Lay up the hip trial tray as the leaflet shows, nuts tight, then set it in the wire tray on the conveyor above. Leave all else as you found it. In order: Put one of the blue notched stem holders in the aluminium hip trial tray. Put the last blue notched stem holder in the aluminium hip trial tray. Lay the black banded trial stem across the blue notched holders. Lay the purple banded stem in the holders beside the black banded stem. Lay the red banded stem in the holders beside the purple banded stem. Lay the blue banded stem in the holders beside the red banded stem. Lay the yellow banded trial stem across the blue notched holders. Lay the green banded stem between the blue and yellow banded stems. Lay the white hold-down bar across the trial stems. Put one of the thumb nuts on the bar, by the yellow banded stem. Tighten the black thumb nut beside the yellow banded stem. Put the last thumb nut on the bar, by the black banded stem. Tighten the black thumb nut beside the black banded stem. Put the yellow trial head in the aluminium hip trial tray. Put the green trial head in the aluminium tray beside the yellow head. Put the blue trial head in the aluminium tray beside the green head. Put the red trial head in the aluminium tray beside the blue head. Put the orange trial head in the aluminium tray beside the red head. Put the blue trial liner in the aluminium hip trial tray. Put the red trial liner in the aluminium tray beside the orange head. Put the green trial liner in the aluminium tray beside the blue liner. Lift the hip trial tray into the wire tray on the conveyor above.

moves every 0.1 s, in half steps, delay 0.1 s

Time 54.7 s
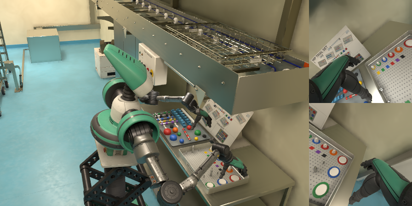C528 R604738515500600501595500532096t515488623i521606624m504606625r487607622l472604602e520710450 L577725604500600500406500467096t515512623i521394624m504394625r487393622l472396602e500706656

hold
Le499508496
Le498522487
Le497530480
R500500497500504500500 L496496501494504499500e490528490
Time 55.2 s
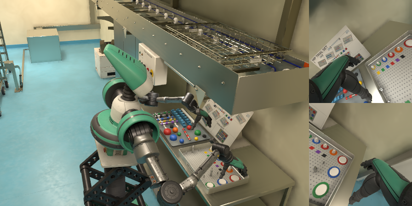C528 R604739515500600501595500532096t515488623i521606624m504606625r487607622l472604602e520710450 L577725604500600500406500467096t515512623i521394624m504394625r487393622l472396602e499708655

R502502489500510500500 L491490504484512499500
R504504482500514500500 L487488509476520500500
R508504477500518500500 L485486513473524500500
R510506476500522500500 L485488516470524500500
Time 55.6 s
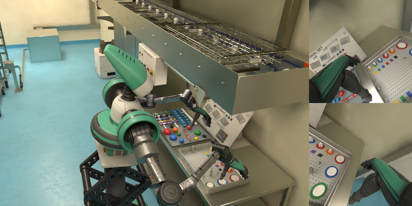C528 R605739512500600501597500524096t515488623i521606624m504606625r487607622l472604602e519710450 L575724605500599487403496477096t515512623i521394624m504394625r487393622l472396602e495713656

R507506475500522500500 L484492519470524500500
R507506475500522500500 L480496527469522498500
R508506474499522498500 L476498538468518494500
R510506476497520500500 L465504558471512487500
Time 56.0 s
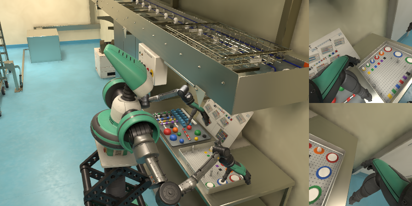C528 R607741507500600501600500508096t515488623i521606624m504606625r487607622l472604602e518711450 L571722609497594465400495496096t515512623i521394624m504394625r487393622l472396602e485716662

R508506477498520501500 L456512579474506482500
R508506477500522500500 L450520594475504479500
R508506474499522498500 L445528597477502479500
R507506475500520500500 L441532592484498482500e374492510
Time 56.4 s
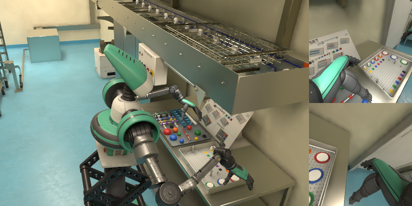C528 R609742501500600501600500492096t515488623i521606624m504606625r487607622l472604602e518712451 L562725626508585448400509501096t515512623i521394624m504394625r487393622l472396602e461718670

R507506475500520500500 L437532586492494486500e384490498
R508506474500522500500 L431534582499490488500e392492487
R508506474498522501500 L431536578503486490500e398502473
R507506480497518500500 L427536573506486491500e407516454
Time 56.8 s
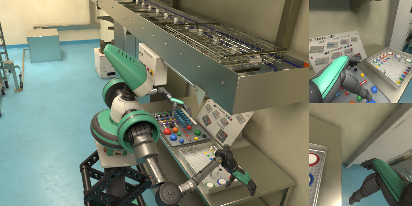C528 R610744496500600501597500476096t515488623i521606624m504606625r487607622l472604602e518713451 L548731644521581445402521494096t515512623i521394624m504394625r487393622l472396602e435716670

R505504484499514498500 L424536573507486492500
R503502488500510500500 L419536569507486492500
L414532565505486494500
L410528563505488494500
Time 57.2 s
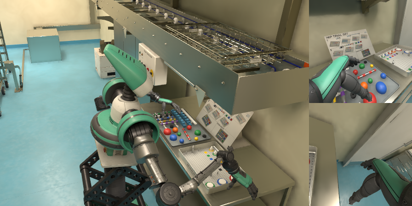C528 R612745493500600500594500467096t515488623i521606624m504606625r487607622l472604602e519714452 L532738659533581452405529485096t515512623i521394624m504394625r487393622l472396602e416721658

L406524558505490494500
L406520554508488497500
L405516550517486503500
L401514545522486506500
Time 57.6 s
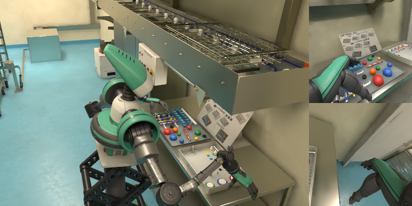C528 R612745493500600500594500467096t515488623i521606624m504606625r487607622l472604602e519714452 L512742672541583461409534478096t515512623i521394624m504394625r487393622l472396602e404724642

L400512543523486508500
L401510540523486508500
L399508539521486509500
L398506537521488509500
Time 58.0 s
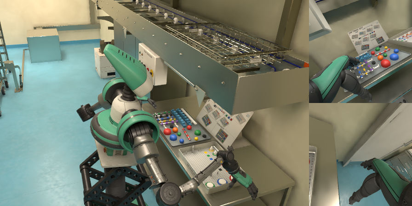C528 R612745493500600500594500467096t515488623i521606624m504606625r487607622l472604602e519714452 L491744683540590481410535474096t515512623i521394624m504394625r487393622l472396602e396722627

L399506534521488509500e479484444
L398506533520486507500
L398504533520488507500
L408502530519490506500
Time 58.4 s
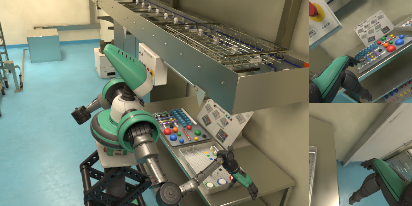C528 R612745493500600500594500467096t515488623i521606624m504606625r487607622l472604602e519713452 L468745691536593500411534471096t515512623i521394624m504394625r487393622l472396602e391719615

L427502526515490507500
L455502516508494504500
L480502507504498502500
hold
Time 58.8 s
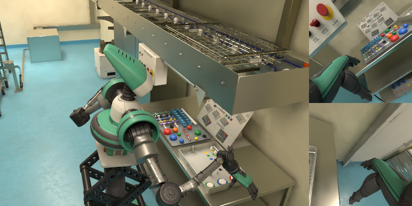C528 R612745493500600500594500467096t515488623i521606624m504606625r487607622l472604602e519713452 L455745696533594511411534470096t515512623i521394624m504394625r487393622l472396602e391718608

hold
hold
B500502502
B501508508
B502517518
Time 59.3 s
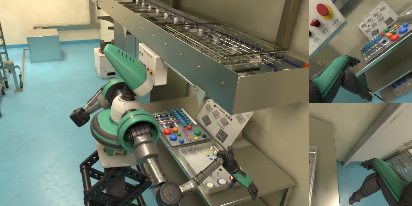C528 R612745493500600500594500467096t515488623i521606624m504606625r487607622l472604602e519713453 L454745696532594511411534469096t515512623i521394624m504394625r487393622l472396602e390718608

B503527527
B504535536
B505542544
B505549550
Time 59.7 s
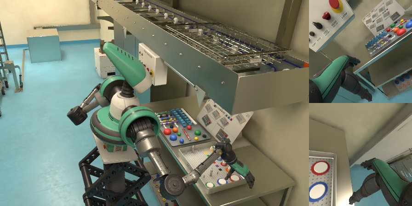C528 R614745516500600500597500475096t515488623i521606624m504606625r487607622l472604602e524713468 L441745706531594514414534463096t515512623i521394624m504394625r487393622l472396602e384718613

B505555556
B506560561
B506563565
B505565567
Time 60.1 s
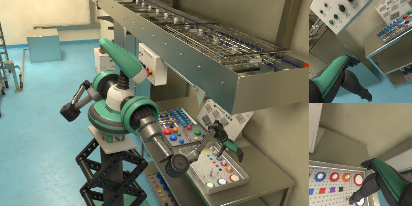C528 R612745565500600500600500491096t515488623i521606624m504606625r487607622l472604602e531713503 L410745724528594519421534449096t515512623i521394624m504394625r487393622l472396602e369718623

B505565567
B506565566
B506562564
B505559560
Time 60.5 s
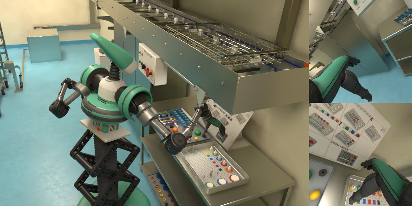C528 R598745623500600500599500511096t515488623i521606624m504606625r487607622l472604602e532713547 L369745739524594524433534434096t515512623i521394624m504394625r487393622l472396602e349718632

B505554555
B505548550
B505541543
B504533534
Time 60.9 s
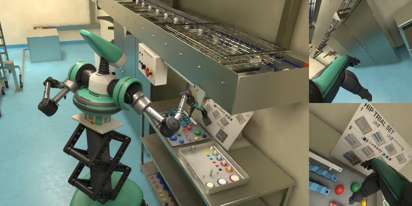C528 R578744669500600500596500528096t515488623i521606624m504606625r487607622l472604602e526713582 L332746744520594528445534424096t515512623i521394624m504394625r487393622l472396602e331718635

B503524525
B502515516
hold
hold
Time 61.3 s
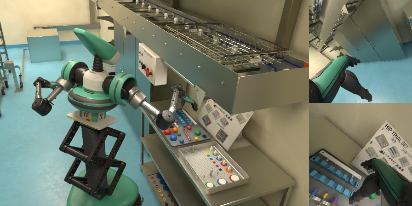C528 R565744690500600500594500535096t515488623i521606624m504606625r487607622l472604602e521713599 L315746745518594529451534420096t515512623i521394624m504394625r487393622l472396602e323718636

hold
hold
hold
L498500501
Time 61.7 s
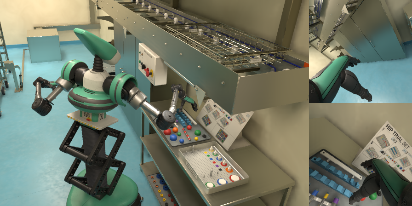C528 R566745690500600500593500535096t515488623i521606624m504606625r487607622l472604602e521713599 L315745744517594529451534420096t515512623i521394624m504394625r487393622l472396602e323718636

R500498500
R502498499e503506500 L502496499e500506500
Re508514501 Le498512501
R500498500e511520502 Le498518501
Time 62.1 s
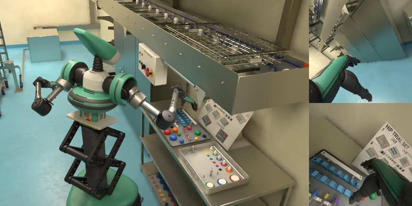C528 R566744690500600500594500535096t515488623i521606624m504606625r487607622l472604602e521714599 L315745745517594529451534420096t515512623i521394624m504394625r487393622l472396602e323718636

Re512522503 Le498520504
Re512526506 Le498522504
Re513528508 Le499524506
R500496500e515528507 L500498500e499524506
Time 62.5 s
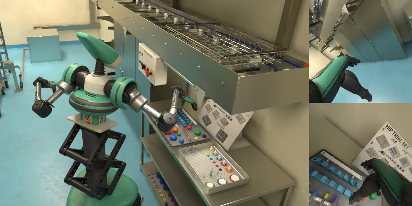C528 R566745690500600500594500535096t515488623i521606624m504606625r487607622l472604602e523719600 L315745745517594529451534419096t515512623i521394624m504394625r487393622l472396602e322723636

Re516530508 L498498501e499524506
Re514532509 Le500524507
Re514530509 Le500524507
R500498500e514526509 L500500500e500520507
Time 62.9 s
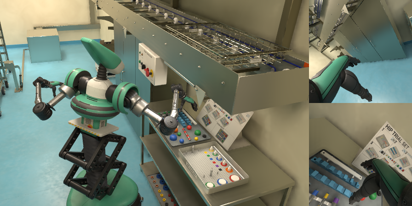C528 R566744690500600500594500535096t515488623i521606624m504606625r487607622l472604602e526725601 L315745745517594529451534420096t515512623i521394624m504394625r487393622l472396602e322728638

R500502500e511522509 Le501518504
Re509516506 Le501514504
R500502500 L500502500
R500502500
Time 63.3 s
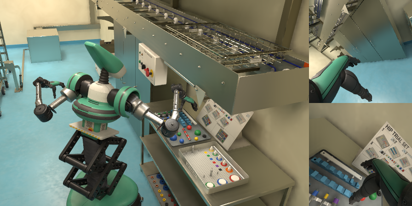C528 R566744690500600500593500535096t515488623i521606624m504606625r487607622l472604602e529730603 L315745745517594529451534420096t515512623i521394624m504394625r487393622l472396602e322732639

hold
hold
L500500500
hold
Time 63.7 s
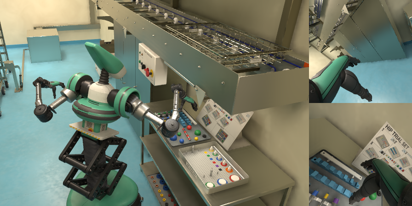C528 R566744690500600500593500536096t515488623i521606624m504606625r487607622l472604602e529730603 L315745745518594529451534420096t515512623i521394624m504394625r487393622l472396602e322732639

hold
hold
Ri501500500r500487501l500497502
Ri502500500m501500500r500460494l502476507
Ri502500500m502500500r502440468l506444494
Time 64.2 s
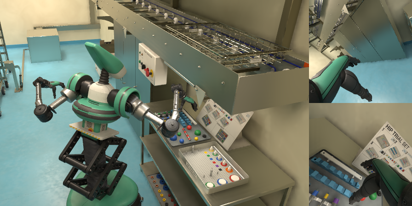C528 R566745690500600500593500536096t515488623i522605624m504606625r487597623l472602604e529731603 L315745745518594529451534420096t515512623i521394624m504394625r487393622l472396602e322732639

Rm502500500r503451451l507440464
Rr502478455l504465454
Rr501496477l501493469
Rl500503489
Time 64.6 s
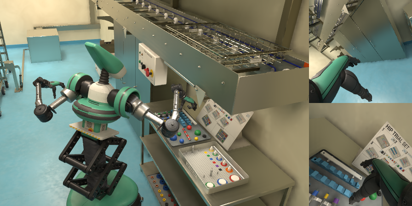C528 R566745690500600500593500535096t515488623i523606624m506606625r490540571l478537568e529731603 L315745745518594529451534420096t515512623i521394624m504394625r487393622l472396602e322732639

Rt500501500i500497501m500499500r500500497l501501495
R500502503t500506501i500490501m500493500
R499506508t500511501i500486501m500488500
R496510515t500515501i501488500m500488500l500500499
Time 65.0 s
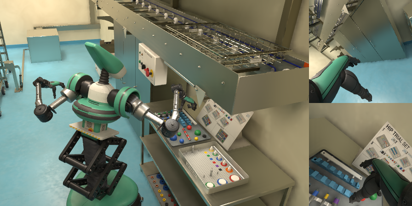C528 R566745690500600500593500535093t515492624i523598626m506602625r490540566l479539560e529731603 L315745745518594529451534420096t515512623i521394624m504394625r487393622l472396602e322732639

R496514518t500512500i501489500m500488500
R495514521t500512500i500489500m500488500
R495516524t500513500i500489500m500488500
R494518526t500513500i500489500m500488500
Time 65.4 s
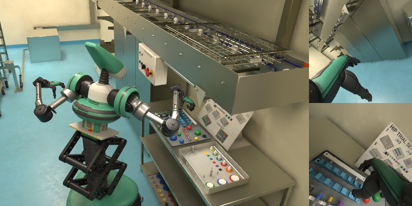C528 R565748694500600500593500535060t515509624i524582626m506585625r490540566l479539560e530731606 L315745745518594529451534420096t515512623i521394624m504394625r487393622l472396602e322732639

R493520528t500510500i500489500m500488500
R493520528t500509500i500494500m500490500
R495518524t500502500i500496500m500495500
R495516521t500503500m500497500
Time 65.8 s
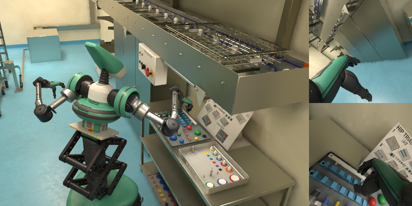C528 R563752700500600500593500535034t515522625i524571626m506571625r490540566l479539560e530734611 L315745745517594529451534420096t515512623i521394624m504394625r487393622l472396602e322732639

R494512519t500502499i500497499m500498499
R495510516t499500500i500499500m500499500
R498508511500502500500t500502500i500499500m500499500
R499506508t501507499i499497499m500497499r500501498l500500498
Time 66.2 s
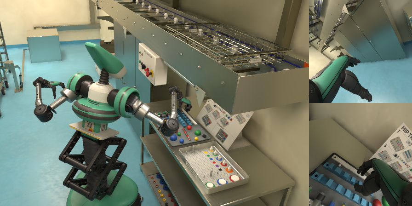C528 R563755704500600500594500535031t515523624i524569625m506569625r490540566l479539560e530736615 L315745745518594529451534420096t515512623i521394624m504394625r487393622l472396602e322732639

R499504506500500500500t500501500i500501500m501500500r500501500l501500500
R498504504m500501500l500500501
R498502504m500502501l500500501
R500502503
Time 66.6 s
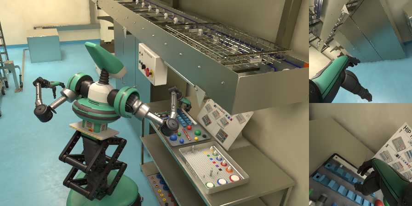C528 R562756705500600500594500535029t515525624i524569625m506569625r490540566l479539560e529737616 L315745745518594529451534420096t515512623i521394624m504394625r487393622l472396602e322732639

hold
hold
R500500500
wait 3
R498518501t500501500i500499500m500499500
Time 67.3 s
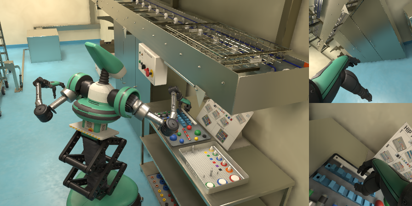C528 R562756706500600500594500535030t515524624i524569625m506569625r490541566l478539560e529737617 L315745745518594529451534420096t515512623i521394624m504394625r487393622l472396602e322732639

R498534501t500506499i500497499m500497499l501500499
R497536500t500502500i500498500m500498500l501500500
R499530498t500505499i500498499m500497499
R500528500t500499500i500500501m500500501
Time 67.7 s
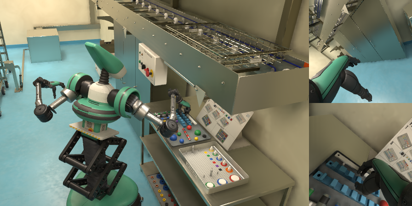C528 R562763706500600500594500535025t515528624i524567625m506567625r490541566l479539559e528739616 L315745745518594529451534420096t515512623i521394624m504394625r487393622l472396602e322732639

R500524500
R500514500t500498501
R500504500
hold
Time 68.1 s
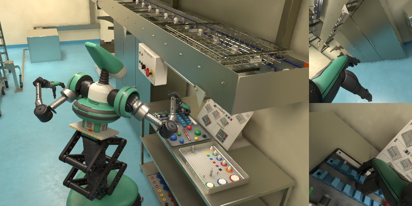C528 R562766706500600500594500535025t515528624i524567626m506567626r490541566l479539560e527740615 L315745745518594529451534420096t515512623i521394624m504394625r487393622l472396602e322732639

Rt500502500i500495499m500496499
Rt500505500i500493499m500494499
Rt500505500i500494500m500494500
Rt500504500i500495500m500495500
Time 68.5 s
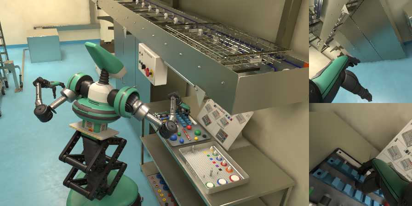C528 R562767706500600500594500535017t515531624i524562625m506563625r490541566l479539560e527740615 L315745745518594529451534420096t515512623i521394624m504394625r487393622l472396602e322732639

Rt500501500i500499500m500499500
Rt501509497i499496498m500496497r500500499l500500499
Rt502518494i498492497m500493496r500500497l500500497
Rt502522491i498489496m499490495
Rt502521492r500500497l501500497
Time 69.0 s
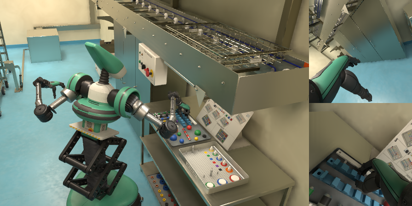C528 R562767706500600500594500535013t515533624i524561625m507561625r490540564l479539558e527740615 L315745745518594529451534420096t515512623i521394624m504394625r487393622l472396602e322732639

Ri498488496m499489495r500500497
Rl501501498
Rm500489496r500500497l500500498
hold
Rr500501497l500500498
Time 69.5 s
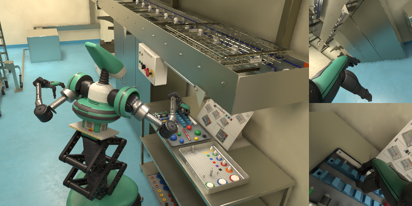C528 R562767706500600500594500535013t515533624i523561625m506561625r490540560l479540554e527740615 L315745745517594529451534420096t515512623i521394624m504394625r487393622l472396602e322732639

hold
R498498501
Rr500501498l500501499
hold
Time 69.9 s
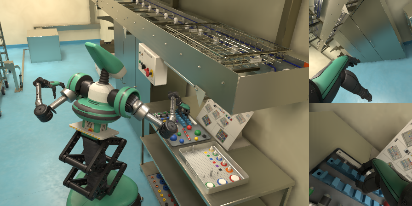C528 R562767706500600500594500535013t515533624i523561625m507561625r490541558l479540553e527740615 L315745745518594529451534420096t515512623i521394624m504394625r487393622l472396602e322732639

hold
R500472500r499502499l500501499
R501446494
R507440465
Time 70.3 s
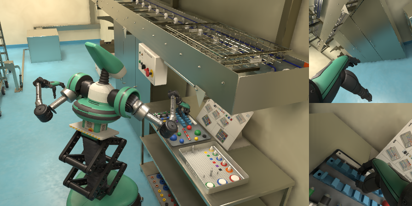C528 R562763706500600500594500535013t515533624i523561625m507561625r490543556l478542551e528740615 L315745745517594529451534420096t515512623i521394624m504394625r487393622l472396602e322732639

R513452433
R516470414
R517484408
R518490405e462510424
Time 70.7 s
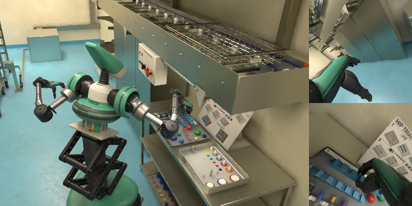C528 R565755691500600500594500535013t515533624i523561625m507561625r490543556l478542551e528733604 L315745745518594529451534420096t515512623i521394624m504394625r487393622l472396602e322732639

R520492401
R521496396
R522494395
R521494396
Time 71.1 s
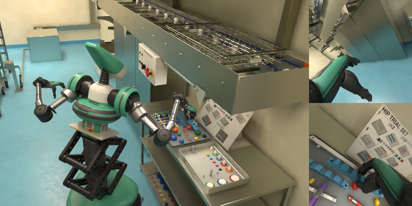C528 R569753670500600501594500535013t515533624i523561625m507561625r490543556l478542551e517739590 L315745745518594529451534420096t515512623i521394624m504394625r487393622l472396602e322732639

R521494396
R521496396
R521496396
R522496397
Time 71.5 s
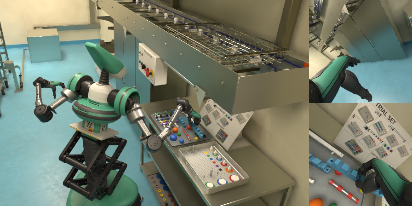C528 R573752648500600501594500535013t515533624i523561625m507561625r490543556l478542551e505747584 L315745745518594529451534420096t515512623i521394624m504394625r487393622l472396602e322732639

R520494399
R520494399
R519494397
R519494397
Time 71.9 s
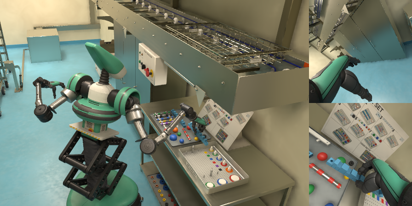C528 R578751625500600501594500535013t515533624i523561625m507561625r490543556l478542551e496750581 L315745745518594529451534420096t515512623i521394624m504394625r487393622l472396602e322732639

R520494399
R520494399
R520494399
R520496399497502500500
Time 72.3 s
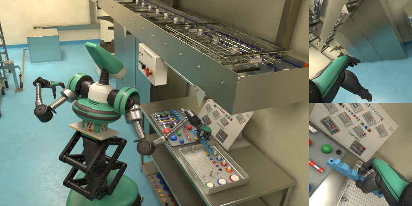C528 R582750603500600501594500535013t515533624i523561625m507561625r490543556l478542551e493749578 L315745745518594529451534420096t515512623i521394624m504394625r487393622l472396602e322732639

R520500401
R517520415
R513540433
R508544460
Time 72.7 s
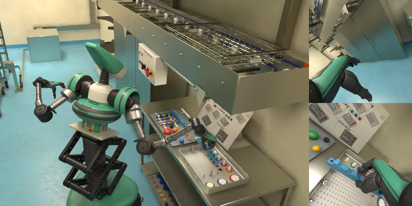C528 R586753583500600500594500535013t515533624i523561625m507561625r490543556l478542551e493747576 L315745745518594529451534420096t515512623i521394624m504394625r487393622l472396602e322732639

R502534486
R499520498
R498508501500500500500
R501502502
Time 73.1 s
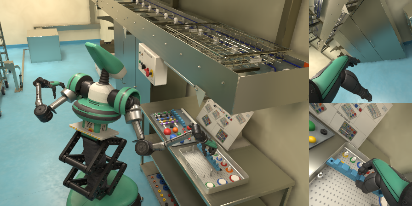C528 R587760580500600500594500534013t515533624i523561625m507561625r490543556l478542551e491749577 L315745745518594529451534420096t515512623i521394624m504394625r487393622l472396602e322732639

hold
Rt502520493i499489496m499489494
hold
hold
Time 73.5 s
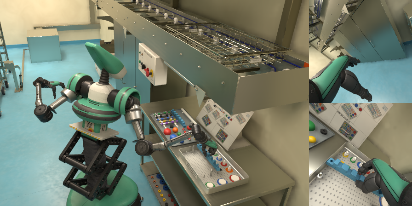C528 R587760580500600500594500534013t515533624i524560625m506561625r490543556l478542551e491749577 L315745745517594529451534420096t515512623i521394624m504394625r487393622l472396602e322732639

R500500500499500498500
R503504498499500496500
R503506498501500494500
R500508497
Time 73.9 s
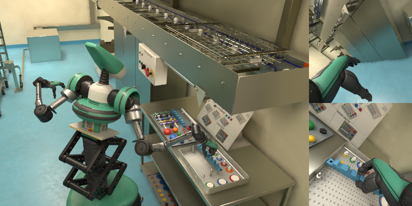C528 R587761580502600500594498534013t515533624i525560625m506561625r490543556l478542551e491749577 L315745745517594529451534420096t515512623i521394624m504394625r487393622l472396602e322732639

R500510500
R500510500
R500508500
hold
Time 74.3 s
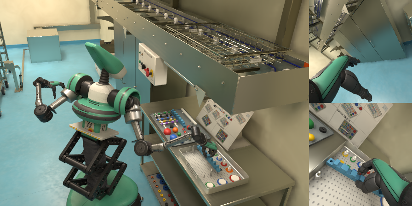C528 R587763580503600500594497534013t515533624i524560625m506560625r490543556l478542551e490750577 L315745745518594529451534420096t515512623i521394624m504394625r487393622l472396602e322732639

hold
hold
R500500500
R500504500
R499508498
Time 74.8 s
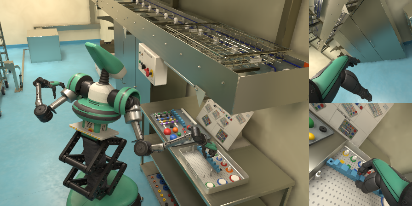C528 R588764580503600500594497534013t515533624i524560625m506560624r490543556l478542551e489751578 L315745745518594529451534420096t515512623i521394624m504394625r487393622l472396602e322732639

R499508498
R500508500
R500508500
R500508500
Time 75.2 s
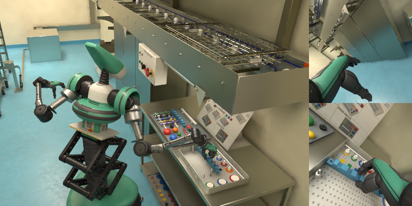C528 R588766580503600500594497534013t515533624i524560625m506560624r490543556l478542551e489751578 L315745745517594529451534420096t515512623i521394624m504394625r487393622l472396602e322732639

R500506500t503521493m499490496
R500506500
R500508500
R500506500
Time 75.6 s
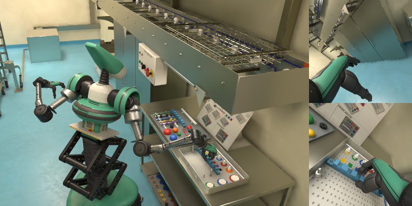C528 R588767580503600500594497534013t515533624i525560625m506561625r490543556l478542551e488752578 L315745745517594529451534420096t515512623i521394624m504394625r487393622l472396602e322732639

hold
R500500500
hold
hold
hold
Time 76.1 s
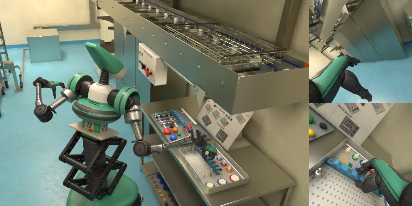C528 R588768580503600500594497534013t515533624i525560625m506561625r490543556l478542551e488752578 L315745745518594529451534420096t515512623i521394624m504394625r487393622l472396602e322732639

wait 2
Rt502513496i498494498m500494497
Rt500502500i500499500m500499500
Rt500499500i500501500m500501500
Rt500499500i500501500m500501500
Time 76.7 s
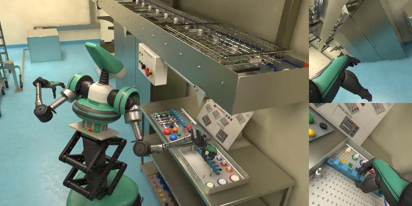C528 R588767580503600500594497534015t515531625i524562625m506562625r490543556l478542551e488752578 L315745745518594529451534420096t515512623i521394624m504394625r487393622l472396602e322732639

Rt500498500i500502500m500502500
R498500501t500498500i500502500m500502500
Rt500498500i500502500m500502500
Rr500499502l500499501
Rr500498506l501498505
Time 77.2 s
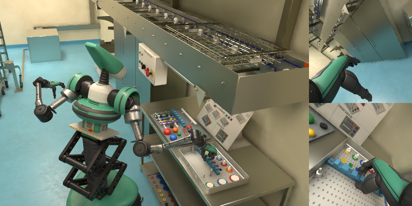C528 R587768580503600500594497534020t515529625i524564625m506565625r490543556l478542551e488752578 L315745745518594529451534420096t515512623i521394624m504394625r487393622l472396602e322732639

Rr500499504l500499504
Ri499501500r500497504l501498504
Rr500498504l501498503
Rl501499503
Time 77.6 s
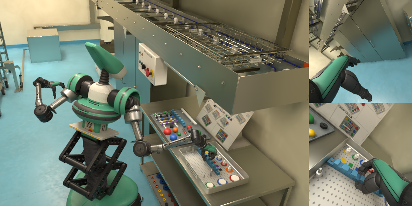C528 R587768580503600500594497534021t515529624i524565625m506565625r490540562l478539556e488752578 L315745745518594529451534420096t515512623i521394624m504394625r487393622l472396602e322732639

hold
Rr500500502
R500492500l500500501
R500472500r500501502
R500452500
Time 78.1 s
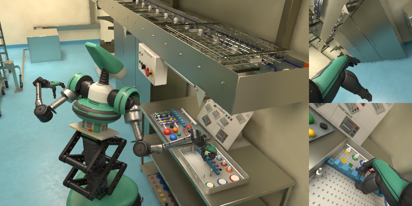C528 R587767580503600500594497534021t515529624i523565625m506565625r490540565l479539559e488752578 L315745745518594529451534420096t515512623i521394624m504394625r487393622l472396602e322732639

R500436500
R500432500
R500442500
R500460500
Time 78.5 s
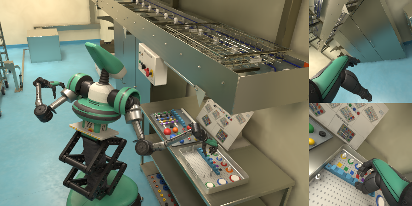C528 R587755580503600500594497534022t515529624i523565625m506565625r490540566l478539559e492748576 L315745745518594529451534420096t515512623i521394624m504394625r487393622l472396602e322732639

R500480500
hold
hold
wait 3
R502502499
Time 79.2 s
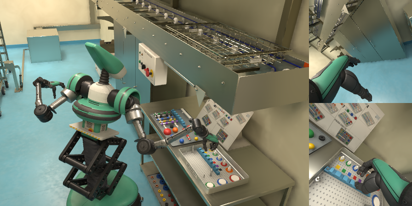C528 R587749580503600500594497534022t515529624i523565625m506565625r490540566l478539559e494746576 L315745745518594529451534420096t515512623i521394624m504394625r487393622l472396602e322732639

hold
hold
hold
Re504508509
Re518522531
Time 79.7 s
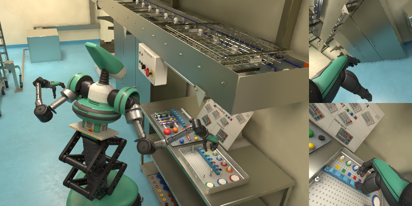C528 R588750580503600500594497534022t515529624i523565625m506565625r490540566l478539559e494746576 L315745745518594529451534420096t515512623i521394624m504394625r487393622l472396602e322732639

R500498500e531532549
Re537532557
Re539526561
Re539520563
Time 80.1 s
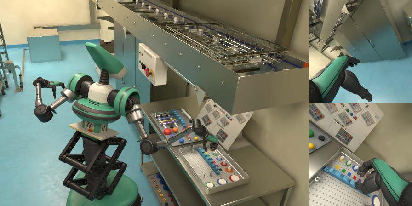C528 R588750579503600500594497534022t515529624i523565625m506565625r490540566l478539559e500752585 L315745745517594529451534420096t515512623i521394624m504394625r487393622l472396602e322732639

Re539514563
R500498500e539508561
Re539502561
R502498499e539496561
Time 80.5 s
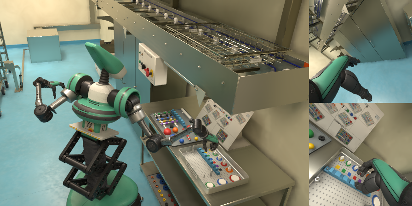C528 R587750580503600501594497535022t515529624i523565625m506565625r490540566l478539559e508755598 L315745745518594529451534420096t515512623i521394624m504394625r487393622l472396602e322732639

Re536492560
Re535488558
R499498498e534484557
Re533478555
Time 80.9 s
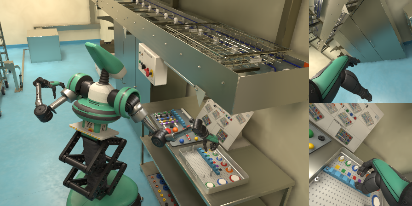C528 R588750580503600501594497535022t515529624i523565625m506565625r490540566l478539559e517753611 L315745745518594529451534420096t515512623i521394624m504394625r487393622l472396602e322732639

Re533474555
Re532470554
Re529468550
R500498500e528462549
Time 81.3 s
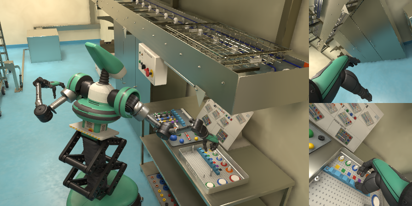C528 R588750579503600501594497535022t515529624i523565625m506565625r490540566l478539559e524747623 L315745745517594529451534420096t515512623i521394624m504394625r487393622l472396602e322732639

Re527458547
Re525454544
Re524452540
Re514466527
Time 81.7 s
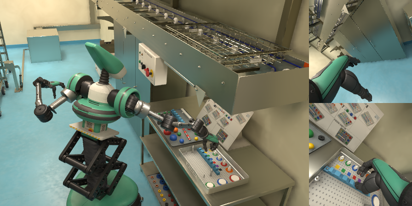C528 R588750580503600501594497535022t515529624i523565625m506565625r490540566l478539559e530738633 L315745745518594529451534420096t515512623i521394624m504394625r487393622l472396602e322732639

hold
R499500498
R499500498
hold
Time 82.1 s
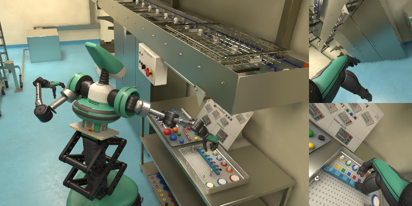C528 R588750580503600500594497535022t515529624i523565625m506565625r490540566l478539559e532734636 L315745745518594529451534420096t515512623i521394624m504394625r487393622l472396602e322732639

hold
R500498500499500498500
R502496496498500497500
R505494494495500496500e497510492
R510490490492498493500e494518485
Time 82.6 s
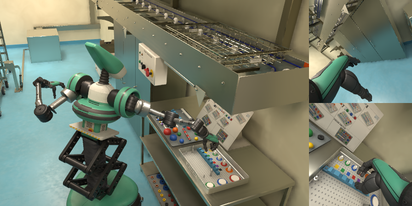C528 R588749579504600499594496535022t515529624i523565625m506565625r490540566l478539559e532734636 L315745745518594529451534420096t515512623i521394624m504394625r487393622l472396602e322732639

R512486489490496490500e490522480
R513482488489496488500e488524474
R516478488486494488500e485528469
R519474489485490486500e483530463
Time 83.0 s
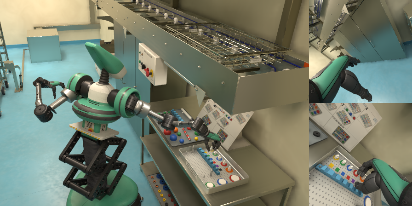C528 R591746576512599491592493538022t515529624i523565625m506565625r490540566l478539559e530738632 L315745745518594529451534420096t515512623i521394624m504394625r487393622l472396602e322732639

R520472493484488485500e481530457
R522470499484486485500e479530454
R520470507484482485500e475528449
R519470516485478486500e472526444
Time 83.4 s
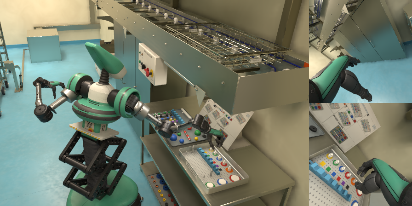C528 R596739575523595481587488548022t515529624i523565625m506565625r490540566l478539559e526745623 L315745745517594529451534420096t515512623i521394624m504394625r487393622l472396602e322732639

R518472524488476487500e470522438
R515476534489474488500e467518435
R511482542490470493500e466510433
R505490548490468497500e466504433
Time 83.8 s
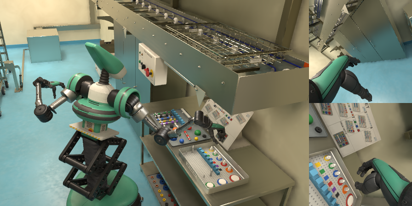C528 R600734581536590476576487564022t515529624i523565625m506565625r490540566l478539559e519749609 L315745745518594529451534420096t515512623i521394624m504394625r487393622l472396602e322732639

R500498554493466500500e466498433
R492506560498466504500e466492433
R485512561499468508500e467484435
R479520560499468513500e471480440
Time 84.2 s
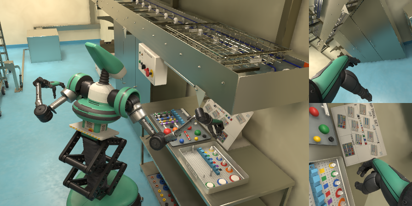C528 R599734593539590481558492581022t515529624i523565625m506565625r490540566l478539559e512749595 L315745745518594529451534420096t515512623i521394624m504394625r487393622l472396602e322732639

R472526557503470518500e473474443
R467530554505474521500e474472447
R464528549505476521500e477468452
R460530544507478522500e481468460
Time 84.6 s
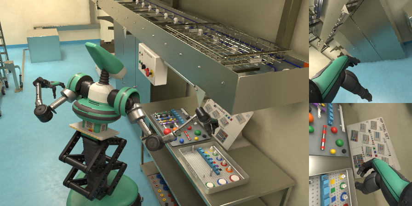C528 R593739605530595489540498592022t515529624i523565625m506565625r490540566l478539559e506743582 L315745745517594529451534420096t515512623i521394624m504394625r487393622l472396602e322732639

R459530539505482524500e484468465
R461528531505486524500e486468468
R463524524507488522500e488472474
R468518521505490521500e492472479
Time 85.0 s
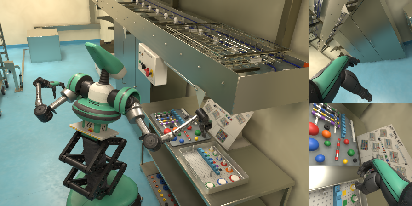C528 R584746614515599495528501596022t515529624i523565625m506565625r490540566l478539559e502737574 L315745745517594529451534420096t515512623i521394624m504394625r487393622l472396602e322732639

R473516517505492516500e494478485
R477514512502496513500e493484488
R481508509503498510500e496488491
R489504505502498506500e499492496
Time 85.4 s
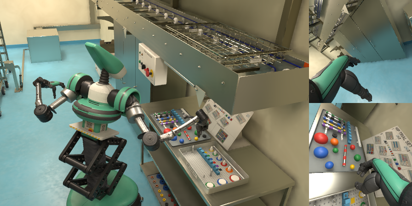C528 R577749617504600498523502597022t515529624i523565625m506565625r490540566l478539559e501732570 L315745745517594529451534420096t515512623i521394624m504394625r487393622l472396602e322732639

hold
hold
hold
hold
R496502518500486500500t500497500i500502500m500503500
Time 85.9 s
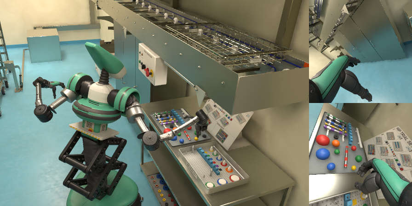C528 R577749618502600498523501597022t515529624i523565625m506565625r490540566l478539559e500731569 L315745745518594529451534420096t515512623i521394624m504394625r487393622l472396602e322732639

R489502535500472500500
R487502547500466500500
R485504551497462500500
R483504552497462500500
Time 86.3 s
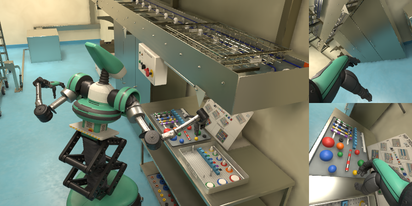C528 R575750624502600499506501600027t514526625i523567625m506568625r490540566l478539559e504730571 L315745745518594529451534420096t515512623i521394624m504394625r487393622l472396602e322732639

R483502552500462500500
R485502551500462500500
R485504551500462500500
R485504551500462500500
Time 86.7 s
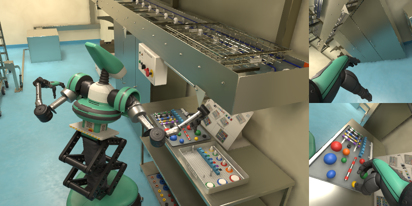C528 R571751635503600498477503597027t514526625i523567625m506568625r490540566l478539559e510727575 L315745745518594529451534420096t515512623i521394624m504394625r487393622l472396602e322732639

R485502551499462498500e533472518
R485502551499462498500
R485504551500462500500
R485502551500462500500
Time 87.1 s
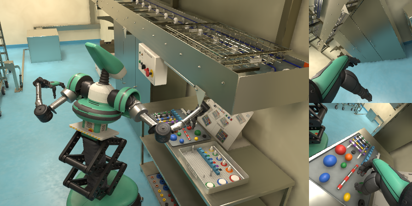C528 R568751646505600498450505587027t514526625i523567625m506568625r490540566l478539559e518721579 L315745745517594529451534420096t515512623i521394624m504394625r487393622l472396602e322732639

R484504549500462500500
R485504551500462500500
R485504551499462498500
R485502551499462498500
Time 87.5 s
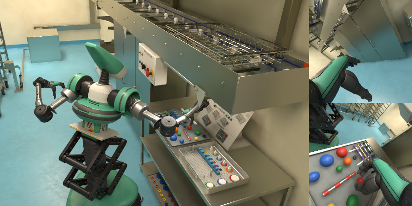C528 R565752658506600499428505569027t514526625i523567625m506568625r490540566l478539559e525714586 L315745745517594529451534420096t515512623i521394624m504394625r487393622l472396602e322732639

R485502551500462500500
R485504551500462500500
R484504549499462498500
R485504551499462498500
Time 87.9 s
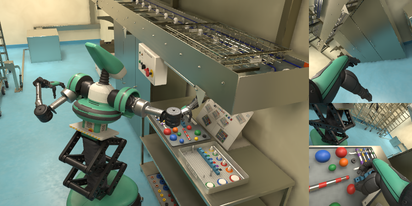C528 R561753669507600500411506545027t514526625i523567625m506568625r490540566l478539559e532703596 L315745745517594529451534420096t515512623i521394624m504394625r487393622l472396602e322732639

R485504551500462500500
R485502551500462500500
R487502549500462500500
R485504551499462498500
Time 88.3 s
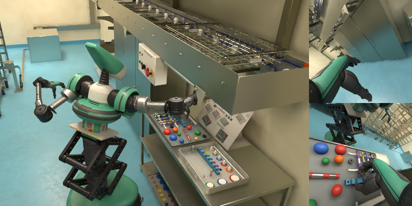C528 R558754680508600501402507517027t514526625i523567625m506568625r490540566l478539559e537693610 L315745745517594529451534420096t515512623i521394624m504394625r487393622l472396602e322732639

R485504551499462498500
R485502551499462498500
R487502549500462500500
R486502545500466500500
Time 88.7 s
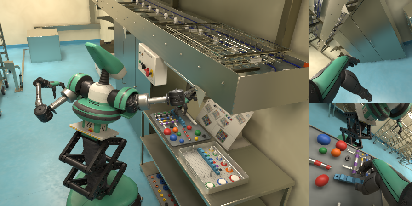C528 R555755691508600502401508489027t514526625i523567625m506568625r490540566l478539559e538687626 L315745745517594529451534420096t515512623i521394624m504394625r487393622l472396602e322732639

R489502535499472498500
R492500523499482498500
R497500512500490500500
hold
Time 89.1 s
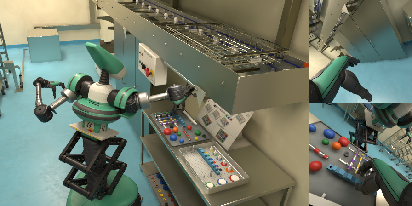C528 R552755699508600503406508468027t514526625i523567625m506568625r490540566l478539559e537686637 L315745745517594529451534420096t515512623i521394624m504394625r487393622l472396602e322732639

R501500502
hold
hold
hold
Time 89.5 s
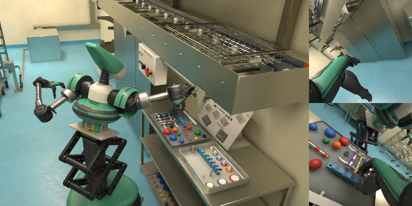C528 R552755700508600503406508466027t514526625i523567625m506568625r490540566l478539559e537686639 L315745745517594529451534420096t515512623i521394624m504394625r487393622l472396602e322732639

R500520500498500507500t501504500i500499500m500499500
R498538501497498512500t501508498i500497499m500497499r500500498l501501499
R498542501495498511500t500503500i500499500m500499500r500500499l500501500
R501534502t500499500i500499500m500499500l500500501
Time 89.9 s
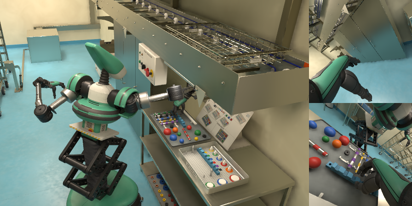C528 R552761700502600501406502465020t515531624i523565625m506566625r490541565l479539559e537689641 L315745745517594529451534420096t515512623i521394624m504394625r487393622l472396602e322732639

R500528500r500500501
R499524498500500500500
R499514498
hold
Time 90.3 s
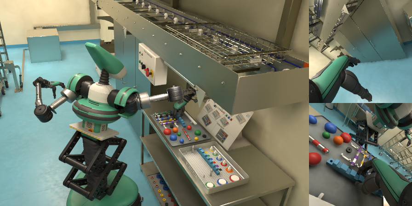C528 R552767700501600500406501465022t515529624i523565625m506566625r490540566l478539560e537692644 L315745745518594529451534420096t515512623i521394624m504394625r487393622l472396602e322732639

R500500500
Rt500502500i500498500m500498500
Rt500504500i500496500m500495500
R500500500
Rt500504500i500496500m500495500
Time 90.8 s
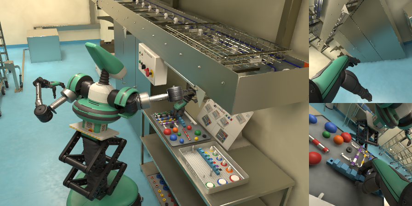C528 R552767700501600500406501465017t515531624i523562625m506563625r490540566l478539560e537692644 L315745745518594529451534420096t515512623i521394624m504394625r487393622l472396602e322732639

Rt500503499i500499499m500499499
Rt501511496i499495498m500495497r500500498l501501498
Rt502519493i499491497m499492496r500500497
Rt502521493i499490497m499490496r500500497l501500497
Rt502520493r500500497l501500497
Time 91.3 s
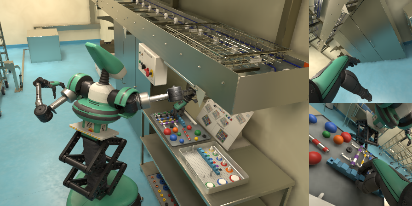C528 R552767700501600500406501465013t515533623i524561625m506561625r490541564l479540558e537692644 L315745745517594529451534420096t515512623i521394624m504394625r487393622l472396602e322732639

Ri498490497r500500497
Rr500500497l500500498
Rr500500497l500500498
hold
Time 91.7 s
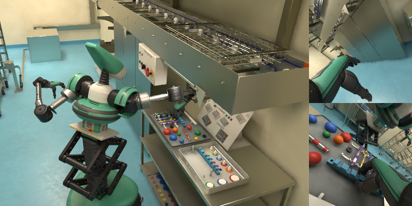C528 R552767700501600500406501465013t515533624i523561625m506561625r490540560l479540555e537692644 L315745745518594529451534420096t515512623i521394624m504394625r487393622l472396602e322732639

R500494500r500501497l500501498
R500470500
R500446497
R501434482500504500500r500501499l500501498
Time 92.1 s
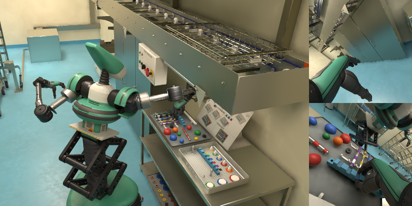C528 R552763700501600500406501465013t515533624i523561625m506561625r490541557l479540553e537691644 L315745745517594529451534420096t515512623i521394624m504394625r487393622l472396602e322732639

R503440463500510500500
R505462459500522500500
R504482462498532501500r499501499
R504494462500538503500
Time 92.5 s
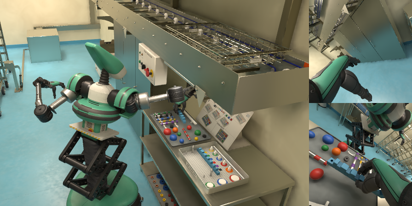C528 R553753693501600500403501476013t515533624i523561625m506561625r490542557l478541551e538687634 L315745745518594529451534420096t515512623i521394624m504394625r487393622l472396602e322732639

R504494458501538502500
R505494452500538500500
R505496449500538500500
R505498446500538500500
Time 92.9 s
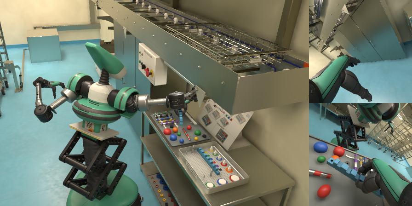C528 R554752683500600500400500505013t515533624i523561625m506561625r490542556l478541551e538690618 L315745745518594529451534420096t515512623i521394624m504394625r487393622l472396602e322732639

R505498446500538500500
R505498446498538501500
R505496446498538501500
R505496446500538500500
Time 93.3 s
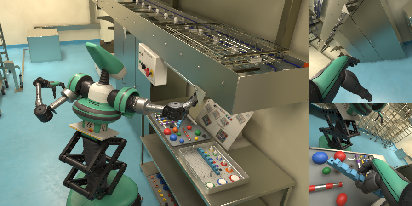C528 R555752672500600500406500533013t515533624i523561625m506561625r490542556l478541551e534699601 L315745745518594529451534420096t515512623i521394624m504394625r487393622l472396602e322732639

R504498445500538500500e464560437
R506498444500538500500e461556447
R507496445498538501500
R507496448500538500500
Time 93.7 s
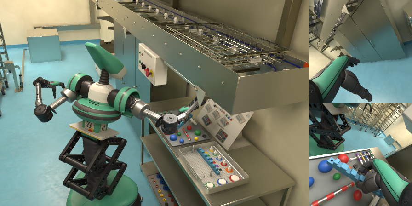C528 R557751659500600501419500559013t515533624i523561625m506561625r490542556l478541551e527712587 L315745745518594529451534420096t515512623i521394624m504394625r487393622l472396602e322732639

R505498446499538498500
R505498446498538501500
R505496446498536501500
R505496446500536500500e456528470
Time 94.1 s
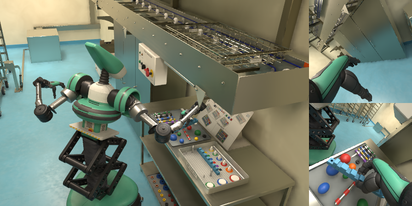C528 R558751648499600500440499580013t515533624i523561625m506561625r490542556l478541551e517723579 L315745745518594529451534420096t515512623i521394624m504394625r487393622l472396602e322732639

R505498446500538500500e454524471
R506498444498538501500
R505496446497538500500
R505498446499538498500
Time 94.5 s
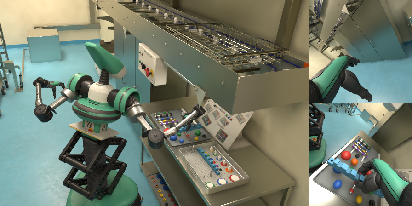C528 R559751636499600500465499593013t515533624i523561625m506561625r490542556l478541551e507729573 L315745745518594529451534420096t515512623i521394624m504394625r487393622l472396602e322732639

R505498446500538500500
R507498445500538500500
R507496445500536500500t501519493i499489496
R505496446500536500500
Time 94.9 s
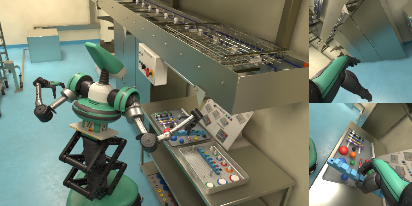C528 R561751624500600501493499600013t515533624i523561625m506561625r490542556l478541551e498734570 L315745745517594529451534420096t515512623i521394624m504394625r487393622l472396602e322732639

R505498446500538500500e459506485
R505498446498538501500
R505496446498538501500
R505496446500538500500
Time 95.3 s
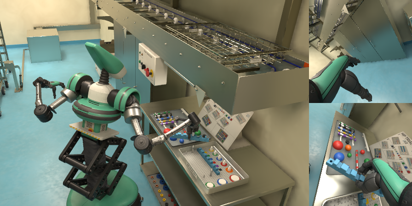C528 R562750612499600501521499598013t515533624i524560625m506561625r490542556l478541551e489736567 L315745745518594529451534420096t515512623i521394624m504394625r487393622l472396602e322732639

R505498446499538498500
R507498445499538498500
R507498445500538500500
R505498446500538500500
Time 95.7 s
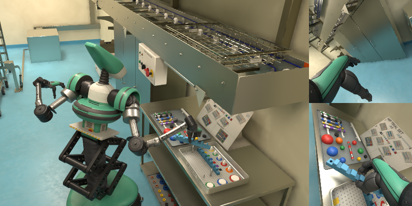C528 R563750600500600501548499588013t515533624i524560625m506561625r490542556l478541551e482738565 L315745745518594529451534420096t515512623i521394624m504394625r487393622l472396602e322732639

R505498446500538500500
R505496446500538500500
R507496445497538500500
R505500446498538501500
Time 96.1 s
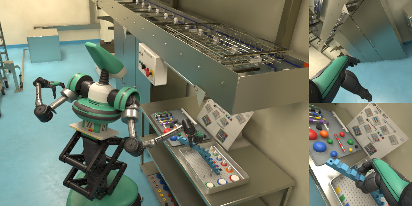C528 R565750588499600502571499570013t515533624i524560625m506561625r490542556l478541551e476739565 L315745745518594529451534420096t515512623i521394624m504394625r487393622l472396602e322732639

R505500449500538500500
R504504455499538498500
R504508462499536498500
R504522462500528500500
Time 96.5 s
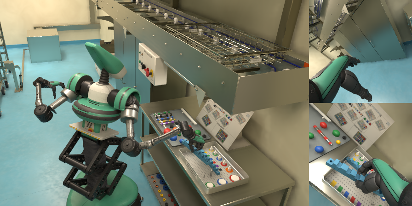C528 R566751578500600501588500547013t515533624i524560625m506561625r490542556l478541551e472739565 L315745745517594529451534420096t515512623i521394624m504394625r487393622l472396602e322732639

R504536462500518500500
R502542476
R501536492
R499522498
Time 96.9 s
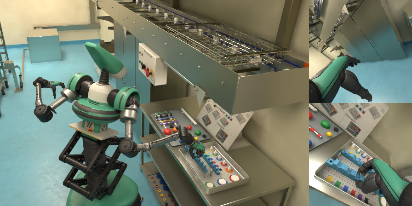C528 R567759572499600502593500537013t515533624i524560625m506561625r490542556l478541551e469742566 L315745745518594529451534420096t515512623i521394624m504394625r487393622l472396602e322732639

R500510500500502500500
hold
hold
R498498501499500498500
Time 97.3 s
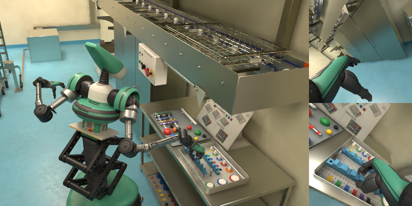C528 R567761571500600502593500536013t515533624i524560625m506561625r490542556l478541551e468743566 L315745745518594529451534420096t515512623i521394624m504394625r487393622l472396602e322732639

hold
Rt503520493i498489496
hold
hold
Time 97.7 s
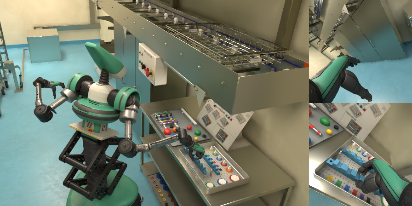C528 R567761571500600501593499536013t515533624i524560625m506561625r490542556l478541551e468743567 L315745745518594529451534420096t515512623i521394624m504394625r487393622l472396602e322732639

R500498497500502500500
R500498497500504500500
R499502498
R498508501
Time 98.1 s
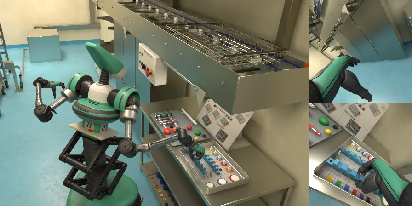C528 R567761571500600502594499534013t515533624i524560625m506561625r490542556l478541551e468743567 L315745745518594529451534420096t515512623i521394624m504394625r487393622l472396602e322732639

R500510500
R500510500
hold
hold
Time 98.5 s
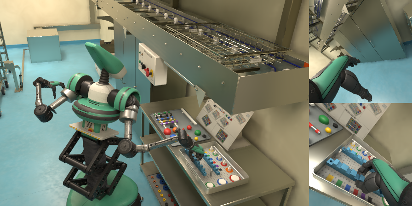C528 R567763571500600501594499534013t515533624i524560625m506561625r490542556l478541551e467744567 L315745745517594529451534420096t515512623i521394624m504394625r487393622l472396602e322732639

hold
R500502500
R500506500
R500508500
R500508500
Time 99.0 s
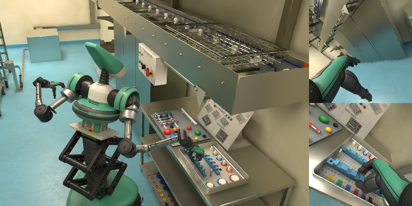C528 R567764571500600501594499534013t515533624i524560625m506561625r490542556l478541551e467744567 L315745745518594529451534420096t515512623i521394624m504394625r487393622l472396602e322732639

R500508500
R498508501
R498506501
R500506500
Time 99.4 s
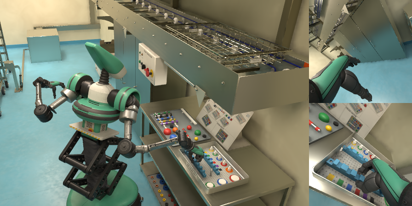C528 R567766571500600501594499534013t515533624i524560625m506561625r490542556l478541551e466745568 L315745745517594529451534420096t515512623i521394624m504394625r487393622l472396602e322732639

R500508500
R500508500
R500506500
hold
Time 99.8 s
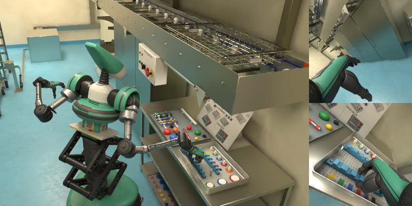C528 R567768571500600501594499534013t515533624i524560625m506561625r490542556l478541551e466745568 L315745745518594529451534420096t515512623i521394624m504394625r487393622l472396602e322732639

hold
R500500500
hold
hold
R500500500
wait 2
Rt502511497i499494498m500495498
Rt500501500i500499500m500499500
Rt500499500i500501500m500501500
Rt500499500i500502500m500502500
Rt500499500i500502500m500502500
Rt500499500
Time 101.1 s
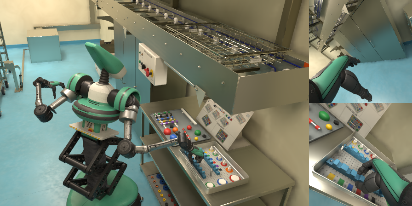C528 R567768571500600501594499534017t515530624i524563625m506563625r490542556l478541551e466745568 L315745745518594529451534420096t515512623i521394624m504394625r487393622l472396602e322732639

hold
R500500500
Rt500499500i500501500m500501500r500500503l500499503
Rr500499504
Ri500502500m500501500r501497504l501498506
Rt501499500r500499505l501499504
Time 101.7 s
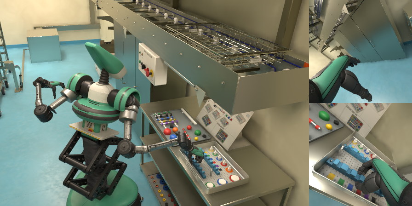C528 R567768571500600501594499534020t514529624i524564625m506564625r490542559l478540554e466745568 L315745745518594529451534420096t515512623i521394624m504394625r487393622l472396602e322732639

Rr500499505l500500503
R500490500r500500504l500500502
R500470500
R500448500l501500501
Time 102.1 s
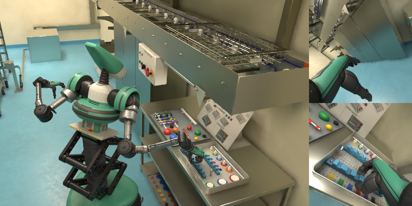C528 R567766571500600502594499534022t515529624i524565625m506565625r490540565l478539558e466745568 L315745745518594529451534420096t515512623i521394624m504394625r487393622l472396602e322732639

R500430500r500500501l501500501
R500430500
R501442502
R500462500
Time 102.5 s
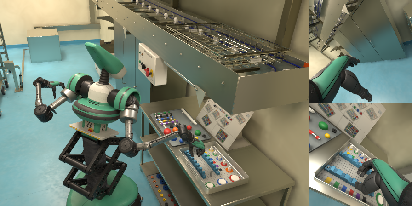C528 R567753571500600501594499534022t515529624i524565625m506565625r490540566l479539559e469741565 L315745745518594529451534420096t515512623i521394624m504394625r487393622l472396602e322732639

R500482500
hold
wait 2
R501500504 B500500499
R503500510 B499499497
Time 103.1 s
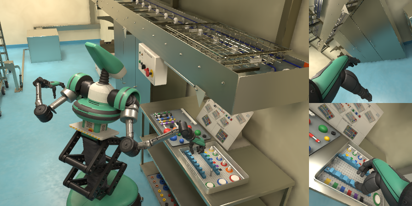C528 R567749571500600501594499534022t515529624i524565625m506565625r490540566l479539559e471739564 L315745745518594529451534420096t515512623i521394624m504394625r487393622l472396602e322732639

R505498516500498500500 B498499495
R507500520500496500500 B498499493
R507500527500496500500 B497498491
R509500536500496500500 B497497489
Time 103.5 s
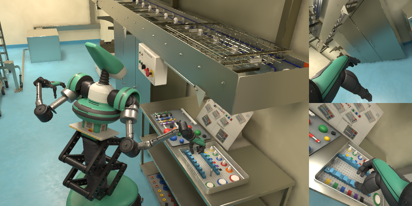C528 R567749571500600501594499534022t515529624i524565625m506565625r490540566l479539559e471739563 L316745745518594529450534420096t515512623i521394624m504394625r487393622l472396602e322732640

R511500539500494500500 B496497487
R512500543500494500500 B495497485
R513500548502494499500 B495496484
R513500552502492499500 B495496482
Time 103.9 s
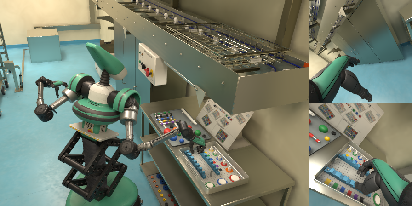C528 R567749572500600501594500534022t515529624i524565625m506565625r490540566l479539559e471739558 L321745746519594528447534422096t515512623i521394624m504394625r487393622l472396602e323732641

R516500560500492500500 B494496480
R516498563500492500500 B493495479
R514498564500492500500 B493495479
R517500564500492500500 B493495478
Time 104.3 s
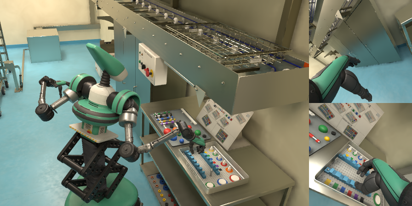C528 R567749572500600501594499534022t515529624i524565625m506565625r490540566l479539559e471739552 L328745748521594527443534425096t515512623i521394624m504394625r487393622l472396602e323732642

R518500569500490500500 B493495477
R520500572502490499500 B493495476
R519500570502490499500 B493495476
R517500571500490500500 B493495476
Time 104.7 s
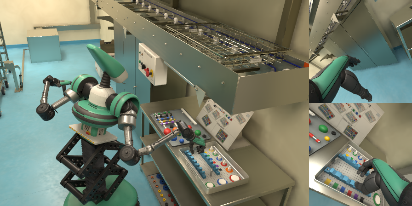C528 R567749572500600501594499534022t515529624i524565625m506565625r490540566l479539559e472738544 L336745750522594526438534430096t515512623i521394624m504394625r487393622l472396602e324732644

R517500571500490500500e533486498 B493495476
R516500570502490499500 B493494476
R517500567502492499500 B493494477
R518500566500492500500 B493495478
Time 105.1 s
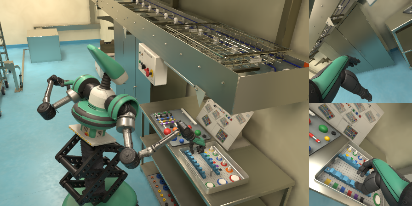C528 R567749571500600501594499534022t515529624i524565625m506565625r490540566l479539559e473736535 L345745751524594524433534434096t515512623i521394624m504394625r487393622l472396602e325732647

R517498564500492500500 B493496478
R515498561500492500500 B493496479
R513500555502492499500 B494496481
R514500549502492499500 B495496483
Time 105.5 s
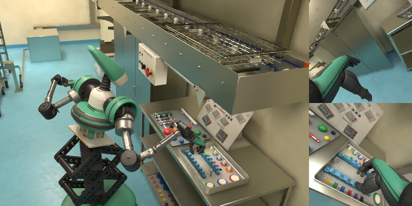C528 R567749571500600501594500534022t515529624i524565625m506565625r490540566l479539559e474733528 L352745751526594522429534439096t515512623i521394624m504394625r487393622l472396602e326732648

R514500547500494500500 B495496484
R512500543500494500500 B496496485
R509498536 B496497487
R507498530500496500500 B497498490
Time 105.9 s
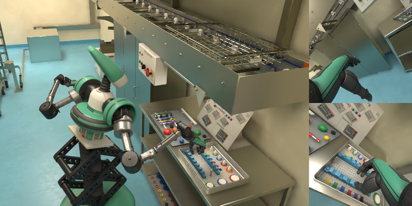C528 R567749571500600501594499534022t515529624i524565625m506565625r490540566l479539559e476731522 L359745751527594521426534443096t515512623i521394624m504394625r487393622l472396602e327732650

R506500525 B497498492
R505500521502498499500e512488499 B498499493
R504500512502498499500 B499499495
hold
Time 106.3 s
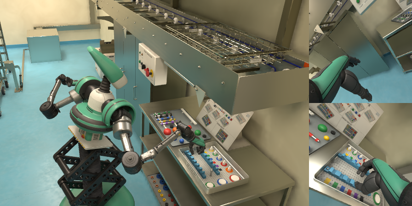C528 R567749571500600501594499533022t515529624i524565625m506565625r490540566l479539559e476729519 L362745751527594520424534445096t515512623i521394624m504394625r487393622l472396602e328732650

hold
hold
hold
R500500503
R494502512500496500500e505510506
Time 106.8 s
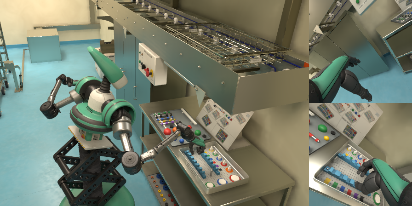C528 R567749571501600502594499534022t515529624i524565625m506565625r490540566l479539559e476728518 L362745751528594520424534445096t515512623i521394624m504394625r487393622l472396602e328732650

R486504528501490502500e507524512
R479506545500484503500e511534519
R475504560500478503500e519540526
R472500567501474502500e521544532
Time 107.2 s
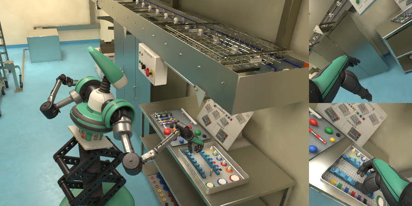C528 R564750576500600501592500540022t515529624i524565625m506565625r490540566l479539559e478733521 L362745751528594520424534445096t515512623i521394624m504394625r487393622l472396602e328732650

R474496566502474499500e521540532
R477494557500478497500e521530529
R484494539499486498500e515522521
R493496520500494500500
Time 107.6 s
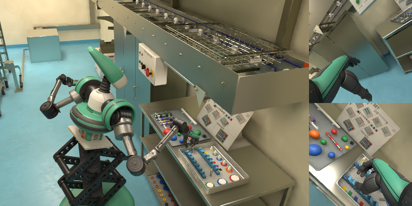C528 R559750590500600501583499556022t515529624i524565625m506565625r490540566l479539559e482741527 L362745751527594520424534445096t515512623i521394624m504394625r487393622l472396602e328732650

hold
hold
R500500503502498499500t500499500i500501500m500501500
R492500526502490499500t500495500i500505500m500506500
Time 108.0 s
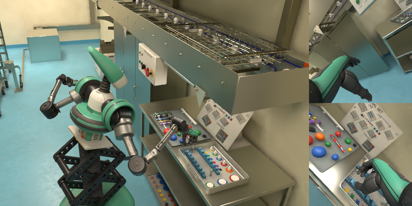C528 R558749593500600501581499558022t515529624i524565625m506565625r490540566l479539559e483742529 L362745751528594520424534445096t515512623i521394624m504394625r487393622l472396602e328732650

R483502552503482500500
R477504574504476499500
R473504584504472499500
R472504590504470499500
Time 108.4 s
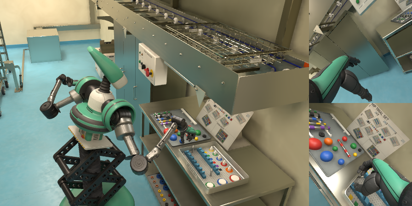C528 R555750603500600503574498567031t515524624i524570625m506570625r490540566l479539559e486740529 L362745751527594520424534445096t515512623i521394624m504394625r487393622l472396602e328732650

R472504590506468498500
R472504590506468498500
R472504590506470498500
R473504592506470498500
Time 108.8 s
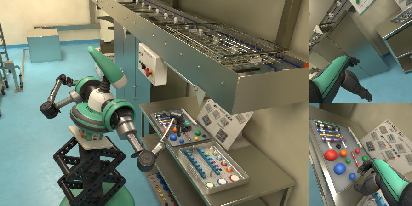C528 R548751622500600505556495583032t515524624i524570625m506571625r490540566l479539559e496734531 L362745751527594520424534445096t515512623i521394624m504394625r487393622l472396602e328732650

R473506589506470498500
R473504589506470498500
R473504592507470500500
R472504594507468500500
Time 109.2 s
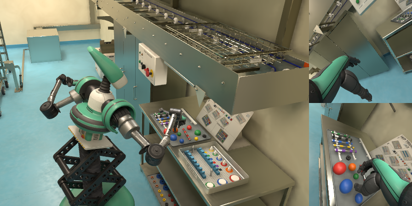C528 R542752642500600508536493593032t515524624i524570625m506571625r490540566l479539559e507731539 L362745751527594520424534445096t515512623i521394624m504394625r487393622l472396602e328732650

R472504594506468498500
R473502592506470498500
R472504590506470498500
R472504590506470498500
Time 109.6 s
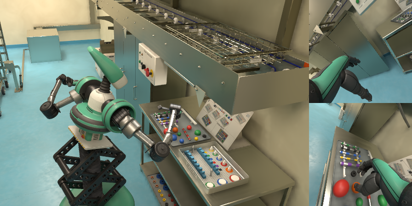C528 R537753659498599511517489598032t515524624i524570625m506571625r490540566l479539559e513740558 L362745751527594520424534445096t515512623i521394624m504394625r487393622l472396602e328732650

R473504592506470498500
R473504592506470498500
R472504590506470498500
R473504589506470498500
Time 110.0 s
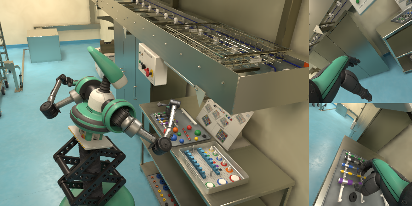C528 R530754682496599514491486599032t515524624i524570625m506571625r490540566l479539559e516744578 L362745751527594520424534445096t515512623i521394624m504394625r487393622l472396602e328732650

R475504588505472496500
R479502573505476496500
R483502552504482499500
R492502530503490500500
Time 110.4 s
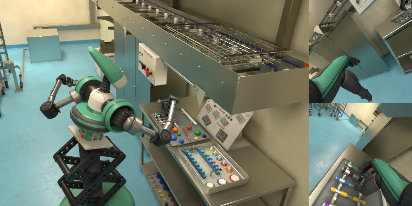C528 R525755700495599516470484594032t515524624i524570625m506571625r490540566l479539559e516742596 L362745751527594520424534445096t515512623i521394624m504394625r487393622l472396602e328732650

R496500515
R499498506502498499500
hold
hold
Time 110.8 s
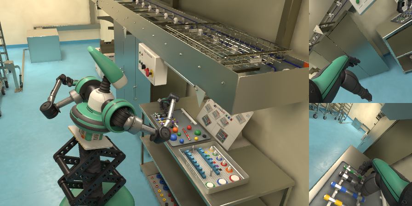C528 R523755705494598516465483592032t515524624i524570625m506571625r490540566l479539559e516742600 L362745751527594520424534445096t515512623i521394624m504394625r487393622l472396602e328732650

hold
R513500521501508502500
R527502544501518502500
R540502565500526500500
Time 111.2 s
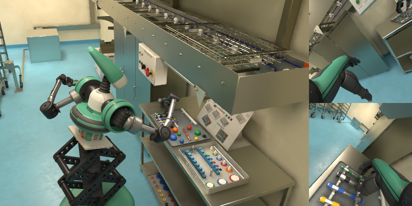C528 R525755708494598517468482593032t515524624i524570625m506571625r490540566l479539559e516741602 L362745750528594520424534445096t515512623i521394624m504394625r487393622l472396602e328732650

R544502574502530499500
R542504571502530499500
R538506559502528499500
R528506542
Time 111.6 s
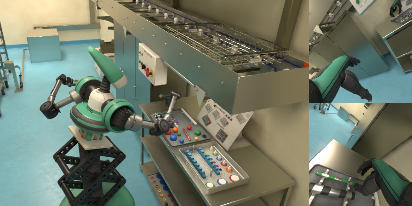C528 R534756723497598518488482598032t515524624i524570625m506571625r490540566l479539559e514737613 L362745751527594520424534445096t515512623i521394624m504394625r487393622l472396602e328732650

R515506524502506499500
R505506511
R502504503
hold
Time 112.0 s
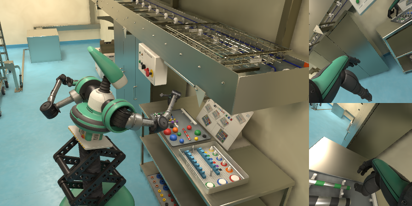C528 R537758727498598519493481598032t515524624i524570625m506571625r490540566l479539559e512734619 L362745751527594520424534445096t515512623i521394624m504394625r487393622l472396602e328732650

hold
R500500500
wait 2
R490492483500498500500
R476486463500494500500
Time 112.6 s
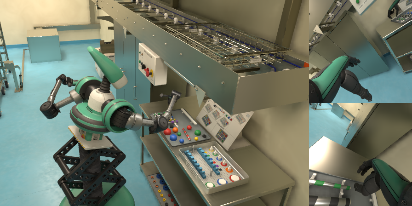C528 R537758727498598519493481598032t515524624i524570625m506571625r490540566l479539559e512734619 L362745751528594520424534445096t515512623i521394624m504394625r487393622l472396602e328732650

R467490445500482500500
R460494435498470501500
R456496430497468500500
R459498433497472500500
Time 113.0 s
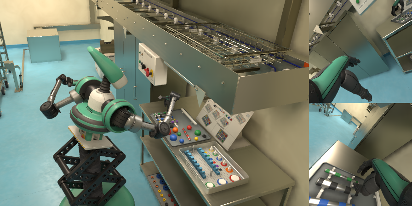C528 R530756715496598518478481596032t515524624i524570625m506571625r490540566l479539559e514739609 L362745751528594520424534445096t515512623i521394624m504394625r487393622l472396602e328732650

R468500449498480501500
R478500467498486501500
R490500483
R494500492498496501500
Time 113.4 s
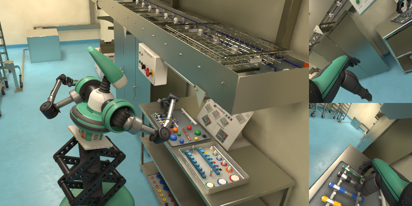C528 R523756705495598517466482592032t515524624i524570625m506571625r490540566l479539559e515742601 L362745751528594520424534445096t515512623i521394624m504394625r487393622l472396602e328732650

hold
hold
hold
R517500517498510501500t500501500
R535500534497520500500t500507499i499497500m500497499r500500499
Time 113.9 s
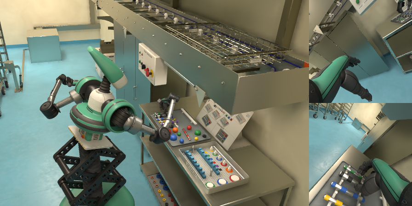C528 R523756705494598517465482592032t515524624i524570625m506571625r490540566l479539559e515743601 L362745751528594520424534445096t515512623i521394624m504394625r487393622l472396602e328732650

R546500546496526498500t500502500i500498500m500498500r500501500
R552500551494532499500t500504500i500498500m500498500r500500499
R553500553494534499500t501511498i500495499m500494499r500500498l500500498
R549502551496532498500t500501500i500499500m500499500r500499500l500500501
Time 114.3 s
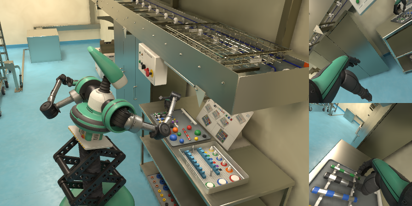C528 R532756713496599514483486597026t515527624i524568625m506569625r490540566l479539559e515738609 L362745751527594520424534445096t515512623i521394624m504394625r487393622l472396602e328732650

R542502544496530498500t499495501r500500501l500500501
R536502536496526498500i500502501
R526502526
R517504517500506497500
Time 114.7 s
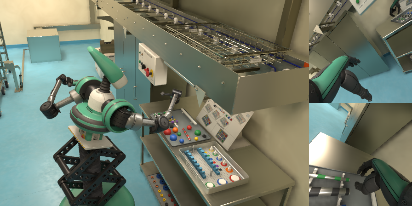C528 R542757723499599510504490599025t515527624i524567625m506567625r490540566l479539559e514732618 L362745751527594520424534445096t515512623i521394624m504394625r487393622l472396602e328732650

R510504510
R502504503
hold
hold
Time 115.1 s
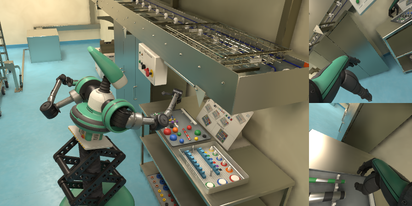C528 R544758725500599510506490599026t515526624i524568626m506568625r490540566l479539560e513731621 L362745751527594520424534445096t515512623i521394624m504394625r487393622l472396602e328732650

R500500500
hold
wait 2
R480498480503488500500t500499500i500501500m500501500e511512475
R459496461504476502500t500498500i500502500m500502500
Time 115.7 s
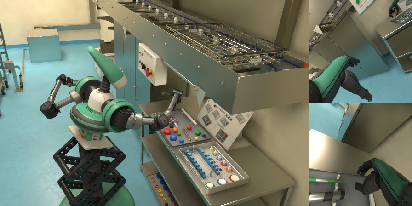C528 R544758725500599511505489599026t515526624i524568626m506568625r490540566l479539560e513731621 L362745751528594520424534445096t515512623i521394624m504394625r487393622l472396602e328732650

R448494446504470502500
R442492441506466501500
R440494438506464501500
R442496441504464502500t501499500i500501500m500501500
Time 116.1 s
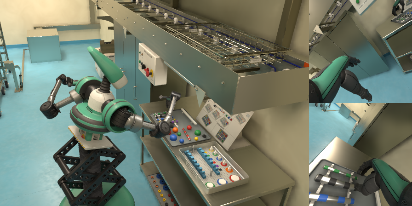C528 R532757714498599515483485597030t514524624i524569626m506569625r490540566l479539560e515738609 L362745751528594520424534445096t515512623i521394624m504394625r487393622l472396602e328732650

R455496456502472503500
R470496470501482502500
R483498483501490502500
R492498493
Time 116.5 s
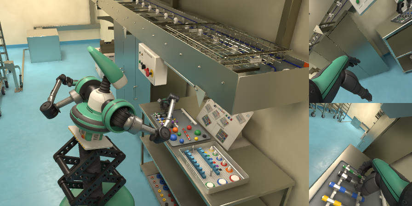C528 R524756705495599516466483592031t515524624i524570626m506570625r490540566l479539560e515742601 L362745751528594520424534445096t515512623i521394624m504394625r487393622l472396602e328732650

R498500497
R499500498500498500500
hold
hold
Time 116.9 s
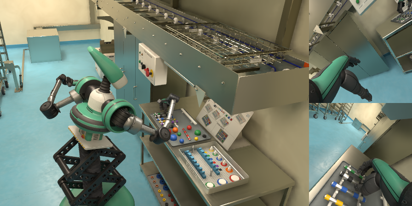C528 R523756704494598517465482592032t515524624i524570626m506570625r490540566l479539560e515743600 L362745751528594520424534445096t515512623i521394624m504394625r487393622l472396602e328732650

R501516502498500501500t500502500i500498500m500498500
R500532503t500504499i500497499
R498536504t500502500i500498500
R498530504
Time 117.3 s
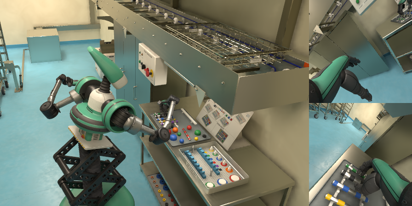C528 R523761705493599516465483592027t515526624i524568625m506569625r490540566l479539560e514743600 L362745751527594520424534445096t515512623i521394624m504394625r487393622l472396602e328732650

R498526504
R498524504
R498514501
hold
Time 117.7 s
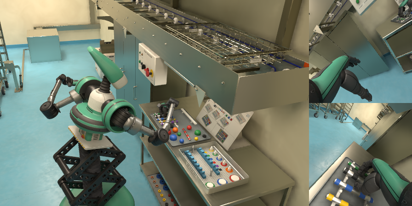C528 R523766706493599516465483592027t515526624i524568626m506568625r490540566l479539560e513746600 L362745751528594520424534445096t515512623i521394624m504394625r487393622l472396602e328732650

hold
Rt500502500i500496500m500498500
Rt500504500i500494500m500496500
Rt500504500i500494500m500496500
Rt500504500i500493499m500496500
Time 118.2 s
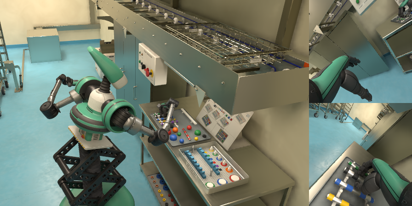C528 R523766706494599516465483592023t515528624i524565626m506566625r490540566l479539560e513746600 L362745751528594520424534445096t515512623i521394624m504394625r487393622l472396602e328732650

Rt500504500i500499499m500496500
Rt500499500m500496500
Rm500495500
Rt500509498i499495499m500497499r500500499l500500499
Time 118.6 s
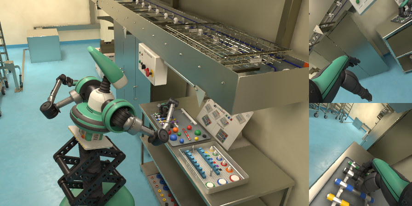C528 R523766706494599516465483592018t515530625i524562625m506562625r490540566l479539560e513746600 L362745751528594520424534445096t515512623i521394624m504394625r487393622l472396602e328732650

Rt501520494i499491498m500495497r500500497l500500497
Rt502526491i498488497m500492495
Rt502523491m500490495r500500497l501501497
Rt502522492i498487496r500500497
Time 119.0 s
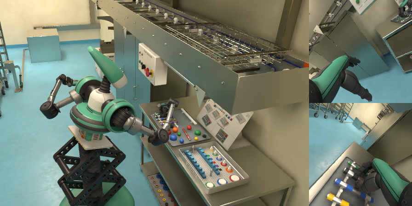C528 R523766706494599516465483592015t515532624i524561625m506562625r490540563l478539557e513746600 L362745751527594520424534445096t515512623i521394624m504394625r487393622l472396602e328732650

Rr500500497l501501498
Rr500500497l500500498
hold
R500494500r500501497l500500498
R500470500
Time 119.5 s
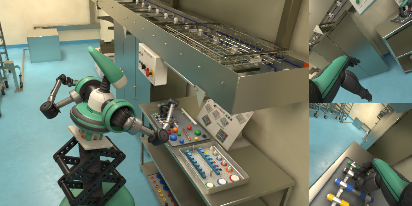C528 R523766706493599516465483592014t515532624i524561626m507562625r490540559l479540554e513746600 L362745751528594520424534445096t515512623i521394624m504394625r487393622l472396602e328732650

R502446493
R516446461493500498500t503522492r499501499l500501499
R530460426486500495500
R539474407484500495500
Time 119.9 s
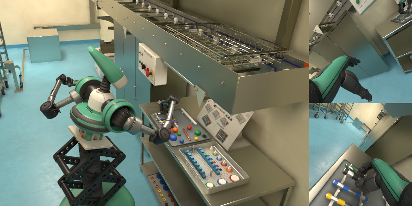C528 R524758702494599514464485592014t515532624i524561626m507562625r490541557l479541552e515743599 L362745751528594520424534445096t515512623i521394624m504394625r487393622l472396602e328732650

R540486402484500495500r500501499l500501499
R541492401482500493500
R540492399481500494500
R540492399481500494500
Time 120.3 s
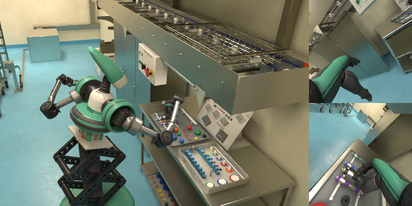C528 R532755682499600503464497593014t515532624i524561626m507562625r490542556l478542551e519740586 L362745751528594520424534445096t515512623i521394624m504394625r487393622l472396602e328732650

R540494399481500494500e508474437
R541494401481500494500e507472438
R541494401481500494500
R540494399481498494500
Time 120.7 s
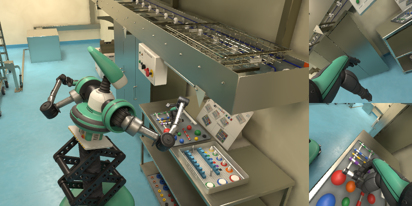C528 R541753660504599489465511593014t515532624i524561626m507562625r490542556l478542551e521735573 L362745751528594520424534445096t515512623i521394624m504394625r487393622l472396602e328732650

R540494399481500494500
R540494399481500494500
R541494401482500493500t504522492i498487495m499489495r500501500
R541492401482500493500
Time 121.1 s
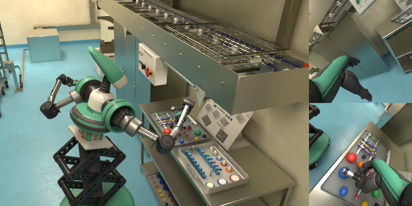C528 R550752637509597476465525590014t515532624i524561626m507562625r490542556l478542551e520729560 L362745751528594520424534445096t515512623i521394624m504394625r487393622l472396602e328732650

R540492399481500494500
R540494402481500494500
R540494402482500493500
R540494402482500493500
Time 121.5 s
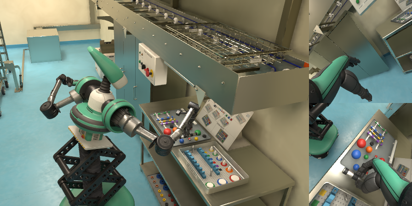C528 R559751615513592464467538586014t516532624i524561625m507562625r490543556l478542551e518723550 L362745751528594520424534445096t515512623i521394624m504394625r487393622l472396602e328732650

R538494400482500493500
R538494400481500494500
R540492402482500493500
R540494402482500493500
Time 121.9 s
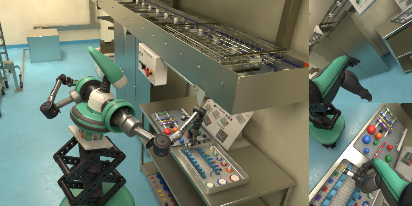C528 R568750593518586453469551581014t516532624i524561625m507562625r490543556l478542551e514717541 L362745751528594520424534445096t515512623i521394624m504394625r487393622l472396602e328732650

R540494402482500493500
R538494403481500494500
R538498403481500494500
R534516411482500493500
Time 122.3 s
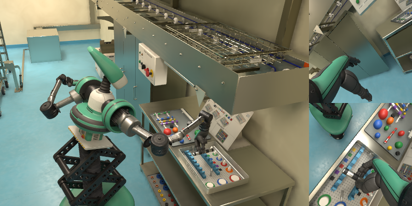C528 R577749571522579442472562573014t516532624i524561625m507562625r490543556l478542551e511711536 L362745751528594520424534445096t515512623i521394624m504394625r487393622l472396602e328732650

R529534424485500493500
R517538455492500496500t505522492i497487495
R507534482
R500522500
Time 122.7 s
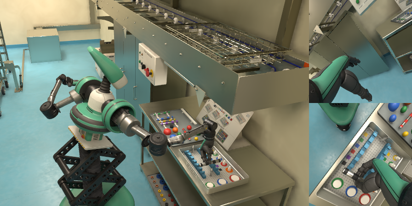C528 R584754555524572434475570567014t516532624i524561625m507562625r490543556l478542551e509709534 L362745750528594520424534445096t515512623i521394624m504394625r487393622l472396602e328732650

R500510503
hold
R498500501
hold
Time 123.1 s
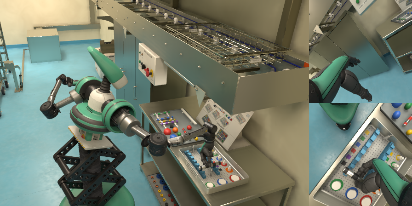C528 R584758555524571434475570567014t517532624i524561626m507561625r490543556l478542551e509709533 L362745751527594520424534445096t515512623i521394624m504394625r487393622l472396602e328732650

hold
R500498500
Rt503522493m499490496
R500500500
R498512501498498501500
R497526502497498502500
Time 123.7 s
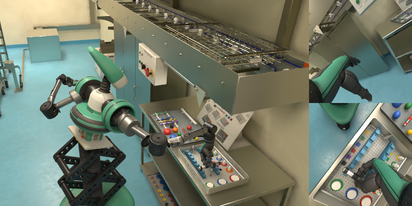C528 R584758555524572435475570567014t517532625i524561625m506561625r490543556l478542551e509709533 L362745751527594520424534445096t515512623i521394624m504394625r487393622l472396602e328732650

R497528502498498501500
R498524501
hold
hold
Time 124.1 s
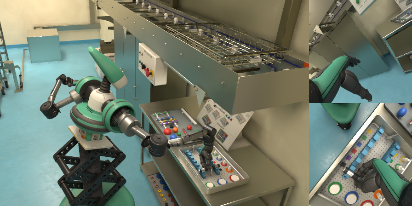C528 R584764555525571434473570566014t517532625i524561626m506561625r490543556l478542551e509711534 L362745751527594520424534445096t515512623i521394624m504394625r487393622l472396602e328732650

R500498500t502522492
hold
hold
Rt501511497i499493498m500495498
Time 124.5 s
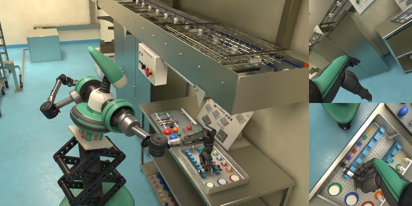C528 R583764555525571434473570566014t516532625i524561625m506561625r490543556l478542551e509711534 L362745751527594520424534445096t515512623i521394624m504394625r487393622l472396602e328732650

Rt501500500i500500501m500499500
Rt500499500i500501500m500501500
Rt500498500i500501500m500501500
Rt500498500i500501499m500501499
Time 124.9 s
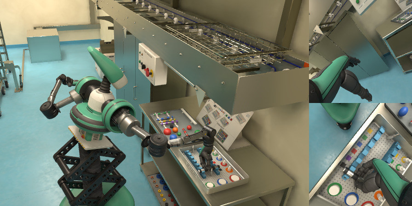C528 R583764555525571434473570566018t516530625i524563626m506563626r490543556l478542551e509711534 L362745751527594520424534445096t515512623i521394624m504394625r487393622l472396602e328732650

Rt500497500i500502499m500502499
Rt500497500i499503499m500503499
hold
Ri500501500r500499502l500499501
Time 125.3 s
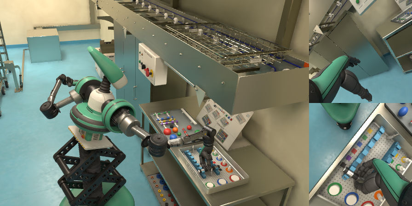C528 R583764555525571434473570566023t516527625i524565625m506565625r490543556l478542551e509711534 L362745751528594520424534445096t515512623i521394624m504394625r487393622l472396602e328732650

Rr500500504l501498504
Rt499500499r500499503l500499503
Rr500497504l501498505
Rt499501500r500498504l500500503
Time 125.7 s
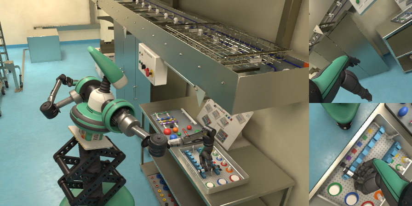C528 R583764555525571434473570566025t516527625i524567625m506567625r490542559l478541554e509711534 L362745751528594520424534445096t515512623i521394624m504394625r487393622l472396602e328732650

Rr500498504l500500503
Rr500500502l500500502
R496490508r500500502
R493470520
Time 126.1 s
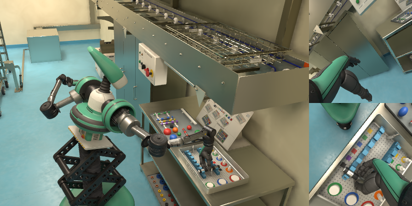C528 R583764555525571434473570566024t515527625i524567625m506567625r490540564l478540558e509711534 L362745751527594520424534445096t515512623i521394624m504394625r487393622l472396602e328732650

R488446528t500497500i500503500m500503500r500500502l501500501
R488428531
R485434541505500504500l500499501
R475458560516502508500e512502513
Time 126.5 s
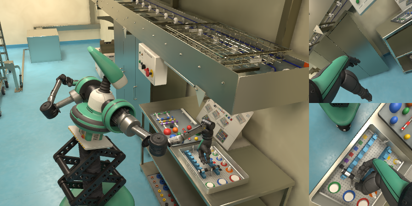C528 R581754561525571434473570566028t515525625i524569625m506569625r490540566l479540559e510710534 L362745751527594520424534445096t515512623i521394624m504394625r487393622l472396602e328732650

R468482578524502510500
R462496587527500510500
R460504591527500510500
R461506593524502510500
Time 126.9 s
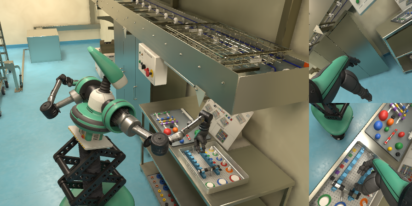C528 R575749577520582446469558576030t515525625i524569625m506570625r490540566l478539560e511711537 L362745751527594520424534445096t515512623i521394624m504394625r487393622l472396602e328732650

R461506593524502510500
R461506593527500510500
R461506593527500510500
R461504593525500511500
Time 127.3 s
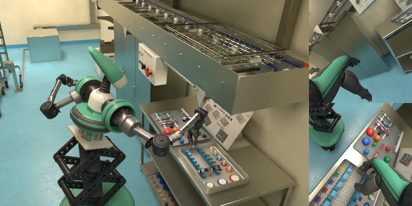C528 R566750597514591462466541585030t515525625i524569625m506570625r490540566l478539560e513716540 L362745751527594520424534445096t515512623i521394624m504394625r487393622l472396602e328732650

R461504593525500511500
R462506590526502508500
R460506591526502508500
R460506591526500508500
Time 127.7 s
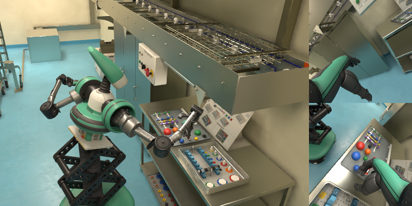C528 R557751618507598480464522591030t515525625i524569625m506570625r490540566l478539560e515723546 L362745751527594520424534445096t515512623i521394624m504394625r487393622l472396602e328732650

R460506591527500510500
R462506590527500510500e504530529
R462506590526500508500e504530532
R463508592526500508500e502534536
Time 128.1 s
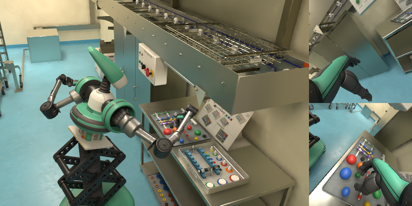C528 R548753639500600499463501593030t515525625i524569625m506570625r490540566l478539560e516730552 L362745751527594520424534445096t515512623i521394624m504394625r487393622l472396602e328732650

R463508592526500508500
R460508591524502510500
R460508588527502510500
R464510583529500509500
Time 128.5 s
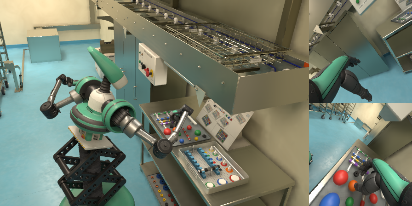C528 R540754659493598517464482592030t515525625i524569625m506570625r490540566l478539560e517737561 L362745751527594520424534445096t515512623i521394624m504394625r487393622l472396602e328732650

R472510567523500508500
R481508546
R490508524
R494506509
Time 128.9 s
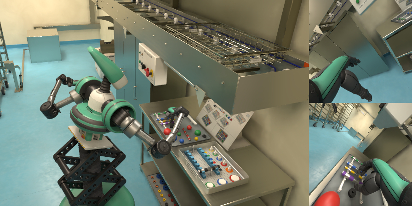C528 R533756675487594531466467588030t515525625i524569625m506570625r490540566l478539560e515744569 L362745751527594520424534445096t515512623i521394624m504394625r487393622l472396602e328732650

R498504501
hold
hold
hold
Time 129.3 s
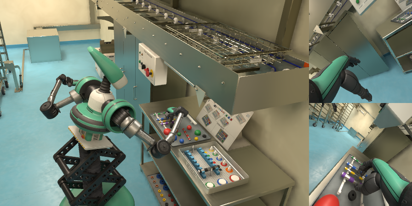C528 R532757676488594531466466588030t515525625i524569625m506570625r490540566l478539560e514745569 L362745751528594520424534445096t515512623i521394624m504394625r487393622l472396602e328732650

R505514511489500495500t500503499
R510526525479502491500t501508499i500498500m500498500r500501499l501500499
R509530526479502491500t500501500i500500501m500500501r500501500l501500500
R506530518485500493500t500506498i500497499m500497499r500500499l500500499
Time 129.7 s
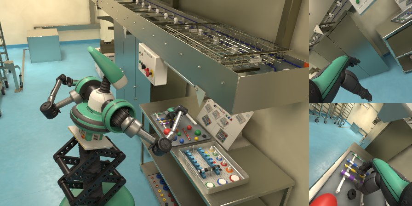C528 R534761679492597522465477591024t515529624i524569625m506569625r490540566l479539559e516744574 L362745751527594520424534445096t515512623i521394624m504394625r487393622l472396602e328732650

R501530509492500496500t499497501i500498500m500498500r500500501l500500501
R499528506
R497516502
R498504501t500499500
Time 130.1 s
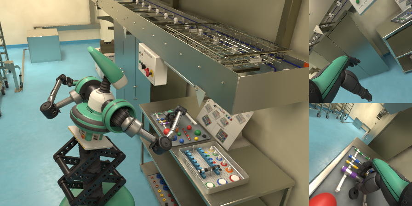C528 R534767681494598517465482592025t515527625i524567626m506567625r490540566l479539560e516744577 L362745751527594520424534445096t515512623i521394624m504394625r487393622l472396602e328732650

R500500500l500500499
Rt501504500i500497500m500497500
Rt500506500i500494500m500495500
Rm500495500
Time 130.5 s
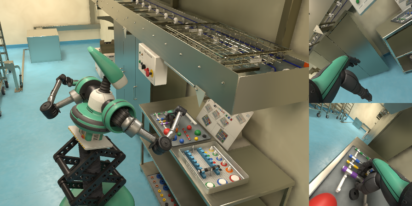C528 R534767681494598517465482592021t515529625i524565626m506565625r490540567l479539559e516744577 L362745751528594520424534445096t515512623i521394624m504394625r487393622l472396602e328732650

Rt500505500i500494500m500495500
Rt500501500i500499500m500495500
Rt501505498i500497499m500498499r500500499
Rt501514495i499493497m500495497r500500497l500501498
Rt502521492i498490496m499492495l501500497
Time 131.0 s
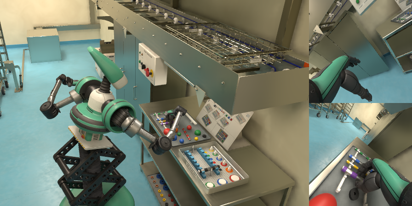C528 R534767681494598517465482592015t515531625i524561626m507561626r490540566l479539559e516744577 L362745751528594520424534445096t515512623i521394624m504394625r487393622l472396602e328732650

Rt502521492i498490496m499491495r500500497l501501497
Rm499491496r500500497l501501498
Rr500500497l500500498
Rr500500497l500500498
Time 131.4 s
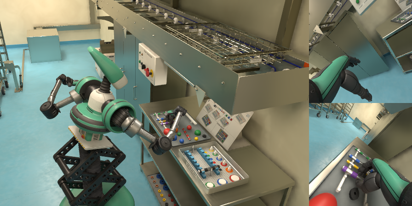C528 R534768681494598517465482592012t515534624i524560625m506561625r490540562l479540556e516744577 L362745751527594520424534445096t515512623i521394624m504394625r487393622l472396602e328732650

Rt502520493r500500497l500500498
hold
Ri498489496r500501497l500501498
hold
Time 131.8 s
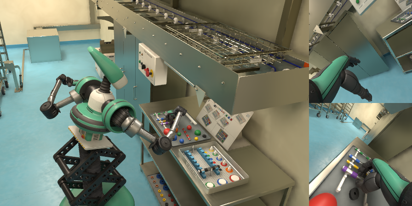C528 R534768681494598517465482592012t515534624i524560625m506561625r491540559l479540553e516744577 L362745751527594520424534445096t515512623i521394624m504394625r487393622l472396602e328732650

R500496500
Rr499501499l500501499
hold
R499498498
Rr500502499
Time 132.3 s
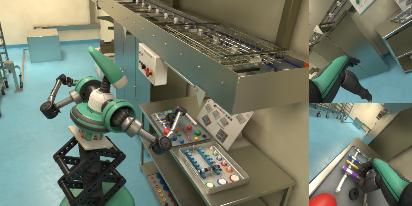C528 R534767681494598517465482592012t514534624i523560625m506561625r490542557l478542551e516744577 L362745751527594520424534445096t515512623i521394624m504394625r487393622l472396602e328732650

R500482500
R500456500
R507442480496500498500
R522448445490500497500
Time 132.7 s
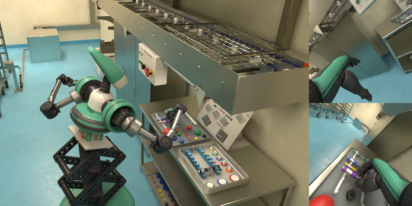C528 R534761680494598517465482592012t514534624i523560625m506561625r490543556l478542551e517743578 L362745751527594520424534445096t515512623i521394624m504394625r487393622l472396602e328732650

R531464418484500495500
R539478404480500493500
R540488402480500493500e504462445
R541492401480500493500e502462444
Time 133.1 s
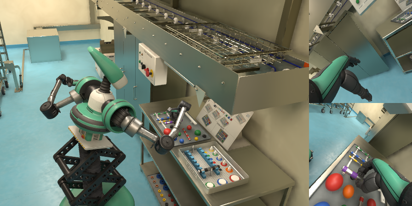C528 R542755662499600505465495593012t514534624i523560625m506561625r490543556l478542551e519737569 L362745751528594520424534445096t515512623i521394624m504394625r487393622l472396602e328732650

R541494401478500494500
R540496402478500494500
R540494402478500494500
R540492399479500491500
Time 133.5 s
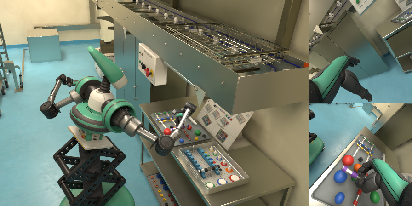C528 R551754641504599490465511593012t514534624i523560625m506561625r490543556l478542551e519729558 L362745751528594520424534445096t515512623i521394624m504394625r487393622l472396602e328732650

R540492399479500491500
R538492400478500494500
R540494402478500494500
R540494402479500491500
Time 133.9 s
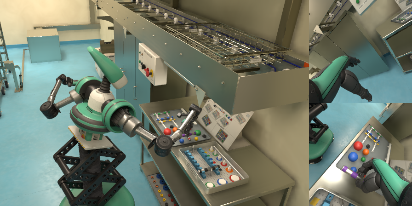C528 R560752618510596475466527590012t514534624i523560625m506561625r490543556l478542551e517723548 L362745751528594520424534445096t515512623i521394624m504394625r487393622l472396602e328732650

R540494402479500491500
R540492402480500493500
R540492402480500493500
R540494402480500493500
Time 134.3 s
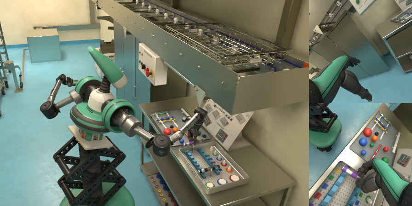C528 R569751596516591461469542585012t514534624i523560625m506561625r490543556l478542551e514716541 L362745751528594520424534445096t515512623i521394624m504394625r487393622l472396602e328732650

R540494402480500493500
R540494402479500491500
R536504407480500493500
R532524415481500494500
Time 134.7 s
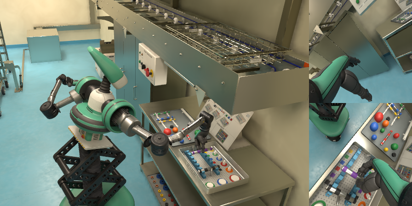C528 R578750574521583448472556578012t514534624i523560625m506561625r490543556l478542551e511711536 L362745751528594520424534445096t515512623i521394624m504394625r487393622l472396602e328732650

R524536438485500493500
R513538471
R504528492
R500514500
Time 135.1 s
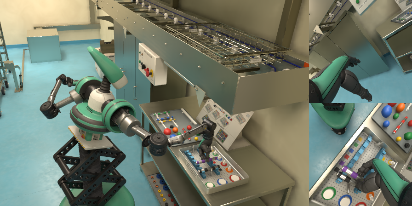C528 R582758563523577441474563573012t514534624i523561625m506561625r490543556l478542551e509710534 L362745750527594520424534445096t515512623i521394624m504394625r487393622l472396602e328732650

R498504501
R498502501
hold
hold
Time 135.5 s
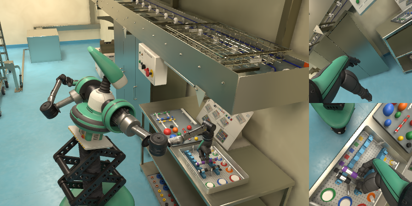C528 R582759563524577441474563573012t514534624i523561625m506561625r490543556l478542551e509710534 L362745751527594520424534445096t515512623i521394624m504394625r487393622l472396602e328732650

hold
R500512500
R499524498499500498500
R499528498
R500522500
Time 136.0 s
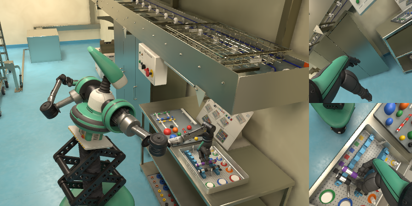C528 R582761563524577441474563573012t514534624i523561625m506561625r490543556l478542551e509710534 L362745751528594520424534445096t515512623i521394624m504394625r487393622l472396602e328732650

R500514500
hold
hold
hold
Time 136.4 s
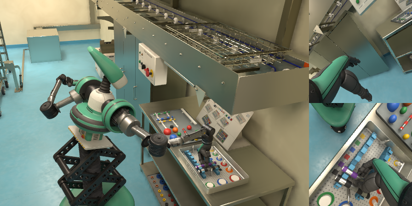C528 R582765563524577441474564572012t514534624i523560625m506561625r490543556l478542551e509711534 L362745751527594520424534445096t515512623i521394624m504394625r487393622l472396602e328732650

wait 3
R500500500
hold
hold
Rt501510497i499495498m500495498
Rt501500500i500499500m500499500
Rt500499500i500501500m500501500
Rt500499500i500502500m500502500
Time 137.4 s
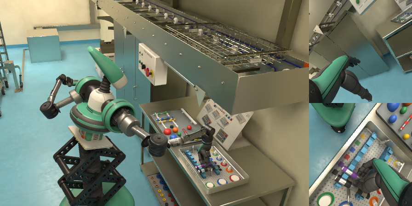C528 R582765563524577441474564572014t514532624i523561625m506561625r490543556l478542551e509711534 L362745751528594520424534445096t515512623i521394624m504394625r487393622l472396602e328732650

Rt500499500i500502500m500503500
Rt500498500i500502500
hold
Ri500501500r500499502l500499501
Rt500499500i500501500r500500504l500500503
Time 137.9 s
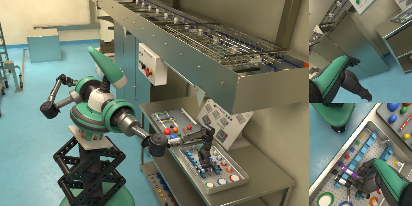C528 R582765563524577441474564572020t514530624i523564625m506564625r490543556l478542551e509711534 L362745751528594520424534445096t515512623i521394624m504394625r487393622l472396602e328732650

Rt501499500m500501500r500499504l500499504
Rr500497504
Ri500501500r500497504l501497504
Rr500499505l501498503
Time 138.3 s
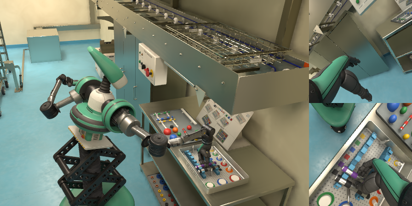C528 R582765563524577441474564572021t515529624i523565625m506565625r490541561l478540555e509711534 L362745751528594520424534445096t515512623i521394624m504394625r487393622l472396602e328732650

R498488507l501499503
R491466519r500500502
R488444531t500497500i500503500m500503500r500500501l500500501
R490428537l500500501
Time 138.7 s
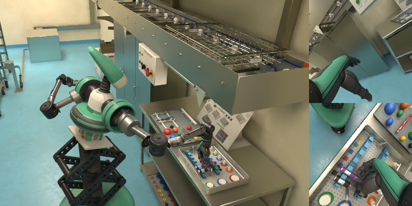C528 R581760566524577441474564572022t515529624i523566625m506566625r490540565l479539559e509710534 L362745751527594520424534445096t515512623i521394624m504394625r487393622l472396602e328732650

R494438539503508500500t500497500e515502517
R494468539509522496500e510500510
R494490539512532493500
R492498543515534494500
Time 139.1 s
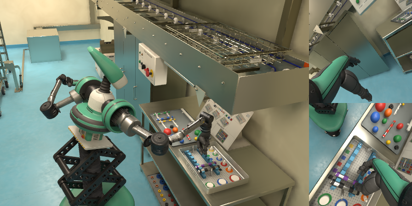C528 R579750574520579442483561577028t515525624i523568625m506568625r490540566l479539560e511711536 L362745751527594520424534445096t515512623i521394624m504394625r487393622l472396602e328732650

R491500551517534493500
R490504557516534491500
R488506558514534492500
R488506558514536492500
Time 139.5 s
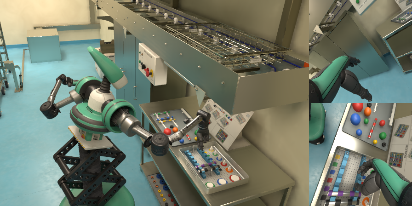C528 R577751586510585448508552585028t515525624i523568625m506568625r490540566l479539560e512712537 L362745751527594520424534445096t515512623i521394624m504394625r487393622l472396602e328732650

R488504561516536491500
R488504561517534493500
R488506561517534493500
R488506561516534491500
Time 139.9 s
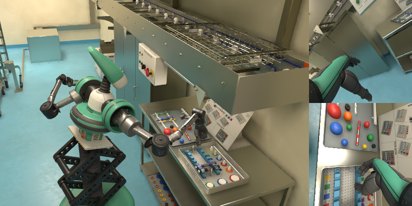C528 R574752599501590456533541585028t515525624i523568625m506568625r490540566l479539560e512714538 L362745751527594520424534445096t515512623i521394624m504394625r487393622l472396602e328732650

R486506559516534491500
R486506559517534493500
R486506559515536494500
R486506559514536492500
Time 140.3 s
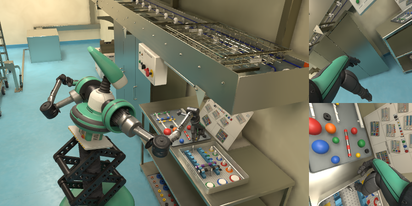C528 R571754613497594467556529577028t515525624i523568625m506568625r490540566l479539560e513718541 L362745751527594520424534445096t515512623i521394624m504394625r487393622l472396602e328732650

R486504559516534491500
R486504559516534491500e508518521
R486506559516534491500
R486506559516534491500
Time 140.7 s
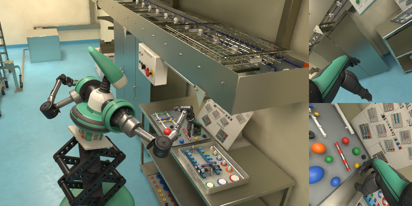C528 R568755626495598479576517562028t515525624i523568625m506568625r490540566l479539560e515722545 L362745751527594520424534445096t515512623i521394624m504394625r487393622l472396602e328732650

R486508559515536494500
R487506557515536494500
R488506551516534491500
R487506544516534491500
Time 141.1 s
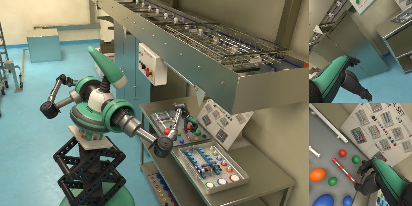C528 R565757639497600492591506541028t515525624i523568625m506568625r490540566l479539560e517729553 L362745751527594520424534445096t515512623i521394624m504394625r487393622l472396602e328732650

R488506538512528493500
R492506533506516498500
R495506524502506499500
R497506512
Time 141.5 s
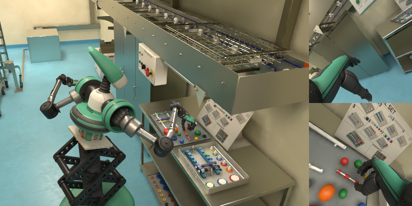C528 R563758647499600500597501525028t515525624i523568625m506568625r490540566l479539560e518734561 L362745751527594520424534445096t515512623i521394624m504394625r487393622l472396602e328732650

hold
hold
R500500500
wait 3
R500518500t500502500
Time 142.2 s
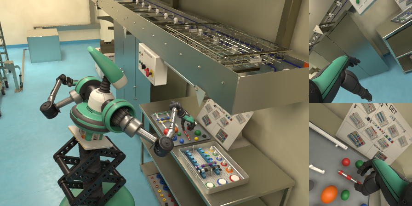C528 R563759648500600500597500525028t515525624i523568625m506568625r490540566l479539560e518735562 L362745751528594520424534445096t515512623i521394624m504394625r487393622l472396602e328732650

R502534499t501507499i500497500m500497499r500500499l500500499
R502538499t500502500i500498500m500498500r500500501l500501500
R500530500502500499500t500504499m500498499r499500500
R498528501t500510498i500495499m500495499r500501498l501501498
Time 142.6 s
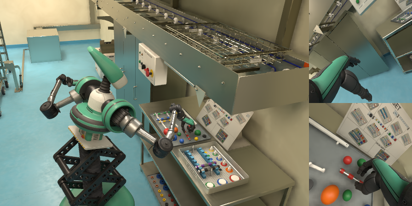C528 R563764648500600499597500525022t516529624i523566625m506566625r490540566l478539559e517736561 L362745751527594520424534445096t515512623i521394624m504394625r487393622l472396602e328732650

R500524500t500498500i500499500m500500501r500501500l501500500
R500514500t500495501i500501500m500501501r500500501l500499501
hold
hold
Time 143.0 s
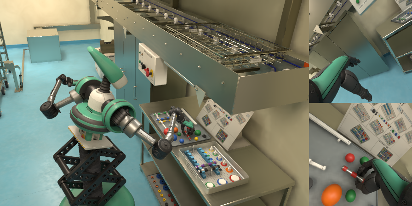C528 R563769648500600500597500525019t515530624i523564625m506565625r490541566l479539559e516738561 L362745751528594520424534445096t515512623i521394624m504394625r487393622l472396602e328732650

Rt500501500i500499500m500498500
Rt500503500i500497500m500496500
Rm500495500
Rt500503500i500497500m501500500
Rt500504500i500497500m500502500
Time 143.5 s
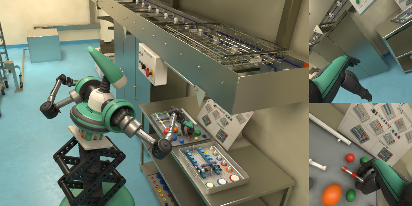C528 R563769648500600500597500525018t515530624i523563625m506562625r490540566l478539560e516738561 L362745751528594520424534445096t515512623i521394624m504394625r487393622l472396602e328732650

Rt500499500i500497500
Ri500496500
hold
Ri500496500
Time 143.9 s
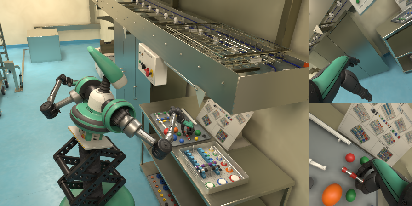C528 R563769648500600500597500525017t515530624i523560625m506564625r490540566l478539560e516738561 L362745751528594520424534445096t515512623i521394624m504394625r487393622l472396602e328732650

Rt501510498i499497499m500496499r500500499l501500499
Rt502520494i499492497m500491496r500500497l501500497
Rt503528489i498488494m499487494
Rt503524490i498486494r500500497l501500497
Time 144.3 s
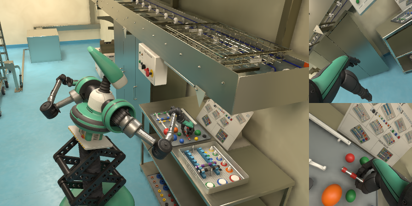C528 R563769648500600500597500525012t515533624i524559625m506560624r490540565l479539559e516738561 L362745751528594520424534445096t515512623i521394624m504394625r487393622l472396602e328732650

Rt503524491i497485494r500500497l501501497
hold
Rr500500497l500500498
Rt503524490l500500498
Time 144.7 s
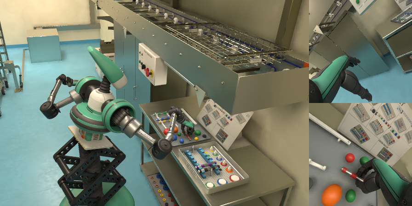C528 R563769648500600500597499525010t515534624i524559625m505560624r490540561l479540555e516738561 L362745751528594520424534445096t515512623i521394624m504394625r487393622l472396602e328732650

R500498500r500501497l500500498
R500476500e508488501
R500448497r500501498l500501499
R504430482500500500500
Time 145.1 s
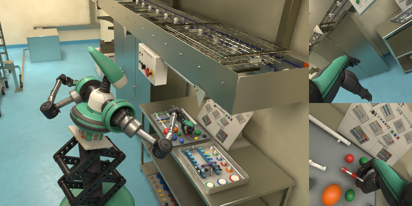C528 R563766648500600500597500525010t515534623i523559625m505560624r490541558l479540552e516737561 L362745751527594520424534445096t515512623i521394624m504394625r487393622l472396602e328732650

R506432468498496501500
R510452463495484504500m500490496r500501499l500501499
R510476466492472506500
R510490463489466505500
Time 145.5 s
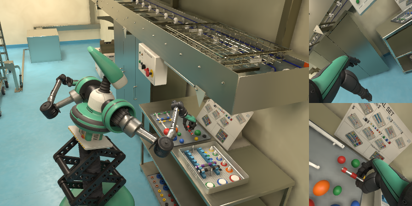C528 R565754642499600498594502533010t515534623i523559625m505560624r490542557l478541551e518731557 L362745751528594520424534445096t515512623i521394624m504394625r487393622l472396602e328732650

R509492459489466505500r499501499
R510494453489466505500
R511494447489466505500
R511494447490466507500
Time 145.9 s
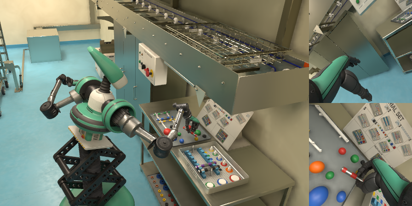C528 R567753632497599488583509556010t515534623i523559625m506560624r490542556l478541551e516726549 L362745751528594520424534445096t515512623i521394624m504394625r487393622l472396602e328732650

R510496446490466507500
R512496445489466505500
R512496445489466505500
R513496446489466505500
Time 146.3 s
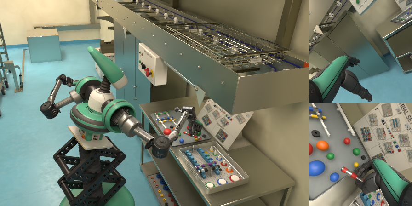C528 R569752620497598480565518574010t515534623i523559625m506560624r490543556l478541551e513719541 L362745751528594520424534445096t515512623i521394624m504394625r487393622l472396602e328732650

R512496445489466505500
R512496445488464507500
R512496445488464507500
R510496446489466505500
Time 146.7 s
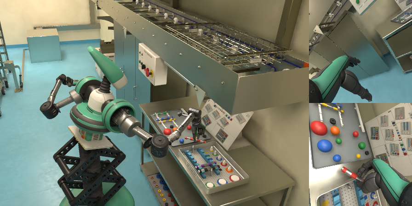C528 R572752608499596471543527586010t515534623i523559625m506560624r490543556l478541551e511715537 L362745751528594520424534445096t515512623i521394624m504394625r487393622l472396602e328732650

R509496444489466505500
R512496445489466505500
R510496446489466508500
R510496446488466507500
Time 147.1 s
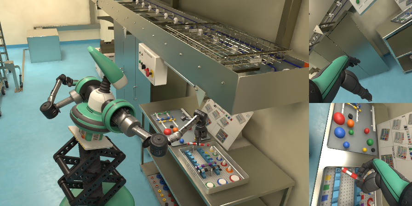C528 R574751595504593464518535592010t515534623i523559625m506560624r490543556l478541551e510712535 L362745751528594520424534445096t515512623i521394624m504394625r487393622l472396602e328732650

R510496446489466505500
R510496446489466505500
R508498447489466505500
R507500452488466507500
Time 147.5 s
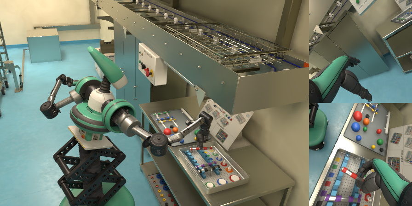C528 R577751583510590458493543590010t515534623i523559625m506560624r490543556l478541551e510711535 L362745751528594520424534445096t515512623i521394624m504394625r487393622l472396602e328732650

R507504455488466507500
R507514458491472504500
R506524461492480503500
R504528475
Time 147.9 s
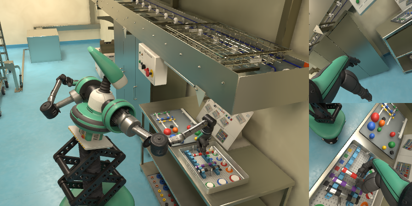C528 R579753574517588455472548583010t515534623i523559625m506560624r490543556l478541551e511711536 L362745751528594520424534445096t515512623i521394624m504394625r487393622l472396602e328732650

R502526489498496501500
R500516497
R500508500
hold
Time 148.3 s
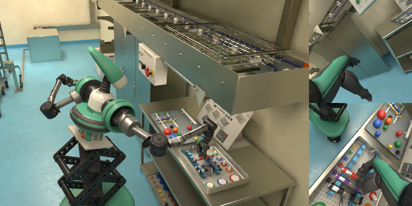C528 R579758571518587454468549581010t515534623i523559625m506560624r490543556l478541551e510712535 L362745751527594520424534445096t515512623i521394624m504394625r487393622l472396602e328732650

hold
hold
R497514500500504497500
R496528501501506494500
R496530501500504497500
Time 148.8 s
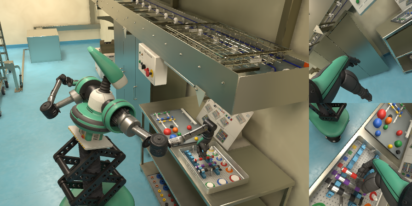C528 R579759571518587454470549582010t515534623i523559625m506560624r490543556l478541551e510711535 L362745751527594520424534445096t515512623i521394624m504394625r487393622l472396602e328732650

R497524500
R500512500
Rt504523491i497484493m500489495
R500502500
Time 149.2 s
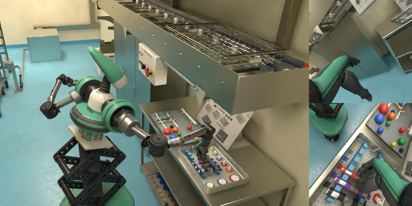C528 R579764571518587454472550582010t515534623i523559625m506560624r490543556l478541551e509711534 L362745751528594520424534445096t515512623i521394624m504394625r487393622l472396602e328732650

hold
hold
R500500500
hold
hold
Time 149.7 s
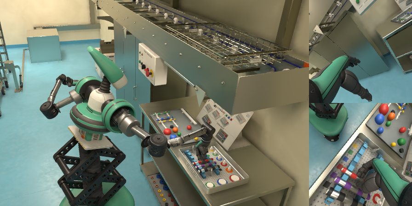C528 R579764571518587454472550582010t515534624i523558625m506559624r490543556l478541551e509711534 L362745751528594520424534445096t515512623i521394624m504394625r487393622l472396602e328732650

hold
Rt502515495i499491497m500494498
Rt500503500i500498500m500499500
Rt500499500i500501500m500501500
Rt500499500i500501500m500502500
Rt500499499i500502499
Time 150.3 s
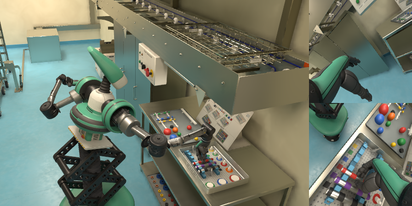C528 R579764571518587454472550582014t515531624i523559625m506560624r490543556l478541551e509711534 L362745751528594520424534445096t515512623i521394624m504394625r487393622l472396602e328732650

Ri500502500m500502500
Rm500501500
hold
Rt500499500i500501500r500499502l500499501
Rt500499501i500502500m500501501r500499504l500499503
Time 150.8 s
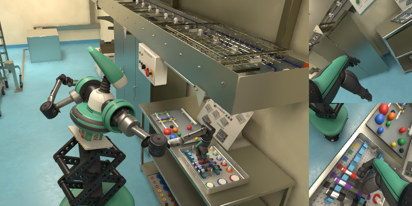C528 R579764571518587454472550582016t515530623i523562625m506562624r490543556l478541551e509711534 L362745751528594520424534445096t515512623i521394624m504394625r487393622l472396602e328732650

Rm500502501
Rr500499506l501499505
hold
R500490503r500499505l500500503
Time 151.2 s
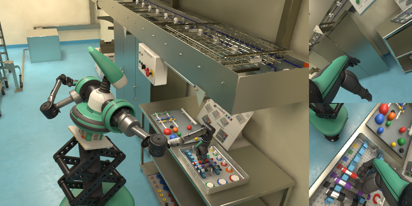C528 R579764571518587454472550582019t515529624i523564625m506564625r490541561l478540555e509711534 L362745751528594520424534445096t515512623i521394624m504394625r487393622l472396602e328732650

R495470514r500500502l500500502
R489450525t500497500i501504500m500503500r500500502
R484436539
R479442553504500502500l501500501
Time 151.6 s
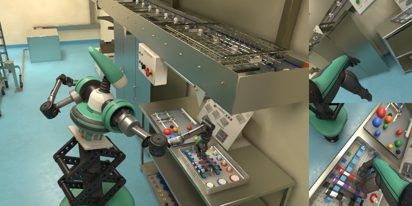C528 R578758574518587454472550582021t515529624i523565625m506565625r490540565l478540558e509711534 L362745751527594520424534445096t515512623i521394624m504394625r487393622l472396602e328732650

R471468573510500503500m500501500
R464492586512500506500
R462500590512498506500
R463502592511498505500
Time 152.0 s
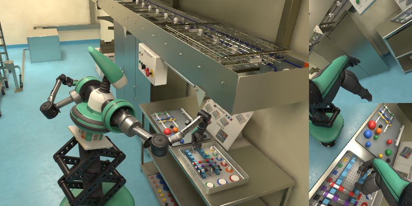C528 R571751589516590459471544585026t515527624i524568625m506567625r490540566l479540559e512714538 L362745751527594520424534445096t515512623i521394624m504394625r487393622l472396602e328732650

R463504592511500505500
R463506592511500505500
R463506592511498505500
R463504592511498505500
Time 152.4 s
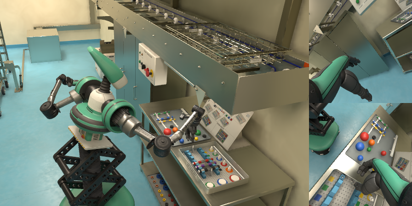C528 R563752609513593466468537587026t515527624i524568625m506567625r490540566l479540559e516721546 L362745751527594520424534445096t515512623i521394624m504394625r487393622l472396602e328732650

R462504590512498503500e515522541
R462506590512498503500
R462504590511500505500
R463504592511500505500
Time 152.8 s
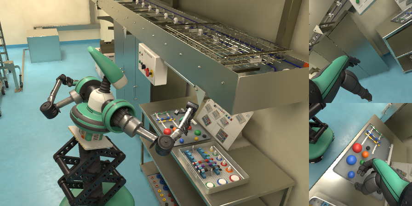C528 R555753629511596473466529590026t515527624i524568625m506567625r490540566l479540559e519727555 L362745751527594520424534445096t515512623i521394624m504394625r487393622l472396602e328732650

R463504592512498503500
R462506590512498503500
R462506590511498505500
R463504592511498505500
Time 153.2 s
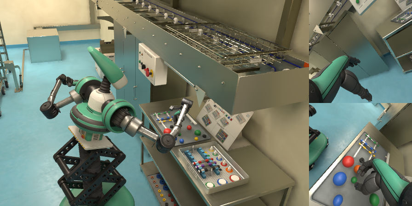C528 R546754649508598481464520591026t515527624i524568625m506567625r490540566l479540559e521733568 L362745751527594520424534445096t515512623i521394624m504394625r487393622l472396602e328732650

R463504592511500505500
R462504590512500503500
R462506590512498503500
R462504590512498503500
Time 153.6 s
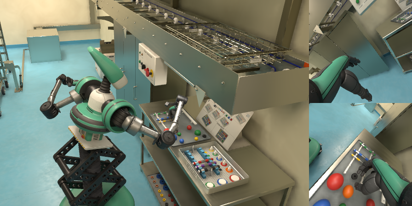C528 R538755670505599489463512592026t515527624i524568625m506567625r490540566l479540559e521736582 L362745751527594520424534445096t515512623i521394624m504394625r487393622l472396602e328732650

R464504590512500503500
R465504585511500505500
R470504571510498503500
R478502551508498501500
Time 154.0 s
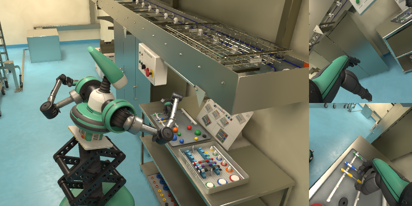C528 R530756689501600496462504592026t515527624i524568625m506567625r490540566l479540559e519738596 L362745751527594520424534445096t515512623i521394624m504394625r487393622l472396602e328732650

R488502528
R495500514
hold
hold
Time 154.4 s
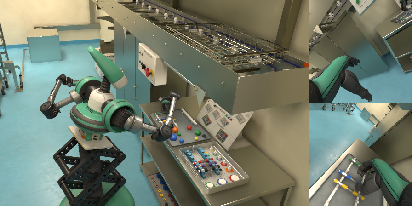C528 R527757697501600500461501592026t515527624i524568625m506567625r490540566l479540559e518738601 L362745751527594520424534445096t515512623i521394624m504394625r487393622l472396602e328732650

hold
R498518501501502502500t500501500
R496536505t501506499i499498500m500498500r500500499
R498540504t500502500i500498500r501500500
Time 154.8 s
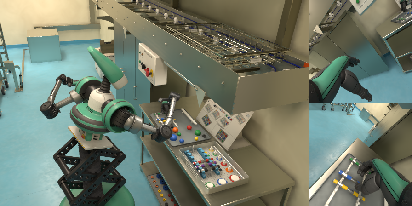C528 R526759698500600500462500593025t515527624i524568625m506567625r490540566l479540559e517739601 L362745751528594520424534445096t515512623i521394624m504394625r487393622l472396602e328732650

R498532501t501504499
R498528501t501509498i499496499m500496499r500500498l500500498e499504491
R499524498t500498500i500499500m500500501r499500500l500499500e500504493
R502512499m500501500
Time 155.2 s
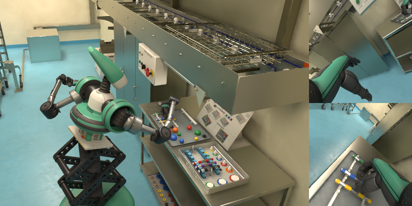C528 R526766698500600500462500593014t516534623i523564625m506563625r490540565l479540558e516742600 L362745751528594520424534445096t515512623i521394624m504394625r487393622l472396602e328732650

R500506500r500500501
Rt500498501
Rt500502500i500498500m500497500
Rt500505500i500496500m500496500
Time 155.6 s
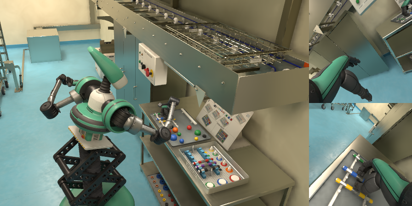C528 R526768698500600500462500593021t515529624i524565625m506565625r490540566l479539559e516742599 L362745751528594520424534445096t515512623i521394624m504394625r487393622l472396602e328732650

Rt500505500i500496500m500496500
Rt500504500i500495500m500495500
Rt500504500i500495500m500495500
Rt500499500i500499500m500498500
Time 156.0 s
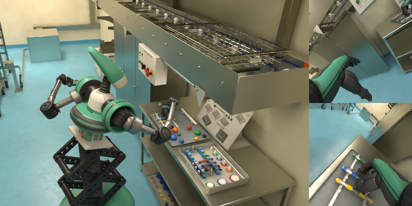C528 R526768698500600500462500593012t515533624i524560626m506560625r490540566l479539559e516742599 L362745751528594520424534445096t515512623i521394624m504394625r487393622l472396602e328732650

Rt500506498i499498499m500498499r500500499
Rt501514495i499495498m499496497r500500497l500501498
Rt502519493i498493497m499493496l501500497
Rt502517494r500500497l501501497
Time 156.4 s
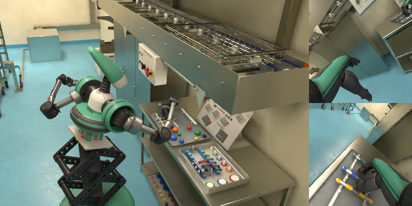C528 R526768698500600500462500593009t515535624i524559625m506559625r490540564l479539558e516742599 L362745751527594520424534445096t515512623i521394624m504394625r487393622l472396602e328732650

Ri499492497m500492497r500500497l501501498
Rr500500497l501500498
Rr500500497l500500498
R500494500
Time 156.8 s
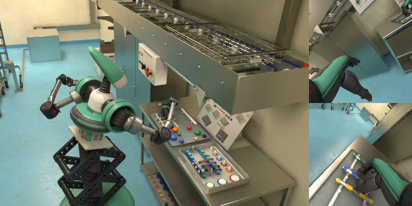C528 R526768698500600500462500593009t515535624i524559625m506559625r490540561l479540555e516742599 L362745751528594520424534445096t515512623i521394624m504394625r487393622l472396602e328732650

R500470500r500501497l500500498
R502446493
R517446458l500501498
R532464422
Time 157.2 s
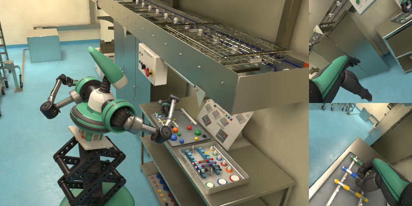C528 R527760697500600500462500592009t515535624i524559625m507559625r490541558l479540553e517740600 L362745751528594520424534445096t515512623i521394624m504394625r487393622l472396602e328732650

R539480404497502500500r499501499
R541490401
R542494398r500501499l500501499
R542496398497500500500
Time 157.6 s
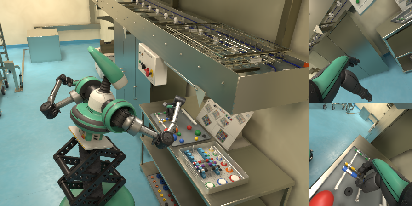C528 R535756676501600500463501593009t515535624i524559625m507559625r490542557l478541551e520739585 L362745751528594520424534445096t515512623i521394624m504394625r487393622l472396602e328732650

R542496398496500501500
R542496398496500501500
R542494398
R542494398497500500500
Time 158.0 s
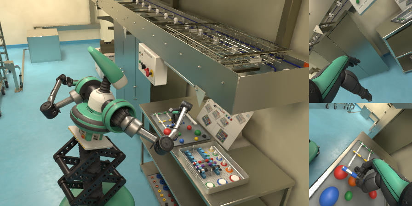C528 R544755654501600498463502593009t515535624i524559625m507559625r490542556l478542551e519737568 L362745751528594520424534445096t515512623i521394624m504394625r487393622l472396602e328732650

R543494399
R543496399497500500500e486466436
R542496398496502501500
R542494398
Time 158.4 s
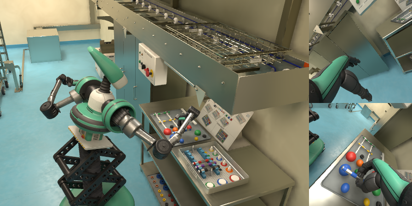C528 R554754632502600497464504593009t515535624i524559625m507559625r490542556l478542551e516732553 L362745751528594520424534445096t515512623i521394624m504394625r487393622l472396602e328732650

R541494401497500500500
R541494401496500498500
R541494401
R540494399497500500500
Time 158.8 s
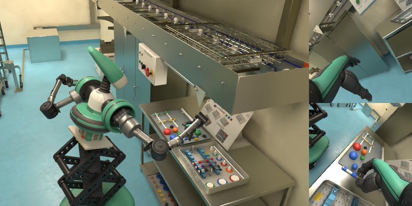C528 R563753611503600495464505593009t515535624i524559625m507559625r490542556l478542551e512724542 L362745751528594520424534445096t515512623i521394624m504394625r487393622l472396602e328732650

R540494399497500500500
R541496401
R539504404496500501500
R535514415
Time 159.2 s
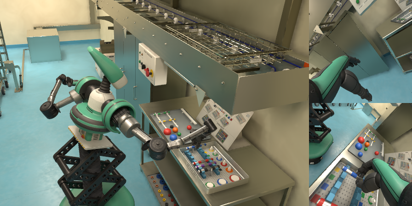C528 R572753589503600495465506593009t515535624i524559625m507559625r490542556l478542551e509718536 L362745751528594520424534445096t515512623i521394624m504394625r487393622l472396602e328732650

R523524443
R511528475
R502522493497500500500
R500510500
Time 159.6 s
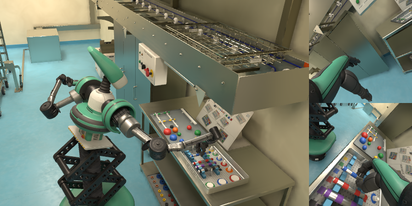C528 R576758578502600494465507593009t515535624i524559625m507559625r490542556l478542551e509718536 L362745751528594520424534445096t515512623i521394624m504394625r487393622l472396602e328732650

R498502501
hold
hold
R500512500499500498500
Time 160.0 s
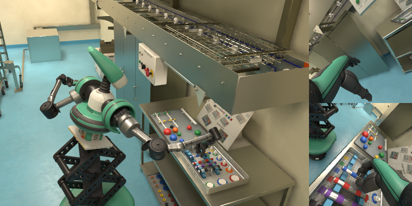C528 R576759578503600493465508593009t515535624i524559625m507559625r490542556l478542551e509719536 L362745751527594520424534445096t515512623i521394624m504394625r487393622l472396602e328732650

R500524500
R500526500499498498500
R500522500e499500498
R500512500
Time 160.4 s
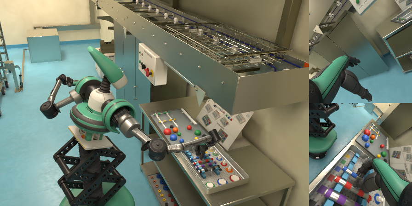C528 R576763578504600492464509593009t515535624i524559625m507559625r490542556l478542551e509720536 L362745751527594520424534445096t515512623i521394624m504394625r487393622l472396602e328732650

R500502500
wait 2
Rt501508498i499496499m500496498
Rt500499500i500499500m500499500
Ri500501500m500501500
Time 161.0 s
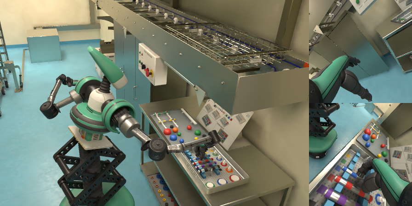C528 R576764578504600492464509593009t515535624i524559625m507559625r490542556l478542551e508719536 L362745751528594520424534445096t515512623i521394624m504394625r487393622l472396602e328732650

Rt500499500i500502500m500502500
Rt500499500i500502500m500502500
hold
Ri500501500m500501500
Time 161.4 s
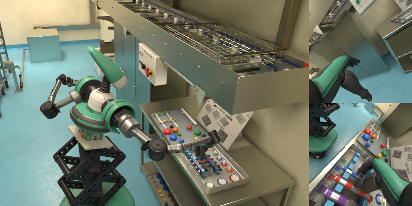C528 R576764578504600492464509593013t515533624i524561625m507561625r490542556l478542551e508719536 L362745751527594520424534445096t515512623i521394624m504394625r487393622l472396602e328732650

Rm500502500r500500501l500500501
Rt500499500i500501500r500500503l500499504
Rr500500503
Rr500499504
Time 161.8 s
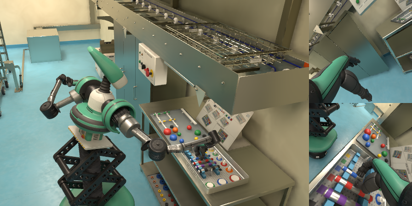C528 R576764578504600492464509593016t515532624i524562625m507563625r490542558l478541553e508719536 L362745751528594520424534445096t515512623i521394624m504394625r487393622l472396602e328732650

Rt500499500i500501500r500500504l500500502
hold
R498486501r499500503l500500502
R498462501
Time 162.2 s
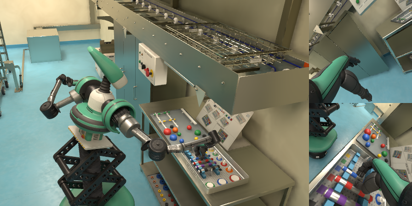C528 R576764578504600492464509593017t515531624i524563625m507563625r490542562l478541556e508719536 L362745751527594520424534445096t515512623i521394624m504394625r487393622l472396602e328732650

R493444515t500498500i499502500m500502500r500500502l500500502
R484442539r500500502
R476458562501500502500l501500501
R468482578r500499501l501499501
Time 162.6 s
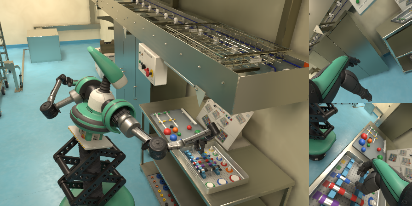C528 R574753584504600492464509593021t515529624i523565625m507565625r490541565l478541558e509717536 L362745751528594520424534445096t515512623i521394624m504394625r487393622l472396602e328732650

R465498588503502500500
R463504592504502502500
R463506592504500502500l500499501
R463504592
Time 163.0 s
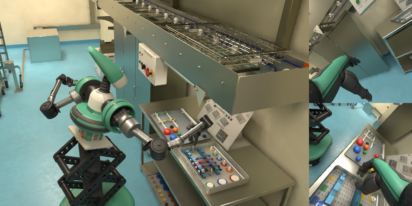C528 R566753603503600493464507593021t515529624i523565625m507565625r490540566l478540559e510721538 L362745751527594520424534445096t515512623i521394624m504394625r487393622l472396602e328732650

R463504592503500500500e514524529
R464504590
R464506590503500500500
R463504592504500499500
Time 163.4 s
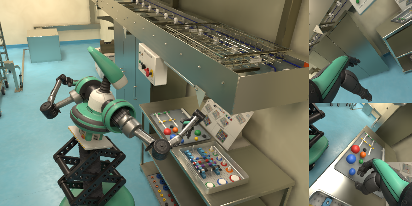C528 R558754623502600494464506593021t515529624i523565625m507565625r490540566l478539560e514727546 L362745751527594520424534445096t515512623i521394624m504394625r487393622l472396602e328732650

R463504592
R463504589503502500500
R463506589504502502500
R463506592
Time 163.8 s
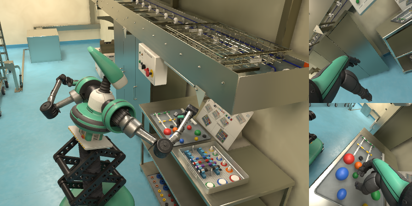C528 R550755643502600496465505594021t515529624i523565625m507565625r490540566l478539560e517733557 L362745751527594520424534445096t515512623i521394624m504394625r487393622l472396602e328732650

R463504592503500500500
R464504590
R463504589503500500500
R463504589504500499500
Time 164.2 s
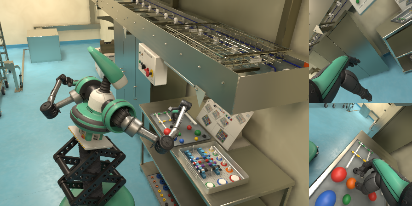C528 R542756663501600497465503594021t515529624i523565625m507565625r490540566l478539560e519737571 L362745751527594520424534445096t515512623i521394624m504394625r487393622l472396602e328732650

R463506589
R464506590503500500500
R467504581
R473502564
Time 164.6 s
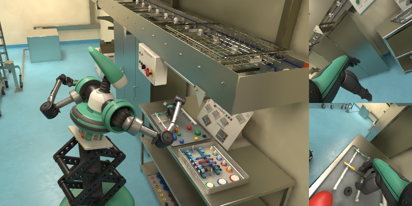C528 R534757682500600499465502594021t515529624i523565625m507565625r490540566l478539560e520739586 L362745751527594520424534445096t515512623i521394624m504394625r487393622l472396602e328732650

R482502543
R490500524503500500500
R495500511
hold
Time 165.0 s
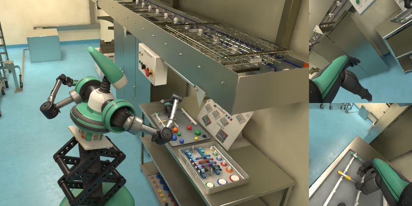C528 R531758691500600499465501594021t515529624i523565625m507565625r490540566l478539560e519739595 L362745751527594520424534445096t515512623i521394624m504394625r487393622l472396602e328732650

hold
hold
R498514504488500494500m500499500
R496528508477502489500t501505499i500498499m499497499r500500499l501500499
R495530506479502491500t500499500i500501500m499500500r500499500l501500500
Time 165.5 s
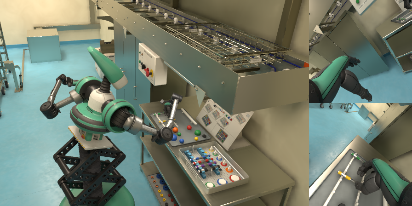C528 R531759691502600496465504594021t515529624i523565625m507565625r490540566l478539560e519739596 L362745750528594520424534445096t515512623i521394624m504394625r487393622l472396602e328732650

R497530502485500493500t501504499i500499500m500498499r500500499l500500499
R500530497t501508498i500496499m500496498r500500497l500500498
R501528494497500500500t501512497i499494499m500494498l501500497
R499518496r500500497l501501497
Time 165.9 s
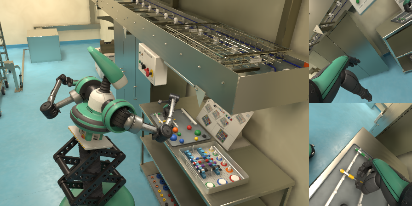C528 R530766691507599485466517593014t516534623i523563625m506562624r490540565l478539558e518738600 L362745751528594520424534445096t515512623i521394624m504394625r487393622l472396602e328732650

Rt499493502i501504501m500504502r500500503l500500502
Rt500497502i501503501m500501501r500500502
Rt501502500i501500500m500499500r500501499l500501500
Rt501507498i499496499m500496499r500500497l501500497
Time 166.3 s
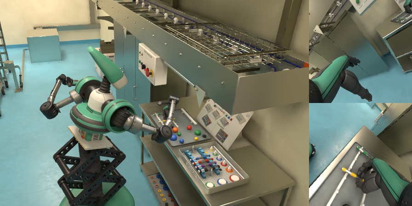C528 R530768691506598484466517592013t515534623i524563625m506562624r490540565l479539558e518739599 L362745751528594520424534445096t515512623i521394624m504394625r487393622l472396602e328732650

R500498500t501508498i499495499m500496499r500500497l501501497
Rm500496499r500500497l500500498
Rt500507498i500496499m500495498l500500498
Rt500508497i500495498r500500497l500501498
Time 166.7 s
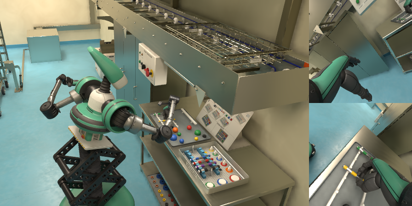C528 R530768691506598484466517593007t516538623i523560625m506559624r490540561l479540555e518739599 L362745751528594520424534445096t515512623i521394624m504394625r487393622l472396602e328732650

Rt500509497i499495499m500495498l501501498
Ri499495499r500501498l500501498
Rr500501498l500501498
R500484500m499494498e506488498
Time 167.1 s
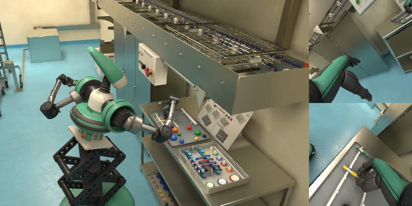C528 R530768691506599484466517593006t516538623i523559625m507559624r490541558l479541553e518739599 L362745751528594520424534445096t515512623i521394624m504394625r487393622l472396602e328732650

R500458500r500501499
R509442479503500500500
R523448443510500503500
R536462414514500505500r499501499
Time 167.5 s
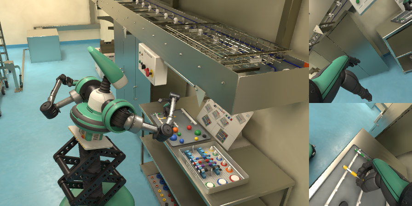C528 R531761689506599485466516593006t516538623i523559625m506558624r490542557l478542551e520736598 L362745751528594520424534445096t515512623i521394624m504394625r487393622l472396602e328732650

R541480401516500508500
R543490397518500507500
R543492397518500507500
R543492397516500508500
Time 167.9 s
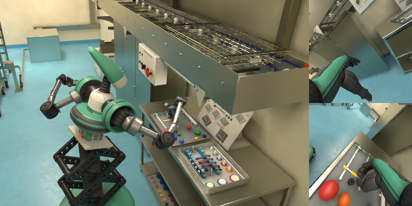C528 R539756670502600497466504594006t516538623i523559625m506558624r490543556l478542551e520738578 L362745751528594520424534445096t515512623i521394624m504394625r487393622l472396602e328732650

R544494394516500508500
R545494395518500507500
R543494397516498508500
R543494397515498507500
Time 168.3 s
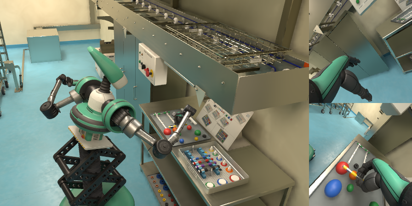C528 R548754648498599511466489593006t516538623i523559625m506558624r490543556l478542551e515736557 L362745751528594520424534445096t515512623i521394624m504394625r487393622l472396602e328732650

R543496397515500507500
R545496395516500508500
R545494395516500508500
R545494395518500507500
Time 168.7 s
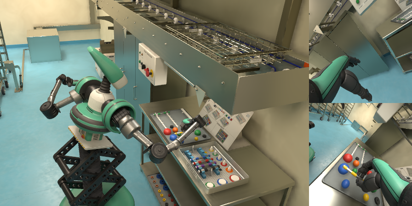C528 R557752626493597523466476591006t516538623i523559625m506558624r490543556l478542551e510733545 L362745751528594520424534445096t515512623i521394624m504394625r487393622l472396602e328732650

R543496397518500507500
R542502398515500507500e497488490
R541512403515500507500e504490499
R532522425512500506500e509496509
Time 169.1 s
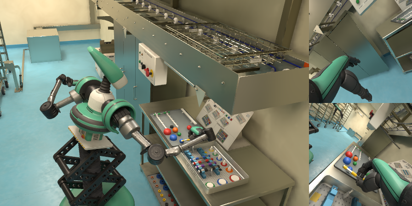C528 R567751604488593536468462587006t516538623i523559625m506558624r490543556l478542551e507731540 L362745751528594520424534445096t515512623i521394624m504394625r487393622l472396602e328732650

R518532460
R507528485
R500518497
R497508500
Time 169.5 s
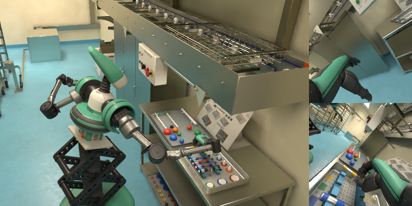C528 R571757594486590541469457584006t516538623i523559625m506558624r490543556l478542551e508731542 L362745751528594520424534445096t515512623i521394624m504394625r487393622l472396602e328732650

hold
R500500500
hold
hold
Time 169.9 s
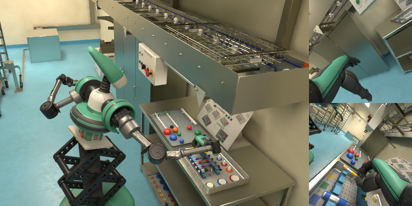C528 R571758594486590541469457585006t516538623i523559625m506558624r490543556l478542551e508731542 L362745751528594520424534445096t515512623i521394624m504394625r487393622l472396602e328732650

R500500500
hold
R499500498506498501500
R500500497517496503500t499509497
R501500494525494507500
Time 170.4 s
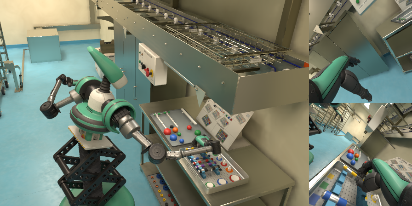C528 R571758594485589543468454583006t516538623i523559625m506558624r490543556l478542551e508732542 L362745751528594520424534445096t515512623i521394624m504394625r487393622l472396602e328732650

R499500496528492507500
R500502497524494505500
R499502498518496504500
R499500498511498502500
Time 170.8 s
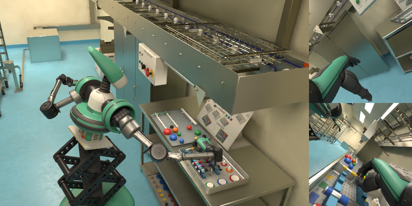C528 R571758593479579558467438571006t515538623i523559625m506558624r490543556l478542551e510735547 L362745751527594520424534445096t515512623i521394624m504394625r487393622l472396602e328732650

R500500500506498501500
hold
hold
hold
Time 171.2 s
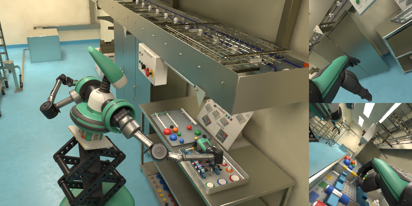C528 R571758593478576561466435568006t515538623i523559625m506558624r490543556l478542551e511735549 L362745751527594520424534445096t515512623i521394624m504394625r487393622l472396602e328732650

hold
R499512498500500503500
R497524500499500506500
R498528501
R500524500
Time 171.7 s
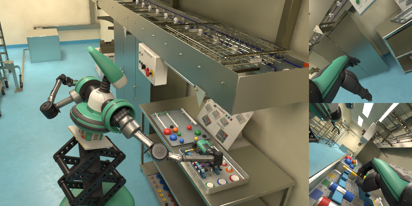C528 R570761593476576561468435569006t515538623i523559625m506558624r490543556l478542551e512736550 L362745751527594520424534445096t515512623i521394624m504394625r487393622l472396602e328732650

R500514500
hold
hold
hold
Rt500505499i500498499m500497499
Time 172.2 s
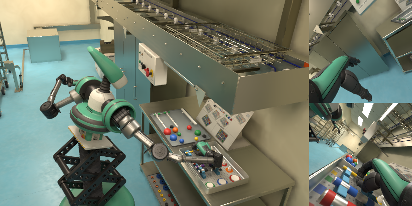C528 R571764593476576561468435569006t515538623i523559625m506558624r490543556l478542551e512736551 L362745751528594520424534445096t515512623i521394624m504394625r487393622l472396602e328732650

Rt500501500i500499500m500500501
Rt500499500i500501500m500501500
hold
hold
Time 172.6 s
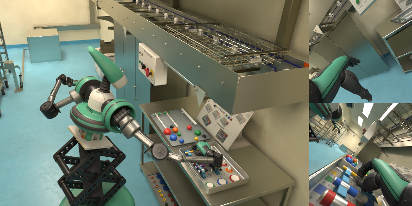C528 R571764593476576561468435569008t515536624i523560625m506559625r490543556l478542551e512736551 L362745751528594520424534445096t515512623i521394624m504394625r487393622l472396602e328732650

hold
hold
R505478486
R509454479t500499500i500502500m500502500
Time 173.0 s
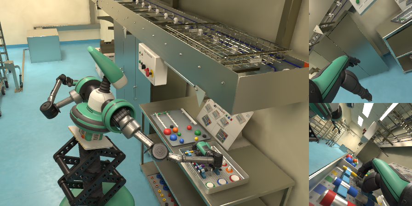C528 R571764593476576561468435569009t515536623i523560625m506559625r490543556l478542551e512736551 L362745751527594520424534445096t515512623i521394624m504394625r487393622l472396602e328732650

R506430491t500494500i500505500m500506500r500499502l500499501
R495420516t500493501r500499504l501497503
R479442553494500499500t500494501i500504501m500504501r501497505l501498505e482502471
R465472585493500498500m500502501r500499506l500499503
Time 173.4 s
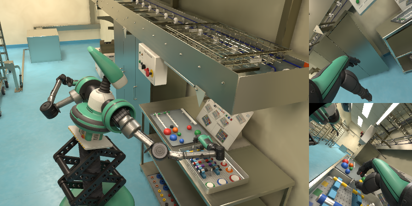C528 R571749594476576560468436569019t515530624i523565625m506565625r490541559l479539553e512733549 L362745751527594520424534445096t515512623i521394624m504394625r487393622l472396602e328732650

R459494599493500498500t500498500l500500502
R460502601493502498500r500501503l500500502
R459506599493502498500t500499500r500500502
R459508599494502499500r500500502l501500502e493520508
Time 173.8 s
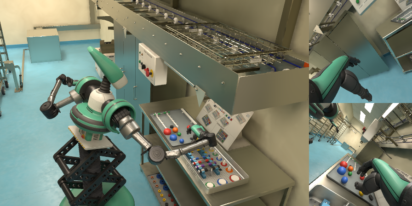C528 R562748614478581554467441574023t515528624i523566626m506566625r490541564l478539557e508737546 L362745751527594520424534445096t515512623i521394624m504394625r487393622l472396602e328732650

R460508601493502498500e497516512
R458508602493502498500l500500502e501516522
R458508602495502496500e506516528
R460508601495502496500l500500501
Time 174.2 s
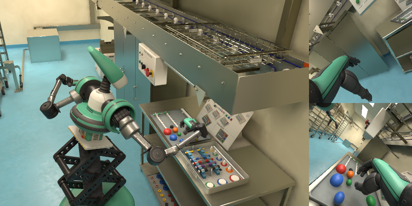C528 R553749636479584550466446577024t515528624i523566626m506566625r490540566l479539559e508741549 L362745751527594520424534445096t515512623i521394624m504394625r487393622l472396602e328732650

R460508601493502498500
R461508603493502498500
R461508603495502496500
R460506601495502496500
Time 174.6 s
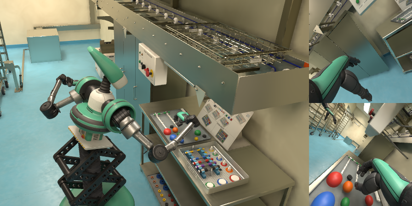C528 R545751657481587545466451581024t515528624i523566626m506566625r490540566l478539560e510744558 L362745751527594520424534445096t515512623i521394624m504394625r487393622l472396602e328732650

R458506602492502496500
R458508602492502496500
R460508601495502496500
R460508601495502496500
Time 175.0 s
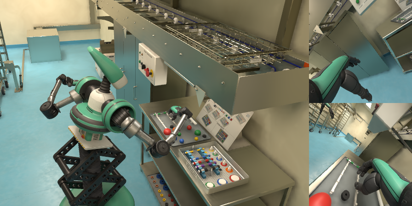C528 R536753679483590540466457584024t515528624i523566626m506566625r490540566l478539560e513746571 L362745751527594520424534445096t515512623i521394624m504394625r487393622l472396602e328732650

R458508602492502496500
R461508603492504496500e508490579
R463508599492504496500
R464508590494502495500
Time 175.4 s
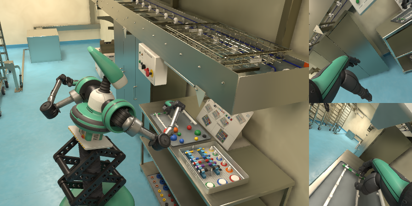C528 R528755700486593535467463586024t515528624i523566626m506566625r490540566l478539560e515746588 L362745751527594520424534445096t515512623i521394624m504394625r487393622l472396602e328732650

R472508567495500496500
R483506542
R493506520
R498504507
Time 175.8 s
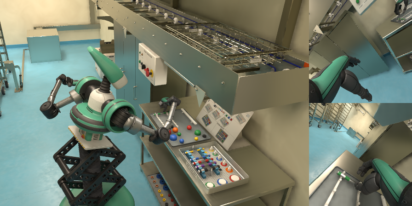C528 R522756713487594531466466588024t515528624i523566626m506566625r490540566l478539560e514744601 L362745751527594520424534445096t515512623i521394624m504394625r487393622l472396602e328732650

R500504503
hold
hold
hold
R495514506488500494500t500502500i500498500m500499500
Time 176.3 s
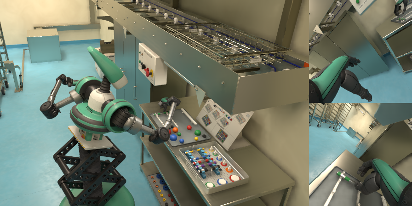C528 R522757713487594532466466588024t515528624i523566626m506566625r490540566l478539560e514744602 L362745751528594520424534445096t515512623i521394624m504394625r487393622l472396602e328732650

R491528511477502489500t501506499i500496499m500497499r500500499l500500499
R492534513477502489500t500501500i500499500m500499500r500499500l501500500
R494532509485502493500t500505499i500497499m500497499r500500499l501500499
R496530505492500496500t500499500i501500500m500500501r500500501l500500501
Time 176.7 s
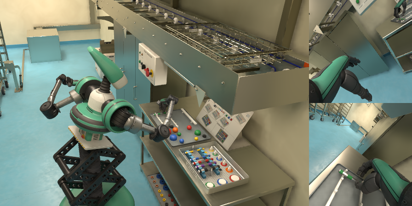C528 R521762715493598520465479591018t515531624i523564625m506564625r490540565l479539559e514741606 L362745751528594520424534445096t515512623i521394624m504394625r487393622l472396602e328732650

R498528504
R500518503500500500500
Rt500499501
Rm500500499
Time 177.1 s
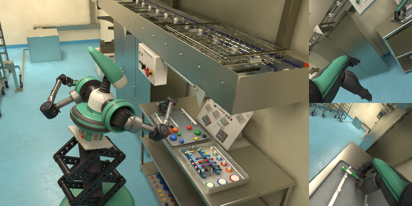C528 R521768716494598516465483592018t515530624i524563625m506564626r490540566l478539560e513742608 L362745751527594520424534445096t515512623i521394624m504394625r487393622l472396602e328732650

Rt500501500i500498500m500496499
R500500500t500505500i500496500m500494500
Rt500505500i500496500
Rt500504500i499495500m500495500
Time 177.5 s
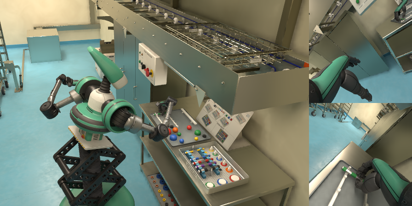C528 R521768716494598517465483592012t515533624i524561625m506560625r490540566l478539560e513742608 L362745751528594520424534445096t515512623i521394624m504394625r487393622l472396602e328732650

Ri499495500m500494500
Rt500499500i500495500m500499500
Rt500505498i500499499m500498498r500500499l501500499
Rt501512496i499498498m500496497r500500497l501500498
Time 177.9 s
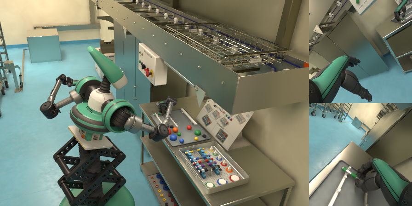C528 R521768716494598517465482592009t515533625i524556626m506557626r490540566l478539560e513742608 L362745751528594520424534445096t515512623i521394624m504394625r487393622l472396602e328732650

Rt501518494i498495497m500493496l501500497
Ri499493498r500500497
Ri499493498r500500497l501500497
Rr500500497
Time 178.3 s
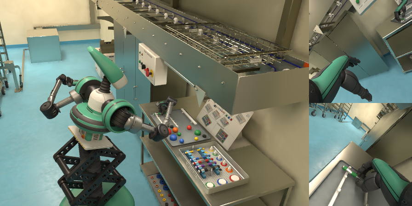C528 R521768716494598517465483592006t515536624i524557625m507557625r490540563l479539557e513742608 L362745751528594520424534445096t515512623i521394624m504394625r487393622l472396602e328732650

Rr500500497l500500498
Rr500500497l500500498
hold
R500494500r500501497l500501498
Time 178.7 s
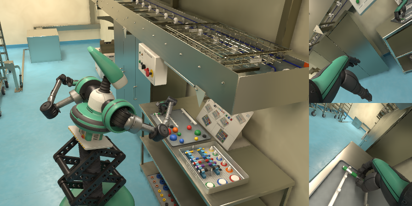C528 R521768716494598517465483592006t515536624i524557625m507557625r490540559l479539554e513742608 L362745751528594520424534445096t515512623i521394624m504394625r487393622l472396602e328732650

R500470500
R501446494
R513444463r499501499l500501499
R528458430
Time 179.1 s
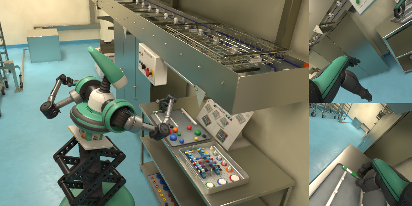C528 R521761715494598517465482592006t515536624i524557625m507557625r490541557l479540552e514740608 L362745751528594520424534445096t515512623i521394624m504394625r487393622l472396602e328732650

R537474408
R538486400r500502499l500501499e516500414
R539494397e512498412
R542494398
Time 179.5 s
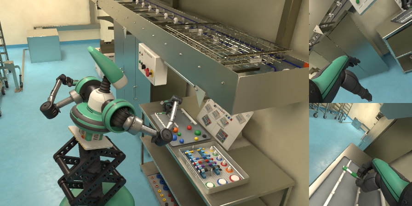C528 R529756695495598517465482592006t515536624i524557625m507557625r490542556l478542551e518740593 L362745751528594520424534445096t515512623i521394624m504394625r487393622l472396602e328732650

R542496398
R539496397
R539496397
R541496396
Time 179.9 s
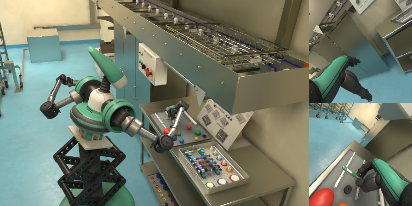C528 R538755673495598517465482592006t515536624i524557625m507557625r490543556l478542551e519740574 L362745751528594520424534445096t515512623i521394624m504394625r487393622l472396602e328732650

R542496398
R540496399
R540496399
R542496398
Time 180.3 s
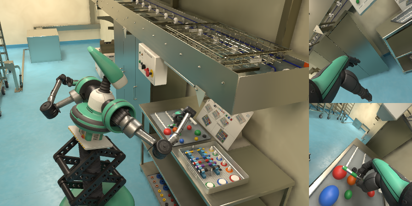C528 R546754651495598517465482592006t515536624i524557625m507557625r490543556l478542551e516736558 L362745751528594520424534445096t515512623i521394624m504394625r487393622l472396602e328732650

R541496396e482466439
R541496396e483464443
R542496398e483466453
R540496399500498503500e483468460
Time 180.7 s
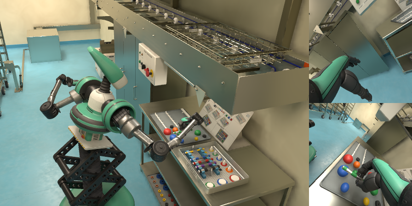C528 R555753629495598517465482592006t515536624i524557625m507557625r490543556l478542551e512729545 L362745751528594520424534445096t515512623i521394624m504394625r487393622l472396602e328732650

R540494399
R541496396
R541496396
R540496399
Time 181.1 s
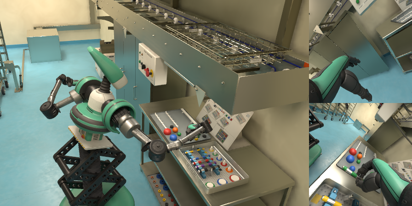C528 R564752607494598518465481592006t515536624i524557625m507557625r490543556l478542551e509723537 L362745751528594520424534445096t515512623i521394624m504394625r487393622l472396602e328732650

R538504403
R535512412
R522522442
R509528471
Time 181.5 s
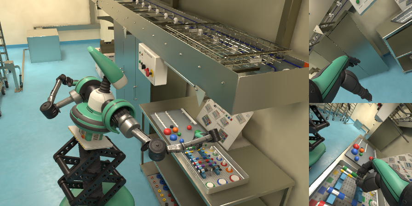C528 R572753588494598518465481592006t515536624i524557625m507557625r490543556l478542551e508720536 L362745751528594520424534445096t515512623i521394624m504394625r487393622l472396602e328732650

R503522490
R500510497499500498500
hold
R500500500
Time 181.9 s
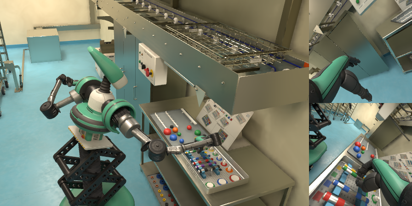C528 R573757586494598518464482592006t515536624i524557625m507557625r490543556l478542551e508721536 L362745751528594520424534445096t515512623i521394624m504394625r487393622l472396602e328732650

hold
R500500500
Rt502514495i499493497m499493497
hold
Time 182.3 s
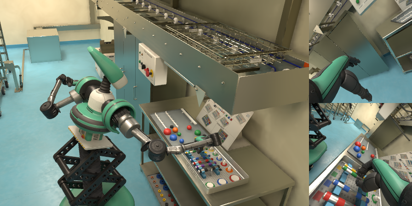C528 R573757586494598518464482592006t515536624i524557625m507557625r490543556l478542551e508721536 L362745751527594520424534445096t515512623i521394624m504394625r487393622l472396602e328732650

R500502500
R503514500500498500500
R504528499502496499500
R504530499
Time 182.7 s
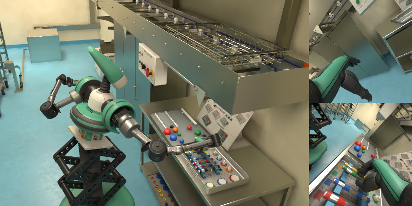C528 R573759586495598518464482591006t516536624i524557625m506557625r490543556l478542551e508722536 L362745751528594520424534445096t515512623i521394624m504394625r487393622l472396602e328732650

R500526500
R500514500
hold
Rt500506498i499497499
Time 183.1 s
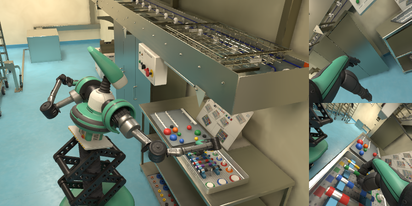C528 R573764586495598518463481591000t516544621i523554623m506552623r490543556l478542551e509724538 L362745751528594520424534445096t515512623i521394624m504394625r487393622l472396602e328732650

Rt499490503i500505502m500502502r500497510l501497509
Rt499494503i500504502m500503502
Rt500501500i499500500m501500500r500499506l501499505
Rt501509497i499496498m500497498r500501499l500501499
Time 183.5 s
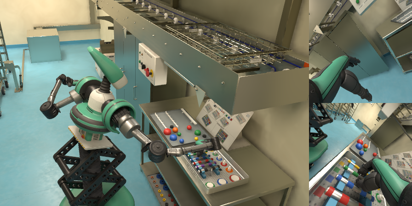C528 R573764586495598518463481591003t515538624i523557625m506554625r490540565l479539559e509724538 L362745751527594520424534445096t515512623i521394624m504394625r487393622l472396602e328732650

Rt500505498i500498499m500499499r500500499l500501499
Rt499495501i501503501m500506501r500500501l500500501
Rt499489502i501507501m500510501r500500502
Rt499489502m500508501r500500502
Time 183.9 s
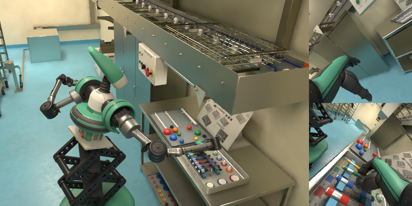C528 R573764586495598518463481591002t515539623i523557625m506556624r490540564l479540558e509724538 L362745751527594520424534445096t515512623i521394624m504394625r487393622l472396602e328732650

Rl500500501
hold
hold
hold
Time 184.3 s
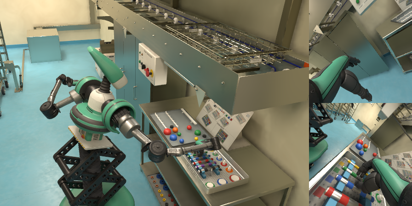C528 R573764586495598518463481591015t515532624i524562625m506562625r490540566l478539559e509724538 L362745751528594520424534445096t515512623i521394624m504394625r487393622l472396602e328732650

Rt500497500
hold
R499498498t500496501
R502482496
R502464493e504480495
R501448494t500499500
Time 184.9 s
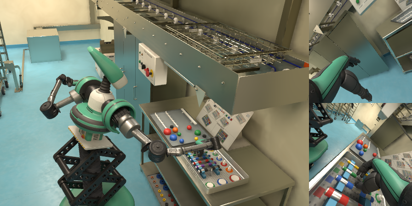C528 R573762586495598518463481591017t515530624i524562625m506562625r490540566l478539559e509724538 L362745751527594520424534445096t515512623i521394624m504394625r487393622l472396602e328732650

R500440497t500502500
R502448499
R500460500
R500480500
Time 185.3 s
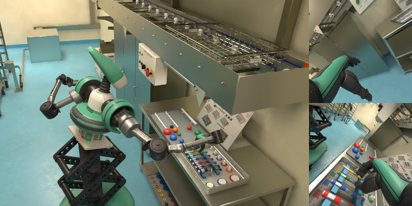C528 R574751585495598518463481591017t515531625i524562625m506562625r490540566l478539559e510719537 L362745751528594520424534445096t515512623i521394624m504394625r487393622l472396602e328732650

hold
R500500500
hold
hold
R498502511497504500500
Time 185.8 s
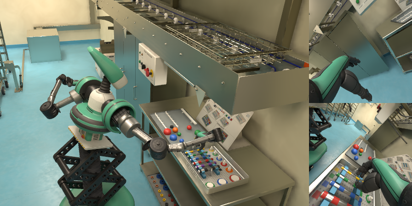C528 R574749585495598518463481591016t515531625i524562625m506562625r490540566l478539559e510719537 L362745751527594520424534445096t515512623i521394624m504394625r487393622l472396602e328732650

R500508537493510500500e502512506
R501512569488520501500e505530516
R500510594490528500500e504542522
R497502604493534498500e499544523
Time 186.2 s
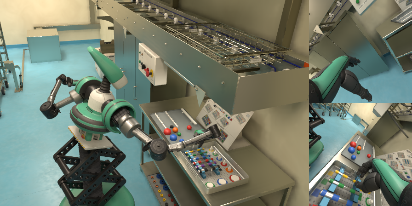C528 R574751595496599512473487595016t515531625i524562625m506562625r490540566l478539559e510722539 L362745751527594520424534445096t515512623i521394624m504394625r487393622l472396602e328732650

R496490600499536496500e498542521
R496484580504530495500e496534518
R498488548504518495500e497524512
R500494520503508498500
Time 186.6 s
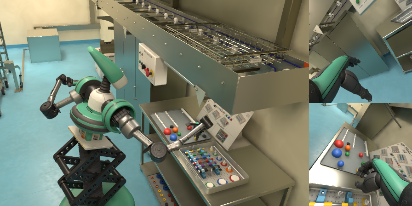C528 R573749614501599512495488599016t515531625i524562625m506562625r490540566l478539559e510730543 L362745751527594520424534445096t515512623i521394624m504394625r487393622l472396602e328732650

hold
R500500500502500499500
hold
R500498503500502500500t500497499i500503500m500503500
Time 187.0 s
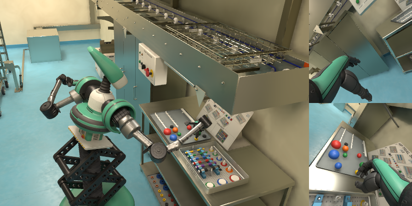C528 R573749615502599513496487599016t515531625i524562625m506562625r490540566l478539559e510732544 L362745751527594520424534445096t515512623i521394624m504394625r487393622l472396602e328732650

R499500526500510500500t500495499i500506500m500506500
R500504554498520501500t500495500
R498506578497528502500
R498506588497534502500
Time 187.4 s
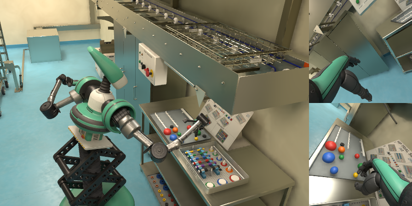C528 R573749623502599512507488599026t515526624i524567625m506568625r490540566l478539559e511733546 L362745750527594520424534445096t515512623i521394624m504394625r487393622l472396602e328732650

R498506593498536501500
R498506593498536501500
R497508594498536501500
R498508596498536501500
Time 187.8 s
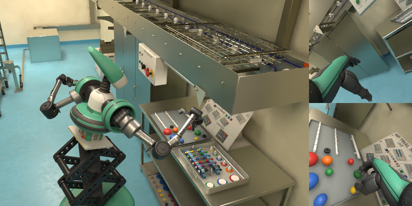C528 R573751643502600509533491594027t515526624i524568625m506568625r490540566l478539559e515736555 L362745751527594520424534445096t515512623i521394624m504394625r487393622l472396602e328732650

R500506594498536501500
R500506594497538500500
R498508593497538500500
R497506594498536501500
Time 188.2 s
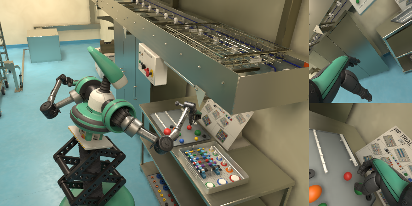C528 R573753663503600506557494582027t515526624i524568625m506568625r490540566l478539559e519738571 L362745751527594520424534445096t515512623i521394624m504394625r487393622l472396602e328732650

R500506594498536501500
R500508594497536500500
R498508593496536501500
R498506593497536502500
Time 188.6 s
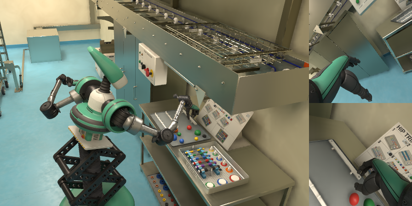C528 R572754683502600503576496564027t515526624i524568625m506568625r490540566l478539559e520738591 L362745751527594520424534445096t515512623i521394624m504394625r487393622l472396602e328732650

R498506593498536501500
R499508590497536500500
R497506571497528500500
R499502550499520498500
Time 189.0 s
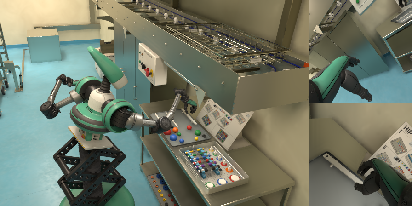C528 R572756703500600501590500543027t515526624i524568625m506568625r490540566l478539559e516732614 L362745751527594520424534445096t515512623i521394624m504394625r487393622l472396602e328732650

R500502527499512498500
R501502514500506500500
hold
hold
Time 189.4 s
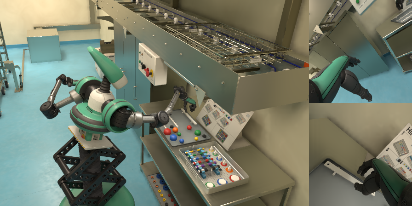C528 R572756708500600500593500536027t515526624i524568625m506568625r490540566l478539559e513727623 L362745751527594520424534445096t515512623i521394624m504394625r487393622l472396602e328732650

hold
R500520503503502490500
R500538507507504482500
R499542506505502486500
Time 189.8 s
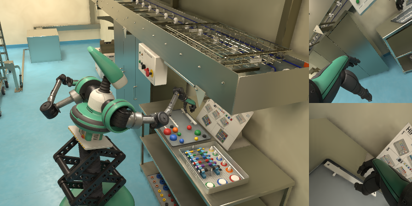C528 R572759709505600502594495535027t515526624i524568625m506568625r490540566l478539559e513728623 L362745751528594520424534445096t515512623i521394624m504394625r487393622l472396602e328732650

R500534503502502493500
R500530500
R500526500
R500516500
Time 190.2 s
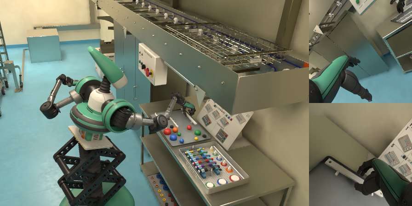C528 R573767709510599503594490533027t515526624i524568625m506568625r490540566l478539559e511733621 L362745751528594520424534445096t515512623i521394624m504394625r487393622l472396602e328732650

hold
hold
Rt500504500i500499501m500498501
Rt500506500i500497501m500496501
Rt500506500i500496500m500495500
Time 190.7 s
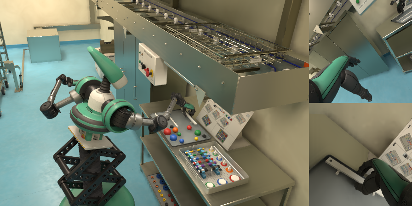C528 R573768709510599504594490533025t515528625i524567625m506567626r490540566l478539559e511734621 L362745751528594520424534445096t515512623i521394624m504394625r487393622l472396602e328732650

Rt500505500i500494500m500494500
Rt500505500i500493500m500494500
Rt500500499i500494500m500499500
Rt501505498i500497499m500497498
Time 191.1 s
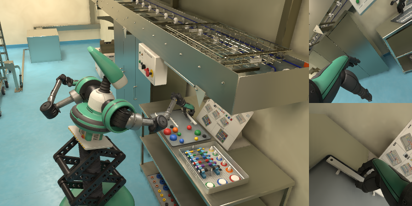C528 R573768710510599503594490533015t515532625i524562626m506562626r490540566l478539559e511734621 L362745751527594520424534445096t515512623i521394624m504394625r487393622l472396602e328732650

Rt501514495i499495497m500493496r500500498l501500498
Rt502523492i498492496m499490495r500500497
Rt503524491i498490496m499489495r500500497l501500497
Rr500500497
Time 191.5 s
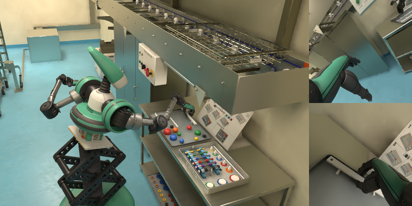C528 R573768709510599503594490533013t515533624i523561625m506561625r490540564l479539558e511734621 L362745751527594520424534445096t515512623i521394624m504394625r487393622l472396602e328732650

Rt502522492i499489497r500500497l500500498
Rr500500497l500500498
Rr500500497l500501498
hold
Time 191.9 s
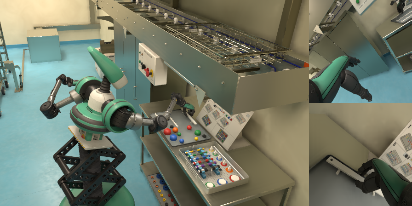C528 R573768710510599503594490533013t515533624i524561625m506561625r490540560l479540555e511734621 L362745751528594520424534445096t515512623i521394624m504394625r487393622l472396602e328732650

R500494500r500501497l500501498
R500474500
R500450493e514484492
R500446463r500501499l500501498
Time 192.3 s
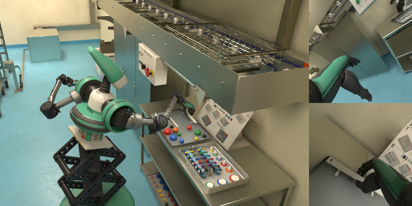C528 R572764710510599504594490533013t515533624i524561625m506561625r490541557l478541552e511733621 L362745751527594520424534445096t515512623i521394624m504394625r487393622l472396602e328732650

R502456432
R504472408
R505486398r499501499
R502494394
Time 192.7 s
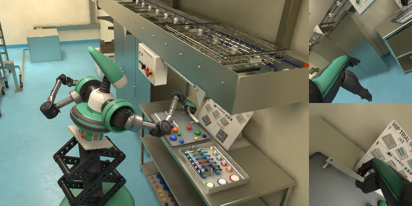C528 R573756694510599504594489533013t515533624i524561625m506561625r490542556l478542551e516736609 L362745751528594520424534445096t515512623i521394624m504394625r487393622l472396602e328732650

R502496394
R502498394498498501500e506512399
R504498393
R504496393
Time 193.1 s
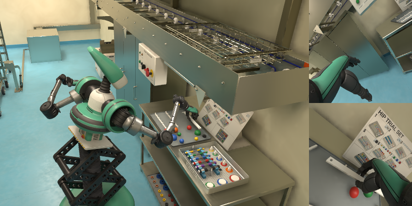C528 R574755672511599504593489534013t515533624i524561625m506561625r490543556l478542551e518741588 L362745751528594520424534445096t515512623i521394624m504394625r487393622l472396602e328732650

R502494394
R502494394
R504496393501500502500
R504498393
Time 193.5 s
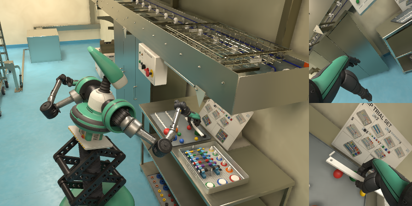C528 R574754649511599504593489534013t515533624i524561625m506561625r490543556l478542551e516741567 L362745751528594520424534445096t515512623i521394624m504394625r487393622l472396602e328732650

R504496393500500503500
R504494393
R503494396e463432398
R502496404e459436413
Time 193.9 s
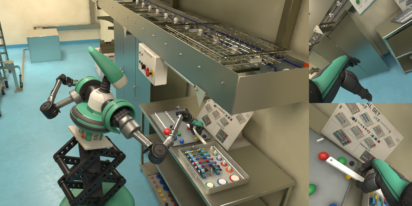C528 R575753626510599505593489534013t515533624i524561625m506561625r490543556l478542551e510733545 L362745751528594520424534445096t515512623i521394624m504394625r487393622l472396602e328732650

R502494414e453478443
R502494412e446524463
R504496400498500501500
R505496395t503523492i498489496m500490497r500501500
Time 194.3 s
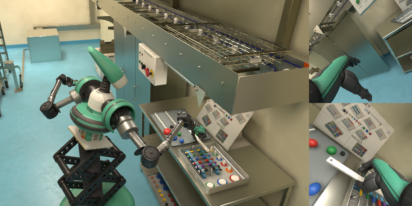C528 R576752606510599505593489534013t515533624i524561625m506561625r490543556l478542551e499728531 L362746751528594520424534445096t515512623i521394624m504394625r487393622l472396602e328732650

R505494392
R502498394
R502502402498500501500t503522492m499489495
R503508423
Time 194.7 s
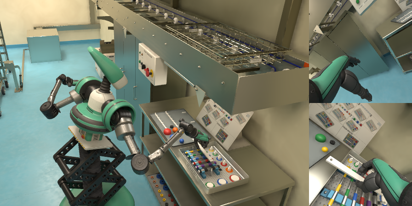C528 R577751584510599505593489535013t515534624i524561625m507561626r490543556l478542551e487738528 L362745751528594520424534445096t515512623i521394624m504394625r487393622l472396602e328732650

R502512452
R501512474
R500508490
R499504498
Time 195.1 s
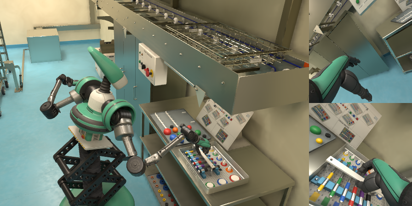C528 R577753574510599504593489535012t515533624i524561625m507561626r490543556l478542551e482742528 L362745751528594520424534445096t515512623i521394624m504394625r487393622l472396602e328732650

hold
hold
hold
R501502502498500501500
R502506503495502504500
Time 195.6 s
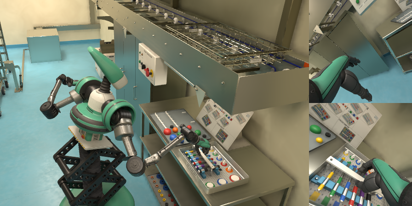C528 R577754574509599504593490535012t515533624i524561625m507561626r490543556l478542551e481742528 L362745751528594520424534445096t515512623i521394624m504394625r487393622l472396602e328732650

R502510503494502502500
R501510502496502501500
R500510500
R500510500498500501500
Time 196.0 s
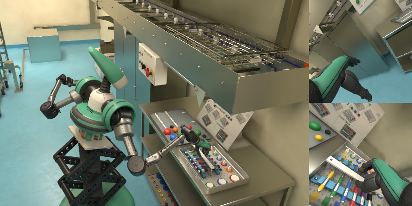C528 R577756575508600501594492534012t515533624i524561625m507561626r490543556l478542551e482741528 L362745751527594520424534445096t515512623i521394624m504394625r487393622l472396602e328732650

R500512500
hold
R498502501
hold
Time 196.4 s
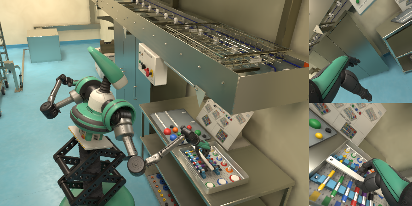C528 R577758575508600500594493534012t515533624i524561625m507561626r490543556l478542551e482741528 L362745751527594520424534445096t515512623i521394624m504394625r487393622l472396602e328732650

R500500500
hold
R500502500
R500506500
R500510500
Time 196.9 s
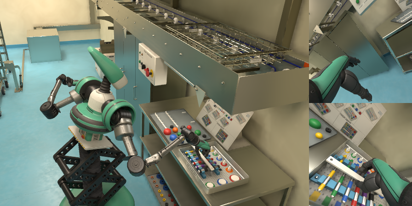C528 R577758575508600500594493534012t515533624i524561625m507561626r490543556l478542551e482742528 L362745751527594520424534445096t515512623i521394624m504394625r487393622l472396602e328732650

R500510500
R500508500
R500508500
R497512500
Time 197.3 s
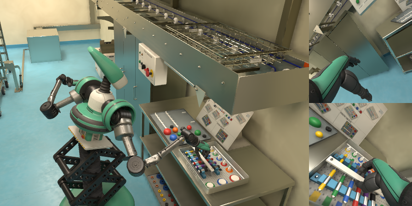C528 R577760575508600500594493534012t515533624i524560625m507561626r490543556l478542551e481742528 L362745751528594520424534445096t515512623i521394624m504394625r487393622l472396602e328732650

R500498500
R500498500
hold
hold
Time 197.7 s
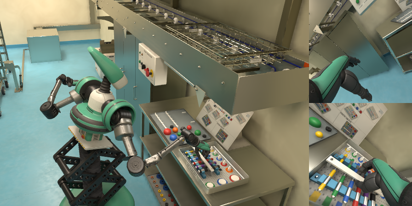C528 R577760575508600500594493534012t515533624i524561625m507561626r490543556l478542551e481742528 L362745751527594520424534445096t515512623i521394624m504394625r487393622l472396602e328732650

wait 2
R500502500
R499504498t503517494i498491497m499492496
Rt501506498i499497499m500497499
R500504500t500499500i500501500m500501500
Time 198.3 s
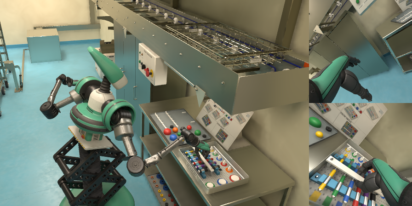C528 R577760575508600500594493534013t515533624i524561625m507561626r490543556l478542551e481742528 L362745751528594520424534445096t515512623i521394624m504394625r487393622l472396602e328732650

Rt500499500i500501500m500501500
Rt500499500i500502500m500502500
Rt500499500i500503500m500502500
Rt500496500i500506500m500505500r500499501l500499501
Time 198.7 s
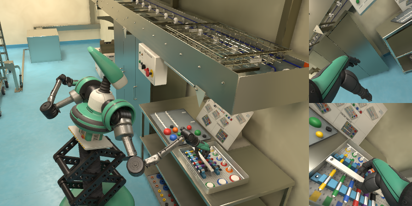C528 R577760575508600500594492534017t515531624i524562625m507563626r490543556l478542551e481742528 L362745751528594520424534445096t515512623i521394624m504394625r487393622l472396602e328732650

Ri500507501m500504500r500500503
Ri500507501r500499504l501498505
Rm499500500r500497505l501499504
Ri500505501r500498506l501498504
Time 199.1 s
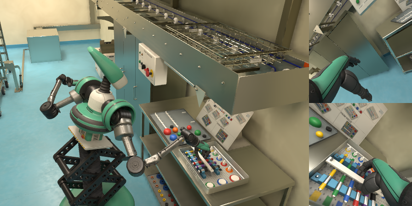C528 R577760575508600500594493534025t515527625i524566625m507567626r490543559l478540553e481742528 L362745751528594520424534445096t515512623i521394624m504394625r487393622l472396602e328732650

Rl501498503
Rr500501503l501499503
Rr500500502
Ri501501500l500501501
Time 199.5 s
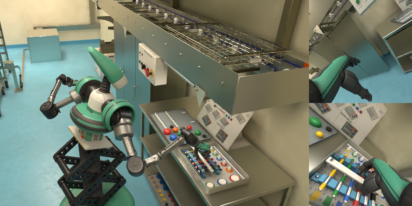C528 R577760575508600500594492534026t515527624i523569626m506567626r490541565l479538558e481742528 L362745751528594520424534445096t515512623i521394624m504394625r487393622l472396602e328732650

Rl500501501
hold
Ri500500501
R500500500
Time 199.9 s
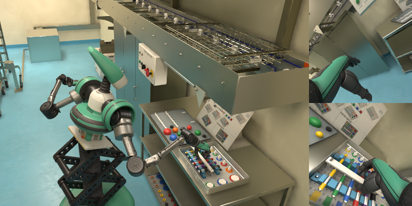C528 R577760575508600500594492534026t515527624i524569625m506567626r490540566l479539559e481742528 L362745751528594520424534445096t515512623i521394624m504394625r487393622l472396602e328732650

R500480500i500499500
R500456500
R500444500i500498500
R500450500i500498500
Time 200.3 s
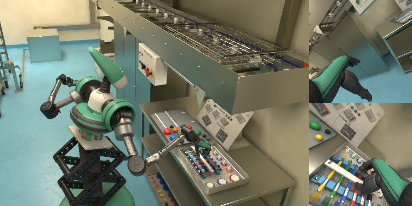C528 R577754575508600500594493534026t515527624i524568626m506567626r490540566l479539559e483741528 L362745751527594520424534445096t515512623i521394624m504394625r487393622l472396602e328732650

R500468500
hold
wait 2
R500500503
R498500507 B500498498
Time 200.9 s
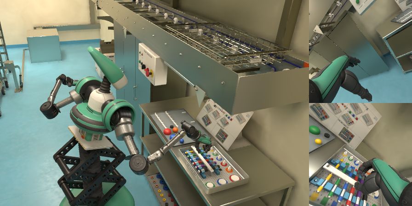C528 R577749575508600500594493534025t515527624i524567626m506567626r490540566l479539559e485739527 L362745751528594520424534445096t515512623i521394624m504394625r487393622l472396602e328732650

R496500515500498500500 B501496496
R495500521 B501494495
R493500528500498500500 B501492494
R489500533500496500500 B502490492
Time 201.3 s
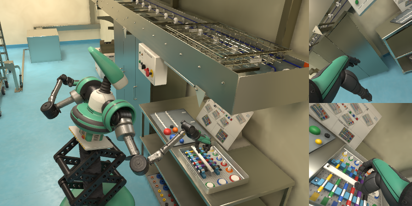C528 R577749575508600500594493534025t515527624i524567626m506567626r490540566l479539559e486738526 L365745750528594520423534446096t515512623i521394624m504394625r487393622l472396602e329732650

R488500538 B502489490
R489500545502496499500 B502488489
R485500548502494499500 B502486488
R485500551501494502500 B503485487
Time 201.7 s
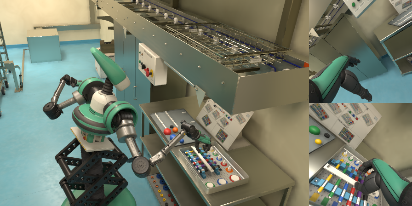C528 R577749575508600500594492533025t515527624i524567626m506567626r490540566l479539559e489737520 L372745748528594519422534448096t515512623i521394624m504394625r487393622l472396602e334732649

R485500551501494502500e518480497 B503485486
R485500553500494500500 B503484486
R483500555500494500500 B502484486
R485498553502494499500 B502485487
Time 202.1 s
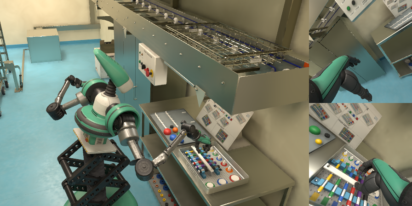C528 R577749575508600500594493534025t515527624i524567626m506567626r490540566l479539559e494734512 L382745744529594518420534451096t515512623i521394624m504394625r487393622l472396602e340732647

R485498551502494499500 B503485487
R484498549500496500500 B503486488
R487500544501496502500 B502487489
R488500541501496502500 B502488490
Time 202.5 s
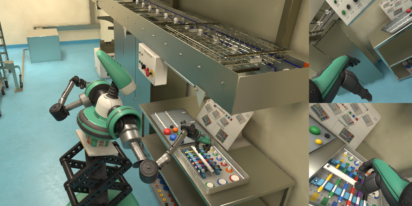C528 R577749575508600500594492534025t515527624i524567626m506567626r490540566l479539559e499729504 L392745740530594517418534454096t515512623i521394624m504394625r487393622l472396602e346732645

R489498535500496500500 B502489491
R491500529 B501492492
R494500522502498499500 B501494494
R495498516 B501495496
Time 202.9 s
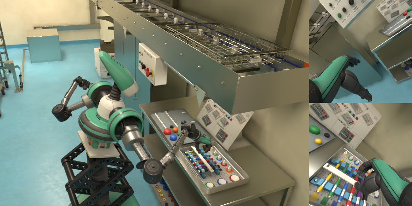C528 R577749575507600500594493534025t515527624i524567626m506567626r490540566l479539559e503723498 L399745737530594516417534456096t515512623i521394624m504394625r487393622l472396602e350732643

R497498510
hold
hold
hold
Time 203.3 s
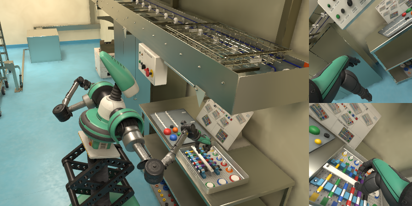C528 R577749575508600500594492533025t515527624i524567626m506567626r490540566l479539559e504722497 L400745736530594516416534457096t515512623i521394624m504394625r487393622l472396602e351732643

hold
hold
hold
R498498504 B500499499
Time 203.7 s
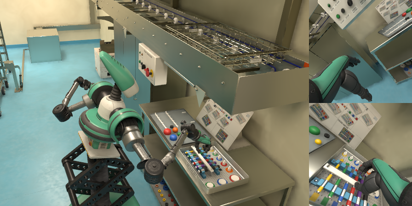C528 R577749575508600500594492533025t515527624i524567626m506567626r490540566l479539559e504722497 L400745737530594516416534457096t515512623i521394624m504394625r487393622l472396602e351732643

R498498507 B500498498
R497500510500498500500 B501497498
R495500514 B501496497
R496500518 B501495496
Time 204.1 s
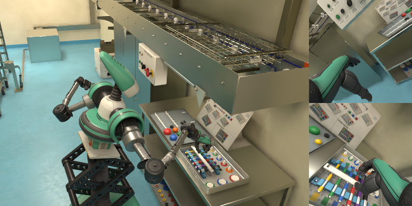C528 R577749575508600500594492534025t515527624i524567626m506567626r490540566l479539559e505720496 L401745736530594516416534457096t515512623i521394624m504394625r487393622l472396602e352732643

R495500521500498500500 B501494496
R492498523 B501492495
R490500524500498500500 B501491494
R492500526 B501491493
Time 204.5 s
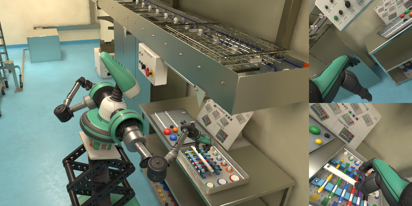C528 R577749576508600500594492533025t515527624i524567626m506567626r490540566l479539559e508714493 L405745734531594515416534458096t515512623i521394624m504394625r487393622l472396602e354732641

R492500530503496500500 B501491493
R490498534 B502490493
R488500534500496500500 B502489492
R489500535 B502489492
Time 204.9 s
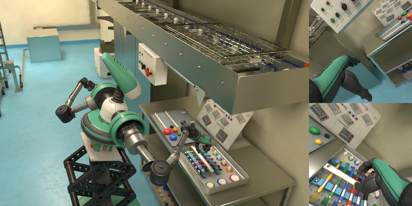C528 R577749575508600501594492533025t515527624i524567626m506567626r490540566l479539559e512720492 L410745731531594515415534460096t515512623i521394624m504394625r487393622l472396602e357732639

R489500535500496500500 B502489492
R488498538500496500500 B502489492
R488500538 B502488491
R489500535500496500500 B502488491
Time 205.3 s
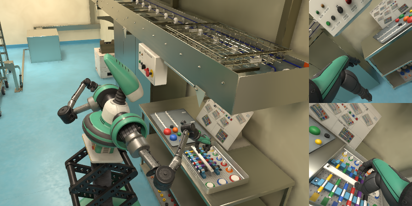C528 R577749575508600500594492534025t515527624i524567626m506567626r490540566l479539559e517728492 L416745727531594514414534462096t515512623i521394624m504394625r487393622l472396602e362732637

R489500533 B501489492
R489498535500496500500 B501489492
R487498537 B502489492
R489500533500498500500 B502490493
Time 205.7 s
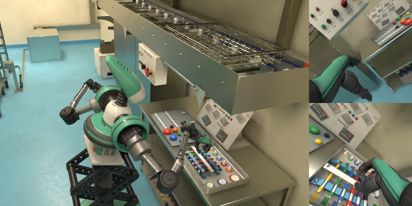C528 R577749575508600500594493534025t515527624i524567626m506567626r490540566l479539559e521733492 L423745723531594513413534465096t515512623i521394624m504394625r487393622l472396602e365732634

R492502530500496500500 B502491493
R491498529 B501491493
R492498526 B501491494
R491498521500498500500 B501492495
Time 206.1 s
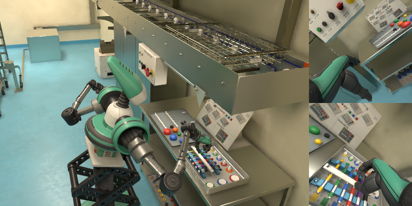C528 R577749575508600500594493534025t515527624i524567626m506567626r490540566l479539559e525737492 L428745720532594512412534466096t515512623i521394624m504394625r487393622l472396602e369732632

R493500520 B501494495
R494500519500498500500 B501495496
R493500515 B501495497
R497498510 B501496497
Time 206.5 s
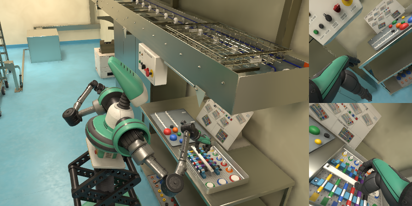C528 R577749575508600500594493534025t515527624i524567626m506567626r490540566l479539559e527738492 L432745718532594512412534468096t515512623i521394624m504394625r487393622l472396602e371732631

R499498506
hold
hold
hold
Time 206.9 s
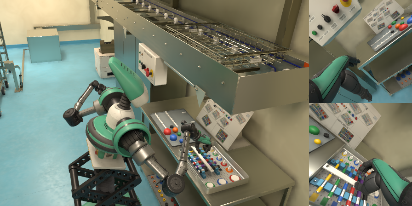C528 R577749575508600500594493533025t515527624i524567626m506567626r490540566l479539559e528739492 L433745717532594512412534468096t515512623i521394624m504394625r487393622l472396602e372732630

hold
hold
Rt500498500i500503500m500499499
Rt499490502i498513502m499489492
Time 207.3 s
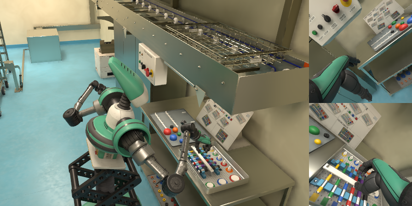C528 R577749575508600500594493533025t515527624i524567626m506567626r490540566l479539559e528739492 L433745717532594512412534468096t515512623i521394624m504394625r487393622l472396602e372732630

Rt500476502i496526502m499481476
Rt500468499i496532498m500481462
Rt501472496i495524495m501490463
Ri495512496m501496478
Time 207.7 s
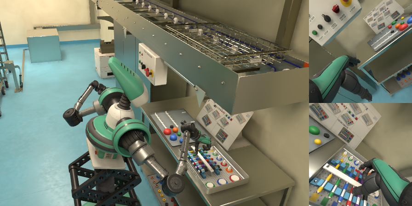C528 R577749575508600500594493533051t515504627i521593628m505547599r490540566l479539559e528739492 L433745717532594512412534468096t515512623i521394624m504394625r487393622l472396602e372732630

hold
Rm500500495
hold
hold
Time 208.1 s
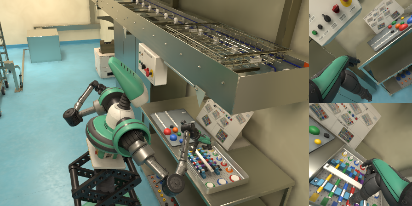C528 R577749575508600500594493533072t515488623i516605624m506543577r490540566l479539559e528739492 L433745717532594512412534468096t515512623i521394624m504394625r487393622l472396602e372732630

hold
hold
R506502525500492500500t500510502i500490502
R513506555498482501500t500515502i500484502
R519510577500474503500t499516501i499484501
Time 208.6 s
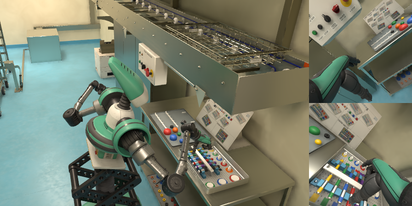C528 R578749577508600500593492535068t515490623i516602624m506544574r490540566l479539559e529739494 L433745717532594512412534468096t515512623i521394624m504394625r487393622l472396602e372732630

R523510590500470503500t499512500i499488500
R524510594500470503500t500511500i500488500
R524510597500468503500t500513500i500488500
R524512597500468503500t500505500i500498500
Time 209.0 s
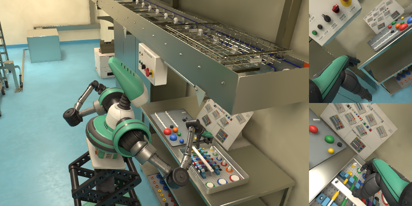C528 R582751595505600500584496554040t515508624i515583625m506544574r490540566l479539559e535741509 L433745717532594512412534468096t515512623i521394624m504394625r487393622l472396602e372732630

R524512597501468502500t501511499i501492499m500500498r500500498l500500499
R525510596501468502500t500501500i500497500m500499500r500500501l500500501
R525510596501468502500t500503500r500500501
R526510597501468502500t500505499i500494499m501500500r500501500l501500500
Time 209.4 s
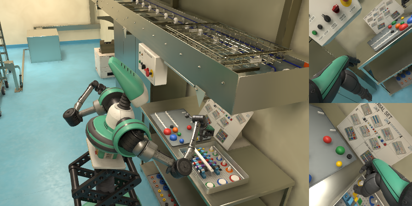C528 R588754616502600500569498573025t515519624i516574625m506544573r490540565l479539559e540739526 L433745717532594512412534468096t515512623i521394624m504394625r487393622l472396602e372732630

R525510596500468500500t500501500i499500500m500501500r500500499
R521510586500468500500i500502500r500499500
R519510573501470502500m500500501r500499500
R515508551501482502500i500501500
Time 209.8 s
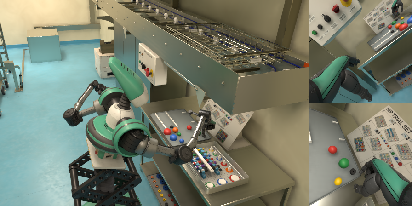C528 R592756637500600499549500587023t515520624i515573625m506544574r490540566l479539559e542733545 L433745717532594512412534468096t515512623i521394624m504394625r487393622l472396602e372732630

R509506533
R505504516
R502502506
R503502500
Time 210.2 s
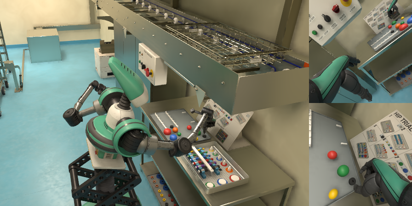C528 R594758645499600499542501591025t515519624i515574625m507544575r490540566l479539559e541729554 L433745717532594512412534468096t515512623i521394624m504394625r487393622l472396602e372732630

hold
hold
hold
R496516495502510499500t500502500i500499500
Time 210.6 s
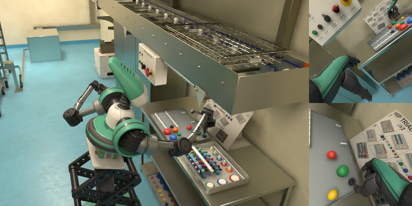C528 R595758645500600500542500591025t515519624i515574625m507544575r490540566l479539559e541729554 L433745717532594512412534468096t515512623i521394624m504394625r487393622l472396602e372732630

R492532493502520499500t501507499i501495499m500500498r500501499l500500499
R494538495500518500500t500501500i500499500m499500500r500501500l500500501
R496532498500510500500t500504500i500496500m500500499l499500500
R499528498t499498501i499501501m500500501r500500501l500500501
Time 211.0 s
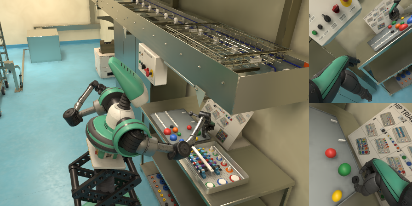C528 R594764644500600500552500586020t515523624i516572625m506544574r490541565l479539559e540733552 L433745717532594512412534468096t515512623i521394624m504394625r487393622l472396602e372732630

R500526500t500502500i500498500
R500518500t500498500i500501500
hold
hold
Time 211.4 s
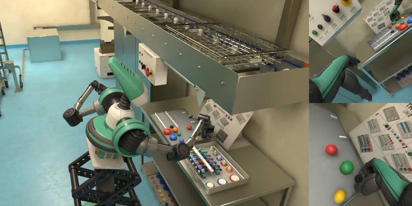C528 R594769644500600500552500585020t515522624i515571625m506543574r490540566l479539560e539735552 L433745717532594512412534468096t515512623i521394624m504394625r487393622l472396602e372732630

Rt500503500i500498500
Rt500505500i500496500
Rt500505500
Rt500505500i500496500
Rt500504500i500496500
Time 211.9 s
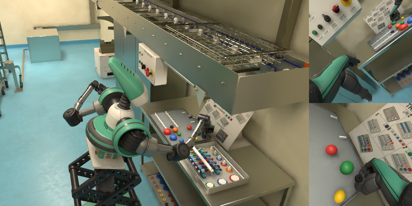C528 R594769644500600500552500585015t515526624i515569625m506543574r490540566l479539560e539735552 L433745717532594512412534468096t515512623i521394624m504394625r487393622l472396602e372732630

Rt500502500i500495500
Rt500503499i500496499
Rt501507498i501493498m500500498r500500498l500500498
Rt501512497i501489497m500500497r500500497
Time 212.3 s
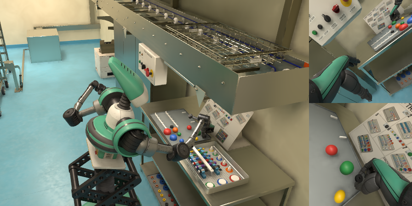C528 R594769644500600500552500585013t515528625i515567626m506543574r490540566l479539560e539735552 L433745717532594512412534468096t515512623i521394624m504394625r487393622l472396602e372732630

Rm500500497r500500497l501500497
Ri501489497m500500497r500500497
Rm500500497r500500497l501501497
Rt500511497m500500497r500500497
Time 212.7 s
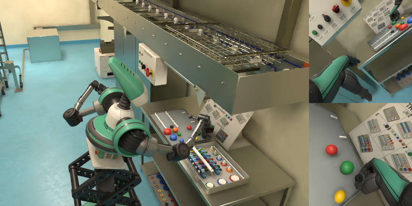C528 R594769644500600500552500585011t515529624i515567625m506544570r490540562l479539556e539735552 L433745717532594512412534468096t515512623i521394624m504394625r487393622l472396602e372732630

hold
Rm500500497r500500497l500500498
R500494500
R500472500m500500497r500501497l500500498
R498448497e512478493
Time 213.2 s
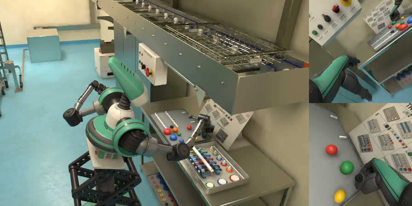C528 R594769644500600500552500585011t515529624i515567625m507544566r490540559l479540553e539735552 L433745717532594512412534468096t515512623i521394624m504394625r487393622l472396602e372732630

R489442481500496500500m500501498l500501499
R480452465500490500500
R478470464500478500500m500501498r499501499l500501499
R480484465500468500500
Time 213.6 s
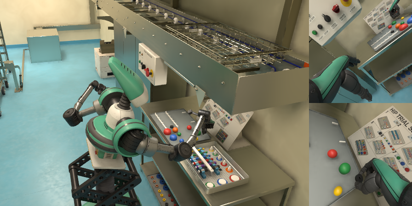C528 R592758641501600501550499587012t515529624i515567625m507545564r490541557l479541552e542733547 L433745717532594512412534468096t515512623i521394624m504394625r487393622l472396602e372732630

R480490465498464501500
R477492462500462503500
R475494456500462503500
R473494453498462501500
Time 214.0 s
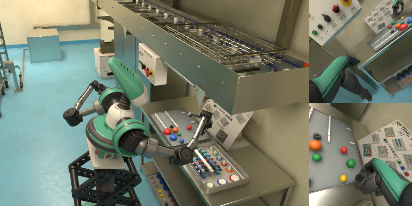C528 R587755633501600501526499597012t515529624i515567625m507545562r490542556l478541551e542734540 L433745717532594512412534468096t515512623i521394624m504394625r487393622l472396602e372732630

R472492451500462500500
R472494451501462502500
R472496451500462503500
R472494451500462503500
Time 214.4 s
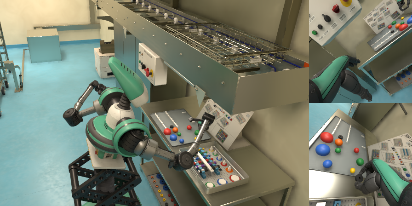C528 R581754623501600501498499600012t515529624i515567625m507545562r490542556l478541551e542736532 L433745717532594512412534468096t515512623i521394624m504394625r487393622l472396602e372732630

R470494452500462503500
R472494451498462501500
R474494454498462501500
R475494459498462501500
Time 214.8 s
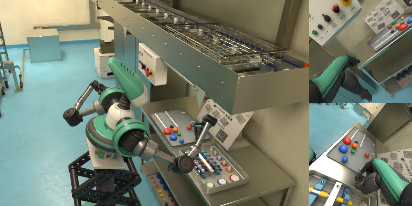C528 R575752612501600501470499596012t515529624i515567625m507545562r490542556l478541551e542736526 L433745717532594512412534468096t515512623i521394624m504394625r487393622l472396602e372732630

R478496464500464503500
R482498469500466503500
R484500472498478501500
R484500475498490501500
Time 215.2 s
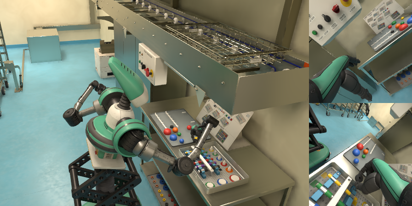C528 R570751604500600501446499584012t515529624i515567625m507545562r490542556l478541551e542736523 L433745717532594512412534468096t515512623i521394624m504394625r487393622l472396602e372732630

R488502484t499511497i502489497r500501500
R495502494
hold
hold
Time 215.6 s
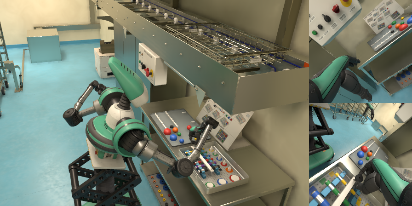C528 R568752601500600501442499582012t514529624i515567625m507545562r490542556l478541551e541737521 L433745717532594512412534468096t515512623i521394624m504394625r487393622l472396602e372732630

R500500500
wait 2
R499500498
R499502496
R499506496
R499508498
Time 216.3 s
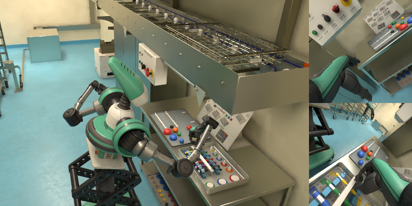C528 R568752600500600500442500582012t514529624i515567625m507545562r490543556l478541551e541737520 L433745717532594512412534468096t515512623i521394624m504394625r487393622l472396602e372732630

R500508500
R500508500
R500510500
R499510498
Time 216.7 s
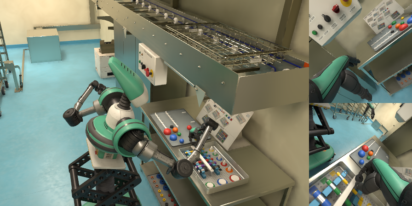C528 R568754600500600500442499582012t514529624i515567625m507545562r490543556l478541551e540738520 L433745717532594512412534468096t515512623i521394624m504394625r487393622l472396602e372732630

R499508498t502511497l500501500
R500508500
R500508500
R500510500
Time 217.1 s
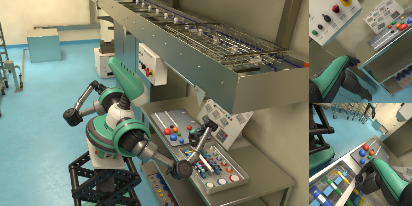C528 R568756600500600500442500582012t515529624i515567625m507545562r490543556l478542551e540739519 L433745717532594512412534468096t515512623i521394624m504394625r487393622l472396602e372732630

R500500500
hold
hold
hold
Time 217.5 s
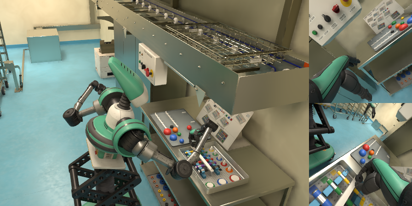C528 R568757600500600500442500582012t515529624i515566625m507545562r490543556l478542551e540739519 L433745717532594512412534468096t515512623i521394624m504394625r487393622l472396602e372732630

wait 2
R498498501t500510498i501490498
R502498503t500504499i500496499
R514500512t500500499i500501500
R525500521t500499500
R518500524i500502500
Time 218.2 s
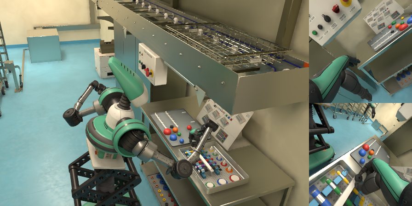C528 R569757601500600500442499582013t515528624i515567625m507545562r490543556l478542551e540738521 L433745717532594512412534468096t515512623i521394624m504394625r487393622l472396602e372732630

R500500517t500497500i500501500m500499502r500499501l500499501
R484498502t500497500i500501500m500499506r500498504l500500503
R476498488m500500507r500499503l500499504
R474498482m500500506r500498504l501497504
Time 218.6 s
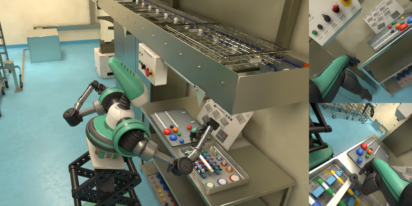C528 R570757604500600500442500582015t515526624i515568625m507544565r490541558l478542552e541738524 L433745717532594512412534468096t515512623i521394624m504394625r487393622l472396602e372732630

R473500480m500500505r500498503l501498503
R471500481t505503500m500500502r500499503l501499503
R474498482t506505500m500500501
R492498476r500501501
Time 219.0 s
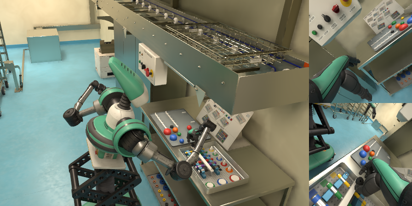C528 R565757600500600501442500582020t513521625i515569625m507544572r490539562l478539557e539740518 L433745717532594512412534468096t515512623i521394624m504394625r487393622l472396602e372732630

R513500473t500501500m500500501r500500502l500500501
R522500489m499500502r500500502
R525500507l500500501
R526500518r500501501
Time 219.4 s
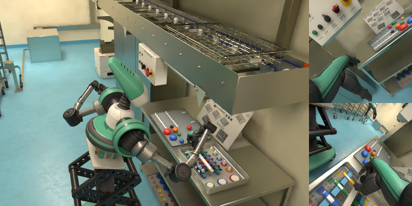C528 R566756596500600501442499582016t516525624i515569625m506544573r490540565l478539559e538740516 L433745717532594512412534468096t515512623i521394624m504394625r487393622l472396602e372732630

R527500520m500500501
R530500518499502498500
R526502516
R507500522i500496500
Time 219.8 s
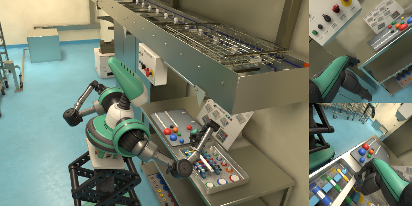C528 R571757600500600500442500582018t516525624i515572625m506544574r490540566l478539559e540738521 L433745717532594512412534468096t515512623i521394624m504394625r487393622l472396602e372732630

R486500525i500499500
R477498512
R475498493
R474498482
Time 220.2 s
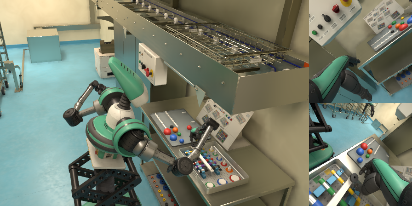C528 R570757604500600500443500582017t515525624i515569625m506544574r490540566l478539559e541738524 L433745717532594512412534468096t515512623i521394624m504394625r487393622l472396602e372732630

R471500481
R470500482
R474500482t504504499
R493500478t503505499
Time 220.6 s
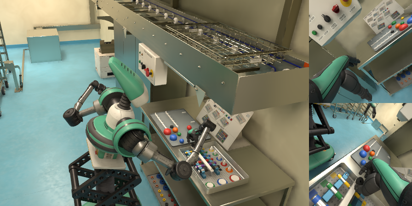C528 R564757600500600500443500582020t514521625i515569625m506544574r490540566l478539559e539740519 L433745717532594512412534468096t515512623i521394624m504394625r487393622l472396602e372732630

R513500473t501501500
R523500488t499500500
R525500507t499499500
R526498518
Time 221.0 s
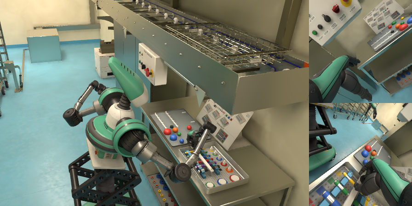C528 R566757596500600500443500582016t516525624i515569625m506544574r490540566l478539559e538740516 L433745717532594512412534468096t515512623i521394624m504394625r487393622l472396602e372732630

R529500519
R530500518
R525500517
R507500522i500496499
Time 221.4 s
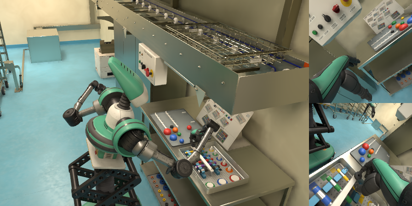C528 R571757600500600500442500582019t515524624i515572626m506544574r490540566l478539559e540738521 L433745717532594512412534468096t515512623i521394624m504394625r487393622l472396602e372732630

R486500525i500499500
R477498512
R475498493
R474500482
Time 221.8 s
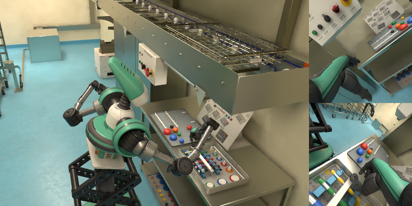C528 R570757604500600500443500582017t515524624i515569625m506544574r490540566l478539559e541738524 L433745717532594512412534468096t515512623i521394624m504394625r487393622l472396602e372732630

R471500481
R471500481t504503500
R474498482t504505500
R493498478t503505500
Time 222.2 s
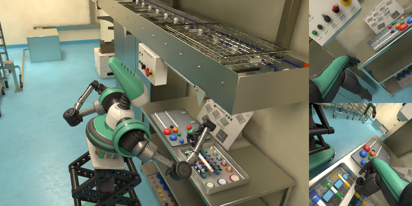C528 R564757600500600500443500582020t514521624i515570625m506544574r490540566l478539559e539741519 L433745717532594512412534468096t515512623i521394624m504394625r487393622l472396602e372732630

R514500475t500501500
R523502488
R525500507
R526498518
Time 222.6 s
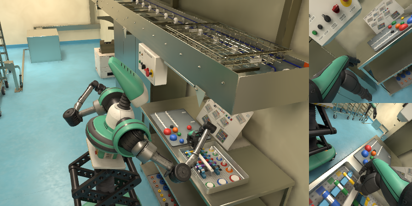C528 R566757596500600500443500582016t516525624i515569625m506544574r490540566l478539559e538740516 L433745717532594512412534468096t515512623i521394624m504394625r487393622l472396602e372732630

R526498518
R529500516
R526502516i499496499
R512500516i499495499
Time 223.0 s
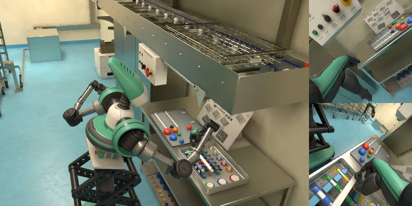C528 R571757600500600500442500582018t515525624i515572626m506544574r490540566l478539559e540738522 L433745717532594512412534468096t515512623i521394624m504394625r487393622l472396602e372732630

R495498514i500498500
R480498500i500500501e497502485
R471500487i500501500
R478500487
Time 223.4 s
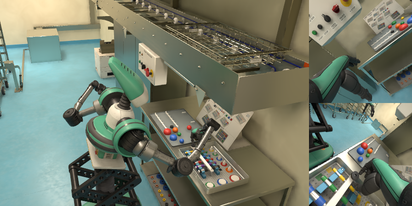C528 R571757602500600500443500582017t515525624i515569626m506544574r490540566l478539559e541738523 L433745717532594512412534468096t515512623i521394624m504394625r487393622l472396602e372732630

R491500491
R498500497
hold
hold
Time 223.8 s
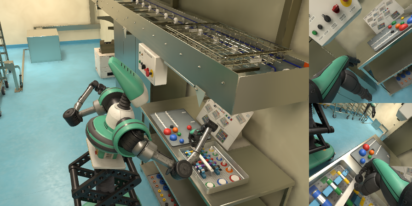C528 R568757600500600500443500582017t515525624i515569625m506544574r490540566l478539559e540739520 L433745717532594512412534468096t515512623i521394624m504394625r487393622l472396602e372732630

R514500509
R527500520
R515500524
R497500520
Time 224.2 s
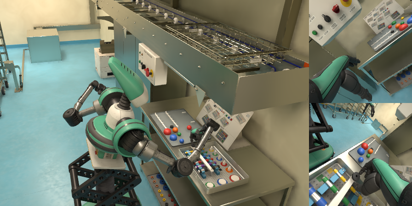C528 R571757603500600500443500582017t515525624i515569625m506544574r490540566l478539559e541738523 L433745717532594512412534468096t515512623i521394624m504394625r487393622l472396602e372732630

R484498505
R476498490
R473500483
R470500480
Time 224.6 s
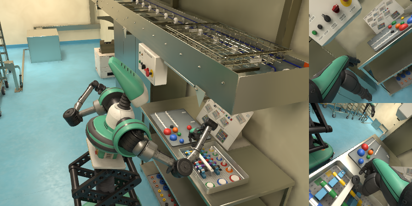C528 R568757603500600500443500582020t511522624i515569625m506544574r490540566l478539559e540738523 L433745717532594512412534468096t515512623i521394624m504394625r487393622l472396602e372732630

R469498481t506504500
R474498482t506506500
R496500474t504507499
R516500468t500502500
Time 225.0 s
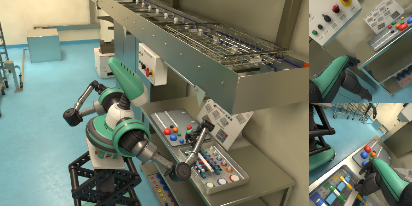C528 R563757599500600500443500582017t516524625i515569625m506544574r490540566l478539559e538741517 L433745717532594512412534468096t515512623i521394624m504394625r487393622l472396602e372732630

R527500483t499499500
R526500506
R526500518t499499500
R529500519
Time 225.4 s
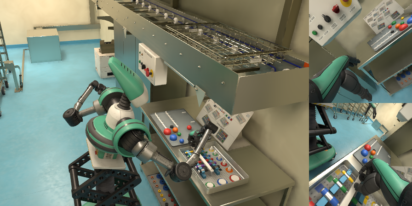C528 R567757597500600500442500582018t516524624i516572626m506544574r490540566l478539559e539740516 L433745717532594512412534468096t515512623i521394624m504394625r487393622l472396602e372732630

R530500518i499495500
R526500518i500493499
R506500525i500493499
R482500530i500497500
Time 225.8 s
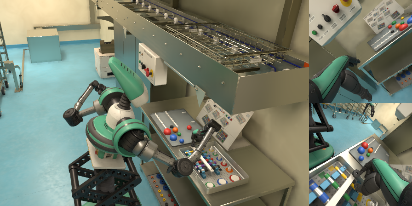C528 R573757601500600500443500582017t515524624i515569625m506544574r490540566l478539559e541738522 L433745717532594512412534468096t515512623i521394624m504394625r487393622l472396602e372732630

R472500516i500501500
R472498496
R475500483i500501500
R471500481
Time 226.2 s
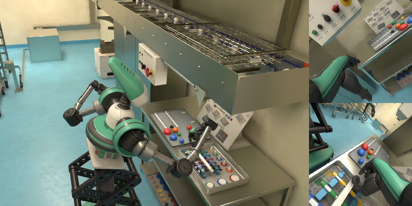C528 R568757603500600500443500582020t511521624i515569625m506544574r490540566l478539559e540739523 L433745717532594512412534468096t515512623i521394624m504394625r487393622l472396602e372732630

R469500481t506505500
R473498480t507507500
R496498474t505507499
R518500470t500501500
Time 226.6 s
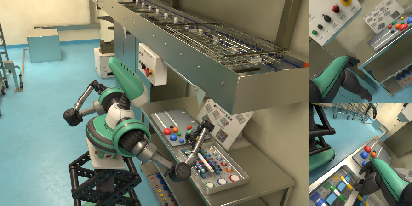C528 R563757599500600500443500582017t517525625i515569625m506544574r490540566l478539559e538741517 L433745717532594512412534468096t515512623i521394624m504394625r487393622l472396602e372732630

R527502483t498499500
R525500504
R525498517t499499500
R530498520
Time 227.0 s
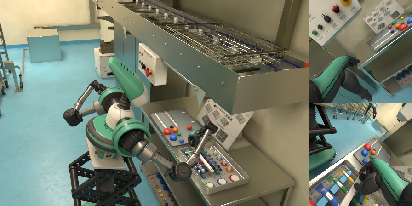C528 R567757597500600500442500582018t515525624i516572626m506544574r490540566l478539559e538740517 L433745717532594512412534468096t515512623i521394624m504394625r487393622l472396602e372732630

R531500519
R527500517i499493499
R505500524
R482500530
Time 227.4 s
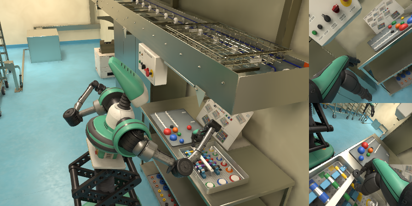C528 R573757601500600500443500582017t515525624i515569625m506544574r490540566l478539559e541738522 L433745717532594512412534468096t515512623i521394624m504394625r487393622l472396602e372732630

R473500517i501500500
R472500496i500501500
R473500483
R471498481
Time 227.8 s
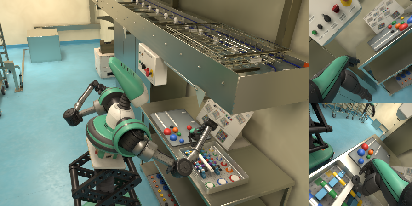C528 R568757603500600500443500582020t510522624i515569625m506544574r490540566l478539559e540739523 L433745717532594512412534468096t515512623i521394624m504394625r487393622l472396602e372732630

R470498482t506505500e492504471
R474498482t506507499
R494500472t505507499
R516502468t501502500
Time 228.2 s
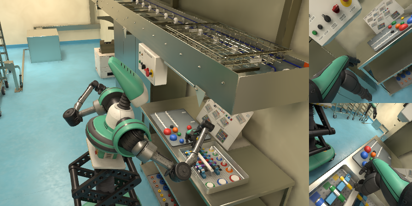C528 R563757599500600500443500582017t516525624i515569625m506544574r490540566l478539559e538740517 L433745717532594512412534468096t515512623i521394624m504394625r487393622l472396602e372732630

R527500483t499499500
R526500506t498498500
R526500518
R529500519
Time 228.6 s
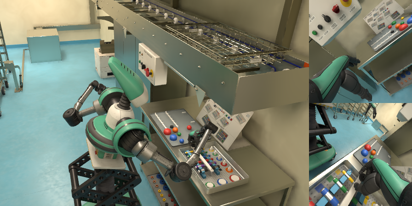C528 R567757597500600500442500582018t516525624i516572626m506544574r490540566l478539559e538740516 L433745717532594512412534468096t515512623i521394624m504394625r487393622l472396602e372732630

R532500516
R529500516i500494499
R512500516i500493499
R492500516
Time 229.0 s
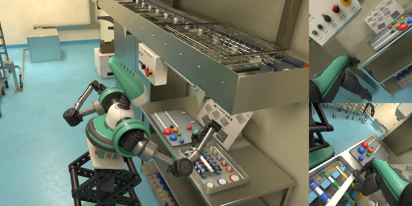C528 R573757601500600500443500582018t515524624i515570625m506544574r490540566l478539559e541737522 L433745717532594512412534468096t515512623i521394624m504394625r487393622l472396602e372732630

R477498502i500499500
R472498488i500501500
R479500485
R490500493
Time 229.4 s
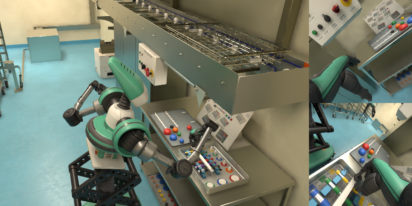C528 R568757600500600500443500582017t515524624i515569625m506544574r490540566l478539559e540739521 L433745717532594512412534468096t515512623i521394624m504394625r487393622l472396602e372732630

hold
hold
hold
hold
R515498511
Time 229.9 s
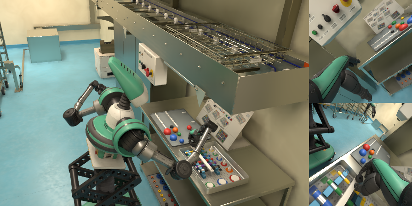C528 R568757600500600500443500582017t515524624i515569625m506544574r490540566l478539559e539739520 L433745717532594512412534468096t515512623i521394624m504394625r487393622l472396602e372732630

R528498524
R516500525
R497500520
R482498506
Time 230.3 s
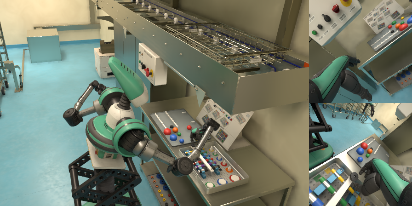C528 R571757604500600500443500582017t515524624i515569625m506544574r490540566l478539559e541738524 L433745717532594512412534468096t515512623i521394624m504394625r487393622l472396602e372732630

R476498490
R474500482
R470500480
R469500481t506504500
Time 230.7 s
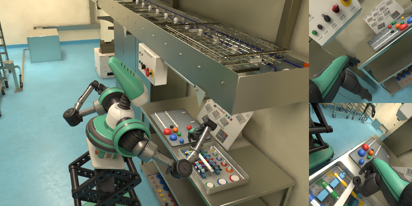C528 R567757602501600500443500582022t510519624i515569625m506544574r490540566l478539559e540739522 L433745717532594512412534468096t515512623i521394624m504394625r487393622l472396602e372732630

R473498480t507507500
R496498474t505508500
R516500468t501503500
R525502484t499500500
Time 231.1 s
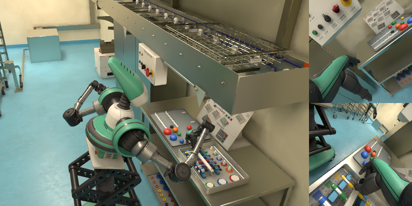C528 R564757597500600500443500582016t517526624i515569625m506544574r490540566l478539559e538741517 L433745717532594512412534468096t515512623i521394624m504394625r487393622l472396602e372732630

R526500506t498498500
R526498518
R529498519i499499500
R530500518i499496500
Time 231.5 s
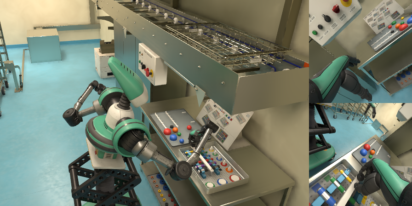C528 R569757598500600500442500582019t515524624i516573626m506544574r490540566l478539559e539739518 L433745717532594512412534468096t515512623i521394624m504394625r487393622l472396602e372732630

R526500516i500494500
R504500526i500494499
R482500533i500498500
R473500517i500501500
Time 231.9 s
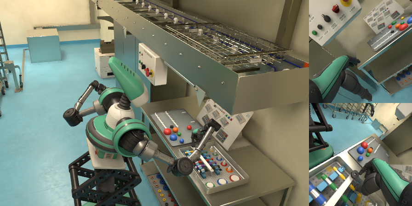C528 R572757603500600500443500582017t515524624i515568625m506544574r490540566l478539559e541738524 L433745717532594512412534468096t515512623i521394624m504394625r487393622l472396602e372732630

R474500494
R474498482
R470498480t504502500
R469500481t506505500
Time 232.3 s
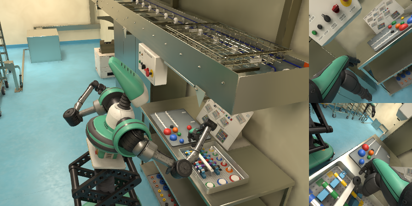C528 R567757602500600500443500582022t510520625i515569626m506544574r490540566l478539559e540739522 L433745717532594512412534468096t515512623i521394624m504394625r487393622l472396602e372732630

R474500482t507507500
R494498475t505508499
R516498468t501502500
R527500483t499499500
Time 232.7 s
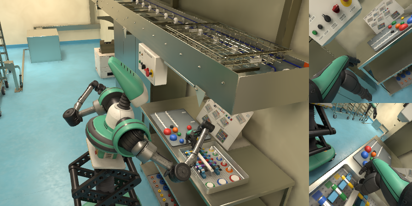C528 R564757597500600500443500582016t517526624i515569626m506544574r490540566l478539559e538741517 L433745717532594512412534468096t515512623i521394624m504394625r487393622l472396602e372732630

R528500504t498498500
R525500517
R529500519
R530500518i499495499
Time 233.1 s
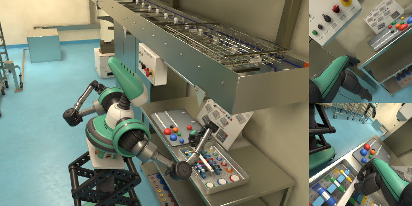C528 R569757598500600500442500582019t515524624i516574626m506544574r490540566l478539559e539740519 L433745717532594512412534468096t515512623i521394624m504394625r487393622l472396602e372732630

R526500518i499494499
R504500526i500494499
R481498531i500498500e504498512
R472498516i500501500
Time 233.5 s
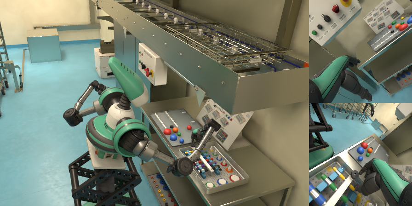C528 R572757603500600500443500582017t515524624i515568625m506544574r490540566l478539559e541738524 L433745717532594512412534468096t515512623i521394624m504394625r487393622l472396602e372732630

R474500494i500501500
R474500482
R471500481t504502500
R470500482t506505500
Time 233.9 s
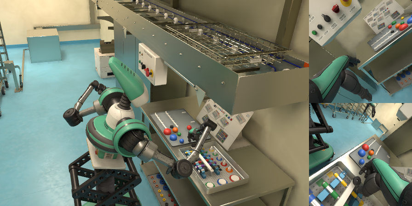C528 R567757602500600500443500582022t510520624i515569625m506544574r490540566l478539559e540739521 L433745717532594512412534468096t515512623i521394624m504394625r487393622l472396602e372732630

R474500482t507507500
R494500472t505509499
R516500468t501503499
R525500484t499499500
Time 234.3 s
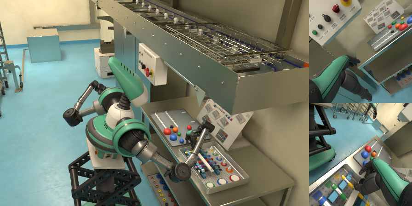C528 R564757597500600500443500582015t517526624i515569625m506544574r490540566l478539559e538741516 L433745717532594512412534468096t515512623i521394624m504394625r487393622l472396602e372732630

R526500506t498498500
R526498518
R529498519t499499500
R530500518
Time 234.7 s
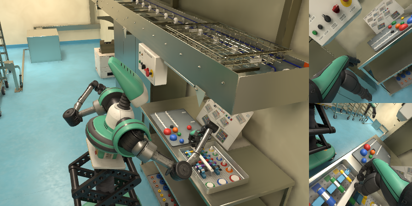C528 R569757598500600500442500582019t516525624i516573626m506544574r490540566l478539559e539739518 L433745717532594512412534468096t515512623i521394624m504394625r487393622l472396602e372732630

R526502516i499494499
R510500517i500494499
R492498516i500498500
R478498501
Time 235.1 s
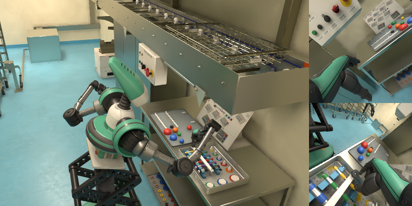C528 R572757602500600500443500582017t515524624i515568625m506544574r490540566l478539559e541737523 L433745717532594512412534468096t515512623i521394624m504394625r487393622l472396602e372732630

R472500488i500501500
R479500485
hold
R496500498
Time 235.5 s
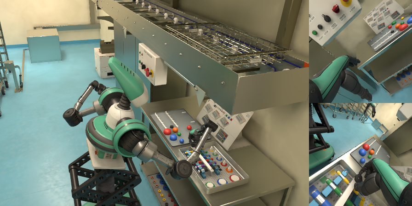C528 R568757600500600500443500582017t515524624i515569625m506544574r490540566l478539559e540739520 L433745717532594512412534468096t515512623i521394624m504394625r487393622l472396602e372732630

hold
hold
hold
R515500511
R525500521
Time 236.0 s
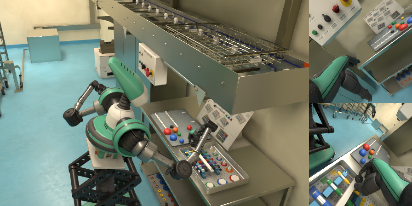C528 R568757600500600500443500582017t515524624i515569625m506544574r490540566l478539559e539739520 L433745717532594512412534468096t515512623i521394624m504394625r487393622l472396602e372732630

R513500525
R496500518
R482500503
R476500490
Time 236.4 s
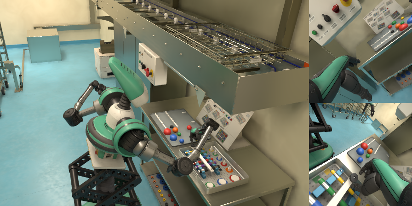C528 R570757605500600500443500582017t515524624i515569625m506544574r490540566l478539559e541738525 L433745717532594512412534468096t515512623i521394624m504394625r487393622l472396602e372732630

R473500483
R471498481
R469500481t507506500
R471500481t507508500
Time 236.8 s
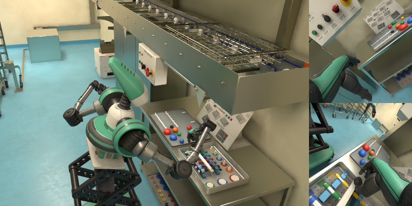C528 R566757602501600500443500582023t510518624i515569625m506544574r490540566l478539559e539740520 L433745717532594512412534468096t515512623i521394624m504394625r487393622l472396602e372732630

R494500475t505509499
R518498467t501502500
R527500483t499499500
R526500506t498498500
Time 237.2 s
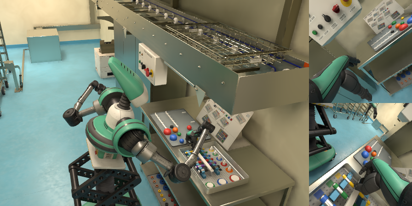C528 R564757596500600500443500582015t517527624i515569625m506544574r490540566l478539559e537741515 L433745717532594512412534468096t515512623i521394624m504394625r487393622l472396602e372732630

R526500518
R527500520
R530500518i499496500
R526500516i499495500
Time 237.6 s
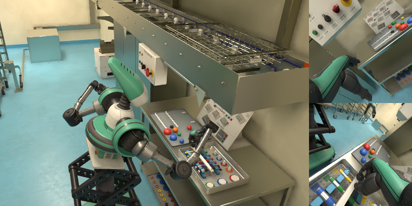C528 R569757599500600500442500582019t516525624i515573626m506544574r490540566l478539559e539739520 L433745717532594512412534468096t515512623i521394624m504394625r487393622l472396602e372732630

R503500525i500494499
R482498533i500498499
R473498517
R474500494i500501500
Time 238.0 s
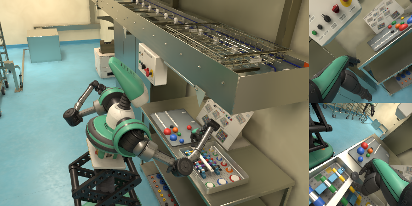C528 R571758604500600500443500582016t515525624i515568625m506544574r490540566l478539559e541738525 L433745717532594512412534468096t515512623i521394624m504394625r487393622l472396602e372732630

R474500482
R470500480
R469500481t507505500
R473500483t508508500
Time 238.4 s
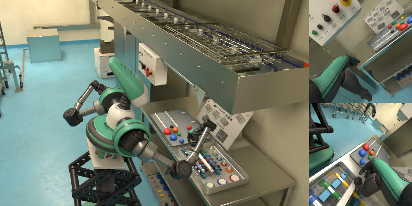C528 R566758602501600500443500582022t510519624i515569625m506544574r490540566l478539559e539740520 L433745717532594512412534468096t515512623i521394624m504394625r487393622l472396602e372732630

R494500475t506509500
R518500467t501502500
R527500483t498499500
R525500504
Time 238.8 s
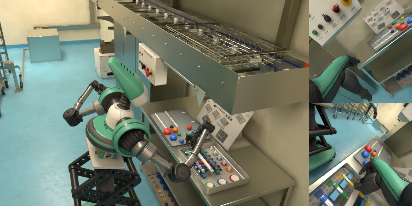C528 R564758596500600500443500582015t517527625i515569625m506544574r490540566l478539559e537741516 L433745717532594512412534468096t515512623i521394624m504394625r487393622l472396602e372732630

R526498518t496497500
R530498520t492497500
R533500521i499499500
R529500519t499499500i499496500
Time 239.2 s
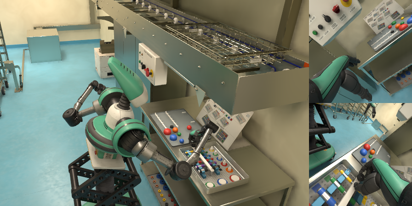C528 R569757599499600500442500582018t516525624i516573626m506544574r490540566l478539559e539740520 L432745717532594512412534468096t515512623i521394624m504394625r487393622l472396602e372732630

R506500525
R481498531t501500500e502498513
R472498516
R474500494
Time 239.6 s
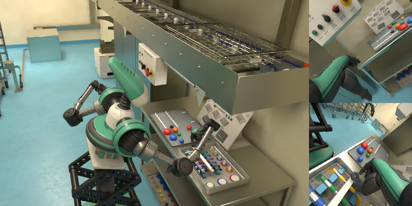C528 R571758604500600500443500582018t515524624i515569626m506544574r490540566l478539559e541738524 L433745717532594512412534468096t515512623i521394624m504394625r487393622l472396602e372732630

R473500483t502502500
R470500482t504504500
R470500482t507507500
R473500483t507509500
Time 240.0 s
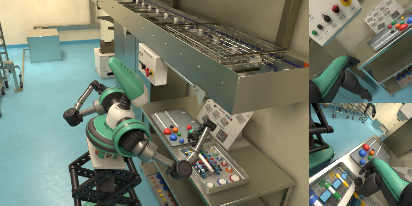C528 R566757602501600500443500582023t510518625i515569626m506544574r490540566l478539559e539740520 L433745717532594512412534468096t515512623i521394624m504394625r487393622l472396602e372732630

R493500473t505509499
R518500467t500502500
R527500483t498498500
R526500506
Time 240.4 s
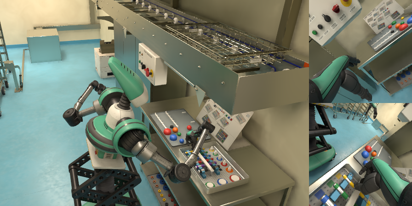C528 R564757596500600500443500582014t517527624i515569626m506544574r490540566l478539559e537741515 L433745717532594512412534468096t515512623i521394624m504394625r487393622l472396602e372732630

R526500518
R530500520t493497500
R533500521
R529500519t497498500i500497499
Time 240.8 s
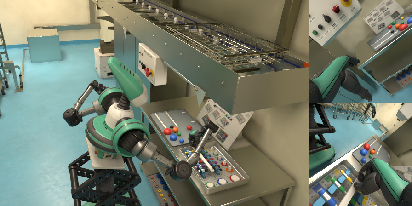C528 R569757599500600500442500582018t516525624i515572626m506544574r490540566l478539559e539739519 L432745717532594512412534468096t515512623i521394624m504394625r487393622l472396602e372732630

R512500516i500496499
R493500515t501500500i500497499
R477500502i500499500
R469500488
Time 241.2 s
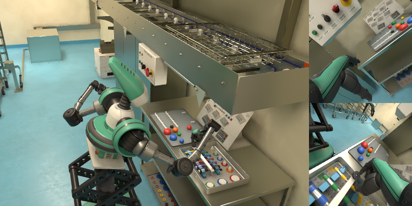C528 R572758602500600500443500582018t514523624i515569625m506544574r490540566l478539559e541738523 L433745717532594512412534468096t515512623i521394624m504394625r487393622l472396602e372732630

R479500485
R490498493
R495498496t508501500
R495498496t510501500
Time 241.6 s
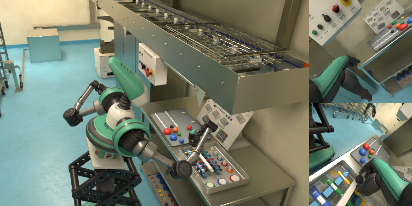C528 R568758601500600500442500582018t508523624i515569625m506544574r490540566l478539559e539740520 L433745717532594512412534468096t515512623i521394624m504394625r487393622l472396602e372732630

Rt512502500
Rt513502501
Rt515502501
Rt516503501
Rt517503500
R500498497t518503500
R504498499t512506500i500498500
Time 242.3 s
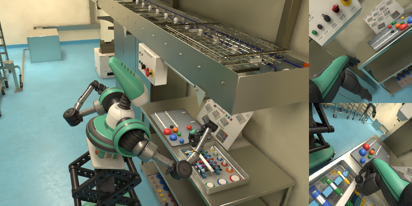C528 R568758601501600500442500582018t510524624i515569625m506544574r490540566l478539559e539740520 L433745717532594512412534468096t515512623i521394624m504394625r487393622l472396602e372732630

R503498500t506506500i500495500
R499498498t503506500
Rt502506500i500498500
Rt503507500i500500499
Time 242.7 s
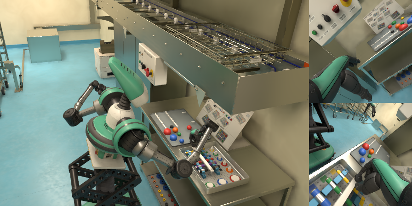C528 R569758601500600500442500582014t512526625i515567626m506544574r490540566l478539559e540739521 L433745717532594512412534468096t515512623i521394624m504394625r487393622l472396602e372732630

Rt503508500
Rt503504499i500498500
Rt504513496i502487497m500500499r500500499l501500499
Rt505523492i503477493m500500497r500500497l501500497
Rt507530488i505471489m500500497
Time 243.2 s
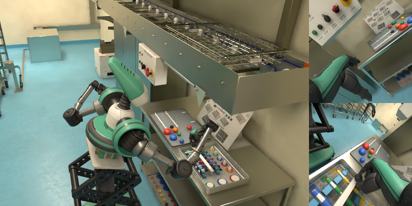C528 R569758601500600500443500582010t512530625i515566625m506544573r490540565l479539559e540739521 L433745717532594512412534468096t515512623i521394624m504394625r487393622l472396602e372732630

Rm500500497r500500497l501500497
Rm500500497r500500497
Rm500500497l500500498
Rm500500497r500500497l500500498
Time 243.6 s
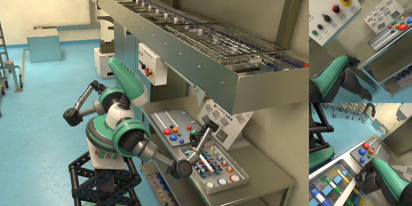C528 R569758601500600500443500582009t511531624i515565625m506544569r490540561l479539555e540739521 L433745717532594512412534468096t515512623i521394624m504394625r487393622l472396602e372732630

hold
R497498500500504500500m500500497r500501497l500501498
R497498500500522500500
R497498500500544500500m500500497
R497498500500554500500t508529489m500501498r499501499l500501499
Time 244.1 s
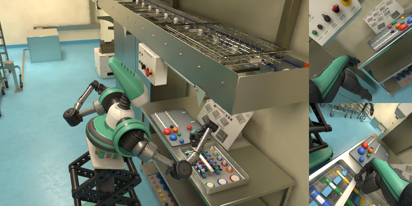C528 R569758601500600500448500586009t511531624i515565625m506544565r490541558l479540552e539740520 L433745717532594512412534468096t515512623i521394624m504394625r487393622l472396602e372732630

R499498498500556500500
R499498498500558500500t513528489m500501499r500501499l500501499
R499498498500556500500
R497498500500542500500
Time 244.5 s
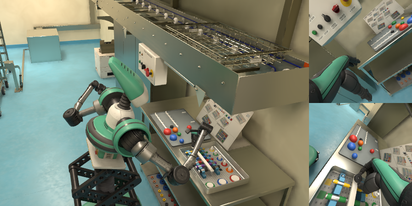C528 R569758601500600500487500599007t507532623i516564625m506545563r490542557l478541551e535743512 L433745717532594512412534468096t515512623i521394624m504394625r487393622l472396602e372732630

R497498500500528500500
R498498501500520500500
R498498501500518500500t514528489r499501499
R497498500500520500500
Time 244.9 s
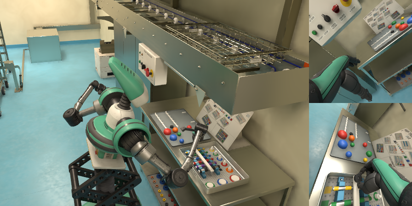C528 R570758601500600500511500599007t508532623i516564625m506545563r490542556l478542551e533744509 L433745717532594512412534468096t515512623i521394624m504394625r487393622l472396602e372732630

R496498501500522500500
R497498502500534500500
R498498501500548500500t515528489i504475490
R498498501500556500500
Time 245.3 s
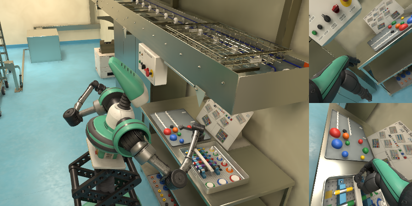C528 R570758601500600500529500596007t508532624i516563625m506545563r489543556l478542551e532745508 L433745717532594512412534468096t515512623i521394624m504394625r487393622l472396602e372732630

R495498504500556500500i500474489
R492498506500556500500t515527489i494473487
R495498504500556500500t518527489
R501498502500556500500t520529488i503477490
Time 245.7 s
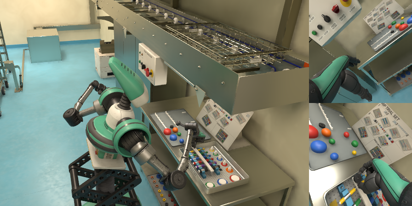C528 R570758600500600500565500576007t507532623i517563625m506545563r489543556l478542551e531747509 L433745717532594512412534468096t515512623i521394624m504394625r487393622l472396602e372732630

R495498506500556500500t518528488i504481492
R495498506500556500500
R496496508500552500500t509527489i501478490
R496496508500534500500
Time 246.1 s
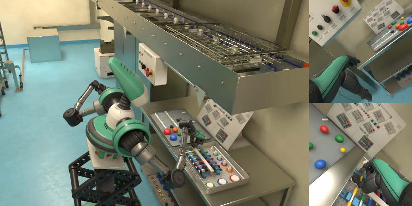C528 R571758599500600500590500543003t508535623i520559624m506545563r489543556l478542551e531749515 L433745716532594512411534468096t515512623i521394624m504394625r487393622l472396602e372732630

Rt506519492i503483492
Ri503485493
Rt503492505i498509504m500498512r501497510l501497509
R498500501500500500500t502493505i495511503
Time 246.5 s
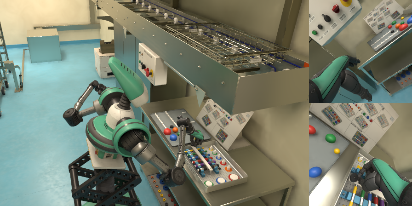C528 R571758599500600500596500529000t513547620i520553622m506545563r489543556l478542551e532750518 L433745717532594512412534468096t515512623i521394624m504394625r487393622l472396602e372732630

Rt502496504r500499508
Rt503499501i499499500m500501502
Rt504510496i502485496m500501498r500501499l500501499
Rt505520490i504475491m500500497r500500497l501500497
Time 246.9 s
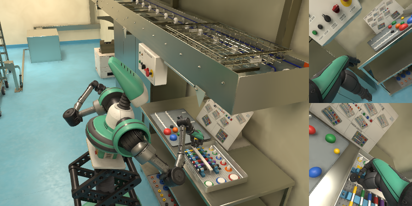C528 R571758599500600500596500529000t513542624i516563625m506543574r490540566l479539560e532750518 L433745717532594512412534468096t515512623i521394624m504394625r487393622l472396602e372732630

R500498500t505524488i504476489m500500497l501500497
Rm500500497r500500497l501500497
Rt505521489i503481490m500500497r500500497
Rt506520489i503482490m500500497r500500497l500500498
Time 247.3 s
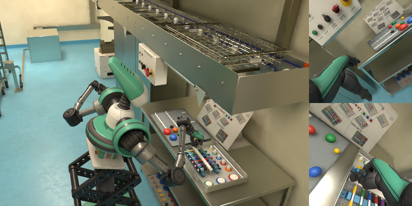C528 R571758599500600500596500529000t512546622i518553623m506544571r490540562l479539556e531750518 L433745717532594512412534468096t515512623i521394624m504394625r487393622l472396602e372732630

Rt506518490i504483491l500500498
R500500500t505508494i503491495m500499500r500501500l501500500
Rt504489500i501508501m500499503r500500502l500500503
Rt502475502i499520503m500500505r500500506
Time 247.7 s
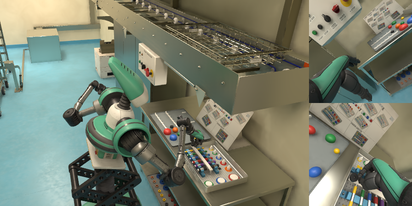C528 R571758599500600500596500529000t512545621i517553623m507544568r490540560l479539554e532750518 L433745717532594512412534468096t515512623i521394624m504394625r487393622l472396602e372732630

Rt501476503i498520504m500501505l500499503
Rt501481502i498512502r500500502l500500502
Rt501494501i499503500r500500501l500500502
Rt501500501i500499500
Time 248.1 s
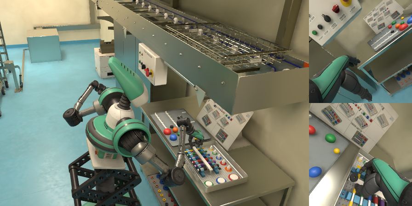C528 R571758599500600500596500529023t514521623i516573626m507544574r490540565l479539558e532750518 L433745717532594512412534468096t515512623i521394624m504394625r487393622l472396602e372732630

R500498503i500499500
R489498518t500502500i500499500
R480496530502494499500
R485498523502458499500t500501500
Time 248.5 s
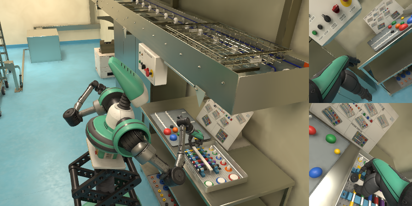C528 R570758601500600500596500529023t515521624i516573626m507544574r490540566l479539560e532750519 L433745717532594512412534468096t515512623i521394624m504394625r487393622l472396602e372732630

R494500509500420500500t500501500i499499499
R499500498500402500500i499498499
R500500497501398502500t500501500
R502498499501398502500
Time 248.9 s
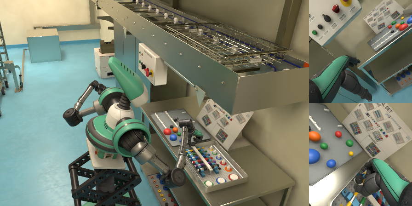C528 R568757604500600499571500571021t515522624i515571625m507544574r490540566l479539560e532748513 L433745717532594512412534468096t515512623i521394624m504394625r487393622l472396602e372732630

R503498498503400500500
R502500499503400500500
R502498499503400500500
R502498499501398502500
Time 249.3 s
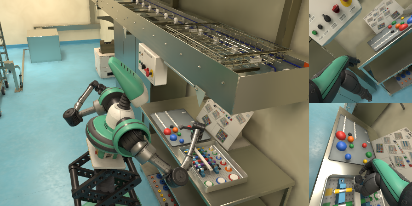C528 R568758604501600499504501600020t515522624i515571625m507544574r490540566l479539560e535743512 L433745717532594512412534468096t515512623i521394624m504394625r487393622l472396602e372732630

R502498499501406502500
R500498500501440502500
hold
hold
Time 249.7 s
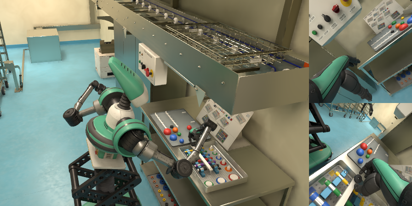C528 R568757604500600501444499583020t515522624i515571625m507544574r490540566l479539560e540739522 L433745717532594512412534468096t515512623i521394624m504394625r487393622l472396602e372732630

Rt500502500i500498500
Rt500504500i500496500
Ri500496500
Rt500504500i500496500
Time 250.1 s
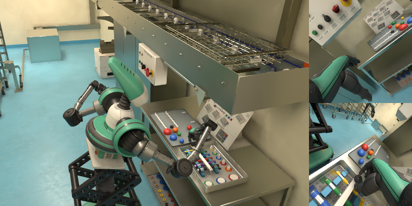C528 R568757604500600501443499582017t515524624i515569625m507544574r490540566l479539560e540739522 L433745717532594512412534468096t515512623i521394624m504394625r487393622l472396602e372732630

Rt500499500i500496500
Ri500496500
Rt500501500i500499500
Rt501512498i502490497m500500499r500500499l500500499
Rt502522494i503480493m500500497r500500497l501500497
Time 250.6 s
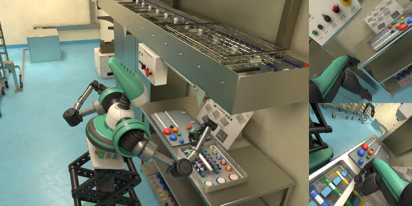C528 R568757604500600500443500582015t515524624i515565626m507544574r490540566l479539560e540739522 L433745717532594512412534468096t515512623i521394624m504394625r487393622l472396602e372732630

Rt503528490i505474489
Rm500500497r500500497l501501497
Rt504528490i505474489m500500497r500500497l501500497
Rm500500497l500500498
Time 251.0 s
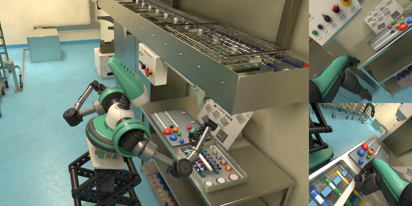C528 R568757604500600500443500582011t514528624i515563625m507544571r491540563l479539556e540739522 L433745717532594512412534468096t515512623i521394624m504394625r487393622l472396602e372732630

Rm500500497r500500497l500500498
hold
R500498500500504500500m500500497r499501497l500501498
R500498500500524500500
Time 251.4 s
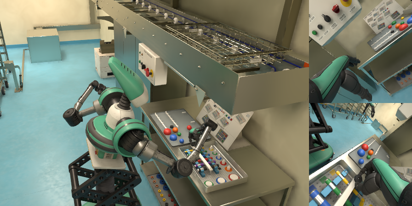C528 R568757604500600500443500582011t514528624i515563625m507544567r491540559l479539553e540739522 L433745717532594512412534468096t515512623i521394624m504394625r487393622l472396602e372732630

R500498500500544500500m500500497l500501498
R500498500500554500500
R497498500500556500500m500501498r500501499l500501499
R497498500500556500500
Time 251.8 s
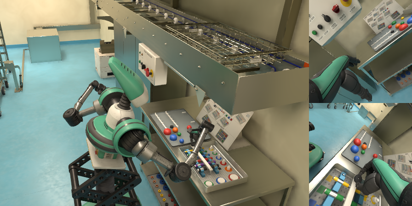C528 R568757604500600500472500596010t511528624i516563625m507544564r490541557l479541551e538741517 L433745717532594512412534468096t515512623i521394624m504394625r487393622l472396602e372732630

R497498500500556500500t510527490i504475490r500501499
R497498500502556499500
R497498500500556500500t514527490r500502499
R496498501500556500500
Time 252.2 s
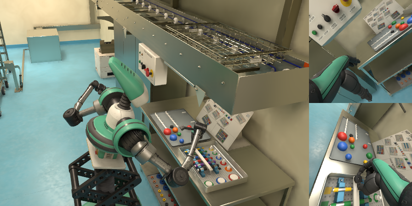C528 R568757604500600501514499599009t506530623i521562625m507545563r490542556l478541551e535743511 L433745717532594512412534468096t515512623i521394624m504394625r487393622l472396602e372732630

R496498501499556498500t518526491i499475489
R496498501499556498500
R497498502498556501500t520527490i501476489
R496498501498556501500i504478491
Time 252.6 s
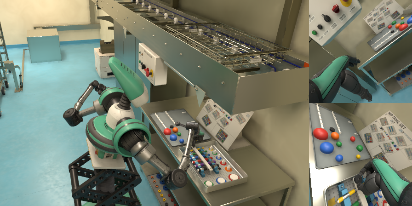C528 R569757604500600501552499585010t506529623i515561625m507545563r490543556l478541551e533745509 L433745717532594512412534468096t515512623i521394624m504394625r487393622l472396602e372732630

R496498501500554500500t521529489
R498498501500488500500
hold
Rt516527489
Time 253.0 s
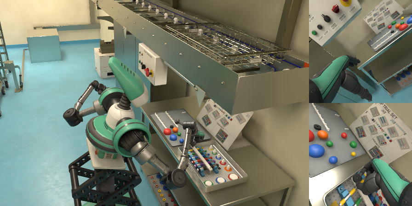C528 R570757602500600501562499578008t514530624i516560624m507545563r490543556l478541551e532746510 L433745717532594512411534468096t515512623i521394624m504394625r487393622l472396602e372732630

Rt512526489
hold
R498498501500500500500
hold
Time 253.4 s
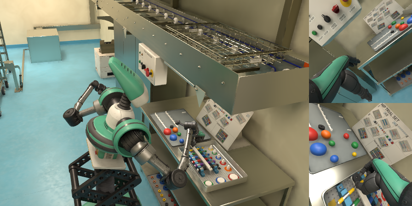C528 R570757602500600501561499579008t515530624i516560624m507545563r490543556l478541551e532746510 L433745717532594512412534468096t515512623i521394624m504394625r487393622l472396602e372732630

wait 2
Rt507521493i502484494
Rt503508498i501494498
Rt500499500i500501500
Ri500501500
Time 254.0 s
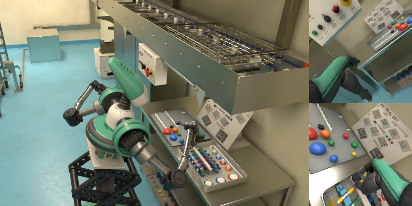C528 R570757602500600501561499579008t516529624i516560624m507545563r490543556l478541551e532746509 L433745717532594512412534468096t515512623i521394624m504394625r487393622l472396602e372732630

Rt501500500i500501500
Rt502499500i500502500
Rt502496500i500505500m500500501r500499501l500500501
R497500502t502495500i500508501m500498504r500498504l500500503
Rt501496500m500498507r500499503l500499503
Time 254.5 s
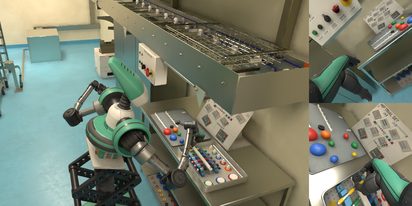C528 R570757603500600501561499579014t516525624i516564625m507545563r490543556l478541551e532746509 L433745717532594512412534468096t515512623i521394624m504394625r487393622l472396602e372732630

Rt499499500m499498507r500499506l501498505
R500500500m499500506l500499503
R489500505m500501504l500500503
R481500511498496501500m500500502r500500502l500500502
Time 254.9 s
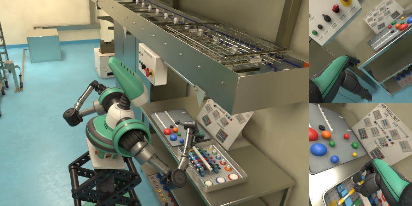C528 R569757603500600501561499579019t516522624i516570626m506543571r490541562l478540556e532746510 L433745717532594512412534468096t515512623i521394624m504394625r487393622l472396602e372732630

R484500509498468501500m500500502r500500502
R495500504498436501500
R502500499500418500500m500501501r500499502l501500501
R502498499503414500500
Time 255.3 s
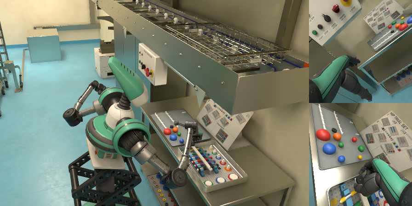C528 R566758605500600499541501591019t516522624i516570626m506543574r490541565l478540558e533745510 L433745717532594512412534468096t515512623i521394624m504394625r487393622l472396602e372732630

R500498500501416502500
R500498500501416502500l500499501
R502498499501416502500
R503498500501420502500
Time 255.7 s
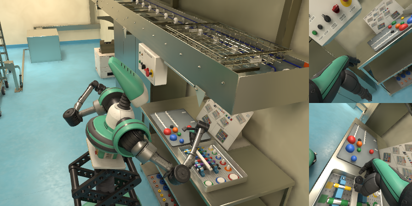C528 R566757604500600499479501598020t516522624i516570626m506544574r490540566l479539559e537741515 L433745717532594512412534468096t515512623i521394624m504394625r487393622l472396602e372732630

R501498502500446500500
Rt499501500
hold
Rt499500500i499498500
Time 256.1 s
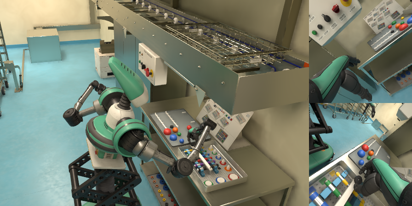C528 R567757605500600500442500582020t516522624i516570626m506544574r490540566l479539560e541738522 L433745717532594512412534468096t515512623i521394624m504394625r487393622l472396602e372732630

Ri500495500
R500500500i500494500
Ri500494500
Ri500494500
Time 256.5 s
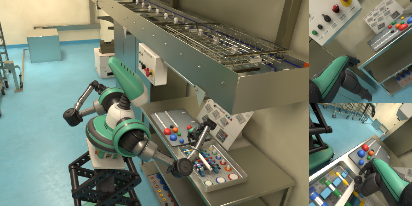C528 R567757605500600500443500582018t515521624i515566626m506544574r490540566l479539560e541738522 L433745717532594512412534468096t515512623i521394624m504394625r487393622l472396602e372732630

Ri500494500
Ri501494500
Rt500506499i501494498
Rt501517497i502484494m500500497r500500498l500501498
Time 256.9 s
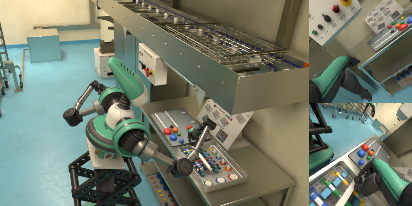C528 R567757605500600500443500582016t515521624i516561626m506544574r490540566l479539560e541738522 L433745717532594512412534468096t515512623i521394624m504394625r487393622l472396602e372732630

Rt502527493i504476489r500500497l501500497
Rt503529491i505473487m500500497r500500497l501501497
Rt503530490i505471486m500500497r500500497l501501497
Rm500500497r500500497
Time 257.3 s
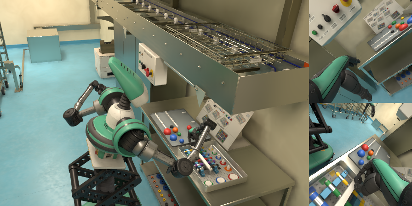C528 R567757605500600500443500582012t515524624i518560626m506544571r490540563l479540557e541738522 L433745717532594512412534468096t515512623i521394624m504394625r487393622l472396602e372732630

Rm500500497r500500497l500500498
Ri505472487m500500497r500500497l500500498
Rt503524493i504477491
Rt501509498i501491497m500500501r500500501l501500500
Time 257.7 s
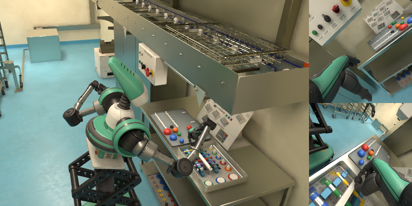C528 R567757605500600499443500582013t514524624i516560626m507544567r491540560l479540554e540738522 L433745717532594512412534468096t515512623i521394624m504394625r487393622l472396602e372732630

Rt500499500i500500499l500500501
Rt500499500i500501500
Rt500498500i500501500l500500501
Rt500498500i500501500
Rt500496500i500505500m500500501r500500501
Rt501494500i500513499m500500502r500500502l500500502
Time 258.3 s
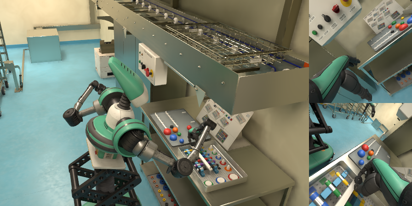C528 R567757605500600499443500582017t514521624i516562626m507544569r491540561l479540555e541738522 L433745717532594512412534468096t515512623i521394624m504394625r487393622l472396602e372732630

Rt501497500i500511500m500499503
Rt500501500i499506500m500499503r500500502
Rt500503500m500500503r500500502l500500502
hold
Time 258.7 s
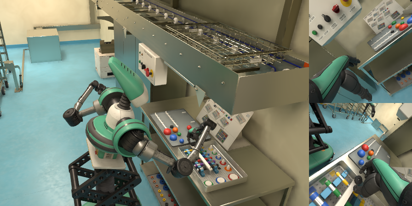C528 R567757605500600500443500582025t515518624i515574626m507543572r491540563l479540557e540738522 L433745717532594512412534468096t515512623i521394624m504394625r487393622l472396602e372732630

Rr499500502
Rl500499501
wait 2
R498500501l501500501
R497500502t500502500i500497500
Rt500505500i500494500
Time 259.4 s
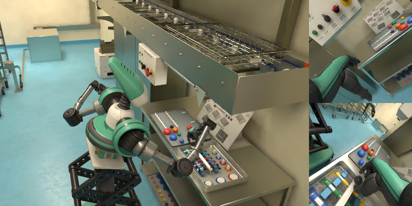C528 R566757605500600500443500582024t515520624i515574626m507544574r490540566l479539559e540738522 L433745717532594512412534468096t515512623i521394624m504394625r487393622l472396602e372732630

Rt500505500i500494500
Rt500500499i500494500
Rt500499500i500494500
Ri500494500
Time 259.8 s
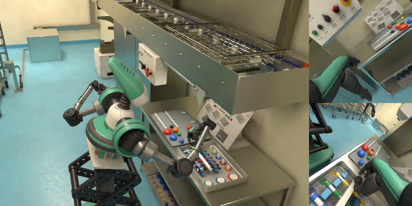C528 R566757605500600499443500582020t515521624i515567626m507544574r490540566l479539560e540738522 L433745717532594512412534468096t515512623i521394624m504394625r487393622l472396602e372732630

Ri501494500
Rt500501500i501494500
Ri501494500
hold
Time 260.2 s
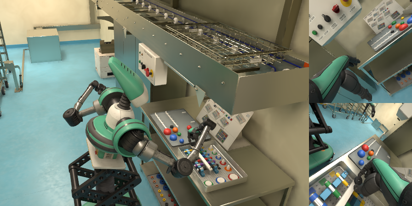C528 R566757605500600500443500582017t515520625i516560626m507544574r490540566l479539560e540738522 L433745717532594512412534468096t515512623i521394624m504394625r487393622l472396602e372732630

Rt501512498i501490496r500501499l500500499
Rt502523494i503481491m500500497r500500497l500500497
Rt503532490i505473486
Rm500500497r500500497l501500497
Rm500500497r500500497
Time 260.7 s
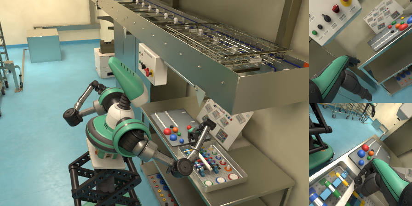C528 R566758605500600499443500582014t515522624i516558625m507544571r490540564l479539557e540738522 L433745717532594512412534468096t515512623i521394624m504394625r487393622l472396602e372732630

Rm500500497l501501498
Rt503529491m500500497r500500497l500501498
Rt502524493i503478490
Rt501509498i501491497m500500501r500501500l500499500
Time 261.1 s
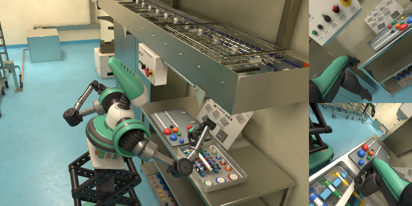C528 R566757605500600500443500582013t515523624i517558625m507544567r490540560l479540554e540738522 L433745717532594512412534468096t515512623i521394624m504394625r487393622l472396602e372732630

Rt500499500i500501500r500500502l500499501
Rt500499500
Rt500499500i500501500
Rt500498500i500502500
Rt500496500i499506500m500500501l501500501
Rt500494500i499513500m500500502r500500502l501500502
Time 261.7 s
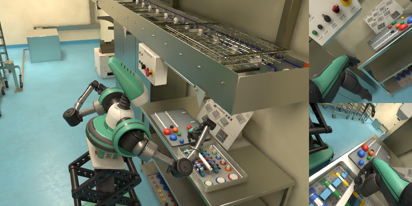C528 R566757605500600500443500582018t515520624i517561626m507544569r490540561l478539555e540738522 L433745717532594512412534468096t515512623i521394624m504394625r487393622l472396602e372732630

Rt501497500i499511500r500501503
Rt500501500m500500502r500501503l500500502
Rt500504500i499502500m500500503r500500502l500500502
Rt500504500m500500503r500500502
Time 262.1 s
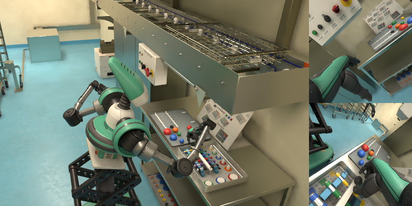C528 R566757605500600500443500582028t515516624i516573626m507544571r490540564l479539557e540738522 L433745717532594512412534468096t515512623i521394624m504394625r487393622l472396602e372732630

Rt500503500l500500502
hold
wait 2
Rt500503500i500496500
Rt500505500i500494500
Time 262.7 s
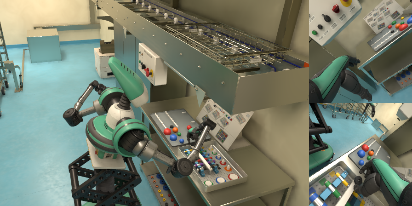C528 R566757605500600500443500582024t515520624i515573626m507544574r490540566l478539560e540738522 L433745717532594512412534468096t515512623i521394624m504394625r487393622l472396602e372732630

Rt500500499i500494500
Rt500499500i500494500
Ri500494500
Ri500493499
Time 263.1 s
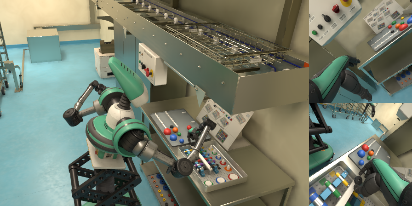C528 R566757605500600500443500582020t515520624i515566626m507544574r490540566l478539560e540738522 L433745717532594512412534468096t515512623i521394624m504394625r487393622l472396602e372732630

Ri501493500
Ri501494500
Ri501495500
Rt501512498i502490496m500500499r500500499l501500499
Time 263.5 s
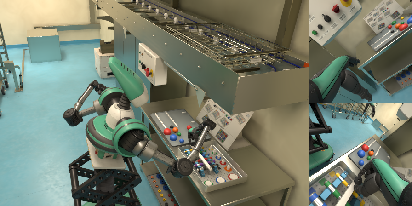C528 R566757605500600500443500582017t515519625i516559626m507544574r490540566l478539560e540738522 L433745717532594512412534468096t515512623i521394624m504394625r487393622l472396602e372732630

Rt502523495i503481492m500500497r500500497l501500497
Rt503531491i505474487
Rm500500497r500500497l501500497
Rt503530491i505473487m500500497r500500497
Rm500500497r500500497l500500498
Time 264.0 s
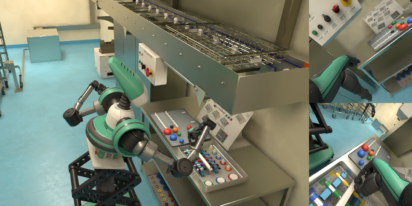C528 R566757605500600500443500582014t515522624i516558625m507544571r490540563l479539557e540738522 L433745717532594512412534468096t515512623i521394624m504394625r487393622l472396602e372732630

Rm500500497r500500497l500500498
hold
Rt502523494i503479491m500500498l500500499
Rt501508499i501492498m500500501r500500501
Rt500499500i499500500l500500501
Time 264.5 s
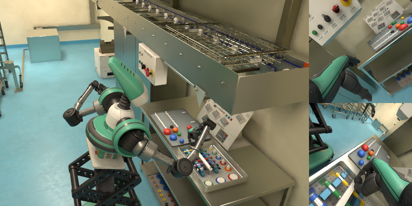C528 R566757605500600500443500582015t515522625i517559626m507544567r491540560l479539554e540738522 L433745717532594512412534468096t515512623i521394624m504394625r487393622l472396602e372732630

Rt500499500i499501500
Rt500498500i500501500
Ri500502499
Rt500496499i499507499m500500501r500500501l500500501
Rt500494499i499514499m500500502r500500502l500500502
Rt500497500i499511500l500500503
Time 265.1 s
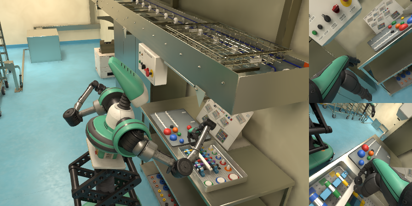C528 R566757605500600499443500582022t515518624i516564625m507544569r491540561l478539555e540738522 L433745717532594512412534468096t515512623i521394624m504394625r487393622l472396602e372732630

Rt500501500m499500502r500500502l500500503
Rt500504500m499499504r500500502
Rt500505500r500500502
Rm500500502r500500502l501500501
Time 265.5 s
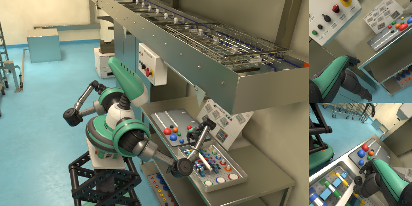C528 R566757605500600499443500582025t515518624i515573625m506543572r491540564l478539559e540738522 L433745717532594512412534468096t515512623i521394624m504394625r487393622l472396602e372732630

Rm500500501
hold
Rm500500501
hold
Rt500502500i499498500
Rt500505500i499496500
Rt501500500i500496500
Rt500499500i500495500
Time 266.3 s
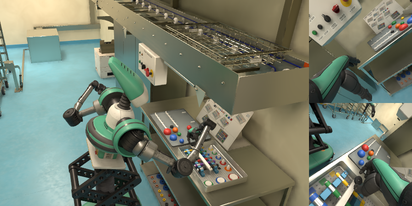C528 R566757605500600499443500582021t515521624i515571625m506543574r491540565l479539559e540738522 L433745717532594512412534468096t515512623i521394624m504394625r487393622l472396602e372732630

Ri500495500
Ri500495500
Ri500495500
Ri500495500
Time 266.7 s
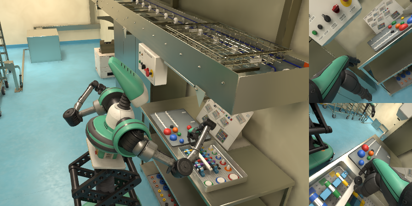C528 R566757605500600499443500582020t515519624i515566625m506543574r491540565l479539559e540738522 L433745717532594512412534468096t515512623i521394624m504394625r487393622l472396602e372732630

Ri500495500
Ri500495500
Ri501495500
Ri501494500
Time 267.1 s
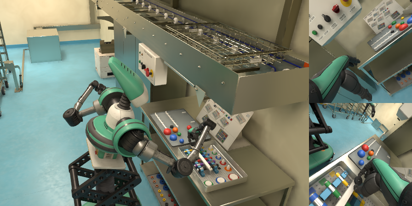C528 R566757605500600500443500582017t515519624i515560626m506543574r491540565l479539559e540738522 L433745717532594512412534468096t515512623i521394624m504394625r487393622l472396602e372732630

Rt501508499i501494498
Rt502519496i503484493m500500497r499501498l500500498
Rt503528492i505475488r500500497
Rt503529491i505474487m500500497r500500497l500500497
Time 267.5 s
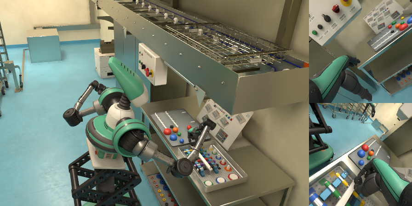C528 R566757605500600500443500582014t515522624i516558625m506544573r490540564l479539558e540738522 L433745717532594512412534468096t515512623i521394624m504394625r487393622l472396602e372732630

Rt502529491i505473487m500500497r500500497
Rt503529491m500500497r500500497l501501498
Rm500500497r500500497l501501498
Rm500500497r500500497l500501498
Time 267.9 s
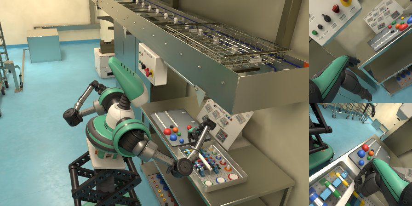C528 R566757605500600500443500582013t515522624i516558625m506544569r490540560l479540555e540738522 L433745717532594512412534468096t515512623i521394624m504394625r487393622l472396602e372732630

hold
Rt502522494i503479491m500500498l500500499
Rt501508499i501493498m500500501r500500501
Rt500499500i496500500l501500501
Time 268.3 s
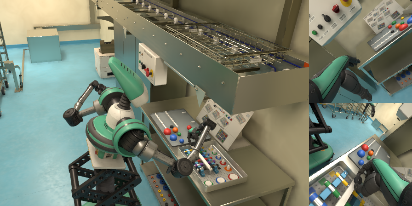C528 R566757605500600499443500582012t515523624i525556625m506544566r490540558l479540553e540738522 L433745717532594512412534468096t515512623i521394624m504394625r487393622l472396602e372732630

Rt500498500i492503500
Rt500498500i497502500
Rt501498500i499502500
Rt501496500i499507500m500500501r500500501l500500501
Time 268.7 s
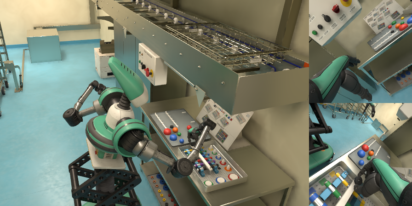C528 R566757605500600500443500582018t514519624i517560626m506544568r491540560l479540554e540738522 L433745717532594512412534468096t515512623i521394624m504394625r487393622l472396602e372732630

Rt501495500i499513499m500499503r500500503l500499502
Rt500498500m500499504r500500504l500500503
Rt500502500l500500502
Rt500504500m500501503l500500502
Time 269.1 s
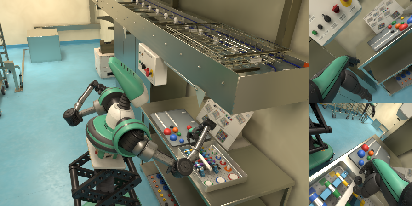C528 R566757605500600500443500582027t515516624i516571625m506543571r491540562l479540556e540738522 L433745717532594512412534468096t515512623i521394624m504394625r487393622l472396602e372732630

Rt500504500r499500502
hold
Rm500500501r500500502l500499501
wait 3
Rt500503500i500499500
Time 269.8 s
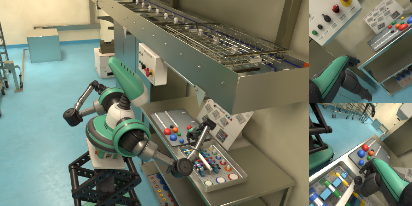C528 R566757605500600500443500582024t515520624i515574625m506544574r490540566l478539559e540738522 L433745717532594512412534468096t515512623i521394624m504394625r487393622l472396602e372732630

Rt500505500i500496500
Rt500499500
Rt500499500
Ri499497500
Ri499497500
Ri500496500
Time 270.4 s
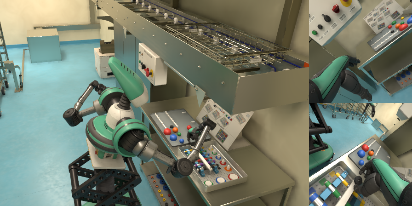C528 R566757605500600499443500582022t515520625i515569625m506544574r490540566l478539559e540738522 L433745717532594512412534468096t515512623i521394624m504394625r487393622l472396602e372732630

Ri500496500
Ri500496500
Ri500496500
Ri500496500
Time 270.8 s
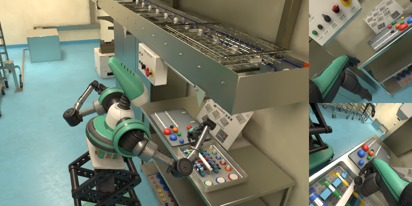C528 R566757605500600500443500582020t515520625i515565625m506544574r490540566l478539559e540738522 L433745717532594512412534468096t515512623i521394624m504394625r487393622l472396602e372732630

Ri500496500
Ri500496500
Ri501496500
Ri501495500
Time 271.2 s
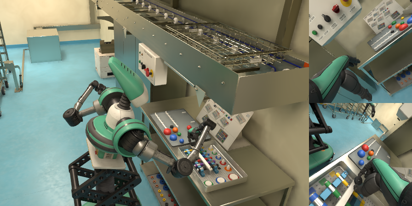C528 R566757605500600500443500582017t515520625i516560626m506544574r490540566l478539559e540738522 L433745717532594512412534468096t515512623i521394624m504394625r487393622l472396602e372732630

Rt500508499i501494498
Rt501519496i502485494m500500497r500500498l501500498
Rt502529492i504476488r500500497
Rt503529491i505475488m500500497l501500497
Rt503530491i505473487m500500497r500500497
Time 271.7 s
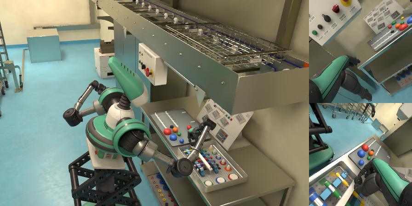C528 R566757605500600500443500582014t515522624i516558625m506544572r490540564l479539558e540738522 L433745717532594512412534468096t515512623i521394624m504394625r487393622l472396602e372732630

Rm500500497r500500497l501500498
Rm500500497r500500497l500500498
Rm500500497r500500497l500500498
Rt503523494i504480491
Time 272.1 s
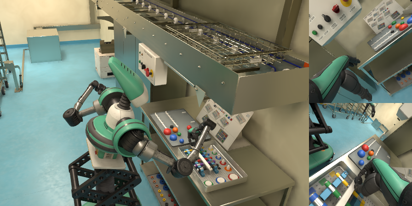C528 R566757605500600500443500582013t514522624i516558625m506544568r491540561l479539555e540738522 L433745717532594512412534468096t515512623i521394624m504394625r487393622l472396602e372732630

Rt501508499i501493498m500500501r500500501l501500500
Rt500499500i499500500l500500501
Rt499499500i497501500
Rt499498500i499501500l500500501
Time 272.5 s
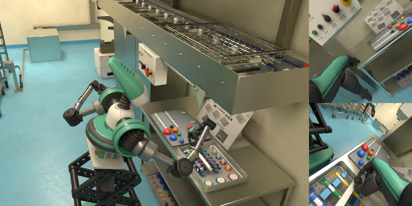C528 R566757605500600500443500582015t515521625i517559626m506544568r491540560l479539554e540738522 L433745717532594512412534468096t515512623i521394624m504394625r487393622l472396602e372732630

Ri500502499
Rt500496499i499507499m500500501r500500501l501500501
Rt500495500i499514500m500499503r500500502l500500502
Rt500498500i499511501m500499504
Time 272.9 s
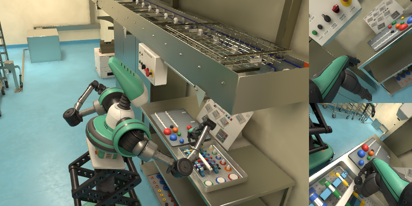C528 R566757605500600499443500582022t514518624i516564625m507544569r491540562l479539556e540738522 L433745717532594512412534468096t515512623i521394624m504394625r487393622l472396602e372732630

Rt501501500r500500502l500500502
Rt501504500i500501500m500500502r499500502l500500502
Rm500501502
Rt500503500r500500502l500500502
hold
Rr500501501
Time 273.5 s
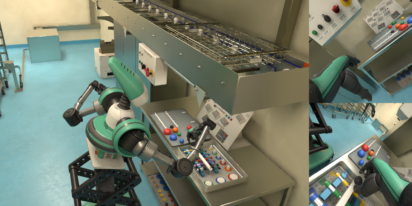C528 R566757605500600499443500582024t515520624i515573625m507544574r490539565l479539559e540738522 L433745717532594512412534468096t515512623i521394624m504394625r487393622l472396602e372732630

R502498499t500503500i500498500
R504498495t500504499i500496499
R507498492503500500500t501511498i501489498m500500498r500500498l500500498
R505500494t501517496i502483496m500500497r500500497l501500497
Rt501515497m500500497r500500497
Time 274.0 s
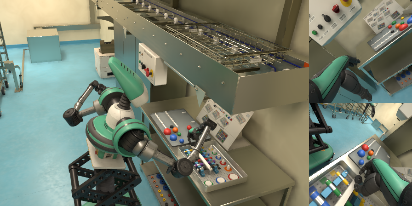C528 R567757604500600500443500582016t515525624i515568625m507544574r490540565l478539559e540738522 L433745717532594512412534468096t515512623i521394624m504394625r487393622l472396602e372732630

Rt499494501i499506501m500500502r500500502l500500502
Rt500499501i500501501l500500502
Rt501511498i501490498m499500500r500501500l500501500
Rt502524493i503477493m500500497r500500497l501500497
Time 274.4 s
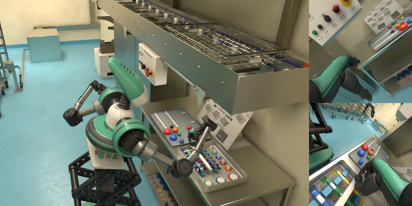C528 R567757604500600501443499582015t515525624i515568625m507544573r490540565l479539559e540738522 L433745717532594512412534468096t515512623i521394624m504394625r487393622l472396602e372732630

Rt503526491i504475490r500500497l501500497
Rt503526490i504475490m500500497r500500497l501500498
Rm500500497r500500497l500500498
Rt503526491i503475490m500500497l500500498
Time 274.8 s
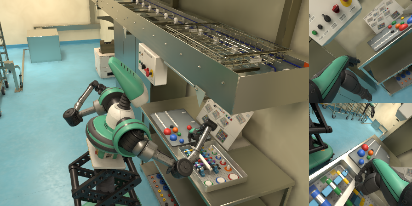C528 R567757604500600501443499582010t515529624i517564625m507544570r490540562l479539556e540738522 L433745717532594512412534468096t515512623i521394624m504394625r487393622l472396602e372732630

Rm500500497r500500497l500500498
hold
R500498500500504500500m500500497r500501497l500501498
R500498500500522500500
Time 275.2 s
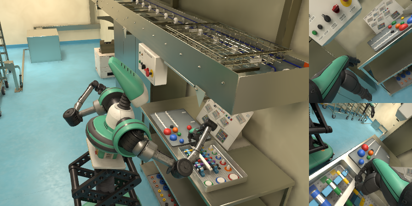C528 R567757604500600501443499582010t515529624i517564625m506544566r491540559l479539554e540738522 L433745717532594512412534468096t515512623i521394624m504394625r487393622l472396602e372732630

R499500498500544500500
R499500498500554500500m500501498r499501499l500501499
R500498500500556500500
R501498502500556500500t509526490r499501499l500501499
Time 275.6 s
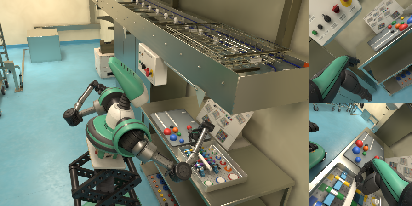C528 R567757604499600501467499594010t510529623i517564625m507544564r490541557l479541552e538740516 L433745717532594512412534468096t515512623i521394624m504394625r487393622l472396602e372732630

R503498500500554500500t513526490r500502499
R503498500499542498500
R499498498500528500500t516526490
R497498500500520500500
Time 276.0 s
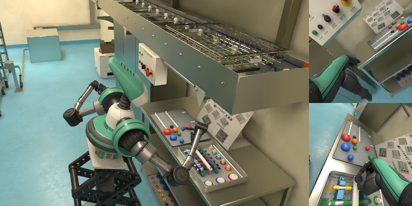C528 R568757604500600500503500600009t507530623i518563625m507545563r490543556l478542551e535742511 L433745717532594512412534468096t515512623i521394624m504394625r487393622l472396602e372732630

R497498500500518500500t517526490
R499498498499518498500
R500498500499520498500
R500498500500520500500
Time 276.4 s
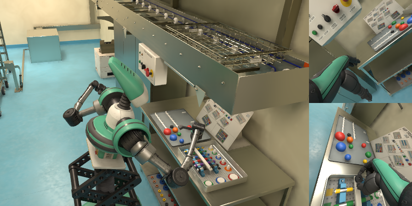C528 R567757604500600501517499599010t509530623i518564625m507545563r490543556l478542551e534743509 L433745717532594512412534468096t515512623i521394624m504394625r487393622l472396602e372732630

R499498498500520500500t517527490
R500500500500498500500
R500500500t518527489
R500498500500496500500
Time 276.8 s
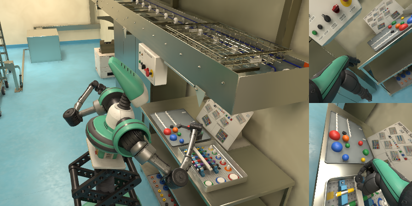C528 R567757604500600501524499597010t509529623i518563625m507545563r490543556l478542551e534743509 L433745717532594512412534468096t515512623i521394624m504394625r487393622l472396602e372732630

Rt518527489
hold
Rt513521493i500481493
Rt505507498i500494498
Rt500499500i501500500
Rt500499500i501501500
Rt501499500i500502500
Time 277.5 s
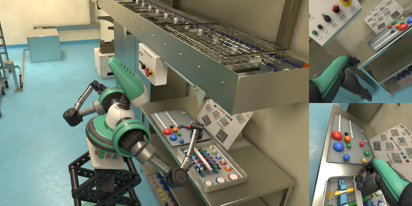C528 R567757604500600501522499598012t510528623i518564625m507545563r490543556l478542551e534743509 L433745717532594512412534468096t515512623i521394624m504394625r487393622l472396602e372732630

Rt501499500i500502500
Rt502494500i500505500m500499502r500499501l500499501
Rt503494500i498506500m500499506r500499502
Rt503496501m500498507r500498506l501498505
Rt503499501i498501501m500499507r500499504l501499504
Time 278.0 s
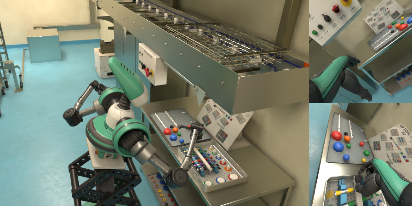C528 R567757604500600501523499597020t512522623i518570625m507544565r490542557l478541552e534743509 L433745717532594512412534468096t515512623i521394624m504394625r487393622l472396602e372732630

Ri498500501m500500505r500499507
Ri499500500m500501504r500499505l500500502
Rr500499503
Rr500500502l500500502
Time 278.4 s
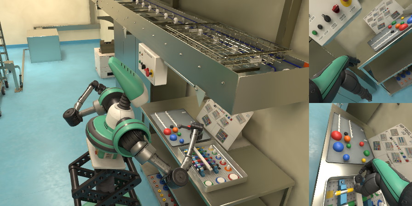C528 R567757604500600501523499597022t514521624i515572626m507543573r490540564l478540556e534743509 L433745717532594512412534468096t515512623i521394624m504394625r487393622l472396602e372732630

Rr500500501
R498498501t501498500i500502500l500500502
R494482512
R487468529
R477474557500498500500
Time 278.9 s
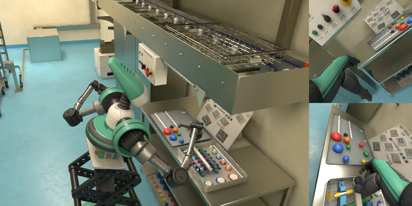C528 R567755605500600501523499597024t515519624i515574625m507544574r490540566l478540559e534743510 L433745717532594512412534468096t515512623i521394624m504394625r487393622l472396602e372732630

R468492578
R463502589499498498500
R460506591
R460506591502498499500
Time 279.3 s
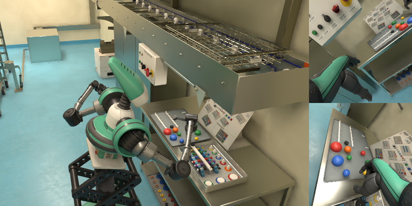C528 R560753622500600500521500598025t515519624i515574625m507544574r490540566l478540559e538743523 L433745717532594512412534468096t515512623i521394624m504394625r487393622l472396602e372732630

R462508590502496499500
R463508592
R460508591
R460508591502498499500
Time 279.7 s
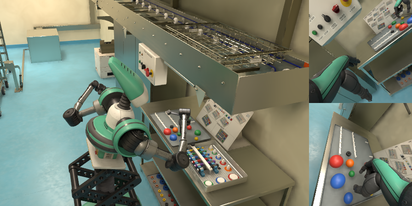C528 R551755642500600500520500598025t515519624i515574625m507544574r490540566l478540559e538742540 L433745717532594512412534468096t515512623i521394624m504394625r487393622l472396602e372732630

R462508590
R462508590500498500500e484478573
R464508586l501499501e494462564
R472506570502498499500e501458546
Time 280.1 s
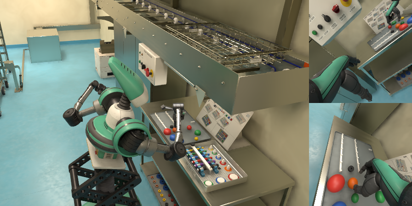C528 R543757662500600499518501598025t515519624i515574625m507544574r490540566l478539559e535739557 L433745717532594512412534468096t515512623i521394624m504394625r487393622l472396602e372732630

R481506549e502466530
R488502528e503476515
R494500512e505484504
R498500504e506488498
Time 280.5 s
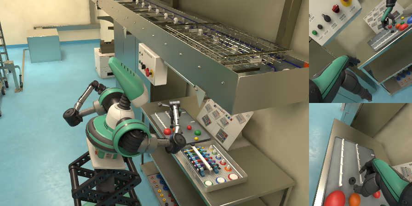C528 R539758671500600499517501599025t515519624i515574625m507544574r490540566l479539560e535731565 L433745717532594512412534468096t515512623i521394624m504394625r487393622l472396602e372732630

Re506488495
hold
hold
R500516497501510502500t500502500i500498500e505498494
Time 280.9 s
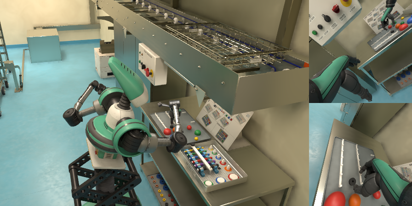C528 R539758672500600500517500599025t515519624i515574625m507544574r490540566l479539560e536729565 L433745717532594512412534468096t515512623i521394624m504394625r487393622l472396602e372732630

R499532496501520502500t500505499i500496499r500500499l500500499e511496487
R498534494500518500500t500502500i500499500r499500500e509492489
R499532496500510500500t500503500i500498500r500500499e509490491
R499528498t500506499i500494499m500500498r500500498l500501499e504496495
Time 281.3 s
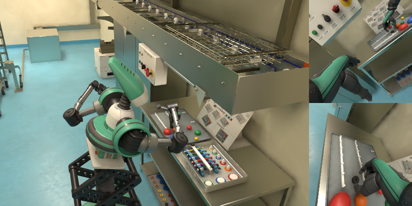C528 R538764671500600500528500596021t515522624i515572625m507544574r490540566l479539559e538728563 L433745717532594512412534468096t515512623i521394624m504394625r487393622l472396602e372732630

R500528500t500501500i500499500m499500500r500500501l500500501
R500516500t499497500i499502500m500500501r500500501l500500501
hold
hold
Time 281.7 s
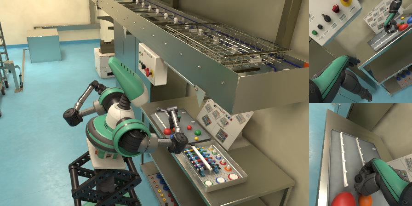C528 R538769671500600500529500596019t515523624i515571625m506544574r490540566l478539560e538728563 L433745717532594512412534468096t515512623i521394624m504394625r487393622l472396602e372732630

Rt500502500i500499500
Rt500505500i500497500
hold
Rt500504500i500497500
Rt500503500i500497500
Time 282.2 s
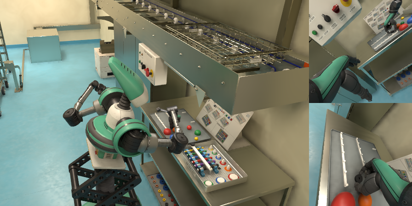C528 R538769671500600500529500596015t515526624i515569625m507544574r490540566l478539560e538728563 L433745717532594512412534468096t515512623i521394624m504394625r487393622l472396602e372732630

Rt500503500i500497500
Rt500503500i500496500
Rt500502500i500498500m500500499
Rt501506499i501494499m500500498r500500498l501500498
Rt501510497i502490497m500500497r500500497
Rm500500497r500500497l501500497
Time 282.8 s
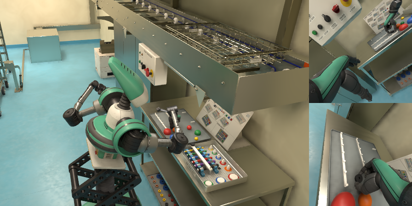C528 R538769671500600500529500596012t515528624i515567625m507544573r490540566l479539559e538728563 L433745717532594512412534468096t515512623i521394624m504394625r487393622l472396602e372732630

Rt501511497i501489497m500500497r500500497
Rm500500497r500500497l501500497
Rm500500497r500500497
Rm500500497r500500497l500500498
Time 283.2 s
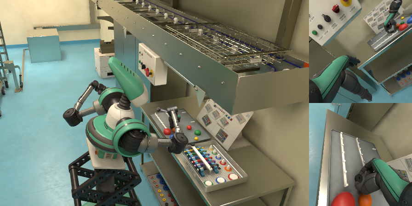C528 R538769671500600500529500596011t515529624i515566625m507544570r490540562l479539556e538728563 L433745717532594512412534468096t515512623i521394624m504394625r487393622l472396602e372732630

R500496500m500500497r500501497l500500498
R500474500
R500446497m500500497r500501498l500501498
R505424486
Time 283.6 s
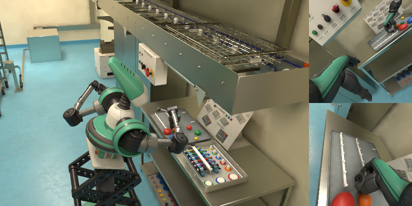C528 R538767671500600500529500596011t515529624i515566625m507544566r490540558l479539553e538727563 L433745717532594512412534468096t515512623i521394624m504394625r487393622l472396602e372732630

R512420472
R524440445500496500500m500501499r499501499l500501499
R533466419498492501500e532492425
R538486406498490501500e528500410
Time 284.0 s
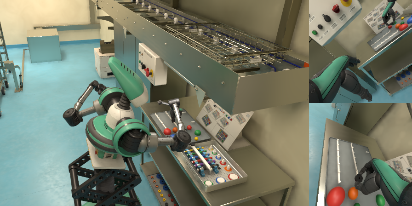C528 R541752664500600501528499596011t515529624i515566625m507544563r490541557l479540552e542722558 L433745717532594512412534468096t515512623i521394624m504394625r487393622l472396602e372732630

R538496403498490501500r500502499l500501500e520506406
R538502403498490501500e512510405
R540504402498490501500e506508406
R540502402498490501500e499506407
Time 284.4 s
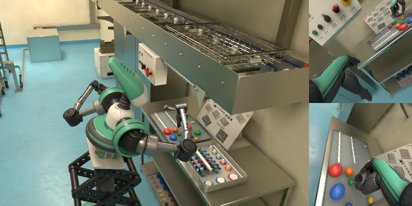C528 R549750644500600501521499598012t515529624i515566625m507545563r490543556l478542551e547723538 L433745717532594512412534468096t515512623i521394624m504394625r487393622l472396602e372732630

R540502402498490501500e493502409
R538502403498492501500e490500411
R538502403498492501500e485498415
R540504402498490501500e480496418
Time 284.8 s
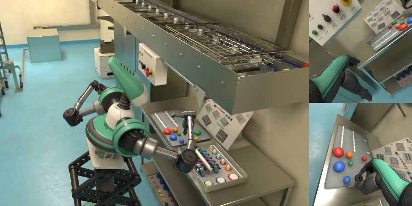C528 R558750623500600501514499599012t515529624i515566625m507545563r490543556l478542551e546724518 L433745717532594512412534468096t515512623i521394624m504394625r487393622l472396602e372732630

R541502403498490501500
R540504402500490503500
R540502402500492503500
R538502403498492501500
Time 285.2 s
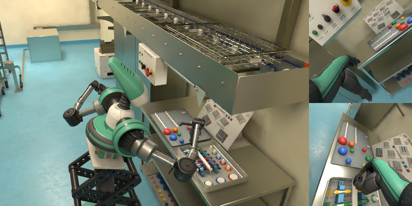C528 R566750602500600501507499600012t515529624i515566625m507545563r490543556l478542551e540723500 L433745717532594512412534468096t515512623i521394624m504394625r487393622l472396602e372732630

R538502403498490501500
R541502403500490500500
R539500404500492500500
R538500403498492501500e473478460
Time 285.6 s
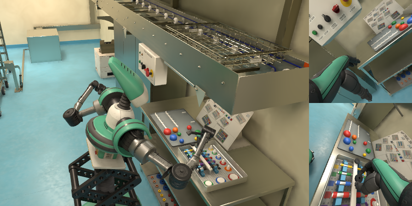C528 R575751581500600501500499600012t515529624i515566625m507545563r490543556l478542551e533721488 L433745717532594512412534468096t515512623i521394624m504394625r487393622l472396602e372732630

R538502406498490501500
R538502410498490501500
R533502416498492501500
R522504439500494500500
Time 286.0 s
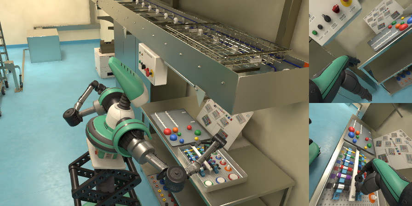C528 R583751560500600501493499600012t515529624i515566625m507545563r490543556l478542551e528717480 L433745717532594512412534468096t515512623i521394624m504394625r487393622l472396602e372732630

R513506463
R508504484
R504504495
hold
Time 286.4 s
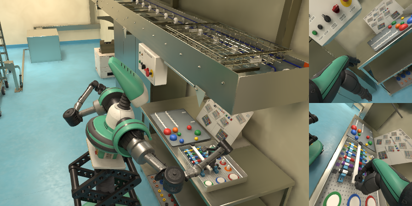C528 R587752551500600501491499600012t515529624i515566625m507545563r490543556l478542551e526716478 L433745717532594512412534468096t515512623i521394624m504394625r487393622l472396602e372732630

hold
hold
R500500500
R502502499497500500500
R502506499
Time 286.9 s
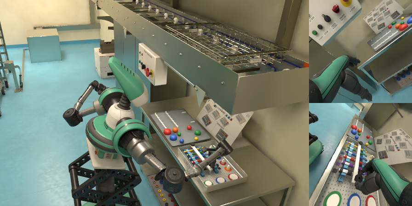C528 R587753551500600500491500600012t515529624i515566625m507545563r490543556l478542551e526716478 L433745717532594512412534468096t515512623i521394624m504394625r487393622l472396602e372732630

R500508500
R500510500
R500510500
R500510500
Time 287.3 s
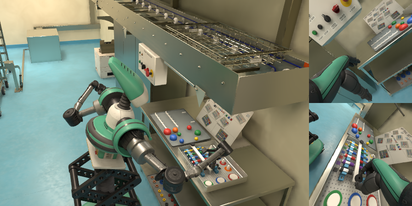C528 R587755551500600499491501600012t515529624i515566625m507545563r490543556l478542551e526717479 L433745717532594512412534468096t515512623i521394624m504394625r487393622l472396602e372732630

R500498500
hold
hold
hold
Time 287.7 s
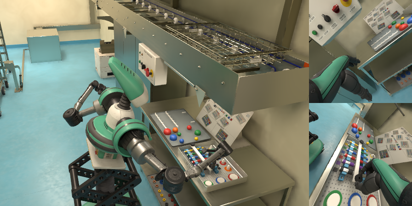C528 R587755551500600499491501600012t515529624i515566625m507545563r490543556l478542551e526717479 L433745717532594512412534468096t515512623i521394624m504394625r487393622l472396602e372732630

hold
hold
R499494498
R499488498
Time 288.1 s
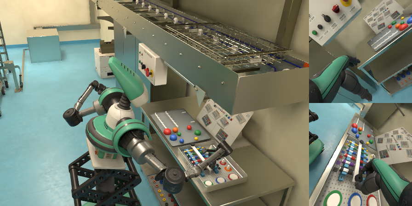C528 R587755551500600499491501600012t515529624i515566625m507545563r490543556l478542551e526717479 L433745717532594512412534468096t515512623i521394624m504394625r487393622l472396602e372732630

R500488500
R500494500t500511497
R500498500
R500498500
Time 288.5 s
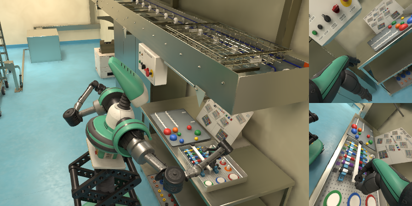C528 R587753551500600499491501600011t515529624i515566625m507545563r490543556l478542551e526717479 L433745717532594512412534468096t515512623i521394624m504394625r487393622l472396602e372732630

hold
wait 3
R498502501501502502500
R497504502
R498506501
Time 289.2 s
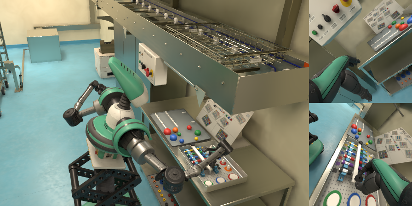C528 R587753551499600500491500600011t514529624i515566625m507545563r490543556l478542551e526717479 L433745717532594512412534468096t515512623i521394624m504394625r487393622l472396602e372732630

R500508500
R500508500
R500508500
R500508500
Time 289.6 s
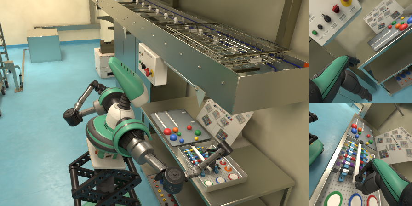C528 R587754551499600500492500600011t514529624i515566625m507545563r490543556l478542551e526717478 L433745717532594512412534468096t515512623i521394624m504394625r487393622l472396602e372732630

R500508500
R499508498
R499506498
R500500500
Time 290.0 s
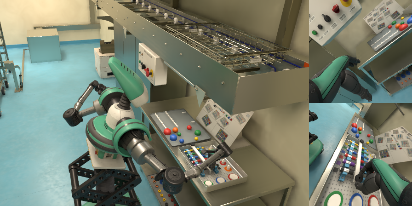C528 R587756551499600500492500600011t514529624i515566625m507545563r490543556l478542551e526717478 L433745717532594512412534468096t515512623i521394624m504394625r487393622l472396602e372732630

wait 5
Rt502511498
Rt501505499i501495499
Rt500500499i500501500
Rt500499500
Rt500499500i500502500
R500500503t500499500i500501500
hold
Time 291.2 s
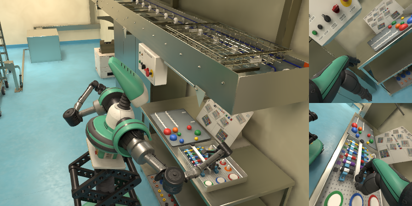C528 R587756551499600500492500600015t514527624i515568625m507545563r490543556l478542551e526717478 L433745717532594512412534468096t515512623i521394624m504394625r487393622l472396602e372732630

R511500502i500499500
R531500502
R530500508
R513498515t500499500i500501500m500499504r500498504l501498502
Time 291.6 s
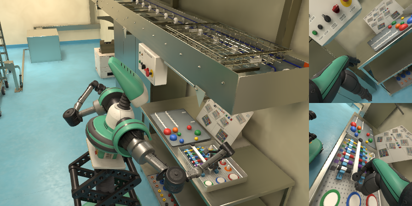C528 R591756552499600500492500600015t514526624i515567625m507545563r490543556l478542551e528719481 L433745717532594512412534468096t515512623i521394624m504394625r487393622l472396602e372732630

R494498512t501498500m500498507r500499503l500499503
R479498505m499498507r500498507l501498505
R472498498i500501500m499500503r500499505
R466500498m500500502r500500503l500500503
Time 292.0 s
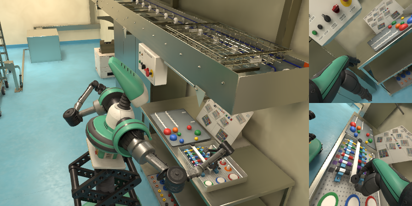C528 R589756554499600500492500600018t513523624i515569625m506543570r490541562l478540555e529719482 L433745717532594512412534468096t515512623i521394624m504394625r487393622l472396602e372732630

R466500498m500500502r500500502l500500502
R467498499t505505500
R476498490m500501502
R491500474t501503500r500500501l500500501
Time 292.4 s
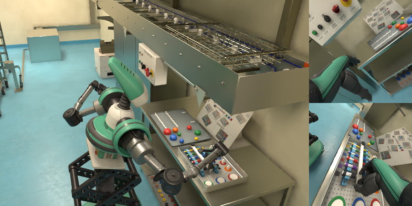C528 R582756553499600500492500600017t515524624i515570625m506543572r490541564l478539558e525717477 L433745717532594512412534468096t515512623i521394624m504394625r487393622l472396602e372732630

R510500473t499500500m500501502
R522500486r500500501
R529500499l501500501
R532500504
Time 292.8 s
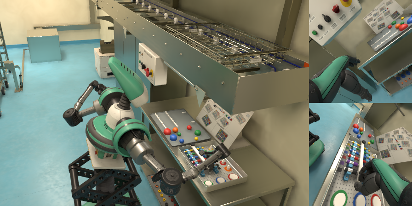C528 R584757549499600500492500600017t515525624i515570625m506544574r490541565l478539559e523716476 L433745717532594512412534468096t515512623i521394624m504394625r487393622l472396602e372732630

R536500501
R533502501i500496500
R523500511i500495500
R507500527i500498500
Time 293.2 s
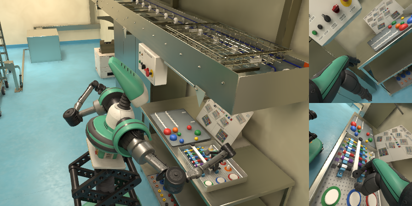C528 R591757550499600500492500600017t515525624i515570625m506544574r490541566l479539560e528719480 L433745717532594512412534468096t515512623i521394624m504394625r487393622l472396602e372732630

R492498526
R478498514i500501500
R470498500
R466498498
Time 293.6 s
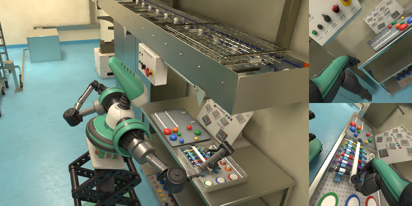C528 R589756554499600500492500600018t513523624i515569625m506544574r490541566l479539560e529720482 L433745717532594512412534468096t515512623i521394624m504394625r487393622l472396602e372732630

R466500498t504502500
R466500500t505504500
R476500490t505505500
R493498473t502502500
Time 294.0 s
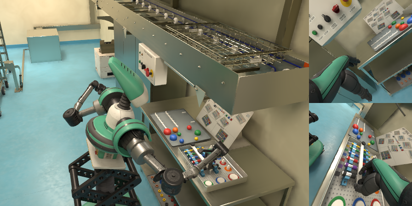C528 R582757553499600500492500600018t515524624i515569625m506544574r490541566l479539560e525718477 L433745717532594512412534468096t515512623i521394624m504394625r487393622l472396602e372732630

R507500472t499500500
R521500487e506500505
R530500500e520502517
R532500504e520510520
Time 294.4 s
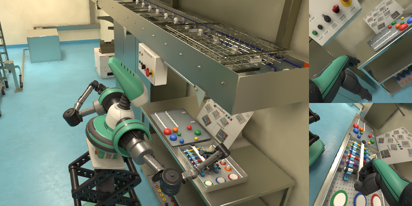C528 R584757549499600500492500600017t515525624i516570626m506544574r490541566l479539560e523717476 L433745717532594512412534468096t515512623i521394624m504394625r487393622l472396602e372732630

R536500501e521508522
R533502501i499496499e521506522
R523500511e517508520
R506500525
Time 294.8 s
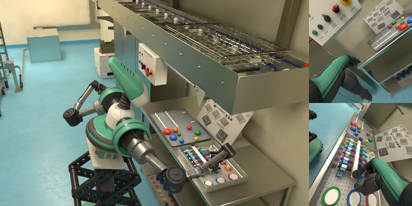C528 R591757550499600500492500600017t515524624i515570625m506544574r490541566l479539560e528718480 L433745717532594512412534468096t515512623i521394624m504394625r487393622l472396602e372732630

R492498526
R478498514i500500501
R470500500
R466500498
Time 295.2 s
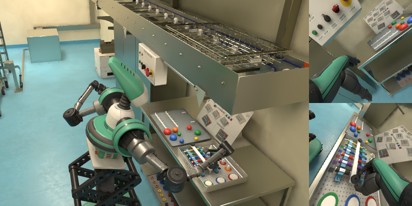C528 R589757554499600500492500600018t513523624i515570626m506544574r490541566l479539560e529719482 L433745717532594512412534468096t515512623i521394624m504394625r487393622l472396602e372732630

R466498498t504502500i500500499
R464498499t505504500
R476498490t505506500
R493500473t501503499
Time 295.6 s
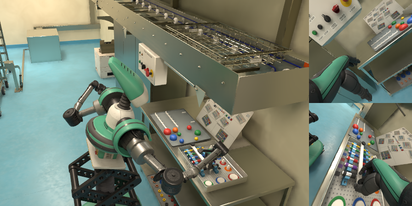C528 R582756553499600500492500600018t515524625i515569625m506544574r490541566l479539560e525717477 L433745717532594512412534468096t515512623i521394624m504394625r487393622l472396602e372732630

R510500473t499500500
R521500487
R527500500
R532500504
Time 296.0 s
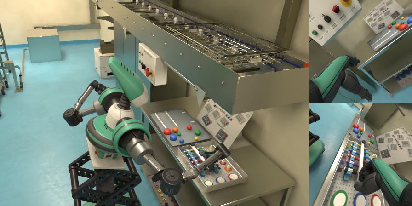C528 R584757549499600500492500600017t515525625i515570625m506544574r490541566l479539560e523716476 L433745717532594512412534468096t515512623i521394624m504394625r487393622l472396602e372732630

R536500501i500498500
R534502500i500496500
R524500505i500495500
R508500514i500498500
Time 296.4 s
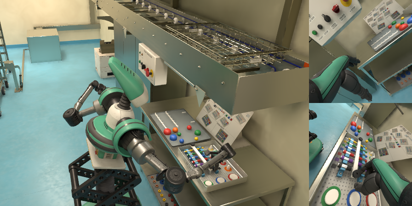C528 R591757549499600500492500600017t515524625i515570625m506544574r490541566l479539560e528719480 L433745717532594512412534468096t515512623i521394624m504394625r487393622l472396602e372732630

R489498513i499500500
R472498506i500501500
R470498500
R482500499
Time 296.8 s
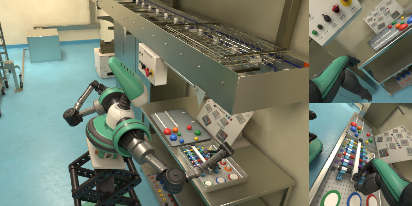C528 R588757551499600500492500600017t515524625i515569625m506544574r490541566l479539560e528719480 L433745717532594512412534468096t515512623i521394624m504394625r487393622l472396602e372732630

R494500499
hold
hold
R502500499
R517500500
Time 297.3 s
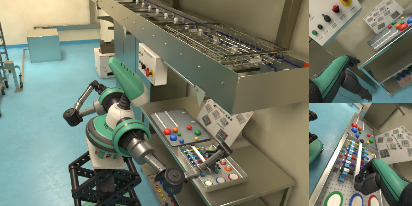C528 R587757551499600500492500600017t515524625i515569625m506544574r490541566l479539560e526719479 L433745717532594512412534468096t515512623i521394624m504394625r487393622l472396602e372732630

R531500505
R525500511
R506500515
R487498509
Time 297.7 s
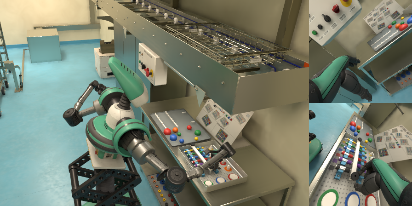C528 R591757552499600500492500600017t515524625i515569625m506544574r490541566l479539560e529720482 L433745717532594512412534468096t515512623i521394624m504394625r487393622l472396602e372732630

R474498502
R468498496e481484474
R466500498
R467498499t505503500
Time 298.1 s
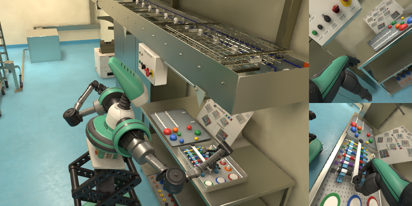C528 R587757553499600500492500600020t511522625i515569625m506544574r490541566l479539560e527719480 L433745717532594512412534468096t515512623i521394624m504394625r487393622l472396602e372732630

R469498498t505504499
R481498484t504505499
R498500470t500501500
R513500478
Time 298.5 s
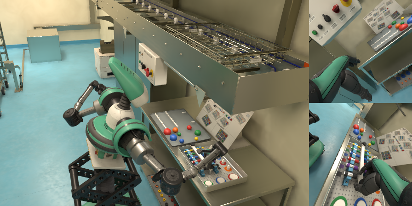C528 R581757552499600500492500600017t516525624i515569625m506544574r490541566l479539560e523716475 L433745717532594512412534468096t515512623i521394624m504394625r487393622l472396602e372733630

R527500493
R532500504
R532500504t499500500
R534500500
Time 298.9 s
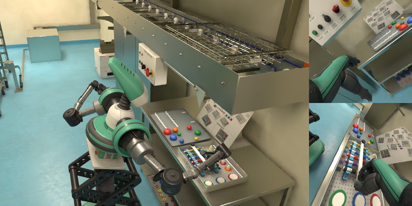C528 R586757549499600500491500600018t516525625i516572626m506544574r490541566l479539560e525717477 L433745717532594512412534468096t515512623i521394624m504394625r487393622l472396602e372733630

R531500502i499496499
R517500517i499495499
R501498529i500498500
R485498521i500500501
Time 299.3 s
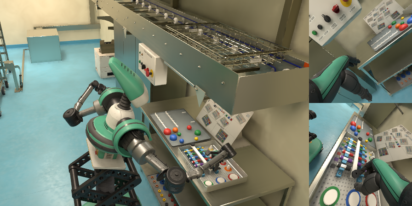C528 R592757551499600500492500600017t515525625i515569625m506544574r490541566l479539560e529720482 L433745717532594512412534468096t515512623i521394624m504394625r487393622l472396602e372733630

R473500507i500501500
R469500498
R466498498
R464498499t504503500
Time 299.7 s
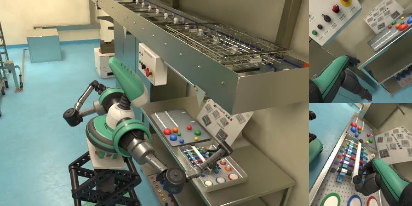C528 R587757553499600500492500600020t511522625i515569625m506544574r490541566l479539560e527719480 L433745717532594512412534468096t515512623i521394624m504394625r487393622l472396602e372733630

R469498498t505504499
R483500483t503504499
R499500471t500501500
R515500477t499499500
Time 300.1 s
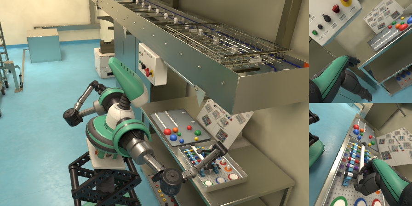C528 R581757552499600500492500600016t516525624i515569625m506544574r490541566l479539560e523717475 L433745717532594512412534468096t515512623i521394624m504394625r487393622l472396602e372733630

R525500494
R530500503
R532500504i500499500
R534500500
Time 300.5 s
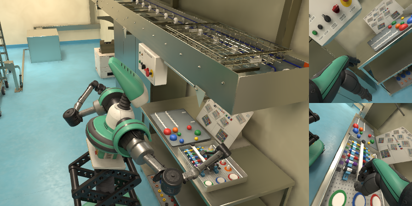C528 R586757549499600500491500600018t515524624i515572625m506544574r490541566l479539560e525718477 L433745717532594512412534468096t515512623i521394624m504394625r487393622l472396602e372733630

R531500502i500496500
R517500517i500495499e516500518
R502500530i500498500
R485498521i499500500
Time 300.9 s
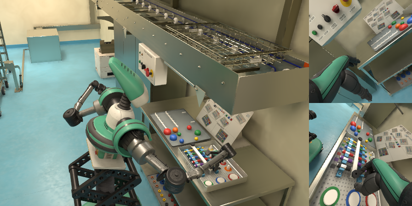C528 R591757551499600500492500600017t515524624i515569625m506544574r490541566l479539560e529720482 L433745717532594512412534468096t515512623i521394624m504394625r487393622l472396602e372732630

R473500507i500501500
R470498497
R466500498
R464500499t504503500
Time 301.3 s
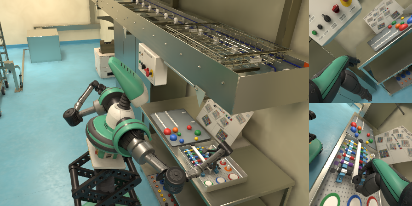C528 R588757553499600500492500600020t512522624i515569625m506544574r490541566l479539560e527719480 L433745717532594512412534468096t515512623i521394624m504394625r487393622l472396602e372732630

R469498498t505505500
R483498483
R499498471t500501500
R515500477
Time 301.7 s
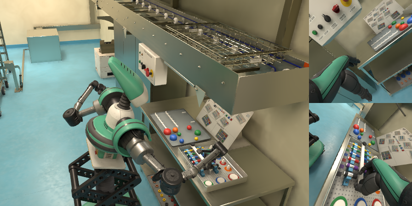C528 R581757552499600500492500600016t516525624i515569625m506544574r490541566l479539560e523716476 L433745717532594512412534468096t515512623i521394624m504394625r487393622l472396602e372732630

R524502492t499499500
R531500502t499499500
R534500502
R536500501i499497500
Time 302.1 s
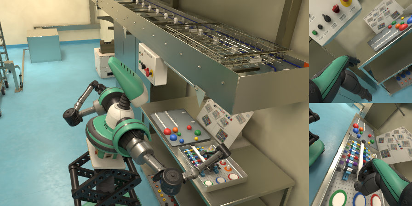C528 R586757549499600500491500600018t515525624i516572626m506544574r490541566l479539560e525718477 L433745717532594512412534468096t515512623i521394624m504394625r487393622l472396602e372732630

R531500502
R518500507i500495499
R501500514i500499500
R481498511
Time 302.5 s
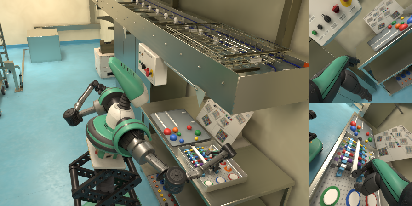C528 R592757550499600500492500600017t515524624i515569625m506544574r490541566l479539560e528720481 L433745717532594512412534468096t515512623i521394624m504394625r487393622l472396602e372732630

R468498504
R475500496
R489500498
R497500500
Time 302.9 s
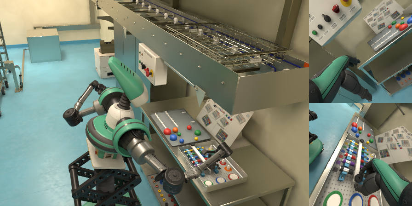C528 R587757551499600500492500600017t515524624i515569626m506544574r490541566l479539560e526719479 L433745717532594512412534468096t515512623i521394624m504394625r487393622l472396602e372732630

hold
hold
hold
R518498501
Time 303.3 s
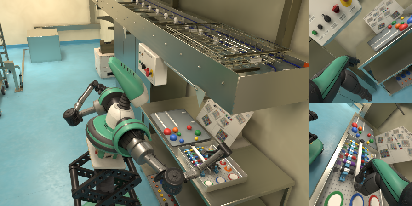C528 R587757551499600500492500600017t515524624i515569626m506544574r490541566l479539560e526719479 L433745717532594512412534468096t515512623i521394624m504394625r487393622l472396602e372732630

R535498507
R526498516
R507498520
R488500511
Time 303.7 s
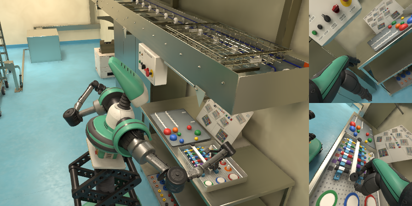C528 R591757553499600500492500600017t515524624i515569626m506544574r490541566l479539560e529720483 L433745717532594512412534468096t515512623i521394624m504394625r487393622l472396602e372732630

R474500502
R468498496e481486474
R464498499
R463498500t506504500
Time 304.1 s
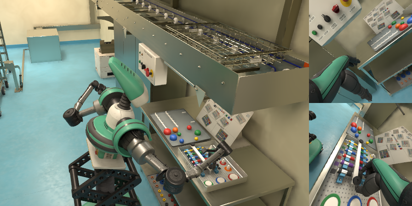C528 R587757553500600500492500600022t510520624i515569626m506544574r490541566l479539560e527719480 L433745717532594512412534468096t515512623i521394624m504394625r487393622l472396602e372732630

R468500496t507507500
R483498480t506508500
R498500464t501502500
R514500472t498499500
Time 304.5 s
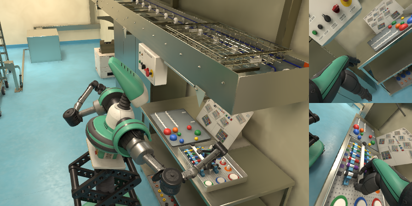C528 R582756551499600500492500600016t517526625i515569626m506544574r490541566l479539560e523717476 L433745717532594512412534468096t515512623i521394624m504394625r487393622l472396602e372733630

R526500491
R531500502
R534500502
R534502500
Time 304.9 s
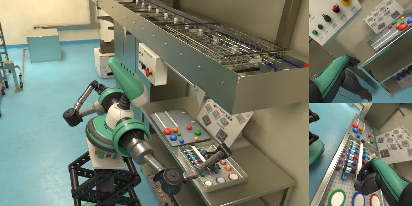C528 R587756549499600500491500600019t515524625i515573626m506544574r490541566l479539560e525718477 L433745717532594512412534468096t515512623i521394624m504394625r487393622l472396602e372733630

R531502502i500494499
R517500520
R502498536i500498499
R486498528i500501500
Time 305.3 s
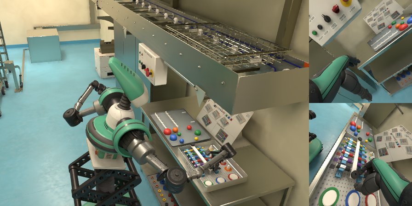C528 R592757552499600500492500600017t515524625i515568625m506544574r490541566l479539560e529720482 L433745717532594512412534468096t515512623i521394624m504394625r487393622l472396602e372733630

R474498509
R469500498
R464500499t504502500
R463498500t506504500
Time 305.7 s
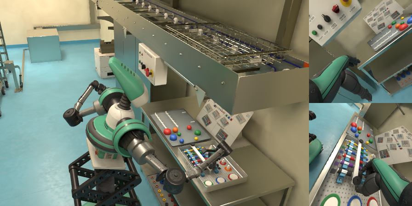C528 R587757553500600500492500600022t510520625i515569625m506544574r490541566l479539560e527720480 L433745717532594512412534468096t515512623i521394624m504394625r487393622l472396602e372733630

R468500496t507507499
R483500480t505508499
R498500464t500502500
R514500472t498499500
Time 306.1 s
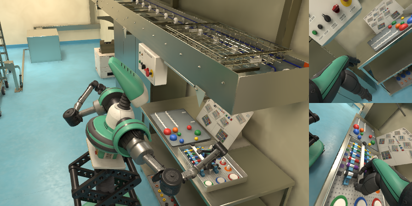C528 R582757551499600500492500600015t517526624i515569625m506544574r490541566l479539560e523717476 L433745717532594512412534468096t515512623i521394624m504394625r487393622l472396602e372733630

R526500491
R531500502e519504519
R534500502i499499500
R534500500
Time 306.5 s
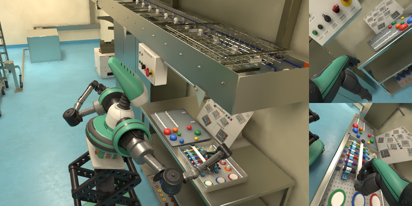C528 R587757549499600500491500600019t515525624i516574626m506544574r490541566l479539560e525718477 L433745717532594512412534468096t515512623i521394624m504394625r487393622l472396602e372732630

R531502502i499494499
R519500519i500494499
R500500537
R484498529i500501500
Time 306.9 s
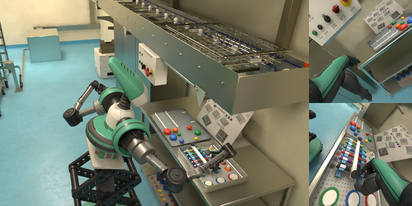C528 R592757552499600500492500600017t515525624i515568625m506544574r490541566l479539560e529719482 L433745717532594512412534468096t515512623i521394624m504394625r487393622l472396602e372732630

R474498509i500501500
R469498498
R466498498t505502500
R464498499
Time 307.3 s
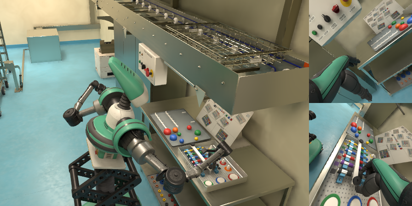C528 R587757554500600500492500600022t510520624i515569625m506544574r490541566l479539560e527719480 L433745717532594512412534468096t515512623i521394624m504394625r487393622l472396602e372732630

R466500498t507507500
R481500481
R498500464t501502500
R514500472t499499500
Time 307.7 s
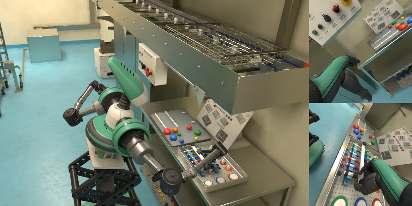C528 R582757551499600500492500600016t517526624i515569625m506544574r490541566l479539560e523717476 L433745717532594512412534468096t515512623i521394624m504394625r487393622l472396602e372732630

R526500491t498499500
R531500502
R536500501
R536500498
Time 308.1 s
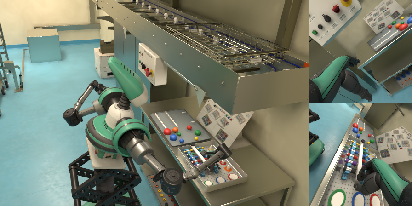C528 R586757549499600500491500600019t515525624i515573626m506544574r490541566l479539560e524718477 L433745717532594512412534468096t515512623i521394624m504394625r487393622l472396602e372732630

R533500501i500494500
R517500510
R501500519i500498500
R481498514
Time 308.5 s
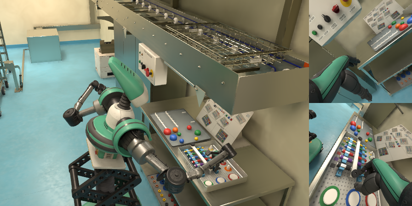C528 R592757550499600500492500600016t515525624i515568626m506544574r490541566l479539560e528720482 L433745717532594512412534468096t515512623i521394624m504394625r487393622l472396602e372732630

R468498504i500501500
R475498496
R489500498
R497500500
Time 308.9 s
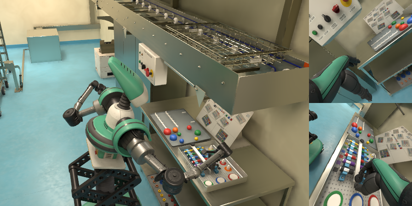C528 R587757551499600500492500600017t515525624i515569626m506544574r490541566l479539560e526719479 L433745717532594512412534468096t515512623i521394624m504394625r487393622l472396602e372732630

hold
hold
hold
R518502501
R534502505e522504523
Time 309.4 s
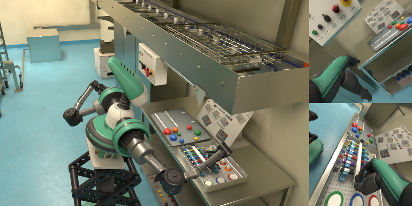C528 R587757551499600500492500600017t515525624i515569626m506544574r490541566l479539560e526719479 L433745717532594512412534468096t515512623i521394624m504394625r487393622l472396602e372732630

R525502514
R507500520
R487498512
R474498502
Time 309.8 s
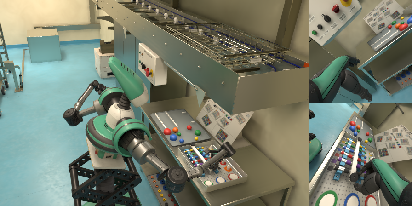C528 R591757554499600500492500600017t515525624i515569626m506544574r490541566l479539560e530720483 L433745717532594512412534468096t515512623i521394624m504394625r487393622l472396602e372732630

R469498498t501500500
R464498499
R464500499t506504500
R466500498t508507500
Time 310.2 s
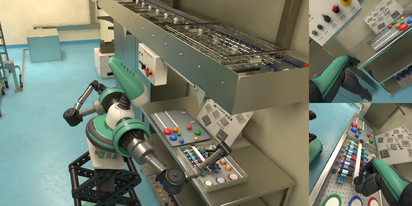C528 R586757553500600500492500600022t510519625i515569626m506544574r490541566l479539560e526719479 L433745717532594512412534468096t515512623i521394624m504394625r487393622l472396602e372732630

R481500481t505507499
R498500464t501502500
R514500472t498499500
R526500491
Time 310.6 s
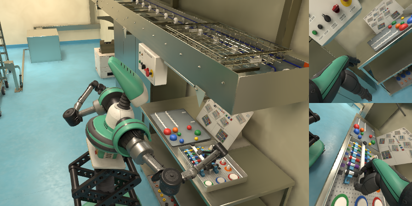C528 R582757550499600500492500600016t517526624i515569626m506544574r490541566l479539560e522716475 L433745717532594512412534468096t515512623i521394624m504394625r487393622l472396602e372732630

R531500502
R536500501
R537502500i499496499
R534502502
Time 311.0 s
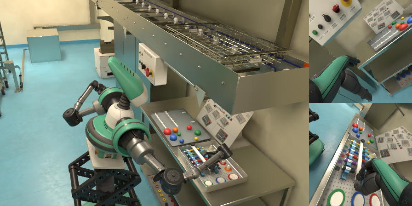C528 R587757549499600500491500600019t515524625i516574626m506544574r490541566l479539560e526719478 L433745717532594512412534468096t515512623i521394624m504394625r487393622l472396602e372732630

R517500520i499494499
R499498536i500498500
R484498529i500501500
R474500509i500501500
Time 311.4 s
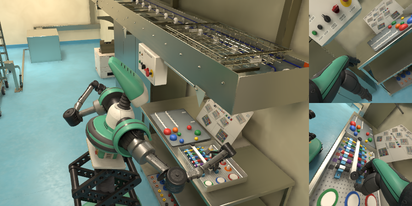C528 R591757553499600500492500600017t515524625i515568625m506544574r490541566l479539560e529721483 L433745717532594512412534468096t515512623i521394624m504394625r487393622l472396602e372732630

R469500498
R465500496
R464500499t506505500
R462500498t506506500
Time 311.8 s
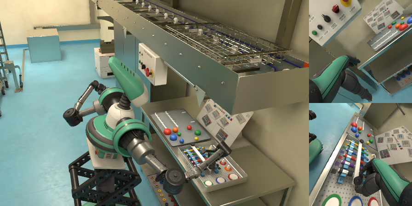C528 R587757553500600500492500600023t511520625i514571626m506544574r490541566l479539560e526720479 L433745717532594512412534468096t515512623i521394624m504394625r487393622l472396602e372732630

R471500481t506507499i501498500
R487500465t506507499i501497500
R504500472t504506499i502493499
R517500485t499500500i503486498e510500507
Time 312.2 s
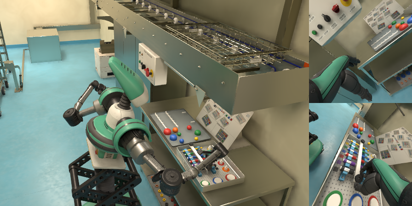C528 R583757550500600500493500600021t517526624i513580626m506544574r490541566l479539560e522717475 L433745717532594512412534468096t515512623i521394624m504394625r487393622l472396602e372732630

R528502497t497498500i502490498e520504517
R534502500t497497500i501489498
R534500500i501490498
R530500503i500497500
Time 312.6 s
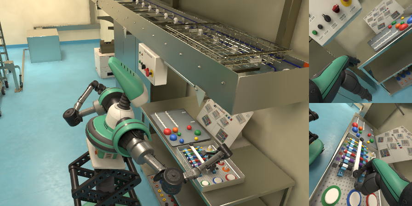C528 R588757549499600500492500600015t516525624i516568625m506544574r490541566l479539560e525718478 L433745717532594512412534468096t515512623i521394624m504394625r487393622l472396602e372732630

R515498521i499503501
R500500537i499505501
R486500528
R474498509
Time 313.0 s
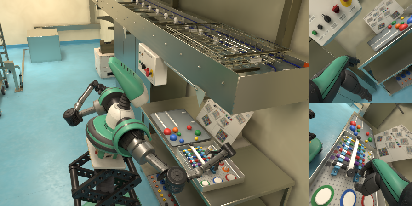C528 R591758553499600500492500600016t515525624i516567625m506544574r490541566l479539560e529720483 L433745717532594512412534468096t515512623i521394624m504394625r487393622l472396602e372732630

R469498498
R468500496
R468500496
R469500495
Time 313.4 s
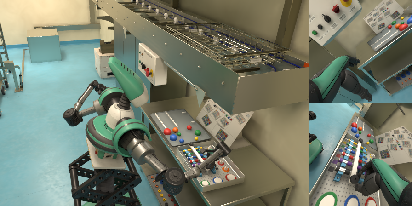C528 R586757554500600500492500600018t513524624i515569625m506544574r490541566l479539560e526719479 L433745717532594512412534468096t515512623i521394624m504394625r487393622l472396602e372732630

R480498480t505503500
R491500467t506504500
R504500472t503503500
R518500487t500501500i502489499
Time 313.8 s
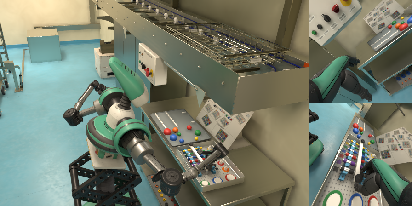C528 R583757550500600500493500600022t515524624i513579626m506544574r490541566l479539560e523717475 L433745717532594512412534468096t515512623i521394624m504394625r487393622l472396602e372732630

R528502497t499500500i503488499
R533502501t499499500i502490499
R533500501i501491499
R528498504i499499500
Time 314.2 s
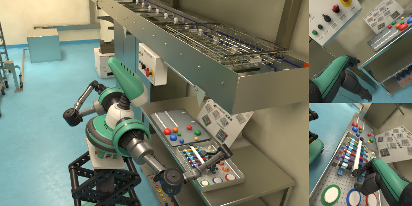C528 R588758549499600500492500600016t516525624i516567625m506544574r490541566l479539560e525719478 L433745717532594512412534468096t515512623i521394624m504394625r487393622l472396602e372732630

R515498511i499503500
R501500519i499504500
R482500513
R470498502
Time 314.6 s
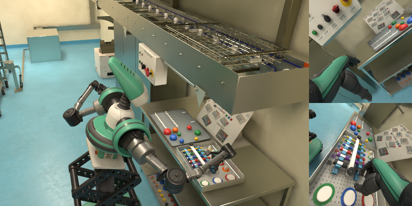C528 R591758551499600500492500600016t515524624i515567625m506544574r490541566l479539560e529721482 L433745717532594512412534468096t515512623i521394624m504394625r487393622l472396602e372732630

R476498498
R487500499i500501500
R496500501
hold
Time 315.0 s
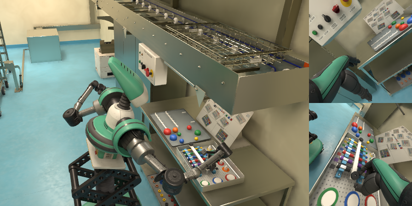C528 R587757551499600500492500600017t515524624i515569625m506544574r490541566l479539560e526720479 L433745717532594512412534468096t515512623i521394624m504394625r487393622l472396602e372732630

hold
hold
R502498499
R504498502
R504500512
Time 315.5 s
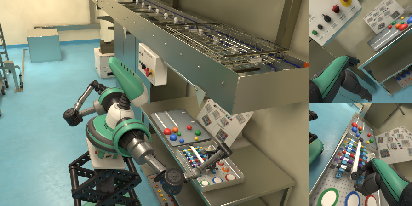C528 R587757551499600500492500600017t515524624i515569625m506544574r490541566l479539560e526720479 L433745717532594512412534468096t515512623i521394624m504394625r487393622l472396602e372732630

R499500518e506498505
R485498513
R475498503
R469500498
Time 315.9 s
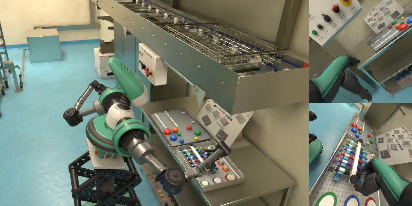C528 R586757554499600500492500600018t513523624i515569625m506544574r490541566l479539560e527719479 L433745717532594512412534468096t515512623i521394624m504394625r487393622l472396602e372732630

R465500496
R463498497t506504500
R468500496t506507500
R483500480
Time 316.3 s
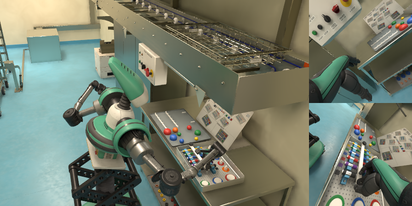C528 R579757553499600500492500600019t515522624i515569625m506544574r490541566l479539560e523717475 L433745717532594512412534468096t515512623i521394624m504394625r487393622l472396602e372732630

R498500464t500501500
R514500472t499499500
R526500491
R531500502t499499500
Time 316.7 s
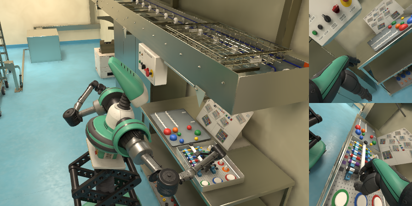C528 R579757548499600500492500600017t516525624i516569625m506544574r490541566l479539560e520715472 L433745717532594512412534468096t515512623i521394624m504394625r487393622l472396602e372732630

R537500503i499499500
R537500500i499496500
R531500502i499494500
R517500520i500493500
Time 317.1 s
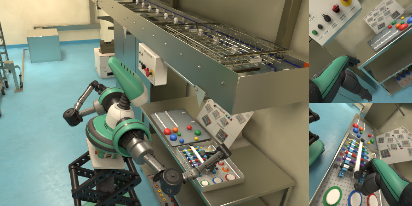C528 R586757549499600500492500600019t515524624i515572626m506544574r490541566l479539560e524718477 L433745717532594512412534468096t515512623i521394624m504394625r487393622l472396602e372732630

R502500536i500497500
R486498528i500500499
R474498509i500501500
R469500498
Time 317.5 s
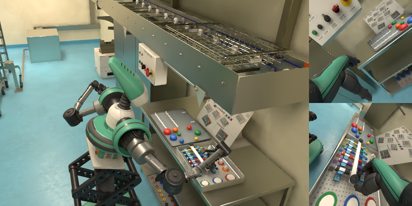C528 R586757554499600500492500600018t513523624i515568625m506544574r490541566l479539560e527720480 L433745717532594512412534468096t515512623i521394624m504394625r487393622l472396602e372732630

R464500499i500501500
R463498500t505504500
R462500498t506506500
R473498490
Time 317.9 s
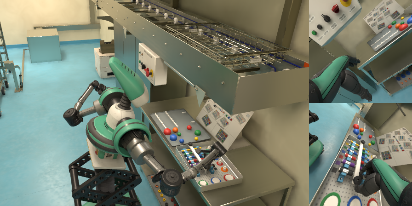C528 R580757553500600500493500600022t513521625i514571626m506544574r490541566l479539560e523718475 L433745717532594512411534468096t515512623i521394624m504394625r487393622l472396602e372732630

R487498482t505506499
R511500487t504505499i502494499
R526500496t501502499i502492499
R524500502t498499500i500495500
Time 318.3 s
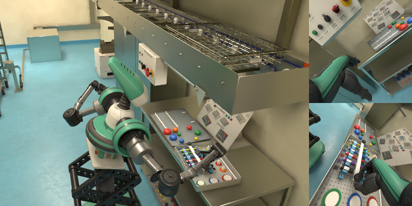C528 R580757551499600500492500600015t518527624i515569625m506544574r490541566l479539560e521716474 L433745717532594512412534468096t515512623i521394624m504394625r487393622l472396602e372732630

R511500502t497497500e506498505
Ri500496500
Ri500495500
hold
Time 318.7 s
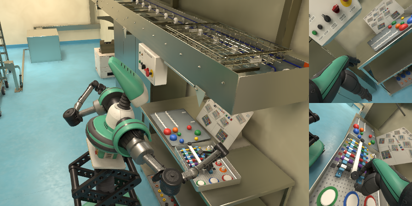C528 R582757551499600500492500600015t515524624i515565625m506544574r490541566l479539560e523717476 L433745717532594512412534468096t515512623i521394624m504394625r487393622l472396602e372732630

Ri500495500
R500500500i500495500
Ri501495500
Ri501495500
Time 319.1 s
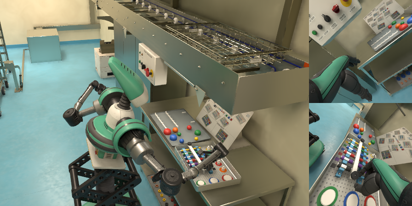C528 R582757551499600500492500600012t515524624i516559626m506544574r490541566l479539560e523717476 L433745717532594512412534468096t515512623i521394624m504394625r487393622l472396602e372732630

Ri500498499
Rt500507499i501492497m500500499l500500499
Rt502517496i503484493m500500497r500500497l500500497
Rt503525492i505476488
Rt502522492i505475488m500500497r500500497l501500497
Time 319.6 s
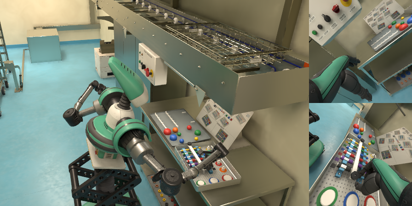C528 R582757551499600500492500600003t515531623i516554624m506544573r490541565l479539558e523717476 L433745717532594512412534468096t515512623i521394624m504394625r487393622l472396602e372732630

Rm500500497r500500497l501501498
Rm500500497l501501498
Rt502513495i504479490m500500497r500500497l500500498
Rt500492505i499505503m500500506r500500505l500499505
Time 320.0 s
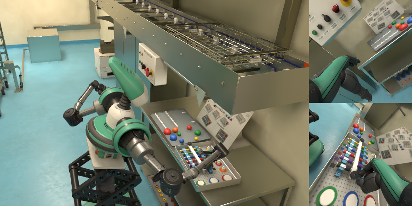C528 R583758551499600500492500600000t515541620i517549623m506544569r490541561l479540555e523717476 L433745717532594512412534468096t515512623i521394624m504394625r487393622l472396602e372732630

Rt500496504i500502502
Rt500499503
R500500500500500500500t500504501i500499500l500500501
R498500501t500505500
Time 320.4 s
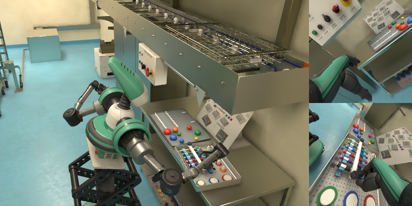C528 R583757551499600500492500600000t515537624i517552626m506544574r490541566l479539560e523717476 L433745717532594512412534468096t515512623i521394624m504394625r487393622l472396602e372732630

Rt501504499i501495499
Rt502514495i503484494m500500498r500500498l500500498
Rt503524489i505475488m500500497r500500497
Rt503524489i504474487l501500498
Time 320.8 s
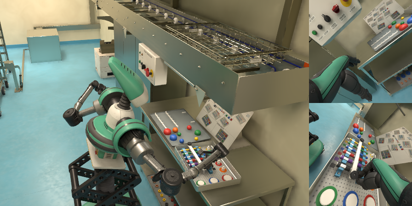C528 R583757551500600500492500600000t515541624i518551626m506544574r490541565l479539559e523717476 L433745717532594512412534468096t515512623i521394624m504394625r487393622l472396602e372732630

R496498498t502510494i501488494r499500500l501500500
Rt501489500i499512500m500500502r500500502l500500501
Rt501477501i499522501r500500502l500500502
Ri498523501r500500502
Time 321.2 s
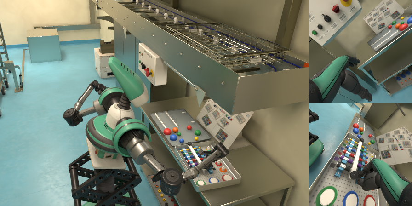C528 R583757551500600500492500600000t514540623i517552625m506544572r490540564l479539558e523717476 L433745717532594512412534468096t515512623i521394624m504394625r487393622l472396602e372732630

Ri499517500l500500501
Ri499506500
hold
Ri500499500
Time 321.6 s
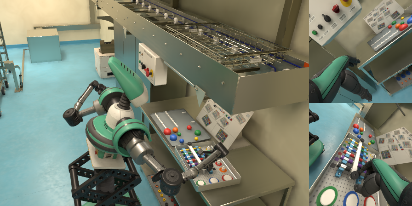C528 R583757551499600500492500600025t514520624i515576626m506544574r490540566l479539560e523717476 L433745717532594512412534468096t515512623i521394624m504394625r487393622l472396602e372732630

Rt500501500i500498500
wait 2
Ri500499499
R497500500
R487500499
R477500499500498500500
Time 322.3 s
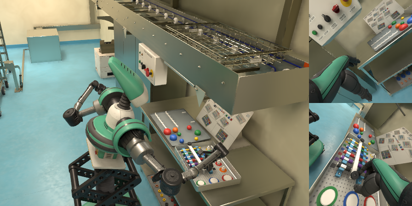C528 R582757551499600500492500600024t515520624i515573625m506544574r490540566l479539560e523717476 L433745717532594512412534468096t515512623i521394624m504394625r487393622l472396602e372732630

R476500500
R478500501
R487500499
hold
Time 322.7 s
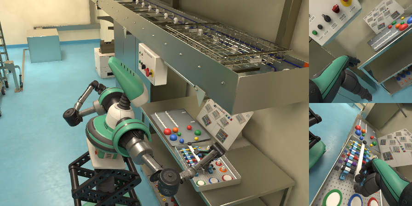C528 R578757551500600500491500600024t515520624i515573625m506544574r490540566l479539560e521715473 L433745717532594512412534468096t515512623i521394624m504394625r487393622l472396602e372732630

Ri500500501
Rt501503500i500497500
Rt501505500i500496500
Ri500495500
Rt500504500i500496500
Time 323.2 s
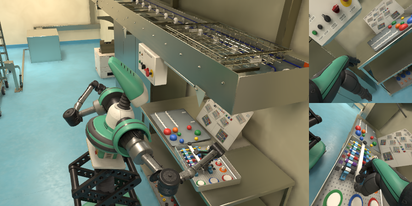C528 R577757551499600500491500600019t515523624i515571625m506544574r490540566l479539560e520715473 L433745717532594512412534468096t515512623i521394624m504394625r487393622l472396602e372732630

Rt500504500i500495500
Rt500504500i500495500
Rt500504500i500495500
Rt499499500i500494500
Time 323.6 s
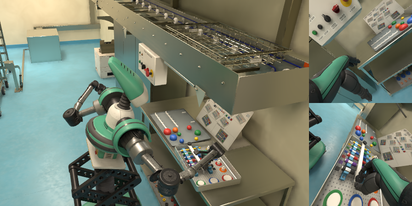C528 R577757551499600500491500600013t515527625i515567626m506544574r490540566l479539560e520715473 L433745717532594512412534468096t515512623i521394624m504394625r487393622l472396602e372732630

Rt500507498i501492498l500500499
Rt502518495i503482494m500500497r500500497l501500498
Rt503528490i505474489l501500497
Rt502528490i504474489m500500497r500500497
Rt502527490m500500497r500500497l501500497
Rt502520493i501481493m500500497r500500497
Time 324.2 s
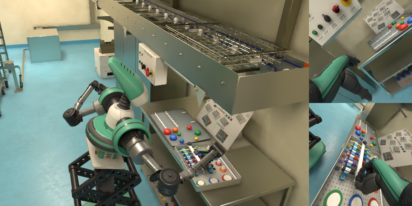C528 R577757551499600500491500600010t515529624i517564625m506544571r490540563l479539557e520715473 L433745717532594512412534468096t515512623i521394624m504394625r487393622l472396602e372732630

Rt502523492i504478492m500500497r500500497l501501498
Rt502526491i504475491m500500497r500500497l500500498
Rt503527490i505474490m500500497l500500498
R503500500500508500500m500500497r500501497l500501498
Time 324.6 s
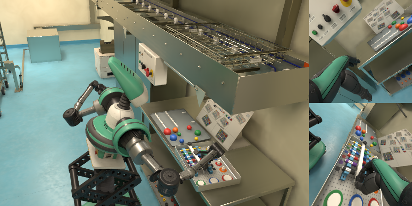C528 R577757551499600500491500600010t516529624i515564625m507544567r490540559l479539554e520715473 L433745717532594512412534468096t515512623i521394624m504394625r487393622l472396602e372732630

R500500500500528500500i501474489m500500497
R497500502500546500500t507527489m500501498l500501499
R497498502500554500500t508524491i488484492r499501499l500501499
R498498504500556500500
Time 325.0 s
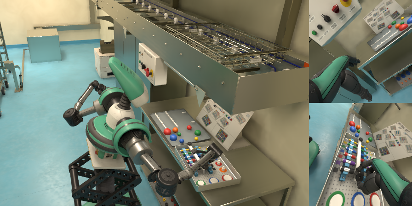C528 R578758550499600500510500599002t508533622i531556624m507544563r490541557l479540552e517712470 L433745717532594512412534468096t515512623i521394624m504394625r487393622l472396602e372732630

R502498503499558498500
R509498499499558498500t510523491i500476489r500502499
R505498494499556498500t504524491i505473489l500501500
R502500493499556498500t500525490
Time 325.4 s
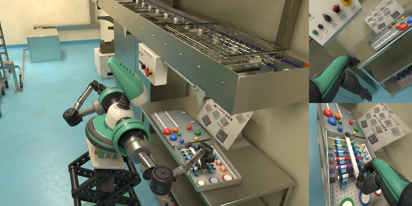C528 R577757552498600500549501587009t513531624i515563625m507545563r490542556l478541551e512707467 L432746717532594512412534468096t515512623i521394624m504394625r487393622l472396602e372732630

R501500494499558498500t498524491i505472488
R502500493499558498500
R502500493497558500500
R501498494497558500500t501522492i502473489
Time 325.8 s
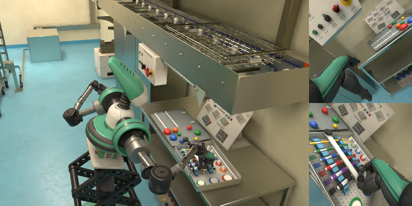C528 R576757552499600501580500560007t508532623i518563625m507545563r490543556l478542551e511706466 L433746717532594512412534468096t515512623i521394624m504394625r487393622l472396602e372732630

R501498494497558500500
R501498494497558500500i500476489
R502498496497558500500
R502498496497558500500t515523492i497476489
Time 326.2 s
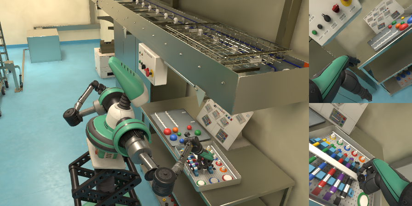C528 R576758553499600502598501522002t502535621i523560625m507545563r490543556l478542551e515711469 L433745717532594512412534468096t515512623i521394624m504394625r487393622l472396602e372732630

R501496494497558500500i496479491
R501496494497552500500
R500496493497530500500i500476489
R496498495498510501500
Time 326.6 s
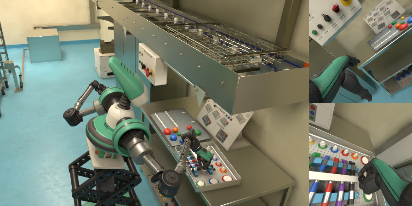C528 R577758553500600502598501482006t503532622i515562625m507545563r490543556l478542551e522720476 L433746717532594512412534468096t515512623i521394624m504394625r487393622l472396602e372732630

Rt510526490
hold
R497498500500500500500t507526491i505472488
hold
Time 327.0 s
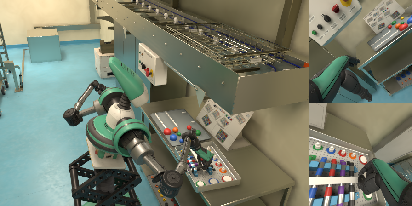C528 R577758552500600502597501478007t506532623i515563625m507545563r490543556l478542551e523721477 L433745717532594512412534468096t515512623i521394624m504394625r487393622l472396602e372732630

Rt506525491
R500498500
hold
hold
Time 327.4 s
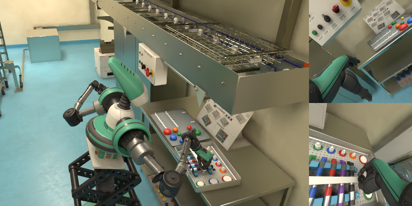C528 R577758552500600502598501478005t503533623i518561625m507545563r490543556l478542551e523721477 L433745717532594512412534468096t515512623i521394624m504394625r487393622l472396602e372732630

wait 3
Rt506517495i501484494
Rt501504499i500496499
Rt500499500i500501500
Rt501499500i500501500
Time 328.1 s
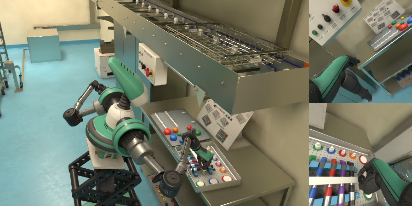C528 R577757553500600502597501478007t502531623i518561626m507545563r490543556l478542551e523721477 L433745717532594512412534468096t515512623i521394624m504394625r487393622l472396602e372732630

Rt501499500i500501500
Rt501498500i500502500
Rt504493500i500507499m500499503r500499502l500499501
Rt508493501i498509499m500499507r500496504l501498505
Rt509495502i498506500m500498507r500499505l500499503
Rt507498501m500500506r500499503l501499505
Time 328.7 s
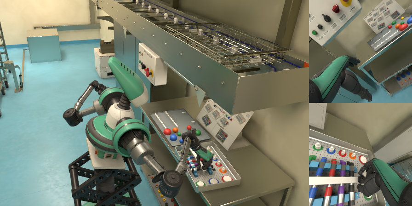C528 R577757552500600502598501478017t506524623i517569625m507544566r490542558l478541553e523721477 L433745717532594512412534468096t515512623i521394624m504394625r487393622l472396602e372732630

R498500497t505500500i499499500m500500504r500501504l501499504
R498500484497500500500t503500500i499499500m500500503
R498500477494488499500r500500503l500500502
R498500484497450500500l500500501
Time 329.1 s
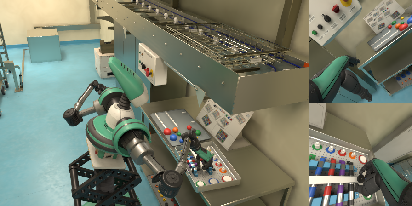C528 R577757551500600501597500478019t514523624i515571625m507543573r490541563l479540558e522720476 L433745717532594512412534468096t515512623i521394624m504394625r487393622l472396602e372732630

R498498494500416503500r500500502
R499498498501402502500r500499501
R500498500503400500500r500499501
R500498500504406502500
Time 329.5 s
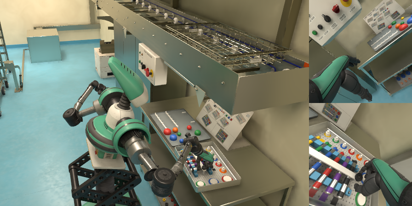C528 R577758549499600498596501530020t515522624i515571625m507543574r490541565l479540559e512708467 L433745717532594512412534468096t515512623i521394624m504394625r487393622l472396602e372732630

R502498499504410502500
R502498499503410500500
R503498500503410500500
R503498500503406500500i500498500
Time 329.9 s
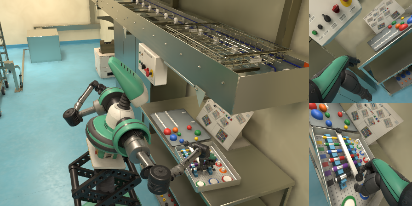C528 R577758549500600498555502584020t515522624i515572625m507543574r490540566l479540559e510705465 L433745717532594512412534468096t515512623i521394624m504394625r487393622l472396602e372732630

R501500502501402502500
R498500501501428502500e542540534
R500500500501468502500
R499500498
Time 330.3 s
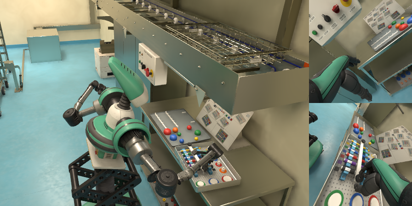C528 R577757549500600500494500600019t515522624i515570625m507543574r490540566l479540559e518715471 L433745717532594512412534468096t515512623i521394624m504394625r487393622l472396602e372732630

Ri500501500
hold
hold
R502500503i500499500
R502500506t501506499i501494499r500500499
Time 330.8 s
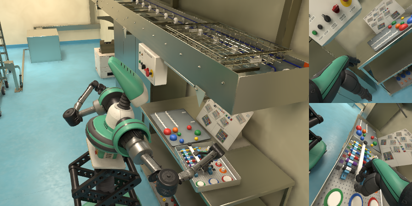C528 R577757549500600500491500600020t515522624i515571625m507543574r490540566l479540559e519715472 L433745717532594512412534468096t515512623i521394624m504394625r487393622l472396602e372732630

Rt501514497i502485497m500500498r500500497l500500498
Rt502523494i503477493m500500497
R500500500t502525492i503476491m500500497r500500497l501500497
Rt503526491i504476490m500500497r500500497
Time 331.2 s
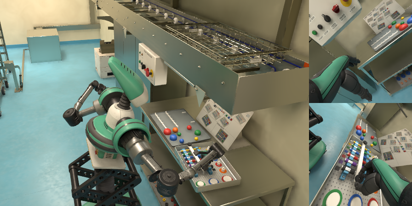C528 R577757550500600499491501600011t515528623i516564625m507543572r490540563l478540558e519715472 L433745717532594512412534468096t515512623i521394624m504394625r487393622l472396602e372732630

Rt503526491i505476491m500500497r500500497l501501498
Rm500500497r500500497l500500498
Ri500475490m500500497l500500498
Rt505523493i497480492m500500497r500501497l500500498
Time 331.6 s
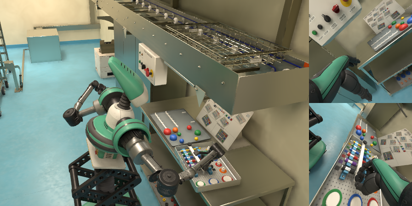C528 R577757550500600499491501600009t514529624i522563625m507543568r490540560l479540555e519715473 L433745717532594512412534468096t515512623i521394624m504394625r487393622l472396602e372732630

R500500500502504499500t506514496i496488496m500500497l500501498
R502500499502524499500t507514496i498488496m500500497r500501498l500501498
R502500499500546500500t506517495i500485495m500501498r500501499
R502500499499554498500t503515496i501487496r499501499l500501499
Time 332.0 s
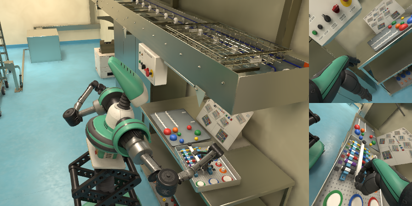C528 R577757550500600500498500600011t516528624i516564625m507543564r490541557l478541552e518714471 L433745717532594512412534468096t515512623i521394624m504394625r487393622l472396602e372732630

R500500500499556498500t501516495i502484495m500502499r499501499l500501499
R499500498500556500500t501519494i503481494r500501499
R499500498500556500500t500520494r500502499
R500500500500556500500t501521493i504479492
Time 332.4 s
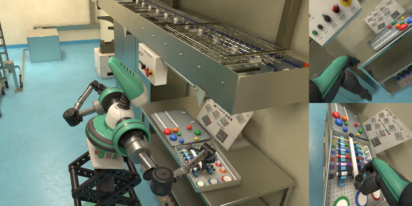C528 R577757550500600500539500592012t517528624i515565625m507545562r490542556l478542551e512707466 L433745717532594512412534468096t515512623i521394624m504394625r487393622l472396602e372732630

R500500500500556500500t501523492i504476491
R500500500500556500500t502524492
R499500498500556500500i504475490
R499500498499556498500t502525491
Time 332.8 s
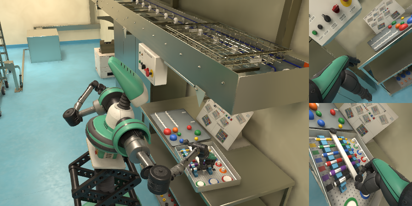C528 R577757550500600500573500568011t517529624i515565625m507546562r490543555l478542551e509704465 L433745717532594512412534468096t515512623i521394624m504394625r487393622l472396602e372732630

R498500501499556498500
R498500501500556500500
R500500500500556500500
R499500498500556500500
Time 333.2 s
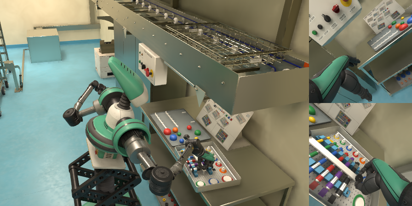C528 R577757550500600500594500533011t516529624i515565625m507546562r490543555l478542551e512708467 L433745717532594512412534468096t515512623i521394624m504394625r487393622l472396602e372732630

R499500498500556500500
R500500497498556501500t501521493i503477492
R499498498498552501500t502523492i504475490
R499498498497534500500t502525491i504474490
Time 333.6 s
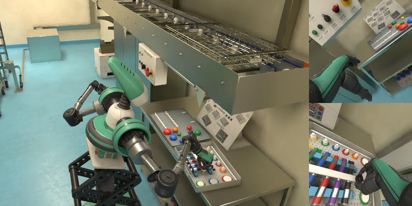C528 R577758550500600501600500492011t515529624i516565625m507546562r490543555l478542551e519717472 L433745717532594512412534468096t515512623i521394624m504394625r487393622l472396602e372732630

hold
Rt504517494i501481493
Rt504519494i503480493
R499498498500500500500t505522492i504477491
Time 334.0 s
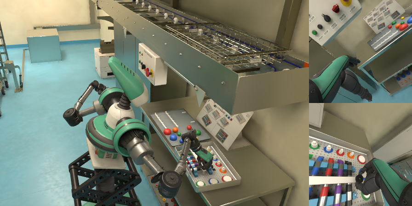C528 R577757550501600500597499477011t515529624i516565625m507546562r490543555l478542551e522721476 L433745717532594512412534468096t515512623i521394624m504394625r487393622l472396602e372732630

Rt504522492
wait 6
Rt504521493
Rt502510498i500489497
Rt500499500i500501500
hold
Rt500499500i500501500
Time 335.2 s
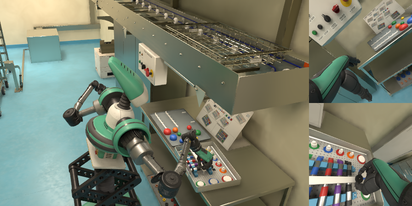C528 R577757550501600500597499477014t515527624i518566625m507546562r490543555l478542551e522721476 L433745717532594512412534468096t515512623i521394624m504394625r487393622l472396602e372732630

R500500500t500499500i500501500
Rt500498500i500502500
Rt501498500
Rm500500501
R499500498t500498500i499501500m500499505r500499502l500499501
R499500496i498501500m500498507r500498506l501498505
R499500496500478503500i498501500m499498507r500498504l500498504
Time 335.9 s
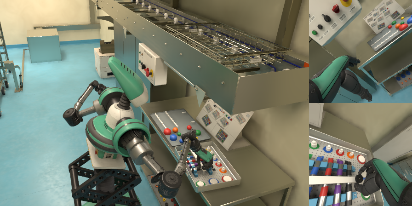C528 R577757550501600500597499477018t515524624i517569625m507545564r490543556l478542551e522721476 L433745717532594512412534468096t515512623i521394624m504394625r487393622l472396602e372732630

R500500497500446503500i499501500m499500506r500498506l501499506
R500500497501424502500i499501500m500500504r500499505
R499498498503418500500l501499504
R499498498503418500500m500500502r500500502l500500502
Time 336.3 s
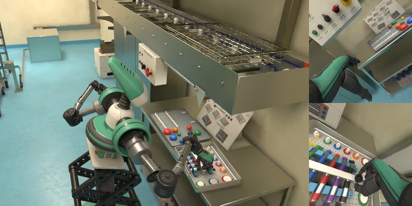C528 R577758549499600499599501511019t515523624i516570625m506544572r490540563l479539558e515713469 L433745717532594512412534468096t515512623i521394624m504394625r487393622l472396602e372732630

R500498500503418500500l500500501
R502498499503418500500r500500501
R502498499503420500500
R502498499504440499500
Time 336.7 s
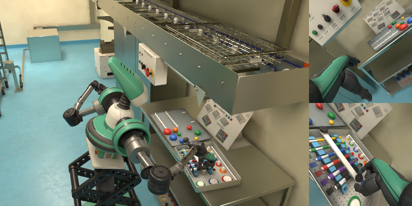C528 R577758549499600499575502566019t515523624i515571625m506543574r490540566l479539560e509704465 L433745717532594512412534468096t515512623i521394624m504394625r487393622l472396602e372732630

R502500499502472499500
R500500500500492500500
hold
hold
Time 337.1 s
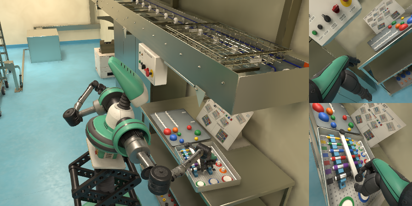C528 R577758549500600499554501584019t515523624i515571625m506543574r490540566l479539560e510705465 L433745717532594512412534468096t515512623i521394624m504394625r487393622l472396602e372732630

Ri500499500
R501498502502502499500t500501500i500497499
Rt501507499i501492498m500500499r500500499l500500499
R500500503t500504500i500496500m500500501r500500501l501500500
Rt500503501i500503501m500500501r500500501
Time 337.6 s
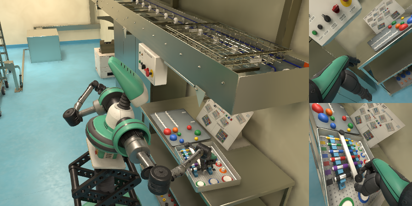C528 R577757549500600500555500584015t515525624i515568625m506543574r490540566l479539560e510705465 L433745717532594512412534468096t515512623i521394624m504394625r487393622l472396602e372732630

Rt500503500i500497500m500501500r499500500
Rt501513496i502487496m500500497r500500497l500500498
Rt502522492i503477492
Rt501516495i502484495m500500497r500500497l501500497
Rt501509498i501492498m500500497r500500497
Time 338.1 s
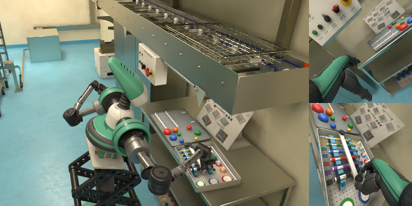C528 R577758550500600500555500584011t516529624i516565624m506543572r490540564l479539558e510705465 L433745717532594512412534468096t515512623i521394624m504394625r487393622l472396602e372732630

Rt500509498m500500497r500500497l501500497
Rm500500497r500500497
R500498500m500500497r500500497l500500498
R500498500500504500500m500500497r500501497l500500498
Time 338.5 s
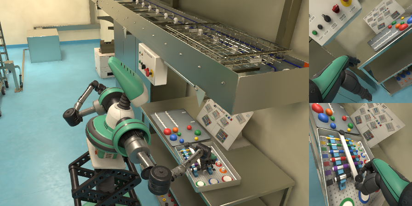C528 R577758550500600500555500584012t515528624i516566625m506544568r490540560l479539554e510705465 L433745717532594512412534468096t515512623i521394624m504394625r487393622l472396602e372732630

R500498500500524500500t501512497i501489497m500500497l500500498
R500498500500544500500
R500498500500554500500m500501498r500501498l500501499
R500498500499556498500
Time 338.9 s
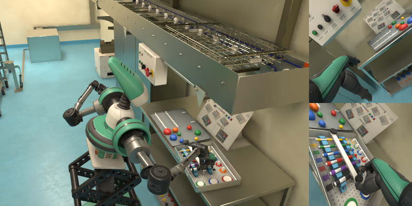C528 R577758550500600501572500569011t513528624i516565625m506544564r490541558l479539552e509704465 L433745717532594512412534468096t515512623i521394624m504394625r487393622l472396602e372732630

R500498500499556498500
R500498500500556500500t506514497i501488497m500501499r499501499l500501499
R500498500500556500500t507517496i501485496
R500498500500556500500t509520494i502482494r499502499l500501499
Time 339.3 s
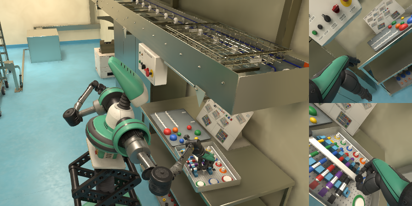C528 R577758550500600501594500535011t511529624i516565625m506545563r490542556l478541551e511707466 L433745717532594512412534468096t515512623i521394624m504394625r487393622l472396602e372732630

R500498500500558500500t509522493i502480493
R500498500498558501500t510525491i503477491r500501500
R500498500498556501500t511527490i503476491
R499498498500554500500
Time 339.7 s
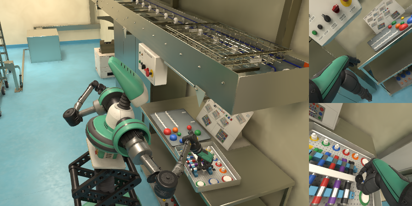C528 R577758550500600501600500493011t509529624i516564625m506545563r490543556l478542551e517717471 L433745717532594512412534468096t515512623i521394624m504394625r487393622l472396602e372732630

R499498498500496500500t513527490i504477491
hold
Rt515527490
hold
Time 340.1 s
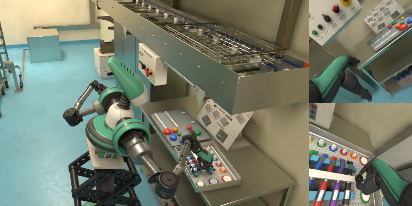C528 R577757550500600501600500490011t511529624i515564625m507545563r490543556l478542551e519719473 L433745717532594512412534468096t515512623i521394624m504394625r487393622l472396602e372732630

hold
R498498501t510523492i503481493
Rt504510498i501492498
Rt500499500i500501500
hold
Rt501498500i500501500
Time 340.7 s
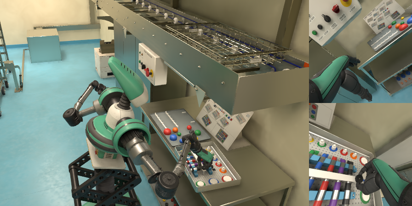C528 R577757550500600501600500490012t510528624i515566625m507545563r490543556l478542551e519719473 L433745717532594512412534468096t515512623i521394624m504394625r487393622l472396602e372732630

Rt501498500i500501500
Rt501495500i500504500m500500501
R500500500t503494500i500507500m500499505r500499502l500499501
Rt503496500i500505500m500499506r500498506l501498505
Ri500501500m500500506r500499504l500499504
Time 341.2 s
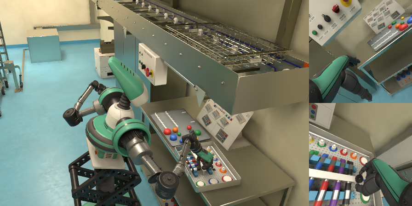C528 R577757550500600501600500490020t512523624i515571625m506545564r490543556l478541551e519720473 L433745717532594512412534468096t515512623i521394624m504394625r487393622l472396602e372732630

Rt502500500m500500506r500499506l501499506
Rm500499505r500499505
Rr500498503l501499504
Rr500500502
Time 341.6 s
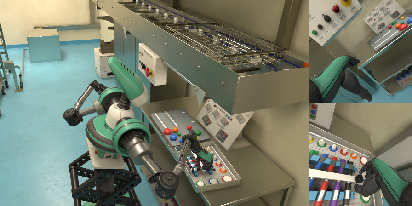C528 R577757550500600501599500490022t515521624i515572625m507544573r490541564l479539558e519720473 L433745717532594512412534468096t515512623i521394624m504394625r487393622l472396602e372732630

Rr500500501
R500498500m500500501
R500484500
R500464500
R500456500
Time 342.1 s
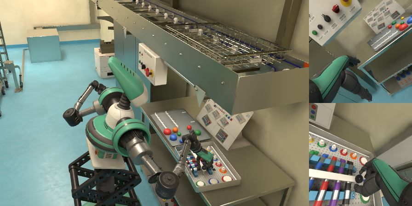C528 R577756550500600501600500490021t515521624i515572625m507543574r490540566l479539560e519719473 L433745717532594512412534468096t515512623i521394624m504394625r487393622l472396602e372732630

R500460500
R500472500
hold
hold
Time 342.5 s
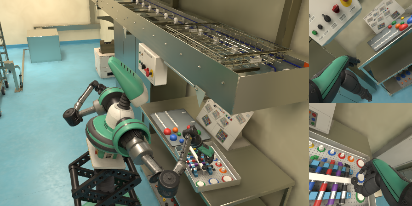C528 R577748550500600501600500490021t515521624i515572625m507543574r490540566l479539560e520718474 L433745717532594512412534468096t515512623i521394624m504394625r487393622l472396602e372732630

hold
Ri500501500
Rt500494502i501508502m499501507
Rt500483502i502519502m498507527
Rt500473500i505526500m498531545
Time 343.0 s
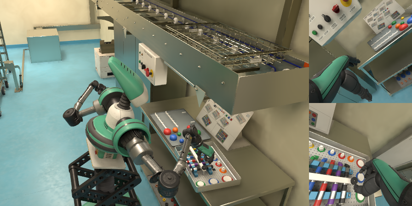C528 R577748550500600501600500490028t515517625i516578627m506543580r490540566l479539560e520719474 L433745717532594512412534468096t515512623i521394624m504394625r487393622l472396602e372732630

Rt500474497i506523497m499553539
Ri506514497m501548520
Rm503533504
hold
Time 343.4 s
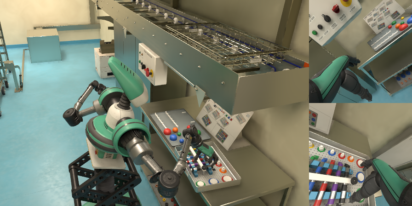C528 R577748550500600501600500490096t515489623i523605624m505596625r490540566l479539560e520719474 L433745717532594512412534468096t515512623i521394624m504394625r487393622l472396602e372732630

hold
hold
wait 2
R500502527500492500500t500504501i500499500m500498500
R500504554500486500500t500512501i500493501m500493500
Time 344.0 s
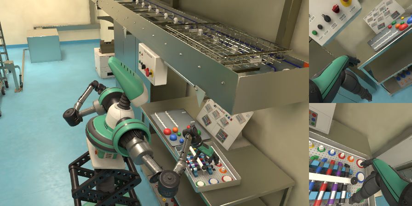C528 R577748550500600501600500490096t515488623i524606624m506606625r490540566l479539560e520719474 L433745717532594512412534468096t515512623i521394624m504394625r487393622l472396602e372732630

R501508579500482500500t500516501i500489501m500487500
R501510593499478498500t500514500i500486500m500487500e548540569
R502510600499476498500t500513500i500488500m500488500e546534573
R500510602500476500500t500514500i500488500m500488500e541528574
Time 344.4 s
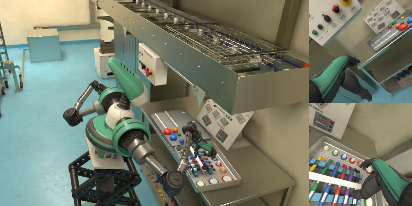C528 R577750566500600501600500503075t515504624i523593625m506594625r490540566l479539560e529727486 L433745717532594512412534468096t515512623i521394624m504394625r487393622l472396602e372732630

R499510600500476500500t500514500i500487500m500488500
R500510599502474499500t500505500i500488500m500488500
R500510599502474499500t500502500i500495500m500494500
R500510599502476499500t500502500i500495500m500495500
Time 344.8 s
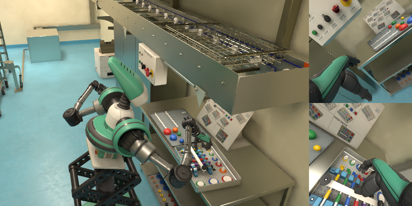C528 R578752587499600500598500522044t515519624i523577625m506578625r490540566l479539560e537732502 L433745717532594512412534468096t515512623i521394624m504394625r487393622l472396602e372732630

R502510600502476499500m500496500
R502510600502476499500t500501500i500499500m500499500
R499510600502476499500t501510498i500495499m500495499r500500499l500501498e514496574
R499510597502476499500t500502500i500499500m500499500r500500501l500501500
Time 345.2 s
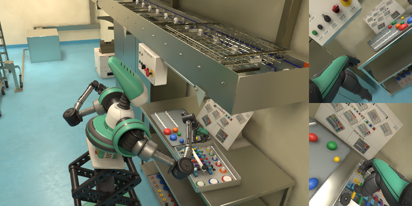C528 R578754609499600500592501539038t515520624i523573625m506573625r490540566l479539560e542735520 L433745717532594512412534468096t515512623i521394624m504394625r487393622l472396602e372732630

R500510592502474499500t501508499i500496500m500496499r500500499l500500499
R500512582502476499500t500496501i500502501m500502501r500500501l500500501
R501510559502486499500
R500508534
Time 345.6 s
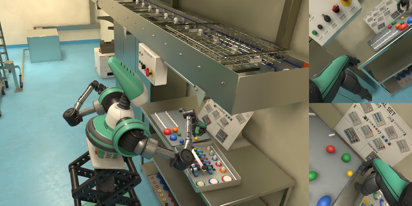C528 R577757629500600499583500556029t516526624i523570625m506570625r490540565l479539559e543733535 L433745717532594512412534468096t515512623i521394624m504394625r487393622l472396602e372732630

R503504515
R502504503
hold
R500502500
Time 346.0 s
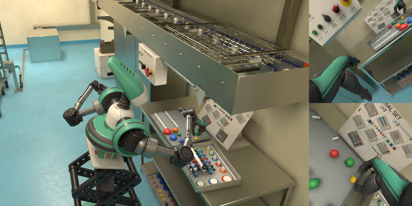C528 R578758634500600500582500557036t515522624i523572626m506573626r490540566l478539560e543733539 L433745717532594512412534468096t515512623i521394624m504394625r487393622l472396602e372732630

R500500500
R500500500500498500500
hold
hold
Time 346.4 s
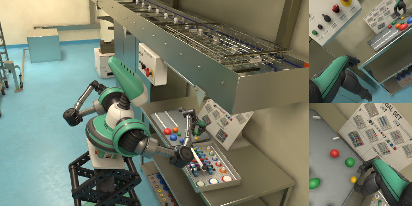C528 R578758634500600500581500558036t515522624i523572626m506573626r490540566l478539560e543733539 L433745717532594512412534468096t515512623i521394624m504394625r487393622l472396602e372732630

R501516502500490500500t500501500i500498500m500499500
R502534503501480502500t500505499i500496499m500497499r500500499l501500499
R501538502501484502500t500502500i500498500m500497500r500500499l501500500
R501532502500492500500t500503500i500498500m500498500
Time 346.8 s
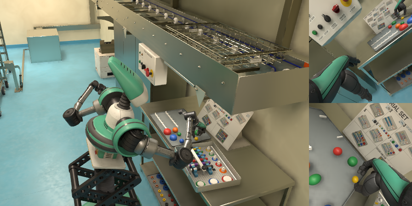C528 R578763635499600500576500565031t515524624i523569625m506571625r490540566l479539559e542735538 L433745717532594512412534468096t515512623i521394624m504394625r487393622l472396602e372732630

R500528500t500499500i500501500r500500501
R500526500500498500500t500499500
R500516500
hold
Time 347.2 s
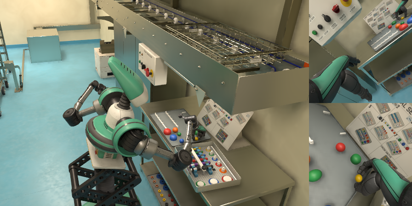C528 R578769635500600500574500567031t515524624i523570625m506569625r490540566l479539560e541737537 L433745717532594512412534468096t515512623i521394624m504394625r487393622l472396602e372732630

hold
Rt500502500i500498500m500497500
Rt500504500i500496500m500495500
Ri500496500m500495500
Rt500504500i500495500m500495500
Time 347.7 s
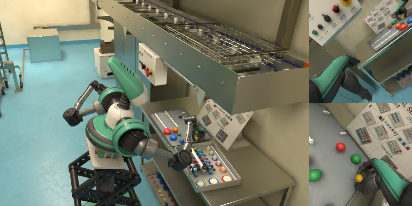C528 R578769635500600500574500567025t515527624i523568625m506566625r490540566l479539560e541737537 L433745717532594512412534468096t515512623i521394624m504394625r487393622l472396602e372732630

Rt500503500i500495500m500495500
Rt500499500i500495500m500499500
Rt499500500i500499500m500499499
Rt500505499i500499499m500497499r500500499l500500499
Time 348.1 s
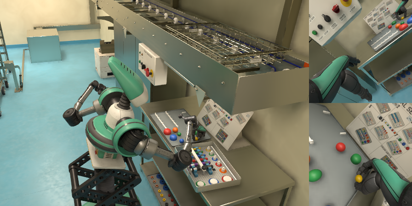C528 R578769635500600500574500567022t515527624i524563626m506564626r490540566l479539560e541737537 L433745717532594512412534468096t515512623i521394624m504394625r487393622l472396602e372732630

Rt501509498i500498499m500496499r500500497l500500497
hold
Ri499497499r500500497l500500497
Rr500500497
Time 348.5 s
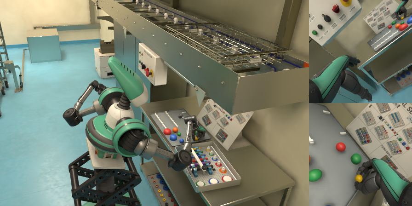C528 R578769635500600500574500567020t516529624i524564625m506563626r490540564l479540557e541737537 L433745717532594512412534468096t515512623i521394624m504394625r487393622l472396602e372732630

Rr500500497l500500498
R500496500r500500497l500501498
R500474500e509486499
R502448499m500496498r500501498l500501498e513476501
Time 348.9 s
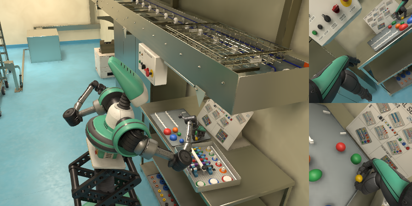C528 R578768635499600500574500567020t516529624i523564625m506563626r490540560l478540554e541737537 L433745717532594512412534468096t515512623i521394624m504394625r487393622l472396602e372732630

R511436485500504500500e514474495
R517440473500508500500e511476487
R519460469500520500500t500507499r500501499
R517478475500530500500
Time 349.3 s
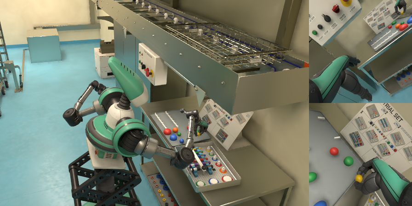C528 R581756631500600500577500563020t516529624i523564625m507563625r490541558l478541553e543732535 L433745717532594512412534468096t515512623i521394624m504394625r487393622l472396602e372732630

R515490477500536500500
R518490474500536500500
R519490469500536500500
R520490466500536500500
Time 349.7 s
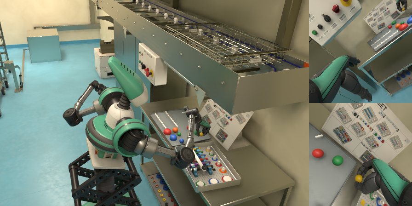C528 R584753625500600501591500541020t516529625i523564625m507563625r490542558l478541553e544731535 L433745717532594512412534468096t515512623i521394624m504394625r487393622l472396602e372732630

R521492465498536501500
R523492463497536500500
R522494466499538498500
R521496467500538500500e504492502
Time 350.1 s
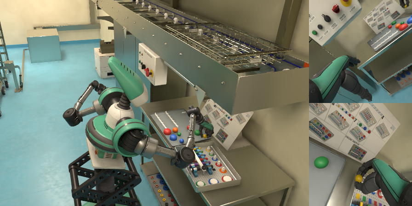C528 R589752618500600501599500514020t516529625i523564625m507563625r490542558l478541553e544731535 L433745717532594512412534468096t515512623i521394624m504394625r487393622l472396602e372732630

R519500471498536501500
R518504474498534501500
R517518473500526500500
R516532471499516498500
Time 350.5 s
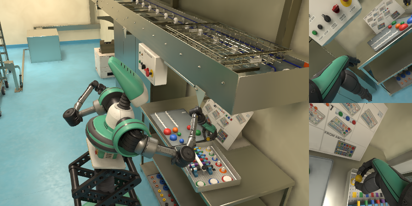C528 R593752612499600501599501488020t516529625i523564625m507563625r490542558l478541553e544730536 L433745717532594512412534468096t515512623i521394624m504394625r487393622l472396602e372732630

R510534480499508498500
R504530492
R502520499
R500510500
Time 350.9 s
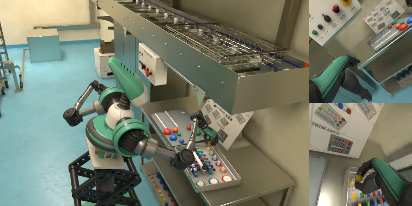C528 R595759608500600501598500483020t516529625i523564625m507563625r490542558l478541553e543733534 L433745717532594512412534468096t515512623i521394624m504394625r487393622l472396602e372732630

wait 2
R498500501
hold
R500500500
Rt499508498i500497500m500497500r499501499
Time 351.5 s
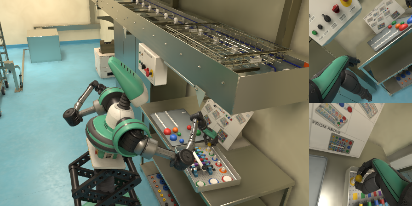C528 R595760608500600501599500483020t516529625i523564625m507563625r490542558l478541553e543734534 L433745717532594512412534468096t515512623i521394624m504394625r487393622l472396602e372732630

hold
R499502498
R498504497
R498506497
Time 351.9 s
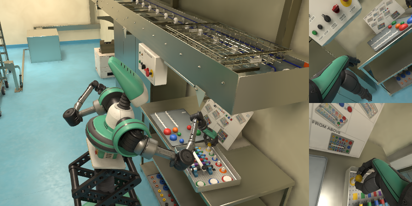C528 R595760608500600501599500483020t515529624i524564626m507564626r490542557l478541552e543734533 L433745717532594512412534468096t515512623i521394624m504394625r487393622l472396602e372732630

R499508498
R498510501t501507498m499495498
R500510500
R500510500
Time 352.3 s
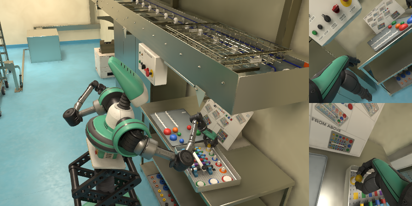C528 R595762608500600501599500483020t515529624i524564626m506564626r489542557l478541552e543735533 L433745717532594512412534468096t515512623i521394624m504394625r487393622l472396602e372732630

R499510498
R499512498
R500512500
R500510500
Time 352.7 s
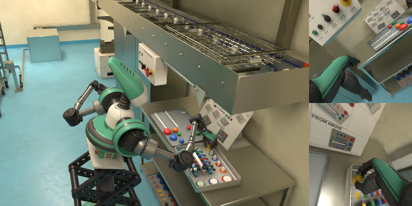C528 R595765608500600501599500483020t515529624i524564626m506563626r489542557l478541552e542736532 L433745717532594512412534468096t515512623i521394624m504394625r487393622l472396602e372732630

R500498500t501507498m500497499
hold
hold
hold
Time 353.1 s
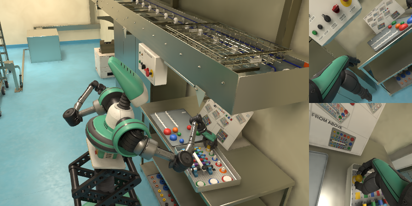C528 R595765608500600501599500483019t516529624i524564626m506563626r489542557l478541552e542736533 L433745717532594512412534468096t515512623i521394624m504394625r487393622l472396602e372732630

hold
hold
Rt500505499i500498499m500498499
Rt500502500i500499500m500499500
Rt500499500i500501500m500501500
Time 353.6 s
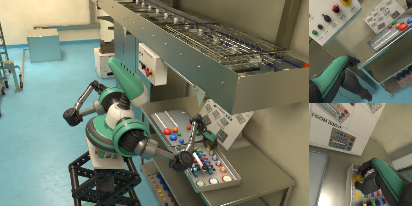C528 R595765608500600501599500483020t516529624i524564626m506563626r489542557l478541552e542736533 L433745717532594512412534468096t515512623i521394624m504394625r487393622l472396602e372732630

Rt500499500i500501500m500501500
Rt500498500i500502500m500502500
Rt500498500i500503500m500503500
Rt500498500
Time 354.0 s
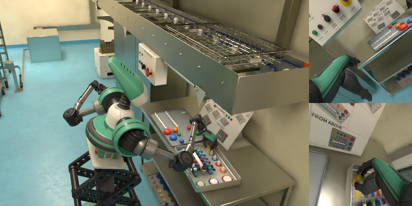C528 R595765608500600501599500483024t515527624i524566626m506565626r489542557l478541552e542736533 L433745717532594512412534468096t515512623i521394624m504394625r487393622l472396602e372732630

Rt500499500i500503500m500503500r500498502l500499502
Ri500501500r500499504l501498503
Rl501498503
Rm500500499r500500502l501498503
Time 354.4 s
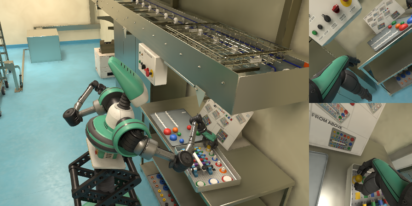C528 R595765608500600501599500483028t515525624i524569626m506568626r490541560l478539555e542736533 L433745717532594512412534468096t515512623i521394624m504394625r487393622l472396602e372732630

Rr500500502l500500502
Rr500500502l500500502
R500496500r500500502
R500472500r500500502l501500502
R498448501t500497500i500503499m500503500r500500502
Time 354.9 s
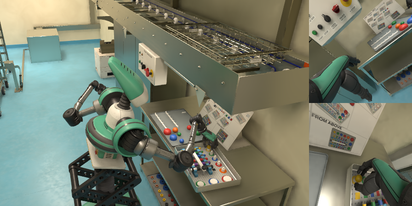C528 R595764608500600501599500483028t515525624i524568626m506568625r490541563l478538558e542736533 L433745717532594512412534468096t515512623i521394624m504394625r487393622l472396602e372732630

R487442512498498501500t500495500i500505499m500505500r500500502
R473450524498492501500i500504500
R467470529500480500500r500499501
R468488528500468500500
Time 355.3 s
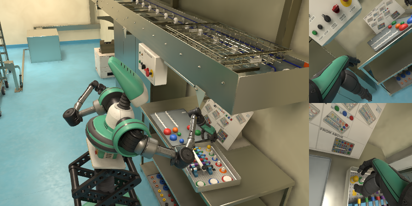C528 R591753611500600500599500487037t515521624i524573625m506573625r490541566l479539559e544732536 L433745717532594512412534468096t515512623i521394624m504394625r487393622l472396602e372732630

R467500526501462502500
R462502530501460502500
R459504535500462500500e500502493
R457506539500462500500
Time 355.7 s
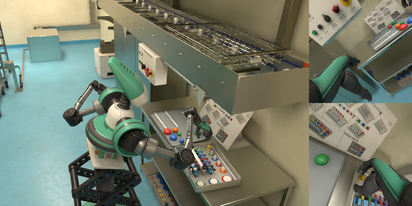C528 R583753618499600500599501515038t515520624i524573625m506573625r490540566l479539559e543733534 L433745717532594512412534468096t515512623i521394624m504394625r487393622l472396602e372732630

R455506540500462500500
R454506539501462502500
R452506540501460502500
R454506539501460502500
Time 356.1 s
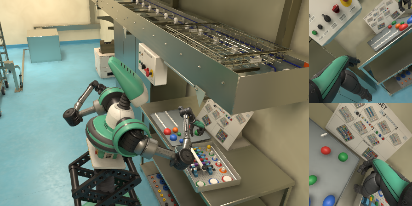C528 R574754626499600500590501543038t515520624i524573625m506573625r490540566l479539559e543734535 L433745717532594512412534468096t515512623i521394624m504394625r487393622l472396602e372732630

R455506540500462500500
R455506540500462500500
R454506539501462502500
R454506539501462502500
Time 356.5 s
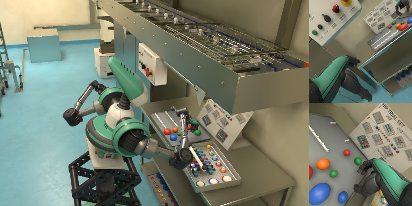C528 R564756635500600499574501567038t515520624i524573625m506573625r490540566l479539559e542735537 L433745717532594512412534468096t515512623i521394624m504394625r487393622l472396602e372732630

R454506539502462499500e501498514
R455504540502462499500e499496516
R460504534501468502500
R470504527501474502500
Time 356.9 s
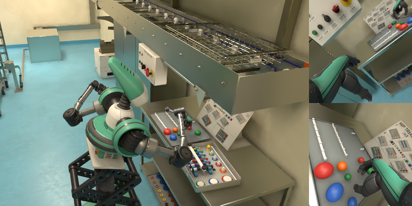C528 R554757644500600500552500585038t515520624i524573625m506573625r490540566l479539559e542735541 L433745717532594512412534468096t515512623i521394624m504394625r487393622l472396602e372732630

R482504516501484502500
R490500507500492500500
hold
hold
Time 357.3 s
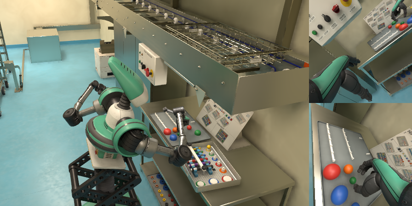C528 R550758647500600499543501590038t515520624i524573625m506573625r490540566l479539559e541735543 L433745717532594512412534468096t515512623i521394624m504394625r487393622l472396602e372732630

hold
R498516501503510500500t500502500i500499500
R494534502503520500500t500506499i499497499m500498499r500500498l500501499
R494538502500518500500t500501500i500499500m501500500r500501500l500501500
R496532501t500504500i500498500m500498500r500500499l500500499
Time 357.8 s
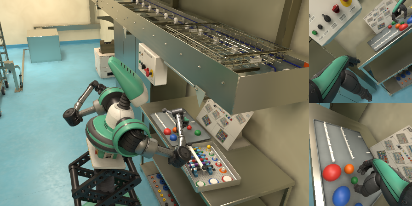C528 R550761647499600501549500587035t515523624i524572625m506572625r490540566l479539559e540737543 L433745717532594512412534468096t515512623i521394624m504394625r487393622l472396602e372732630

R499528498500502500500t500505500i500497500m500498500r500500497l500500497
R499526498t500499500i500499500m500500501r500500501l500500501
R500516500i500501500m500500501
R500506500r500500502l500500502
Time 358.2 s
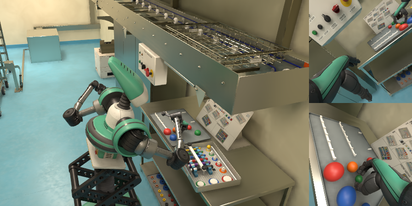C528 R549768647499600500552500585029t515526624i524569625m506571625r490540564l478539557e538740543 L433745717532594512412534468096t515512623i521394624m504394625r487393622l472396602e372732630

hold
Rt500502500i500498500m500497499
Rt500504500i500496500m500494499l501500500
Ri500496500m500495500
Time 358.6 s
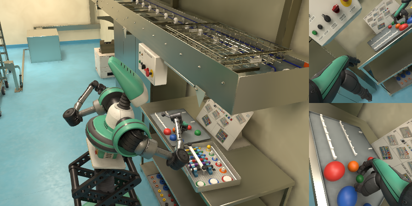C528 R549769647499600500552500585030t515524624i524569625m506569625r490540566l478539559e538740543 L433745717532594512412534468096t515512623i521394624m504394625r487393622l472396602e372732630

Rt500503500i500496500m500496500
Rt500503500i500496500m500498500
Rt500498500i500496500m500501500
Ri500496500
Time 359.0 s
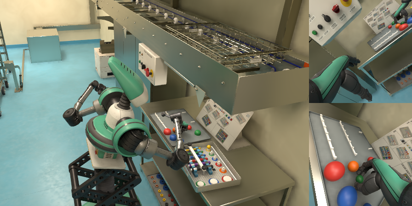C528 R549769647499600500552500585023t515527624i524564625m506566625r490540566l479539559e538740543 L433745717532594512412534468096t515512623i521394624m504394625r487393622l472396602e372732630

Ri500496500
Ri500495500
Ri500495500
Ri500495500
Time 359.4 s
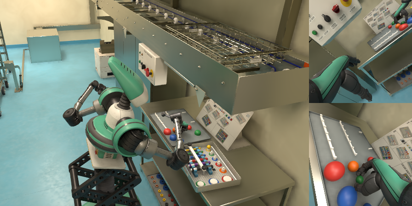C528 R549769647499600500552500585024t515524624i524559626m506567625r490540566l479539559e538740543 L433745717532594512412534468096t515512623i521394624m504394625r487393622l472396602e372732630

Rt500504499i500499499m500498499
Rt500505499i499499499m500497499r500500498l500500498
Rt500505500r500500497
Rr500500497l500500497
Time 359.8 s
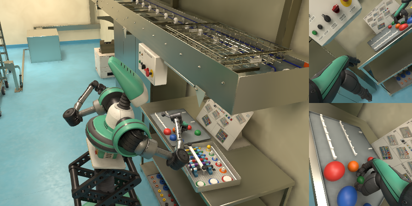C528 R549769647499600500552500585019t515527623i523557625m506565625r490540565l479539558e538740543 L433745717532594512412534468096t515512623i521394624m504394625r487393622l472396602e372732630

Rr500500497
Ri500498500m500497500r500501498l500501498
R500494500t500503499
R500470500t500504499r500501499
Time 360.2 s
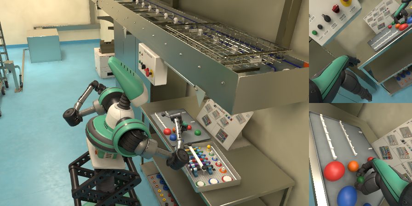C528 R549769647499600500552500585018t515528624i523556625m506565625r490541561l478540555e538740543 L433745717532594512412534468096t515512623i521394624m504394625r487393622l472396602e372732630

R505446496m500497499
R526438474
R549446449500498500500t500505499i500498499m500496499e523472456
R568464430500496500500r500500499l501500499
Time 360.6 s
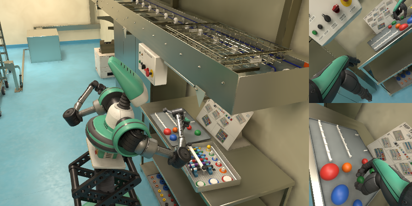C528 R553758643500600500552500585017t515528624i523556625m506565625r490541561l478540555e540737542 L433745717532594512412534468096t515512623i521394624m504394625r487393622l472396602e372732630

R574482421500494500500
R575490420500494500500t500506499i500499500l500500499
R577490422500494500500r500501499
R578490421498494501500
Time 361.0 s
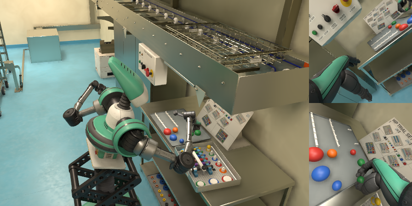C528 R569754627500600501548499587016t515528624i524555625m506564626r490541560l479540554e543734528 L433745717532594512412534468096t515512623i521394624m504394625r487393622l472396602e372732630

R577492419498494501500i499498500
R575492420501494502500t500507498i499497499m500494498r500500499l500501499
R575496423500494500500r500500498
R570514429500496500500
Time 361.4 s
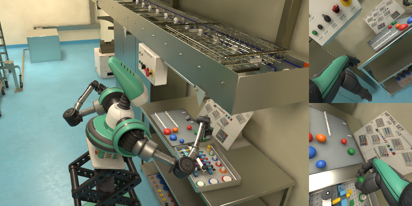C528 R586752610499600501544500590013t516530624i523553624m507563625r490542559l478541553e542731516 L433745717532594512412534468096t515512623i521394624m504394625r487393622l472396602e372732630

R558532440500496500500i500499500l501500499
R534540462
R514536485t500496502i501502501m500501501r500498508l501498507
R502522496t500499502i501498501m500498501
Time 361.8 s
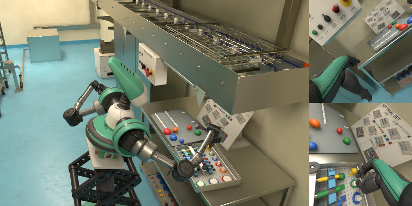C528 R596759599499600501542500591005t515535622i523552624m506559624r490542558l479541553e541732510 L433745717532594512412534468096t515512623i521394624m504394625r487393622l472396602e372732630

Rt500501502
Rt500504501m500496501
Rt500505500i500499500m500496501
Rt500502500i500503500m500501500
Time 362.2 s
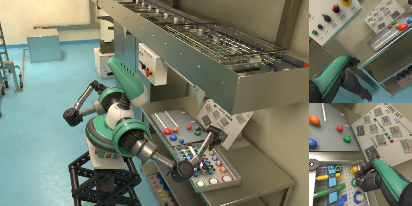C528 R596761599499600501542500591002t515536625i524550625m506556625r490540566l479539560e540733510 L433745717532594512412534468096t515512623i521394624m504394625r487393622l472396602e372732630

R498484501i500508501
R496466501500502500500t500501500i500505500m500501500
R494464502501512502500t500496500i500508500m500504500
R494478502500526503500t500490500i500511500m500510500
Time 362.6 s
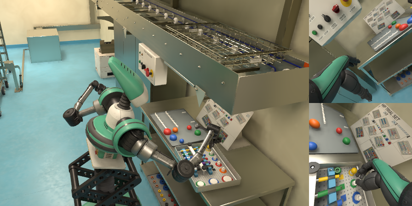C528 R595756599499600501543499590004t515537625i524556626m506557625r490540566l479539560e541732510 L433745717532594512412534468096t515512623i521394624m504394625r487393622l472396602e372732630

R494490502498534504500t500486500i500514500m500513500
R494492502499534506500
R492492503501534504500
R492492503500534503500i500501500
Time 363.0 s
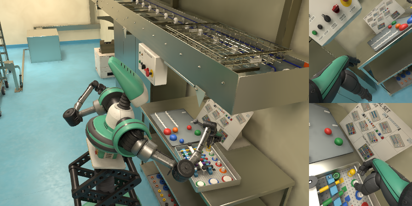C528 R594754599496600501564502577031t515524625i524570625m506570625r490540566l479539560e541731510 L433745717532594512412534468096t515512623i521394624m504394625r487393622l472396602e372732630

R492494503498534504500
R492494503499534506500
R491494504499534506500
R491494504498534504500
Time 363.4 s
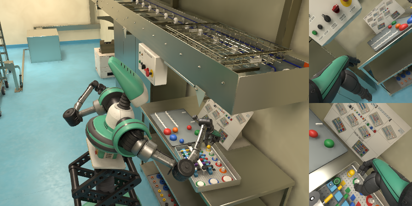C528 R592752600493600503582504558032t515523625i524570625m506570625r490540566l479539560e541731511 L433745717532594512412534468096t515512623i521394624m504394625r487393622l472396602e372732630

R490494503498534504500
R491494501499534506500
R492492503499534506500e507494517
R492492503498534504500
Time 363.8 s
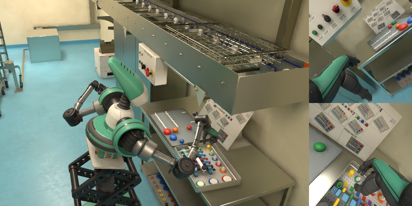C528 R590751601490599504593508535032t515523625i524570625m506570625r490540566l479539560e542732515 L433745717532594512412534468096t515512623i521394624m504394625r487393622l472396602e372732630

R492494503498532504500
R492496503500526503500
R496496501500516503500
hold
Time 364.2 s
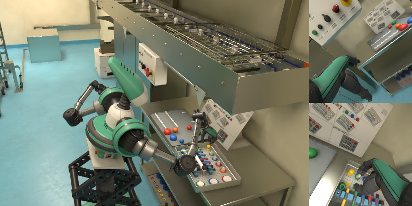C528 R588750601488599506598511514032t515523625i524570625m506570625r490540566l479539560e543731519 L433745717532594512412534468096t515512623i521394624m504394625r487393622l472396602e372732630

R500498500500502500500
hold
hold
R497500502
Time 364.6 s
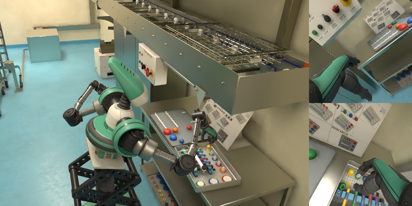C528 R588750601488599506599511512032t515523625i524570625m506570625r490540566l479539560e543731520 L433745717532594512412534468096t515512623i521394624m504394625r487393622l472396602e372732630

R493502508501506504500e505490504
R485506516503514510500e510480510
R478508524503524515500e512470516
R473510527503534518500e517462523
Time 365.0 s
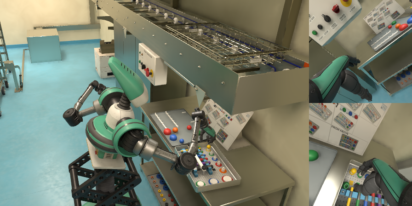C528 R586751604484598509599516505032t515523625i524570625m506570625r490540566l479539560e544729521 L433745717532594512412534468096t515512623i521394624m504394625r487393622l472396602e372732630

R472510526500542517500e519452526
R473514517497550517500e517446527
R480508507495558514500e514440527
R488506497491562509500e512440526
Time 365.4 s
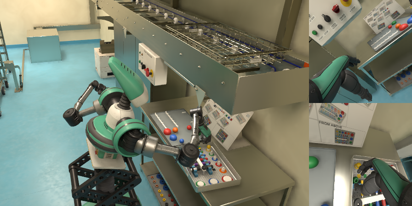C528 R580754609476596516592528472033t515523625i524570625m506570625r490540566l479539560e548719526 L433745717532594512412534468096t515512623i521394624m504394625r487393622l472396602e372732630

R497504485490562503500e508442524
R503500480489558498500e505446521
R507494480490548497500e503454518
R509494481492536496500e501468512
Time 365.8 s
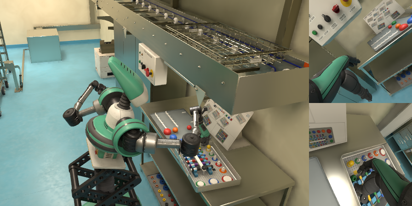C528 R579754606482597518570526434033t515523625i524570625m506570625r490540566l479539560e550707531 L433745717532594512412534468096t515512623i521394624m504394625r487393622l472396602e372732630

R506494488495524496500e500478507
hold
R499500498
hold
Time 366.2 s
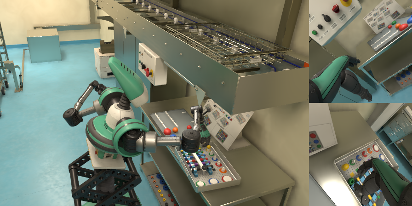C528 R581754604486597518560522423033t515523625i524570625m506570625r490540566l479539560e550702533 L433745717532594512412534468096t515512623i521394624m504394625r487393622l472396602e372732630

hold
R500504500501490502500
R501510502505478504500
R502514503506470505500
R502514503506468508500
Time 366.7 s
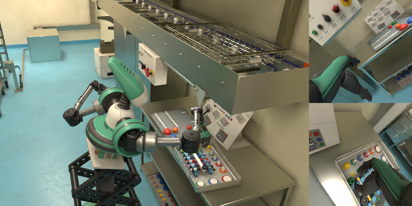C528 R581755604484597518566524429033t515523625i524570625m506570625r490540566l479539560e550703531 L433745717532594512412534468096t515512623i521394624m504394625r487393622l472396602e372732630

R502516503506468508500
R501516504508468507500
R501514504508468507500
R502514503506470505500
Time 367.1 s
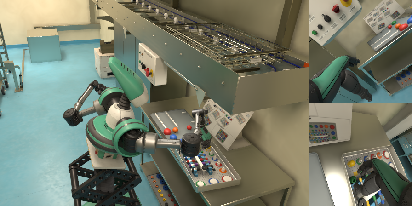C528 R581758605474595517579531448033t515523625i524570625m506570625r490540566l479539560e550705527 L433745717532594512412534468096t515512623i521394624m504394625r487393622l472396602e372732630

R502512503504478505500
R501506502502486503500e498498494
R501502502503492500500
R500500500
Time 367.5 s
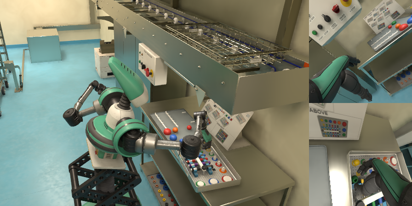C528 R581761606468593515586536463033t515523625i524570625m506570625r490540566l479539560e550706525 L433745717532594512412534468096t515512623i521394624m504394625r487393622l472396602e372732630

hold
R500500500501500502500
hold
hold
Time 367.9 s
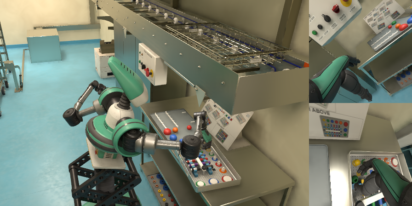C528 R581761606467593516586536465033t515523625i524570625m506570625r490540566l479539560e550706525 L433745717532594512412534468096t515512623i521394624m504394625r487393622l472396602e372732630

hold
R498504501500498500500
R498510501
R498512501
R498510501
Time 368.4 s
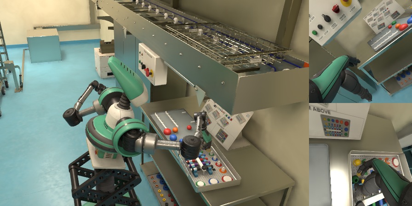C528 R581762606467593515586537466033t515523625i524570625m506570625r490540566l479539560e550706525 L433745717532594512412534468096t515512623i521394624m504394625r487393622l472396602e372732630

R498510501
R497510500
R497510500
R498508501
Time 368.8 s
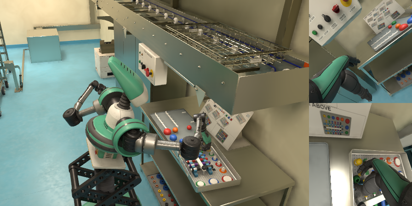C528 R580764606467593515586537466033t515523625i524570625m506570625r490540566l479539560e550707525 L433745717532594512412534468096t515512623i521394624m504394625r487393622l472396602e372732630

R498506501
R498506501
R500506500
R500504500
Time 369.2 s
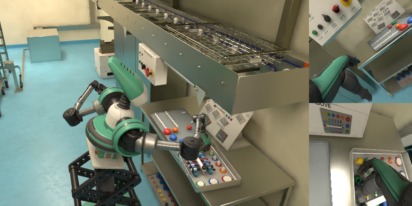C528 R580766606467593515586536466033t515523625i524570625m506570625r490540566l479539560e549708525 L433745717532594512412534468096t515512623i521394624m504394625r487393622l472396602e372732630

R499504498
hold
R500500500
hold
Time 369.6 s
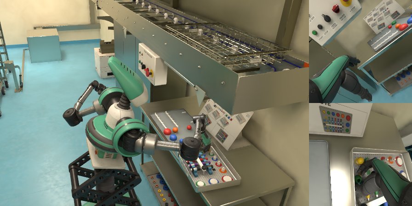C528 R580767606467593515586537466033t515523625i524570625m506570625r490540566l479539560e549709525 L433745717532594512412534468096t515512623i521394624m504394625r487393622l472396602e372732630

hold
Rt500502500i500498500m500499500
Rt500506500i500495500m500495500
R497498500i500495500m500495500
Rt500506500i500494500m500495500
Rt500505500i500494500m500495500
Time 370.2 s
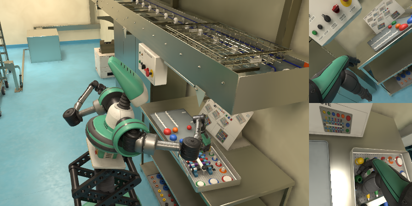C528 R580767606467593515586537466024t515527625i524566626m506566625r490540566l479539560e549709525 L433745717532594512412534468096t515512623i521394624m504394625r487393622l472396602e372732630

R500500500t499500500i500497500m500499500
Rt500505498i499498499m500498499l500500499
Rt501510497i499497498m500496498r500501498l500500498
Rt501512497i499496498r500500497l500500497
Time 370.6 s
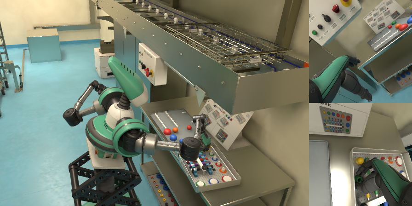C528 R580767606467593515586537465022t515528625i524564626m506565626r490540566l479539559e549709525 L433745717532594512412534468096t515512623i521394624m504394625r487393622l472396602e372732630

Ri499495499m500495498r500500497
Rr500500497l501501497
Rr500500497
Rr500500497l501501498
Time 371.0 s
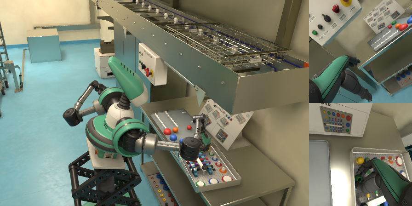C528 R580767606467593515586537466020t515529624i524564626m507564625r490540562l479539556e549709525 L433745717532594512412534468096t515512623i521394624m504394625r487393622l472396602e372732630

Rr500500497l500500498
hold
R503496500r500501498l500500498
R506494501
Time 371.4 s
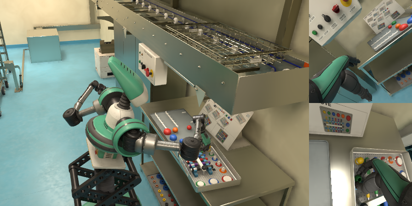C528 R580767606467593515586537466020t515529624i524564626m507564625r491540559l479540553e549709525 L433745717532594512412534468096t515512623i521394624m504394625r487393622l472396602e372732630

R508492501
R507490500r499501499l500501499
R507486500
R507484500
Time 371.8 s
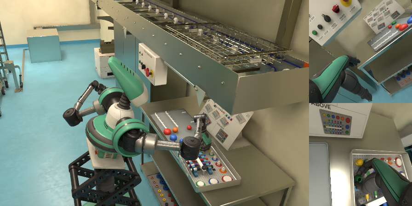C528 R581765607467593515586537466020t515529624i524564626m507564625r490541557l479541552e550708526 L433745717532594512412534468096t515512623i521394624m504394625r487393622l472396602e372732630

R507480500r500501499l500501499
R507476500
R504474499
R502474499
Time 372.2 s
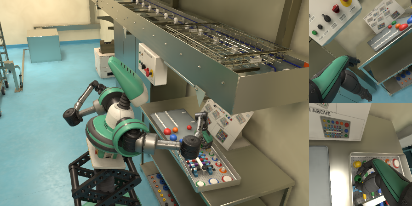C528 R583761606467593516586537465020t515529624i524564626m507564625r490542556l478542551e550707526 L433745717532594512412534468096t515512623i521394624m504394625r487393622l472396602e372732630

R500472500e502482499
R500474500
R500480500
R500486500
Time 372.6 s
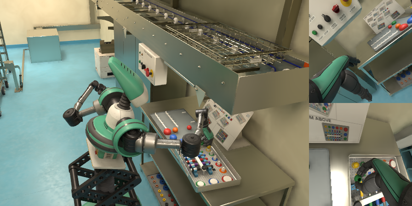C528 R583756606467593515587536466020t515529624i524564626m507564625r490542556l478542551e550704526 L433745717532594512412534468096t515512623i521394624m504394625r487393622l472396602e372732630

R500490500
hold
hold
hold
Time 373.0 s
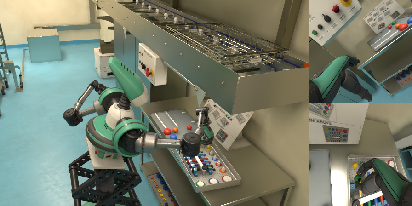C528 R583753606467593515586537466020t515529624i524564626m507564625r490542556l478542551e550703526 L433745717532594512412534468096t515512623i521394624m504394625r487393622l472396602e372732630

B500501500
R499498498 B500508500
B500520500
B500532501
R497498510 B500541501
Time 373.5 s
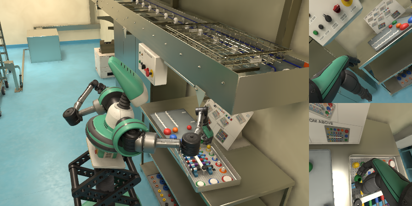C528 R582753609467593516586537466020t515529624i524564626m507564625r490542556l478542551e549703530 L432745719532594512411534468096t515512623i521394624m504394625r487393622l472396602e371732634

B500548501
B500552501
B500553501
B500551500
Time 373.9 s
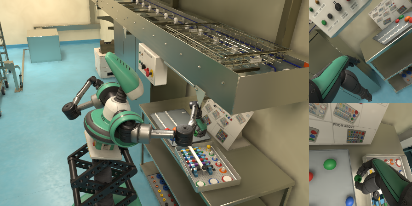C528 R575753629467593515587537466020t515529624i524564626m507564625r490542556l478542551e542703549 L424745739532594512412534468096t515512623i521394624m504394625r487393622l472396602e364732652

B499545500
B499537501
B500527501
B500515500
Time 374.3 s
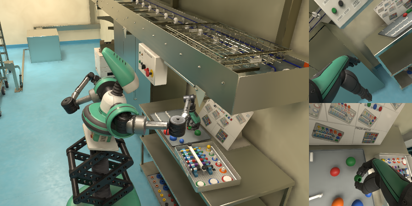C528 R567753648467593515587536466020t515529624i524564626m507564625r490542556l478542551e535703567 L417746758532594512412534468096t515512623i521394624m504394625r487393622l472396602e357732671

hold
hold
hold
hold
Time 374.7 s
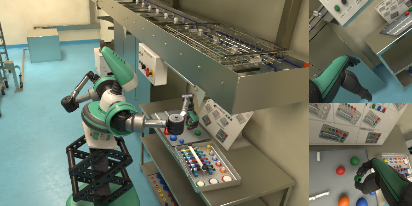C528 R566753651467593515587537466020t515529624i524564626m507564625r490542556l478542551e534703571 L416745761532594512412534468096t515512623i521394624m504394625r487393622l472396602e355732674

hold
R495500504508490497500
R490500507515478494500
R488500507520474493500
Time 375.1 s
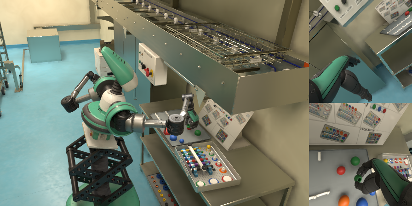C528 R566753652467593516588536469020t515529624i524564626m507564625r490542556l478542551e534703570 L416745761532594512412534468096t515512623i521394624m504394625r487393622l472396602e355732674

R487500509521472492500
R487500512521470492500
R487500512521470492500
R487502509523470491500
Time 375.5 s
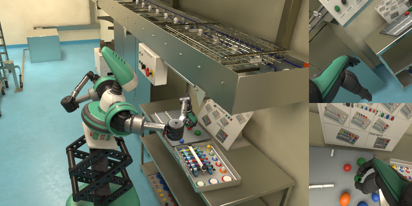C528 R563753654468592523594534494020t515529624i524564626m507564625r490542556l478542551e532706561 L416745761532594512412534468096t515512623i521394624m504394625r487393622l472396602e355732674

R485502511523470491500
R487500512521470492500
R488502511521470492500e489510468
R487502509522472493500
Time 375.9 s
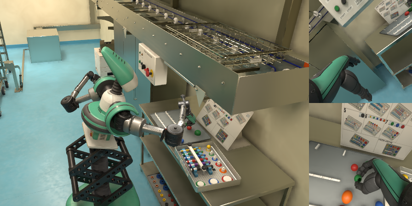C528 R560754657469590530594526521020t515529624i524564626m507564625r490542556l478542551e530710554 L416745761532594512412534468096t515512623i521394624m504394625r487393622l472396602e355732674

R487500509524472492500
R487502512523470491500
R488502511521470492500
R488502511521470492500
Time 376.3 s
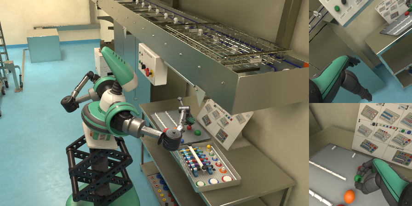C528 R558754660467586538588514545020t515529624i524564626m507564625r490542556l478542551e528713548 L416745761532594512412534468096t515512623i521394624m504394625r487393622l472396602e355732674

R490502510521472492500
R490504510522472493500
R490506510522470493500
R491508509523470491500
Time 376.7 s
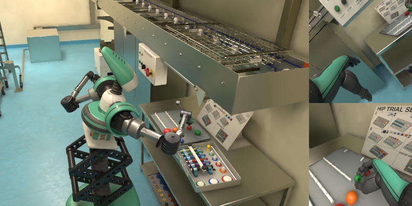C528 R555754662463582543577501564020t515529624i524564626m507564625r490542556l478542551e526717545 L416745761532594512412534468096t515512623i521394624m504394625r487393622l472396602e355732674

R491508509523470491500
R493514510521470492500
R493520510521472492500
R494520509517476493500
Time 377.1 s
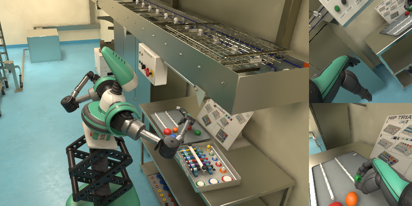C528 R553756665457577547560485579020t515529624i524564626m507564625r490542556l478542551e524724546 L416745761532594512412534468096t515512623i521394624m504394625r487393622l472396602e355732674

R498516504511484495500
R498508501508490497500
R498506501
hold
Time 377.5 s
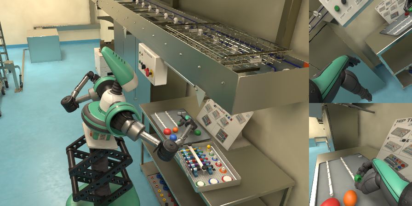C528 R552760666454574549548475584020t515529624i524564626m507564625r490542556l478542551e523731548 L416745761532594512412534468096t515512623i521394624m504394625r487393622l472396602e355732674

hold
hold
R500516503
R499530506
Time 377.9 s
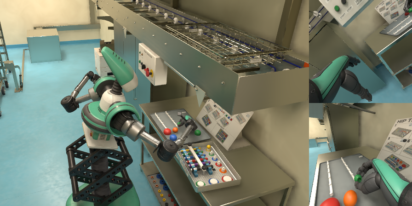C528 R552760666454574549548474584020t515529624i524564626m507564625r490542556l478542551e523731549 L416745761532594512412534468096t515512623i521394624m504394625r487393622l472396602e355732674

R499530506e499508508
R499520506e499504506
R500512503e500504503
R498508501e500504503
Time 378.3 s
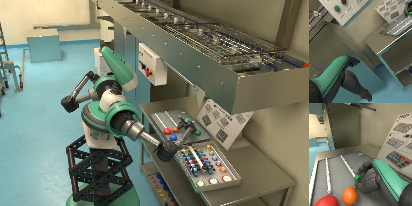C528 R552766667454574549548474584020t515529624i523564626m507564625r490542556l478542551e522733550 L416745761532594512412534468096t515512623i521394624m504394625r487393622l472396602e355732674

Re500502500
hold
hold
hold
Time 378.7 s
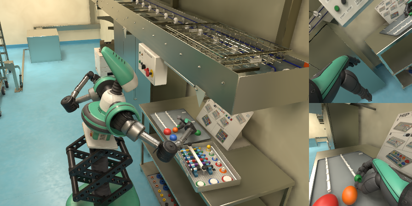C528 R552767667454574549548474584020t515529624i523564626m507564625r490542556l478542551e522733550 L416745761532594512412534468096t515512623i521394624m504394625r487393622l472396602e355732674

R498500501
hold
R498502501
hold
R498502501
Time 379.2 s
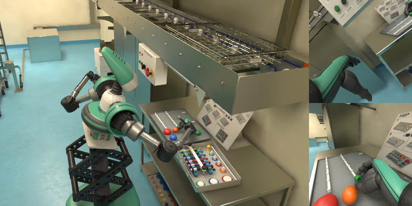C528 R552767667454574549548474584020t515529624i523564626m507564625r490542556l478542551e522733550 L416745761532594512412534468096t515512623i521394624m504394625r487393622l472396602e355732674

R500500500
hold
hold
hold
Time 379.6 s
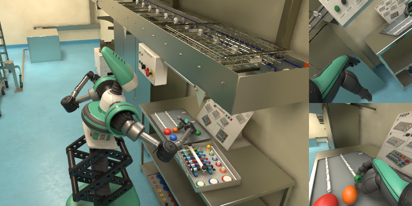C528 R552767667454574549548474584020t515529624i523564626m507564625r490542556l478542551e522734550 L416745761532594512412534468096t515512623i521394624m504394625r487393622l472396602e355732674

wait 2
R498500501t501506499i500497499m499498499
Rt500501500i500499500m500499500
Rt500499500i500501500m500501500
Rt500499500i500502500m501502500
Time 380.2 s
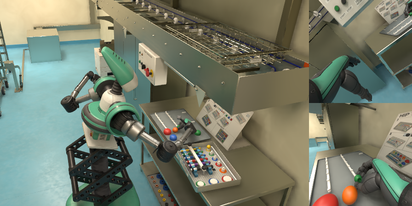C528 R552767667454574549548474584021t515528625i524564626m506564625r490542556l478542551e522734550 L416745761532594512412534468096t515512623i521394624m504394625r487393622l472396602e355732674

Rt500499500i500503500m500503500
Rt500498500i500503500m500503500
Rt500496500i500505500m500504500r500498502l500499501
R500498500m500503500r500498506l501498505
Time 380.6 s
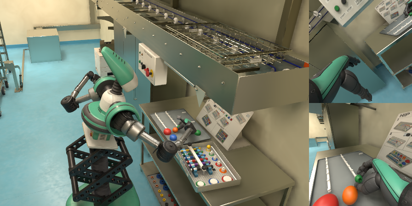C528 R552767668454574549548474584027t515526625i524567626m507568625r490542556l478542551e522734550 L416745761532594512412534468096t515512623i521394624m504394625r487393622l472396602e355732674

Rl500498504
Rl501498504
Rr500500502l501498503
Rr500500502
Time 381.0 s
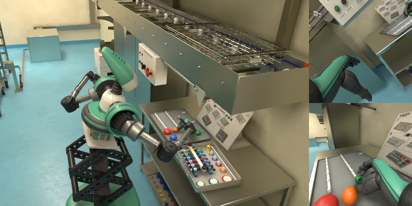C528 R552767668454574549548474584032t515523625i524570626m507570625r490540562l479539556e522734551 L416745761532594512412534468096t515512623i521394624m504394625r487393622l472396602e355732674

R500500500t500500499r500500502l500500502
Rr500500502
Rr500500502
Rr500500502l500501501
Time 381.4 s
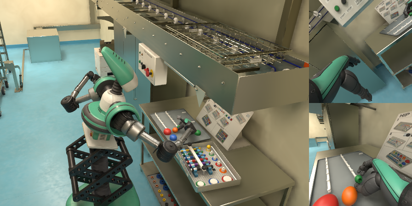C528 R552767668454574549548474584032t515523624i524570626m507570625r490540565l479538558e522734551 L416745761532594512412534468096t515512623i521394624m504394625r487393622l472396602e355732674

R502494499
R505484494t500500501l500500501
R509476491
R507474492498500497500
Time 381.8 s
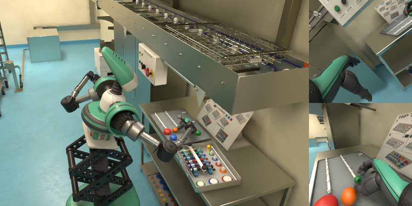C528 R553765667454574549548474584032t515523624i524570626m507570625r490540566l479539559e522733550 L416745761532594512412534468096t515512623i521394624m504394625r487393622l472396602e355732674

R503478498491504491500
R498484501482510486500
R495488504477512479500
R492488506476514478500
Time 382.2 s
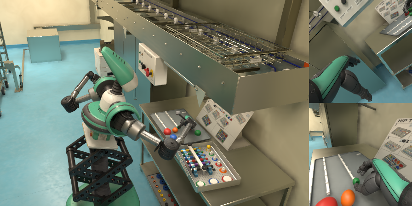C528 R554761666462582544550478584032t515523625i524570626m507570625r490540566l478539560e524728548 L416745761532594512412534468096t515512623i521394624m504394625r487393622l472396602e355732674

R492490506473514477500
R490490507473514477500
R491490509473514477500t500497500i500502500m500503500
R491492509475514476500
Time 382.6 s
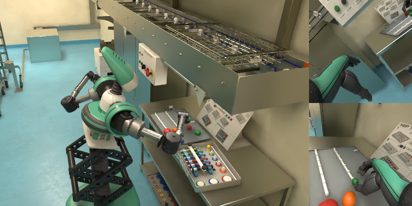C528 R552760667481594530556485582032t515523625i524571626m507570625r490540566l478539560e527719550 L416745761532594512412534468096t515512623i521394624m504394625r487393622l472396602e355732674

R491494509474514474500e516476535
R490496510472514476500e516476543
R491496511473514477500e515480548
R493498510475516476500
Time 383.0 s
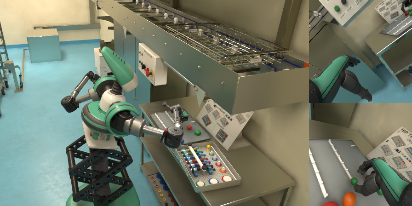C528 R551759668501599512562490578037t515521625i524572626m507573625r490540566l478539560e531714557 L416745761532594512412534468096t515512623i521394624m504394625r487393622l472396602e355732674

R491500509474514474500
R491500509473514477500
R493500510473514477500
R493502510473514477500
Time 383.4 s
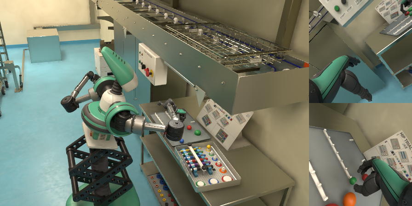C528 R550759670518598492569493572037t515521625i524572626m507573625r490540566l478539560e533711568 L416745761532594512412534468096t515512623i521394624m504394625r487393622l472396602e355732674

R491504509472514476500
R491504509472514476500e497482574
R494504509473514477500e493482575
R494504509473514477500
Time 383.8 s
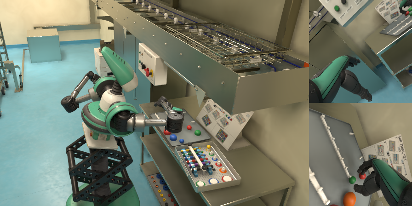C528 R549760671533590470575494565037t515521625i524572626m507573625r490540566l478539560e533708583 L416745761532594512412534468096t515512623i521394624m504394625r487393622l472396602e355732674

R493504510473514477500
R493506510473514477500
R494506509476512478500
R495506506480510483500
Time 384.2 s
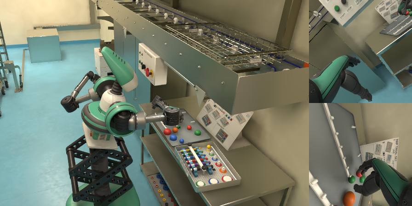C528 R549760672543575450581493558037t515521625i524572626m507573625r490540566l478539560e530707599 L416745761532594512412534468096t515512623i521394624m504394625r487393622l472396602e355732674

R496504505486508488500
R500502503492504493500
hold
hold
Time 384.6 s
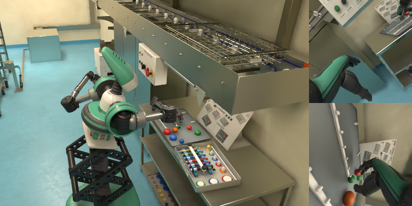C528 R548761673546567442583491555037t515521625i524572626m507573625r490540566l478539560e526707607 L416745761532594512412534468096t515512623i521394624m504394625r487393622l472396602e355732674

R499500498500500500500
hold
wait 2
R504512495
R507522490
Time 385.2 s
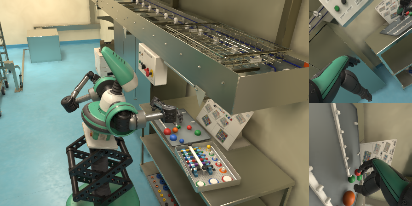C528 R548761672546567442583491555037t515521625i524572626m507573625r490540566l478539560e526708607 L416745761532594512412534468096t515512623i521394624m504394625r487393622l472396602e355732674

R511526487499502498500
R509522489
R506520491
R505516494e502500496
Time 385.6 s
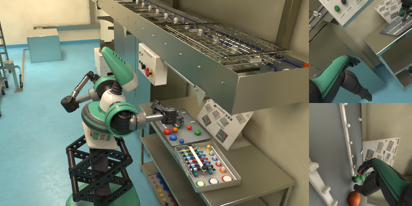C528 R550766670546566441584491554037t515521625i524572626m507573625r490540566l478539560e527710606 L416745761532594512412534468096t515512623i521394624m504394625r487393622l472396602e355732674

R505510494
R503504498
hold
R500502500
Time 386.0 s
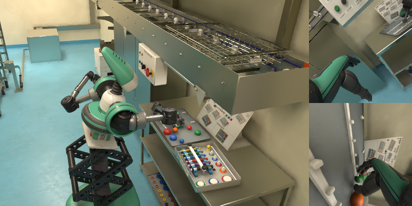C528 R551768669546566441584491554037t515521625i524572626m507573625r490540566l478539560e527710606 L416745761532594512412534468096t515512623i521394624m504394625r487393622l472396602e355733674

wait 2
Rt500505500i500496500m500497500
R500498500t500507500i500494500m500495500
Rt500507500m500495500
Rt500506500i500493500m500495500
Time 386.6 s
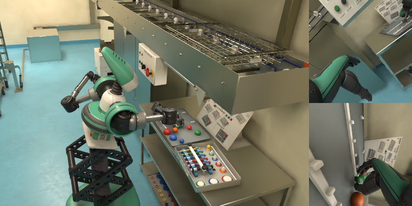C528 R551768669546566441584491554028t515526625i523569626m507569625r490540566l478539560e527710606 L416745761532594512412534468096t515512623i521394624m504394625r487393622l472396602e355733674

Rt500506500i500494500m500495500
Rt500505499i500493499m500495500
Rt500502499i500496499m500499500
R499500498t501507498i500494498m500498499r500500499
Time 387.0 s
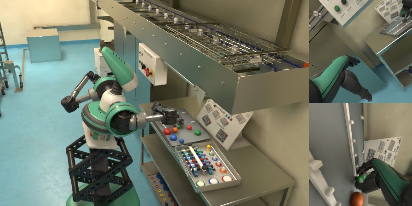C528 R551768669546566441584491554021t515529625i524566626m507565626r490540566l478539560e527710606 L416745761532594512412534468096t515512623i521394624m504394625r487393622l472396602e355733674

R499498498t501512497i499493498m499496498r500500497l501501498
Rt501512497i499492498
Rt501510497i499493498r500500497l501500497
Rt501508498i499494499m500497499r500500497l500500498
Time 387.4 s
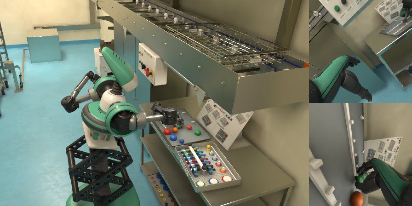C528 R551768669546566441584491554020t514530624i524565626m506565625r490540564l479540558e527710605 L416745761532594512412534468096t515512623i521394624m504394625r487393622l472396602e355733674

Rr500500497l500500498
Rr500500497l500500498
Ri499494498r500500497l500501498
hold
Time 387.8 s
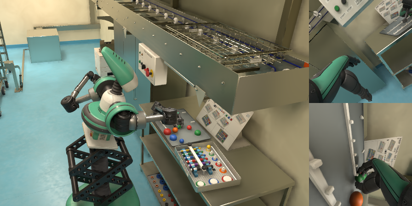C528 R551768669546566441584491554020t514530624i524565626m506565625r490540560l479540555e527710605 L416745761532594512412534468096t515512623i521394624m504394625r487393622l472396602e355733674

hold
R504484495r500501499l500501498
R505468489501498502500
R505468486508498507500
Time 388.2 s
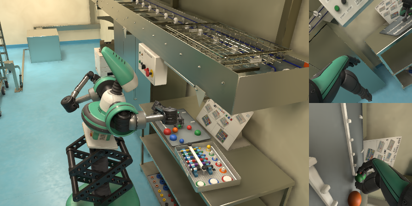C528 R551766668546566441584491554020t514530624i524565626m506565625r490541558l478541553e527710605 L416745761532594512412534468096t515512623i521394624m504394625r487393622l472396602e355733674

R507476485515498511500r499501499
R507482485523496515500
R507484485529494519500
R508486484531494522500e516494427
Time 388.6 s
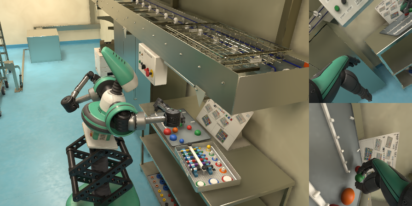C528 R552761666541578452583491556020t514530624i524565626m506565625r490542557l478541552e531707596 L416745761532594512412534468096t515512623i521394624m504394625r487393622l472396602e355733674

R510488483531494522500
R508488484531494522500
R508492484531492522500
R510492483531492522500
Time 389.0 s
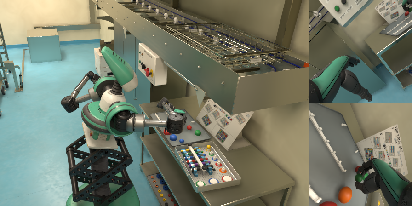C528 R554759663529592474581491558020t514530624i524565626m506565625r490542557l478541552e534707579 L416745761532594512412534468096t515512623i521394624m504394625r487393622l472396602e355732674

R510492483530494520500
R509494481530494520500
R510496480531494522500
R510500480531494522500e483510429
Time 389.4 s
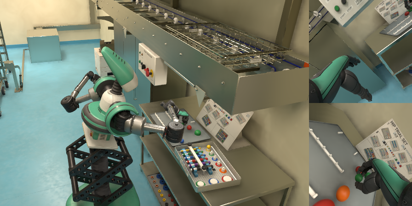C528 R555758660514599497579490560020t514530624i524565626m506565625r490542557l478541552e533710563 L416745761532594512412534468096t515512623i521394624m504394625r487393622l472396602e355732674

R509502481531494522500t502510498r500501500
R511502482531494522500t502508498
R511506482531492522500t502509498
R510508480531492522500t501510497i499493498m500496498r500501499
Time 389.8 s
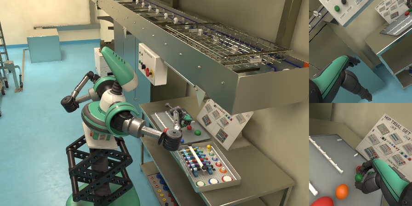C528 R557759657498598520578489562020t515530625i524565626m506564625r490542557l478541552e528713549 L416745761532594512412534468096t515512623i521394624m504394625r487393622l472396602e355732674

R510510480531494522500t501511497i499492498l500500499
R510510480531494522500
R510512480531494522500t501510497i499493498m500497499r500500499
R510512480531494522500t501508498i499494498m500498499
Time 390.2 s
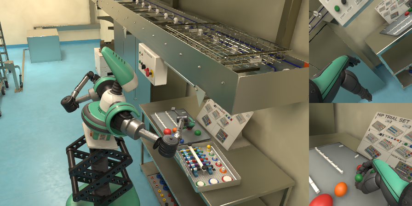C528 R559760654481589541576488563019t515530624i524565626m506564625r490543556l478541551e523716539 L416745761532594512412534468096t515512623i521394624m504394625r487393622l472396602e355732674

R510512480531494522500t501510498m500497499
R510512483530494520500t501509498m500498499
R509514486526494518500t502510498
R506520491517496513500t502509498
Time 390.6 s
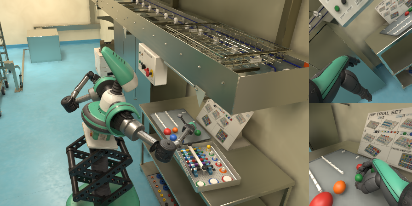C528 R560763651466574558576485564020t514530625i524565625m506564625r490543556l478541551e519720534 L416745761532594512412534468096t515512623i521394624m504394625r487393622l472396602e355732674

R501522494r500500501
R500516497t501508498l501500501
R500508500
hold
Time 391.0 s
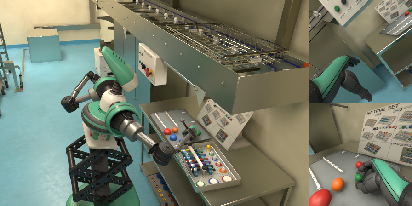C528 R561766650462570561575485564020t515530625i524565625m506565625r490543557l478541551e517724534 L416745761532594512412534468096t515512623i521394624m504394625r487393622l472396602e355732674

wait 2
R500502500
R500506500
R500506500
R499506498
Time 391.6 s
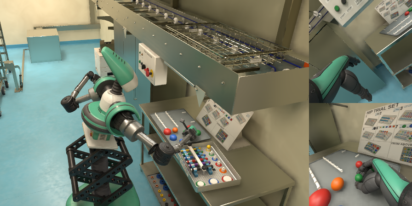C528 R561767650462570561575485564020t515530625i524565625m506565625r490543557l479541552e517725534 L416745761532594512412534468096t515512623i521394624m504394625r487393622l472396602e355732674

R499506498
R500506500
R498506501
R500498500
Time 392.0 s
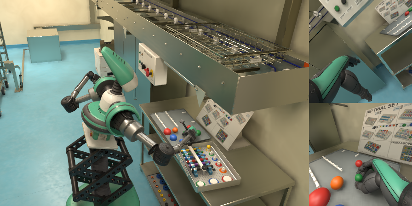C528 R561768650462570561575485564020t515530625i524565625m506564624r490543557l479541552e517726534 L416745761532594512412534468096t515512623i521394624m504394625r487393622l472396602e355732674

R498498501
hold
hold
hold
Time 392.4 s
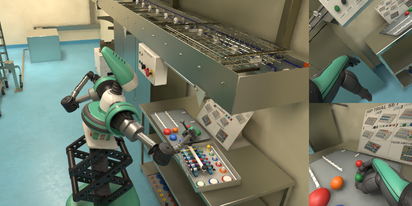C528 R561768650462570561575485564020t515530624i524565625m506565624r490543557l479541552e517725534 L416745761532594512412534468096t515512623i521394624m504394625r487393622l472396602e355732674

hold
Rt501506499i499496499m500499500
Rt500501500i500499500
Rt500499500i500501500m500501500
Rt500498500i500502500m500502500
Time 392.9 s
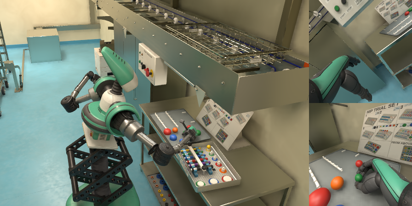C528 R561768650462570561575485564021t515529625i524566626m506565625r490543557l479541552e517725534 L416745761532594512412534468096t515512623i521394624m504394625r487393622l472396602e355732674

Rt500498500i500502500m500502500
Rt500497500i500502500m500503500
Rt500493500i500504500m500505500r500500502l500499502
Rt500492500l500499503
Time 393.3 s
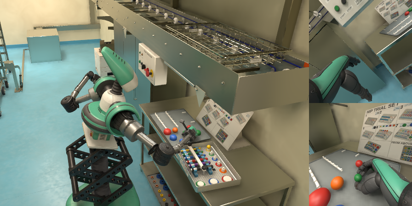C528 R561768650462570561575485564026t515527625i524568626m506568625r490543557l479541552e517725534 L416745761532594512412534468096t515512623i521394624m504394625r487393622l472396602e355732674

Ri499502500r500497504
Rt499495500r500499503l501498503
Rl501498503
Rr500500502l501499503
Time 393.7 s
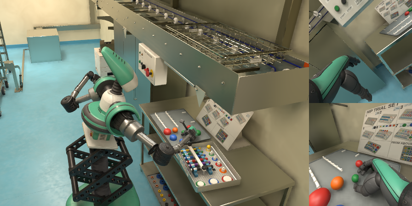C528 R561768650462570561575485564035t516521624i524571626m506572625r490541561l479539556e517725534 L416745761532594512412534468096t515512623i521394624m504394625r487393622l472396602e355732674

Rt499498500r500500502
Rr500500502
Rt499499500r500500502l500500501
Rl500500501
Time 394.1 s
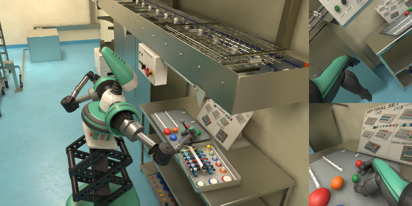C528 R561768650462570561575485564035t516521624i523571626m506572625r490541564l479539558e517725534 L416745761532594512412534468096t515512623i521394624m504394625r487393622l472396602e355732674

R500496497
R504482495r500499501
R505472494499500496500t499501500
R500474497493500490500t500502500
R494482502487500485500
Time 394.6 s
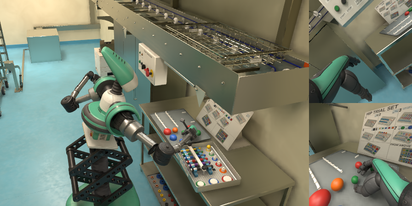C528 R562765649463570561575484564036t515520624i523571626m506572625r490540566l479539559e517724533 L416745761532594512412534468096t515512623i521394624m504394625r487393622l472396602e355732674

R493486508481498477500
R491486509478498474500
R490486510477498472500
R490488510477498472500
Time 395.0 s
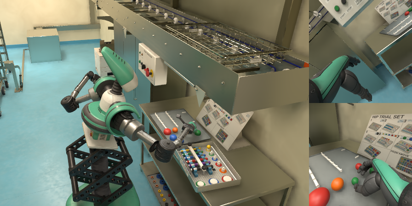C528 R560762650474582550572482567034t515522624i523571626m506572625r490540566l479539559e519718533 L416745761532594512412534468096t515512623i521394624m504394625r487393622l472396602e355732674

R490490510477498472500
R488492511476498470500e513486515
R488492511476498470500
R488494511477498472500
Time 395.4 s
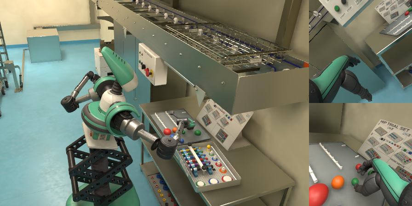C528 R559761651493593535567479571034t515522624i523571626m506572625r490540566l479539559e521715536 L416745761532594512412534468096t515512623i521394624m504394625r487393622l472396602e355732674

R487496509477498472500
R490498507476498470500
R490500507477498472500
R489500508476498473500
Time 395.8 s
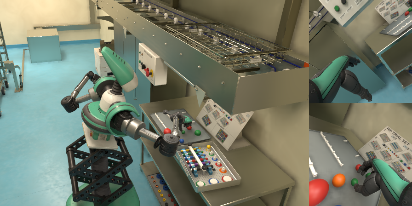C528 R557760652513597518562478576034t515522624i523571626m506572625r490540566l479539559e524715540 L416745761532594512412534468096t515512623i521394624m504394625r487393622l472396602e355732674

R490500507476498473500
R490502507477498472500
R489504505476498470500
R489504505476498470500e516494538
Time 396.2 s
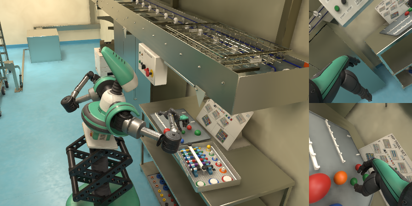C528 R556760653533594501556479580034t515522624i523571626m506572625r490540566l479539559e527715547 L416745761532594512412534468096t515512623i521394624m504394625r487393622l472396602e355732674

R489504505477498472500
R489504505477500472500
R489506505477500472500
R491504504478498474500
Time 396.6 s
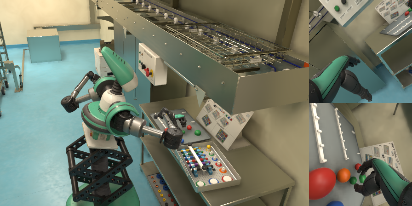C528 R555761654552584486551482584034t515522624i523571626m506572625r490540566l479539559e530715556 L416745761532594512412534468096t515512623i521394624m504394625r487393622l472396602e355732674

R494504505483498480500
R495502504488500487500
R497502500492500493500
R498500501498500497500
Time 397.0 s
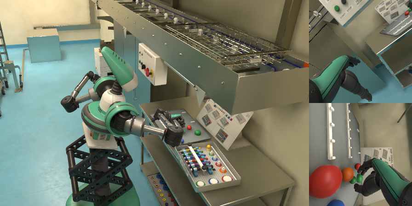C528 R554761654564573476548485586034t515522624i523571626m506572625r490540566l479539559e532715563 L416745761532594512412534468096t515512623i521394624m504394625r487393622l472396602e355732674

R500500500499500498500
hold
hold
R503510498
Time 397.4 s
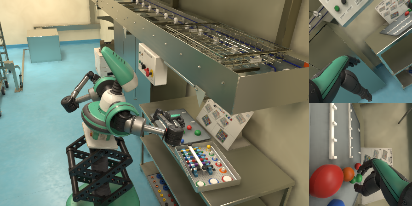C528 R553762654566571475548486587034t515522624i523571626m506572625r490540566l479539559e532716563 L416745761532594512412534468096t515512623i521394624m504394625r487393622l472396602e355732674

R508520494
R511522495
R511520495e499500496
R509516496
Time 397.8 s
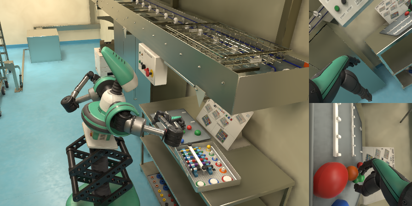C528 R555765654566571475548486587034t515522624i523571626m506572625r490540566l479539559e531717563 L416745761532594512412534468096t515512623i521394624m504394625r487393622l472396602e355732674

R508512497
R502510499
hold
hold
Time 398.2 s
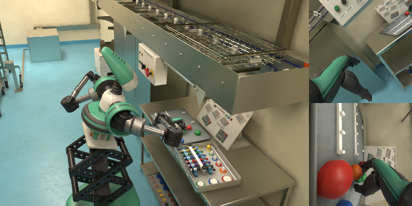C528 R556768653566571475548486587034t515522624i523571626m506572625r490540566l479539559e531717562 L416745761532594512412534468096t515512623i521394624m504394625r487393622l472396602e355732674

R500498500t500502500i500496499m500498500
Rt500504500i500494499m500496500
Rt500504500i500495500m500496500
Rt500504500i500496500m500496500
Rt500504500i500496500m500496500
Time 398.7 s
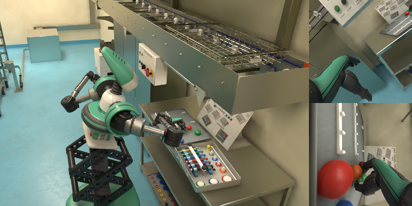C528 R556768653566571475548486587026t515526624i523566625m506568625r490540566l479539559e531717562 L416745761532594512412534468096t515512623i521394624m504394625r487393622l472396602e355732674

Rt500504500i500495500m500496500
Rt500499500i500501500m500496500
Rt500504499i500499499m500499499
Rt501509498i499497499m500498499r500500498l500501499
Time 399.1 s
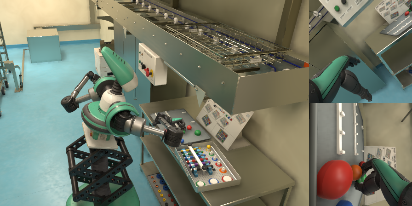C528 R556768653566571475548486587023t515526625i524564625m506564625r490540566l479539559e531717562 L416745761532594512412534468096t515512623i521394624m504394625r487393622l472396602e355732674

Rt501510498i499496499r500500497l501500497
Rt501507498i500497499r500500497l501500497
Ri500496499m500497499r500500497l501500497
Rr500500497
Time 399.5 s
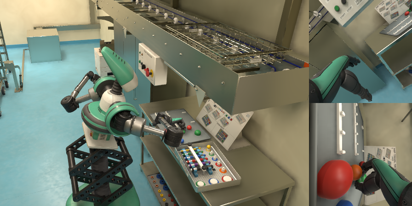C528 R556768653566571475548486587021t515529624i524564625m506565625r490540563l479539556e531717562 L416745761532594512412534468096t515512623i521394624m504394625r487393622l472396602e355732674

Rt500507499r500500497l500501498
hold
R500496500m500496499r500501498l500501498
R502484496r500501498
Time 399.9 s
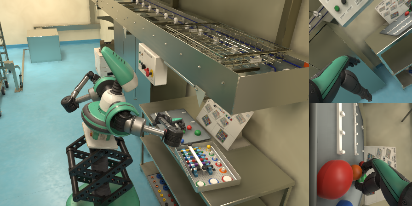C528 R556768653566571475548486587021t515528624i524564625m506565625r490540559l479540554e531717562 L416745761532594512412534468096t515512623i521394624m504394625r487393622l472396602e355732674

R504474495502498503500t501508498i499496499
R504478495508498514500r499501498l500501499
R505486494514498522500l500501499
R506490495517498530500m500496498l500501499
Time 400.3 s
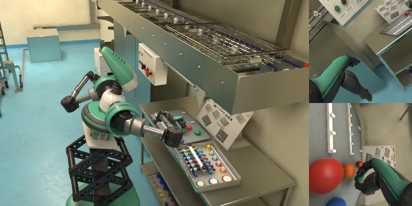C528 R557764652561576479548486587021t515529624i524564625m506565625r490541557l479541552e531715559 L416745761532594512412534468096t515512623i521394624m504394625r487393622l472396602e355732674

R505492496518498531500r500501499
R505492496520498530500t501509498i499495499
R506494495520498530500r500501499
R508494494519496533500e488490467
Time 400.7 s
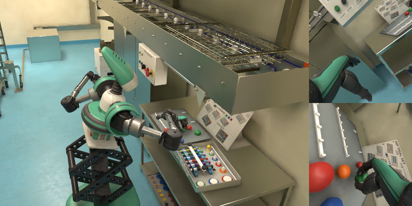C528 R557763652542590491550485585021t515529624i524564625m506565625r490542556l478542551e529714551 L416745761532594512412534468096t515512623i521394624m504394625r487393622l472396602e355732674

R507494492519496533500e489486468
R508494494518498531500
R508496494518498531500
R506498495520498530500
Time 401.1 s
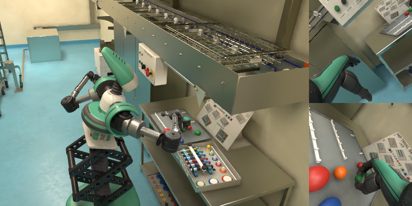C528 R558762651519598505551486585021t515529624i524563625m506565625r490543556l478542551e526712544 L416745761532594512412534468096t515512623i521394624m504394625r487393622l472396602e355733674

R507498492520498530500
R509500491519498533500
R510502493519496533500
R510504493518496531500
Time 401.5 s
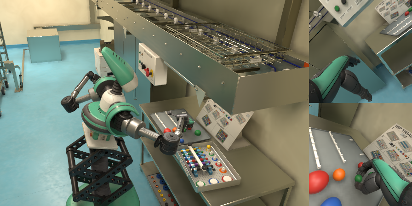C528 R559762650496598519553486584021t515528624i523563625m506565625r490543556l478542551e524712540 L416745761532594512412534468096t515512623i521394624m504394625r487393622l472396602e355733674

R509504491518498531500
R507504492520498530500
R508506494520498530500
R508508494518498531500
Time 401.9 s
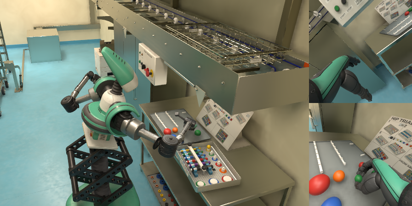C528 R560763649473591532554486583021t515528624i523563625m506565625r490543556l478542551e523715538 L416745761532594512412534468096t515512623i521394624m504394625r487393622l472396602e355733674

R506508495517498530500
R504510495513498521500
R502514496507500510500
R500512497
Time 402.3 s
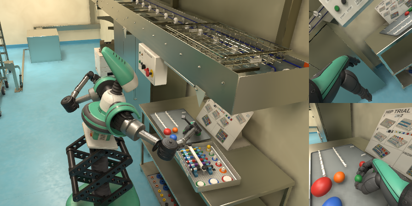C528 R561764649457581541555487582021t515528624i523563625m506565625r490543556l478542551e522721539 L416745761532594512412534468096t515512623i521394624m504394625r487393622l472396602e355733674

R500508500
hold
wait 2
R500502500
R500504500
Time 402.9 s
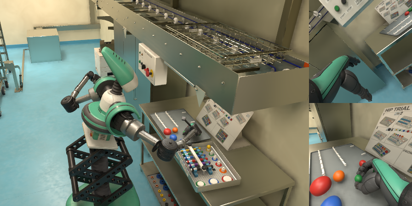C528 R561766649457580541555487582021t515528624i523563625m506565625r490543556l478542551e522722539 L416745761532594512412534468096t515512623i521394624m504394625r487393622l472396602e355733674

R498506501
R500506500
R499506498e501496502
R499506498
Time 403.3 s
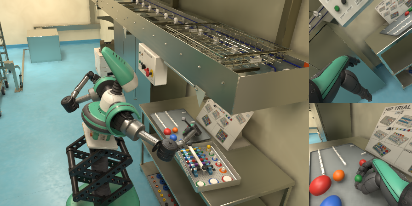C528 R561767649457580541555487582021t515528624i523563625m506565625r490543556l478542551e522723540 L416745761532594512412534468096t515512623i521394624m504394625r487393622l472396602e355733674

R500506500
R500506500
R500498500
hold
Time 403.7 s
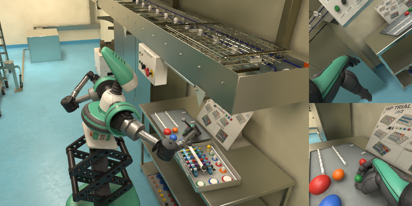C528 R561768649457580542555487582021t515528624i524563625m507565625r490543556l478542551e522722540 L416745761532594512412534468096t515512623i521394624m504394625r487393622l472396602e355732674

R500500500
hold
hold
hold
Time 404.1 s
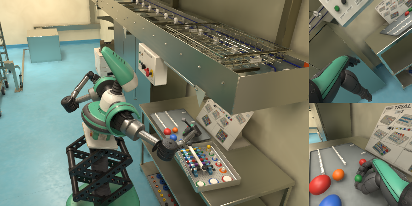C528 R561768649457580541555487582021t515528624i524563625m507565625r490543556l478542551e522722540 L416745761532594512412534468096t515512623i521394624m504394625r487393622l472396602e355732674

Rt500506498i500497499m500498499
Rt500501500i500499500m500499500
Rt500499500i500501500m500501500
Rt500498500i500502500m500502500
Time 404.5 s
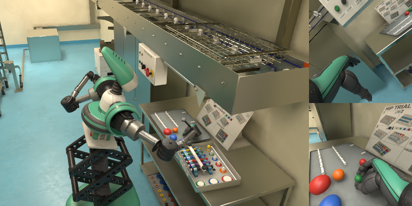C528 R561768649457580541555487582022t515527624i524564626m507565625r490543556l478542551e522722540 L416745761532594512412534468096t515512623i521394624m504394625r487393622l472396602e355732674

Rt500498500i500502500m500502500
Rt500498500i500503500m500503500
Rt500495500i500506500m500505500r500499502l500499502
Rt500496500m500504500r500499504l501497503
Rr500497505l500498505
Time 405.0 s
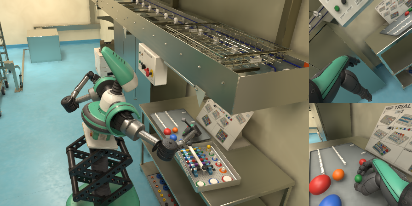C528 R561768649457580541555487582031t515524624i524570626m507570625r490542557l478541552e522722540 L416745761532594512412534468096t515512623i521394624m504394625r487393622l472396602e355732674

Rt500498500r500499506l500499503
hold
Rt499498500r500501503l501500502
Rr500500502
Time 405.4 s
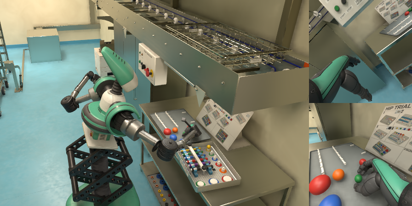C528 R561768649457580541555487582035t515522624i524572626m507572625r490541564l478539556e522722540 L416745761532594512412534468096t515512623i521394624m504394625r487393622l472396602e355732674

Rr500500502
Rl500500502
R502490499t499497500i500502500m500502500
R505466494
R507450492499496498500t500499500
R502452499496490491500
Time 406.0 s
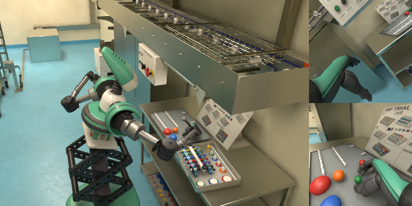C528 R561765648457580541556487582039t515519624i524573626m507573625r490541566l478539559e522721539 L416745761532594512412534468096t515512623i521394624m504394625r487393622l472396602e355732674

R498466504492484486500t500501500
R498482507490478480500
R496492505490474475500
R496496505490474475500
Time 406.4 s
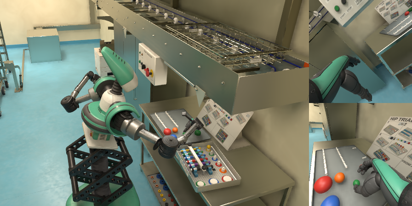C528 R561758648461586533545487588039t515520624i524573626m507574625r490541566l478539559e524718541 L416745761532594512412534468096t515512623i521394624m504394625r487393622l472396602e355732674

R496496505488474477500
R494496505487474475500e513480518
R494496505487474475500
R494498505490474475500
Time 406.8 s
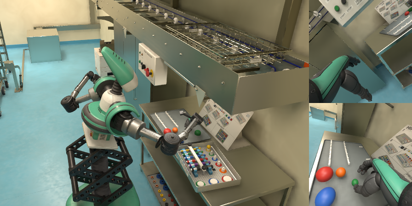C528 R561757648473595518524488596039t515520624i524573626m507574625r490541566l478539559e526715545 L416745761532594512412534468096t515512623i521394624m504394625r487393622l472396602e355732674

R495500504490474475500
R494498505488474477500
R494498505489476478500
R495498504491480481500
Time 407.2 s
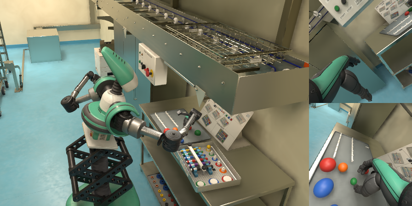C528 R560757649489599506503494600039t515520624i524573626m507574625r490541566l478539559e528713548 L416745761532594512412534468096t515512623i521394624m504394625r487393622l472396602e355732674

R495498504492486486500
R497500502497492492500
R500500500499496496500
hold
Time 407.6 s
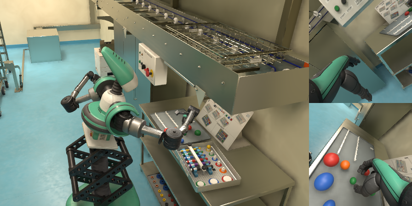C528 R560757650499600500491500600039t515520624i524573626m507574625r490541566l478539559e529712550 L416745761532594512412534468096t515512623i521394624m504394625r487393622l472396602e355732674

hold
hold
R500516500500512500500t500501500i500499500
R499532498501520502500t501505499i500497499m500498499r500500499l500500499
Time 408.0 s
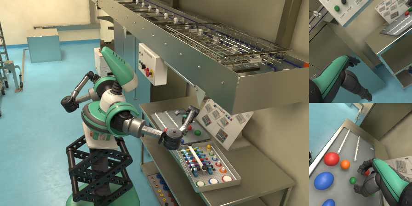C528 R560758649500600500492500600039t515520624i524573626m507574625r490541566l478539559e529712550 L416745761532594512412534468096t515512623i521394624m504394625r487393622l472396602e355732674

R499538498501518502500t500502500i500497500m500498500r500499500l501500500
R500534497500510500500t500502500m500499500
R500530500t500505500i499497500m500498500r500500498l500501499
R498526501t500500501i500499500m499500500r500501500l500500501
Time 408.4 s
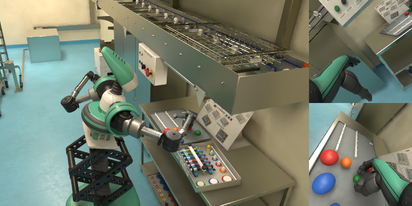C528 R560765649499600500503500600033t515523624i524570625m507572625r490540566l479539559e528714548 L416745761532594512412534468096t515512623i521394624m504394625r487393622l472396602e355732674

R500516500t500499500i500501500m500499500r500500501l500500501
hold
Rt500499500
Rt500503500i500497500m500498501
Rt500505500i500495500m500496501
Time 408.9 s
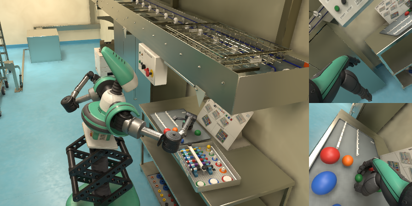C528 R560768649500600500503500600033t515523624i524571625m507571625r490540566l479539560e528716549 L416745761532594512412534468096t515512623i521394624m504394625r487393622l472396602e355732674

Rt500505500i500495500m500495500
Rt500504500i500495500m500494500
Rt500504500i500494500m500494500
Rt500501499i500499499m500499499
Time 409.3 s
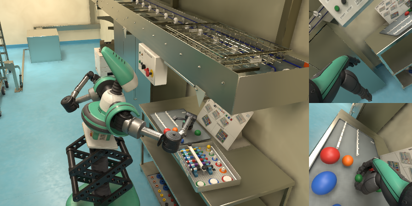C528 R560768649500600500503500600023t515527625i524565626m507565626r490540566l479539560e528716549 L416745761532594512412534468096t515512623i521394624m504394625r487393622l472396602e355732674

Rt501507498i499498499m500498498r500500498l500500499
Rt501509498i499498499r500500497l501500497
Rr500500497
Rt500506499i500496499r500500497l501500497
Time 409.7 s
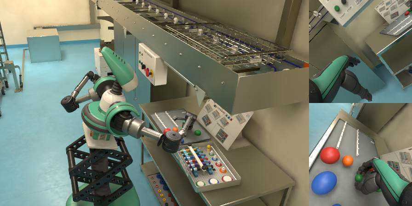C528 R560768649500600500503500600022t515529624i524565625m507565625r490540564l479539558e528716548 L416745761532594512412534468096t515512623i521394624m504394625r487393622l472396602e355732674

Rm500497499r500500497
Rr500500497l500500498
hold
R500494500t501506498r500501498l500501498
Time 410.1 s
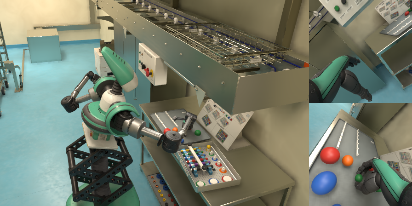C528 R560768649500600500503500600022t515529624i524565625m507566625r490540561l479539555e528716548 L416745761532594512412534468096t515512623i521394624m504394625r487393622l472396602e355732674

R500472500e502482499
R504448495500502500500
R522440472500506500500t501506499r499501498l500501499
R540450446498512501500
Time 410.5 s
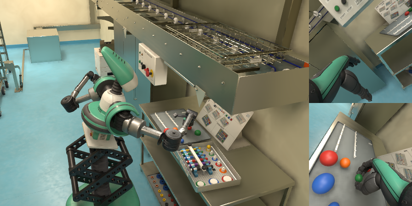C528 R561761648500600500504500600021t515529624i524565625m507566625r490541559l479540553e528713548 L416745761532594512412534468096t515512623i521394624m504394625r487393622l472396602e355732674

R555466425498516501500
R560480416500518500500
R563486414500520500500e479488458
R561490414500520500500e481488464
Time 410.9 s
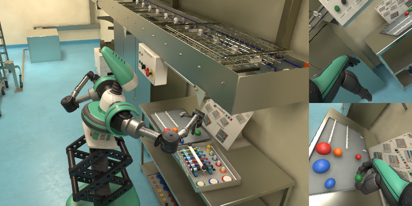C528 R573754632500600500516500599022t515529624i524565625m507565625r490541558l478541552e524710540 L416745761532594512412534468096t515512623i521394624m504394625r487393622l472396602e355732674

R563490414500520500500e482492471
R563490414500520500500
R561492414498520501500
R561498414498518501500
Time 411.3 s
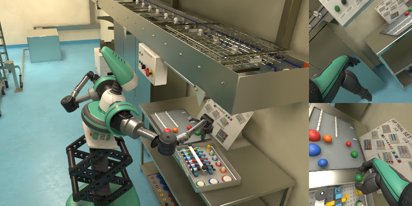C528 R586752613499600501531500595022t515529624i524565625m507565625r490541558l478541552e520708533 L416745761532594512412534468096t515512623i521394624m504394625r487393622l472396602e355732674

R556514424499516498500
R546534437499514498500
R526538464
R508532487500504500500
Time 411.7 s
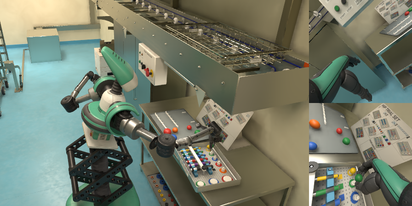C528 R597757598499600500542500591022t515529624i524565625m507565625r490541558l478541552e519709531 L416745761532594512412534468096t515512623i521394624m504394625r487393622l472396602e355732674

R500522497
R500510500499500498500
hold
R498502501
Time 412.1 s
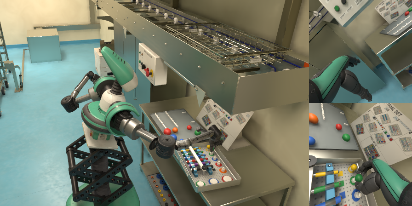C528 R598761597499600500542500591022t515529624i524565625m507565625r490541558l478541552e519711531 L416745761532594512412534468096t515512623i521394624m504394625r487393622l472396602e355732674

hold
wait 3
R500502497
R500504497
R502506499t502506499i499496499r500501499
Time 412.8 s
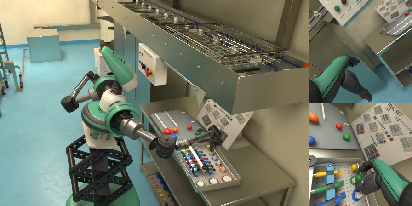C528 R598761597499600500542500591022t515529624i524565625m507565625r490541558l478541552e519711531 L416745761532594512412534468096t515512623i521394624m504394625r487393622l472396602e355732674

R500508500502500499500
R500510500
R500508500
R500508500e503496500
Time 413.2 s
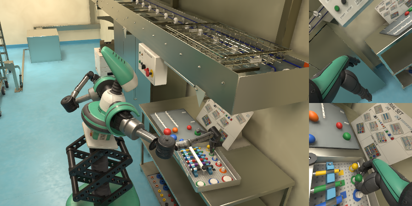C528 R598763597500600501542499591022t516529624i524565625m507565625r490542557l478541552e518712531 L416745761532594512412534468096t515512623i521394624m504394625r487393622l472396602e355732674

R500510500
R500508500
R500498500
hold
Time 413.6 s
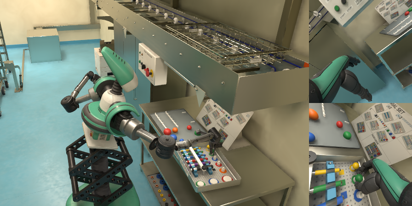C528 R598765597500600501542499591021t516529624i524564625m507565625r490542557l478541552e519712531 L416745761532594512412534468096t515512623i521394624m504394625r487393622l472396602e355732674

R500496500
hold
hold
Rt499506498 L500500500
Rt499505499i499498500m500498500
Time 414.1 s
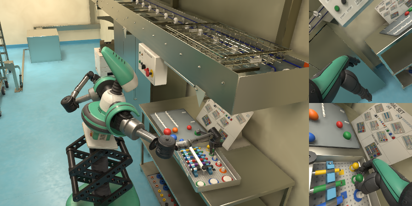C528 R598765597500600501542499591021t516529624i524564625m507565625r490542557l478541552e519711531 L416745761532594512412534468096t515512623i521394624m504394625r487393622l472396602e355732674

Rt500502500i500499500m500499500
Rt501499500i500501500m500500499
Rt501499500m500501500
Rt500498500i500502500m500502500
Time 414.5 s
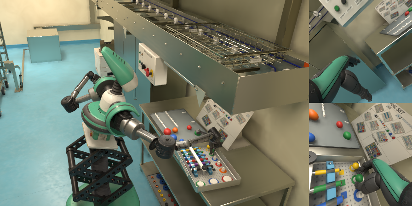C528 R598765597500600501542499591022t516528624i524565626m507565625r490542557l478541552e519711531 L416745761532594512412534468096t515512623i521394624m504394625r487393622l472396602e355732674

Rt500498500i500502500m500503500
Rt500498500i500502500
Rt500498500i500502500r500500501l500500501
Rr500500502l500500503
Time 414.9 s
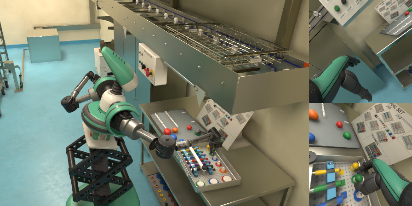C528 R598764597500600501542499591027t516526624i524568625m507569625r490542557l478541552e519711531 L416745761532594512412534468096t515512623i521394624m504394625r487393622l472396602e355732674

Rt499499500i500501500r500499506
Rl501498504
Rr500500504
Rr500500502l500500502
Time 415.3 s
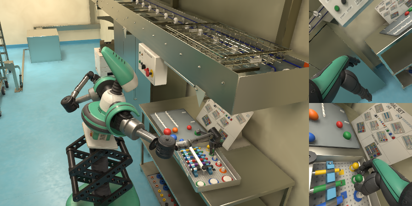C528 R598765597500600501542499591029t515525624i524569625m507569625r490541563l478540557e519711531 L416745761532594512412534468096t515512623i521394624m504394625r487393622l472396602e355732674

R500498500r500500502l500500502
R500478500
R500454500t500498500i500502500m500502501
R497430502t500494500i500507500m500507501r500499501
R490418507t500494500i500506500
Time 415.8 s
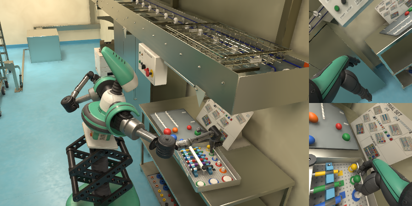C528 R598760597500600501542499591030t515524624i524569625m507569625r490541565l478539559e519710531 L416745761532594512412534468096t515512623i521394624m504394625r487393622l472396602e355732674

R467436522500506500500
R439468539498510501500
R425498547498512501500
R424512548500514500500
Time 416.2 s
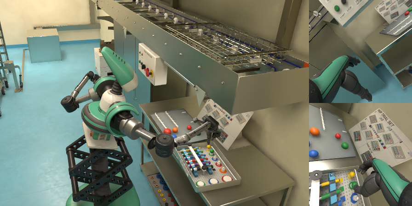C528 R591747602500600500545500589042t515519624i524575626m507576626r490540566l478539559e516707528 L416745761532594512412534468096t515512623i521394624m504394625r487393622l472396602e355732674

R424520548501514502500e484494482
R422520549501512502500
R422520549500512500500
R425518550500512500500
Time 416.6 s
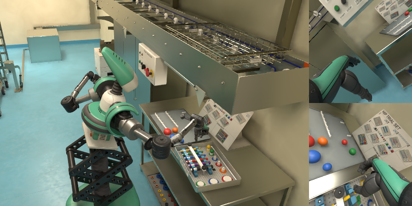C528 R574751612500600500554500584042t515518624i524575626m507576626r490540566l478539559e513706523 L416746761532594512412534468096t515512623i521394624m504394625r487393622l472396602e355733674

R427520549501512502500
R429520545500512503500
R446516535498510501500
R463508524500506500500
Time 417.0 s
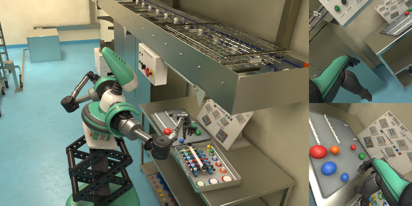C528 R558755622500600500562500579042t515518624i524575626m507576626r490540566l478539559e513707524 L416745761532594512412534468096t515512623i521394624m504394625r487393622l472396602e355733674

R478504514
R489502505
R497502502
hold
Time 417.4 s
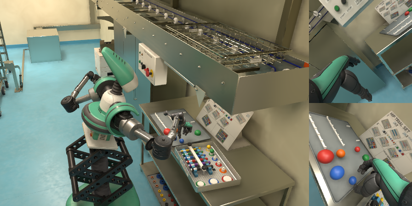C528 R553757626500600500564500577042t515518624i524575626m507576626r490540566l478539559e514708525 L416745761532594512412534468096t515512623i521394624m504394625r487393622l472396602e355733674

R500500500500502500500
hold
R500498500500500500500
hold
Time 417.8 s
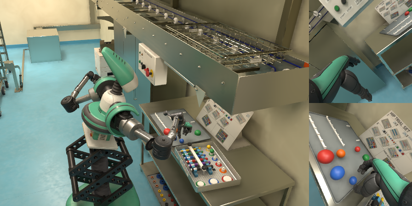C528 R553757626500600500564500576042t515518624i524575626m507576626r490540566l478539559e514708525 L416745761532594512412534468096t515512623i521394624m504394625r487393622l472396602e355733674

R500502500t500502500i500498500m500498500
R498518501500510500500t500506500m500497499r500500499
R497534500500520500500t500502500r500501500
R497538500500518500500
R500534500r500500501
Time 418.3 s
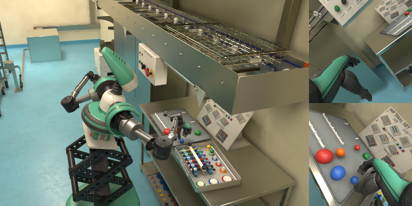C528 R552761626500600500570500572036t515522624i524573625m507573625r490540566l478539559e515709526 L416745761532594512412534468096t515512623i521394624m504394625r487393622l472396602e355733674

R500530500499504498500
R499528498e500500500
R499516498502500499500
R500504500
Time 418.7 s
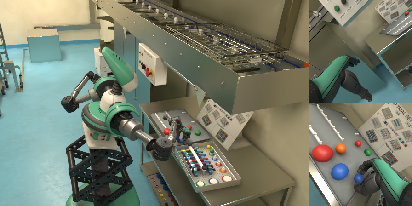C528 R552768626500600499573501568037t515521624i524573625m507573625r490540566l478539559e515711527 L416745761532594512412534468096t515512623i521394624m504394625r487393622l472396602e355733674

hold
Rt500502500i500497500m500498500
Rt500505500i500495500m500496500
Ri500494500m500496500
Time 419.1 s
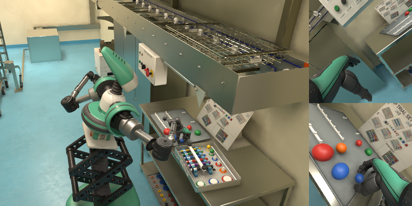C528 R552768626500600500573500569035t515522624i524572626m507572625r490540566l478539559e515711526 L416745761532594512412534468096t515512623i521394624m504394625r487393622l472396602e355732674

Rt500505500i500494500m500496500
Rt500504500i500494500m500496500
Rt500501500i500499500m499500500
Rt500506498i499498499m499499499r500500498l501500499
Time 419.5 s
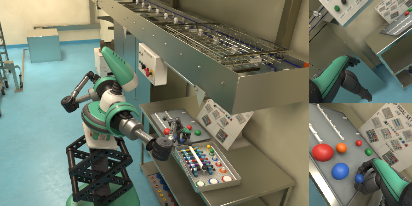C528 R552768626500600500573500569027t515525625i524566626m507568625r490540566l478539559e515711526 L416745761532594512412534468096t515512623i521394624m504394625r487393622l472396602e355732674

Rt501508498i499497499m500498499r500500497l501500497
Rt501508498i499495499m500496499r500500497
Rr500500497l500500498
Rr500500497l500500498
Rr500500497l500500498
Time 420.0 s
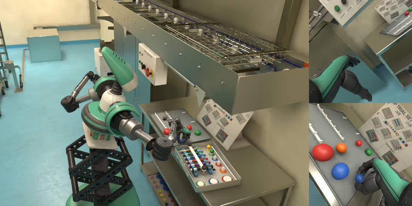C528 R552768626500600500573500569026t515526624i524566626m506568625r490540563l479540556e515711526 L416745761532594512412534468096t515512623i521394624m504394625r487393622l472396602e355732674

hold
R500496500r500501497l500501498
R500474500
R503446498
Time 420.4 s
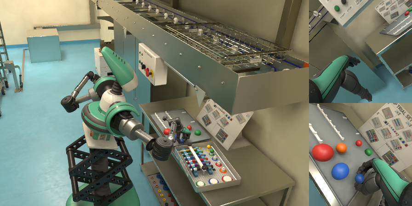C528 R552768626500600500573500569025t515526624i524566626m506568625r490540560l479540554e515711526 L416745761532594512412534468096t515512623i521394624m504394625r487393622l472396602e355732674

R518430484500498500500r500501499l500501499
R538430470498494501500
R559450452498488501500
R576472437500480500500
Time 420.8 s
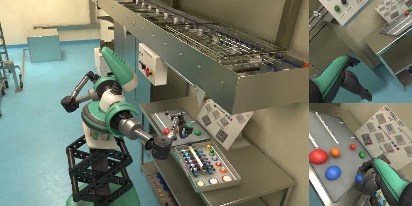C528 R556755623500600500572500570025t515526624i524566626m506568625r490541558l478541552e513707524 L416745761532594512412534468096t515512623i521394624m504394625r487393622l472396602e355732674

R582488430500478500500
R584494429500480500500
R585496430502482499500
R585496430502482499500
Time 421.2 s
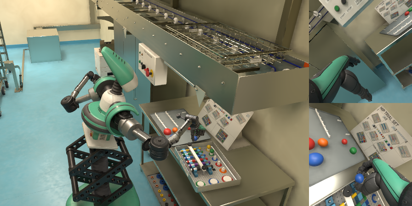C528 R573751609500600500560500580025t515526624i524566626m506568625r490542558l478541552e510706521 L416745761532594512412534468096t515512623i521394624m504394625r487393622l472396602e355733674

R582498430499480498500e516500515
R582500430499480498500e525498524
R576516437499482498500
R564536446499486498500
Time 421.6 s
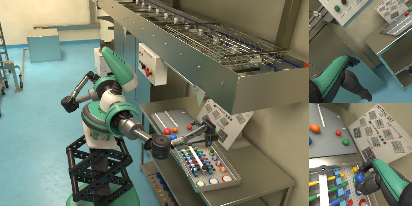C528 R592751594500600500548500587025t515526624i524566626m506568625r490542558l478541552e513706524 L416745761532594512412534468096t515512623i521394624m504394625r487393622l472396602e355732674

R540542466499492498500
R517536485
R502524496
R500512500
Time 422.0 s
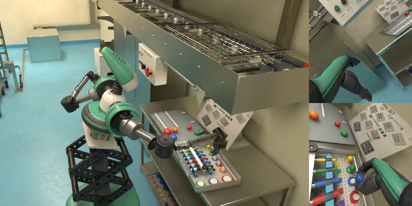C528 R601758586500600500542500591025t515526624i524566626m506568625r490542558l478541552e517709529 L416745761532594512412534468096t515512623i521394624m504394625r487393622l472396602e355733674

R498504501t500507499r499501499
hold
hold
hold
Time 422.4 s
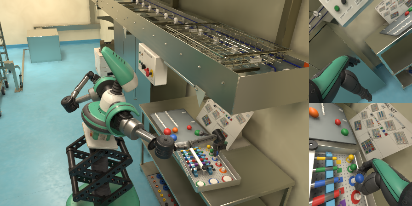C528 R601760586501600500542500591026t515526624i524566626m506568625r490542557l478541552e517710529 L416745761532594512412534468096t515512623i521394624m504394625r487393622l472396602e355732674

R499500498
R497502500501498502500
R497506500
R498508501
R500508500
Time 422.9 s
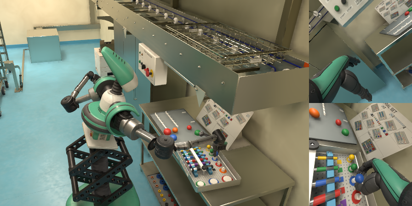C528 R601761586500600501542500591026t514526624i524566626m506568625r490542557l478541552e517710529 L416745761532594512412534468096t515512623i521394624m504394625r487393622l472396602e355732674

R500508500
R500508500
R498508501
R500508500
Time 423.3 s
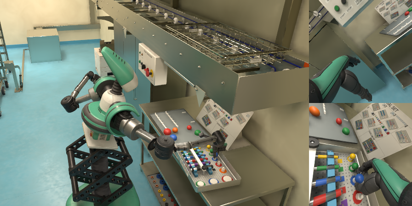C528 R601763586500600501542500591026t514526624i524566626m506568625r490542557l478541552e517711529 L416745761532594512412534468096t515512623i521394624m504394625r487393622l472396602e355733674

R500508500
R500508500
R498510501
R500510500
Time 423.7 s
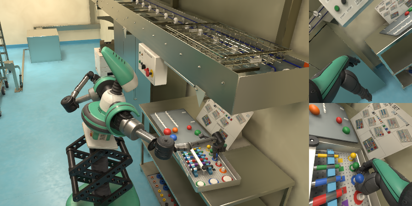C528 R601765586500600501542499591025t514526624i524565626m506567625r490542557l478541552e517711529 L416745761532594512412534468096t515512623i521394624m504394625r487393622l472396602e355732674

R500504500
Rt500505499i500497499m500497500
Rt500504499
hold
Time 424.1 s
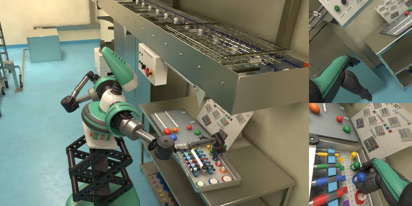C528 R601766586500600501542499591017t515531624i523562625m506565624r490542557l478541552e517712529 L416745761532594512412534468096t515512623i521394624m504394625r487393622l472396602e355733674

Rt500501500
Rt500498501i500501501m500501500
Rt500497501i500502501m500502500
Rt500497500i500503500m500503500
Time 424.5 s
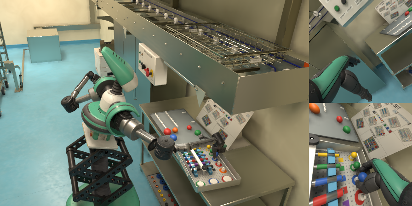C528 R601766586500600501542499591015t515533623i523561625m506564625r490542557l478541552e517712529 L416745761532594512412534468096t515512623i521394624m504394625r487393622l472396602e355733674

Rt500497500i500503500m500503500
Rt500496500i500504500m500503500
Rt500495500i500506500m500504500r500500502l500499502
Rt500495500i500506500l500499504
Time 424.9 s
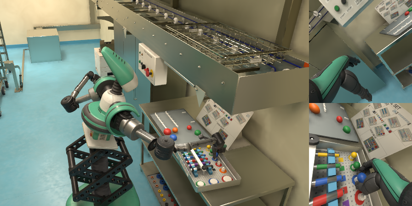C528 R601766586500600501542499591022t515529624i523565625m506568625r490542557l478541552e517712529 L416745761532594512412534468096t515512623i521394624m504394625r487393622l472396602e355733674

Rt500496500r500498506l500500503
Rl501499504
Ri500501500r500500503
Rr500500502l501499503
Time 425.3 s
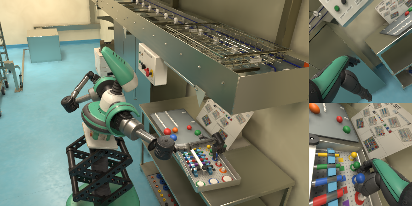C528 R601766586500600501542499591032t515524624i523570625m506571625r490540563l478540556e517712529 L416745761532594512412534468096t515512623i521394624m504394625r487393622l472396602e355733674

Rr500500502
hold
Rr500500501
R500488500
R500464500
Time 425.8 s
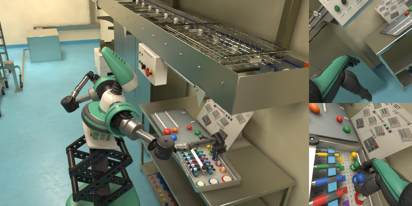C528 R601766586500600501542500591033t515523624i523571625m506571625r490541565l479539559e517712529 L416745761532594512412534468096t515512623i521394624m504394625r487393622l472396602e355733674

R496442508t500493500i500506500m500506500
R488434528m500507500
R482446553500496500500e508480507
R473472574498492501500e513486515
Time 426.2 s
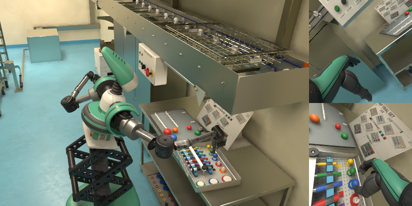C528 R599754590500600501541499591044t515517624i523576625m506577625r490541565l479539559e517709529 L416745761532594512412534468096t515512623i521394624m504394625r487393622l472396602e355732674

R468494588498490501500e514496519
R466504592500490500500
R464504593502492499500
R464506593500492500500
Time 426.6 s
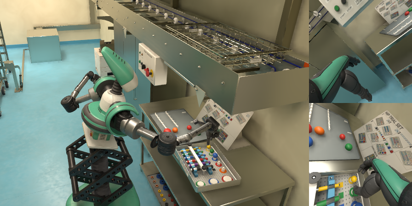C528 R592752609500600500535500594046t514516624i523577625m506578625r490541565l479539559e520708533 L416745761532594512412534468096t515512623i521394624m504394625r487393622l472396602e355732674

R466508592500492500500
R466508592500492500500e523500538
R464506590500492500500e522498541
R464504590502490499500e523500545
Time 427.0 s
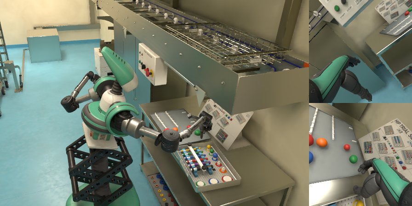C528 R584754629500600499529501596046t515516624i523577625m506578625r490541566l479539559e525709540 L416746761532594512412534468096t515512623i521394624m504394625r487393622l472396602e355733674

R466506592502490499500e522502551
R466506592500492500500e521504556
R466504592500492500500e519502560
R464506590500492500500e516502560
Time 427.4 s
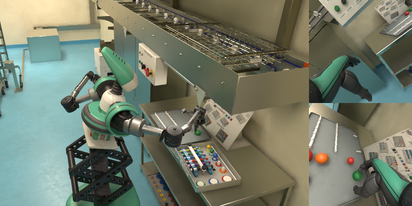C528 R577755649500600499523501597046t515516624i523577625m506578625r490541566l479539559e530709552 L416745761532594512412534468096t515512623i521394624m504394625r487393622l472396602e355733674

R469506582502494499500e512502558
R477504564502494499500e509502546
R483502542
R491502521500498500500
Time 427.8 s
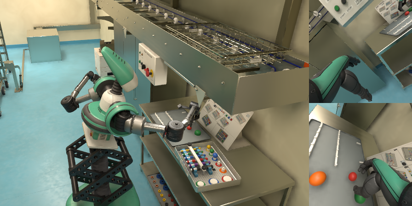C528 R571757665500600500518500598046t515516624i523577625m506578625r490541566l479539559e533709564 L416746761532594512412534468096t515512623i521394624m504394625r487393622l472396602e355732674

R497498510
hold
R498500501
hold
hold
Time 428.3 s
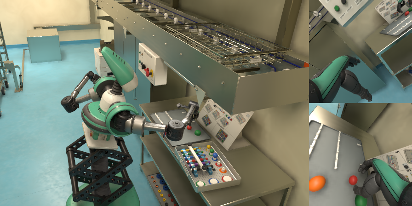C528 R570757667500600500517500598046t515516624i523577625m506578625r490541566l479539559e533709567 L416745761532594512412534468096t515512623i521394624m504394625r487393622l472396602e355733674

hold
R497516500500510500500t501501500
R497534500503520500500t501505500i500498500m500498500r500500499l500500499
R498538501503518500500t500502500i500499500r500500501l500500501
R500532500500510500500t500502500m500499500l501500500
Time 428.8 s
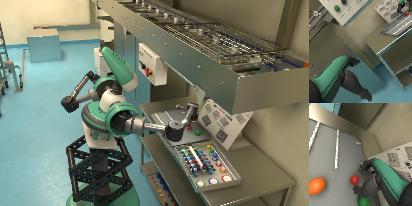C528 R570761667500600500524500597044t515518624i523576625m506577625r490541565l479539559e533710566 L416745761532594512412534468096t515512623i521394624m504394625r487393622l472396602e355733674

R497530500t500506500i500497500m500497500r500500498l501500498
R499526498t500500501i500500501m500500501r500499500l501500500
R500514500t500504500i500498500m500498500r500500499l500500499
R500504500t500497500i500501500m501500500r500500501l500500501
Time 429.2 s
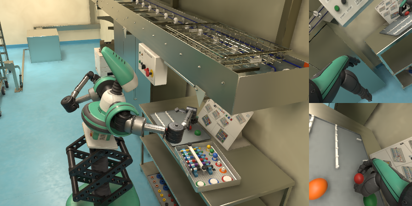C528 R569767667500600500529500596038t515522624i523574625m506575625r490540565l479539558e533713566 L416745761532594512412534468096t515512623i521394624m504394625r487393622l472396602e355733674

Rr500500501l500500501
Rt500502500i500497500m500498500
R500500500t500504500i500495500m500495500
Rt500504500
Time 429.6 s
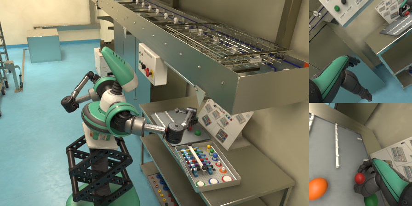C528 R569768667500600500529500596039t515520624i523574625m507574625r490540566l479539559e533713566 L416745761532594512412534468096t515512623i521394624m504394625r487393622l472396602e355733674

Rt500504500i500495500m500495500
Rt500499500i500495500m500501500
Rt499500500i500499500m500499500
Rt500505499i500499499m500497499r500500499l500500499
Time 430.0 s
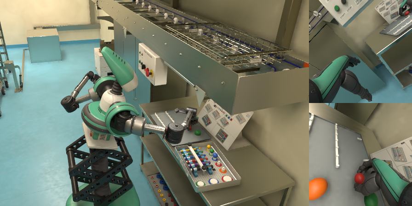C528 R570768667500600500529500596031t515523624i524569626m507570625r490540566l479539560e533713566 L416745761532594512412534468096t515512623i521394624m504394625r487393622l472396602e355733674

Rt501507499r500500497l500500497
Rt501506499i500499500
Rt501504499r500500497l501500497
Rt500504499r500501498l501501498
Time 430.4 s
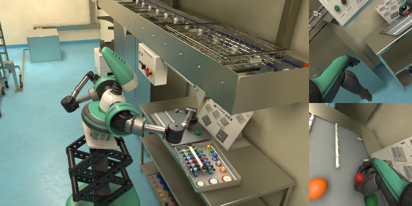C528 R570768667500600500529500596031t515524624i524569625m507570625r490540564l478539557e533713566 L416745761532594512412534468096t515512623i521394624m504394625r487393622l472396602e355733674

Rt500505499i499498499r500501498
Rr500501498l500501499
R500494500l500500499
R500472500i500498500r500501498
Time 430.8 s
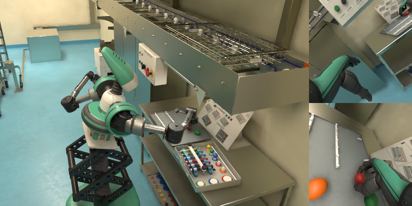C528 R570768667500600500529500596030t515524624i523569625m507570625r490541561l479540555e533713566 L416745761532594512412534468096t515512623i521394624m504394625r487393622l472396602e355733674

R501446494l500500499e502472493
R511438467500502500500
R524446438t500506499m500497499
R534466414500504500500i500497499
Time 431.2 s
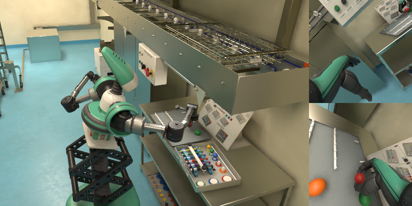C528 R570759664500600500529500596030t515524624i524569625m507570625r490542559l478540554e533709563 L416745761532594512412534468096t515512623i521394624m504394625r487393622l472396602e355733674

R535482402t500507499m499496499r500500499l500500499
R536490400498504501500l500501499e478494437
R537494398498504501500m500496499r500501499e475492439
R537492398500504500500
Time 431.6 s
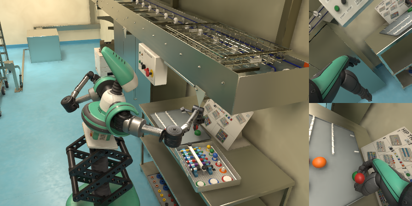C528 R578754644500600500532500595030t515524624i524569625m506570625r490542558l478541553e529708549 L416745761532594512412534468096t515512623i521394624m504394625r487393622l472396602e355732674

R537494398501506502500
R537494398
R537494398498504501500
R536494400498504501500
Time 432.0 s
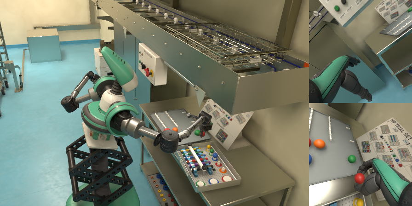C528 R586752622500600501535499594030t515524624i524569625m507570625r490542558l478541553e523708537 L416745761532594512412534468096t515512623i521394624m504394625r487393622l472396602e355732674

R537492398498504501500e476492468
R537494398500504500500e480492473
R537492398500506500500e485494479
R537494398
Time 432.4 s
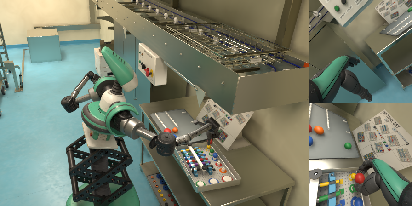C528 R594751600500600501538499593030t515524624i524569625m507570625r490542558l478541553e518707530 L416745761532594512412534468096t515512623i521394624m504394625r487393622l472396602e355732674

R537498401498504501500
R532518412498504501500
R527536426499504498500
R516542454
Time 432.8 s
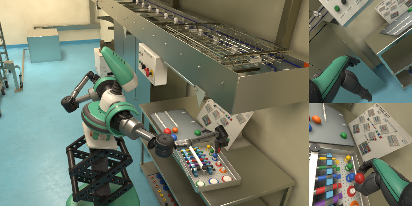C528 R602752579499600501541500591030t515524624i524569625m507570625r490542558l478541553e517707528 L416745761532594512412534468096t515512623i521394624m504394625r487393622l472396602e355732674

R505536484
R500522500
R498510501
hold
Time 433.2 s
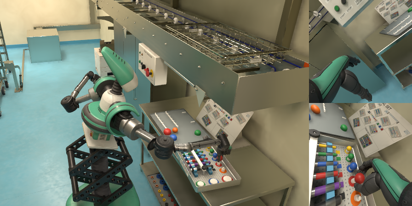C528 R604760573500600501542499591030t515524624i524569625m507570625r490542558l478541553e517710528 L416745761532594512412534468096t515512623i521394624m504394625r487393622l472396602e355732674

R500500500
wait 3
R500500500
R502502499498500501500
R502504499
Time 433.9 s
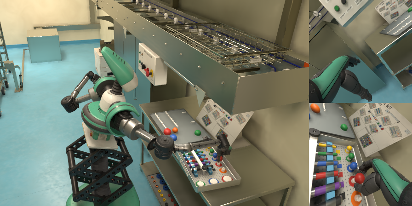C528 R604760573500600500542500591030t515524624i524569625m507570625r490542558l478541553e517710528 L416745761532594512412534468096t515512623i521394624m504394625r487393622l472396602e355732674

R501506502
R498508501
R500508500
R500508500
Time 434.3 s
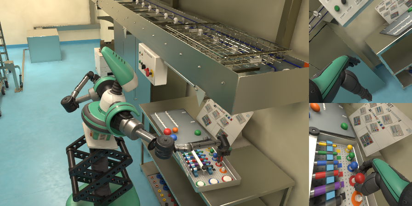C528 R604761573500600500542500591030t515524624i524569625m507570625r490542558l478541553e517710529 L416745761532594512412534468096t515512623i521394624m504394625r487393622l472396602e355732674

R500510500
R500510500
R500508500
R498506501
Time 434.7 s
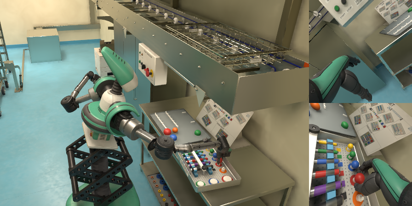C528 R604764573499600500542500591030t515524624i524568625m507569625r490542558l478541553e517711529 L416745761532594512412534468096t515512623i521394624m504394625r487393622l472396602e355732674

R500508500
R500500500t502507499i499498500r499500499l501500499
hold
R500494500t501505499i499497500m500497499
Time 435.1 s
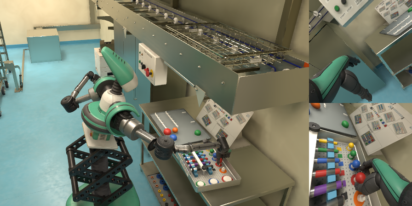C528 R604765573499600500542501591026t516527624i524568625m506568625r490542558l478541553e517711529 L416745761532594512412534468096t515512623i521394624m504394625r487393622l472396602e355732674

Ri500496499
Rt499503500m500497500
Ri500498500
Rm500499500
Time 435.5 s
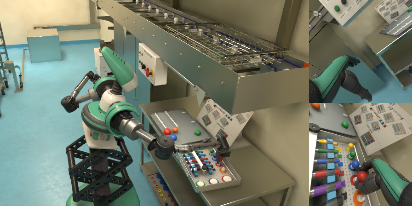C528 R604764573500600500542500591019t516531623i523564624m506565624r490542557l479541552e517711529 L416745761532594512412534468096t515512623i521394624m504394625r487393622l472396602e355732674

Rt500500499i500501500m500501499
Rt501498500m500502500
Rt501497500i500502500m500502500
Rt500497500i500503500m500503500
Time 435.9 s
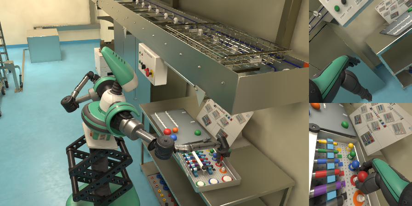C528 R604764573500600500542500591019t516531623i523564624m506565624r490542557l479541552e517711529 L416745761532594512412534468096t515512623i521394624m504394625r487393622l472396602e355732674

Rt500497500i500503500m500503500
Rt500496500i500504500m500504500
hold
hold
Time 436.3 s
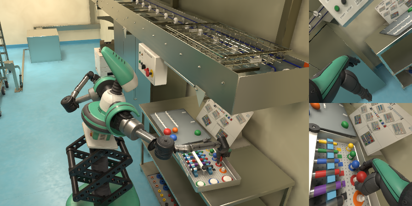C528 R604764573500600500542500591026t517527623i523568624m506569624r490542557l479541552e517711529 L416745761532594512412534468096t515512623i521394624m504394625r487393622l472396602e355732674

hold
hold
hold
hold
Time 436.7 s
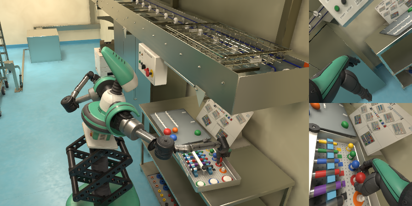C528 R604764573500600500542500591030t516525623i523570624m507571624r490542557l479541552e517711529 L416745761532594512412534468096t515512623i521394624m504394625r487393622l472396602e355732674

hold
Rt499495500i500504500m500503500r500499502l500499502
Rt499494501i500505501m500504501r500499504l500499503
Rl500499503
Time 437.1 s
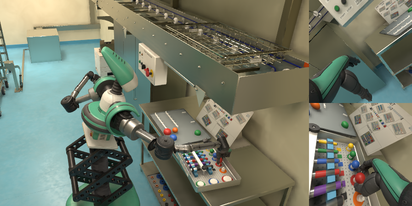C528 R604764573500600500542500591035t516523624i523572625m507573624r490542558l478541553e517711529 L416745761532594512412534468096t515512623i521394624m504394625r487393622l472396602e355732674

Rt499497501
R500496500i500501500m500501500r500500502l500500502
R500494500
R499492498r500500502
R499492498r500500502l501500502
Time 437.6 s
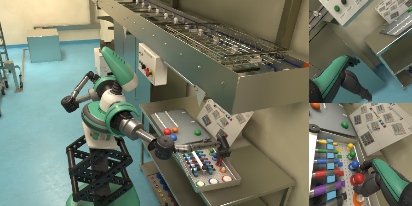C528 R604764573500600500542500591042t515518625i523575625m507575625r490541562l478540556e517711529 L416745761532594512412534468096t515512623i521394624m504394625r487393622l472396602e355732674

R500494500r500500502
R500496500r500500502
Rl500499501
Rr500499501
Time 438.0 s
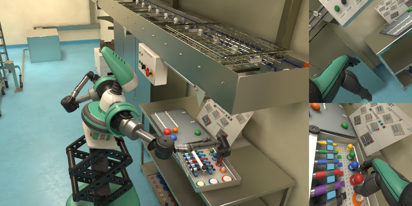C528 R604762573500600500542500591042t515518625i523575625m507576625r490541565l479540558e517711529 L416745761532594512412534468096t515512623i521394624m504394625r487393622l472396602e355732674

hold
Rr500499501l501500501
hold
R500484500t500496500i500504500m500504500
R500458500
R489446515
R469452545500496500500
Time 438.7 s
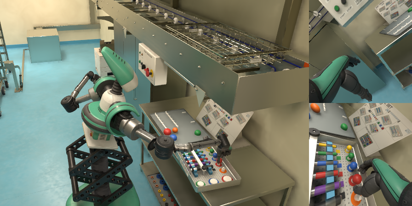C528 R604758573500600500542500591048t515515625i523578625m507579625r490540566l479539560e517710529 L416745761532594512412534468096t515512623i521394624m504394625r487393622l472396602e355732674

R451470568500494500500
R442488577501494502500
R441500578501492502500
R440504581503492500500e495496494
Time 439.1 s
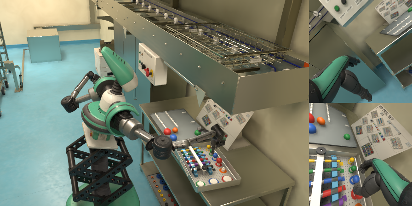C528 R595752586500600500539501592050t515514625i523579625m507579625r490540566l479539560e514708525 L416745761532594512412534468096t515512623i521394624m504394625r487393622l472396602e355732674

R441504582500492500500e499494498
R440504581500492500500
R440504581501492502500
R440506581501492502500
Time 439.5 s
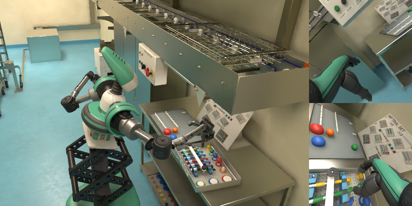C528 R582752603500600500533500594050t515514625i523579625m507580625r490540566l479539560e514708525 L416745761532594512412534468096t515512623i521394624m504394625r487393622l472396602e355732674

R441504582502494499500
R440504581502494499500
R440504581501492502500e522500526
R442504580501492502500e524496530
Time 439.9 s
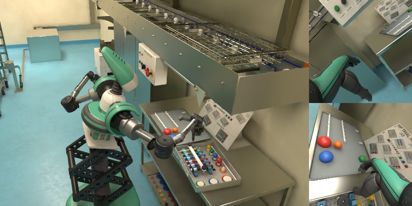C528 R569754621500600500528500596050t515514625i523579625m507580625r490540566l479539560e517709528 L416745761532594512412534468096t515512623i521394624m504394625r487393622l472396602e355732674

R442502580500492500500
R440504581500492500500
R440504581502492499500
R440504581502494499500
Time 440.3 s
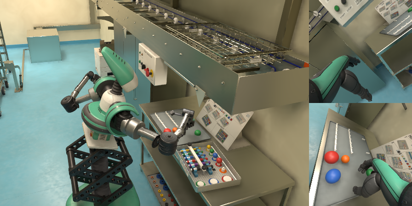C528 R556755639500600500523500597050t515514625i523579625m507580625r490540566l479539560e523709536 L416745761532594512412534468096t515512623i521394624m504394625r487393622l472396602e355733674

R447504573500494500500
R458504558500494500500
R473502537
R484500519e505496514
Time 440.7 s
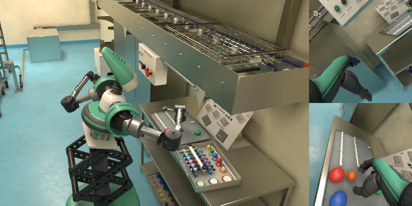C528 R545756654500600500518500598050t515514625i523579625m507580625r490540566l479539560e528711547 L416745761532594512412534468096t515512623i521394624m504394625r487393622l472396602e355733674

R493498508e502494506
R498498504e501496502
hold
R500500500500498500500
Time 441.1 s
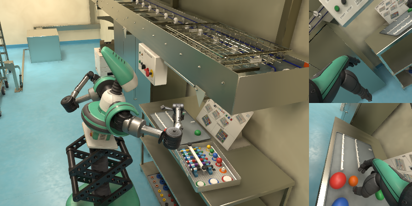C528 R543756657500600500518500598050t515514625i523579625m507580625r490540566l479539560e529710549 L416745761532594512412534468096t515512623i521394624m504394625r487393622l472396602e355732674

hold
hold
R502516499500512500500t500502500i500498500m500498500
R502534499500522500500t500506499r500500499l500500499
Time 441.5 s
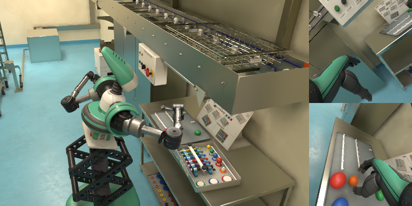C528 R543756657500600500517500599050t515514625i523579625m507580625r490540566l479539560e529710549 L416745761532594512412534468096t515512623i521394624m504394625r487393622l472396602e355732674

R500538497500518500500t500502500r500501500l500500499
R499534498500510500500l500499500
R500530500l500500501
R500526500
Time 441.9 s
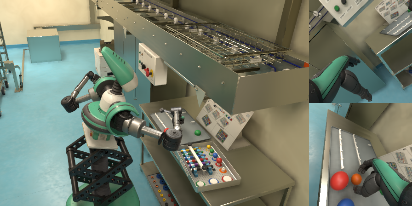C528 R543763657500600500529500596045t515517625i523578625m507578625r490541566l479539559e528713549 L416745761532594512412534468096t515512623i521394624m504394625r487393622l472396602e355732674

R500516500
Rr500499500
hold
Rt500503500i500497500m500497500
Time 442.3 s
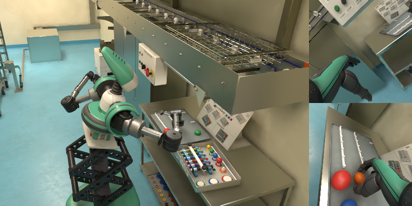C528 R543767657500600500529500596046t515517625i523578625m507578625r490540566l478539560e528715549 L416745761532594512412534468096t515512623i521394624m504394625r487393622l472396602e355732674

Rt500505500i500495500m500495500
Rt500505500i500495500m500495500
Rt500505500i500495500m500495500
Rt500505500i500495500m500495500
Rt500502500i500499500m500499500
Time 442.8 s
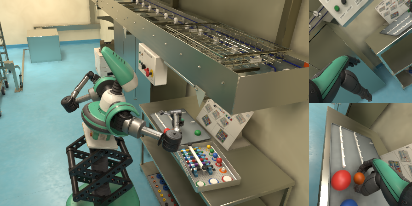C528 R543767657500600500529500596036t515521625i523572625m507573625r490540566l478539560e528715549 L416745761532594512412534468096t515512623i521394624m504394625r487393622l472396602e355732674

Rt500506498i500499499m500498499r500501498l501500498
Rt501509498i500498499r500500497l501500497
Rt501509498i500496499m500496499r500500497
Rr500500497l501500497
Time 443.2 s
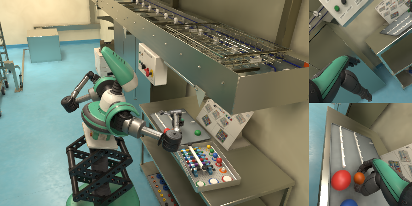C528 R543767657500600500529500596035t515522624i524572625m507572625r490540565l479539558e528715549 L416745761532594512412534468096t515512623i521394624m504394625r487393622l472396602e355732674

Rr500500497
Rr500500497l500500498
Rr500500497l500500498
R500494500
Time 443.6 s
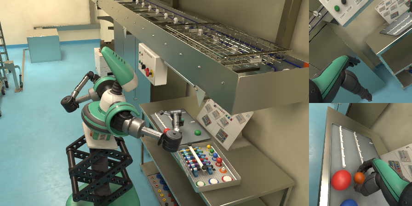C528 R543767657500600500529500596034t515523624i524572625m507572625r490540561l479539555e528715549 L416745761532594512412534468096t515512623i521394624m504394625r487393622l472396602e355732674

R500472500m499495499r500501498l500501498
R502450496
R516442474
R532446449500502500500r500501499l500501499e485472459
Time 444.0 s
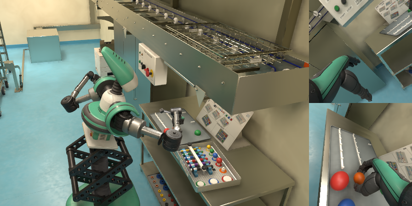C528 R544762656500600500529500596034t515523624i524572625m506572625r490541558l479540553e528713549 L416745761532594512412534468096t515512623i521394624m504394625r487393622l472396602e355732674

R547462429500504500500e476476443
R554480418500504500500e470486442
R559492415500504500500e467494445
R559494415e467496452
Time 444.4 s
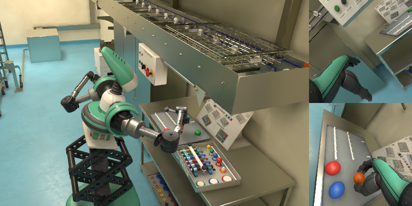C528 R553754642500600500531500595034t516523624i524571625m506572625r490541558l478541552e523709538 L416745761532594512412534468096t515512623i521394624m504394625r487393622l472396602e355732674

R556496414498504501500e468494456
R555496413
R558494413500504500500
R558496413500504500500
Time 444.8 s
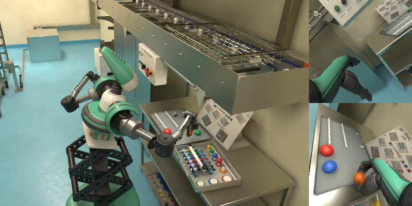C528 R565752624500600500533500594034t516523624i524571625m506572625r490541558l478541552e516707528 L416745761532594512412534468096t515512623i521394624m504394625r487393622l472396602e355732674

R556494414500504500500
R556494414498504501500t499507499i499496500m501496499r499501500
R558494413
R558496413500504500500
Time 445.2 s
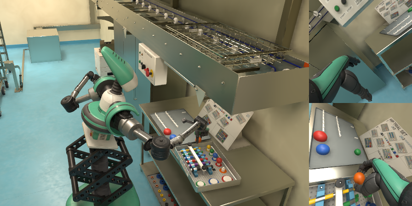C528 R578751605500600500536500593034t515522624i524571625m506572625r490542557l478541552e512707523 L416745761532594512412534468096t515512623i521394624m504394625r487393622l472396602e355732674

R556494414500504500500
R556494414499504498500e503492500
R556494414499504498500
R556494414498504501500
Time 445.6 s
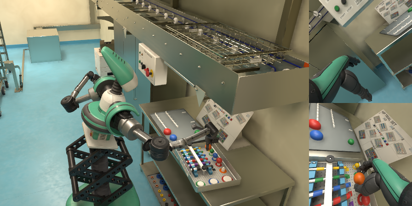C528 R590750586500600501538499592034t514522624i524571626m507572625r490542558l478541552e511707522 L416745761532594512412534468096t515512623i521394624m504394625r487393622l472396602e355732674

R556496414498504501500
R555502415
R549522427499504498500
R538542443
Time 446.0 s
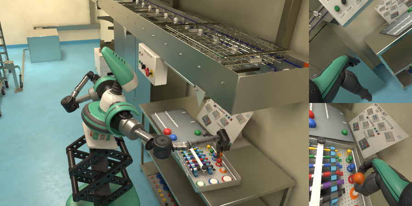C528 R602750567499600501541500591034t514522624i524571626m507572625r490542558l478541552e515707526 L416745761532594512412534468096t515512623i521394624m504394625r487393622l472396602e355733674

R521542467t501508498
R507532490
R500520500
R498508501
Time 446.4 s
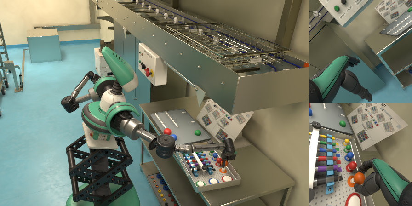C528 R608758560500600501542500591034t515522624i524571626m507572625r490542558l478541552e518710530 L416745761532594512412534468096t515512623i521394624m504394625r487393622l472396602e355733674

R500502500
hold
hold
hold
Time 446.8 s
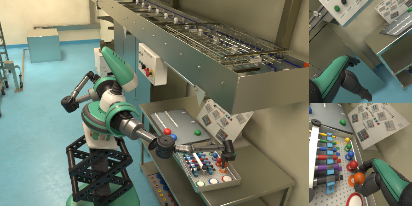C528 R608759560500600500542500591034t515522624i524571626m507572625r490542558l478541552e518710530 L416745761532594512412534468096t515512623i521394624m504394625r487393622l472396602e355732674

R500500500
R503502500
R504504502
R503506500
R500508500
R500510500
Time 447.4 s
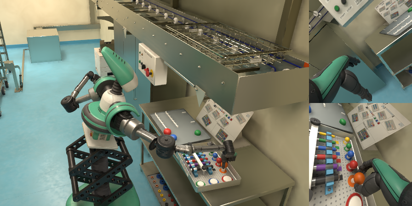C528 R608760560500600500542500591034t515522624i524571626m507572625r490542558l478541552e518711531 L416745761532594512412534468096t515512623i521394624m504394625r487393622l472396602e355732674

R500510500t502508499m500495498
R500508500
R500508500
R500508500
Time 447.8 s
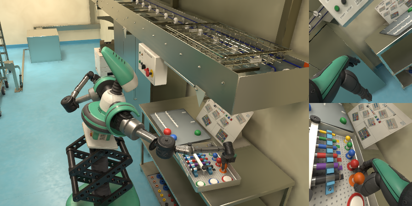C528 R608763560500600500542500591034t516522624i524571626m507571625r490542558l478541552e518711531 L416745761532594512412534468096t515512623i521394624m504394625r487393622l472396602e355732674

R500508500t499508499m500496499
R500498500
hold
R500498500
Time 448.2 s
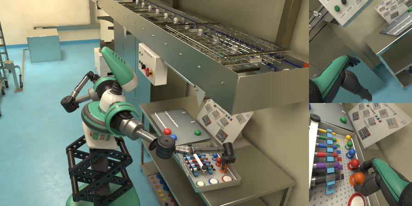C528 R608763560500600500542500591034t516522624i523571626m507571625r490542558l478541552e519712531 L416745761532594512412534468096t515512623i521394624m504394625r487393622l472396602e355732674

hold
hold
hold
Rt500505499i500498499m500498499
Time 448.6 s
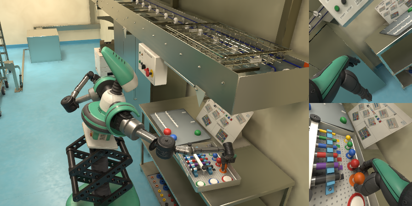C528 R608763560500600500542500591034t516522624i523571626m507571625r490542558l478541552e518712531 L416745761532594512412534468096t515512623i521394624m504394625r487393622l472396602e355732674

Rt500501500i500499500m500499500
Rt500499500i500501500m500501500
Rt500499500i500502500m500501500
Rt500498500i500502500m500502500
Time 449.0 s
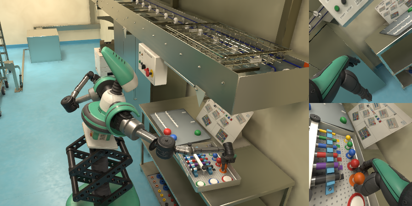C528 R608763560500600500542500591036t516521625i524571626m507572625r490542558l478541552e518712531 L416745761532594512412534468096t515512623i521394624m504394625r487393622l472396602e355732674

Rt500498500i500503500m500503500
Rt500496500i500504500m500504500
Rt500497500m500502500r500500502l500500502
Rm500501500r500500504
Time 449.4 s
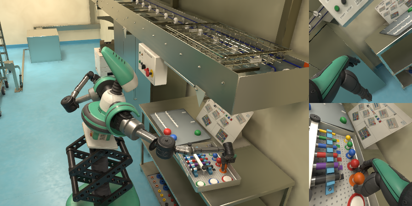C528 R608763560500600500542500591042t515518625i524575626m507575625r490542558l478541552e519712531 L416745761532594512412534468096t515512623i521394624m504394625r487393622l472396602e355732674

Rl501498503
Rr500500502l501498503
Rr500500502
Rr500499501
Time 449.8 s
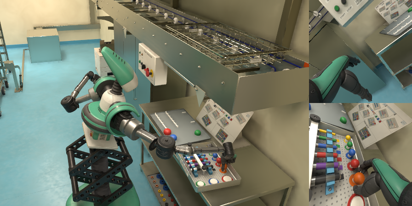C528 R608763560500600500542500591045t515516625i524577626m507576625r490542562l479539556e519712531 L416745761532594512412534468096t515512623i521394624m504394625r487393622l472396602e355732674

Rr500499501l500500501
hold
R500492500
R500468500
R496444505t500497500i500504500m499504500r500499501l501500501
R483430520t500492500i500508500m499509500r500500502l501500502
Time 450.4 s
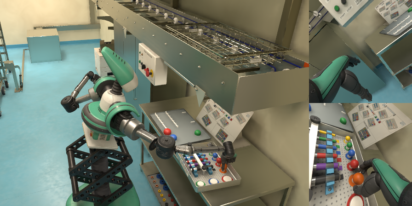C528 R608761560500600500542500591045t515516625i524577626m507576625r490541563l478539557e518711531 L416745761532594512412534468096t515512623i521394624m504394625r487393622l472396602e355733674

R465436540500498500500r500500502
R445462560500494500500r500500502
R431490575500490500500
R426504581501490502500
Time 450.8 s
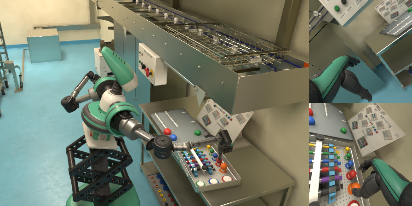C528 R601748568501600500540500592060t515509625i524584626m506585625r490541565l479539559e514708525 L416745761532594512412534468096t515512623i521394624m504394625r487393622l472396602e355732674

R425506584501492502500e475490476
R425506584501492502500e484492485
R427506583501492502500
R427508583501492502500
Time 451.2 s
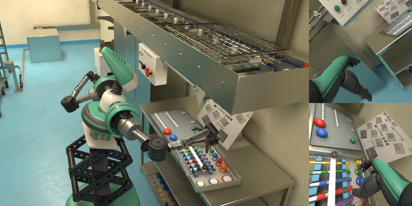C528 R585749586500600499534501594061t515509625i524584626m506585625r490540566l479539559e508706519 L416745761532594512412534468096t515512623i521394624m504394625r487393622l472396602e355732674

R427506583503492500500
R426506581501492502500
R426506581500492500500
R427504583500490500500
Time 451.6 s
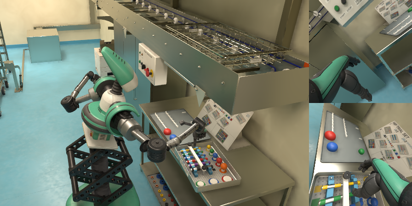C528 R569751603500600499529501596061t515509625i524584626m506585625r490540566l479539559e508707519 L416745761532594512412534468096t515512623i521394624m504394625r487393622l472396602e355732674

R427504583501490502500e520502517
R426506581501492502500e524500522
R427506580502492499500
R429510579502492499500
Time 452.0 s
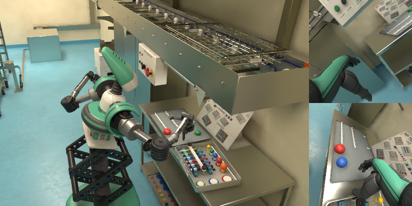C528 R553752621500600499522501597061t515509625i524584626m506585625r490540566l479539559e512708523 L416745761532594512412534468096t515512623i521394624m504394625r487393622l472396602e355732674

R439516569501492502500
R459520545
R478520524
R491514509
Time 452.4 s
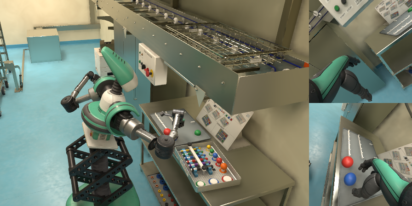C528 R541756636500600499517501598061t515509625i524584626m506585625r490540566l479539559e518711530 L416746761532594512412534468096t515512623i521394624m504394625r487393622l472396602e355732674

R497508502
hold
hold
hold
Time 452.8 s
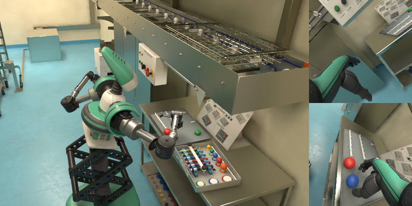C528 R539758637500600500517500598061t515509625i524584626m506585625r490540566l479539559e518712531 L416745761532594512412534468096t515512623i521394624m504394625r487393622l472396602e355732674

R499516498500510500500t500501500
R498532497502520499500t500506500i500498500m500498500r500500499
R496536498502518499500t500502500r501500500
R498532497500510500500t500503500r501500500
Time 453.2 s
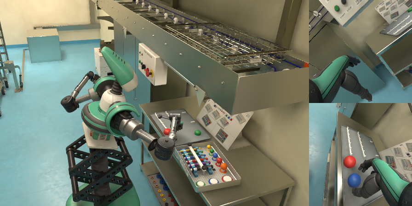C528 R539762636500600500526500596057t515512625i524584626m506584625r490540566l479539559e517713530 L416745761532594512412534468096t515512623i521394624m504394625r487393622l472396602e355732674

R499530498t500499500m500499500r500500501
R500526500
R498516501
Re502494499
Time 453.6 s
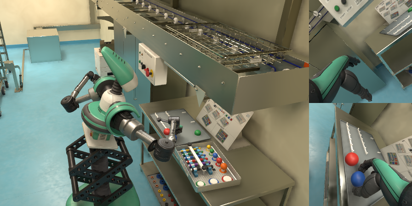C528 R539768636500600500529500596056t515512625i524583626m506583625r490540566l479539559e517715530 L416745761532594512412534468096t515512623i521394624m504394625r487393622l472396602e355732674

hold
Rt500502500i500497500m500497500
Rt500504500i500495500m500495500
Ri500495500
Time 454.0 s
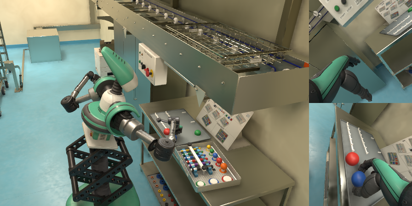C528 R539769636500600500529500596054t515512625i524581626m506581625r490540566l479539559e517714530 L416745761532594512412534468096t515512623i521394624m504394625r487393622l472396602e355732674

Rt500504500i500495500m500495500
Rt500504500i500495500m500495500
Rt500499500i500495500m501500500
Rt500504500i500499500m500499500r500500499
Rt500509499i499498499m500497499r500500498l500500499
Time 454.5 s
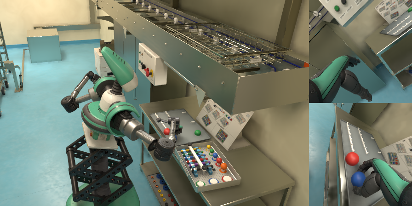C528 R539769636500600500529500596047t515514625i524575626m506577625r490540566l479539559e517714530 L416745761532594512412534468096t515512623i521394624m504394625r487393622l472396602e355732674

Rt501514498i499496499m500495499r500500497l500500497
Rt501512498r500500497
Rt501512498i500493499m500493498r500500497l501500497
Rr500500497
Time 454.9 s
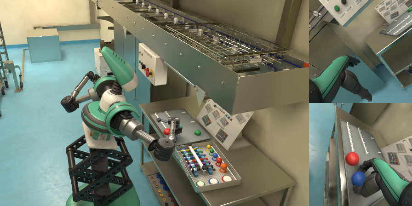C528 R539769636500600500529500596045t516517624i524576625m506577625r490540563l479539557e517714530 L416745761532594512412534468096t515512623i521394624m504394625r487393622l472396602e355732674

Rr500500497l501501498
Rt500512498m500494499r500500497l500500498
hold
R500494500r500501497l500501498
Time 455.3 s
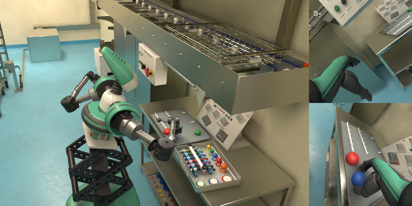C528 R539769636500600500529500596044t515516624i524575625m506576625r490540560l479540554e517714530 L416745761532594512412534468096t515512623i521394624m504394625r487393622l472396602e355732674

R502472499
R503446498
R508424487i499494499r499501499l500501499
R515418469
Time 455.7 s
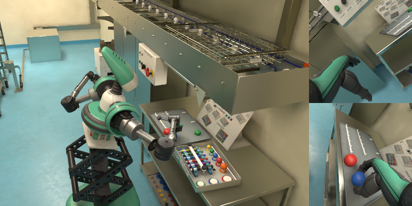C528 R539763636500600500529500596044t515516624i524575625m506576625r490541557l479541552e517713529 L416745761532594512412534468096t515512623i521394624m504394625r487393622l472396602e355732674

R528440443500498500500
R541470421500496500500t501512499r500501499
R549488407
R549496405498496501500
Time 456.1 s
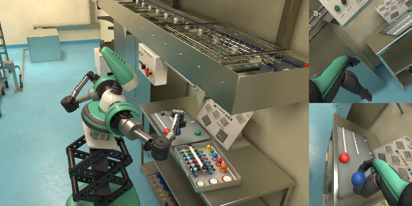C528 R545750625500600500527499596044t515516624i524575625m506576625r490542556l478542551e511708522 L416745761532594512412534468096t515512623i521394624m504394625r487393622l472396602e355732674

R549500405498496501500
R549502405500496500500
R549502405
R548502406498498501500
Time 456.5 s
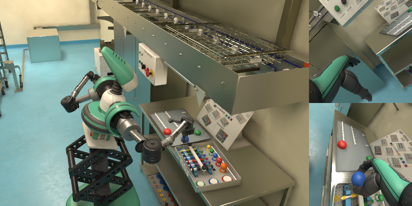C528 R555750604500600501525499597045t515516625i524575625m506576625r490542556l478542551e500705514 L416745761532594512412534468096t515512623i521394624m504394625r487393622l472396602e355732674

R548500406498496501500
R549502405
R549502405499496498500
R548500406
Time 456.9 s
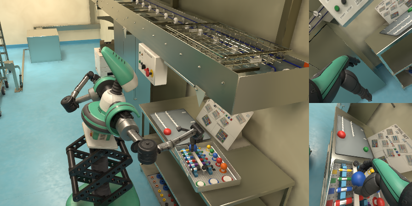C528 R566750583500600501523499597045t515516625i524575625m506576625r490542556l478542551e496704511 L416745761532594512412534468096t515512623i521394624m504394625r487393622l472396602e355732674

R548500406498496501500
R548500406498496501500t502513498r500501500
R548500406
R548502406499498498500
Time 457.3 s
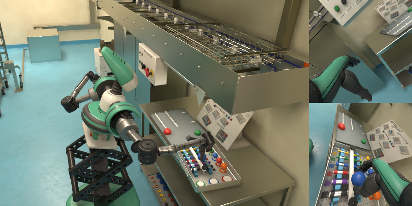C528 R577750563500600501520499598044t515516625i524575625m506576625r490543556l478542551e497704511 L416745761532594512412534468096t515512623i521394624m504394625r487393622l472396602e355732674

R548508406499496498500e534502520
R547518411498496501500e544504530
R536540431
R523566456497498500500
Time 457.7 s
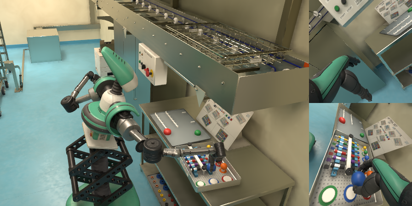C528 R587752543500600501517499598044t516516625i524575625m506576625r490543556l478542551e504705516 L416745761532594512412534468096t515512623i521394624m504394625r487393622l472396602e355733674

R511560477
R502540493
R500522500
R501510502
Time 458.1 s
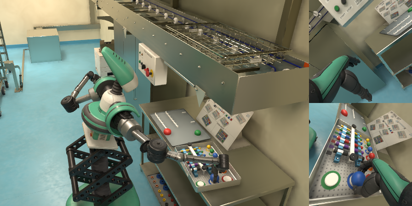C528 R590764536500600501517499599044t516516625i524575625m506576625r490543556l478542551e508709519 L416745761532594512412534468096t515512623i521394624m504394625r487393622l472396602e355733674

R500504500
hold
hold
hold
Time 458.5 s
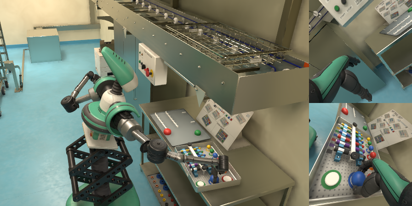C528 R590765536500600500517500599044t516516625i524575625m506576625r490543556l478542551e508709519 L416745761532594512412534468096t515512623i521394624m504394625r487393622l472396602e355733674

R500500500
R500502500501502502500
R500504500
R500508500t500512498
R500510500
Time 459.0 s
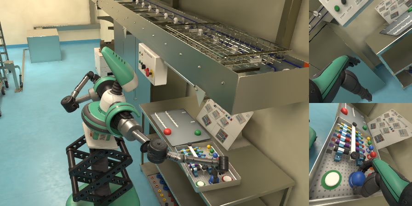C528 R590766536500600501517499598044t516516625i524575625m506576625r490543556l478542551e508709519 L416745761532594512412534468096t515512623i521394624m504394625r487393622l472396602e355733674

R500510500
R500508500
R500510500
R500510500
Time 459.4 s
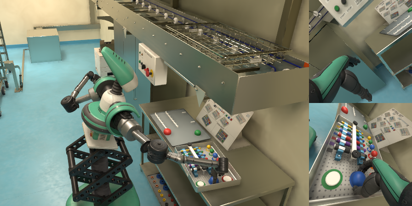C528 R590768536500600501518499598044t516516624i524575625m506576625r490543556l478542551e508710520 L416745761532594512412534468096t515512623i521394624m504394625r487393622l472396602e355733674

R502510499
R500498500
R500498500
hold
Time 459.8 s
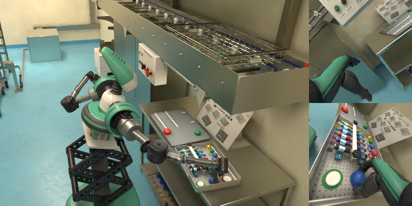C528 R590769536500600501518500598044t516516624i524575625m506576625r490543556l478542551e508710520 L416746761532594512412534468096t515512623i521394624m504394625r487393622l472396602e355733674

hold
hold
hold
R502492499
R502484499
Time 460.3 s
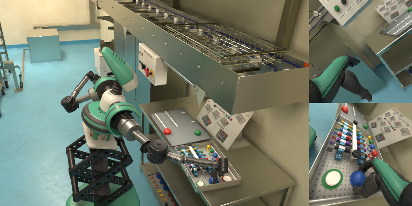C528 R590769536500600501518500598044t516516624i524575625m506576625r490543556l478542551e508710520 L416745761532594512412534468096t515512623i521394624m504394625r487393622l472396602e355733674

R500484500
R500490500
R500496500
hold
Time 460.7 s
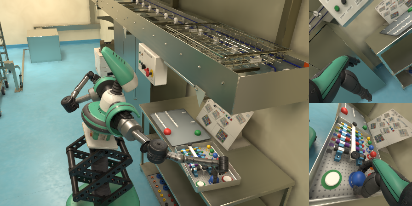C528 R590766536500600501518499598044t516516624i524575625m506576625r490543556l478542551e508710520 L416745761532594512412534468096t515512623i521394624m504394625r487393622l472396602e355733674

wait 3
R498502501500498500500
R498506501
R500510500
R500510500
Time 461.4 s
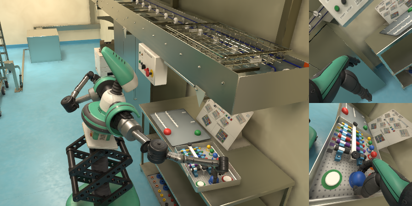C528 R590767536500600501517499599044t516516624i524575625m506576625r490543556l478542551e508710520 L416745761532594512412534468096t515512623i521394624m504394625r487393622l472396602e355733674

R500510500
R500510500
R500508500
R500500500
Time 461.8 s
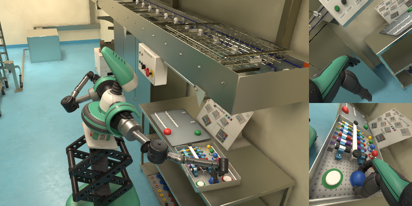C528 R590769536500600501517499599044t516516624i524575625m506576625r490543556l478542551e508711520 L416745761532594512412534468096t515512623i521394624m504394625r487393622l472396602e355733674

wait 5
Rt500509499i499496500m500496499
Rt500503500i500499500m500498500
Rt500499500i500501500m500501500
Rt500499500i500501500m500501500
Rt500498500i500502500m500502500
Rt500498500i500502500m500503500
Rt500498500i500503500m500503500
Ri500502500m500503500
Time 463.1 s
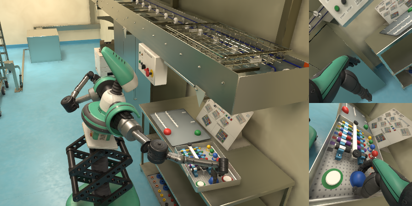C528 R590769536500600501517499599051t516513624i524578625m506579625r490543556l478542551e508711520 L416745761532594512412534468096t515512623i521394624m504394625r487393622l472396602e355733674

Rm500503500
hold
Rm500502500
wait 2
R501472502
R501444502
R498418501i500501500m500500501r500500503l500498502
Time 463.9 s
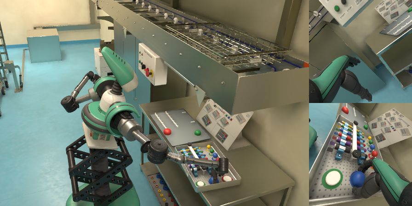C528 R590767537500600501517499599053t516512624i524579625m506582625r490543556l478542551e508710520 L416745761532594512412534468096t515512623i521394624m504394625r487393622l472396602e355733674

R496406508t500498500i500504500m500502500r500498506l500498505
R482418536498494501500t499494500i500508500m500506500r500499503l501498505
R467442566498486501500r500497504l500500502
R457472586500482500500r500499505l500500502
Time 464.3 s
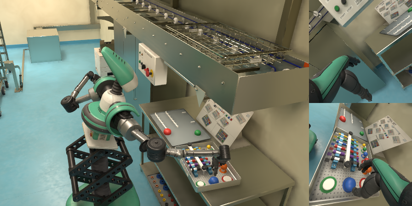C528 R588749540500600500515500599059t515510624i524584625m507584625r490542561l479539555e506706518 L416745761532594512412534468096t515512623i521394624m504394625r487393622l472396602e355733674

R452496594500480500500
R450508598501478502500r500500502l501499502
R450512598503478500500r500500501l501500502
R450512598503478500500
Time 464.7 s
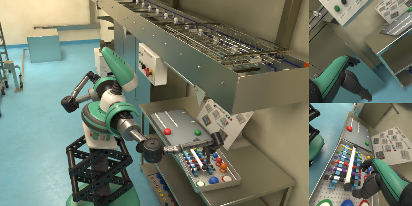C528 R578746559500600499500501600066t515506624i524587625m507588625r490540565l478539558e502705515 L416745761532594512412534468096t515512623i521394624m504394625r487393622l472396602e355733674

R450512598501480502500e505500504
R450512598501480502500l500500501e510498507
R450512598501480502500
R449512597501480502500
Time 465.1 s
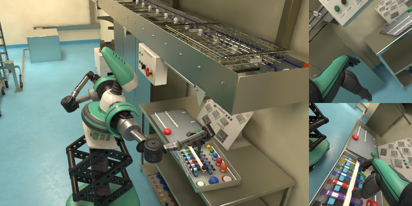C528 R568749580500600499485501599067t515506624i524587625m507588625r490540566l479539559e503705516 L416745761532594512412534468096t515512623i521394624m504394625r487393622l472396602e355733674

R449512597503478500500
R449510597502478499500
R452510597500480500500
R452510597501480502500
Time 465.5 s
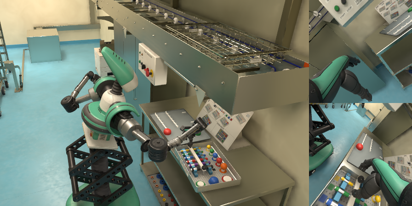C528 R557751602500600499469501595067t515506624i524587625m507588625r490540566l479539560e509708521 L416745761532594512412534468096t515512623i521394624m504394625r487393622l472396602e355733674

R449510597503480500500e541510547
R449510597502480499500e542508551
R449510597500480500500e544510560
R451512595501480502500e542514568
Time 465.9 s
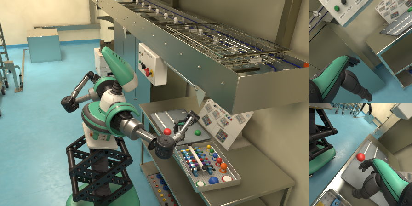C528 R546754623500600499455501589067t515506624i524587625m507588625r490540566l479539560e519710531 L416745761532594512412534468096t515512623i521394624m504394625r487393622l472396602e355733674

R451510595503478500500e539514573
R451512593502478499500e537514577
R457510586500480500500e532510578
R468508565500486500500
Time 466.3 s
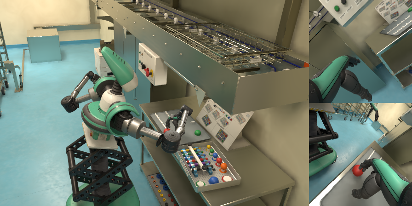C528 R535756643500600499441501581067t515506624i524587625m507588625r490540566l479539560e527713547 L416745761532594512412534468096t515512623i521394624m504394625r487393622l472396602e355732674

R479506540502492499500
R489506518
R495502506
hold
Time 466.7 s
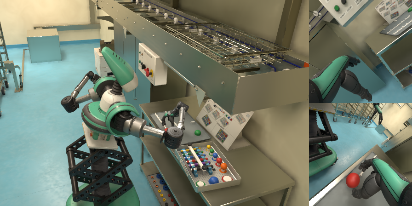C528 R530758654500600499435501576067t515506624i524587625m507588625r490540566l479539560e531715556 L416745761532594512412534468096t515512623i521394624m504394625r487393622l472396602e355733674

R500500500
hold
R500500500
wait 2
R500518500t500502500i499499500m500499500
R497534500t501506500i499497500m500497500r500500499l500500499
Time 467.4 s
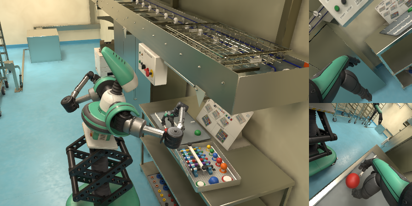C528 R530759654500600500436500576066t515506624i524587625m507588625r490540566l479539560e531715556 L416745761532594512412534468096t515512623i521394624m504394625r487393622l472396602e355733674

R497536500501500502500t500501500i500499500m500499500r499500500l501500500
R499528498t500505500i500497500m500497500r500500499l500500499
R499526498t500499500i501500500m500499500r500500501l500500501
R500524500
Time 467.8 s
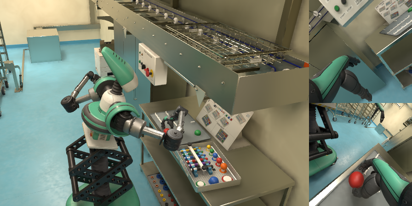C528 R530766654499600500435500576059t515510624i524585625m506585625r490540565l479539559e530718556 L416745761532594512412534468096t515512623i521394624m504394625r487393622l472396602e355733674

R500514500i500501500
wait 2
R500500500t500503500i500497500m500497500
Rt500505500i500495500m500495500
Ri500495500m500495500
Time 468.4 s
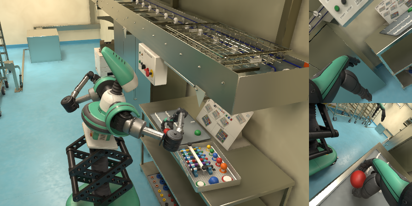C528 R530769654499600500436500576060t515509624i524585625m506584625r490540567l479539560e529720556 L416745761532594512412534468096t515512623i521394624m504394625r487393622l472396602e355733674

Rt500504500i500495500m500495500
Rt500499500i500495500m500499500
Ri500499500
Rt500505500i500499500m500498500r500500499l500500499
Rt501511499i499498500m500496499r500500497l501500497
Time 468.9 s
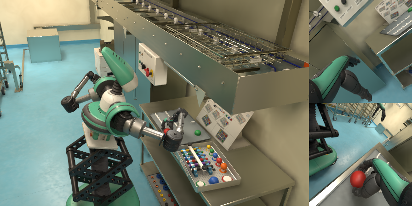C528 R530769654499600500436500576053t515511625i524579625m506580625r490540567l479539560e530720556 L416745761532594512412534468096t515512623i521394624m504394625r487393622l472396602e355733674

Rt501514499i499496500m500495499
Rt501511499r500500497l501501497
Rt500512499i500493499m500493499r500500497l501500497
Rr500500497l500500498
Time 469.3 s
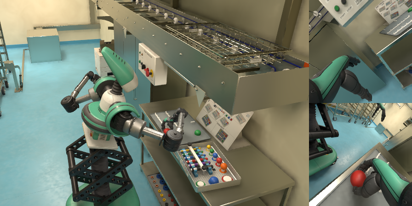C528 R530769654499600500436500576050t515514624i524579626m506579625r490540563l479540556e530720556 L416745761532594512412534468096t515512623i521394624m504394625r487393622l472396602e355733674

Rr500500497l500500498
R500494500r500500497l500500498
R500472500
R503446498r500501497l500501498e505472496
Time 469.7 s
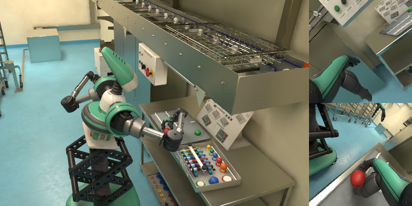C528 R530768654499600500436500576050t515514625i524578625m506579625r490540559l479539553e530720556 L416745761532594512412534468096t515512623i521394624m504394625r487393622l472396602e355733674

R509426489
R516418478500502500500
R520442470500514500500t501512498r499501499l500501499
R524472465500528500500
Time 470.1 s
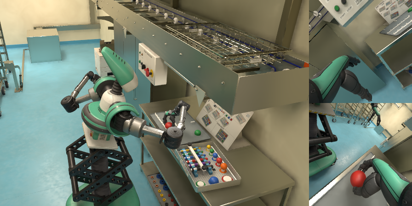C528 R532752651500600500437500578050t515514625i524578625m506579625r490541557l478541552e530713554 L416745761532594512412534468096t515512623i521394624m504394625r487393622l472396602e355733674

R527490463498534501500
R531494458498536501500t501512499r500502499
R533496454500538500500
R535498450500538500500e470486442
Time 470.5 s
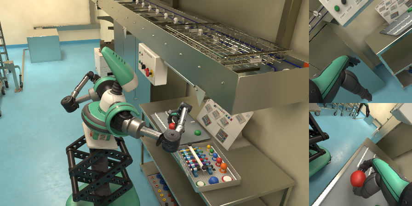C528 R538750642499600500459500591050t515514624i524578625m506578625r490542556l478541551e526711544 L416745761532594512412534468096t515512623i521394624m504394625r487393622l472396602e355733674

R538500447500538500500e468484446
R540500446499538498500
R539500444499536498500
R537500446500536500500
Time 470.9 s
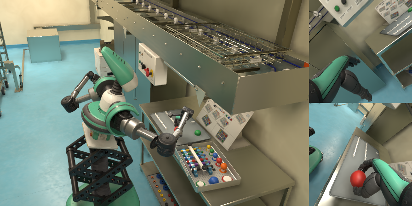C528 R547750631500600500487500599050t515514624i524578625m506578625r490543556l478541551e520709532 L416745761532594512412534468096t515512623i521394624m504394625r487393622l472396602e355732674

R538500447500538500500
R538500447500538500500
R540500446498538501500
R540498446497536500500
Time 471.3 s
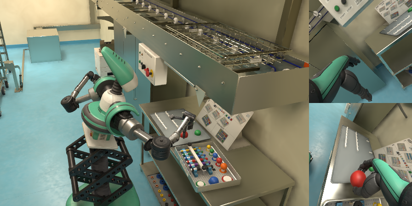C528 R555750619500600500515500599050t515514624i524578625m506578625r490543556l478541551e512707523 L416745761532594512412534468096t515512623i521394624m504394625r487393622l472396602e355732674

R538498447499536498500
R538500447499538498500
R537500446500538500500
R537500446500538500500
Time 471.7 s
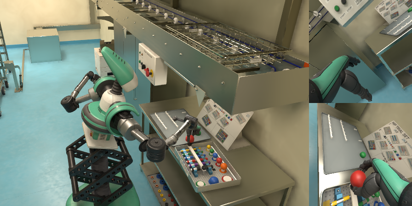C528 R564750607500600500542500591050t515514624i524578625m506578625r490543556l478541551e506706518 L416745761532594512412534468096t515512623i521394624m504394625r487393622l472396602e355732674

R540500446499538498500
R540500446499536498500
R538500447500536500500
R538500447500538500500
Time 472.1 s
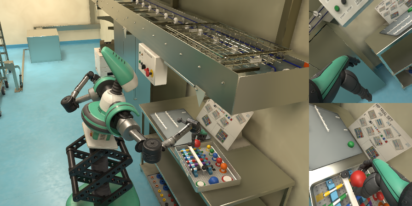C528 R572750595500600500566500575050t515514624i524578625m506578625r490543556l478541551e501705514 L416745761532594512412534468096t515512623i521394624m504394625r487393622l472396602e355732674

R538500447499538498500
R539500444499538498500
R539500444499536498500
R538500447497536500500
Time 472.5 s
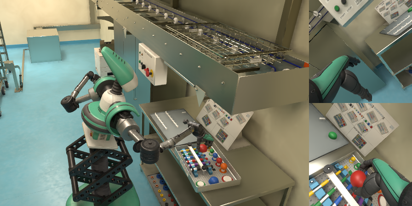C528 R581751584500600501584500554050t515514624i524578625m506578625r490543556l478541551e499704512 L416745761532594512412534468096t515512623i521394624m504394625r487393622l472396602e355732674

R538500447498538501500t502512499i498494500
R538500447500538500500
R538500447499538498500
R538498447499536498500
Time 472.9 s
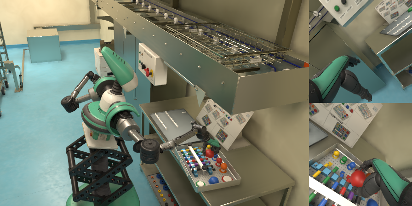C528 R589751572499600500596500528050t516514624i523578626m506578625r490543556l478541551e499704512 L416745761532594512412534468096t515512623i521394624m504394625r487393622l472396602e355732674

R538498447499536498500
R540500446499538498500
R540500446499538498500e517498510
R538500447499538498500e518496511
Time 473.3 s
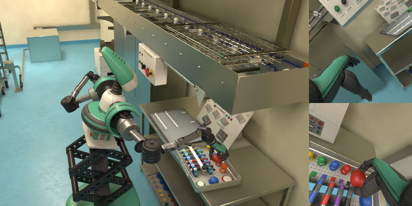C528 R598751560500600501600500500050t516514624i523578626m506578625r490543556l478541551e501705514 L416745761532594512412534468096t515512623i521394624m504394625r487393622l472396602e355732674

R537500448499538498500
R535504450498536501500t499512499i500494499
R531510455497536500500
R527520463499536498500
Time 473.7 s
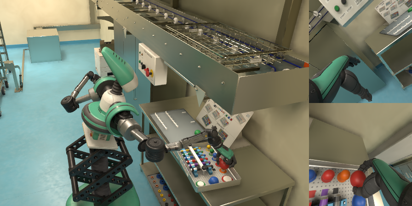C528 R606752549500600500596500472050t515514624i524578626m506578625r490543556l478541551e505705517 L416745761532594512412534468096t515512623i521394624m504394625r487393622l472396602e355733674

R524540468499524498500
R520558473500510500500
R510554483500504500500
R502540493
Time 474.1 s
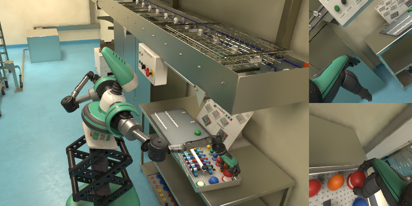C528 R611761543500600500591501458050t515514624i524578626m506578625r490543556l478541551e509707520 L416745761532594512412534468096t515512623i521394624m504394625r487393622l472396602e355733674

R500522500499500498500
R498510501
hold
hold
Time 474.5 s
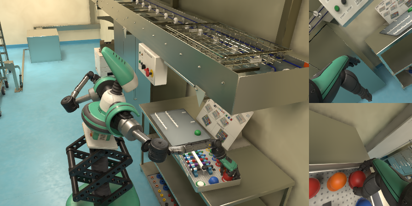C528 R611766542500600500591500458050t515514624i524578626m506578625r490543556l478541551e509709520 L416745761532594512412534468096t515512623i521394624m504394625r487393622l472396602e355733674

hold
R499500498
R499502496
R501504494
R499508496
R499510498
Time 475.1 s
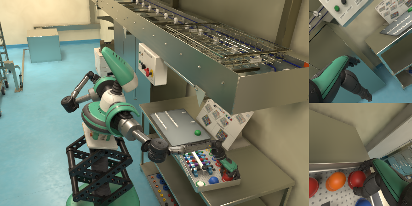C528 R611766542500600500591500458050t515514624i524578626m506578625r490543556l478541551e509709520 L416745761532594512412534468096t515512623i521394624m504394625r487393622l472396602e355733674

R500510500
R500508500t502513498
R498510501
R498510501
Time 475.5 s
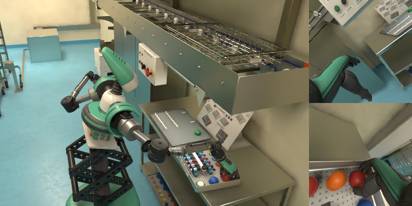C528 R611769541500600500591500458049t515514624i524578626m506578625r490543556l478541551e509709520 L416745761532594512412534468096t515512623i521394624m504394625r487393622l472396602e355733674

R500498500
R500498500
hold
Rt500512499
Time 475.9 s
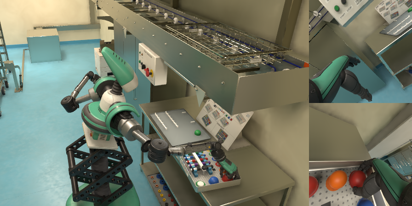C528 R611769541500600500591500458049t516514624i524578625m506578625r490543556l478541551e509710520 L416745761532594512412534468096t515512623i521394624m504394625r487393622l472396602e355733674

hold
hold
R500492500
R500486500
R500486500
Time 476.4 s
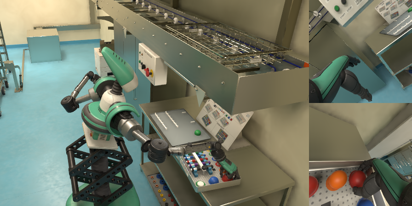C528 R611768542500600500591500458050t515514624i524578625m506578625r490543556l478541551e509709520 L416745761532594512412534468096t515512623i521394624m504394625r487393622l472396602e355733674

R500492500
hold
R500498500
hold
hold
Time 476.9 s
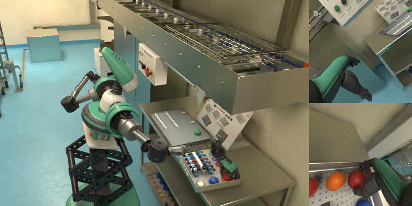C528 R611766542500600500591500458050t515514624i524578625m506578625r490543556l478541551e509709520 L416745761532594512412534468096t515512623i521394624m504394625r487393622l472396602e355733674

hold
R499500498
R498504497
R499508498
R500508500
R500508500
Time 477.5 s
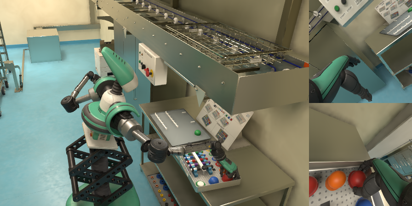C528 R611768541500600500591500458050t515514624i524578625m506578625r490543556l478541551e509709520 L416745761532594512412534468096t515512623i521394624m504394625r487393622l472396602e355733674

R500510500
R500512500
hold
R500498500
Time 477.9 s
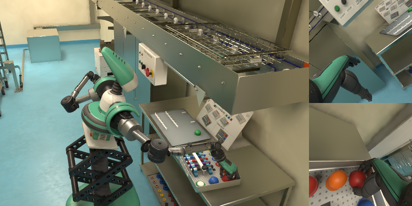C528 R611769541501600500591499458050t515514624i524578625m506578625r490543556l478541551e509710520 L415745761532594512412534468096t515512623i521394624m504394625r487393622l472396602e355733674

hold
R500500500
hold
hold
Rt499512499
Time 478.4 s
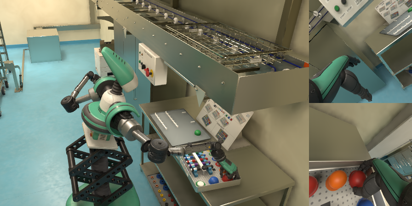C528 R611769541500600500591500458050t515514624i524578625m506578625r490543556l478541551e509710520 L416745761532594512412534468096t515512623i521394624m504394625r487393622l472396602e355733674

Rt499507499i499497499m500496499
Rt500501500i500499500m500499500
Rt500499500i500501500m500501500
Rt501499500i500502500m500502500
Rt500498500i500502500m500502500
R499500498t500498500i500503500m500503500
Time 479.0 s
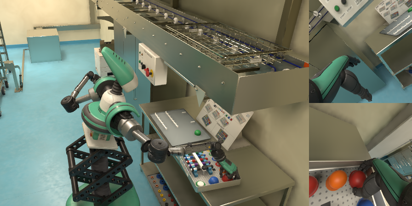C528 R611769541500600500591500458054t515511624i524580625m506580625r490543556l478541551e509710520 L416745761532594512412534468096t515512623i521394624m504394625r487393622l472396602e355733674

Rt500498500m500504500
Ri500502500
Rm500504500
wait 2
R502474499
R500446500t500502500i500499500m499501500r500497510l501498509
R498426511m499499500r500498507l501498506
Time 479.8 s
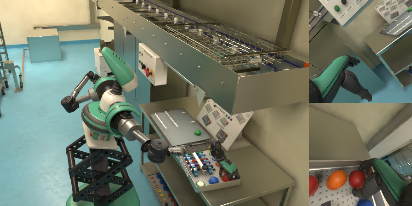C528 R611767541500600500591500458059t515509624i524583625m507584625r490543556l478541551e509709520 L416745761532594512412534468096t515512623i521394624m504394625r487393622l472396602e355733674

R494422526500498500500m500498500r500499505l500499504
R489444550501486502500r500500502l500500502
R484476569501474502500r500500502
R481494583500468500500r500500502
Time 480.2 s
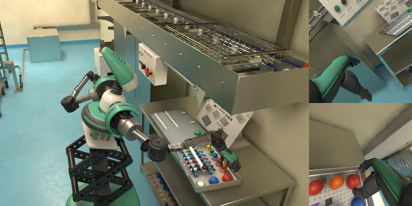C528 R609753547500600500592500462056t515511624i524582625m506583625r490541564l478539558e508707520 L416745761532594512412534468096t515512623i521394624m504394625r487393622l472396602e355733674

R477502591500466500500r500500502
R476504597501466502500
R476504597501466502500e514498512
R476504597503468500500
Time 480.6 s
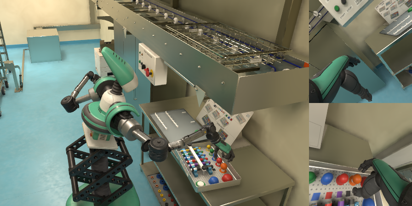C528 R605752566500600500599500486056t515511624i524582625m506583625r490541566l479539559e510708521 L416745761532594512412534468096t515512623i521394624m504394625r487393622l472396602e355733674

R478504595502468499500
R476506597500468500500
R476506597501468502500
R476506597501468502500
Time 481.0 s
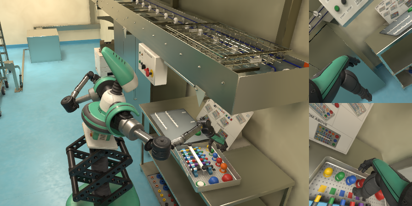C528 R600753587500600500600500510056t515511624i524582625m506583625r490541566l479539559e514708525 L416745761532594512412534468096t515512623i521394624m504394625r487393622l472396602e355733674

R478504595500468500500e525502531
R478504595502468499500
R475504595502468499500
R475506595501468502500
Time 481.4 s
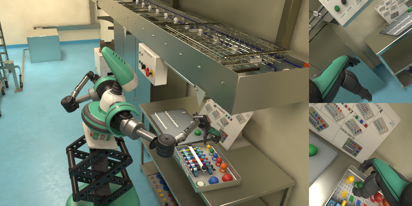C528 R595754608500600500594500534056t515511624i524582625m506583625r490541566l479539559e519709532 L416745761532594512412534468096t515512623i521394624m504394625r487393622l472396602e355732674

R478504595500468500500
R478504595500468500500e528504549
R476504597502468499500e527504554
R478504595502468499500e524506557
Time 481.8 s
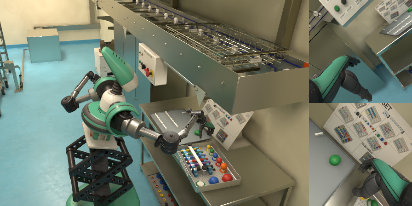C528 R589756629500600500583500555056t515511624i524582625m506583625r490541566l479539559e526711542 L416745761532594512412534468096t515512623i521394624m504394625r487393622l472396602e355733674

R477504591501468502500e522506558
R479504577501474502500e518506551
R485502558502480499500e511504539
R492500536502488499500
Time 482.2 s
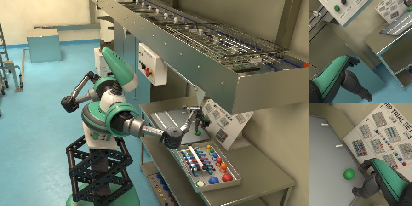C528 R585757648499600500569501573056t515511624i524582625m506582625r490541566l479539559e530713554 L416746761532594512412534468096t515512623i521394624m504394625r487393622l472396602e355733674

R495502516
R499500506500498500500
hold
hold
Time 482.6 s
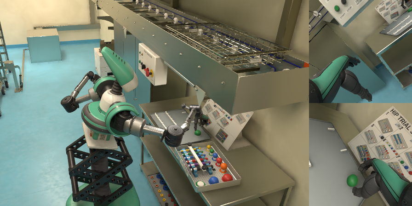C528 R584757653499600500564500577056t515511624i524582625m506582625r490541566l479539559e531713558 L416745761532594512412534468096t515512623i521394624m504394625r487393622l472396602e355733674

hold
R498520501t500502500i500499500m500499500
R500538503t500507500i499497500m500497500r500500498l500500499
R500542503500500497500t500501500i500499500m500499500r500499500l500500501
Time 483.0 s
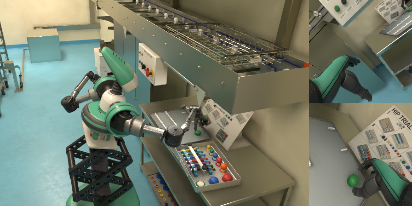C528 R583760654499600500564500577054t515512624i524581625m506582625r490541566l479539559e531713558 L416745761532594512412534468096t515512623i521394624m504394625r487393622l472396602e355733674

R501532502t500505500i500497500m500497500r500500499l501500500
R500528500t500499500i500499500m500499500r500500501
R497526500
Ri500501500
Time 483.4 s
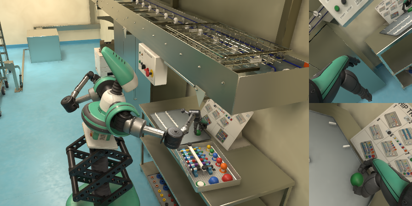C528 R584767654501600500564499577049t515516624i524579625m506579625r490540566l479539559e531717559 L416745761532594512412534468096t515512623i521394624m504394625r487393622l472396602e355733674

R500504500
hold
Rt500505500i500495500m500495500
hold
Rt500505500i500495500m500495500
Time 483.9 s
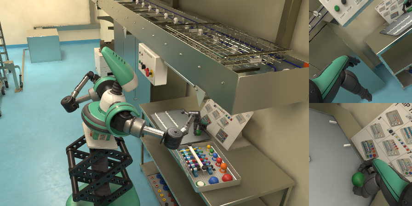C528 R584768654501600500564499577048t515515624i524578625m506578625r490540566l479539559e531718559 L416745761532594512412534468096t515512623i521394624m504394625r487393622l472396602e355733674

Rt499500500i500495500m500495500
Rt500501500i500499500m500499500
Rt500507499i500498500m500498499r500500499l500500499
Rt501513498i499497499m500497498r500500497l500500497
Ri499496499m500495498
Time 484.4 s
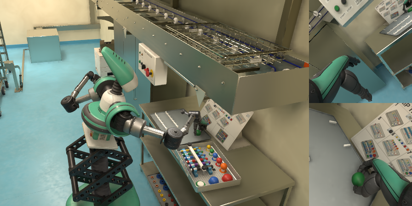C528 R584768654501600500564499577042t515517625i524574626m506574626r490540566l479539559e531718559 L416745761532594512412534468096t515512623i521394624m504394625r487393622l472396602e355733674

Rt501512498i499494499m500493499r500500497l501500497
Rr500500497
Rr500500497l500500498
Rm500494498r500500497l500500498
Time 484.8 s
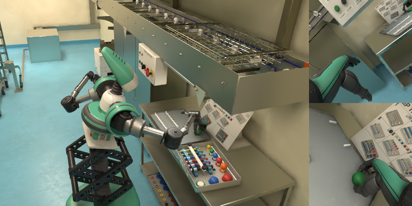C528 R584768654501600500564499577040t515519624i523574625m506574626r490540562l479539555e531718559 L416745761532594512412534468096t515512623i521394624m504394625r487393622l472396602e355733674

hold
R500486500r500501497l500501498
R500460500
R498438487
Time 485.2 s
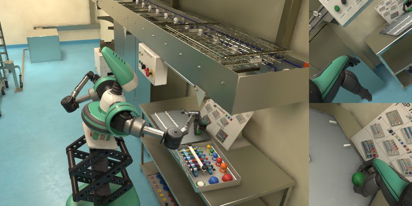C528 R584768654501600500564499577040t515519624i523574625m506574625r490540559l479540553e531717559 L416745761532594512412534468096t515512623i521394624m504394625r487393622l472396602e355733674

R497428465500496500500i500494499r500501499l500501499e498466467
R494442438500490500500
R491466413500484503500
R488486399500480503500r499501499l500501499
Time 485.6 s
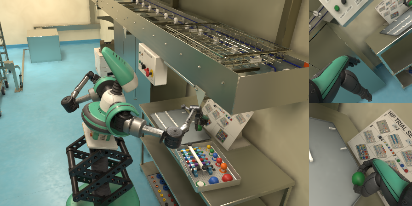C528 R583754647501600500561499579040t515519624i524574625m506574625r490541557l478541552e530712551 L416746761532594512412534468096t515512623i521394624m504394625r487393622l472396602e355733674

R488494395500478500500
R488498395500480500500
R489498394500480503500
R489500394500480503500
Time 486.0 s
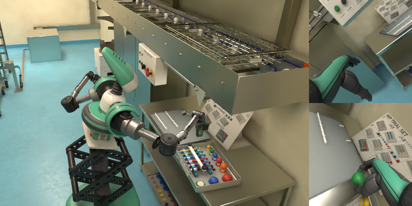C528 R580752625502600501549499587040t515519624i524574625m506574625r490542556l478542551e521711534 L416745761532594512412534468096t515512623i521394624m504394625r487393622l472396602e355733674

R489498397501480502500
R488500395500480500500e451482449
R489498394498480501500
R489498394500480503500
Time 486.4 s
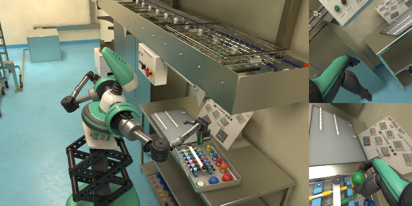C528 R578752602501600501536499593040t515519624i524574625m506574625r490542556l478542551e510709521 L416745761532594512412534468096t515512623i521394624m504394625r487393622l472396602e355733674

R489500394500482503500
R489500394500482500500
R489498394500480500500
R489498394500480503500
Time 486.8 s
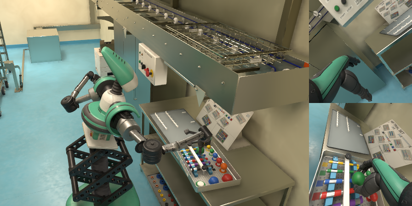C528 R576752579501600501522499597040t515519624i524574625m506574625r490542556l478542551e500706514 L416745761532594512412534468096t515512623i521394624m504394625r487393622l472396602e355733674

R491498395500480503500
R489500397498480501500
R488498395500482500500
R488502395500480500500
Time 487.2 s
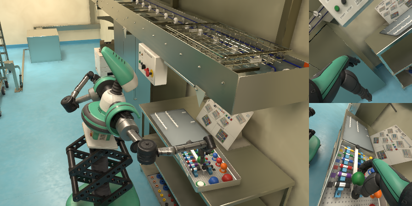C528 R573751557501600501507499600040t515519624i524574625m506574625r490542556l478542551e495704510 L416745761532594512412534468096t515512623i521394624m504394625r487393622l472396602e355733674

R489512397498478501500
R492532414498482501500
R495556439498490501500
R497562465
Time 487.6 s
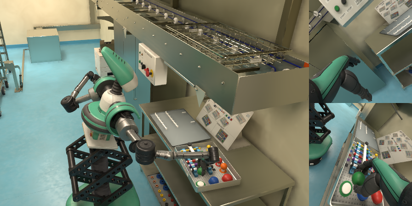C528 R571754535501600502493498600040t515519624i524574625m506574625r490542556l478542551e494704510 L416745761532594512412534468096t515512623i521394624m504394625r487393622l472396602e355732674

R498550487
R499530498
R498514501
R500504500
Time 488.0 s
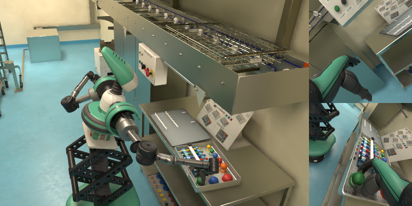C528 R571765531501600501491499600040t515519624i524574625m506574625r490542556l478542551e495705510 L416745761532594512412534468096t515512623i521394624m504394625r487393622l472396602e355732674

R500502500
hold
hold
hold
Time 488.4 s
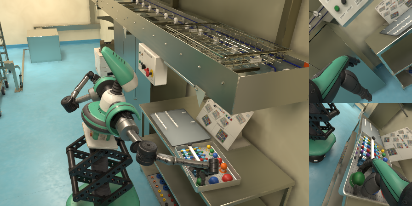C528 R571766531501600501492499600040t515519624i524574625m506574625r490542556l478542551e495705510 L416745761532594512412534468096t515512623i521394624m504394625r487393622l472396602e355732674

R502500499
R503502498500498500500
R502504499
R500508500
R500510500
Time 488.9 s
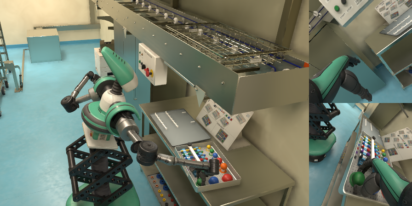C528 R571767531501600501491499600040t515519624i524574625m506574625r490542556l478542551e496706511 L416745761532594512412534468096t515512623i521394624m504394625r487393622l472396602e355732674

R500510500
R500510500
R500510500
R500508500
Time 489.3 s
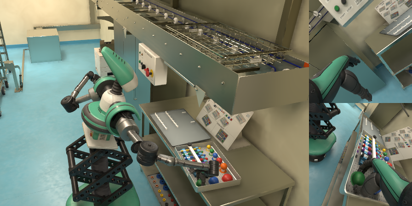C528 R571769531501600501491499600040t515519624i524574625m506574625r490542556l478542551e496706511 L416745761532594512412534468096t515512623i521394624m504394625r487393622l472396602e355732674

R500498500
hold
hold
hold
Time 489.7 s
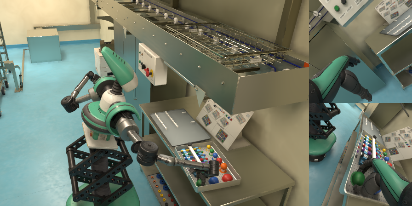C528 R571769531501600501491499600040t515519624i524574625m506573625r490542556l478542551e496706511 L416745761532594512412534468096t515512623i521394624m504394625r487393622l472396602e355732674

hold
hold
Rt501506500i499497500m500497500
Rt500499500i500499500m500499500
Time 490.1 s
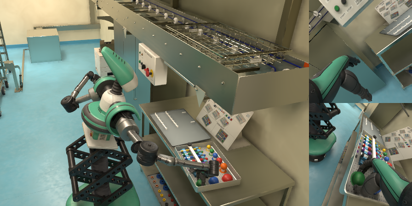C528 R571769531501600501491499600040t515519624i524574625m506574625r490542556l478542551e496706511 L416745761532594512412534468096t515512623i521394624m504394625r487393622l472396602e355732674

R500500500i500501500m500501500
Rt500499500i500502500m500502500
Rt500499500i500503500m500502500
Rt500498500m500502500
Ri500502500m500502500
Rr500498503l500499501
hold
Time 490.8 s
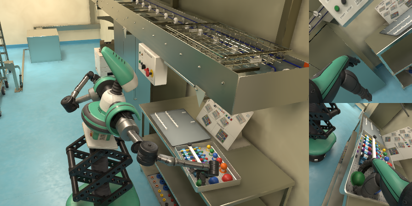C528 R571769531501600501491499600046t515516624i524577625m507577626r490542556l478542551e496706511 L416745761532594512412534468096t515512623i521394624m504394625r487393622l472396602e355732674

Rl500499501
Rr500500502l500500501
Rl501500501
Rl501500501
R500486500r500500501l500500502
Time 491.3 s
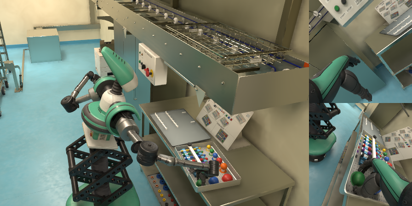C528 R571769531501600501491499600047t515515624i524578625m507578626r490540560l478541553e496706511 L416745761532594512412534468096t515512623i521394624m504394625r487393622l472396602e355732674

R500464500
R500442500r500500502l501499502
R500424500m500501500l501498503
R500422500r500500502
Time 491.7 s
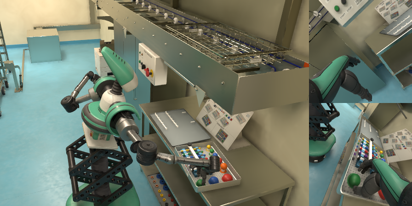C528 R571760531501600501491499600048t515515624i524578625m507578626r490540562l478540555e495705510 L416745761532594512412534468096t515512623i521394624m504394625r487393622l472396602e355732674

R501436502r500500502l501499503
R502460499r500500502l500500502
R500482500r500500502l500500502
R500496500r500500502
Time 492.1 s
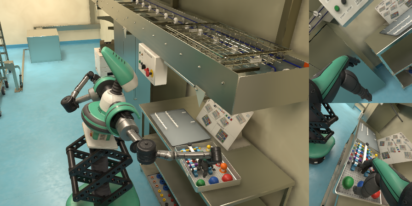C528 R571748531501600501491499600048t515515624i524578625m507579626r490540564l479539558e495704510 L416745761532594512412534468096t515512623i521394624m504394625r487393622l472396602e355732674

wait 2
Ri500502500
Rt500494501i499509501m500504500r500499505l501500501
Rt499484501i498515501m499513501r499501525l501498514
Rt500477499i498522499m498522500r497526550l499510538
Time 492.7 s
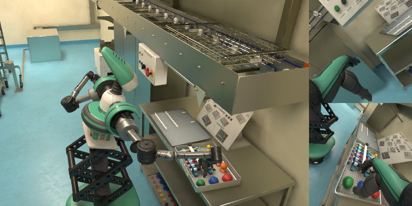C528 R571748531501600501491499600056t515511625i523584626m507581626r490539570l479539561e495704510 L416745761532594512412534468096t515512623i521394624m504394625r487393622l472396602e355732674

Rt500480497i498518497m498522499r498561547l493541546
Ri499511498r499559526l492562527
Rt500495499r500533505l495549504
Rr500514498l499526493
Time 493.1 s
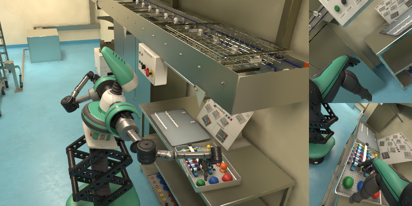C528 R571748531501600501491499600096t515489623i521606624m504605625r488597623l472589609e495704510 L416745761532594512412534468096t515512623i521394624m504394625r487393622l472396602e355732674

Rr500508499l500509495
Rr500506499
hold
B500498500
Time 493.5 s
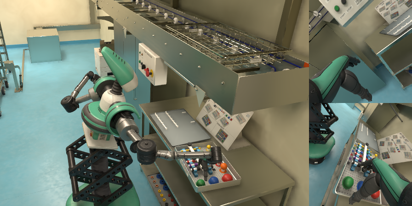C528 R571748531501600501491499600096t515488623i521606624m504606625r488607622l472601604e495704510 L416745761532594512412534468096t515512623i521394624m504394625r487393622l472396602e355732674

B498494498
B496487496
B493480494
B491473493
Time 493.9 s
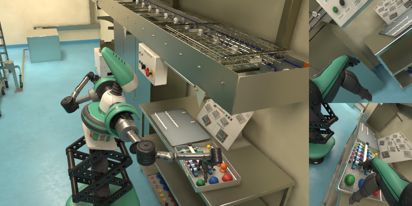C528 R571748526501600501491499600096t515488623i521606624m504606625r488607622l472601604e494704507 L417746757532594511411534468096t515512623i521394624m504394625r487393622l472396602e356732672

B490468491
B489463490
B487458488
B485454487
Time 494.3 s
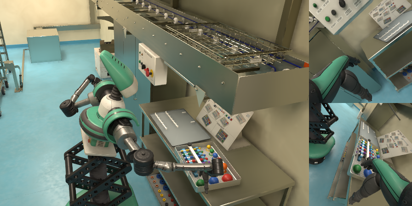C528 R569748506501600501494499600096t515488623i521606624m504606625r488607622l472601604e492704491 L422746742532594511411534471096t515512623i521394624m504394625r487393622l472396602e358732659

B484452487
B484450487
B484449486
B484450486
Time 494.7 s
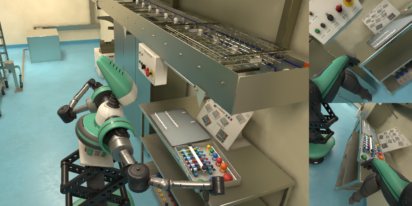C528 R565748478501600501498499600096t515488623i521606624m504606625r488607622l472601604e488704466 L427745719533594509410534475096t515512623i521394624m504394625r487393622l472396602e360732640

B484452486
B485454487
B486457488
B488462489
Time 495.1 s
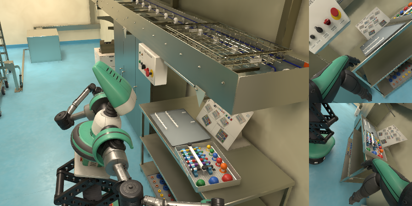C528 R560748450501600501502499600096t515488623i521606624m504606625r488607622l472601604e482704442 L432745697533594508409534478096t515512623i521394624m504394625r487393622l472396602e362732620

B489467491
B491472492
B493478494
B496486496
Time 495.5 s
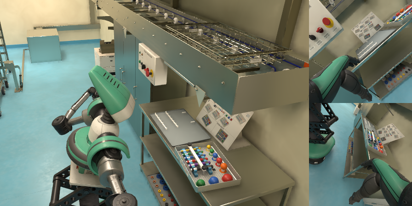C528 R555748432501600501505499600096t515488623i521606624m504606625r488607622l472601604e478704424 L435745682533594507408534481096t515512623i521394624m504394625r487393622l472396602e362732606

B498493498
hold
hold
hold
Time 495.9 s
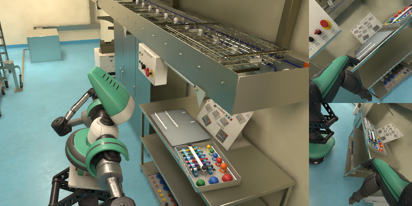C528 R555748429501600501506499600096t515488623i521606624m504606625r488607622l472601604e476704420 L435745680533594507408534481096t515512623i521394624m504394625r487393622l472396602e363732603

hold
R506500525502498499500t500503501i500494501m500496500r500497500l500496502 L527500493495506494500t500497501i500503501m500503500r500503500l500502501
R513498552502494496500t500508501i500488501m500490500r500491500l500491504 L558504488488510487500t500492501i500508501m500509500r500509500l500506503
R519496577502492493500t500511501i500486500m500487500r500489500l500488504 L583508484483514483500t500488501i500511501m500512500r500512500l500508504
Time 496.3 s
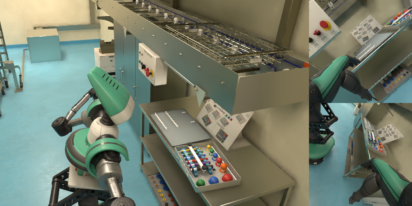C528 R556748432502600502504498600096t515490624i521601625m504603625r488605622l473597606e476704420 L439745678537593504409537483096t515510624i521396625m504396625r488395622l472397603e363733604

R523496590502490493500t500512500i500488500m500487500r500489500l500488502 L596508479480518480500t500488500i500512500m500512500r500512500
R524496594504490492500t500512500i500488500m500488500r500489500l500489500 L600506474478518477500t500489500i500511500m500512500r500512500l500505502e527528550
R524496594504490492500t500512500i500487500m500488500r500489500 L600506471478518477500t500488500i500511500m500512500r500512500l501507503e530528548
R522496595504490492500t500513500i500488500m500488500r500489500l499492499 L599508470480518475500t500487500i500511500m500512500r500512500l501512503e537532547
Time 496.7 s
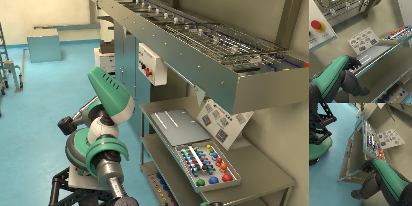C528 R561747452507600504497497600065t515505624i521584625m504586625r488589622l473580609e479705421 L460747673549585484413548488068t515495624i521412626m504412625r488412622l472406607e368739614

R522498595504490492500t500511500i500488500m500488500r500488500l499489500 L598506468480520475500t500488500i500511500m500512500r500512500l500515502e541534547
R522498595504490492500t500510500i500488500m500488500r500488500l500495500 L598506465486520481500t500490500i500512500m500512500r500512500l500512500
R524496594506490491500t500510500i500495500m499489500r500488500l500495500 L599504462493520488500t500491500i500512500m500512500r500512500l500509499
R524496594506490491500t500510500i500496500m499495500r500494500 L598502458499522491500t500491500i500506500m500505500r500505500l500510500
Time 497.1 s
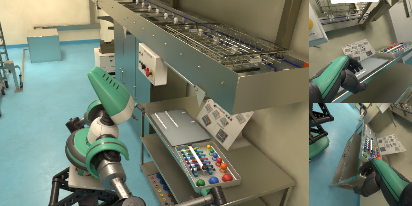C528 R566747472512599507489495599035t515519624i521568625m504571625r488574622l472571609e486708424 L482748665558574465420560494038t515480625i521427626m504428625r488428622l473423609e376745625

R524496594504490492500t500499500i500499500m499500500r500494500 L596502455500522490500t500497500i500505500m500505500r500505500l500505500e552510558
R522496595504490492500t500503499i500495499m500498499 L596502452500522490500t500496500l500505500e554506557
R524498594504490492500t500502500i500499500m501498500 L595502450500522490500t500498499i500503499m500501499r500502500
R524498594504490492500t500503500m501500500e546508539 L593500447500524490500t501489497i500506498m500503499
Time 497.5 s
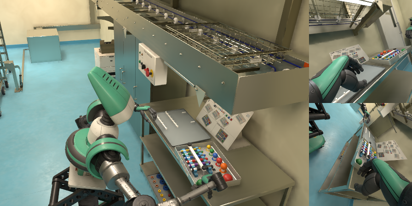C528 R571746493517598511481492598026t515525624i521565625m504567625r488567622l472568609e495712431 L504748655555570455424565507025t515474625i521434626m504434625r488434622l473431609e387748637

R524498594504492492500t500506499i500498500m500499500 L591500446500524490500t500499500i500501500m500501500
R522504591504490492500t500502500i500501500m500499500 L590500444500524490500t500495499i500503500m500502500
R519516580504490492500t500502500i500499500m500499500 L591500441500526490500t500491498i500505499m500503499
R514530559502494493500t500499500i500501500 L590498440507526492500t499503501i500498500m500499500e595492542
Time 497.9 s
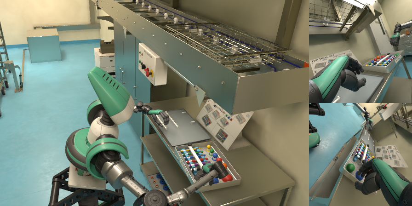C528 R576747513521597515473491596021t515529624i521565625m504565625r488566622l472568609e505714440 L523748642550566444431570521016t516468623i521438625m504436625r488434622l473432609e404749648

R509544536502498496500t500499500 L588498438515526494500e599484537
R503540515 L585498433521526492500i500495501e605486525
R500528503 L584496431524528492500
R499518498 L578496433525528494500
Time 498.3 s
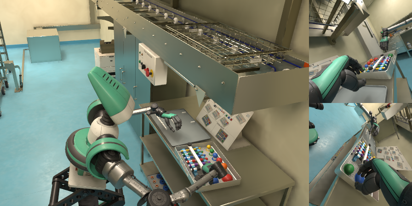C528 R578755520523596516471491595022t515528624i521565625m504565625r488566622l472568609e509718445 L542749628541571442441569542022t514472624i521435625m504435625r488434622l473432609e426747656

R499508498 L573494437524528492500
L569494445522528493500
L565494453525528494500
L556490462529522496500
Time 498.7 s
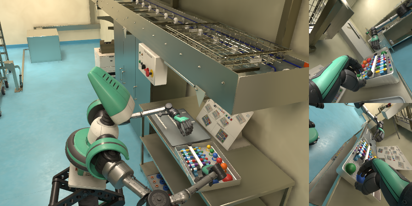C528 R578757520523596516472491595022t515528624i521565625m504565625r488566622l472568609e508719445 L557748616532579447455561565023t514472624i521435625m504435625r488434622l473432609e450745654

R500500500 L549490472535516497500
L543490481538512497500
L539490489538510497500
L535490497536510498500
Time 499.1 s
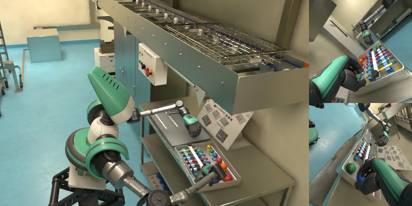C528 R578757520523596516471491595022t515528624i521565625m504565625r488566622l472568609e508719445 L568747611527590466465543584023t514472624i521435625m504435625r488434622l473432609e468738649

L532492499536510498500
L527496500538510497500
L524502502535508497500
L522518503528506497500
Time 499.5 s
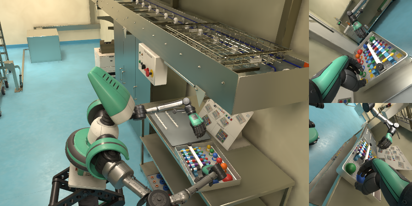C528 R578757520523596516471491595022t515528624i521565625m504565625r488566622l472568609e508719445 L574747612527596489473518594023t514472624i521435625m504435625r488434622l473432609e478729645

L521532502519506499500
L513538501
L506534501
L500522500
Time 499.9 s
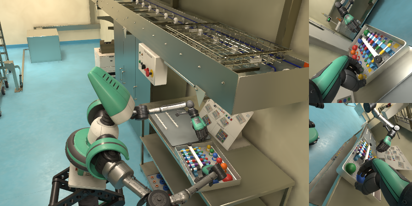C528 R578757520523596516471491595022t515528624i521565625m504565625r488566622l472568609e508719445 L578753613527596499476508597023t514472624i521435625m504435625r488434622l473432609e482727642

L500510500
hold
hold
hold
hold
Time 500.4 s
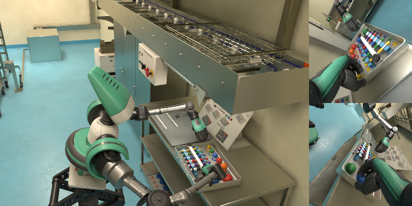C528 R578757520523596516471491595022t515528624i521565625m504565625r488566622l472568609e508719445 L578756613527596499476508597023t514472624i521435625m504435625r488434622l473432609e482729642

hold
L497498500
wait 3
R498512497 L498516497
R496524495498500501500 L496530495499500498500
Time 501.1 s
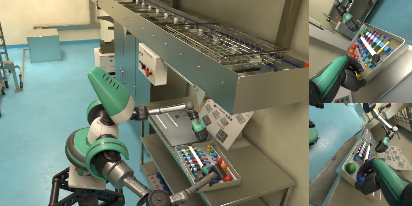C528 R578757520523596516471491595022t515528624i521565625m504565625r488566622l472568609e508719445 L578756613527596499476508597023t514472624i521435625m504435625r488434622l473432609e482729642

R496528495 L496534495
R497526500 L499530498
R500526500 L500528500e496504501
R500524500 L500526500
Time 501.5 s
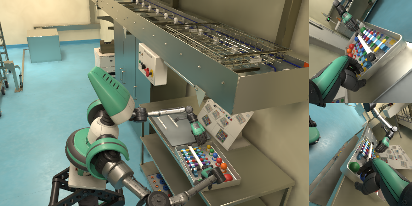C528 R578762519522596515472491595022t515528624i521565625m504565625r488566622l472568609e507721445 L578762612528596498476509597023t514472624i521435625m504435625r488434622l473432609e480732642

R499514498 L498514501
hold
hold
Rt500502500i500498500m500498500r500497500l501497500 Lt501496500i500502500m500502500r500503500l500503500
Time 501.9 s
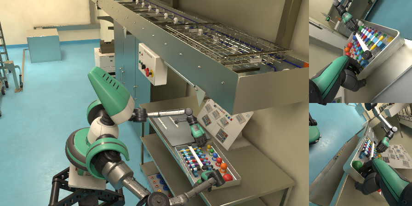C528 R578766519522596516472491595022t515528624i521565625m504565625r488566622l472568609e507722445 L578766612528596498476509597023t514472624i521435625m504435625r488434622l473432609e480732642

Rt500504500i500496500m500496500r500494500l501495500 Lt501494500i500504500m500504500r500505500l500505500
Ri500496500m500496500r500494500l500495500 Lr500505500l500505500
Rt500503500i500496500m500496500r500494500l500495500 Lt500495500i500505500m500504500r500505500l500505500
Rt500503500i500496500m500496500r500494500l500495500 Lt500496500i501505500m500504500r500505500l500505500
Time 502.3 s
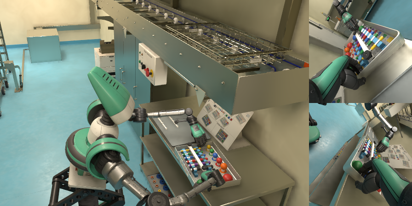C528 R578766519522596516472491595015t515532624i521561625m504561625r488560622l472563609e507722445 L578766612528596498476509597014t515466624i520438625m504438625r488439622l472437609e480732642

Rt500503500i500496500m500496500r500494500l500495500 Lt500496500i501505500m500504500r500505500l500505500
Rt500503500i500496500m500496500r500494500l500495500 Lt500496500i500505500m500504500r500506500l500505500
Rt500503500i500495500m500496500l500495500 Lt500496500i500505500m500504500r500506500l500505500
Rt500503500i500495500m500495500r500499499l500496500 Lt500495500i500505500m500504500l500505500
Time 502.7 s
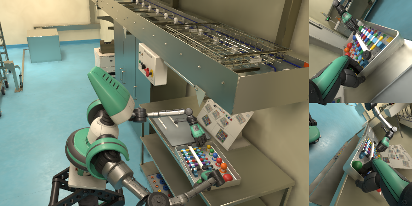C528 R578766519522596516472491595006t515535624i521556625m504556625r487554623l472556609e507722445 L577766612528596498476509597003t515462625i521444626m504444625r487446622l472443609e480732642

R500500500t500504500i500495500m500495500 Lt500500499i500505500m500504501r500501499
Rt500504500i500499500m500496500 Lt500497499i500502499m500499500r500503499l500502500
Rt499500500i500498499m500499499l500498500 Lt501482493i499509496m500503498r501504498l500502500
Rt501514494i499490496m500496497r500498499l500496500 Lt504467485i498516492m500507496r501505498
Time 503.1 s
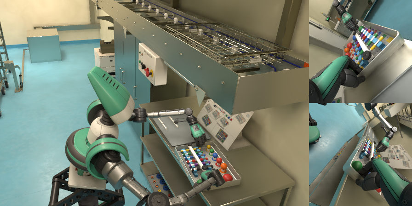C528 R578765520522596516471491595000t515538624i521553626m504553626r487554622l472553609e507722445 L578766612528596498476509597000t515462625i521447626m504446625r487447622l472448609e480732642

Rt503529486i498482492m500491495r501496498 Lt506458476i498521488m501510495r501506497
Rt506537479i498477489m501488494r501494498 Lm501509495
Rr501495498 Li501523488m501510495r501507497l500501500
Rm501488494 Lt505461477m500511494
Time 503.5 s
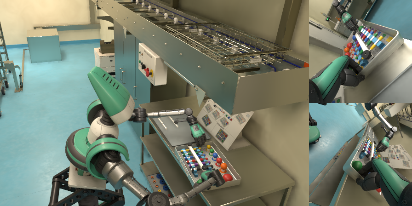C528 R578766519522596515471491595000t515540623i521552626m504553625r488553621l472549609e507722445 L578766612528596498476508597000t516458624i521447626m505446625r487446622l472449609e480732642

Ri498477488r501495498
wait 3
L500498497
L502496496
hold
hold
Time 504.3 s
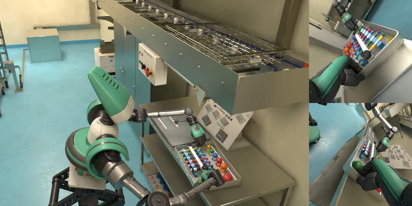C528 R578766519522596516471491595000t515540623i521552626m502552625r488553621l472549609e507722445 L578766612528596499476508597000t515459624i520447625m504447625r487447622l472450609e480732642

R499480498 L499480498
R496462498500500500500e501482492 L496464498500500500500
R483452497e495474484 L482452499
R463452497502498499500e486482478 L459450498500498497500
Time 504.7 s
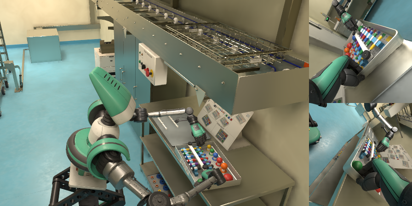C528 R578763519521596515471491595000t515540623i521552626m502552625r488553622l472549609e507721444 L578763612527596499477508597000t515458624i520447626m504446625r487446622l472450609e480732642

R442464495e472488468 L430454496500496497500
R425470493500496500500e462488458 L412466495499494498500
R414472491500496500500e456482453 L400476492499494498500
R409478490500496500500t505536479m503488492r500496498e450482452 L392482492498494501500
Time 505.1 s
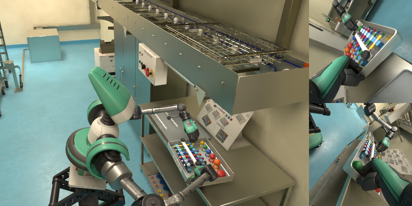C528 R565757518521596516469491595000t515540623i521552626m502552625r488553621l472549609e502717438 L563757611528596500474508596000t516458624i520447626m504446625r487446623l472450609e470733651

R407480491502494499500e448478456 L390478491498494501500
R410480492500494500500e449474461 L390478491500494500500
R414480491500496500500m496490495 L398480493499494498500
R422482492501496502500 L411482493497494500500
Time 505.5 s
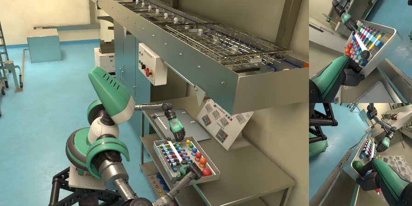C528 R546754516521596516465492593000t516540623i521551625m509552625r488552621l472549609e491713428 L540755609528596501470507595000t516458624i520447626m504446625r487446622l472450609e450732662

R441486494501496502500 L429486495498496501500t504462478i499524488r501508496
R459488495 L450488497
R479490498m500489494 L473490497
R492492499 L492490499500498500500
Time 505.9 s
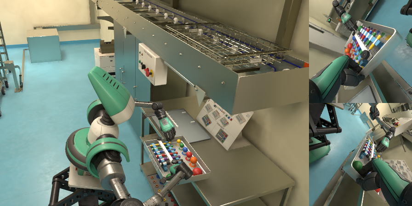C528 R535753515520596517463491592000t515540623i521551625m505552625r488553621l472549609e483709423 L527754608528596502469508595000t516459624i520447626m504447625r487447622l472450609e436724667

R497492500
hold
hold
hold
R494490499 L494490502
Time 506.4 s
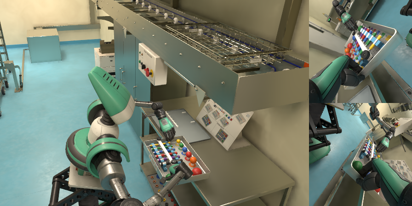C528 R535753515520596517463491592000t515540623i521551625m505552625r488553621l472549609e482708423 L527753608527596502468507595000t516459624i520447626m504447625r487447622l472450609e435724667

R494490499
L494490502499498498500
L496490501
hold
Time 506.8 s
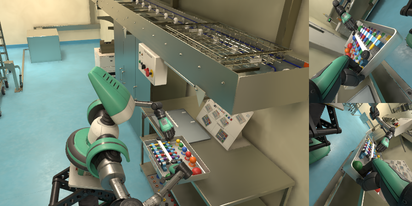C528 R535753516520596517463491592000t515540623i521552625m505552625r488553621l472549609e482708423 L526753608528596501468508594000t516458624i520447626m504447625r487447622l472450609e434723668

hold
B496499500
B483497500
Lt503462478 B468495500
B458494499
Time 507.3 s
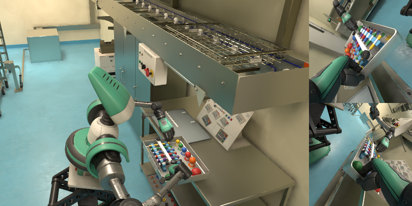C528 R533753515519597517463491592000t515540623i521552626m505552625r488553621l472549609e480708422 L525754607527596501468508594000t516458624i520447626m504446625r487447622l472450609e432723666

B455494499
B461494500
B475496500
hold
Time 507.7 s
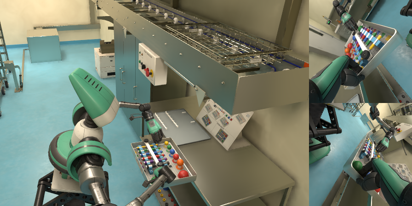C528 R514752508521596518463491592000t515540623i521552625m505552625r488553621l472549609e462708415 L505753600528596501468508594000t516458624i521447626m504447625r487447622l472450609e415723660

hold
Rt506536479
hold
hold
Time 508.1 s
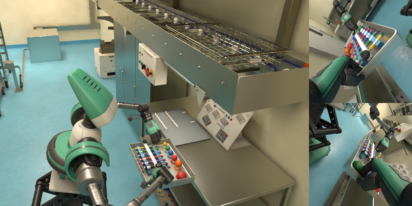C528 R513753507520597517463491593000t515540623i521552626m505552625r488553621l472549609e460708415 L505754600527596501468508594000t516458624i521447626m504446625r487447622l472450609e413723660

hold
R497486500 L497486500
R497476500e497490500 L497476500e499490496
R496466498e496480501 L496464501t502462479e498482494
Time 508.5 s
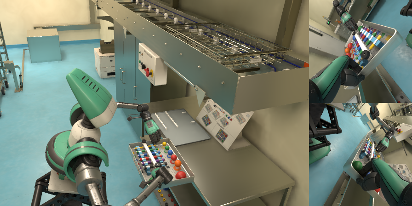C528 R512752507520596517463491593000t515540623i521552625m505552625r488553621l472549609e460708414 L504753600528596501468508594000t516459624i521447626m504447625r487447622l472450609e412723659

R493458498500500497500e494472502 L494456499500500497500e497474492
R493456498e495470504 L492456499e496470491
R497448500e494464505 L496446498e496464491
R497442500e495462504 L497442500e497460490
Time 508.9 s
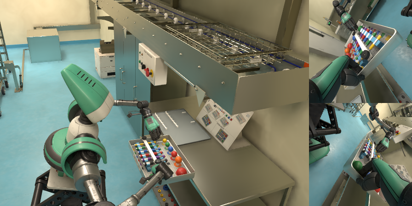C528 R512745507521596517463491592000t516540623i521552625m505552625r488553621l472549609e459703415 L504746600528596501469508595000t515458624i521447626m504447625r487447622l472450609e412719658

R496440498e494462505 L494438499e499460491
R494444499e494462505 L494442499500498497500e497460492
R494450499e495464504 L496448501e497462492
R496454498e495466504 L497454500e497462492
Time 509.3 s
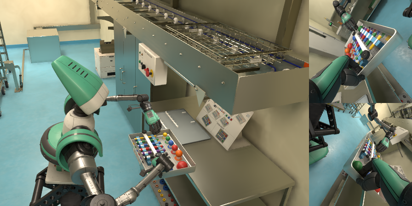C528 R512734507521596518463491592000t515540623i521551625m505552625r488553621l472549609e458695416 L504735600528596501468508594000t515459624i521447626m504447625r487447622l472450609e412710656

R497454500e494466505 L497452500e499462491
R496452498e494464505 L496450498e499460491
R494448499e495462504 L494448499e498458494
R496454498e495464504 L494454499e498462494
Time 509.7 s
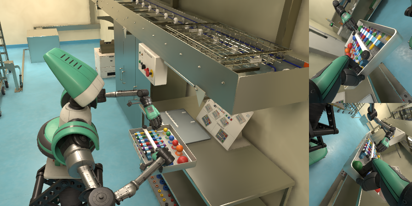C528 R512725507521596518463491592000t516540623i521552625m505552625r488553621l472549609e457688417 L504726600529596502468508594000t515459624i520447626m504447625r487447622l472450609e411703654

R497454500e495466504 L496452501e500462493
R497452500e495466504 L497452500e500460493
R496452498e495464504 L496452498e498460494
R494454499e495466504 L494452499e498460494
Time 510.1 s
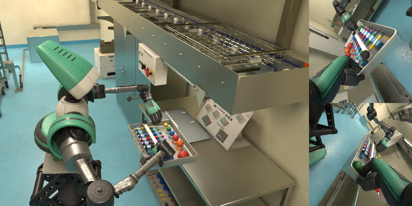C528 R513717507521596518463491592000t515540623i521552625m505552625r488553621l472549609e457681418 L504718600528596502468508594000t515459624i520447626m504447625r487447622l472450609e411695652

R494454499e495466504 L494452499e498460494
R496454498e495464504 L497452500e500460493
R496450498e496464505 L497450500e501458494
R497450500e496464505 L494448499t501462478i498524487e501458494
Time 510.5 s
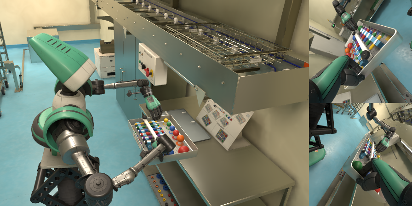C528 R512709507521596518463491592000t516540623i521552625m505552625r488553621l472549609e456674419 L504709600529596501468508594000t515459624i521447626m504447625r487447622l472450609e410687651

R496454498e496464505 L494450499e499460496
R494456499e495464504 L494454499e499460496
R494452499e498464504 L494454499500500500500e501460494
R497452500e498464504 L497452500e501460494
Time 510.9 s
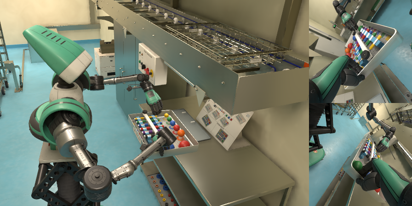C528 R512700507521596518463491592000t516540623i521551625m505552625r488553621l472549609e455667420 L504701600529596502468508594000t515459624i522447626m504447625r487447622l472450609e410678649

R497452500e498462504 L497450500e501458494
R496448498t507536479e498462504 L494448499e499456496
R496448498e498462504 L494448499e499456496
R494452499e498462504 L494450499e499458496
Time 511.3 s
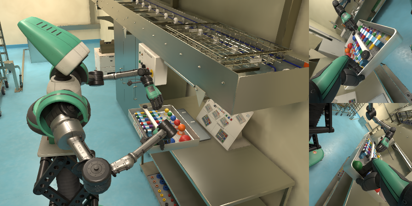C528 R513691507521596518463491592000t516540623i521551625m505552625r488553621l472549609e454659421 L505692600528596501468508595000t515459624i522447626m504447625r487447622l472450609e410670648

R494452499e498462504 L496450498e500458497
R496452498e498464504 L496452498e500460497
R496454498e498466504 L494452499e500460497
R497454500e499466506 L494452499e500460497
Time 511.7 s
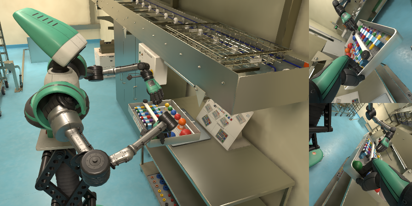C528 R513682507521596517463491592000t516540623i521551625m505552625r488553621l472549609e454652422 L505683600528596501468508595000t515459624i522447626m504447625r487447622l472450609e410661647

R494452499e499466506 L496452501e502460496
R494458499e498468504 L494458499e502462496
R494464499e498470504 L494464499e499466496
R496472498e498480504 L496470498e500476497
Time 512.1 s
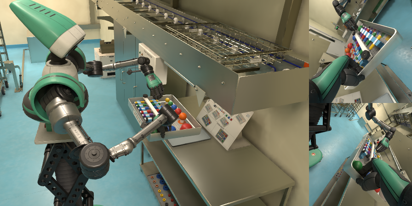C528 R513674507521596518463491592000t516540623i521551625m505552625r488553621l472549609e453645423 L505675600528596501468508595000t515459624i522447626m504447625r487447622l472450609e410654646

R496480498500502500500e499494506 L496478498e500488497
L494488499
R494490499500500500500
L494486499500500500500
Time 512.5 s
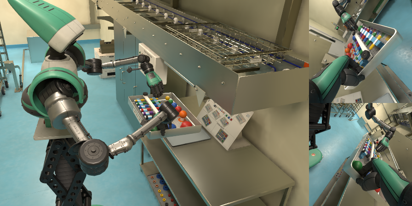C528 R513672507520596517463491593000t516540623i521551625m505552625r488553621l472549609e453643424 L505673600528596501468508595000t515459624i522447626m504447625r487447622l472450609e409651645

hold
hold
R497468500 L497468500499498498500
R497446500 L498446501
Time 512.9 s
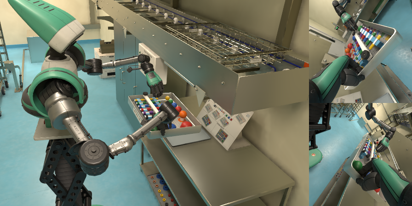C528 R513672507520596517463491592000t516540623i521551625m505552625r488553621l472549609e453643424 L504673600527596501468508595000t515459624i522447626m504447625r487447622l472450609e410651646

R498424501 L498422501
R500412503 L498410501
R502402503 L500400503
R502398503 L500398503
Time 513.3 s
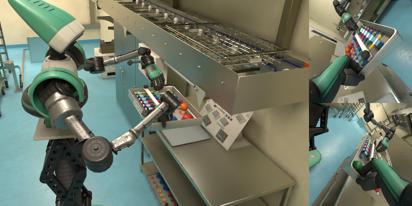C528 R513659508520596517463491592000t516540623i521551625m505552625r488553621l472549609e456640426 L505660600528596501468508594000t515459625i522447626m504447625r487447622l472450609e414647646

R501398502 L500396503
R500398503 L500396503
R500396503 L500396503500498500500
R501396502e533458525 L500396503
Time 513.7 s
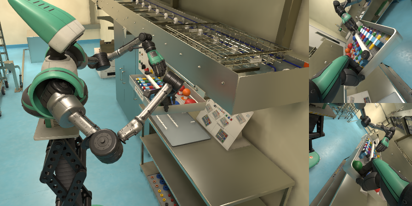C528 R514639508520596517463491592000t516540623i521551625m505552625r488553621l472549609e463635431 L506640601528596501468508594000t515459625i522447626m504447625r487447622l472450609e422640645

R501396502e532454526 L500394503
R501398502e531456532 L500394503
R501398502e530450535 L498396504
R501396502e529442536 L498396504t500462478m501512493r502508497
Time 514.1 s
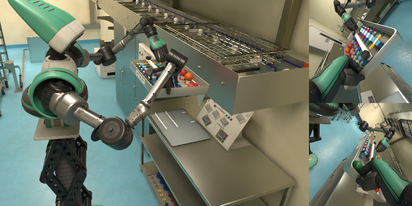C528 R516618509520596518463491592000t516540623i521551625m505552625r488553621l472549609e471626437 L507619602527596501468508594000t515459624i522447626m504447625r487447622l472450609e431630643

R500398503 L498396504
R500396503 L498396504500498497500
R500396503e510420530 L498394504e522420479
R501398502e505414531 L500396503e511408482
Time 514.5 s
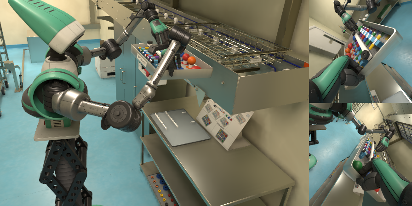C528 R517598510519597518462491592000t516540623i521552625m505552625r488553621l472549609e476614446 L508599603527596501468508594000t515459624i522447626m503447625r487447623l472450609e439617638

R512402506e503412542 L509400509e512406472
R525414514e499412553 L521412519500498497500
R538446522e500428557 L536444526
R546474526 L547472530
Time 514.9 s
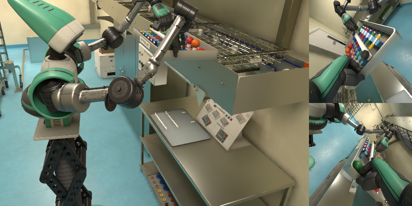C528 R521579512519597518462491592000t516540623i521552626m505552625r488553621l472549609e477596455 L512580605527596501467508594000t515459624i522447626m503447625r487447623l472450609e442599632

R541492522 L542490527
R528496514 L526496518
R511496505 L509494509
R498492497
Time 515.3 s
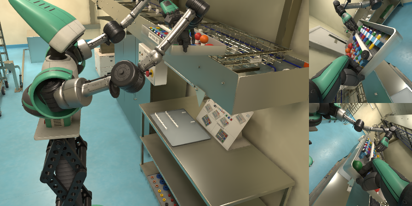C528 R530577518519597518462491592000t516540623i521552626m505552625r488553621l472549609e477588465 L521578610527596500467509594000t515459624i522447626m503447625r487447623l472450609e444590624

Rt506535480m500488493 L489486498
hold
hold
Rm498487492
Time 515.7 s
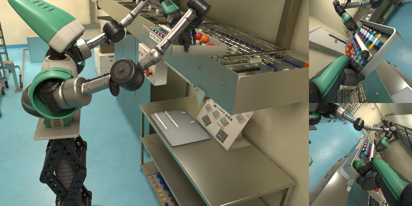C528 R531577518519596518462491592000t516540623i521552626m507552625r488553621l472549609e477587466 L522578610527596501467509594000t515459624i522447626m503447625r487447623l472450609e444589623

hold
Rm497486492
Rm497485491
Le492488506
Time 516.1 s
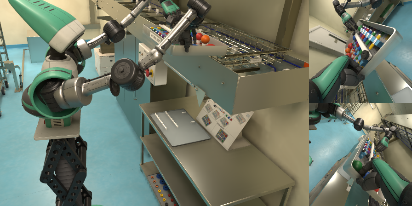C528 R531577518520596518462491592000t516540623i521552625m508552625r488553621l472549609e477588466 L522578611527596501467508594000t515459624i522447626m503447625r487446623l472450609e445589623

Rm499487493 Le484482512
Rm502491495 Lt500463479i497525486r502509496e484478512
Le482486513
Le479482513
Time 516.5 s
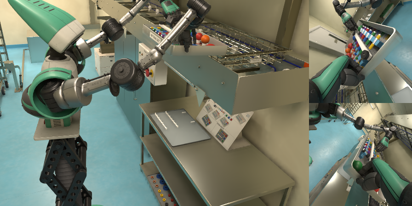C528 R531577518520596518462491592000t516540623i521552626m502552625r488553621l472549609e477588467 L522578610527596501467508594000t515459624i522447626m503447625r487447623l472450609e442587625

Rm501489494 Le478480511
L491492501e480480507
Le481478504
Le480478503
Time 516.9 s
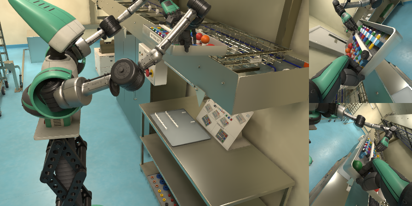C528 R531577518520596518462491592000t516540623i521552626m504552625r488553621l472549609e477588466 L522578611528596501467508594000t515459624i521447626m503447625r488447623l472450609e439584627

Le481478501
Le483478500
L492492503e486482498
Le492490499
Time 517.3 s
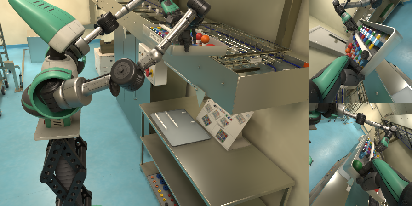C528 R531577518520596518462491592000t516540623i521552626m504552625r488553622l472549609e477587466 L522578610528596501468508594000t515459624i521447626m503447625r488447623l472450609e435579627

hold
L491492501500498500500
hold
hold
B502501500
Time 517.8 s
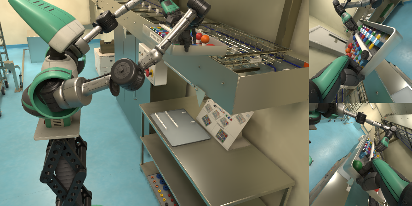C528 R531577518520596518462491592000t516540623i521552626m504552625r488553622l472549609e477588467 L522578611528596501467508594000t515459624i521447626m503447625r488446623l472450609e435578627

B505504500
B509508500
B513512500
Rt504535480m501488493 L498498511 B518516500
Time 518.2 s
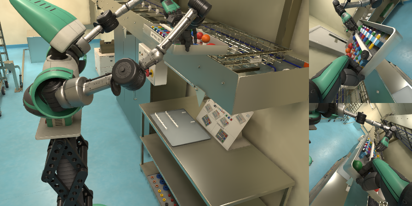C528 R532577520520596518462490592000t516540623i521552626m504552625r488553622l472549609e479588469 L523577612528596502467508594000t515459624i521447626m503447625r488446623l472450609e436578629

B522520500
B525523500
R497494500 B528526499
B532529499
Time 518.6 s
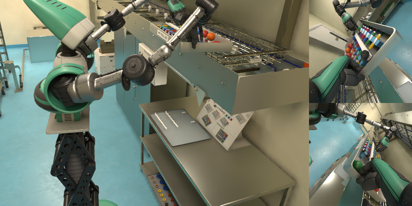C528 R541577532520596518462491592000t516540623i521552626m503552625r488553622l472549609e486588478 L532578624528596501467508594000t515459624i521447626m503447625r488447623l472450609e444578639

B534531500
B536532500
B537533499
B538534499
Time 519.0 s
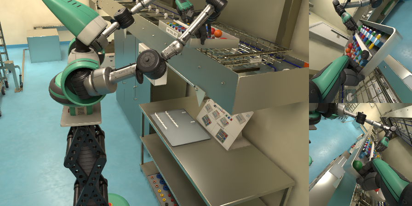C528 R553577548520596518462491592000t516540623i521552626m503552625r488553622l472549609e497587494 L544578640528596501467508594000t515459624i521447626m503447625r488447623l472450609e455578655

B538535500
B538534500
B537533500
B535532500
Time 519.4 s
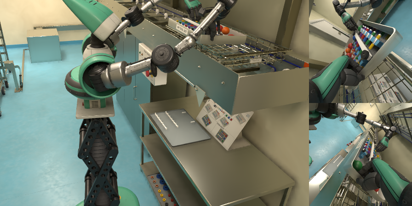C528 R566577566520596518463491592000t516540623i521552626m503552625r488553622l472549609e510587512 L558578658528596501468508594000t515459624i521447626m503447625r488447623l472450609e469578673

B533530499
B530527499
B528525500
B524522500
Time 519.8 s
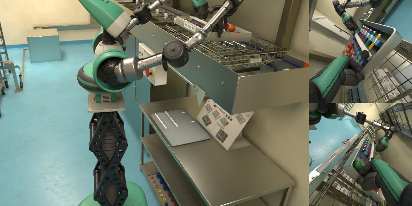C528 R578577581520597517463491592000t516540623i521552626m503552625r488553622l472549609e522587527 L569578674527596501468508594000t515459624i521447626m503447625r488447623l472450609e480578688

B520519500
B516515500
B513511500
B508506500
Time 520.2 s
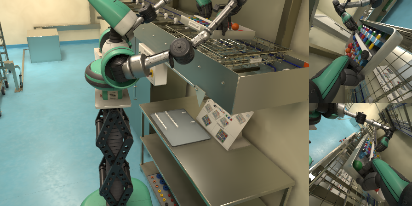C528 R584577591520597517463491592000t516540623i521552626m503552625r488553622l472549609e529587538 L576578683527596501468508594000t515459624i521447626m503447625r488447623l472450609e488578698

Rt504534481i497476487
hold
Lm502513492
hold
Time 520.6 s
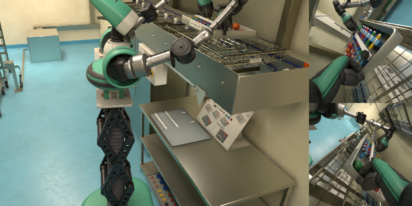C528 R585577591520596518463491592000t516540623i522552626m503552625r488553622l472549609e531587540 L577578683527596501468508594000t515459624i521447626m504447625r488447623l472450609e489578700

Lt500464480m500512493
Lm496509495
hold
Lt501464480m499512494
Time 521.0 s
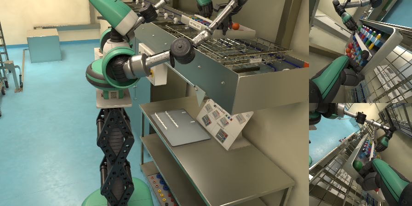C528 R585577591520596518463491592000t516540623i522552626m503552625r488553622l472549609e531587539 L576578683528596501468508594000t515459624i521447626m505446625r488446623l472450609e489578700

Lm501513493
hold
R490492497 L490492497
R492510499 L492510499
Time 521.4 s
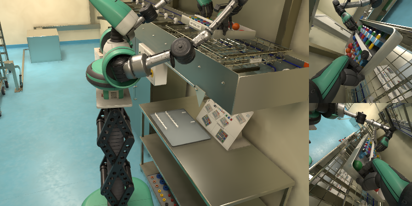C528 R585577591520596518463491592000t516540623i522552626m503552625r488553622l472549609e531587539 L576578683528596501468508594000t515459624i521447626m503447625r488447623l472450609e489578700

R494530499 L493532500
R496544498 L496546501
R493546498 L494546499
R492546496 L493546498
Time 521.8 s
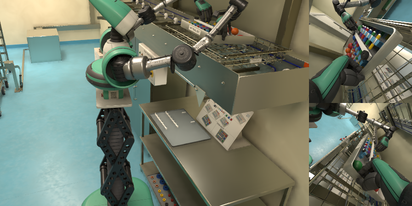C528 R585585591520596517463491592000t516540623i522552626m503552625r488553621l472549609e532594535 L577586683527596501467508594000t515459625i521448625m503447625r488447623l472450609e487582705

R491544494502500499500 L490542497
R489534495 L488532497e487518522
R490524497 L489522498499500498500e489512515
R492514496 L492514499e493508510
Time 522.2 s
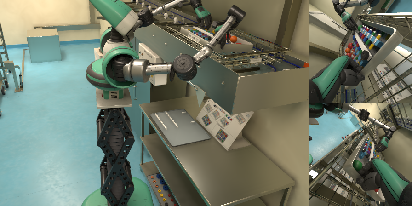C528 R585595591520596518463491592000t516540623i522552625m503552625r488553621l472549609e533603530 L576596683527596501467508594000t515459625i521448625m503447625r488447623l472450609e484587711

R493510498 L493508498e495506506
R493506498 L493504498e496504505
R493506498 L493506498e494502505
R492506496 L492506499
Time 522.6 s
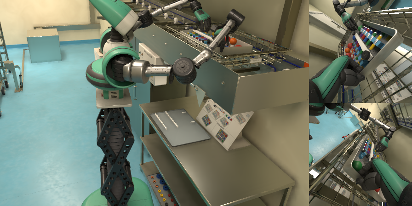C528 R585599591520596518463491592000t516540623i522551625m503552625r488553621l472549609e533606528 L577600683528596501468508594000t515459625i521448625m503447625r488447622l472450609e483589713

R492504496 L492504499t502462479m502512493r500507496
R493498498
L494498499
hold
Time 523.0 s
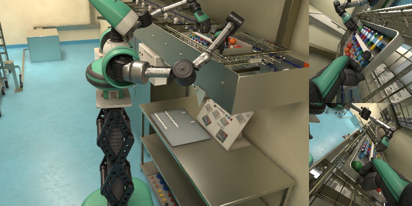C528 R585601591520596518463491592000t516540623i522551625m503552625r488553621l472549609e533608527 L576602683528596501468508594000t515459625i521448625m503448624r487448622l472450609e482590714

hold
R496496498 L494498499
R496500498 L494500499
Lr501506498
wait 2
R496492498500500500500 L496490498500500500500
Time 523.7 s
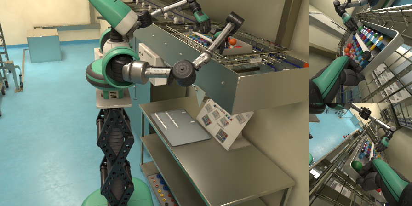C528 R585601591521596518463491592000t515540623i522551625m503552625r488553621l472549609e533608526 L576602683528596501468508594000t514459625i521448625m503448624r487447622l472450609e482590714

hold
hold
Rt503535481i497476487m502488493r500497499 L494492499
L494490499
hold
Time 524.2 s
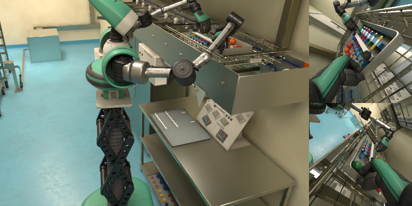C528 R585601591521596518462491592000t516540623i521551625m504552625r488553621l472549609e533608527 L576602683528596501468508594000t514459625i521448625m503448624r487448622l472450609e482590714

hold
hold
R496498498t501526488i498483492m499491496 L496498498500500500500t501472487i498518492m502509496r501505498
Rt500508497i499495498m499498499r500499500 Lt500491497i499505498m501503499r500501499
Rt500499500i500501500m500501500r500501500l500501500 Lt500501500i500499500m500499500r500499500l500499500
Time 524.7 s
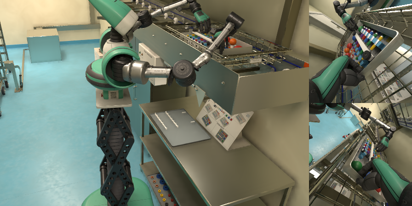C528 R585601591521596518462491592000t515539624i521551625m506552625r487553621l472549609e533608526 L576602683529596501468508594000t515460625i522448626m504447625r487448622l472450609e482590714

Rt500499500i500501500m501501500r500502500l500502500 Lt500501500i500499500m499499500r500498500l500498500
Rt500499500i500502500m501502500r500502500l500503500 Lt500501500i500498500m499498500r500498500l500497500
Rt500498500i500502500m501502500r500503500l500503500 Lt500501499i500498499m499498499r500497500l500497500
Rt500494500i500508500m500506500r500507500l500506500 Lt500506499i500494499m500494499r500493500l500494500
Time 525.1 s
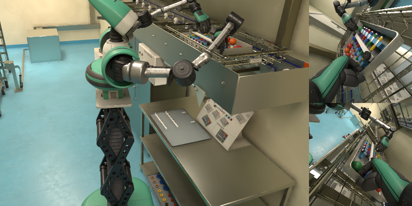C528 R585601591521596518463491592002t515537624i521554626m506555625r487555622l472552609e533608526 L576601683528596501468508594003t514463625i521445626m503445625r487445622l472447609e482590714

Rt500491500i500511500m499510500r500509500l500512500 Lt500511499i500489500m501489500r501492499l500487500
Rt500493500r500508500 Lt500508500i500491501m501491501r501491499
Rm498505500l500508500 Li500490501l501492500
Rl500506500 Li500492501r500497500l501496500
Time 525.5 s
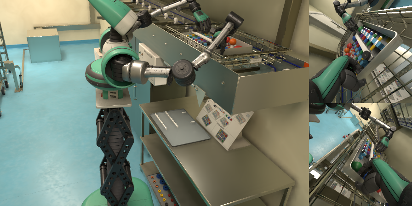C528 R584601591521596518463491592021t515529624i521565626m505564625r487565622l472563609e533608527 L575601683528596501468508594020t514472624i521439625m503435625r487435621l472435609e482590714

Lt501500500i500492501l500498500
R499496496 L501498494i500491502
R500486497 L501488494
R500474497 L501476494498500501500i500492501
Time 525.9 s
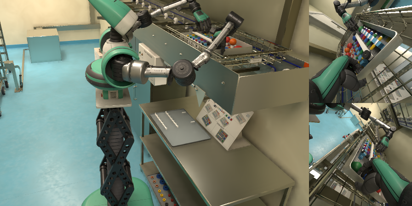C528 R584601591521596518463491592022t515528624i521565626m504565625r487566622l472568609e533608527 L576601684528596501468509594022t515472624i521435625m503435625r487434621l472432609e482590714

R500466497 L499468496i500497500
R499458498 L498460501i500503500
R498448501498500501500 L498448501i500505500
R498440501 L500440503
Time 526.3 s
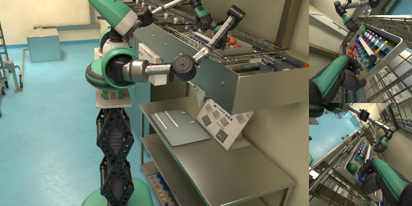C528 R584593591520596518463490592022t515528624i521565626m504565625r487566622l472568609e533603530 L576593683528596500468509594024t515472624i521431626m503435625r487434621l472432609e484587711

R501444502 L500444500
R500454500 L500454500
R499474498 L500474497
hold
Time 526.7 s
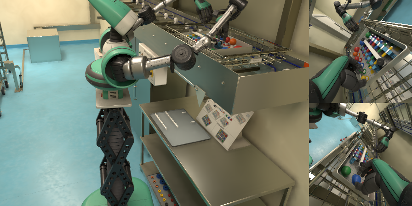C528 R584582591520596518462491592022t515528624i521565626m504565625r487566622l472568609e532594536 L576583683528596500468509594023t515472624i521434626m503435625r487434621l472432609e488582705

hold
hold
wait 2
R503500500 L501500502
hold
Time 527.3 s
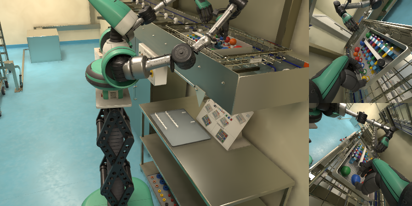C528 R584582591520596518463491592022t515528624i521565626m504565625r487566622l472568609e532593537 L576582683528596500468509594023t515472624i521434626m503435625r487434621l472432609e488581704

hold
R500500500 L500500500
B496499500
B487498500
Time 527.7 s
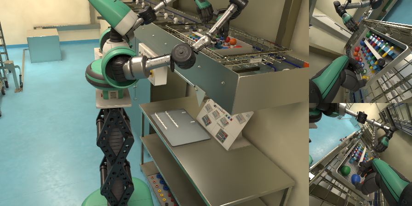C528 R585582591520596518463491592022t515528624i521565626m504565625r487566622l472568609e532593537 L576583683528596500468509594023t515472624i521434626m503435625r487434621l472432609e488581704

B475496500
L485492493502500499500 B463494500
B453492499
B445491499
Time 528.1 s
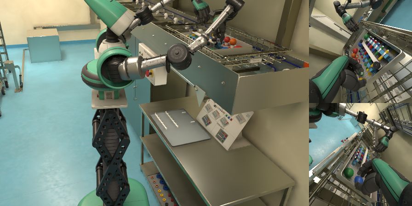C528 R578583588519597517463491592022t515528624i521565626m504565625r487566622l472568609e523593534 L569584681527596500468509594023t515472624i521434626m503435625r487434621l472432609e479581700

L486494495 B440490500
B437490500
B438490499
B443491499
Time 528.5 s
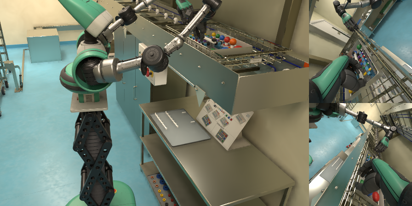C528 R551582578520596518463491592022t515528624i521565626m504565625r487566622l472568609e499593524 L542582670528596501468509594023t515472624i521434626m503435625r487434621l472432609e455581691

B449492500
L507502502 B457493500
B468494499
B481496499
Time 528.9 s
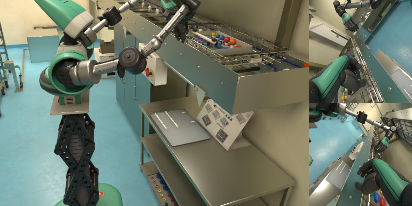C528 R529582570520596518463491592022t515528624i521565626m504565625r487566622l472568609e477593516 L520582662528596501468509594023t515472624i521434626m503435625r487434621l472432609e434581683

hold
hold
hold
hold
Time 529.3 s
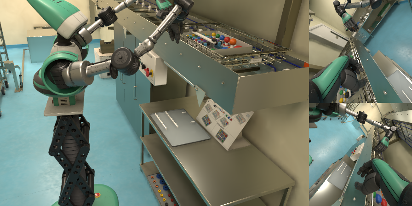C528 R525582567520596518463491592022t515528624i521565626m504565625r487566622l472568609e473593514 L517582660528596501468509594023t515472624i521434626m503435625r487434621l472432609e430581681

hold
hold
hold
hold
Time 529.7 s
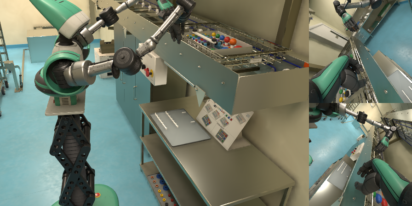C528 R526582568520596517463491592022t515528624i521565626m504565625r487566622l472568609e473593514 L518583661527596500468509594023t515472624i521434626m503435625r487434621l472432609e430581681

hold
hold
hold
hold
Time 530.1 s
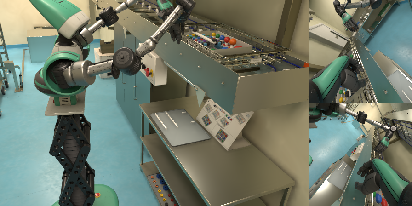C528 R526582568520596518463491592022t515528624i521565626m504565625r487566622l472568609e473593514 L518583660528596500468509594023t515472624i521434626m503435625r487434621l472432609e430581681

hold
hold
hold
hold
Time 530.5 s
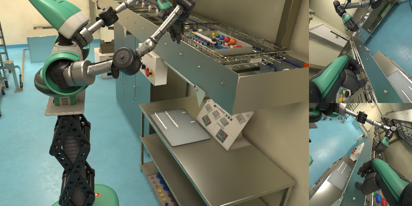C528 R525582568520596518463491592022t515528624i521565626m504565625r487566622l472568609e473593514 L517582660528596500468509594023t515472624i521434626m503435625r487434621l472432609e430581681

hold
hold
hold
hold
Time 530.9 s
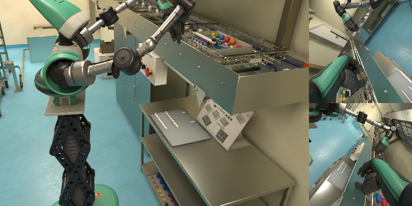C528 R526582568520596518463491592022t515528624i521565626m504565625r487566622l472568609e473593514 L517583660528596500468509594023t515472624i521434626m503435625r487434621l472432609e430581681

hold
hold
hold
hold
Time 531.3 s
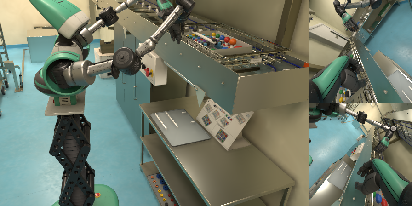C528 R526582568520596518463491592022t515528624i521565626m504565625r487566622l472568609e473593514 L517582660528596500468509594023t515472624i521434626m503435625r487434621l472432609e430581681

done
